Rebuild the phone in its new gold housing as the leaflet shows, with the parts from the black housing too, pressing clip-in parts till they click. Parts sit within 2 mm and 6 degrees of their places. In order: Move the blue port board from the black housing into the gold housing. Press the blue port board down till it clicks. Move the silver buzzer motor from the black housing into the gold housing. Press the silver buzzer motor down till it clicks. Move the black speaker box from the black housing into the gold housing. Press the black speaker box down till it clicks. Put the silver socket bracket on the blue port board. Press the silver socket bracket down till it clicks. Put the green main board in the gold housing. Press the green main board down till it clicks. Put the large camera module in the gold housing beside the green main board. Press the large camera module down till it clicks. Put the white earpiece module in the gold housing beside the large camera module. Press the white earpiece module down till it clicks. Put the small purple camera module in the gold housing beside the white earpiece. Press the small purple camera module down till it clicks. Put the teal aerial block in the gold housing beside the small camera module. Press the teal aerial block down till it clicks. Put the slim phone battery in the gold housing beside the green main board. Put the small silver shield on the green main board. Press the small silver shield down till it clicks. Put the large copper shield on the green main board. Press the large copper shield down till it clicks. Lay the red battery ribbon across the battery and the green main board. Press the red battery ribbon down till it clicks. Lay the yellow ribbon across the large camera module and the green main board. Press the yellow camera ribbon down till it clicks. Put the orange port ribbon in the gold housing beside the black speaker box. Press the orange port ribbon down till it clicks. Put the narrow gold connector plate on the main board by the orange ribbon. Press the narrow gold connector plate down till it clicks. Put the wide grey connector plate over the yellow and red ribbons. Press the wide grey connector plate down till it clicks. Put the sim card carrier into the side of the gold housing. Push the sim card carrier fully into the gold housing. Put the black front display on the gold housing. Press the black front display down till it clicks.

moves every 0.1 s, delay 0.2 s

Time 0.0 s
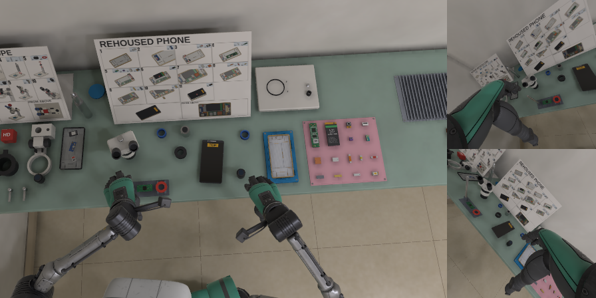C571 R523809313499600500464499593096t515488623i521606624m504606625r487607622l472604602e576807235 L438799316500600500536500407096t515512623i521394624m504394625r487393622l472396602e383786249

hold
R500497499 L500497499
R501491498e506500508 L501490498e501500506
R501483497501500500500e510495512 L501482497501500500500e502497509
R501476497e510487511 L502476497e503491507
R501473497501500500500e507481510 L501473497e506488505
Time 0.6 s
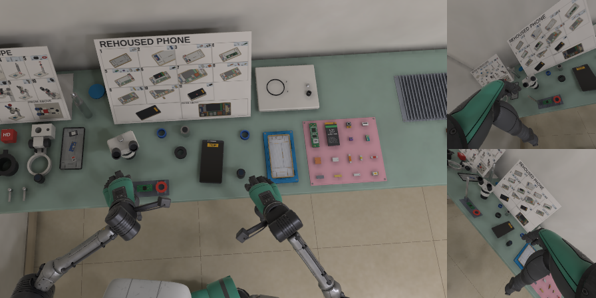C571 R523806313499600500464499593096t515488623i521606624m504606625r487607622l472604602e577807237 L438796316500600500536500407096t515512623i521394624m504394625r487393622l472396602e383786249

R500472499e506479510 L500472498e507486503
R499476500e505478507 L500476500500500500500e506484501
R499479501e505478504 L500479500e504484499
R500480500e504479503 L500479500e504484499
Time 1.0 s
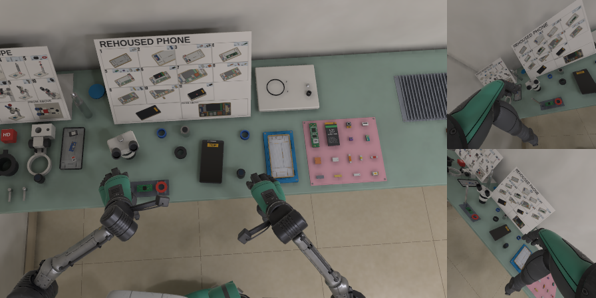C571 R524796312499600502464498593096t515488623i521606624m504606625r487607622l472604602e580801241 L438786315500600501536501407096t515512623i521394624m504394625r487393622l472396602e385781252

R500479500e504479503 L500478500e505484499
R500478500e503478503 L500479501e505484499
R499479500e503478503 L500480501e504484498
R499479501e503478503 L499480501e505484498
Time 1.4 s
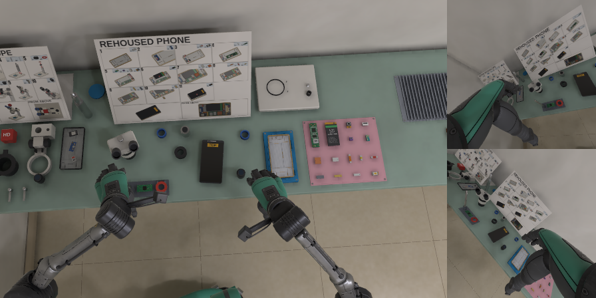C571 R524786312499600502464498593096t515488623i521606624m504606625r487607622l472604602e582791243 L438776315500600501536501407096t515512623i521394624m504394625r487393622l472396602e387774251

R499479501e502478503 L499479501e505484499
R500479501e502478503 L499479501e506485499
R499480501500500500500e502479503 L500480501e506486500
R499482501499500500500e502480503 L500483501e506489501
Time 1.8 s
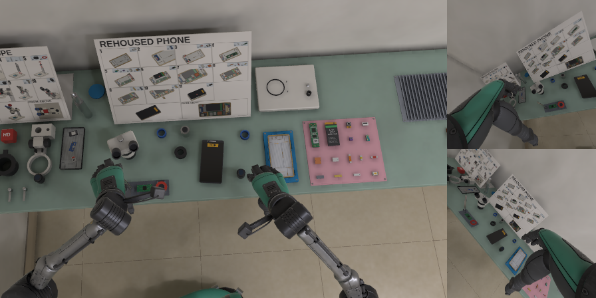C571 R523779312499600501464498593096t515488623i521606624m504606625r487607622l472604602e583782244 L438768315500600501536501407096t515512623i521394624m504394625r487393622l472396602e389767251

R499486502e502484504 L499487502e505492502
R499493502e502493505 L499494502499500500500e504500504
Re501500505 L499499502e504504504
hold
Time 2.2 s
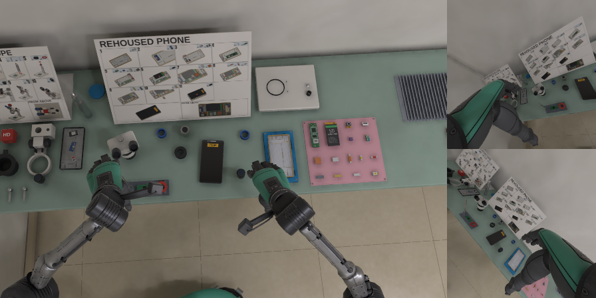C571 R523771313499600500464499593096t515488623i521606624m504606625r487607622l472604602e583774245 L438761316500600500536500407096t515512623i521394624m504394625r487393622l472396602e392763251

hold
hold
hold
Lm500501500
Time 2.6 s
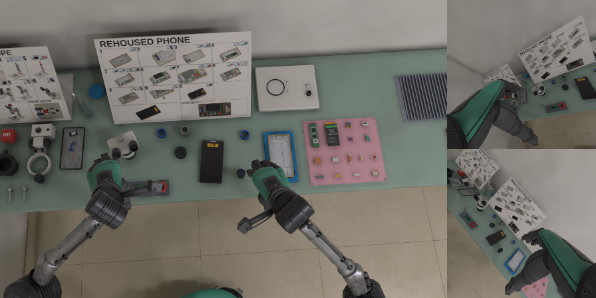C571 R523771313499600500464499593096t515488623i521606624m504606625r487607622l472604602e584774246 L437761317500600500536500407096t515512623i521394624m504394625r487393622l472396602e393764252

Li498500500m500515500r500508501l500501501
Li496500500m500547485r500538496l502520507
Li495500500m501555465r502563471l505552498
Lm502542453r502554450l507563471
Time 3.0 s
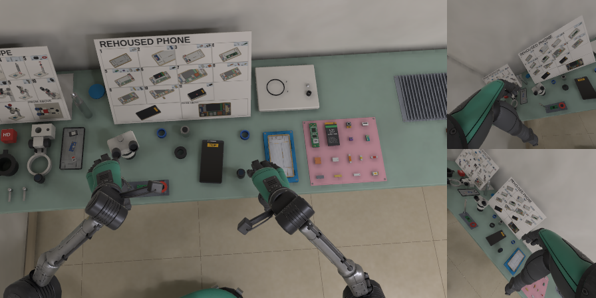C571 R523771313499600500464499593096t515488623i521606624m504606625r487607622l472604602e584774246 L437761316500600500536500407096t515512623i520394624m504403625r487398622l472397603e393764252

Li498500500m502518464r502527451l505542452
Lr501505473l502513461
Ll500500482
R500500500 Lr501500498
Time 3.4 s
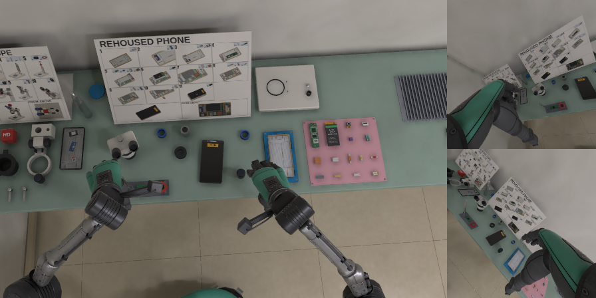C571 R523771313499600500464499593096t515488623i521606624m504606625r487607622l472604602e584774246 L437761316500600500536500407071t515512623i516395624m506456577r489460571l479463570e393764252

Lr500500498l501500498 B502498498
B507494492
B514487484
B521479476
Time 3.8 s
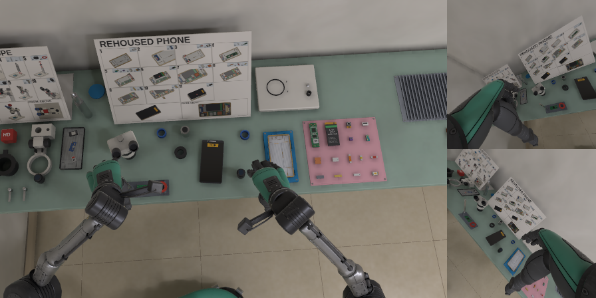C571 R523771313499600501464499593096t515488623i521606624m504606625r487607622l472604602e584774246 L438761316500600500536500407072t515512623i516394624m506457575r490460567l479462560e393764252

B528472469
B533467463
B536464459
B538462457
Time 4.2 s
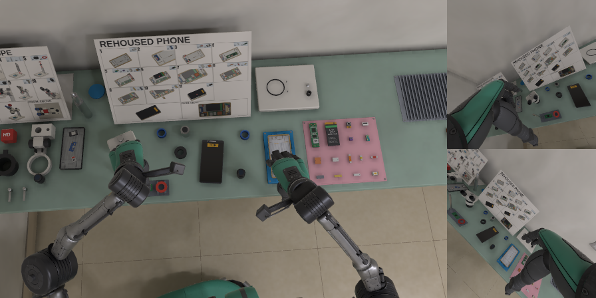C571 R538771321499600501471499596096t515488623i521606624m504606625r487607622l472604602e591774249 L452761331500600500529500404072t515512623i515394624m506457575r490460566l479461560e401764267

B538461456
B537462458
B534466461
B530471466
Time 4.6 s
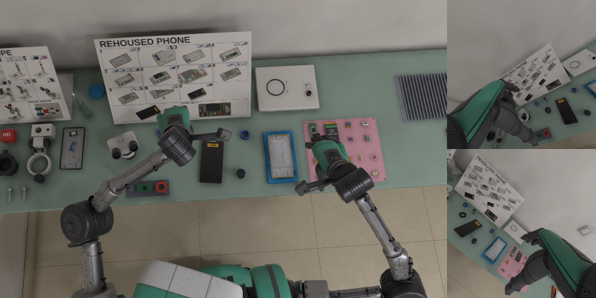C571 R559771330499600501482499598096t515488623i521606624m504606625r487607622l472604602e606774254 L475761350500600500518500402072t515512623i515394624m506457575r490460566l479461560e419764294

B524476472
B518483480
B510491489
hold
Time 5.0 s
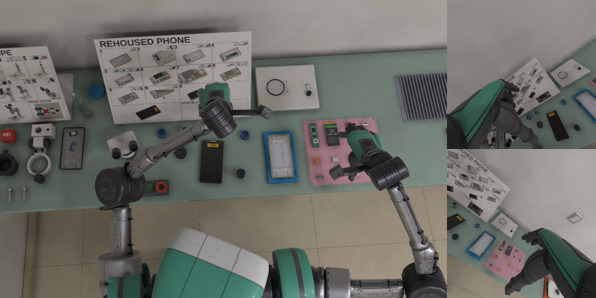C571 R581771338499600500492499600096t515488623i521606624m504606625r487607622l472604602e619774256 L500761366499600499508499400072t515512623i515394624m506457575r490460566l479461560e437764315

hold
hold
hold
hold
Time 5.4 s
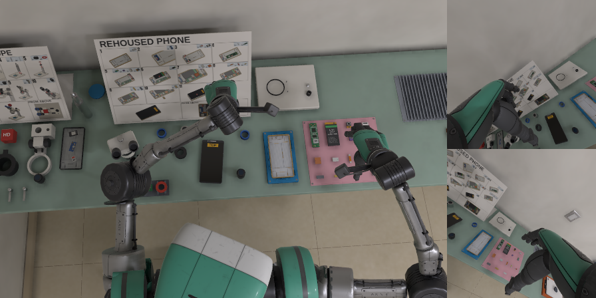C571 R583771338499600501494499600096t515488623i521606624m504606625r487607622l472604602e621774256 L503761367500600500507500400072t515512623i515394624m506457575r490460566l479461560e441764318

L490509502500501500500t500497501i500502501e483503501
L476517502500502500500t500492501i500508501e465505500
L463526502500503500500t500489501i500512501e449505496
L457530503500504500500t500488500i500512500e442504490
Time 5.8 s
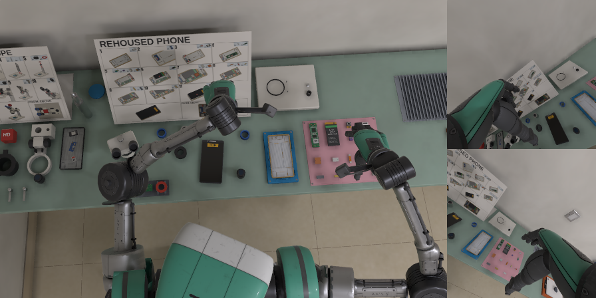C571 R584771338499600501494499600096t515488623i521606624m504606625r487607622l472604602e621774256 L500763367499600500506500400069t515511623i516396624m506457575r490460566l479461560e438764319

L456533503499504500500t500490498e443508487
L457533503499504500500t500489492i500508491
L457534504499504500500t500487483i500511483
L456533504500504499500i500510484
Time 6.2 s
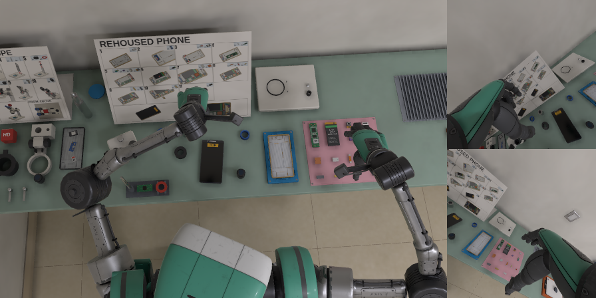C571 R583771338499600501493499600096t515488623i521606624m504606625r487607622l472604602e621774256 L483776368499600500500500400047t515496623i516410625m506457575r490460566l479461560e416766315

L456532504500504499500t501491489i501509490
L456533504500504500500t501490496i501510497
L456533504499504501500t500496500i500502499m500500499
L457533504499504500500t500491498i501508497m500500497r500499498l500499498
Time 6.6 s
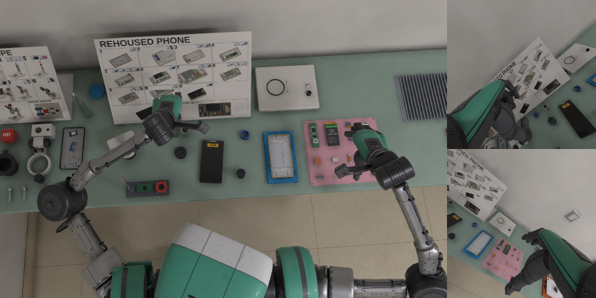C571 R583771338499600501493499600096t515488623i521606624m504606625r487607622l472604602e621774256 L465790370500600500495500400027t516482607i516425608m506457575r490460566l479461560e398778309

L457532504500504500500t500499500i500503500m500500499r500499500l500499500
L456533504500503500500m500500501l500500501
L456533503500503500500t501500501r500500501l500501501
L457533503500504500500t501497499i501504499m500499500r500500499
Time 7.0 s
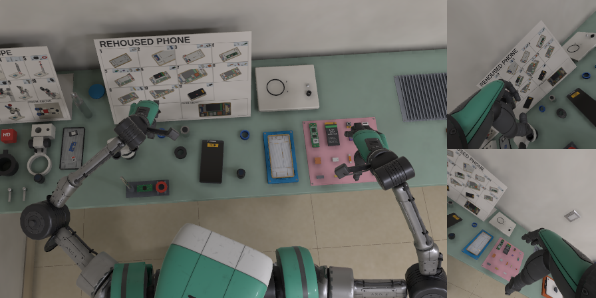C571 R583771338499600501493499600096t515488623i521606624m504606625r487607622l472604602e621774256 L449802371500600500490500401015t516475606i517432606m506456573r490460565l479460559e385788299

L457533504500504500500t501489497i502511496m500500497r500500497l500500497
L456533504500504500500t500499500i500501500m499500500r500501500l501500500
L456533504500504500500i499496502m500500501r500500501l500500501
L456533504500504500500m500500502r500500502
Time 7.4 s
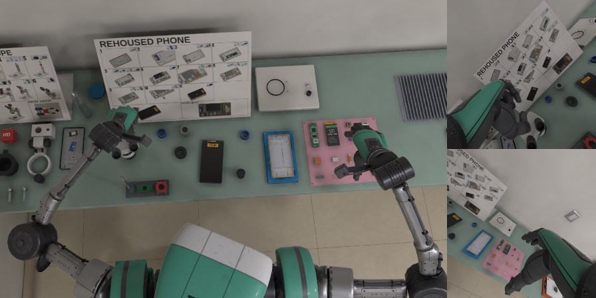C571 R583771338499600501493499600096t515488623i521606624m504606625r487607622l472604602e621774256 L429818373500600500484500401008t517470605i518438605m506456572r490459564l478461558e376794287

L457533504500503500500
L457533504500503500500t500501500
L457533504500503500500
L456533504
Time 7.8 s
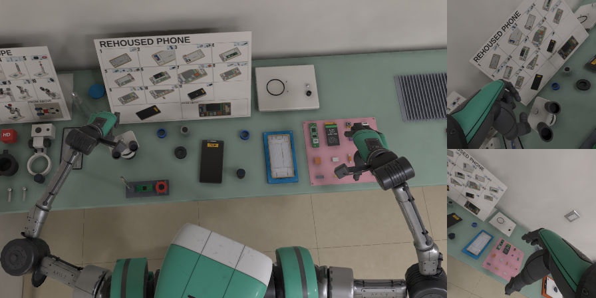C571 R583771338499600501493499600096t515488623i521606624m504606625r487607622l472604602e621774256 L411832374500600499478499402014t517474606i517432608m506456574r490460566l478461560e371797276

L456533503501501500500
L457533503
L456533504
L457534504e501505503
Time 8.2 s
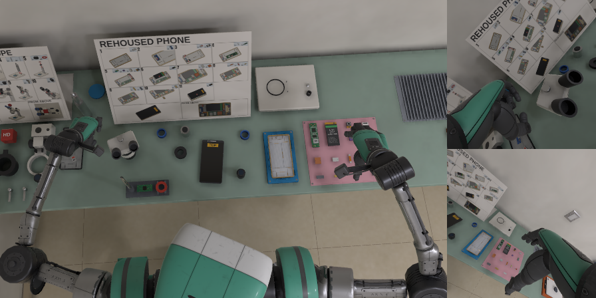C571 R583771338499600501493499600096t515488623i521606624m504606625r487607622l472604602e621774256 L393845376500600500475500403015t517474606i517432608m506456574r490460566l478461560e370799271

L457534504e502506505
L457533504e503507508
L463535503
L470535503
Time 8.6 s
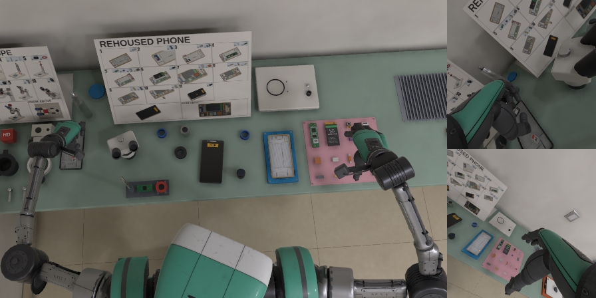C571 R583771338499600501493499600096t515488623i521606624m504606625r487607622l472604602e621774256 L375859377500600500475500403015t517474606i517432608m506456574r490460566l478461560e370801271

L483530501
L493522500
L500512500
hold
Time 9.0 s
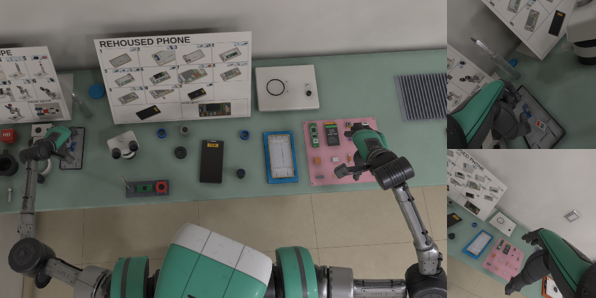C571 R583771338499600501493499600096t515488623i521606624m504606625r487607622l472604602e621774256 L365873378500600500475500403015t517474606i517432608m506456574r490460566l478461560e372806275

hold
L500500500
hold
hold
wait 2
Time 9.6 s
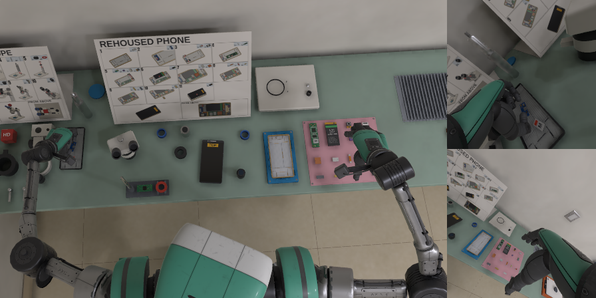C571 R583771338499600501493499600096t515488623i521606624m504606625r487607622l472604602e621774256 L364875378500600500475500403015t517474606i517432608m506456574r490460566l478461560e372807276

hold
L501505503
L501511506
L501512506
L500509504
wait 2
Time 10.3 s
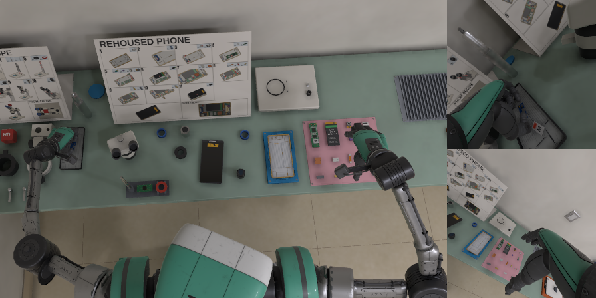C571 R583771338499600501494499600096t515488623i521606624m504606625r487607622l472604602e621774256 L365878380500600500475500403015t517474606i517432608m506456574r490460566l478461560e374809278

L500500499
hold
hold
L500501500
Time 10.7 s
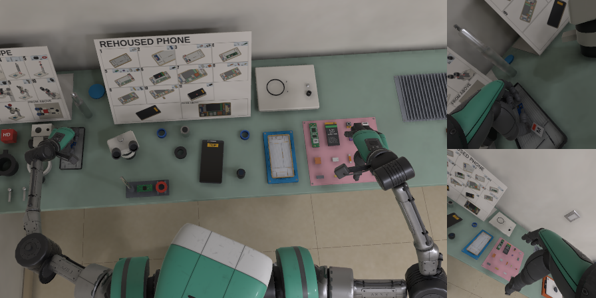C571 R583771338499600501493499600096t515488623i521606624m504606625r487607622l472604602e621774256 L365880380500600500475500403015t517474606i517432608m506456574r490460566l478461560e374810279

L500502500
L500500500
hold
Lt500501501
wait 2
L500500500
hold
L500499500500500499500
L500499499501500499500
L500499499501500499500
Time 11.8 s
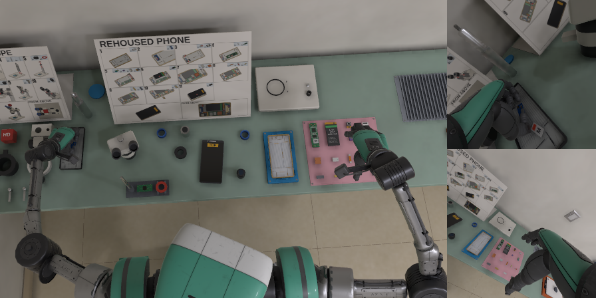C571 R583771338499600501493499600096t515488623i521606624m504606625r487607622l472604602e621774256 L365880380499600500475500403015t517474606i517432608m506456574r490460566l478461560e374810279

L500499499
hold
hold
Lt500499500i500502500
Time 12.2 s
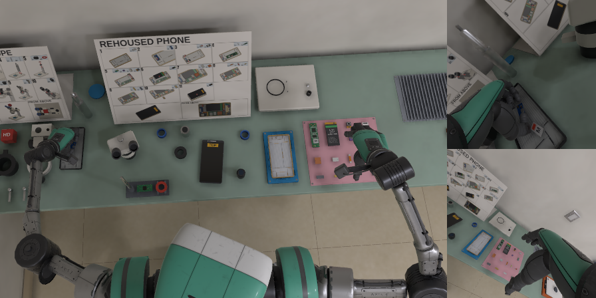C571 R583771338499600501493499600096t515488623i521606624m504606625r487607622l472604602e621774256 L365879380501600501475501403015t517475607i517432608m506456574r490460566l478461560e374810278

Lt501495500i501505500
Li501505500
Lt500496500
hold
Lt500502499i500501499
Lt500502499i500503499m500500498r500500498l501500498
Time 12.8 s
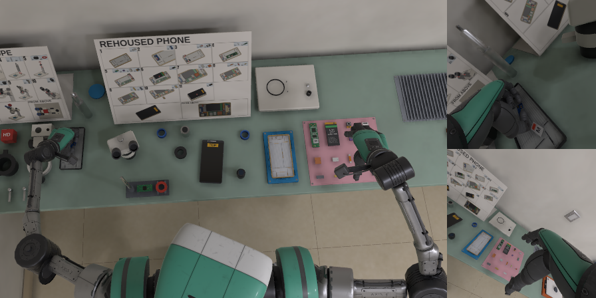C571 R583771338499600501493499600096t515488623i521606624m504606625r487607622l472604602e621774256 L365879380501600501475501403009t518470607i518437608m506456574r490460566l478461560e374810278

Lt500499500i500501500m500500501r500500499l501500500
Lt500499500i500501500m500500499l501500499
Lt500500501i500499500m500500501r500500501l500500501
Lt500499500
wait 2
Lt500504500i499495500
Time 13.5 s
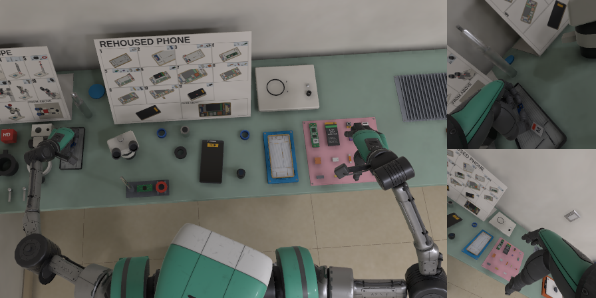C571 R583771338499600501493499600096t515488623i521606624m504606625r487607622l472604602e621774256 L365879380501600501475501403007t518469607i518437608m506457574r490460566l479461560e374810278

Lt500505500
hold
hold
Li500499500
hold
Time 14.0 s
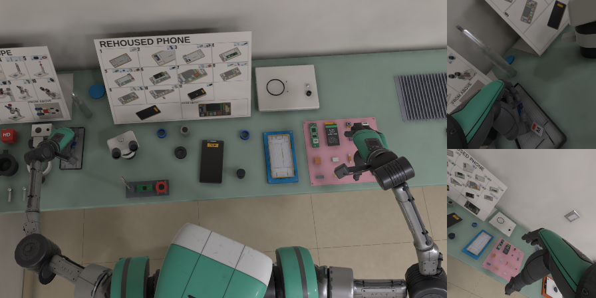C571 R583771338499600501493499600096t515488623i521606624m504606625r487607622l472604602e621774256 L365879380501600501475501403014t518473606i517433608m506457574r490460566l479461560e374810278

hold
L500497500
L500495500
hold
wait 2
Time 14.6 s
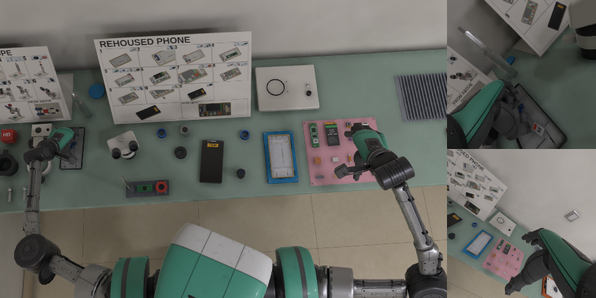C571 R583771338499600501493499600096t515488623i521606624m504606625r487607622l472604602e621774256 L365878380501600501475501403014t518474606i517432608m506457574r490460566l479461560e374810278

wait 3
L500501499
L500502499
hold
hold
L500500500
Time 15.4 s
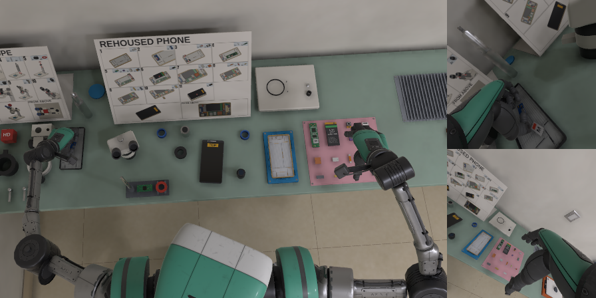C571 R583771338499600501493499600096t515488623i521606624m504606625r487607622l472604602e621774256 L365879380501600501475501403014t518474606i517432608m506457574r490460566l479461560e374810278

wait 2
L500500500
L500501500
L500502500
L500502500
L500502500
L500500500
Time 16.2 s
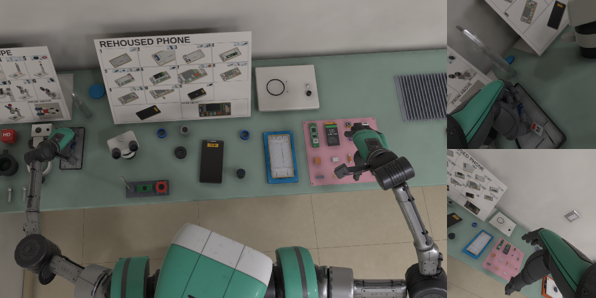C571 R583771338499600501493499600096t515488623i521606624m504606625r487607622l472604602e621774256 L365879380501600501475501403014t518474606i517432608m506457574r490460566l479461560e374810278

Lt499501500
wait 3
Lt500500501
hold
hold
L499499499500499500500
hold
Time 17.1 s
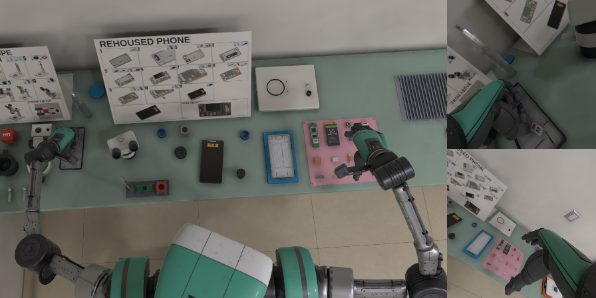C571 R583771338499600501493499600096t515488623i521606624m504606625r487607622l472604602e621774256 L365879380501600501475501403015t517474607i517432608m506457574r490460566l479461560e374810278

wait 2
Lt500497499i500503500
Lt501495499i501505500
Lt501495500
Li500503500
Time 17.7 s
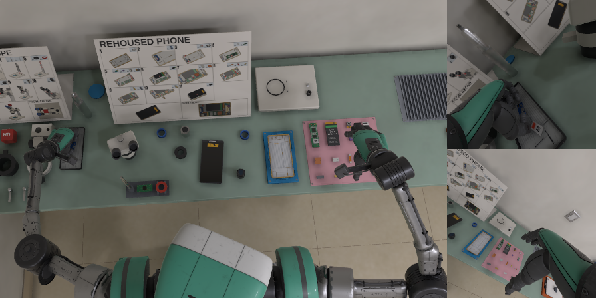C571 R583771338499600501493499600096t515488623i521606624m504606625r487607622l472604602e621774256 L365879380501600501476501403014t517474607i517432608m506457574r490460566l479461560e374810278

hold
Lt500502499i500502499m500500499r500500499l500500499
Lt500501500i500501500m500500501r500500501l501500500
Lt500501500m500499500r499500500
Lt500499500i500501500m500500498r500500498l500499499
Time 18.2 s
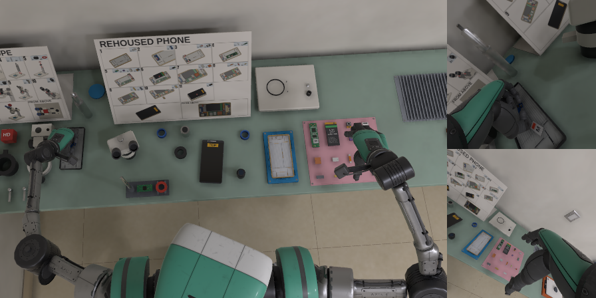C571 R583771338499600501493499600096t515488623i521606624m504606625r487607622l472604602e621774256 L365879380501600501476501403008t518470606i518437607m506457574r490460566l478461559e374810278

Li500501500m500499500r500500499l500499500
Lt500499500i500499500m500500501r500500501
Li500499500l500500501
Lr500500501
Lt500503500i500497500
Lt499505500i499495500
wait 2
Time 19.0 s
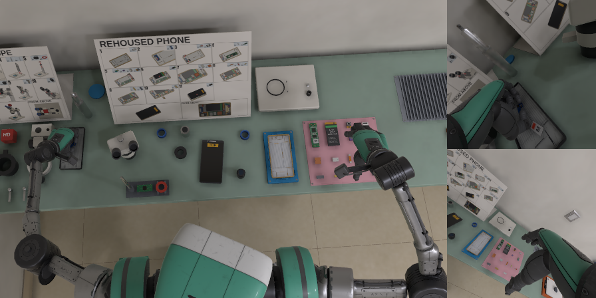C571 R583771338499600501493499600096t515488623i521606624m504606625r487607622l472604602e621774256 L365879380501600501476501403008t518469606i518436608m506456574r490460566l478461560e374810278

Lt500501500
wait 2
L500497500
L500495500
L500495500
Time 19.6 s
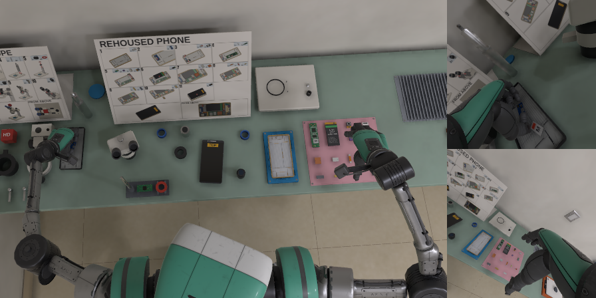C571 R583771338499600501493499600096t515488623i521606624m504606625r487607622l472604602e621774256 L365879380501600501476501403015t517474606i517432608m506456574r490460566l478461560e374810278

hold
hold
hold
hold
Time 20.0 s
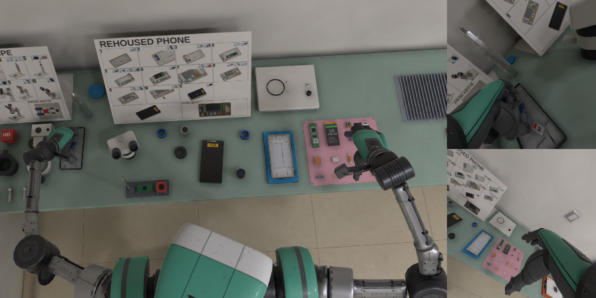C571 R583771338499600501493499600096t515488623i521606624m504606625r487607622l472604602e621774256 L365878380501600501476501403015t517474606i517432608m506456574r490460566l478461560e374809278

L500501500
L500502500499500501500
L500502500
L500501500
L500501500
hold
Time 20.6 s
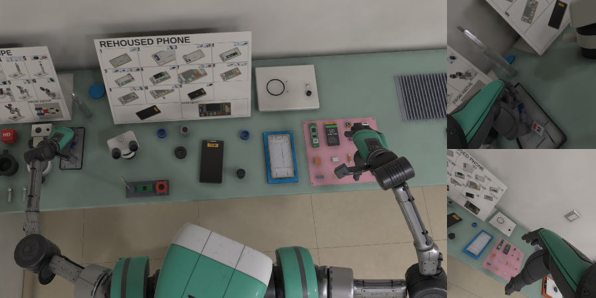C571 R583771338499600501493499600096t515488623i521606624m504606625r487607622l472604602e621774256 L365879380500600500476500403015t517474606i517432608m506456574r490460566l478461560e374809278

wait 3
L499501500
L499502500
L500502500
L500502500
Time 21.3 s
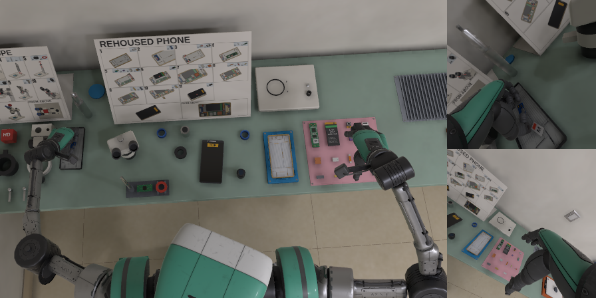C571 R583771338499600501493499600096t515488623i521606624m504606625r487607622l472604602e621774256 L365879380500600500476500403015t517474606i517432608m506456574r490460566l478461560e374810278

L500502500
L500499500
L500499500
hold
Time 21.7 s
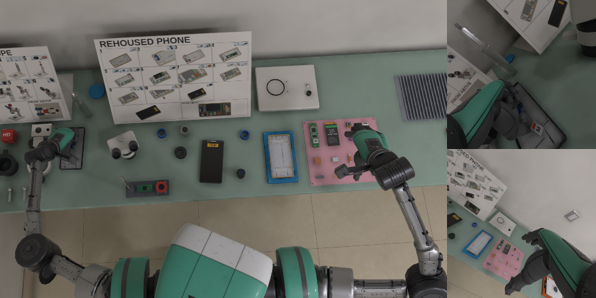C571 R583771338499600501493499600096t515488623i521606624m504606625r487607622l472604602e621774256 L365880380500600500476500403015t517474606i517432608m506456574r490460566l478461560e374810279

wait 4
L500500500
hold
hold
L501500500501501499500
hold
hold
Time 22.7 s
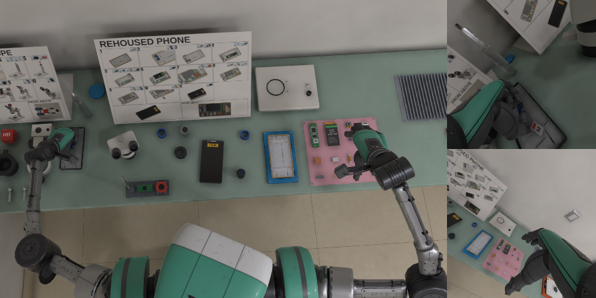C571 R583771338499600501493499600096t515488623i521606624m504606625r487607622l472604602e621774256 L365879380500600500476500403015t517474606i517432608m506456574r490460566l478461560e374810279

hold
Lt501495500i501505500
hold
hold
Lt500499500i500501500
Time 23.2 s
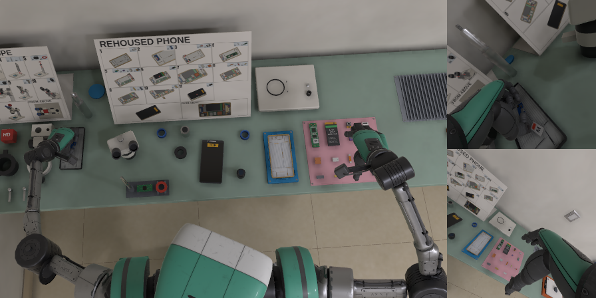C571 R583771338499600501493499600096t515488623i521606624m504606625r487607622l472604602e621774256 L365879380501600501475501403014t517473606i517433608m506456574r490460566l478461560e374810278

L500499500t500501499i500502499m500500499r500500499l501500499
Lm500500497r500500497l501500498
Lt500501500i500502499l500500497
Lm500500497r500500497
Li500499501m500500502r500500502l500501502
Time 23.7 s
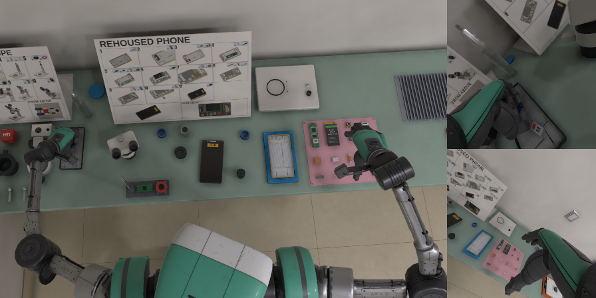C571 R583771338499600501493499600096t515488623i521606624m504606625r487607622l472604602e621774256 L365879380501600501475501403008t518470606i518437607m506456574r490460566l479461559e374810278

Lt500499500i500501500m500500501r500500501l501500501
Lt500498501i500499501m500500503r500500503l501500502
Lt500499500i500501500m500500501r500500501
Lt500499500i500499500m500500502l500500501
Lt499505500i499494500m500500501
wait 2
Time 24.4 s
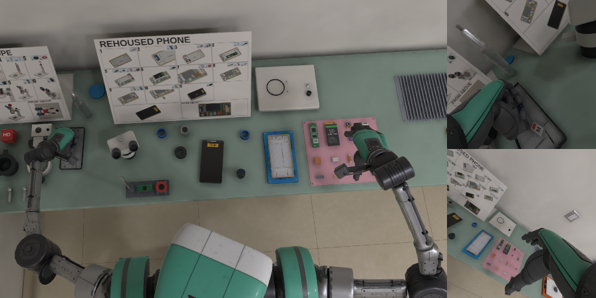C571 R583771338499600501493499600096t515488623i521606624m504606625r487607622l472604602e621774256 L365879380501600501475501403007t518469606i518438608m506456574r490460566l479461559e374810278

hold
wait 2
L500498500
L500496500
L500496500
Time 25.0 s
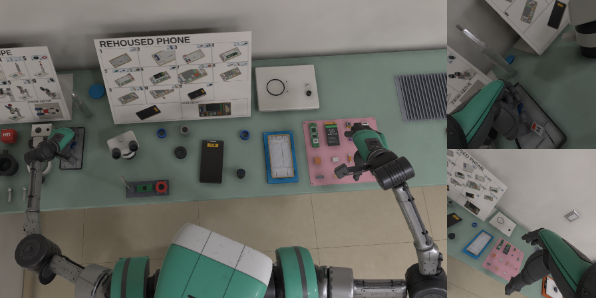C571 R583771338499600501493499600096t515488623i521606624m504606625r487607622l472604602e621774256 L365879380501600501475501403015t517474607i517432608m506456574r490460566l479461560e374810278

hold
hold
hold
hold
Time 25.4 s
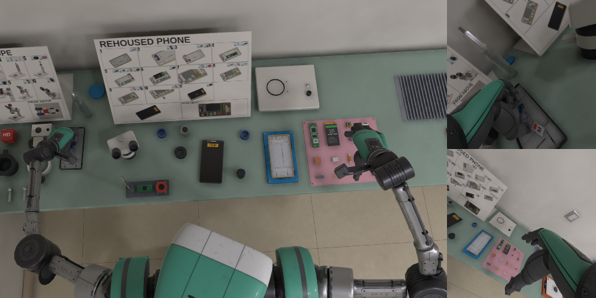C571 R583771338499600501493499600096t515488623i521606624m504606625r487607622l472604602e621774256 L365878380501600501475501403015t517474607i517432608m506456574r490460566l479461560e374810278

L499501499
L499503498
L499504498
L500503498
L500502499
hold
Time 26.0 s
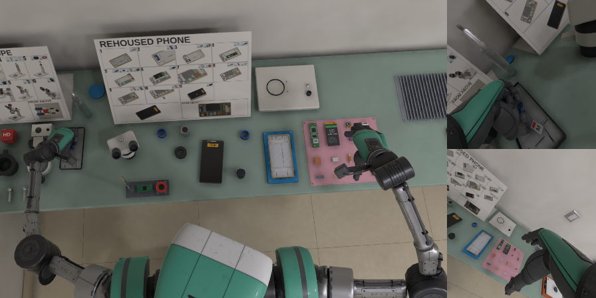C571 R583771338499600501493499600096t515488623i521606624m504606625r487607622l472604602e621774256 L364879380501600501475501403015t517474607i517432608m506456574r490460566l479461560e374810278

L500500500
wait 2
L500500500
L500501500
L500502500
L500503500
L500500500
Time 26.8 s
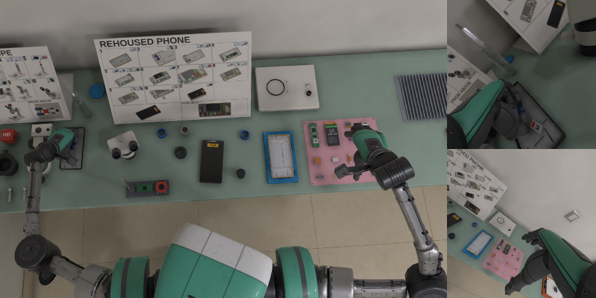C571 R583771338499600501493499600096t515488623i521606624m504606625r487607622l472604602e621774256 L364880380501600501475501403015t517474607i517432608m506456574r490460566l479461560e374810278

hold
Lt501500500
hold
hold
hold
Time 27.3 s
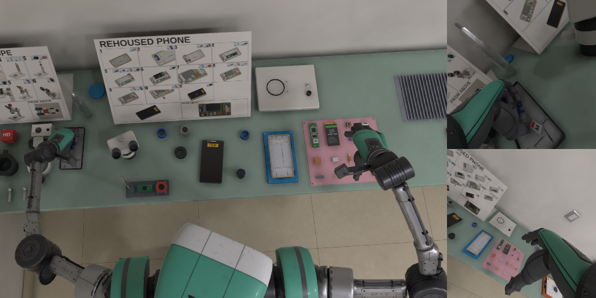C571 R583771338499600501493499600096t515488623i521606624m504606625r487607622l472604602e621774256 L364880380501600501475501403015t517474606i517432608m506456574r490460566l479461560e374810278

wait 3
L500499499t499500500
L500499499500500501500
L500499499
hold
hold
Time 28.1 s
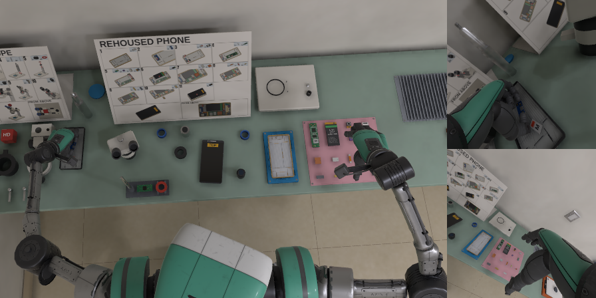C571 R583771338499600501493499600096t515488623i521606624m504606625r487607622l472604602e621774256 L364880379500600501475501403015t517474606i517432608m506456574r490460566l479461560e374810278

hold
Lt501495500i501505500
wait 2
Lt500501500i500501500
Lt500501499i500502499m500500498r500500499l500500499
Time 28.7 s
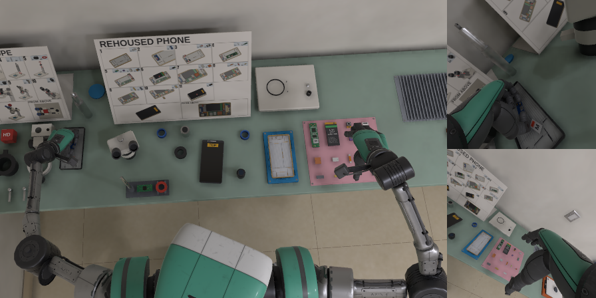C571 R583771338499600501493499600096t515488623i521606624m504606625r487607622l472604602e621774256 L364880379500600501475501403012t517472606i518434608m506456574r490460566l479461560e374810278

Lm500500497r500499498l500500498
Lt500499499i500502499m500500497
Lm500500497r500499498l500500498
Lr500500498
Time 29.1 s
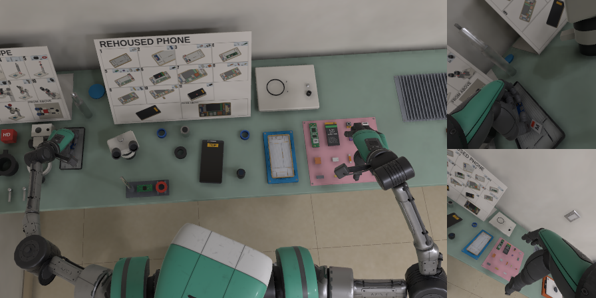C571 R583771338499600501493499600096t515488623i521606624m504606625r487607622l472604602e621774256 L364880379500600501475501403011t517473606i518436608m506456572r490460564l479461558e374810278

hold
hold
L500489500
L500477500
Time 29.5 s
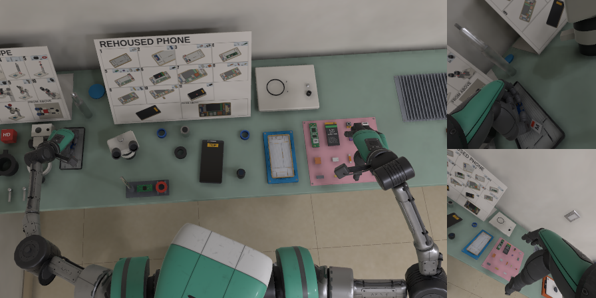C571 R583771338499600501493499600096t515488623i521606624m504606625r487607622l472604602e621774256 L364880379500600501475501403011t517472606i518436608m506456570r490459562l478461557e374810278

L499461500500502500500
L500452500500505500500
L500445500500507500500
L501444499500508500500
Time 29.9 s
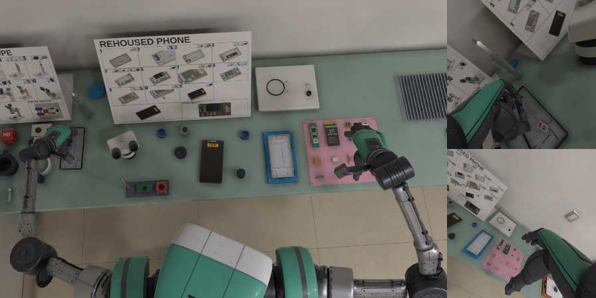C571 R583771338499600501493499600096t515488623i521606624m504606625r487607622l472604602e621774256 L364869379500600501474501404011t517472606i518436608m506456570r490459562l478461557e372807276

L502443499500508500500
L508445499499508500500
L522454497499508500500
L536464494499509500500e498489497
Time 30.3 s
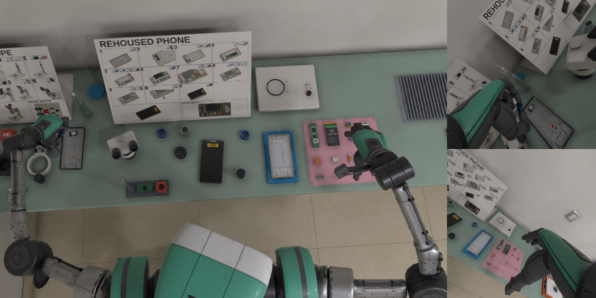C571 R583771338499600501493499600096t515488623i521606624m504606625r487607622l472604602e621774256 L365846379500600501463501407011t517472606i518436608m506456570r490459562l478461557e371802276

L547479492500509500500e497493493
L553491491500508499500e497496493
L556499491499508499500
L555500491499508499500
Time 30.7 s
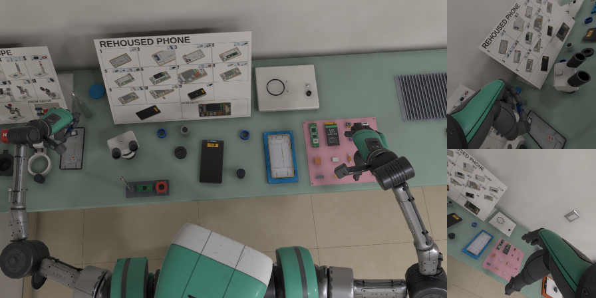C571 R583771338499600501493499600096t515488623i521606624m504606625r487607622l472604602e621774256 L381833377499600501452500412011t517472606i518436608m506456570r490459562l478461557e371798275

L556500492500508499500
L556500491500508499500
L556500491500509500500
L556499491500509500500
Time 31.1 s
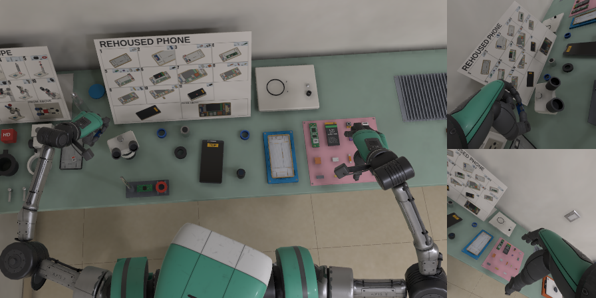C571 R583771338499600501493499600096t515488623i521606624m504606625r487607622l472604602e621774256 L404833373500600501443500418011t517472606i518436608m506456570r490459562l478461557e370798274

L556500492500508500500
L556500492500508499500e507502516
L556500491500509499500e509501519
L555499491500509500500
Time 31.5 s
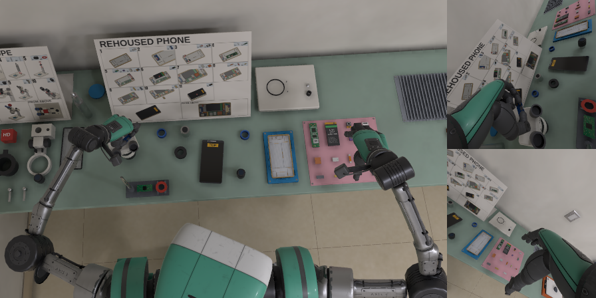C571 R583771338499600501493499600096t515488623i521606624m504606625r487607622l472604602e621774256 L427833370500600501433500426011t517472606i518436608m506456570r490459562l478461557e372800279

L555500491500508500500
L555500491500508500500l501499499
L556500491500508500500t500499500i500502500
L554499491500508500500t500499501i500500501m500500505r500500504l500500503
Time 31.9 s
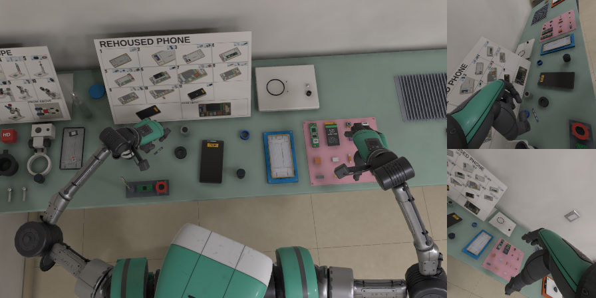C571 R583771338499600501493499600096t515488623i521606624m504606625r487607622l472604602e621774256 L450833366500600501425500434009t517471606i518437607m506456570r490459562l478461557e377801288

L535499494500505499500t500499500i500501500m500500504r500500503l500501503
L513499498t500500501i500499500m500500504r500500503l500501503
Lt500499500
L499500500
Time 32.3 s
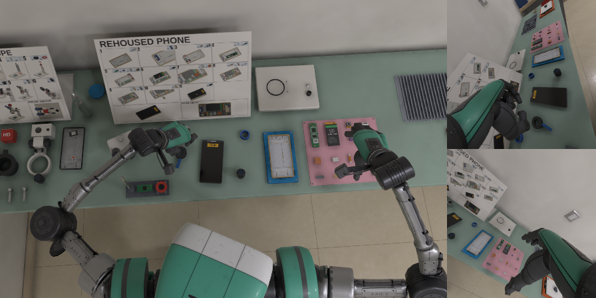C571 R583771338499600501493499600096t515488623i521606624m504606625r487607622l472604602e621774256 L468833364500600500419500441008t517470606i518438608m507457573r490459565l479461559e384803298

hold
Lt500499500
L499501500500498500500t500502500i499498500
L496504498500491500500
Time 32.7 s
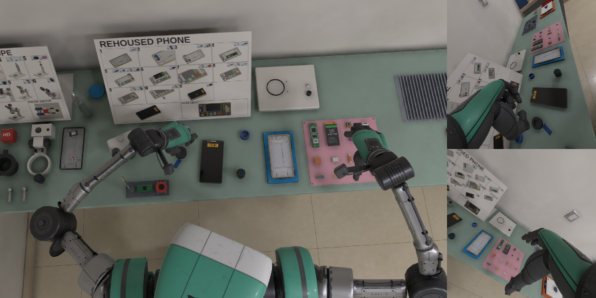C571 R583771338499600501493499600096t515488623i521606624m504606625r487607622l472604602e621774256 L468833364501600500419501441007t517469606i518437608m507457574r490460566l479461559e384803298

L493507497500485500500i500498500
L491508497500481500500
L491508497500481500500
L491509497500481500500
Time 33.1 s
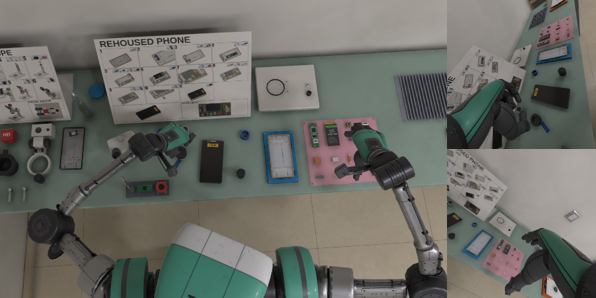C571 R583771338499600501493499600096t515488623i521606624m504606625r487607622l472604602e621774256 L466835363501600500429501430010t517471606i518435608m507457575r490460566l479461559e383804296

L492509497500481500500
L492509497500481500500
L493509497500481500500
L493510497500481500500
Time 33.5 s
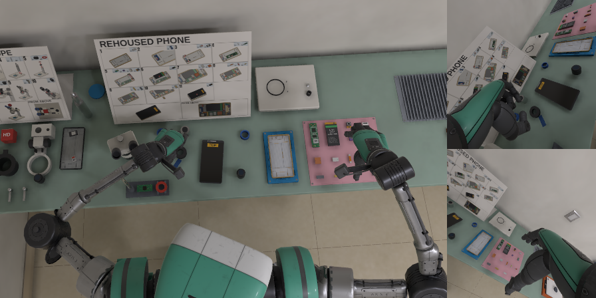C571 R583771338499600501493499600096t515488623i521606624m504606625r487607622l472604602e621774256 L462839362501600501450501413010t517471606i518435608m507457575r490460566l479461559e381804293

L494511498500481500500
L495511498500481501500
L496511498499482501500e505502506
L497512499499482500500
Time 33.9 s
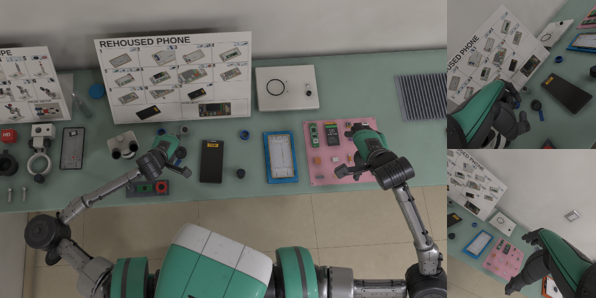C571 R583771338499600501493499600096t515488623i521606624m504606625r487607622l472604602e621774256 L460843361501600501473501404010t517471606i518435608m507457575r490460566l479461559e380806292

L498512500500481500500
L499513499500481500500
L499512499500481500500
L499512500500481501500
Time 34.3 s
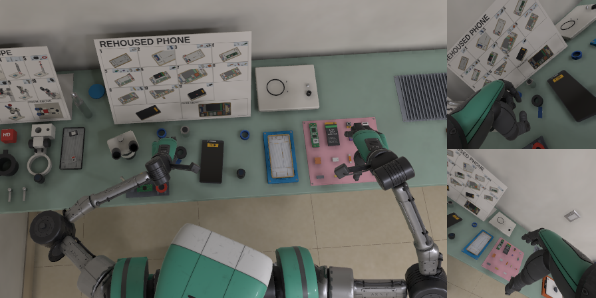C571 R583771338499600501494499600096t515488623i521606624m504606625r487607622l472604602e621774256 L458848360501600500499500400010t517471606i518435608m507457575r490460566l479461559e383808294

L500512500500481501500
L500512500500481500500
L500512500500481500500e513507511
L500513500499482500500e514506511
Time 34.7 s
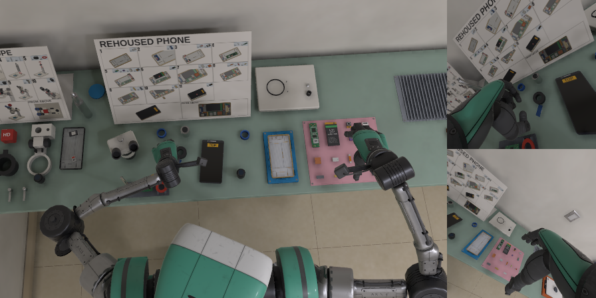C571 R583771338499600501493499600096t515488623i521606624m504606625r487607622l472604602e621774256 L458853360500600500529500404010t517471606i518435608m507457575r490460566l479461559e387812298

L500512500499482501500
L500512500500481501500
L500513500500481500500
L500513500500481500500
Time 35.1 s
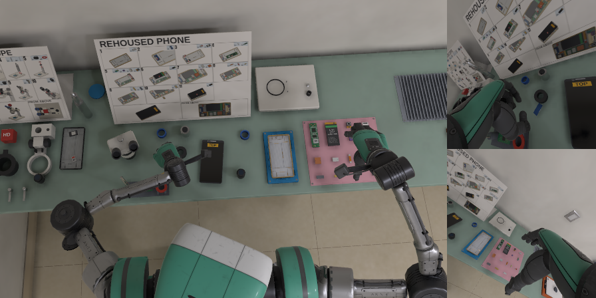C571 R583771338499600501494499600096t515488623i521606624m504606625r487607622l472604602e621774256 L458859360500600500554500416010t517471606i518435608m507457575r490460566l479461559e393815303

L500512500500481500500
L501512500500481500500e516507508
L501514500500483500500e513501509
L500521500500487500500e510501506
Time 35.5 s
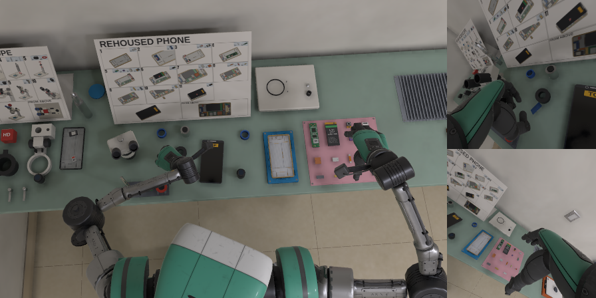C571 R583771338499600501493499600096t515488623i521606624m504606625r487607622l472604602e621774256 L458864360501600500575500433010t517471606i518435608m507457575r490460566l479461559e399820306

L499526500499491500500e507506502
L500525500e505508499
L500519499500499500500
L500510499
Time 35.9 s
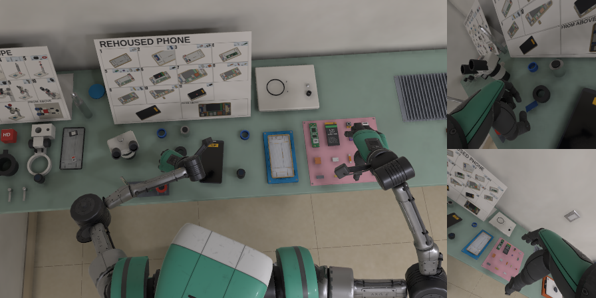C571 R583771338499600501493499600096t515488623i521606624m504606625r487607622l472604602e621774256 L458873360501600500585499448010t517471606i518435608m507457575r490460566l479461559e404821308

hold
hold
hold
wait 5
L498502502499500498500t500502500i500498500
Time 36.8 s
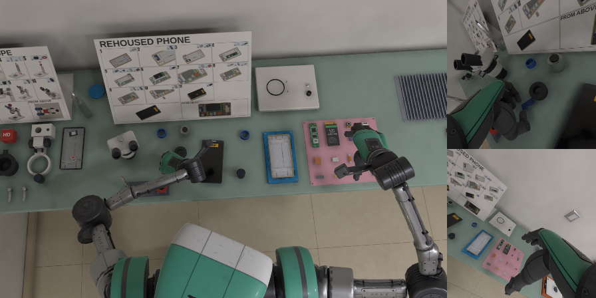C571 R583771338499600501493499600096t515488623i521606624m504606625r487607622l472604602e621774256 L458877360500600500585500447010t517471606i518435608m507457575r490460566l479461559e404823307

L496504503498500497500
L496505503498499496500
L497504502498499497500
L499504501
L500503500
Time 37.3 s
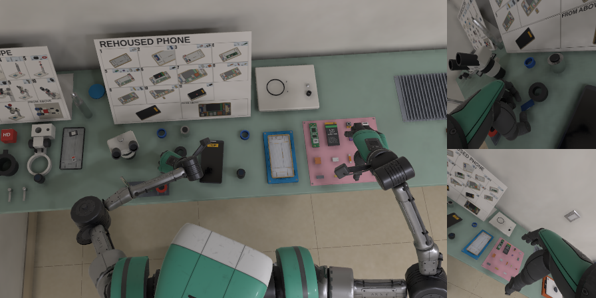C571 R583771338499600501493499600096t515488623i521606624m504606625r487607622l472604602e621774256 L457878361504600498585495448013t517473606i518433608m507457575r490460566l479461559e403823307

hold
L500500500
hold
hold
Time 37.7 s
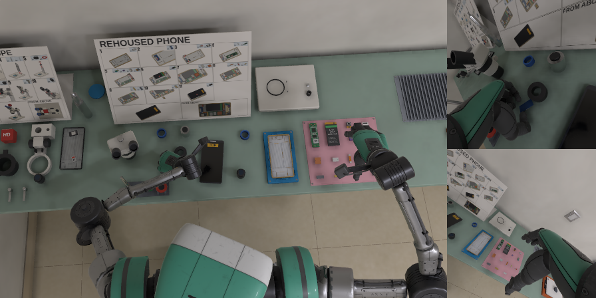C571 R583771338499600501493499600096t515488623i521606624m504606625r487607622l472604602e621774256 L457879361505600497585494448013t517473606i518433608m507457575r490460566l479461559e403824306

L500500500
L500501500
L500502500
L500502500
L500502500
L500502500
L500502500
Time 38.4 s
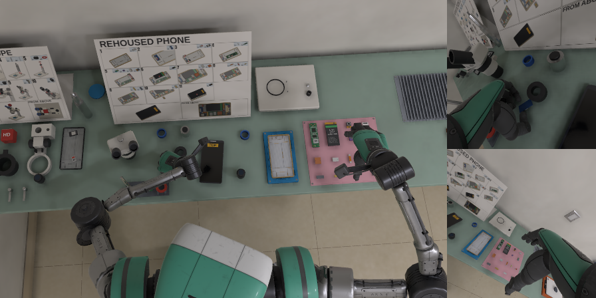C571 R583771338499600501493499600096t515488623i521606624m504606625r487607622l472604602e621774256 L457880361505600497585494448013t517473606i518433608m507457575r490460566l479461559e403824306

L500499500i499500500
hold
hold
L500500500
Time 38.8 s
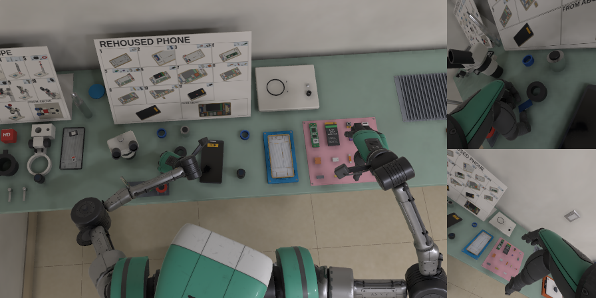C571 R583771338499600501493499600096t515488623i521606624m504606625r487607622l472604602e621774256 L457880361505600497585494448013t517473606i517433607m507457575r490460566l479461559e403824306

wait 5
L500501499
hold
hold
hold
Lt500495500i500504500
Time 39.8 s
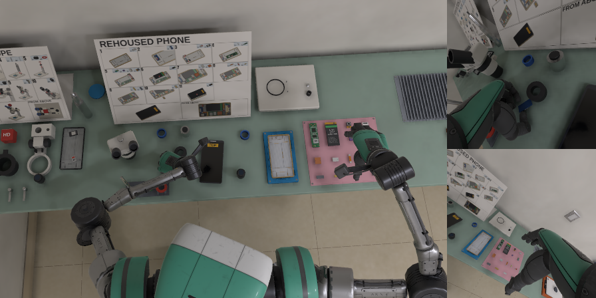C571 R583771338499600501493499600096t515488623i521606624m504606625r487607622l472604602e621774256 L457881361505600497585494448013t517473606i517433607m507457575r490460566l479461559e403824306

hold
Li500504501
Li500504501
Lt500499500i500504501
Lt500499500i500504500
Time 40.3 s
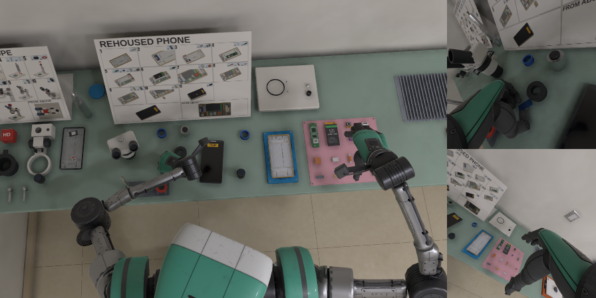C571 R583771338499600501493499600096t515488623i521606624m504606625r487607622l472604602e621774256 L457881361505600497585494448007t517469606i518436607m507457575r490460566l479461559e403824306

Lt500498500
Lt500501499m500500499
Lt500500499m500500497r500500498l500500498
Lt500499499i500503499r500500497
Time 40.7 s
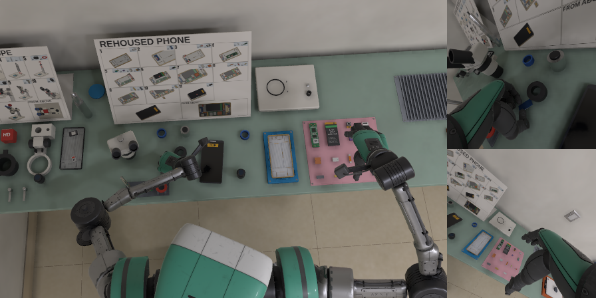C571 R583771338499600501493499600096t515488623i521606624m504606625r487607622l472604602e621774256 L457880361505600497585494448004t517467606i518440608m507457575r490460566l479461559e403824306

Li500502499m500500497l501500497
Lm500500497r500500498l501499498
Lr500499498
Ll500499499
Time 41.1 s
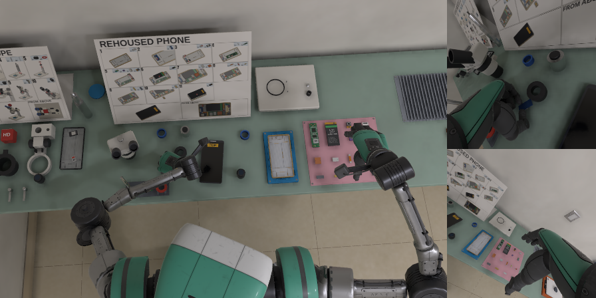C571 R583771338499600501493499600096t515488623i521606624m504606625r487607622l472604602e621774256 L457880361505600497585494448004t517467606i518440607m507457571r490460563l479461557e403824306

hold
L500499501
L500497501
L499495501
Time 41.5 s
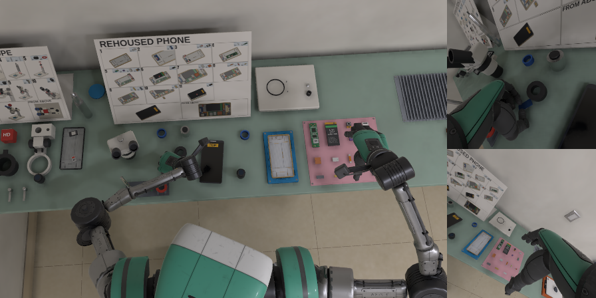C571 R583771338499600501493499600096t515488623i521606624m504606625r487607622l472604602e621774256 L457881361505600497585494448003t517467605i518441607m507457569r490459562l479460556e403824306

L500494500t500499500i500501500
L500495500t500499501i500499501m500500505r500501505l500501504
Lt500499500i500501500r500501504
Lt500500501i500499501r500501504
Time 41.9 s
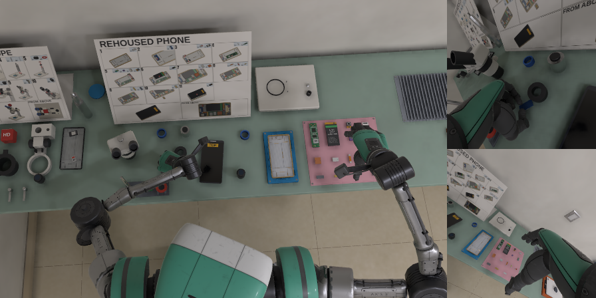C571 R583771338499600501493499600096t515488623i521606624m504606625r487607622l472604602e621774256 L457879361505600497585494448002t517466605i518442607m507457569r490459561l479460556e403824306

Lt500499501
Lt500504501i499495501
L500499500t500507501i499493500
L500498500
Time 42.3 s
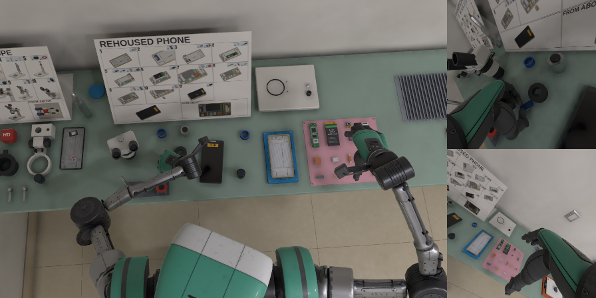C571 R583771338499600501493499600096t515488623i521606624m504606625r487607622l472604602e621774256 L457878361505600497585494448002t517466607i518441608m507457574r490460566l479461559e403824306

Lt500504500
hold
L500499500t500500499
hold
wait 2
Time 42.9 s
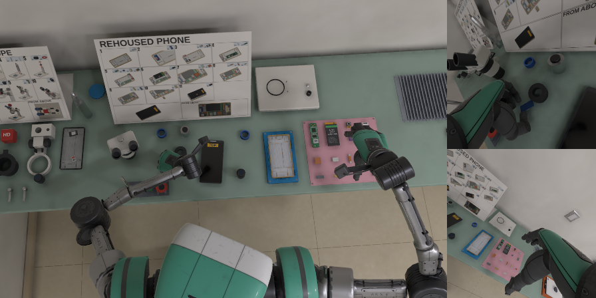C571 R583771338499600501493499600096t515488623i521606624m504606625r487607622l472604602e621774256 L457878361505600497585494448012t517472607i517434608m507457574r490460566l479461560e403824306

hold
L500502500503503500500
L500504500506506501500
L499505499507506501500
L499504500506505501500
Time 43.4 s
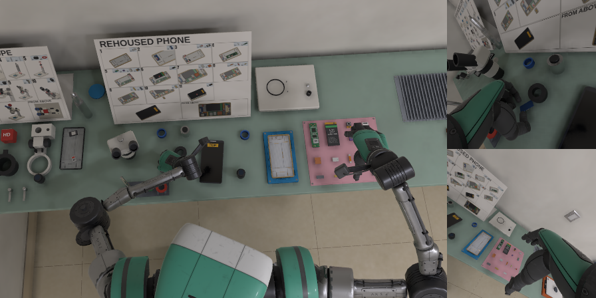C571 R583771338499600501493499600096t515488623i521606624m504606625r487607622l472604602e621774256 L457878362505600499584495446011t517472606i517434608m507457574r490460566l479461560e403824306

L499503500
L500502500
hold
hold
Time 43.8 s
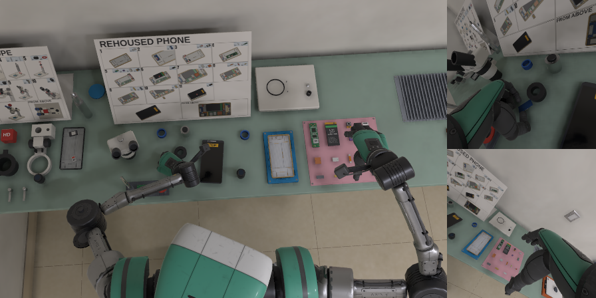C571 R583771338499600501493499600096t515488623i521606624m504606625r487607622l472604602e621774256 L457880362504600506581500441011t517472606i517434608m507457574r490460566l479461560e401824304

L500500500
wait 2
L500501500
L500502500
L500502500
L500502499
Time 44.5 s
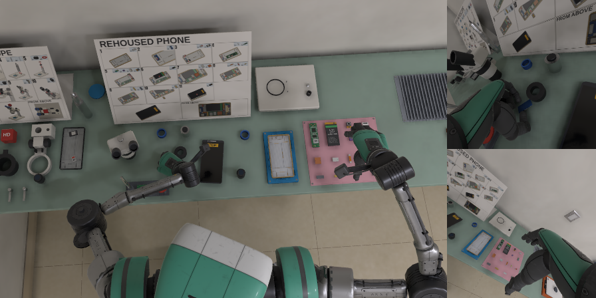C571 R583771338499600501493499600096t515488623i521606624m504606625r487607622l472604602e621774256 L457881362504600506581500441011t517472606i517434608m507457574r490460566l479461560e401824304

hold
L500500500
Li500499501
hold
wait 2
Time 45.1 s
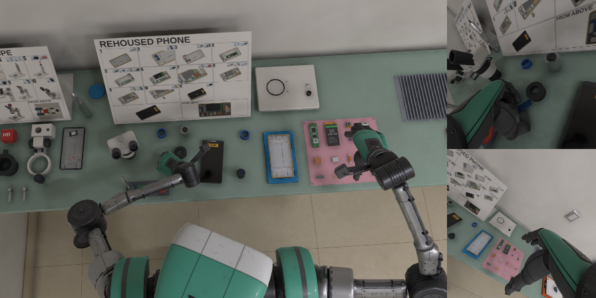C571 R583771338499600501493499600096t515488623i521606624m504606625r487607622l472604602e621774256 L457881362504600506581500441011t517472606i517434607m507457574r490460566l479461560e401824304

hold
Li499499500
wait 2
Lt500495500i500504500
hold
Li500505500
Li500504500
hold
Lt500501500i500500501
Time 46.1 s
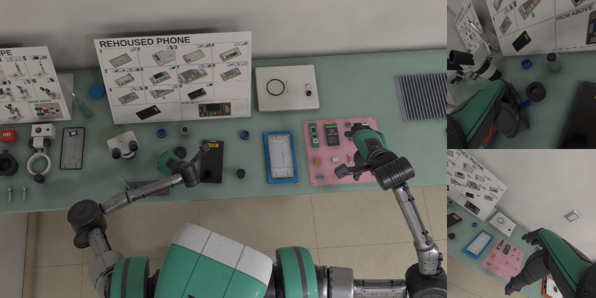C571 R583771338499600501493499600096t515488623i521606624m504606625r487607622l472604602e621774256 L457881362504600506581500441005t517468606i518438607m507457574r490460566l479461560e401824304

L500501499i500501499m500500499r500500499l500500499
Lm500500497r500500497l500500498
Lt500499499i500503499l501500497
Lm500500497r500500497
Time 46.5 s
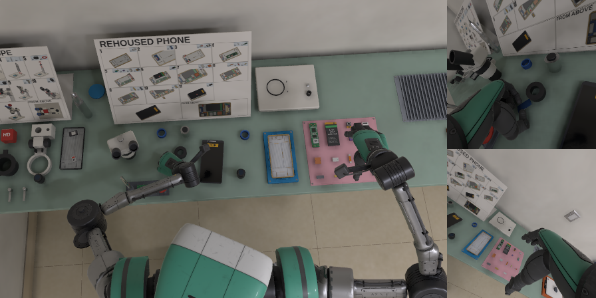C571 R583771338499600501493499600096t515488623i521606624m504606625r487607622l472604602e621774256 L457881362504600506581500441005t517468606i518439607m507457573r490460566l479461559e401824304

L500500500t500499500r499499498l500499498
Lm500500498
hold
L500500500
L500498500
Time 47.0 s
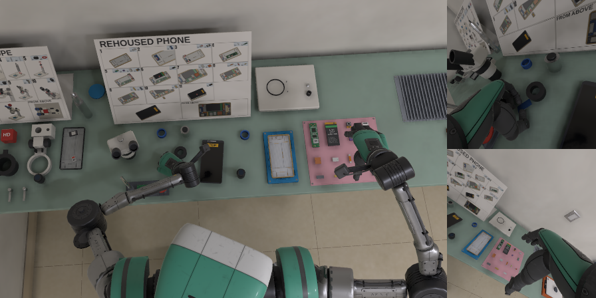C571 R583771338499600501493499600096t515488623i521606624m504606625r487607622l472604602e621774256 L457881362504600506581500441004t518468606i518440607m507457569r490459562l478460556e401824304

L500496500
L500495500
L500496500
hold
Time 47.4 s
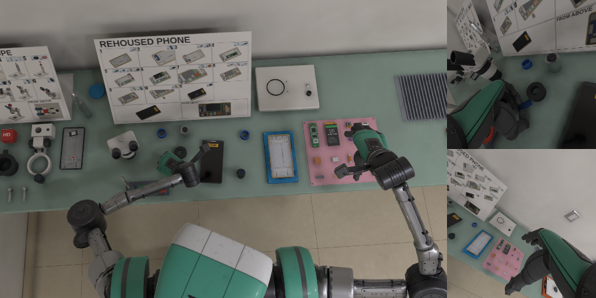C571 R583771338499600501493499600096t515488623i521606624m504606625r487607622l472604602e621774256 L457880362504600505581500441004t518468606i518440608m507457569r490459562l478460556e401824304

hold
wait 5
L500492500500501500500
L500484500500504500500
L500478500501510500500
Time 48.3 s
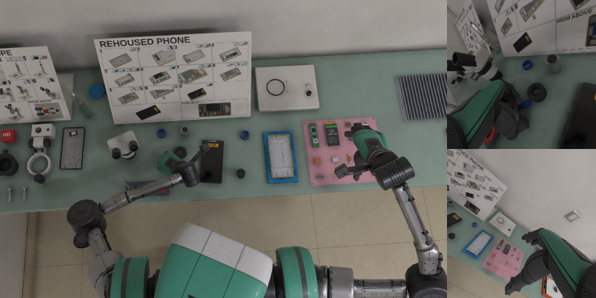C571 R583771338499600501493499600096t515488623i521606624m504606625r487607622l472604602e621774256 L457879362504600506581500441004t518468606i518440608m507457569r490459562l478460556e401824304

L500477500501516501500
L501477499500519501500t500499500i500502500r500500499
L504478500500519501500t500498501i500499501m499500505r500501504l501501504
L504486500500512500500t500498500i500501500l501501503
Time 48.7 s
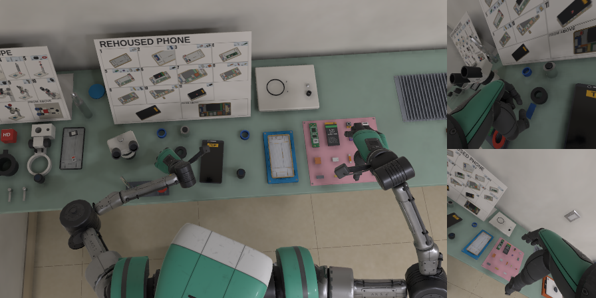C571 R583771338499600501493499600096t515488623i521606624m504606625r487607622l472604602e621774256 L457870362504600506570501429003t518467606i518442607m507457569r490459562l478460556e397820303

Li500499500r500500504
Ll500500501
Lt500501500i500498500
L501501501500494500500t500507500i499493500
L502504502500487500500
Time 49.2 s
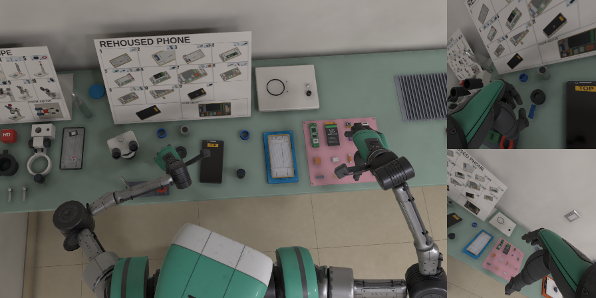C571 R583771338499600501493499600096t515488623i521606624m504606625r487607622l472604602e621774256 L458866362505600505559501419001t518465606i518441607m506457574r490460566l479461559e394817302

L502506502500482500500
L502508501500481500500
L501509500500480500500
L500509500500480500500
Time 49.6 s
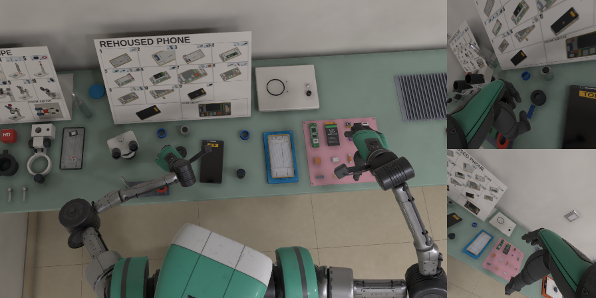C571 R583771338499600501493499600096t515488623i521606624m504606625r487607622l472604602e621774256 L459867363504600506571501429010t518471606i518435607m506457574r490460566l479461559e398820305

L500508500500481500500e516507507
L500509500500481500500e515504507
L501509500500481500500e514496510
L501509500500481499500e512488513
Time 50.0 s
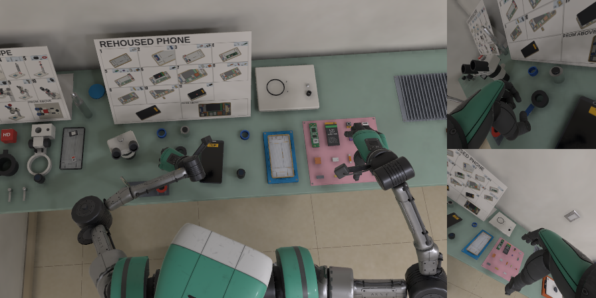C571 R583771338499600501493499600096t515488623i521606624m504606625r487607622l472604602e621774256 L459871363503600506588501452011t518472606i518434607m506457574r490460566l479461559e405824307

L500510500500485500500e510489510
L499512500499490500500e508498504
L500510499499495500500e505503501
L500505499
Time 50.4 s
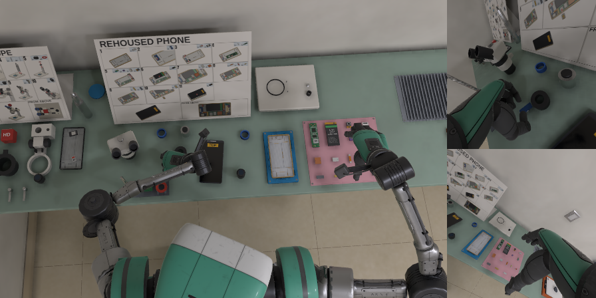C571 R583771338499600501493499600096t515488623i521606624m504606625r487607622l472604602e621774256 L459875363501600507597501476011t518472606i518434607m506457574r490460566l479461559e410821312

hold
hold
hold
hold
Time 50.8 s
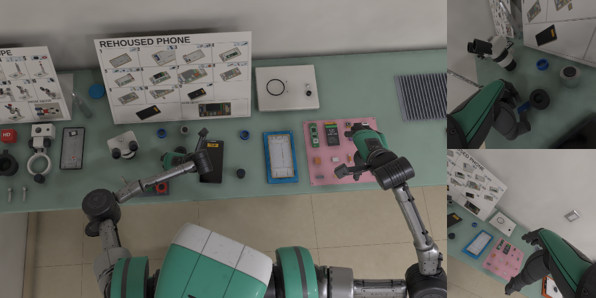C571 R583771338499600501493499600096t515488623i521606624m504606625r487607622l472604602e621774256 L459878363501600507598501480011t518472606i518434607m506457574r490460566l479461559e411822312

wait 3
L499502499500498500500
L498504499500495500500
L498505499500495500500
L498504499500496500500
L498503499
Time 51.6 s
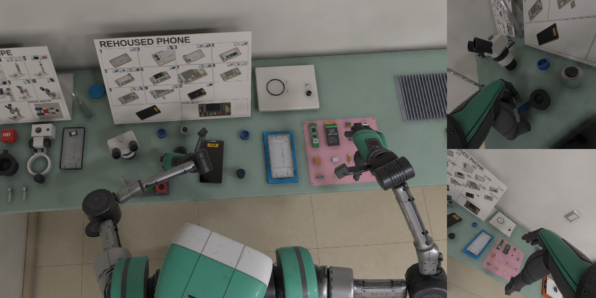C571 R583771338499600501493499600096t515488623i521606624m504606625r487607622l472604602e621774256 L458878362501600507599501483011t518472606i518434607m506457574r490460566l479461559e411822312

L499502500
L500502500
hold
hold
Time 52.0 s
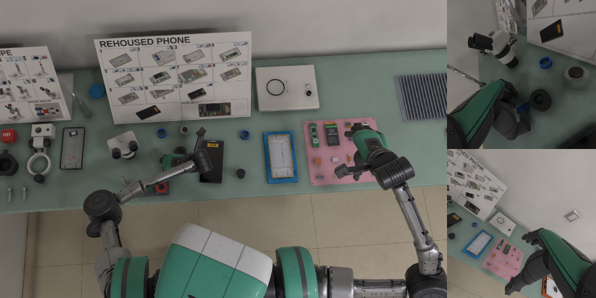C571 R583771338499600501493499600096t515488623i521606624m504606625r487607622l472604602e621774256 L458880362500600507599501487011t518472606i518434607m506457574r490460566l479461559e412823311

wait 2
L500500500
L500501500
L500502500
L500502500
L500502500
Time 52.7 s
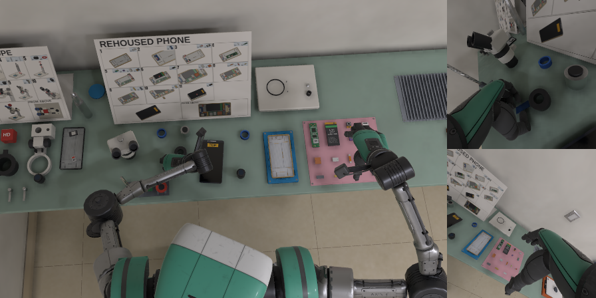C571 R583771338499600501493499600096t515488623i521606624m504606625r487607622l472604602e621774256 L458881362500600507599501486011t518472606i518434607m506457574r490460566l479461559e412823311

L500500500
Li500499501
Lt499501501
hold
Li499499501
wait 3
Lt501500500
hold
hold
Lt500495500i500505500
hold
L500501499i501505500
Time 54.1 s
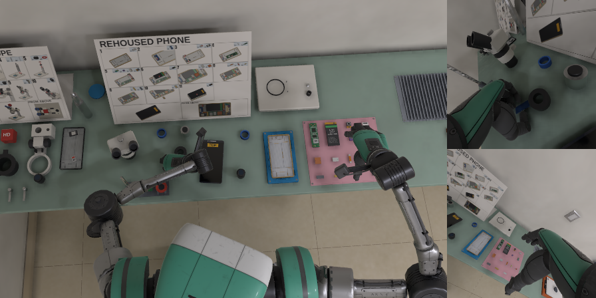C571 R583771338499600501493499600096t515488623i521606624m504606625r487607622l472604602e621774256 L458881362500600507599501486012t518472606i517434608m506457574r490460566l479461559e412824311

Li501505500
Lt500499500i501505500
Lt500501500i499500500
L500501500t500500499i500501499m500500499r500500499l500500499
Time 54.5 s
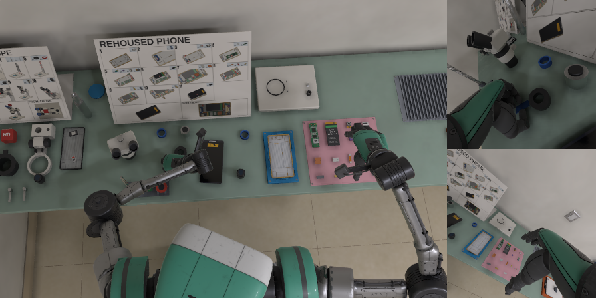C571 R583771338499600501493499600096t515488623i521606624m504606625r487607622l472604602e621774256 L458881362500600507599501487004t518468606i518439608m506457574r490460566l479461559e412824311

Li500502499m500500497r500500497l500500497
Lt500498499i500503499l501500497
Lm500500497r500500497
Lm500500497r500500497l501499498
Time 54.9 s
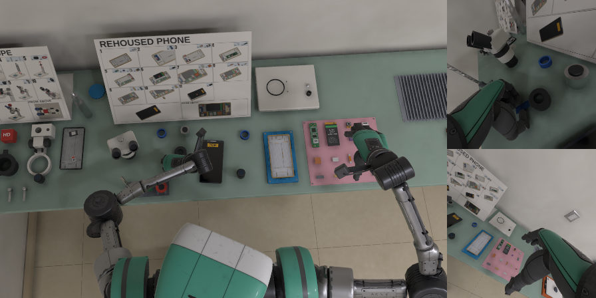C571 R583771338499600501493499600096t515488623i521606624m504606625r487607622l472604602e621774256 L458881362500600507599501486005t518468606i518440607m506457573r490460565l478461558e412824311

hold
Li501503499m500500497r500499498l500499498
L500499500m500499498r500499498
L500496500
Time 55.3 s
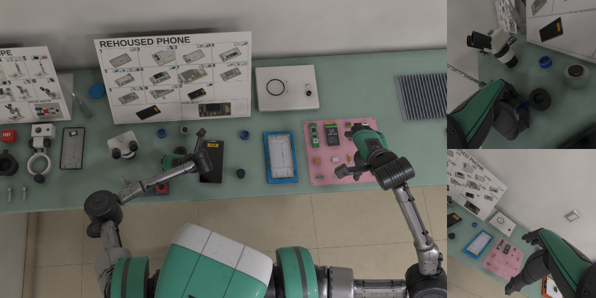C571 R583771338499600501493499600096t515488623i521606624m504606625r487607622l472604602e621774256 L458881362500600507599501486004t518467606i518440608m506457568r490460561l479460555e412824311

L500493500e498493502
L500491500e497490504
L500491500e497489504
L500492500e498491503
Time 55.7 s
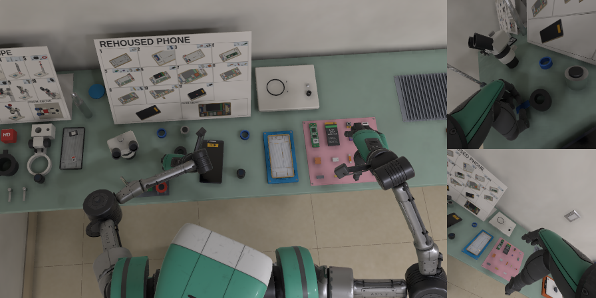C571 R583771338499600501493499600096t515488623i521606624m504606625r487607622l472604602e621774256 L458880362500600507599501486004t518467606i519440608m506456567r490459560l479459554e412823312

L500492501e498492502
Le499496501
hold
hold
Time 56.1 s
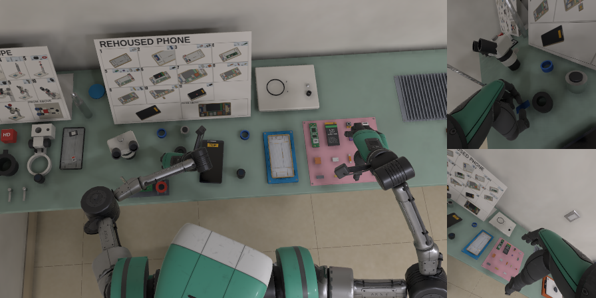C571 R583771338499600501494499600096t515488623i521606624m504606625r487607622l472604602e621774256 L458876362500600507599501486004t518467606i519440608m506456567r490459560l479459554e411819313

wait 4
L500493500500503500500
L500486500500507500500
L500481500501513500500e488478502
L501481499500517501500e486468504
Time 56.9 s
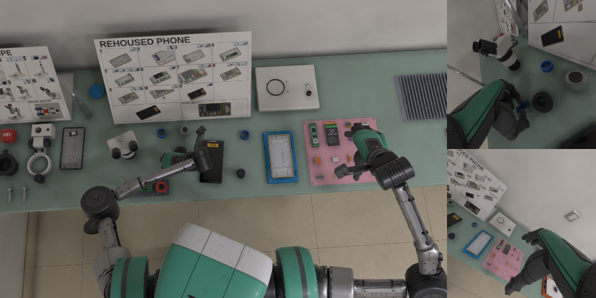C571 R583771338499600501493499600096t515488623i521606624m504606625r487607622l472604602e621774256 L458875362500600507599501485004t518467606i519440608m506456567r490459560l479459554e411818313

L503481500500519501500e488467504
L507484500499519501500e491478501
L512487501500520500500e495486500
L516491501500520500500
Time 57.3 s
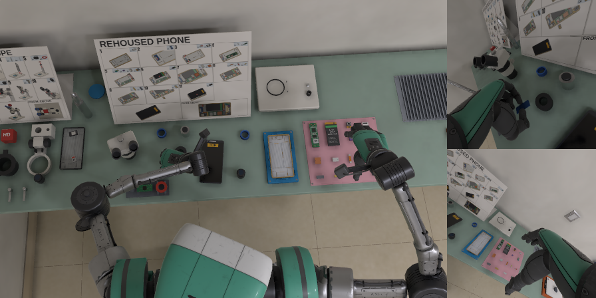C571 R583771338499600501493499600096t515488623i521606624m504606625r487607622l472604602e621774256 L459868362501600507593501464004t518467606i519440608m506456567r490459560l479459554e406808314

L518496500500520501500
L519498500500519501500
L519499501500519500500
L519499501500520500500
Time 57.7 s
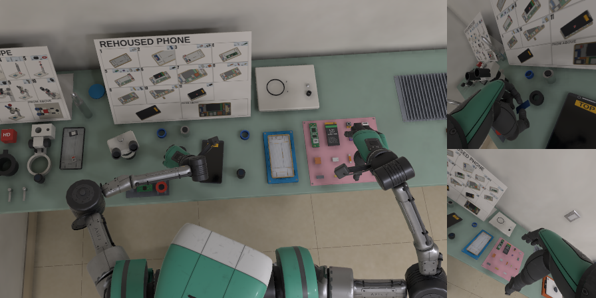C571 R583771338499600501493499600096t515488623i521606624m504606625r487607622l472604602e621774256 L465864363502600506579502439004t518467606i519440608m506456567r490459560l479459554e405803315

L519500501500520500500e501494501
L519500501500520500500i500504498r500499499e502495501
L519499501500519500500e501501500
L519500500500519501500
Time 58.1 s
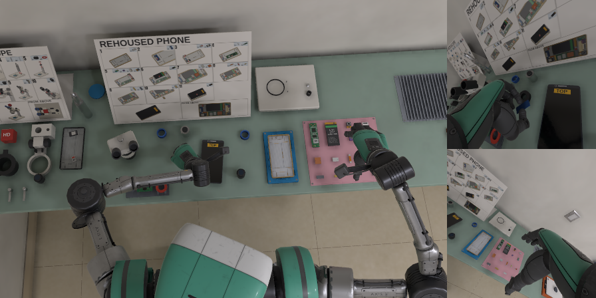C571 R583771338499600501493499600096t515488623i521606624m504606625r487607622l472604602e621774256 L473864363503600505559502419004t518467606i519440608m506456567r490459560l479459554e406802315

L519500501500520500500
L519499501500520500500
L519499501501519500500
L520500501501519500500
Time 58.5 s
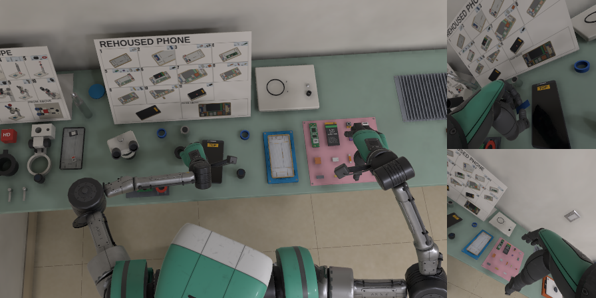C571 R583771338499600501493499600096t515488623i521606624m504606625r487607622l472604602e621774256 L481864363503600504534502406004t518467606i518440608m506456567r490458559l479459554e406802315

L519500501500520500500
L519500501500520500500e502495502
L519499501500520500500
L519499501500519500500
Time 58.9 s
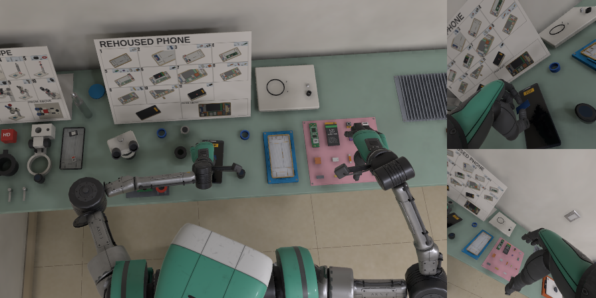C571 R583771338499600501493499600096t515488623i521606624m504606625r487607622l472604602e621774256 L488864364503600503511503401004t518467606i518440608m506456567r490458559l479459554e407802316

L519499501500519500500
L519499501500520500500
L519499500500520500500
L519499501501519500500e507495503
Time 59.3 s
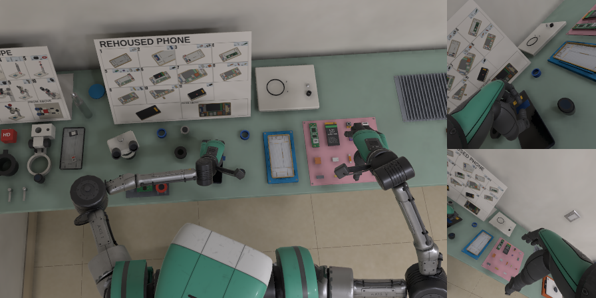C571 R583771338499600501493499600096t515488623i521606624m504606625r487607622l472604602e621774256 L497864364503600502479502402004t518467606i518440608m506456567r490458559l479459554e408800317

L519500501501519500500
L519500501500519500500
L519501500499520501500
L519499501500520501500
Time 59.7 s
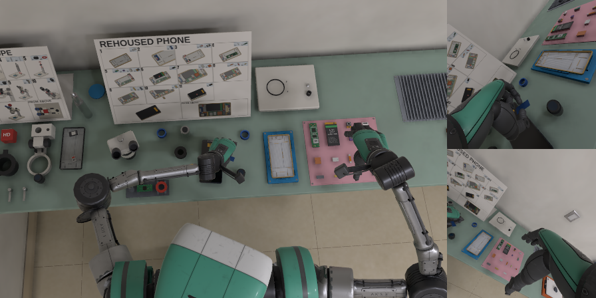C571 R583771338499600501494499600096t515488623i521606624m504606625r487607622l472604602e621774256 L505863365503600502452503412004t518467606i518440608m506456567r490458559l479459554e411798318

L519499501500520500500
L519499501500519500500
L519499501500519500500
L519499501500519500500e516499505
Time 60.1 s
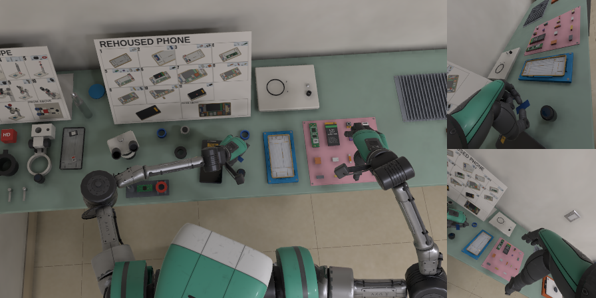C571 R583771338499600501493499600096t515488623i521606624m504606625r487607622l472604602e621774256 L513864365502600500430501429004t518467606i518440608m506456567r490458559l479459554e416798320

L519500501500520500500
L519500501501520500500
L519500501501520500500
L519499500500520501500
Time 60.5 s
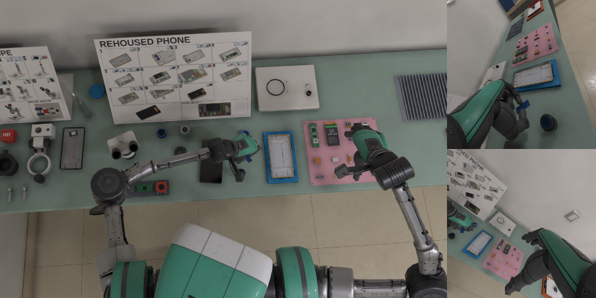C571 R583771338499600501493499600096t515488623i521606624m504606625r487607622l472604602e621774256 L520864365501600499413501451004t518467606i518440608m506456567r490458559l479459554e423798322

L519499500500520501500
L520500501500519500500
L524500501500515500500
L529500501501510500500
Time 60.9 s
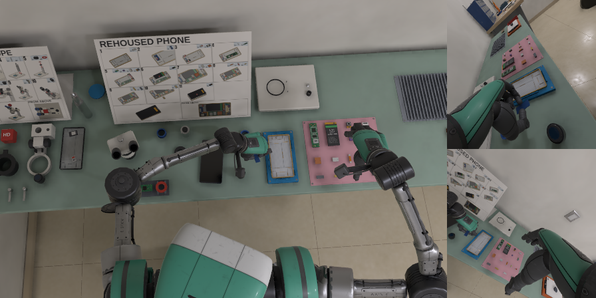C571 R583771338499600501493499600096t515488623i521606624m504606625r487607622l472604602e621774256 L528864366500600499403500478004t518467606i518440608m506456567r490458559l479459554e432803323

L532500501501505500500
L532499502e537498497
L527499502
L519499501
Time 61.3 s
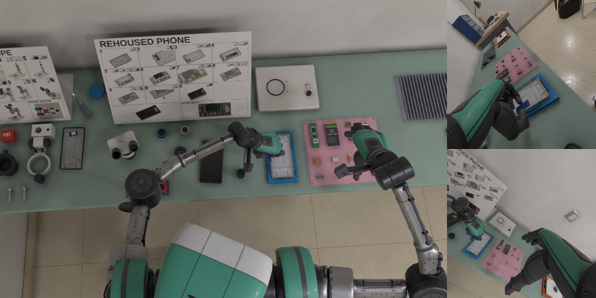C571 R583771338499600501493499600096t515488623i521606624m504606625r487607622l472604602e621774256 L540864366500600499400500493004t518467606i518440608m506456567r490458559l479459554e446806323

L509500500
hold
hold
hold
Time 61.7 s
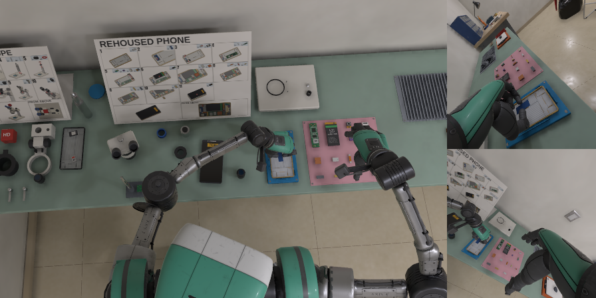C571 R583771338499600501494499600096t515488623i521606624m504606625r487607622l472604602e621774256 L548864367500600499400500494004t518467606i518440608m506456567r490458559l479459554e456805321

hold
hold
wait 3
L499500500507499502500
L498500500514498504500
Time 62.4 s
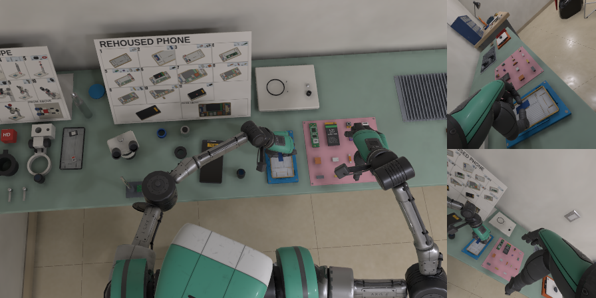C571 R583771338499600501493499600096t515488623i521606624m504606625r487607622l472604602e621774256 L548864367500600500400500493004t518467606i518440608m506456567r490458559l479459554e455805321

L498500500518497504500e486492504
L498500499518497503500e488497503
L498501499518497503500e490500502
L499501500518497504500e494501501
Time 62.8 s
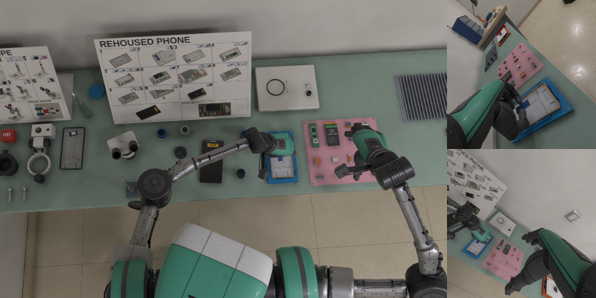C571 R583771338499600501493499600096t515488623i521606624m504606625r487607622l472604602e621774256 L548864367496599512400497491004t518467606i518440608m506456567r490458559l479459554e452802323

L499501500518497504500e496505500
L499501500518497504500e498509499
L498501500518497504500e499513498
L498502501519497504500e500517497
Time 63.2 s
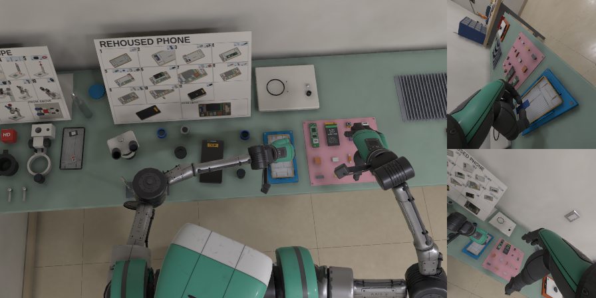C571 R583771338499600501493499600096t515488623i521606624m504606625r487607622l472604602e621774256 L547864368490593537401495486004t518467606i518440608m506456567r490458559l479459554e449803323

L499503501519497504500e502519495
L499503500519497504500e504521494
L499503500518497504500e505522493
L499505500518497504500e506524492
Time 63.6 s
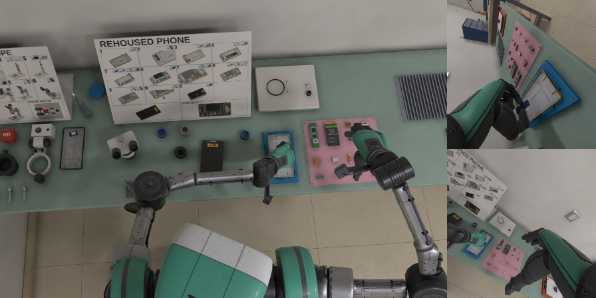C571 R583771338499600501493499600096t515488623i521606624m504606625r487607622l472604602e621774256 L546864370483577561402494480004t518467606i518440608m506456567r490458559l479459554e449810322

L500505500519497503500e507524490
L500506499519497503500e508524489
L500506499519497504500e510524487
L501506499518497504500e511524486
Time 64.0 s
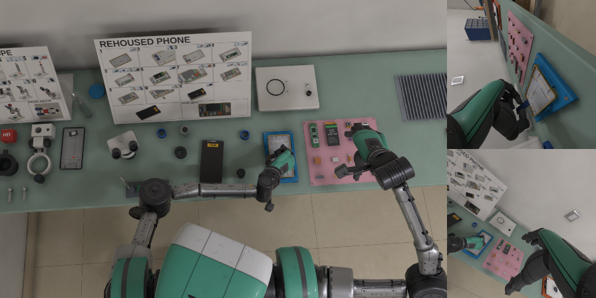C571 R583771338499600501493499600096t515488623i521606624m504606625r487607622l472604602e621774256 L545865370476559577404495474004t518467606i518440608m506456567r490458559l479459554e451819318

L501505499518497504500e511522486
L500506499518496504500e511521485
L500507499515497503500e511517486
L500508500511498502500e508513489
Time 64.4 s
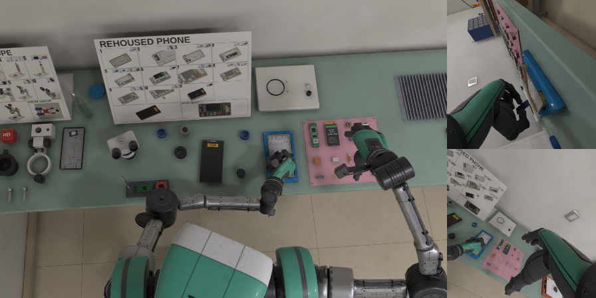C571 R583771338499600501494499600096t515488623i521606624m504606625r487607622l472604602e621774256 L545867370471539587405497469004t518467606i518440608m506456567r490458559l479459554e455828313

L500505499506500501500
L500503499
L500500501501500500500
hold
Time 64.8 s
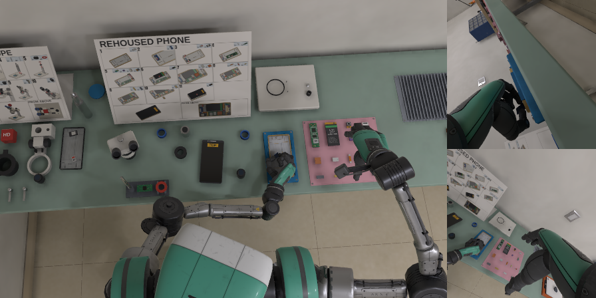C571 R583771338499600501493499600096t515488623i521606624m504606625r487607622l472604602e621774256 L545869370467520592406500466004t518467606i518440608m506456567r490458559l479459554e458834309

L500499500
hold
hold
L499500500
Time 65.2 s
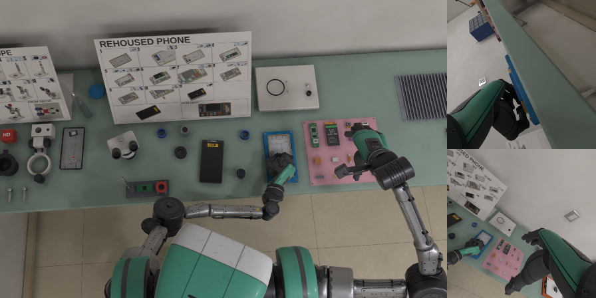C571 R583771338499600501493499600096t515488623i521606624m504606625r487607622l472604602e621774256 L545869370467519592406500466004t518467606i518440608m506456567r490458559l479459554e458834308

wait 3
L500501500e500504497
Le500507495
L500502500
L500502499e500507495
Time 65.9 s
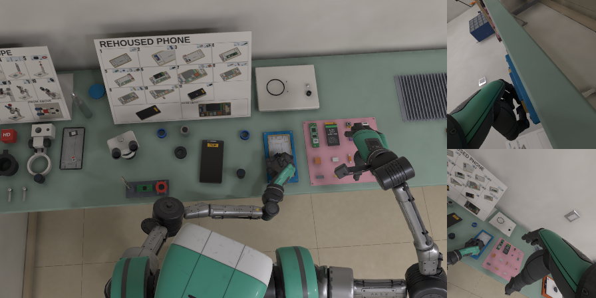C571 R583771338499600501493499600096t515488623i521606624m504606625r487607622l472604602e621774256 L545869370467519592406500466004t518467606i518440608m506456567r490458559l479459554e458835308

L500502500e500508494
Le499508494
L500501500
L500502499e500506494
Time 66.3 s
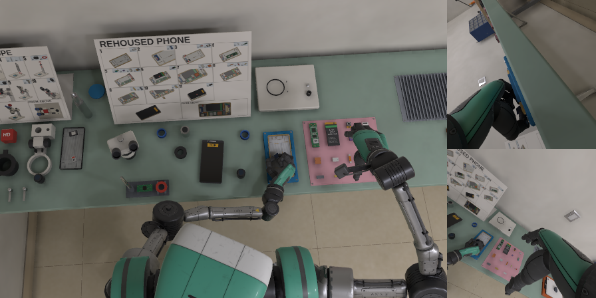C571 R583771338499600501493499600096t515488623i521606624m504606625r487607622l472604602e621774256 L545870370466520592406500466004t518467606i518440608m506456567r490458559l479459554e458838306

L500502500e500507493
Le500506495
L500499499e500498502
L500499499
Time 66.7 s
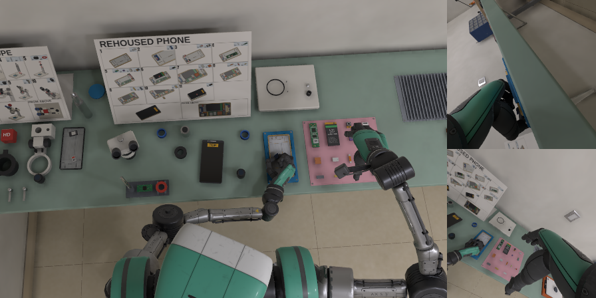C571 R583771338499600501493499600096t515488623i521606624m504606625r487607622l472604602e621774256 L545871370467520592406500466004t518467606i518440608m506456567r490458559l479459554e458840304

hold
hold
hold
hold
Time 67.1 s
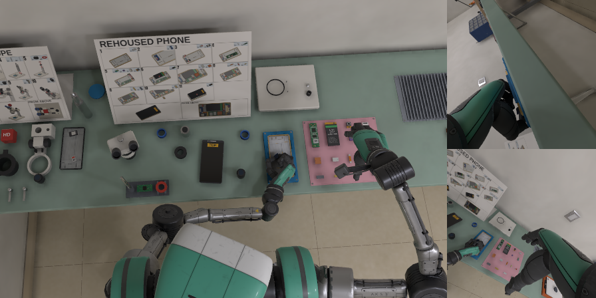C571 R583771338499600501493499600096t515488623i521606624m504606625r487607622l472604602e621774256 L545871370467519592406500466004t518467606i518440608m506456567r490458559l479459554e458840304

hold
L501500499e501505495
L502500498e501507493
L502500497e501507493
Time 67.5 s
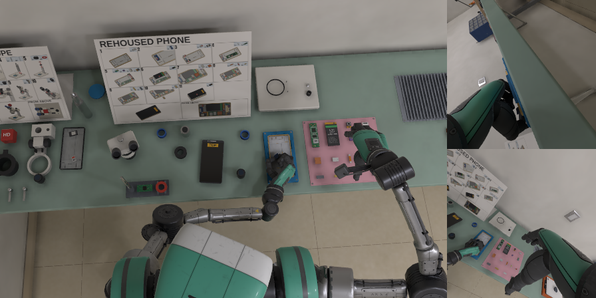C571 R583771338499600501493499600096t515488623i521606624m504606625r487607622l472604602e621774256 L545871370467519592406500466004t518467606i518440608m506456567r490458559l479459554e458840304

L501500497
L502500497
L502501497
L502501497
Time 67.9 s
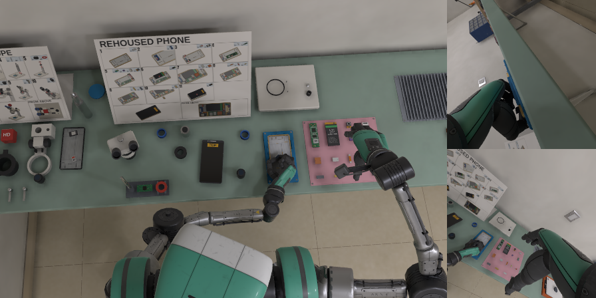C571 R583771338499600501493499600096t515488623i521606624m504606625r487607622l472604602e621774256 L546871369467520592406500466004t518467606i518440608m506456567r490458559l479459554e458842302

hold
L500501499
hold
hold
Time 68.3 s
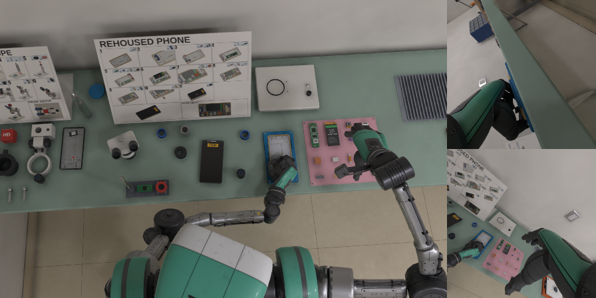C571 R583771338499600501493499600096t515488623i521606624m504606625r487607622l472604602e621774256 L547871368467519592406500466004t518467606i518440608m506456567r490458559l479459554e459842301

hold
L500500499
L501501498e501505495
L501501497e502507492
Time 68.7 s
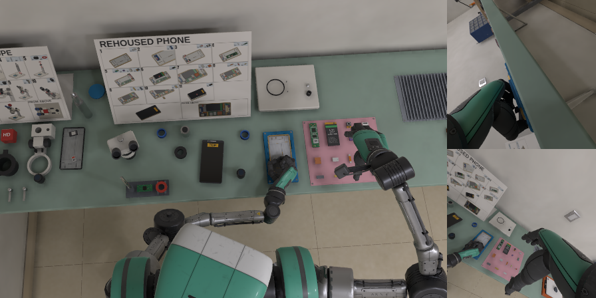C571 R583771338499600501493499600096t515488623i521606624m504606625r487607622l472604602e621774256 L547871368467519592406500466004t518467606i518440608m506456567r490458559l479459554e459842301

L501501498e502506492
Le501503496
hold
hold
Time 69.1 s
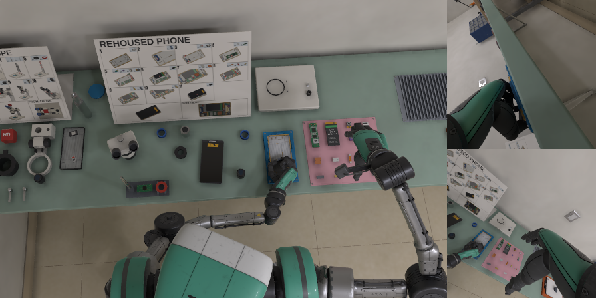C571 R583771338499600501493499600096t515488623i521606624m504606625r487607622l472604602e621774256 L547872367466520592406500466004t518467606i518440608m506456567r490458559l479459554e459844299

Li501502499
Lt501500500i500501500
Lt500501500i500499500
Lt500502501i500498500
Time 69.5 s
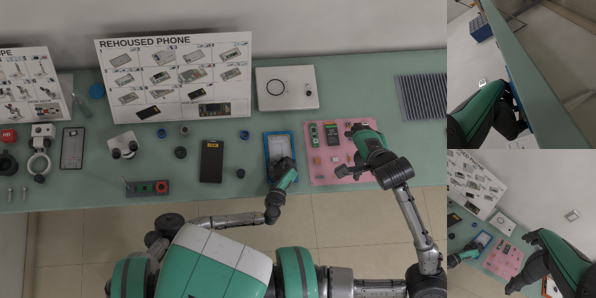C571 R583771338499600501493499600096t515488623i521606624m504606625r487607622l472604602e621774256 L547872367467520592406500466004t517467606i518440608m506456567r490458559l479459554e459845299

Lt500503500i500497499
Lt499505500i499495500m500500501r500500501l500500501
Li499495499m500501504r500500502l500501502
Li499496500m500501505l501502503
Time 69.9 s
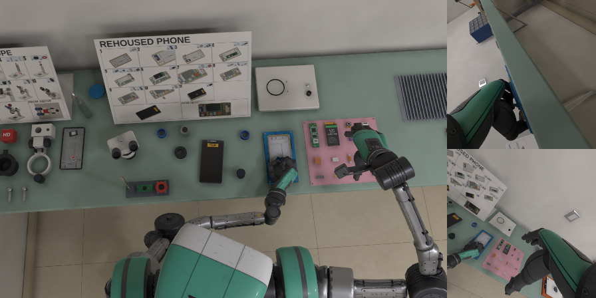C571 R583771338499600501493499600096t515488623i521606624m504606625r487607622l472604602e621774256 L547872367467519592406500466006t518468606i518439608m506456567r490458559l479459554e459845299

Lt500501500m500500505r500500502l501502503
Lm500500504r500500502
Ll500500502
Lr500500502
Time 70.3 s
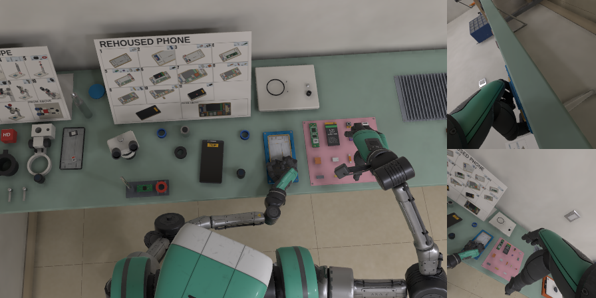C571 R583771338499600501493499600096t515488623i521606624m504606625r487607622l472604602e621774256 L547872367467519592406500466013t517473606i517433608m506457572r490458561l479461557e459845299

Lr500500502
Ll500499501
Lr500501501
Lr500501501
hold
Lr500501501
hold
L500497500498500500500
L500492500495500499500
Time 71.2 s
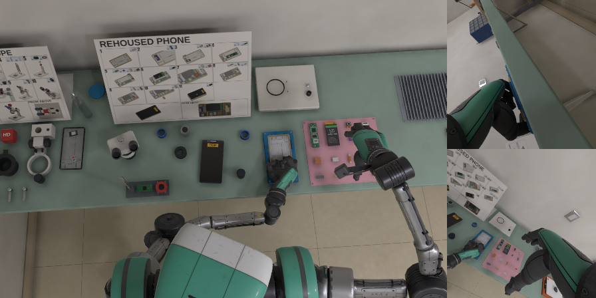C571 R583771338499600501493499600096t515488623i521606624m504606625r487607622l472604602e621774256 L547872367467519592406500466013t517473606i517433608m506457574r490460566l479461559e459845299

L499489500491501498500
L499490500487502496500e492496507
L499492501484502496500e491491512
L500492501482502495500e492487516
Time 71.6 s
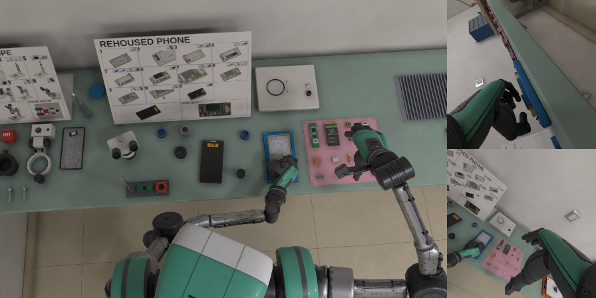C571 R583771338499600501493499600096t515488623i521606624m504606625r487607622l472604602e621774256 L547870367467526591406499466013t517473606i517433608m506457574r490460566l479461559e458844299

L499493501482502495500e492485517
L499493501482502495500e492483517
L499493501482503496500e493482516
L499493501481503496500e493481516
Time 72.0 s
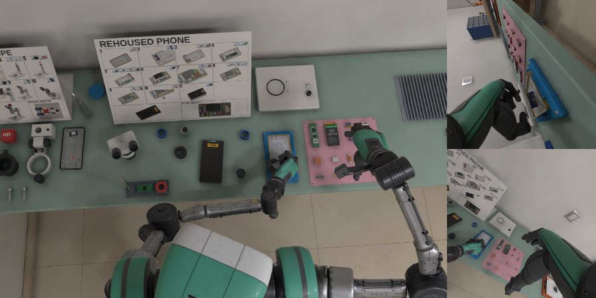C571 R583771338499600501493499600096t515488623i521606624m504606625r487607622l472604602e621774256 L547867367473552581405497470013t517473606i517433608m506457574r490460566l479461560e455840305

L499494502481502495500e493480515
L499494501482502495500e494480514
L499494501482502495500e494480513
L498495501482502495500e494481512
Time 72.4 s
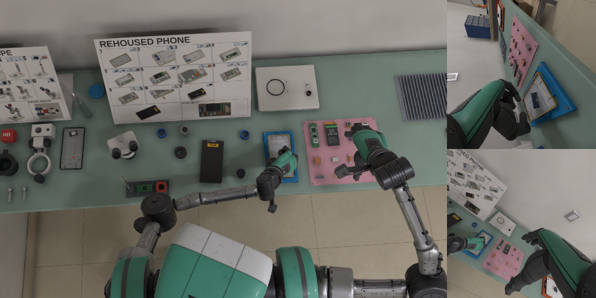C571 R583771338499600501493499600096t515488623i521606624m504606625r487607622l472604602e621774256 L547866367480572566403496474013t517473606i517433608m506457574r490460566l479461559e452832311

L498496500481502495500e494481511
L498496499481503495500e495482509
L498497499482503496500e496483508
L498498499482502496500e498485507
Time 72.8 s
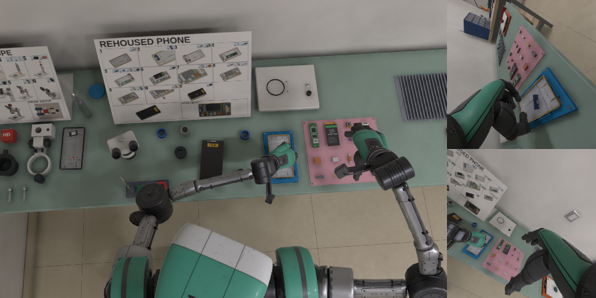C571 R583771338499600501493499600096t515488623i521606624m504606625r487607622l472604602e621774256 L547865367486586549403497477013t517473606i517433608m506457574r490460566l479461559e449824316

L498499499481502495500e499487505
L498499499481502495500e500489504
L497499499482502495500e502490503
L498499499482502495500e505493502
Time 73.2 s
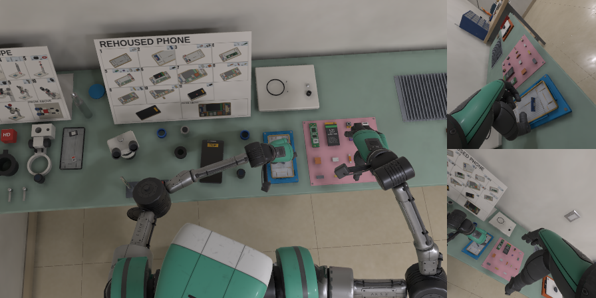C571 R583771338499600501493499600096t515488623i521606624m504606625r487607622l472604602e621774256 L546864365494597522402498482013t517473606i517433608m506457574r490460566l479461559e448818319

L499498500486502496500
L499499499492501498500
L499500499
hold
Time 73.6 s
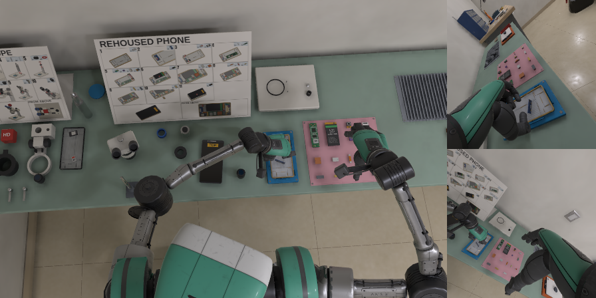C571 R583771338499600501493499600096t515488623i521606624m504606625r487607622l472604602e621774256 L546864364500600500401500485013t517473606i517433608m506457574r490460566l479461559e450815320

L500500500
hold
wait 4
L497503499500507500500e500495502
L495506498500513500500e501492502
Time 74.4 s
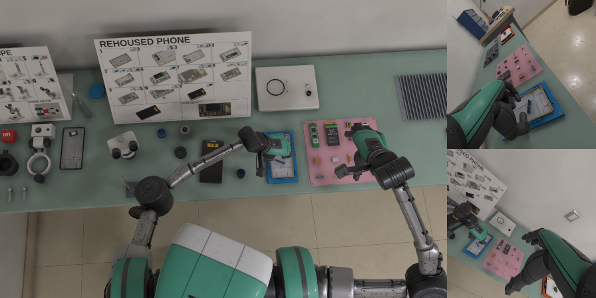C571 R583771338499600501493499600096t515488623i521606624m504606625r487607622l472604602e621774256 L546864364500600499401500485013t517473606i517433608m506457574r490460566l479461559e450815320

L495507499500516500500e505493501
L496508499500517500500e510495500
L498509500500517500500e514497497
L499509500500516500500e518498497
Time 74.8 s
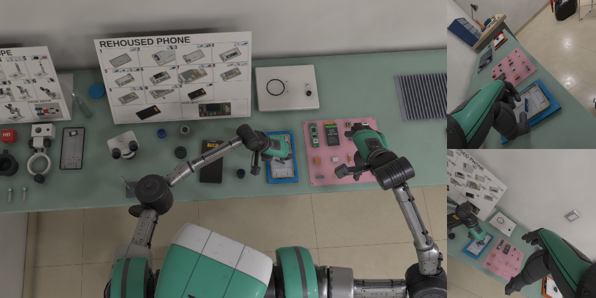C571 R583771338499600501493499600096t515488623i521606624m504606625r487607622l472604602e621774256 L544866364500600499400500499013t517473606i517433608m506457574r490460566l479461559e451813321

L500509499500516500500e522497495
L500510500500515500500e524497494
L500512500500510500500e519500494
L500514500e511504495
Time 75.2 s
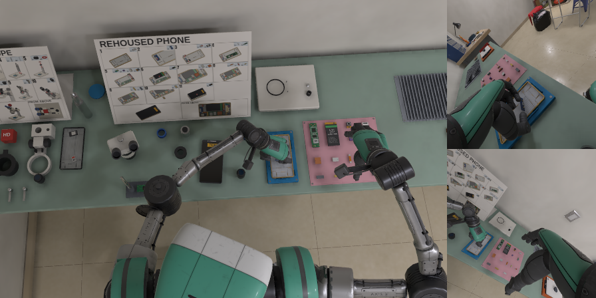C571 R583771338499600501493499600096t515488623i521606624m504606625r487607622l472604602e621774256 L544870364500600499403500523013t517473606i517433608m506457574r490460566l479461559e458812319

L500509500e505504496
Le502501498
hold
hold
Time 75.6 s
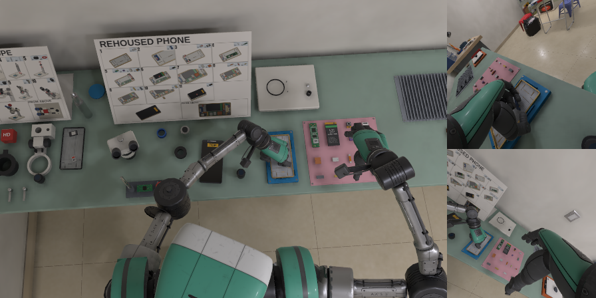C571 R583771338499600501493499600096t515488623i521606624m504606625r487607622l472604602e621774256 L544875364500600499405500532013t517473606i517433608m506457574r490460566l479461559e464812317

L500499501
L501500503
L502500504
L502500504
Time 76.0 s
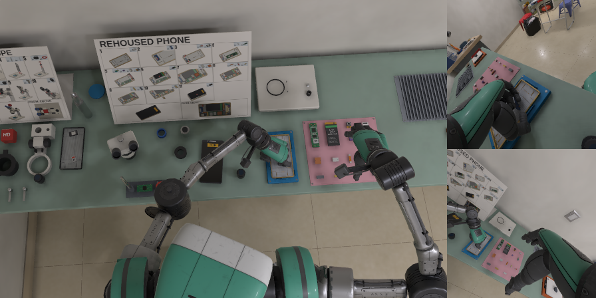C571 R583771338499600501493499600096t515488623i521606624m504606625r487607622l472604602e621774256 L544875364500600499405500531013t517473606i517433608m506457574r490460566l479461559e464812317

L501499504
L502498504
L501496503
L500493500
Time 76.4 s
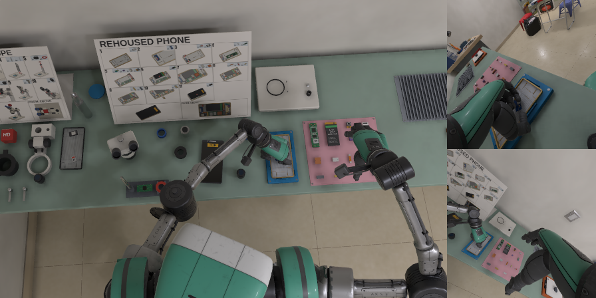C571 R583771338499600501493499600096t515488623i521606624m504606625r487607622l472604602e621774256 L544875365500600499405500531013t517473606i517433608m506457574r490460566l479461559e469811316

hold
L499498500
hold
hold
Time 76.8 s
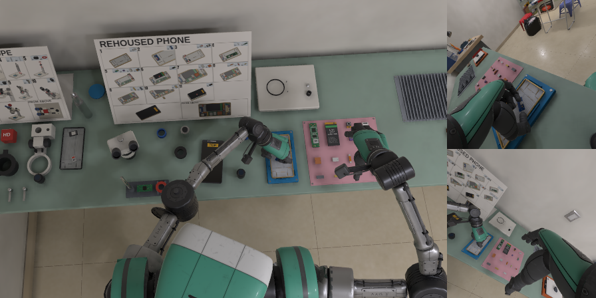C571 R583771338499600501493499600096t515488623i521606624m504606625r487607622l472604602e621774256 L545873366500600500405500531013t517473606i517433608m506457574r490460566l479461559e469810316

hold
hold
L500499500
hold
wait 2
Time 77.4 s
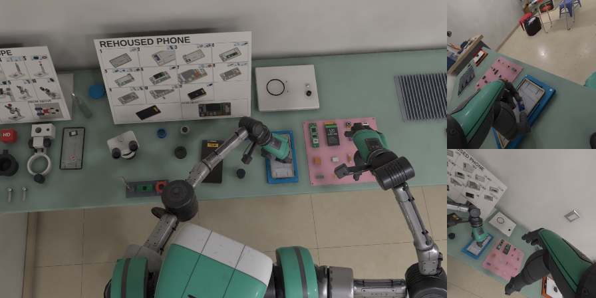C571 R583771338499600501493499600096t515488623i521606624m504606625r487607622l472604602e621774256 L545873366500600499405500531013t517473606i517433608m506457574r490460566l479461559e469810316

B500496500
B501487500
B502476500
B502471500
B502475500
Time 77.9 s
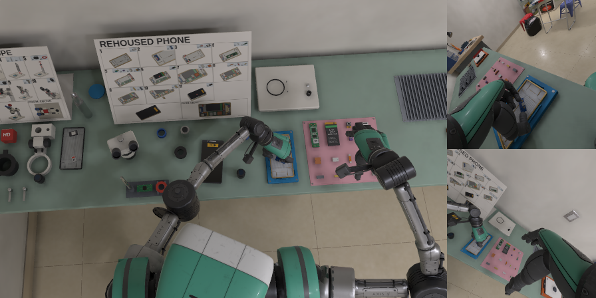C571 R585770338500600501493499600096t515488623i521606624m504606625r487607622l472604602e623774256 L547872367500600500405500531013t517473606i517433608m506457574r490460566l479461559e472810316

B501486500
hold
hold
hold
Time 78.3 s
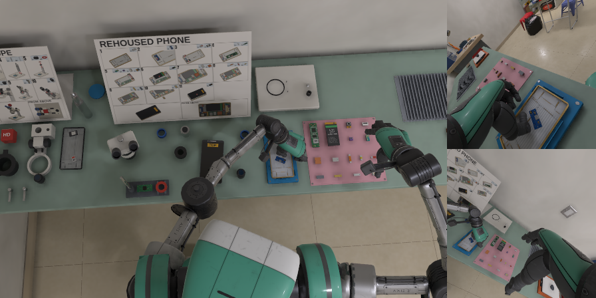C571 R597772340498600501494499600096t515488623i521606624m504606625r487607622l472604602e633774258 L558873368499600499405499532013t517473606i517433608m506457574r490460566l479461560e481810317

hold
hold
hold
hold
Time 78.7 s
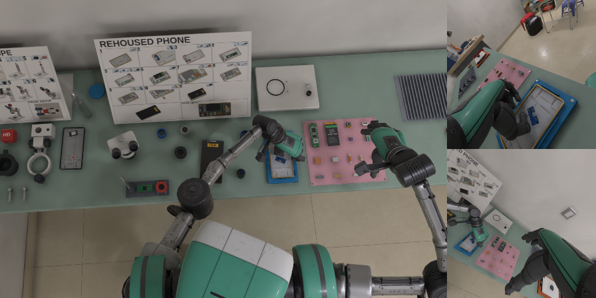C571 R594771339499600501493499600096t515488623i521606624m504606625r487607622l472604602e632774258 L556873368500600499405500531013t517473606i517433608m506457574r490460566l479461560e481810317

hold
hold
hold
L492500497500502500500t500502501i500499500
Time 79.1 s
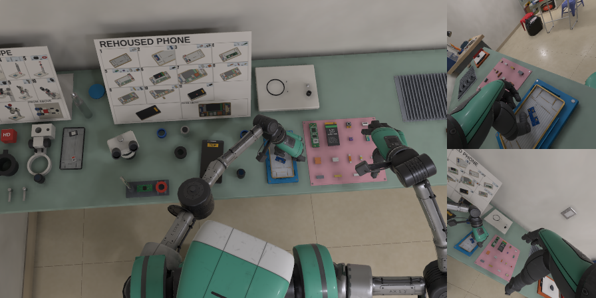C571 R595771339499600501493499600096t515488623i521606624m504606625r487607622l472604602e633774258 L556873368500600499405500531013t517473606i517433608m506457574r490460566l479461560e481810317

L483500494500504500500
L480504494500505500500
L485507495500504500500
L493506497
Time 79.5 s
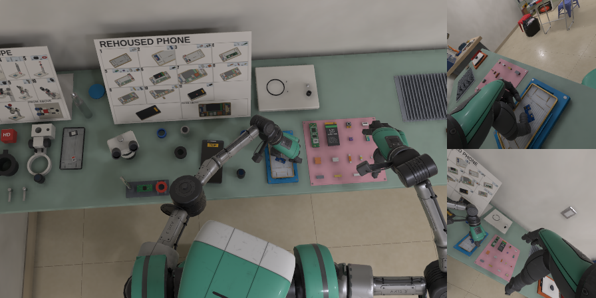C571 R595771339499600501493499600096t515488623i521606624m504606625r487607622l472604602e633774258 L553873367500600500406500534015t517474607i517432608m506457574r490460566l479461560e475811319

L498502499500501500500
hold
hold
hold
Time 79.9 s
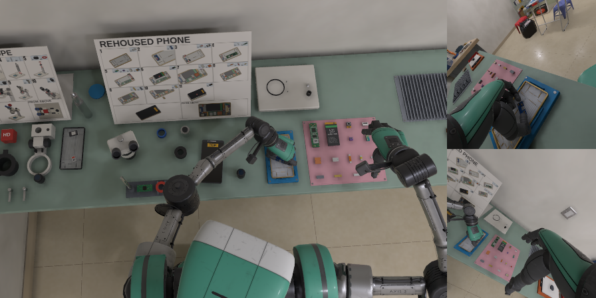C571 R595771339499600501493499600096t515488623i521606624m504606625r487607622l472604602e633774258 L549875365500600500407500537016t517475607i517432608m506457574r490460566l479461560e470813320

hold
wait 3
L501502500500501500500
L503503500
L503504500500501500500
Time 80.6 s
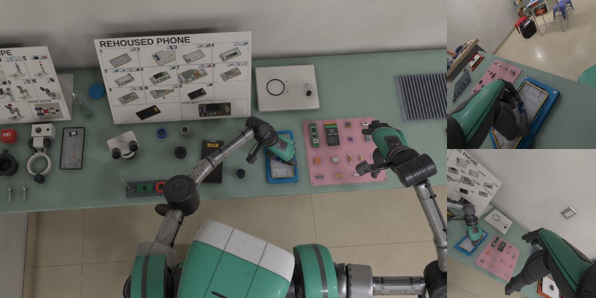C571 R595771339499600501493499600096t515488623i521606624m504606625r487607622l472604602e633774258 L549875365500600500407500538016t517475607i517432608m506457574r490460566l479461560e470813320

hold
L500501500
hold
hold
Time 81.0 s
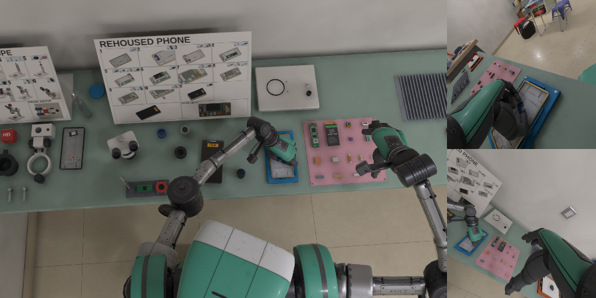C571 R595771339499600501493499600096t515488623i521606624m504606625r487607622l472604602e633774258 L550876366500600500408500539016t517475607i517432608m506457574r490460566l479461560e473814319

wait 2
L500501500
hold
L500502500
L500502500
L500502499
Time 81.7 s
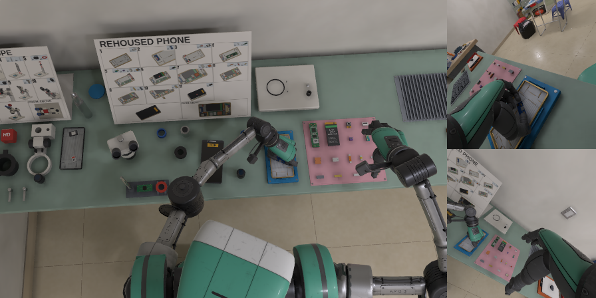C571 R595771339499600501493499600096t515488623i521606624m504606625r487607622l472604602e633774258 L550877366500600500408500539016t517475607i517432608m506457574r490460566l479461560e473814319

L500500500
Lt500500499
hold
hold
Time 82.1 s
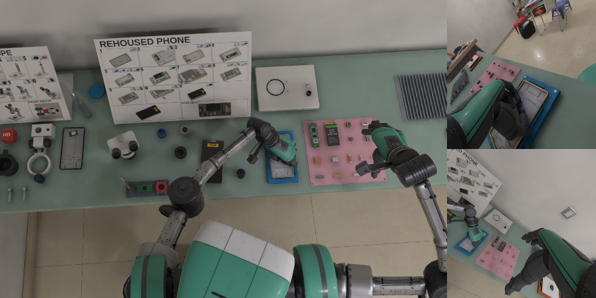C571 R595771339499600501493499600096t515488623i521606624m504606625r487607622l472604602e633774258 L550877366500600500408500539016t517475607i517432608m506457574r490460566l479461560e474814319

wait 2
L499499499
L499499499500501499500
L499499499
hold
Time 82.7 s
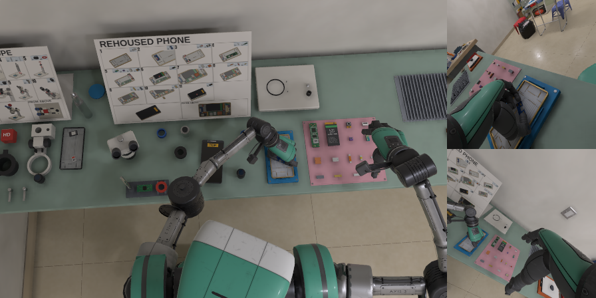C571 R595771339499600501493499600096t515488623i521606624m504606625r487607622l472604602e633774258 L550877365500600500408500539016t517475606i517432608m506457574r490460566l479461560e473814319

hold
hold
Lt501495501i501505500
hold
Li500505500
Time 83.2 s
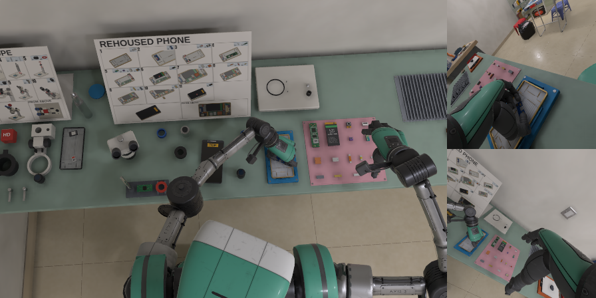C571 R595771339499600501493499600096t515488623i521606624m504606625r487607622l472604602e633774258 L550877365500600500408500540016t517475606i517432608m506457574r490460566l479461560e473814319

hold
Lt500501499i500502499
Lm500500498r500499498l500500498
Lt500499499i501504499m500500497r500500497
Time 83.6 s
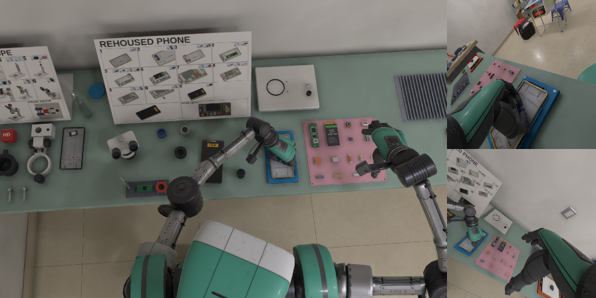C571 R595771339499600501493499600096t515488623i521606624m504606625r487607622l472604602e633774258 L550877365500600500408500540010t518471607i517435609m506457574r490460566l479461560e473814319

Ll500500498
Li500502499m500500498r500500498l501500498
hold
hold
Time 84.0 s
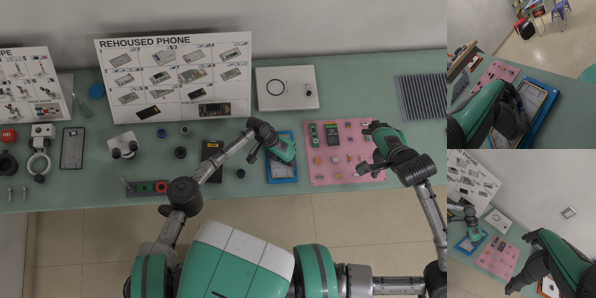C571 R595771339499600501493499600096t515488623i521606624m504606625r487607622l472604602e633774258 L550877365501600500408501540010t518472607i518437608m506457571r490460563l478461557e473814319

L500492500500497500500m500500499
L500485499500493500500
L500482494500488500500
L501485487499485500500
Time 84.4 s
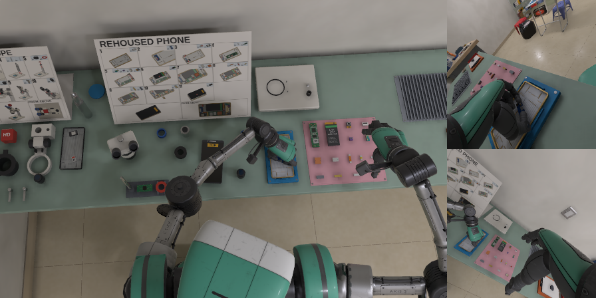C571 R595771339499600501493499600096t515488623i521606624m504606625r487607622l472604602e633774258 L550875365500600500407500537010t518472607i518436608m506457570r490460562l479460556e472814320

L501490481499483500500
L502495478500483500500
L502501477500483500500
L503505478499484500500e481495502
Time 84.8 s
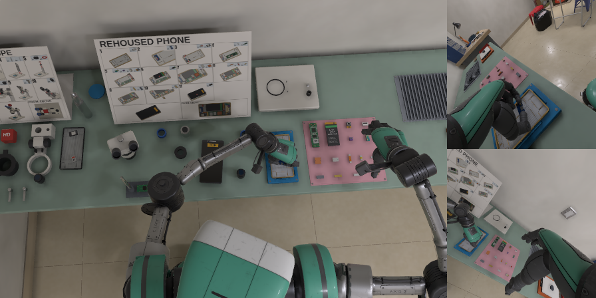C571 R595771339499600501493499600096t515488623i521606624m504606625r487607622l472604602e633774258 L550870360500600500401500516010t518472607i518436608m506457570r490460562l479460556e459814322

L502510485499488499500
L501512493500492499500
L500509498500495500500
hold
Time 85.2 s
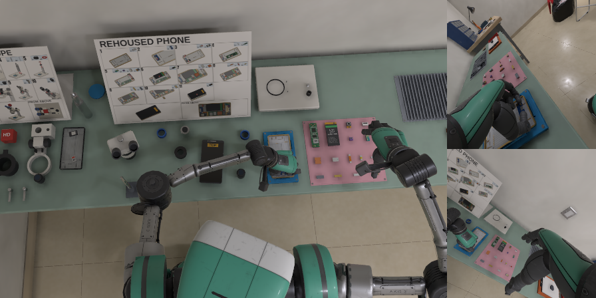C571 R595771339499600501493499600096t515488623i521606624m504606625r487607622l472604602e633774258 L552872352501600500400501497010t518472607i518436608m506457570r490460562l479460556e451812323

hold
hold
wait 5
L500502500500502500500
L500503500500503500500t499499499
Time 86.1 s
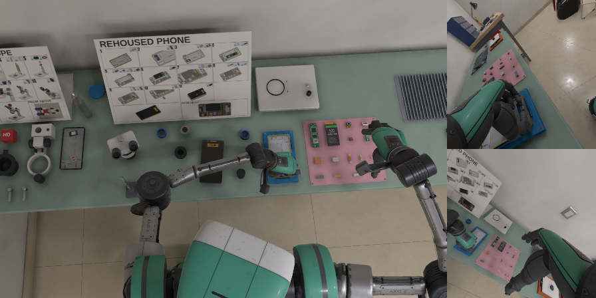C571 R595771339499600501493499600096t515488623i521606624m504606625r487607622l472604602e633774258 L551874352500600500400500494010t518472607i518436608m506457570r490460562l479460556e450813323

L500504500500503500500
hold
L500502500
L500500499
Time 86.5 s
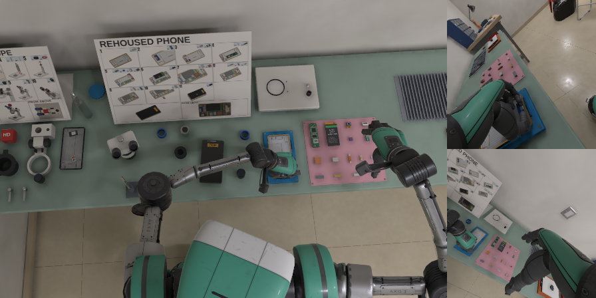C571 R595771339499600501493499600096t515488623i521606624m504606625r487607622l472604602e633774258 L552875352500600500400500497010t517472607i518436608m506457570r490460562l479460556e451814323

hold
hold
hold
L499500500500501500500
hold
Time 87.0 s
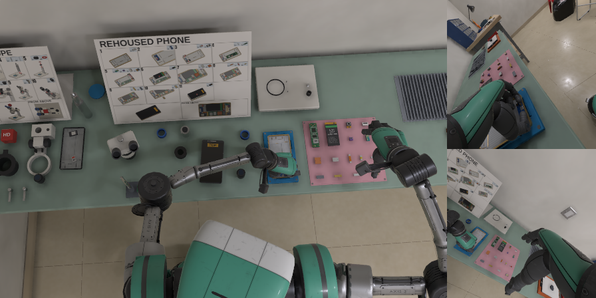C571 R595771339499600501493499600096t515488623i521606624m504606625r487607622l472604602e633774258 L552876352500600500400500497010t517472607i518436608m506457570r490460562l479460556e451814323

L500500500
hold
hold
hold
Li500502499
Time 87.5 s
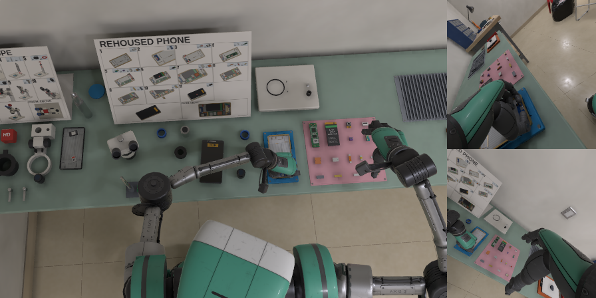C571 R595771339499600501493499600096t515488623i521606624m504606625r487607622l472604602e633774258 L551876352500600500400500498010t517472607i518436608m506457570r490460562l479460556e451815323

Lt501500500i500501500
Lt500501500i500499500
Lt500502500i500498500
Lt499502500
Li500498500m500500502r500500502l500500501
Lm500500503l500500502
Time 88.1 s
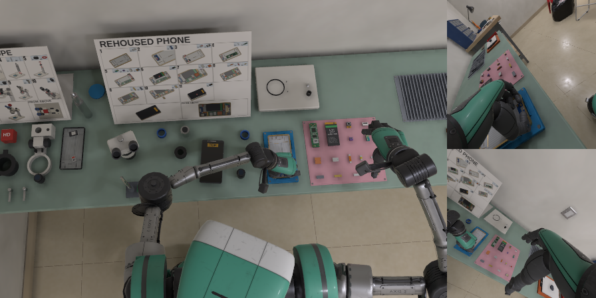C571 R595771339499600501493499600096t515488623i521606624m504606625r487607622l472604602e633774258 L552876352500600500400500498011t518472607i518436608m506457570r490460562l479460556e451815323

Lt500499500m500500504
Lr500500502l500500502
hold
hold
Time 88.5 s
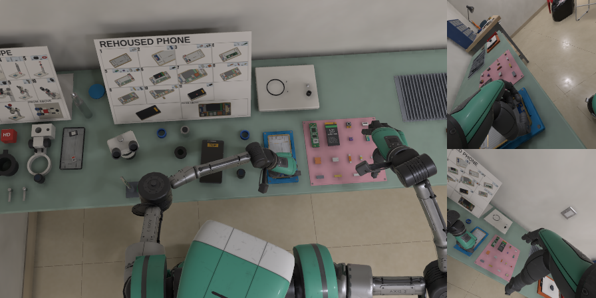C571 R595771339499600501493499600096t515488623i521606624m504606625r487607622l472604602e633774258 L552876352500600500400500498013t517473607i518433608m506457573r491460565l479461558e451815323

L500499500t500505500i499495500
L501498500t499508499i499492499
L506498501501499500500
L512498502502498500500
L516499503503497500500t500501500
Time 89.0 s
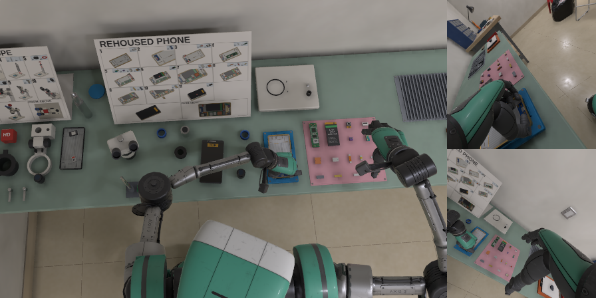C571 R595771339499600501493499600096t515488623i521606624m504606625r487607622l472604602e633774258 L552875352500600500400500498021t517479606i517427608m506457574r491460566l479461559e451814323

L516500503504497500500
L511501502503498500500
L504502501
hold
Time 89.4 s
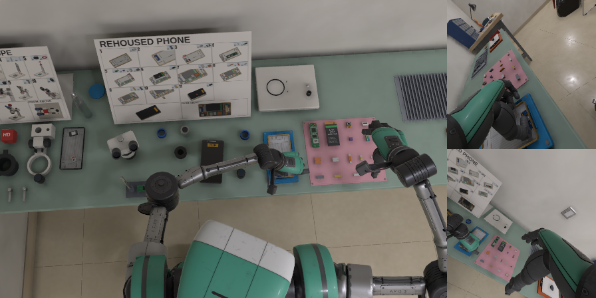C571 R595771339499600501493499600096t515488623i521606624m504606625r487607622l472604602e633774258 L557875353500600503400500495024t516481606i517425607m506457574r491460566l479461559e456814323

hold
hold
hold
L500502500
L499504500
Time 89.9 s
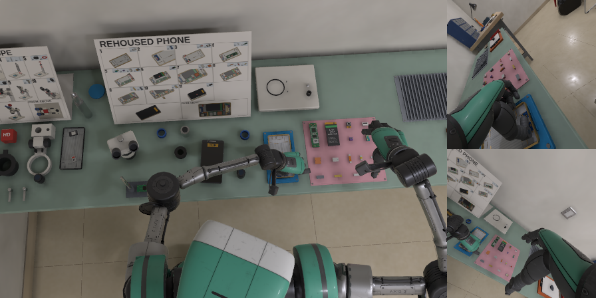C571 R595771339499600501493499600096t515488623i521606624m504606625r487607622l472604602e633774258 L558876354500600505400500494024t516481606i516425607m506457574r491460566l479461559e457814323

L499505500
L500505500
L500507500
L500509500
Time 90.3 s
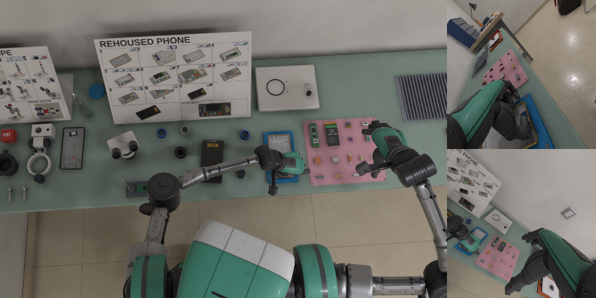C571 R595771339499600501493499600096t515488623i521606624m504606625r487607622l472604602e633774258 L558877354500600505400500494024t516480606i516425607m506457574r491460566l479461559e457814322

L500509500t500501501
hold
hold
L500498500t501496501i500505501
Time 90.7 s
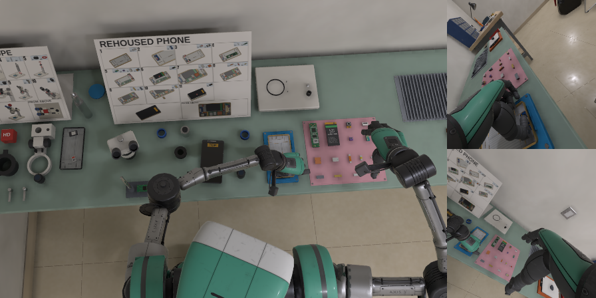C571 R594771339499600501493499600096t515488623i521606624m504606625r487607622l472604602e633774258 L558877354500600505400500494024t516480606i516425607m506457574r491460566l479461559e458815322

L500487500
L500468501500497499500i500505500
L499453500500493499500i501504500
L499446499500490499500t500498500
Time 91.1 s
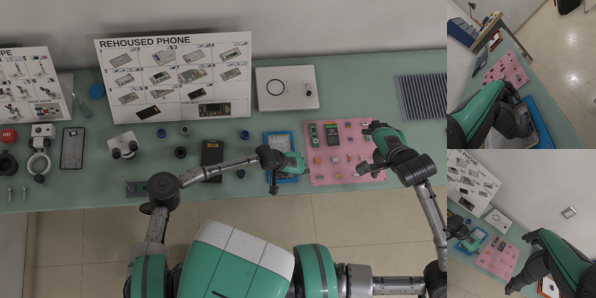C571 R595771340499600501493499600096t515488623i521606624m504606625r487607622l472604602e633774258 L558874354499600505400500494019t517477607i517430608m506457574r491460566l479461559e457814323

L500445499500489500500t500498500
L498445500499488500500t500501500e495469505
L495447500499488500500t500498499i500504499m500500499e493469503
L482453501500488500500t500499500i499501500m500500501e483473502
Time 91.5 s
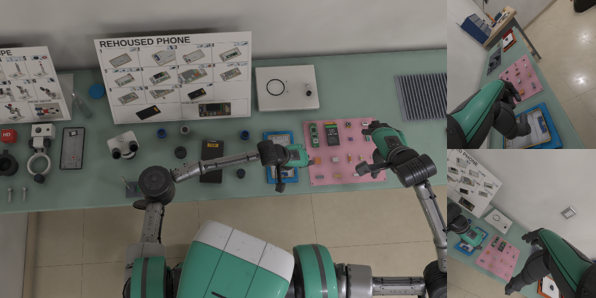C571 R595771339499600501493499600096t515488623i521606624m504606625r487607622l472604602e633774258 L558852354500600505402501479015t517475607i518433608m506457574r491460566l479461559e454804325

L468461502500488500500t500498499i500502499m500499500e469479499
L455477503499488500500t501499500i500498500m500500501e459488497
L448489504499488500500i500499500e454493493
L445499504499488500500
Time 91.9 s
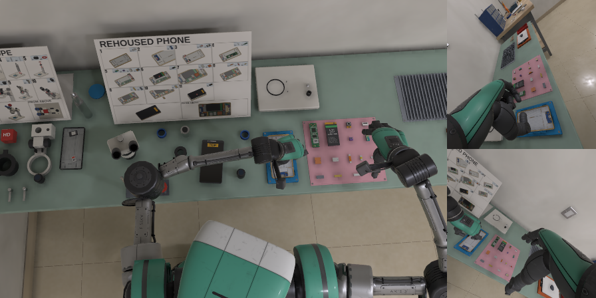C571 R595771339499600501493499600096t515488623i521606624m504606625r487607622l472604602e633774258 L549834354500600504407502463013t517473606i517434607m506457574r491460566l479461559e446793326

L445499504500488500500
L444501503499488501500
L444501504499488501500
L445501504499488500500e457499477
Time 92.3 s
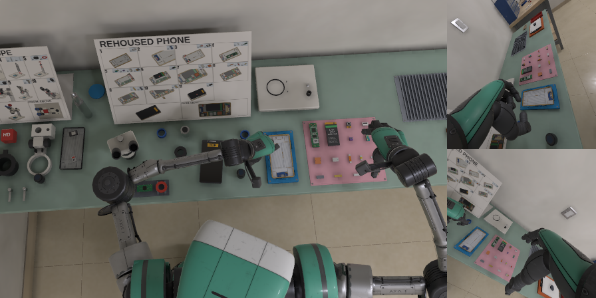C571 R595771339499600501493499600096t515488623i521606624m504606625r487607622l472604602e633774258 L527832356500600504415502447012t518473606i517433608m506457574r491460566l479461559e427792322

L445501504499488500500e459498474
L445501504499489501500e462499472
L445500504499489501500e463500469
L445501503499488501500e465501467
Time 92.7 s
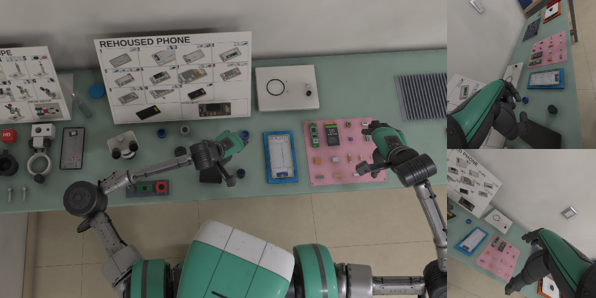C571 R595771339499600501493499600096t515488623i521606624m504606625r487607622l472604602e633774258 L504832357500600503426502433012t518473606i517433608m506457574r491460566l479461559e408792312

L445501503500488500500e470501466
L445500504500488500500e473500465
L445500504499488500500e475500464
L445500504499488500500e479500465
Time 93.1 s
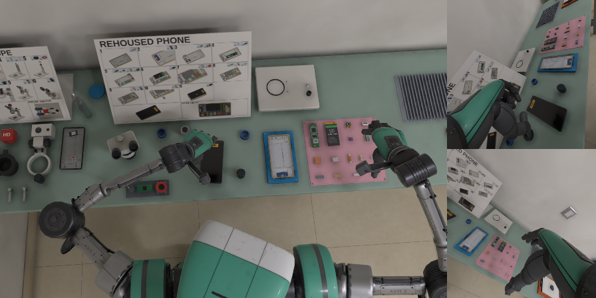C571 R595771339499600501493499600096t515488623i521606624m504606625r487607622l472604602e633774258 L484832358499600503437502423012t518473606i517433608m506457574r491460566l479461559e394792299

L445500504499488500500e481500464
L445500504500488500500
L446500504500488501500
L446500504499488501500
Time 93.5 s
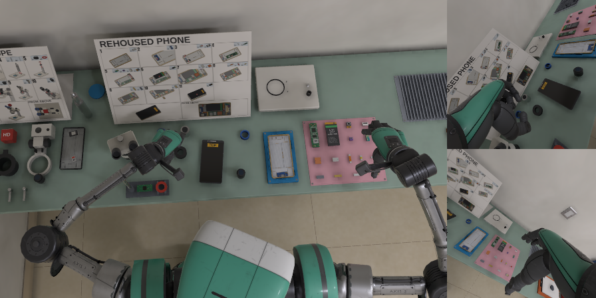C571 R595771339499600501493499600096t515488623i521606624m504606625r487607622l472604602e633774258 L459832360499600502453502412012t518473606i517433608m506457574r491460566l479461559e385792283

L446499504499488500500
L445500504500488500500
L445500504500488500500
L445500503500488500500
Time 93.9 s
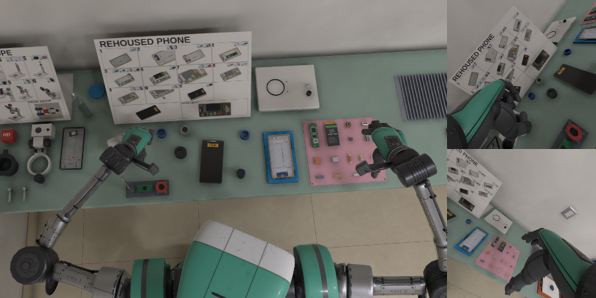C571 R595771339499600501493499600096t515488623i521606624m504606625r487607622l472604602e633774258 L439832362499600501466501406012t518473606i517433608m506457574r491460566l479461559e380792271

L445499504500488500500
L446499504500488500500
L446500504500488500500
L445500504500488500500
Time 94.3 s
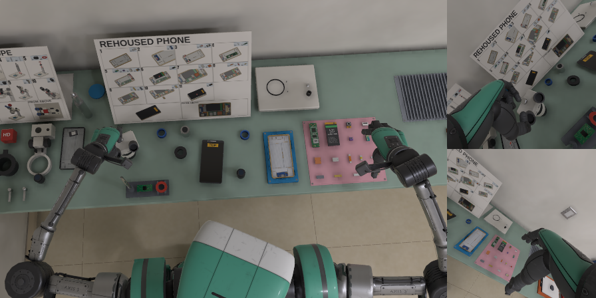C571 R595771339499600501493499600096t515488623i521606624m504606625r487607622l472604602e633774258 L413832363499600501485501401012t518473606i517433608m506457574r491460566l479461559e378792261

L445500504499488500500
L445500504499487500500
L447502504500487501500
L450511503500488501500
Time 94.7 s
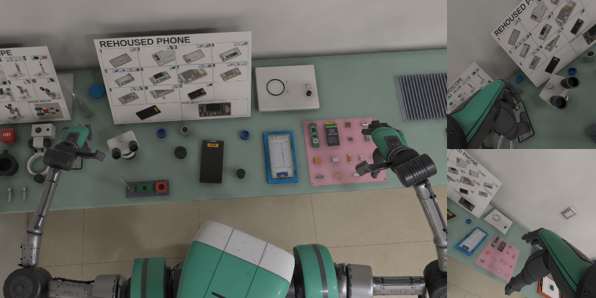C571 R595771339499600501493499600096t515488623i521606624m504606625r487607622l472604602e633774258 L390833365500600500502500400012t518473606i517433608m506457574r491460566l479461559e378792257

L455522503500488500500
L468537502500488500500
L482547502500488501500
L493554501500488501500
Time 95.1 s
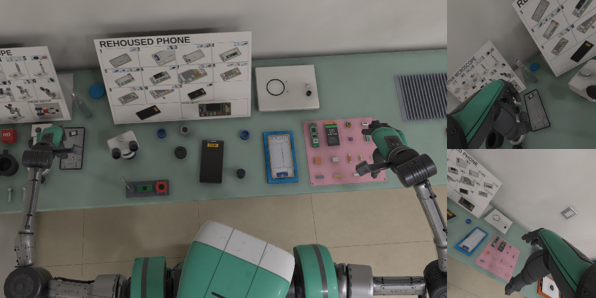C571 R595771339499600501493499600096t515488623i521606624m504606625r487607622l472604602e633774258 L371839366500600500520500402012t518473606i517433608m506457574r491460566l479461559e378792258

L499554500501488500500
L501553500500490500500
L501548500500492500500
L501537500e501505510
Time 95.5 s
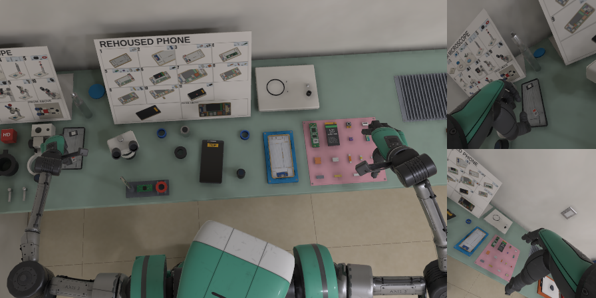C571 R595771339499600501493499600096t515488623i521606624m504606625r487607622l472604602e633774258 L367860366500600500536500407013t518473606i517433608m506457574r491460566l479461559e378795260

L501526500
L500511501
L501505499
hold
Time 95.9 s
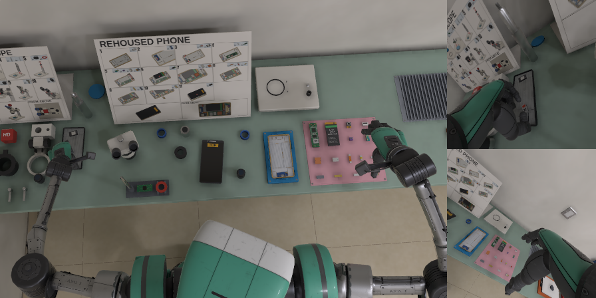C571 R595771339499600501493499600096t515488623i521606624m504606625r487607622l472604602e633774258 L368875366500600500541500409013t518473606i517433608m506457574r491460566l479461559e379797264

hold
hold
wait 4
L497505502
L495510505
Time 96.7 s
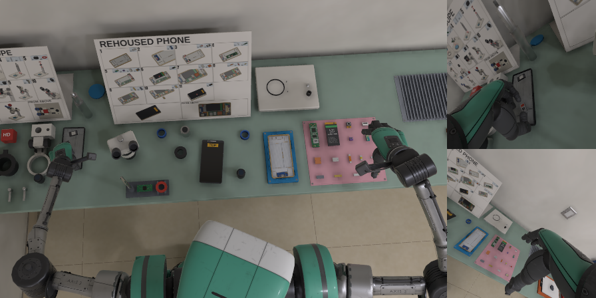C571 R595771339499600501493499600096t515488623i521606624m504606625r487607622l472604602e633774258 L368875366500600500541500409013t518473606i517433608m506457574r491460566l479461559e379798264

L496511504
L498508503
L499504500
L500501500
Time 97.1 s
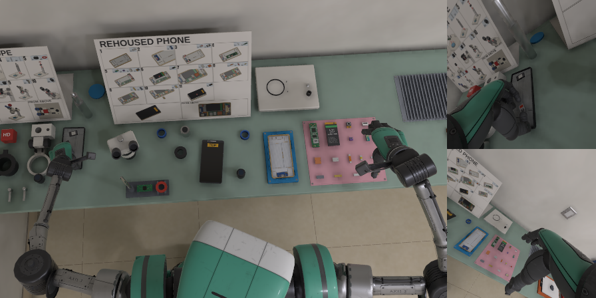C571 R595771339499600501493499600096t515488623i521606624m504606625r487607622l472604602e633774258 L366878368500600500541500409013t518473606i517433608m506457574r491460566l479461559e379799266

hold
L500500500
hold
L500501500
L500501500
L500502500
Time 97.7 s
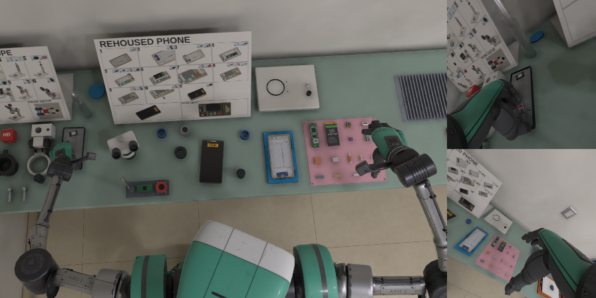C571 R595771339499600501493499600096t515488623i521606624m504606625r487607622l472604602e633774258 L366879368500600500541500409013t518473606i517433608m506457574r491460566l479461559e380799267

L500502500
L500502500
L500502500
L500499500t499500500
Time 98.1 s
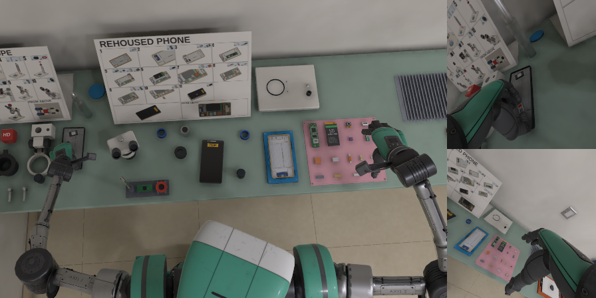C571 R595771339499600501493499600096t515488623i521606624m504606625r487607622l472604602e633774258 L366880368500600500541500409013t518473606i517433608m506457574r491460566l479461559e380799267

hold
hold
hold
hold
hold
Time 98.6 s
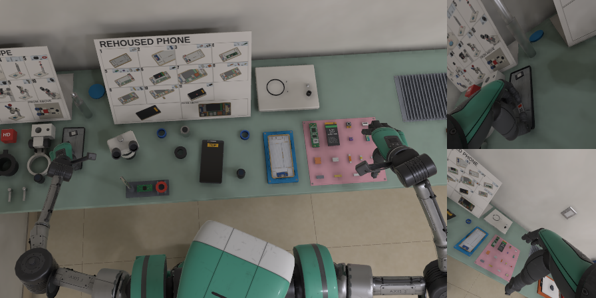C571 R595771339499600501493499600096t515488623i521606624m504606625r487607622l472604602e633774258 L366880368500600499541500409013t517473606i517433608m506457574r491460566l479461559e380799267

hold
L500499500500499500500
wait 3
Lt501495500i501505500
hold
hold
Lt500501500i500501500
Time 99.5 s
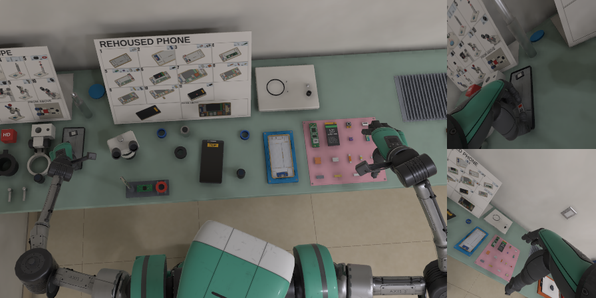C571 R595771339499600501493499600096t515488623i521606624m504606625r487607622l472604602e633774258 L366880368500600500542500409011t517472606i518434608m506457574r491460566l479461559e380799267

Li500501499m500500498r500500499l500500499
Lt500500499i500502499m500500497r499500498l500500498
Lt500499499i500502499r500500497
Lm500500497l500500498
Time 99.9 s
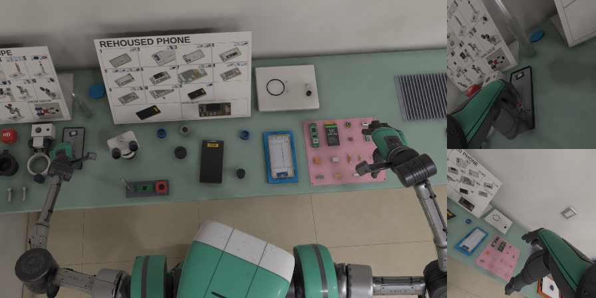C571 R595771339499600501493499600096t515488623i521606624m504606625r487607622l472604602e633774258 L366880368500600500542500409008t518470606i518437608m506457574r491460565l479461559e380799267

Lr500499498
hold
hold
hold
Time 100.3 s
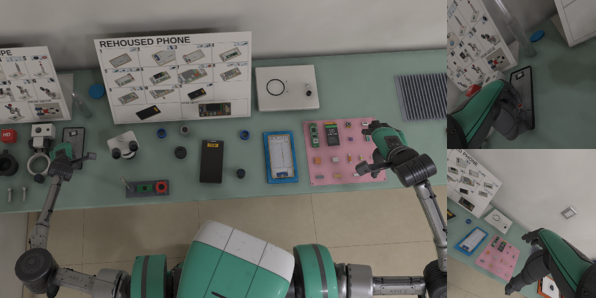C571 R595771339499600501493499600096t515488623i521606624m504606625r487607622l472604602e633774258 L366880368500600500542500409008t518470606i518437608m506457570r490460563l478460557e380799267

hold
L500490500
L500478500
L500463500
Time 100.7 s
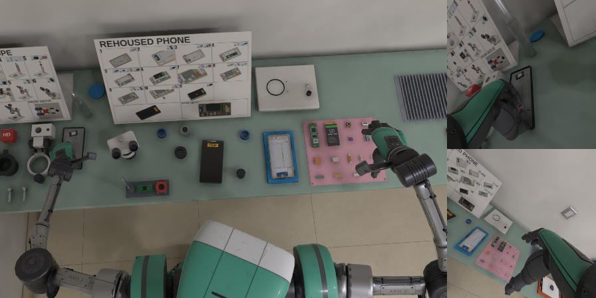C571 R595771339499600501493499600096t515488623i521606624m504606625r487607622l472604602e633774258 L366880368500600500542500409008t518470606i518437608m506457570r490459562l478460556e380799267

L500454499500501500500
L500447499500502500500
L500446499500503500500
L502446500500503500500
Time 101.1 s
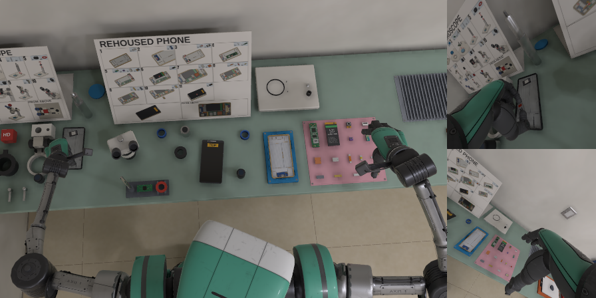C571 R595771339499600501493499600096t515488623i521606624m504606625r487607622l472604602e633774258 L366867368500600500541500409008t518470606i518437608m506457570r490459562l478460556e379796263

L506447500500503500500
L516452498499502500500
L530460497499502500500
L543474497500503500500
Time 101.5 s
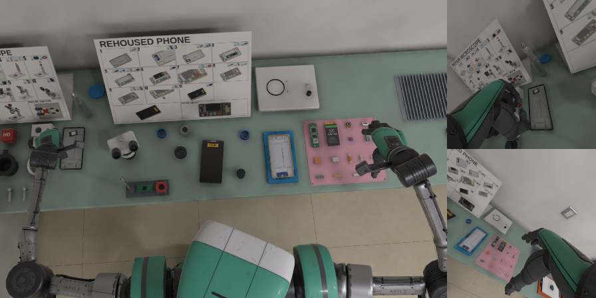C571 R595771339499600501493499600096t515488623i521606624m504606625r487607622l472604602e633774258 L367844368499600500538501407008t518470606i518437608m506457570r490459562l478460556e378793260

L550487497500503500500
L554497496
L555500496499502500500
L555501495499503500500
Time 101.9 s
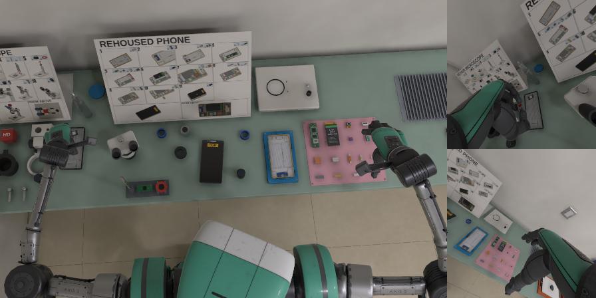C571 R595771339499600501493499600096t515488623i521606624m504606625r487607622l472604602e633774258 L383833366499600500535501406008t518470606i518437608m506457570r490459562l478460556e378792259

L554500495500503499500
L555500496500503499500e502498517
L554500496
L555499496500503500500
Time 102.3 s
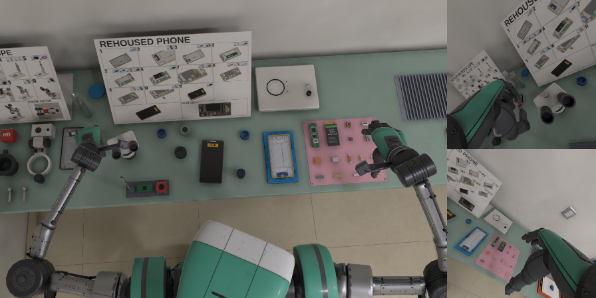C571 R595771339499600501493499600096t515488623i521606624m504606625r487607622l472604602e633774258 L405833365499600500532500405008t518470606i518437608m506457570r490459562l478460556e379793263

L555500495499503500500
L554500496
L554500496500502500500
L555500495500503499500
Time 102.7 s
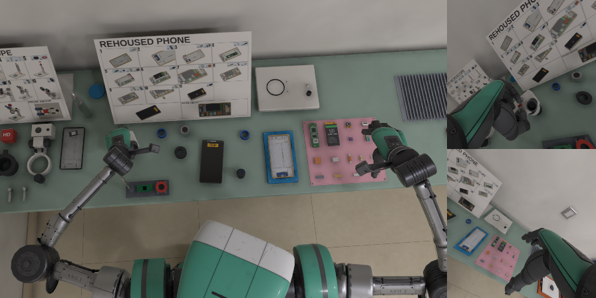C571 R595771339499600501493499600096t515488623i521606624m504606625r487607622l472604602e633774258 L428833363499600500528500404008t518470606i518437608m506457570r490459562l478460556e381792273

L555500495500503499500e519498537
L554500495499503500500e521497538
L554499496500503500500e527498540
L554500496e531500540
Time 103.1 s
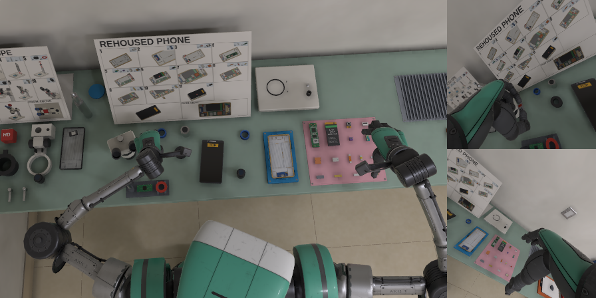C571 R595771339499600501493499600096t515488623i521606624m504606625r487607622l472604602e633774258 L451833361500600500525500403008t518470606i518437608m506457570r490459562l478460556e387793288

L554499496500502500500e534499538
L554500495500503500500e537499536
L555500495500503500500e540499534
L555500495500503499500e543499531
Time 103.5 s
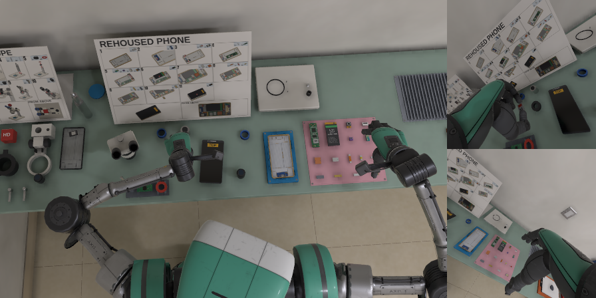C571 R595771339499600501493499600096t515488623i521606624m504606625r487607622l472604602e633774258 L470833360499600500522500403008t518470606i518437608m506457570r490459562l478460556e399792304

L554499496e544498527
L554500496500502500500e546499524
L554500495500503500500e549499521
L554500495e549498517
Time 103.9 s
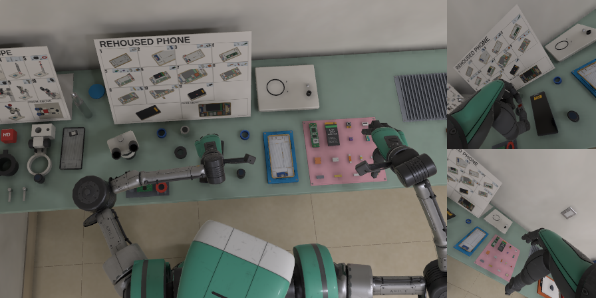C571 R595771339499600501493499600096t515488623i521606624m504606625r487607622l472604602e633774258 L496833358500600500518500402008t518470606i518437608m506457570r490459562l478460556e416792317

L554500495500502499500
L554499496501503499500
L554501496501503500500
L551510496501503500500e548499502
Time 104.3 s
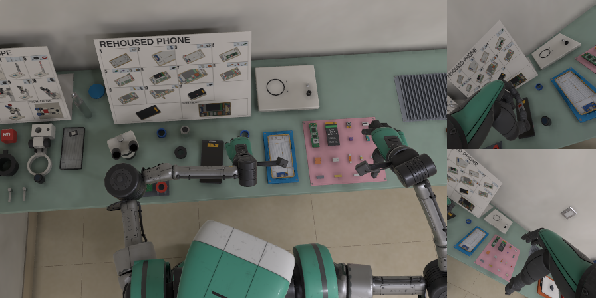C571 R595771339499600501493499600096t515488623i521606624m504606625r487607622l472604602e633774258 L518833356499600499515499401008t518470606i518437608m506457570r490459562l478460556e437791324

L546521495e542499499
L533534497500502499500e529508498
L519545499500503499500e516518498
L507553500500503499500e505531498
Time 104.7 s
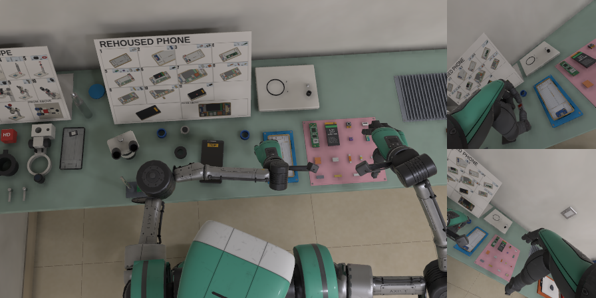C571 R595771339499600501493499600096t515488623i521606624m504606625r487607622l472604602e633774258 L539837354499600500512500401008t518470606i518437608m506457570r490459562l478460556e457791326

L501554500e499545495
L499553500500502499500e497554491
L499548501e497551488
L499538500e498536490
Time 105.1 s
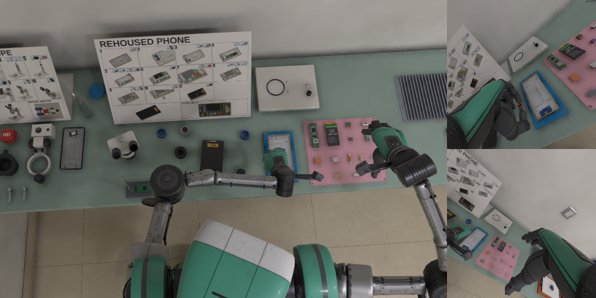C571 R595771339499600501493499600096t515488623i521606624m504606625r487607622l472604602e633775258 L545857354499600500508500400008t518470606i518437608m506457570r490459562l478460556e462803324

L499526500e499524492
L499513500e499512495
Le499505498
hold
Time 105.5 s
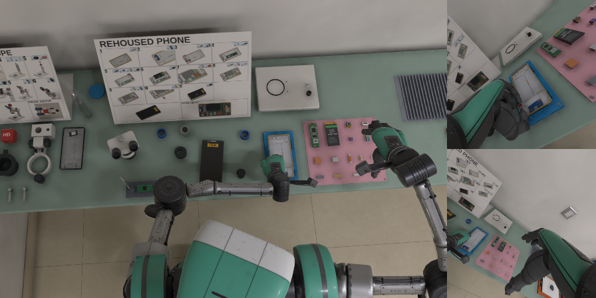C571 R595771339499600501493499600096t515488623i521606624m504606625r487607622l472604602e633775258 L545873354500600500507500400008t518470606i518437608m506457570r490459562l478460556e461819320

hold
hold
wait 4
L502501499501501500500
L503501499
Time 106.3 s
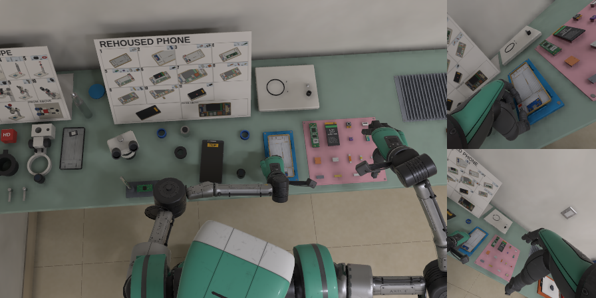C571 R595771339499600501493499600096t515488623i521606624m504606625r487607622l472604602e633775258 L544874354500600500507500400008t518470606i518437608m506457570r490459562l478460556e461820320

L503501499
L501501499
hold
hold
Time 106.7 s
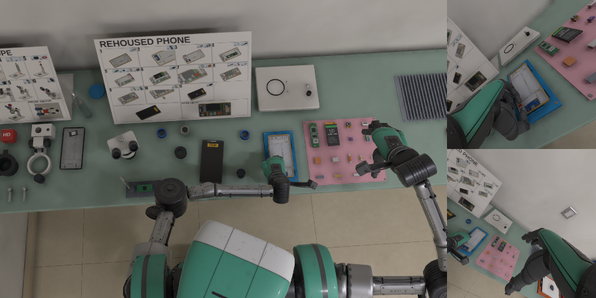C571 R595771339499600501493499600096t515488623i521606624m504606625r487607622l472604602e633775258 L545874354500600501506501400008t518470606i518437608m506457570r490459562l478460556e462820320

hold
hold
L500500501500501500500
hold
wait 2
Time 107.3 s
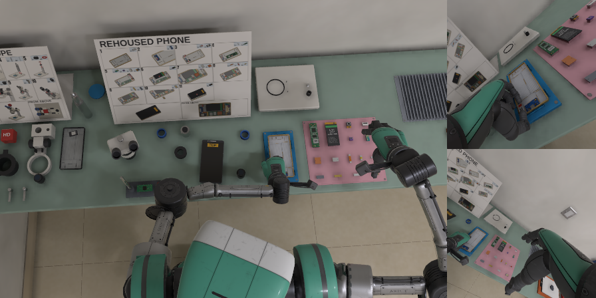C571 R595771339499600501493499600096t515488623i521606624m504606625r487607622l472604602e633775258 L545875354500600501505501400008t518470606i518437608m506457570r490459562l478460556e462820320

L500501499
L500502499500499500500
L499502499
L499501499
hold
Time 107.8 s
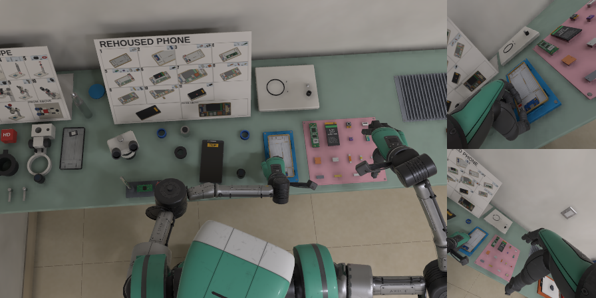C571 R595771339499600501493499600096t515488623i521606624m504606625r487607622l472604602e633775258 L545876354500600500506500400008t518470606i518437608m506457570r490459562l478460556e462820319

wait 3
Lt499500500i500501500
Lt500501500i500499500
Lt500502500i500498500
Lt500502500
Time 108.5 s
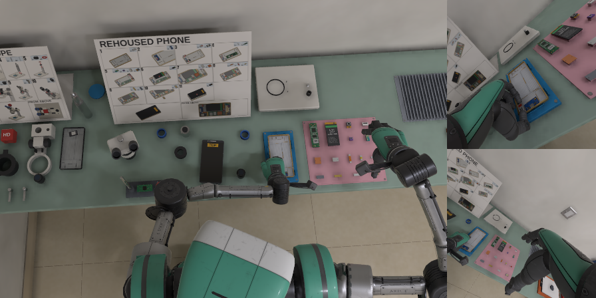C571 R595771339499600501493499600096t515488623i521606624m504606625r487607622l472604602e633775258 L545876353500600501506501400008t518470606i518437608m506457570r490459562l478460556e462821319

Lt500501500i500498500m500500502r500500502l500500501
Lm500500503l500500502
Lm500500504r500500502
Lr500500502
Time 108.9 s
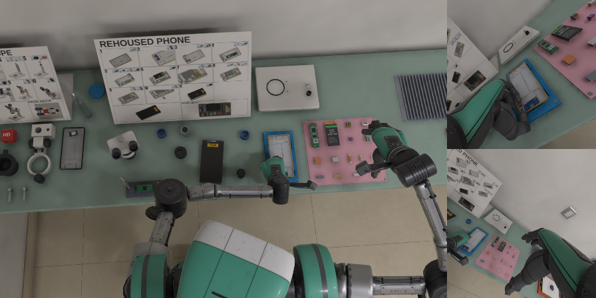C571 R595771339499600501493499600096t515488623i521606624m504606625r487607622l472604602e633775258 L545876353500600501506501400011t517472606i518435608m506457571r490459563l478460557e462821319

Ll501500501
hold
L500499500r500501501
L500497500l500500501
L499497505501500502500
L497498514502499505500
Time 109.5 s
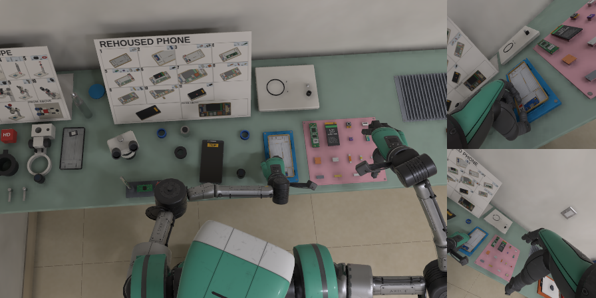C571 R595771339499600501493499600096t515488623i521606624m504606625r487607622l472604602e633775258 L545876353500600501506501400011t518472606i518434608m506457574r490459565l479461559e462821319

L496500516503499505500
hold
L499501502e500504498
Le500505498
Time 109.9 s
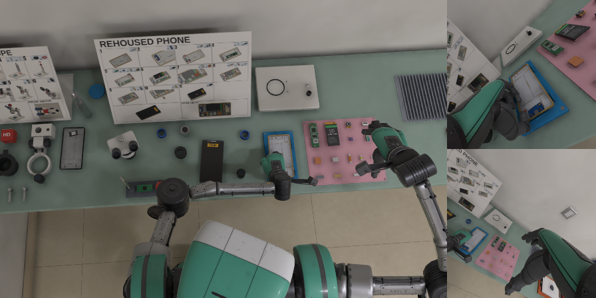C571 R595771339499600501493499600096t515488623i521606624m504606625r487607622l472604602e633775258 L544875357495600502507503400011t518472606i518434608m506457574r490460566l479461560e463819320

hold
hold
hold
L500501500
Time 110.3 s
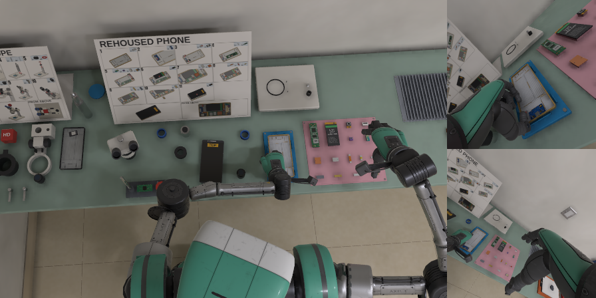C571 R595771339499600501493499600096t515488623i521606624m504606625r487607622l472604602e633775258 L544875358494600503507504400011t518472606i518434608m506457574r490460566l479461560e463821319

L500503500
L500504500
L500505500
L500506500
L500507500
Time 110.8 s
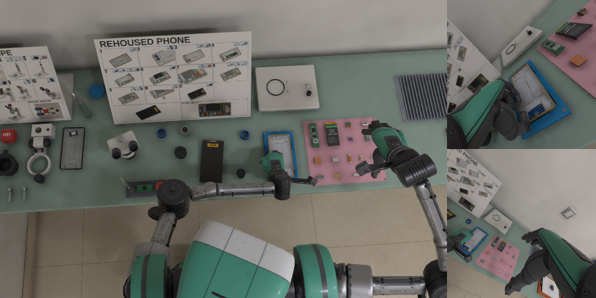C571 R595771339499600501493499600096t515488623i521606624m504606625r487607622l472604602e633775258 L544876358495600504507504400011t517472606i518434608m506457574r490460566l479461560e464821319

L499507500t501501502
Lt501502503
hold
Lt501503504
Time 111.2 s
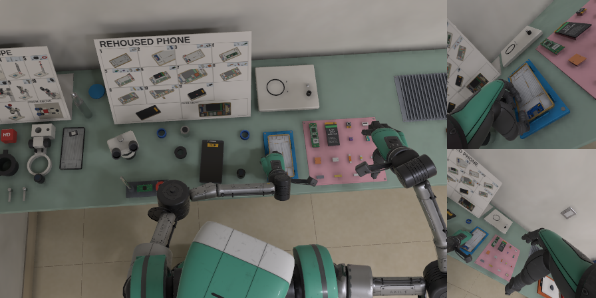C571 R595771339499600501493499600096t515488623i521606624m504606625r487607622l472604602e633775258 L544877358495600504506504400010t517470604i518434608m506457574r490460566l479461560e464821319

L499507501
L499508501t501504505
L499510501e501508496
L499512500e501512494
L499513500t502504506e501512494
L499514501t502505506e501509496
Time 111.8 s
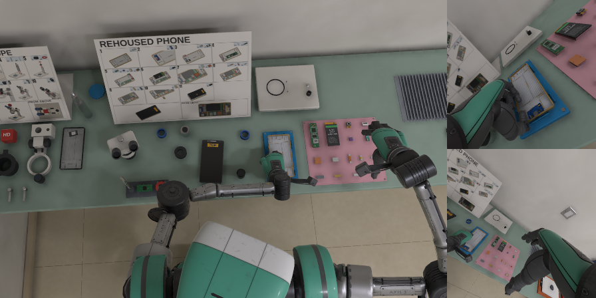C571 R595771339499600501493499600096t515488623i521606624m504606625r487607622l472604602e633775258 L544877358495600503506504400010t516471604i518434608m506457574r490460566l479461560e464822318

Lt503506507
hold
hold
L498507501t504507508
L498501500
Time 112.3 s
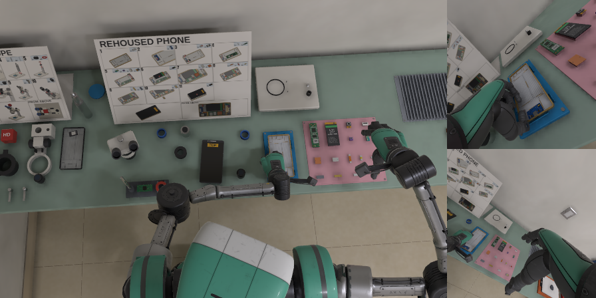C571 R594771339499600501493499600096t515488623i521606624m504606625r487607622l472604602e633775258 L544877358496600503506503400010t516470604i518434608m506457574r490460566l479461560e464824317

L499496500t503508507
L500492499
L501493499
Lt499501499
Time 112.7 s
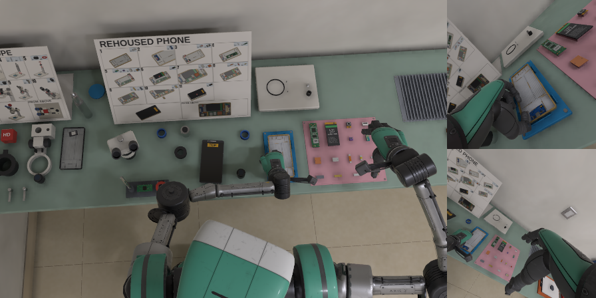C571 R595771339499600501493499600096t515488623i521606624m504606625r487607622l472604602e633775258 L544875359495600503507503400012t519472609i518434608m506457574r490460566l479461560e463824318

Lt498496496
Lt498494495
hold
hold
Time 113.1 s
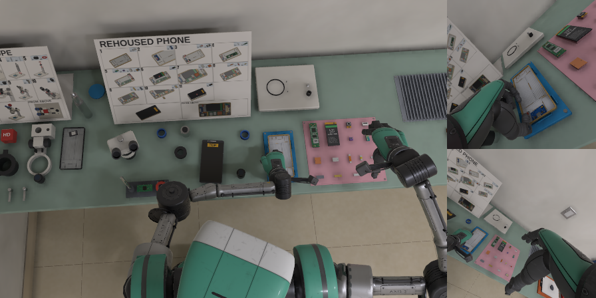C571 R595771339499600501494499600096t515488623i521606624m504606625r487607622l472604602e633774258 L544874358494600504507504400015t518476610i518434608m506457574r490460566l479461560e464823318

hold
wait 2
L500502500
L501504501
L502504501
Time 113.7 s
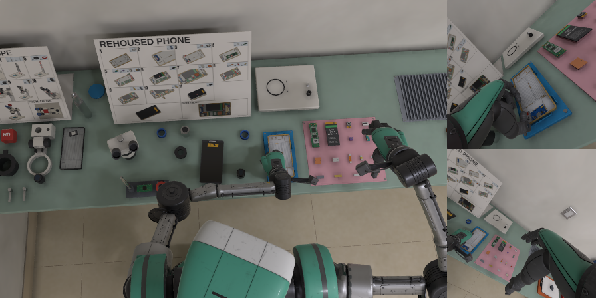C571 R595771339499600501493499600096t515488623i521606624m504606625r487607622l472604602e633774258 L544874358494600504507504400011t518472607i518434608m506457574r490460566l479461560e463823318

L501503501
L500501500
hold
hold
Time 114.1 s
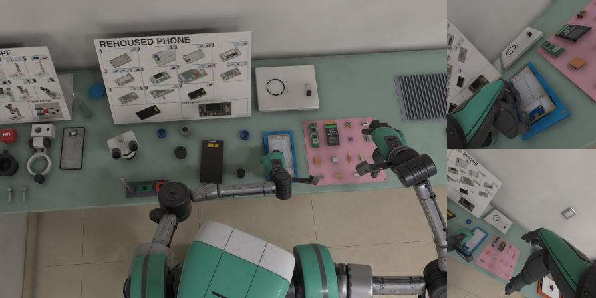C571 R595771339499600501493499600096t515488623i521606624m504606625r487607622l472604602e633774258 L545875359494600503507504400011t518472607i518434608m506457574r490460566l479461560e464824318

L500500500
L500501500
L500502500
L500502500
hold
L500501500
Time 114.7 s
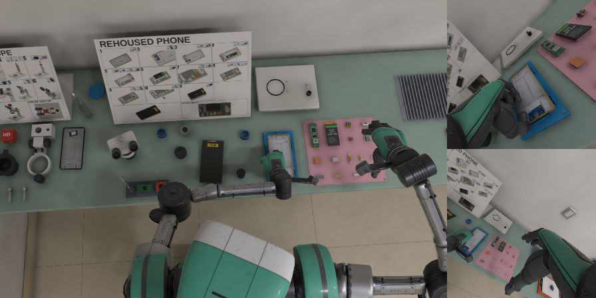C571 R595771339499600501493499600096t515488623i521606624m504606625r487607622l472604602e633775258 L544876359494600504507504400011t518472607i518434608m506457574r490460566l479461560e464824317

Lt499500499
L500500500
hold
hold
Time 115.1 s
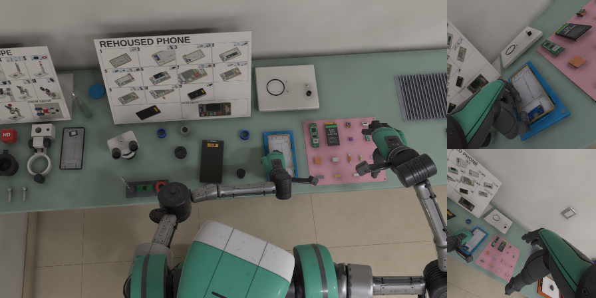C571 R595771339499600501493499600096t515488623i521606624m504606625r487607622l472604602e633774258 L545876359494600504507504400011t518472607i518434608m506457574r490460566l479461560e464824317

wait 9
L499501500
hold
L500500499
Lt500500501
Lt501500501
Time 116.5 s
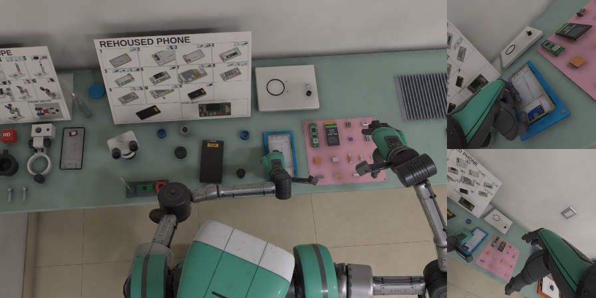C571 R595771339499600501493499600096t515488623i521606624m504606625r487607622l472604602e633775258 L544876359494600504507504400011t517472606i518434608m506457574r490460566l479461560e464824317

L500500500
hold
hold
L499501500
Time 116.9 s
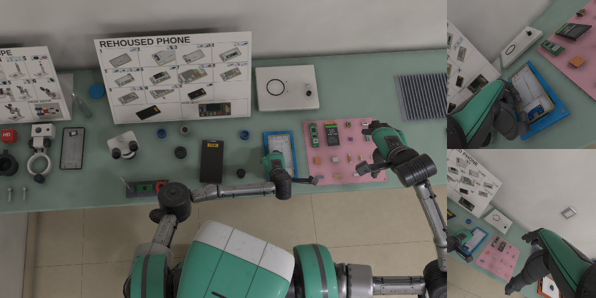C571 R595771339499600501493499600096t515488623i521606624m504606625r487607622l472604602e633775258 L544876359494600503507504400011t517471606i518434608m506457574r490460566l479461560e464824317

Lt500501501
L498501500
L497501500
L497501500
L498501500
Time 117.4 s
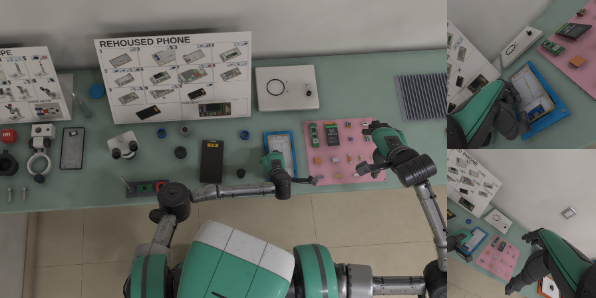C571 R595771339499600501493499600096t515488623i521606624m504606625r487607622l472604602e633775258 L544876359495600504507504400011t518471606i518434608m506457574r490460566l479461560e464824317

hold
Lt500502500
hold
hold
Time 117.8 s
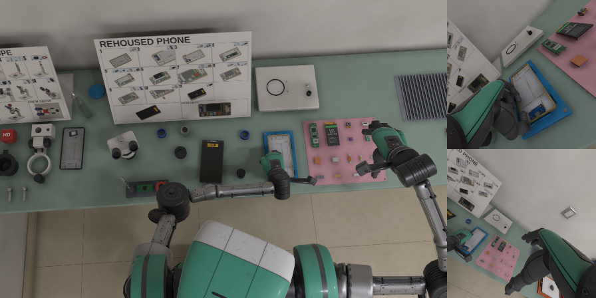C571 R595771339499600501493499600096t515488623i521606624m504606625r487607622l472604602e633775258 L544876359495600503507504400011t518471606i518434608m506457574r490460566l479461560e463824318

Lt499501501
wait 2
L500502500
L500503500
L499505500
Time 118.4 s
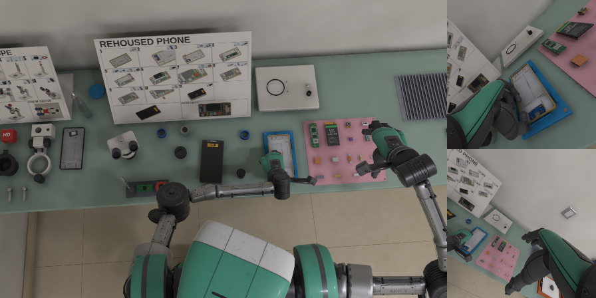C571 R595771339499600501493499600096t515488623i521606624m504606625r487607622l472604602e633775258 L543876359494600503507504400011t518472606i518434608m506457574r490460566l479461560e463824317

L499506500
L499507500t499502502
L499508500
Lt500503503
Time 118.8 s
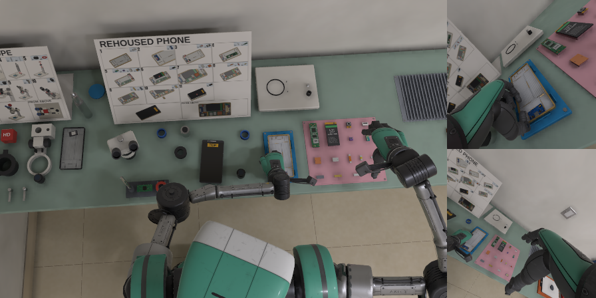C571 R595771339499600501493499600096t515488623i521606624m504606625r487607622l472604602e633774258 L544877359495600503507504400010t517471605i518434608m506457574r490460566l479461560e463825317

Lt500503504
hold
Lt500504504
L498506501t500507505i499497500
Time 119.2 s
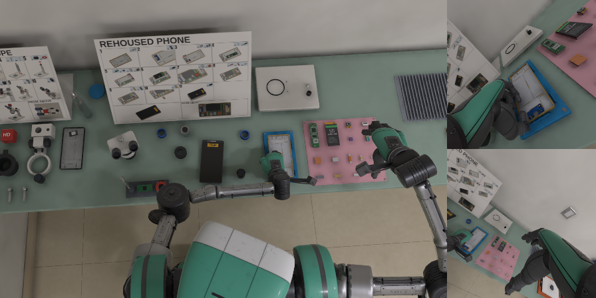C571 R595771339499600501493499600096t515488623i521606624m504606625r487607622l472604602e633775258 L544877359495600503507504400010t517471605i518434608m506457574r490460566l479461560e463825317

L498497501t500511506i499495500
L498486500t500512505i499495500
L500469499500502500500t499511503
L500454500500505500500t500501498e494474512
L500447499500507500500t500496497e491458517
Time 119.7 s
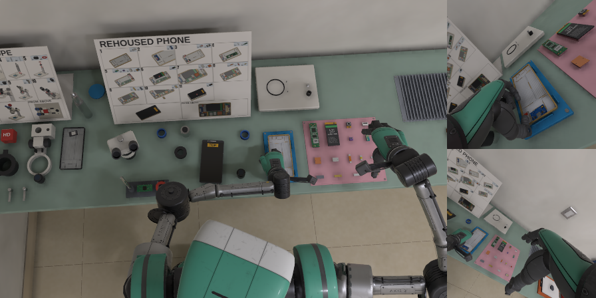C571 R595771339499600501493499600096t515488623i521606624m504606625r487607622l472604602e633775258 L543875359494600503507503400020t517479610i517430608m506457574r490460566l479461560e463824318

L499445500500509500500t500495497e489452516
L497445501499510500500e487457512
L492446502498510499500e483468507
L480454505498510499500e473479504
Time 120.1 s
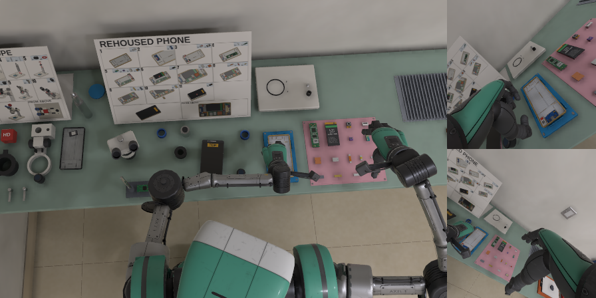C571 R595771339499600501493499600096t515488623i521606624m504606625r487607622l472604602e633775258 L543852359495600504496504400020t517478607i517429608m506457574r490460566l479461560e460810323

L467463509499511499500e461486502
L456479513499511500500e451495498
L450491515499510500500e447501493
L447497516499510499500e445504488
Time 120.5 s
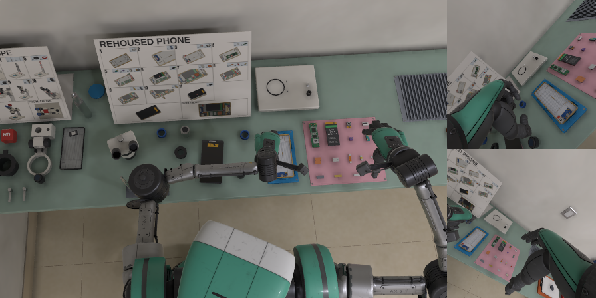C571 R595771339499600501493499600096t515488623i521606624m504606625r487607622l472604602e633775258 L534834361497600503481502402020t517478607i517429608m506457574r490460566l479461560e449800325

L447499515499510499500e446505484
L447500515499510499500e450504481
L447500516499510499500
L447500516499510500500
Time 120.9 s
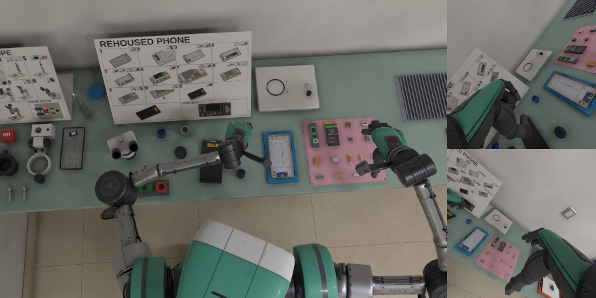C571 R595771339499600501493499600096t515488623i521606624m504606625r487607622l472604602e633775258 L512833368498600502467501406020t517478607i517429608m506457574r490460566l479461560e426801321

L449500515499510500500
L455500513499508499500
L463500511499507499500
L479500506
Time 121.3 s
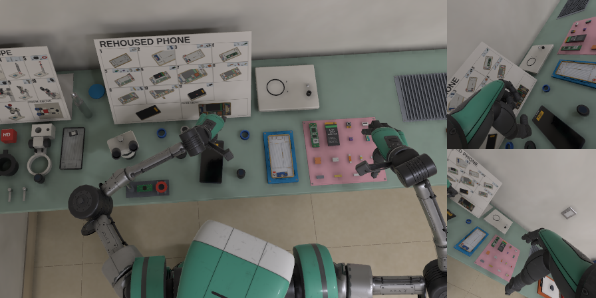C571 R595771339499600501493499600096t515488623i521606624m504606625r487607622l472604602e633775258 L491833374499600501454501411020t517478607i517429608m506457574r490460566l479461560e409802312

hold
L500500500
hold
hold
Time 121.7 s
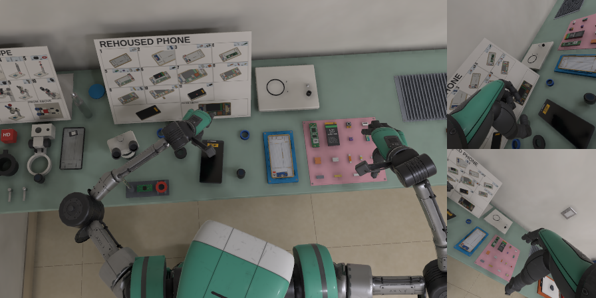C571 R595771339499600501493499600096t515488623i521606624m504606625r487607622l472604602e633775258 L483833376500600500449500414020t517478607i517429608m506457574r490460566l479461560e403803307

B500506500
B500517500
B501529500
B501539500
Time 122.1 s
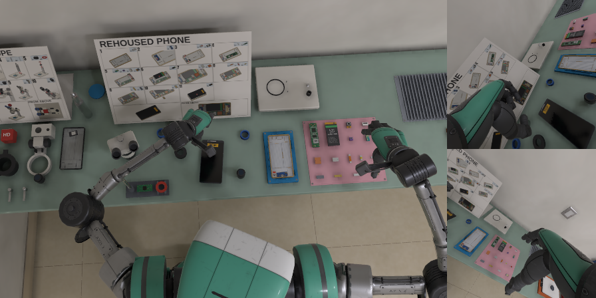C571 R594771339499600501493499600096t515488623i521606624m504606625r487607622l472604602e632775258 L483833376499600500450500414020t517478607i517429608m506457574r490460566l479461560e402803307

B501548501
B501555501
L499499499 B502560500
B501562500
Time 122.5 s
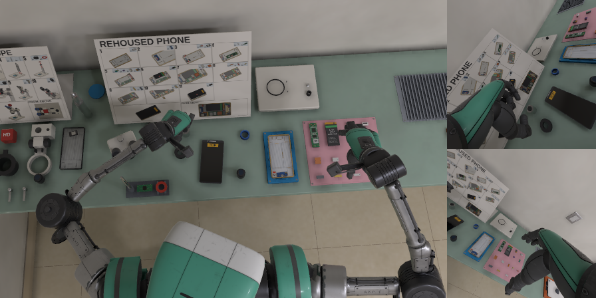C571 R576771339499600501493499600096t515488623i521606624m504606625r487607622l472604602e617775257 L465833375500600500450500413020t517478607i517429608m506457574r490460566l479461560e387803306

B501561500
B501557501
B502552500
B501544500
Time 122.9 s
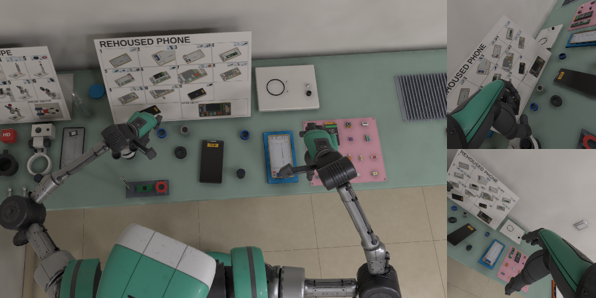C571 R550771337499600501493499600096t515488623i521606624m504606625r487607622l472604602e592775256 L439833374500600500450500414020t517478607i517429608m506457574r490460566l479461560e362803305

B501533500
B500521501
B500510500
hold
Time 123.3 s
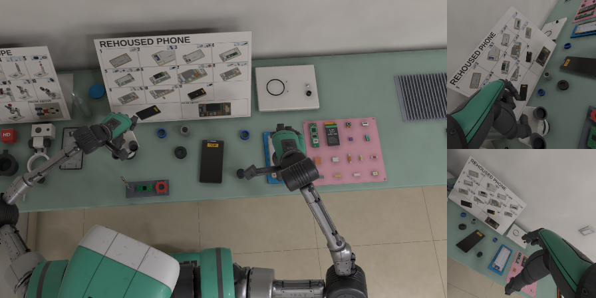C571 R533771337500600501493499600096t515488623i521606624m504606625r487607622l472604602e574775256 L422833373500600500450500413020t517478607i517429608m506457574r490460566l479461560e344803304

hold
hold
hold
hold
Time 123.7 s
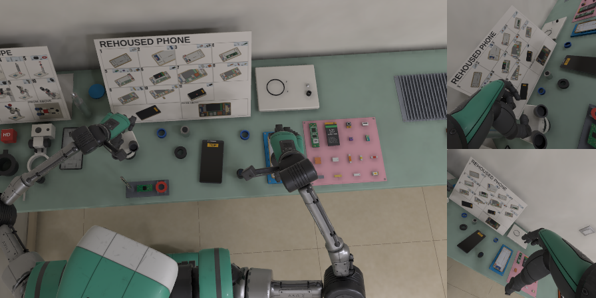C571 R534771337499600501493499600096t515488623i521606624m504606625r487607622l472604602e571775256 L422833373500600500450500414020t517478607i517429608m506457574r490460566l479461560e341803304

hold
hold
L488500504500503500500
L473500508500506500500
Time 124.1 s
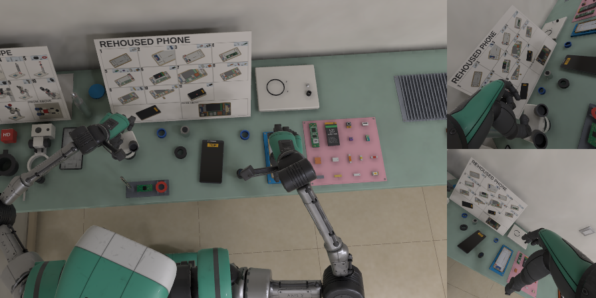C571 R533771337499600501493499600096t515488623i521606624m504606625r487607622l472604602e571775256 L421833373500600500450500413020t517478607i517429608m506457574r490460566l479461560e341803304

L459499512500508500500
L452500514500509500500
L449499516500510499500
L449500516500510499500
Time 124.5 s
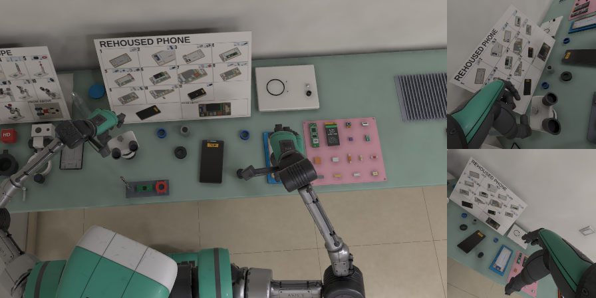C571 R533771337499600501493499600096t515488623i521606624m504606625r487607622l472604602e571775256 L410833377500600500443500418020t517478607i517429608m506457574r490460566l479461560e338803300

L449500516501511500500
L450500516501511500500
L449501515500510500500e498497498
L450504515500510500500e502497504
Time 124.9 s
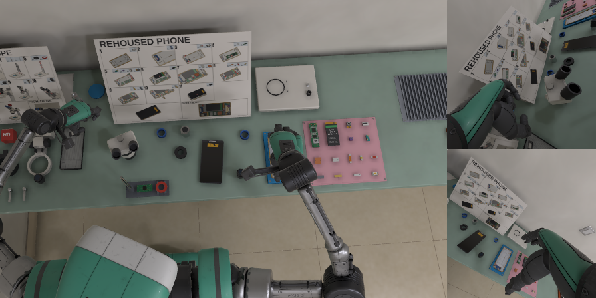C571 R533771337499600501493499600096t515488623i521606624m504606625r487607622l472604602e571775256 L389833383500600501431501428020t517478607i517429608m506457574r490460566l479461560e333803295

L454513514501511500500e504501505
L462525513501511500500
L474539509500510500500
L486547505500510500500
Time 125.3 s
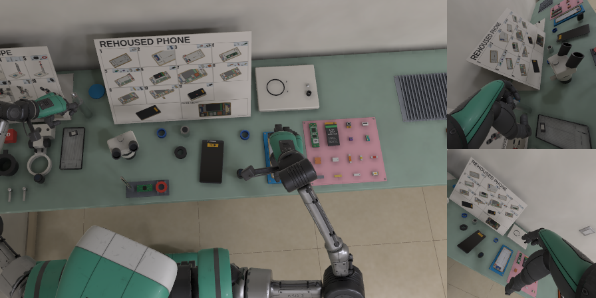C571 R533771337499600501493499600096t515488623i521606624m504606625r487607622l472604602e571775256 L371835389502600501422502437020t517478607i517429608m506457574r490460566l479461560e333803295

L495552501501511501500
L499552500501510501500
L500550500500508500500
L500545500500505500500
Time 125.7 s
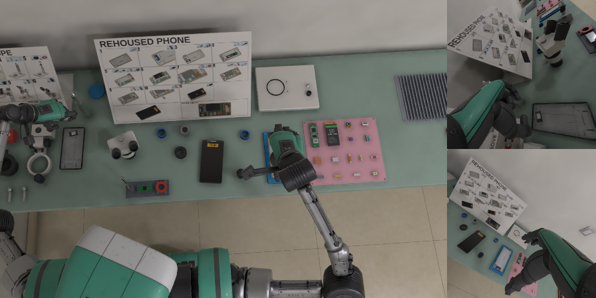C571 R533771337499600501493499600096t515488623i521606624m504606625r487607622l472604602e571775256 L364856391502600501412502452020t517478607i517429608m506457574r490460566l479461560e338809299

L500535500
L500523500
L500510500
hold
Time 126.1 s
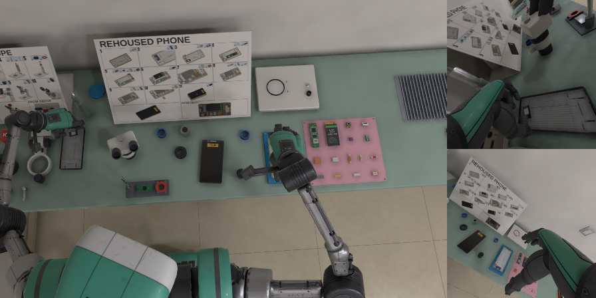C571 R533771337499600501493499600096t515488623i521606624m504606625r487607622l472604602e571775256 L364873391502600501410502457020t517478607i517429608m506457574r490460566l479461560e343816301

L500500500
hold
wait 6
L501505501e501498501
L501510502
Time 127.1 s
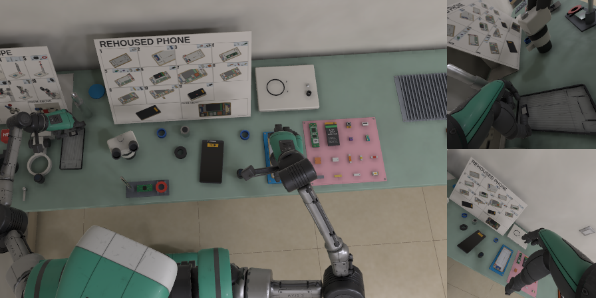C571 R533771337499600501493499600096t515488623i521606624m504606625r487607622l472604602e571775256 L364875391502600501410502457020t517478607i517429608m506457574r490460566l479461560e344817301

L501511502500499500500
L501508501
L500504500
hold
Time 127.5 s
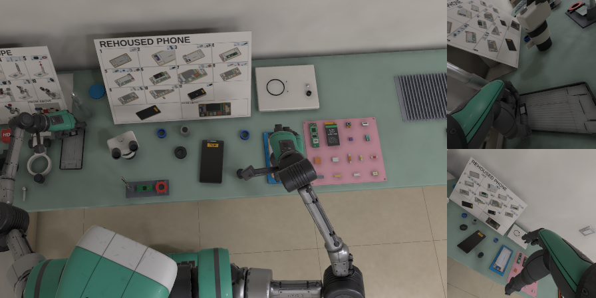C571 R533771337499600501493499600096t515488623i521606624m504606625r487607622l472604602e571775256 L364878392502600501410502457020t517478607i517429608m506457574r490460566l479461560e345817302

hold
L500500500
hold
L500501500
L500501500
L500500500
hold
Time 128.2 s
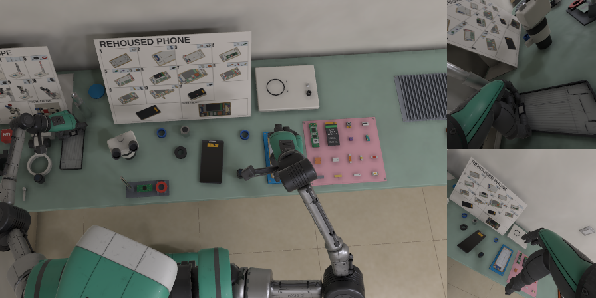C571 R533771337499600501493499600096t515488623i521606624m504606625r487607622l472604602e571775256 L364879392502600501410502456020t517478607i517429608m506457574r490460566l479461560e345818302

Lt500499500
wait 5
Lt500501500
hold
hold
L499500499
L499500498501500500500
hold
hold
L500500500
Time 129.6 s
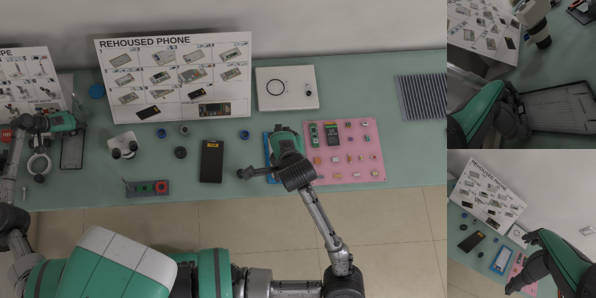C571 R533771337499600501493499600096t515488623i521606624m504606625r487607622l472604602e571775256 L364880391502600501410502456019t517477606i517429608m506457574r490460566l479461560e345818302

hold
Lt500497500i500503500
Lt501495500i501505500
Li501505500
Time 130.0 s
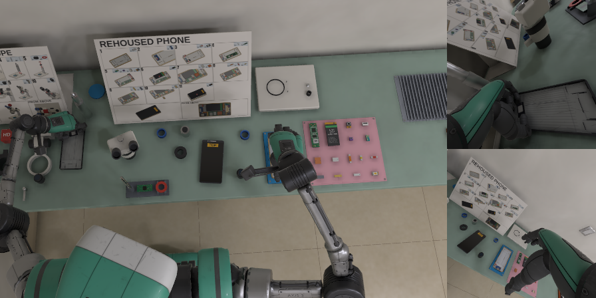C571 R533771337499600501493499600096t515488623i521606624m504606625r487607622l472604602e571775256 L364880391502600502410502456019t517477606i517429608m506457574r490460566l479461560e345818302

hold
Lt500502500
Lt500501499i500502499m500500499r500499499l500500499
Lm500500497r500499498l500500498
L500500500t500499499i500502499r500500497l500500497
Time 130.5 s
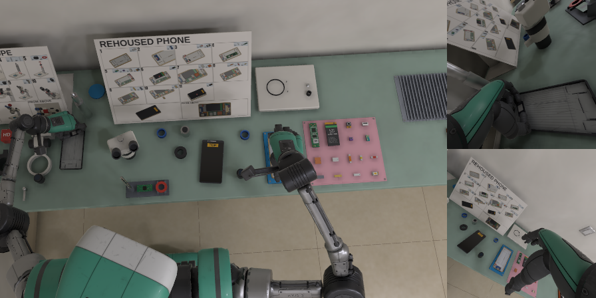C571 R533771337499600501493499600096t515488623i521606624m504606625r487607622l472604602e571775256 L364880391502600502410502456014t517474607i518434608m506457574r490460566l479461560e345818302

Lt500499500m500500497r500500497
Lt500499500
Lt500499500
Lt500500501i500499501m500500504r500500504l501500503
Lt500499500i500501500m500500503r500500502l501500502
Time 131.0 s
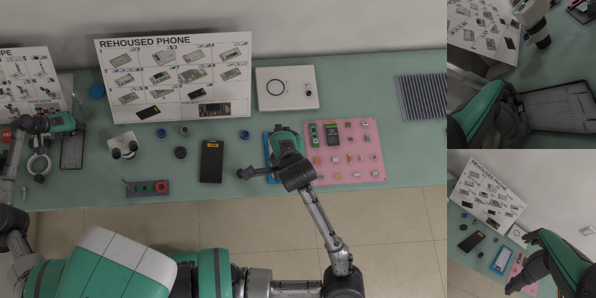C571 R533771337499600501493499600096t515488623i521606624m504606625r487607622l472604602e571775256 L364880391502600502410502456012t517474606i518436607m506457570r490459562l478461557e345818302

Lt500499500m500500501l501500500
Li500501500r500500498l500500499
Lt500501500i500498500r500500499
Lt499504500i499494500m500499502r500500501l500500501
Lt500505501i499493501m500500502r500500502l500500502
Lm500500502
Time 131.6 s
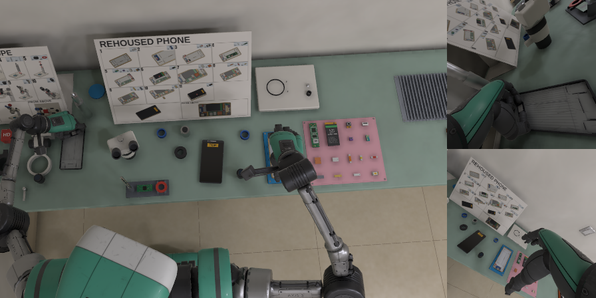C571 R533771337499600501493499600096t515488623i521606624m504606625r487607622l472604602e571775256 L364880391502600502410502456011t517472606i518436607m506457572r490460564l479461558e345818302

Lm500500501r500500501
Li500499500
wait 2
L500497500
L500495500
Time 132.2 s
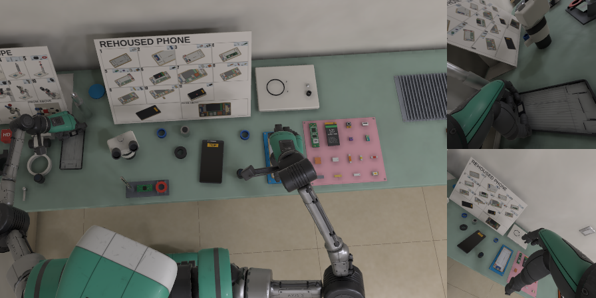C571 R533771337499600501493499600096t515488623i521606624m504606625r487607622l472604602e571775256 L364880391502600502410502456019t517477607i517429608m506457574r490460566l479461560e345818302

hold
L500498500
hold
hold
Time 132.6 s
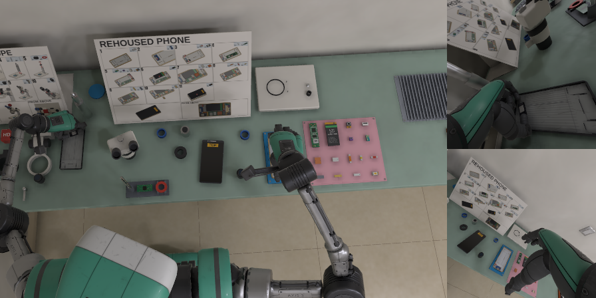C571 R533771337499600501493499600096t515488623i521606624m504606625r487607622l472604602e571775256 L364878391502600502410502456019t517477607i517429608m506457574r490460566l479461560e344818302

hold
L501501500500496500500
L502502501500493500500
L501502500499494500500
L500502500499497500500
L500501500
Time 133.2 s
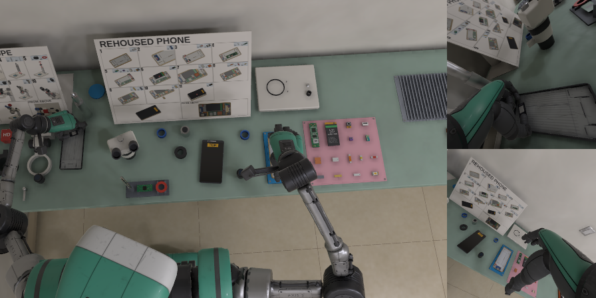C571 R533771337499600501493499600096t515488623i521606624m504606625r487607622l472604602e571775256 L364879392502600502412502452019t517477607i517429608m506457574r490460566l479461560e343818301

L500500500500499500500
hold
L500500500
hold
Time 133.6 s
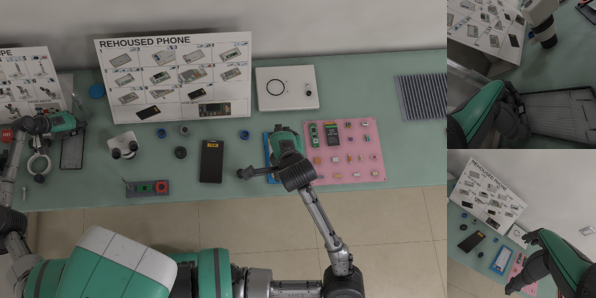C571 R533771337499600501493499600096t515488623i521606624m504606625r487607622l472604602e571775256 L364879392502600501414502449019t517477607i517429608m506457574r490460566l479461560e343818300

L500501500
L500501500
L500502500
L500500500t499500500
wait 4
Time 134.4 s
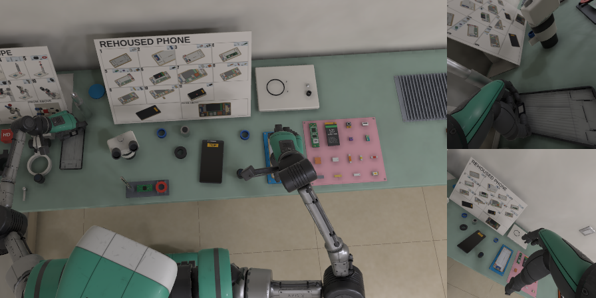C571 R533771337499600501493499600096t515488623i521606624m504606625r487607622l472604602e571775256 L364879392501600501414502449019t517477606i517429608m506457574r490460566l479461560e343818300

hold
L500500499501500499500t500501500
hold
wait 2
L500500500
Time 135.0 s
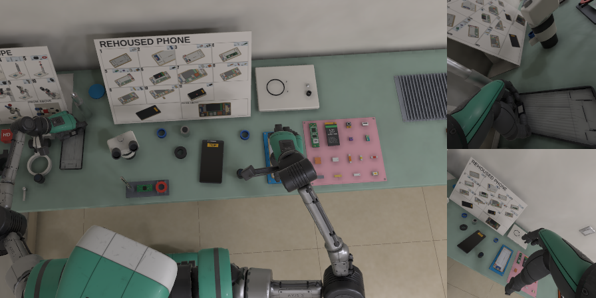C571 R533771337499600501493499600096t515488623i521606624m504606625r487607622l472604602e571775256 L364880392502600502414503449020t516478606i517429608m506457574r490460566l479461560e343819300

hold
L500500500500501500500
hold
hold
Lt500497500i500503500
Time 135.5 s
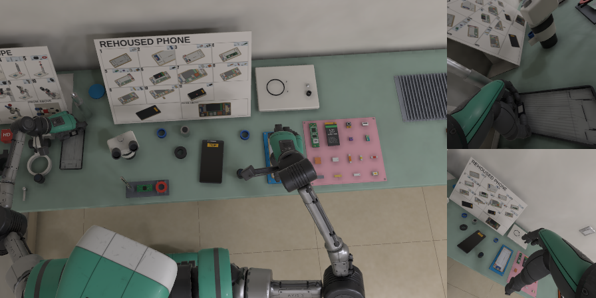C571 R533771337499600501493499600096t515488623i521606624m504606625r487607622l472604602e571775256 L364880392502600502414503450020t516478606i517429608m506457574r490460566l479461560e343819300

Lt501495500i501505500
Li501505500
hold
Lt500501500i500501500
Li500502499m500500499r500500499l500500499
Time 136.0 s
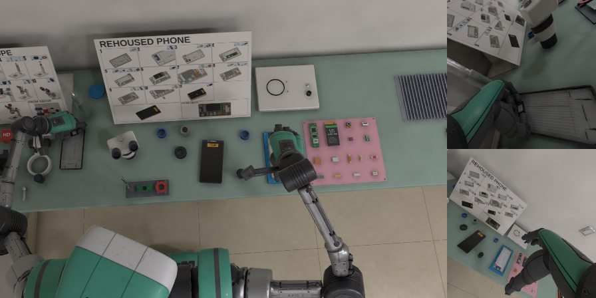C571 R533771337499600501493499600096t515488623i521606624m504606625r487607622l472604602e571775256 L364880392502600502414503450015t517475606i517432608m506457574r490460566l479461560e343819300

Lm500500497r500500498l500500498
Lt500499499i500503499r500500497l500500497
Lm500500497
hold
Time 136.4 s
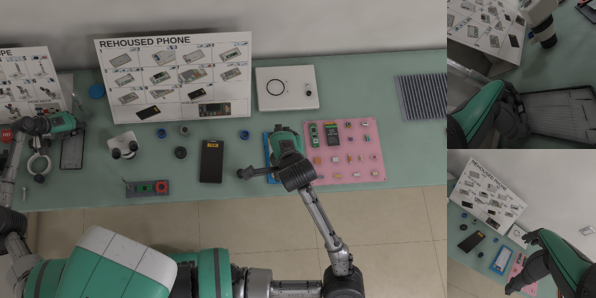C571 R533771337499600501493499600096t515488623i521606624m504606625r487607622l472604602e571775256 L364880392502600502414503450015t517476606i518434608m506456572r490460564l478461558e343819300

hold
L500489500m500500499r500499499
L500476500
L500461500
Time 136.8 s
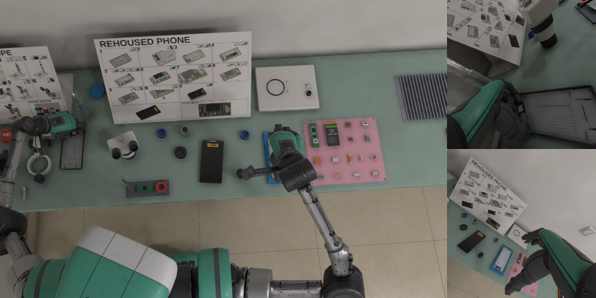C571 R533771337499600501493499600096t515488623i521606624m504606625r487607622l472604602e571775256 L364880392502600502414503450015t517475606i517434608m506456570r490460563l478461557e343819300

L500452499
L500445499500501500500
L499445500500504500500
L500449500500510500500e503477511
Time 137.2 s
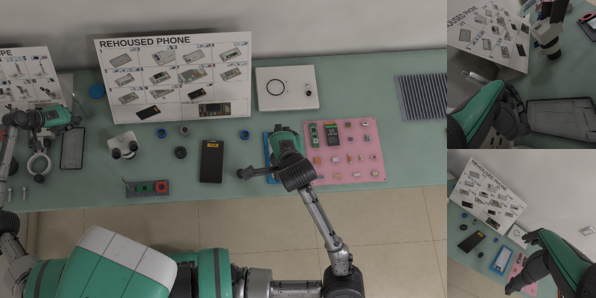C571 R533771337499600501493499600096t515488623i521606624m504606625r487607622l472604602e571775256 L364866392502600502414503450015t517475606i517434608m506456570r491459562l478461556e340814299

L501454499499516501500
L505458498499519501500
L511462495499520501500
L521473488500520501500
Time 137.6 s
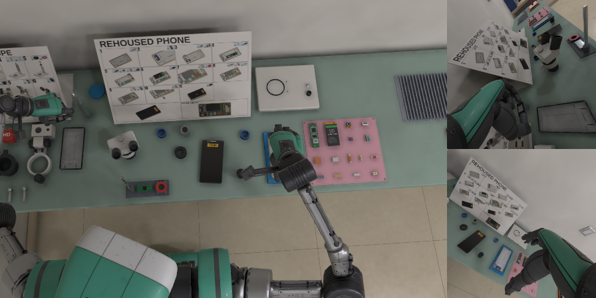C571 R533771337499600501493499600096t515488623i521606624m504606625r487607622l472604602e571775256 L364843391502600502407502464015t517475606i517434608m506456570r491459562l478461556e340805302

L531486482500520500500
L536496479499520500500
L538499478499520500500
L538500479500520501500
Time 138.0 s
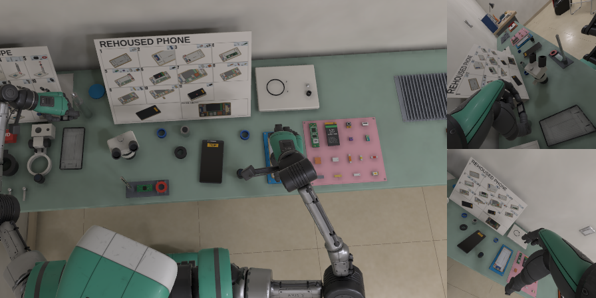C571 R533771337499600501493499600096t515488623i521606624m504606625r487607622l472604602e571775256 L374833386502600501400502492015t517475606i517434608m506456570r491459562l478461556e344801307

L538500479500520501500e506502504
L538500478499520500500e508501506
L538500478499520500500e510502507
L536501480499519500500e512503508
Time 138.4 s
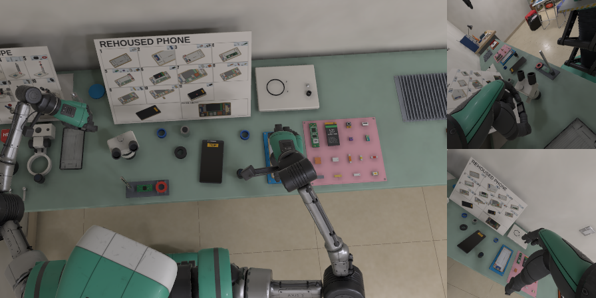C571 R533771337499600501493499600096t515488623i521606624m504606625r487607622l472604602e571775256 L388833379500600501401500517015t517475606i517434608m506456570r491459562l478461556e346803308

L531500483500516500500
L518499489500510500500
hold
hold
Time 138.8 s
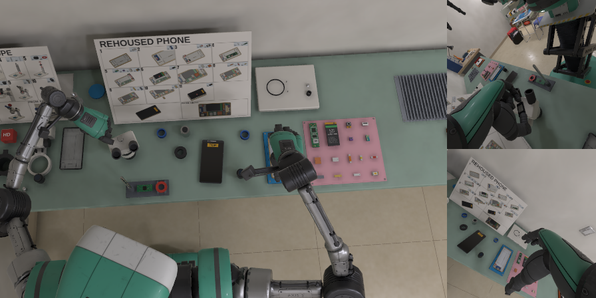C571 R533771337499600501493499600096t515488623i521606624m504606625r487607622l472604602e571775256 L403833370500600501410500544015t517475606i517434608m506456570r491459562l478461556e350804311

L500500500
hold
B500497500
B500491500
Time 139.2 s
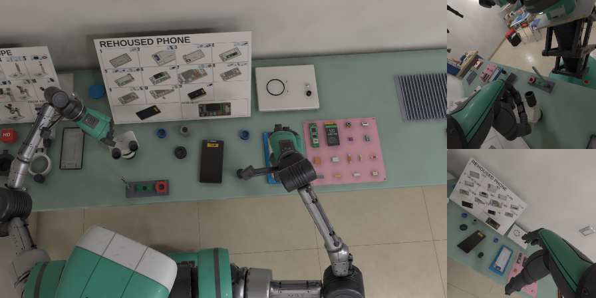C571 R533771337499600501493499600096t515488623i521606624m504606625r487607622l472604602e571775256 L404833369500600500411500546015t517475606i517434608m506456570r491459562l478461556e351804311

B500483500
B500476500
B500470500
B500464500
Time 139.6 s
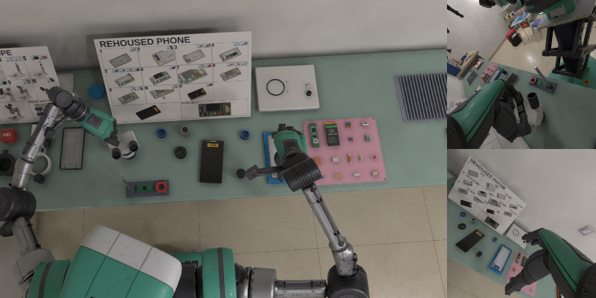C571 R537771337499600501493499600096t515488623i521606624m504606625r487607622l472604602e575775256 L408833370501600500411500545015t517475606i517434608m506456570r491459562l478461556e355804311

B500459500
B500453500
B500449500
B499445500
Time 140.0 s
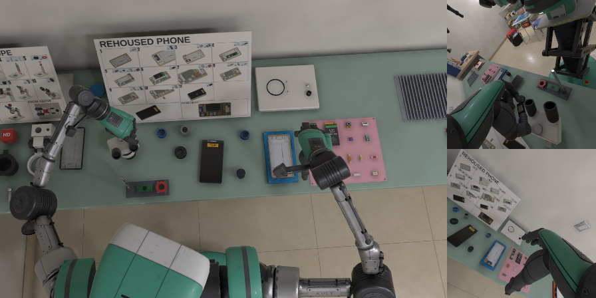C571 R550771338499600501493499600096t515488623i521606624m504606625r487607622l472604602e589775257 L421833371501600500411500545015t517475606i517434608m506456570r491459562l478461556e369804312

B499442500
B500439500
B500438500
B500437500
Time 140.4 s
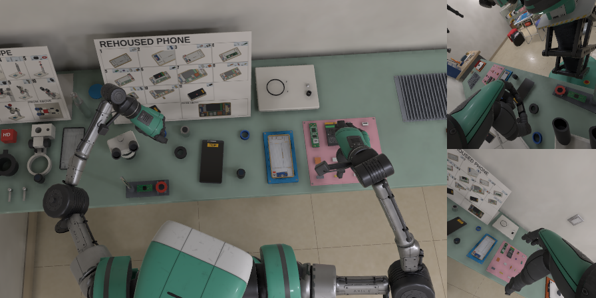C571 R576771339499600501493499600096t515488623i521606624m504606625r487607622l472604602e611775258 L447833372500600500411500545015t517475606i517434608m506456570r491459562l478461556e391804313

B500437500
B500438500
B500440500
B500442501
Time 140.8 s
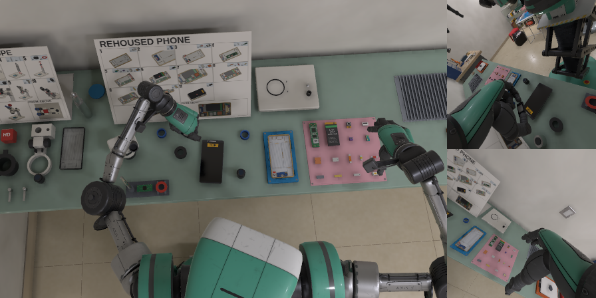C571 R602771341499600501493499600096t515488623i521606624m504606625r487607622l472604602e637775260 L473833374500600500411500545015t517475606i517434608m506456570r491459562l478461556e417804315

B500445500
B499449500
B500454500
B500460500
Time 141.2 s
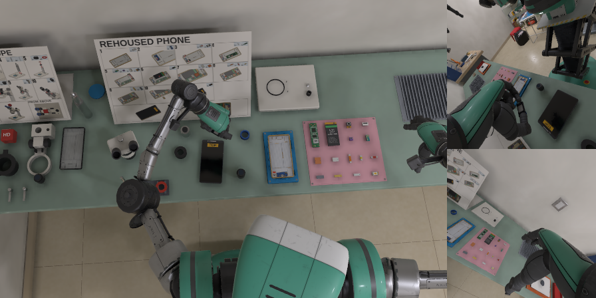C571 R626771343499600501493499600096t515488623i521606624m504606625r487607622l472604602e661775262 L497833376500600500411500545015t517475606i517434608m506456570r491459562l478461556e441804317

B500466500
B500472500
B500478500
B500485500
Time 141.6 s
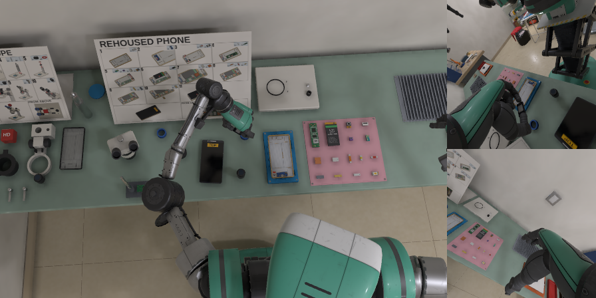C571 R640771344499600501493499600096t515488623i521606624m504606625r487607622l472604602e678775263 L511833376500600500411500545015t517475606i517434608m506456570r491459562l478461556e458804318

B500492500
hold
hold
hold
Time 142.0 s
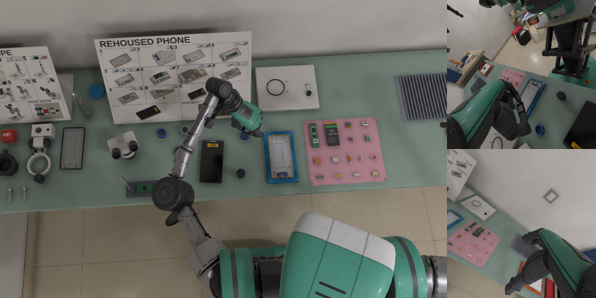C571 R647771344499600501493499600096t515488623i521606624m504606625r487607622l472604602e685775263 L518833377500600500411500545015t517475606i517434608m506456570r491459562l478461556e465804318

hold
hold
L513500493500507500500
L524500486500514500500
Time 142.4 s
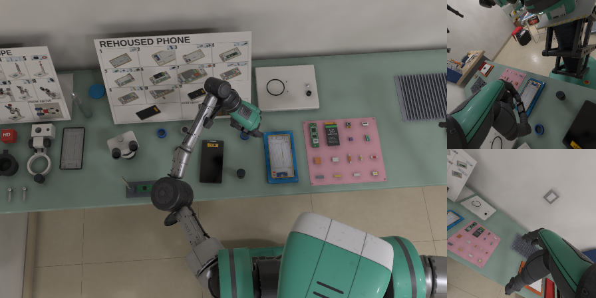C571 R646771344499600501493499600096t515488623i521606624m504606625r487607622l472604602e685775263 L517833377500600500411500545015t517475606i517434608m506456570r491459562l478461556e465804318

L532500482499518500500
L534499481499519500500
L536499480499520500500
L536499480500520500500e520494510
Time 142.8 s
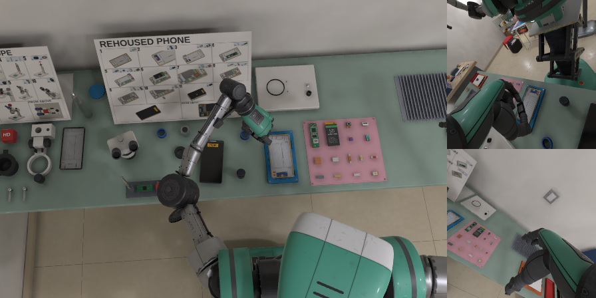C571 R646771344499600501493499600096t515488623i521606624m504606625r487607622l472604602e685775263 L527833371500600499421501562015t517475606i517434608m506456570r491459562l478461556e469805321

L535500481500520499500e520489510
L535500481499520499500e522487510
L535500481499520500500e525488510
L534502481499519500500e526488509
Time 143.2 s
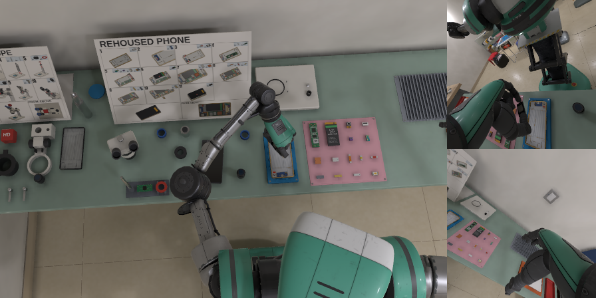C571 R647771344499600501493499600096t515488623i521606624m504606625r487607622l472604602e685775263 L540833364501600499439501579015t517475606i517434608m506456570r491459562l478461556e477803325

L530511484499519500500e525489507
L523522487499520499500e523492505
L513533492500520499500e520499504
L505538498500518499500e517501502
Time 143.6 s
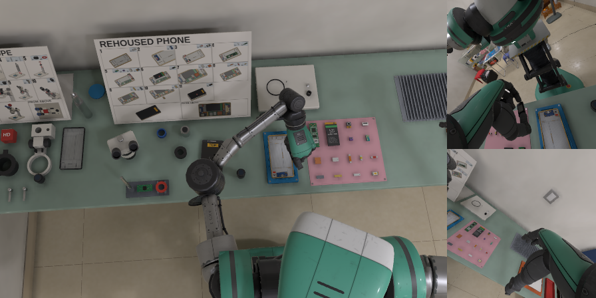C571 R647771344499600501493499600096t515488623i521606624m504606625r487607622l472604602e685775263 L555836356500600498467502594015t517475606i517434608m506456570r491459562l478461556e488798329

L500546500500512500500e513510501
L499550501500506500500e508517499
L499553500e507523499
L500549500500501500500e507522497
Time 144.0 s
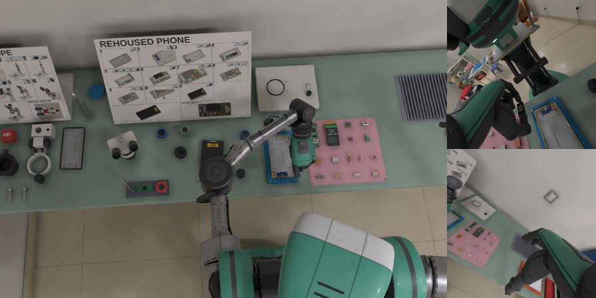C571 R647771344499600501493499600096t515488623i521606624m504606625r487607622l472604602e685775263 L557853355500600497489503599015t517475606i517434608m506456570r491459562l478461556e495799330

L500538500e506517497
L500526500e504511498
L500513499
L500504499
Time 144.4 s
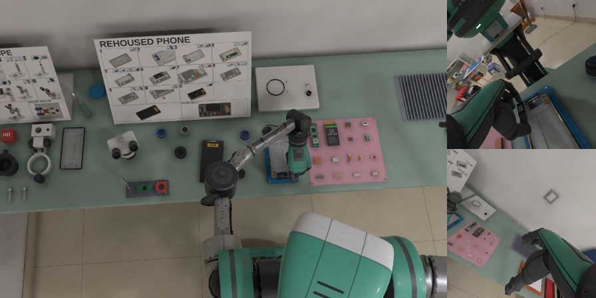C571 R646771344499600501493499600096t515488623i521606624m504606625r487607622l472604602e685775263 L557872355500600497490503599015t517475606i517434608m506456570r491459562l478461556e498807329

hold
hold
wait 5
L500502501500498500500
L500504501500497500500
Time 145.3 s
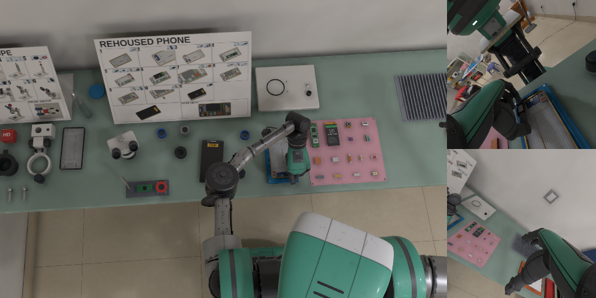C571 R646771344499600501493499600096t515488623i521606624m504606625r487607622l472604602e685775263 L557874355500600497490503599015t517475606i517434608m506456570r491459562l478461556e499809329

L500504501
L501502500
L501501499500499499500
L501501499
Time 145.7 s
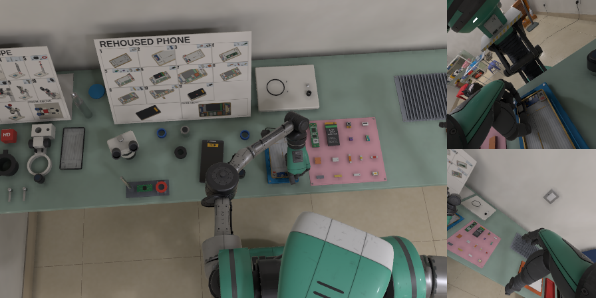C571 R646771344499600501493499600096t515488623i521606624m504606625r487607622l472604602e685775263 L557875355500600497487503599015t517475606i517434608m506456570r491459562l478461556e499810328

hold
hold
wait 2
L500500499501501500500
hold
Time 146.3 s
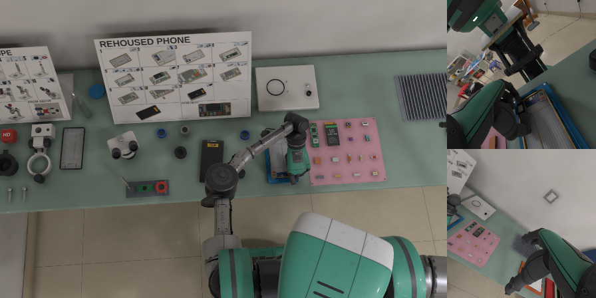C571 R646771344499600501493499600096t515488623i521606624m504606625r487607622l472604602e685775263 L558876355501600497486503599015t517475606i517434608m506456570r491459562l478461556e499810328

hold
hold
L499499500
L499499500499499501500
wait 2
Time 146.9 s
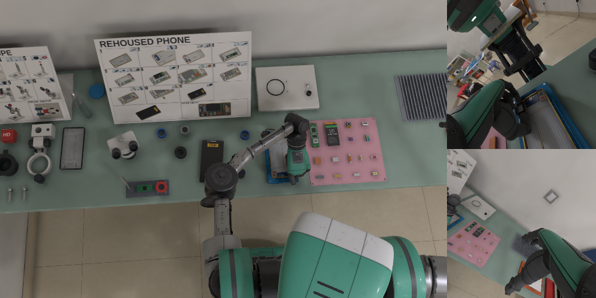C571 R646771344499600501493499600096t515488623i521606624m504606625r487607622l472604602e685775263 L558876355501600498487502599015t517475606i517434608m506456570r491459562l478461556e498810328

Lt499499500
Lt500499500i500501500
Lt500501500i500499500
Lt500502500i500498500
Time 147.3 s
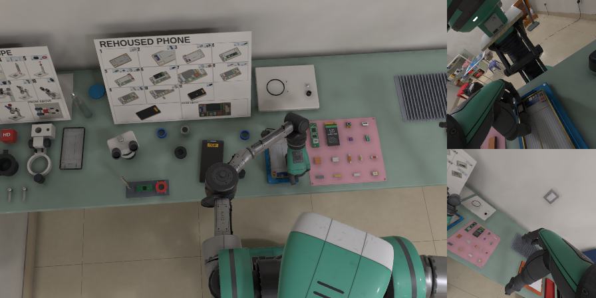C571 R647771344499600501493499600096t515488623i521606624m504606625r487607622l472604602e685775263 L557875355500600497486503599015t517475606i517434608m506456570r491459562l478461556e499810328

Lt500503500i500498500
Lt500501500i500497500m500500502r500500502l500500501
Lt500499500m500500503l500500502
Lm500500504r500501503
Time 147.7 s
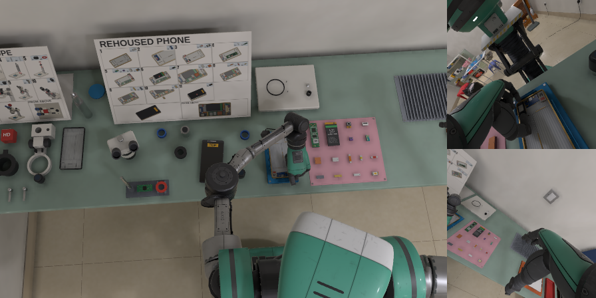C571 R646771344499600501493499600096t515488623i521606624m504606625r487607622l472604602e685775263 L558875355500600497486503599018t517477607i517432608m506456570r491459562l478461556e499810328

Ll500500502
hold
Lr499500501l501500501
hold
L500498500r500500501
L500498499500500499500
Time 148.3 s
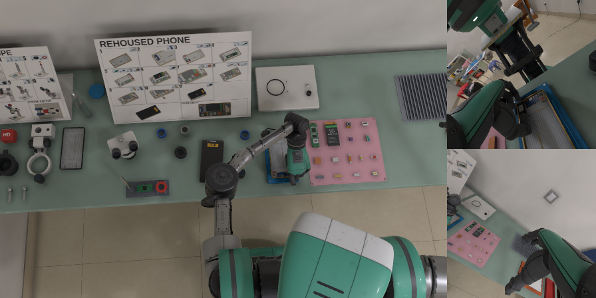C571 R646771344499600501493499600096t515488623i521606624m504606625r487607622l472604602e685775263 L558875355500600497486503599017t517476607i517430608m506457574r490460565l479461559e499810328

L501498495500502498500
L502499490499504497500
L503499487499505496500
L503500487499504496500
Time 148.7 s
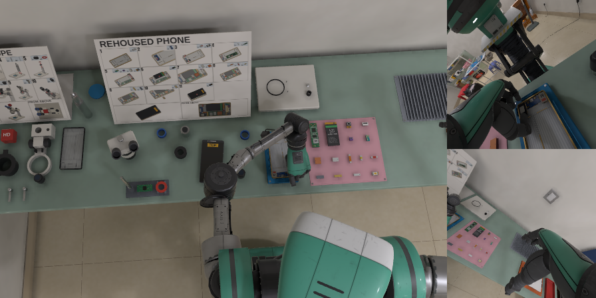C571 R646771344499600501493499600096t515488623i521606624m504606625r487607622l472604602e685775263 L558875354502600497488503599017t517476607i517430608m506457574r490460566l479461560e498810328

L502500492499503498500
L501500497
hold
hold
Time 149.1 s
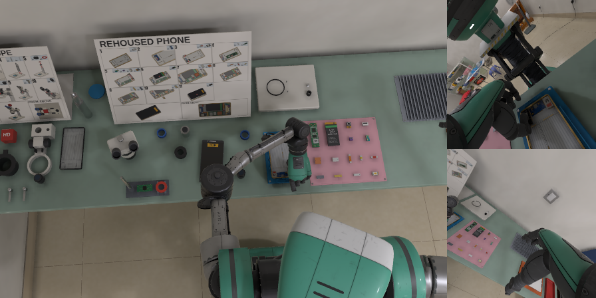C571 R646771344499600501493499600096t515488623i521606624m504606625r487607622l472604602e685775263 L559875350506600495494505600017t517476607i517430608m506457574r490460566l479461560e495811328

hold
L500502500
L500504500
L500505500
L500505500
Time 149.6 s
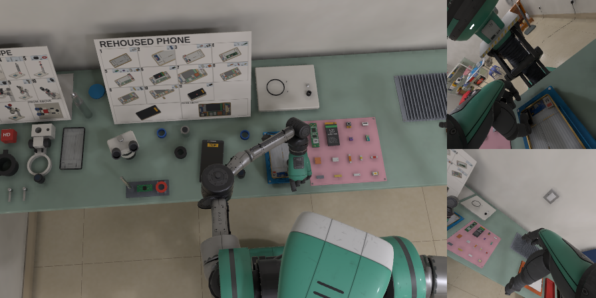C571 R646771344499600501493499600096t515488623i521606624m504606625r487607622l472604602e685775263 L559875350506600495494505600017t517476607i517430608m506457574r490460566l479461560e496811328

L500507499
L500508499
hold
Lt500501502
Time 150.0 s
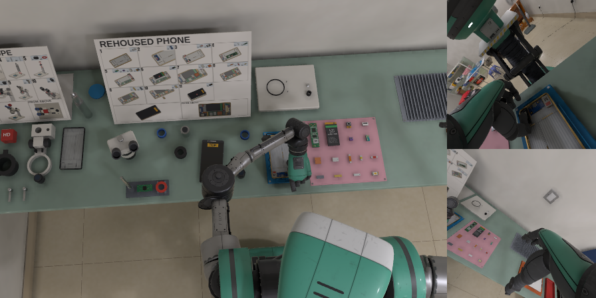C571 R646771344499600501493499600096t515488623i521606624m504606625r487607622l472604602e685775263 L559876350506600496494505600016t517475605i517430608m506457574r490460566l479461560e496812328

hold
Lt500502503
hold
Ri499500500m500493500r500499500 Lt500502504
Ri497500500m500467494r500480501l501492504
Ri495500500m501444473r501448487l503463506 Lt500503504
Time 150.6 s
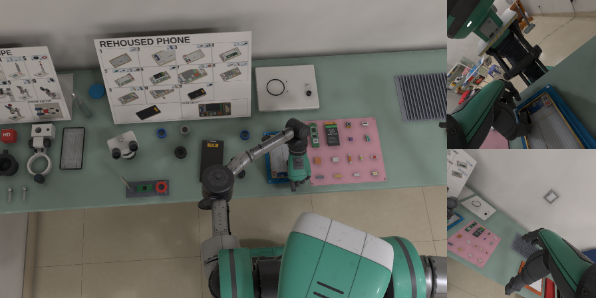C571 R646771344499600501493499600096t515488623i521606624m504606625r487607622l472604602e685775263 L559877350506600496494504600016t517475605i517430608m506457574r490460566l479461560e496812328

Ri495500500m502449457r502437457l507439486 Lt500503504
Rm501472460r502458447l506446460 Lt500503504
Rm501492478r502486460l505473455
Rm501498493r501499487l501496473 Lt500503504
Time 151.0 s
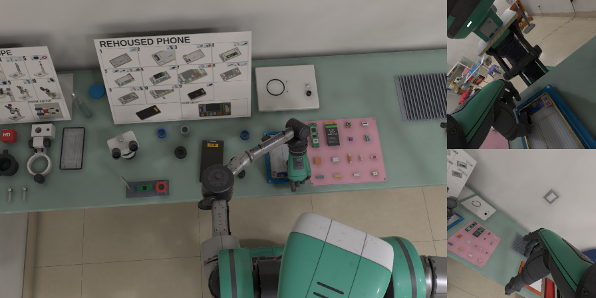C571 R646771344499600501493499600079t515488623i517605624m505560610r488568617l473580609e685775263 L559877350506600496494504600017t517475605i517430608m506457574r490460566l479461560e496812328

Rm500499495r500500498l500500491 Lt500503505
Rr500500498
Rr500500498l500500498
Rm500500499r500500498
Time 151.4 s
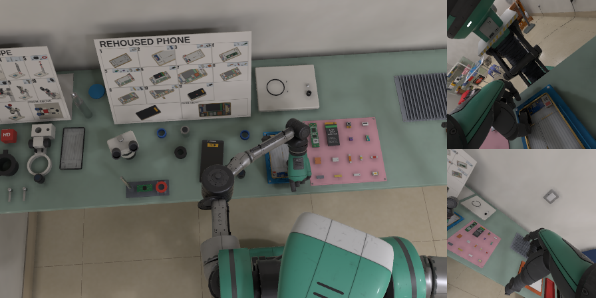C571 R646771344499600501493499600072t515488623i515605624m506543578r490540570l479539563e685775263 L559876350506600497494504600017t517475606i517430608m506457574r490460566l479461560e496812328

Rr500500498l500500498
Rl500500498 Lt499504504
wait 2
R497510502500498500500t500505502i500490502 L500498499
R494520503500496500500t500510501i500484500e505519506 L500487499t499504503e498492501
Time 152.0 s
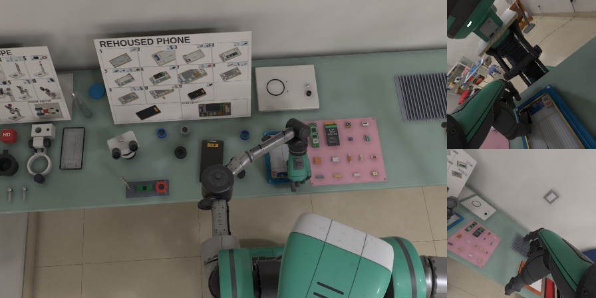C571 R646771344499600501493499600072t515488623i515605624m506543575r490540566l478539560e685775263 L559876350505600497494504600017t517475607i517430608m506457574r490460566l479461560e496812328

R490530504500490500500t500511501i500484497e503513493 L500471500e496485503
R489536503500485500500t500511500i500488491 L499458500499499500500t500499498e493480503
R487540501500482500500t500510495i501489483 L499451498499493500500t501497497e487481502
R487541502500481500500t500512489i501489487 L500447499500485500500e482480500
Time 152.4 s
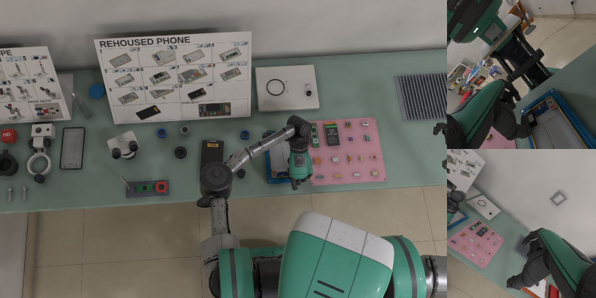C571 R644780346499600501484499599052t515498624i515588623m506543575r490540566l478539560e686780263 L559868350505600495494505600020t516479610i517430608m506457574r490460566l479461560e495809328

R487542503500480500500t500512483i501490492 L499446500500481500500e478481498
R487542504500480500500t501510486i501490498 L499447500499480500500e479479497
R487542504500481500500t501511492i501495499 L498448499499480500500e479479496
R487541503500481500500t501510498i500496500 L495447499499480500500e478478494
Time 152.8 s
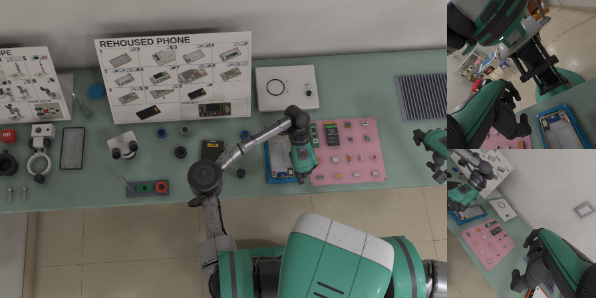C571 R638797346499600500457499590030t516514611i516574608m506543575r490540566l478539560e685779255 L559847349506600497473504596017t517476607i517430608m506457574r490460566l479461560e488800328

R487541503500481501500t500503499i501495499m500500499 L487449498500480499500e472480491
R487541503500481500500t499497500i500499500 L479453498500480499500e468482488
R486542503500481500500t500500499 L468461498499480500500e463486483
R486542503500480500500t501502500i500501501 L459469497499481500500e458489477
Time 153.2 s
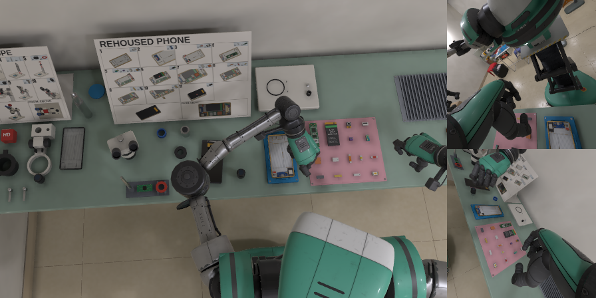C571 R633814348499600500435499576018t517523606i517567607m506543574r490540566l478539560e685780256 L556825349507600499447505585017t517476607i517430608m506457574r490460566l479461560e478791326

R487541503500480500500t501505500m500500501 L452479496500481500500e453495470
R487542503500481500500t500503500i500496499m501500500 L449488495500480500500e454499466
R487541504501481500500t500509497i501490496m500500497r500500497l501501498 L448493496499480500500e456501461
R487541504501481500500t500500499i500500499m500501500r500500501l501500500 L447497496499480500500e460501458
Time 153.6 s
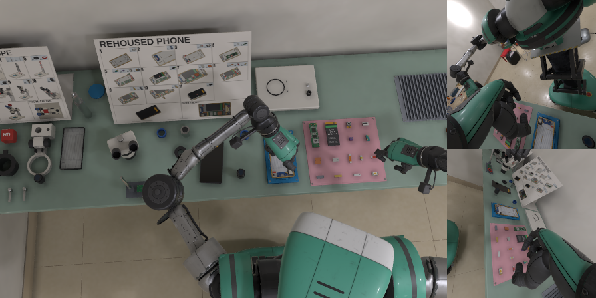C571 R628832350499600500416500554016t517524606i517568608m506543574r490540566l478539560e686784263 L539814348507600501425505566017t517476607i517430608m506457574r490460566l479461560e461787317

R488541503500481500500t500499501i499504501m500500501r500500501 L447500496499481500500
R488542503500481500500i499506502l500500501 L447501495500481500500
R487542503500481500500t500499501 L447500496500480500500
R487541503500481500500 L447500496499480501500
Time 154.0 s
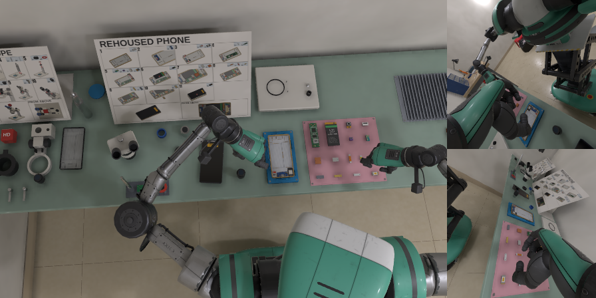C571 R623849351499600500404500530014t517526606i517567607m506544574r490540566l479539560e686790273 L517813346507600503410506543017t517476607i517430608m506457574r490460566l479461560e444787299

R489541503500481499500 L447500496499480501500
R491540502501482499500 L447500496500481500500
R494533501500487500500 L447500495500481500500
R498524500500493500500 L447500495500480500500
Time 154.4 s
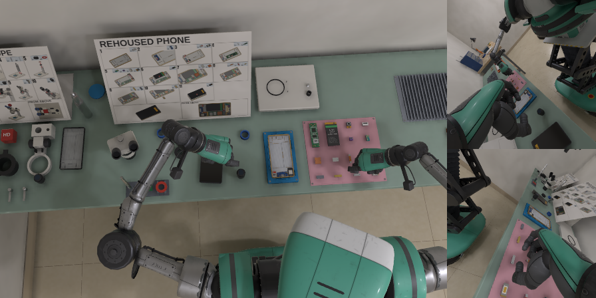C571 R618867353500600499400500503015t517526606i517568607m506543574r490540566l479539560e684800285 L495813344506600505401505515017t517476607i517430608m506457574r490460566l479461560e434789281

R500513500 L448499496500480501500
R501505500 L449499496499480501500
L457500496499480500500
L466500497500481500500
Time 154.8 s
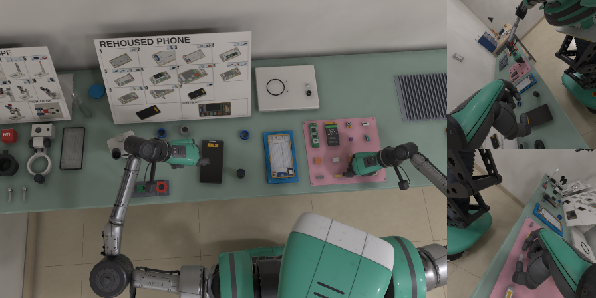C571 R617875353500600499400500493015t517526606i517568607m506543574r490540566l479539560e681806289 L475813343505600506401506490017t517476607i517430608m506457574r490460566l479461560e430790264

L481500499500488501500
L493499500
hold
R500500500 L501500500500500500500
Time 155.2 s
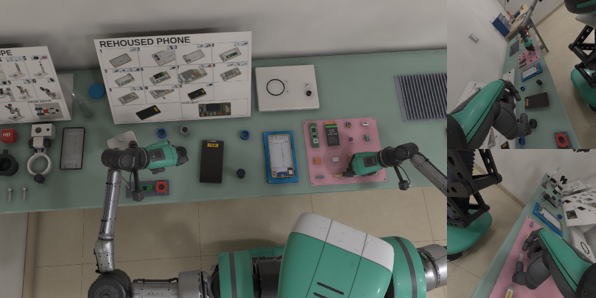C571 R617875353500600500400500493015t517526606i517568607m506543574r490540566l479539560e681806289 L461813342503600507406505466017t517476607i517430608m506457574r490460566l479461560e430790255

hold
hold
hold
hold
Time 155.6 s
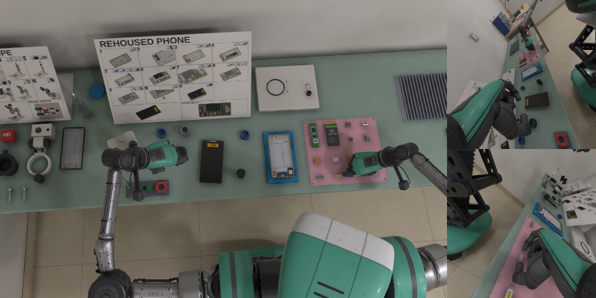C571 R617875353500600500400500493015t517526606i517568607m506543574r490540566l479539560e681806289 L461813342503600507406505465017t517476607i517430608m506457574r490460566l479461560e430790254

hold
R493500500
R488500500
R488500500501500501500
R494500500
hold
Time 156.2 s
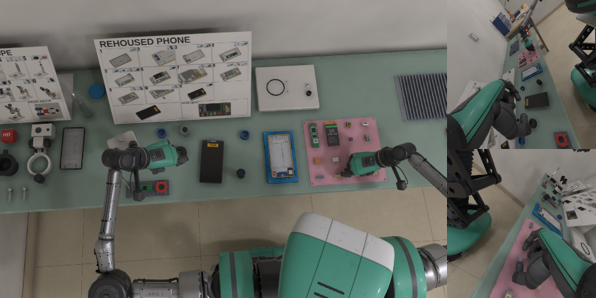C571 R614875353500600500400500493015t517526606i517568607m506543574r490540566l479539560e681807290 L461813342503600507406505465017t517476607i517430608m506457574r490460566l479461560e430790254

hold
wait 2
R500501500
R500502500
R500503499
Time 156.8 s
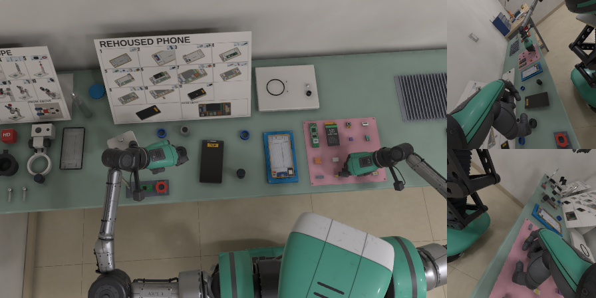C571 R613876353499600500400499493015t517526606i517568607m506543574r490540566l479539560e681807290 L461813342503600507406505465017t517476607i517430608m506457574r490460566l479461560e430790254

R500502499
R500500500
hold
hold
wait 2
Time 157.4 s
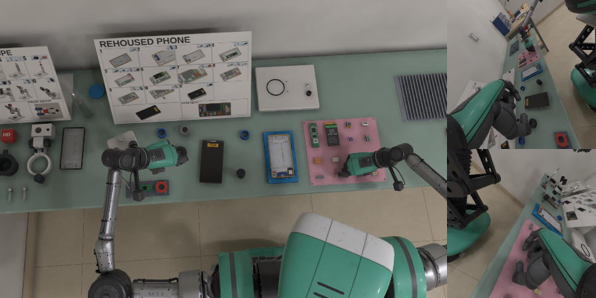C571 R613876353499600501400499493015t517526606i517568607m506543574r490540566l479539560e681807290 L461813342503600507406505465017t517476607i517430608m506457574r490460566l479461560e430790254

hold
hold
Rt501500501
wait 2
R504499500
R507497500500499500500
R510497500
R509498501t500500499
R506500501t499500499
hold
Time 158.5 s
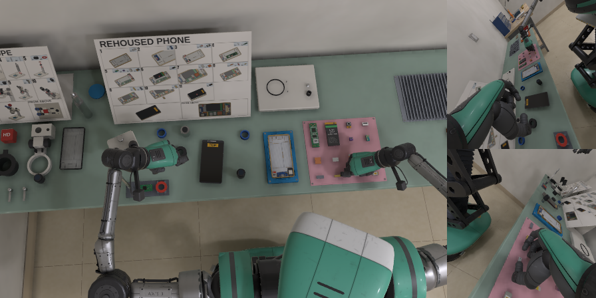C571 R615875353499600501400499493015t518526607i517568607m506543574r490540566l479539560e681807290 L461813342503600506406505465017t517476607i517430608m506457574r490460566l479461560e430790254

hold
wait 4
R501501499
R502502499500500499500
R502502499
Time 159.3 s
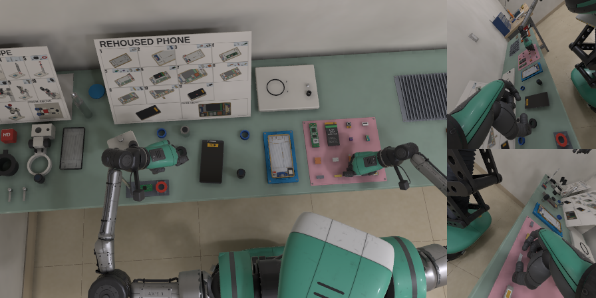C571 R617876354499600501400499493015t517526606i517568607m506543574r490540566l479539560e681806289 L461813342503600507406505465017t517476607i517430608m506457574r490460566l479461560e430790254

R501501499
R500501499
hold
R500500500
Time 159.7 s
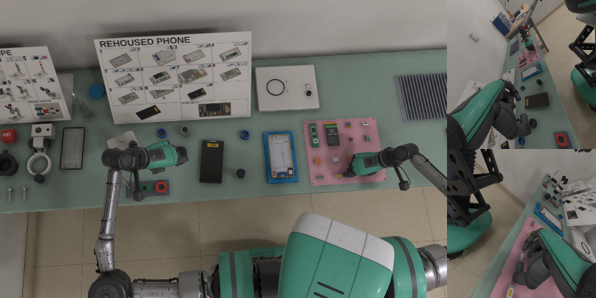C571 R617876353500600501400500493015t517526606i517568607m506543574r490540566l479539560e681806289 L461813342503600507406505465017t517476607i517430608m506457574r490460566l479461560e430790254

hold
hold
Rt501505500i501495500
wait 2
Ri500498500
Rt500498500r500500499
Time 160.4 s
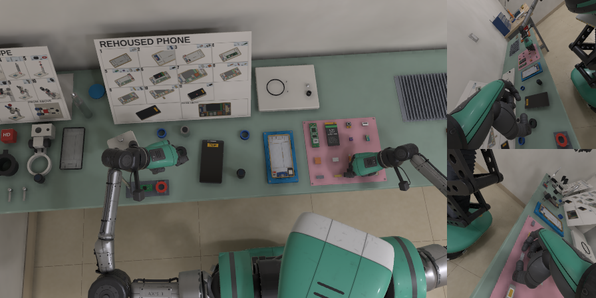C571 R617877353500600500400500493010t518529606i518564608m506543574r490540566l479539560e681806289 L461813342503600507406505465017t517476607i517430608m506457574r490460566l479461560e430790254

Ri500498499m500500498r500500498l500500498
Rt500500499i500497499m500500497r500500497
Rl500500497
Rm500500498r500501498
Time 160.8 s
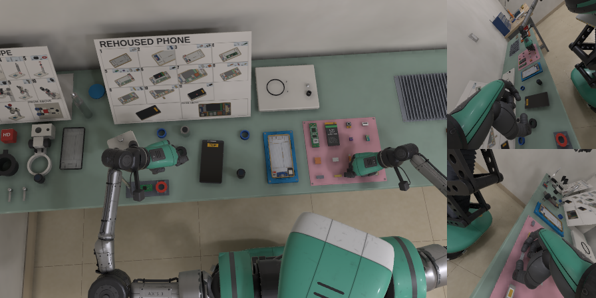C571 R617876353500600501400500493010t518529606i518563608m506543574r490540565l479539559e681806289 L461813342503600507406505465017t517476607i517430608m506457574r490460566l479461560e430790254

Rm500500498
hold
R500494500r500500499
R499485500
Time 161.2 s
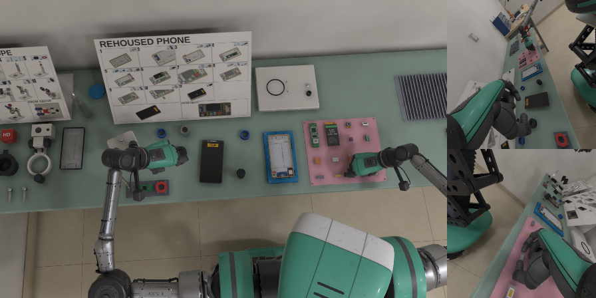C571 R617876353500600501400500493009t518529606i518563608m507543570r490541562l478539556e681806289 L461813342503600507406505465017t517476607i517430608m506457574r490460566l479461560e430790254

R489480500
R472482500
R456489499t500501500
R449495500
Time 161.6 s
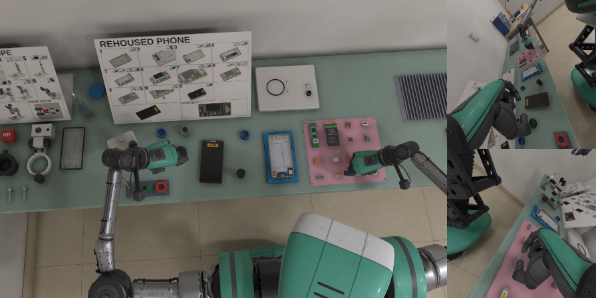C571 R614871353500600501400500493008t518529606i518561607m507543570r490541562l478539556e682805289 L461813341503600507406505465017t517476607i517430608m506457574r490460566l479461560e430790254

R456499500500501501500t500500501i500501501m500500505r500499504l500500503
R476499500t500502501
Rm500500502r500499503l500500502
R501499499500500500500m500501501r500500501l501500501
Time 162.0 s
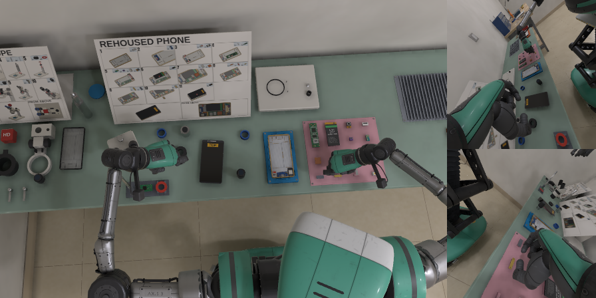C571 R596869353500600500400500493007t518530606i518562608m507543572r490540564l478539558e677811297 L461813342503600506406505465017t517476607i517430608m506457574r490460566l479461560e430790254

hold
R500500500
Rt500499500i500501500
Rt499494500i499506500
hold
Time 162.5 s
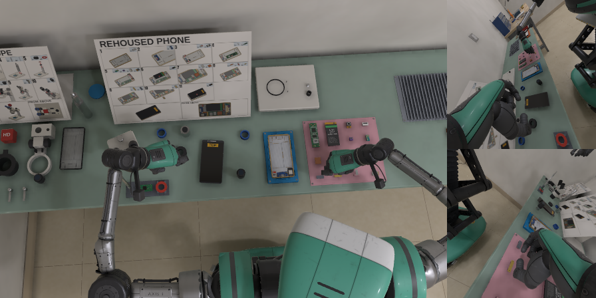C571 R596869353500600500400500493006t518532607i518562608m507544574r490540566l479539559e676811298 L461813342503600507406505465017t517476607i517430608m506457574r490460566l479461560e430790254

hold
hold
hold
hold
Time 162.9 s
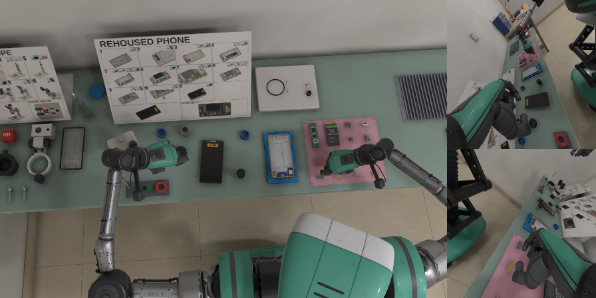C571 R596869353500600500400500493014t517527607i517567608m507544574r490540566l479539559e676811298 L461813342503600507406505465017t517476607i517430608m506457574r490460566l479461560e430790254

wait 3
R509501501498501500500t501504500i501496500
R519502503495503500500t501505500i501495500
R529504505490505500500i500495500
R535506506486507500500i500497500
R539508507485508500500
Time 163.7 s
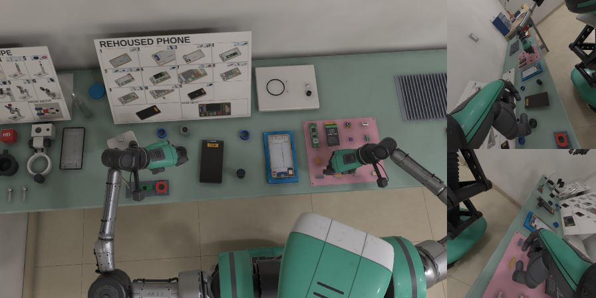C571 R598869353500600498400500494012t517528607i518566608m507544574r490540566l479539559e677811297 L461813342503600507406505465017t517476607i517430608m506457574r490460566l479461560e430790254

R537509506486508500500t499501500
R526510504489506500500t500500499i501496499
R515511502493504500500i500499500
R506507501t500501499i500498499
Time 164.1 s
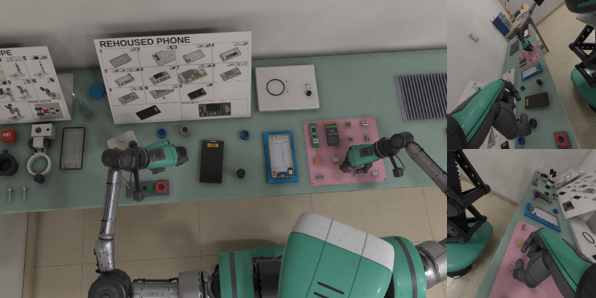C571 R612872355498598480400499504007t518531607i518562608m507544574r490540566l479539559e677811296 L461813342503600507406505465017t517476607i517430608m506457574r490460566l479461560e430790254

R502503500499500499500t500501500i500501500
Ri500501500
hold
hold
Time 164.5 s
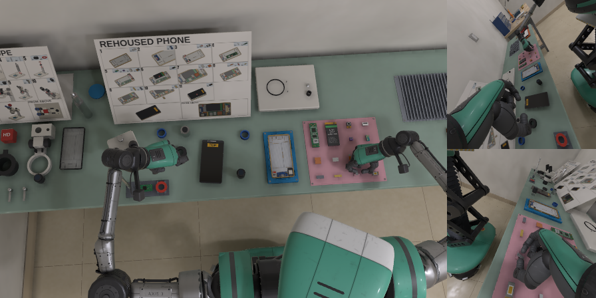C571 R618875356497596471400499509005t518532606i518560608m507544574r490540566l479539559e677812296 L461813342503600507406505465017t517476607i517430608m506457574r490460566l479461560e430790254

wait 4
R498501501
R497503502
R497505501
R498505501
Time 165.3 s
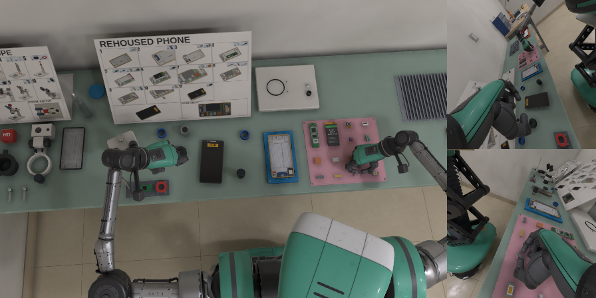C571 R618875356497596471400500509005t518532606i518561608m507544574r490540566l479539559e676812297 L461813342503600507406505465017t517476607i517430608m506457574r490460566l479461560e430790254

R499504500
R500503500
hold
hold
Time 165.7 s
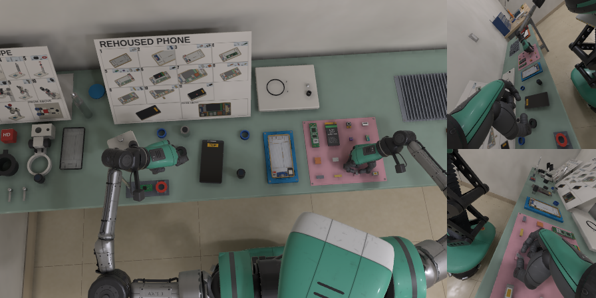C571 R617877356497596471400500509005t518532606i518561608m507544574r490540566l479539559e676813297 L461813342503600507406505465017t517476607i517430608m506457574r490460566l479461560e430790254

hold
Rt500505500i501495500
Ri500495500
Ri500495500
Ri500495500
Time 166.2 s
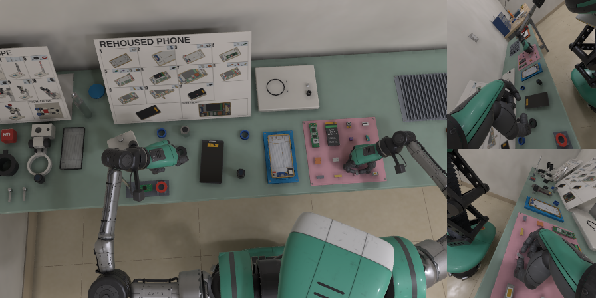C571 R617878356497596471400500509004t518533606i518561608m507544574r490540566l479539559e676814297 L461813342503600507406505465017t517476607i517430608m506457574r490460566l479461560e430790254

Ri501495500
Rt500497500i500499499
Rt500499499i500499498m500500498r500501498l500500499
Rm500500497l500500498
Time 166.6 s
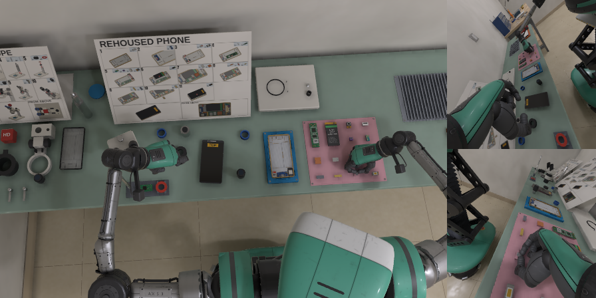C571 R617878356497596471400500509000t518537606i519555609m507544574r490540566l479539559e676813297 L461813342503600507406505465017t517476607i517430608m506457574r490460566l479461560e430790254

Rt500502499i500497499m500500497r500500497l500500497
Rm500500497r500500497
Rl500501498
Rm500500498
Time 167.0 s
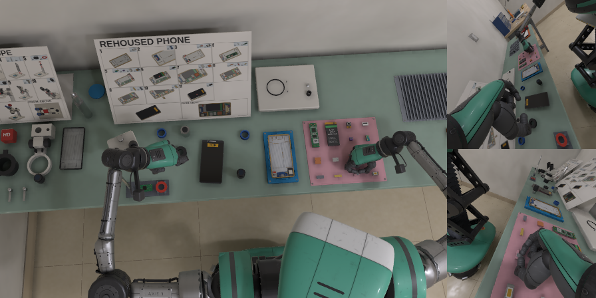C571 R617878356497596471400500509000t518536605i519554607m507544572r490541564l479539558e676814297 L461813342503600507406505465017t517476607i517430608m506457574r490460566l479461560e430790254

hold
R500499500
R500497500
R500496500
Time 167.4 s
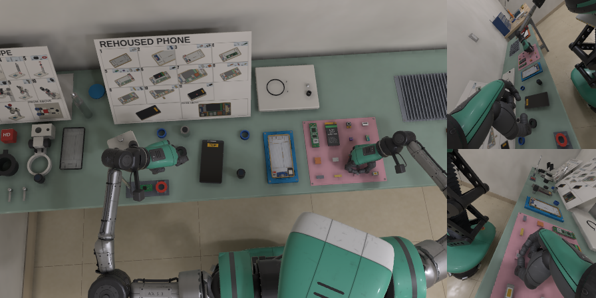C571 R617878356497596471400500509000t518536606i519554607m507544569r490541561l479540556e676814297 L461813342503600507406505465017t517476607i517430608m506457574r490460566l479461560e430790254

R500495500
R500495500t500501500i500499500
R500495500r499501499
R500496500t500504501i500499501m499500506r500500505l500499504
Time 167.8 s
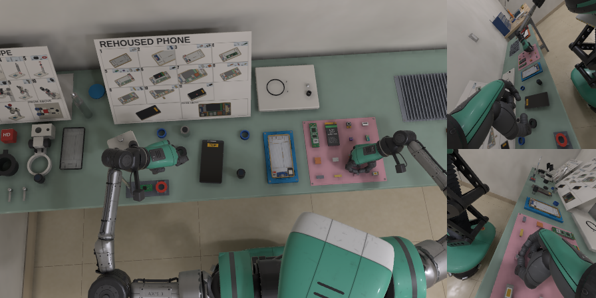C571 R617876356497596471400500509000t518537605i519552607m507544569r490541561l479540556e676813297 L461813342503600507406505465017t517476607i517430608m506457574r490460566l479461560e430790254

hold
Rt500504501
Rt500504500m500500501
Rt500502500i500500499
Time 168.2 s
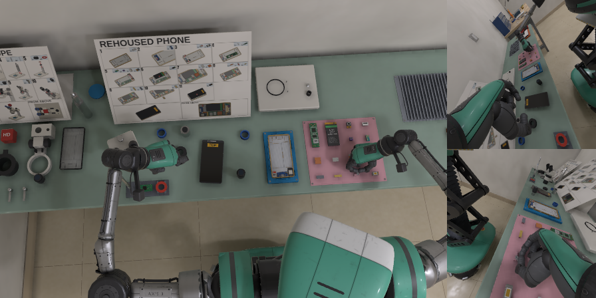C571 R617875356497596471400500509000t518539606i519552608m506544573r490540565l479539559e676813297 L461813342503600507406505465017t517476607i517430608m506457574r490460566l479461560e430790254

R500499500t500497500i499504500
Rt500492500i499508499
Rt500491501i499508500
Rt500494500
Rt500498499
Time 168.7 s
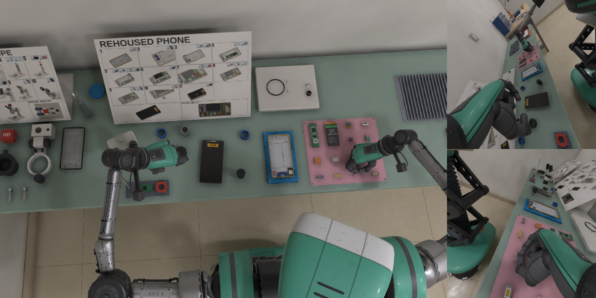C571 R617875356497596471400500509000t517538607i519556608m506544574r491540566l478539560e676813297 L461813342503600507406505465017t517476607i517430608m506457574r490460566l479461560e430790254

hold
hold
hold
R500499500
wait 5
R501502500501502500500
R503504499502504500500
R503505499502504500500
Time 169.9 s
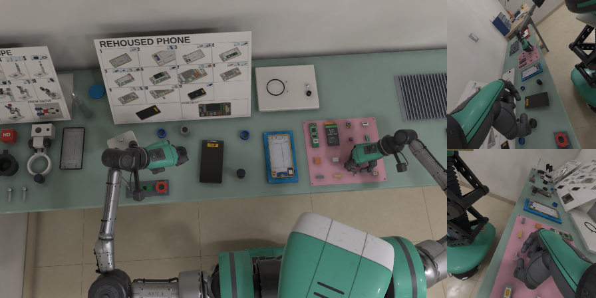C571 R617874356497596471400500509005t517533606i518561608m506544574r491540566l478539560e676813297 L461813342503600507406505465017t517476607i517430608m506457574r490460566l479461560e430790254

R502505499502503500500
R501504500501502500500
R501503500
R500502500
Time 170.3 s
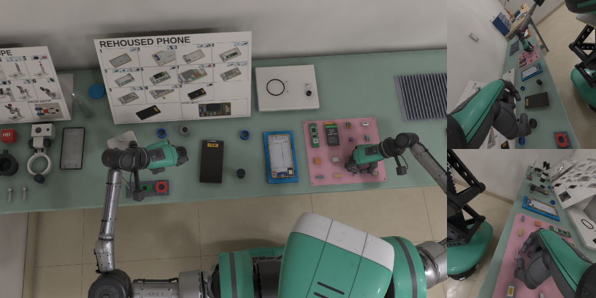C571 R618876356496596474401500513005t517533606i518562608m506544574r491540566l478539560e677812295 L461813342503600507406505465017t517476607i517430608m506457574r490460566l479461560e430790254

hold
hold
hold
Rt500505500i501495500
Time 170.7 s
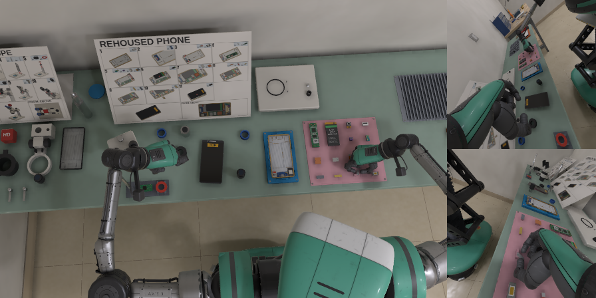C571 R618877356496597474401500515005t517533606i518562608m506544574r491540566l478539560e677812295 L461813342503600506406505465017t517476607i517430608m506457574r490460566l479461560e430790254

hold
Ri500495499
Ri500494499
hold
Rt500497499i500499499
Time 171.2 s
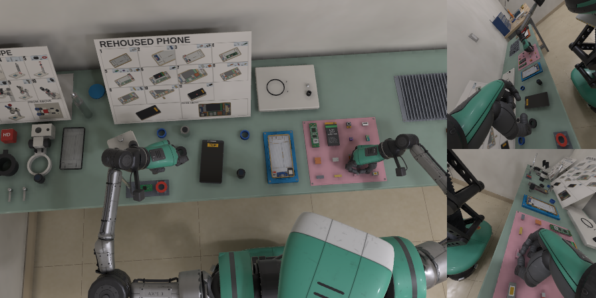C571 R618877356496597474401500515000t517537606i518557608m506544574r491540566l478539560e677812295 L461813342503600507406505465017t517476607i517430608m506457574r490460566l479461560e430790254

Rt500499498i500499498m500500498r500500498l500500498
Rt501501499i501498499m500500497r500500497
Ri500498500m500500497l501500497
Rm500500497r499500497l501501498
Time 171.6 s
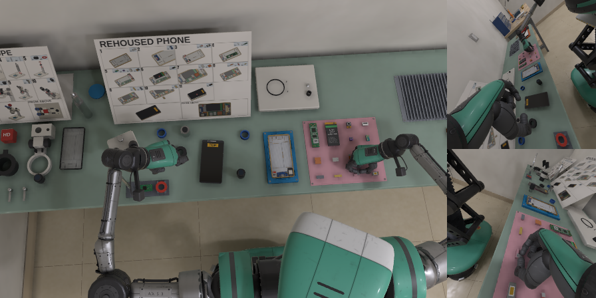C571 R618877356496597474401500515000t517535605i519555607m506543573r491541565l478539559e677812295 L461813342503600507406505465017t517476607i517430608m506457574r490460566l479461560e430790254

hold
Rt500502499i500498499m500500498l500501499
Rr500501499
R501500501501500500500
R501500502503500500500
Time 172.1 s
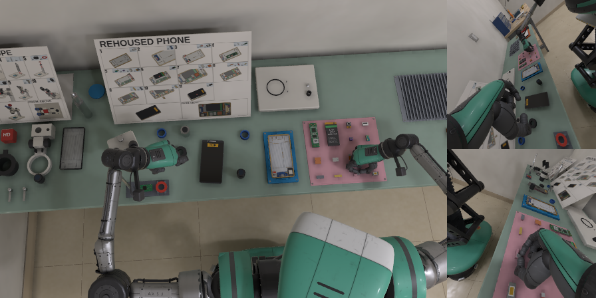C571 R618877356496597474401500515000t518536606i519554607m506544569r490541562l479540556e677812295 L461813342503600507406505465017t517476607i517430608m506457574r490460566l479461560e430790254

R501499503505500499500
R500499504505500499500
R500499503506500500500
R500500502507500500500t500501500i500499500
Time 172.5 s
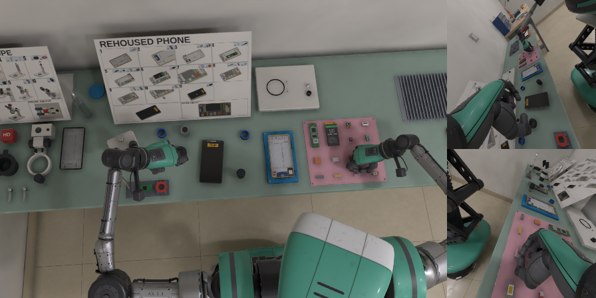C571 R618877357496597478401500515000t518536606i519554607m506544569r490541561l479540556e678812294 L461813342503600506406505465017t517476607i517430608m506457574r490460566l479461560e430790254

R500501501508500499500
R500501502507500499500t500503501i500498501m500500506r500499505l500499504
Rt500504501
Ri500499501
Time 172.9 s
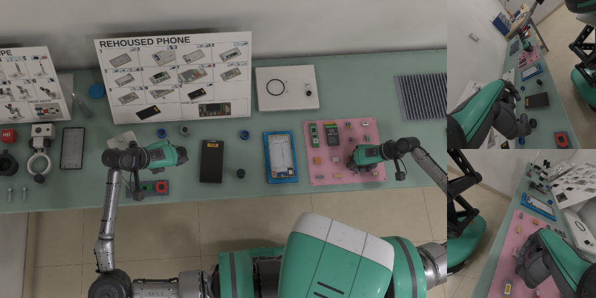C571 R618878359497599487401499515000t518538605i519552607m506543569r490541561l479540556e679810292 L461813342503600506406505465017t517476607i517430608m506457574r490460566l479461560e430790254

R500500500t500500501i500504500r500500501
R501499500t500494500i499509500
R501497500t500492501i499510500
R502496499t500493500
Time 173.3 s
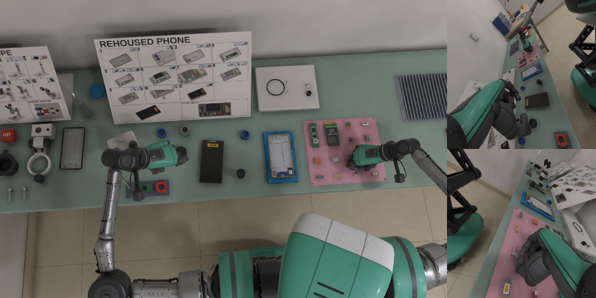C571 R618877359498600490401499515000t518540607i519552608m506543574r490540566l478539560e680810291 L461813342503600507406505465017t517476607i517430608m506457574r490460566l479461560e430790254

R502495499i499503500
hold
hold
hold
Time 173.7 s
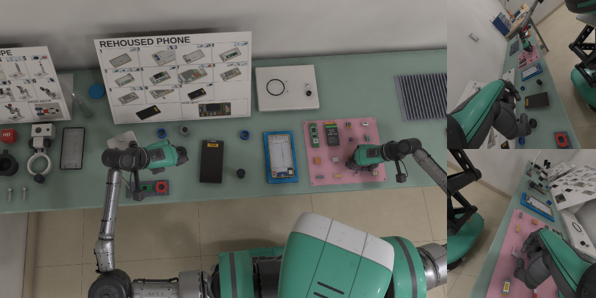C571 R619876359498600490401499515005t518532607i518562608m506543574r490540566l478539560e680809291 L461813342503600507406505465017t517476607i517430608m506457574r490460566l479461560e430790254

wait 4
R500501498501499500500
R499503497502499500500
R499504496502499500500
R499504497502499499500
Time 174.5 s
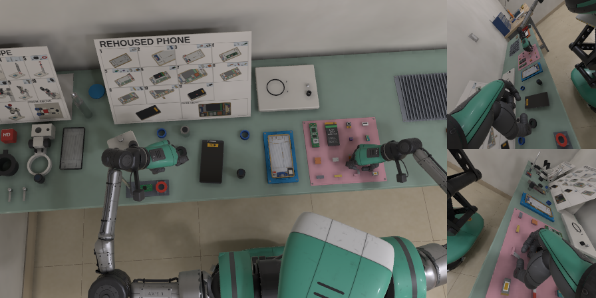C571 R619876359498600491401499514006t518532607i518562608m506543574r490540566l478539560e680809291 L461813342503600507406505465017t517476607i517430608m506457574r490460566l479461560e430790254

R500503499
R500502500
hold
hold
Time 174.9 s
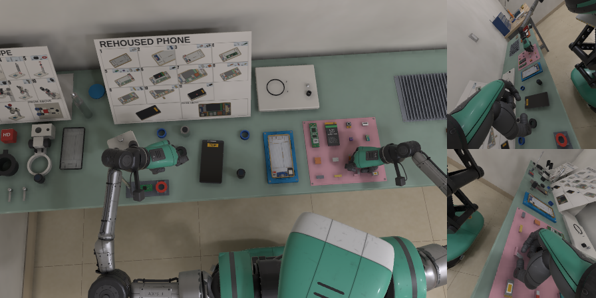C571 R619878358499600493401500513006t518532607i518562608m506543574r490540566l478539560e680809290 L461813342503600507406505465017t517476607i517430608m506457574r490460566l479461560e430790254

R500500500
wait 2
R500501500
hold
R500502499
R500500500
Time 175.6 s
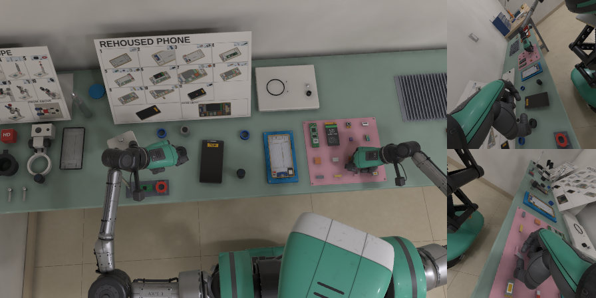C571 R619878358499600493401500513006t518532607i518562608m506543574r490540566l478539560e680809290 L461813342503600507406505465017t517476607i517430608m506457574r490460566l479461560e430790254

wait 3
Rt500501500
hold
Rt500503500i500497500
Rt500504500i501495500
Rt500504500
Ri501495500
Ri500496500
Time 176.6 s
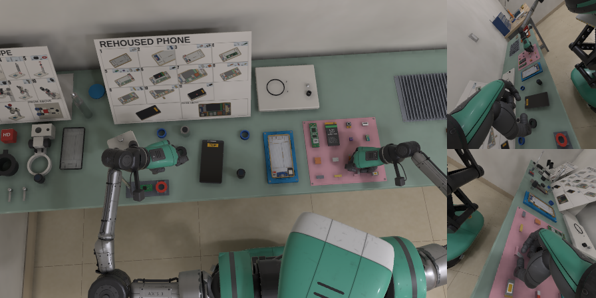C571 R619878358499600493401500513002t518535606i518560608m506543574r490540566l478539560e680809290 L461813342503600507406505465017t517476607i517430608m506457574r490460566l479461560e430790254

Rt500499500i499500500
Rt500499499i500499499m500500499r500500499l501500499
Rm500500497r500500497l501500498
Rt500501499i500497499l501500497
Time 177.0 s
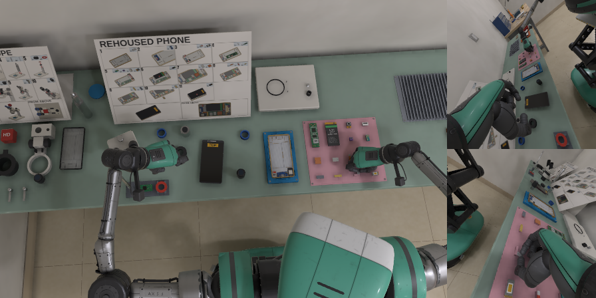C571 R619878358499600493401500513000t518536607i519556608m506543574r490540566l478539560e680809290 L461813342503600507406505465017t517476607i517430608m506457574r490460566l479461560e430790254

Rm500500497r500500497
R500499499m500500497r500500497l500500498
Rt500502500m500500497r500501498l500501498
Rr500501498
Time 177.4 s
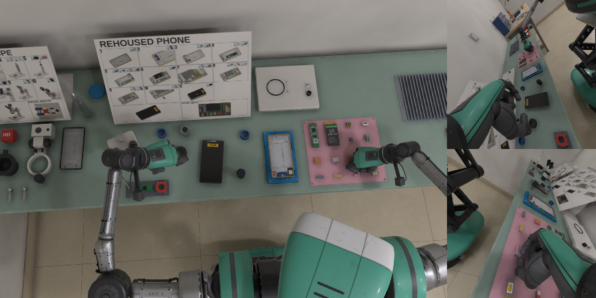C571 R619878358499600493401500513000t517536606i519555607m507544571r490540563l479539557e680809290 L461813342503600507406505465017t517476607i517430608m506457574r490460566l479461560e430790254

R500500500
R500500501
R500500503
R501500504
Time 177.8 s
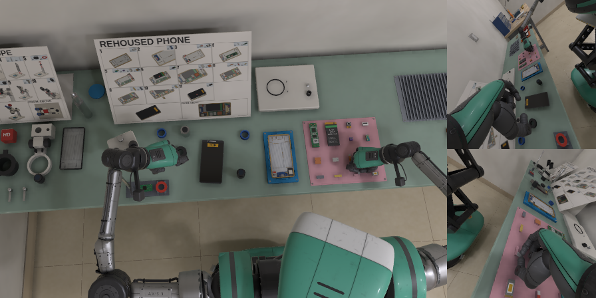C571 R619878358499600493401500513000t517536606i519555607m507544569r490541561l479540555e680809290 L461813342503600507406505465017t517476607i517430608m506457574r490460566l479461560e430790254

R501500503
hold
R500500501i500498500
hold
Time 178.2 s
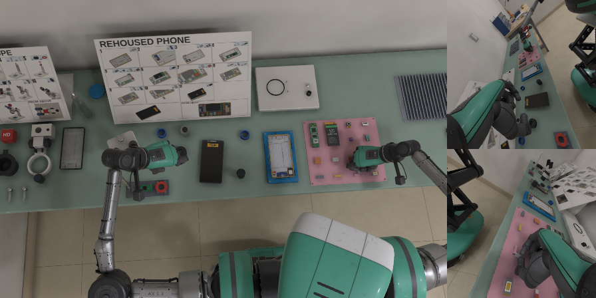C571 R619878359499600493401500513000t517536606i519554607m507544569r490541561l479540555e680810291 L461813342503600507406505465017t517476607i517430608m506457574r490460566l479461560e430790254

Rt500502499
Ri500498499
hold
hold
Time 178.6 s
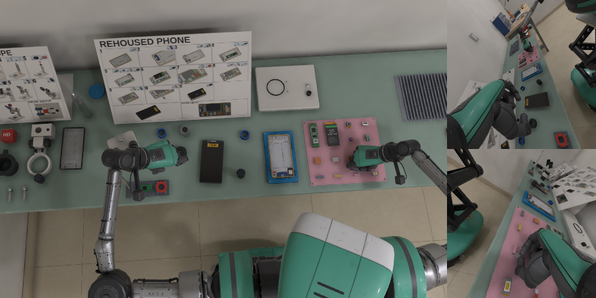C571 R619878359499600493401500513000t517537606i519553608m507543568r490541561l479540555e680810291 L461813342503600507406505465017t517476607i517430608m506457574r490460566l479461560e430790254

R500499499
R500498500
R500496500t500502499
R500495500
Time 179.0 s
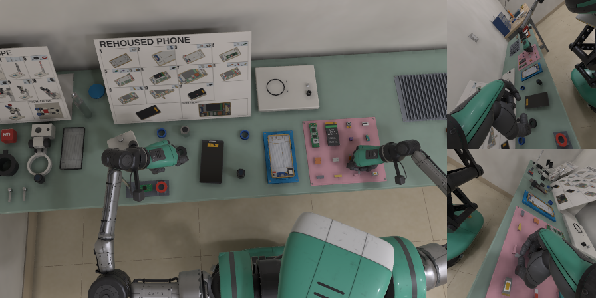C571 R619878359499600493401500513000t517537606i519553607m507543568r490541561l479540555e680810291 L461813342503600507406505465017t517476607i517430608m506457574r490460566l479461560e430790254

R500495500
R500496500i500499500
hold
hold
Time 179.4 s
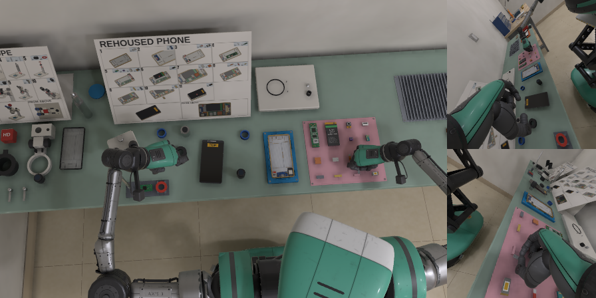C571 R619877359499600493401500513000t517538605i519552607m507543568r490541561l479540555e680809290 L461813342503600507406505465017t517476607i517430608m506457574r490460566l479461560e430790254

Rt500501500
hold
R501499499501498500500t501500500i500501500r500500501l500500501
R502498499502495500500t500496501i499505501m500500502r500500502l500500502
R504498499503494500500t500493502i499509501m500499504r500499505
R504498499503493500500i499509501l500500502
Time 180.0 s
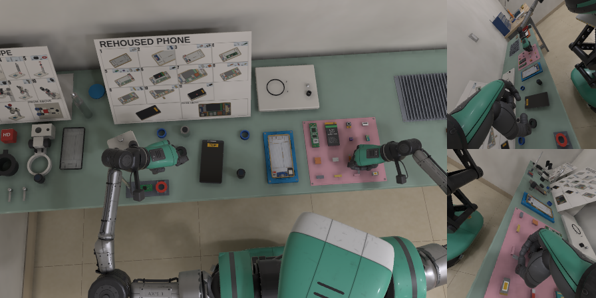C571 R619876359499600493401500513000t517539605i519552607m507543568r490541561l479540555e680809290 L461813342503600507406505465017t517476607i517430608m506457574r490460566l479461560e430790254

R504498498503493500500t500496500i499506500m500500502r500500502l500500502
R503498498503493500500m500501502r500500501
R503499499503495500500
Rl500499501
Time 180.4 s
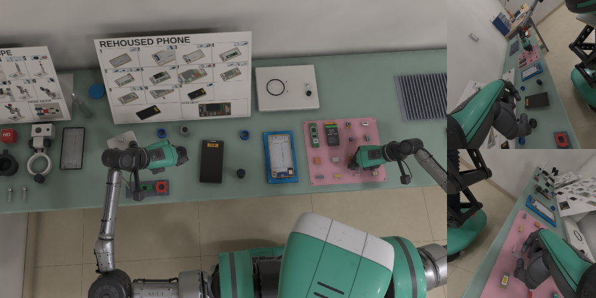C571 R621875359499600498400499502005t517532607i518562608m507543572r490540565l478540558e680808290 L461813342503600507406505465017t517476607i517430608m506457574r490460566l479461560e430790254

hold
hold
hold
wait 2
R497502500498503501500
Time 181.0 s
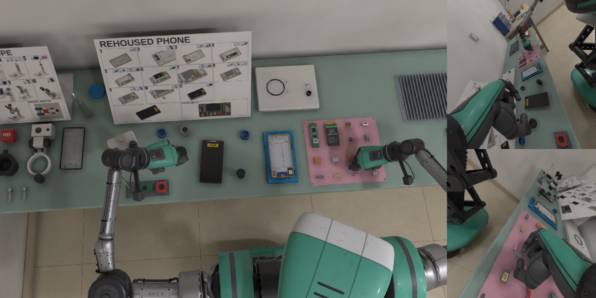C571 R621875359499600501400499498006t518532606i518563608m507543574r490540566l478539559e681808290 L461813342503600507406505465017t517476607i517430608m506457574r490460566l479461560e430790254

R495504500497506502500
R495506500497506503500
R497505500499504502500
R498504500499502501500
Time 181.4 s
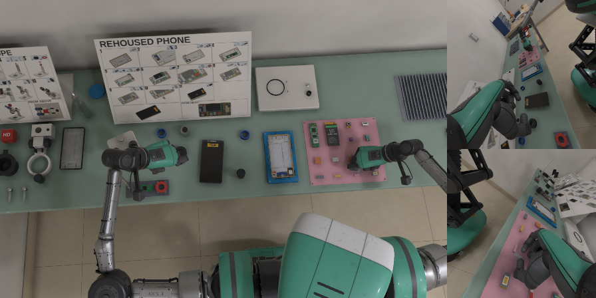C571 R620876359498600498400498502006t518532606i518563608m507543574r490540566l478539559e680809290 L461813342503600507406505465017t517476607i517430608m506457574r490460566l479461560e430790254

R499503499
hold
hold
hold
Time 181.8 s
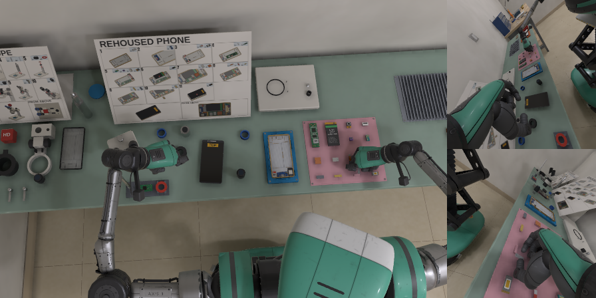C571 R619878359496600497400496506006t518532606i518563608m507543574r490540566l478539559e680810290 L461813342503600507406505465017t517476607i517430608m506457574r490460566l479461560e430790254

R500500500
R500501500
R500502500
R500502500
R500500500
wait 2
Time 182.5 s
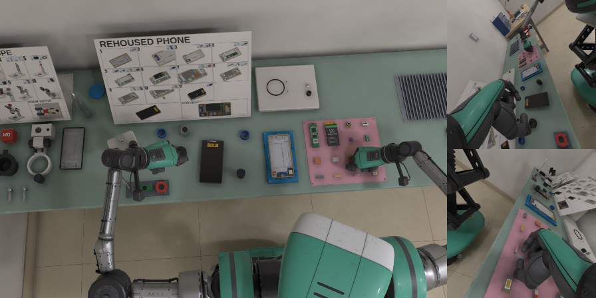C571 R619878359496600497400496506006t518532606i518563608m507543574r490540566l478539559e680810290 L461813342503600507406505465017t517476607i517430608m506457574r490460566l479461560e430790254

Rt500499501
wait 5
Rt500505500i501495500
hold
Ri501495500
Ri500495500
Ri500495500
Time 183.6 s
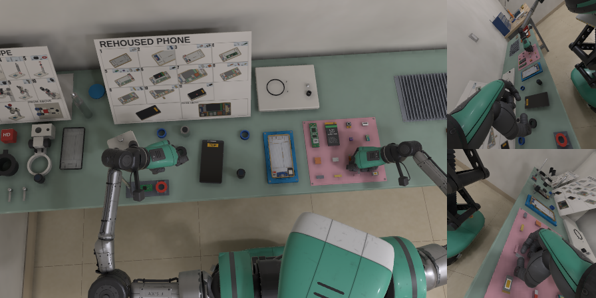C571 R619878359496600497400496506000t518536606i519558608m507543574r490540566l478539559e680810290 L461813342503600507406505465017t517476607i517430608m506457574r490460566l479461560e430790254

Rt500501500i500495500
Rt500498499i500499499l501500500
Rt500501498i500498498m500500498r500500498l501500499
Rt501502498i501498498m500500497r500500497l501500497
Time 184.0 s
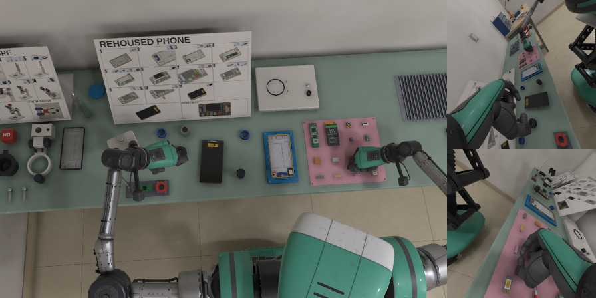C571 R619878359496600497400496506000t518536607i519555608m507543574r490540566l478539559e680810290 L461813342503600507406505465017t517476607i517430608m506457574r490460566l479461560e430790254

Rt501504499i501496499m500500497
Rm500500497r500500497
Rt500504499m500500497r500500497l500500498
Ri500496498m500500497l500500498
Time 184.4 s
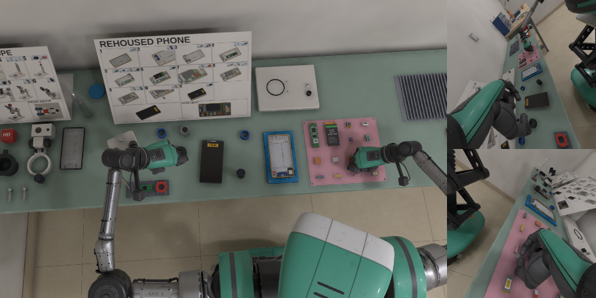C571 R619878359496600497400496506000t518535606i519554608m507544571r490540563l479539557e680810290 L461813342503600507406505465017t517476607i517430608m506457574r490460566l479461560e430790254

Rm500500497r500500497l500500498
R500498500m500500497l500501498
R501495500
R500494500m500501498r499501499
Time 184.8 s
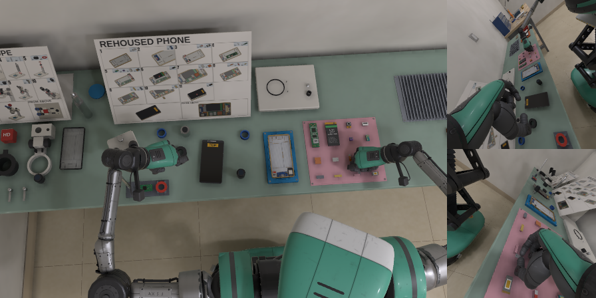C571 R619878359496600497400496506000t518535606i519554608m507544567r491540560l479539555e680810290 L461813342503600507406505465017t517476607i517430608m506457574r490460566l479461560e430790254

R500495500
hold
Rr500501499l500501499
hold
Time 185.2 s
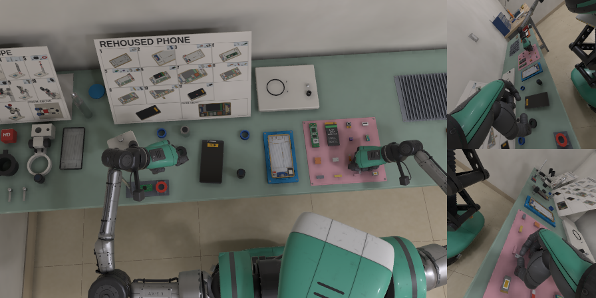C571 R619876359496600497400496506000t518535607i519554608m507545565r490540559l479540553e680809290 L461813342503600507406505465017t517476607i517430608m506457574r490460566l479461560e430790254

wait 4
R499492499
R497484499500502500500
R489483499501508500500
R480487499501515500500
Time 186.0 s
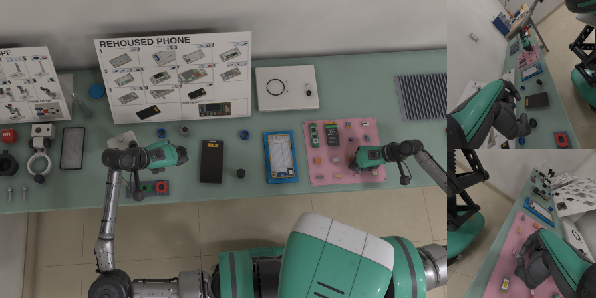C571 R619875359496600497400496506000t518535607i519554608m507545565r490541558l478541552e681809290 L461813342503600506406505465017t517476607i517430608m506457574r490460566l479461560e430790254

R473493498500518500500
R472497498500520499500
R471499497500520499500
R471499497500520500500
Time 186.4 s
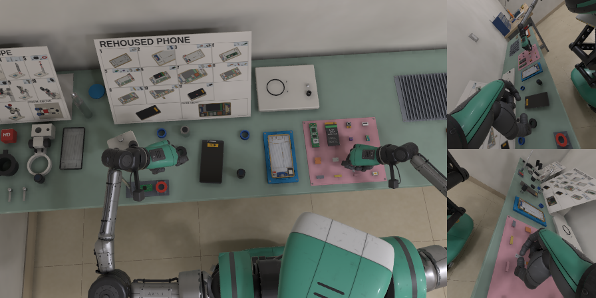C571 R611870358496600498404497526000t517535607i519554608m507545565r490541558l478541552e682806288 L461813341503600507406505465017t517476607i517430608m506457574r490460566l479461560e430790254

R470499497501520500500
R471499497501520500500
R470499497500520500500
R470499498500520499500
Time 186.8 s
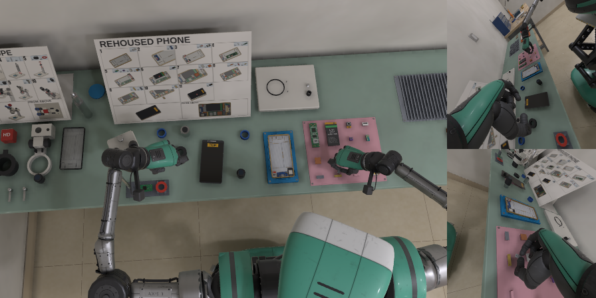C571 R599870357497600499415498553000t518535607i519554608m507545565r490541558l478541552e681807289 L461813342503600506406505465017t517476607i517430608m506457574r490460566l479461560e430790254

R470499498500520499500
R471499498500520499500
R471499498501520500500e482522519
R471499498501520500500e478523521
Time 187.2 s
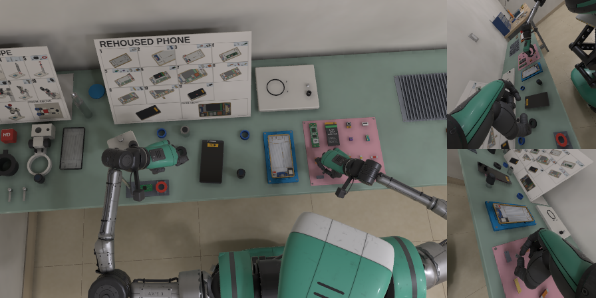C571 R587870356497600499433499574000t517535607i519554608m507545565r490541558l478541552e677814294 L461813342503600506406505465017t517476607i517430608m506457574r490460566l479461560e430790254

R471499497500521499500
R471499498500521499500
R471499497500520499500
R471500497500520499500
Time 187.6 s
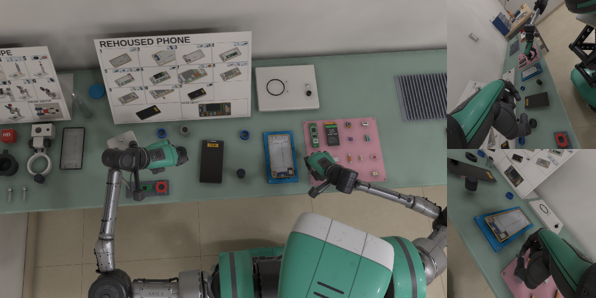C571 R575870355498600500457499590000t518535607i519554608m507545565r490541558l478541552e668824302 L461813342503600506406505465017t517476607i517430608m506457574r490460566l479461560e430790255

R471500498501520499500
R470500498500519499500
R471501498500519499500
R473503497500517499500
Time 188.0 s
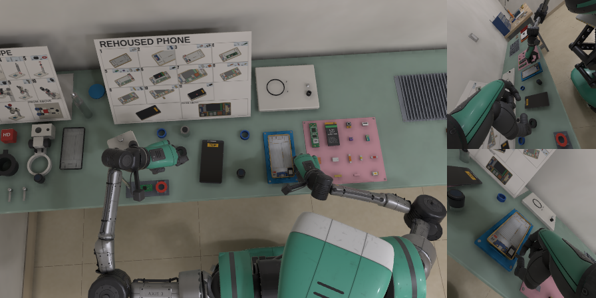C571 R563870354499600500484499599000t517535607i519554608m507545565r490541558l478541552e653835310 L461813342503600507406505465017t517476607i517430608m506457574r490460566l479461560e430790255

R481506497500511499500e471507507
R489509498
R496507500
hold
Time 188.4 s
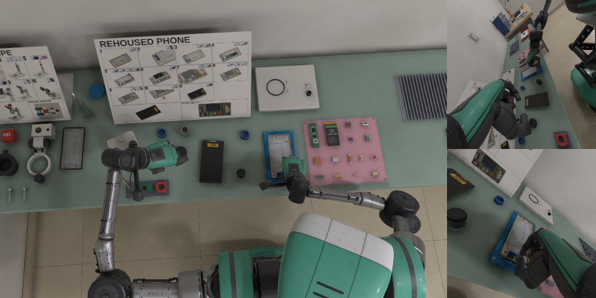C571 R553872353500600500504500600000t517535607i519554608m507545565r490541558l478541552e636841315 L461813342503600507406505465017t517476607i517430608m506457574r490460566l479461560e430790255

hold
hold
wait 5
R501501500500501500500
R501503500
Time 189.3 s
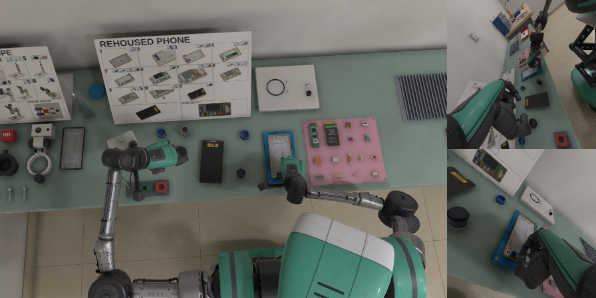C571 R553873353500600500504500600000t517535607i519554608m507545565r490541558l478541552e635841315 L461813342503600507406505465017t517476607i517430608m506457574r490460566l479461560e430790254

R501504500500501500500
R501504499500501500500
R500503499
R500502500
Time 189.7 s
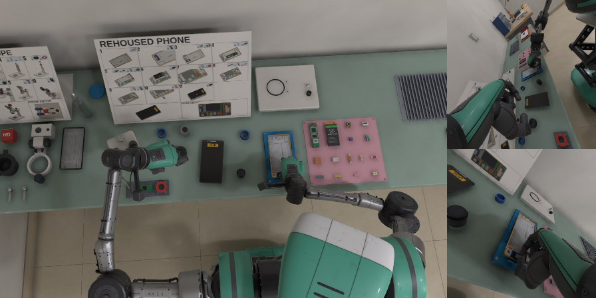C571 R553874353500600500505500600000t517535607i519554608m507545565r490541558l478541552e635841315 L461813342503600507406505465017t517476607i517430608m506457574r490460566l479461560e430790254

R500501500
hold
hold
hold
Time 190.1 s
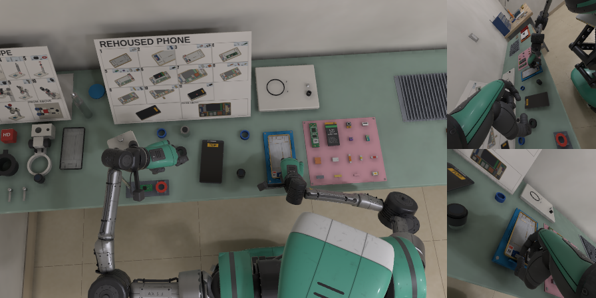C571 R553875353500600500506500600000t518535607i519554608m507545565r490541558l478541552e635842314 L461813342503600507406505465017t517476607i517430608m506457574r490460566l479461560e430790254

Rt500502499i500498499
Rt500501500i500499500
Rt500499500i500501500
Rt500498500i500502500
Rt500497500i500503500
Rt500497500i499506500m500499503r500500502l500499502
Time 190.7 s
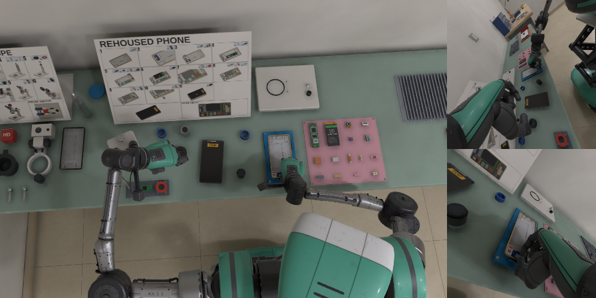C571 R553875353500600500506500600000t517535607i519554608m507545565r490541558l478541552e635842314 L461813342503600507406505465017t517476607i517430608m506457574r490460566l479461560e430790254

Rt500499500m500499506l500499504
Rt500501500r500499506
Rm499500506l501499505
Rm499500502r500499504l501499503
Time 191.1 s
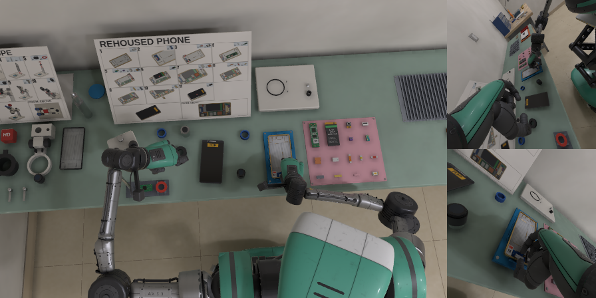C571 R553875353500600500506500600004t517532607i518558608m507544566r490541559l478541553e635842314 L461813342503600507406505465017t517476607i517430608m506457574r490460566l479461560e430790254

Rm500500502r500500502l501499503
Rm500500502r500500502
hold
R500499500t500494501i499505499
R500498500t500491501i499509499
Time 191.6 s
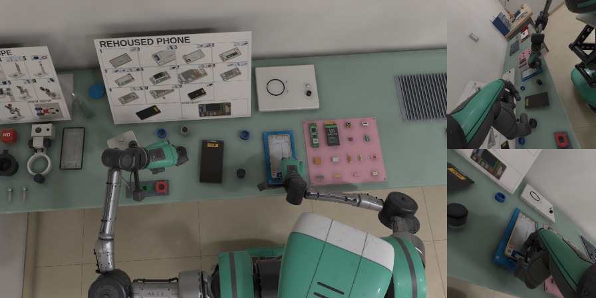C571 R553875353500600500506500600004t517533607i518561608m506543573r490540565l479539559e635842314 L461813342503600507406505465017t517476607i517430608m506457574r490460566l479461560e430790254

R499497500500496500500
R498498500500490500500
R498499500500484499500t500498499
R498500499500482499500
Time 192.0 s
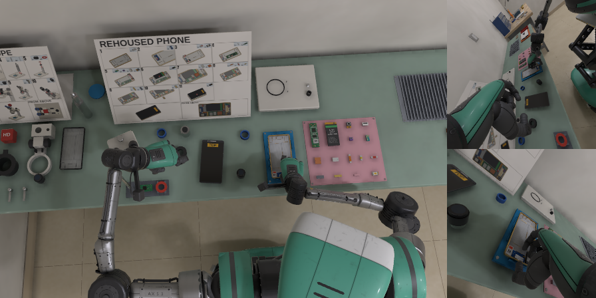C571 R553875353500600500502500600016t517525608i517569607m506543574r490540566l479539560e635841314 L461813342503600507406505465017t517476607i517430608m506457574r490460566l479461560e430790254

R498500499501482500500
R498500500501482500500
R498500500500482500500
R497499500500482500500e513490502
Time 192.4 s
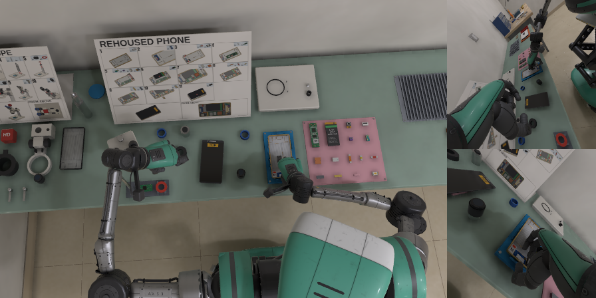C571 R552875353501600501477499597017t517524607i517570607m506543574r490540566l479539560e640839314 L461813342503600507406505465017t517476607i517430608m506457574r490460566l479461560e430790254

R497499500500482500500
R497499500501482500500
R498500500500482500500
R498500500500482500500
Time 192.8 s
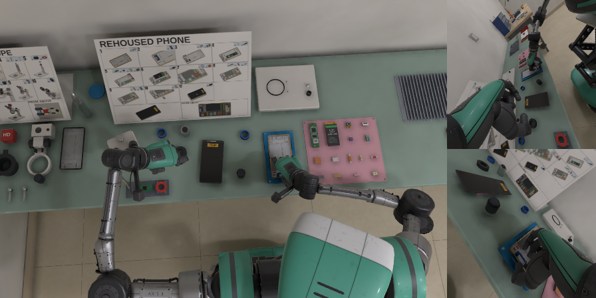C571 R550874353501600501453499588017t517524606i517570607m506543574r490540566l479539560e645835315 L461813342503600506406505465017t517476607i517430608m506457574r490460566l479461560e430790254

R498500500500482500500
R498500499500482500500
R498500500501482500500
R497499500501482501500
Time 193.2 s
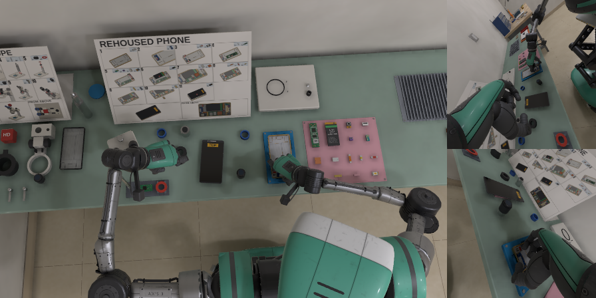C571 R549875353501600502432499573017t517524606i517570607m506543574r490540566l479539560e649832315 L461813342503600507406505465017t517476607i517430608m506457574r490460566l479461560e430790254

R497500500500482500500
R498500500500483500500e503489506
R498500500500482500500
R498500500500482500500
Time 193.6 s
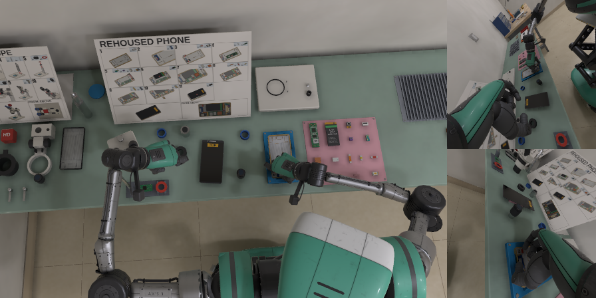C571 R548874353501600504415499553017t517524606i517570607m506543574r490540566l479539560e650829316 L461813342503600507406505465017t517476607i517430608m506457574r490460566l479461560e430790254

R497499500500482500500
R497499499500482500500
R498499500501482500500
R498500500501482500500
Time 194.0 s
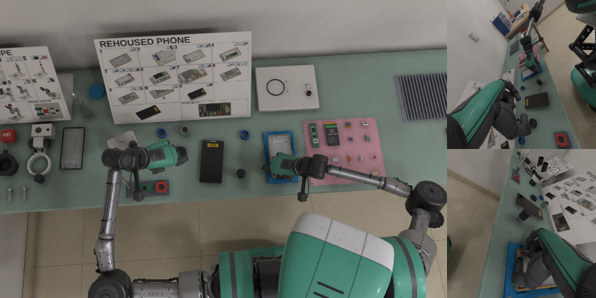C571 R547874353500600504405499530017t517524606i517570607m506543574r490540566l479539560e651825319 L461813342503600507406505465017t517476607i517430608m506457574r490460566l479461560e430790254

R498500500500482499500
R498500500500482499500
R498500500500486500500
R499500500500493500500
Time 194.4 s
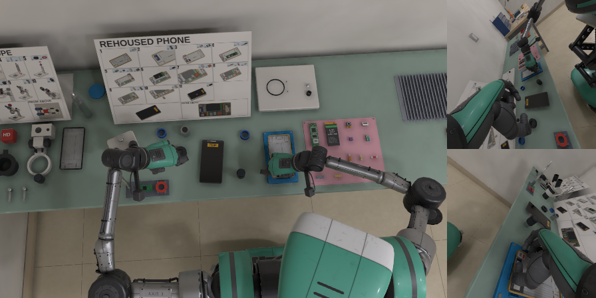C571 R546874353499600505400499504017t517524606i517570607m506543574r490540566l479539560e649823321 L461813342503600507406505465017t517476607i517430608m506457574r490460566l479461560e430790254

R500499500500498500500
hold
hold
hold
R500502500
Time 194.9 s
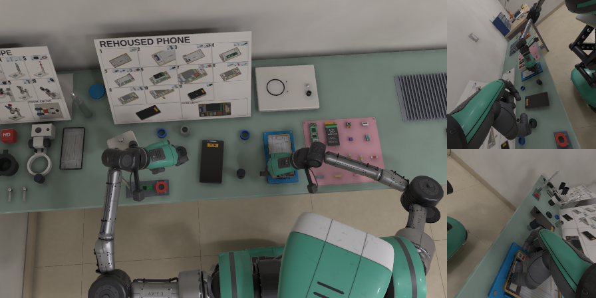C571 R546874353499600505400499494017t517524606i517570607m506543574r490540566l479539560e647823322 L461813342503600507406505465017t517476607i517430608m506457574r490460566l479461560e430790255

R500505500
R500506499
R500506499
R500508499
R500510500t500500501
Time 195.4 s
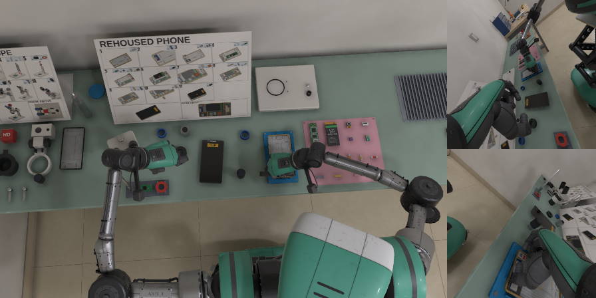C571 R546875353499600505400499495017t517524606i517570607m506543574r490540566l479539560e647824322 L461813341503600507406505465017t517476607i517430608m506457574r490460566l479461560e430790255

Rt500500502
hold
hold
R499499499t499498503
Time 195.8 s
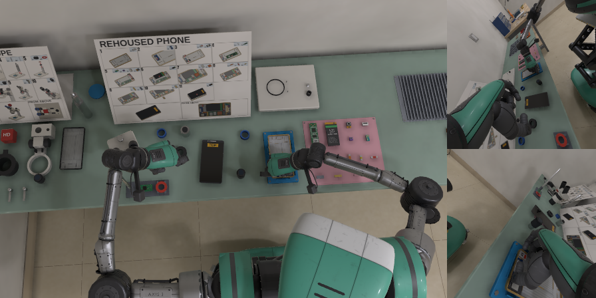C571 R546876353499600505400499495016t517525604i517570607m506543574r490540566l479539560e647824322 L461813341503600507406505465017t517476607i517430608m506457574r490460566l479461560e430790255

R501490502t499498504
R511484513499500501500
R524483524t500499500
R533489532499500500500t501500499
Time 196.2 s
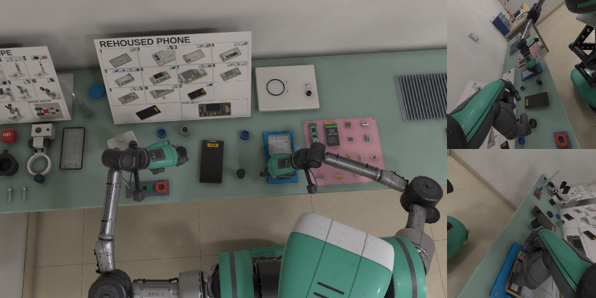C571 R546874353499600505400500494018t516524607i517570607m506543574r490540566l479539560e647823322 L461813342503600506406505465017t517476607i517430608m506457574r490460566l479461560e430790254

R536496535498500500500
R537500538498500500500e506493499
R536501538498500500500e503493501
R537500538
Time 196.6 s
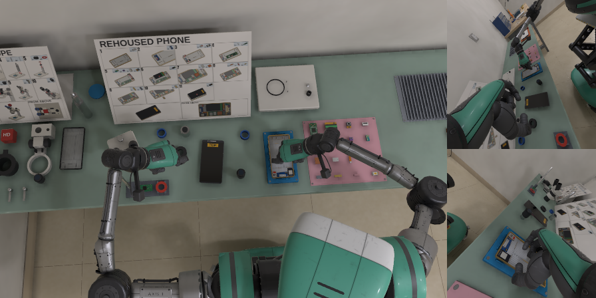C571 R556870363499600504400499494018t517523607i517570607m506543574r490540566l479539560e651820321 L461813341503600507406505465017t517476607i517430608m506457574r490460566l479461560e430790254

R537500537499500499500
R535502535499500499500
R530505531
R519510520499500500500
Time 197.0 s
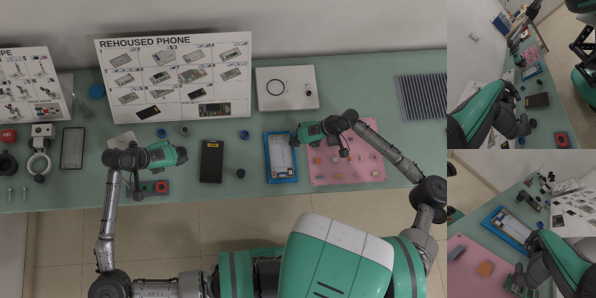C571 R571870379498600501400498494018t517523607i517570607m506543574r490540566l479539560e652818322 L461813342503600507406505465017t517476607i517430608m506457574r490460566l479461560e430790254

R509513509
R502510502
hold
hold
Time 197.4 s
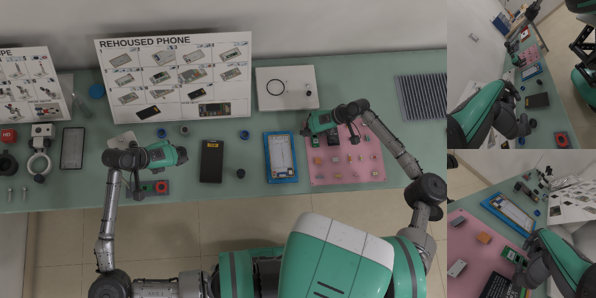C571 R581873389498600499400498494018t517523607i517570607m506543574r490540566l479539560e648819324 L461813342503600507406505465017t517476607i517430608m506457574r490460566l479461560e430790254

hold
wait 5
R500502500
R500504499
R500505499
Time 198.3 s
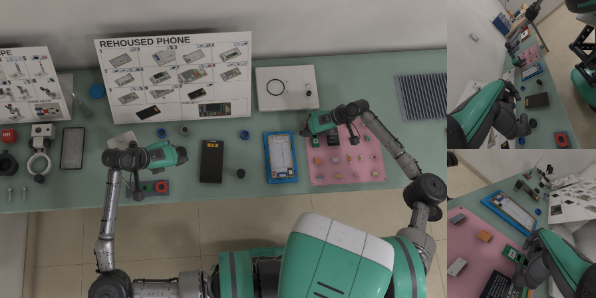C571 R582874390498600500400498494018t517523607i517570607m506543574r490540566l479539560e648819323 L461813342503600507406505465017t517476607i517430608m506457574r490460566l479461560e430790254

R500503499
R500502500
hold
R500500500
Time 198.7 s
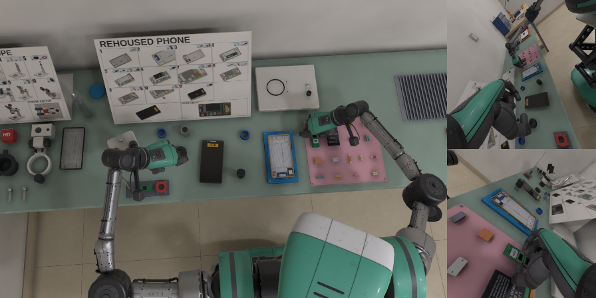C571 R582876390499600500400498494018t517523607i517570607m506543574r490540566l479539560e648820323 L461813342503600506406505465017t517476607i517430608m506457574r490460566l479461560e430790254

hold
hold
Rt500501499
Rt499501499
hold
hold
hold
hold
hold
hold
hold
Rt500500501
hold
hold
Rt501500500
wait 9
Rt500500499
hold
hold
hold
hold
Rt500499501
hold
hold
R501500500
hold
Rt499500500
hold
hold
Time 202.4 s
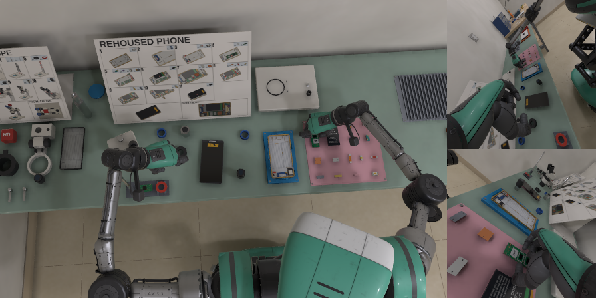C571 R582876390499600500400499494018t517523607i517570607m506543574r490540566l479539560e648820323 L461813342503600507406505465017t517476607i517430608m506457574r490460566l479461560e430790254

Rt500501500
hold
hold
Rt501505500i501495500
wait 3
Rt500498499
Rt500500499i500498499m500500498r500500498l500500498
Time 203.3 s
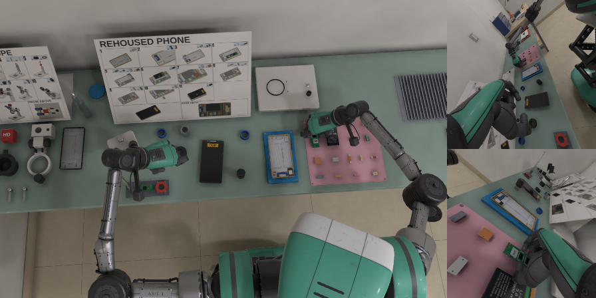C571 R582876390499600500400499494012t517527607i518565607m506543574r490540566l479539560e648820323 L461813342503600507406505465017t517476607i517430608m506457574r490460566l479461560e430790254

Rm500500497r500500497
Ri500498500m500500497l500500497
Rt500502500m500500497r500500497
Ri500497499m500500497r500501498l500501498
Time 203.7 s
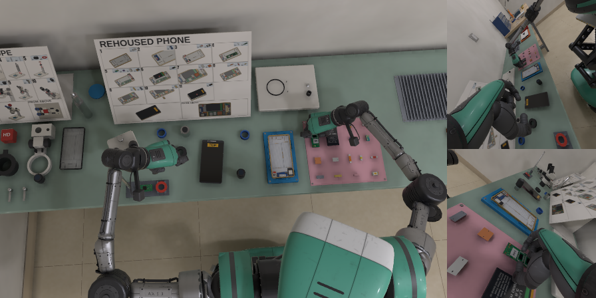C571 R582876390499600500400499494013t517526606i518565607m506543573r490540565l479539559e648820323 L461813342503600507406505465017t517476607i517430608m506457574r490460566l479461560e430790254

R500501500500500499500
Rr500501499
hold
R500495499
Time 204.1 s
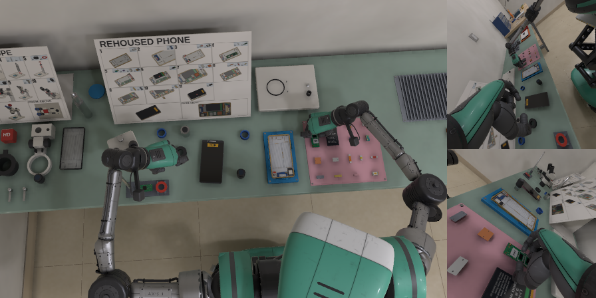C571 R582876390499600500400499494012t517527607i517565608m506544569r490540562l478540556e648820323 L461813342503600507406505465017t517476607i517430608m506457574r490460566l479461560e430790254

R499486499
R491481494
R478483484e504494500
R466489475e502497500
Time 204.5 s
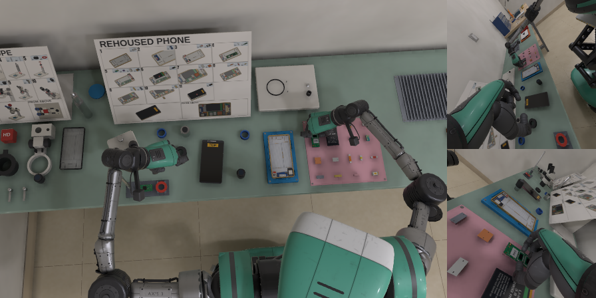C571 R582874389500600500400500494012t517527607i518565608m506543568r490541561l478540556e648819323 L461813342503600506406505465017t517476607i517430608m506457574r490460566l479461560e430790254

R459494471e498500501
R458499470e495503501
R460501471
R469504477500500501500
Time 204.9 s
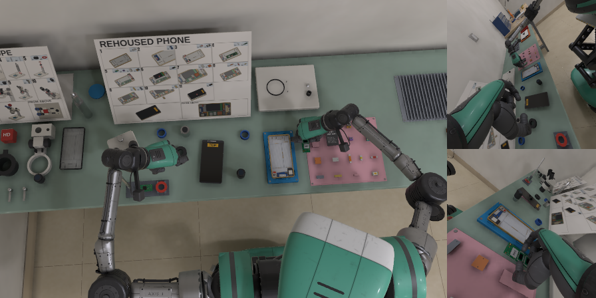C571 R572869382500600500400500494012t517527607i518565608m506543568r490541561l478540556e649818324 L461813342503600507406505465017t517476607i517430608m506457574r490460566l479461560e430790254

R482510486
R492510494
R498506498
hold
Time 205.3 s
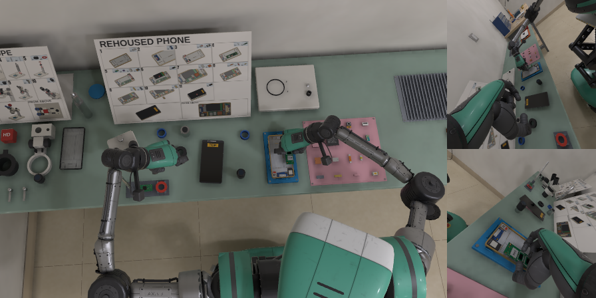C571 R557871372500600500400500494012t517527607i518565608m506543568r490541561l478540556e646820324 L461813342503600507406505465017t517476607i517430608m506457574r490460566l479461560e430790254

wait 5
R500500500
hold
hold
R500501500
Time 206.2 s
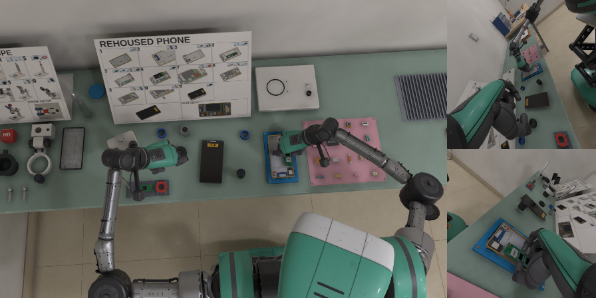C571 R556873371499600500400499494012t517527607i518565608m506543568r490541561l478540556e646821324 L461813342503600507406505465017t517476607i517430608m506457574r490460566l479461560e430790254

R500502500500499500500
R501503499
R501503499
R501503500
R500502500
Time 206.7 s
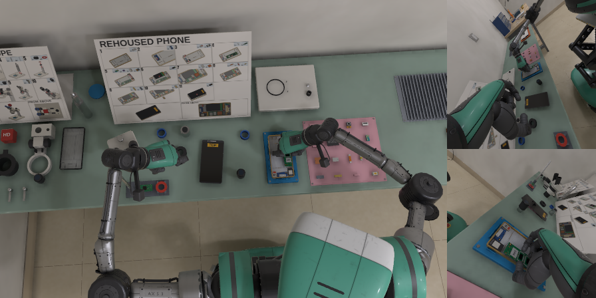C571 R556874371499600500400499494012t517527607i518565608m506543568r490541561l478540556e645821324 L461813342503600506406505465017t517476607i517430608m506457574r490460566l479461560e430790254

hold
hold
Ri500498500
Rt500501500i500499500
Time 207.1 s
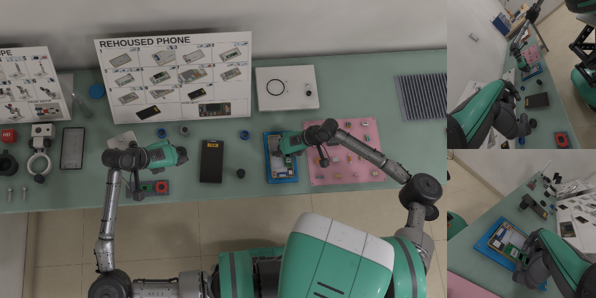C571 R556875371499600500400499494012t517527607i517565608m506543568r490541561l478540556e645821324 L461813342503600507406505465017t517476607i517430608m506457574r490460566l479461560e430790254

R500500500t500499500i500501500
Rt500498500
Rt500497500i500502499
Ri500502500
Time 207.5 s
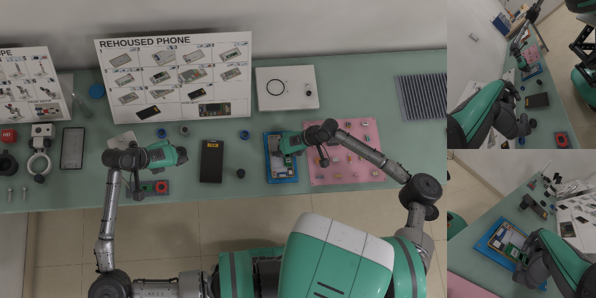C571 R556875371499600500400499494012t517527607i517565608m506543568r490541561l478540556e645821324 L461813342503600507406505465017t517476607i517430608m506457574r490460566l479461560e430790254

hold
hold
R500499500t499497500i499503500
R500498500500501500500t498491501i499508500m500500502r500500502l500500501
R499497502501507500500t499493500m500500504l500500502
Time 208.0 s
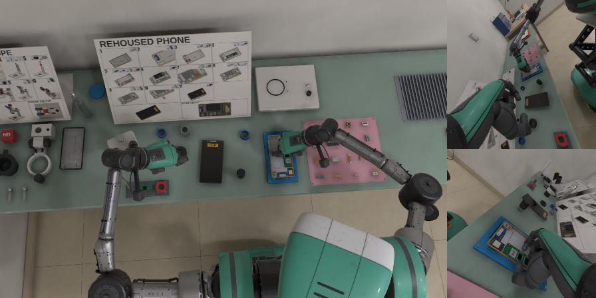C571 R556875371499600500400499494016t517524607i517567608m506543568r490541561l478540556e645821324 L461813342503600507406505465017t517476607i517430608m506457574r490460566l479461560e430790254

R497498504501514500500t500497500m500500505
R496499504501518501500r500500502l500500502
R496500504502518501500r500500502
R496500504502518500500m500500501e505496499
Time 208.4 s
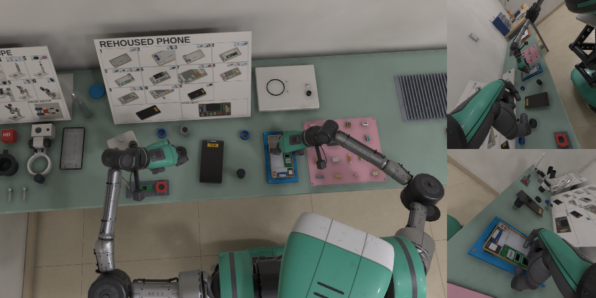C571 R556874372499600500400499503027t516517607i516575608m506543572r490541563l478540557e646821323 L461813342503600506406505465017t517476607i517430608m506457574r490460566l479461560e430790254

R495500504502518500500r500500502
R496499505502519500500r500499501l501499501
R496499504501519500500r500499501
R496499504501518501500
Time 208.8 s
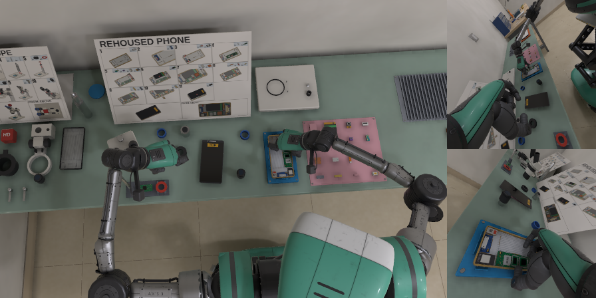C571 R554874374500600503405499532026t516518607i516575608m506543574r490541565l478540559e648820323 L461813342503600507406505465017t517476607i517430608m506457574r490460566l479461560e430790254

R495500504502518501500
R495500505502518500500
R496500504502517500500
R497501503501511500500
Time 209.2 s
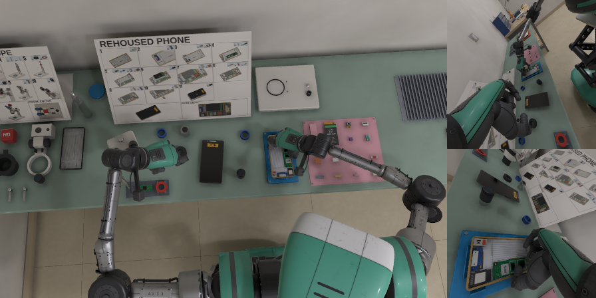C571 R552874376500600505417497556026t516518607i516575608m506543574r490540566l479539559e648822322 L461813342503600506406505465017t517476607i517430608m506457574r490460566l479461560e430790254

R499502501501505500500
hold
R501501499500500500500
hold
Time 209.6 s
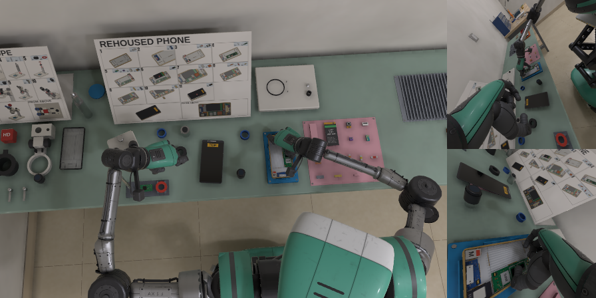C571 R551875377501600506425497566026t516518607i516575608m506543574r490540566l479539559e646824322 L461813342503600507406505465017t517476607i517430608m506457574r490460566l479461560e430790254

R500500500
Rt500500499
R500502500
R500504500
R500505500
R500507500
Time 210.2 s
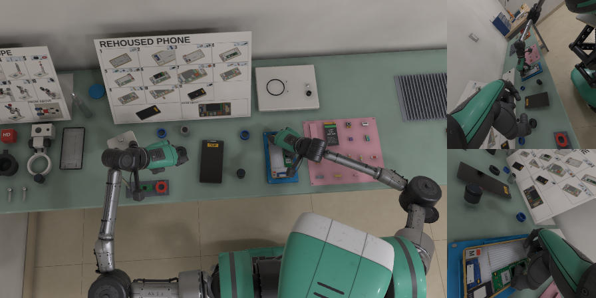C571 R551875377501600506425497566026t516518606i516575608m506543574r490540566l479539559e646824322 L461813342503600507406505465017t517476607i517430608m506457574r490460566l479461560e430790254

R500509500t501500501
R501511500
hold
hold
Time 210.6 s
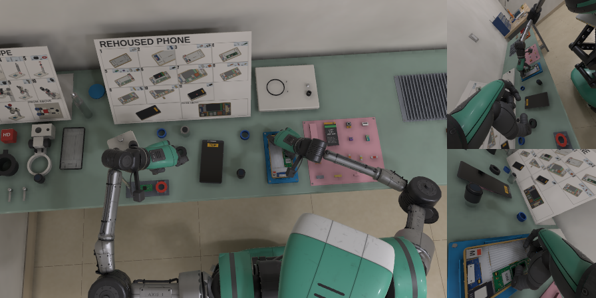C571 R551876377501600506425497566026t515519606i516575608m506543574r490540566l479539559e646824322 L461813341503600507406505465017t517476607i517430608m506457574r490460566l479461560e430790254

Rt502498501
hold
R500508500t501502501i500497500
R501500500t502508501i501492500e503497501
R504491502500498501500t501507500i500498499
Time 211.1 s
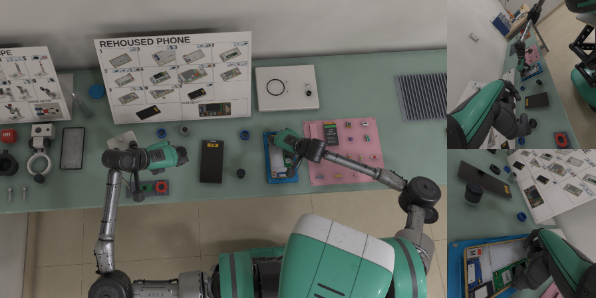C571 R551876377501600506425497566025t516519606i516575608m506543574r490540566l479539559e646824322 L461813341503600507406505465017t517476607i517430608m506457574r490460566l479461560e430790254

R518485508500492501500t501508498i501493497m500500498r500500498l500500499
R534483514499486501500t501513495i502487494m500500497r500500497l500500497
R547490517499483500500t502517493i504482492m500500497l501500497
R551496519499482500500t500497502i499501503m500500502r500500502l500500501
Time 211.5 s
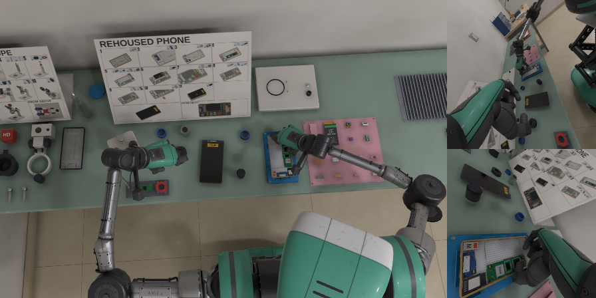C571 R556872379501600505421497561013t517527605i517568606m506543573r490540565l479539559e648821323 L460813342503600506406505465017t517476607i517430608m506457574r490460566l479461560e430790255

R552500520498482500500t500494504i498506506
R552500521498482500500t500494503i499503504m500500501r500500501
R551500520498481500500t500498501i499502501m500500501r500500501l500500501
R551500519498481499500
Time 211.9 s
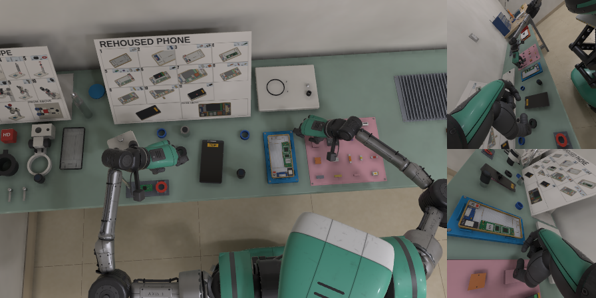C571 R576870387499600504408498539008t518531606i518564607m506543574r490540566l479539559e657816318 L461813342503600507406505465017t517476607i517430608m506457574r490460566l479461560e430790254

R551500520499481499500
R551500520499481499500
R549502519499482499500
R544503517499484499500
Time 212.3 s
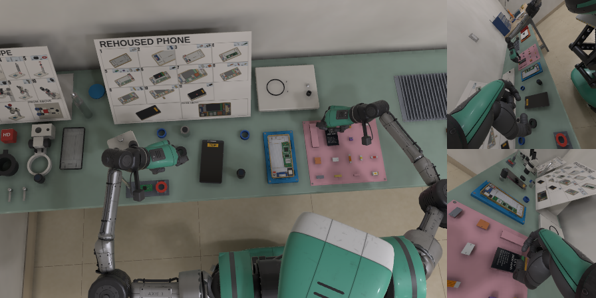C571 R598870395499600502401499513009t518530606i518564608m506543574r490540566l479539559e658816318 L461813342503600507406505465017t517476607i517430608m506457574r490460566l479461560e430790254

R530508512499490499500
R515512505499495499500
R505509502
hold
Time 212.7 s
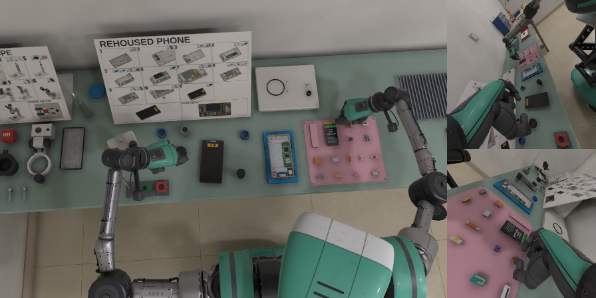C571 R613872401498600500400498495009t518530606i518564608m506543574r490540566l479539559e651815324 L461813342503600507406505465017t517476607i517430608m506457574r490460566l479461560e430790254

hold
hold
hold
hold
hold
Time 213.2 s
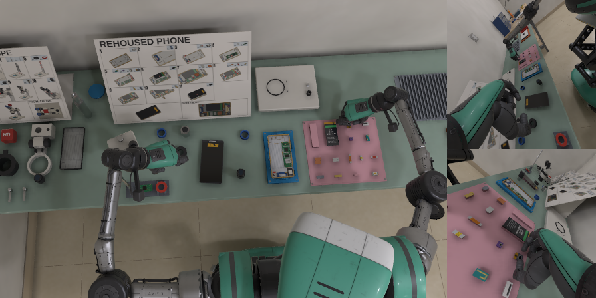C571 R614874401499600500400499494009t518530606i518564608m506543574r490540566l479539559e649815325 L461813342503600507406505465017t517476607i517430608m506457574r490460566l479461560e430790254

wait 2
R500503500
R500505500
R500505500
R500503500
hold
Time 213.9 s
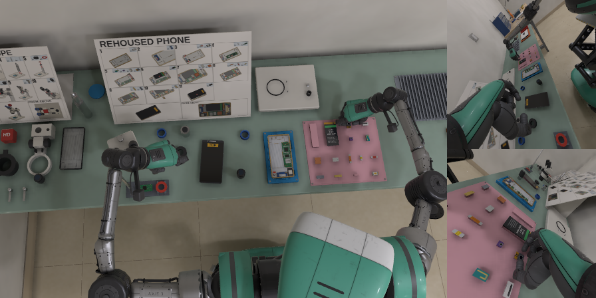C571 R614875401499600500400499494009t518530606i518564608m506543574r490540566l479539559e648816325 L461813342503600507406505465017t517476607i517430608m506457574r490460566l479461560e430790255

hold
hold
R500499500500501500500
Re502497499
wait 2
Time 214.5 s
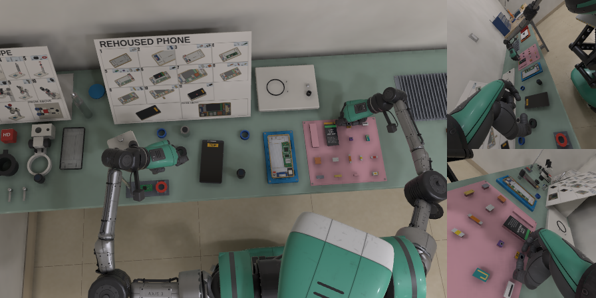C571 R614876401499600500400499495009t518530606i518564608m506543574r490540566l479539559e648816325 L461813342503600507406505465017t517476607i517430608m506457574r490460566l479461560e430790255

hold
Rt500502500i500497500
Rt500505500i501495500
hold
Ri501496500
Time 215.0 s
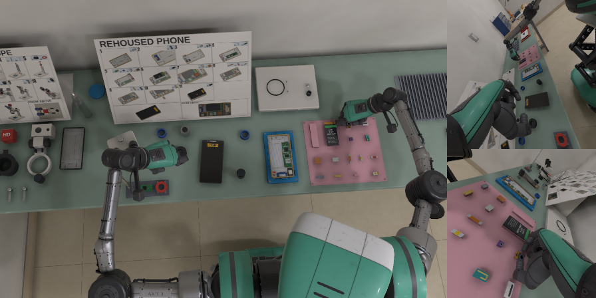C571 R614876401499600500400499495008t518530606i518564608m506543574r490540566l479539559e649815325 L461813342503600506406505465017t517476607i517430608m506457574r490460566l479461560e430790254

Rt500498500i500499500
Rt500499499i500498499m500500498r500501498l500500499
Ri500499499m500500497l500500498
Rt500501499i500498499r500500497
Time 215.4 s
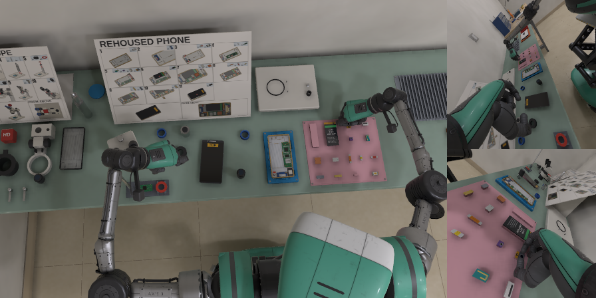C571 R614876401499600500400499495003t518533607i519560608m506543574r490540566l479539559e649815325 L461813342503600507406505465017t517476607i517430608m506457574r490460566l479461560e430790254

Rt500501500m500500498r500500497l501501498
Rm500500498
hold
R500498499l500500499
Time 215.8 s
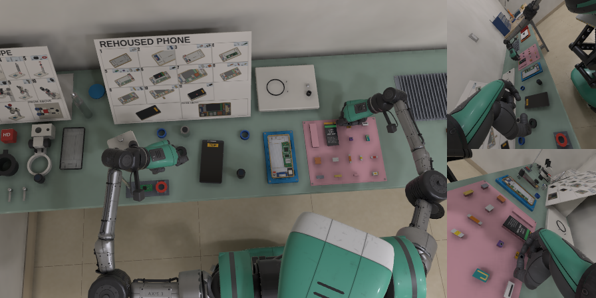C571 R614876401499600500400499495004t518532606i518560608m506543572r490540564l478539558e649815325 L461813342503600506406505465017t517476607i517430608m506457574r490460566l479461560e430790254

R499490499
R494482498
R477482495
R460488491
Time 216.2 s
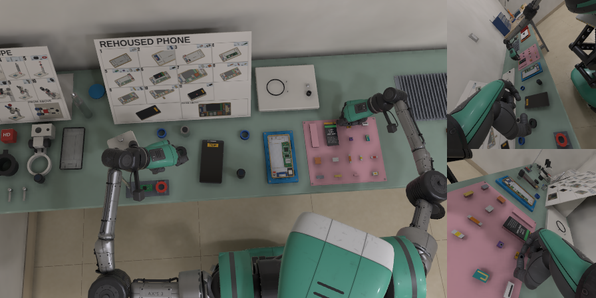C571 R613874401499600500400499495004t518533606i518560608m506543570r491541562l479540556e649815325 L461813342503600506406505465017t517476607i517430608m506457574r490460566l479461560e430790254

R449495488e498502501
R445498487500500501500e494502503
R445500487e490503504
R445499487e486504506
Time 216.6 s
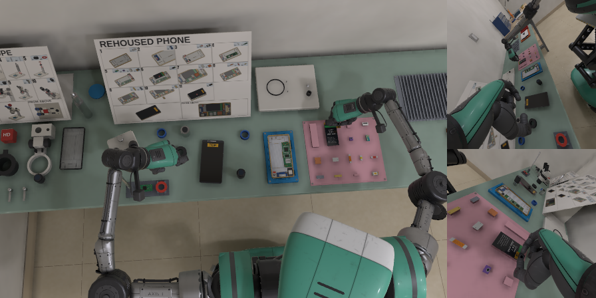C571 R599869398500600500400500495004t518533606i518560608m506543570r491541562l479540556e650815324 L461813342503600506406505465017t517476607i517430608m506457574r490460566l479461560e430790254

R445500486e483504507
R445499487e480504508
R447500487e478503509
R452502489e478503508
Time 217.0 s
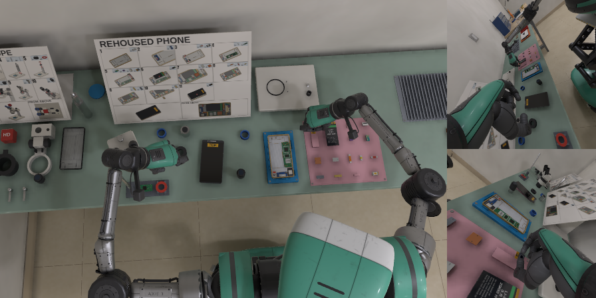C571 R577869392499600500400499495004t518533606i518559608m506543570r491541562l479540556e645816327 L461813342503600506406505465017t517476607i517430608m506457574r490460566l479461560e430790254

R467507492e484505505
R483511496
R494509498
hold
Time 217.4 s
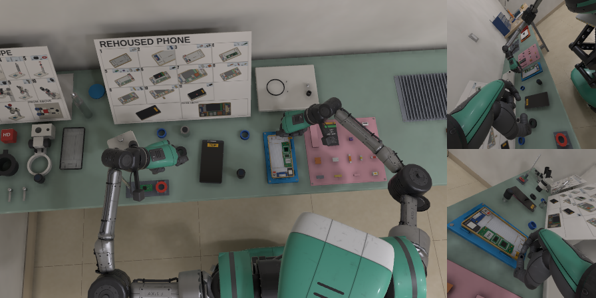C571 R558870388499600500400499495004t518533606i518559608m506543570r491541562l479540556e636817330 L461813342503600506406505465017t517476607i517430608m506457574r490460566l479461560e430790254

hold
hold
hold
hold
hold
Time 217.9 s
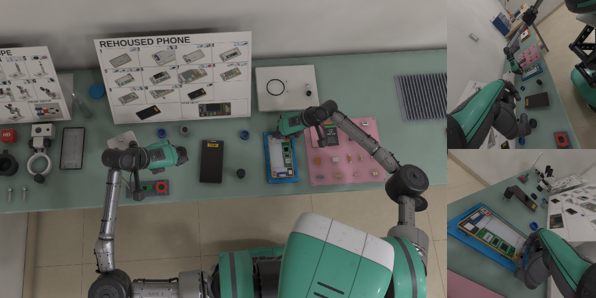C571 R556873387499600500400499495004t518533606i518559608m506543570r491541562l479540556e635818330 L461813342503600507406505465017t517476607i517430608m506457574r490460566l479461560e430790254

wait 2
R500502500
R501504501500501500500
R500505500
R500503500
R501502501
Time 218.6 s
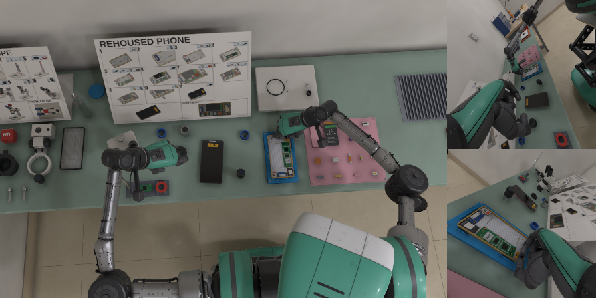C571 R556874388499600500400499495004t518533606i518559608m506543570r491541562l479540556e635819330 L461813342503600507406505465017t517476607i517430608m506457574r490460566l479461560e430790254

hold
hold
hold
Ri500499500
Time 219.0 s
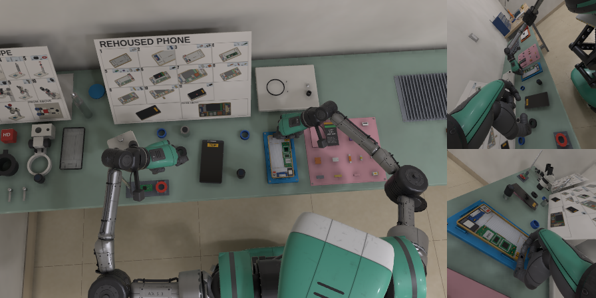C571 R556875388499600500400499496004t518533606i518560608m506543570r491541562l479540556e635819329 L461813342503600507406505465017t517476607i517430608m506457574r490460566l479461560e430790254

Ri500499500
Rt500499500i500501500
Rt500498500i500502499
hold
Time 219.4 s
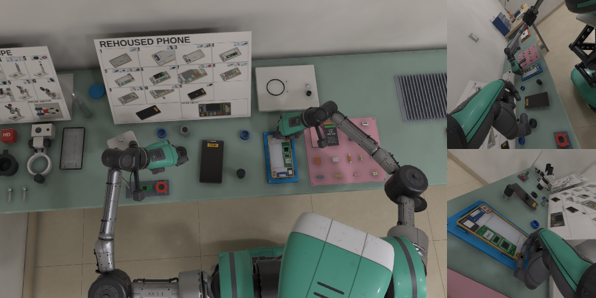C571 R556875388499600500400499496004t518533606i518560608m506543570r491541562l479540556e635819329 L461813342503600507406505465017t517476607i517430608m506457574r490460566l479461560e430790254

Ri500501500
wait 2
R500498500
R499496500
R492497498503499501500i500501500m500500501r500500501l500500501
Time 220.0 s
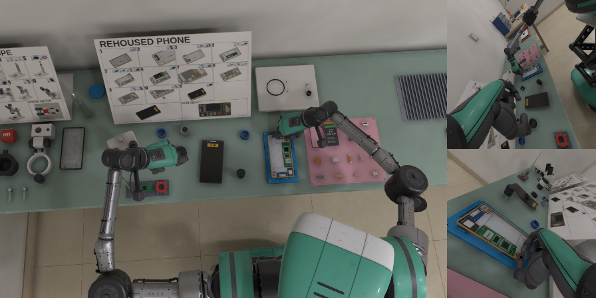C571 R556875388499600500400499496006t518531606i518561608m506543570r491541562l479540556e635819329 L461813342503600507406505465017t517476607i517430608m506457574r490460566l479461560e430790254

R486499497505498502500m500500503r500500502l500500502
R488501497l500499502
R495501499m500500503r500500502l500500502
Rr500500502
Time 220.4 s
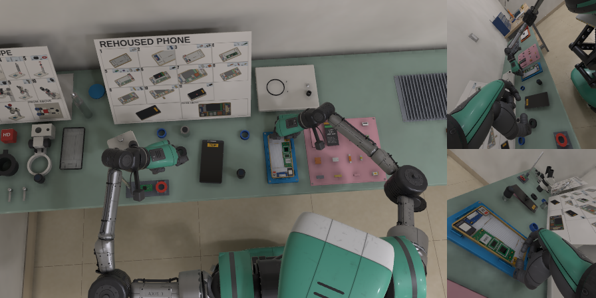C571 R553874387498600503400498495007t518531606i518562608m506543571r491540563l479540557e634820329 L461813342503600506406505465017t517476607i517430608m506457574r490460566l479461560e430790254

Rl500500501
hold
R500500500501500500500
hold
hold
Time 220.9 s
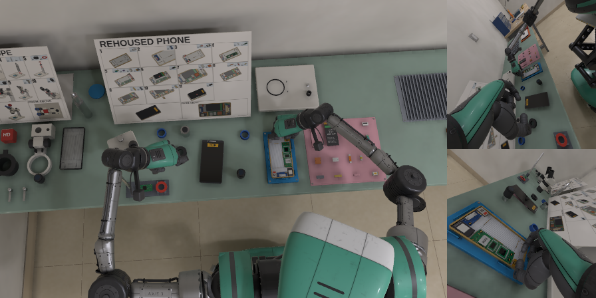C571 R552874387497600504400497494007t518531606i518563608m506543574r491540565l478539559e634820329 L461813342503600506406505465017t517476607i517430608m506457574r490460566l479461560e430790254

R500501499
R500503499
R500505500
R500506500
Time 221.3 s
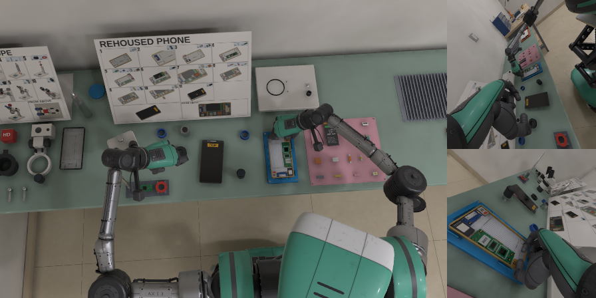C571 R552875387497600505400498494007t518531606i518563608m506543574r491540565l478539559e634820329 L461813342503600507406505465017t517476607i517430608m506457574r490460566l479461560e430790254

R500507500t500500501
R500509499
Rt500499502
Rt500498503
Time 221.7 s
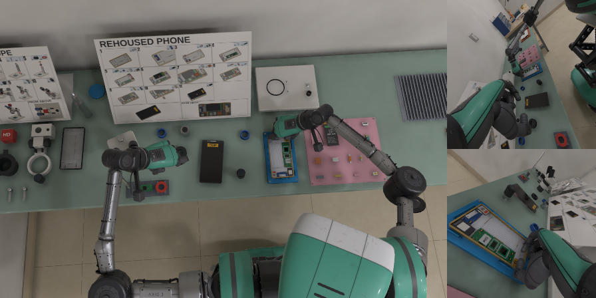C571 R552875387497600505400498494006t518532604i518563608m506543574r491540565l478539559e634820329 L461813341503600507406505465017t517476607i517430608m506457574r490460566l479461560e430790254

Rt500498504
hold
R500506500t500494505i499503500
R500498500t500492504i499504500
R504489501t500491504i499504500
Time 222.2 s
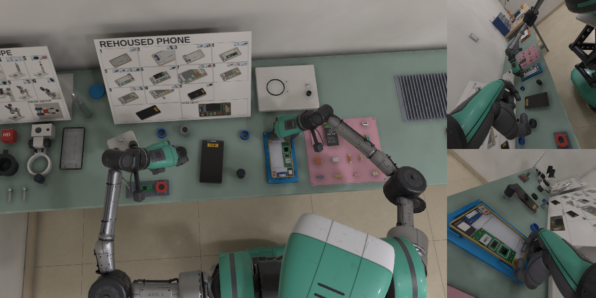C571 R552875387497600505400498494005t517532605i518563608m506543574r491540565l478539559e634820329 L461813341503600507406505465017t517476607i517430608m506457574r490460566l479461560e430790254

R520485504499500500500t500492503
R537486507t500499500e522491495
R549492508499500500500t500502498e526492493
R553497509499500500500t500503498e524494491
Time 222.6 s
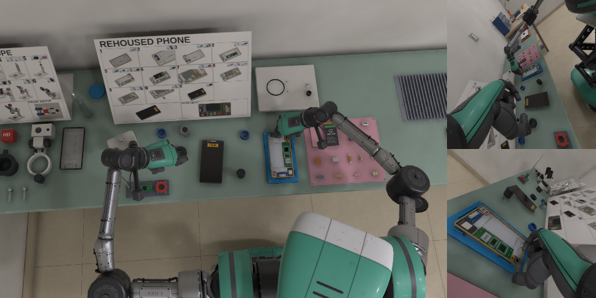C571 R555872388498600505400498494016t517524609i517567608m506543574r491540565l478539559e636819329 L460813342503600506406505465017t517476607i517430608m506457574r490460566l479461560e430790254

R554500510498500500500t500502498e521497491
R553500511e518496492
R553501510499500499500
R554499510499500499500
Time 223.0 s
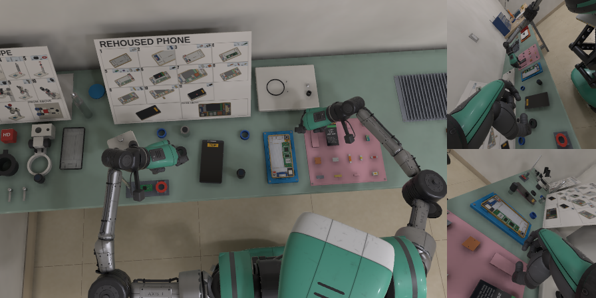C571 R579870392497600503400498494014t517526607i517567608m506543574r491540565l478539559e647817325 L461813342503600507406505465017t517476607i517430608m506457574r490460566l479461560e430790254

R554500509498500499500
R554500509
R553500510499500499500
R553500510499500499500
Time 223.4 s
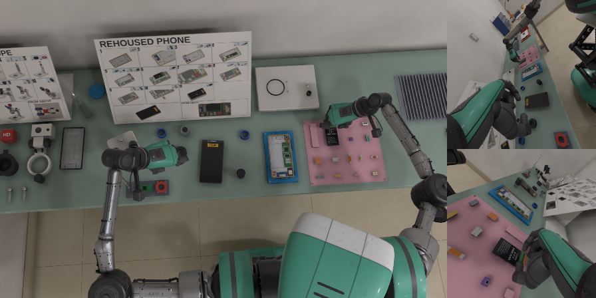C571 R601870396498600502400498494013t517527606i517567608m506543574r491540565l478539559e652815322 L461813342503600507406505465017t517476607i517430608m506457574r490460566l479461560e430790254

R551501509
R545503508499500499500
R530508506
R515512503
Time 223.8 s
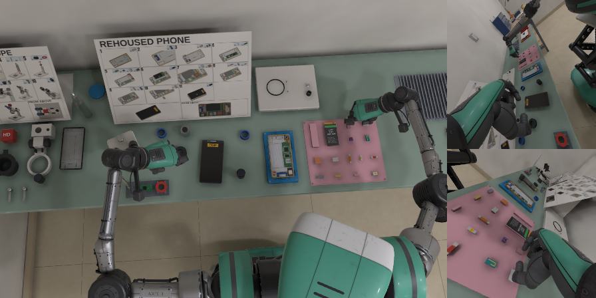C571 R623870400498600501400498494013t517527606i517567608m506543574r491540565l478539559e653814322 L461813342503600507406505465017t517476607i517430608m506457574r490460566l479461560e430790254

R505509501
hold
hold
hold
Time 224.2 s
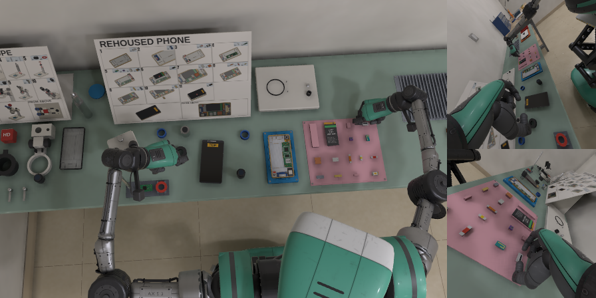C571 R629874401499600500400499494013t517527606i517567608m506543574r491540565l478539559e650814325 L461813342503600506406505465017t517476607i517430608m506457574r490460566l479461560e430790254

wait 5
R500502500
R500504500
R499505500
R499503500
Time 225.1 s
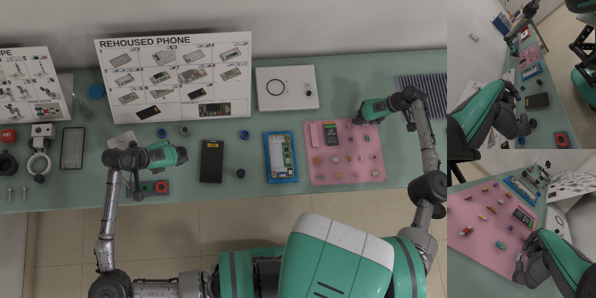C571 R629874401499600501400499494013t517527606i517567608m506543574r491540565l478539559e650814325 L461813342503600507406505465017t517476607i517430608m506457574r490460566l479461560e430790254

hold
R500500499
hold
hold
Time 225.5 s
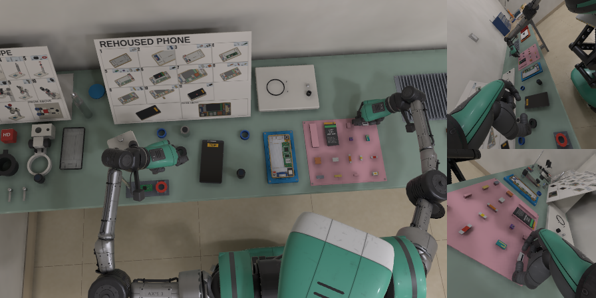C571 R629876401499600500400499494013t517527606i517567608m506543574r491540565l478539559e649814325 L461813342503600506406505465017t517476607i517430608m506457574r490460566l479461560e430790254

Rt500502500i500497500
Rt500504500i500495500
Rt500504500
Rt500503500i500496500
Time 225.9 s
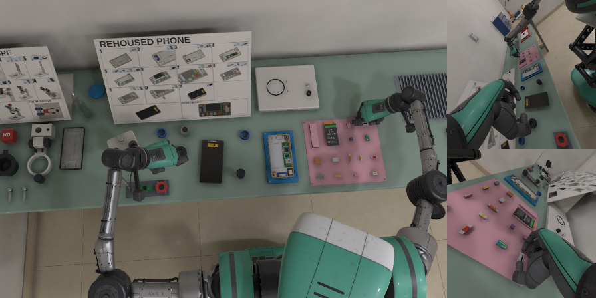C571 R628876401499600500400499494013t517527606i517567608m506543574r491540565l478539559e649814325 L461813342503600507406505465017t517476607i517430608m506457574r490460566l479461560e430790254

Rt500502500
Rt500499500i500499500
Rt500499499i500498499m500500499r499500499l501500499
Rm500500498r499500498l501500498
Rt500501499i500497499m500500497
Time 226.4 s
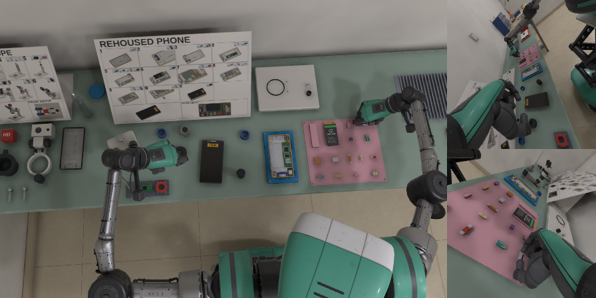C571 R628876401499600501400499494007t517530607i518562608m506543574r491540565l478539559e649814325 L461813342503600507406505465017t517476607i517430608m506457574r490460566l479461560e430790254

Rr500500498l500500498
Rm500501498
R500498500
R499490500r500501499e504493500
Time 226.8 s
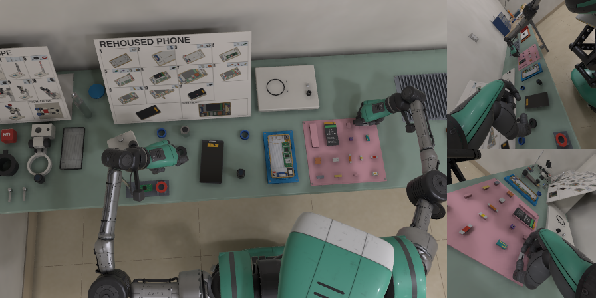C571 R629876401499600500400499494008t517530606i518562608m506543571r490540563l479539557e649814325 L461813342503600506406505465017t517476607i517430608m506457574r490460566l479461560e430790254

R495482499e509492498
R479482496e511495495
R461489493
R450494491
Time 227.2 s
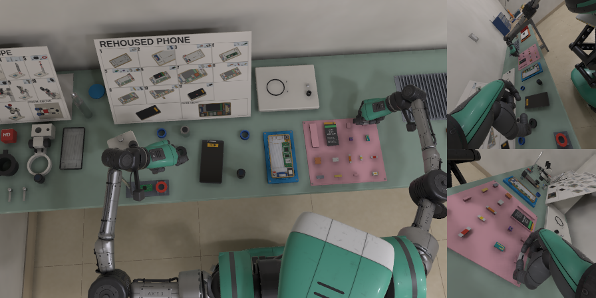C571 R628873401499600500400499494008t517530606i518562608m506544570r490541562l479539556e651812324 L461813342503600506406505465017t517476607i517430608m506457574r490460566l479461560e430790254

R446498491
R445499491
R446500490e492504504
R446499490e490502506
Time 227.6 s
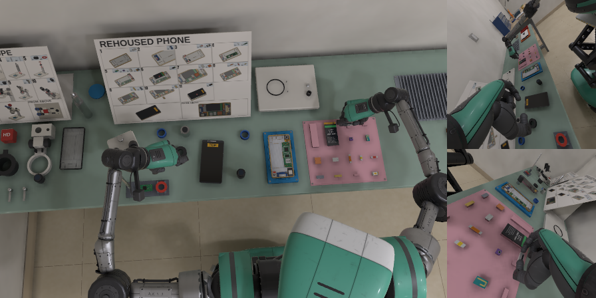C571 R609869398500600500400500494008t518530606i518562608m506544570r490541562l479539556e653814323 L461813342503600506406505465017t517476607i517430608m506457574r490460566l479461560e430790254

R446499490e486502508
R445500490e483504509
R445500491e480504509
R446500491e477503510
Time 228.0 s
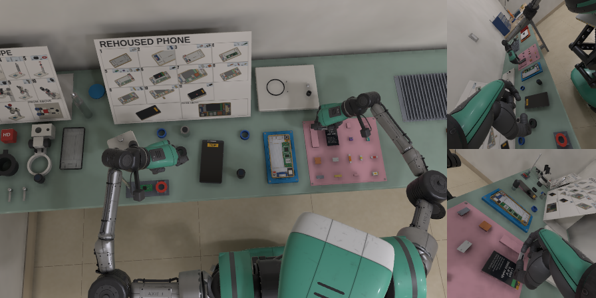C571 R587869394500600500400500494008t518530606i518562608m506544570r490541562l479539556e648815325 L461813342503600506406505465017t517476607i517430608m506457574r490460566l479461560e430790254

R447499491e475502510
R449500491e474502509
R454502491e474503508
R468507494e481504505
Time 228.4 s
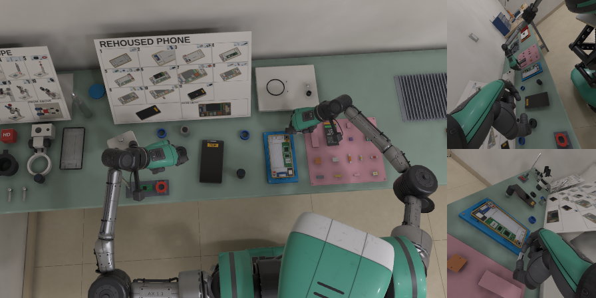C571 R564869390499600500400499494008t518530606i518562608m506544570r490541562l479539556e639816329 L461813342503600507406505465017t517476607i517430608m506457574r490460566l479461560e430790254

R483511496
R495509499
R499503500
hold
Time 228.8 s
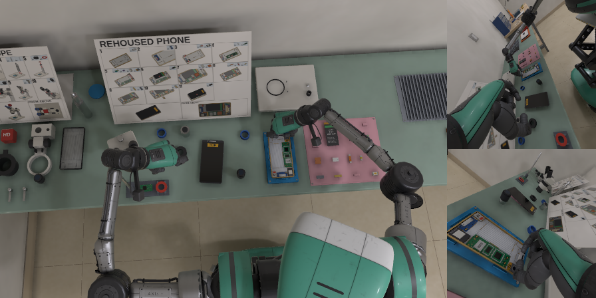C571 R551871388500600500400500494008t518530606i518562608m506544570r490541562l479539556e631818331 L461813342503600506406505465017t517476607i517430608m506457574r490460566l479461560e430790255

hold
hold
hold
hold
hold
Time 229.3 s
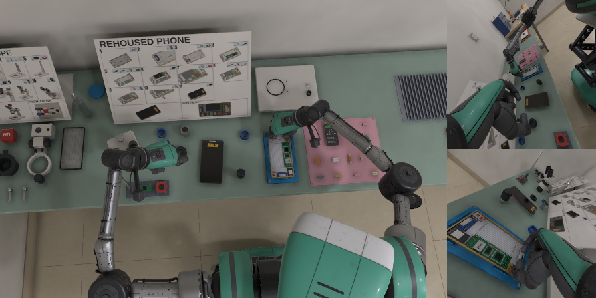C571 R550873387499600500400499494008t518530606i518562608m506544570r490541562l479539556e630818331 L461813342503600507406505465017t517476607i517430608m506457574r490460566l479461560e430790254

hold
R501502500500501500500
R501504500
R501505500500501500500
R500504500500501500500
hold
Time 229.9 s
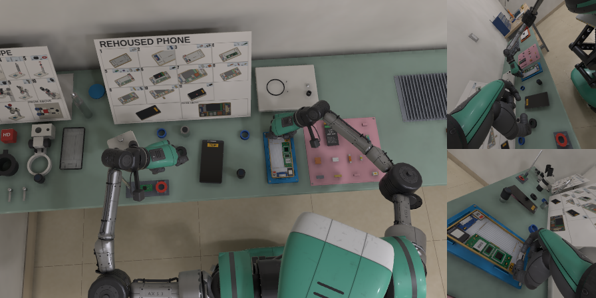C571 R550874388499600500400499495008t518530606i518562608m506544570r490541562l479539556e630819331 L461813342503600507406505465017t517476607i517430608m506457574r490460566l479461560e430790254

R500501500
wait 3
Ri500499499
Rt501500500i500499500
Rt500499500i500501500
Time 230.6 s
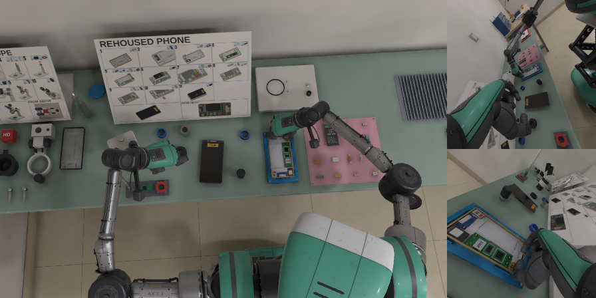C571 R550875388499600500400499496008t517530606i518562608m506544570r490541562l479539556e630819331 L461813342503600507406505465017t517476607i517430608m506457574r490460566l479461560e430790254

Rt500498500i500502500
Rt499498500
Rt500499500i500503500m500500502r500500502l500500502
Rm500500503
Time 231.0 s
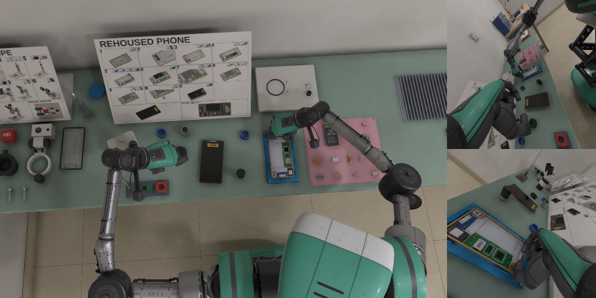C571 R550875388499600500400499496009t518529606i518563608m506544570r490541562l479539556e630819331 L461813342503600507406505465017t517476607i517430608m506457574r490460566l479461560e430790254

Rt500501500m500500503r500499503
Rm500500502r500500502l501500502
Rm500500502r500500502
Rr500500501
R500499500t499494501i499505500
R500497500i499506499
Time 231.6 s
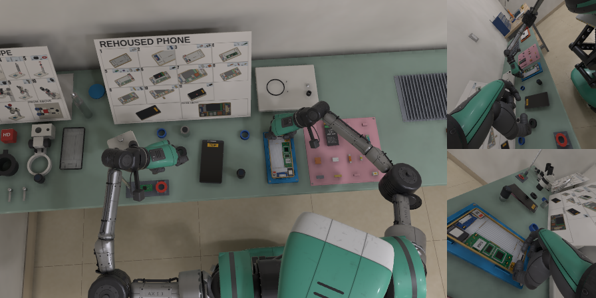C571 R550875388499600500400499496011t517529606i518565608m506544573r490541565l479539559e630819331 L461813342503600507406505465017t517476607i517430608m506457574r490460566l479461560e430790254

R497496500500500501500
R492497500502499502500t500498500
R487499500503499503500t500499499
R485500500503499504500
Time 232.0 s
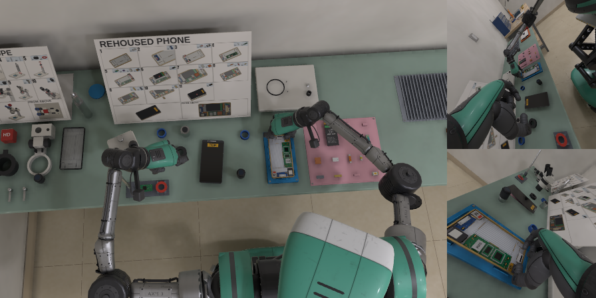C571 R550874388499600500400499496019t517523607i517571608m506544574r490541566l479539560e630819331 L461813342503600507406505465017t517476607i517430608m506457574r490460566l479461560e430790254

R488500500503499503500
hold
R499500500501500501500
hold
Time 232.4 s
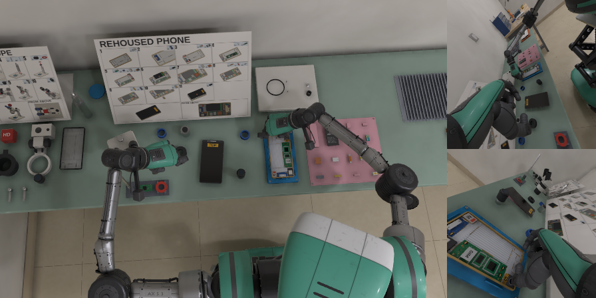C571 R544874388494600504400495494020t517522606i517571607m506544574r490541566l479539560e628820331 L461813342503600506406505465017t517476607i517430608m506457574r490460566l479461560e430790254

hold
hold
R500502500
R500504500
R500505500
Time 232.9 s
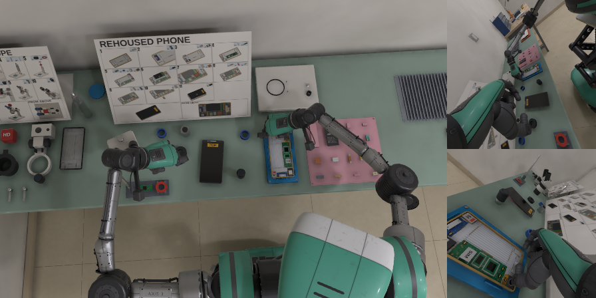C571 R544874388494600504400494494020t517522606i517571607m506544574r490541566l479539560e628821331 L461813342503600507406505465017t517476607i517430608m506457574r490460566l479461560e430790254

R500506499
R500508499t500500501
R500509499
hold
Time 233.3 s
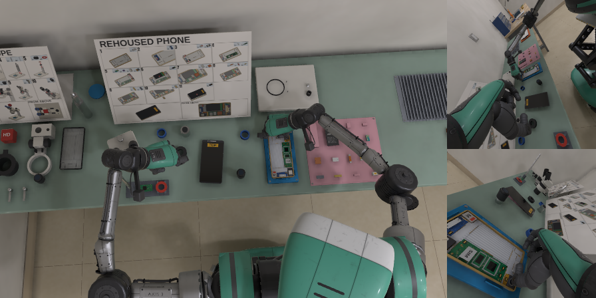C571 R544875388494600505400494495020t517523605i517571607m506544574r490541566l479539560e628821331 L461813341503600507406505465017t517476607i517430608m506457574r490460566l479461560e430790254

Rt501499503
hold
hold
R501498499t501503502i501495500
R505489499
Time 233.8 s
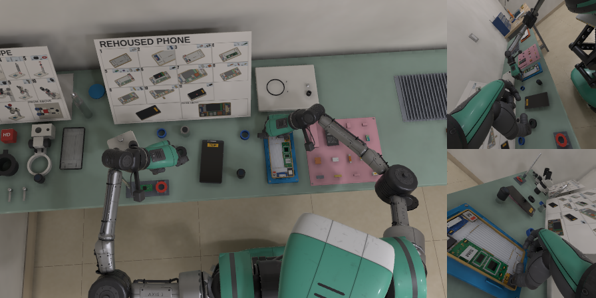C571 R544875388494600505400494495019t516523605i517571607m506544574r490541566l479539560e628821331 L461813341503600507406505465017t517476607i517430608m506457574r490460566l479461560e430790254

R521485500499500500500t501504500
R540486500t500503500i499502500e531492494
R553493499499500499500t500502500e537493490
R557497498498500499500t500502500e536495487
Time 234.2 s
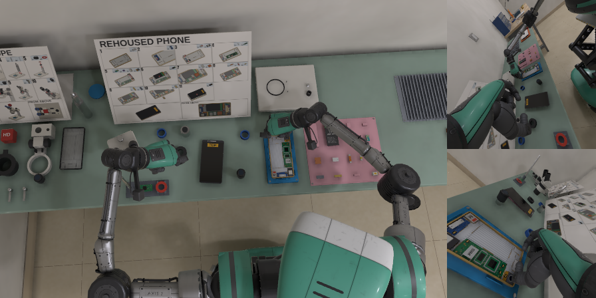C571 R547872388494600504400495494014t517526607i518567607m506544574r490541566l479539560e631820330 L460813342503600506406505465017t517476607i517430608m506457574r490460566l479461560e430790254

R557500498t500503500e533497485
R557500499498500499500t500500499i500498500e530497485
R556500499498500498500t501506497i502492497m500500498r500500498l500500498e527496485
R557500499t500501500i500496500m500499500r500499500l500499500e525495485
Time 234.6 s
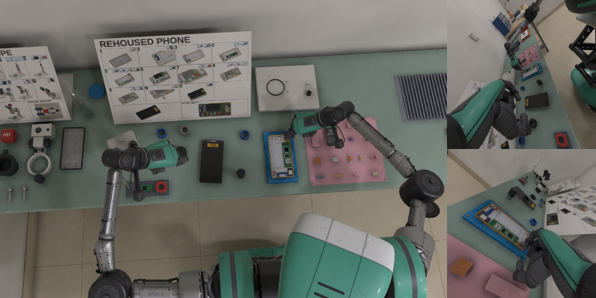C571 R570870388495600503400496495013t517529606i517570607m506544574r490541566l479539560e647818325 L461813342503600507406505465017t517476607i517430608m506457574r490460566l479461560e430790254

R557499499499500498500t500501501i500496501r500500501l500500501e523494485
R556501499498499498500t500501500i500498500m499500500r500500501l500500501e520494486
R554502499t501509496i502490495m500500497r500500498l500501498e517495488
R549503500498500499500t500498500i500499500m500501500r500500499l500500499e514496489
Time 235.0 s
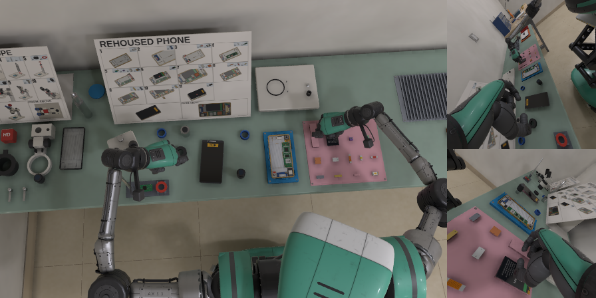C571 R591870387497600502400497495007t518532605i518565607m506543574r490540565l479539559e658816318 L461813342503600507406505465017t517476607i517430608m506457574r490460566l479461560e430790254

R534507499t501503499i501495499m500500499r500500499l500500499e507499493
R518512499t500495502i499504503m500500502r500500501l500500501e502502497
R506509500
R501505500500500499500t499496502r500500501
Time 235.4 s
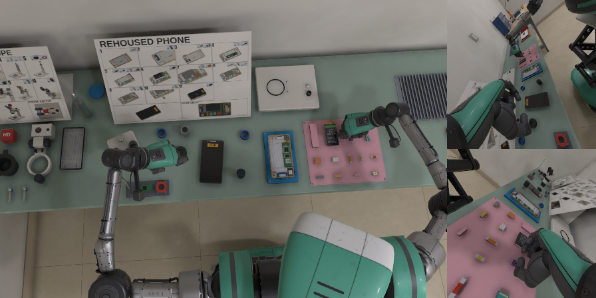C571 R613872387498600500400498494003t518534605i518560606m506544573r490540565l478539558e663814314 L461813342503600506406505465017t517476607i517430608m506457574r490460566l479461560e430790254

hold
hold
hold
hold
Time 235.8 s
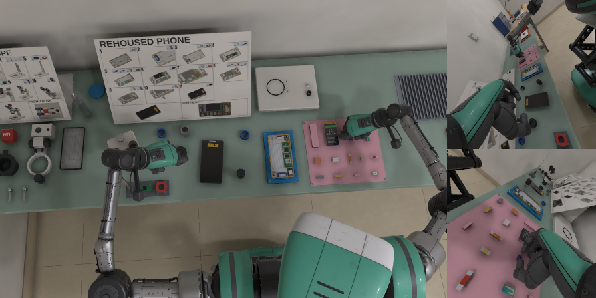C571 R614874387499600500400499494006t518531606i518562607m506543574r490540566l478539559e663815314 L461813342503600506406505465017t517476607i517430608m506457574r490460566l479461560e430790254

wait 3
R500502500
R500504500
R500504500
R500503500
hold
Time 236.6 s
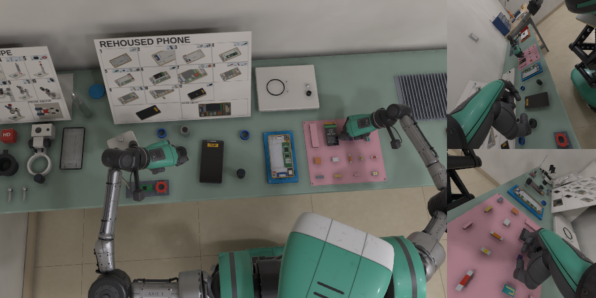C571 R614875387499600500400499494007t517531607i518562607m506543574r490540566l478539559e663815314 L461813342503600507406505465017t517476607i517430608m506457574r490460566l479461560e430790254

hold
hold
Rt500505500i500495500
hold
hold
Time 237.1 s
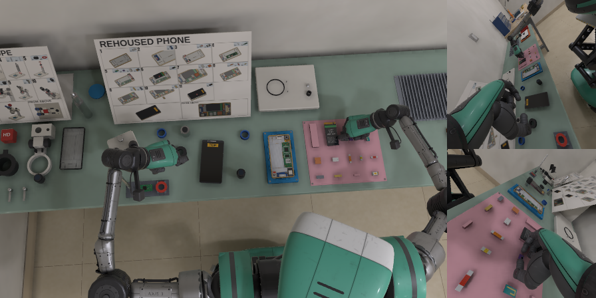C571 R614876387499600500400499494007t517531607i518562607m506543574r490540566l478539559e663816314 L461813342503600507406505465017t517476607i517430608m506457574r490460566l479461560e430790254

Rt500502500i500497500
Rt500498499i500499499
Ri500498499m500500498r500500499l501500499
Rt500500499i500498499m500500497r500500498l501500498
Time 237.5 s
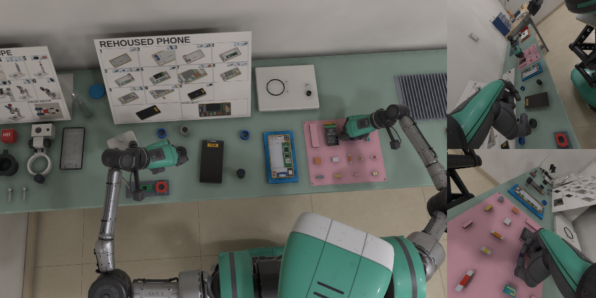C571 R614876387499600500400499494000t517535607i518558608m506543574r490540566l478539559e663815314 L461813342503600507406505465017t517476607i517430608m506457574r490460566l479461560e430790254

Rr500500497
Rm500500498l500500498
Ri500498500r500501498
hold
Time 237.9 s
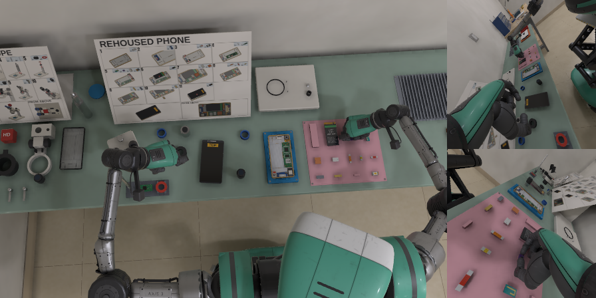C571 R614876387499600500400499494001t517534606i518557607m506543571r490540564l479539558e663815314 L461813342503600507406505465017t517476607i517430608m506457574r490460566l479461560e430790254

Rm500500499
Rt500502499
hold
hold
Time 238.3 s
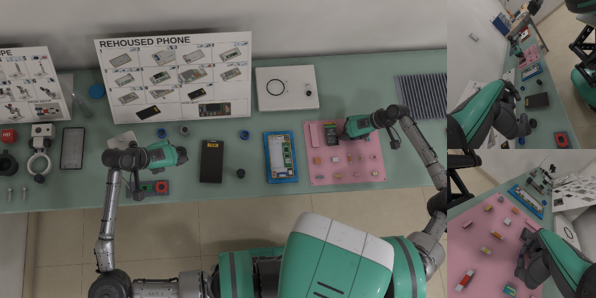C571 R614876387499600500400499494001t517534606i518556608m506543570r490541562l479539556e663815314 L461813342503600507406505465017t517476607i517430608m506457574r490460566l479461560e430790254

hold
hold
R499490500
R494481500
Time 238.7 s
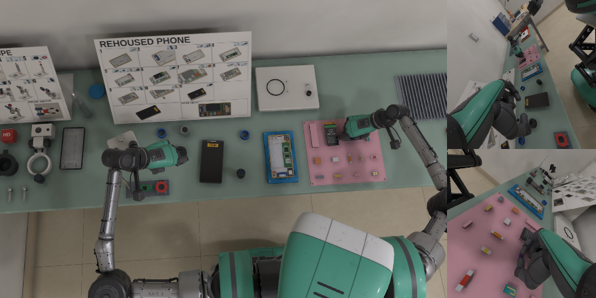C571 R614876387499600500400499494001t517534606i518557608m507543570r490541562l479539556e663815314 L461813342503600507406505465017t517476607i517430608m506457574r490460566l479461560e430790254

R478481500
R460489500
R448494500
R444497501i501497498e480502516
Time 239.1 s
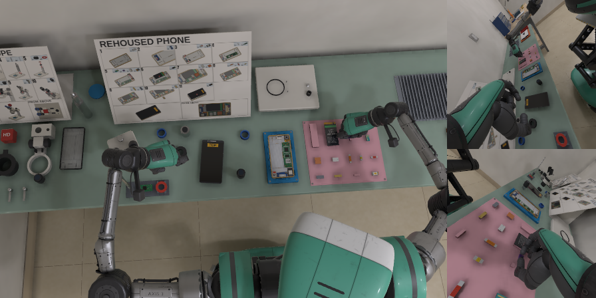C571 R609870387499600500400499494001t517534606i518557608m507543570r490541562l479539556e663814314 L461813341503600507406505465017t517476607i517430608m506457574r490460566l479461560e430790255

R444500500e477502517
R444500500e475503516
R444500500e472504516
R444499500e470503516
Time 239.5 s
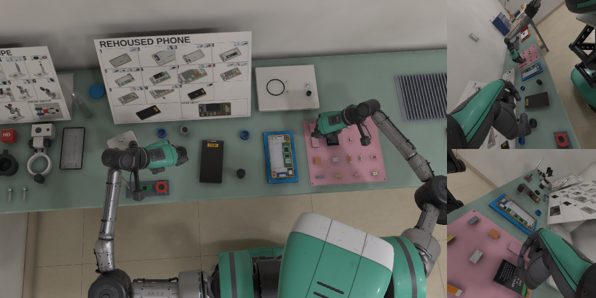C571 R586869387500600499400500494001t517534606i519557608m507543570r490541562l479539556e655815321 L461813342503600507406505465017t517476607i517430608m506457574r490460566l479461560e430790254

R444499500e467502516
R445499500e465502514
R447501500e464501513
R453502500
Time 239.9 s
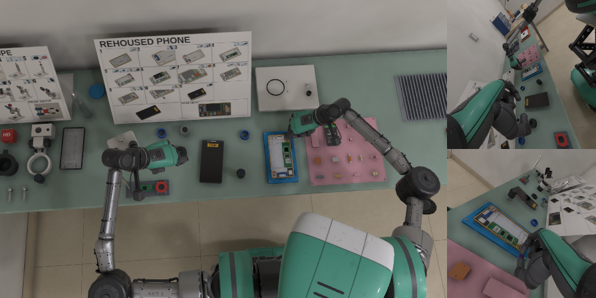C571 R563869387500600499400500494001t517534606i519557608m507543570r490541562l479539556e642817328 L461813342503600506406505465017t517476607i517430608m506457574r490460566l479461560e430790254

R467507500
R483511500
R494509500
R499503500
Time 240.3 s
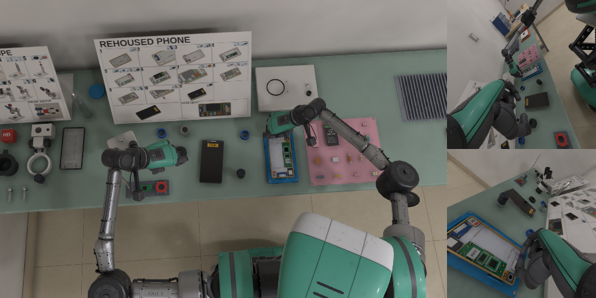C571 R546871387500600499400500494001t517534606i519557608m507543570r490541562l479539556e628817332 L461813342503600506406505465017t517476607i517430608m506457574r490460566l479461560e430790255

hold
hold
hold
hold
hold
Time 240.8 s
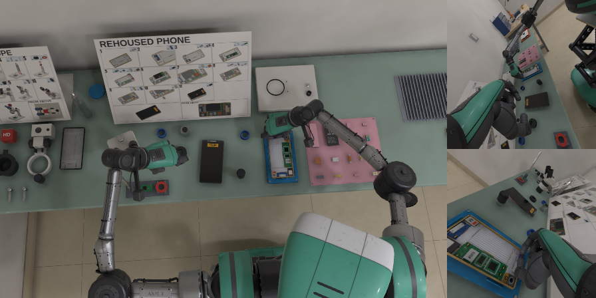C571 R545873387499600499400499494001t517534606i519557608m507543570r490541562l479539556e626818332 L461813342503600507406505465017t517476607i517430608m506457574r490460566l479461560e430790254

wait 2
R500501500500504500500
R501502499500507500500
R501502499500506500500
R500501499500504501500
hold
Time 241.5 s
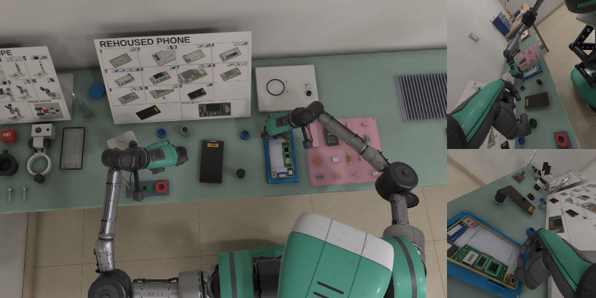C571 R545873387499600499400499500001t517534606i519557608m507543570r490541562l479539556e628819332 L461813342503600506406505465017t517476607i517430608m506457574r490460566l479461560e430790254

R500500500
hold
Rt501502499i500498499
hold
R500502500
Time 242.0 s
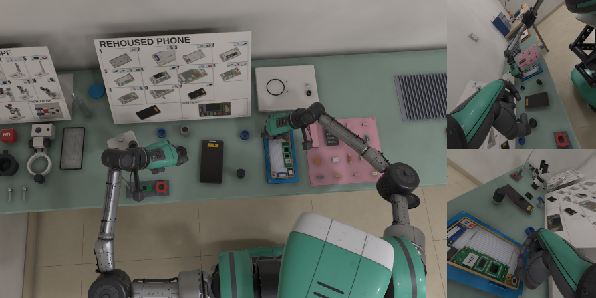C571 R545874387499600499400499503001t517534606i519557608m507543570r490541562l479539556e629819331 L461813342503600506406505465017t517476607i517430608m506457574r490460566l479461560e430790254

R500504500
hold
R501501501
hold
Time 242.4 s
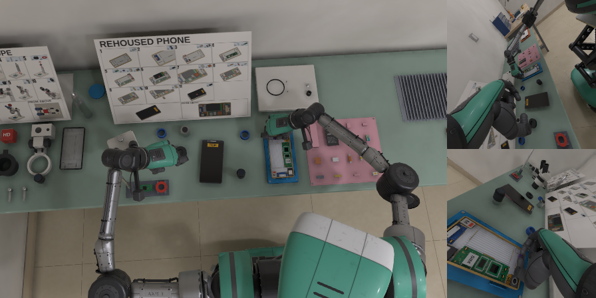C571 R545874387499600499400499503001t518534606i519557608m507543570r490541562l479539556e629819331 L461813342503600507406505465017t517476607i517430608m506457574r490460566l479461560e430790254

hold
R500500500500500499500
Ri500501501m500500505r500499504l500500503
Rt500501500i500499500m500500503r500499502l500500502
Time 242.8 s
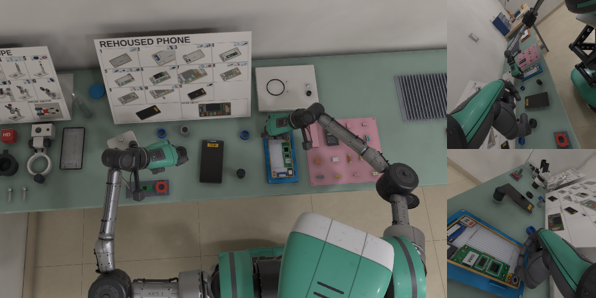C571 R545875387499600499400499503000t518536606i519555607m507543570r490541562l479539556e628820331 L461813342503600507406505465017t517476607i517430608m506457574r490460566l479461560e430790254

Ri500499500m500500501r500500501l501500500
Rr500500498
Ri500501500r500500499l500500499
Rt499498500i499504500m500500501r500500501l500500501
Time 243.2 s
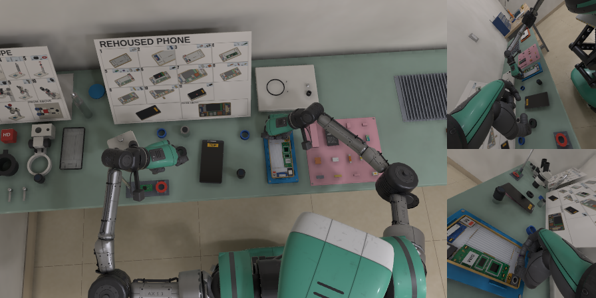C571 R545875387500600499400500503000t518536606i519554607m507543572r490540564l479539558e628819331 L461813342503600507406505465017t517476607i517430608m506457574r490460566l479461560e430790254

Rt499497501i499506501m500500502r500500502l500500502
hold
Rm500500502r500500502
Rt500499500l500500501
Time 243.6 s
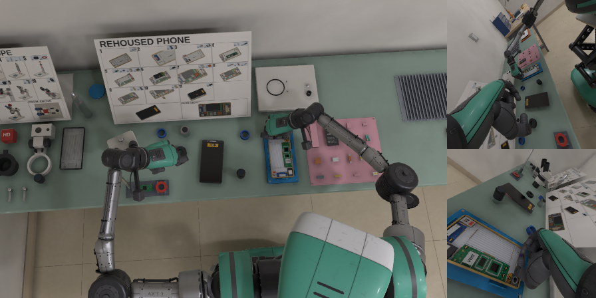C571 R545875387500600499400500503001t517535606i518559608m507543573r490540565l479539559e628819331 L461813342503600506406505465017t517476607i517430608m506457574r490460566l479461560e430790254

Ri500501500
Ri500501500
Ri500502500
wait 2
R500498500
R500496500
R500496500i499500500
Ri500499500
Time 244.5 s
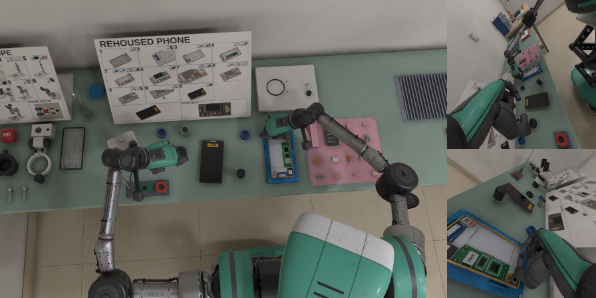C571 R545875387499600499400500503004t517533606i518562608m507543574r490540566l479539560e628819331 L461813342503600507406505465017t517476607i517430608m506457574r490460566l479461560e430790254

hold
hold
R500500500500495501500t500503500i500496500
R500500501500490502500t500504500i500495500
R500500501500488502500t500504500
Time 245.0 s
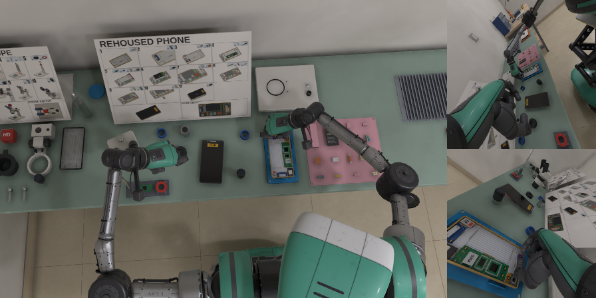C571 R545874387499600499400500503004t517533606i518561608m507543574r490540566l479539560e628819331 L461813342503600507406505465017t517476607i517430608m506457574r490460566l479461560e430790254

R500500500500489502500t500500499i500498499
R501500500500493501500t501504497i501495497m500500498r500500498l500500498
Rt500501500i500499500m500501500r499500500l501500500
Rt500501499i500497499m500500499r500500499l500500499
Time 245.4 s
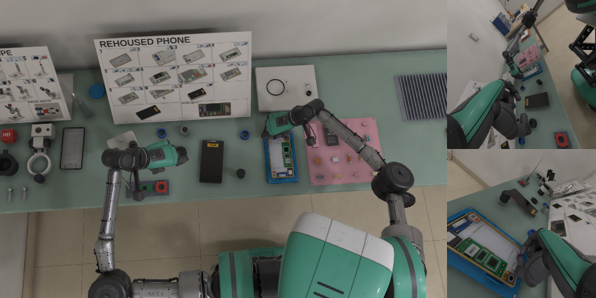C571 R545874388497600499401497488000t517537606i518557608m507543574r490540566l479539560e625819332 L461813342503600506406505465017t517476607i517430608m506457574r490460566l479461560e430790254

Rt500499502i500502502m499500501r500500501l500500501
Ri500502501
R500501500
R500502500
hold
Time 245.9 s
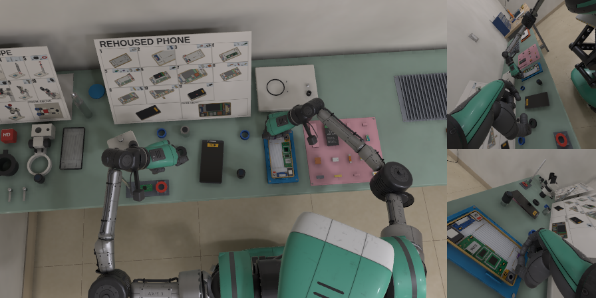C571 R545874388497600499401496486000t518538606i519555608m506543574r490540566l478539559e624819332 L461813342503600507406505465017t517476607i517430608m506457574r490460566l479461560e430790254

hold
hold
R500500500
R500501500
hold
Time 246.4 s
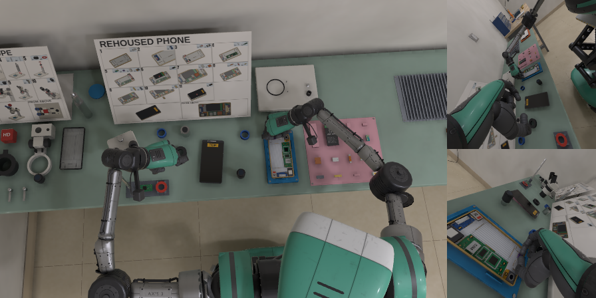C571 R545875388497600499401497486000t518537606i519556608m506543574r490540566l478539560e624820332 L461813342503600507406505465017t517476607i517430608m506457574r490460566l479461560e430790254

R500502500
R500500500
Ri499500500
hold
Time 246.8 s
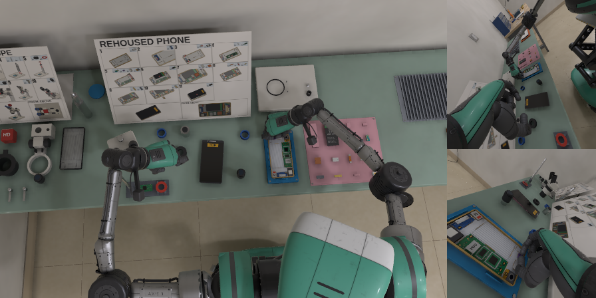C571 R545875388497600499401496486000t518538606i519556608m506543574r490540566l478539560e624820332 L461813342503600507406505465017t517476607i517430608m506457574r490460566l479461560e430790254

hold
hold
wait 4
R500501500i500500501
Rt499500500
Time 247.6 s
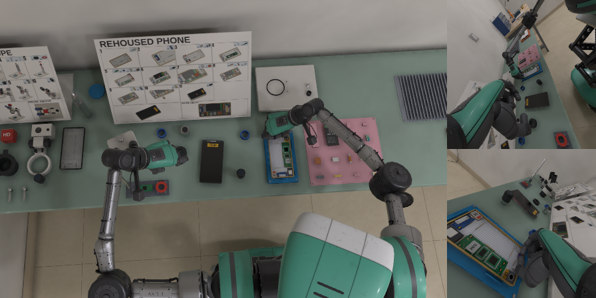C571 R545875388497600499401497486000t518538606i519556608m506543574r490540566l478539560e624820332 L461813342503600507406505465017t517476607i517430608m506457574r490460566l479461560e430790254

hold
hold
hold
R500501499500501500500
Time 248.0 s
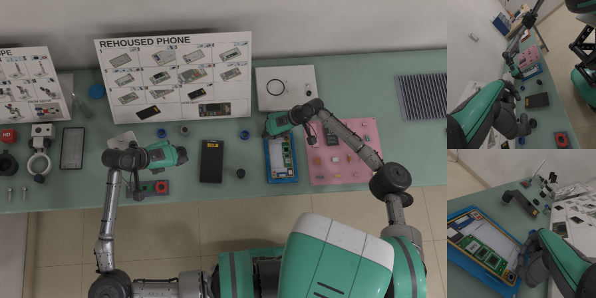C571 R545875388497600499401496486000t517538606i519556608m506543574r490540566l478539560e623820332 L461813341503600507406505465017t517476607i517430608m506457574r490460566l479461560e430790254

R500501499500502500500i499501500
R501501500500503500500
R501501500500503500500
Ri499501501
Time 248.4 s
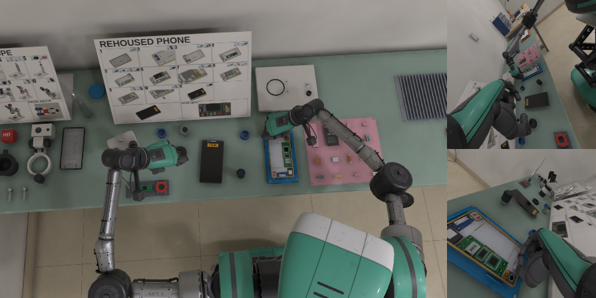C571 R545875388496600499401496487000t517538606i519556608m506543574r490540566l478539560e624820332 L461813342503600507406505465017t517476607i517430608m506457574r490460566l479461560e430790255

Rt501500501
hold
hold
hold
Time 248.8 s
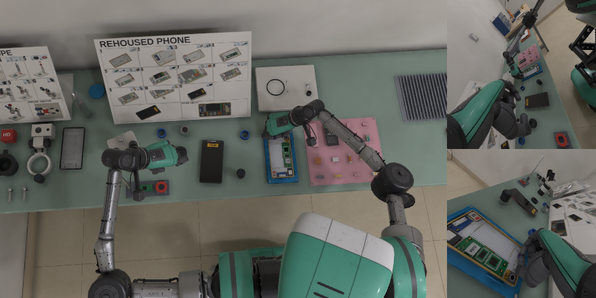C571 R545875388496600499401496490000t517538606i519556608m506543574r490540566l478539560e625820332 L461813342503600507406505465017t517476607i517430608m506457574r490460566l479461560e430790254

R500500500
R500499500
R500497500
R500497500t501499500
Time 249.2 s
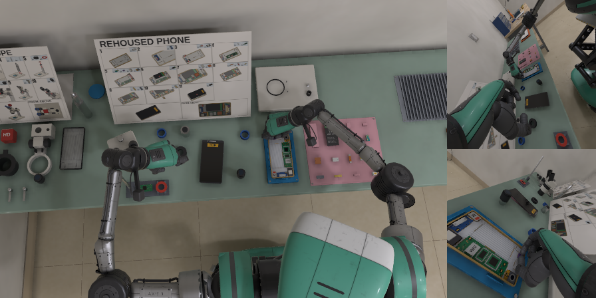C571 R545875388496600499401496490000t517538607i518556608m506543574r490540566l478539560e625820332 L461813342503600507406505465017t517476607i517430608m506457574r490460566l479461560e430790254

hold
R500499500t500500499i500500499
hold
Rt499500500
Rt500497500i500503500
R500498500t500495500i500504500
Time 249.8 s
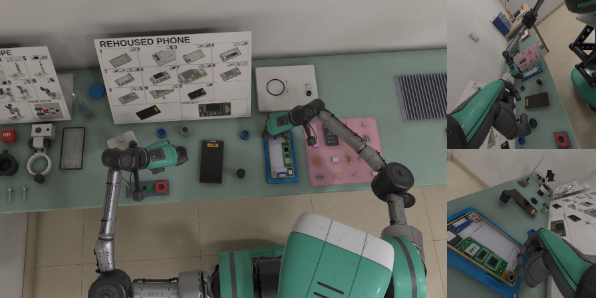C571 R545874388496600499401496490000t518538606i519556607m506543574r490540566l478539560e625820332 L461813342503600507406505465017t517476607i517430608m506457574r490460566l479461560e430790254

hold
R500498500i499502500
hold
hold
hold
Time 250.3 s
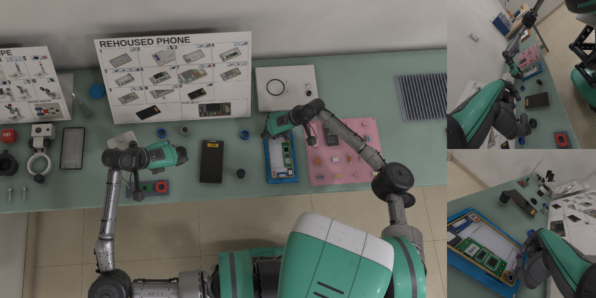C571 R545873388496600499401496490004t518533606i518560608m506543574r490540566l478539560e625820332 L461813342503600507406505465017t517476607i517430608m506457574r490460566l479461560e430790254

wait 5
R500499500t500498500i500502500
R499498499501501500500
R493498499503503502500
R488500498505505503500
R490502498504504503500
R496504499
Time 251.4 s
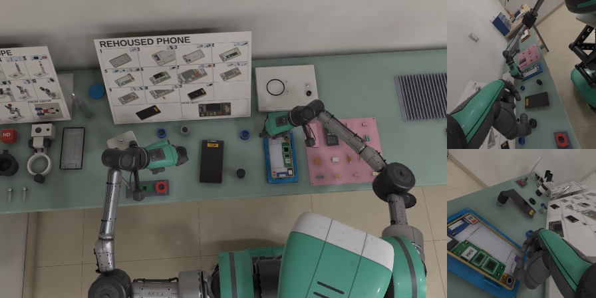C571 R544873388496600501400496491006t518531606i518562608m506543574r490540566l478539560e626820331 L461813342503600506406505465017t517476607i517430608m506457574r490460566l479461560e430790254

hold
hold
hold
R500502500
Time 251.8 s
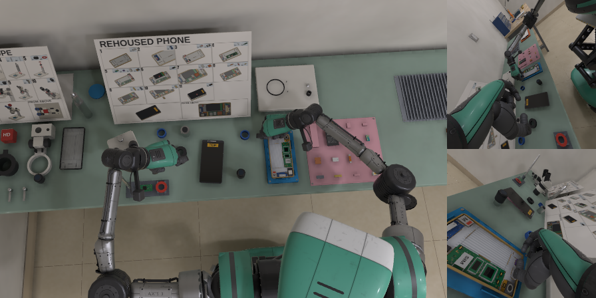C571 R542874388493600505400493495007t518531606i518563608m506543574r490540566l478539560e627821331 L461813342503600506406505465017t517476607i517430608m506457574r490460566l479461560e430790254

R500504500
R500505500
R500506499
R500508499
R500509499t500499502
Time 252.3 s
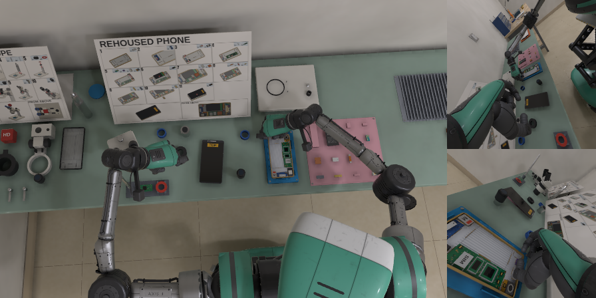C571 R542875388493600505400493495006t518532605i518563608m506543574r490540566l478539560e627822331 L461813341503600507406505465017t517476607i517430608m506457574r490460566l479461560e430790255

hold
R499508499t500498503
Rt500498504
hold
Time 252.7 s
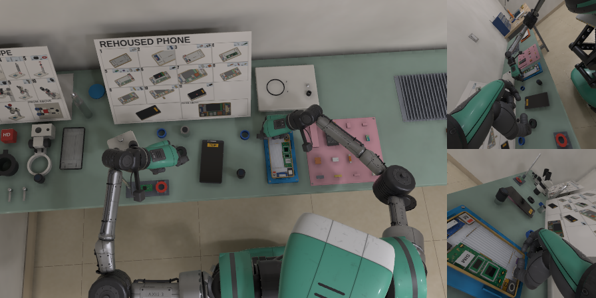C571 R542876388493600505400493495005t517532604i518563608m506543574r490540566l478539560e627822330 L461813341503600507406505465017t517476607i517430608m506457574r490460566l479461560e430790255

R499506500
R499499500t500501501i500498499m500500499r500500499l500500499
R503490500t501503500i501495498m501500497r500500497l501500497
R519485500t501500501i500499500m501500500r499500500l501500500
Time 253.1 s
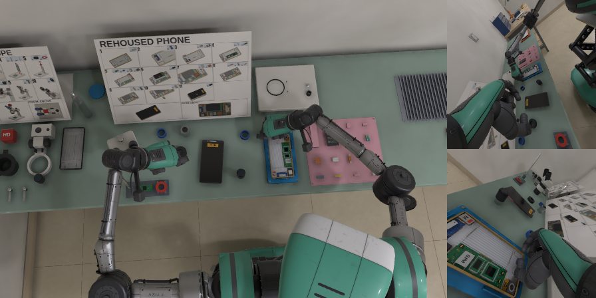C571 R542875388493600505400494495006t517532605i518563608m506543574r490540566l478539560e627822330 L461813341503600507406505465017t517476607i517430608m506457574r490460566l479461560e430790255

R536485500499500499500t500499501m500500501r500500501e529492495
R549492499l500500502e535493492
R553496500
R554499500499500499500
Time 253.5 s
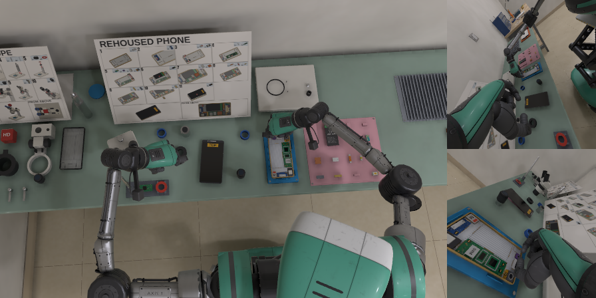C571 R549871388494600505400494495004t518533606i518561607m507543573r490540565l479539559e633820330 L460813342503600506406505465017t517476607i517430608m506457574r490460566l479461560e430790254

R554500500
R553500500498500499500
R554500500498500499500
R554500500e524492487
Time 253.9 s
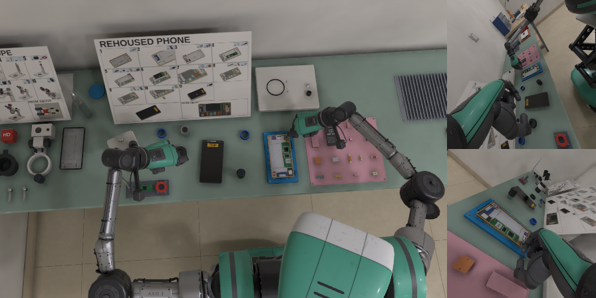C571 R571870388495600504400495495005t517532607i518561607m506543574r490540566l479539560e647819324 L461813342503600506406505465017t517476607i517430608m506457574r490460566l479461560e430790254

R554501500499499498500
R554500501
R554500500498500498500
R554500500
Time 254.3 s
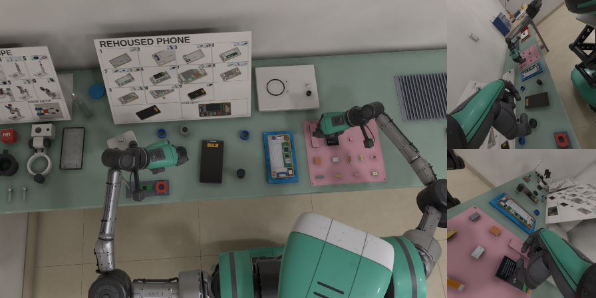C571 R593870388496600503400496495005t517532607i518561607m506543574r490540566l479539560e658817318 L461813342503600507406505465017t517476607i517430608m506457574r490460566l479461560e430790254

R553501500
R550501500499500499500
R546503500
R531508500e503496498
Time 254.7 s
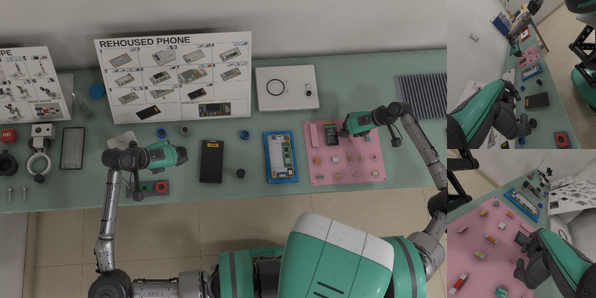C571 R616870388498600501400498495005t517532607i518561607m506543574r490540566l479539560e664815313 L461813342503600507406505465017t517476607i517430608m506457574r490460566l479461560e430790254

R515512500e500499501
R504509500
hold
R500499500
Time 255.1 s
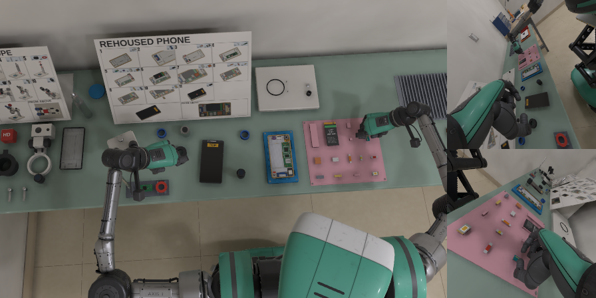C571 R629873388498600501400498495005t517532607i518561607m506543574r490540566l479539560e666814311 L461813342503600507406505465017t517476607i517430608m506457574r490460566l479461560e430790254

hold
hold
hold
hold
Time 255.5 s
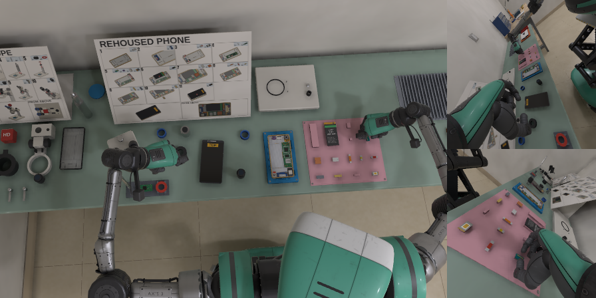C571 R630874388499600501400499495005t517532607i518561607m506543574r490540566l479539560e666814311 L461813342503600507406505465017t517476607i517430608m506457574r490460566l479461560e430790254

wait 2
R500502500
R500504500
R500505500
R500503500
R500502500
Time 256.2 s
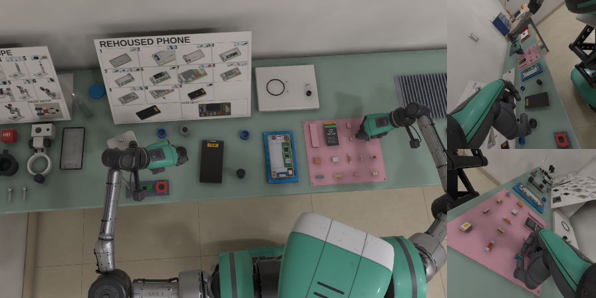C571 R629875388499600501400499495005t517532607i518561607m506543574r490540566l479539560e665815312 L461813342503600507406505465017t517476607i517430608m506457574r490460566l479461560e430790254

hold
hold
hold
Rt500505500i500496501
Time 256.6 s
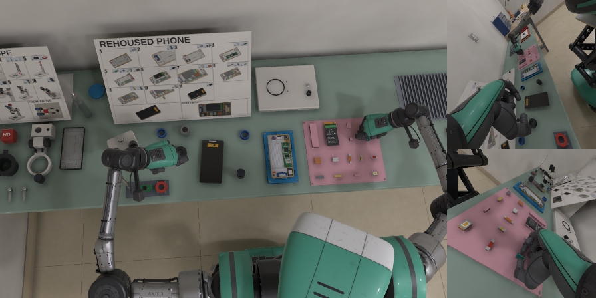C571 R629876388499600501400499495005t517532607i518561607m506543574r490540566l479539560e665815312 L461813342503600507406505465017t517476607i517430608m506457574r490460566l479461560e430790254

hold
Ri500495500
Rt500502500
Rt500498499
Rm500500498r500500498l500500498
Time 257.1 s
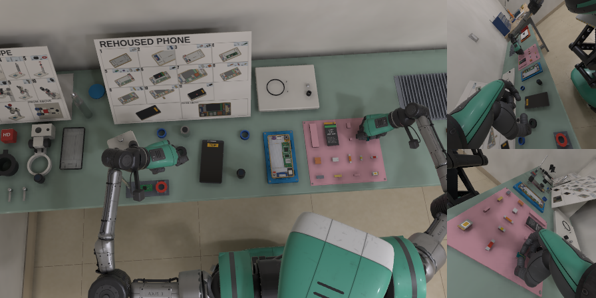C571 R629876388499600501400499495000t517536607i518558609m506543574r490540566l479539560e665815312 L461813342503600507406505465017t517476607i517430608m506457574r490460566l479461560e430790254

Rt500500499i500497499r500500497
Rm500500497l500500497
Ri500498499r500501498
Rt500502499
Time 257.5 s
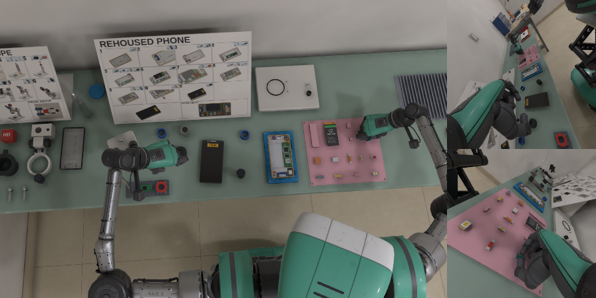C571 R629876388499600501400499495000t517534606i518556608m506543572r490540564l479539558e665815312 L461813342503600506406505465017t517476607i517430608m506457574r490460566l479461560e430790254

Rm500501499
R499495500r500500499
R498486500
R489481500
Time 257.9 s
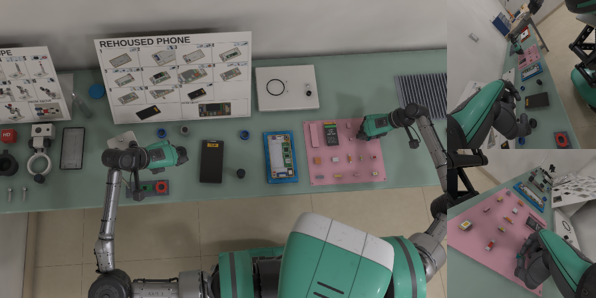C571 R629876388499600501400499495001t517534606i518556608m506544570r490541562l478539557e665815312 L461813342503600507406505465017t517476607i517430608m506457574r490460566l479461560e430790254

R471484499
R456491499
R448496499
R447499499e487503512
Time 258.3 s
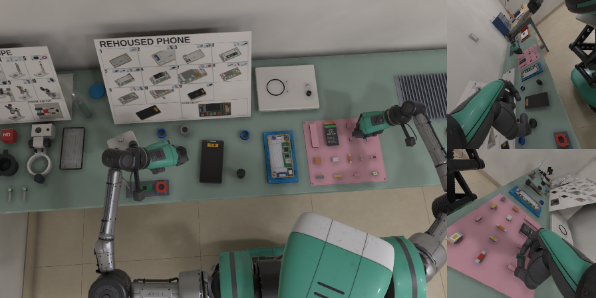C571 R622870388499600501400499495001t517534606i518556608m506544570r490541562l478539556e665814312 L461813341503600507406505465017t517476607i517430608m506457574r490460566l479461560e430790254

R446499498e485502513
R447499498500500500500e483503514
R447499498
R447500498
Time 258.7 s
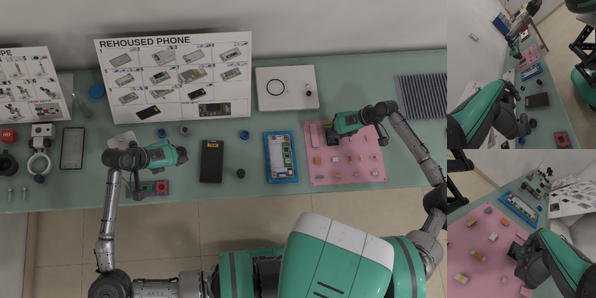C571 R600869387499600500400499495001t517534606i518556608m506544570r490541562l478539556e660815316 L461813342503600507406505465017t517476607i517430608m506457574r490460566l479461560e430790254

R447500498
R447500499
R447499499e471501516
R447499499e470499515
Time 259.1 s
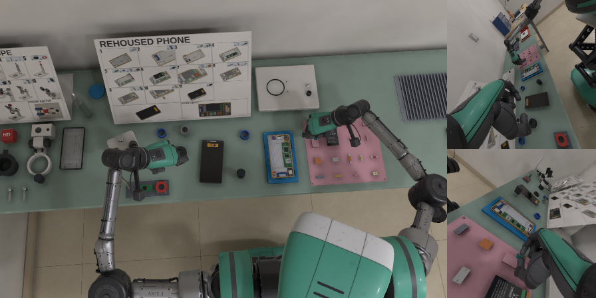C571 R581869386499600500400499495001t517534606i518556608m506544570r490541562l478539556e651817322 L461813342503600506406505465017t517476607i517430608m506457574r490460566l479461560e430790255

R447499498
R448500498
R451501498
R462505499
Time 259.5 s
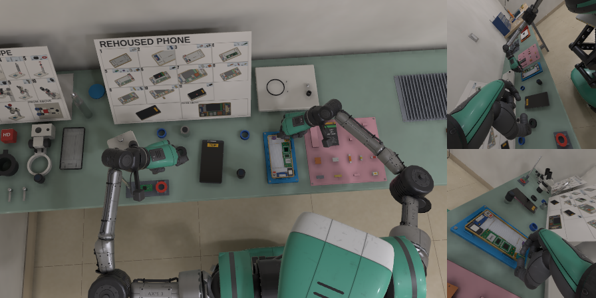C571 R556869386499600499400499494001t517534606i518556608m506544570r490541562l478539556e638818329 L461813342503600507406505465017t517476607i517430608m506457574r490460566l479461560e430790254

R478510499
R491510500
hold
R500501500
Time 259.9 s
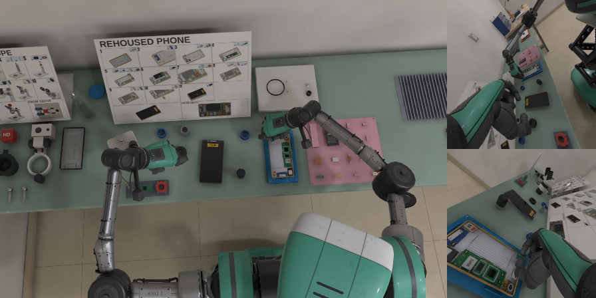C571 R543871386499600499400499494001t517534606i518556608m506544570r490541562l478539556e626819332 L461813342503600506406505465017t517476607i517430608m506457574r490460566l479461560e430790255

hold
hold
hold
hold
hold
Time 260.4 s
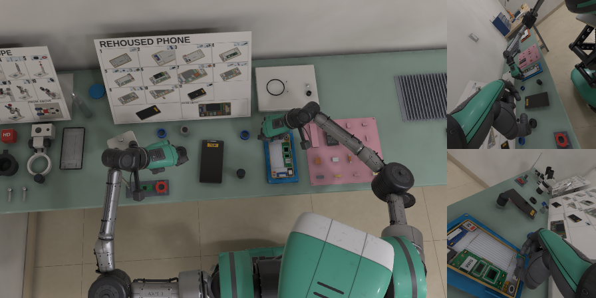C571 R542873386499600500400499495001t517534606i518556608m506544570r490541562l478539556e625820332 L461813342503600507406505465017t517476607i517430608m506457574r490460566l479461560e430790254

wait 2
R500501500500506500500
R499502500500510500500
R500502499500509500500
R500501500500505500500
Re502497501
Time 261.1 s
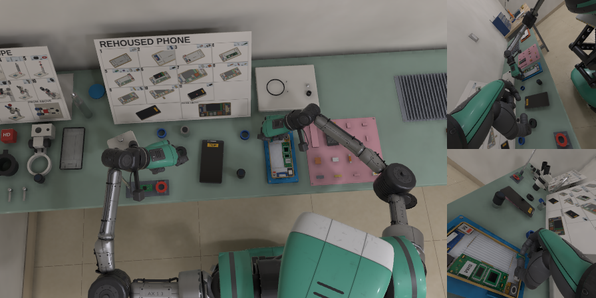C571 R542873386499600500400499502001t517534606i518556608m506544570r490541562l478539556e627820331 L461813342503600506406505465017t517476607i517430608m506457574r490460566l479461560e430790254

hold
hold
hold
R500501499
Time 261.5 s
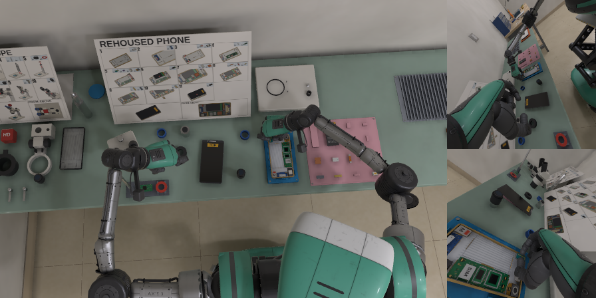C571 R542874386499600500400499506001t517534606i518556608m506544570r490541562l478539556e628820331 L461813342503600506406505465017t517476607i517430608m506457574r490460566l479461560e430790255

R500502499
R500502500
R499501501
R499500501
hold
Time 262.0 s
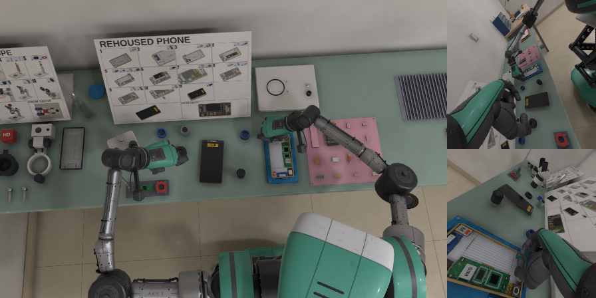C571 R542874386499600500400499506001t517534606i519556608m506544570r490541562l478539556e628820331 L461813342503600507406505465017t517476607i517430608m506457574r490460566l479461560e430790255

hold
R500500500500501500500
hold
hold
Ri500499500
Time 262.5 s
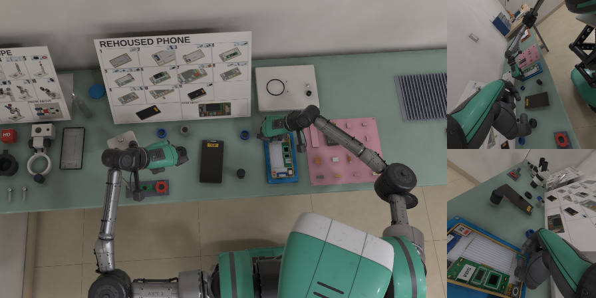C571 R542874386499600500400499507001t517534606i519556608m506544570r490541562l478539556e627820331 L461813342503600507406505465017t517476607i517430608m506457574r490460566l479461560e430790255

Rt500501500
Rt500499500i500501500
Rt500498500i500502500
Rt500498500i500503500
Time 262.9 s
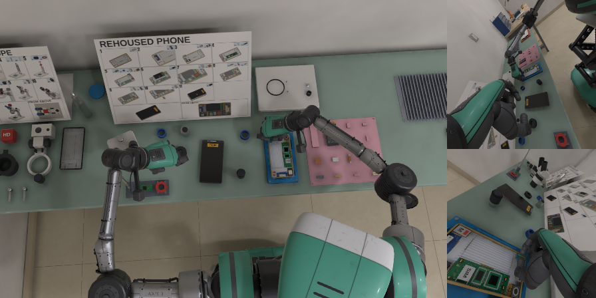C571 R542874386499600500400499507001t517534606i519556608m506544570r490541562l478539556e627820331 L461813342503600507406505465017t517476607i517430608m506457574r490460566l479461560e430790255

Rt500499500
Rt500501500
Rt500501500
hold
Ri499501500
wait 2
R500498500i500502500m500500502r500500502l500500501
R500497500i500501500l500500502
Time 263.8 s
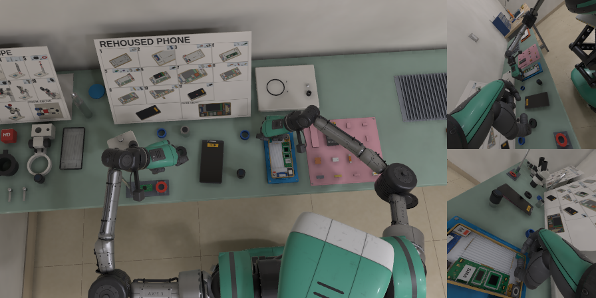C571 R542875386499600500400499507003t517533606i518559608m506544570r490541562l478539556e627820331 L461813342503600507406505465017t517476607i517430608m506457574r490460566l479461560e430790255

R498497500501497502500m500499503
R495499500503493503500m500500502r500500502l501500502
R493500500504491503500m500500502
R493500500503492503500
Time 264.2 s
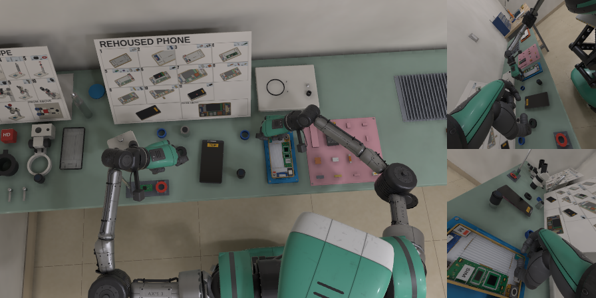C571 R541874386498600500400498505004t517533606i518561608m506544572r490541564l478539558e627820331 L461813342503600507406505465017t517476607i517430608m506457574r490460566l479461560e430790255

R496501500502495502500m500500501r500499501
R499501500501498501500
hold
R500500499
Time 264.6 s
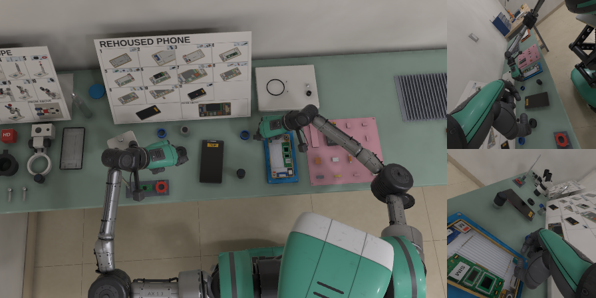C571 R539874386494600504400494494004t517533606i518561608m506544574r490540566l479539559e625821331 L461813342503600506406505465017t517476607i517430608m506457574r490460566l479461560e430790255

hold
hold
R501502500
R501503500
R500505500
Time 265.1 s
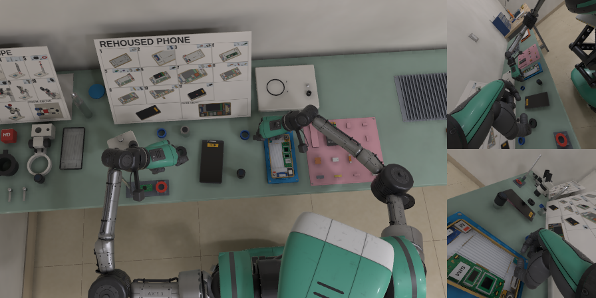C571 R539874386494600504400494494004t517533606i518561608m506543574r490540566l479539559e625821331 L461813342503600507406505465017t517476607i517430608m506457574r490460566l479461560e430790255

R500506500
R500508500
R500509500
hold
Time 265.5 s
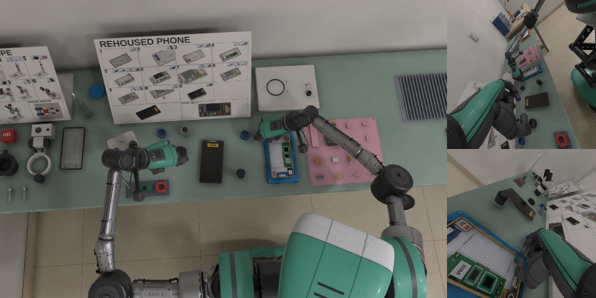C571 R539875386494600505400494495003t517534605i518561608m506543574r490540566l479539559e625822331 L461813341503600507406505465017t517476607i517430608m506457574r490460566l479461560e430790255

Rt501498503
Rt501498504
R499507499t501497504
R499506499t500494505i499503500
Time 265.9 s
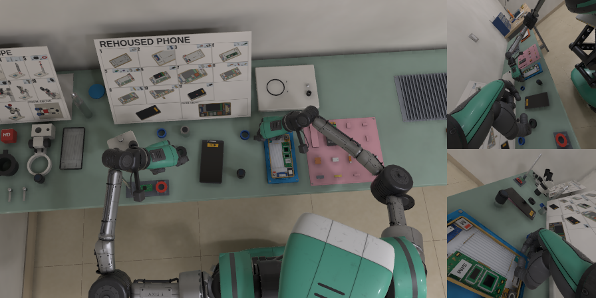C571 R539876386494600505400494495002t517535604i518561608m506543574r490540566l479539559e625822331 L461813341503600507406505465017t517476607i517430608m506457574r490460566l479461560e430790255

R499499499t500487505i499509500
R502491499t498479504i498514500
R516486501t499477502i498514499
R532485503499500500500t498487499
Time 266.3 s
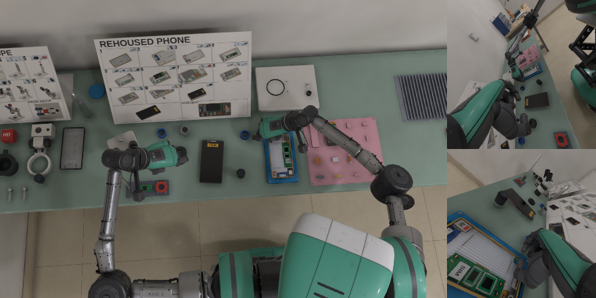C571 R539875386494600504400494494012t517528607i517566608m506544574r490540566l479539559e625822331 L461813341503600507406505465017t517476607i517430608m506457574r490460566l479461560e430790254

R543490504499500499500t500499499i500504500e529493495
R548496504498500499500t500504498e530494493
R550499504498500499500t500504499e529496491
R550500504498500498500e526497490
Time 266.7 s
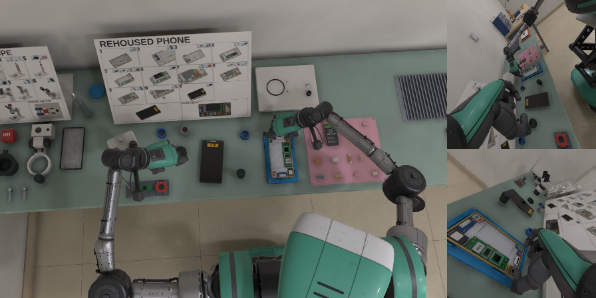C571 R552870387495600504400495494033t516513608i516578607m506544574r490540566l479539559e634820330 L461813341503600507406505465017t517476607i517430608m506457574r490460566l479461560e430790255

R550500504t500501500e524496490
R550500504
R550500504498500499500
R549501504498500498500
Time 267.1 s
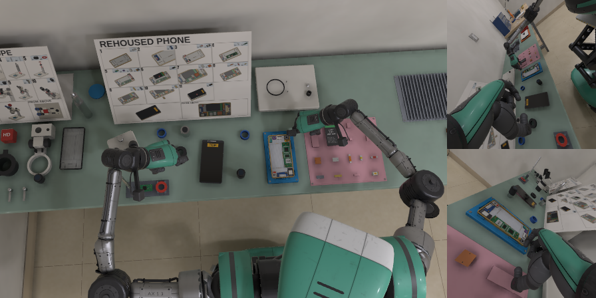C571 R573870389497600502400497495030t516516607i516578608m506544574r490540566l479539559e645818325 L461813342503600507406505465017t517476607i517430608m506457574r490460566l479461560e430790254

R546502504
R541504503499499498500
R527508502
R513511501499500499500
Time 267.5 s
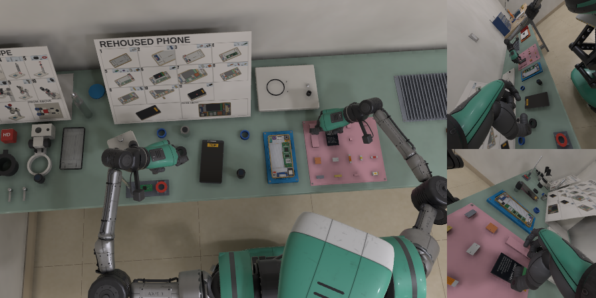C571 R593871390498600501400498495029t516516607i516578608m506544574r490540566l479539559e653817321 L461813342503600507406505465017t517476607i517430608m506457574r490460566l479461560e430790254

R503509500
hold
hold
hold
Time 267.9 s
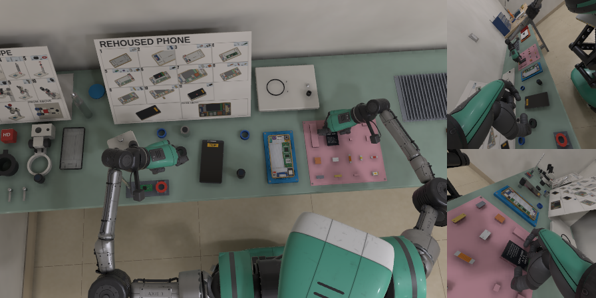C571 R598874391499600500400499494029t516516607i516578608m506544574r490540566l479539559e654818320 L461813342503600506406505465017t517476607i517430608m506457574r490460566l479461560e430790254

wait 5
R499502500
R497504500
R497504500
R499503500
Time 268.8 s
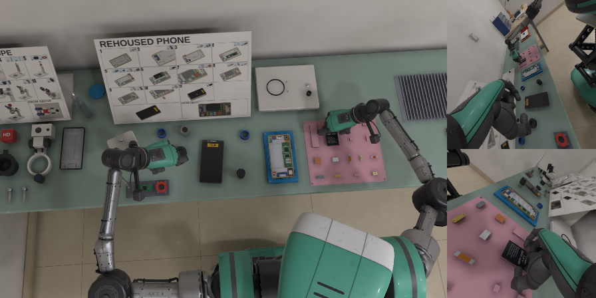C571 R598874391499600500400499494029t516516607i516578608m506544574r490540566l479539559e654818320 L461813342503600507406505465017t517476607i517430608m506457574r490460566l479461560e430790254

hold
hold
hold
Rt500506499i500495500
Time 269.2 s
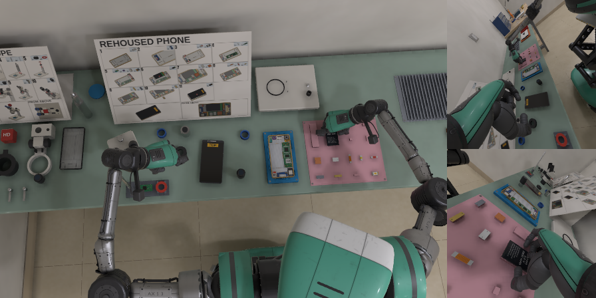C571 R597876391499600500400499494029t516516607i516578608m506544574r490540566l479539559e653819320 L461813342503600506406505465017t517476607i517430608m506457574r490460566l479461560e430790254

hold
Ri500495500
Rt500501500i500499500
Ri500498499m500500497r500500498l500500498
Rt500502500r500500497
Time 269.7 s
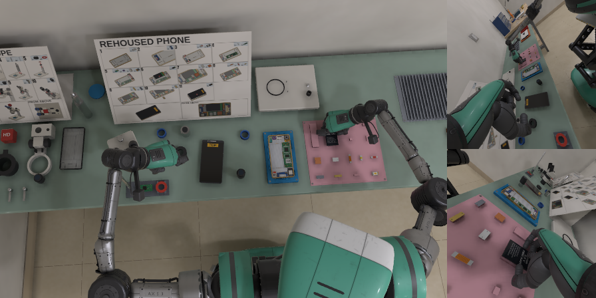C571 R597876391499600500400499494023t516521606i516574608m506544574r490540566l479539559e653819320 L461813342503600507406505465017t517476607i517430608m506457574r490460566l479461560e430790254

Rt500502499m500500497l500500497
Rt501503499i501497499m500500497r500500497
Rm500500497l500501498
Rm500500497r499501498l500501498
Rt500503499
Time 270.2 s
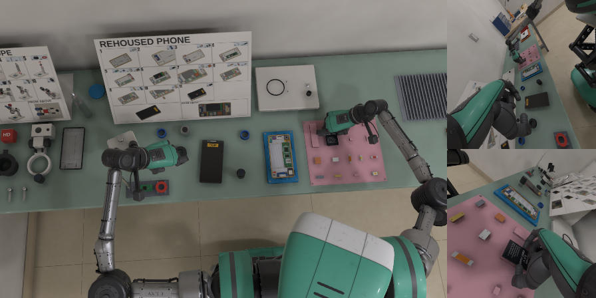C571 R597876391499600500400499494023t516521606i516574608m506544570r491540563l479539556e653819320 L461813342503600507406505465017t517476607i517430608m506457574r490460566l479461560e430790254

R499495499
R498486499r500501499e504492501
R489481496
R474484489
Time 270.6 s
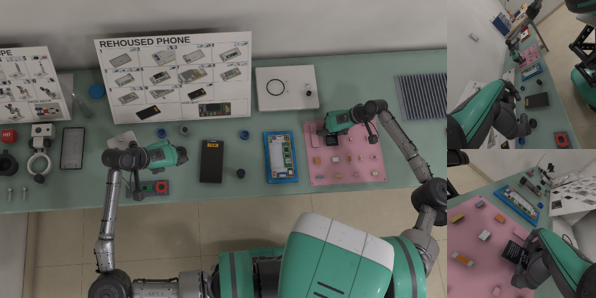C571 R597875391499600500400499494023t517521606i517573607m506544567r490541561l478540555e654819320 L461813342503600506406505465017t517476607i517430608m506457574r490460566l479461560e430790254

R459491482
R452496480
R451499480
R451499480e488502507
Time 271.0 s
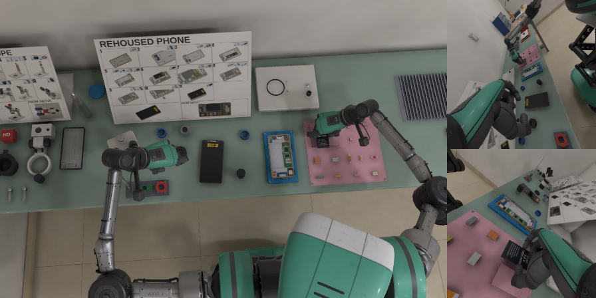C571 R585869386500600500400500494023t517521606i517573607m506544567r490541560l478540554e654817321 L461813342503600506406505465017t517476607i517430608m506457574r490460566l479461560e430790254

R451499479e487501508
R451499479e484503508
R452500480e481504508
R455500481
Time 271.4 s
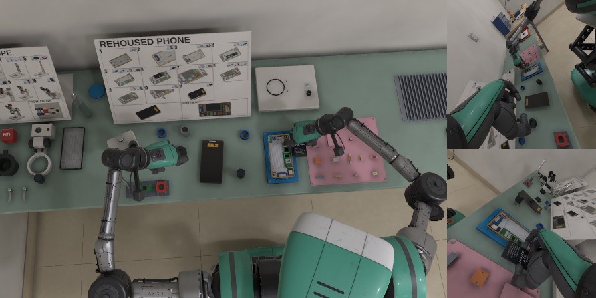C571 R565869377500600499400500494023t517521606i517573607m506544567r490541560l478540554e649818324 L461813342503600506406505465017t517476607i517430608m506457574r490460566l479461560e430790255

R465504485
R479510491
R492511496
R498506499
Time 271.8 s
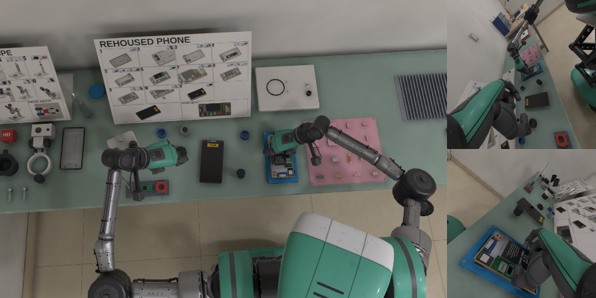C571 R548870371500600499400500494023t517521606i517573607m506544567r490541560l478540554e641820327 L461813342503600507406505465017t517476607i517430608m506457574r490460566l479461560e430790254

hold
hold
hold
hold
hold
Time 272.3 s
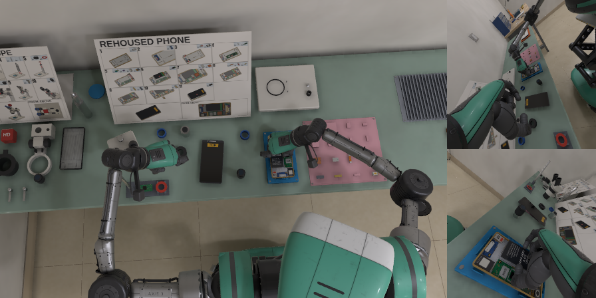C571 R547873370500600499400500494023t517521606i517573607m506544567r490541560l478540554e639821327 L461813342503600507406505465017t517476607i517430608m506457574r490460566l479461560e430790254

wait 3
R501501500500502500500
R501502500500503500500
R501503500500503500500
R501503501500503500500
hold
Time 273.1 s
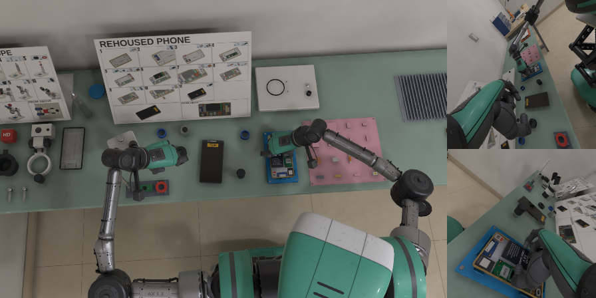C571 R547873370500600499400500496023t517521606i517573607m506544567r490541560l478540554e640822327 L461813342503600506406505465017t517476607i517430608m506457574r490460566l479461560e430790254

R500501500
hold
hold
hold
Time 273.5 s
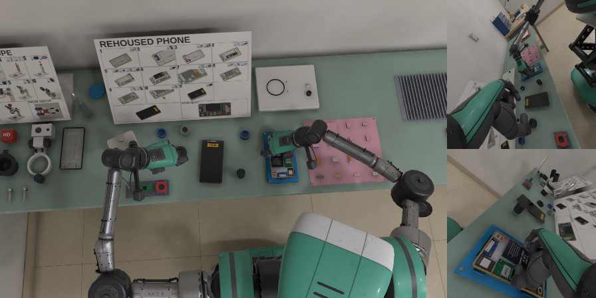C571 R547874371500600499400500499023t517521606i517573607m506544567r490541560l478540554e640822326 L461813342503600506406505465017t517476607i517430608m506457574r490460566l479461560e430790254

hold
hold
R499500499
hold
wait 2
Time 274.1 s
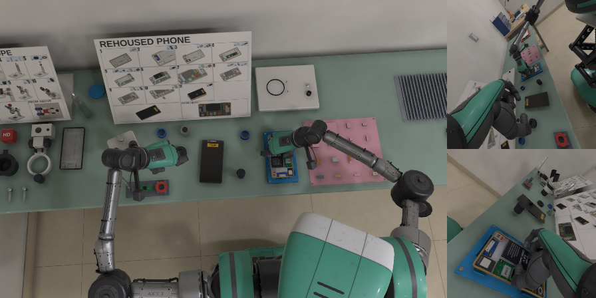C571 R547875370500600499400500499023t517521606i517573607m506544567r490541560l478540554e640822326 L461813342503600506406505465017t517476607i517430608m506457574r490460566l479461560e430790254

R500500500t500502500i500499500
Rt501500500i500499500
Rt500499500i500501500
Rt500498500i500502500
Rt499498500i500503500
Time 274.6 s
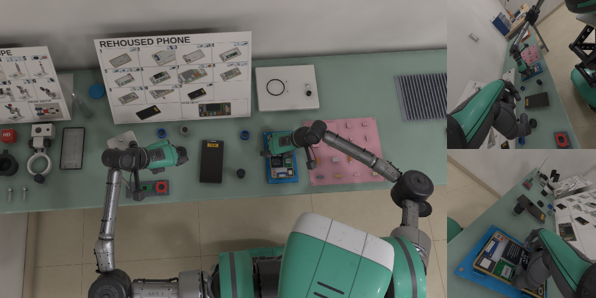C571 R547875370499600499400499499023t516521607i517573607m506544567r490541560l478540554e640822326 L461813342503600507406505465017t517476607i517430608m506457574r490460566l479461560e430790254

hold
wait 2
Rm500500502r500500502l500500502
Ri499500500m500500504l500499503
Rm500500504
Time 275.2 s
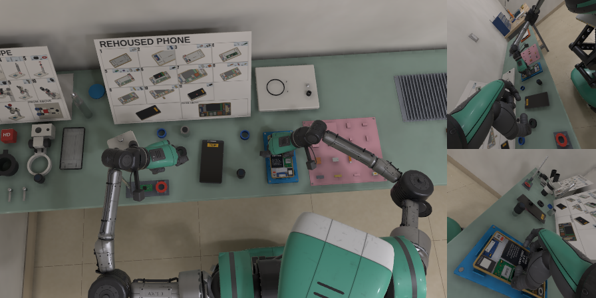C571 R547875370500600499400500499026t516518607i517576607m506544567r490541560l478540554e640822326 L461813342503600507406505465017t517476607i517430608m506457574r490460566l479461560e430790254

R502495500t501505500i500495500m500500505r500499504l501499504
R505488500r500499504
R515486499
R530491498500499501500i500495501
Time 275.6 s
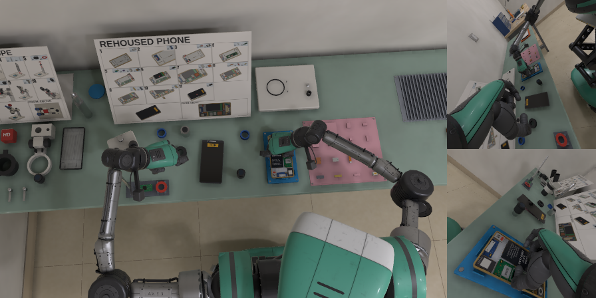C571 R547874370500600499400500499025t516519607i516575607m506544572r490541563l478539558e640822326 L461813342503600506406505465017t517476607i517430608m506457574r490460566l479461560e430790254

R543496497e533494485
R550499497500498500500t500499500e535492482
R551499498t500503499i501495498m500500499r500500499l500500499
R551500497t500501500i500499500m499500500r500500501
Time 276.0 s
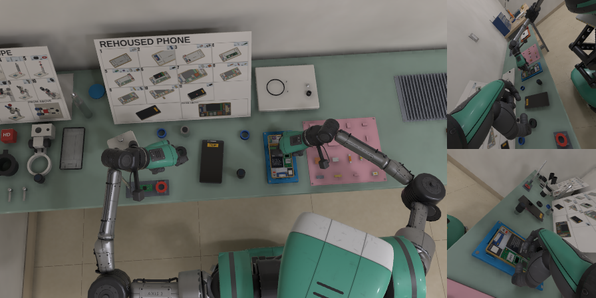C571 R558870370499600500400499498018t517523607i517569608m506544574r490540566l479539560e649820323 L461813342503600506406505465017t517476607i517430608m506457574r490460566l479461560e430790254

R551500497499499500500i500498499m499500500r500500501
R551500497500498500500t501505498i501495498m500500498r500500498l500501498
R549501497t501502500i500501500m500500501r500500499l500500501
R545503497t500501500r499500500l500500501
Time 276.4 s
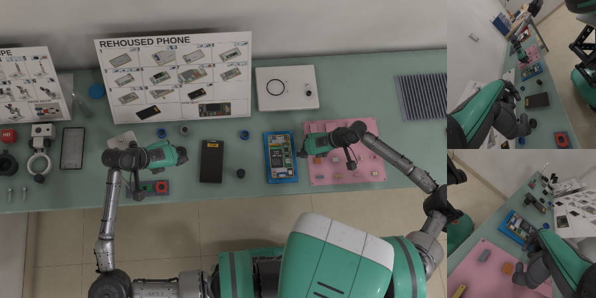C571 R579870369499600500400499497015t517525606i517566608m506543574r490540566l479539559e662817313 L461813342503600507406505465017t517476607i517430608m506457574r490460566l479461560e430790254

R534507498499499499500r500500501
R519513499r500500501
R506512500
R501507500
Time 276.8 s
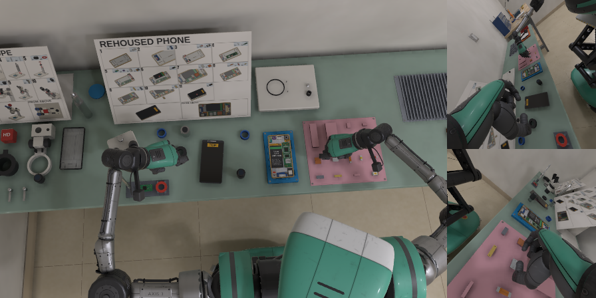C571 R597871367499600501400499495013t517527606i517567608m506543575r490540566l478539560e671815305 L461813341503600507406505465017t517476607i517430608m506457574r490460566l479461560e430790254

hold
hold
hold
hold
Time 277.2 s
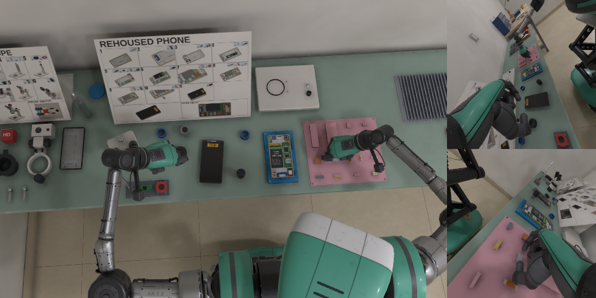C571 R599875367499600500400499495013t517527606i517567608m506543575r490540566l478539560e670815305 L461813342503600506406505465017t517476607i517430608m506457574r490460566l479461560e430790254

hold
hold
R500499500
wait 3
R500502500500498500500
R500504500500497500500
R500505500e499499502
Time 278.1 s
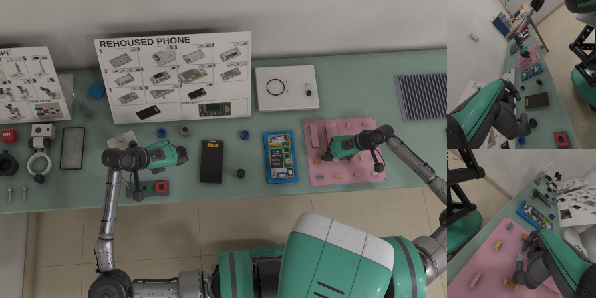C571 R599875367499600500400499494013t517527606i517567608m506543575r490540566l478539560e670815305 L461813342503600507406505465017t517476607i517430608m506457574r490460566l479461560e430790254

R500504500
hold
hold
hold
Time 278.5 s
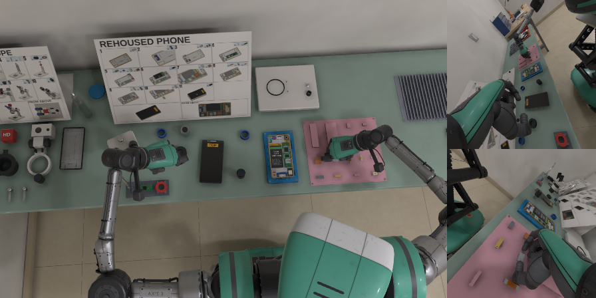C571 R599876367499600500400499492013t517527606i517567608m506543575r490540566l478539560e670815306 L461813342503600506406505465017t517476607i517430608m506457574r490460566l479461560e430790254

hold
hold
Rt500505500i500495500
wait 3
Rt500497500
Rt500498500i500498499m500500498r500500498l501500498
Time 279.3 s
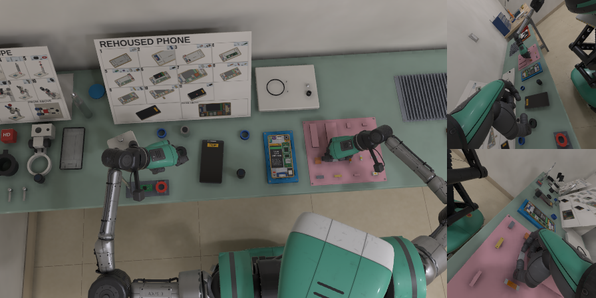C571 R599876367499600500400499492008t517531606i518563608m506543575r490540566l478539560e670815306 L461813342503600507406505465017t517476607i517430608m506457574r490460566l479461560e430790254

Rm500500497
Rt500501499i500498499r500500497l501500497
Rt500502500i500499500m500500502r500500501l500500501
Rt500501500m500500502
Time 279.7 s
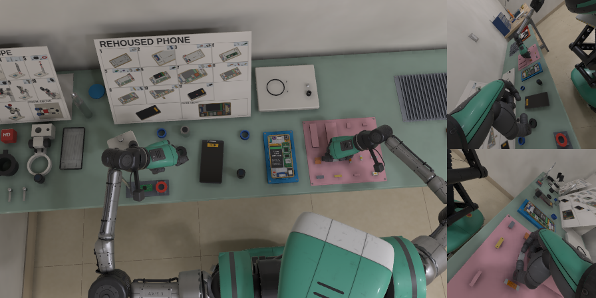C571 R599876367499600500400499492008t517529606i518562607m506543573r490540565l479539558e670815306 L461813342503600507406505465017t517476607i517430608m506457574r490460566l479461560e430790254

Ri500499500m500501500r500501500l500500501
Rt501501499i501497499m500501498r500501498l500501498
Rm500500497
Rr500500498
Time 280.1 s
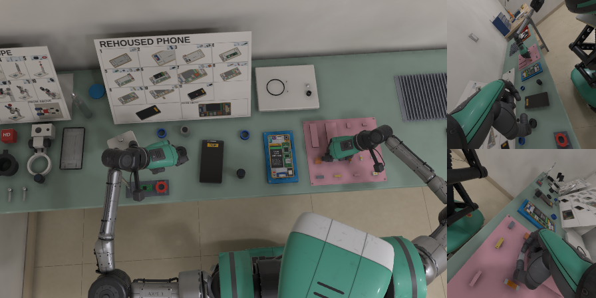C571 R599876367499600500400499492008t517530606i518562608m506543573r490540565l479539559e670815306 L461813342503600507406505465017t517476607i517430608m506457574r490460566l479461560e430790254

Ri500498499
hold
Rl501500499
hold
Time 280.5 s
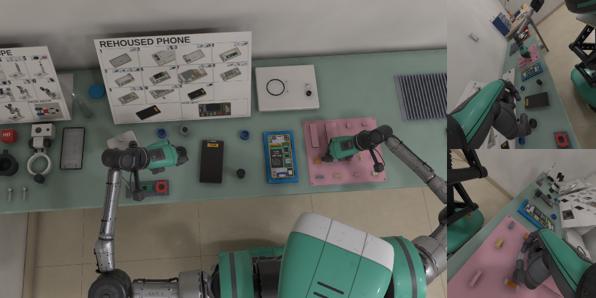C571 R599876367499600500400499492008t518530606i518562608m506543570r490541562l478540557e670815306 L461813342503600507406505465017t517476607i517430608m506457574r490460566l479461560e430790254

hold
R500490500
R496481500
R481480502
R464486503500501500500
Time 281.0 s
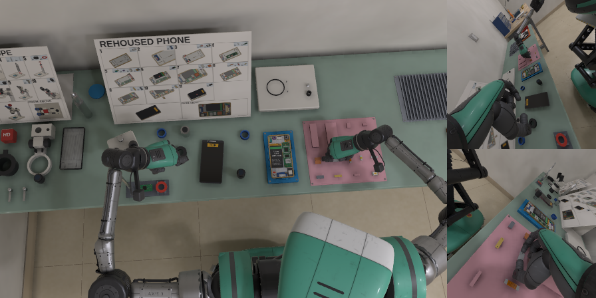C571 R599875367499600500400499492008t518530606i518562608m506543570r490541562l479540556e670815306 L461813342503600506406505465017t517476607i517430608m506457574r490460566l479461560e430790254

R452492503
R448497503500501500500
R446499504e471506525
R447500504e469504524
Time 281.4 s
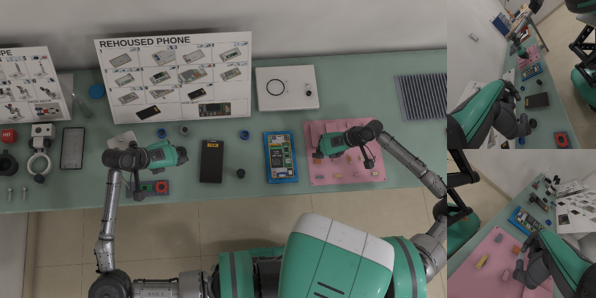C571 R587869368500600500400499493008t518530606i518562608m506543570r490541562l479540556e665816311 L461813342503600507406505465017t517476607i517430608m506457574r490460566l479461560e430790254

R450500503501501500500
R455502502
R469507502t498501500m500501499
R484511501
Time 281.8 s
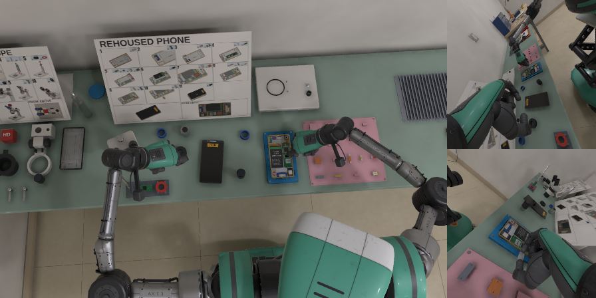C571 R567869370500600499400500493008t518530606i518562608m506543570r490541562l479540556e652818321 L461813342503600507406505465017t517476607i517430608m506457574r490460566l479461560e430790254

R496509500
hold
hold
hold
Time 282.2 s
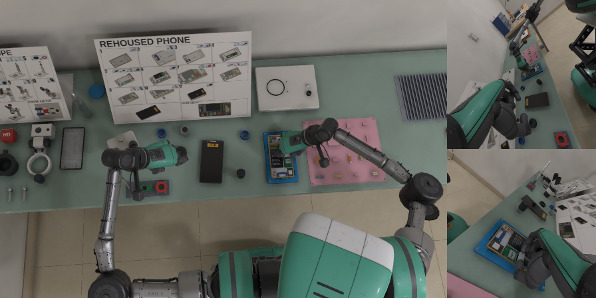C571 R556873370500600499400500494008t516530607i518562608m506544569r490541562l479540556e646821324 L461813342503600506406505465017t517476607i517430608m506457574r490460566l479461560e430790254

hold
R500500500t501501499
hold
hold
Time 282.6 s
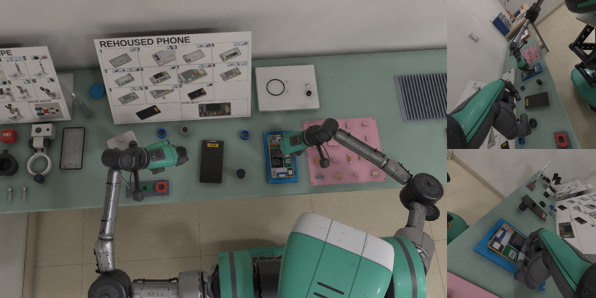C571 R556873370500600500400500494008t516530607i518562608m506544569r490541562l479540556e646821324 L461813342503600507406505465017t517476607i517430608m506457574r490460566l479461560e430790254

hold
R500501500500506500500
R500502500500511500500
R500503499500511500500
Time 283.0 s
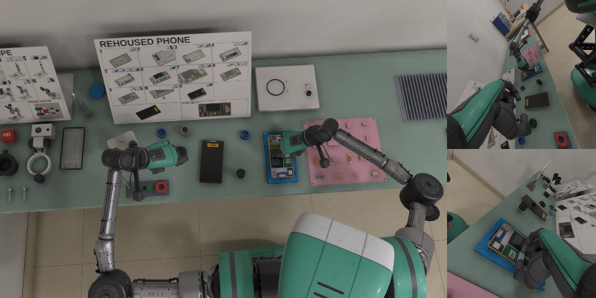C571 R556873371500600500400500495008t517530607i518562608m506544569r490541562l479540556e646821324 L461813342503600507406505465017t517476607i517430608m506457574r490460566l479461560e430790254

R500503499500508500500
R500503500500505500500
R500502500
R500501500
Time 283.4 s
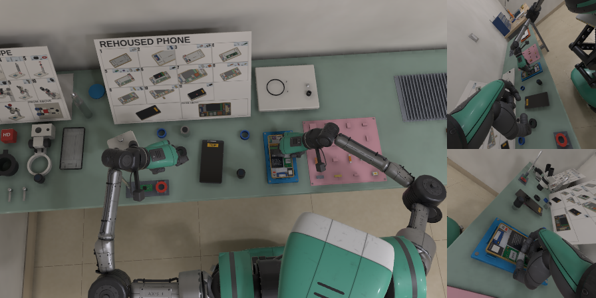C571 R556874370500600500400500509008t517530607i518562608m506544569r490541562l479540556e648821322 L461813342503600507406505465017t517476607i517430608m506457574r490460566l479461560e430790254

hold
Ri500497499
hold
Ri500498499
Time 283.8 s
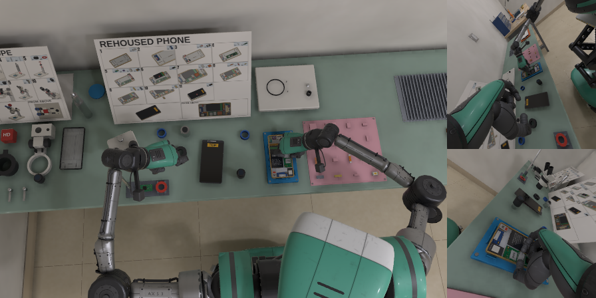C571 R556875370500600500400500510008t517530607i518562608m506544569r490541562l479540556e648822322 L461813342503600507406505465017t517476607i517430608m506457574r490460566l479461560e430790254

Ri500499500
Rt500499500i500501500
Rt500498500i500502500
Rt500497500
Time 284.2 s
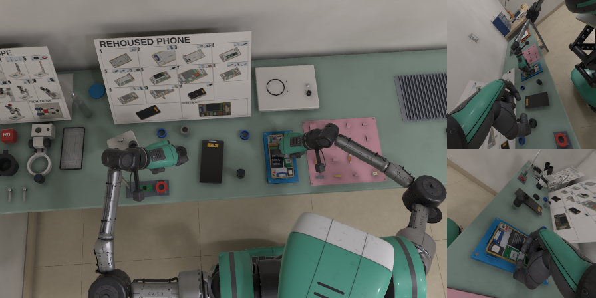C571 R556875370500600500400500510008t517530607i518562608m506544569r490541562l479540556e648822322 L461813342503600507406505465017t517476607i517430608m506457574r490460566l479461560e430790254

Rt500499500i500503500m500500502r500500502l500500501
Rm500499503l500500502
Rm500500504r500500502l500499502
Rm500500503r500500502l500500502
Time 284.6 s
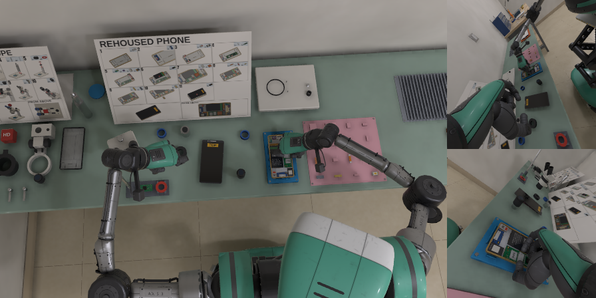C571 R556875371500600500400500510011t517528607i518565608m506544570r490540563l479540557e648822322 L461813342503600507406505465017t517476607i517430608m506457574r490460566l479461560e430790254

Rr500500502
Rl500500501
hold
R500498500
R500497500
hold
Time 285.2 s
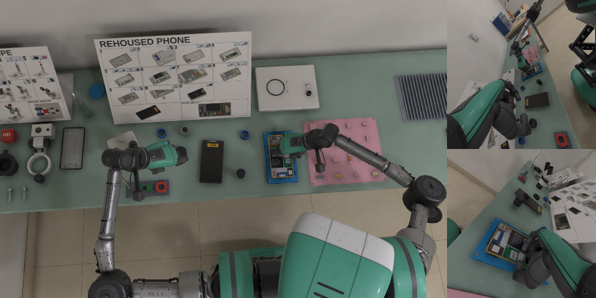C571 R556875371500600500400500510011t517528607i518566608m506544574r490540566l479539559e648822322 L461813342503600507406505465017t517476607i517430608m506457574r490460566l479461560e430790254

hold
hold
Rt500505500i500495500
R501500500500499501500
Ri500495500
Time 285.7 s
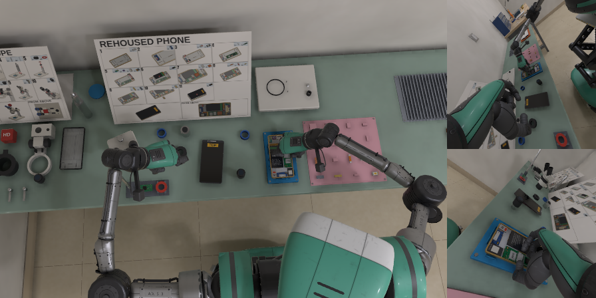C571 R556874371500600500400500510011t517528607i518566608m506544574r490540566l478539559e648821322 L461813342503600507406505465017t517476607i517430608m506457574r490460566l479461560e430790254

R501500501500499501500i501495500
Rt500501500
R500499500500499501500t500502500
R500499500500499502500t500503500
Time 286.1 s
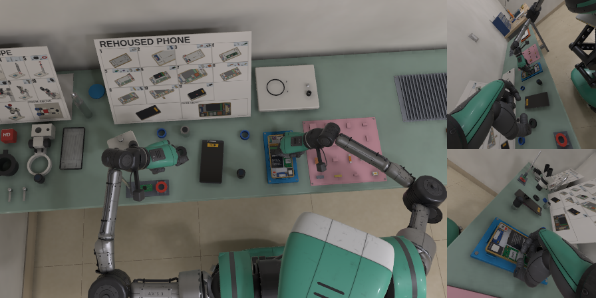C571 R557874371498600500400498508003t517533607i518559608m506544574r490540566l478539559e648822322 L461813342503600507406505465017t517476607i517430608m506457574r490460566l479461560e430790254

R500500501t500499499i500498499
Rt500502498i500495498m500500499r500500499l500500499
Rt500500499i500499500m500500501r499500500l500500501
Rt500502499i500498499m500500499r500500499l501500500
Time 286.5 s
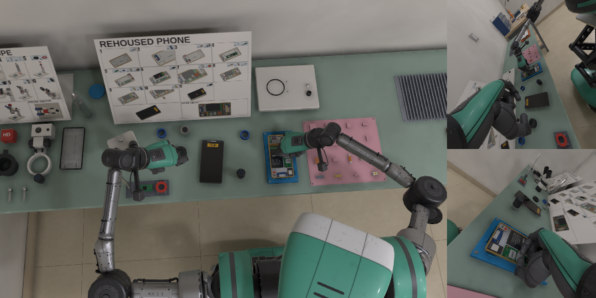C571 R556874371497600500400497507001t517535606i519557608m506544574r490540566l478539559e649822322 L461813342503600507406505465017t517476607i517430608m506457574r490460566l479461560e430790254

Rt500501501i500502501m500500501r500500501
hold
R500501500
hold
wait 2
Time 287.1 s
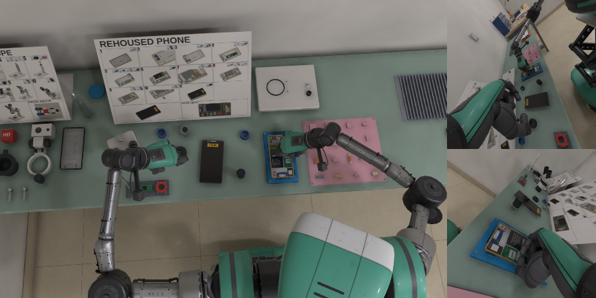C571 R556874371497600500400497507000t518537606i519556608m506543574r490540566l479539559e648822322 L461813342503600507406505465017t517476607i517430608m506457574r490460566l479461560e430790254

hold
R500501500
hold
R500502499
hold
R500500500i499501500
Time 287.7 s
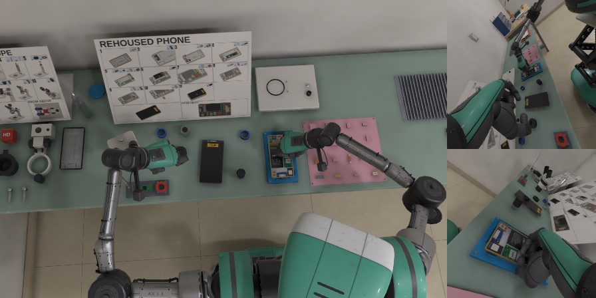C571 R556875371497600500400497507000t518537606i519557608m506544574r490540566l479539559e648822322 L461813342503600507406505465017t517476607i517430608m506457574r490460566l479461560e430790254

hold
hold
hold
hold
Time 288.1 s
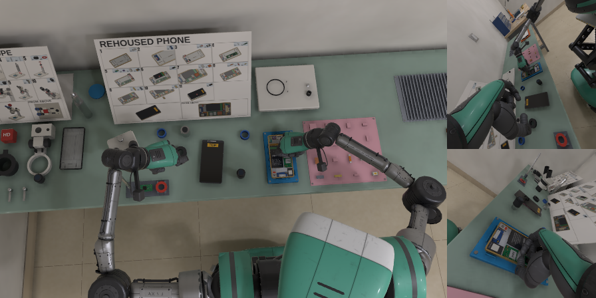C571 R556875371497600500400497507000t517537606i518557608m506544574r490540566l479539559e648822322 L461813342503600507406505465017t517476607i517430608m506457574r490460566l479461560e430790254

hold
hold
R501500500
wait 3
R500501499
hold
hold
R500501500i499501501
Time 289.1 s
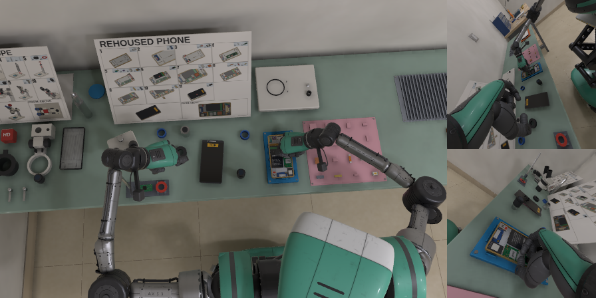C571 R556875371497600500400497507000t517537606i518557608m506544574r490540566l479539559e648822322 L461813342503600507406505465017t517476607i517430608m506457574r490460566l479461560e430790254

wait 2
R500501500500495500500
R500501500500491500500
R500501500500488500500
R500501500500489500500
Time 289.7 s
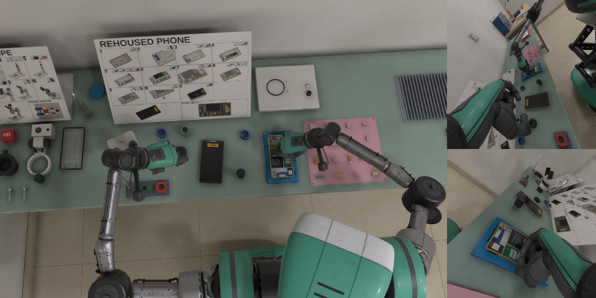C571 R556875371496600500400496503000t518537606i518557608m506544574r490540566l479539559e648823322 L461813341503600507406505465017t517476607i517430608m506457574r490460566l479461560e430790254

R500501500500493500500
R500501500500497500500
hold
Rt500499501
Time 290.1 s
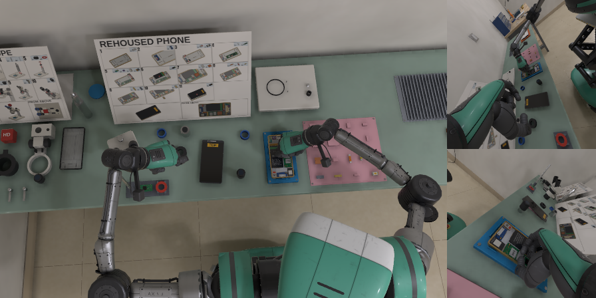C571 R556875371496600499400496491000t518537606i518557608m506544574r490540566l479539559e645823323 L461813342503600507406505465017t517476607i517430608m506457574r490460566l479461560e430790254

hold
hold
R500500500
R500498500
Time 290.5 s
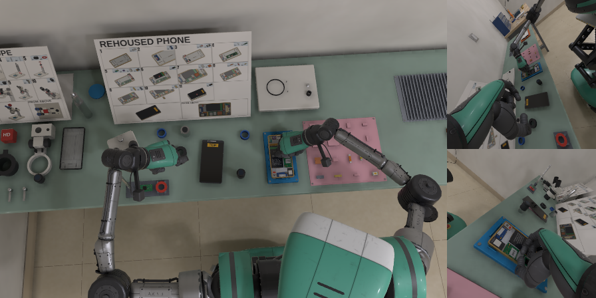C571 R556875371496600499401496491000t518537606i518557608m506544574r490540566l479539559e645823323 L461813341503600507406505465017t517476607i517430608m506457574r490460566l479461560e430790254

R500497500
R500497500
Ri500500499
Rt500500499
R500499500
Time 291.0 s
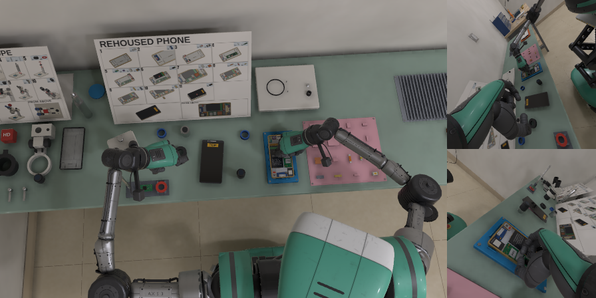C571 R556874371496600499401496491000t518536607i518558609m506544574r490540566l479539559e645823323 L461813342503600506406505465017t517476607i517430608m506457574r490460566l479461560e430790254

hold
Rt500497500i500503500
R500498500t500492500i499508500
hold
R500498500
hold
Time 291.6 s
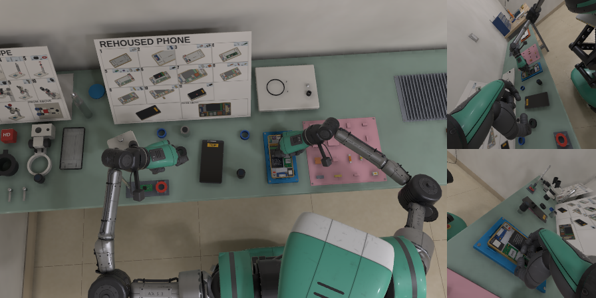C571 R556874371496600499401496491004t517533606i518561608m506544574r490540566l479539559e645822323 L461813342503600507406505465017t517476607i517430608m506457574r490460566l479461560e430790254

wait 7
R500499500t499494501i499506500
R500498500500501500500t499492500i499508500
R499498501501508500500t499493500
R498499502501515500500
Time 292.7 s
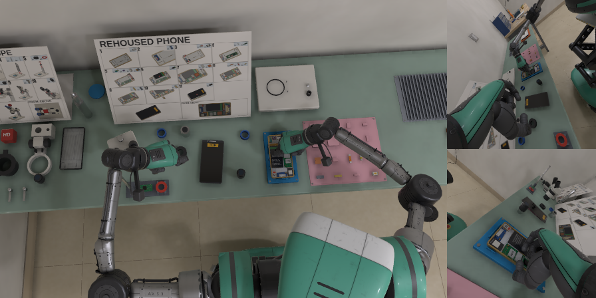C571 R556873371496600499401496491013t517527606i517567608m506544574r490540566l479539559e645822323 L461813342503600507406505465017t517476607i517430608m506457574r490460566l479461560e430790254

R497500502501518500500
R496500503501519501500
R497500503502519501500
R497500503502519500500e507497497
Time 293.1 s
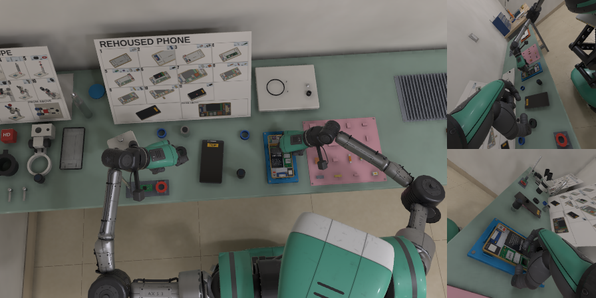C571 R555873372496600501400496508023t516521606i517573608m506544574r490540566l479539559e648822322 L461813342503600507406505465017t517476607i517430608m506457574r490460566l479461560e430790254

R496499502502519500500
R496499503502519501500
R496500503502519501500
R497500503502519501500
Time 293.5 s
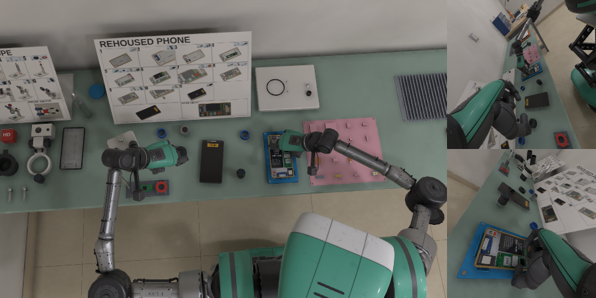C571 R554873373497600504406496534023t516521606i517573608m506544574r490540566l479539559e650822321 L461813342503600507406505465017t517476607i517430608m506457574r490460566l479461560e430790254

R496499503501519500500
R496499503501518500500
R497502502501512500500
R499504500
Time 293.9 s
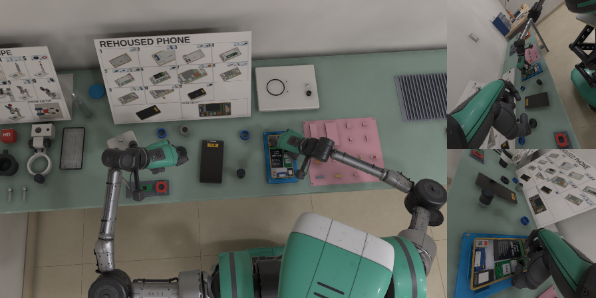C571 R553873375497600507419494558023t516521606i517573608m506544574r490540566l479539559e649824320 L461813342503600506406505465017t517476607i517430608m506457574r490460566l479461560e430790254

R501503500
hold
hold
hold
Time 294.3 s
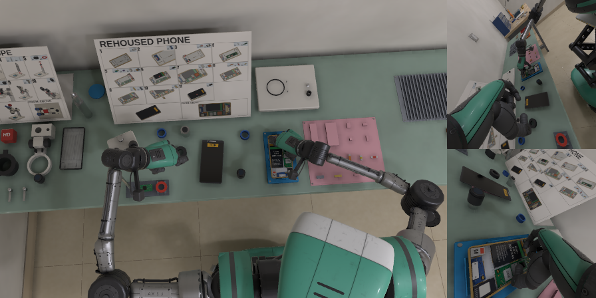C571 R552874375498600508426493566023t516521606i517573608m506544574r490540566l479539559e648826320 L461813342503600506406505465017t517476607i517430608m506457574r490460566l479461560e430790254

R500502500
R500504500
R500506499
R500506499
R500508499
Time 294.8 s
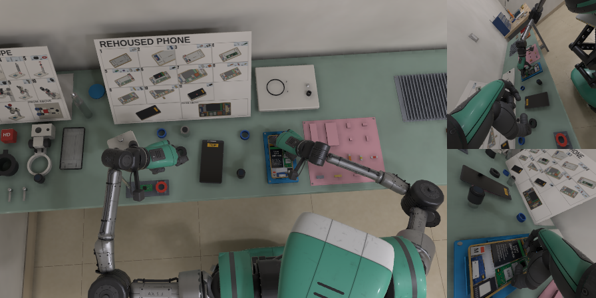C571 R552875376498600508425493566023t516521606i517573608m506544574r490540566l479539559e648826320 L461813342503600507406505465017t517476607i517430608m506457574r490460566l479461560e430790254

R500509500
R500509500t501499502
R500509500
Rt502498502
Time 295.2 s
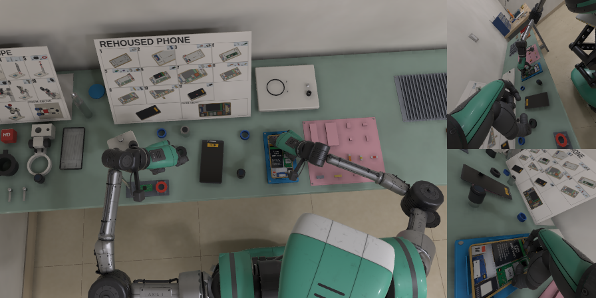C571 R552875375498600508425493566022t515521605i517573608m506544574r490540566l479539559e648826319 L461813341503600507406505465017t517476607i517430608m506457574r490460566l479461560e430790254

hold
R500507500t502501502i500497500
R500499500500497501500t502504501i501495500e503495501
R502491499500494501500
R511485498499488500500i500496500
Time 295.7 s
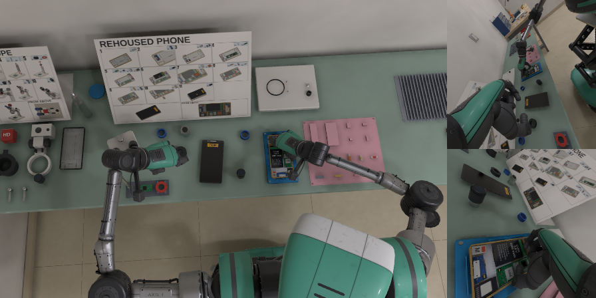C571 R552875375499600507425494566022t515521605i517572608m506544574r490540566l479539559e648826320 L461813341503600507406505465017t517476607i517430608m506457574r490460566l479461560e430790254

R521485494499484499500t500503500i500498500
R528490493499481499500t500502500
R530496492498481500500t499499500i500498500
R530498492497481500500t500502499i501495498m500500498r500500498l500500499
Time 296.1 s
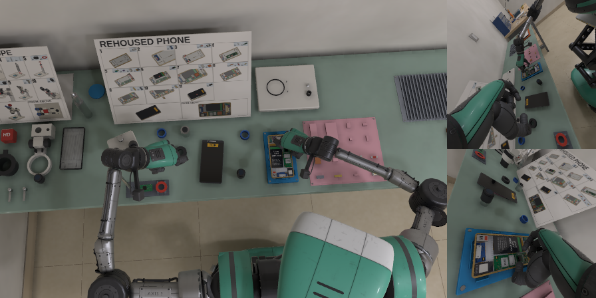C571 R558871374498600506414495551015t517526606i517568608m506543574r490540566l479539559e653821319 L461813342503600507406505465017t517476607i517430608m506457574r490460566l479461560e430790254

R530499492497480499500t500499500i500499500m500500501r499500500l500500501
R530500492498480499500t501501500i500501500m500500501r500500501l500500501
R531500492498480499500m500500501r500500501
R531501491498481499500
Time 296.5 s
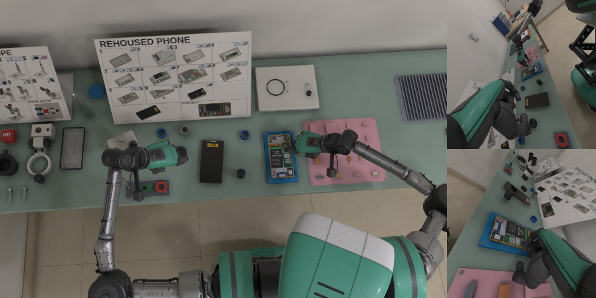C571 R570870370498600503403497526013t517526606i518565607m506543574r490540566l479539559e661817315 L461813342503600507406505465017t517476607i517430608m506457574r490460566l479461560e430790254

R529504492497482498500
R520510494498486498500
R510513497499491499500
R503510499499495500500
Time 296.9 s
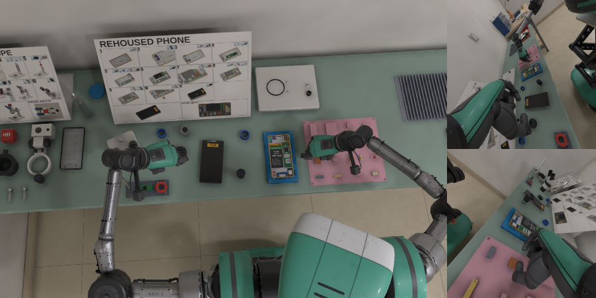C571 R582871367499600501400499500013t518527606i517567607m506543574r490540566l479539560e665816311 L461813341503600507406505465017t517476607i517430608m506457574r490460566l479461560e430790254

R501504500
hold
hold
hold
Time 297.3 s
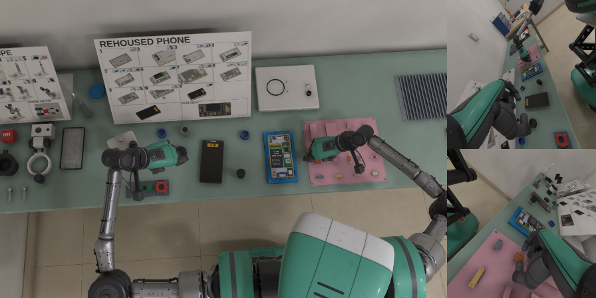C571 R583874366499600500400499494013t518527606i517567607m506543574r490540566l479539560e664817311 L461813342503600507406505465017t517476607i517430608m506457574r490460566l479461560e430790254

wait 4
R500503499
R500505499
R501505499
R501503500
hold
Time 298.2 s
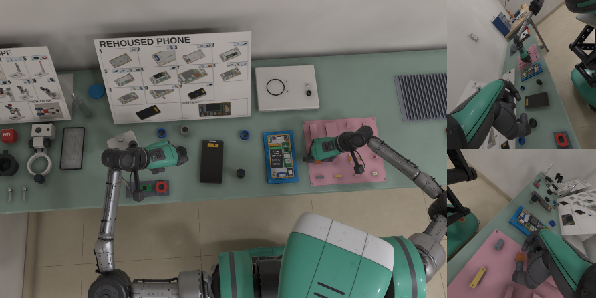C571 R583875366499600500400499494013t518527606i517567607m506543574r490540566l479539560e664817311 L461813342503600507406505465017t517476607i517430608m506457574r490460566l479461560e430790254

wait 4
Rt500505500i500495500
hold
hold
Rt500502500i500498500
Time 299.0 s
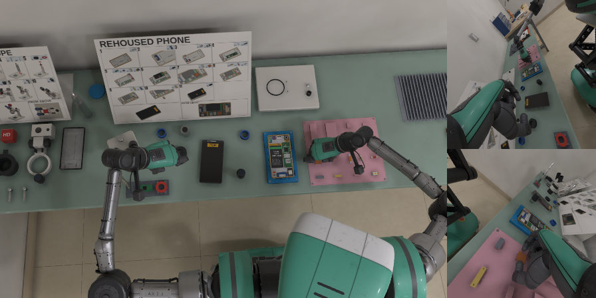C571 R583876366499600500400499494013t518527606i517567607m506543574r490540566l479539560e664818311 L461813342503600507406505465017t517476607i517430608m506457574r490460566l479461560e430790254

Rt500498499r500500499l500500499
Rt500499499i500498499m500500498r500500498l500500498
Rt500500499i501497499m500500497r500500497l500500497
Rr500500497
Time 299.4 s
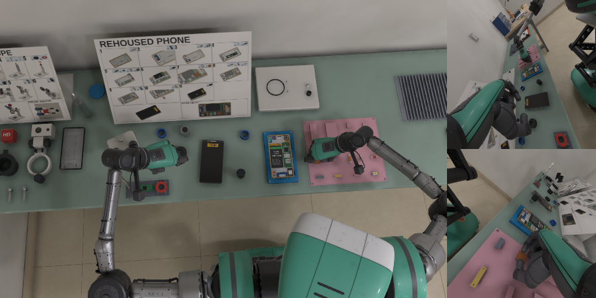C571 R583876366499600500400499494008t518530606i518562608m506543574r490540566l479539559e664818311 L461813342503600507406505465017t517476607i517430608m506457574r490460566l479461560e430790254

Rm500500498
Rm500500498
Rr500501499l500500499
R499495500i500498499
R499487500
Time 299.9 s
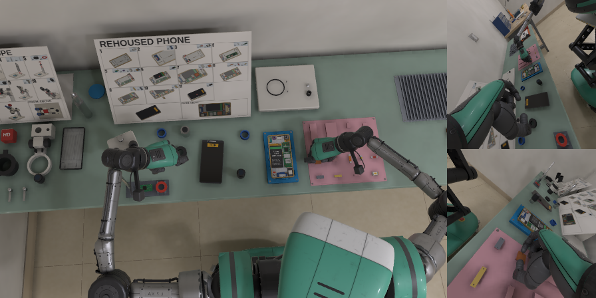C571 R583876366499600500400499494008t518530606i518562608m506543570r490540563l479539557e664818311 L461813342503600507406505465017t517476607i517430608m506457574r490460566l479461560e430790254

R491481503
R477483508
R463488513e475500524
R456495517e467501528
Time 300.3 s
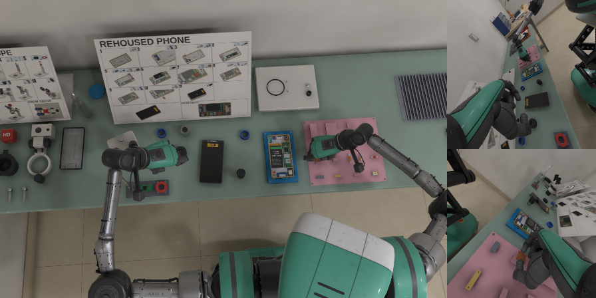C571 R581871367499600500400499494008t518530606i518562608m506543570r490541562l478539556e664817312 L461813341503600507406505465017t517476607i517430608m506457574r490460566l479461560e430790254

R454499517
R457501516
R467504512
R481510507501500500500
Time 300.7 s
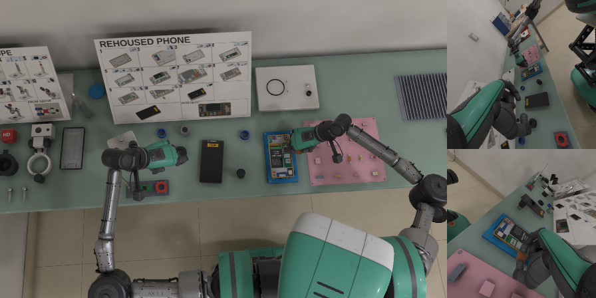C571 R563869374499600499400499494008t518530606i518562608m506543570r490541562l478539556e652817322 L461813342503600506406505465017t517476607i517430608m506457574r490460566l479461560e430790254

R492511502
R498506500
hold
hold
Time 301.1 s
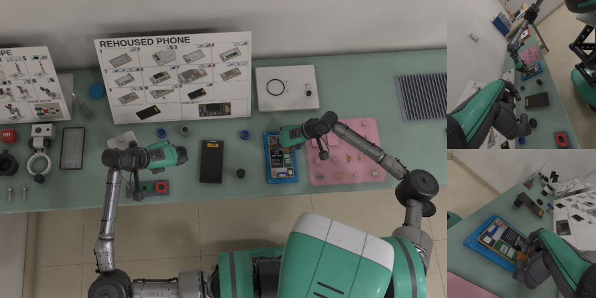C571 R556873376499600499400499494008t518530606i518562608m506543570r490541562l478539556e642820326 L461813342503600507406505465017t517476607i517430608m506457574r490460566l479461560e430790254

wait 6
R500501500500501500500
R500503500500502500500
R500504500
R500503500500501500500
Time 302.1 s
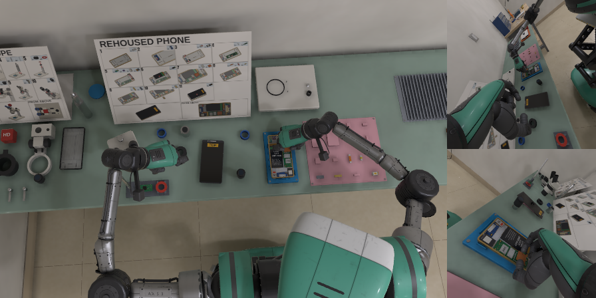C571 R556873376499600500400499494008t518530606i518562608m506543570r490541562l478539556e643820326 L461813342503600507406505465017t517476607i517430608m506457574r490460566l479461560e430790254

R500502500
R500502500
hold
hold
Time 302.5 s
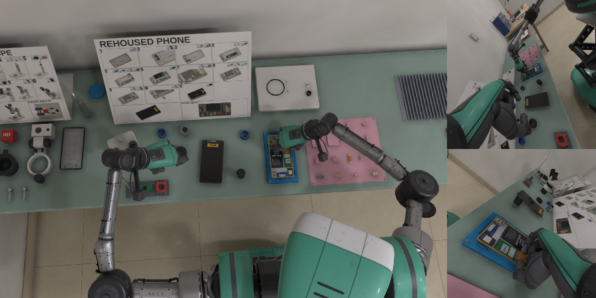C571 R556874376499600500400499496008t518530606i518562608m506543570r490541562l478539556e643820326 L461813342503600507406505465017t517476607i517430608m506457574r490460566l479461560e430790254

hold
Ri500499500
Rt500501500i500499500
Rt500499500i500501500
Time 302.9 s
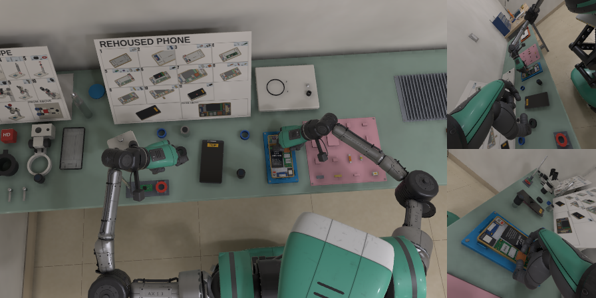C571 R556875376499600499400499496008t518530606i518562608m506543570r490541562l478539556e642820326 L461813342503600507406505465017t517476607i517430608m506457574r490460566l479461560e430790254

Rt500497500i500502499
hold
Rt500499500i500503500m500500502r500500502l500500501
Rt500501500m500500503l500500502
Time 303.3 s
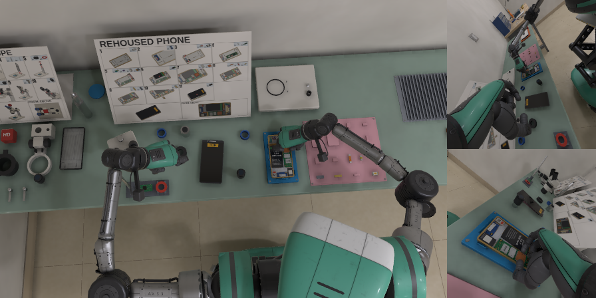C571 R556875376499600499400499496009t518529606i518563608m506543570r490541562l478539556e642820326 L461813342503600507406505465017t517476607i517430608m506457574r490460566l479461560e430790254

Rm500500504r500500502
Rr500500502l501500502
Ri499500500
hold
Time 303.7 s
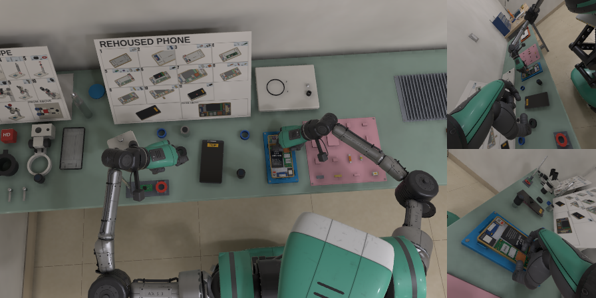C571 R556875376499600499400499496011t518528606i518565608m506543572r490541564l478539558e643820326 L461813342503600507406505465017t517476607i517430608m506457574r490460566l479461560e430790254

R500499499r500499501l500500501
R500498499
R500497500500504500500
R499498502501511500500
R498499503502516501500
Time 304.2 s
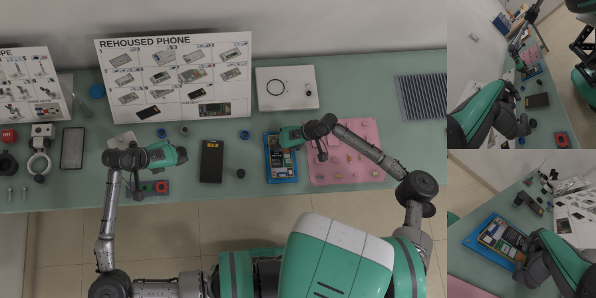C571 R556874376499600499400499496011t518529606i517565608m506543574r490540566l479539559e643820326 L461813342503600506406505465017t517476607i517430608m506457574r490460566l479461560e430790254

R498500502502518501500
R498499502502518501500e508496497
R498500503501518501500
R497500503502518501500
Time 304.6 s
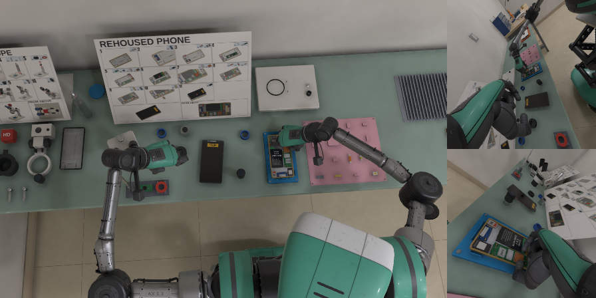C571 R555874377499600501401499512011t518529606i517565608m506543574r490540566l478539560e646820324 L461813342503600506406505465017t517476607i517430608m506457574r490460566l479461560e430790254

R497500502502517501500
R498499502502517500500
R498499503501518500500
R497500503502518501500
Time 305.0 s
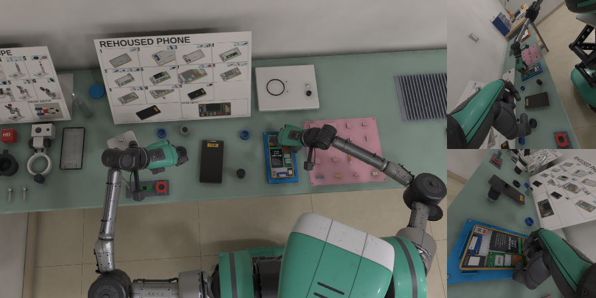C571 R554874379498600504408497540011t518529606i517565608m506543574r490540566l479539560e648819323 L461813342503600506406505465017t517476607i517430608m506457574r490460566l479461560e430790254

R497499502502518501500
R498500502502514501500e498502500
R499501501
R500501500500502500500
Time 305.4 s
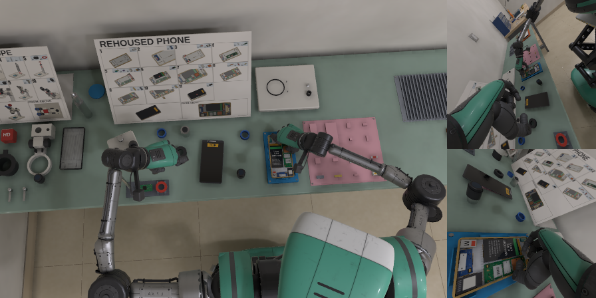C571 R553874380499600506421495562011t518529606i517565608m506543574r490540566l479539560e648821322 L461813342503600506406505465017t517476607i517430608m506457574r490460566l479461560e430790254

hold
R500500500
hold
hold
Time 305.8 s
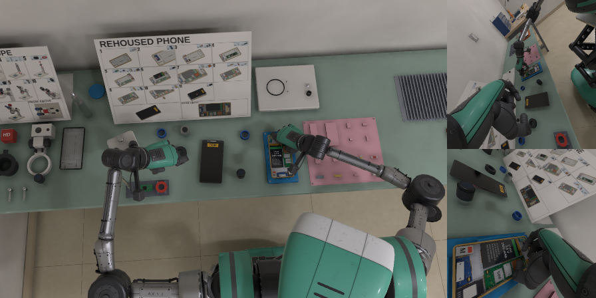C571 R553874380499600507426495567011t518529606i517565608m506543574r490540566l479539560e647821323 L461813342503600507406505465017t517476607i517430608m506457574r490460566l479461560e430790254

R500502500
R500504500
R500505499
R500506499
R500508500t500499501
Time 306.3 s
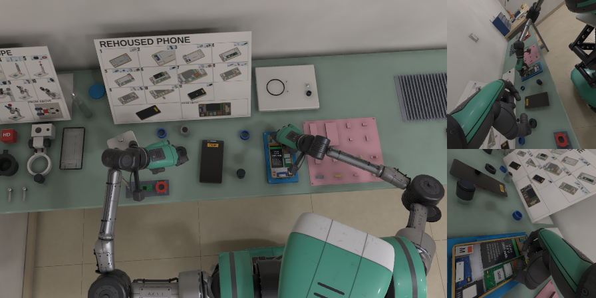C571 R553875380499600507426495567010t518529606i517565608m506543574r490540566l479539560e647822323 L461813342503600507406505465017t517476607i517430608m506457574r490460566l479461560e430790254

R500509500
Rt500498503
hold
hold
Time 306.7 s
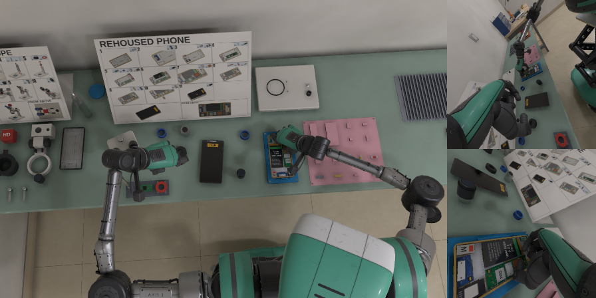C571 R553876380499600507426495567010t517529604i517565608m506543574r490540566l479539560e647822322 L461813341503600507406505465017t517476607i517430608m506457574r490460566l479461560e430789254

R501498500t500494504i499503500
R505488500500499500500t501493504i500503500
R522484499500494500500
R540485496500488500500t500499499
R553492493499485500500t500502498
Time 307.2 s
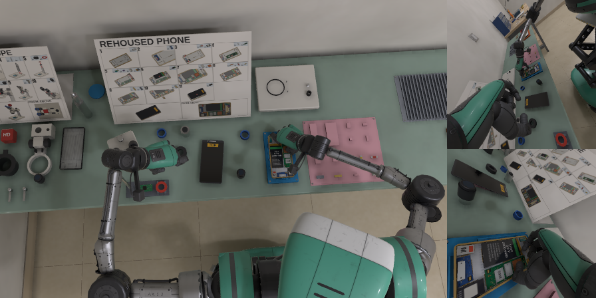C571 R553875380499600506425495566013t517527607i517567608m506543574r490540566l479539560e648821323 L461813341503600507406505465017t517476607i517430608m506457574r490460566l479461560e430790254

R556497492498484500500
R557500493498484499500
R557500494498484499500
R557500493498484499500
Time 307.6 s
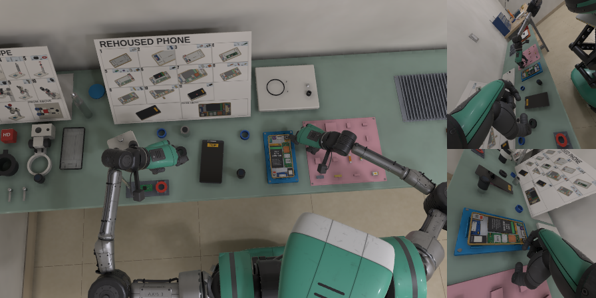C571 R572870377499600506414496551016t517525607i517568608m506543574r490540566l479539560e662815314 L461813341503600507406505465017t517476607i517430608m506457574r490460566l479461560e430790254

R557500493498483500500
R558500493498483500500
R558500493498483499500
R557500493498484499500
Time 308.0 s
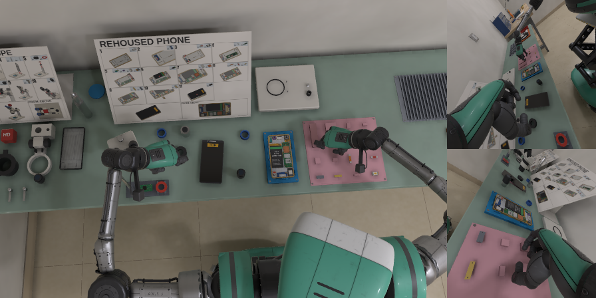C571 R595870375498600504405497530016t518525607i517568608m506543574r490540566l479539560e672811304 L461813342503600507406505465017t517476607i517430608m506457574r490460566l479461560e430790254

R557500493498484499500e508491490
R555501493498484499500
R550503494498485499500
R534510495498491499500
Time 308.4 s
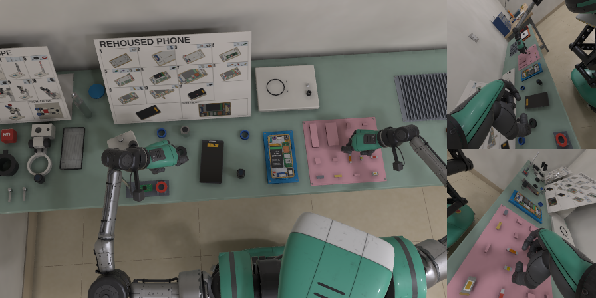C571 R619870372499600502400498508016t518525607i517568608m506543574r490540566l479539560e677808298 L461813342503600507406505465017t517476607i517430608m506457574r490460566l479461560e430790254

R517514498
R505511499499499500500
hold
hold
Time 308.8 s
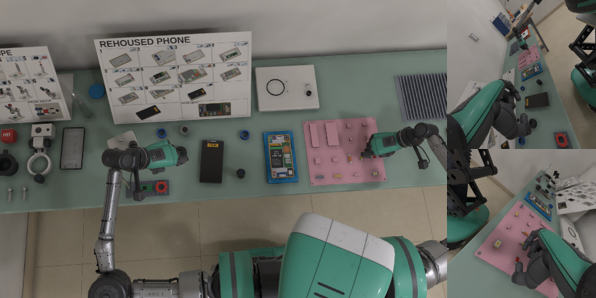C571 R633873370499600500400499495016t518525607i517568608m506543574r490540566l479539560e678807296 L461813342503600507406505465017t517476607i517430608m506457574r490460566l479461560e430790254

hold
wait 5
R493501499
R487502499500501500500
R488503499
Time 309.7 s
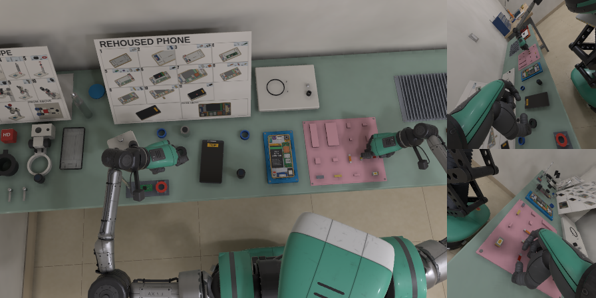C571 R634875370499600500400499494016t518525607i517568608m506543574r490540566l479539560e677808297 L461813342503600507406505465017t517476607i517430608m506457574r490460566l479461560e430790254

R494502500
hold
R499500500
hold
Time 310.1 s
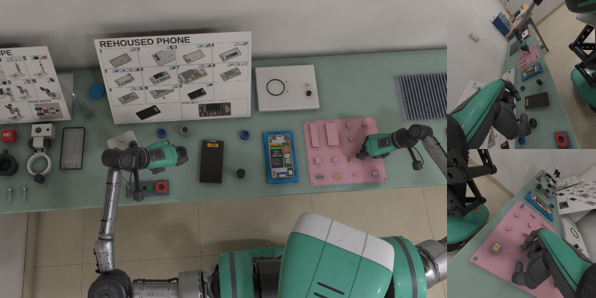C571 R630876370499600500400499495016t518525607i517568608m506543574r490540566l479539560e677809297 L461813342503600506406505465017t517476607i517430608m506457574r490460566l479461560e430790254

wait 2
R500500500
R500501500
R500502500
R500502500
R500500500
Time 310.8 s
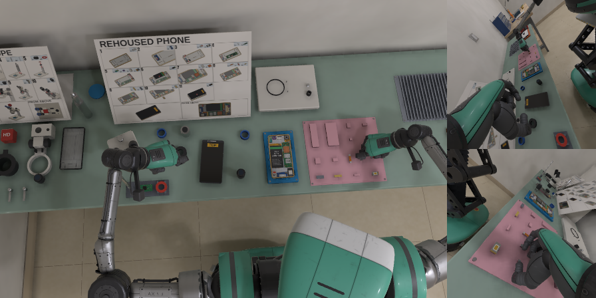C571 R629876370499600500400499495016t518525607i517568608m506543574r490540566l479539560e677809297 L461813342503600507406505465017t517476607i517430608m506457574r490460566l479461560e430790254

Rt499500500
hold
hold
hold
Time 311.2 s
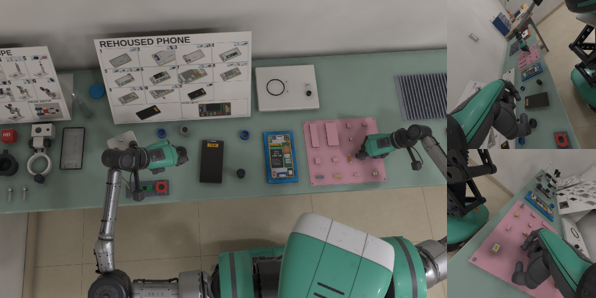C571 R629876370499600500400499495016t518525606i517568607m506543574r490540566l479539560e677809298 L461813341503600507406505465017t517476607i517430608m506457574r490460566l479461560e430790254

Ri499500500
hold
hold
hold
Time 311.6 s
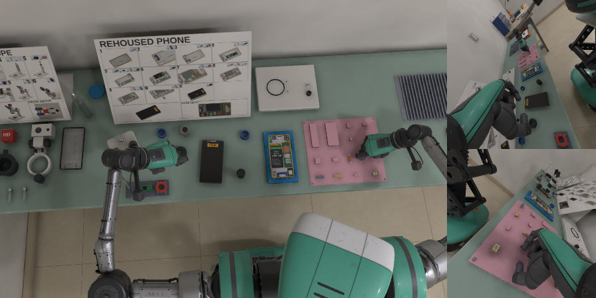C571 R629876370499600500400499495015t517525606i517568607m506543574r490540566l479539560e677809298 L461813342503600507406505465017t517476607i517430608m506457574r490460566l479461560e430790254

hold
Ri500500501
Rt501500501
hold
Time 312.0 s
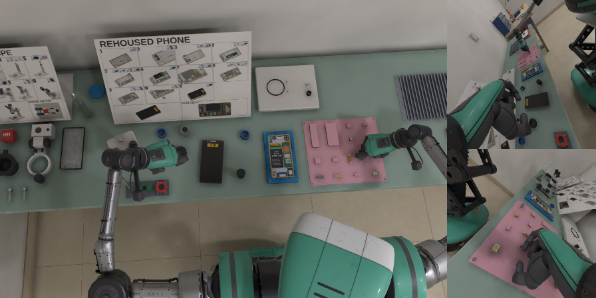C571 R629876370499600500400499495015t517525606i517568607m506543574r490540566l479539560e677809298 L461813342503600507406505465017t517476607i517430608m506457574r490460566l479461560e430790254

hold
Rt500500499
R500501499
hold
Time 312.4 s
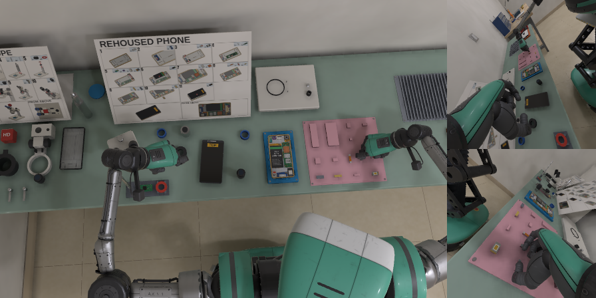C571 R629876370499600500400499495015t517525607i517568608m506543574r490540566l479539560e677809298 L461813342503600507406505465017t517476607i517430608m506457574r490460566l479461560e430790254

Ri500501500
R500502500
Rt500500501
Ri499501500
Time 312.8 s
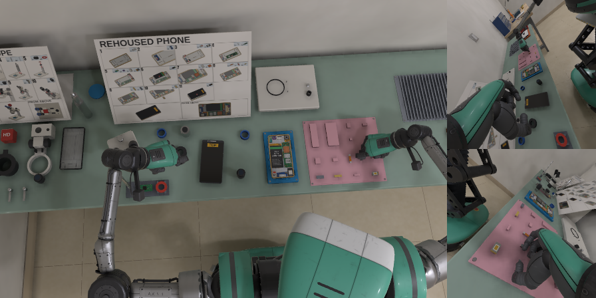C571 R629876370499600500400499495015t517525606i517568608m506543574r490540566l479539560e677809297 L461813342503600507406505465017t517476607i517430608m506457574r490460566l479461560e430790254

hold
R501501500i499502501
R504499500
R508497500
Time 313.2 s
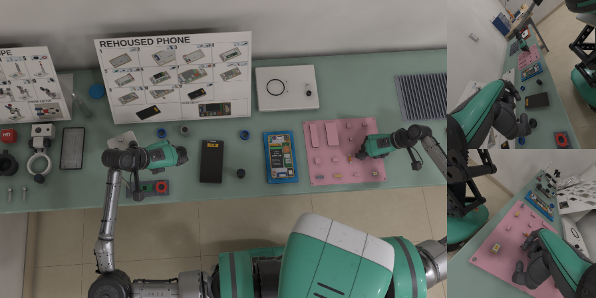C571 R629876370499600500400499495015t517526606i517568607m506543574r490540566l479539560e677809297 L461813341503600507406505465017t517476607i517430608m506457574r490460566l479461560e430790254

R511497500
R511498501i500499500
R508499501
R503499500i500499499
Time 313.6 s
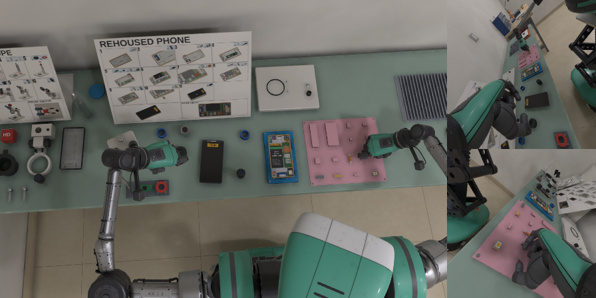C571 R632875370499600500400499495016t517526607i517570608m506543574r490540566l479539560e677808297 L461813342503600506406505465017t517476607i517430608m506457574r490460566l479461560e430790254

hold
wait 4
R501501500
R502502500
R502503500
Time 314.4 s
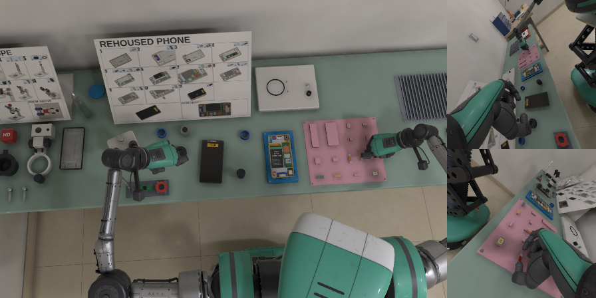C571 R634875370499600500400499495016t517525607i517569607m506543574r490540566l479539560e678808296 L461813342503600507406505465017t517476607i517430608m506457574r490460566l479461560e430790254

hold
hold
hold
hold
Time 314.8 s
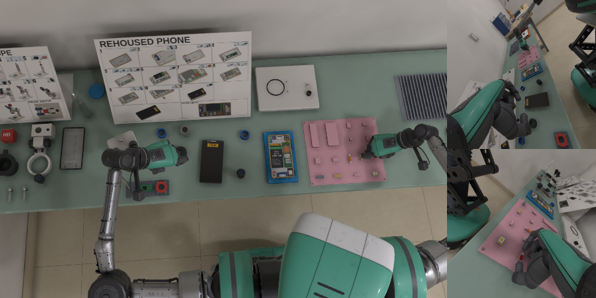C571 R634876370499600500400499495016t517525607i517569607m506543574r490540566l479539560e677809297 L461813342503600507406505465017t517476607i517430608m506457574r490460566l479461560e430790254

hold
hold
R500500499501501500500
hold
R500500500
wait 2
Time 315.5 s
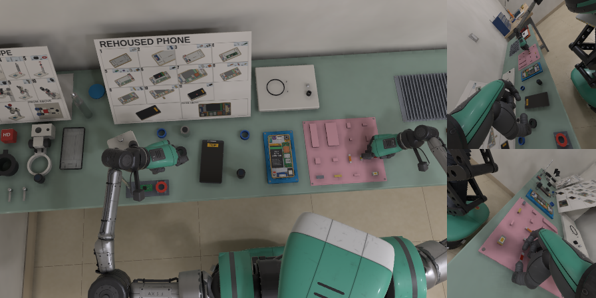C571 R634876370499600501400499496016t517525607i517569607m506543574r490540566l479539560e678808296 L461813342503600507406505465017t517476607i517430608m506457574r490460566l479461560e430790254

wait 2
Rt500505499i500495500
hold
Rt500504500
Ri500497500
Rt500497500i500499500
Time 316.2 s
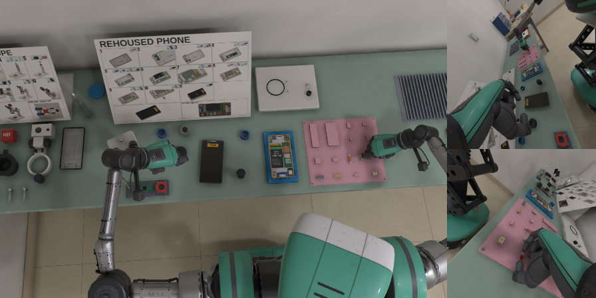C571 R634876370499600501400499496011t517529606i517565608m506543574r490540566l479539560e678808296 L461813342503600507406505465017t517476607i517430608m506457574r490460566l479461560e430790254

Rt500498499i500498499m500500498r500500498l500500498
Rt500500499i500497499
Rm500500497r500500497l501500497
Rt500500501i500500501m500500502r500500502l501500501
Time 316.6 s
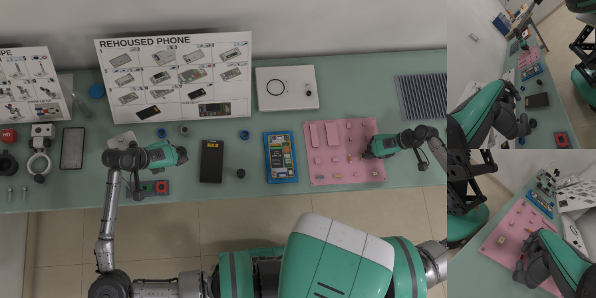C571 R634876370499600501400499496011t517528606i518564608m506543573r490540566l478539559e678808296 L461813342503600507406505465017t517476607i517430608m506457574r490460566l479461560e430790254

Rt500501500i500499500m500500501r500500501
Rm500501500r500501500l500500501
Rt500502499i500498499m500501498r500501498l500500498
Rm500500498r500500498
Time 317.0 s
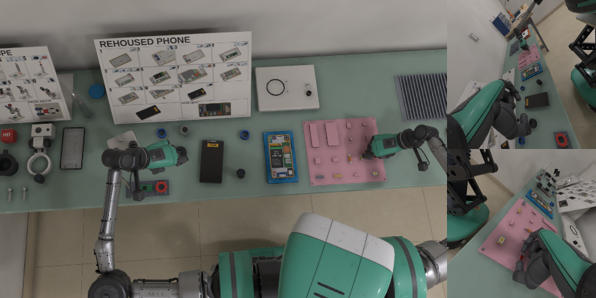C571 R634876370499600501400499496010t517528607i518563608m506543573r490540565l479539559e678808296 L461813342503600507406505465017t517476607i517430608m506457574r490460566l479461560e430790254

Rm500500498r500500498
hold
Rl500501499
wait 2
R500491500
R496483500
R482480503
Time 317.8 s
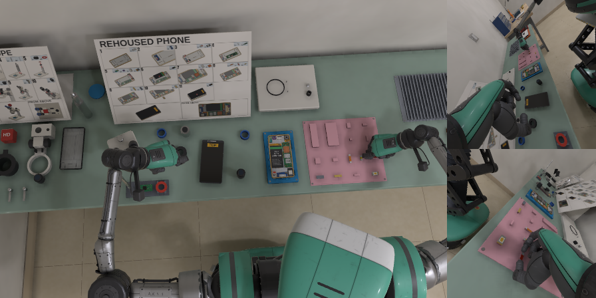C571 R634876370499600501400499496010t517529607i518564608m506544570r490541562l479540556e678808296 L461813342503600507406505465017t517476607i517430608m506457574r490460566l479461560e430790254

R467485505
R455492506
R450497507
R449499508e484507522
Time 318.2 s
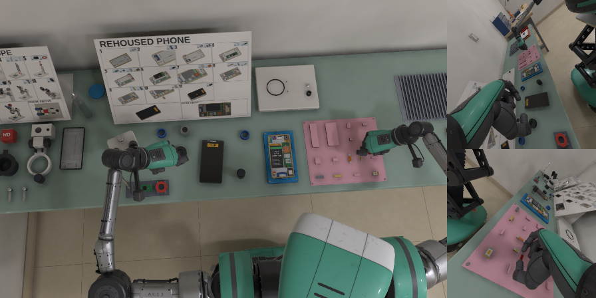C571 R628870371499600501400499496010t517529607i518564608m506544570r490541562l479540556e677808297 L461813341503600507406505465017t517476607i517430608m506457574r490460566l479461560e430790254

R449499507e483505523
R449499507500500500500
R448500506
R449500507
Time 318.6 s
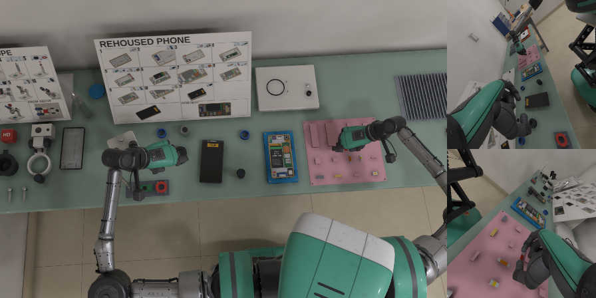C571 R604869374499600500400499496010t517529607i518564608m506544570r490541562l479540556e671811306 L461813342503600507406505465017t517476607i517430608m506457574r490460566l479461560e430789254

R449500507
R449499508
R449499507501499500500e469503523
R449500507e467502522
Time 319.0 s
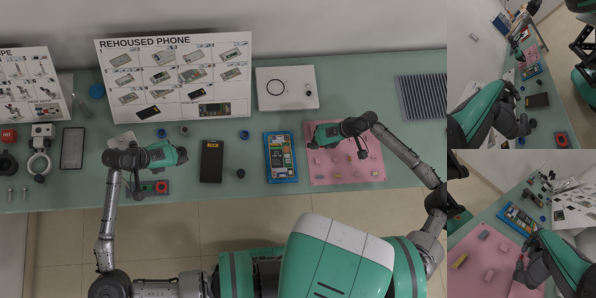C571 R583869377499600499400499496010t517529607i518564608m506544570r490541562l479540556e661815316 L461813342503600506406505465017t517476607i517430608m506457574r490460566l479461560e430790254

R450499507e465502521
R452501506e465503518
R457502506
R472507504
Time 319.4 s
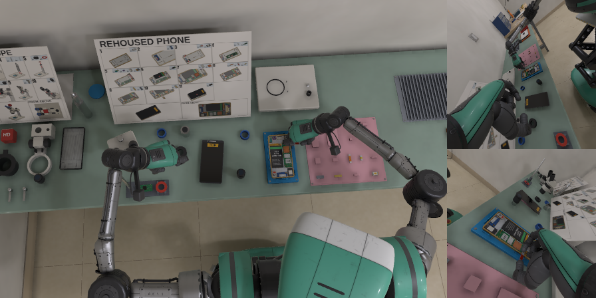C571 R562869380500600499400500495010t517529607i518564608m506544570r490541562l479540556e647816325 L461813342503600506406505465017t517476607i517430608m506457574r490460566l479461560e430789254

R486511502
R496509500
hold
hold
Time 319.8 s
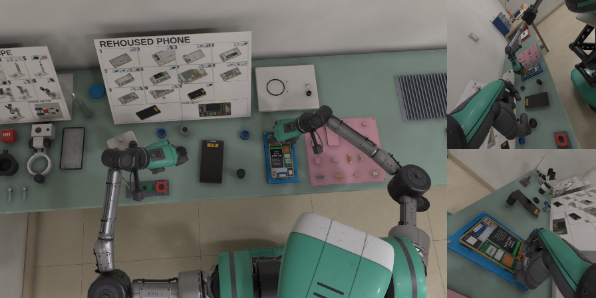C571 R552872381500600499400500495010t517529607i518564608m506544570r490541562l479540556e636818329 L461813342503600506406505465017t517476607i517430608m506457574r490460566l479461560e430789254

hold
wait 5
R501501500500497500500
R501503499500495500500
R500504499500495500500
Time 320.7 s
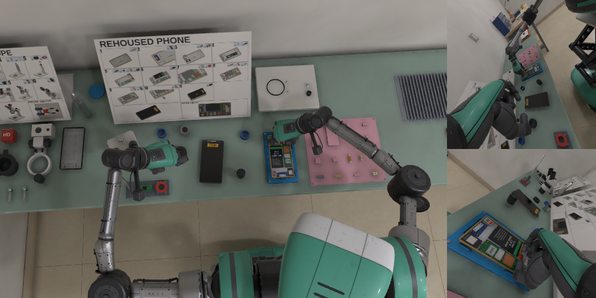C571 R552873381499600500400499495010t517529607i518564608m506544570r490541562l479540556e636818329 L461813342503600507406505465017t517476607i517430608m506457574r490460566l479461560e430789254

R500504499500496500500
R501502500
R501501500
hold
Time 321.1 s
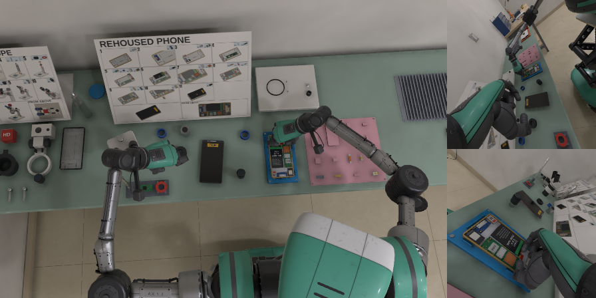C571 R552874381499600500401499488010t517529607i518564608m506544570r490541562l479540556e635819329 L461813342503600507406505465017t517476607i517430608m506457574r490460566l479461560e430789254

R500501500
hold
R500500500
hold
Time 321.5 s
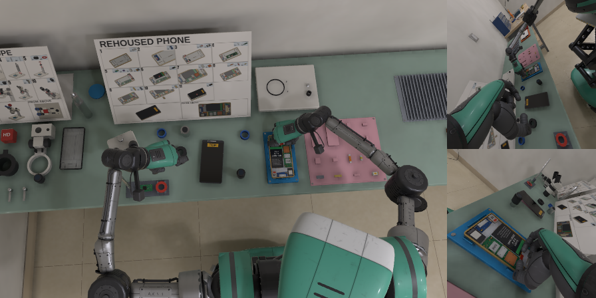C571 R552875381499600500401499488010t518529607i518564608m506544570r490541562l479540556e635819329 L461813342503600507406505465017t517476607i517430608m506457574r490460566l479461560e430789254

Rt500501500i500499500
Rt500499500i500501500
Rt500498500i500502500
Rt500497500i500503500
Rt500499500
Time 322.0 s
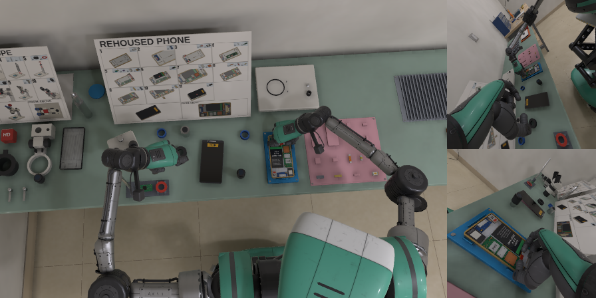C571 R552875381499600500401499488010t518529607i518564608m506544570r490541562l479540556e635819329 L461813342503600507406505465017t517476607i517430608m506457574r490460566l479461560e430789254

hold
hold
R500498500
R500496500
Rm500500501r500500501l500500501
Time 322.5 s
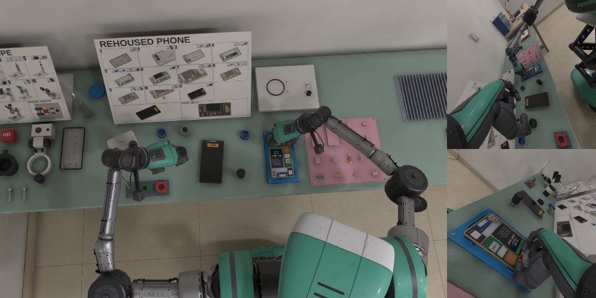C571 R552875381499600500401499488013t518527607i518566608m506544570r490541562l479540556e635819329 L461813342503600507406505465017t517476607i517430608m506457574r490460566l479461560e430789254

Rm500500503r500500502l500500502
hold
Rm500500503r500500502l500500502
R500500500500501500500t500503500i500497500m500500502r500500502l500499502
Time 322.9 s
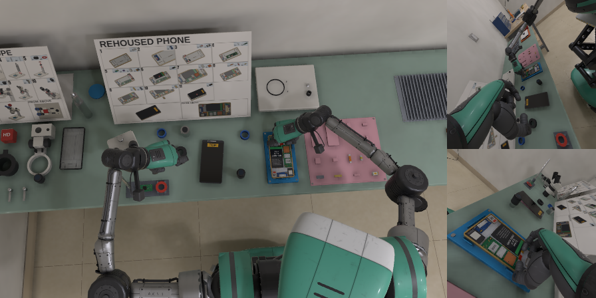C571 R552874381499600500401499488013t518527607i518567608m506544571r490541563l478540557e635819329 L461813342503600507406505465017t517476607i517430608m506457574r490460566l479461560e430789254

R499499500500506501500t500505500i500495500
R498499501501512501500i500495500
R498499502502516501500t500503500
R498500502502517501500i500498500
R498500502502517502500i500499500e511497497
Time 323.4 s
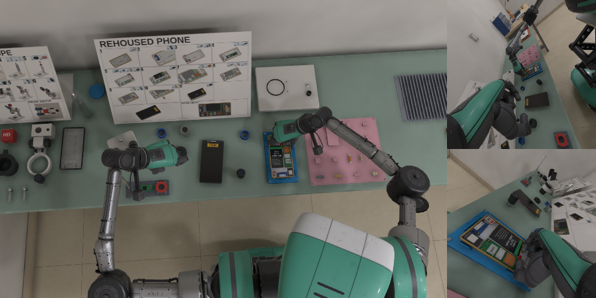C571 R551874382499600500400499496007t518531607i518563608m506544574r490541566l478539559e637819329 L461813342503600506406505465017t517476607i517430608m506457574r490460566l479461560e430789254

R498500502502516502500t500500498i501496498
R498499502502516501500t500501500i500499500
R498500502502516501500
R498500502502517501500
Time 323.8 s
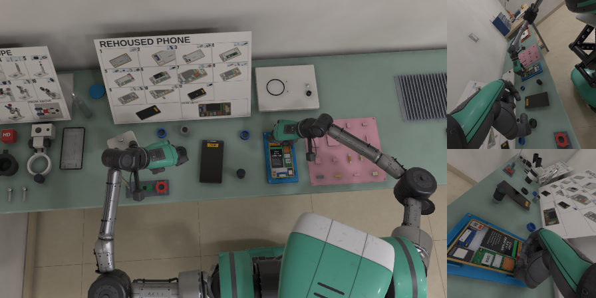C571 R551874383497600503402497520004t518533606i518560608m506544574r490541566l478539559e641818327 L461813342503600507406505465017t517476607i517430608m506457574r490460566l479461560e430789254

R498500502501516501500i500501500
R498500501501510501500
R499501500
hold
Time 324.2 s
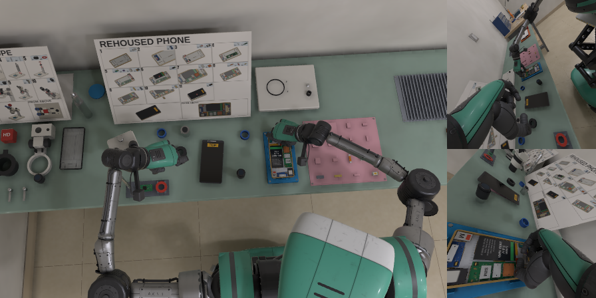C571 R550874384497600506410495542004t518533607i518560608m506544574r490541566l478539559e643818326 L461813342503600506406505465017t517476607i517430608m506457574r490460566l479461560e430789254

hold
R500500500
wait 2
R500502500
R500504500
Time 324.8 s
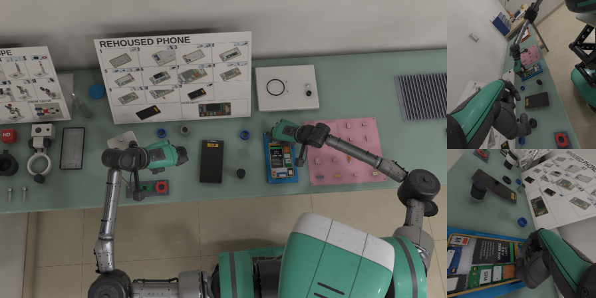C571 R549874384497600507411495545004t518534607i518561608m506544574r490541566l478539559e643818326 L461813342503600507406505465017t517476607i517430608m506457574r490460566l479461560e430789254

R500505500
R501506500
R500508499
R500510499t500499501
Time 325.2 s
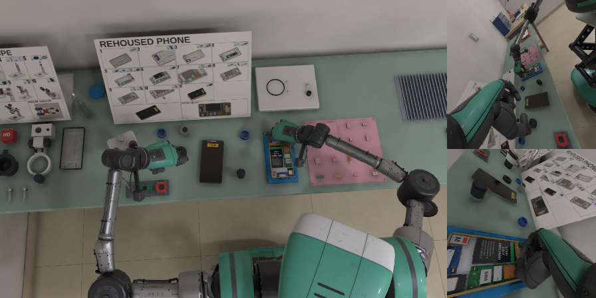C571 R549875384497600507411494545003t517534606i518561608m506544574r490541566l478539559e643819326 L461813341503600507406505465017t517476607i517430608m506457574r490460566l479461560e430789254

Rt500498502
hold
Rt501497504
hold
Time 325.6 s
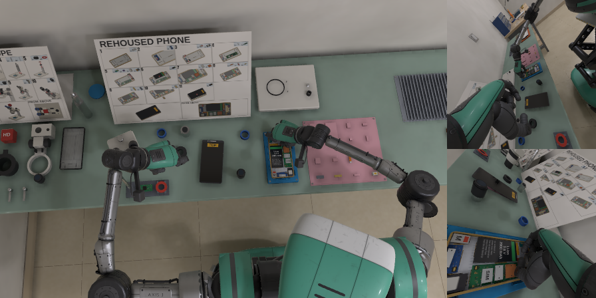C571 R550876384497600507411494545003t517535604i518561608m506544574r490541566l478539559e643819326 L461813341503600507406505465017t517476607i517430608m506457574r490460566l479461560e430789254

R500506500t501493504i499503500
R501498500t501490506i499506500e502496502
R503490499499501500500t501489506e505492501
R516485497499507500500t501490503
R530483494500514501500t500496500i500501500
R541490491499518500500t499502497
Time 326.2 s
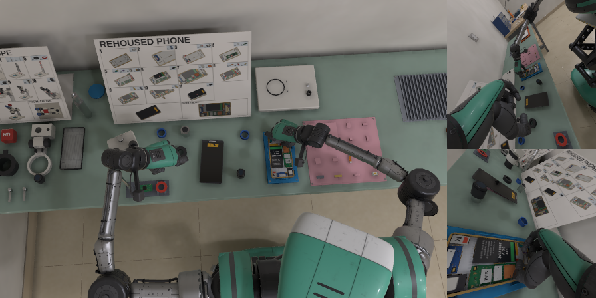C571 R550874384498600506411495545012t518527609i517565608m506544574r490541566l478539559e644818326 L461813342503600506406505465017t517476607i517430608m506457574r490460566l479461560e430790254

R544496491498518500500t499505498
R545499492498518500500
R545501491498518500500t500502499
R544500491499519500500
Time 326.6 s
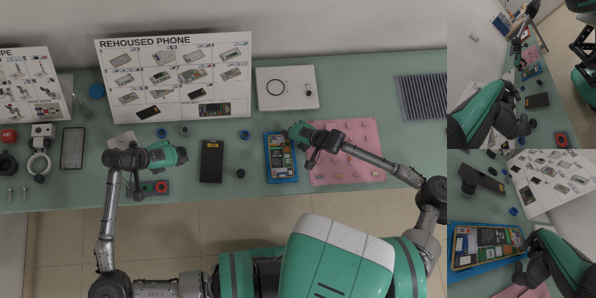C571 R562870381498600506421495562016t518525608i517566608m506544574r490541566l478539559e656815319 L461813341503600507406505465017t517476607i517430608m506457574r490460566l479461560e430789254

R544500491499519500500
R545500491498518500500e525488475
R545500492498518500500
R545500492498518500500
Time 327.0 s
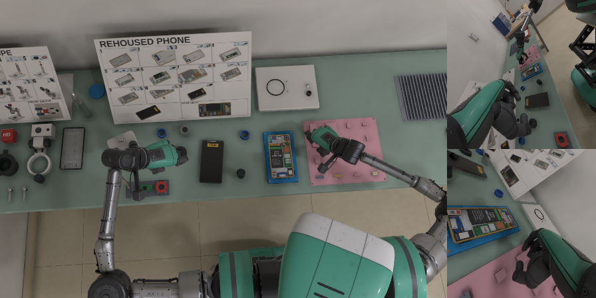C571 R581870378499600504441496580012t517528606i517566608m506544574r490541566l478539559e668813308 L461813342503600506406505465017t517476607i517430608m506457574r490460566l479461560e430789254

R545500491498518500500
R545500491498518500500
R544500491498518500500
R543502491499518500500
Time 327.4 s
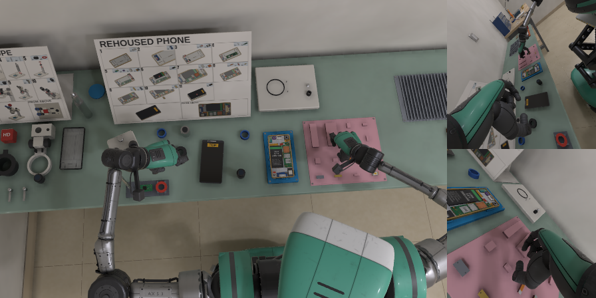C571 R602870374499600502466498594013t517528606i517566608m506544574r490541566l478539559e677808297 L461813342503600506406505465017t517476607i517430608m506457574r490460566l479461560e430790254

R539505492499516500500
R526511495499510499500
R512514498499504499500
R503510499
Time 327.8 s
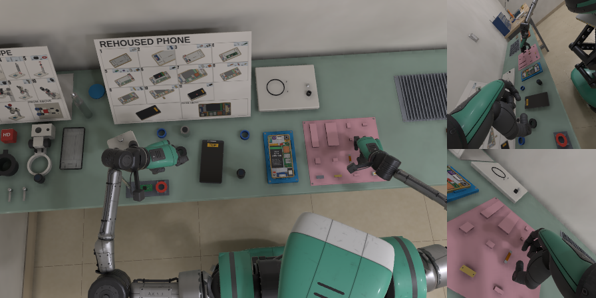C571 R620871370499600501491499600013t517528606i517566608m506544574r490541566l478539559e682803287 L461813342503600507406505465017t517476607i517430608m506457574r490460566l479461560e430790254

hold
R500500500
R500500500
hold
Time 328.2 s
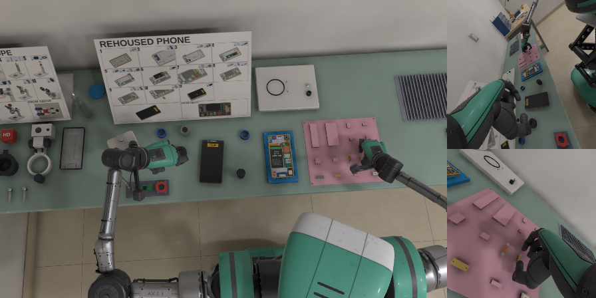C571 R623875369500600500495500600013t517528606i517566608m506544574r490541566l478539559e683803286 L461813342503600507406505465017t517476607i517430608m506457574r490460566l479461560e430790254

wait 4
R500502500500498500500
R499504500500497500500
R500505500500497500500
R500503500
R500502500
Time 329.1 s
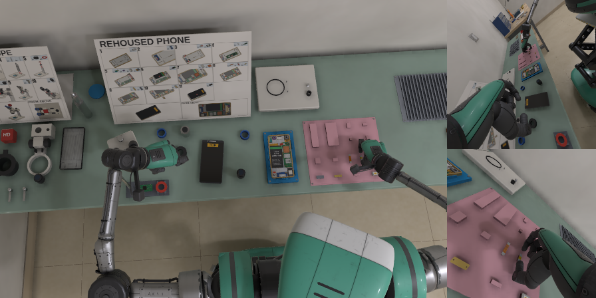C571 R623876369500600500492500600013t517528606i517566608m506544574r490541566l478539559e683803287 L461813342503600507406505465017t517476607i517430608m506457574r490460566l479461560e430790254

hold
hold
hold
hold
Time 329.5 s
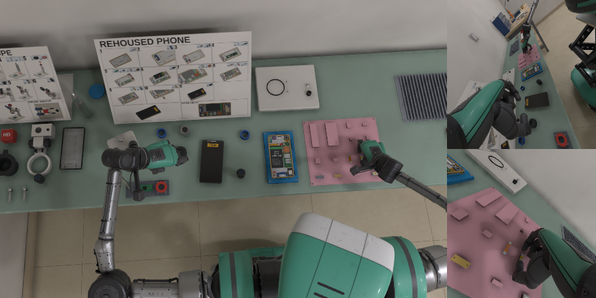C571 R623877369500600500491500600013t517528606i517566608m506544574r490541566l478539559e683804287 L461813342503600507406505465017t517476607i517430608m506457574r490460566l479461560e430790254

R500499500500499500500
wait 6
Rt500504500i500495500
hold
Ri500495500
Rt500502500i500497500
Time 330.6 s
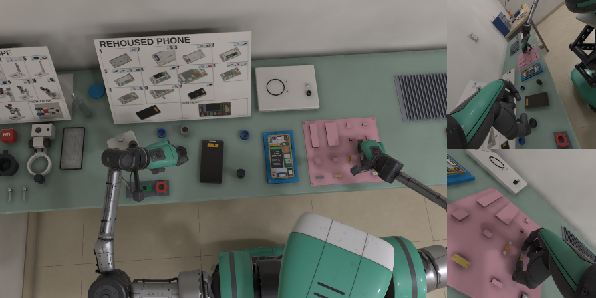C571 R623877370500600500490500600012t517528606i517566608m506544574r490541566l478539559e683803287 L461813342503600507406505465017t517476607i517430608m506457574r490460566l479461560e430790254

Rt500502500
Rt500498499i500499499
Rt500499499i500498499m500500498r500500499l501500499
Rt500500499i500497499m500500497r500500497l501500498
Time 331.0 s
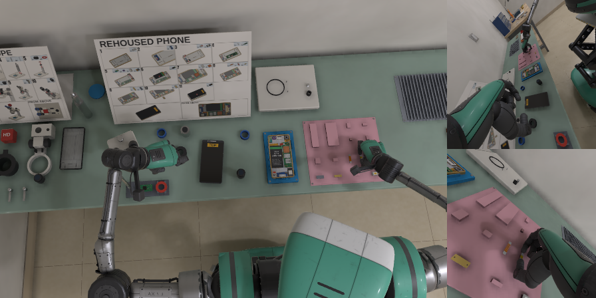C571 R623877370500600500490500600006t517532607i518561608m506544574r490541566l478539559e683803287 L461813342503600507406505465017t517476607i517430608m506457574r490460566l479461560e430790254

Rm500500497
Rm500500498l500501498
Rr499500499
Rm500500499
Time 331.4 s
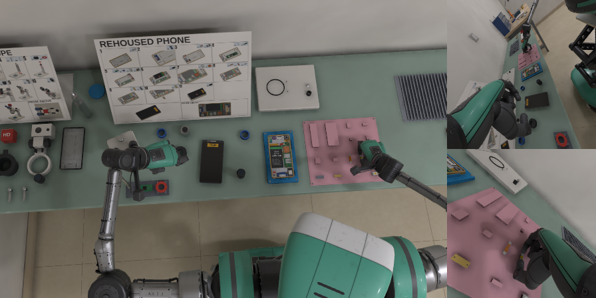C571 R623877370500600500490500600007t517530606i518560608m506544572r491541564l479539558e683803287 L461813342503600507406505465017t517476607i517430608m506457574r490460566l479461560e430790254

Rr500500499l500500499
R500494500
R499485500
R489480502
R472482506
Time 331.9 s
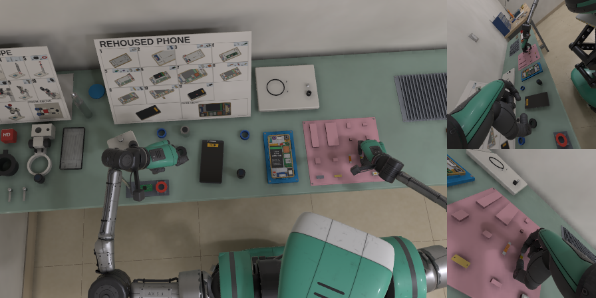C571 R623875370500600500490500600007t517531606i518561608m507544570r490540562l478540556e683803286 L461813342503600506406505465017t517476607i517430608m506457574r490460566l479461560e430790254

R457489510500501500500e485515532
R449495512
R446498513500501500500
R446500512
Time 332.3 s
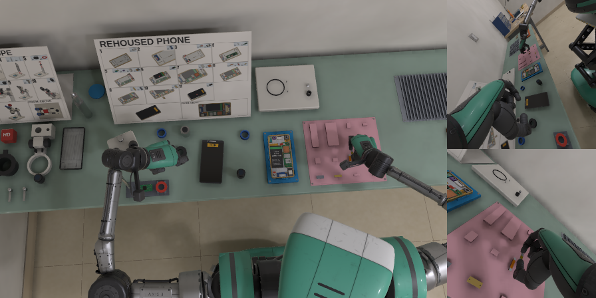C571 R613869371499600500490500600007t517531606i518561608m507544570r490540562l479540556e680806293 L461813341503600507406505465017t517476607i517430608m506457574r490460566l479461560e430790254

R446499512500501500500
R446499511e461516536
R446499512501501500500e459512534
R446500512e456511531
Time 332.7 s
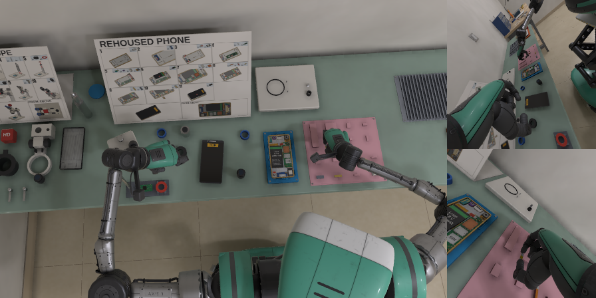C571 R588869377499600499492501600007t517531606i518561608m507544570r490540562l479540556e667815309 L461813342503600507406505465017t517476607i517430608m506457574r490460566l479461560e430790254

R448501511e455511527
R451501511500501500500e456508523
R461505508e464506516
R477510504
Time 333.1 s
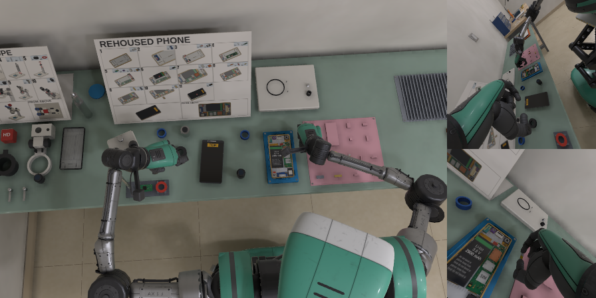C571 R566869382500600499493501600007t517531606i518561608m507544570r490540562l479540556e649820322 L461813342503600506406505465017t517476607i517430608m506457574r490460566l479461560e430790254

R491511502
hold
R500502500
hold
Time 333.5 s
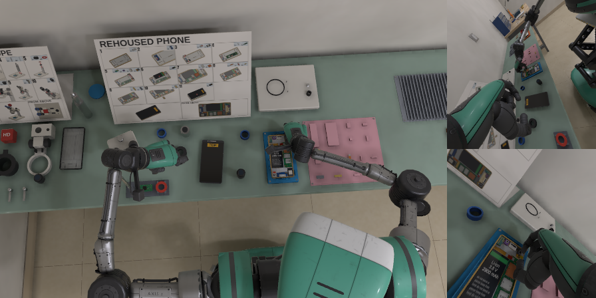C571 R557873384500600499494501600007t517531606i518561608m507544570r490540562l479540556e638822327 L461813342503600507406505465017t517476607i517430608m506457574r490460566l479461560e430790254

hold
hold
hold
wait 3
R500501499
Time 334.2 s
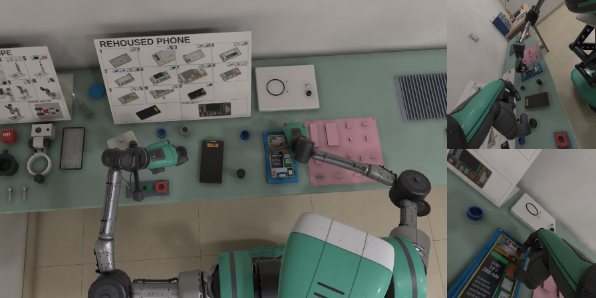C571 R557873384499600499494501600007t517531606i518561608m507544570r490540562l479540556e638822326 L461813342503600507406505465017t517476607i517430608m506457574r490460566l479461560e430790254

R500503499
R500504499
R500503499
R500502499
R500502499
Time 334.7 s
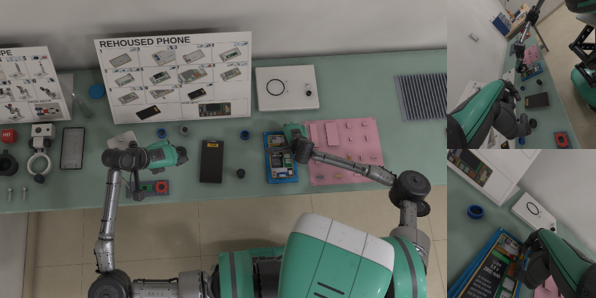C571 R557874384499600499494501600007t517531606i518561608m507544570r490540562l479540556e638823326 L461813342503600507406505465017t517476607i517430608m506457574r490460566l479461560e430790254

R500501500
hold
hold
Ri500499499
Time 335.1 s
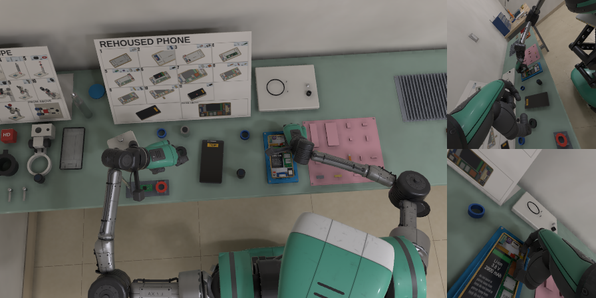C571 R557875384499600499494501600007t517531606i518561608m507544570r490540562l479540556e638823326 L461813342503600507406505465017t517476607i517430608m506457574r490460566l479461560e430790254

Rt500499500i500499500
Ri500501500
Rt500498500i500502500
Ri500504500m500500501r500500501l500500501
Rt500500501m500500502r500500502l500500502
Rt500501500m500500503
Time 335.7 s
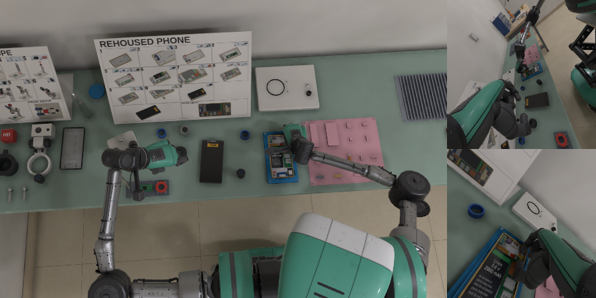C571 R557875384499600499494501600008t517529606i518561608m507544570r490540562l479540556e638823326 L461813342503600507406505465017t517476607i517430608m506457574r490460566l479461560e430790254

Rm500500503r500500502l500500502
Rr500500502
hold
hold
R500499500t500496500i499504499l501499501
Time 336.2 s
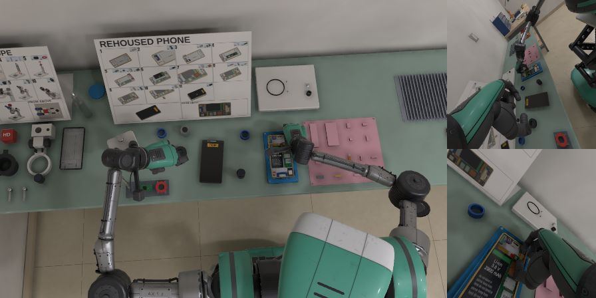C571 R557875384499600499494501600009t517530606i518564608m507544574r490540565l478540559e638823326 L461813342503600507406505465017t517476607i517430608m506457574r490460566l479461560e430790254

R500497502r500500501
R500497510501501497500
R501499518501501495500i500501500
R501501515
R500502506500500498500m500500501
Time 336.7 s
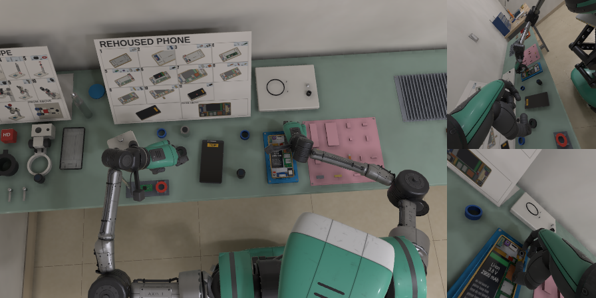C571 R557874386502600500494500600015t517526606i517568607m507544574r490540566l479539560e637823327 L461813341503600507406505465017t517476607i517430608m506457574r490460566l479461560e430790254

hold
hold
hold
hold
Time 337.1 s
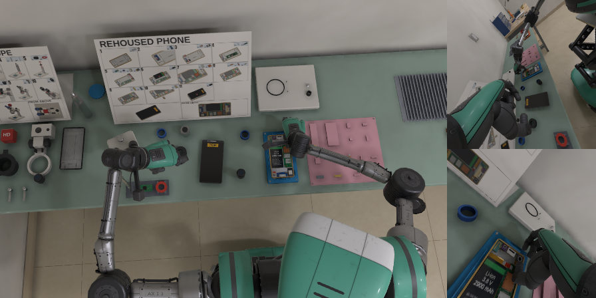C571 R557875389505600500495501600015t517526606i517568607m507544574r490540566l479539560e634822328 L461813342503600506406505465017t517476607i517430608m506457574r490460566l479461560e430790254

R500502500
R500503500
R500504500
R500506500
R501508500t500499501
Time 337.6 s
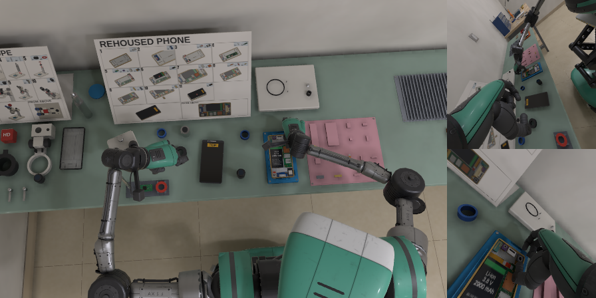C571 R557875389505600500494500600015t517526606i517568607m507544575r490540566l479539560e634823328 L461813342503600507406505465017t517476607i517430608m506457574r490460566l479461560e430790254

R501509500
hold
Rt501498503
hold
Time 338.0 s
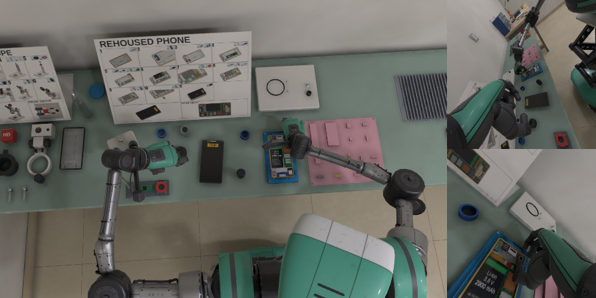C571 R557876389504600500494500600014t517526605i517568607m507544575r490540566l479539560e634823328 L461813341503600507406505465017t517476607i517430608m506457574r490460566l479461560e430790254

hold
R502499500t500493503i499504500
R504490500t500492504
R515484495t500491503e518491497
R528482490501500501500t500498500e532490492
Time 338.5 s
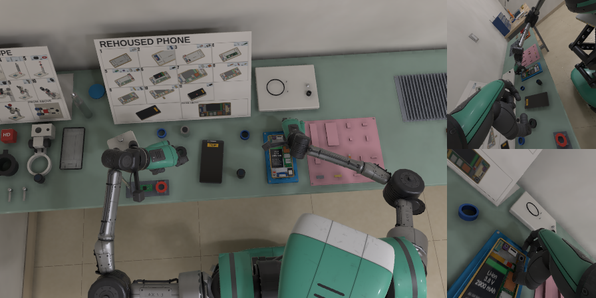C571 R557876389504600500494501600015t517526605i517568607m507544575r490540566l479539560e634823328 L461813341503600507406505465017t517476607i517430608m506457574r490460566l479461560e430790254

R540488485500500502500t500502498e542492484
R546495483e545494478
R548499482499500501500e545492474
R548501482499500501500e544491471
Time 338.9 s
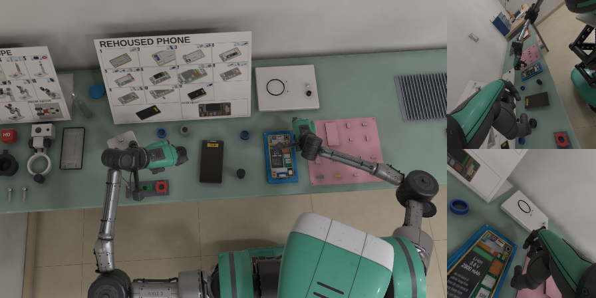C571 R567870385503600500494500600024t517519607i517572607m507544575r490540566l479539560e645820325 L461813342503600506406505465017t517476607i517430608m506457574r490460566l479461560e430790254

R548500482500500501500e542488468
R548500482500500501500
R548500482499500501500
R548501483499500501500
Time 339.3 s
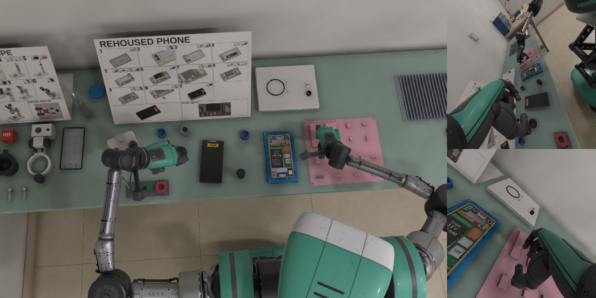C571 R587870378502600500494500600022t517521606i517572607m507544575r490540566l479539560e663816313 L461813342503600506406505465017t517476607i517430608m506457574r490460566l479461560e430790254

R544502484499500501500
R538505486
R524510491500500501500
R511514496
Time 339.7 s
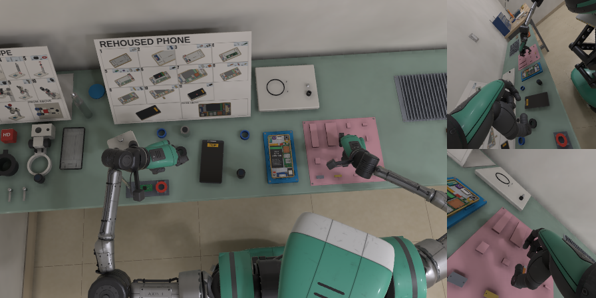C571 R606870371500600500494500600022t517521606i517572607m507544575r490540566l479539560e677809297 L461813342503600507406505465017t517476607i517430608m506457574r490460566l479461560e430790254

R503511499
hold
hold
hold
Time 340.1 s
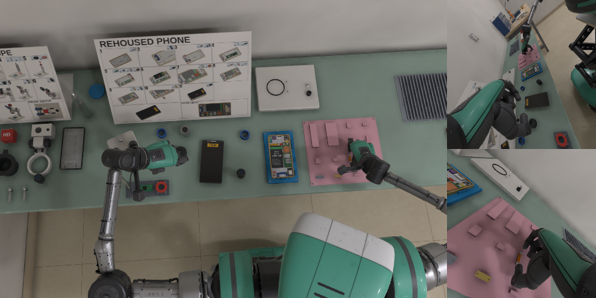C571 R613875369499600500494500600022t517521606i517572607m507544575r490540566l479539560e680807292 L461813342503600507406505465017t517476607i517430608m506457574r490460566l479461560e430790254

hold
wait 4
R499502500500499500500
R499504500500498500500
R499505500
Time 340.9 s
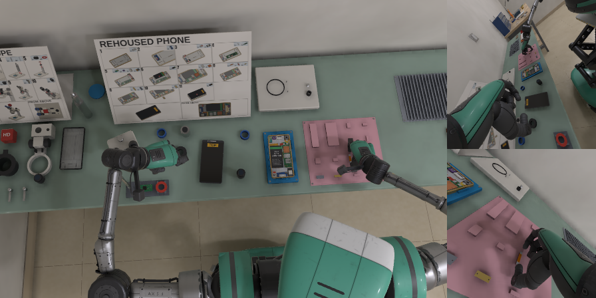C571 R613875369499600500494500600022t517521606i517572607m507544575r490540566l479539560e680807292 L461813342503600507406505465017t517476607i517430608m506457574r490460566l479461560e430790254

R500503500500499500500
hold
hold
hold
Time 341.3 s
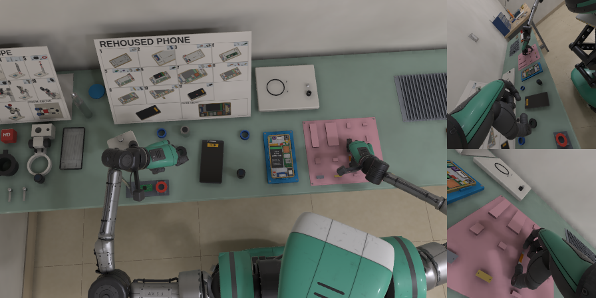C571 R612877369499600500492500600022t517521606i517572607m507544575r490540566l479539560e680808292 L461813342503600507406505465017t517476607i517430608m506457574r490460566l479461560e430790254

R500500500
hold
hold
hold
R500500500500499500500
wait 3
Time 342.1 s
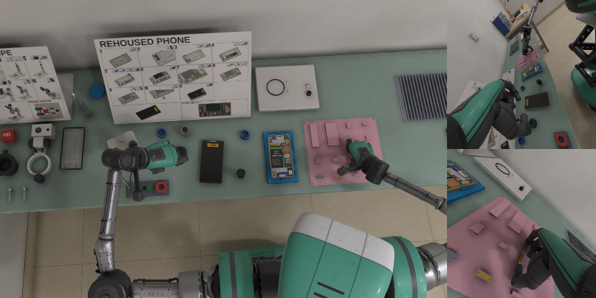C571 R612877369499600500491500600022t517521606i517572607m507544575r490540566l479539560e680808292 L461813342503600507406505465017t517476607i517430608m506457574r490460566l479461560e430790254

hold
hold
Rt500505500i500495500
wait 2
Rt500499500i500500501
Rt500499500i500499500m500500498r500500499l500500499
Ri500498499m500500497r500500497l500500498
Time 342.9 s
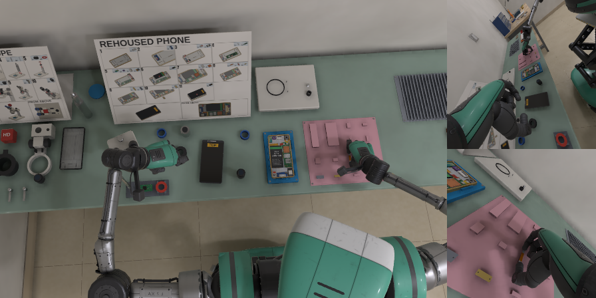C571 R612877369499600500491500600016t517525606i517568608m507544575r490540566l479539560e680808292 L461813342503600507406505465017t517476607i517430608m506457574r490460566l479461560e430790254

Rt500501500m500500497
Rt500502500i500499500m500500501r500500501l500500501
Ri500499500l500500501
Rm499500500r499500500l500501500
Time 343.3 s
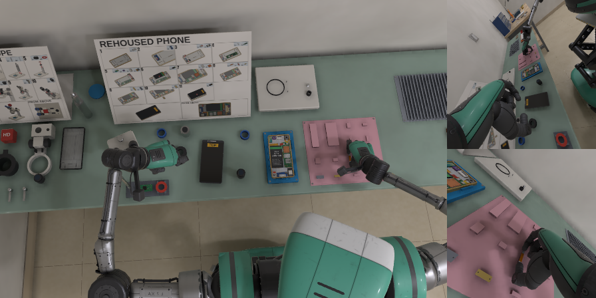C571 R612877369499600500491500600016t517524606i517567607m507544572r490540564l479539558e680808292 L461813342503600507406505465017t517476607i517430608m506457574r490460566l479461560e430790254

Ri500498499m500500498r500500498l500501498
R500495500m500500497r500500497
R500487500r500501498l500500498
R492482499t500502499i500498500
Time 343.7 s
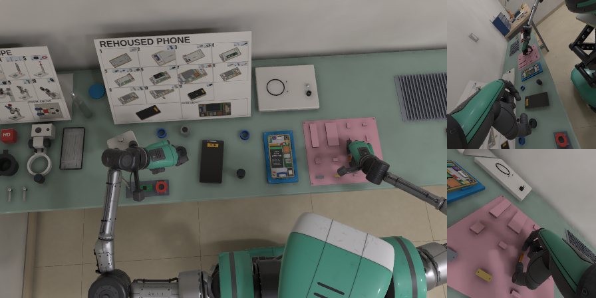C571 R612877369499600500491500600016t517525607i517567608m506544573r490540565l479539559e680808292 L461813342503600507406505465017t517476607i517430608m506457574r490460566l479461560e430790254

R477482496m500500499
R463486493500501500500r500500499e488508522
R455493492
R452498492
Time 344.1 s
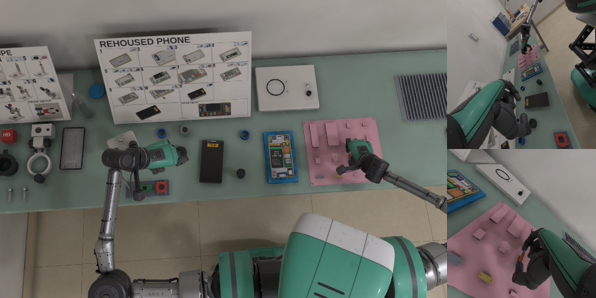C571 R609871368499600500491500600015t517526607i517567608m506544570r490541562l478540556e679807293 L461813341503600507406505465017t517476607i517430608m506457574r490460566l479461560e430790254

R450500491
R451499491
R451499491499501500500
R451500491e462516530
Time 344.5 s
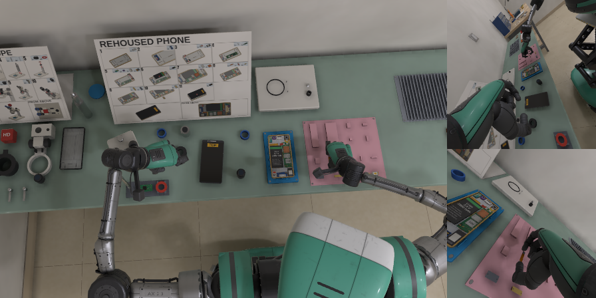C571 R589869365499600500492500600015t517526606i517567608m506544570r490541562l478540556e670814305 L461813342503600506406505465017t517476607i517430608m506457574r490460566l479461560e430790254

R450500492e459514528
R452500492e459513523
R456502492e460512518
R467506493501501500500e469510512
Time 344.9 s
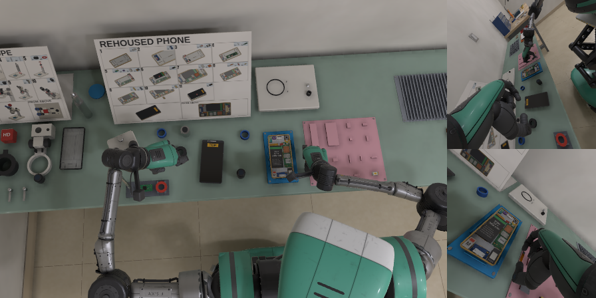C571 R569869361500600499493501600015t517526606i517567608m506544570r490541562l478540556e655822317 L461813342503600506406505465017t517476607i517430608m506457574r490460566l479461560e430790254

R482511496
R494511499
R499506500
hold
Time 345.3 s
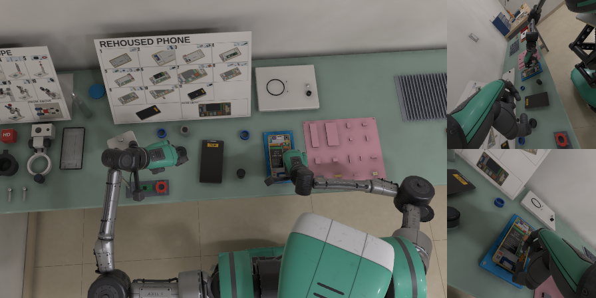C571 R555872359500600500494500600015t517526606i517567608m506544570r490541562l478540556e642826323 L461813342503600506406505465017t517476607i517430608m506457574r490460566l479461560e430789254

hold
hold
hold
hold
hold
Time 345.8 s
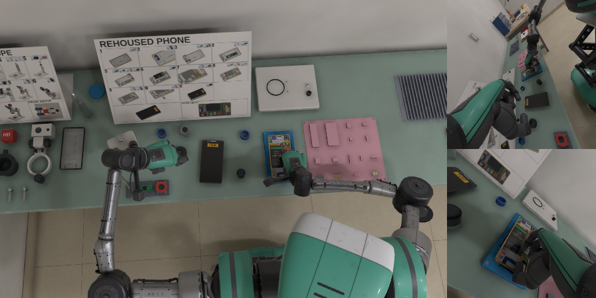C571 R555873359500600500494500600015t517526606i517567608m506544570r490541562l478540556e642827322 L461813342503600507406505465017t517476607i517430608m506457574r490460566l479461560e430789254

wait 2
R500501499500497500500
R499503499500494500500
R499504499500494500500
R499503499500495500500
R500502500
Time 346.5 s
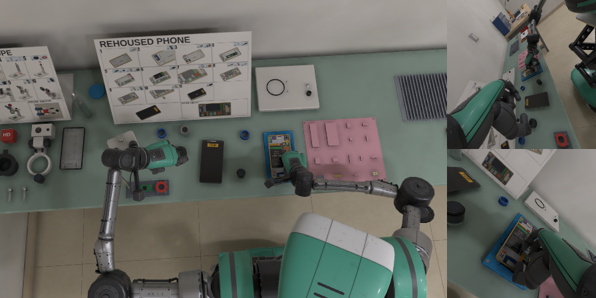C571 R555874358500600500490500600015t517526606i517567608m506544570r490541562l478540556e643827322 L461813342503600507406505465017t517476607i517430608m506457574r490460566l479461560e430789254

R500502500
hold
hold
hold
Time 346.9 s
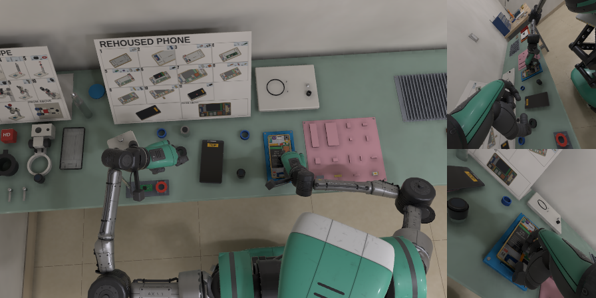C571 R554875358500600500486500599015t517526606i517567608m506544570r490541562l478540556e643827322 L461813342503600507406505465017t517476607i517430608m506457574r490460566l479461560e430789254

Rt500501500i500498499
Rt500499500i500499500
Ri500501500
Rt500498500i500502500
Rt500497500i500504500
hold
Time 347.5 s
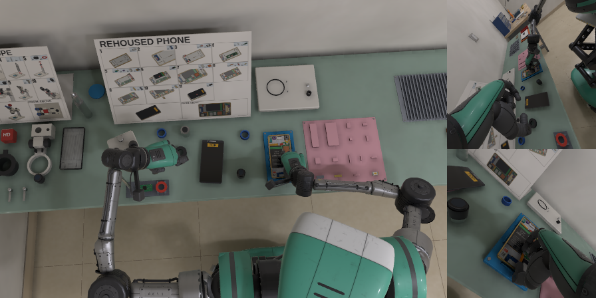C571 R554875358500600500486500599015t517525607i517567608m506544570r490541562l478540556e643827322 L461813342503600507406505465017t517476607i517430608m506457574r490460566l479461560e430789254

hold
hold
Rt499499500
hold
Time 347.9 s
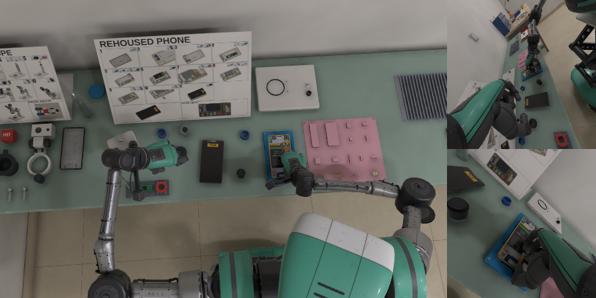C571 R554875358500600500486500599020t517522607i517571608m506544570r490541562l478540556e643827322 L461813342503600507406505465017t517476607i517430608m506457574r490460566l479461560e430789254

hold
hold
R500498500t500497500i499503500m500500502r500500501l500500501
R500497501m500500503r500500502l500500502
R501497506502503499500m500500503
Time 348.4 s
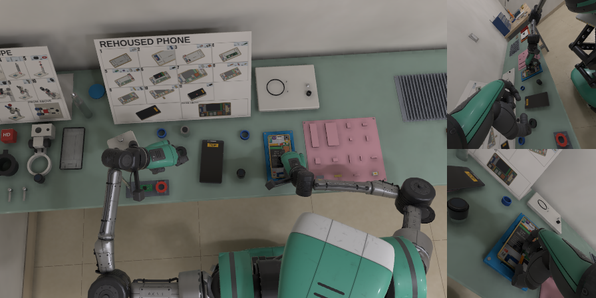C571 R554875358500600500486500599021t516521607i517571608m506544570r490541562l478540556e643827322 L461813342503600507406505465017t517476607i517430608m506457574r490460566l479461560e430789254

R501499511504505498500m500500502r500500502
R501500515505506497500i500500499m500500502r500500502l501500501
R501500514505505497500t500500499
R501500509503504498500
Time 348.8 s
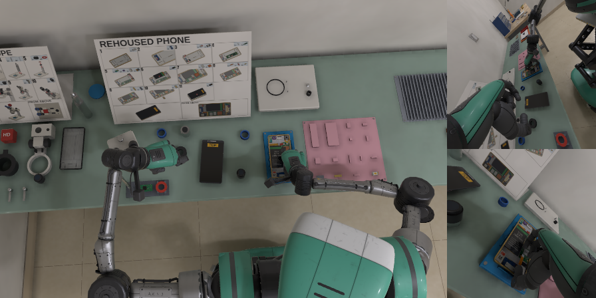C571 R555874360500600501488499599025t516518607i516574608m506544573r490541564l478540558e642827322 L461813342503600507406505465017t517476607i517430608m506457574r490460566l479461560e430789254

R500500503t500501500l500499501
Rt500502500
hold
R500500500
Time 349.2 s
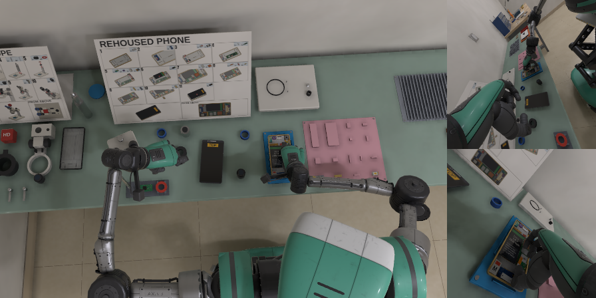C571 R555875365504600506495494600025t516519606i516574607m506544574r490541565l479540559e639827323 L461813342503600506406505465017t517476607i517430608m506457574r490460566l479461560e430789254

hold
hold
hold
R500502500
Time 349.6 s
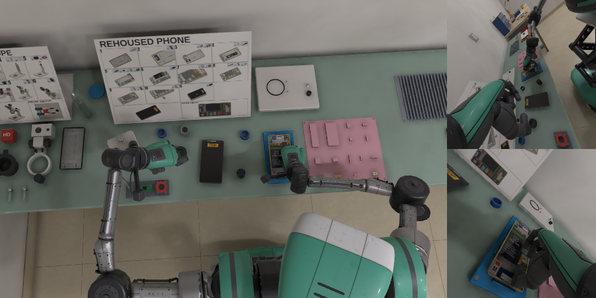C571 R555875365504600506495494600023t516520606i516574607m506544574r490541565l479539560e639827323 L461813342503600507406505465017t517476607i517430608m506457574r490460566l479461560e430789254

R500504500
R500505500
R500505500
R500505499
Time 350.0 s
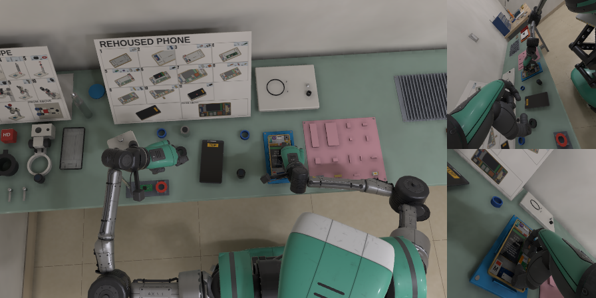C571 R555876365504600506495494600023t516520606i516574607m506544574r490541565l479539560e639827323 L461813342503600507406505465017t517476607i517430608m506457574r490460566l479461560e430789254

R501507499
R501507499i500500501
Rt501499501
hold
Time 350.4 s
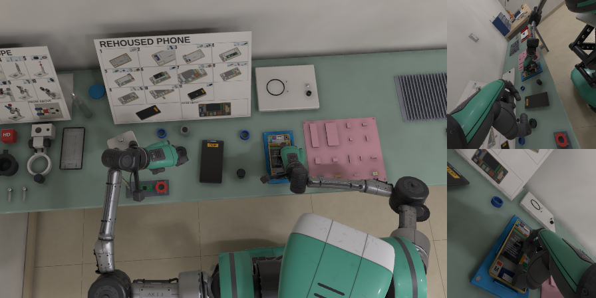C571 R555876365504600506495494600023t516521606i517573607m506544574r490541565l479539560e639828323 L461813341503600507406505465017t517476607i517430608m506457574r490460566l479461560e430789254

hold
R501502499t502499501e501498502
R501498499
R501493499
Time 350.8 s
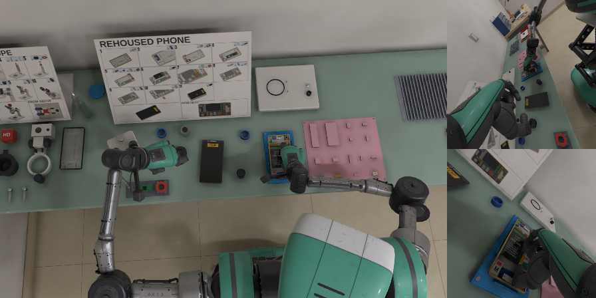C571 R555876365504600506495494600023t516521606i517573607m506544574r490541565l479539560e639828323 L461813341503600507406505465017t517476607i517430608m506457574r490460566l479461560e430789254

R501490499i500500501
R500491500t499500500
R500496500i500500499
Ri500500499
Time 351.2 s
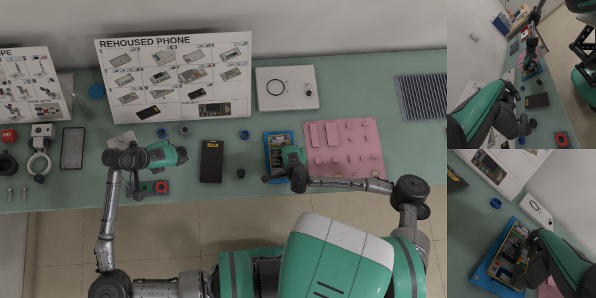C571 R555874365504600506495494600024t518520607i517574608m506544574r490541565l479539560e640827324 L461813342503600506406505465017t517476607i517430608m506457574r490460566l479461560e430790254

hold
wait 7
R500500500502500500500
R500500500504500500500
R501503500
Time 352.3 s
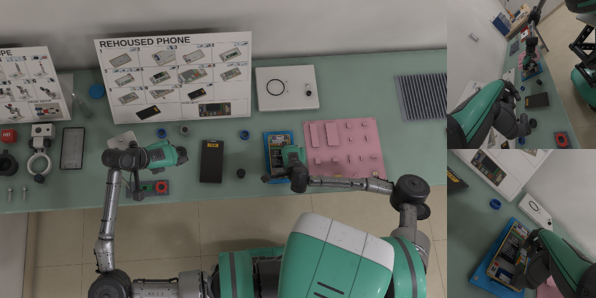C571 R555873365504600506495494600023t517520607i517574607m506544574r490541565l479539560e639826324 L461813342503600507406505465017t517476607i517430608m506457574r490460566l479461560e430790254

R501504500
R500504500
hold
hold
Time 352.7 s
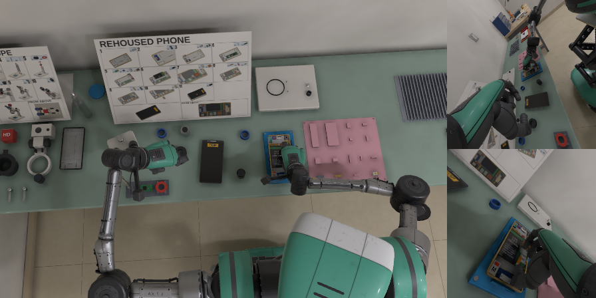C571 R555874365504599510495490599023t517520607i517574607m506544574r490541565l479539560e640827324 L461813342503600507406505465017t517476607i517430608m506457574r490460566l479461560e430790254

R500499500
hold
hold
hold
R500499500
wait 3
R501502500
R501504500
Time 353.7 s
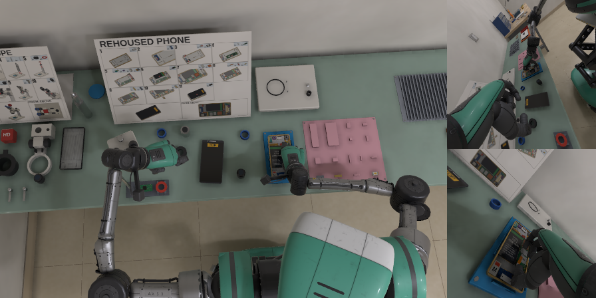C571 R555874365504599510495490599023t517520607i517574607m506544574r490541565l479539560e640827324 L461813342503600507406505465017t517476607i517430608m506457574r490460566l479461560e430790254

R500505500
R500505500
R500506500
R501507499
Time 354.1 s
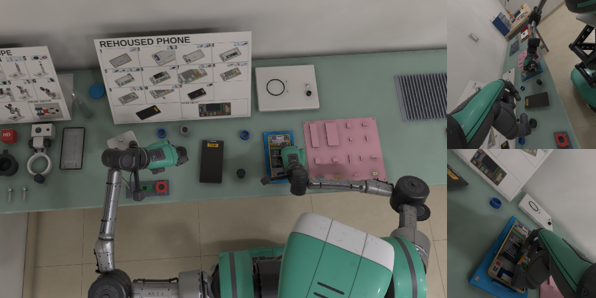C571 R555876365504599510495490599023t516520606i517574607m506544574r490541565l479539560e640828323 L461813342503600507406505465017t517476607i517430608m506457574r490460566l479461560e430790254

R501508499
hold
R501507500
Rt502499501
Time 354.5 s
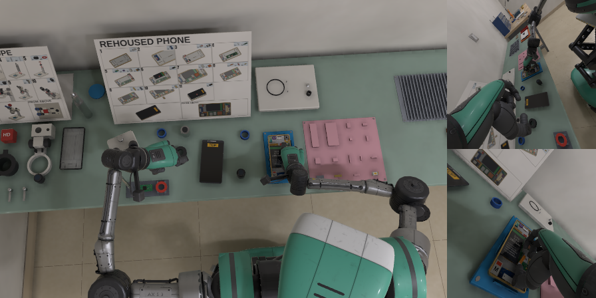C571 R555876365504599509495491599023t515521606i517574607m506544574r490541565l479539560e639828323 L461813341503600507406505465017t517476607i517430608m506457574r490460566l479461560e430790254

hold
R501508500
R501510499
R501511499
R501513499
Rt503499502
hold
Rt504498503
hold
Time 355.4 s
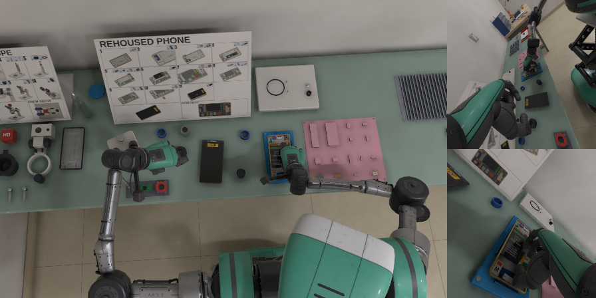C571 R555876365504600508494492600022t515521605i517574607m506544574r490541565l479539560e639828323 L461813341503600507406505465017t517476607i517430608m506457574r490460566l479461560e430790254

R502511500
R502506500
R502500500t505497503e501497501
R501494500t504497503
R500490499t503497503
R500491499t499500500
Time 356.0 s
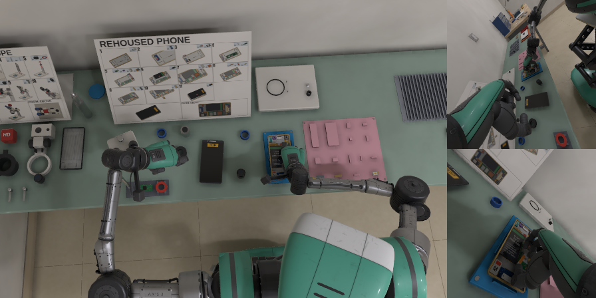C571 R555875365504600509495492599023t518520607i517574607m506544574r490541565l479539560e640827323 L461813342503600506406505465017t517476607i517430608m506457574r490460566l479461560e430790254

Rt497501498
Rt497502498
hold
hold
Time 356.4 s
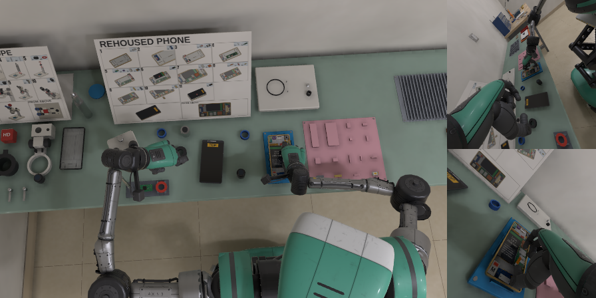C571 R555873365504599510495490599024t518519607i517574607m506544574r490541565l479539560e640826324 L461813341503600507406505465017t517476607i517430608m506457574r490460566l479461560e430790254

hold
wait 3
R500500499499505502500i500499500
R500500498497511504500t500503499i501497499m500500498r500500499l500501499
R501500497496514505500t500500499i500499500m499500500r500500501l500501500
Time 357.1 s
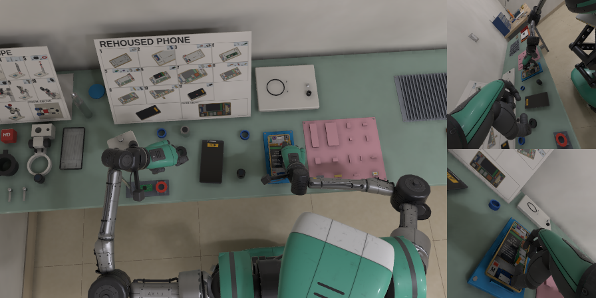C571 R555873365504599510495490599023t517520607i517574607m506544574r490541565l479539560e640826324 L461813342503600507406505465017t517476607i517430608m506457574r490460566l479461560e430790254

R501500497495515505500m500500501
R501502498496515504500m500500501
R501502499496513504500t500500501
R500502499498508503500i500501500
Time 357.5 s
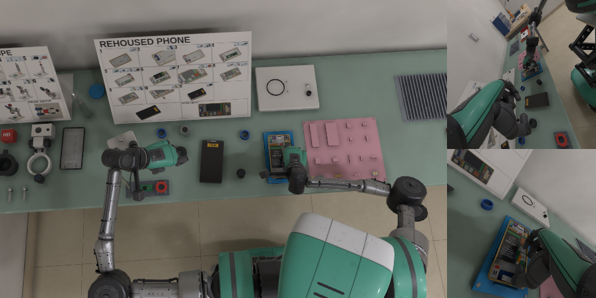C571 R555873364500600505510495599021t517521606i517572607m506544574r490541566l478539559e637829323 L461813342503600507406505465017t517476607i517430608m506457574r490460566l479461560e430790254

R500501500499503501500
hold
hold
hold
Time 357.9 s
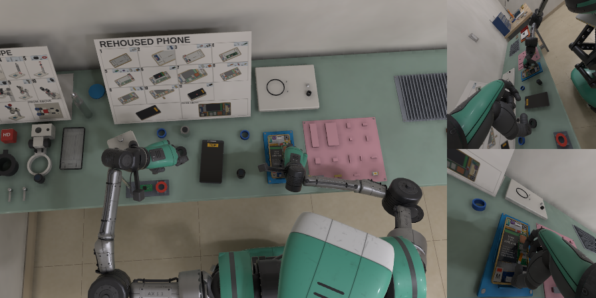C571 R555874363495600501525500597022t517521607i517573607m506544574r490541566l478540559e635831323 L461813342503600507406505465017t517476607i517430608m506457574r490460566l479461560e430790254

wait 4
R501501501
R501503502
R501504502
R501503501e500497501
hold
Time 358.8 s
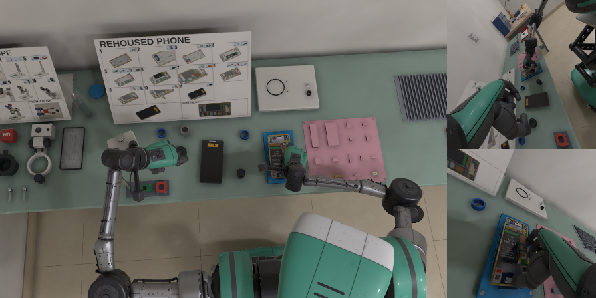C571 R555874364496600501525500597022t517521607i517573607m506544574r490541566l478540559e635831323 L461813342503600507406505465017t517476607i517430608m506457574r490460566l479461560e430790254

hold
hold
hold
hold
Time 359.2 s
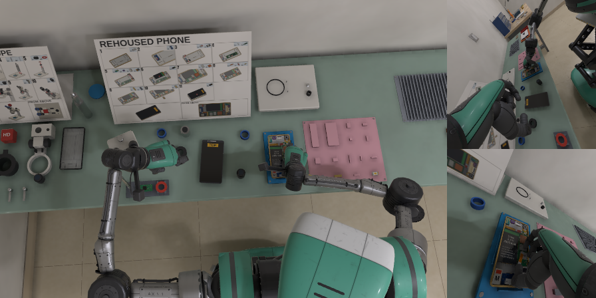C571 R556875364496600501525500597022t517521607i517573607m506544574r490541566l478540559e636830323 L461813342503600506406505465017t517476607i517430608m506457574r490460566l479461560e430789254

R500501500
R500502500
R500502499
hold
R500500500
hold
Ri500499501
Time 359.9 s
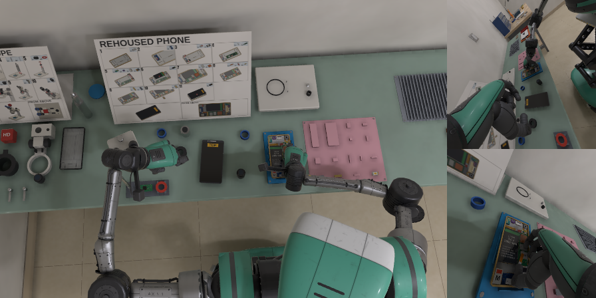C571 R556876364495600501525500597023t517521607i517573607m506544574r490541566l478540559e636831323 L461813342503600507406505465017t517476607i517430608m506457574r490460566l479461560e430789254

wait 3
Rt500503500i500497501
Rt500505499i500495500
R500500499
Ri501495500
hold
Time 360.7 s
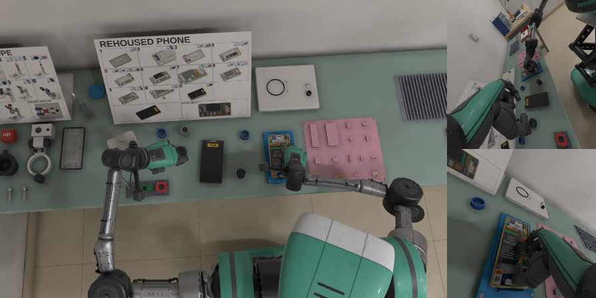C571 R556876364495600501525500597018t517524606i517570608m506544574r490541566l478540559e636831323 L461813342503600507406505465017t517476607i517430608m506457574r490460566l479461560e430789254

Rt500497501i500499500
Rt501500500i500498499m500500498r500500498l501500499
Rt500501500i500498499m500500497r500500497l501500497
Rm500500497
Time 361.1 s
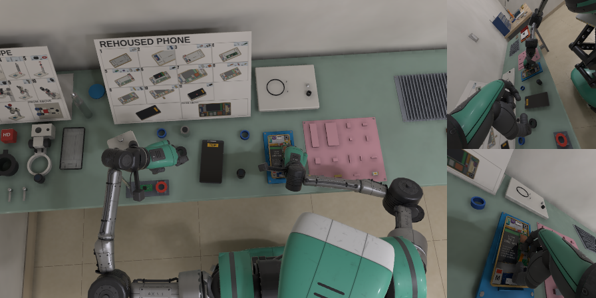C571 R556876364496600501525500597015t517525606i517567608m506544574r490541566l478540559e636831323 L461813342503600507406505465017t517476607i517430608m506457574r490460566l479461560e430789254

Rt500502500i500498500m500500497r500500497
Ri500501501m500500503r500500502l500499503
Rm500500502r500500502l500500502
Rl500500502
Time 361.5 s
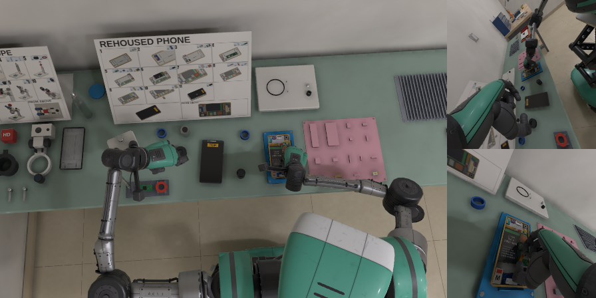C571 R556876364496600501525500597012t517527606i518564607m506544570r490541563l479540557e636831323 L461813342503600507406505465017t517476607i517430608m506457574r490460566l479461560e430789254

Rm500500501r500500501l500500501
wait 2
R500498500t500497500i499504500
R500496500t500493501i499508500
R500496498
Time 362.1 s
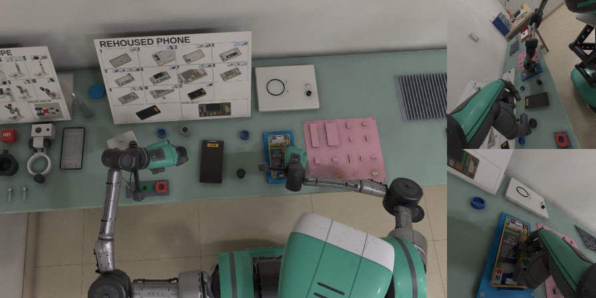C571 R556876364495600501525500597012t517528606i518566608m506543574r490540566l479539560e636831323 L461813342503600507406505465017t517476607i517430608m506457574r490460566l479461560e430789254

R500497495t499496500
R500497493i500501500
R500497494
R500498496
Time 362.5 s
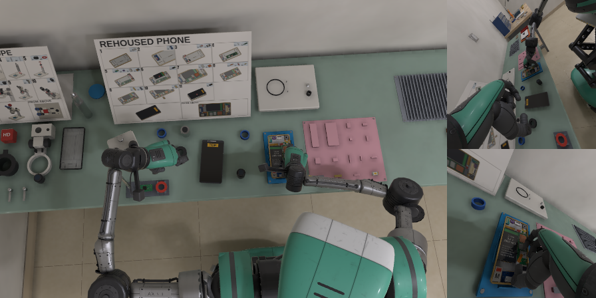C571 R555874363495600501525500597022t517521607i517573608m506543574r490540566l479539560e636831323 L461813342503600507406505465017t517476607i517430608m506457574r490460566l479461560e430789254

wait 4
R500500500
hold
hold
R500499500500493500500t501505500i500494500
R500499500500486500500t501511500i501489500
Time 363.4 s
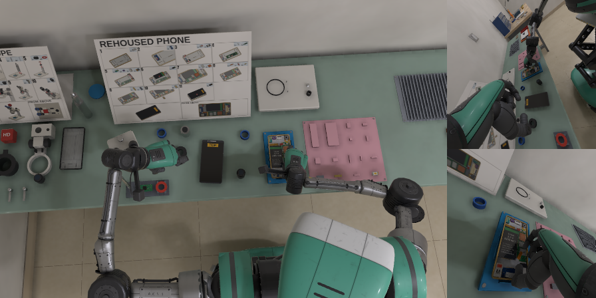C571 R555874362496600501525500597022t516521606i517573608m506543574r490540566l479539560e636831323 L461813342503600507406505465017t517476607i517430608m506457574r490460566l479461560e430789254

R501499500500482500500t500503499i500498499
R501499500500481500500t501508497i502493496m500500498r500500498l500500498
R500499500500481500500t500498500i500496500m500500501r499500500l501500500
R500499500500482500500t500500501i500496501m500500501r500500501l500500501
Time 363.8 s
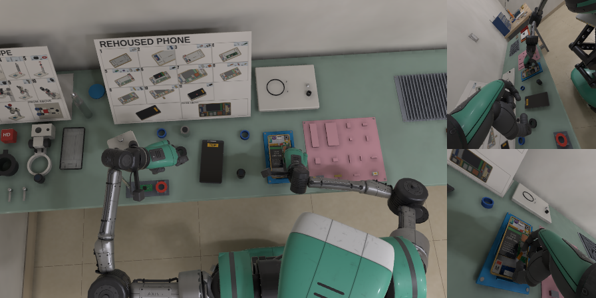C571 R555873362496600500509500600011t517528606i517566608m506543574r490540566l479539560e640829322 L461813342503600507406505465017t517476607i517430608m506457574r490460566l479461560e430789254

R500499499500482500500t500500502i500498502l500500501e516489498
R500498500500481500500t500503501
R501498501500481501500t500503500
R501499500500482501500t501508496i501492496m500500498r500500498l500500498
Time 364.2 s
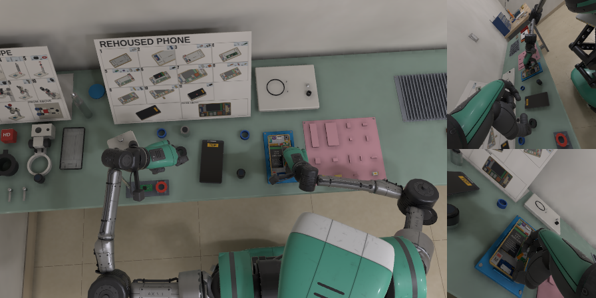C571 R555873362496600499483500598009t517528606i518563608m506543574r490540566l479539560e646826321 L461813342503600507406505465017t517476607i517430608m506457574r490460566l479461560e430789254

R501499500500482500500t501501500i499500500m500501500r499500500l501500500
R500499500500482500500t500502499i500498499m500500499r500500499l500500499
R500499501500481500500t500498502i499504502m500500501r500500501l500500501
R501500501500481500500
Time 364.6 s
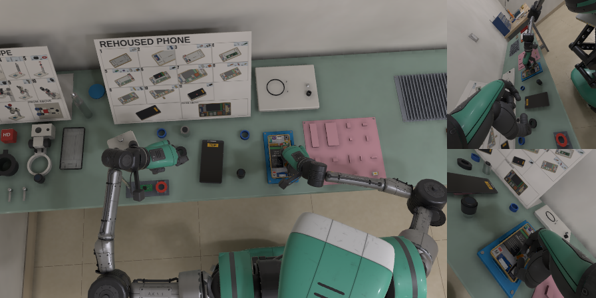C571 R555873362496600499457499590001t518535605i519558606m506543573r490540565l479539559e651822319 L461813342503600507406505465017t517476607i517430608m506457574r490460566l479461560e430789254

R501500501500482500500
R501500501499482500500t500499500
R500500501499482500500
R500500501500481501500
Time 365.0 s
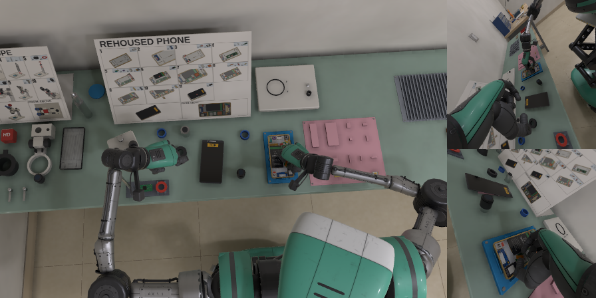C571 R556873362497600498435500576004t518533607i518561608m506543574r490540566l478539560e655819319 L461813342503600507406505465017t517476607i517430608m506457574r490460566l479461560e430789254

R500501501500481501500e502491503
R501501501500482500500
R500500501500483500500
R500501500500485500500
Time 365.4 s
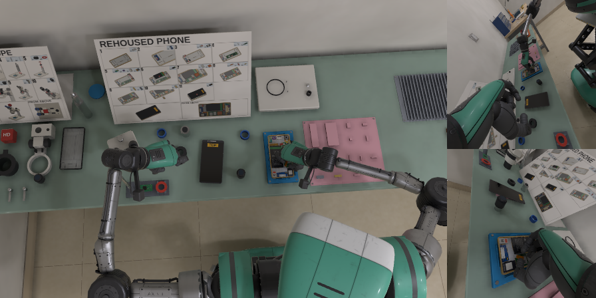C571 R555873362497600497419499558005t518532606i518561608m506543574r490540566l478539560e656816320 L461813342503600507406505465017t517476607i517430608m506457574r490460566l479461560e430789254

R500501499500490500500
hold
hold
hold
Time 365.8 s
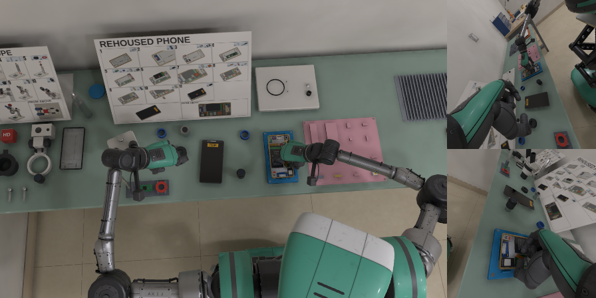C571 R556873363498600497407499538005t518532606i518561608m506543574r490540566l478539560e655815321 L461813342503600507406505465017t517476607i517430608m506457574r490460566l479461560e430790254

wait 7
R500500500
hold
hold
R499502501
R498503502500499500500
R498504501
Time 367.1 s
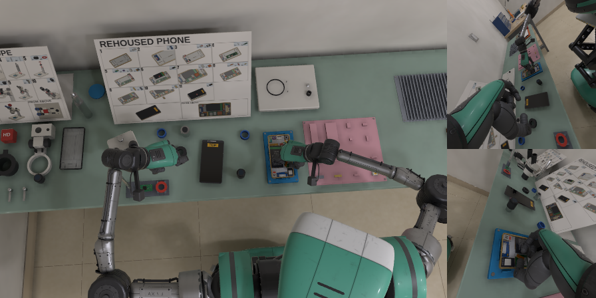C571 R556873363498600497407499537005t518532606i518561608m506543574r490540566l478539560e655815321 L461813342503600507406505465017t517476607i517430608m506457574r490460566l479461560e430790254

R499503501
R500502500
R500501500
R500501500
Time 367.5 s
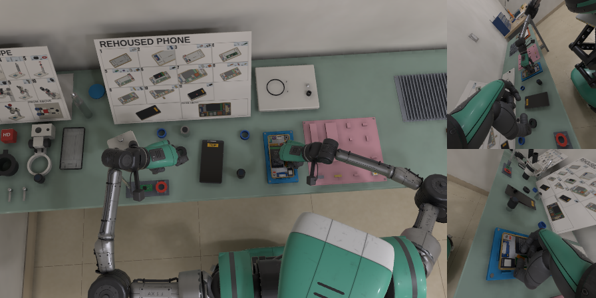C571 R555875363498600497407499536005t518532606i518561608m506543574r490540566l478539560e654815321 L461813342503600506406505465017t517476607i517430608m506457574r490460566l479461560e430790254

hold
hold
R500500500500499500500
hold
hold
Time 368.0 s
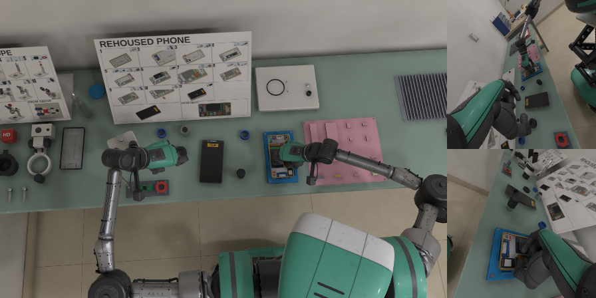C571 R555875363498600497407499536005t518532606i518561608m506543574r490540566l478539560e654816321 L461813342503600507406505465017t517476607i517430608m506457574r490460566l479461560e430790254

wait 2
R500501500
R500502500
R501503500i500501501
R501499500
hold
R500500500
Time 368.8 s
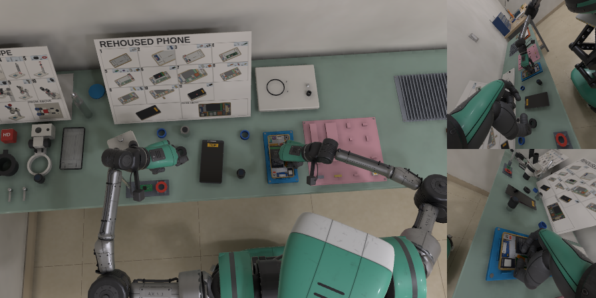C571 R555875363498600497407499535005t518532606i518561607m506543574r490540566l478539560e654816321 L461813341503600507406505465017t517476607i517430608m506457574r490460566l479461560e430790254

hold
hold
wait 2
Ri499501500
hold
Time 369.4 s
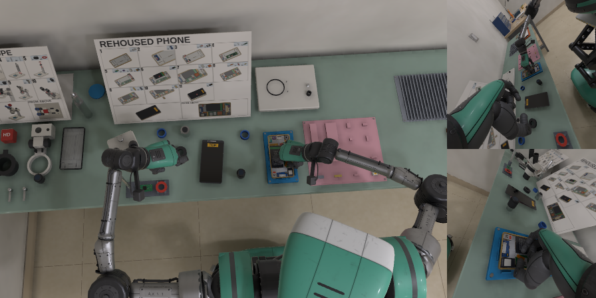C571 R555875363498600497407499536005t518532606i518562608m506543574r490540566l478539560e654816321 L461813342503600507406505465017t517476607i517430608m506457574r490460566l479461560e430790254

hold
Rt500505500i501496500
hold
Ri501495500
Ri500495500
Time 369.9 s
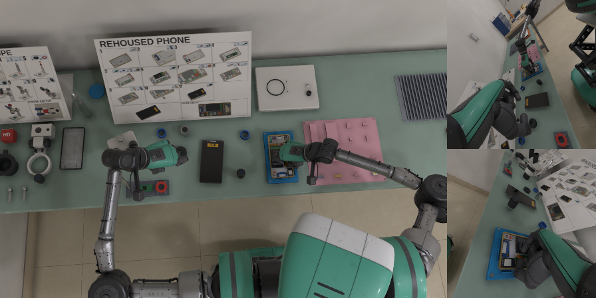C571 R555875363498600497407499536004t518533606i518561608m506543574r490540566l478539560e654816321 L461813342503600507406505465017t517476607i517430608m506457574r490460566l479461560e430790254

Ri500496500
Rt500501500i500496500
Rt500502500i501496500
Rt500503500
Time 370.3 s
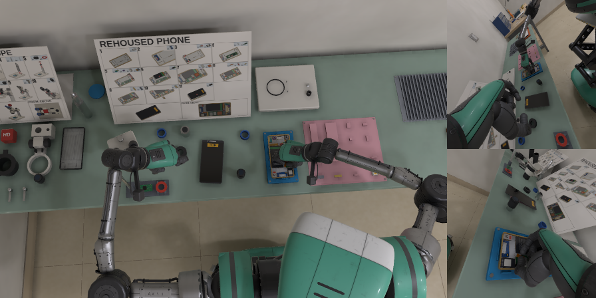C571 R555875363498600496407499536000t518537606i519555608m506543574r490540566l478539560e654816321 L461813342503600507406505465017t517476607i517430608m506457574r490460566l479461560e430790254

Rt500504500
Rt500504500i500499500
Rt500501499i500498499r500500499
Rt500503497i500496498m500500497r500500497l501500497
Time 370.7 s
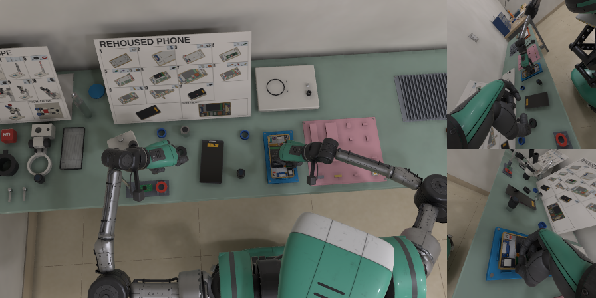C571 R555875363498600496407499536000t518540607i520552608m506543574r490540566l478539560e654816321 L461813342503600507406505465017t517476607i517430608m506457574r490460566l479461560e430790254

hold
Rm500500497r500500497
Rm500500497r500500497l500500497
Rt501503499m500500497r500500497
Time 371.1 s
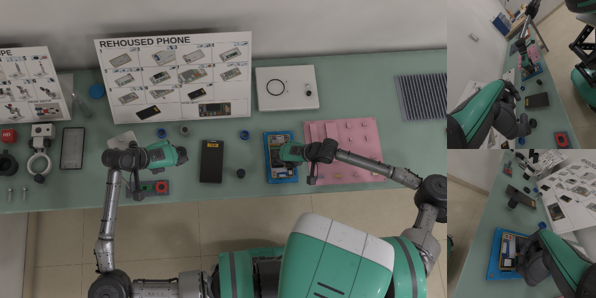C571 R555875363498600496407499536000t517540606i519551607m506543572r490540564l479539558e654816321 L461813342503600507406505465017t517476607i517430608m506457574r490460566l479461560e430790254

Rm500500497r500500497
Rm500500497r500501498l500501498
R500499500t500502499i500499499m500500498l500501499
R500497500t500497500i499505500m500500502r500500502l501500502
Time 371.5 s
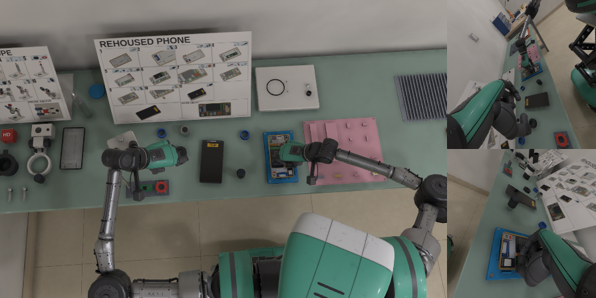C571 R555875363498600496407499536000t517540606i519551607m507544569r490540561l479539555e654816321 L461813342503600507406505465017t517476607i517430608m506457574r490460566l479461560e430790254

R501496500t500491501i499512500m500498504l500500502
R501496500t500489501i498513501m500500507r500499506l500499505
R501496501
R501496501r499501503
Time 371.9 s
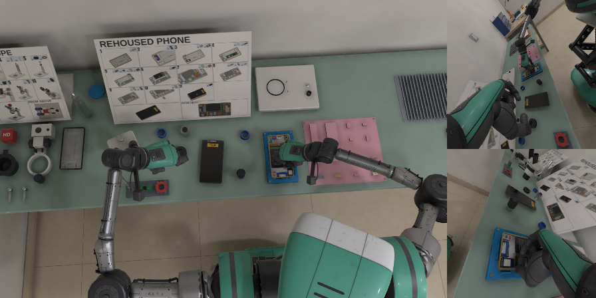C571 R555875363498600496407499536000t518539606i519554607m507543568r490541561l479540555e654815321 L461813342503600506406505465017t517476607i517430608m506457574r490460566l479461560e430790254

R502498501t500498500r500500501
R501499500r500500501
hold
hold
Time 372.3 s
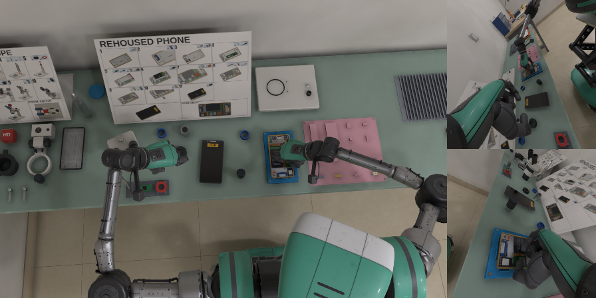C571 R556873364498600497407499536011t517529607i517565608m507544574r490540565l478539559e654815321 L461813342503600507406505465017t517476607i517430608m506457574r490460566l479461560e430790254

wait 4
R500500500500507500500t499495499i499505499
R500500499500514500500t499493500i499507499
R499499498501518500500
R499499498501519500500t500497500
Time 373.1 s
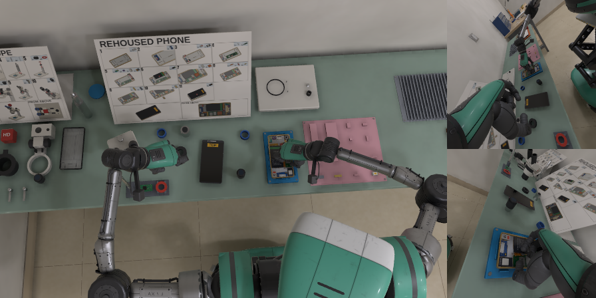C571 R556873364498600497408499539013t517527607i517566608m507544574r490540566l478539559e654815321 L461813342503600506406505465017t517476607i517430608m506457574r490460566l479461560e430790254

R499499499501519499500
R499500499501518499500
R499499499501518500500
R499499499501518500500e495505501
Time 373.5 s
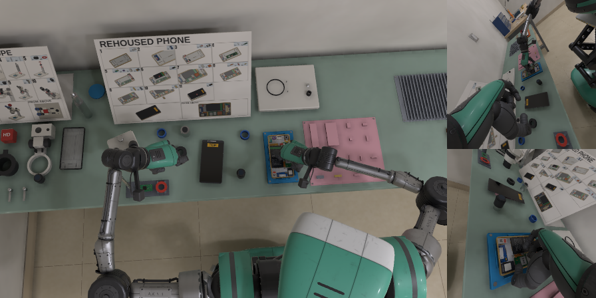C571 R555873363498600498421500561021t517521606i517572607m507544574r490540566l478539559e655817320 L461813342503600507406505465017t517476607i517430608m506457574r490460566l479461560e430790254

R499500498501518500500
R499499498501518500500
R499499499500518499500
R499500499500518499500
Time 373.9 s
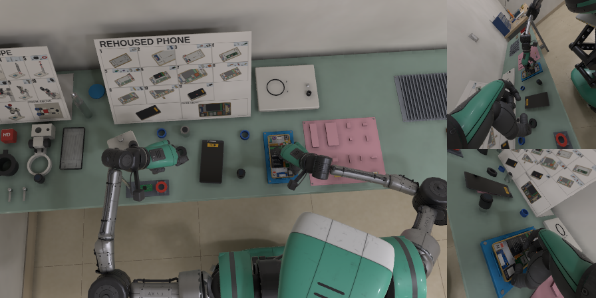C571 R555873363498600500439499579021t517521606i517572607m507544574r490540566l478539559e653819320 L461813342503600507406505465017t517476607i517430608m506457574r490460566l479461560e430790254

R499500499501518499500
R499500498501518500500
R499500498501518500500e486506505
R499500499501518499500
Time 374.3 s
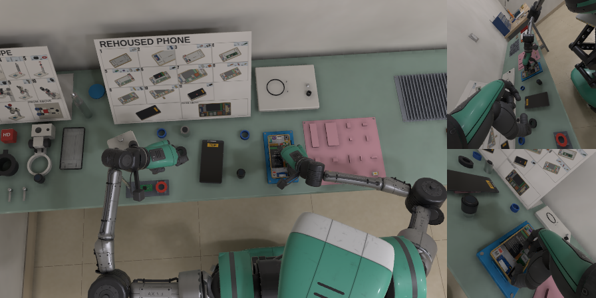C571 R555873363498600500462499592021t517521606i517572607m507544574r490540566l478539559e649823321 L461813342503600506406505465017t517476607i517430608m506457574r490460566l479461560e430790254

R499500500501517499500
R500502499500515499500
R500501500500509499500
R500500500500504500500
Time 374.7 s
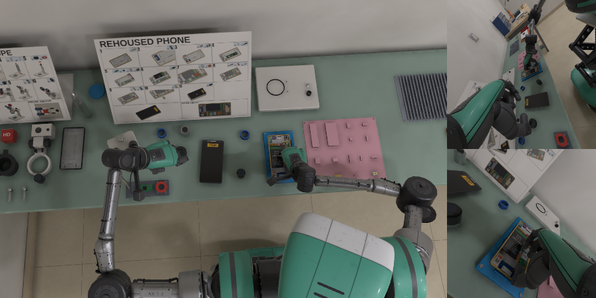C571 R554873362499600502487498599021t517521606i517572607m507544574r490540566l478539559e643826322 L461813342503600506406505465017t517476607i517430608m506457574r490460566l479461560e430790254

hold
hold
hold
hold
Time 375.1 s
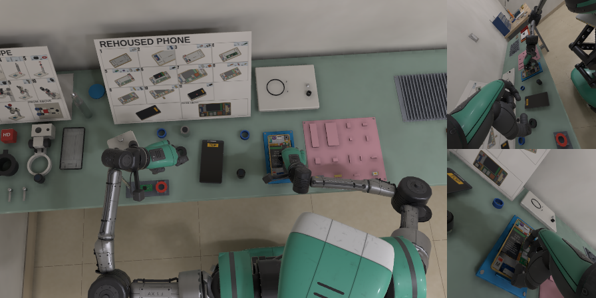C571 R554874362499600502495498600021t517521606i517572607m507544574r490540566l478539559e641827323 L461813342503600507406505465017t517476607i517430608m506457574r490460566l479461560e430790254

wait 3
R500502501
R501504502
R501504502
R501503501
hold
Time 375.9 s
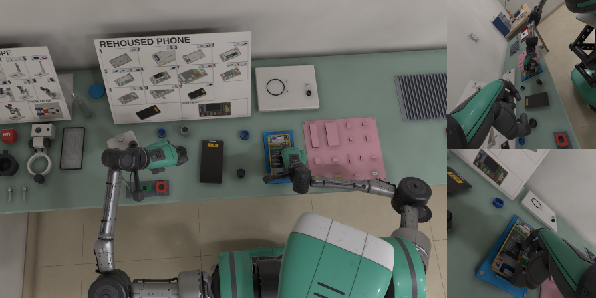C571 R555875363499600502495498600021t517521606i517572607m507544574r490540566l478539559e641828322 L461813342503600507406505465017t517476607i517430608m506457574r490460566l479461560e430790254

hold
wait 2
R500501500
R500502500
R500502500
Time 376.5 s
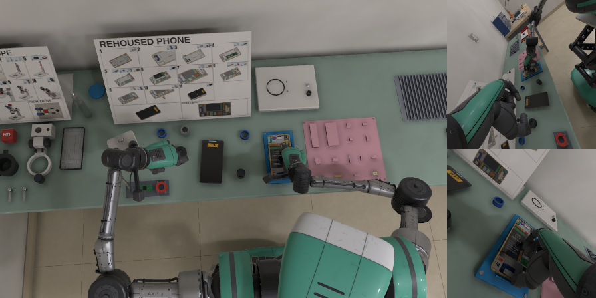C571 R555875363499600502495498600021t517521606i517572607m507544574r490540566l478539559e641828322 L461813342503600507406505465017t517476607i517430608m506457574r490460566l479461560e430790254

R500502500
R500500500
Ri500501501
hold
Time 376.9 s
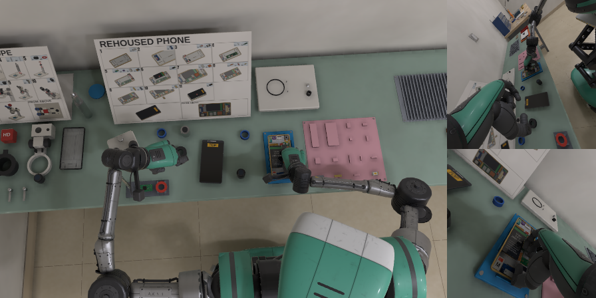C571 R555876363499600502495498600021t517521606i517572607m507544574r490540566l478539559e641828322 L461813341503600507406505465017t517476607i517430608m506457574r490460566l479461560e430790254

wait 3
R500500500t500503500i500498501
Rt500505500i500495500
hold
Ri501495500
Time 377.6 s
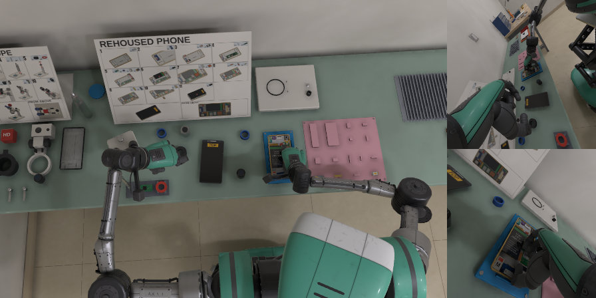C571 R555876363499600502495498600021t517522606i517572608m507544574r490540566l478539559e641828322 L461813342503600507406505465017t517476607i517430608m506457574r490460566l479461560e430790254

Rt500502500
Rt500498500i500499500
Rt500500499i500498499m500500498r500501498l500501499
Rm500500497r500500497l501501498
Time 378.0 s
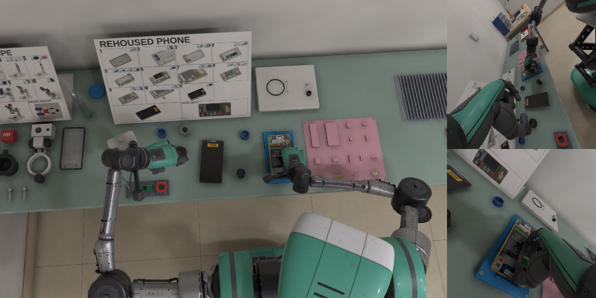C571 R555876363499600502495498600015t517525607i517568608m507544574r490540566l478539559e641828322 L461813342503600507406505465017t517476607i517430608m506457574r490460566l479461560e430790254

Rt500502499i500497499m500500497l501500497
Rm500500497r500500497l501500498
Rm500500497r500500497l500500498
Rm500500497
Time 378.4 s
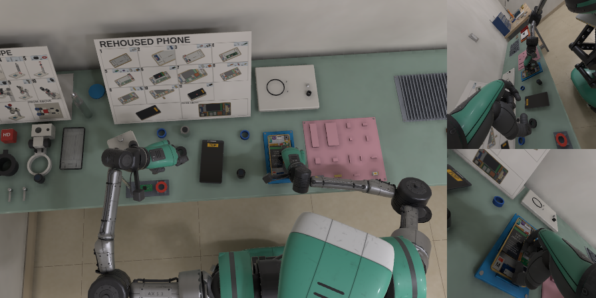C571 R555876363499600502495498600016t517525606i517567608m507544571r490540564l479540557e641828322 L461813342503600507406505465017t517476607i517430608m506457574r490460566l479461560e430790254

Rr500501498l500501498
hold
R500498500
R500497500
R500495500
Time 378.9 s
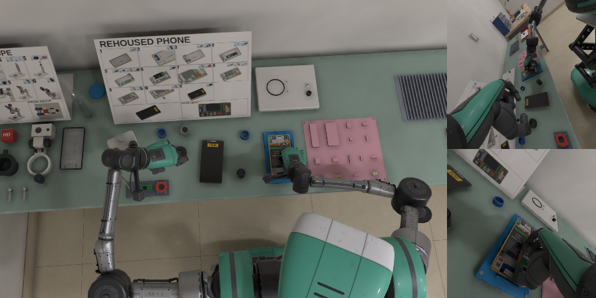C571 R555876363499600502495498600015t517525606i517567608m507544568r490541561l479540555e641828322 L461813342503600507406505465017t517476607i517430608m506457574r490460566l479461560e430790254

R500495500
hold
hold
hold
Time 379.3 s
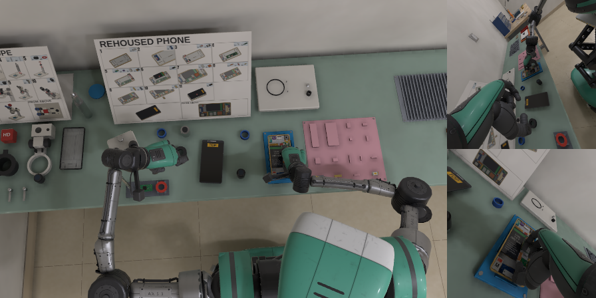C571 R555874363499600502495498600015t517525606i517567608m507544568r491541560l479541554e641828322 L461813342503600507406505465017t517476607i517430608m506457574r490460566l479461560e430790254

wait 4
R495499503500499499500
R491498506
R490499508499499500500
R492501507499500500500
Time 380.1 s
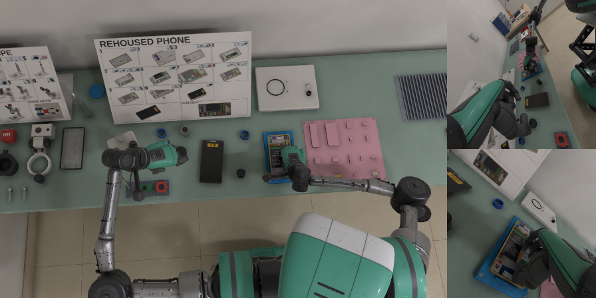C571 R553874364500600502494498600015t517525606i517567608m507544568r491541560l479541554e640828323 L461813342503600507406505465017t517476607i517430608m506457574r490460566l479461560e430790254

R495501504
hold
R500500500
hold
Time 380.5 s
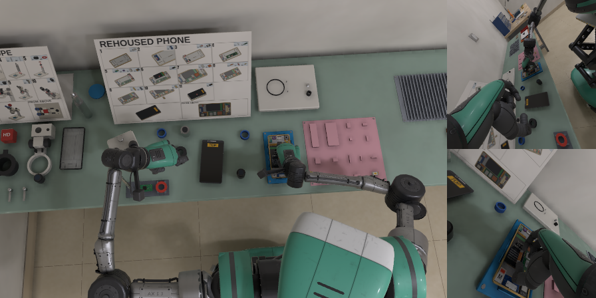C571 R551874366500600501494499600015t517525606i517567608m507544568r491541560l479541554e637828324 L461813342503600506406505465017t517476607i517430608m506457574r490460566l479461560e430790254

hold
R500501500
hold
R500502500
hold
R500502500
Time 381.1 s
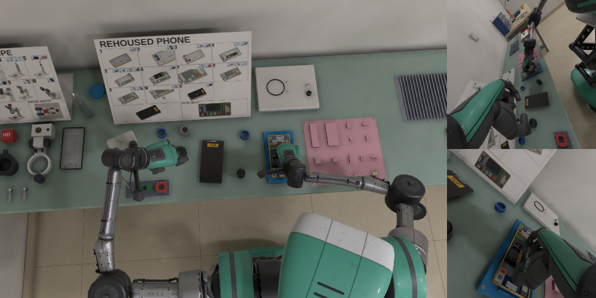C571 R551874366500600501494499600015t517525606i517567608m507544568r491541560l479541554e637828324 L461813342503600507406505465017t517476607i517430608m506457574r490460566l479461560e430790254

hold
R500501499
hold
Ri501496499
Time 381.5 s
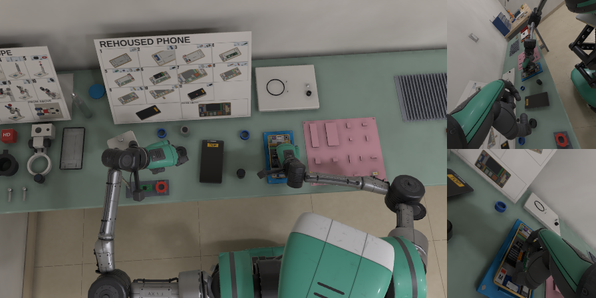C571 R551875366500600501494499600015t517525606i517567608m507544568r491541560l479541554e636828324 L461813342503600507406505465017t517476607i517430608m506457574r490460566l479461560e430790254

hold
hold
Rt500501500i500498499
Rt500501500i499500500
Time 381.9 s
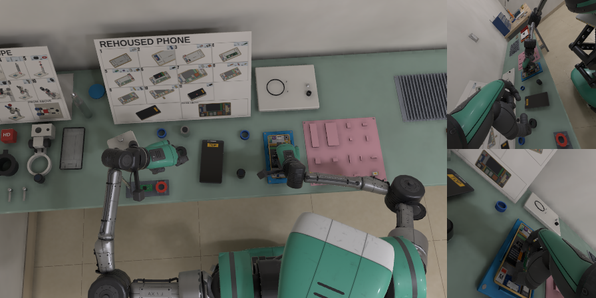C571 R550875366500600501494499600015t517526606i517567608m507544568r491541560l479541554e636828324 L461813342503600507406505465017t517476607i517430608m506457574r490460566l479461560e430790254

Rt500499500i500501500
Rt500498500i500502500
Rt500497500i500503500
Rt499496500i499504500
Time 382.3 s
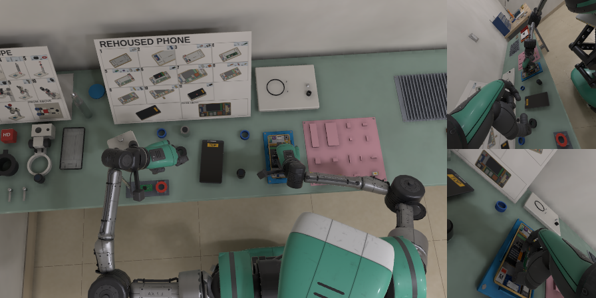C571 R550875366500600501494499600015t517526607i517567608m507544568r491541560l479541554e636828324 L461813342503600507406505465017t517476607i517430608m506457574r490460566l479461560e430790254

R500500500i499505500
hold
hold
hold
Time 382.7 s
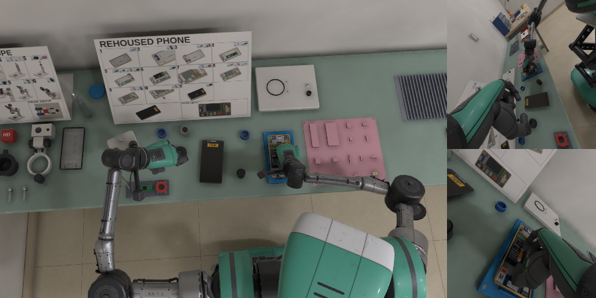C571 R550875366500600501494499600021t516521606i517571608m507544568r491541560l479541554e636828324 L461813342503600507406505465017t517476607i517430608m506457574r490460566l479461560e430790254

Ri500501500
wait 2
R500500502
R500500504i500499500
R500498504
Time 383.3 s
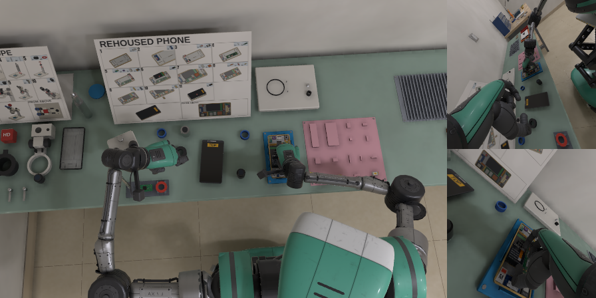C571 R550875366500600501494499600023t516521606i516574608m507544568r491541560l479541554e636828324 L461813342503600507406505465017t517476607i517430608m506457574r490460566l479461560e430790254

R500497502
R500495501m500500502r500500502l500500501
R500494500m500500504r500499503l500499502
Rm500500505r500499504l500498503
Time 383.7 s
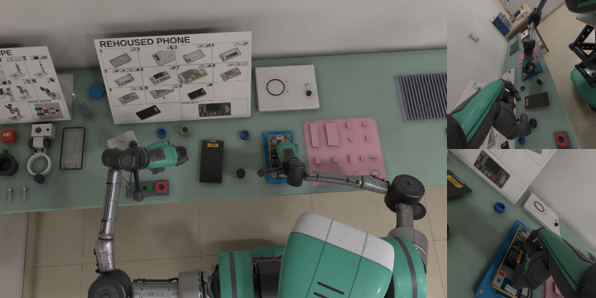C571 R550875367500600501494499600023t516521606i516573608m507544568r491541560l479541554e636828324 L461813342503600506406505465017t517476607i517430608m506457574r490460566l479461560e430790254

Rl500498503
Rm500500503r500500502
Rr499500502l500500502
R500499500500499500500t501503500i501497500
R500499500500492500500t501509500i501492500
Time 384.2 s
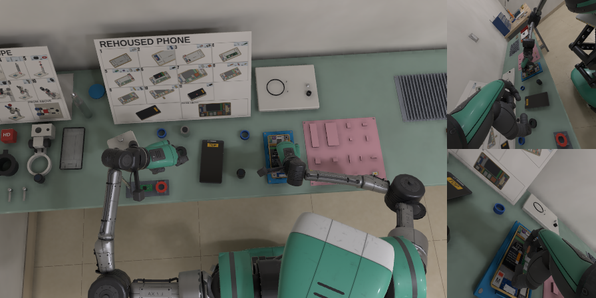C571 R550873367500600501494499600022t516521606i517573608m507544573r491540564l479538558e636828325 L461813342503600507406505465017t517476607i517430608m506457574r490460566l479461560e430790254

R500499500500485500500t501507500i500497500
R501499500500481501500t501507498i501493497m500500498r500500498l501501499
R501499500499480501500t500499500i500497500m499500500r501500500l501500501e517490498
R501499500499480501500t500500501i500496500r500500501
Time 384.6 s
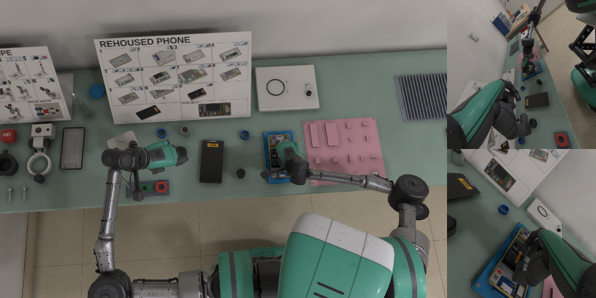C571 R550873367500600501480499598013t517528606i517568608m507543574r490540566l478539559e639827324 L461813342503600507406505465017t517476607i517430608m506457574r490460566l479461560e430790254

R500500500500480501500t500500501i500497502m500500501l500500501
R500500500500480501500t500503500
R500499500500480501500i500499500
R501499500499481501500t501509496i502492496m500500498r500500498l500500498
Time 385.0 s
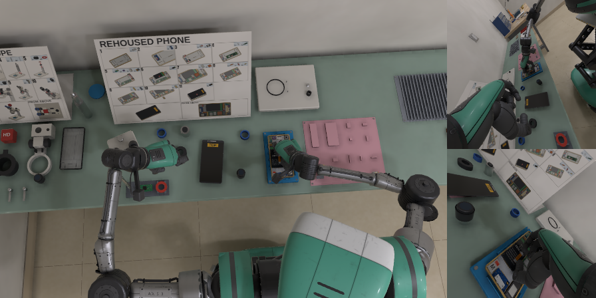C571 R550873368499600500456499590010t517528607i518564608m506543574r490540566l479539560e645823323 L461813342503600506406505465017t517476607i517430608m506457574r490460566l479461560e430790254

R501500500499481501500t500501500i500499500m500500501r501500500l501500500
R501500501500480500500t500501499i500497499m499500500r500500499
R500500501500480501500t500497502i499504502m500500501r500500501l500500501
R500500501500480501500t500499501
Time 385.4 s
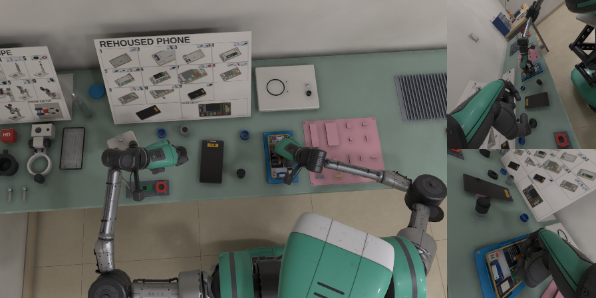C571 R550873368498600499433499574001t518535605i519558606m506543573r490540565l479539559e649820322 L461813342503600507406505465017t517476607i517430608m506457574r490460566l479461560e430790254

R500500500500480501500
R500500500499480501500
R500500500499480500500
R500499501500480500500
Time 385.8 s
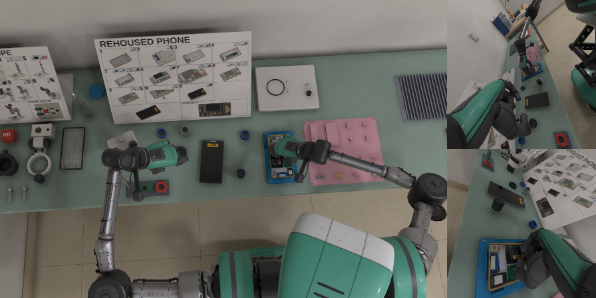C571 R550873368497600499415498552005t518532606i518562608m506543574r490540566l479539560e650818323 L461813342503600507406505465017t517476607i517430608m506457574r490460566l479461560e430790254

R500500501500480501500
R500500500499480501500
R499500500499480500500e491499505
R499500501500481500500
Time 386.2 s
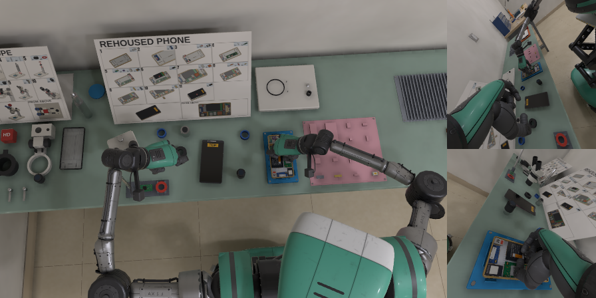C571 R550873368497600497403497523005t518532606i518562608m506543574r490540566l478539560e648817324 L461813342503600507406505465017t517476607i517430608m506457574r490460566l479461560e430790254

R499500501500482501500
R500500500500489501500
R500500500500495500500
hold
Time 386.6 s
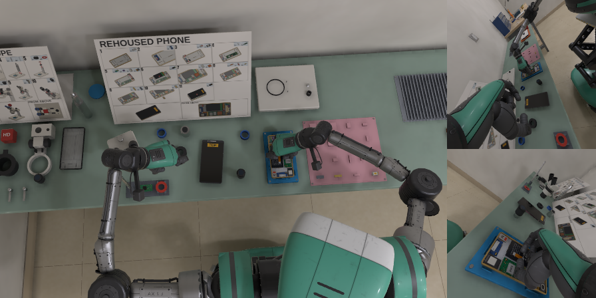C571 R550873368496600496400496497005t518532606i518562608m506543574r490540566l478539560e644817326 L461813342503600507406505465017t517476607i517430608m506457574r490460566l479461560e430790254

hold
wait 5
R499502500
R497504500
R497504500
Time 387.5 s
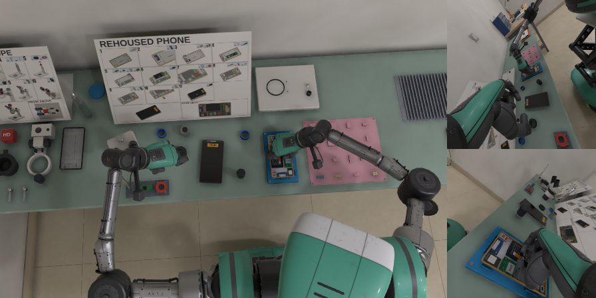C571 R550873368497600496400497495005t518532606i518562608m506543574r490540566l478539560e643818327 L461813342503600507406505465017t517476607i517430608m506457574r490460566l479461560e430790254

R498503500
hold
hold
hold
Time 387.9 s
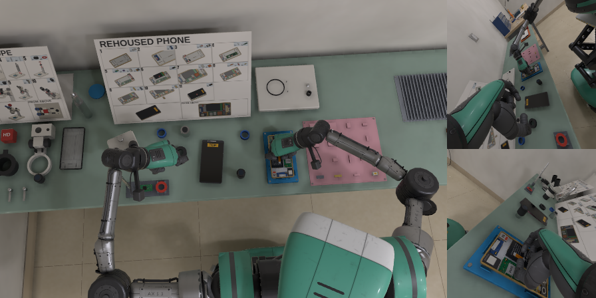C571 R549875368497600496400497495005t518532606i518562608m506543574r490540566l478539560e642818327 L461813342503600507406505465017t517476607i517430608m506457574r490460566l479461560e430790254

R500500500
R500501500
R500502500
R500502500
R500500500
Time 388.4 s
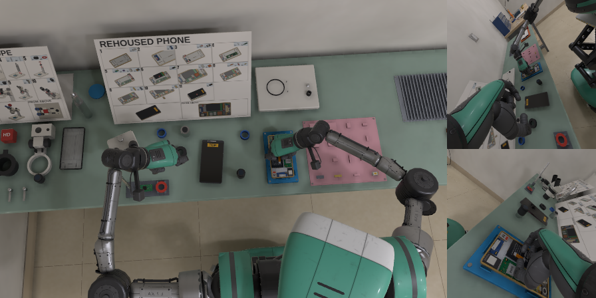C571 R549875368497600496400497495005t518532606i518562608m506543574r490540566l478539560e642818327 L461813342503600507406505465017t517476607i517430608m506457574r490460566l479461560e430790254

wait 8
Rt500505500i501495500
hold
Ri500495500
Ri500495500
Ri500495500
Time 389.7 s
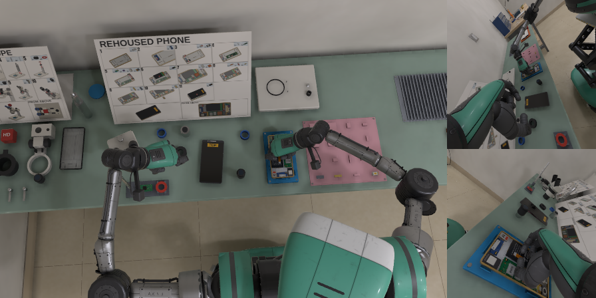C571 R549875368497600496400497495000t518536606i519558608m506543574r490540566l478539560e642819327 L461813342503600507406505465017t517476607i517430608m506457574r490460566l479461560e430790254

Rt500501500i501495500
Rt500499499i500499499
R501501500t500501498i500498498m500500497r500500497l501500498
Rl501500497
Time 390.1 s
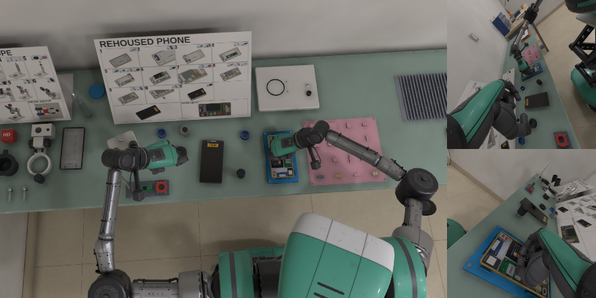C571 R549875368497600496400497495000t518537607i519554608m507543574r490540566l478539560e642818327 L461813342503600507406505465017t517476607i517430608m506457574r490460566l479461560e430790254

Rt501504499i501496499m500500497r500500497
Rm500500497r500500497l500500497
Rm500500497r500500497
Rt500504498m500500497r500500497l500500498
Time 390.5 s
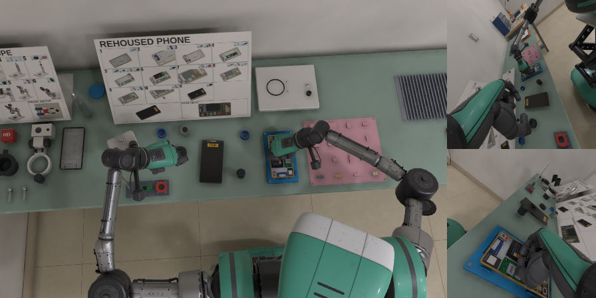C571 R549875368497600496400497495000t517536606i519554608m507543571r490540563l479539557e642819327 L461813342503600507406505465017t517476607i517430608m506457574r490460566l479461560e430790254

R501499498m500500497r500501498l500501498
R503495494500502499500
R506493488500504498500
R510494481500506498500m500501499r500501499l500501499
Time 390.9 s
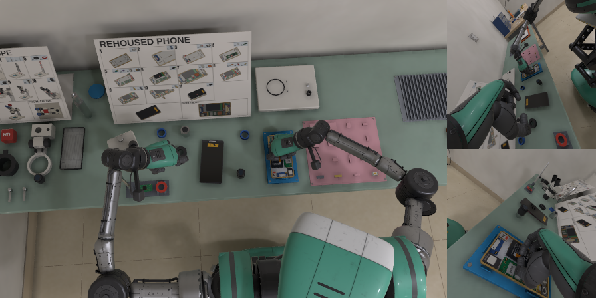C571 R549875368497600496400497495000t518536606i519554608m507543567r490540560l479539554e642818327 L461813342503600507406505465017t517476607i517430608m506457574r490460566l479461560e430790254

R512498479500506498500
R511500483500505498500
R506500489
R502500495500501499500
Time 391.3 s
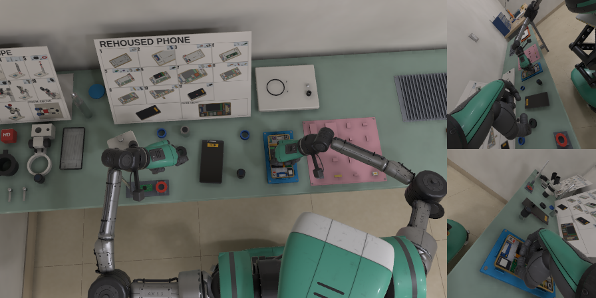C571 R552873363499600497400499501000t518536606i519554609m507544566r490541559l478541553e649817324 L461813342503600506406505465017t517476607i517430608m506457574r490460566l479461560e430790254

R500500499
hold
hold
hold
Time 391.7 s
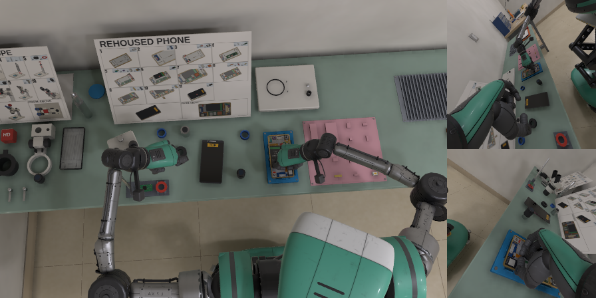C571 R554873359501600497400501505000t518536606i519554609m507544565r490541559l478541553e651816323 L461813342503600506406505465017t517476607i517430608m506457574r490460566l479461560e430790254

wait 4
R501501500
R501502500
R501503500
R500504501500501500500
hold
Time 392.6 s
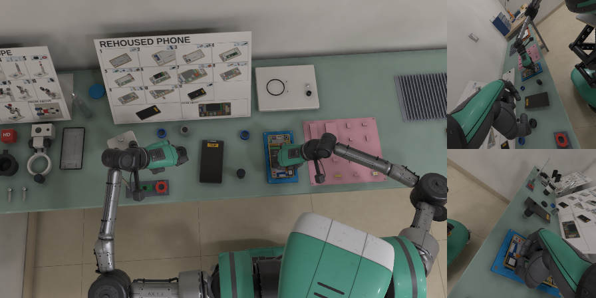C571 R554874359501600497400501505000t518536606i519554609m507544565r490541559l478541553e651816323 L461813342503600507406505465017t517476607i517430608m506457574r490460566l479461560e430790254

R500502500
hold
hold
hold
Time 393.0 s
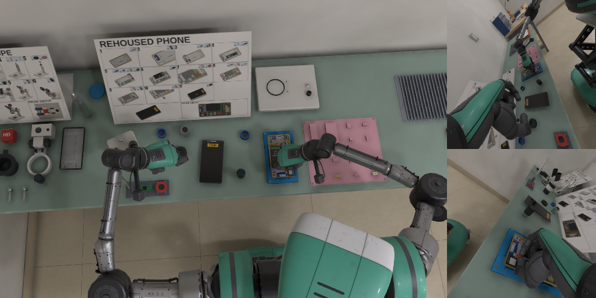C571 R554875359501600497400501506000t518536606i519554609m507544565r490541559l478541553e651817322 L461813342503600507406505465017t517476607i517430608m506457574r490460566l479461560e430790254

hold
R500500500500499500500
hold
Rt501504499i500496497r499501499
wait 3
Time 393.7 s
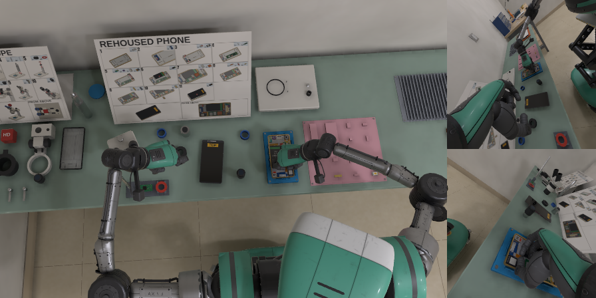C571 R554875359501600497400501505000t518536606i519554609m507544565r490541558l478541553e651817322 L461813342503600507406505465017t517476607i517430608m506457574r490460566l479461560e430790254

R499500499500501500500
hold
hold
hold
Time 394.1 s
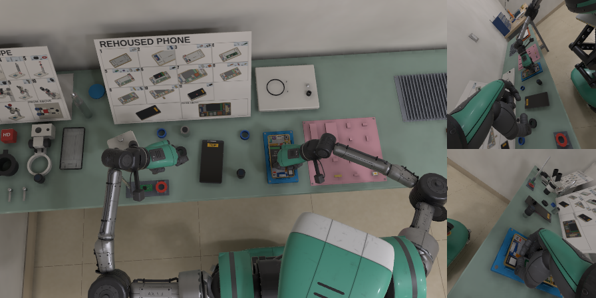C571 R554875359501600497400501505000t518536607i519554608m507544565r490542558l478541553e651817323 L461813342503600507406505465017t517476607i517430608m506457574r490460566l479461560e430790254

Rt500502499i500498499
Rt501500500i500499500
Rt500499500i500501500
Rt500498500i500502500
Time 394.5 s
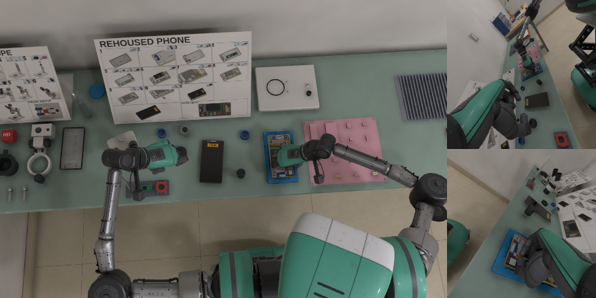C571 R554875359501600497400501505000t518536607i519554608m507544565r490542558l478541553e651817323 L461813342503600507406505465017t517476607i517430608m506457574r490460566l479461560e430790254

Rt500497500i500503500
Rt500496501i499504500
Rt500495502
Rt500495501
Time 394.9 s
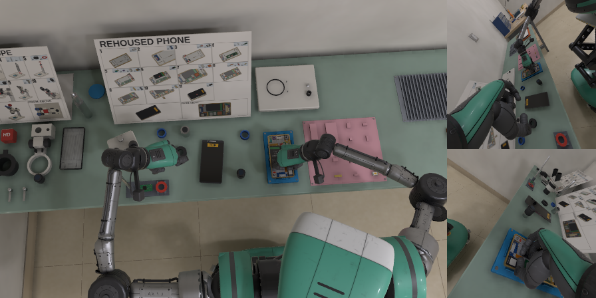C571 R554875359501600497400501505001t518534607i519556608m507544565r490542558l478541553e651817323 L461813342503600507406505465017t517476607i517430608m506457574r490460566l479461560e430790254

Rt500495500i500501500
hold
hold
hold
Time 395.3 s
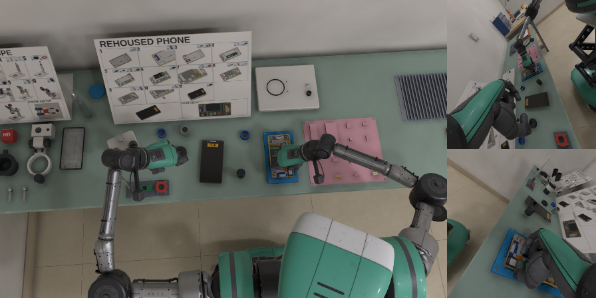C571 R554875359501600497400501505007t518530607i518559608m507544565r490542558l478541553e651817323 L461813342503600507406505465017t517476607i517430608m506457574r490460566l479461560e430790254

R501498500t500496500i499506500m500500502r500500502l500500501
R501496500500501500500t499490499i498511499m500499505l500500503
R500496501501508500500t499491501i498512500m500500506r501497504l501498505
R499498502502514500500t499497500m500500506r501498504
R499499502502518500500i500503500e507496497
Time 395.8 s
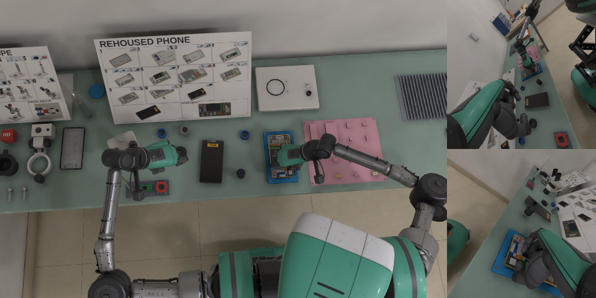C571 R554874359501600497400501506014t517525607i518564608m507544567r490542559l478541554e651817322 L461813342503600507406505465017t517476607i517430608m506457574r490460566l479461560e430790254

R500500502502518501500r500500502l500500502
R500499503503519501500t500501500m500500501r500500502
R500500502502519501500t500501500
R499499502502518500500r500500502
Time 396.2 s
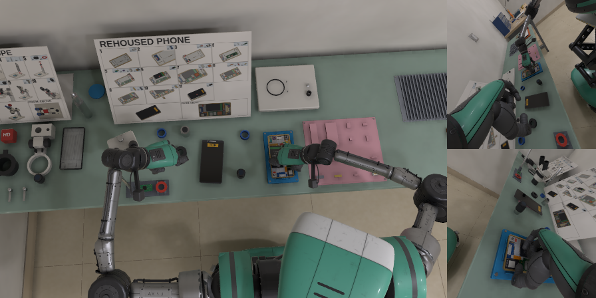C571 R554874360500600499404500528021t516521607i517571608m507544573r491540563l479539558e653816321 L461813342503600507406505465017t517476607i517430608m506457574r490460566l479461560e430790254

R499500502502518500500
R498500502503518501500
R499499502503519501500e497506499
R499499502502519500500
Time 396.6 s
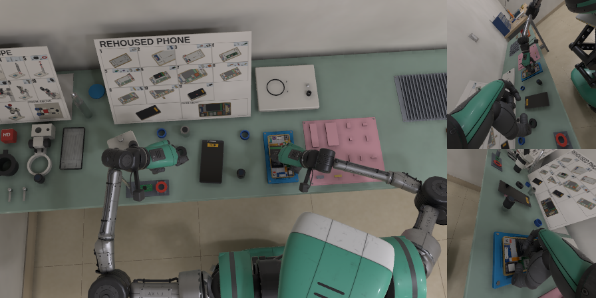C571 R554874361500600501413499550020t517522607i517571608m507544574r491540565l478539559e654818320 L461813342503600507406505465017t517476607i517430608m506457574r490460566l479461560e430790254

R499499502502519500500
R499500502502518501500
R499500502502518501500
R500499503502519500500
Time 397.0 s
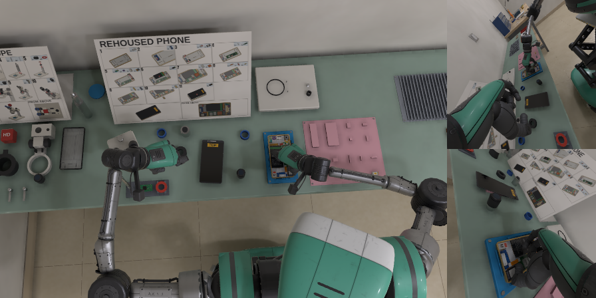C571 R554874363500600505432496573020t517522607i517571608m507544574r491540566l479539559e652821320 L461813342503600507406505465017t517476607i517430608m506457574r490460566l479461560e430790254

R499499502503519500500
R499500502503518500500
R499500502502517500500e487507504
R500501502501511500500
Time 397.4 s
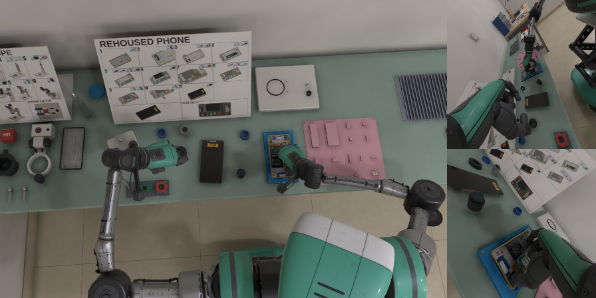C571 R553874364501600508454493589020t517522607i517571608m507544574r491540566l479539559e648825320 L461813342503600507406505465017t517476607i517430608m506457574r490460566l479461560e430790254

R500502500
hold
hold
hold
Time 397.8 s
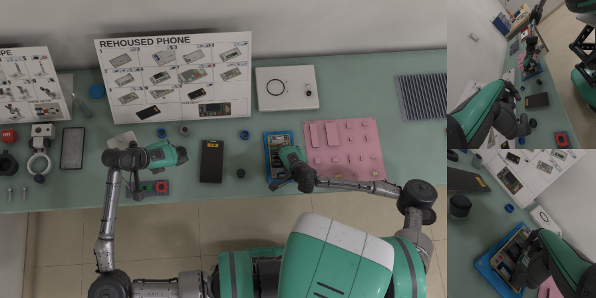C571 R553874364502600509469492595020t517522607i517571608m507544574r491540566l479539559e645828321 L461813342503600506406505465017t517476607i517430608m506457574r490460566l479461560e430790254

R499502500
R500503500
R500505500
R501506500
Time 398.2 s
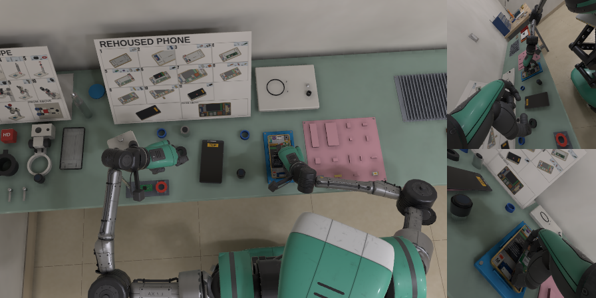C571 R553875364502600509469492595020t516522606i517571608m507544574r491540566l479539559e645828321 L461813342503600507406505465017t517476607i517430608m506457574r490460566l479461560e430790254

R501508500
R501509500
hold
R501508501t502499502
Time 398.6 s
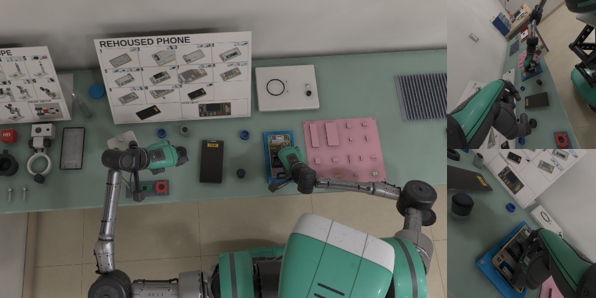C571 R553876364502600509468492595020t516523605i517571608m507544574r491540566l479539559e645828320 L461813341503600507406505465017t517476607i517430608m506457574r490460566l479461560e430790254

hold
Rt503498503
R501506501t502501502i500498500
R501499501500499500500t501501501i500498499
R503491500500496500500t501505500i500494498m500500498r500501498l500500498
R509485499500490500500t501509498i501492497m500500497r500500497l501500497
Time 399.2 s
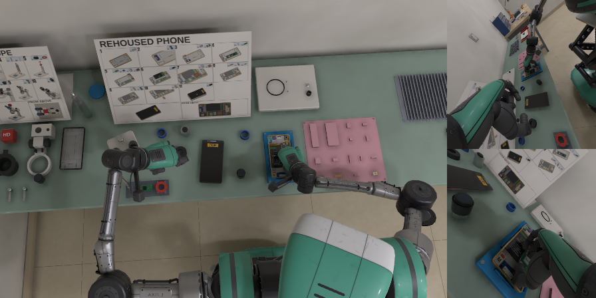C571 R553876364502600509468492595019t516523605i517571608m507544574r491540566l479539559e644828320 L461813341503600507406505465017t517476607i517430608m506457574r490460566l479461560e430790254

R516485496500484499500t501507498m500500497
R522490494499481499500t500497501i499504502m500500502r499500502l500500502
R525495494499480500500m499500502r499500502l500500502
R526499494498480500500m499500503e533479483
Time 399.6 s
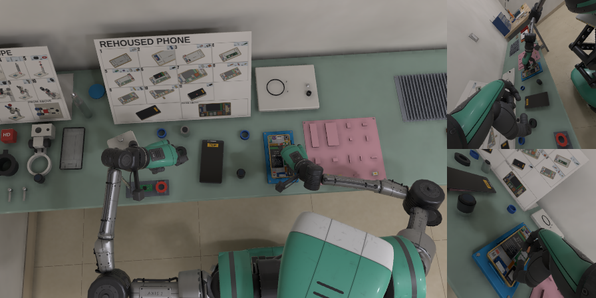C571 R556871364502600508456493590008t517531604i518563605m507544571r491540563l479539557e651824319 L461813342503600506406505465017t517476607i517430608m506457574r490460566l479461560e430790254

R526500494498481500500r500500501l500500501e529478483
R526500494498481499500m500500501
R526500494498481499500
R526500493498481500500
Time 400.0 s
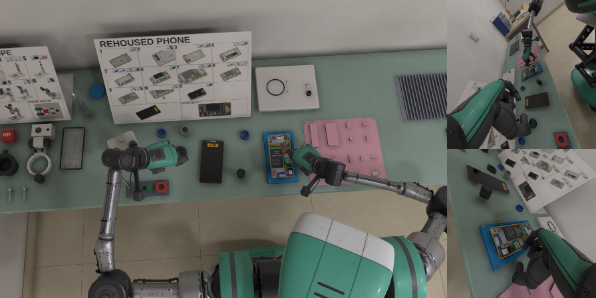C571 R567870361500600507433495574017t517525606i517570608m506544574r490540566l479539559e664816312 L461813342503600506406505465017t517476607i517430608m506457574r490460566l479461560e430790254

R526500494498481500500
R525501494498480499500
R525500495498480499500
R526500494498481500500
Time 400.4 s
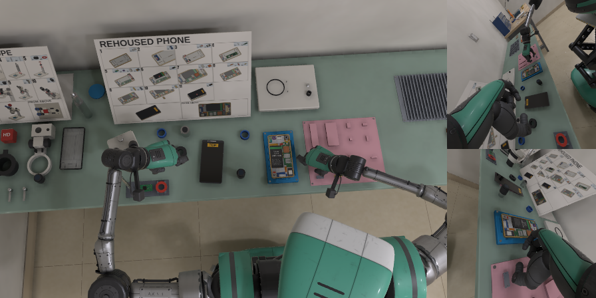C571 R577870358499600505415497553017t517525606i517570608m506544574r490540566l478539560e672809305 L461813342503600507406505465017t517476607i517430608m506457574r490460566l479461560e430790254

R526500494498481500500
R526500494498481499500
R525501494498480499500
R525503494498480499500
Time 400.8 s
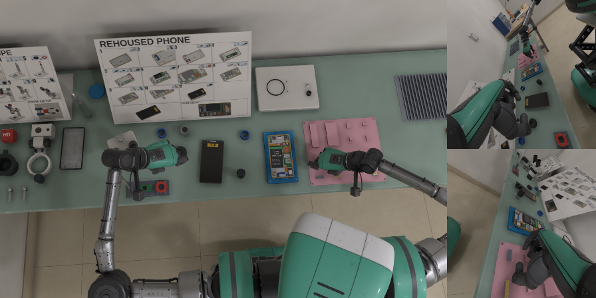C571 R586870356499600503405498532017t517525606i517570608m506544574r490540566l478539560e677805299 L461813342503600506406505465017t517476607i517430608m506457574r490460566l479461560e430790254

R523505494498481499500
R516509496499486499500
R508513498499492500500
R503510499
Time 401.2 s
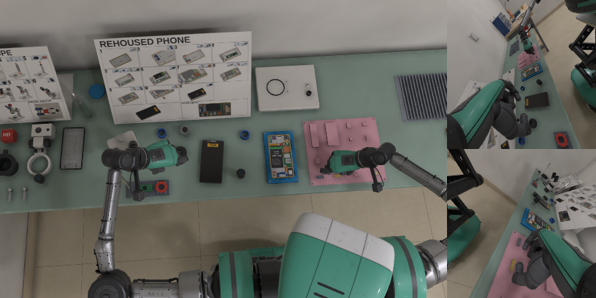C571 R597871353499600501400499504017t517525606i517570608m506544574r490540566l478539560e678805297 L461813342503600507406505465017t517476607i517430608m506457574r490460566l479461560e430790254

R501504499
hold
hold
hold
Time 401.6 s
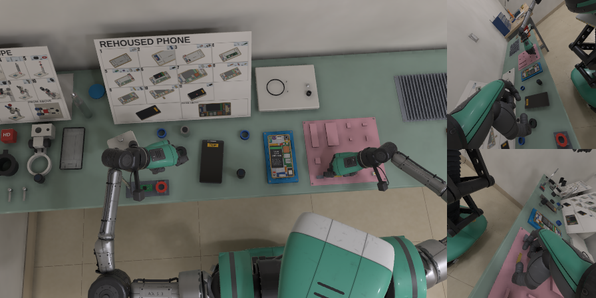C571 R600875353499600500400499494017t517525606i517570608m506544574r490540566l478539560e678806297 L461813342503600506406505465017t517476607i517430608m506457574r490460566l479461560e430790254

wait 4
R500502500
R500504500
R500505499
R500504500
hold
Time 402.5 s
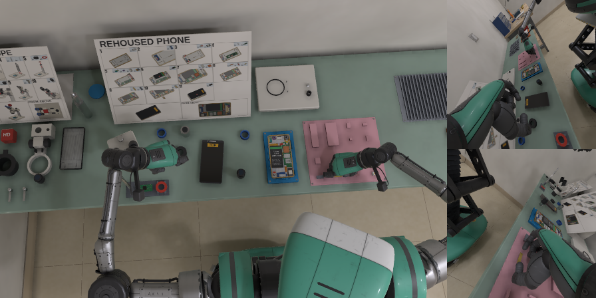C571 R600875352499600500400499494017t517525606i517570608m506544574r490540566l478539560e678806297 L461813342503600507406505465017t517476607i517430608m506457574r490460566l479461560e430790254

hold
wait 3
Rt501505500i501495500
hold
Ri501495500
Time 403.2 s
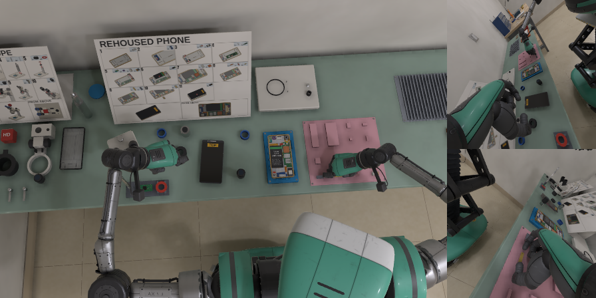C571 R600877353499600500400499494017t517525606i517570608m506544574r490540566l478539560e677807297 L461813342503600507406505465017t517476607i517430608m506457574r490460566l479461560e430790254

Rt500502500
Rt499498500i500498499r500500499
Rm500500498r500501498l501500498
Rt500500499i500497499m500500497r500500497
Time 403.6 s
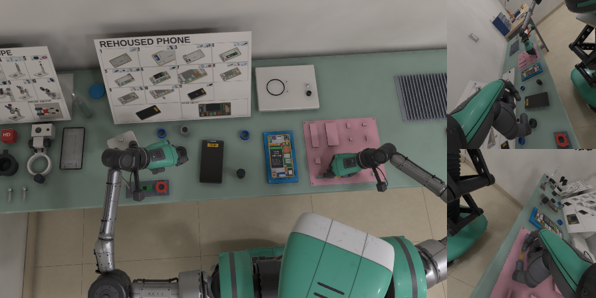C571 R600876353499600500400499494011t518529607i518566608m506544574r490540566l478539560e678806297 L461813342503600507406505465017t517476607i517430608m506457574r490460566l479461560e430790254

Rm500500497r500500497l500500497
Rm500500498r500500498
hold
Rm500500499r500501499
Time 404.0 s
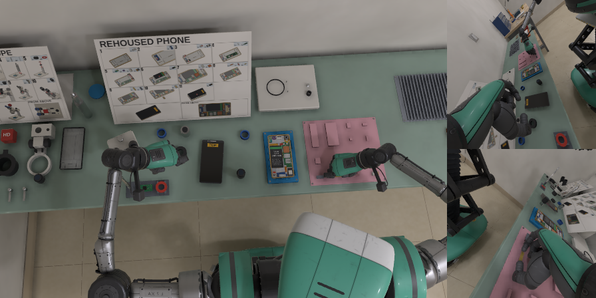C571 R600877353499600500400499494012t517527606i518565608m506544571r490540563l479539557e678807297 L461813342503600507406505465017t517476607i517430608m506457574r490460566l479461560e430790254

R500494499l501501500
R499485500
R489480503
R472483506e490499519
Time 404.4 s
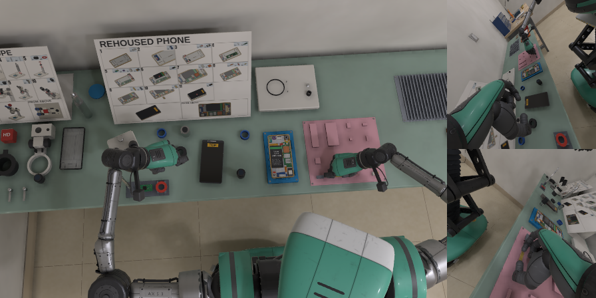C571 R600875352499600500400499494012t518527606i518565608m506544570r490541562l479540556e678806297 L461813342503600506406505465017t517476607i517430608m506457574r490460566l479461560e430790254

R456489509
R449495511
R447499511
R447500510
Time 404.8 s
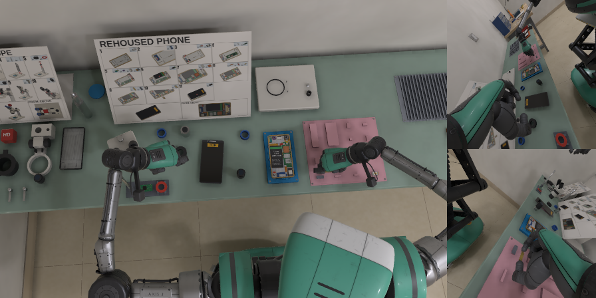C571 R590869355499600500400499494012t518527606i518565608m506544570r490541562l479540556e674806304 L461813341503600507406505465017t517476607i517430608m506457574r490460566l479461560e430790254

R448500510
R450501510e464505529
R461505508
R476510505
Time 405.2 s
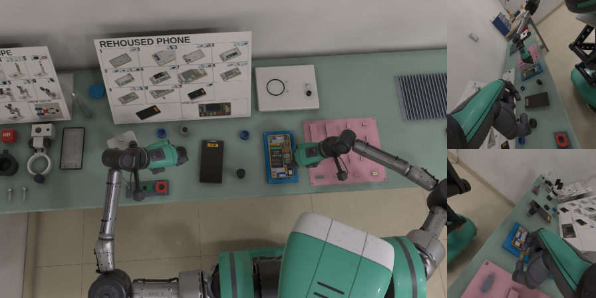C571 R568869359500600499400499494012t518527606i518565608m506544570r490541562l479540556e661811318 L461813342503600507406505465017t517476607i517430608m506457574r490460566l479461560e430790254

R490511501
R498506500
hold
hold
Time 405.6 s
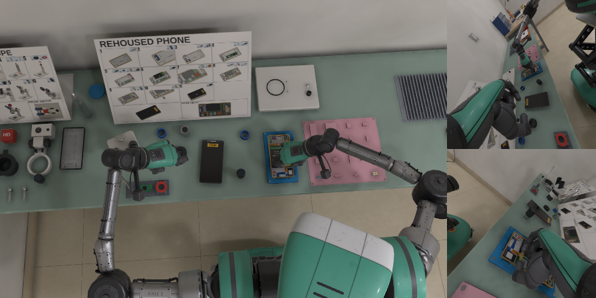C571 R556872361500600499400500494012t518527606i518565608m506544570r490541562l479540556e652813324 L461813342503600506406505465017t517476607i517430608m506457574r490460566l479461560e430790254

hold
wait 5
R500501500
R501502500
R501503500
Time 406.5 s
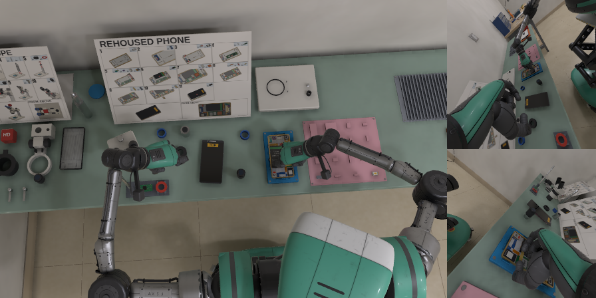C571 R556873361499600499400499494012t518527606i518565608m506544570r490541562l479540556e652813324 L461813342503600507406505465017t517476607i517430608m506457574r490460566l479461560e430790254

R501503500
R501503500
hold
R500501500
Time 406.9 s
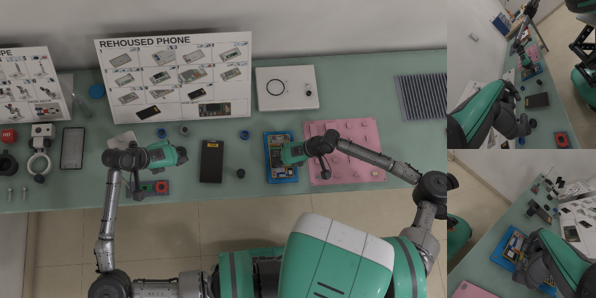C571 R557874361499600499400499494012t518527606i518565608m506544570r490541562l479540556e652814323 L461813342503600507406505465017t517476607i517430608m506457574r490460566l479461560e430790254

hold
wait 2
Ri500499499
Rt501500500i500499500
Rt500499500i500501500
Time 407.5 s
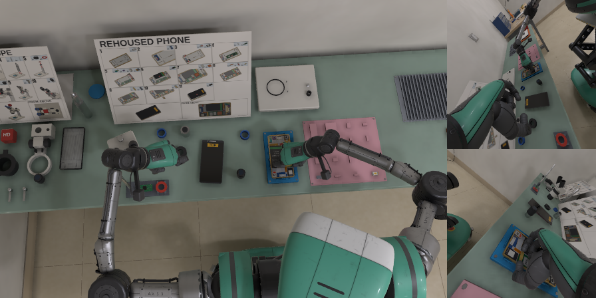C571 R557875362499600499400499494012t518527606i518565608m506544570r490541562l479540556e652814323 L461813342503600507406505465017t517476607i517430608m506457574r490460566l479461560e430790254

Rt500498500i500502500
Rt499498500
Rt500499500i500503500m500500502r500500502l500500501
Rm500500503l500500502
Ri500501500m500500503r500499503l500499503
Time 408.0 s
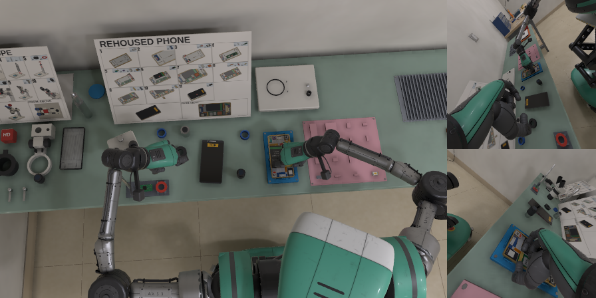C571 R557875362499600499400499494014t518526606i517566608m506544570r490541562l479540556e652814323 L461813342503600507406505465017t517476607i517430608m506457574r490460566l479461560e430790254

Rm500500502r500500502
Rr500500502
Rm500500501r500500501
R500499500
R500498500
R500497500
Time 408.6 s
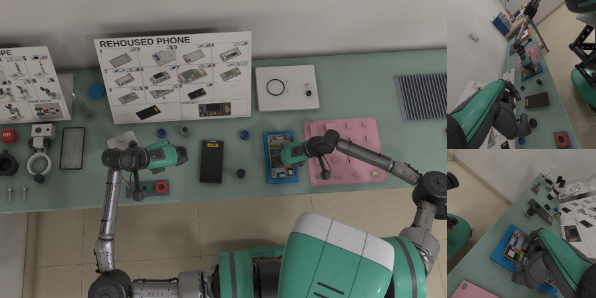C571 R557875361499600499400499494015t518526606i517568608m506544574r490541566l479539559e652814323 L461813342503600507406505465017t517476607i517430608m506457574r490460566l479461560e430790254

hold
hold
hold
R495500498502493501500
R491500497503485503500
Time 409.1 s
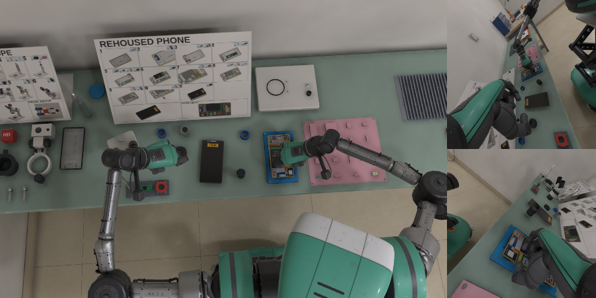C571 R557874362499600499400499494015t518526606i517568608m506544574r490541566l479539559e652814323 L461813342503600507406505465017t517476607i517430608m506457574r490460566l479461560e430790254

R488500497503482504500
R489500497502483504500
R493500498501489503500
R497500499
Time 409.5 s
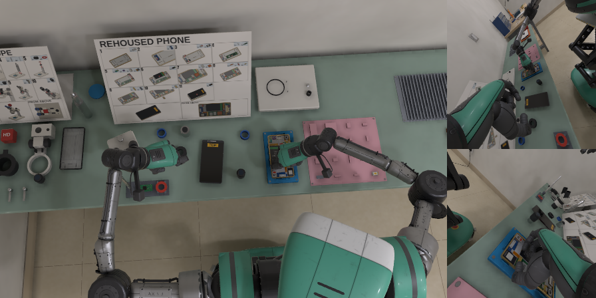C571 R554874361496600502402497481015t518526606i517568608m506544574r490541566l479539559e649815325 L461813342503600507406505465017t517476607i517430608m506457574r490460566l479461560e430790254

hold
hold
R500502500
R500503500
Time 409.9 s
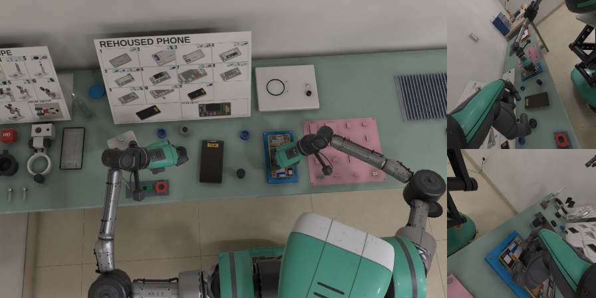C571 R552874360493600503405494469015t518526606i517568608m506544574r490541566l479539559e647817325 L461813342503600507406505465017t517476607i517430608m506457574r490460566l479461560e430790254

R500505499
R500506499t500501501
R500507499t499501501
R500509499
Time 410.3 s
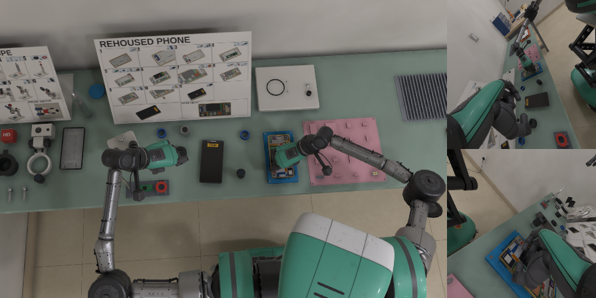C571 R552875360493600503405494469015t518526605i517568608m506544574r490541566l479539559e646817325 L461813341503600507406505465017t517476607i517430608m506457574r490460566l479461560e430790254

R500509499500500500500
Rt500500503
hold
hold
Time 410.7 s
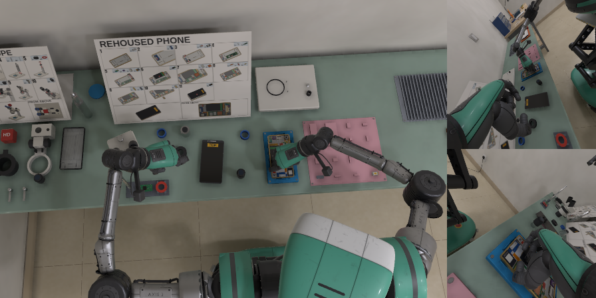C571 R552875360493600504405495469014t517527605i517568608m506544574r490541566l479539559e646817325 L461813341503600507406505465017t517476607i517430608m506457574r490460566l479461560e430790254

R500498499499501500500t500497504i499501500e502496501
R504489498499502500500t500496504
R520485495499505499500
R538486491498509499500t500499499i500501500
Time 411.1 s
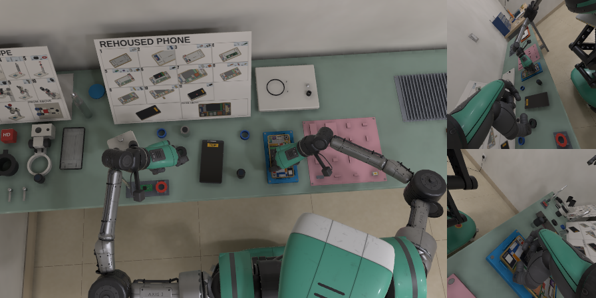C571 R552874360494600503405495470015t516526607i517568608m506544574r490541566l479539559e647817325 L461813341503600506406505465017t517476607i517430608m506457574r490460566l479461560e430790254

R550492486498511498500
R553498485498511498500t500501498
R551501486498510497500e537486467
R545504488498509497500e530486470
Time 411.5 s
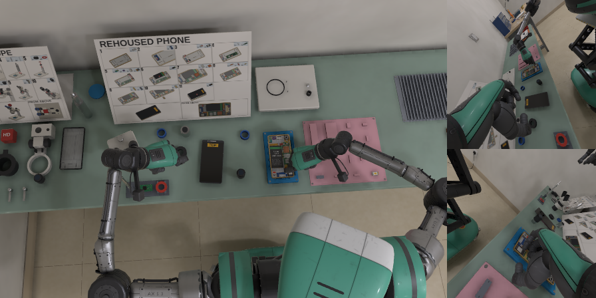C571 R568870356496600502402497482018t517524607i517570608m506544574r490541566l479539559e659813318 L461813341503600507406505465017t517476607i517430608m506457574r490460566l479461560e430790254

R530509492498507498500
R515515496
R504511499
hold
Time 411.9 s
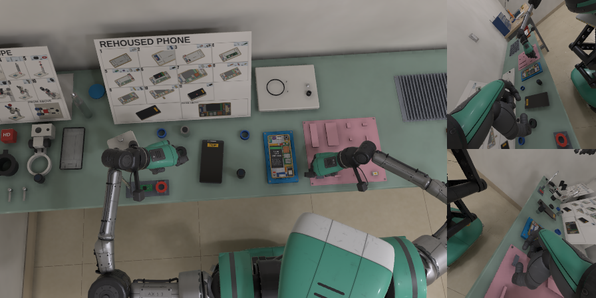C571 R584873351499600500400499494018t517524607i517570608m506544574r490541566l479539559e672808306 L461813341503600507406505465017t517476607i517430608m506457574r490460566l479461560e430790254

R500500500500501500500
hold
hold
hold
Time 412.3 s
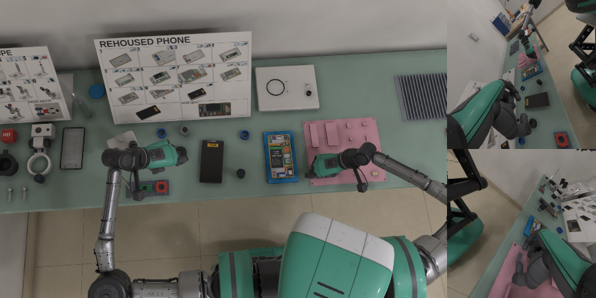C571 R584875352499600500400499494018t517524607i517570608m506544574r490541566l479539559e672809305 L461813342503600506406505465017t517476607i517430608m506457574r490460566l479461560e430790254

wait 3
R500502499
R500504499
R500505500
R500504500
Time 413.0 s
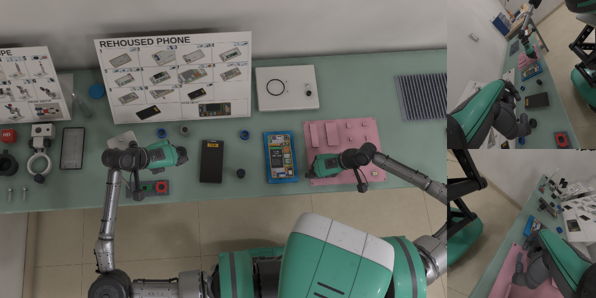C571 R584875351499600500400499495018t517524607i517570608m506544574r490541566l479539559e672809305 L461813342503600507406505465017t517476607i517430608m506457574r490460566l479461560e430790254

hold
hold
hold
hold
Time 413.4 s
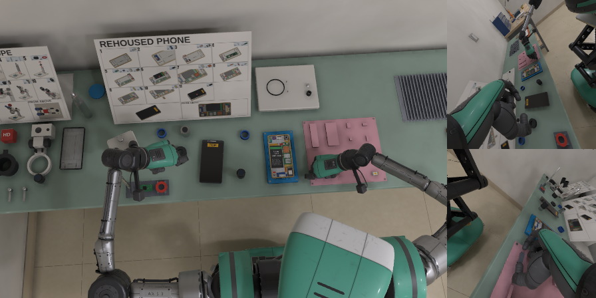C571 R584877351499600500400499494018t517524607i517570608m506544574r490541566l479539559e672809305 L461813342503600507406505465017t517476607i517430608m506457574r490460566l479461560e430790254

hold
Rt501505500i501495500
hold
Ri501495500
Rt500501500i500498500
Rt500499499i500499499m500500499r500500499l500500499
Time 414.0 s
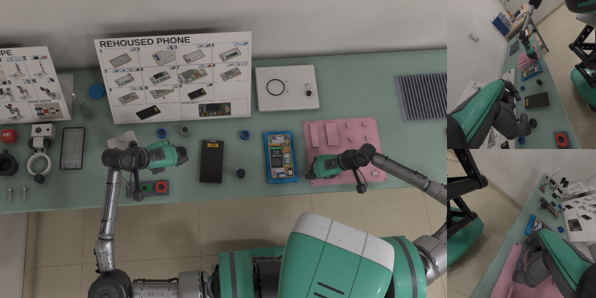C571 R584877351499600500400499494012t517527607i518566608m506544574r490541566l479539559e672809305 L461813342503600507406505465017t517476607i517430608m506457574r490460566l479461560e430790254

Rm500500498r500500498l500500498
Rt500501499i500498499m500500497r500500497
Rt500501500m500500497l501501498
Rr500500498
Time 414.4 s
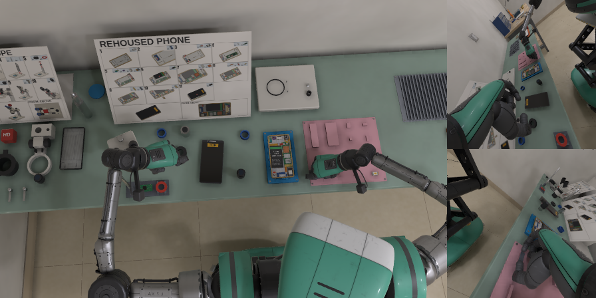C571 R584877351499600500400499495012t517527606i518564607m506544573r490540564l478539558e672809305 L461813342503600507406505465017t517476607i517430608m506457574r490460566l479461560e430790254

Ri500498500
Rl500500499
Rt500501499
hold
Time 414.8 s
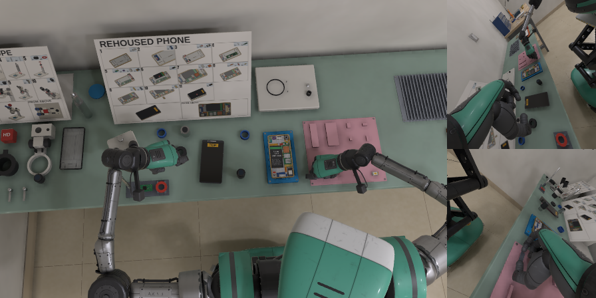C571 R584877351499600500400499494011t518528606i518564608m506544570r490540562l479540557e672809305 L461813342503600507406505465017t517476607i517430608m506457574r490460566l479461560e430790254

hold
hold
hold
hold
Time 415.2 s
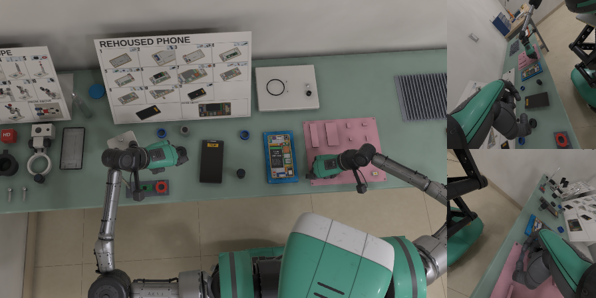C571 R584876351499600500400499494011t518528606i518564608m506544570r490540562l479540556e672809305 L461813342503600507406505465017t517476607i517430608m506457574r490460566l479461560e430790254

R500499500
hold
R500498500
hold
hold
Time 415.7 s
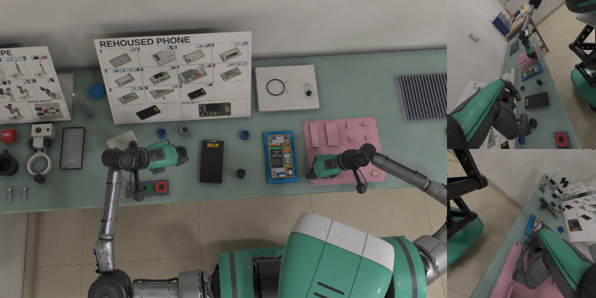C571 R584876351499600500400499495011t518528606i518564608m506544570r490540562l479540556e672809305 L461813342503600507406505465017t517476607i517430608m506457574r490460566l479461560e430790254

R500500500
hold
Ri500499500
Rt500499500i500501500
Rt500498500i500502500
Rt500497501i500503500
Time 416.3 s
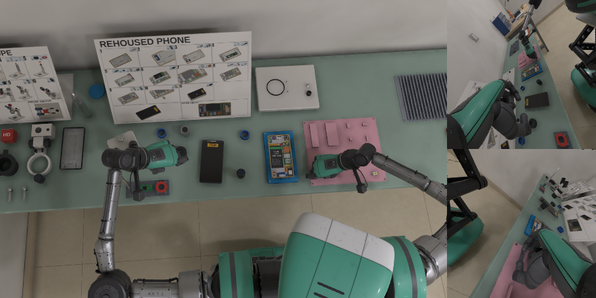C571 R584876351499600500400499495011t518528606i518564608m506544570r490540562l479540556e672809305 L461813342503600507406505465017t517476607i517430608m506457574r490460566l479461560e430790254

Rt499496500i499505500m500500501r500500501l500500501
Rt499498500m500500503r500500502l500500502
Rl500499502
Rm500500503r500500502l500500502
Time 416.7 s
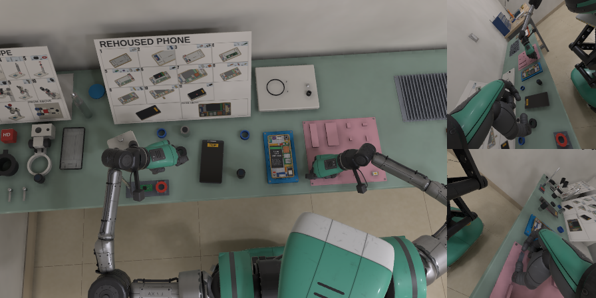C571 R584876351499600500400499495015t518525606i517567608m506544570r490540562l479540556e672809305 L461813342503600507406505465017t517476607i517430608m506457574r490460566l479461560e430790254

Rr500500502
Rl500500501
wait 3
R500501500500502500500
R499502500500504500500
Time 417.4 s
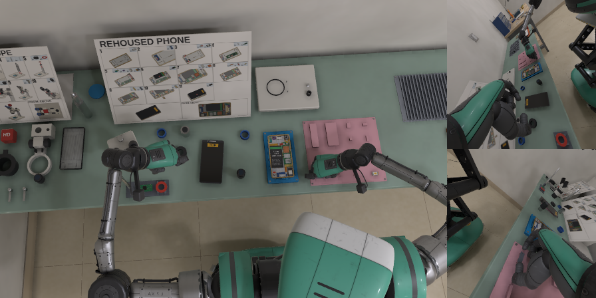C571 R584876351499600500400499494017t517524606i517570608m506544574r490540566l478539559e672809305 L461813342503600507406505465017t517476607i517430608m506457574r490460566l479461560e430790254

hold
hold
hold
hold
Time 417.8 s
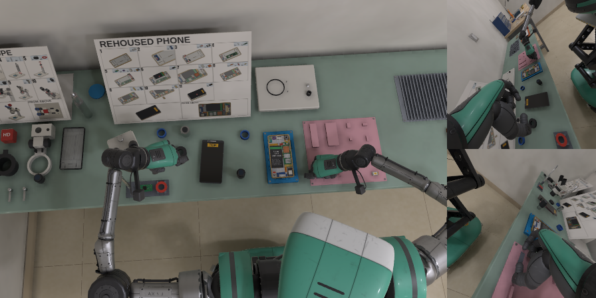C571 R584877351499600500400499498017t517524606i517570608m506544574r490540566l478539559e672809305 L461813342503600507406505465017t517476607i517430608m506457574r490460566l479461560e430790254

hold
Rt501505500i501494499
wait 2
Rt500499500i500500499l501500500
Rt500499499i500500499m500500498r500500499l501500499
Rt500500499i500499500m500500497r500500498l501500498
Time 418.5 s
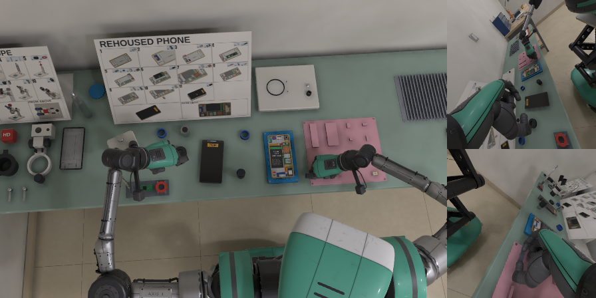C571 R584877351499600500400499498012t517527607i518565608m506544574r490540566l478539559e672809305 L461813342503600507406505465017t517476607i517430608m506457574r490460566l479461560e430790254

Rm500500497r500500497l500500498
Rt500501500m500500498l500500498
Rm500500503r500500502l500500502
Rt500501500m500500502r500500501l500500501
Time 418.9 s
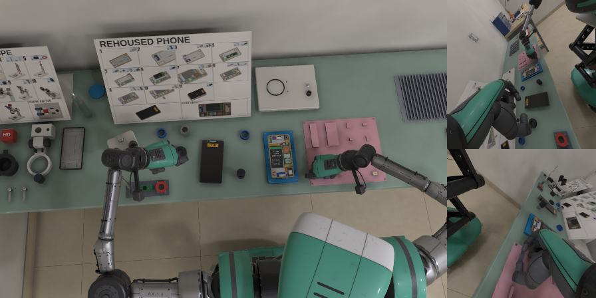C571 R584877351499600500400499498012t517527606i518564607m506544571r490540563l479539557e672809305 L461813342503600507406505465017t517476607i517430608m506457574r490460566l479461560e430790254

Rt500501500i500498499m501500500
Rm500500498r500501498l500500498
Rt500501500m500500498
Rm500500498
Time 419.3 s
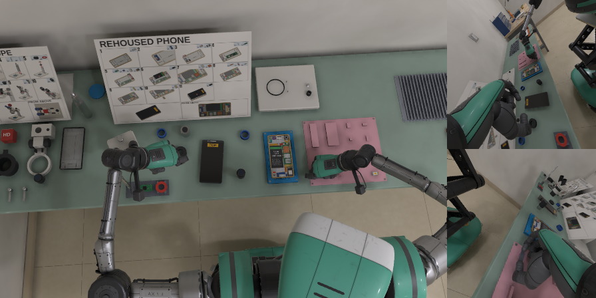C571 R584877351499600500400499498012t517527606i518565608m507543572r490540564l479539558e672809305 L461813342503600507406505465017t517476607i517430608m506457574r490460566l479461560e430790254

hold
hold
hold
R500491500
R498482503
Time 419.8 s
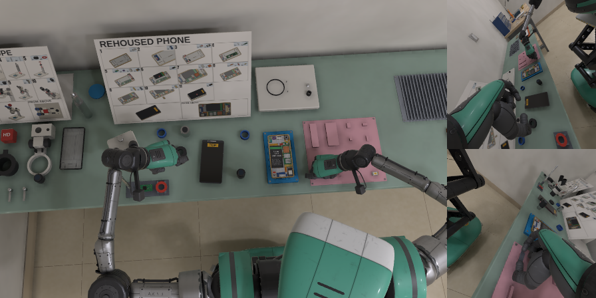C571 R584877351499600500400499498011t517528606i518565608m507544570r490541563l479539556e672809305 L461813342503600507406505465017t517476607i517430608m506457574r490460566l479461560e430790254

R488480514
R476485525500499500500
R467492534
R464497537500498499500e463505536
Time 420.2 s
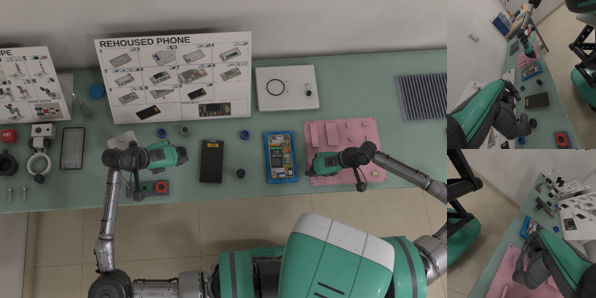C571 R582871353499600500400499498011t518528607i518565607m507543570r490541563l479539556e671808307 L461813341503600507406505465017t517476607i517430608m506457574r490460566l479461560e430790254

R464499538e459504534
R464499538501498500500e458504530
R466501536e457504526
R469503532
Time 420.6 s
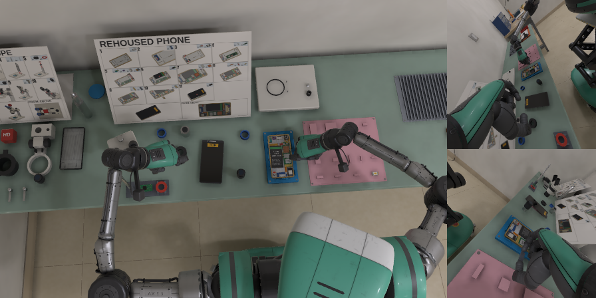C571 R568869368500600499400500496011t518528607i518565608m507543570r490541563l479539556e657811321 L461813342503600506406505465017t517476607i517430608m506457574r490460566l479461560e430790254

R479507522501499500500
R489511511
R497509504
hold
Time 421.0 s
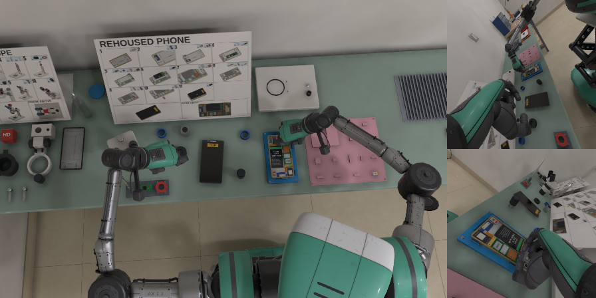C571 R556870380500600499400500494011t518528607i518565608m507543570r490541563l479539556e640813330 L461813342503600507406505465017t517476607i517430608m506457574r490460566l479461560e430790254

R501500500
hold
hold
hold
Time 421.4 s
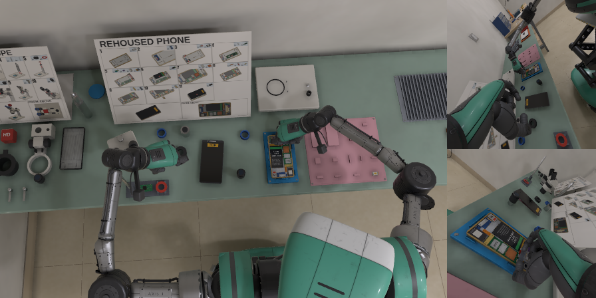C571 R555873382500600500400500493011t518528607i518565608m507543570r490541563l479539556e639814330 L461813342503600507406505465017t517476607i517430608m506457574r490460566l479461560e430790254

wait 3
R501501500
R502502500500498500500
R502503500
R501503500
R500503500500499500500
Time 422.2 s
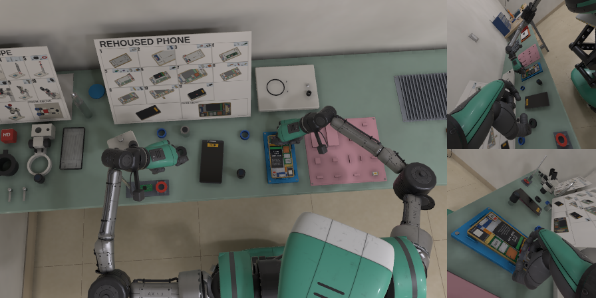C571 R555873382500600500400500492011t518528607i518565608m507543570r490541563l479539556e639814330 L461813342503600507406505465017t517476607i517430608m506457574r490460566l479461560e430790254

R500502500
hold
hold
R500500499
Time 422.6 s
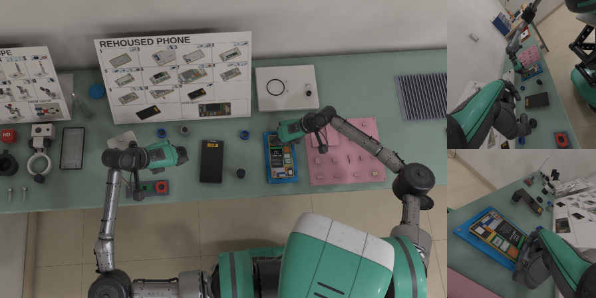C571 R556874382500600500400500491011t518528607i518565608m507543570r490541563l479539556e638815330 L461813342503600507406505465017t517476607i517430608m506457574r490460566l479461560e430790254

R500500499500501501500
hold
hold
Ri500499500r500500499
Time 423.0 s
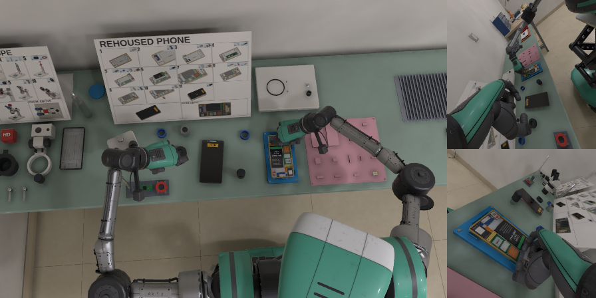C571 R556875382499600500400499491011t518528607i518565608m507543570r490541563l479539556e639815330 L461813342503600507406505465017t517476607i517430608m506457574r490460566l479461560e430790254

Rr500500499
Rt500499500i500501500r500500501
Rt500498500r500500501
Ri500502500
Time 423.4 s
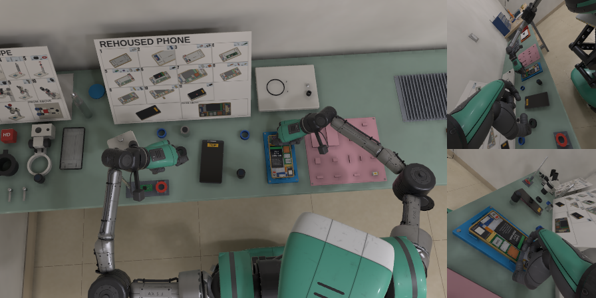C571 R556875382499600500400499492011t517528606i517565608m507543570r491541562l479539556e639815329 L461813342503600506406505465017t517476607i517430608m506457574r490460566l479461560e430790254

Rt500498500
hold
hold
hold
R500498500
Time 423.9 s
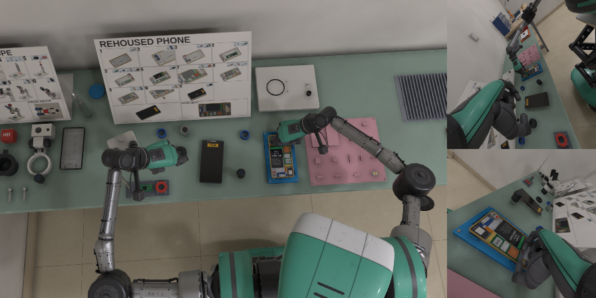C571 R556875382499600500400499492015t517525606i517567608m507543570r491541563l479539556e639815329 L461813342503600507406505465017t517476607i517430608m506457574r490460566l479461560e430790254

R500497500500501500500
R497497501501505500500t500501500m500500501l500500501
R494498502502510501500m500500503r500500502l500500502
R492499502502513502500i500501500
R491500502502514502500m500500503l500500502
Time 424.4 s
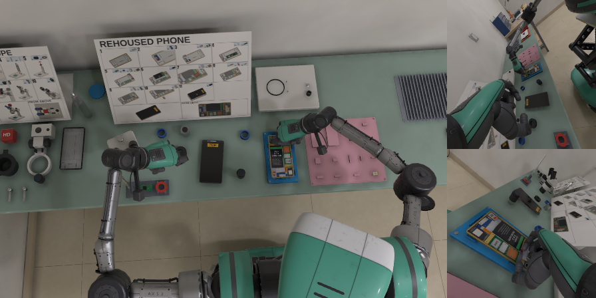C571 R555874382499600500400499494015t517525606i517567608m507543570r491541563l479539557e639815329 L461813342503600506406505465017t517476607i517430608m506457574r490460566l479461560e430790254

R491500502503514502500r500499501
R493500502503513501500e504494500
R496500501502508501500r499499501
R498500500
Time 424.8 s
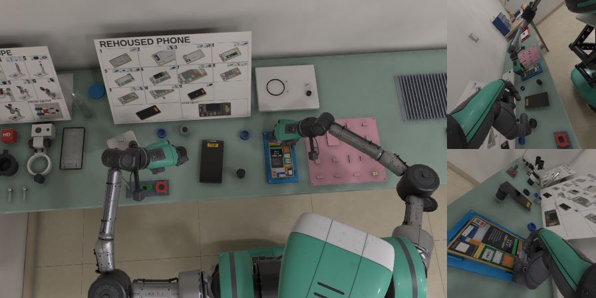C571 R552874383497600504401497514014t517526606i517568608m507543573r491541565l478539559e641814329 L461813342503600506406505465017t517476607i517430608m506457574r490460566l479461560e430790254

hold
hold
R500502500
R500504500
R500505500
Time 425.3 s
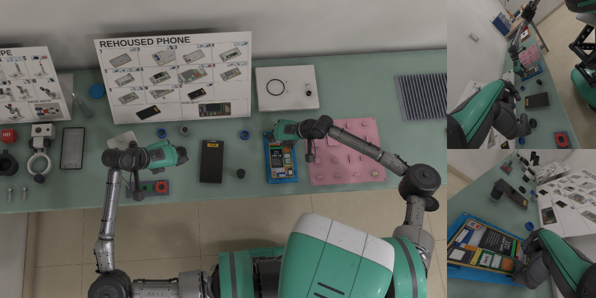C571 R551874384497600506402496521015t517526606i517568608m507543574r490540566l478539559e642813329 L461813342503600506406505465017t517476607i517430608m506457574r490460566l479461560e430789254

R500506499
R500508499
R500510499
Rt500499502
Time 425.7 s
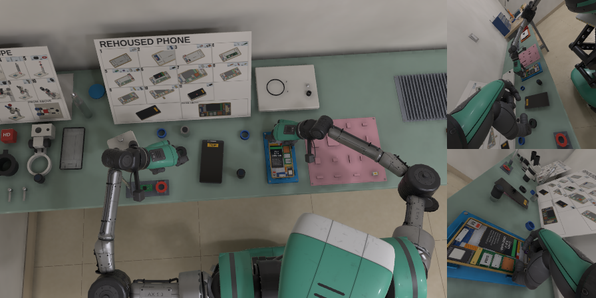C571 R551875384497600506402495520014t517527605i517568608m507543574r490540566l478539559e642814329 L461813341503600507406505465017t517476607i517430608m506457574r490460566l479461560e430789254

hold
Rt500499503
R500508500499500500500
Rt501499504
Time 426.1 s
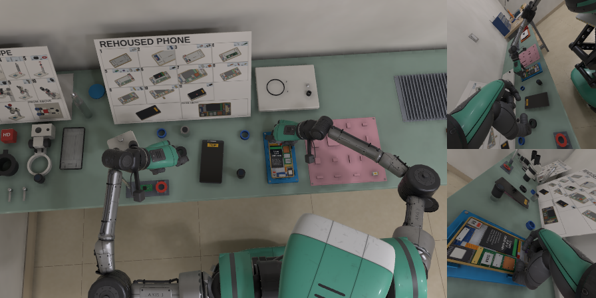C571 R551875384497600506402496521014t517527605i517568608m507543574r490540566l478539559e642814329 L461813341503600507406505465017t517476607i517430608m506457574r490460566l479461560e430789254

Rt501498504
R500507500t501501503i500497500
R501499499t500501501i500498499l501500500
R504490498500499500500t501508499i501492497m500500499r500501498l501500499
R513485496500493500500t502515494i503486493m500500497r500500497l501500497
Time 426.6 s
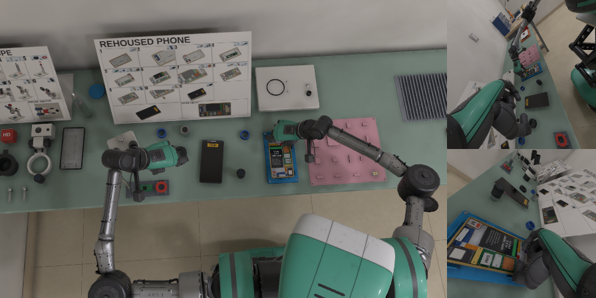C571 R551875384497600506402496521014t517527605i517567608m507543574r490540566l478539559e641814329 L461813341503600507406505465017t517476607i517430608m506457574r490460566l479461560e430789254

R523485492500485500500t502517492i503485492
R530492490500481500500t501511495i501490496m500500497r500500497l501500497
R531498489499480500500t499489505i498508506m499500503r500500503l500500503
R531501489499480499500t499490504i498510506m499500502r500501503l500500502
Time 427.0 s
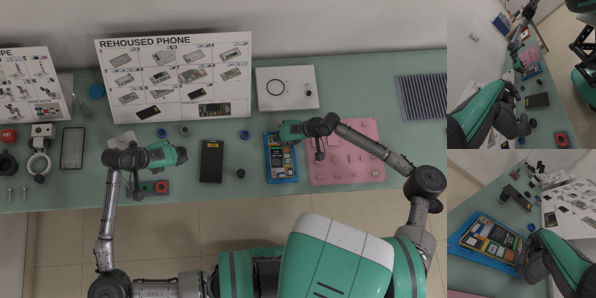C571 R557870381497600505400497507000t518541601i520554601m507543571r490540563l479539557e645812327 L461813342503600507406505465017t517476607i517430608m506457574r490460566l479461560e430789254

R531501490499480499500t499491504i498509505
R532500490499480499500m500500501l500500501e510496495
R532500489499480499500r500500501
R532499489499480499500
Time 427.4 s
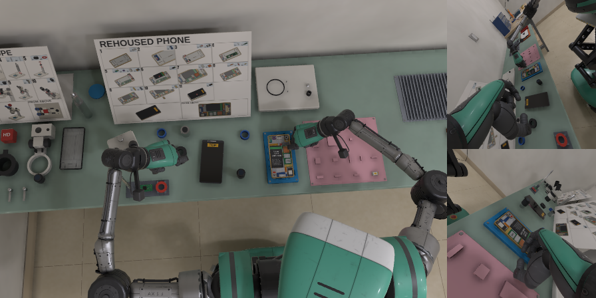C571 R569870377496600505402497479006t517531606i518563608m506543573r490540565l479539559e651813324 L461813342503600506406505465017t517476607i517430608m506457574r490460566l479461560e430789254

R531499489499480499500m500500501
R531500489499480498500
R531501489499480498500
R532500489499480499500
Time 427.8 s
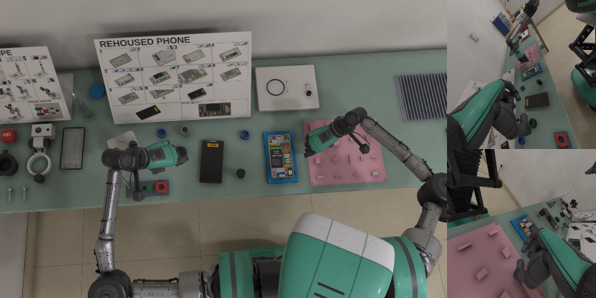C571 R582870372496600503412498453007t517531606i518563608m506543574r490540566l478539559e655812322 L461813342503600507406505465017t517476607i517430608m506457574r490460566l479461560e430789254

R532500489499479499500
R532500489499479499500
R532500490499480498500e506494497
R532500490500480498500e507493497
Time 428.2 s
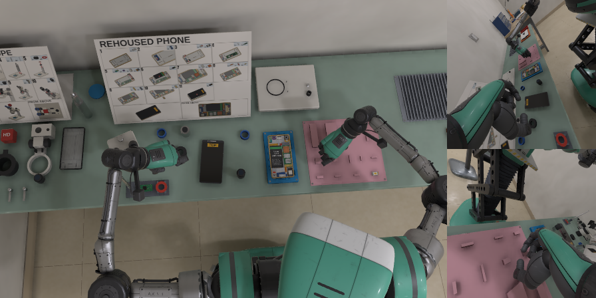C571 R595870368496600502429499430007t517531606i518563608m506543574r490540566l478539559e658811320 L461813342503600507406505465017t517476607i517430608m506457574r490460566l479461560e430789254

R531499490500480499500e507494496
R531499489499480499500e507496495
R531500489499480498500e507496495
R531500489499480498500e508496494
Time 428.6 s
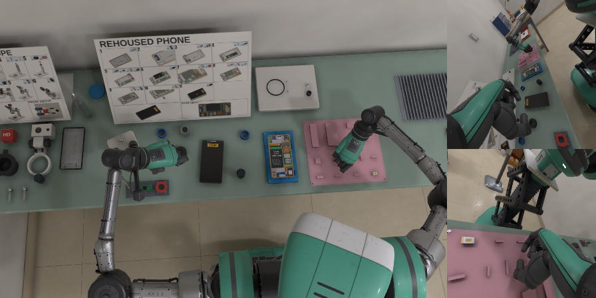C571 R608870363497600502452500413007t517531606i518563608m506543574r490540566l478539559e661809318 L461813342503600507406505465017t517476607i517430608m506457574r490460566l479461560e430790254

R531499489499480499500e509495493
R531499489499480499500
R531500489500480499500
R531501489500481499500
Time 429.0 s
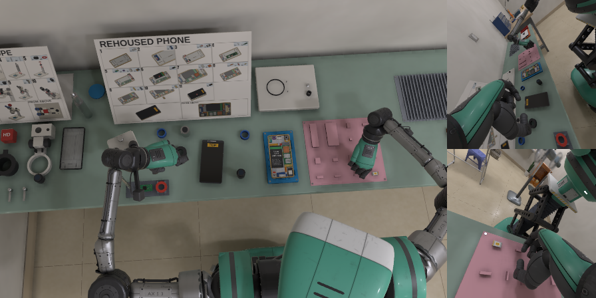C571 R621870359498600501478500402007t517531606i518563608m506543574r490540566l478539559e664807315 L461813342503600506406505465017t517476607i517430608m506457574r490460566l479461560e430790254

R529504490500483499500
R521510493499489499500
R511514496
R504511498500499499500
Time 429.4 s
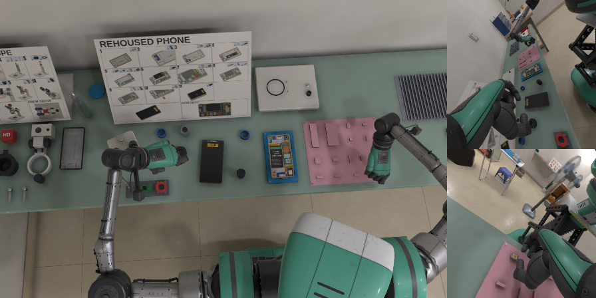C571 R632871355498600501501501400007t517531606i518563608m506543574r490540566l478539559e669806311 L461813342503600507406505465017t517476607i517430608m506457574r490460566l479461560e430790254

hold
hold
hold
hold
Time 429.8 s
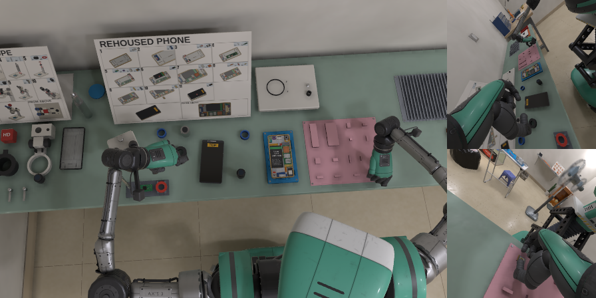C571 R635875354499600500506500400007t517531606i518563608m506543574r490540566l478539559e669807310 L461813342503600507406505465017t517476607i517430608m506457574r490460566l479461560e430790254

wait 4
R500502500
R501504501
R501505501
R500503500
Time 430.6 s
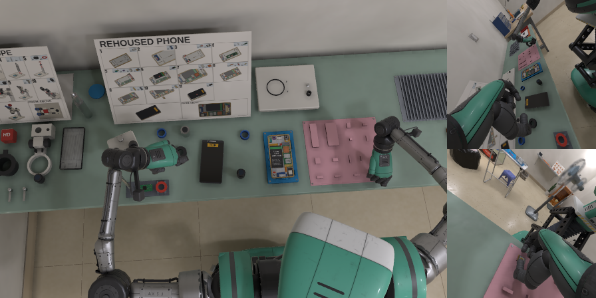C571 R635875354499600501506501400007t517531606i518563608m506543574r490540566l478539559e669807310 L461813342503600507406505465017t517476607i517430608m506457574r490460566l479461560e430790254

R500502500
hold
hold
hold
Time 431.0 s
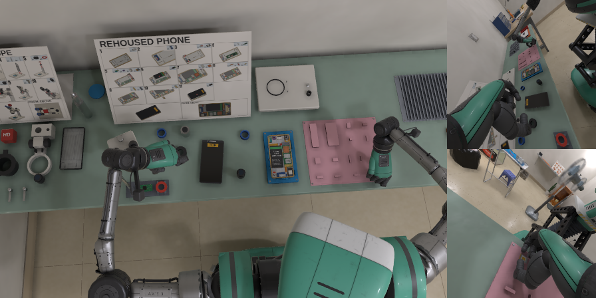C571 R635877354499600500506501400007t517531606i518563608m506543574r490540566l478539559e669807310 L461813342503600507406505465017t517476607i517430608m506457574r490460566l479461560e430790254

hold
R500499499
hold
R500499500500499500500
R500500500
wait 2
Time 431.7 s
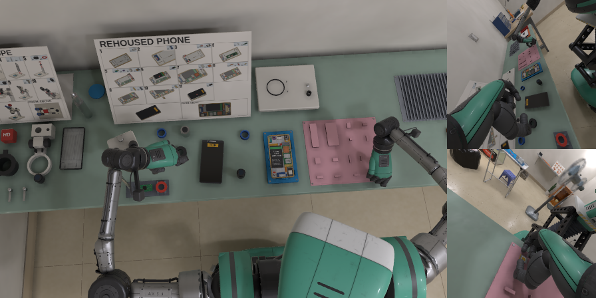C571 R635877354499600500506501400007t517531606i518563608m506543574r490540566l478539559e669807310 L461813342503600507406505465017t517476607i517430608m506457574r490460566l479461560e430790254

hold
Rt500505500i500495500
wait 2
Ri500498499
Rt500498499r500500499
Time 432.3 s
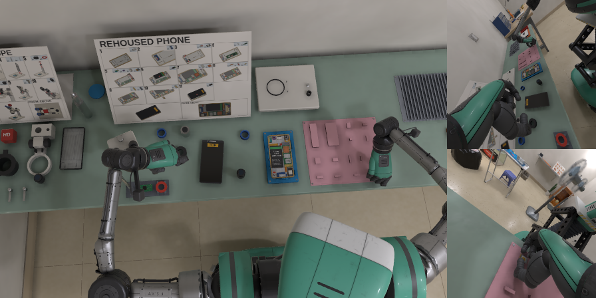C571 R635877354499600500507500400004t517533606i518561608m506543574r490540566l478539559e669807310 L461813342503600507406505465017t517476607i517430608m506457574r490460566l479461560e430790254

Rt501499499i501497498m500500498r500500497l501500498
Rt501500499i501497499m500500497
Rm500500497r500500497l501500497
Rm500500497r500500497
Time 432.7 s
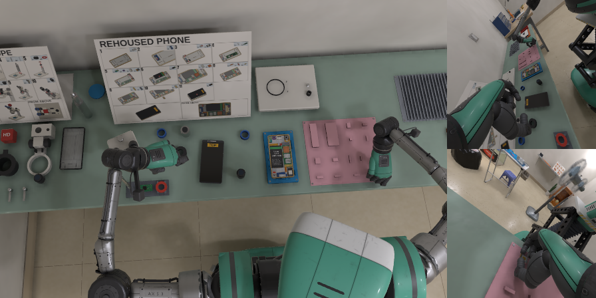C571 R635877354499600500507500400002t517534606i518559608m506543574r490540566l478539559e669807310 L461813342503600507406505465017t517476607i517430608m506457574r490460566l479461560e430790254

Rt500502499i500497499r500501498l500501498
Rm500501498r500501498
R498495500
R495487501
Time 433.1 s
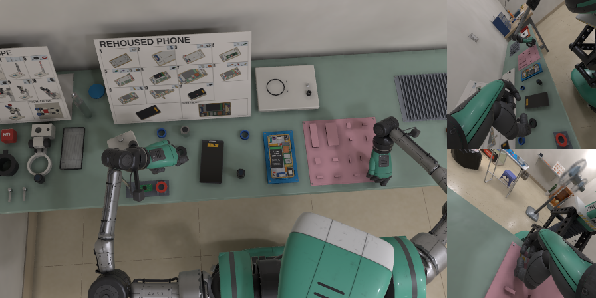C571 R635877354499600500507500400002t518534606i519558608m506543570r490540562l479540556e669807310 L461813342503600507406505465017t517476607i517430608m506457574r490460566l479461560e430790254

R483485503
R466491506
R453497508e477504523
R447499509e472504525
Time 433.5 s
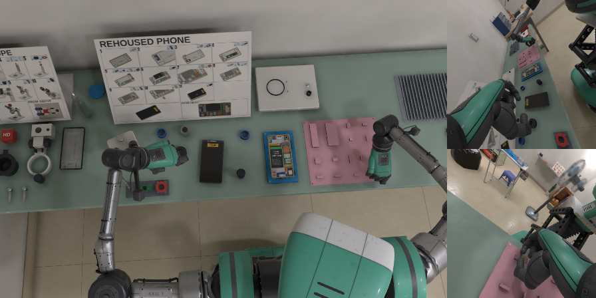C571 R632873355499600501506501400002t518534606i518557608m506544569r490541561l479540555e668807311 L461813342503600507406505465017t517476607i517430608m506457574r490460566l479461560e430790254

R446499509e468505525
R446500508e466507524
R446500508e464502524
R446500509e461497523
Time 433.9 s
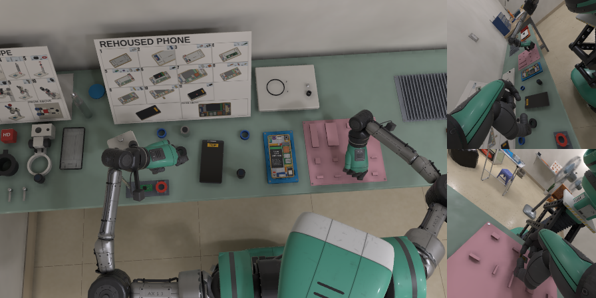C571 R611872358500600500507500400002t518534606i518557608m506544569r490541561l479540555e657809321 L461813342503600507406505465017t517476607i517430608m506457574r490460566l479461560e430790254

R446499510e458497520
R446500509e455501517
R447500507e455504514
R450500508e455503511
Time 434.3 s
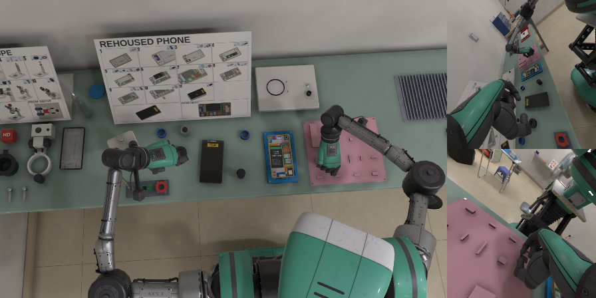C571 R589872362500600500507500400002t518534606i518557608m506544569r490541561l479540555e641809330 L461813342503600507406505465017t517476607i517430608m506457574r490460566l479461560e430789254

R461504506e462503506
R477510504e475504502
R491511501
R498507500
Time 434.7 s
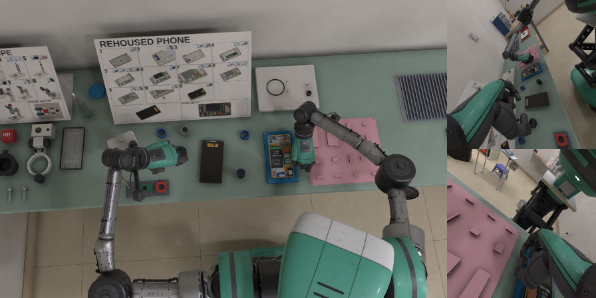C571 R569873365500600499507499400002t518534606i518557608m506544569r490541561l479540555e622810335 L461813342503600506406505465017t517476607i517430608m506457574r490460566l479461560e430790254

hold
hold
hold
hold
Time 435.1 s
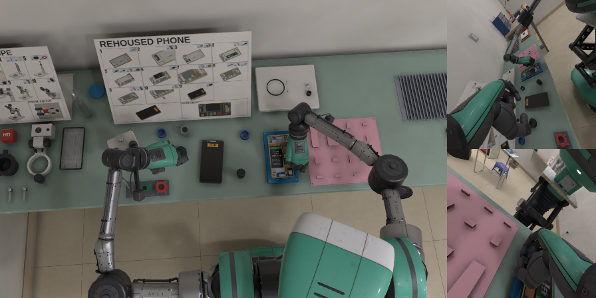C571 R566876365499600500507500400002t518534606i518557608m506544569r490541561l479540555e619811335 L461813342503600506406505465017t517476607i517430608m506457574r490460566l479461560e430790254

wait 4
R499500500500503500500
R498501501500505500500
R498501501
hold
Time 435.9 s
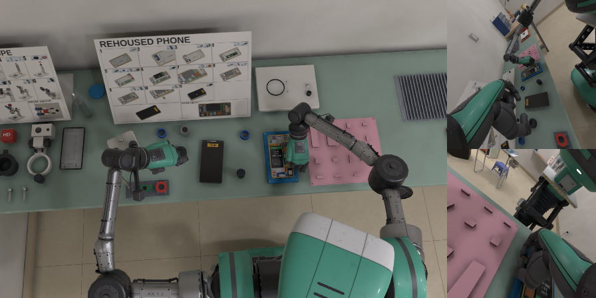C571 R566876365499600500506500400002t518534606i518557608m506544569r490541561l479540555e619811335 L461813342503600507406505465017t517476607i517430608m506457574r490460566l479461560e430790254

hold
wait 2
R499499499
R498499499
R497499500
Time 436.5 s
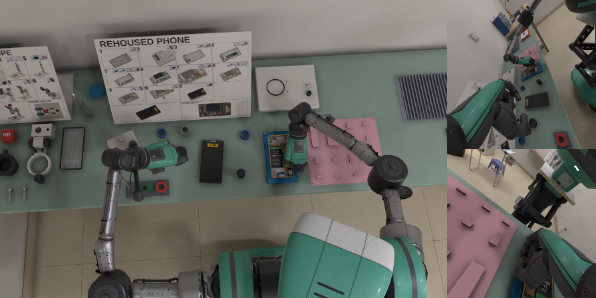C571 R566876366499600500502500400002t518534606i518557608m506544569r490541561l479540555e619812335 L461813342503600507406505465017t517476607i517430608m506457574r490460566l479461560e430790254

R497500500
hold
hold
hold
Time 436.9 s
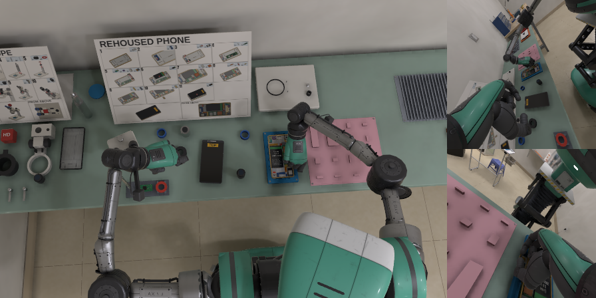C571 R565876366499600500502500400002t518534606i518557608m506544569r490541561l479540555e618812335 L461813342503600507406505465017t517476607i517430608m506457574r490460566l479461560e430790254

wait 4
R499499500
R497499500
R495499499
R494500499
R495500499t499502499m500500499
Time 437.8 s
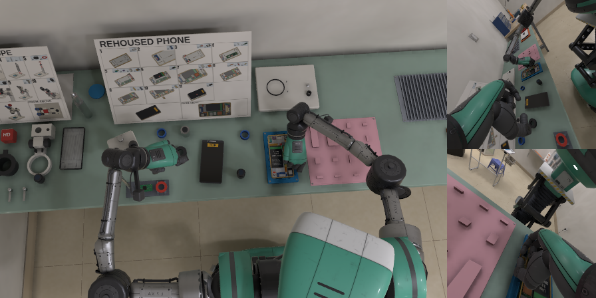C571 R564876366499600500502500400002t518534606i518557608m506544569r490541561l479540555e618812335 L461813342503600507406505465017t517476607i517430608m506457574r490460566l479461560e430790254

hold
hold
hold
hold
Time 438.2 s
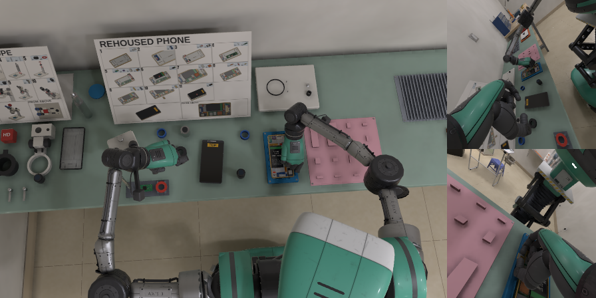C571 R562876365499600500502500400002t518534606i518557608m506544568r490541561l479540555e616812335 L461813342503600506406505465017t517476607i517430608m506457574r490460566l479461560e430790254

Rt500501500i500499500
Rt500499500i500501500
Rt500498500i500502500
Rt500497500i500503500
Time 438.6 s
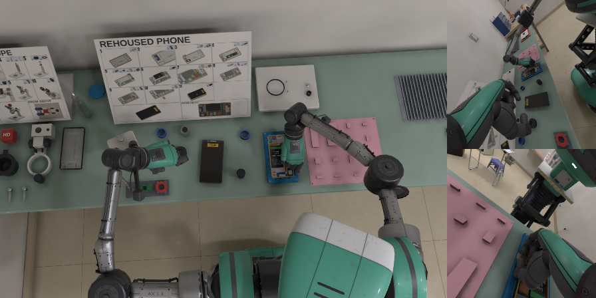C571 R562876365499600500502500400002t517534607i518557608m506544568r490541561l479540555e616812335 L461813342503600506406505465017t517476607i517430608m506457574r490460566l479461560e430790254

Ri499505500m500500502r500500501l500500501
Rt500499500i499505500
R500500500i499505501
Ri499504501
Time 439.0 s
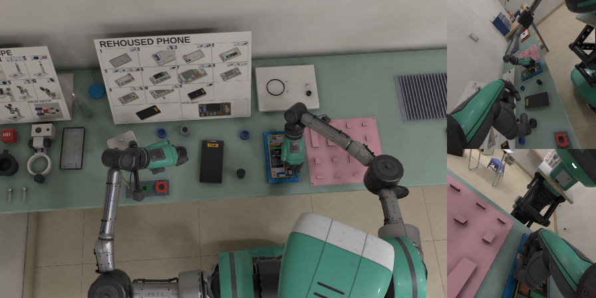C571 R562876365499600500502500400005t517531607i519559608m506544568r490541561l479540555e616812335 L461813342503600507406505465017t517476607i517430608m506457574r490460566l479461560e430790254

Ri499504501
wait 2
R503500499500498500500i499503501
R505500499500497500500
Ri500501501
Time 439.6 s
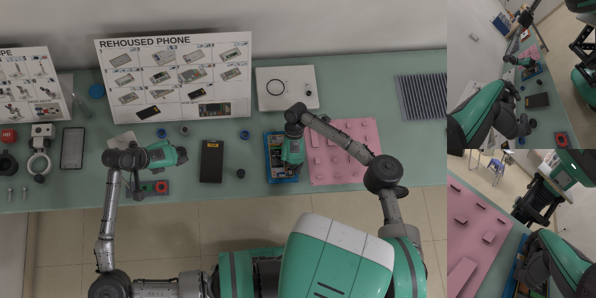C571 R562876365499600499502499400008t517531607i518564608m506544570r490541562l478540556e616812335 L461813342503600507406505465017t517476607i517430608m506457574r490460566l479461560e430790254

R501499500500499500500i500498500m500500502r500500502l500500501
R500499500m500500503l500500502
Ri500498499m500500503r500500502
Rr500500502
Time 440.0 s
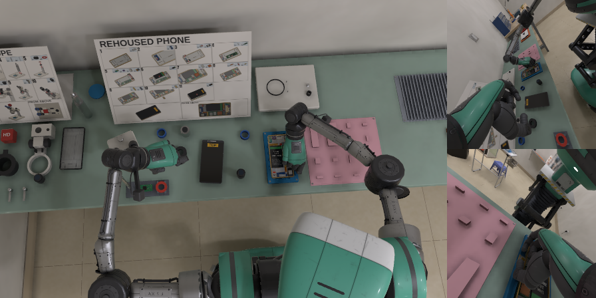C571 R563876365499600499505499400009t517531607i517565609m506544571r490541563l478540557e617812335 L461813342503600507406505465017t517476607i517430608m506457574r490460566l479461560e430790254

Rm500500502
Rl500499501
R500501500r500499501
R500503500
Rl501500501
hold
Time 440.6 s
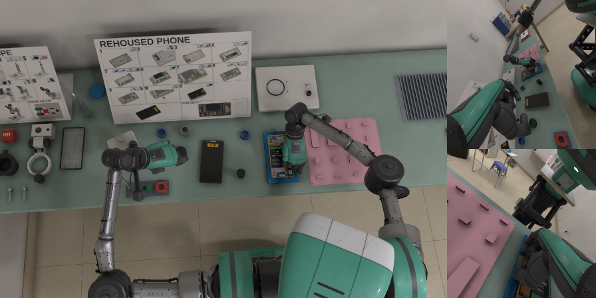C571 R563876365499600499505499400008t517531607i518564608m506544574r490540566l478539559e617812335 L461813342503600507406505465017t517476607i517430608m506457574r490460566l479461560e430790254

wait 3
Rt500505500i501495500
hold
Ri501495500
Ri500497500
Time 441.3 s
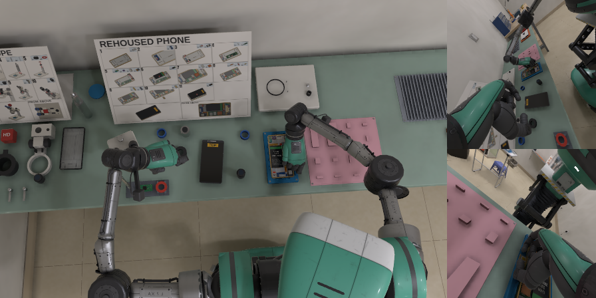C571 R563876365499600499506499400007t517532607i518563608m506544574r490540566l479539560e616812335 L461813342503600507406505465017t517476607i517430608m506457574r490460566l479461560e430790254

Rt500498499i500498499
Rt500499499m500500497r500501498l500500498
Rt500501499i500497499r500500497
Rm500500497l500500497
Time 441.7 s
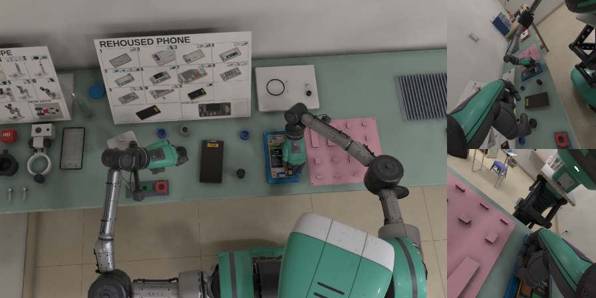C571 R563876365499600499505499400001t517535607i518559608m506544574r490540566l479539560e616812335 L461813342503600507406505465017t517476607i517430608m506457574r490460566l479461560e430790254

Rm500500497r500500497
Rt501502499l500500498
Rt501503499i501497499m500500498
R501499500500498500500r500501499
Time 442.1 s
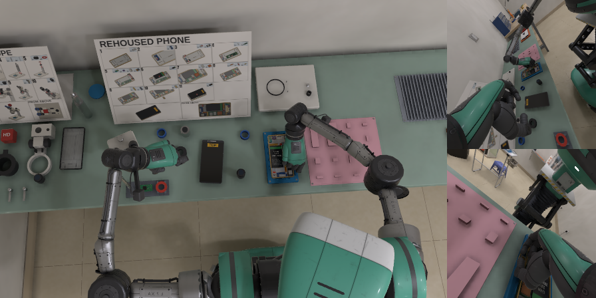C571 R563876365499600499505499400002t517534607i518557608m506544570r490540563l479540557e616812335 L461813342503600507406505465017t517476607i517430608m506457574r490460566l479461560e430790254

R501499501500495500500
R500498501500494500500
R500498500500496500500
hold
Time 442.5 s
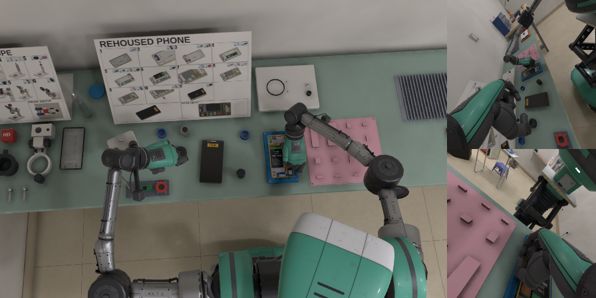C571 R564876365499600499509499400002t518534607i519557608m506544569r490541561l478540556e616812335 L461813342503600507406505465017t517476607i517430608m506457574r490460566l479461560e430790254

hold
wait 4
R499500500
R498500500
R497500500
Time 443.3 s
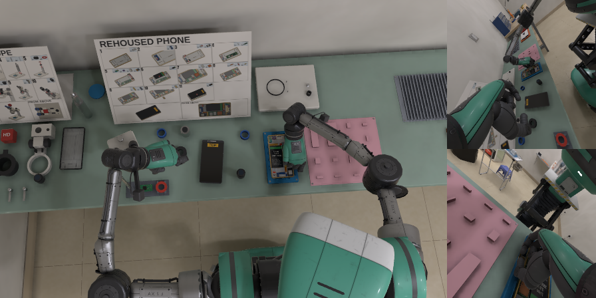C571 R564876366499600499512499401001t518534607i519557608m506544568r490541561l478540556e615812335 L461813342503600507406505465017t517476607i517430608m506457574r490460566l479461560e430790254

R496499500
hold
hold
hold
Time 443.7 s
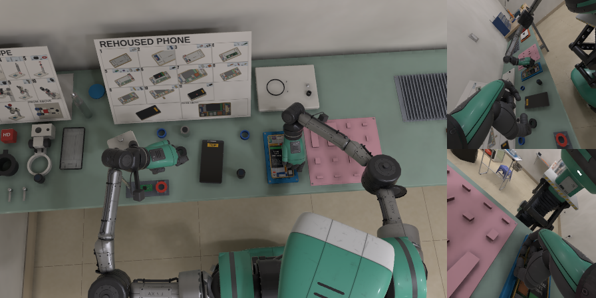C571 R563876366499600499512499401001t518534607i519557608m506544568r490541561l478540556e614812335 L461813342503600507406505465017t517476607i517430608m506457574r490460566l479461560e430790254

R499500499t500501499i500499499
Rt500499500i500499500
Ri500501500
R500500500t500498500i500502500
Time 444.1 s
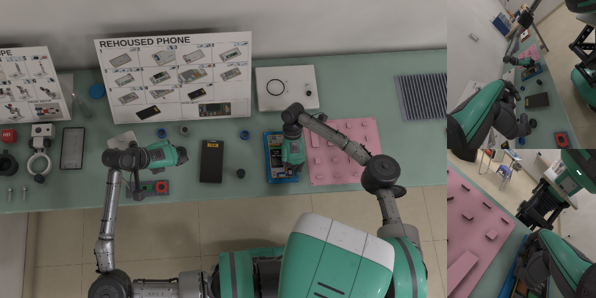C571 R562876365499600499512499401001t519534607i519557608m506544568r490541561l478540556e614812335 L461813342503600507406505465017t517476607i517430608m506457574r490460566l479461560e430790254

Rt500497500i500503500
Rt499497500i499505500m500500502r500500502l500500502
Rt499499500m500500504r500499503
Rm500500505l501499502
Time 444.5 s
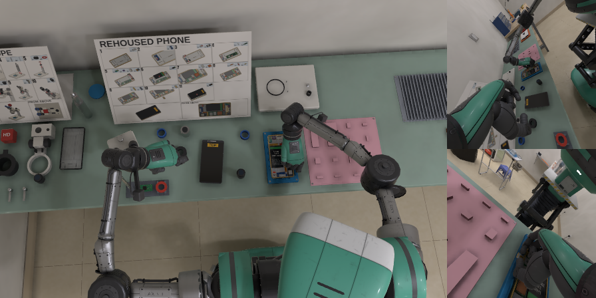C571 R562876365499600499512499401004t519532606i519559608m506544568r490541561l478540556e614812335 L461813342503600507406505465017t517476607i517430608m506457574r490460566l479461560e430790254

Rm500500503r500500502l500500502
Rr500500502
Rl500500501
hold
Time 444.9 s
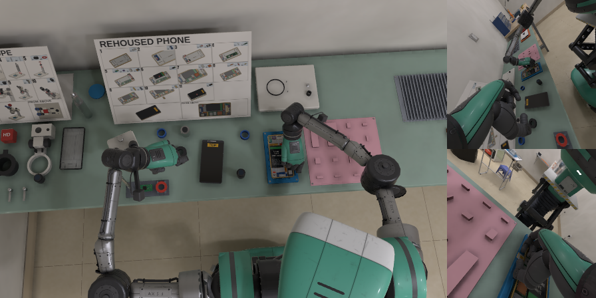C571 R562876365499600499512499401007t518531607i518562608m506544573r490540564l479539558e614812335 L461813342503600507406505465017t517476607i517430608m506457574r490460566l479461560e430790254

hold
R502499500500503500500t500499500i499502500
R504499500500506500500
R504499500500506500500
Ri500500499m500500501
Ri500499500
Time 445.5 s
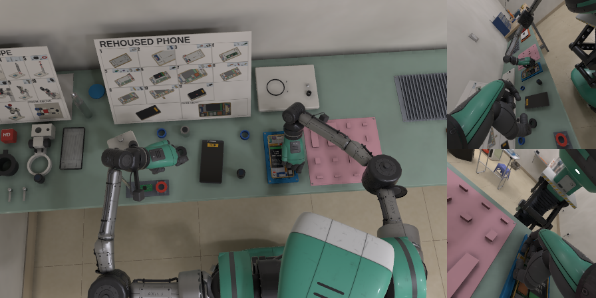C571 R563876366499600499508499400008t518531606i518564608m506544573r490540565l479539559e615812335 L461813342503600507406505465017t517476607i517430608m506457574r490460566l479461560e430790254

hold
hold
R501501499l500500501
R501503499
hold
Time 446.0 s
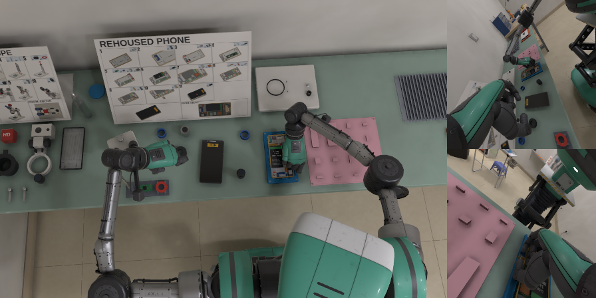C571 R563876365499600499506499400008t518530606i518563608m507544574r490540565l479539559e616812335 L461813342503600507406505465017t517476607i517430608m506457574r490460566l479461560e430790254

hold
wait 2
R500500500501500500500
hold
hold
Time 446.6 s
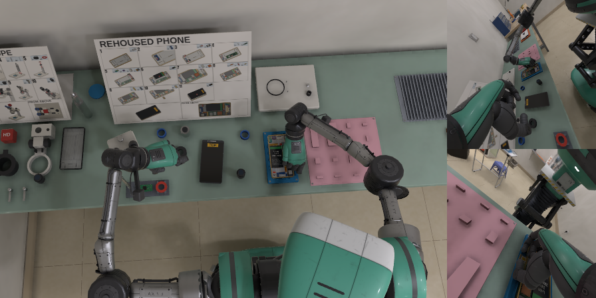C571 R563876365499600499506499400008t518530606i518563608m507544574r490540566l478539560e616812335 L461813342503600507406505465017t517476607i517430608m506457574r490460566l479461560e430790254

Rt499503500i500497500
Rt500505500i501495500
Ri501495500
Rt500503500
Rt499500500i500499500
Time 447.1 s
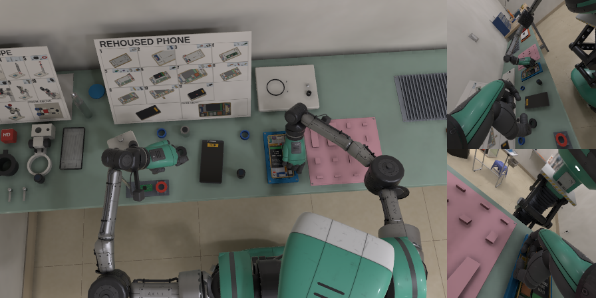C571 R563876365499600500506500400006t518532607i518562608m507544574r490540566l478539560e617812335 L461813342503600507406505465017t517476607i517430608m506457574r490460566l479461560e430790254

Rt500499499i500498499m500500499l501500499
Rt500499499i500497499m500500497r500501498l501500497
Rt500501499r500500497
Rm500500497
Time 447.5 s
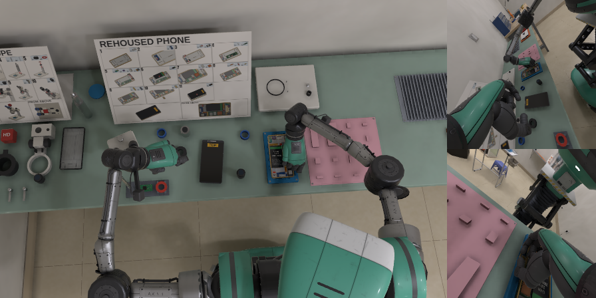C571 R563876365499600500506500400001t517534607i519558608m507544574r490540566l479539560e617812335 L461813342503600507406505465017t517476607i517430608m506457574r490460566l479461560e430790254

Ri500498499m500500497r499500497l500501498
hold
Rt500502499i500497499
R500499500500498500500r500501499l500500499
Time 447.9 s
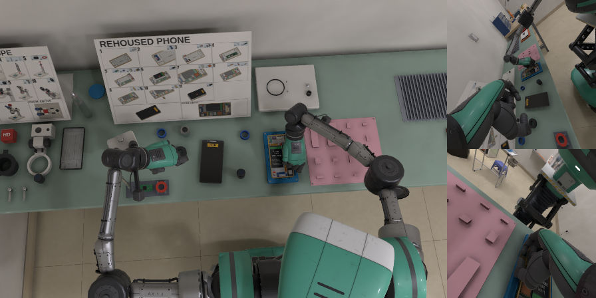C571 R563876365499600500506500400002t517534606i518557608m507544571r491540563l479539557e617812335 L461813342503600507406505465017t517476607i517430608m506457574r490460566l479461560e430790254

R501498500500496500500
hold
R501499500500498500500
hold
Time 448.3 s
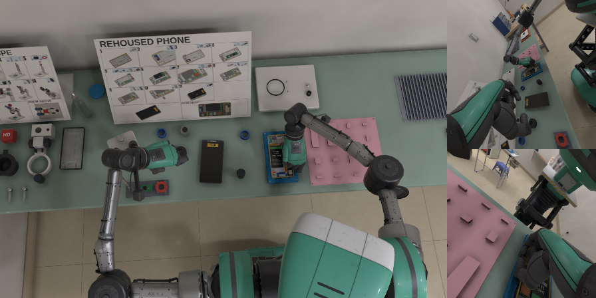C571 R564876365499600500508500400002t517534607i518557608m507544569r490541561l478540555e616812335 L461813342503600507406505465017t517476607i517430608m506457574r490460566l479461560e430790254

hold
R500499500
hold
hold
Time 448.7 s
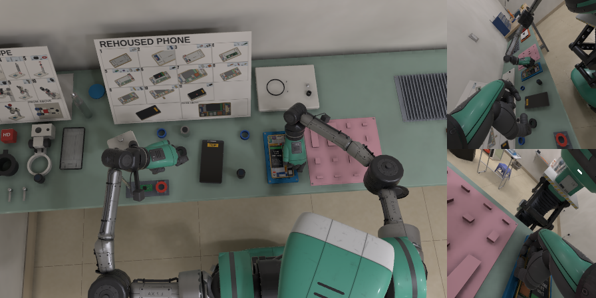C571 R564876365499600500510500401002t517534607i518557608m507544569r490541561l478540555e616812335 L461813342503600507406505465017t517476607i517430608m506457574r490460566l479461560e430790254

hold
hold
R500500500500501500500
hold
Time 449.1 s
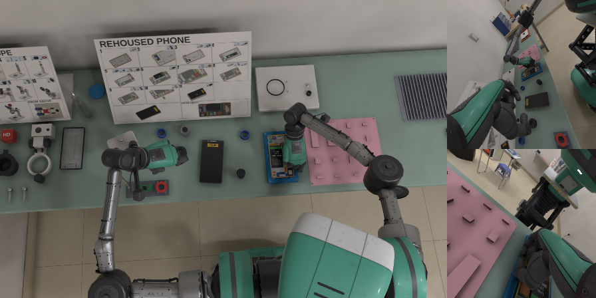C571 R564876365499600500510500400002t517534607i518557608m507544569r490541561l478540555e616812335 L461813342503600507406505465017t517476607i517430608m506457574r490460566l479461560e430790254

hold
hold
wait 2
R500499500500499500500
hold
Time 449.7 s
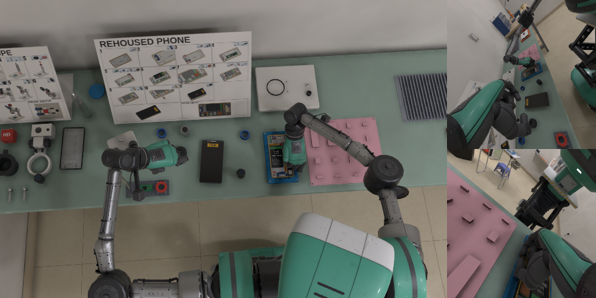C571 R564876365499600500509500400002t517534607i518557608m507544569r490541561l478540555e616812335 L461813342503600507406505465017t517476607i517430608m506457574r490460566l479461560e430790254

hold
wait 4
R499500500
R498500500
R497500500
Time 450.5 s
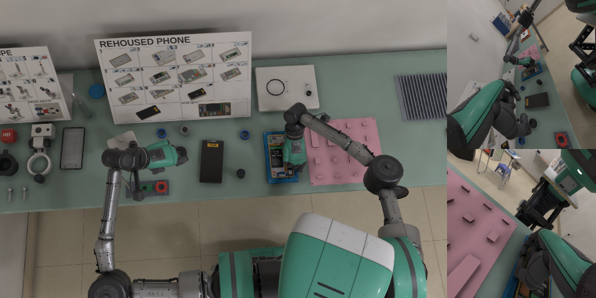C571 R564876366499600500510500400002t517534607i518557608m507544569r490541561l478540555e616812335 L461813342503600507406505465017t517476607i517430608m506457574r490460566l479461560e430790254

R496499500
R496499499
hold
R499500500
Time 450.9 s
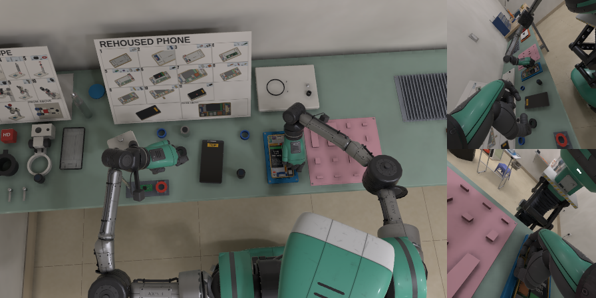C571 R563876366499600500510500400001t518534606i518557608m507544569r490541561l478540555e615812335 L461813342503600507406505465017t517476607i517430608m506457574r490460566l479461560e430790254

hold
Ri500498499
Rt500501500i500499500
Rt500499500i500501500
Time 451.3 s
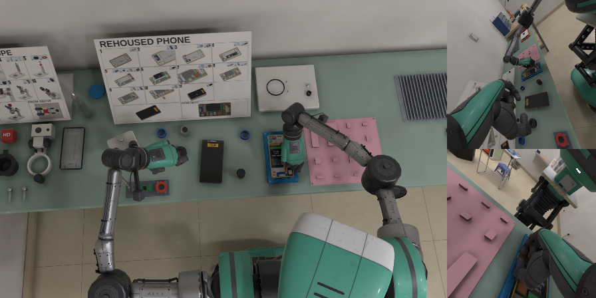C571 R562876365499600500510500401001t518534606i518557608m507544569r490541561l478540555e615812335 L461813342503600507406505465017t517476607i517430608m506457574r490460566l479461560e430790254

Rt500498500i500502500
Rt500497501i500503500
Rt500497500i499505500m500500501r500500501l500500501
Rt500499500m500500503r500499503l500500502
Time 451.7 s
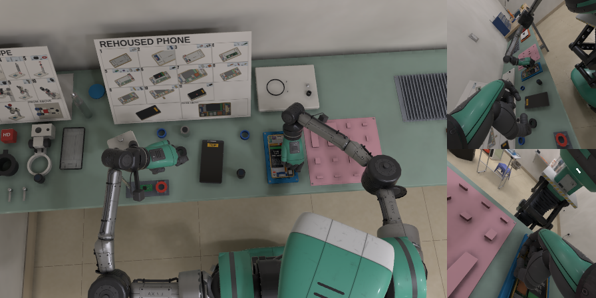C571 R562876366499600500510500400002t518533606i518558608m507544569r490541561l478540555e614812335 L461813342503600507406505465017t517476607i517430608m506457574r490460566l479461560e430790254

Rm500500504
Ri500503500m500500502r500500502l500500502
Rm500500502r500500502
hold
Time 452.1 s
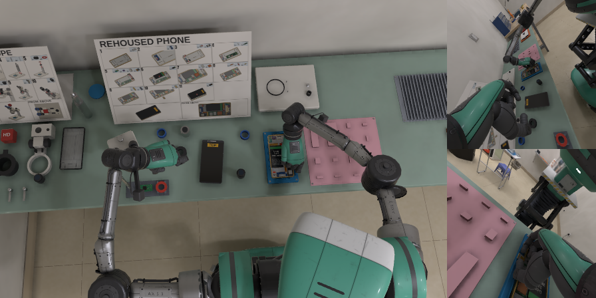C571 R562876366499600500510500400006t518531607i518561608m507543571r490541562l478540556e614812335 L461813342503600507406505465017t517476607i517430608m506457574r490460566l479461560e430790254

hold
R501497500500504500500t500497500i499504501l501499501e505496501
R501494500499510501500t499491501i498511500
R501494500499515501500t499487500i498515499m500500501r500500501
R501497500498518502500t498491500i499510500l500500501
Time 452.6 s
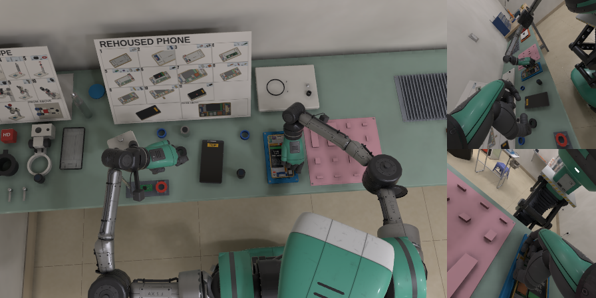C571 R562875366499600500506500400010t518530607i518565608m507543573r490540565l478539558e615812335 L461813342503600506406505465017t517476607i517430608m506457574r490460566l479461560e430790254

R501498500498519502500t499494499
R500498500498520502500i500500501
R500498500498520502500i500499500
R500498500498520502500
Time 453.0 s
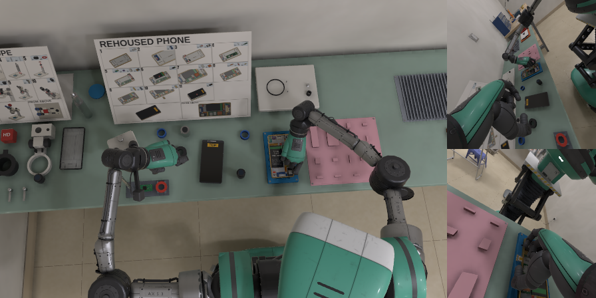C571 R562874366496600498481497402027t516518606i516577608m507543574r490540566l478539559e621813335 L461813342503600507406505465017t517476607i517430608m506457574r490460566l479461560e430790254

R500498501498520502500e518501496
R499499500498519501500
R499499500499519502500
R498500500498520502500
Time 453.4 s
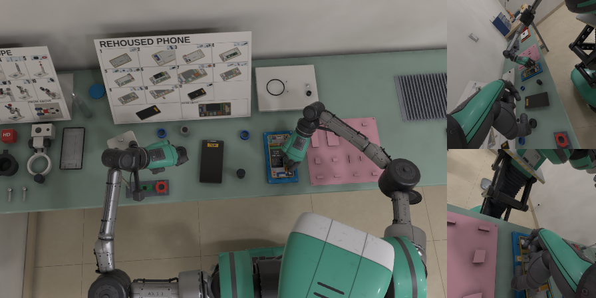C571 R562873366494600496457494410027t516517606i516576608m507543574r490540566l478539559e628814333 L461813342503600507406505465017t517476607i517430608m506457574r490460566l479461560e430790254

R499500501498520502500
R499500501498519502500
R499500500499519502500
R498500500498520502500e520501492
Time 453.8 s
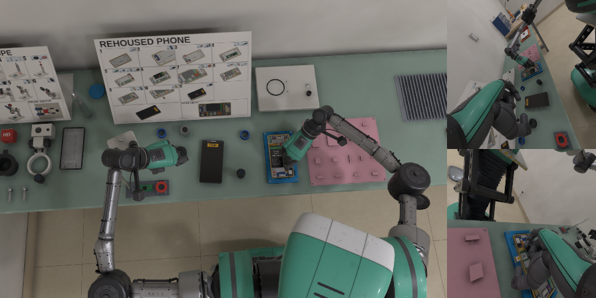C571 R561873366491599495434490426027t516517606i516576608m507543574r490540566l478539559e636816330 L461813342503600506406505465017t517476607i517430608m506457574r490460566l479461560e430789254

R498500500498520502500
R499500501498520502500
R499499500499519502500
R499500500499519502500
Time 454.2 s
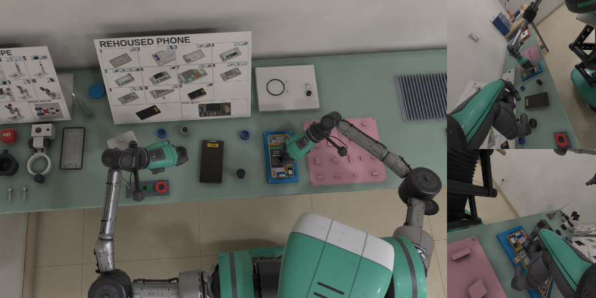C571 R560873366487599496414487450027t516517606i516576608m507543574r490540566l478539559e643817327 L461813342503600506406505465017t517476607i517430608m506457574r490460566l479461560e430790254

R498500500498519502500
R498500500498519502500
R499501500498518502500
R500502499499516502500e513497492
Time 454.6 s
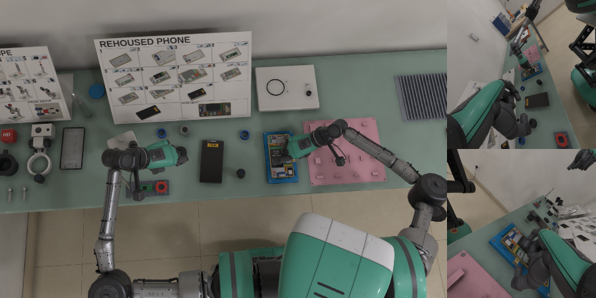C571 R560873367484599497404484476027t516517606i516576608m507543574r490540566l478539559e650818323 L461813342503600507406505465017t517476607i517430608m506457574r490460566l479461560e430790254

R500502499499510501500
hold
hold
hold
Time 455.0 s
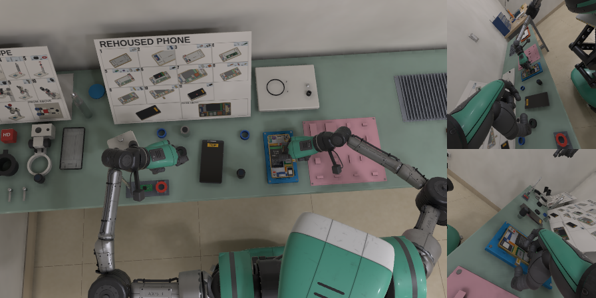C571 R560874367482598498402482494027t516517606i516576608m507543574r490540566l478539559e655817320 L461813342503600507406505465017t517476607i517430608m506457574r490460566l479461560e430790254

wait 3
R499502500
R498504500
hold
hold
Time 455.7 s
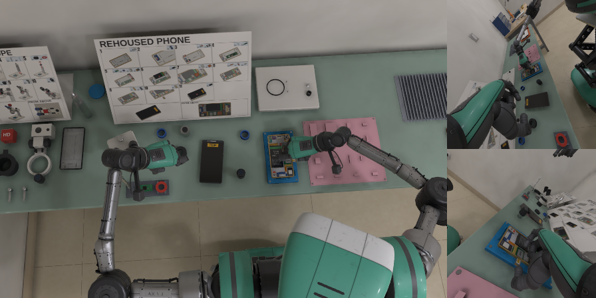C571 R560874367482598498402482494027t516517606i516576608m507543574r490540566l478539559e655817320 L461813342503600507406505465017t517476607i517430608m506457574r490460566l479461560e430790254

hold
R497499500
R494499500
R493499499
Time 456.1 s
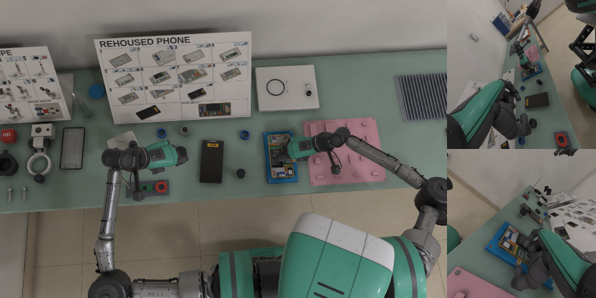C571 R559875367482598498402482494027t516517606i516576608m507543574r490540566l478539559e655817320 L461813342503600507406505465017t517476607i517430608m506457574r490460566l479461560e430790254

R493499499
R494499499
R494499500
R495500500
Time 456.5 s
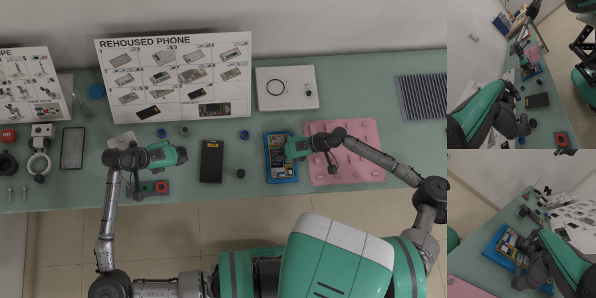C571 R556875366482598498402482494027t516517606i516576608m507543574r490540566l478539559e653818321 L461813342503600507406505465017t517476607i517430608m506457574r490460566l479461560e430790254

R496500500
hold
hold
hold
hold
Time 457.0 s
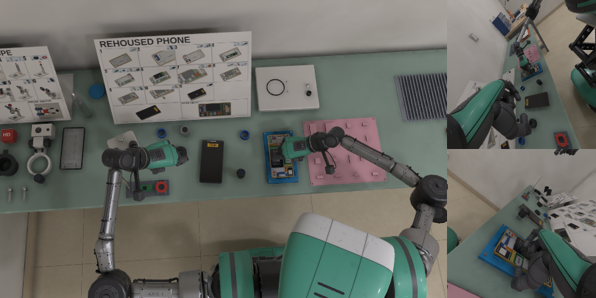C571 R554874367482598498402482494028t516517607i516576608m507543574r490540566l478539559e652818322 L461813342503600507406505465017t517476607i517430608m506457574r490460566l479461560e430790254

R502500500t500501500
R505500500
R505500500
hold
hold
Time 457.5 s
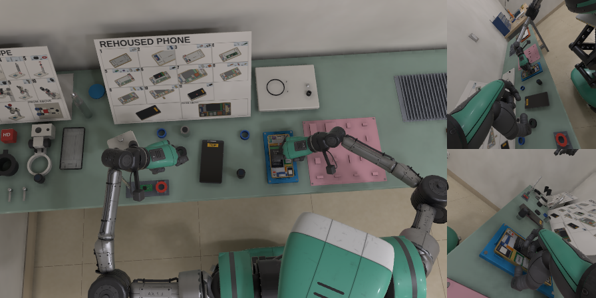C571 R555874367482598498402482494027t516518607i516576608m507543574r490540566l478539559e652818321 L461813342503600506406505465017t517476607i517430608m506457574r490460566l479461560e430790254

hold
R500490500500501499500t499494504i499505504
R497479500t499490512i499511513
R482474500501501498500t499487516i499512517
R465479499500502497500t499484513i500515512e478487518
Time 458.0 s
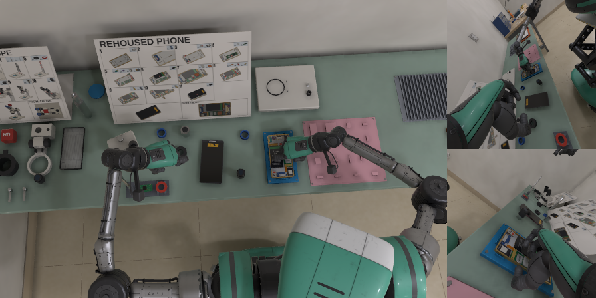C571 R556873366482598498402482495029t516517607i516577609m507543574r490540566l478539559e653817321 L461813342503600506406505465017t517476607i517430608m506457574r490460566l479461560e430790254

R451486499500502496500t502485507i500511505e466489523
R446493500500503496500t500489502i500509501e458492523
R444499499500503496500e453496520
R444499500501503496500e450495517
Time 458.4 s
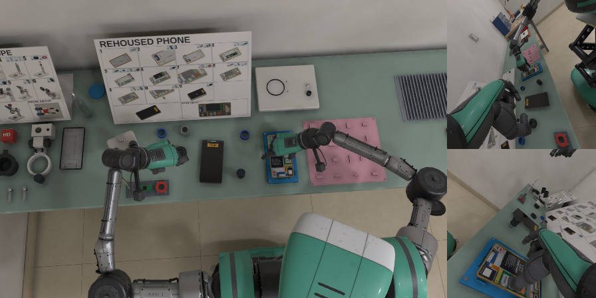C571 R544865366486599499401486497058t515497625i515597626m507543574r490540566l478539559e645813327 L461813341503600507406505465017t517476607i517430608m506457574r490460566l479461560e430789254

R443499499501503497500e447495513
R443500499501503497500e444495509
R443499500501503496500e442494504
R444501499501503496500e440495499
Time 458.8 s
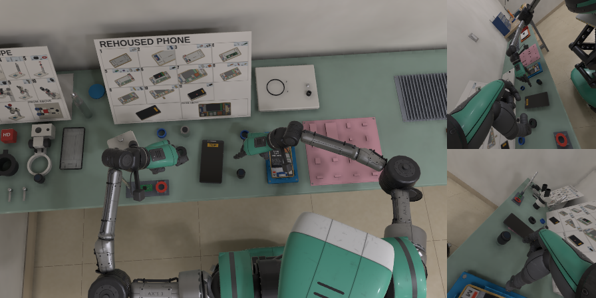C571 R524865366491600499400491500064t515492624i515600626m507543574r490540566l478539559e624811335 L461813342503600506406505465017t517476607i517430608m506457574r490460566l479461560e430790254

R446502500501502497500e440496494
R452505500501502497500
R468511499
R485515499
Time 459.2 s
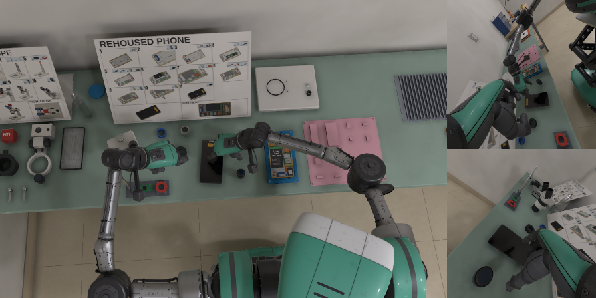C571 R498865366498600499400498504064t515492624i515600626m507543574r490540566l478539560e600809335 L461813342503600506406505465017t517476607i517430608m506457574r490460566l479461560e430790254

R497512501501501500500
hold
hold
hold
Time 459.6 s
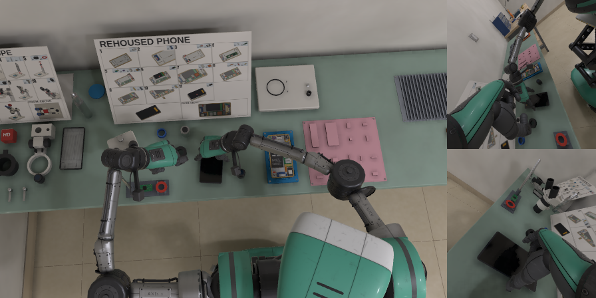C571 R489870366500600499400500506064t515492624i515600626m507543574r490540566l478539560e588810331 L461813342503600506406505465017t517476607i517430608m506457574r490460566l479461560e430790254

hold
hold
hold
hold
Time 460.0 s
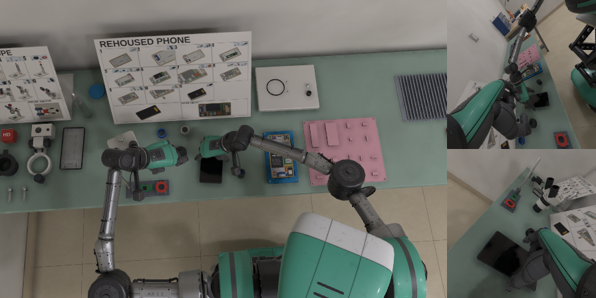C571 R489870366500600499400500506064t515492624i515600626m507543574r490540566l478539560e588810331 L461813342503600507406505465017t517476607i517430608m506457574r490460566l479461560e430790254

hold
R500503500
R500506499
R500507499
R500507499
R500506500
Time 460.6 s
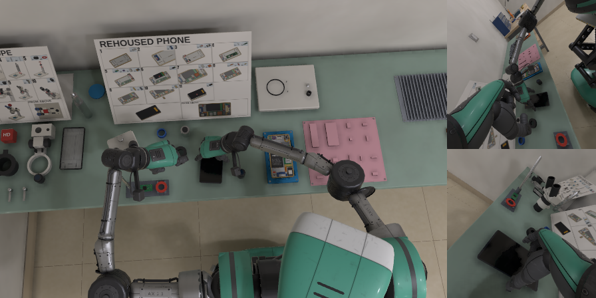C571 R489872366500600499400500506064t515492624i515600626m507543574r490540566l478539560e588811331 L461813342503600507406505465017t517476607i517430608m506457574r490460566l479461560e430790254

R500504500
hold
hold
hold
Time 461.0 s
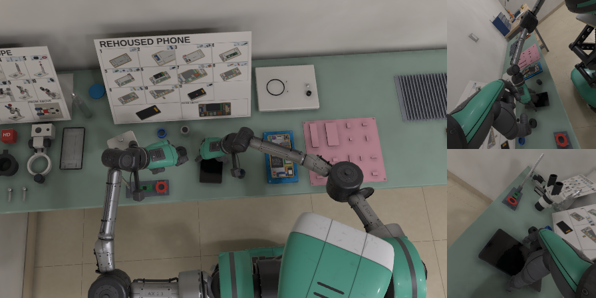C571 R489874366500600499400500506064t515492624i515600626m507543574r490540566l478539560e588812330 L461813342503600507406505465017t517476607i517430608m506457574r490460566l479461560e430790254

R501500500
R501500500500499501500
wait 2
Rt500503500i501500500
Rt500508500i500494500
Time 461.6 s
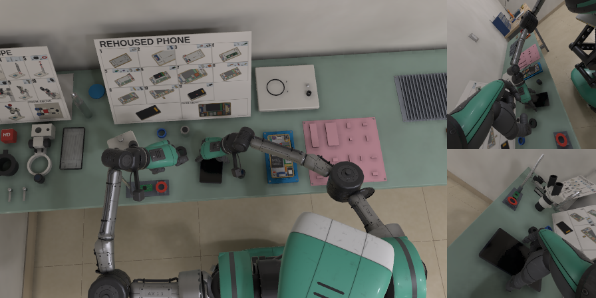C571 R489874366499600500400499505064t515492624i515600626m507543574r490540566l478539560e588813330 L461813342503600507406505465017t517476607i517430608m506457574r490460566l479461560e430790254

Rt500511499i500491499
Rt500509497i500494499
Rt500502499i500499498
Rt500504501i500504500
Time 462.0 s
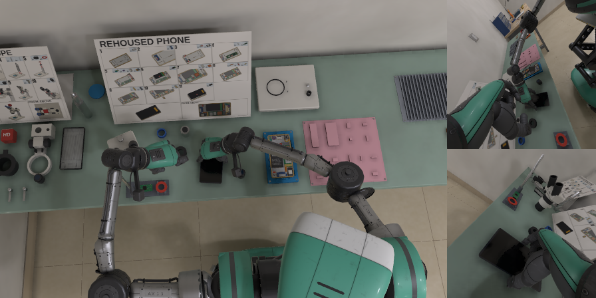C571 R489874366499600499400499505053t515500624i515593627m507543574r490540566l478539560e588813330 L461813342503600507406505465017t517476607i517430608m506457574r490460566l479461560e430790254

Rt500507502i500498502m500500497r500500497l501500497
Ri500496502
Rt500509500i500492501m500500497r500500497
Rm500500497r500500497l501501497
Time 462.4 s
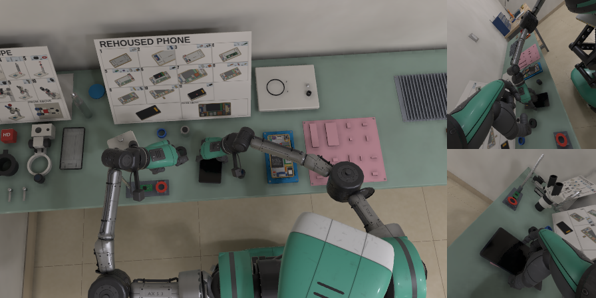C571 R489874366499600499400499505052t515502624i515595626m507543574r490540566l478539559e588813330 L461813342503600507406505465017t517476607i517430608m506457574r490460566l479461560e430790254

Rm500500497
Rm500500497r500500497
Rm500500497r500500497l500500498
R500498500m500500497l500500498
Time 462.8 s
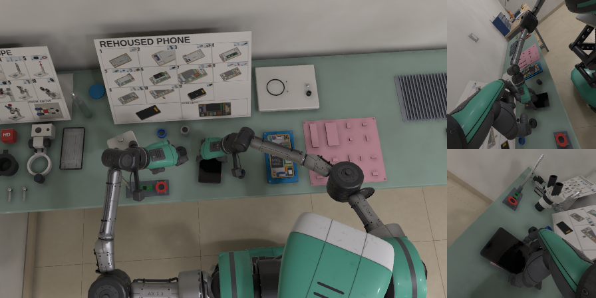C571 R489874366499600499400499505049t515505624i515595626m507544569r490540561l479540555e588813330 L461813342503600506406505465017t517476607i517430608m506457574r490460566l479461560e430790254

R500490500m500500497r500501497l500500498
R501479500
R504466500500499500500m500501498l500501499
R511458501500498500500e516479510
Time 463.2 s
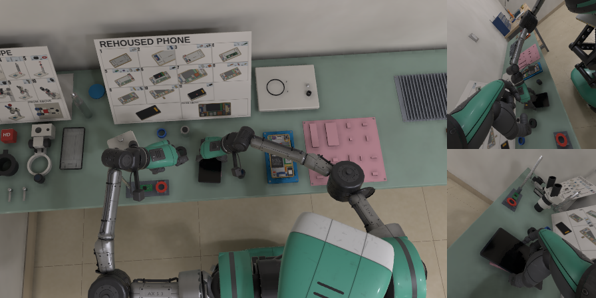C571 R489871366499600499400499505049t515505624i515595626m507544565r490541558l479540552e588812330 L461813342503600506406505465017t517476607i517430608m506457574r490460566l479461560e430790254

R526463502499497501500m500501498r499501499l500501499e531482512
R542476504499498501500e546490512
R552489505499498501500e554498509
R555496505499498501500r500502499l500501500
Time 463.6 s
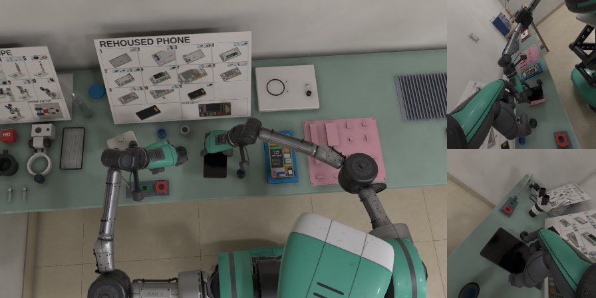C571 R496857366498600500400498502050t515505624i515595626m507545563r490542557l478541551e596805334 L460813342503600507406505465017t517476607i517430608m506457574r490460566l479461560e430789254

R556499504499497501500
R555500504
R555500504499498500500e547502492
R555501504499497500500e545501490
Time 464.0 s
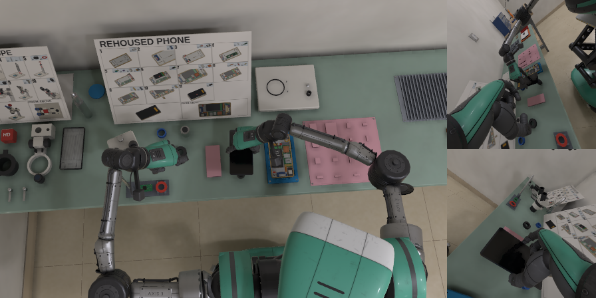C571 R519855368496600500400496499050t515505624i515595626m507545562r490543556l478542551e618805337 L461813342503600506406505465017t517476607i517430608m506457574r490460566l479461560e430790254

R556504504e544503487
R553510504499497501500e539506485
R541521503
R527531502499498500500
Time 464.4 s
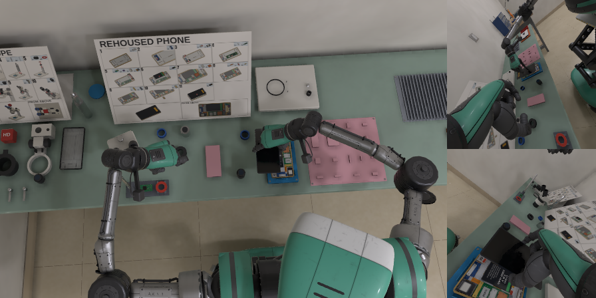C571 R541856370496600500400496497050t515505624i515595626m507545562r490543556l478542551e637807333 L461813342503600506406505465017t517476607i517430608m506457574r490460566l479461560e430790254

R513532500499498500500
R504523501500499500500
R500513500
hold
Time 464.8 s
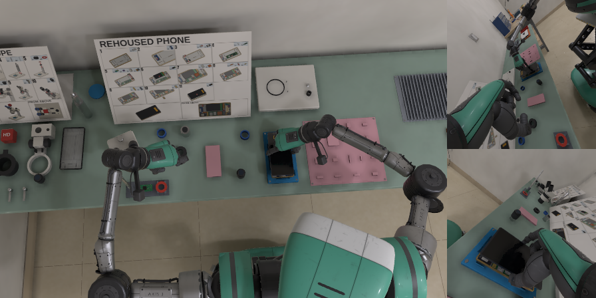C571 R551867371494600499400494494050t515505624i515595626m507545562r490543556l478542551e645811328 L461813342503600507406505465017t517476607i517430608m506457574r490460566l479461560e430789254

hold
hold
hold
hold
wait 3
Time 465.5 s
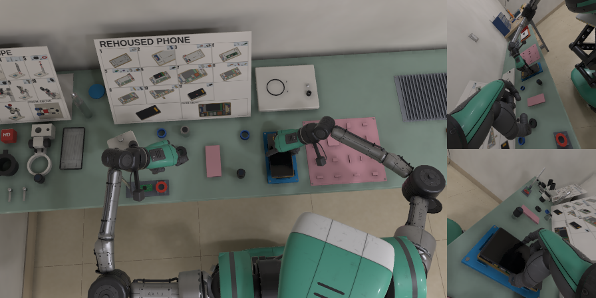C571 R551869371494600499400494494050t515505624i515595626m507545562r490543556l478542551e645813328 L461813342503600507406505465017t517476607i517430608m506457574r490460566l479461560e430789254

R502501500500501500500
R503503500500502500500
R503504500500502500500
R502503500500502500500
R502502500
R501502500
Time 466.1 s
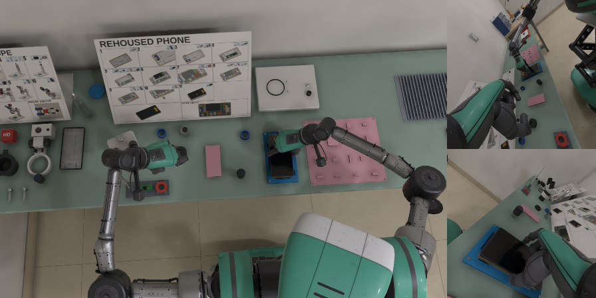C571 R551870371494600499400494496050t515505624i515595626m507545562r490543556l478542551e645813327 L461813342503600506406505465017t517476607i517430608m506457574r490460566l479461560e430789254

hold
hold
hold
Rt500504500i500496501
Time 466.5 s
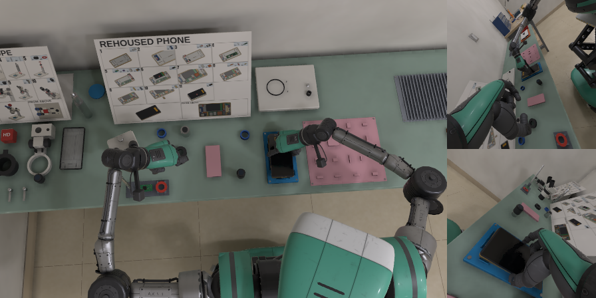C571 R552871371494600499400494497050t515505624i515595626m507545562r490543556l478542551e646814327 L461813342503600507406505465017t517476607i517430608m506457574r490460566l479461560e430789254

Rt500501500i500500501
Rt500499500i500501500
Rt500498500i500501500
Rt500497500i500502499
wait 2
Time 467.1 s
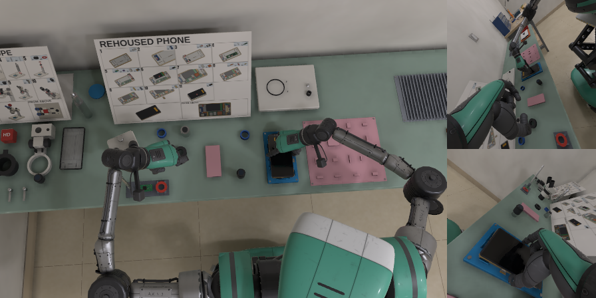C571 R552871371494600499400494497051t515504624i515595627m507545562r490543556l478542551e646814327 L461813342503600507406505465017t517476607i517430608m506457574r490460566l479461560e430789254

Ri500504499
hold
Ri500505498
hold
R498498500500501499500i500505498
R496495500500501497500
R496494500500501497500i500506498
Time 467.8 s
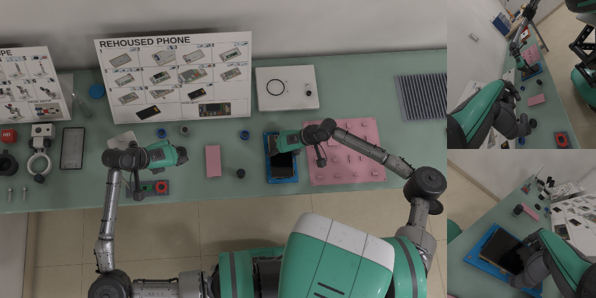C571 R552871371494600499400494497054t515502624i515596626m507545562r490543556l478542551e646814327 L461813342503600507406505465017t517476607i517430608m506457574r490460566l479461560e430789254

Rt500496500i500503499m500499504r500498504l501498502
Rt500495500i500501499m500499506r500499503l500499503
Ri500500499m500500507r500498507l501498505
Ri500501499m500500506r500500504l500499503
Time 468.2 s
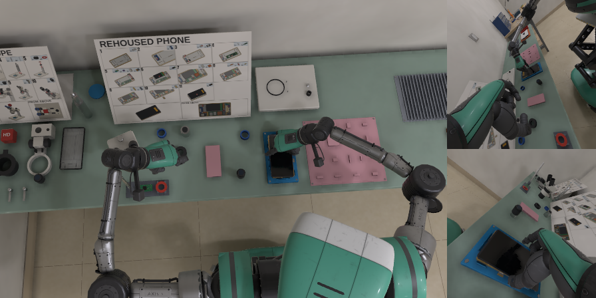C571 R551869371497600499400497498055t515501624i515597626m507544563r490543556l478542551e645812328 L461813342503600506406505465017t517476607i517430608m506457574r490460566l479461560e430789254

Rt500507500m499500506r500498506l501498506
Rt500511495i500498498r500499504
Rt500513488i500498498
Rt501512483i500497498m500500501
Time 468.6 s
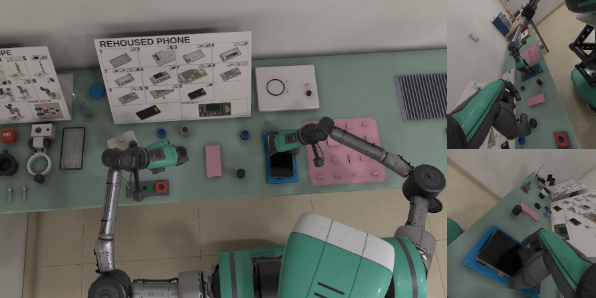C571 R551869371497600499400497498055t515498624i515593627m506544572r490541563l478539557e645812328 L461813342503600507406505465017t517476607i517430608m506457574r490460566l479461560e430789254

Rt501509487i500494491
Rt501512493i501489483
Ri501489484
Rt500505499i501491490
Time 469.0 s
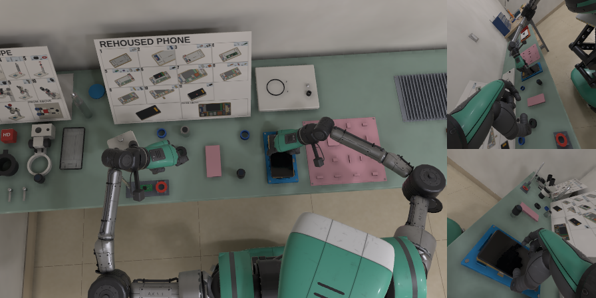C571 R551869371497600499400497498036t516515609i515588624m506544574r490540566l479539560e645812328 L461813342503600507406505465017t517476607i517430608m506457574r490460566l479461560e430789254

Rt500502500i501491497
Ri500497499
Rt501500500i501496500
Ri500498500
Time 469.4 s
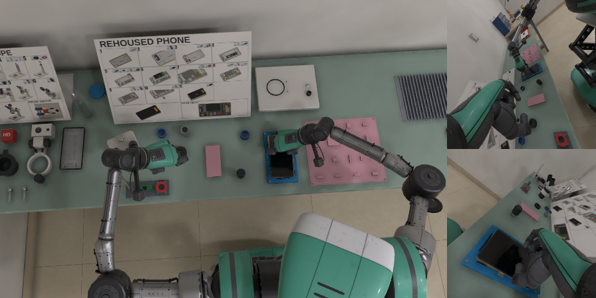C571 R551869371497600499400497498022t516523606i516575608m506544574r490540566l479539560e645812328 L461813342503600507406505465017t517476607i517430608m506457574r490460566l479461560e430789254

Rt500498500i500499500
Rt500503499i501497499m500500499r500500499l500501499
Rt500501500i500499500m501500500r500500501
Rt500502499i500497499r500500499
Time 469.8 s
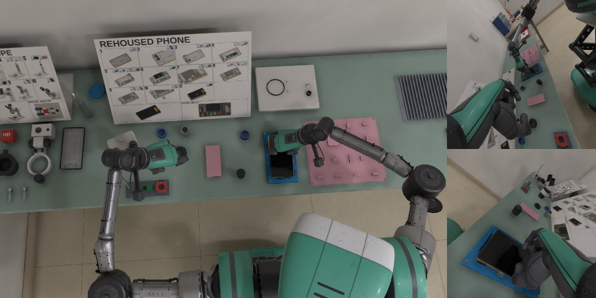C571 R551869371497600499400497498019t517523607i517570608m506544574r490540566l479539560e645812328 L461813342503600507406505465017t517476607i517430608m506457574r490460566l479461560e430789254

Rt500500501i500501500m500500501r500500501
Rl500500501
hold
R500503500
R499508500t500500499
R499511499
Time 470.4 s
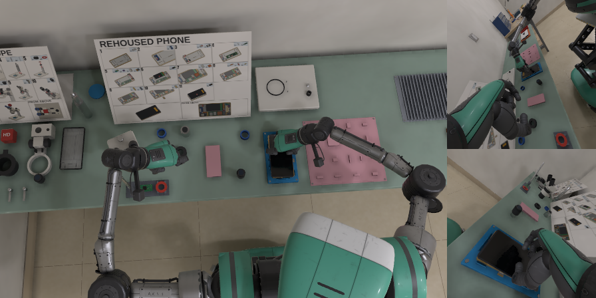C571 R551869371497600499400497498017t517524607i517570607m506544575r490540566l478539560e645812328 L461813342503600507406505465017t517476607i517430608m506457574r490460566l479461560e430789254

R500509500
R501506500
hold
hold
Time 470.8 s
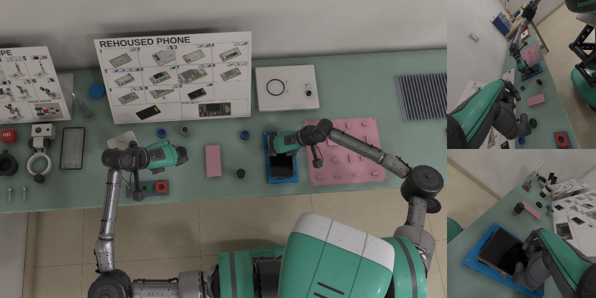C571 R551873371497600499400497498017t517525606i517570607m506544575r490540567l478539560e644814328 L461813342503600506406505465017t517476607i517430608m506457574r490460566l479461560e430789254

hold
R500502500
R500503500
hold
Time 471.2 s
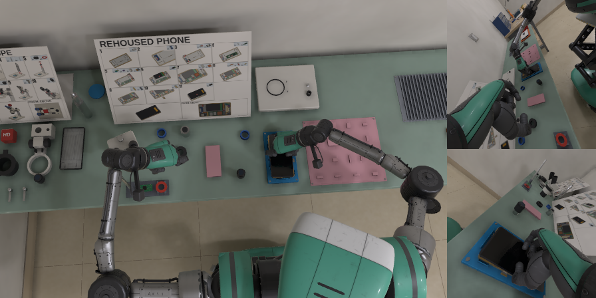C571 R551874371497600499400497498017t517525606i517570607m506544575r490540567l478539560e644814327 L461813342503600507406505465017t517476607i517430608m506457574r490460566l479461560e430789254

Rt500500501
R499501500500499500500i499500501
R499501500500498500500
R499502500500497500500
R500502500500497500500
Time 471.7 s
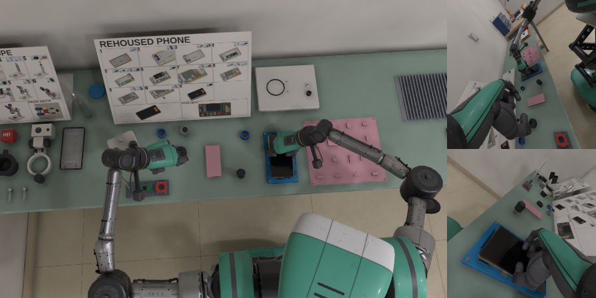C571 R551874371497600499400497497017t517524606i517569607m506544575r490540567l478539560e644814327 L461813341503600507406505465017t517476607i517430608m506457574r490460566l479461560e430789254

hold
Rt500499501
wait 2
R500504500
R500505500
R501507500
R501509500e499500501
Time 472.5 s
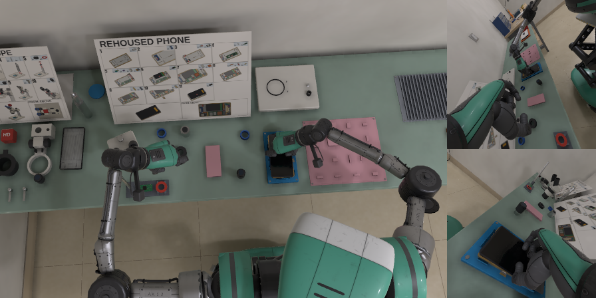C571 R550874371497600500400497494017t517524606i517569607m506544575r490540567l478539560e643815328 L461813341503600507406505465017t517476607i517430608m506457574r490460566l479461560e430789254

R501510500t499499501i499501501
R501512500
hold
Ri499502502
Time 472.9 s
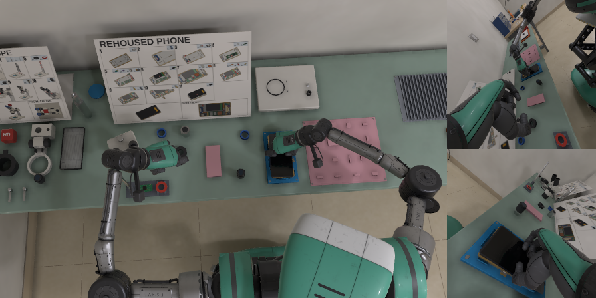C571 R550874371497600500400497494017t517524606i517569607m506544575r490540567l478539560e643814328 L461813341503600507406505465017t517476607i517430608m506457574r490460566l479461560e430790254

hold
Rt499499503
Rt500499503
R501514499i499502503
R501516499t500498504
Ri499503503
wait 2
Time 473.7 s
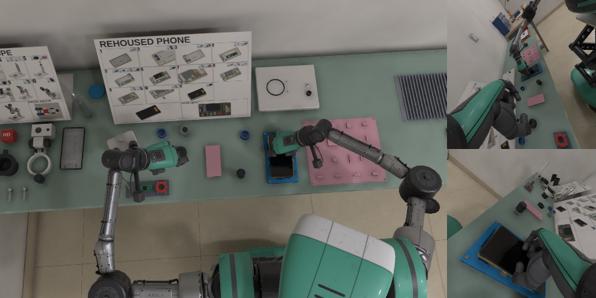C571 R550874371497600500400497495017t517525605i517569607m506544575r490540567l478539560e642814328 L461813341503600507406505465017t517476607i517430608m506457574r490460566l479461560e430790254

R501518499
R501519499t500498504
R501520499i499504504
Rt500498505
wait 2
R502514499t500498505
R502509499
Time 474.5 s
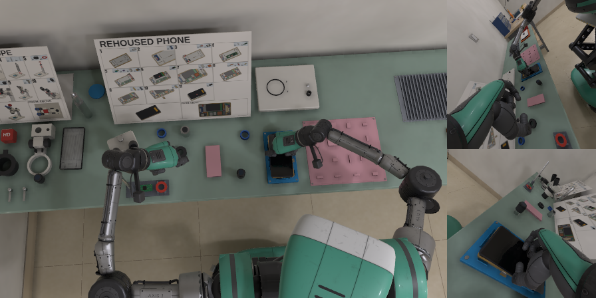C571 R550874371497600501400497495017t517524606i517569607m506544575r490540567l478539560e642814328 L461813341503600507406505465017t517476607i517430608m506457574r490460566l479461560e430790254

R501504500t500497505i498505504
R501499500
R501494500t500496503
R501491500t500497501i499502501
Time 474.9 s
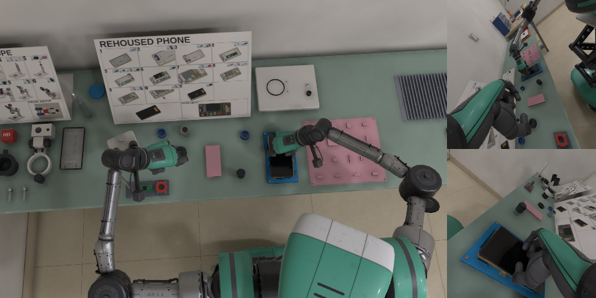C571 R550873371497600500400497494017t517525608i517570609m506544575r490540567l478539560e643814328 L461813341503600507406505465017t517476607i517430608m506457574r490460566l479461560e430790254

Rt500499498i500498498
R500497499t500502497i501496497
Rt500502497
Rt500502498
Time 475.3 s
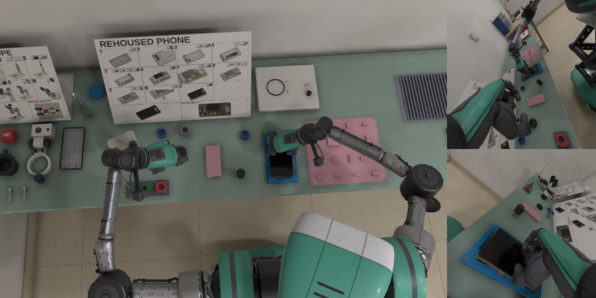C571 R550871371497600499400497494021t517522609i516572610m506544575r490540567l478539560e643813328 L461813342503600507406505465017t517476607i517430608m506457574r490460566l479461560e430790254

Ri500499499
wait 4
R505498497t499494500i499506500
R511496494500500502500t499493500i499507500
R517499490500500507500
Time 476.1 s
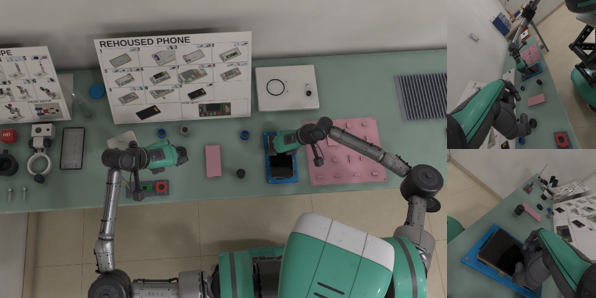C571 R550871371497600499400497494017t517524607i517569608m506544575r490540567l478539560e643813328 L461813342503600507406505465017t517476607i517430608m506457574r490460566l479461560e430790254

R520504488499500511500
R515509491499500510500
R506511496499500507500
R500509499499500504500
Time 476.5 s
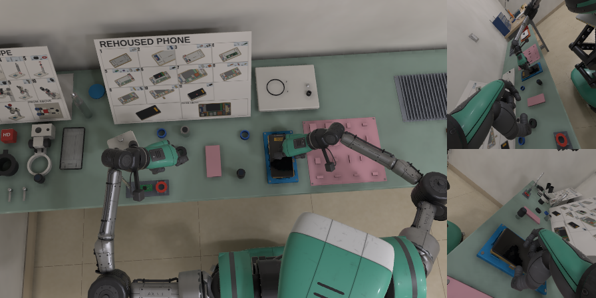C571 R557871367487599499401487494027t516518607i516576608m506544575r490540567l478539560e652815323 L461813342503600507406505465017t517476607i517430608m506457574r490460566l479461560e430790254

hold
hold
hold
hold
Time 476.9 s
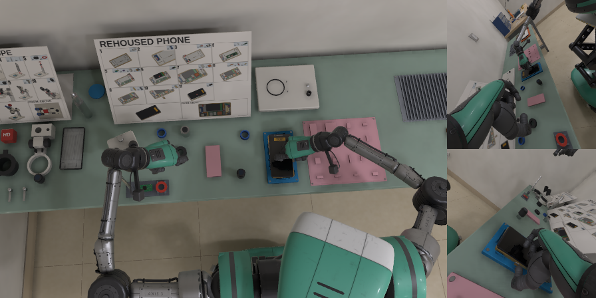C571 R557874367482598499402482495027t516518607i516576608m506544575r490540567l478539560e654818320 L461813342503600507406505465017t517476607i517430608m506457574r490460566l479461560e430790254

hold
hold
hold
R499502500
R498504500
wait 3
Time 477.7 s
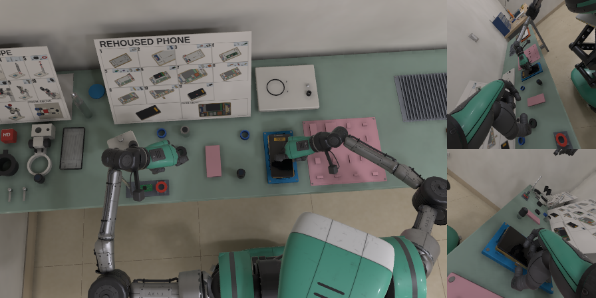C571 R557875367482598498402482495027t516518607i516576608m506544575r490540567l478539560e653818320 L461813342503600507406505465017t517476607i517430608m506457574r490460566l479461560e430790254

hold
R500500500500499500500
Re500497502
hold
R500500500
hold
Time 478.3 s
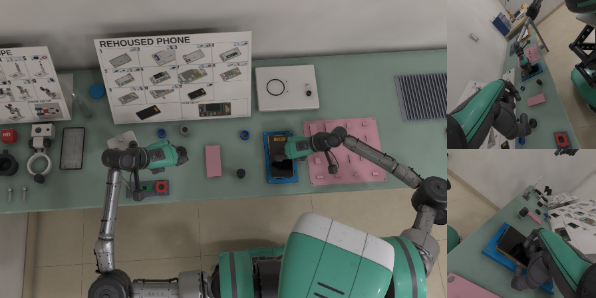C571 R557875367482598498402482494027t516518607i516576608m506544575r490540567l478539560e653818321 L461813342503600507406505465017t517476607i517430608m506457574r490460566l479461560e430790254

Ri500501500
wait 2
R500500499500501500500
hold
R500500500
Ri500499500
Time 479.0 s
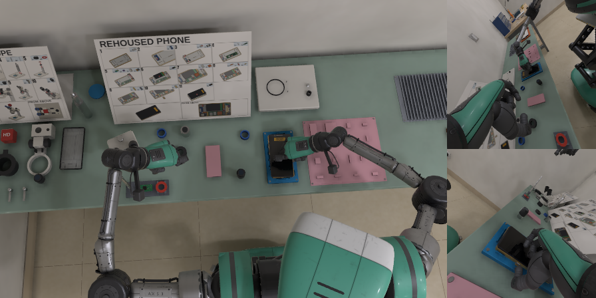C571 R557875367482598498402482494028t516518607i516577607m506544575r490540567l478539560e653818321 L461813342503600507406505465017t517476607i517430608m506457574r490460566l479461560e430790254

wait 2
R499500499
R497499499
R496499499
R496499500
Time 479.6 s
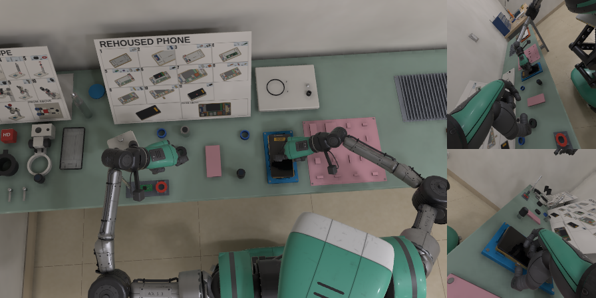C571 R557875367482598498402482495027t516518607i516576607m506544575r490540567l478539560e653818321 L461813342503600507406505465017t517476607i517430608m506457574r490460566l479461560e430790254

R497499500
R497499500
hold
R498500500
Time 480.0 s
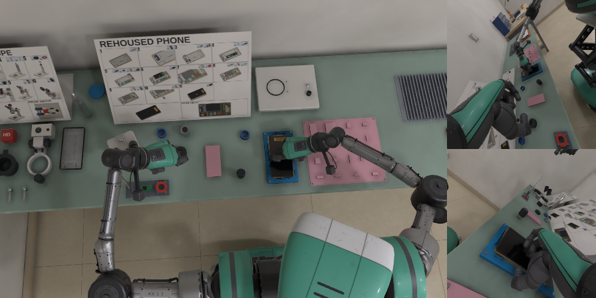C571 R555875366482598498402482495027t516518607i516576607m506544575r490540567l478539560e652818321 L461813342503600507406505465017t517476607i517430608m506457574r490460566l479461560e430790254

hold
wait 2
R502500500t500501499
R505500500
R505500500
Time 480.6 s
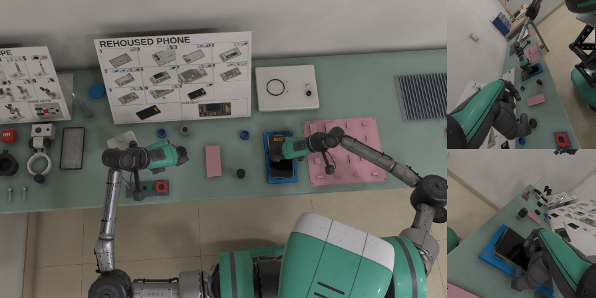C571 R555875367482598498402482495028t516517607i516576607m506544575r490540567l478539560e652818322 L461813342503600507406505465017t517476607i517430608m506457574r490460566l479461560e430790254

hold
Rt500499500
hold
R500499501
R500499507
R499498515
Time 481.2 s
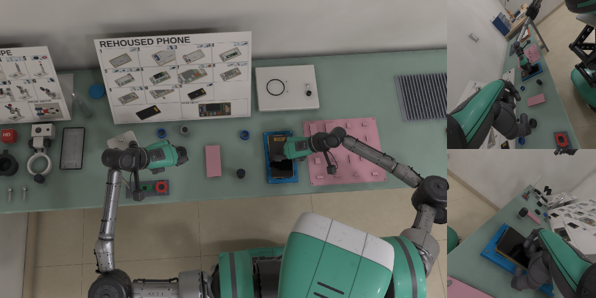C571 R556875367482598498402482495027t516518606i516576607m506544575r490540567l478539560e653818321 L461813342503600507406505465017t517476607i517430608m506457574r490460566l479461560e430790254

R499499526
R499499534
R498500537
R498500535e474498513
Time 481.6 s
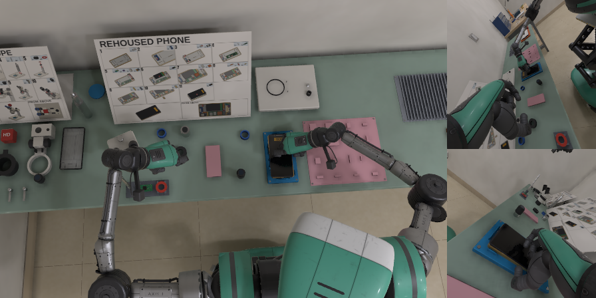C571 R556874372482598498402482495027t516517606i516576607m506544575r490540567l478539560e649819323 L461813341503600507406505465017t517476607i517430608m506457574r490460566l479461560e430790254

R499500528e479496510
R500500519
R500500509
hold
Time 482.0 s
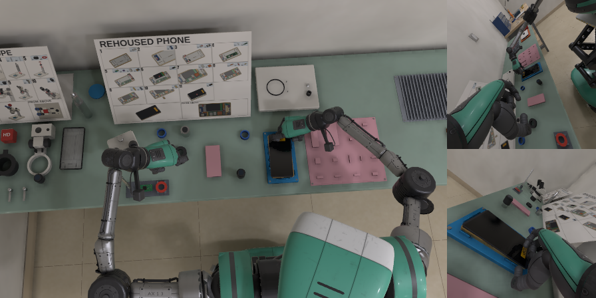C571 R555874386482598498402482495027t516517606i516576607m506544575r490540567l478539560e639818328 L461813342503600507406505465017t517476607i517430608m506457574r490460566l479461560e430790254

hold
hold
R500500500
hold
hold
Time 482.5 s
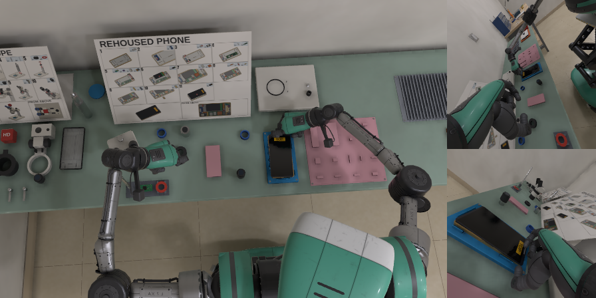C571 R555874389482598498402482495027t516517606i516576607m506544575r490540567l478539560e637818329 L461813342503600507406505465017t517476607i517430608m506457574r490460566l479461560e430790254

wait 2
R499500500
R498500500
R497500500
R498499500
R498499500
hold
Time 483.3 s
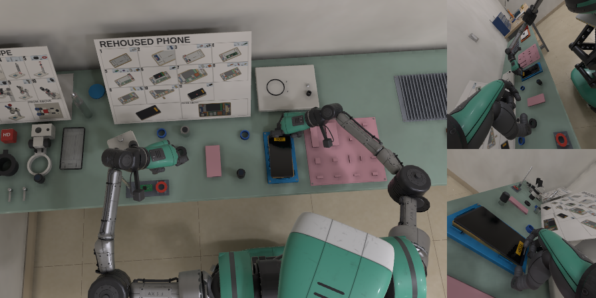C571 R554874389482598498402482495027t516517606i516576607m506544575r490540567l478539560e636818329 L461813342503600507406505465017t517476607i517430608m506457574r490460566l479461560e430790254

R499500499
R499500499
hold
hold
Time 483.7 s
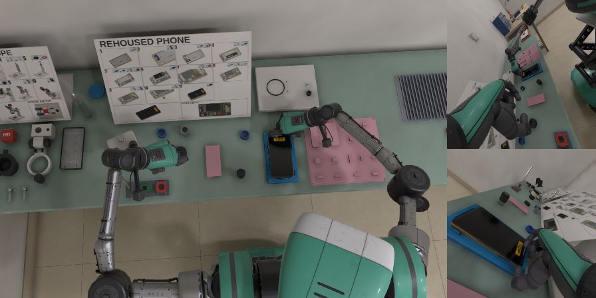C571 R554874389482598498402482495027t516517606i516576607m506544575r490540567l478539560e636818329 L461813342503600507406505465017t517476607i517430608m506457574r490460566l479461560e430790254

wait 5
R501499500t501505500i501495500
R502497500t500505499i501495499m500500499r500500499l501500499
R502493497t500501500i500499500
R499490492t500502499i500497499
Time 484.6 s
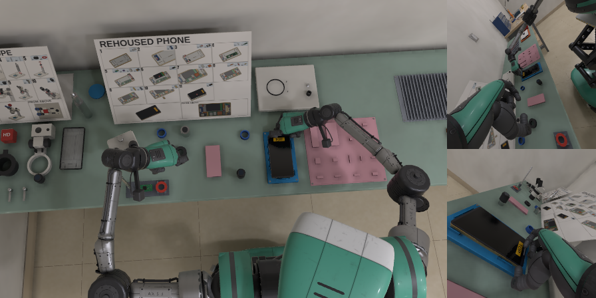C571 R554874389482598498402482495026t516518606i516575607m506544575r490540567l478539560e636818329 L461813342503600507406505465017t517476607i517430608m506457574r490460566l479461560e430790254

R496492480501500497500t500508498i501491497m500500497r500500498l500500498
R493497469501500493500t501515496i502485494r500500497l500500497
R491499465501500490500t500499501i499502501m500500501r500500501l500500501
R492500467500500489500t500495502l500500502e506486502
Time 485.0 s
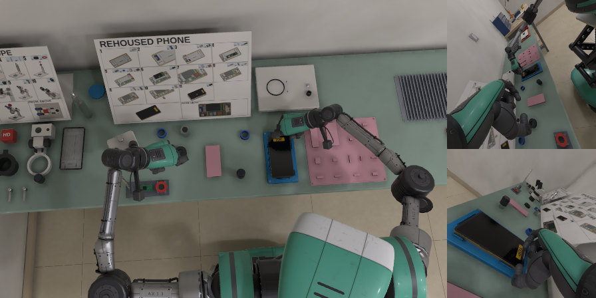C571 R553872385483599499402483494019t516523605i517569606m506544573r490540565l479539559e640817328 L461813342503600506406505465017t517476607i517430608m506457574r490460566l479461560e430790254

R494503477500500492500i498509504r500500502l500500502e502490502
R497506487t500497501e501497501
R499505495
hold
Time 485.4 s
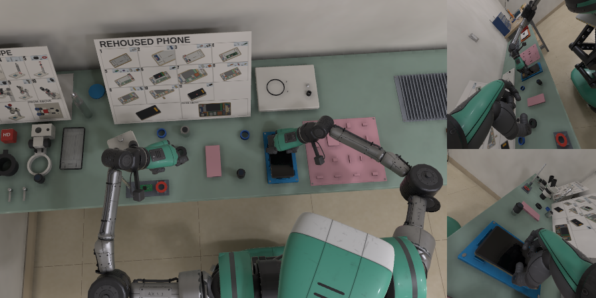C571 R551872372497600500400497495018t516524606i517570607m506544574r490540566l479539559e643813328 L461813341503600507406505465017t517476607i517430608m506457574r490460566l479461560e430789254

hold
hold
hold
R500502500
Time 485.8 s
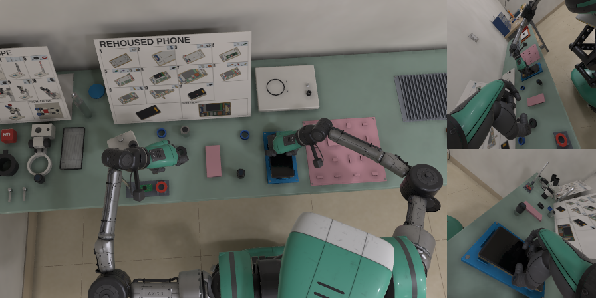C571 R550873371497600500400497495020t517523607i517571608m506544574r490540566l479539559e643813328 L461813342503600507406505465017t517476607i517430608m506457574r490460566l479461560e430790254

R500505500
R500506500
R500507499
R500509499
R500511500i500501501
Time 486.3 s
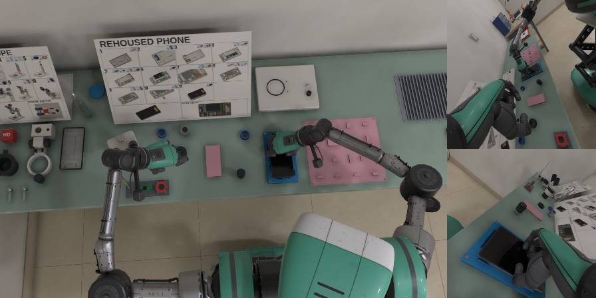C571 R550874371497600500400497495020t517523606i517571607m506544574r490540566l479539559e643813328 L461813341503600507406505465017t517476607i517430608m506457574r490460566l479461560e430790254

Rt500499501
R501510499
Ri499502502
Rt500498503
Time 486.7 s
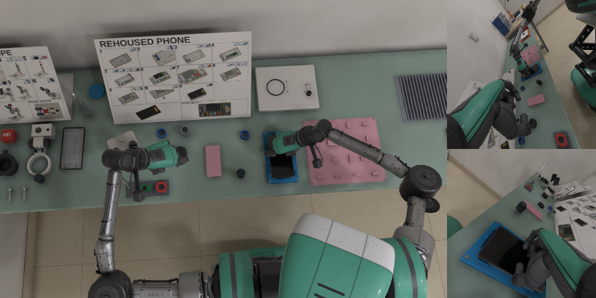C571 R550875371497600500400497495019t517523605i517570606m506544574r490540566l479539559e643814328 L461813341503600507406505465017t517476607i517430608m506457574r490460566l479461560e430790254

R501508499i499503503
R501504499
R501499499t501498503
R501494500i499504503
R501490500i499503502
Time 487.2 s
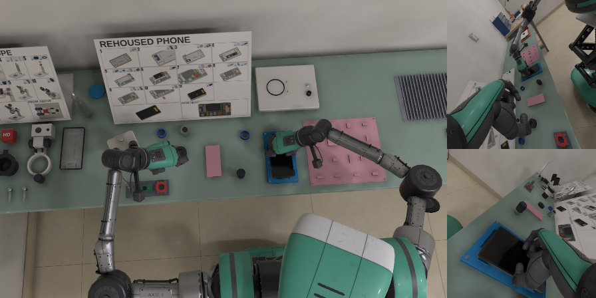C571 R550874371497600500400497495019t516523606i517570607m506544574r490540566l479539559e643814328 L461813341503600507406505465017t517476607i517430608m506457574r490460566l479461560e430790254

R500491500t500500499i500500499
Ri501498498
Rt499501499
hold
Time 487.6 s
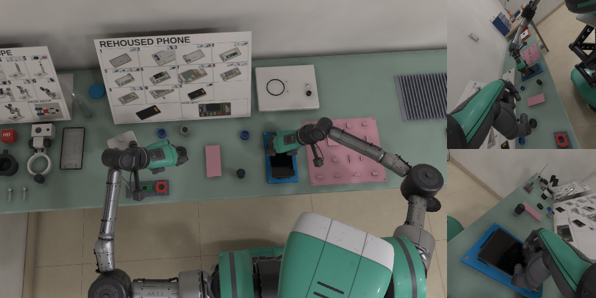C571 R550871371497600500400497495022t517521608i516574610m506544574r490540566l479539559e644813328 L461813342503600507406505465017t517476607i517430608m506457574r490460566l479461560e430790254

hold
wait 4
R500490500t500494500i499506500
R500478500t499489507i498511507
R500464500t499486513i498516515e504482503
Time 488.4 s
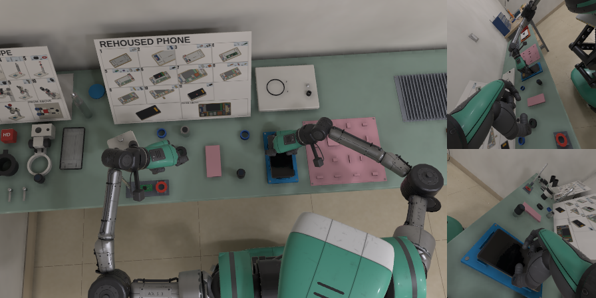C571 R550871371497600500400497494021t516522607i517572608m506544574r490540566l479539559e643813328 L461813342503600507406505465017t517476607i517430608m506457574r490460566l479461560e430790254

R500457500500502500500t500487515i499509514
R500455500500508499500t499492509
R501460500499515499500i500501502
R503462499499518499500
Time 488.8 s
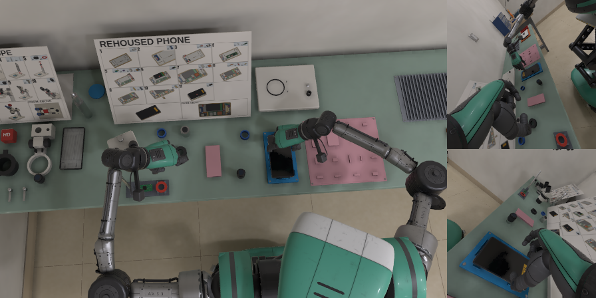C571 R550856371497600500400497497045t516506621i515588623m506544574r490540566l479539559e645807329 L461813342503600507406505465017t517476607i517430608m506457574r490460566l479461560e430790254

R506464497500519500500
R512468492500519500500e519478491
R519474488500519499500
R526484484499519499500
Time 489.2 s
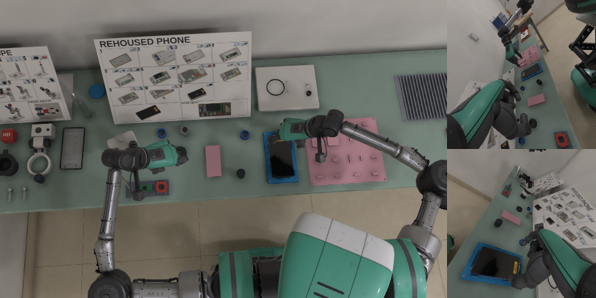C571 R552841370498600500402498522047t515505623i515589624m506544574r490540566l479539559e650799328 L461813342503600506406505465017t517476607i517430608m506457574r490460566l479461560e430790254

R529493482499519500500
R526498484499516500500
R519499488500511499500
R510500493500506499500
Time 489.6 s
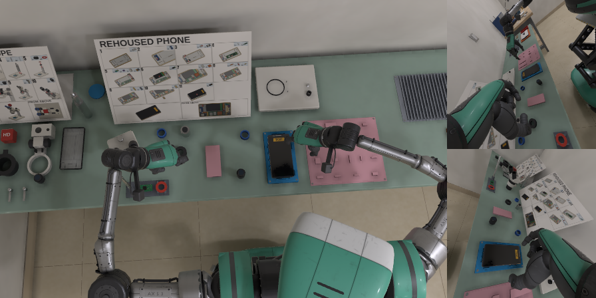C571 R563835364499600500412499547047t515504623i515589624m506544574r490540566l479539559e661793321 L461813342503600506406505465017t517476607i517430608m506457574r490460566l479461560e430790254

hold
hold
hold
hold
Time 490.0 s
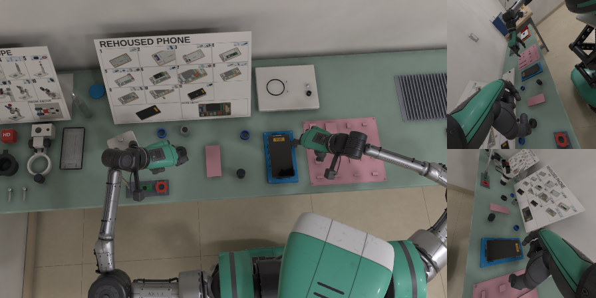C571 R566835361499600500416499554047t515504623i515589624m506544574r490540566l479539559e666792316 L461813342503600507406505465017t517476607i517430608m506457574r490460566l479461560e430790254

hold
hold
hold
hold
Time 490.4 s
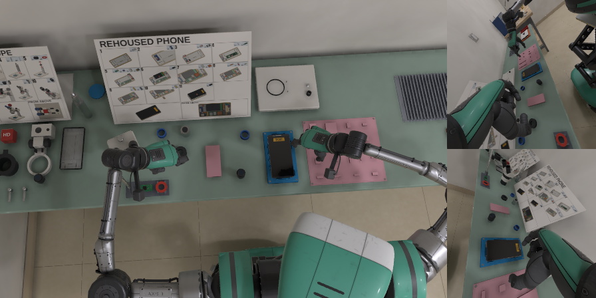C571 R566835361499600500416500554047t515504623i515589624m506544574r490540566l479539559e665792316 L461813342503600507406505465017t517476607i517430608m506457574r490460566l479461560e430790254

hold
hold
hold
hold
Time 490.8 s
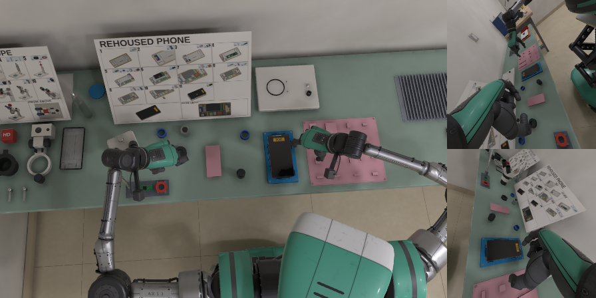C571 R566835361499600500416500554047t515504623i515589624m506544574r490540566l479539559e665792316 L461813342503600507406505465017t517476607i517430608m506457574r490460566l479461560e430790254

done
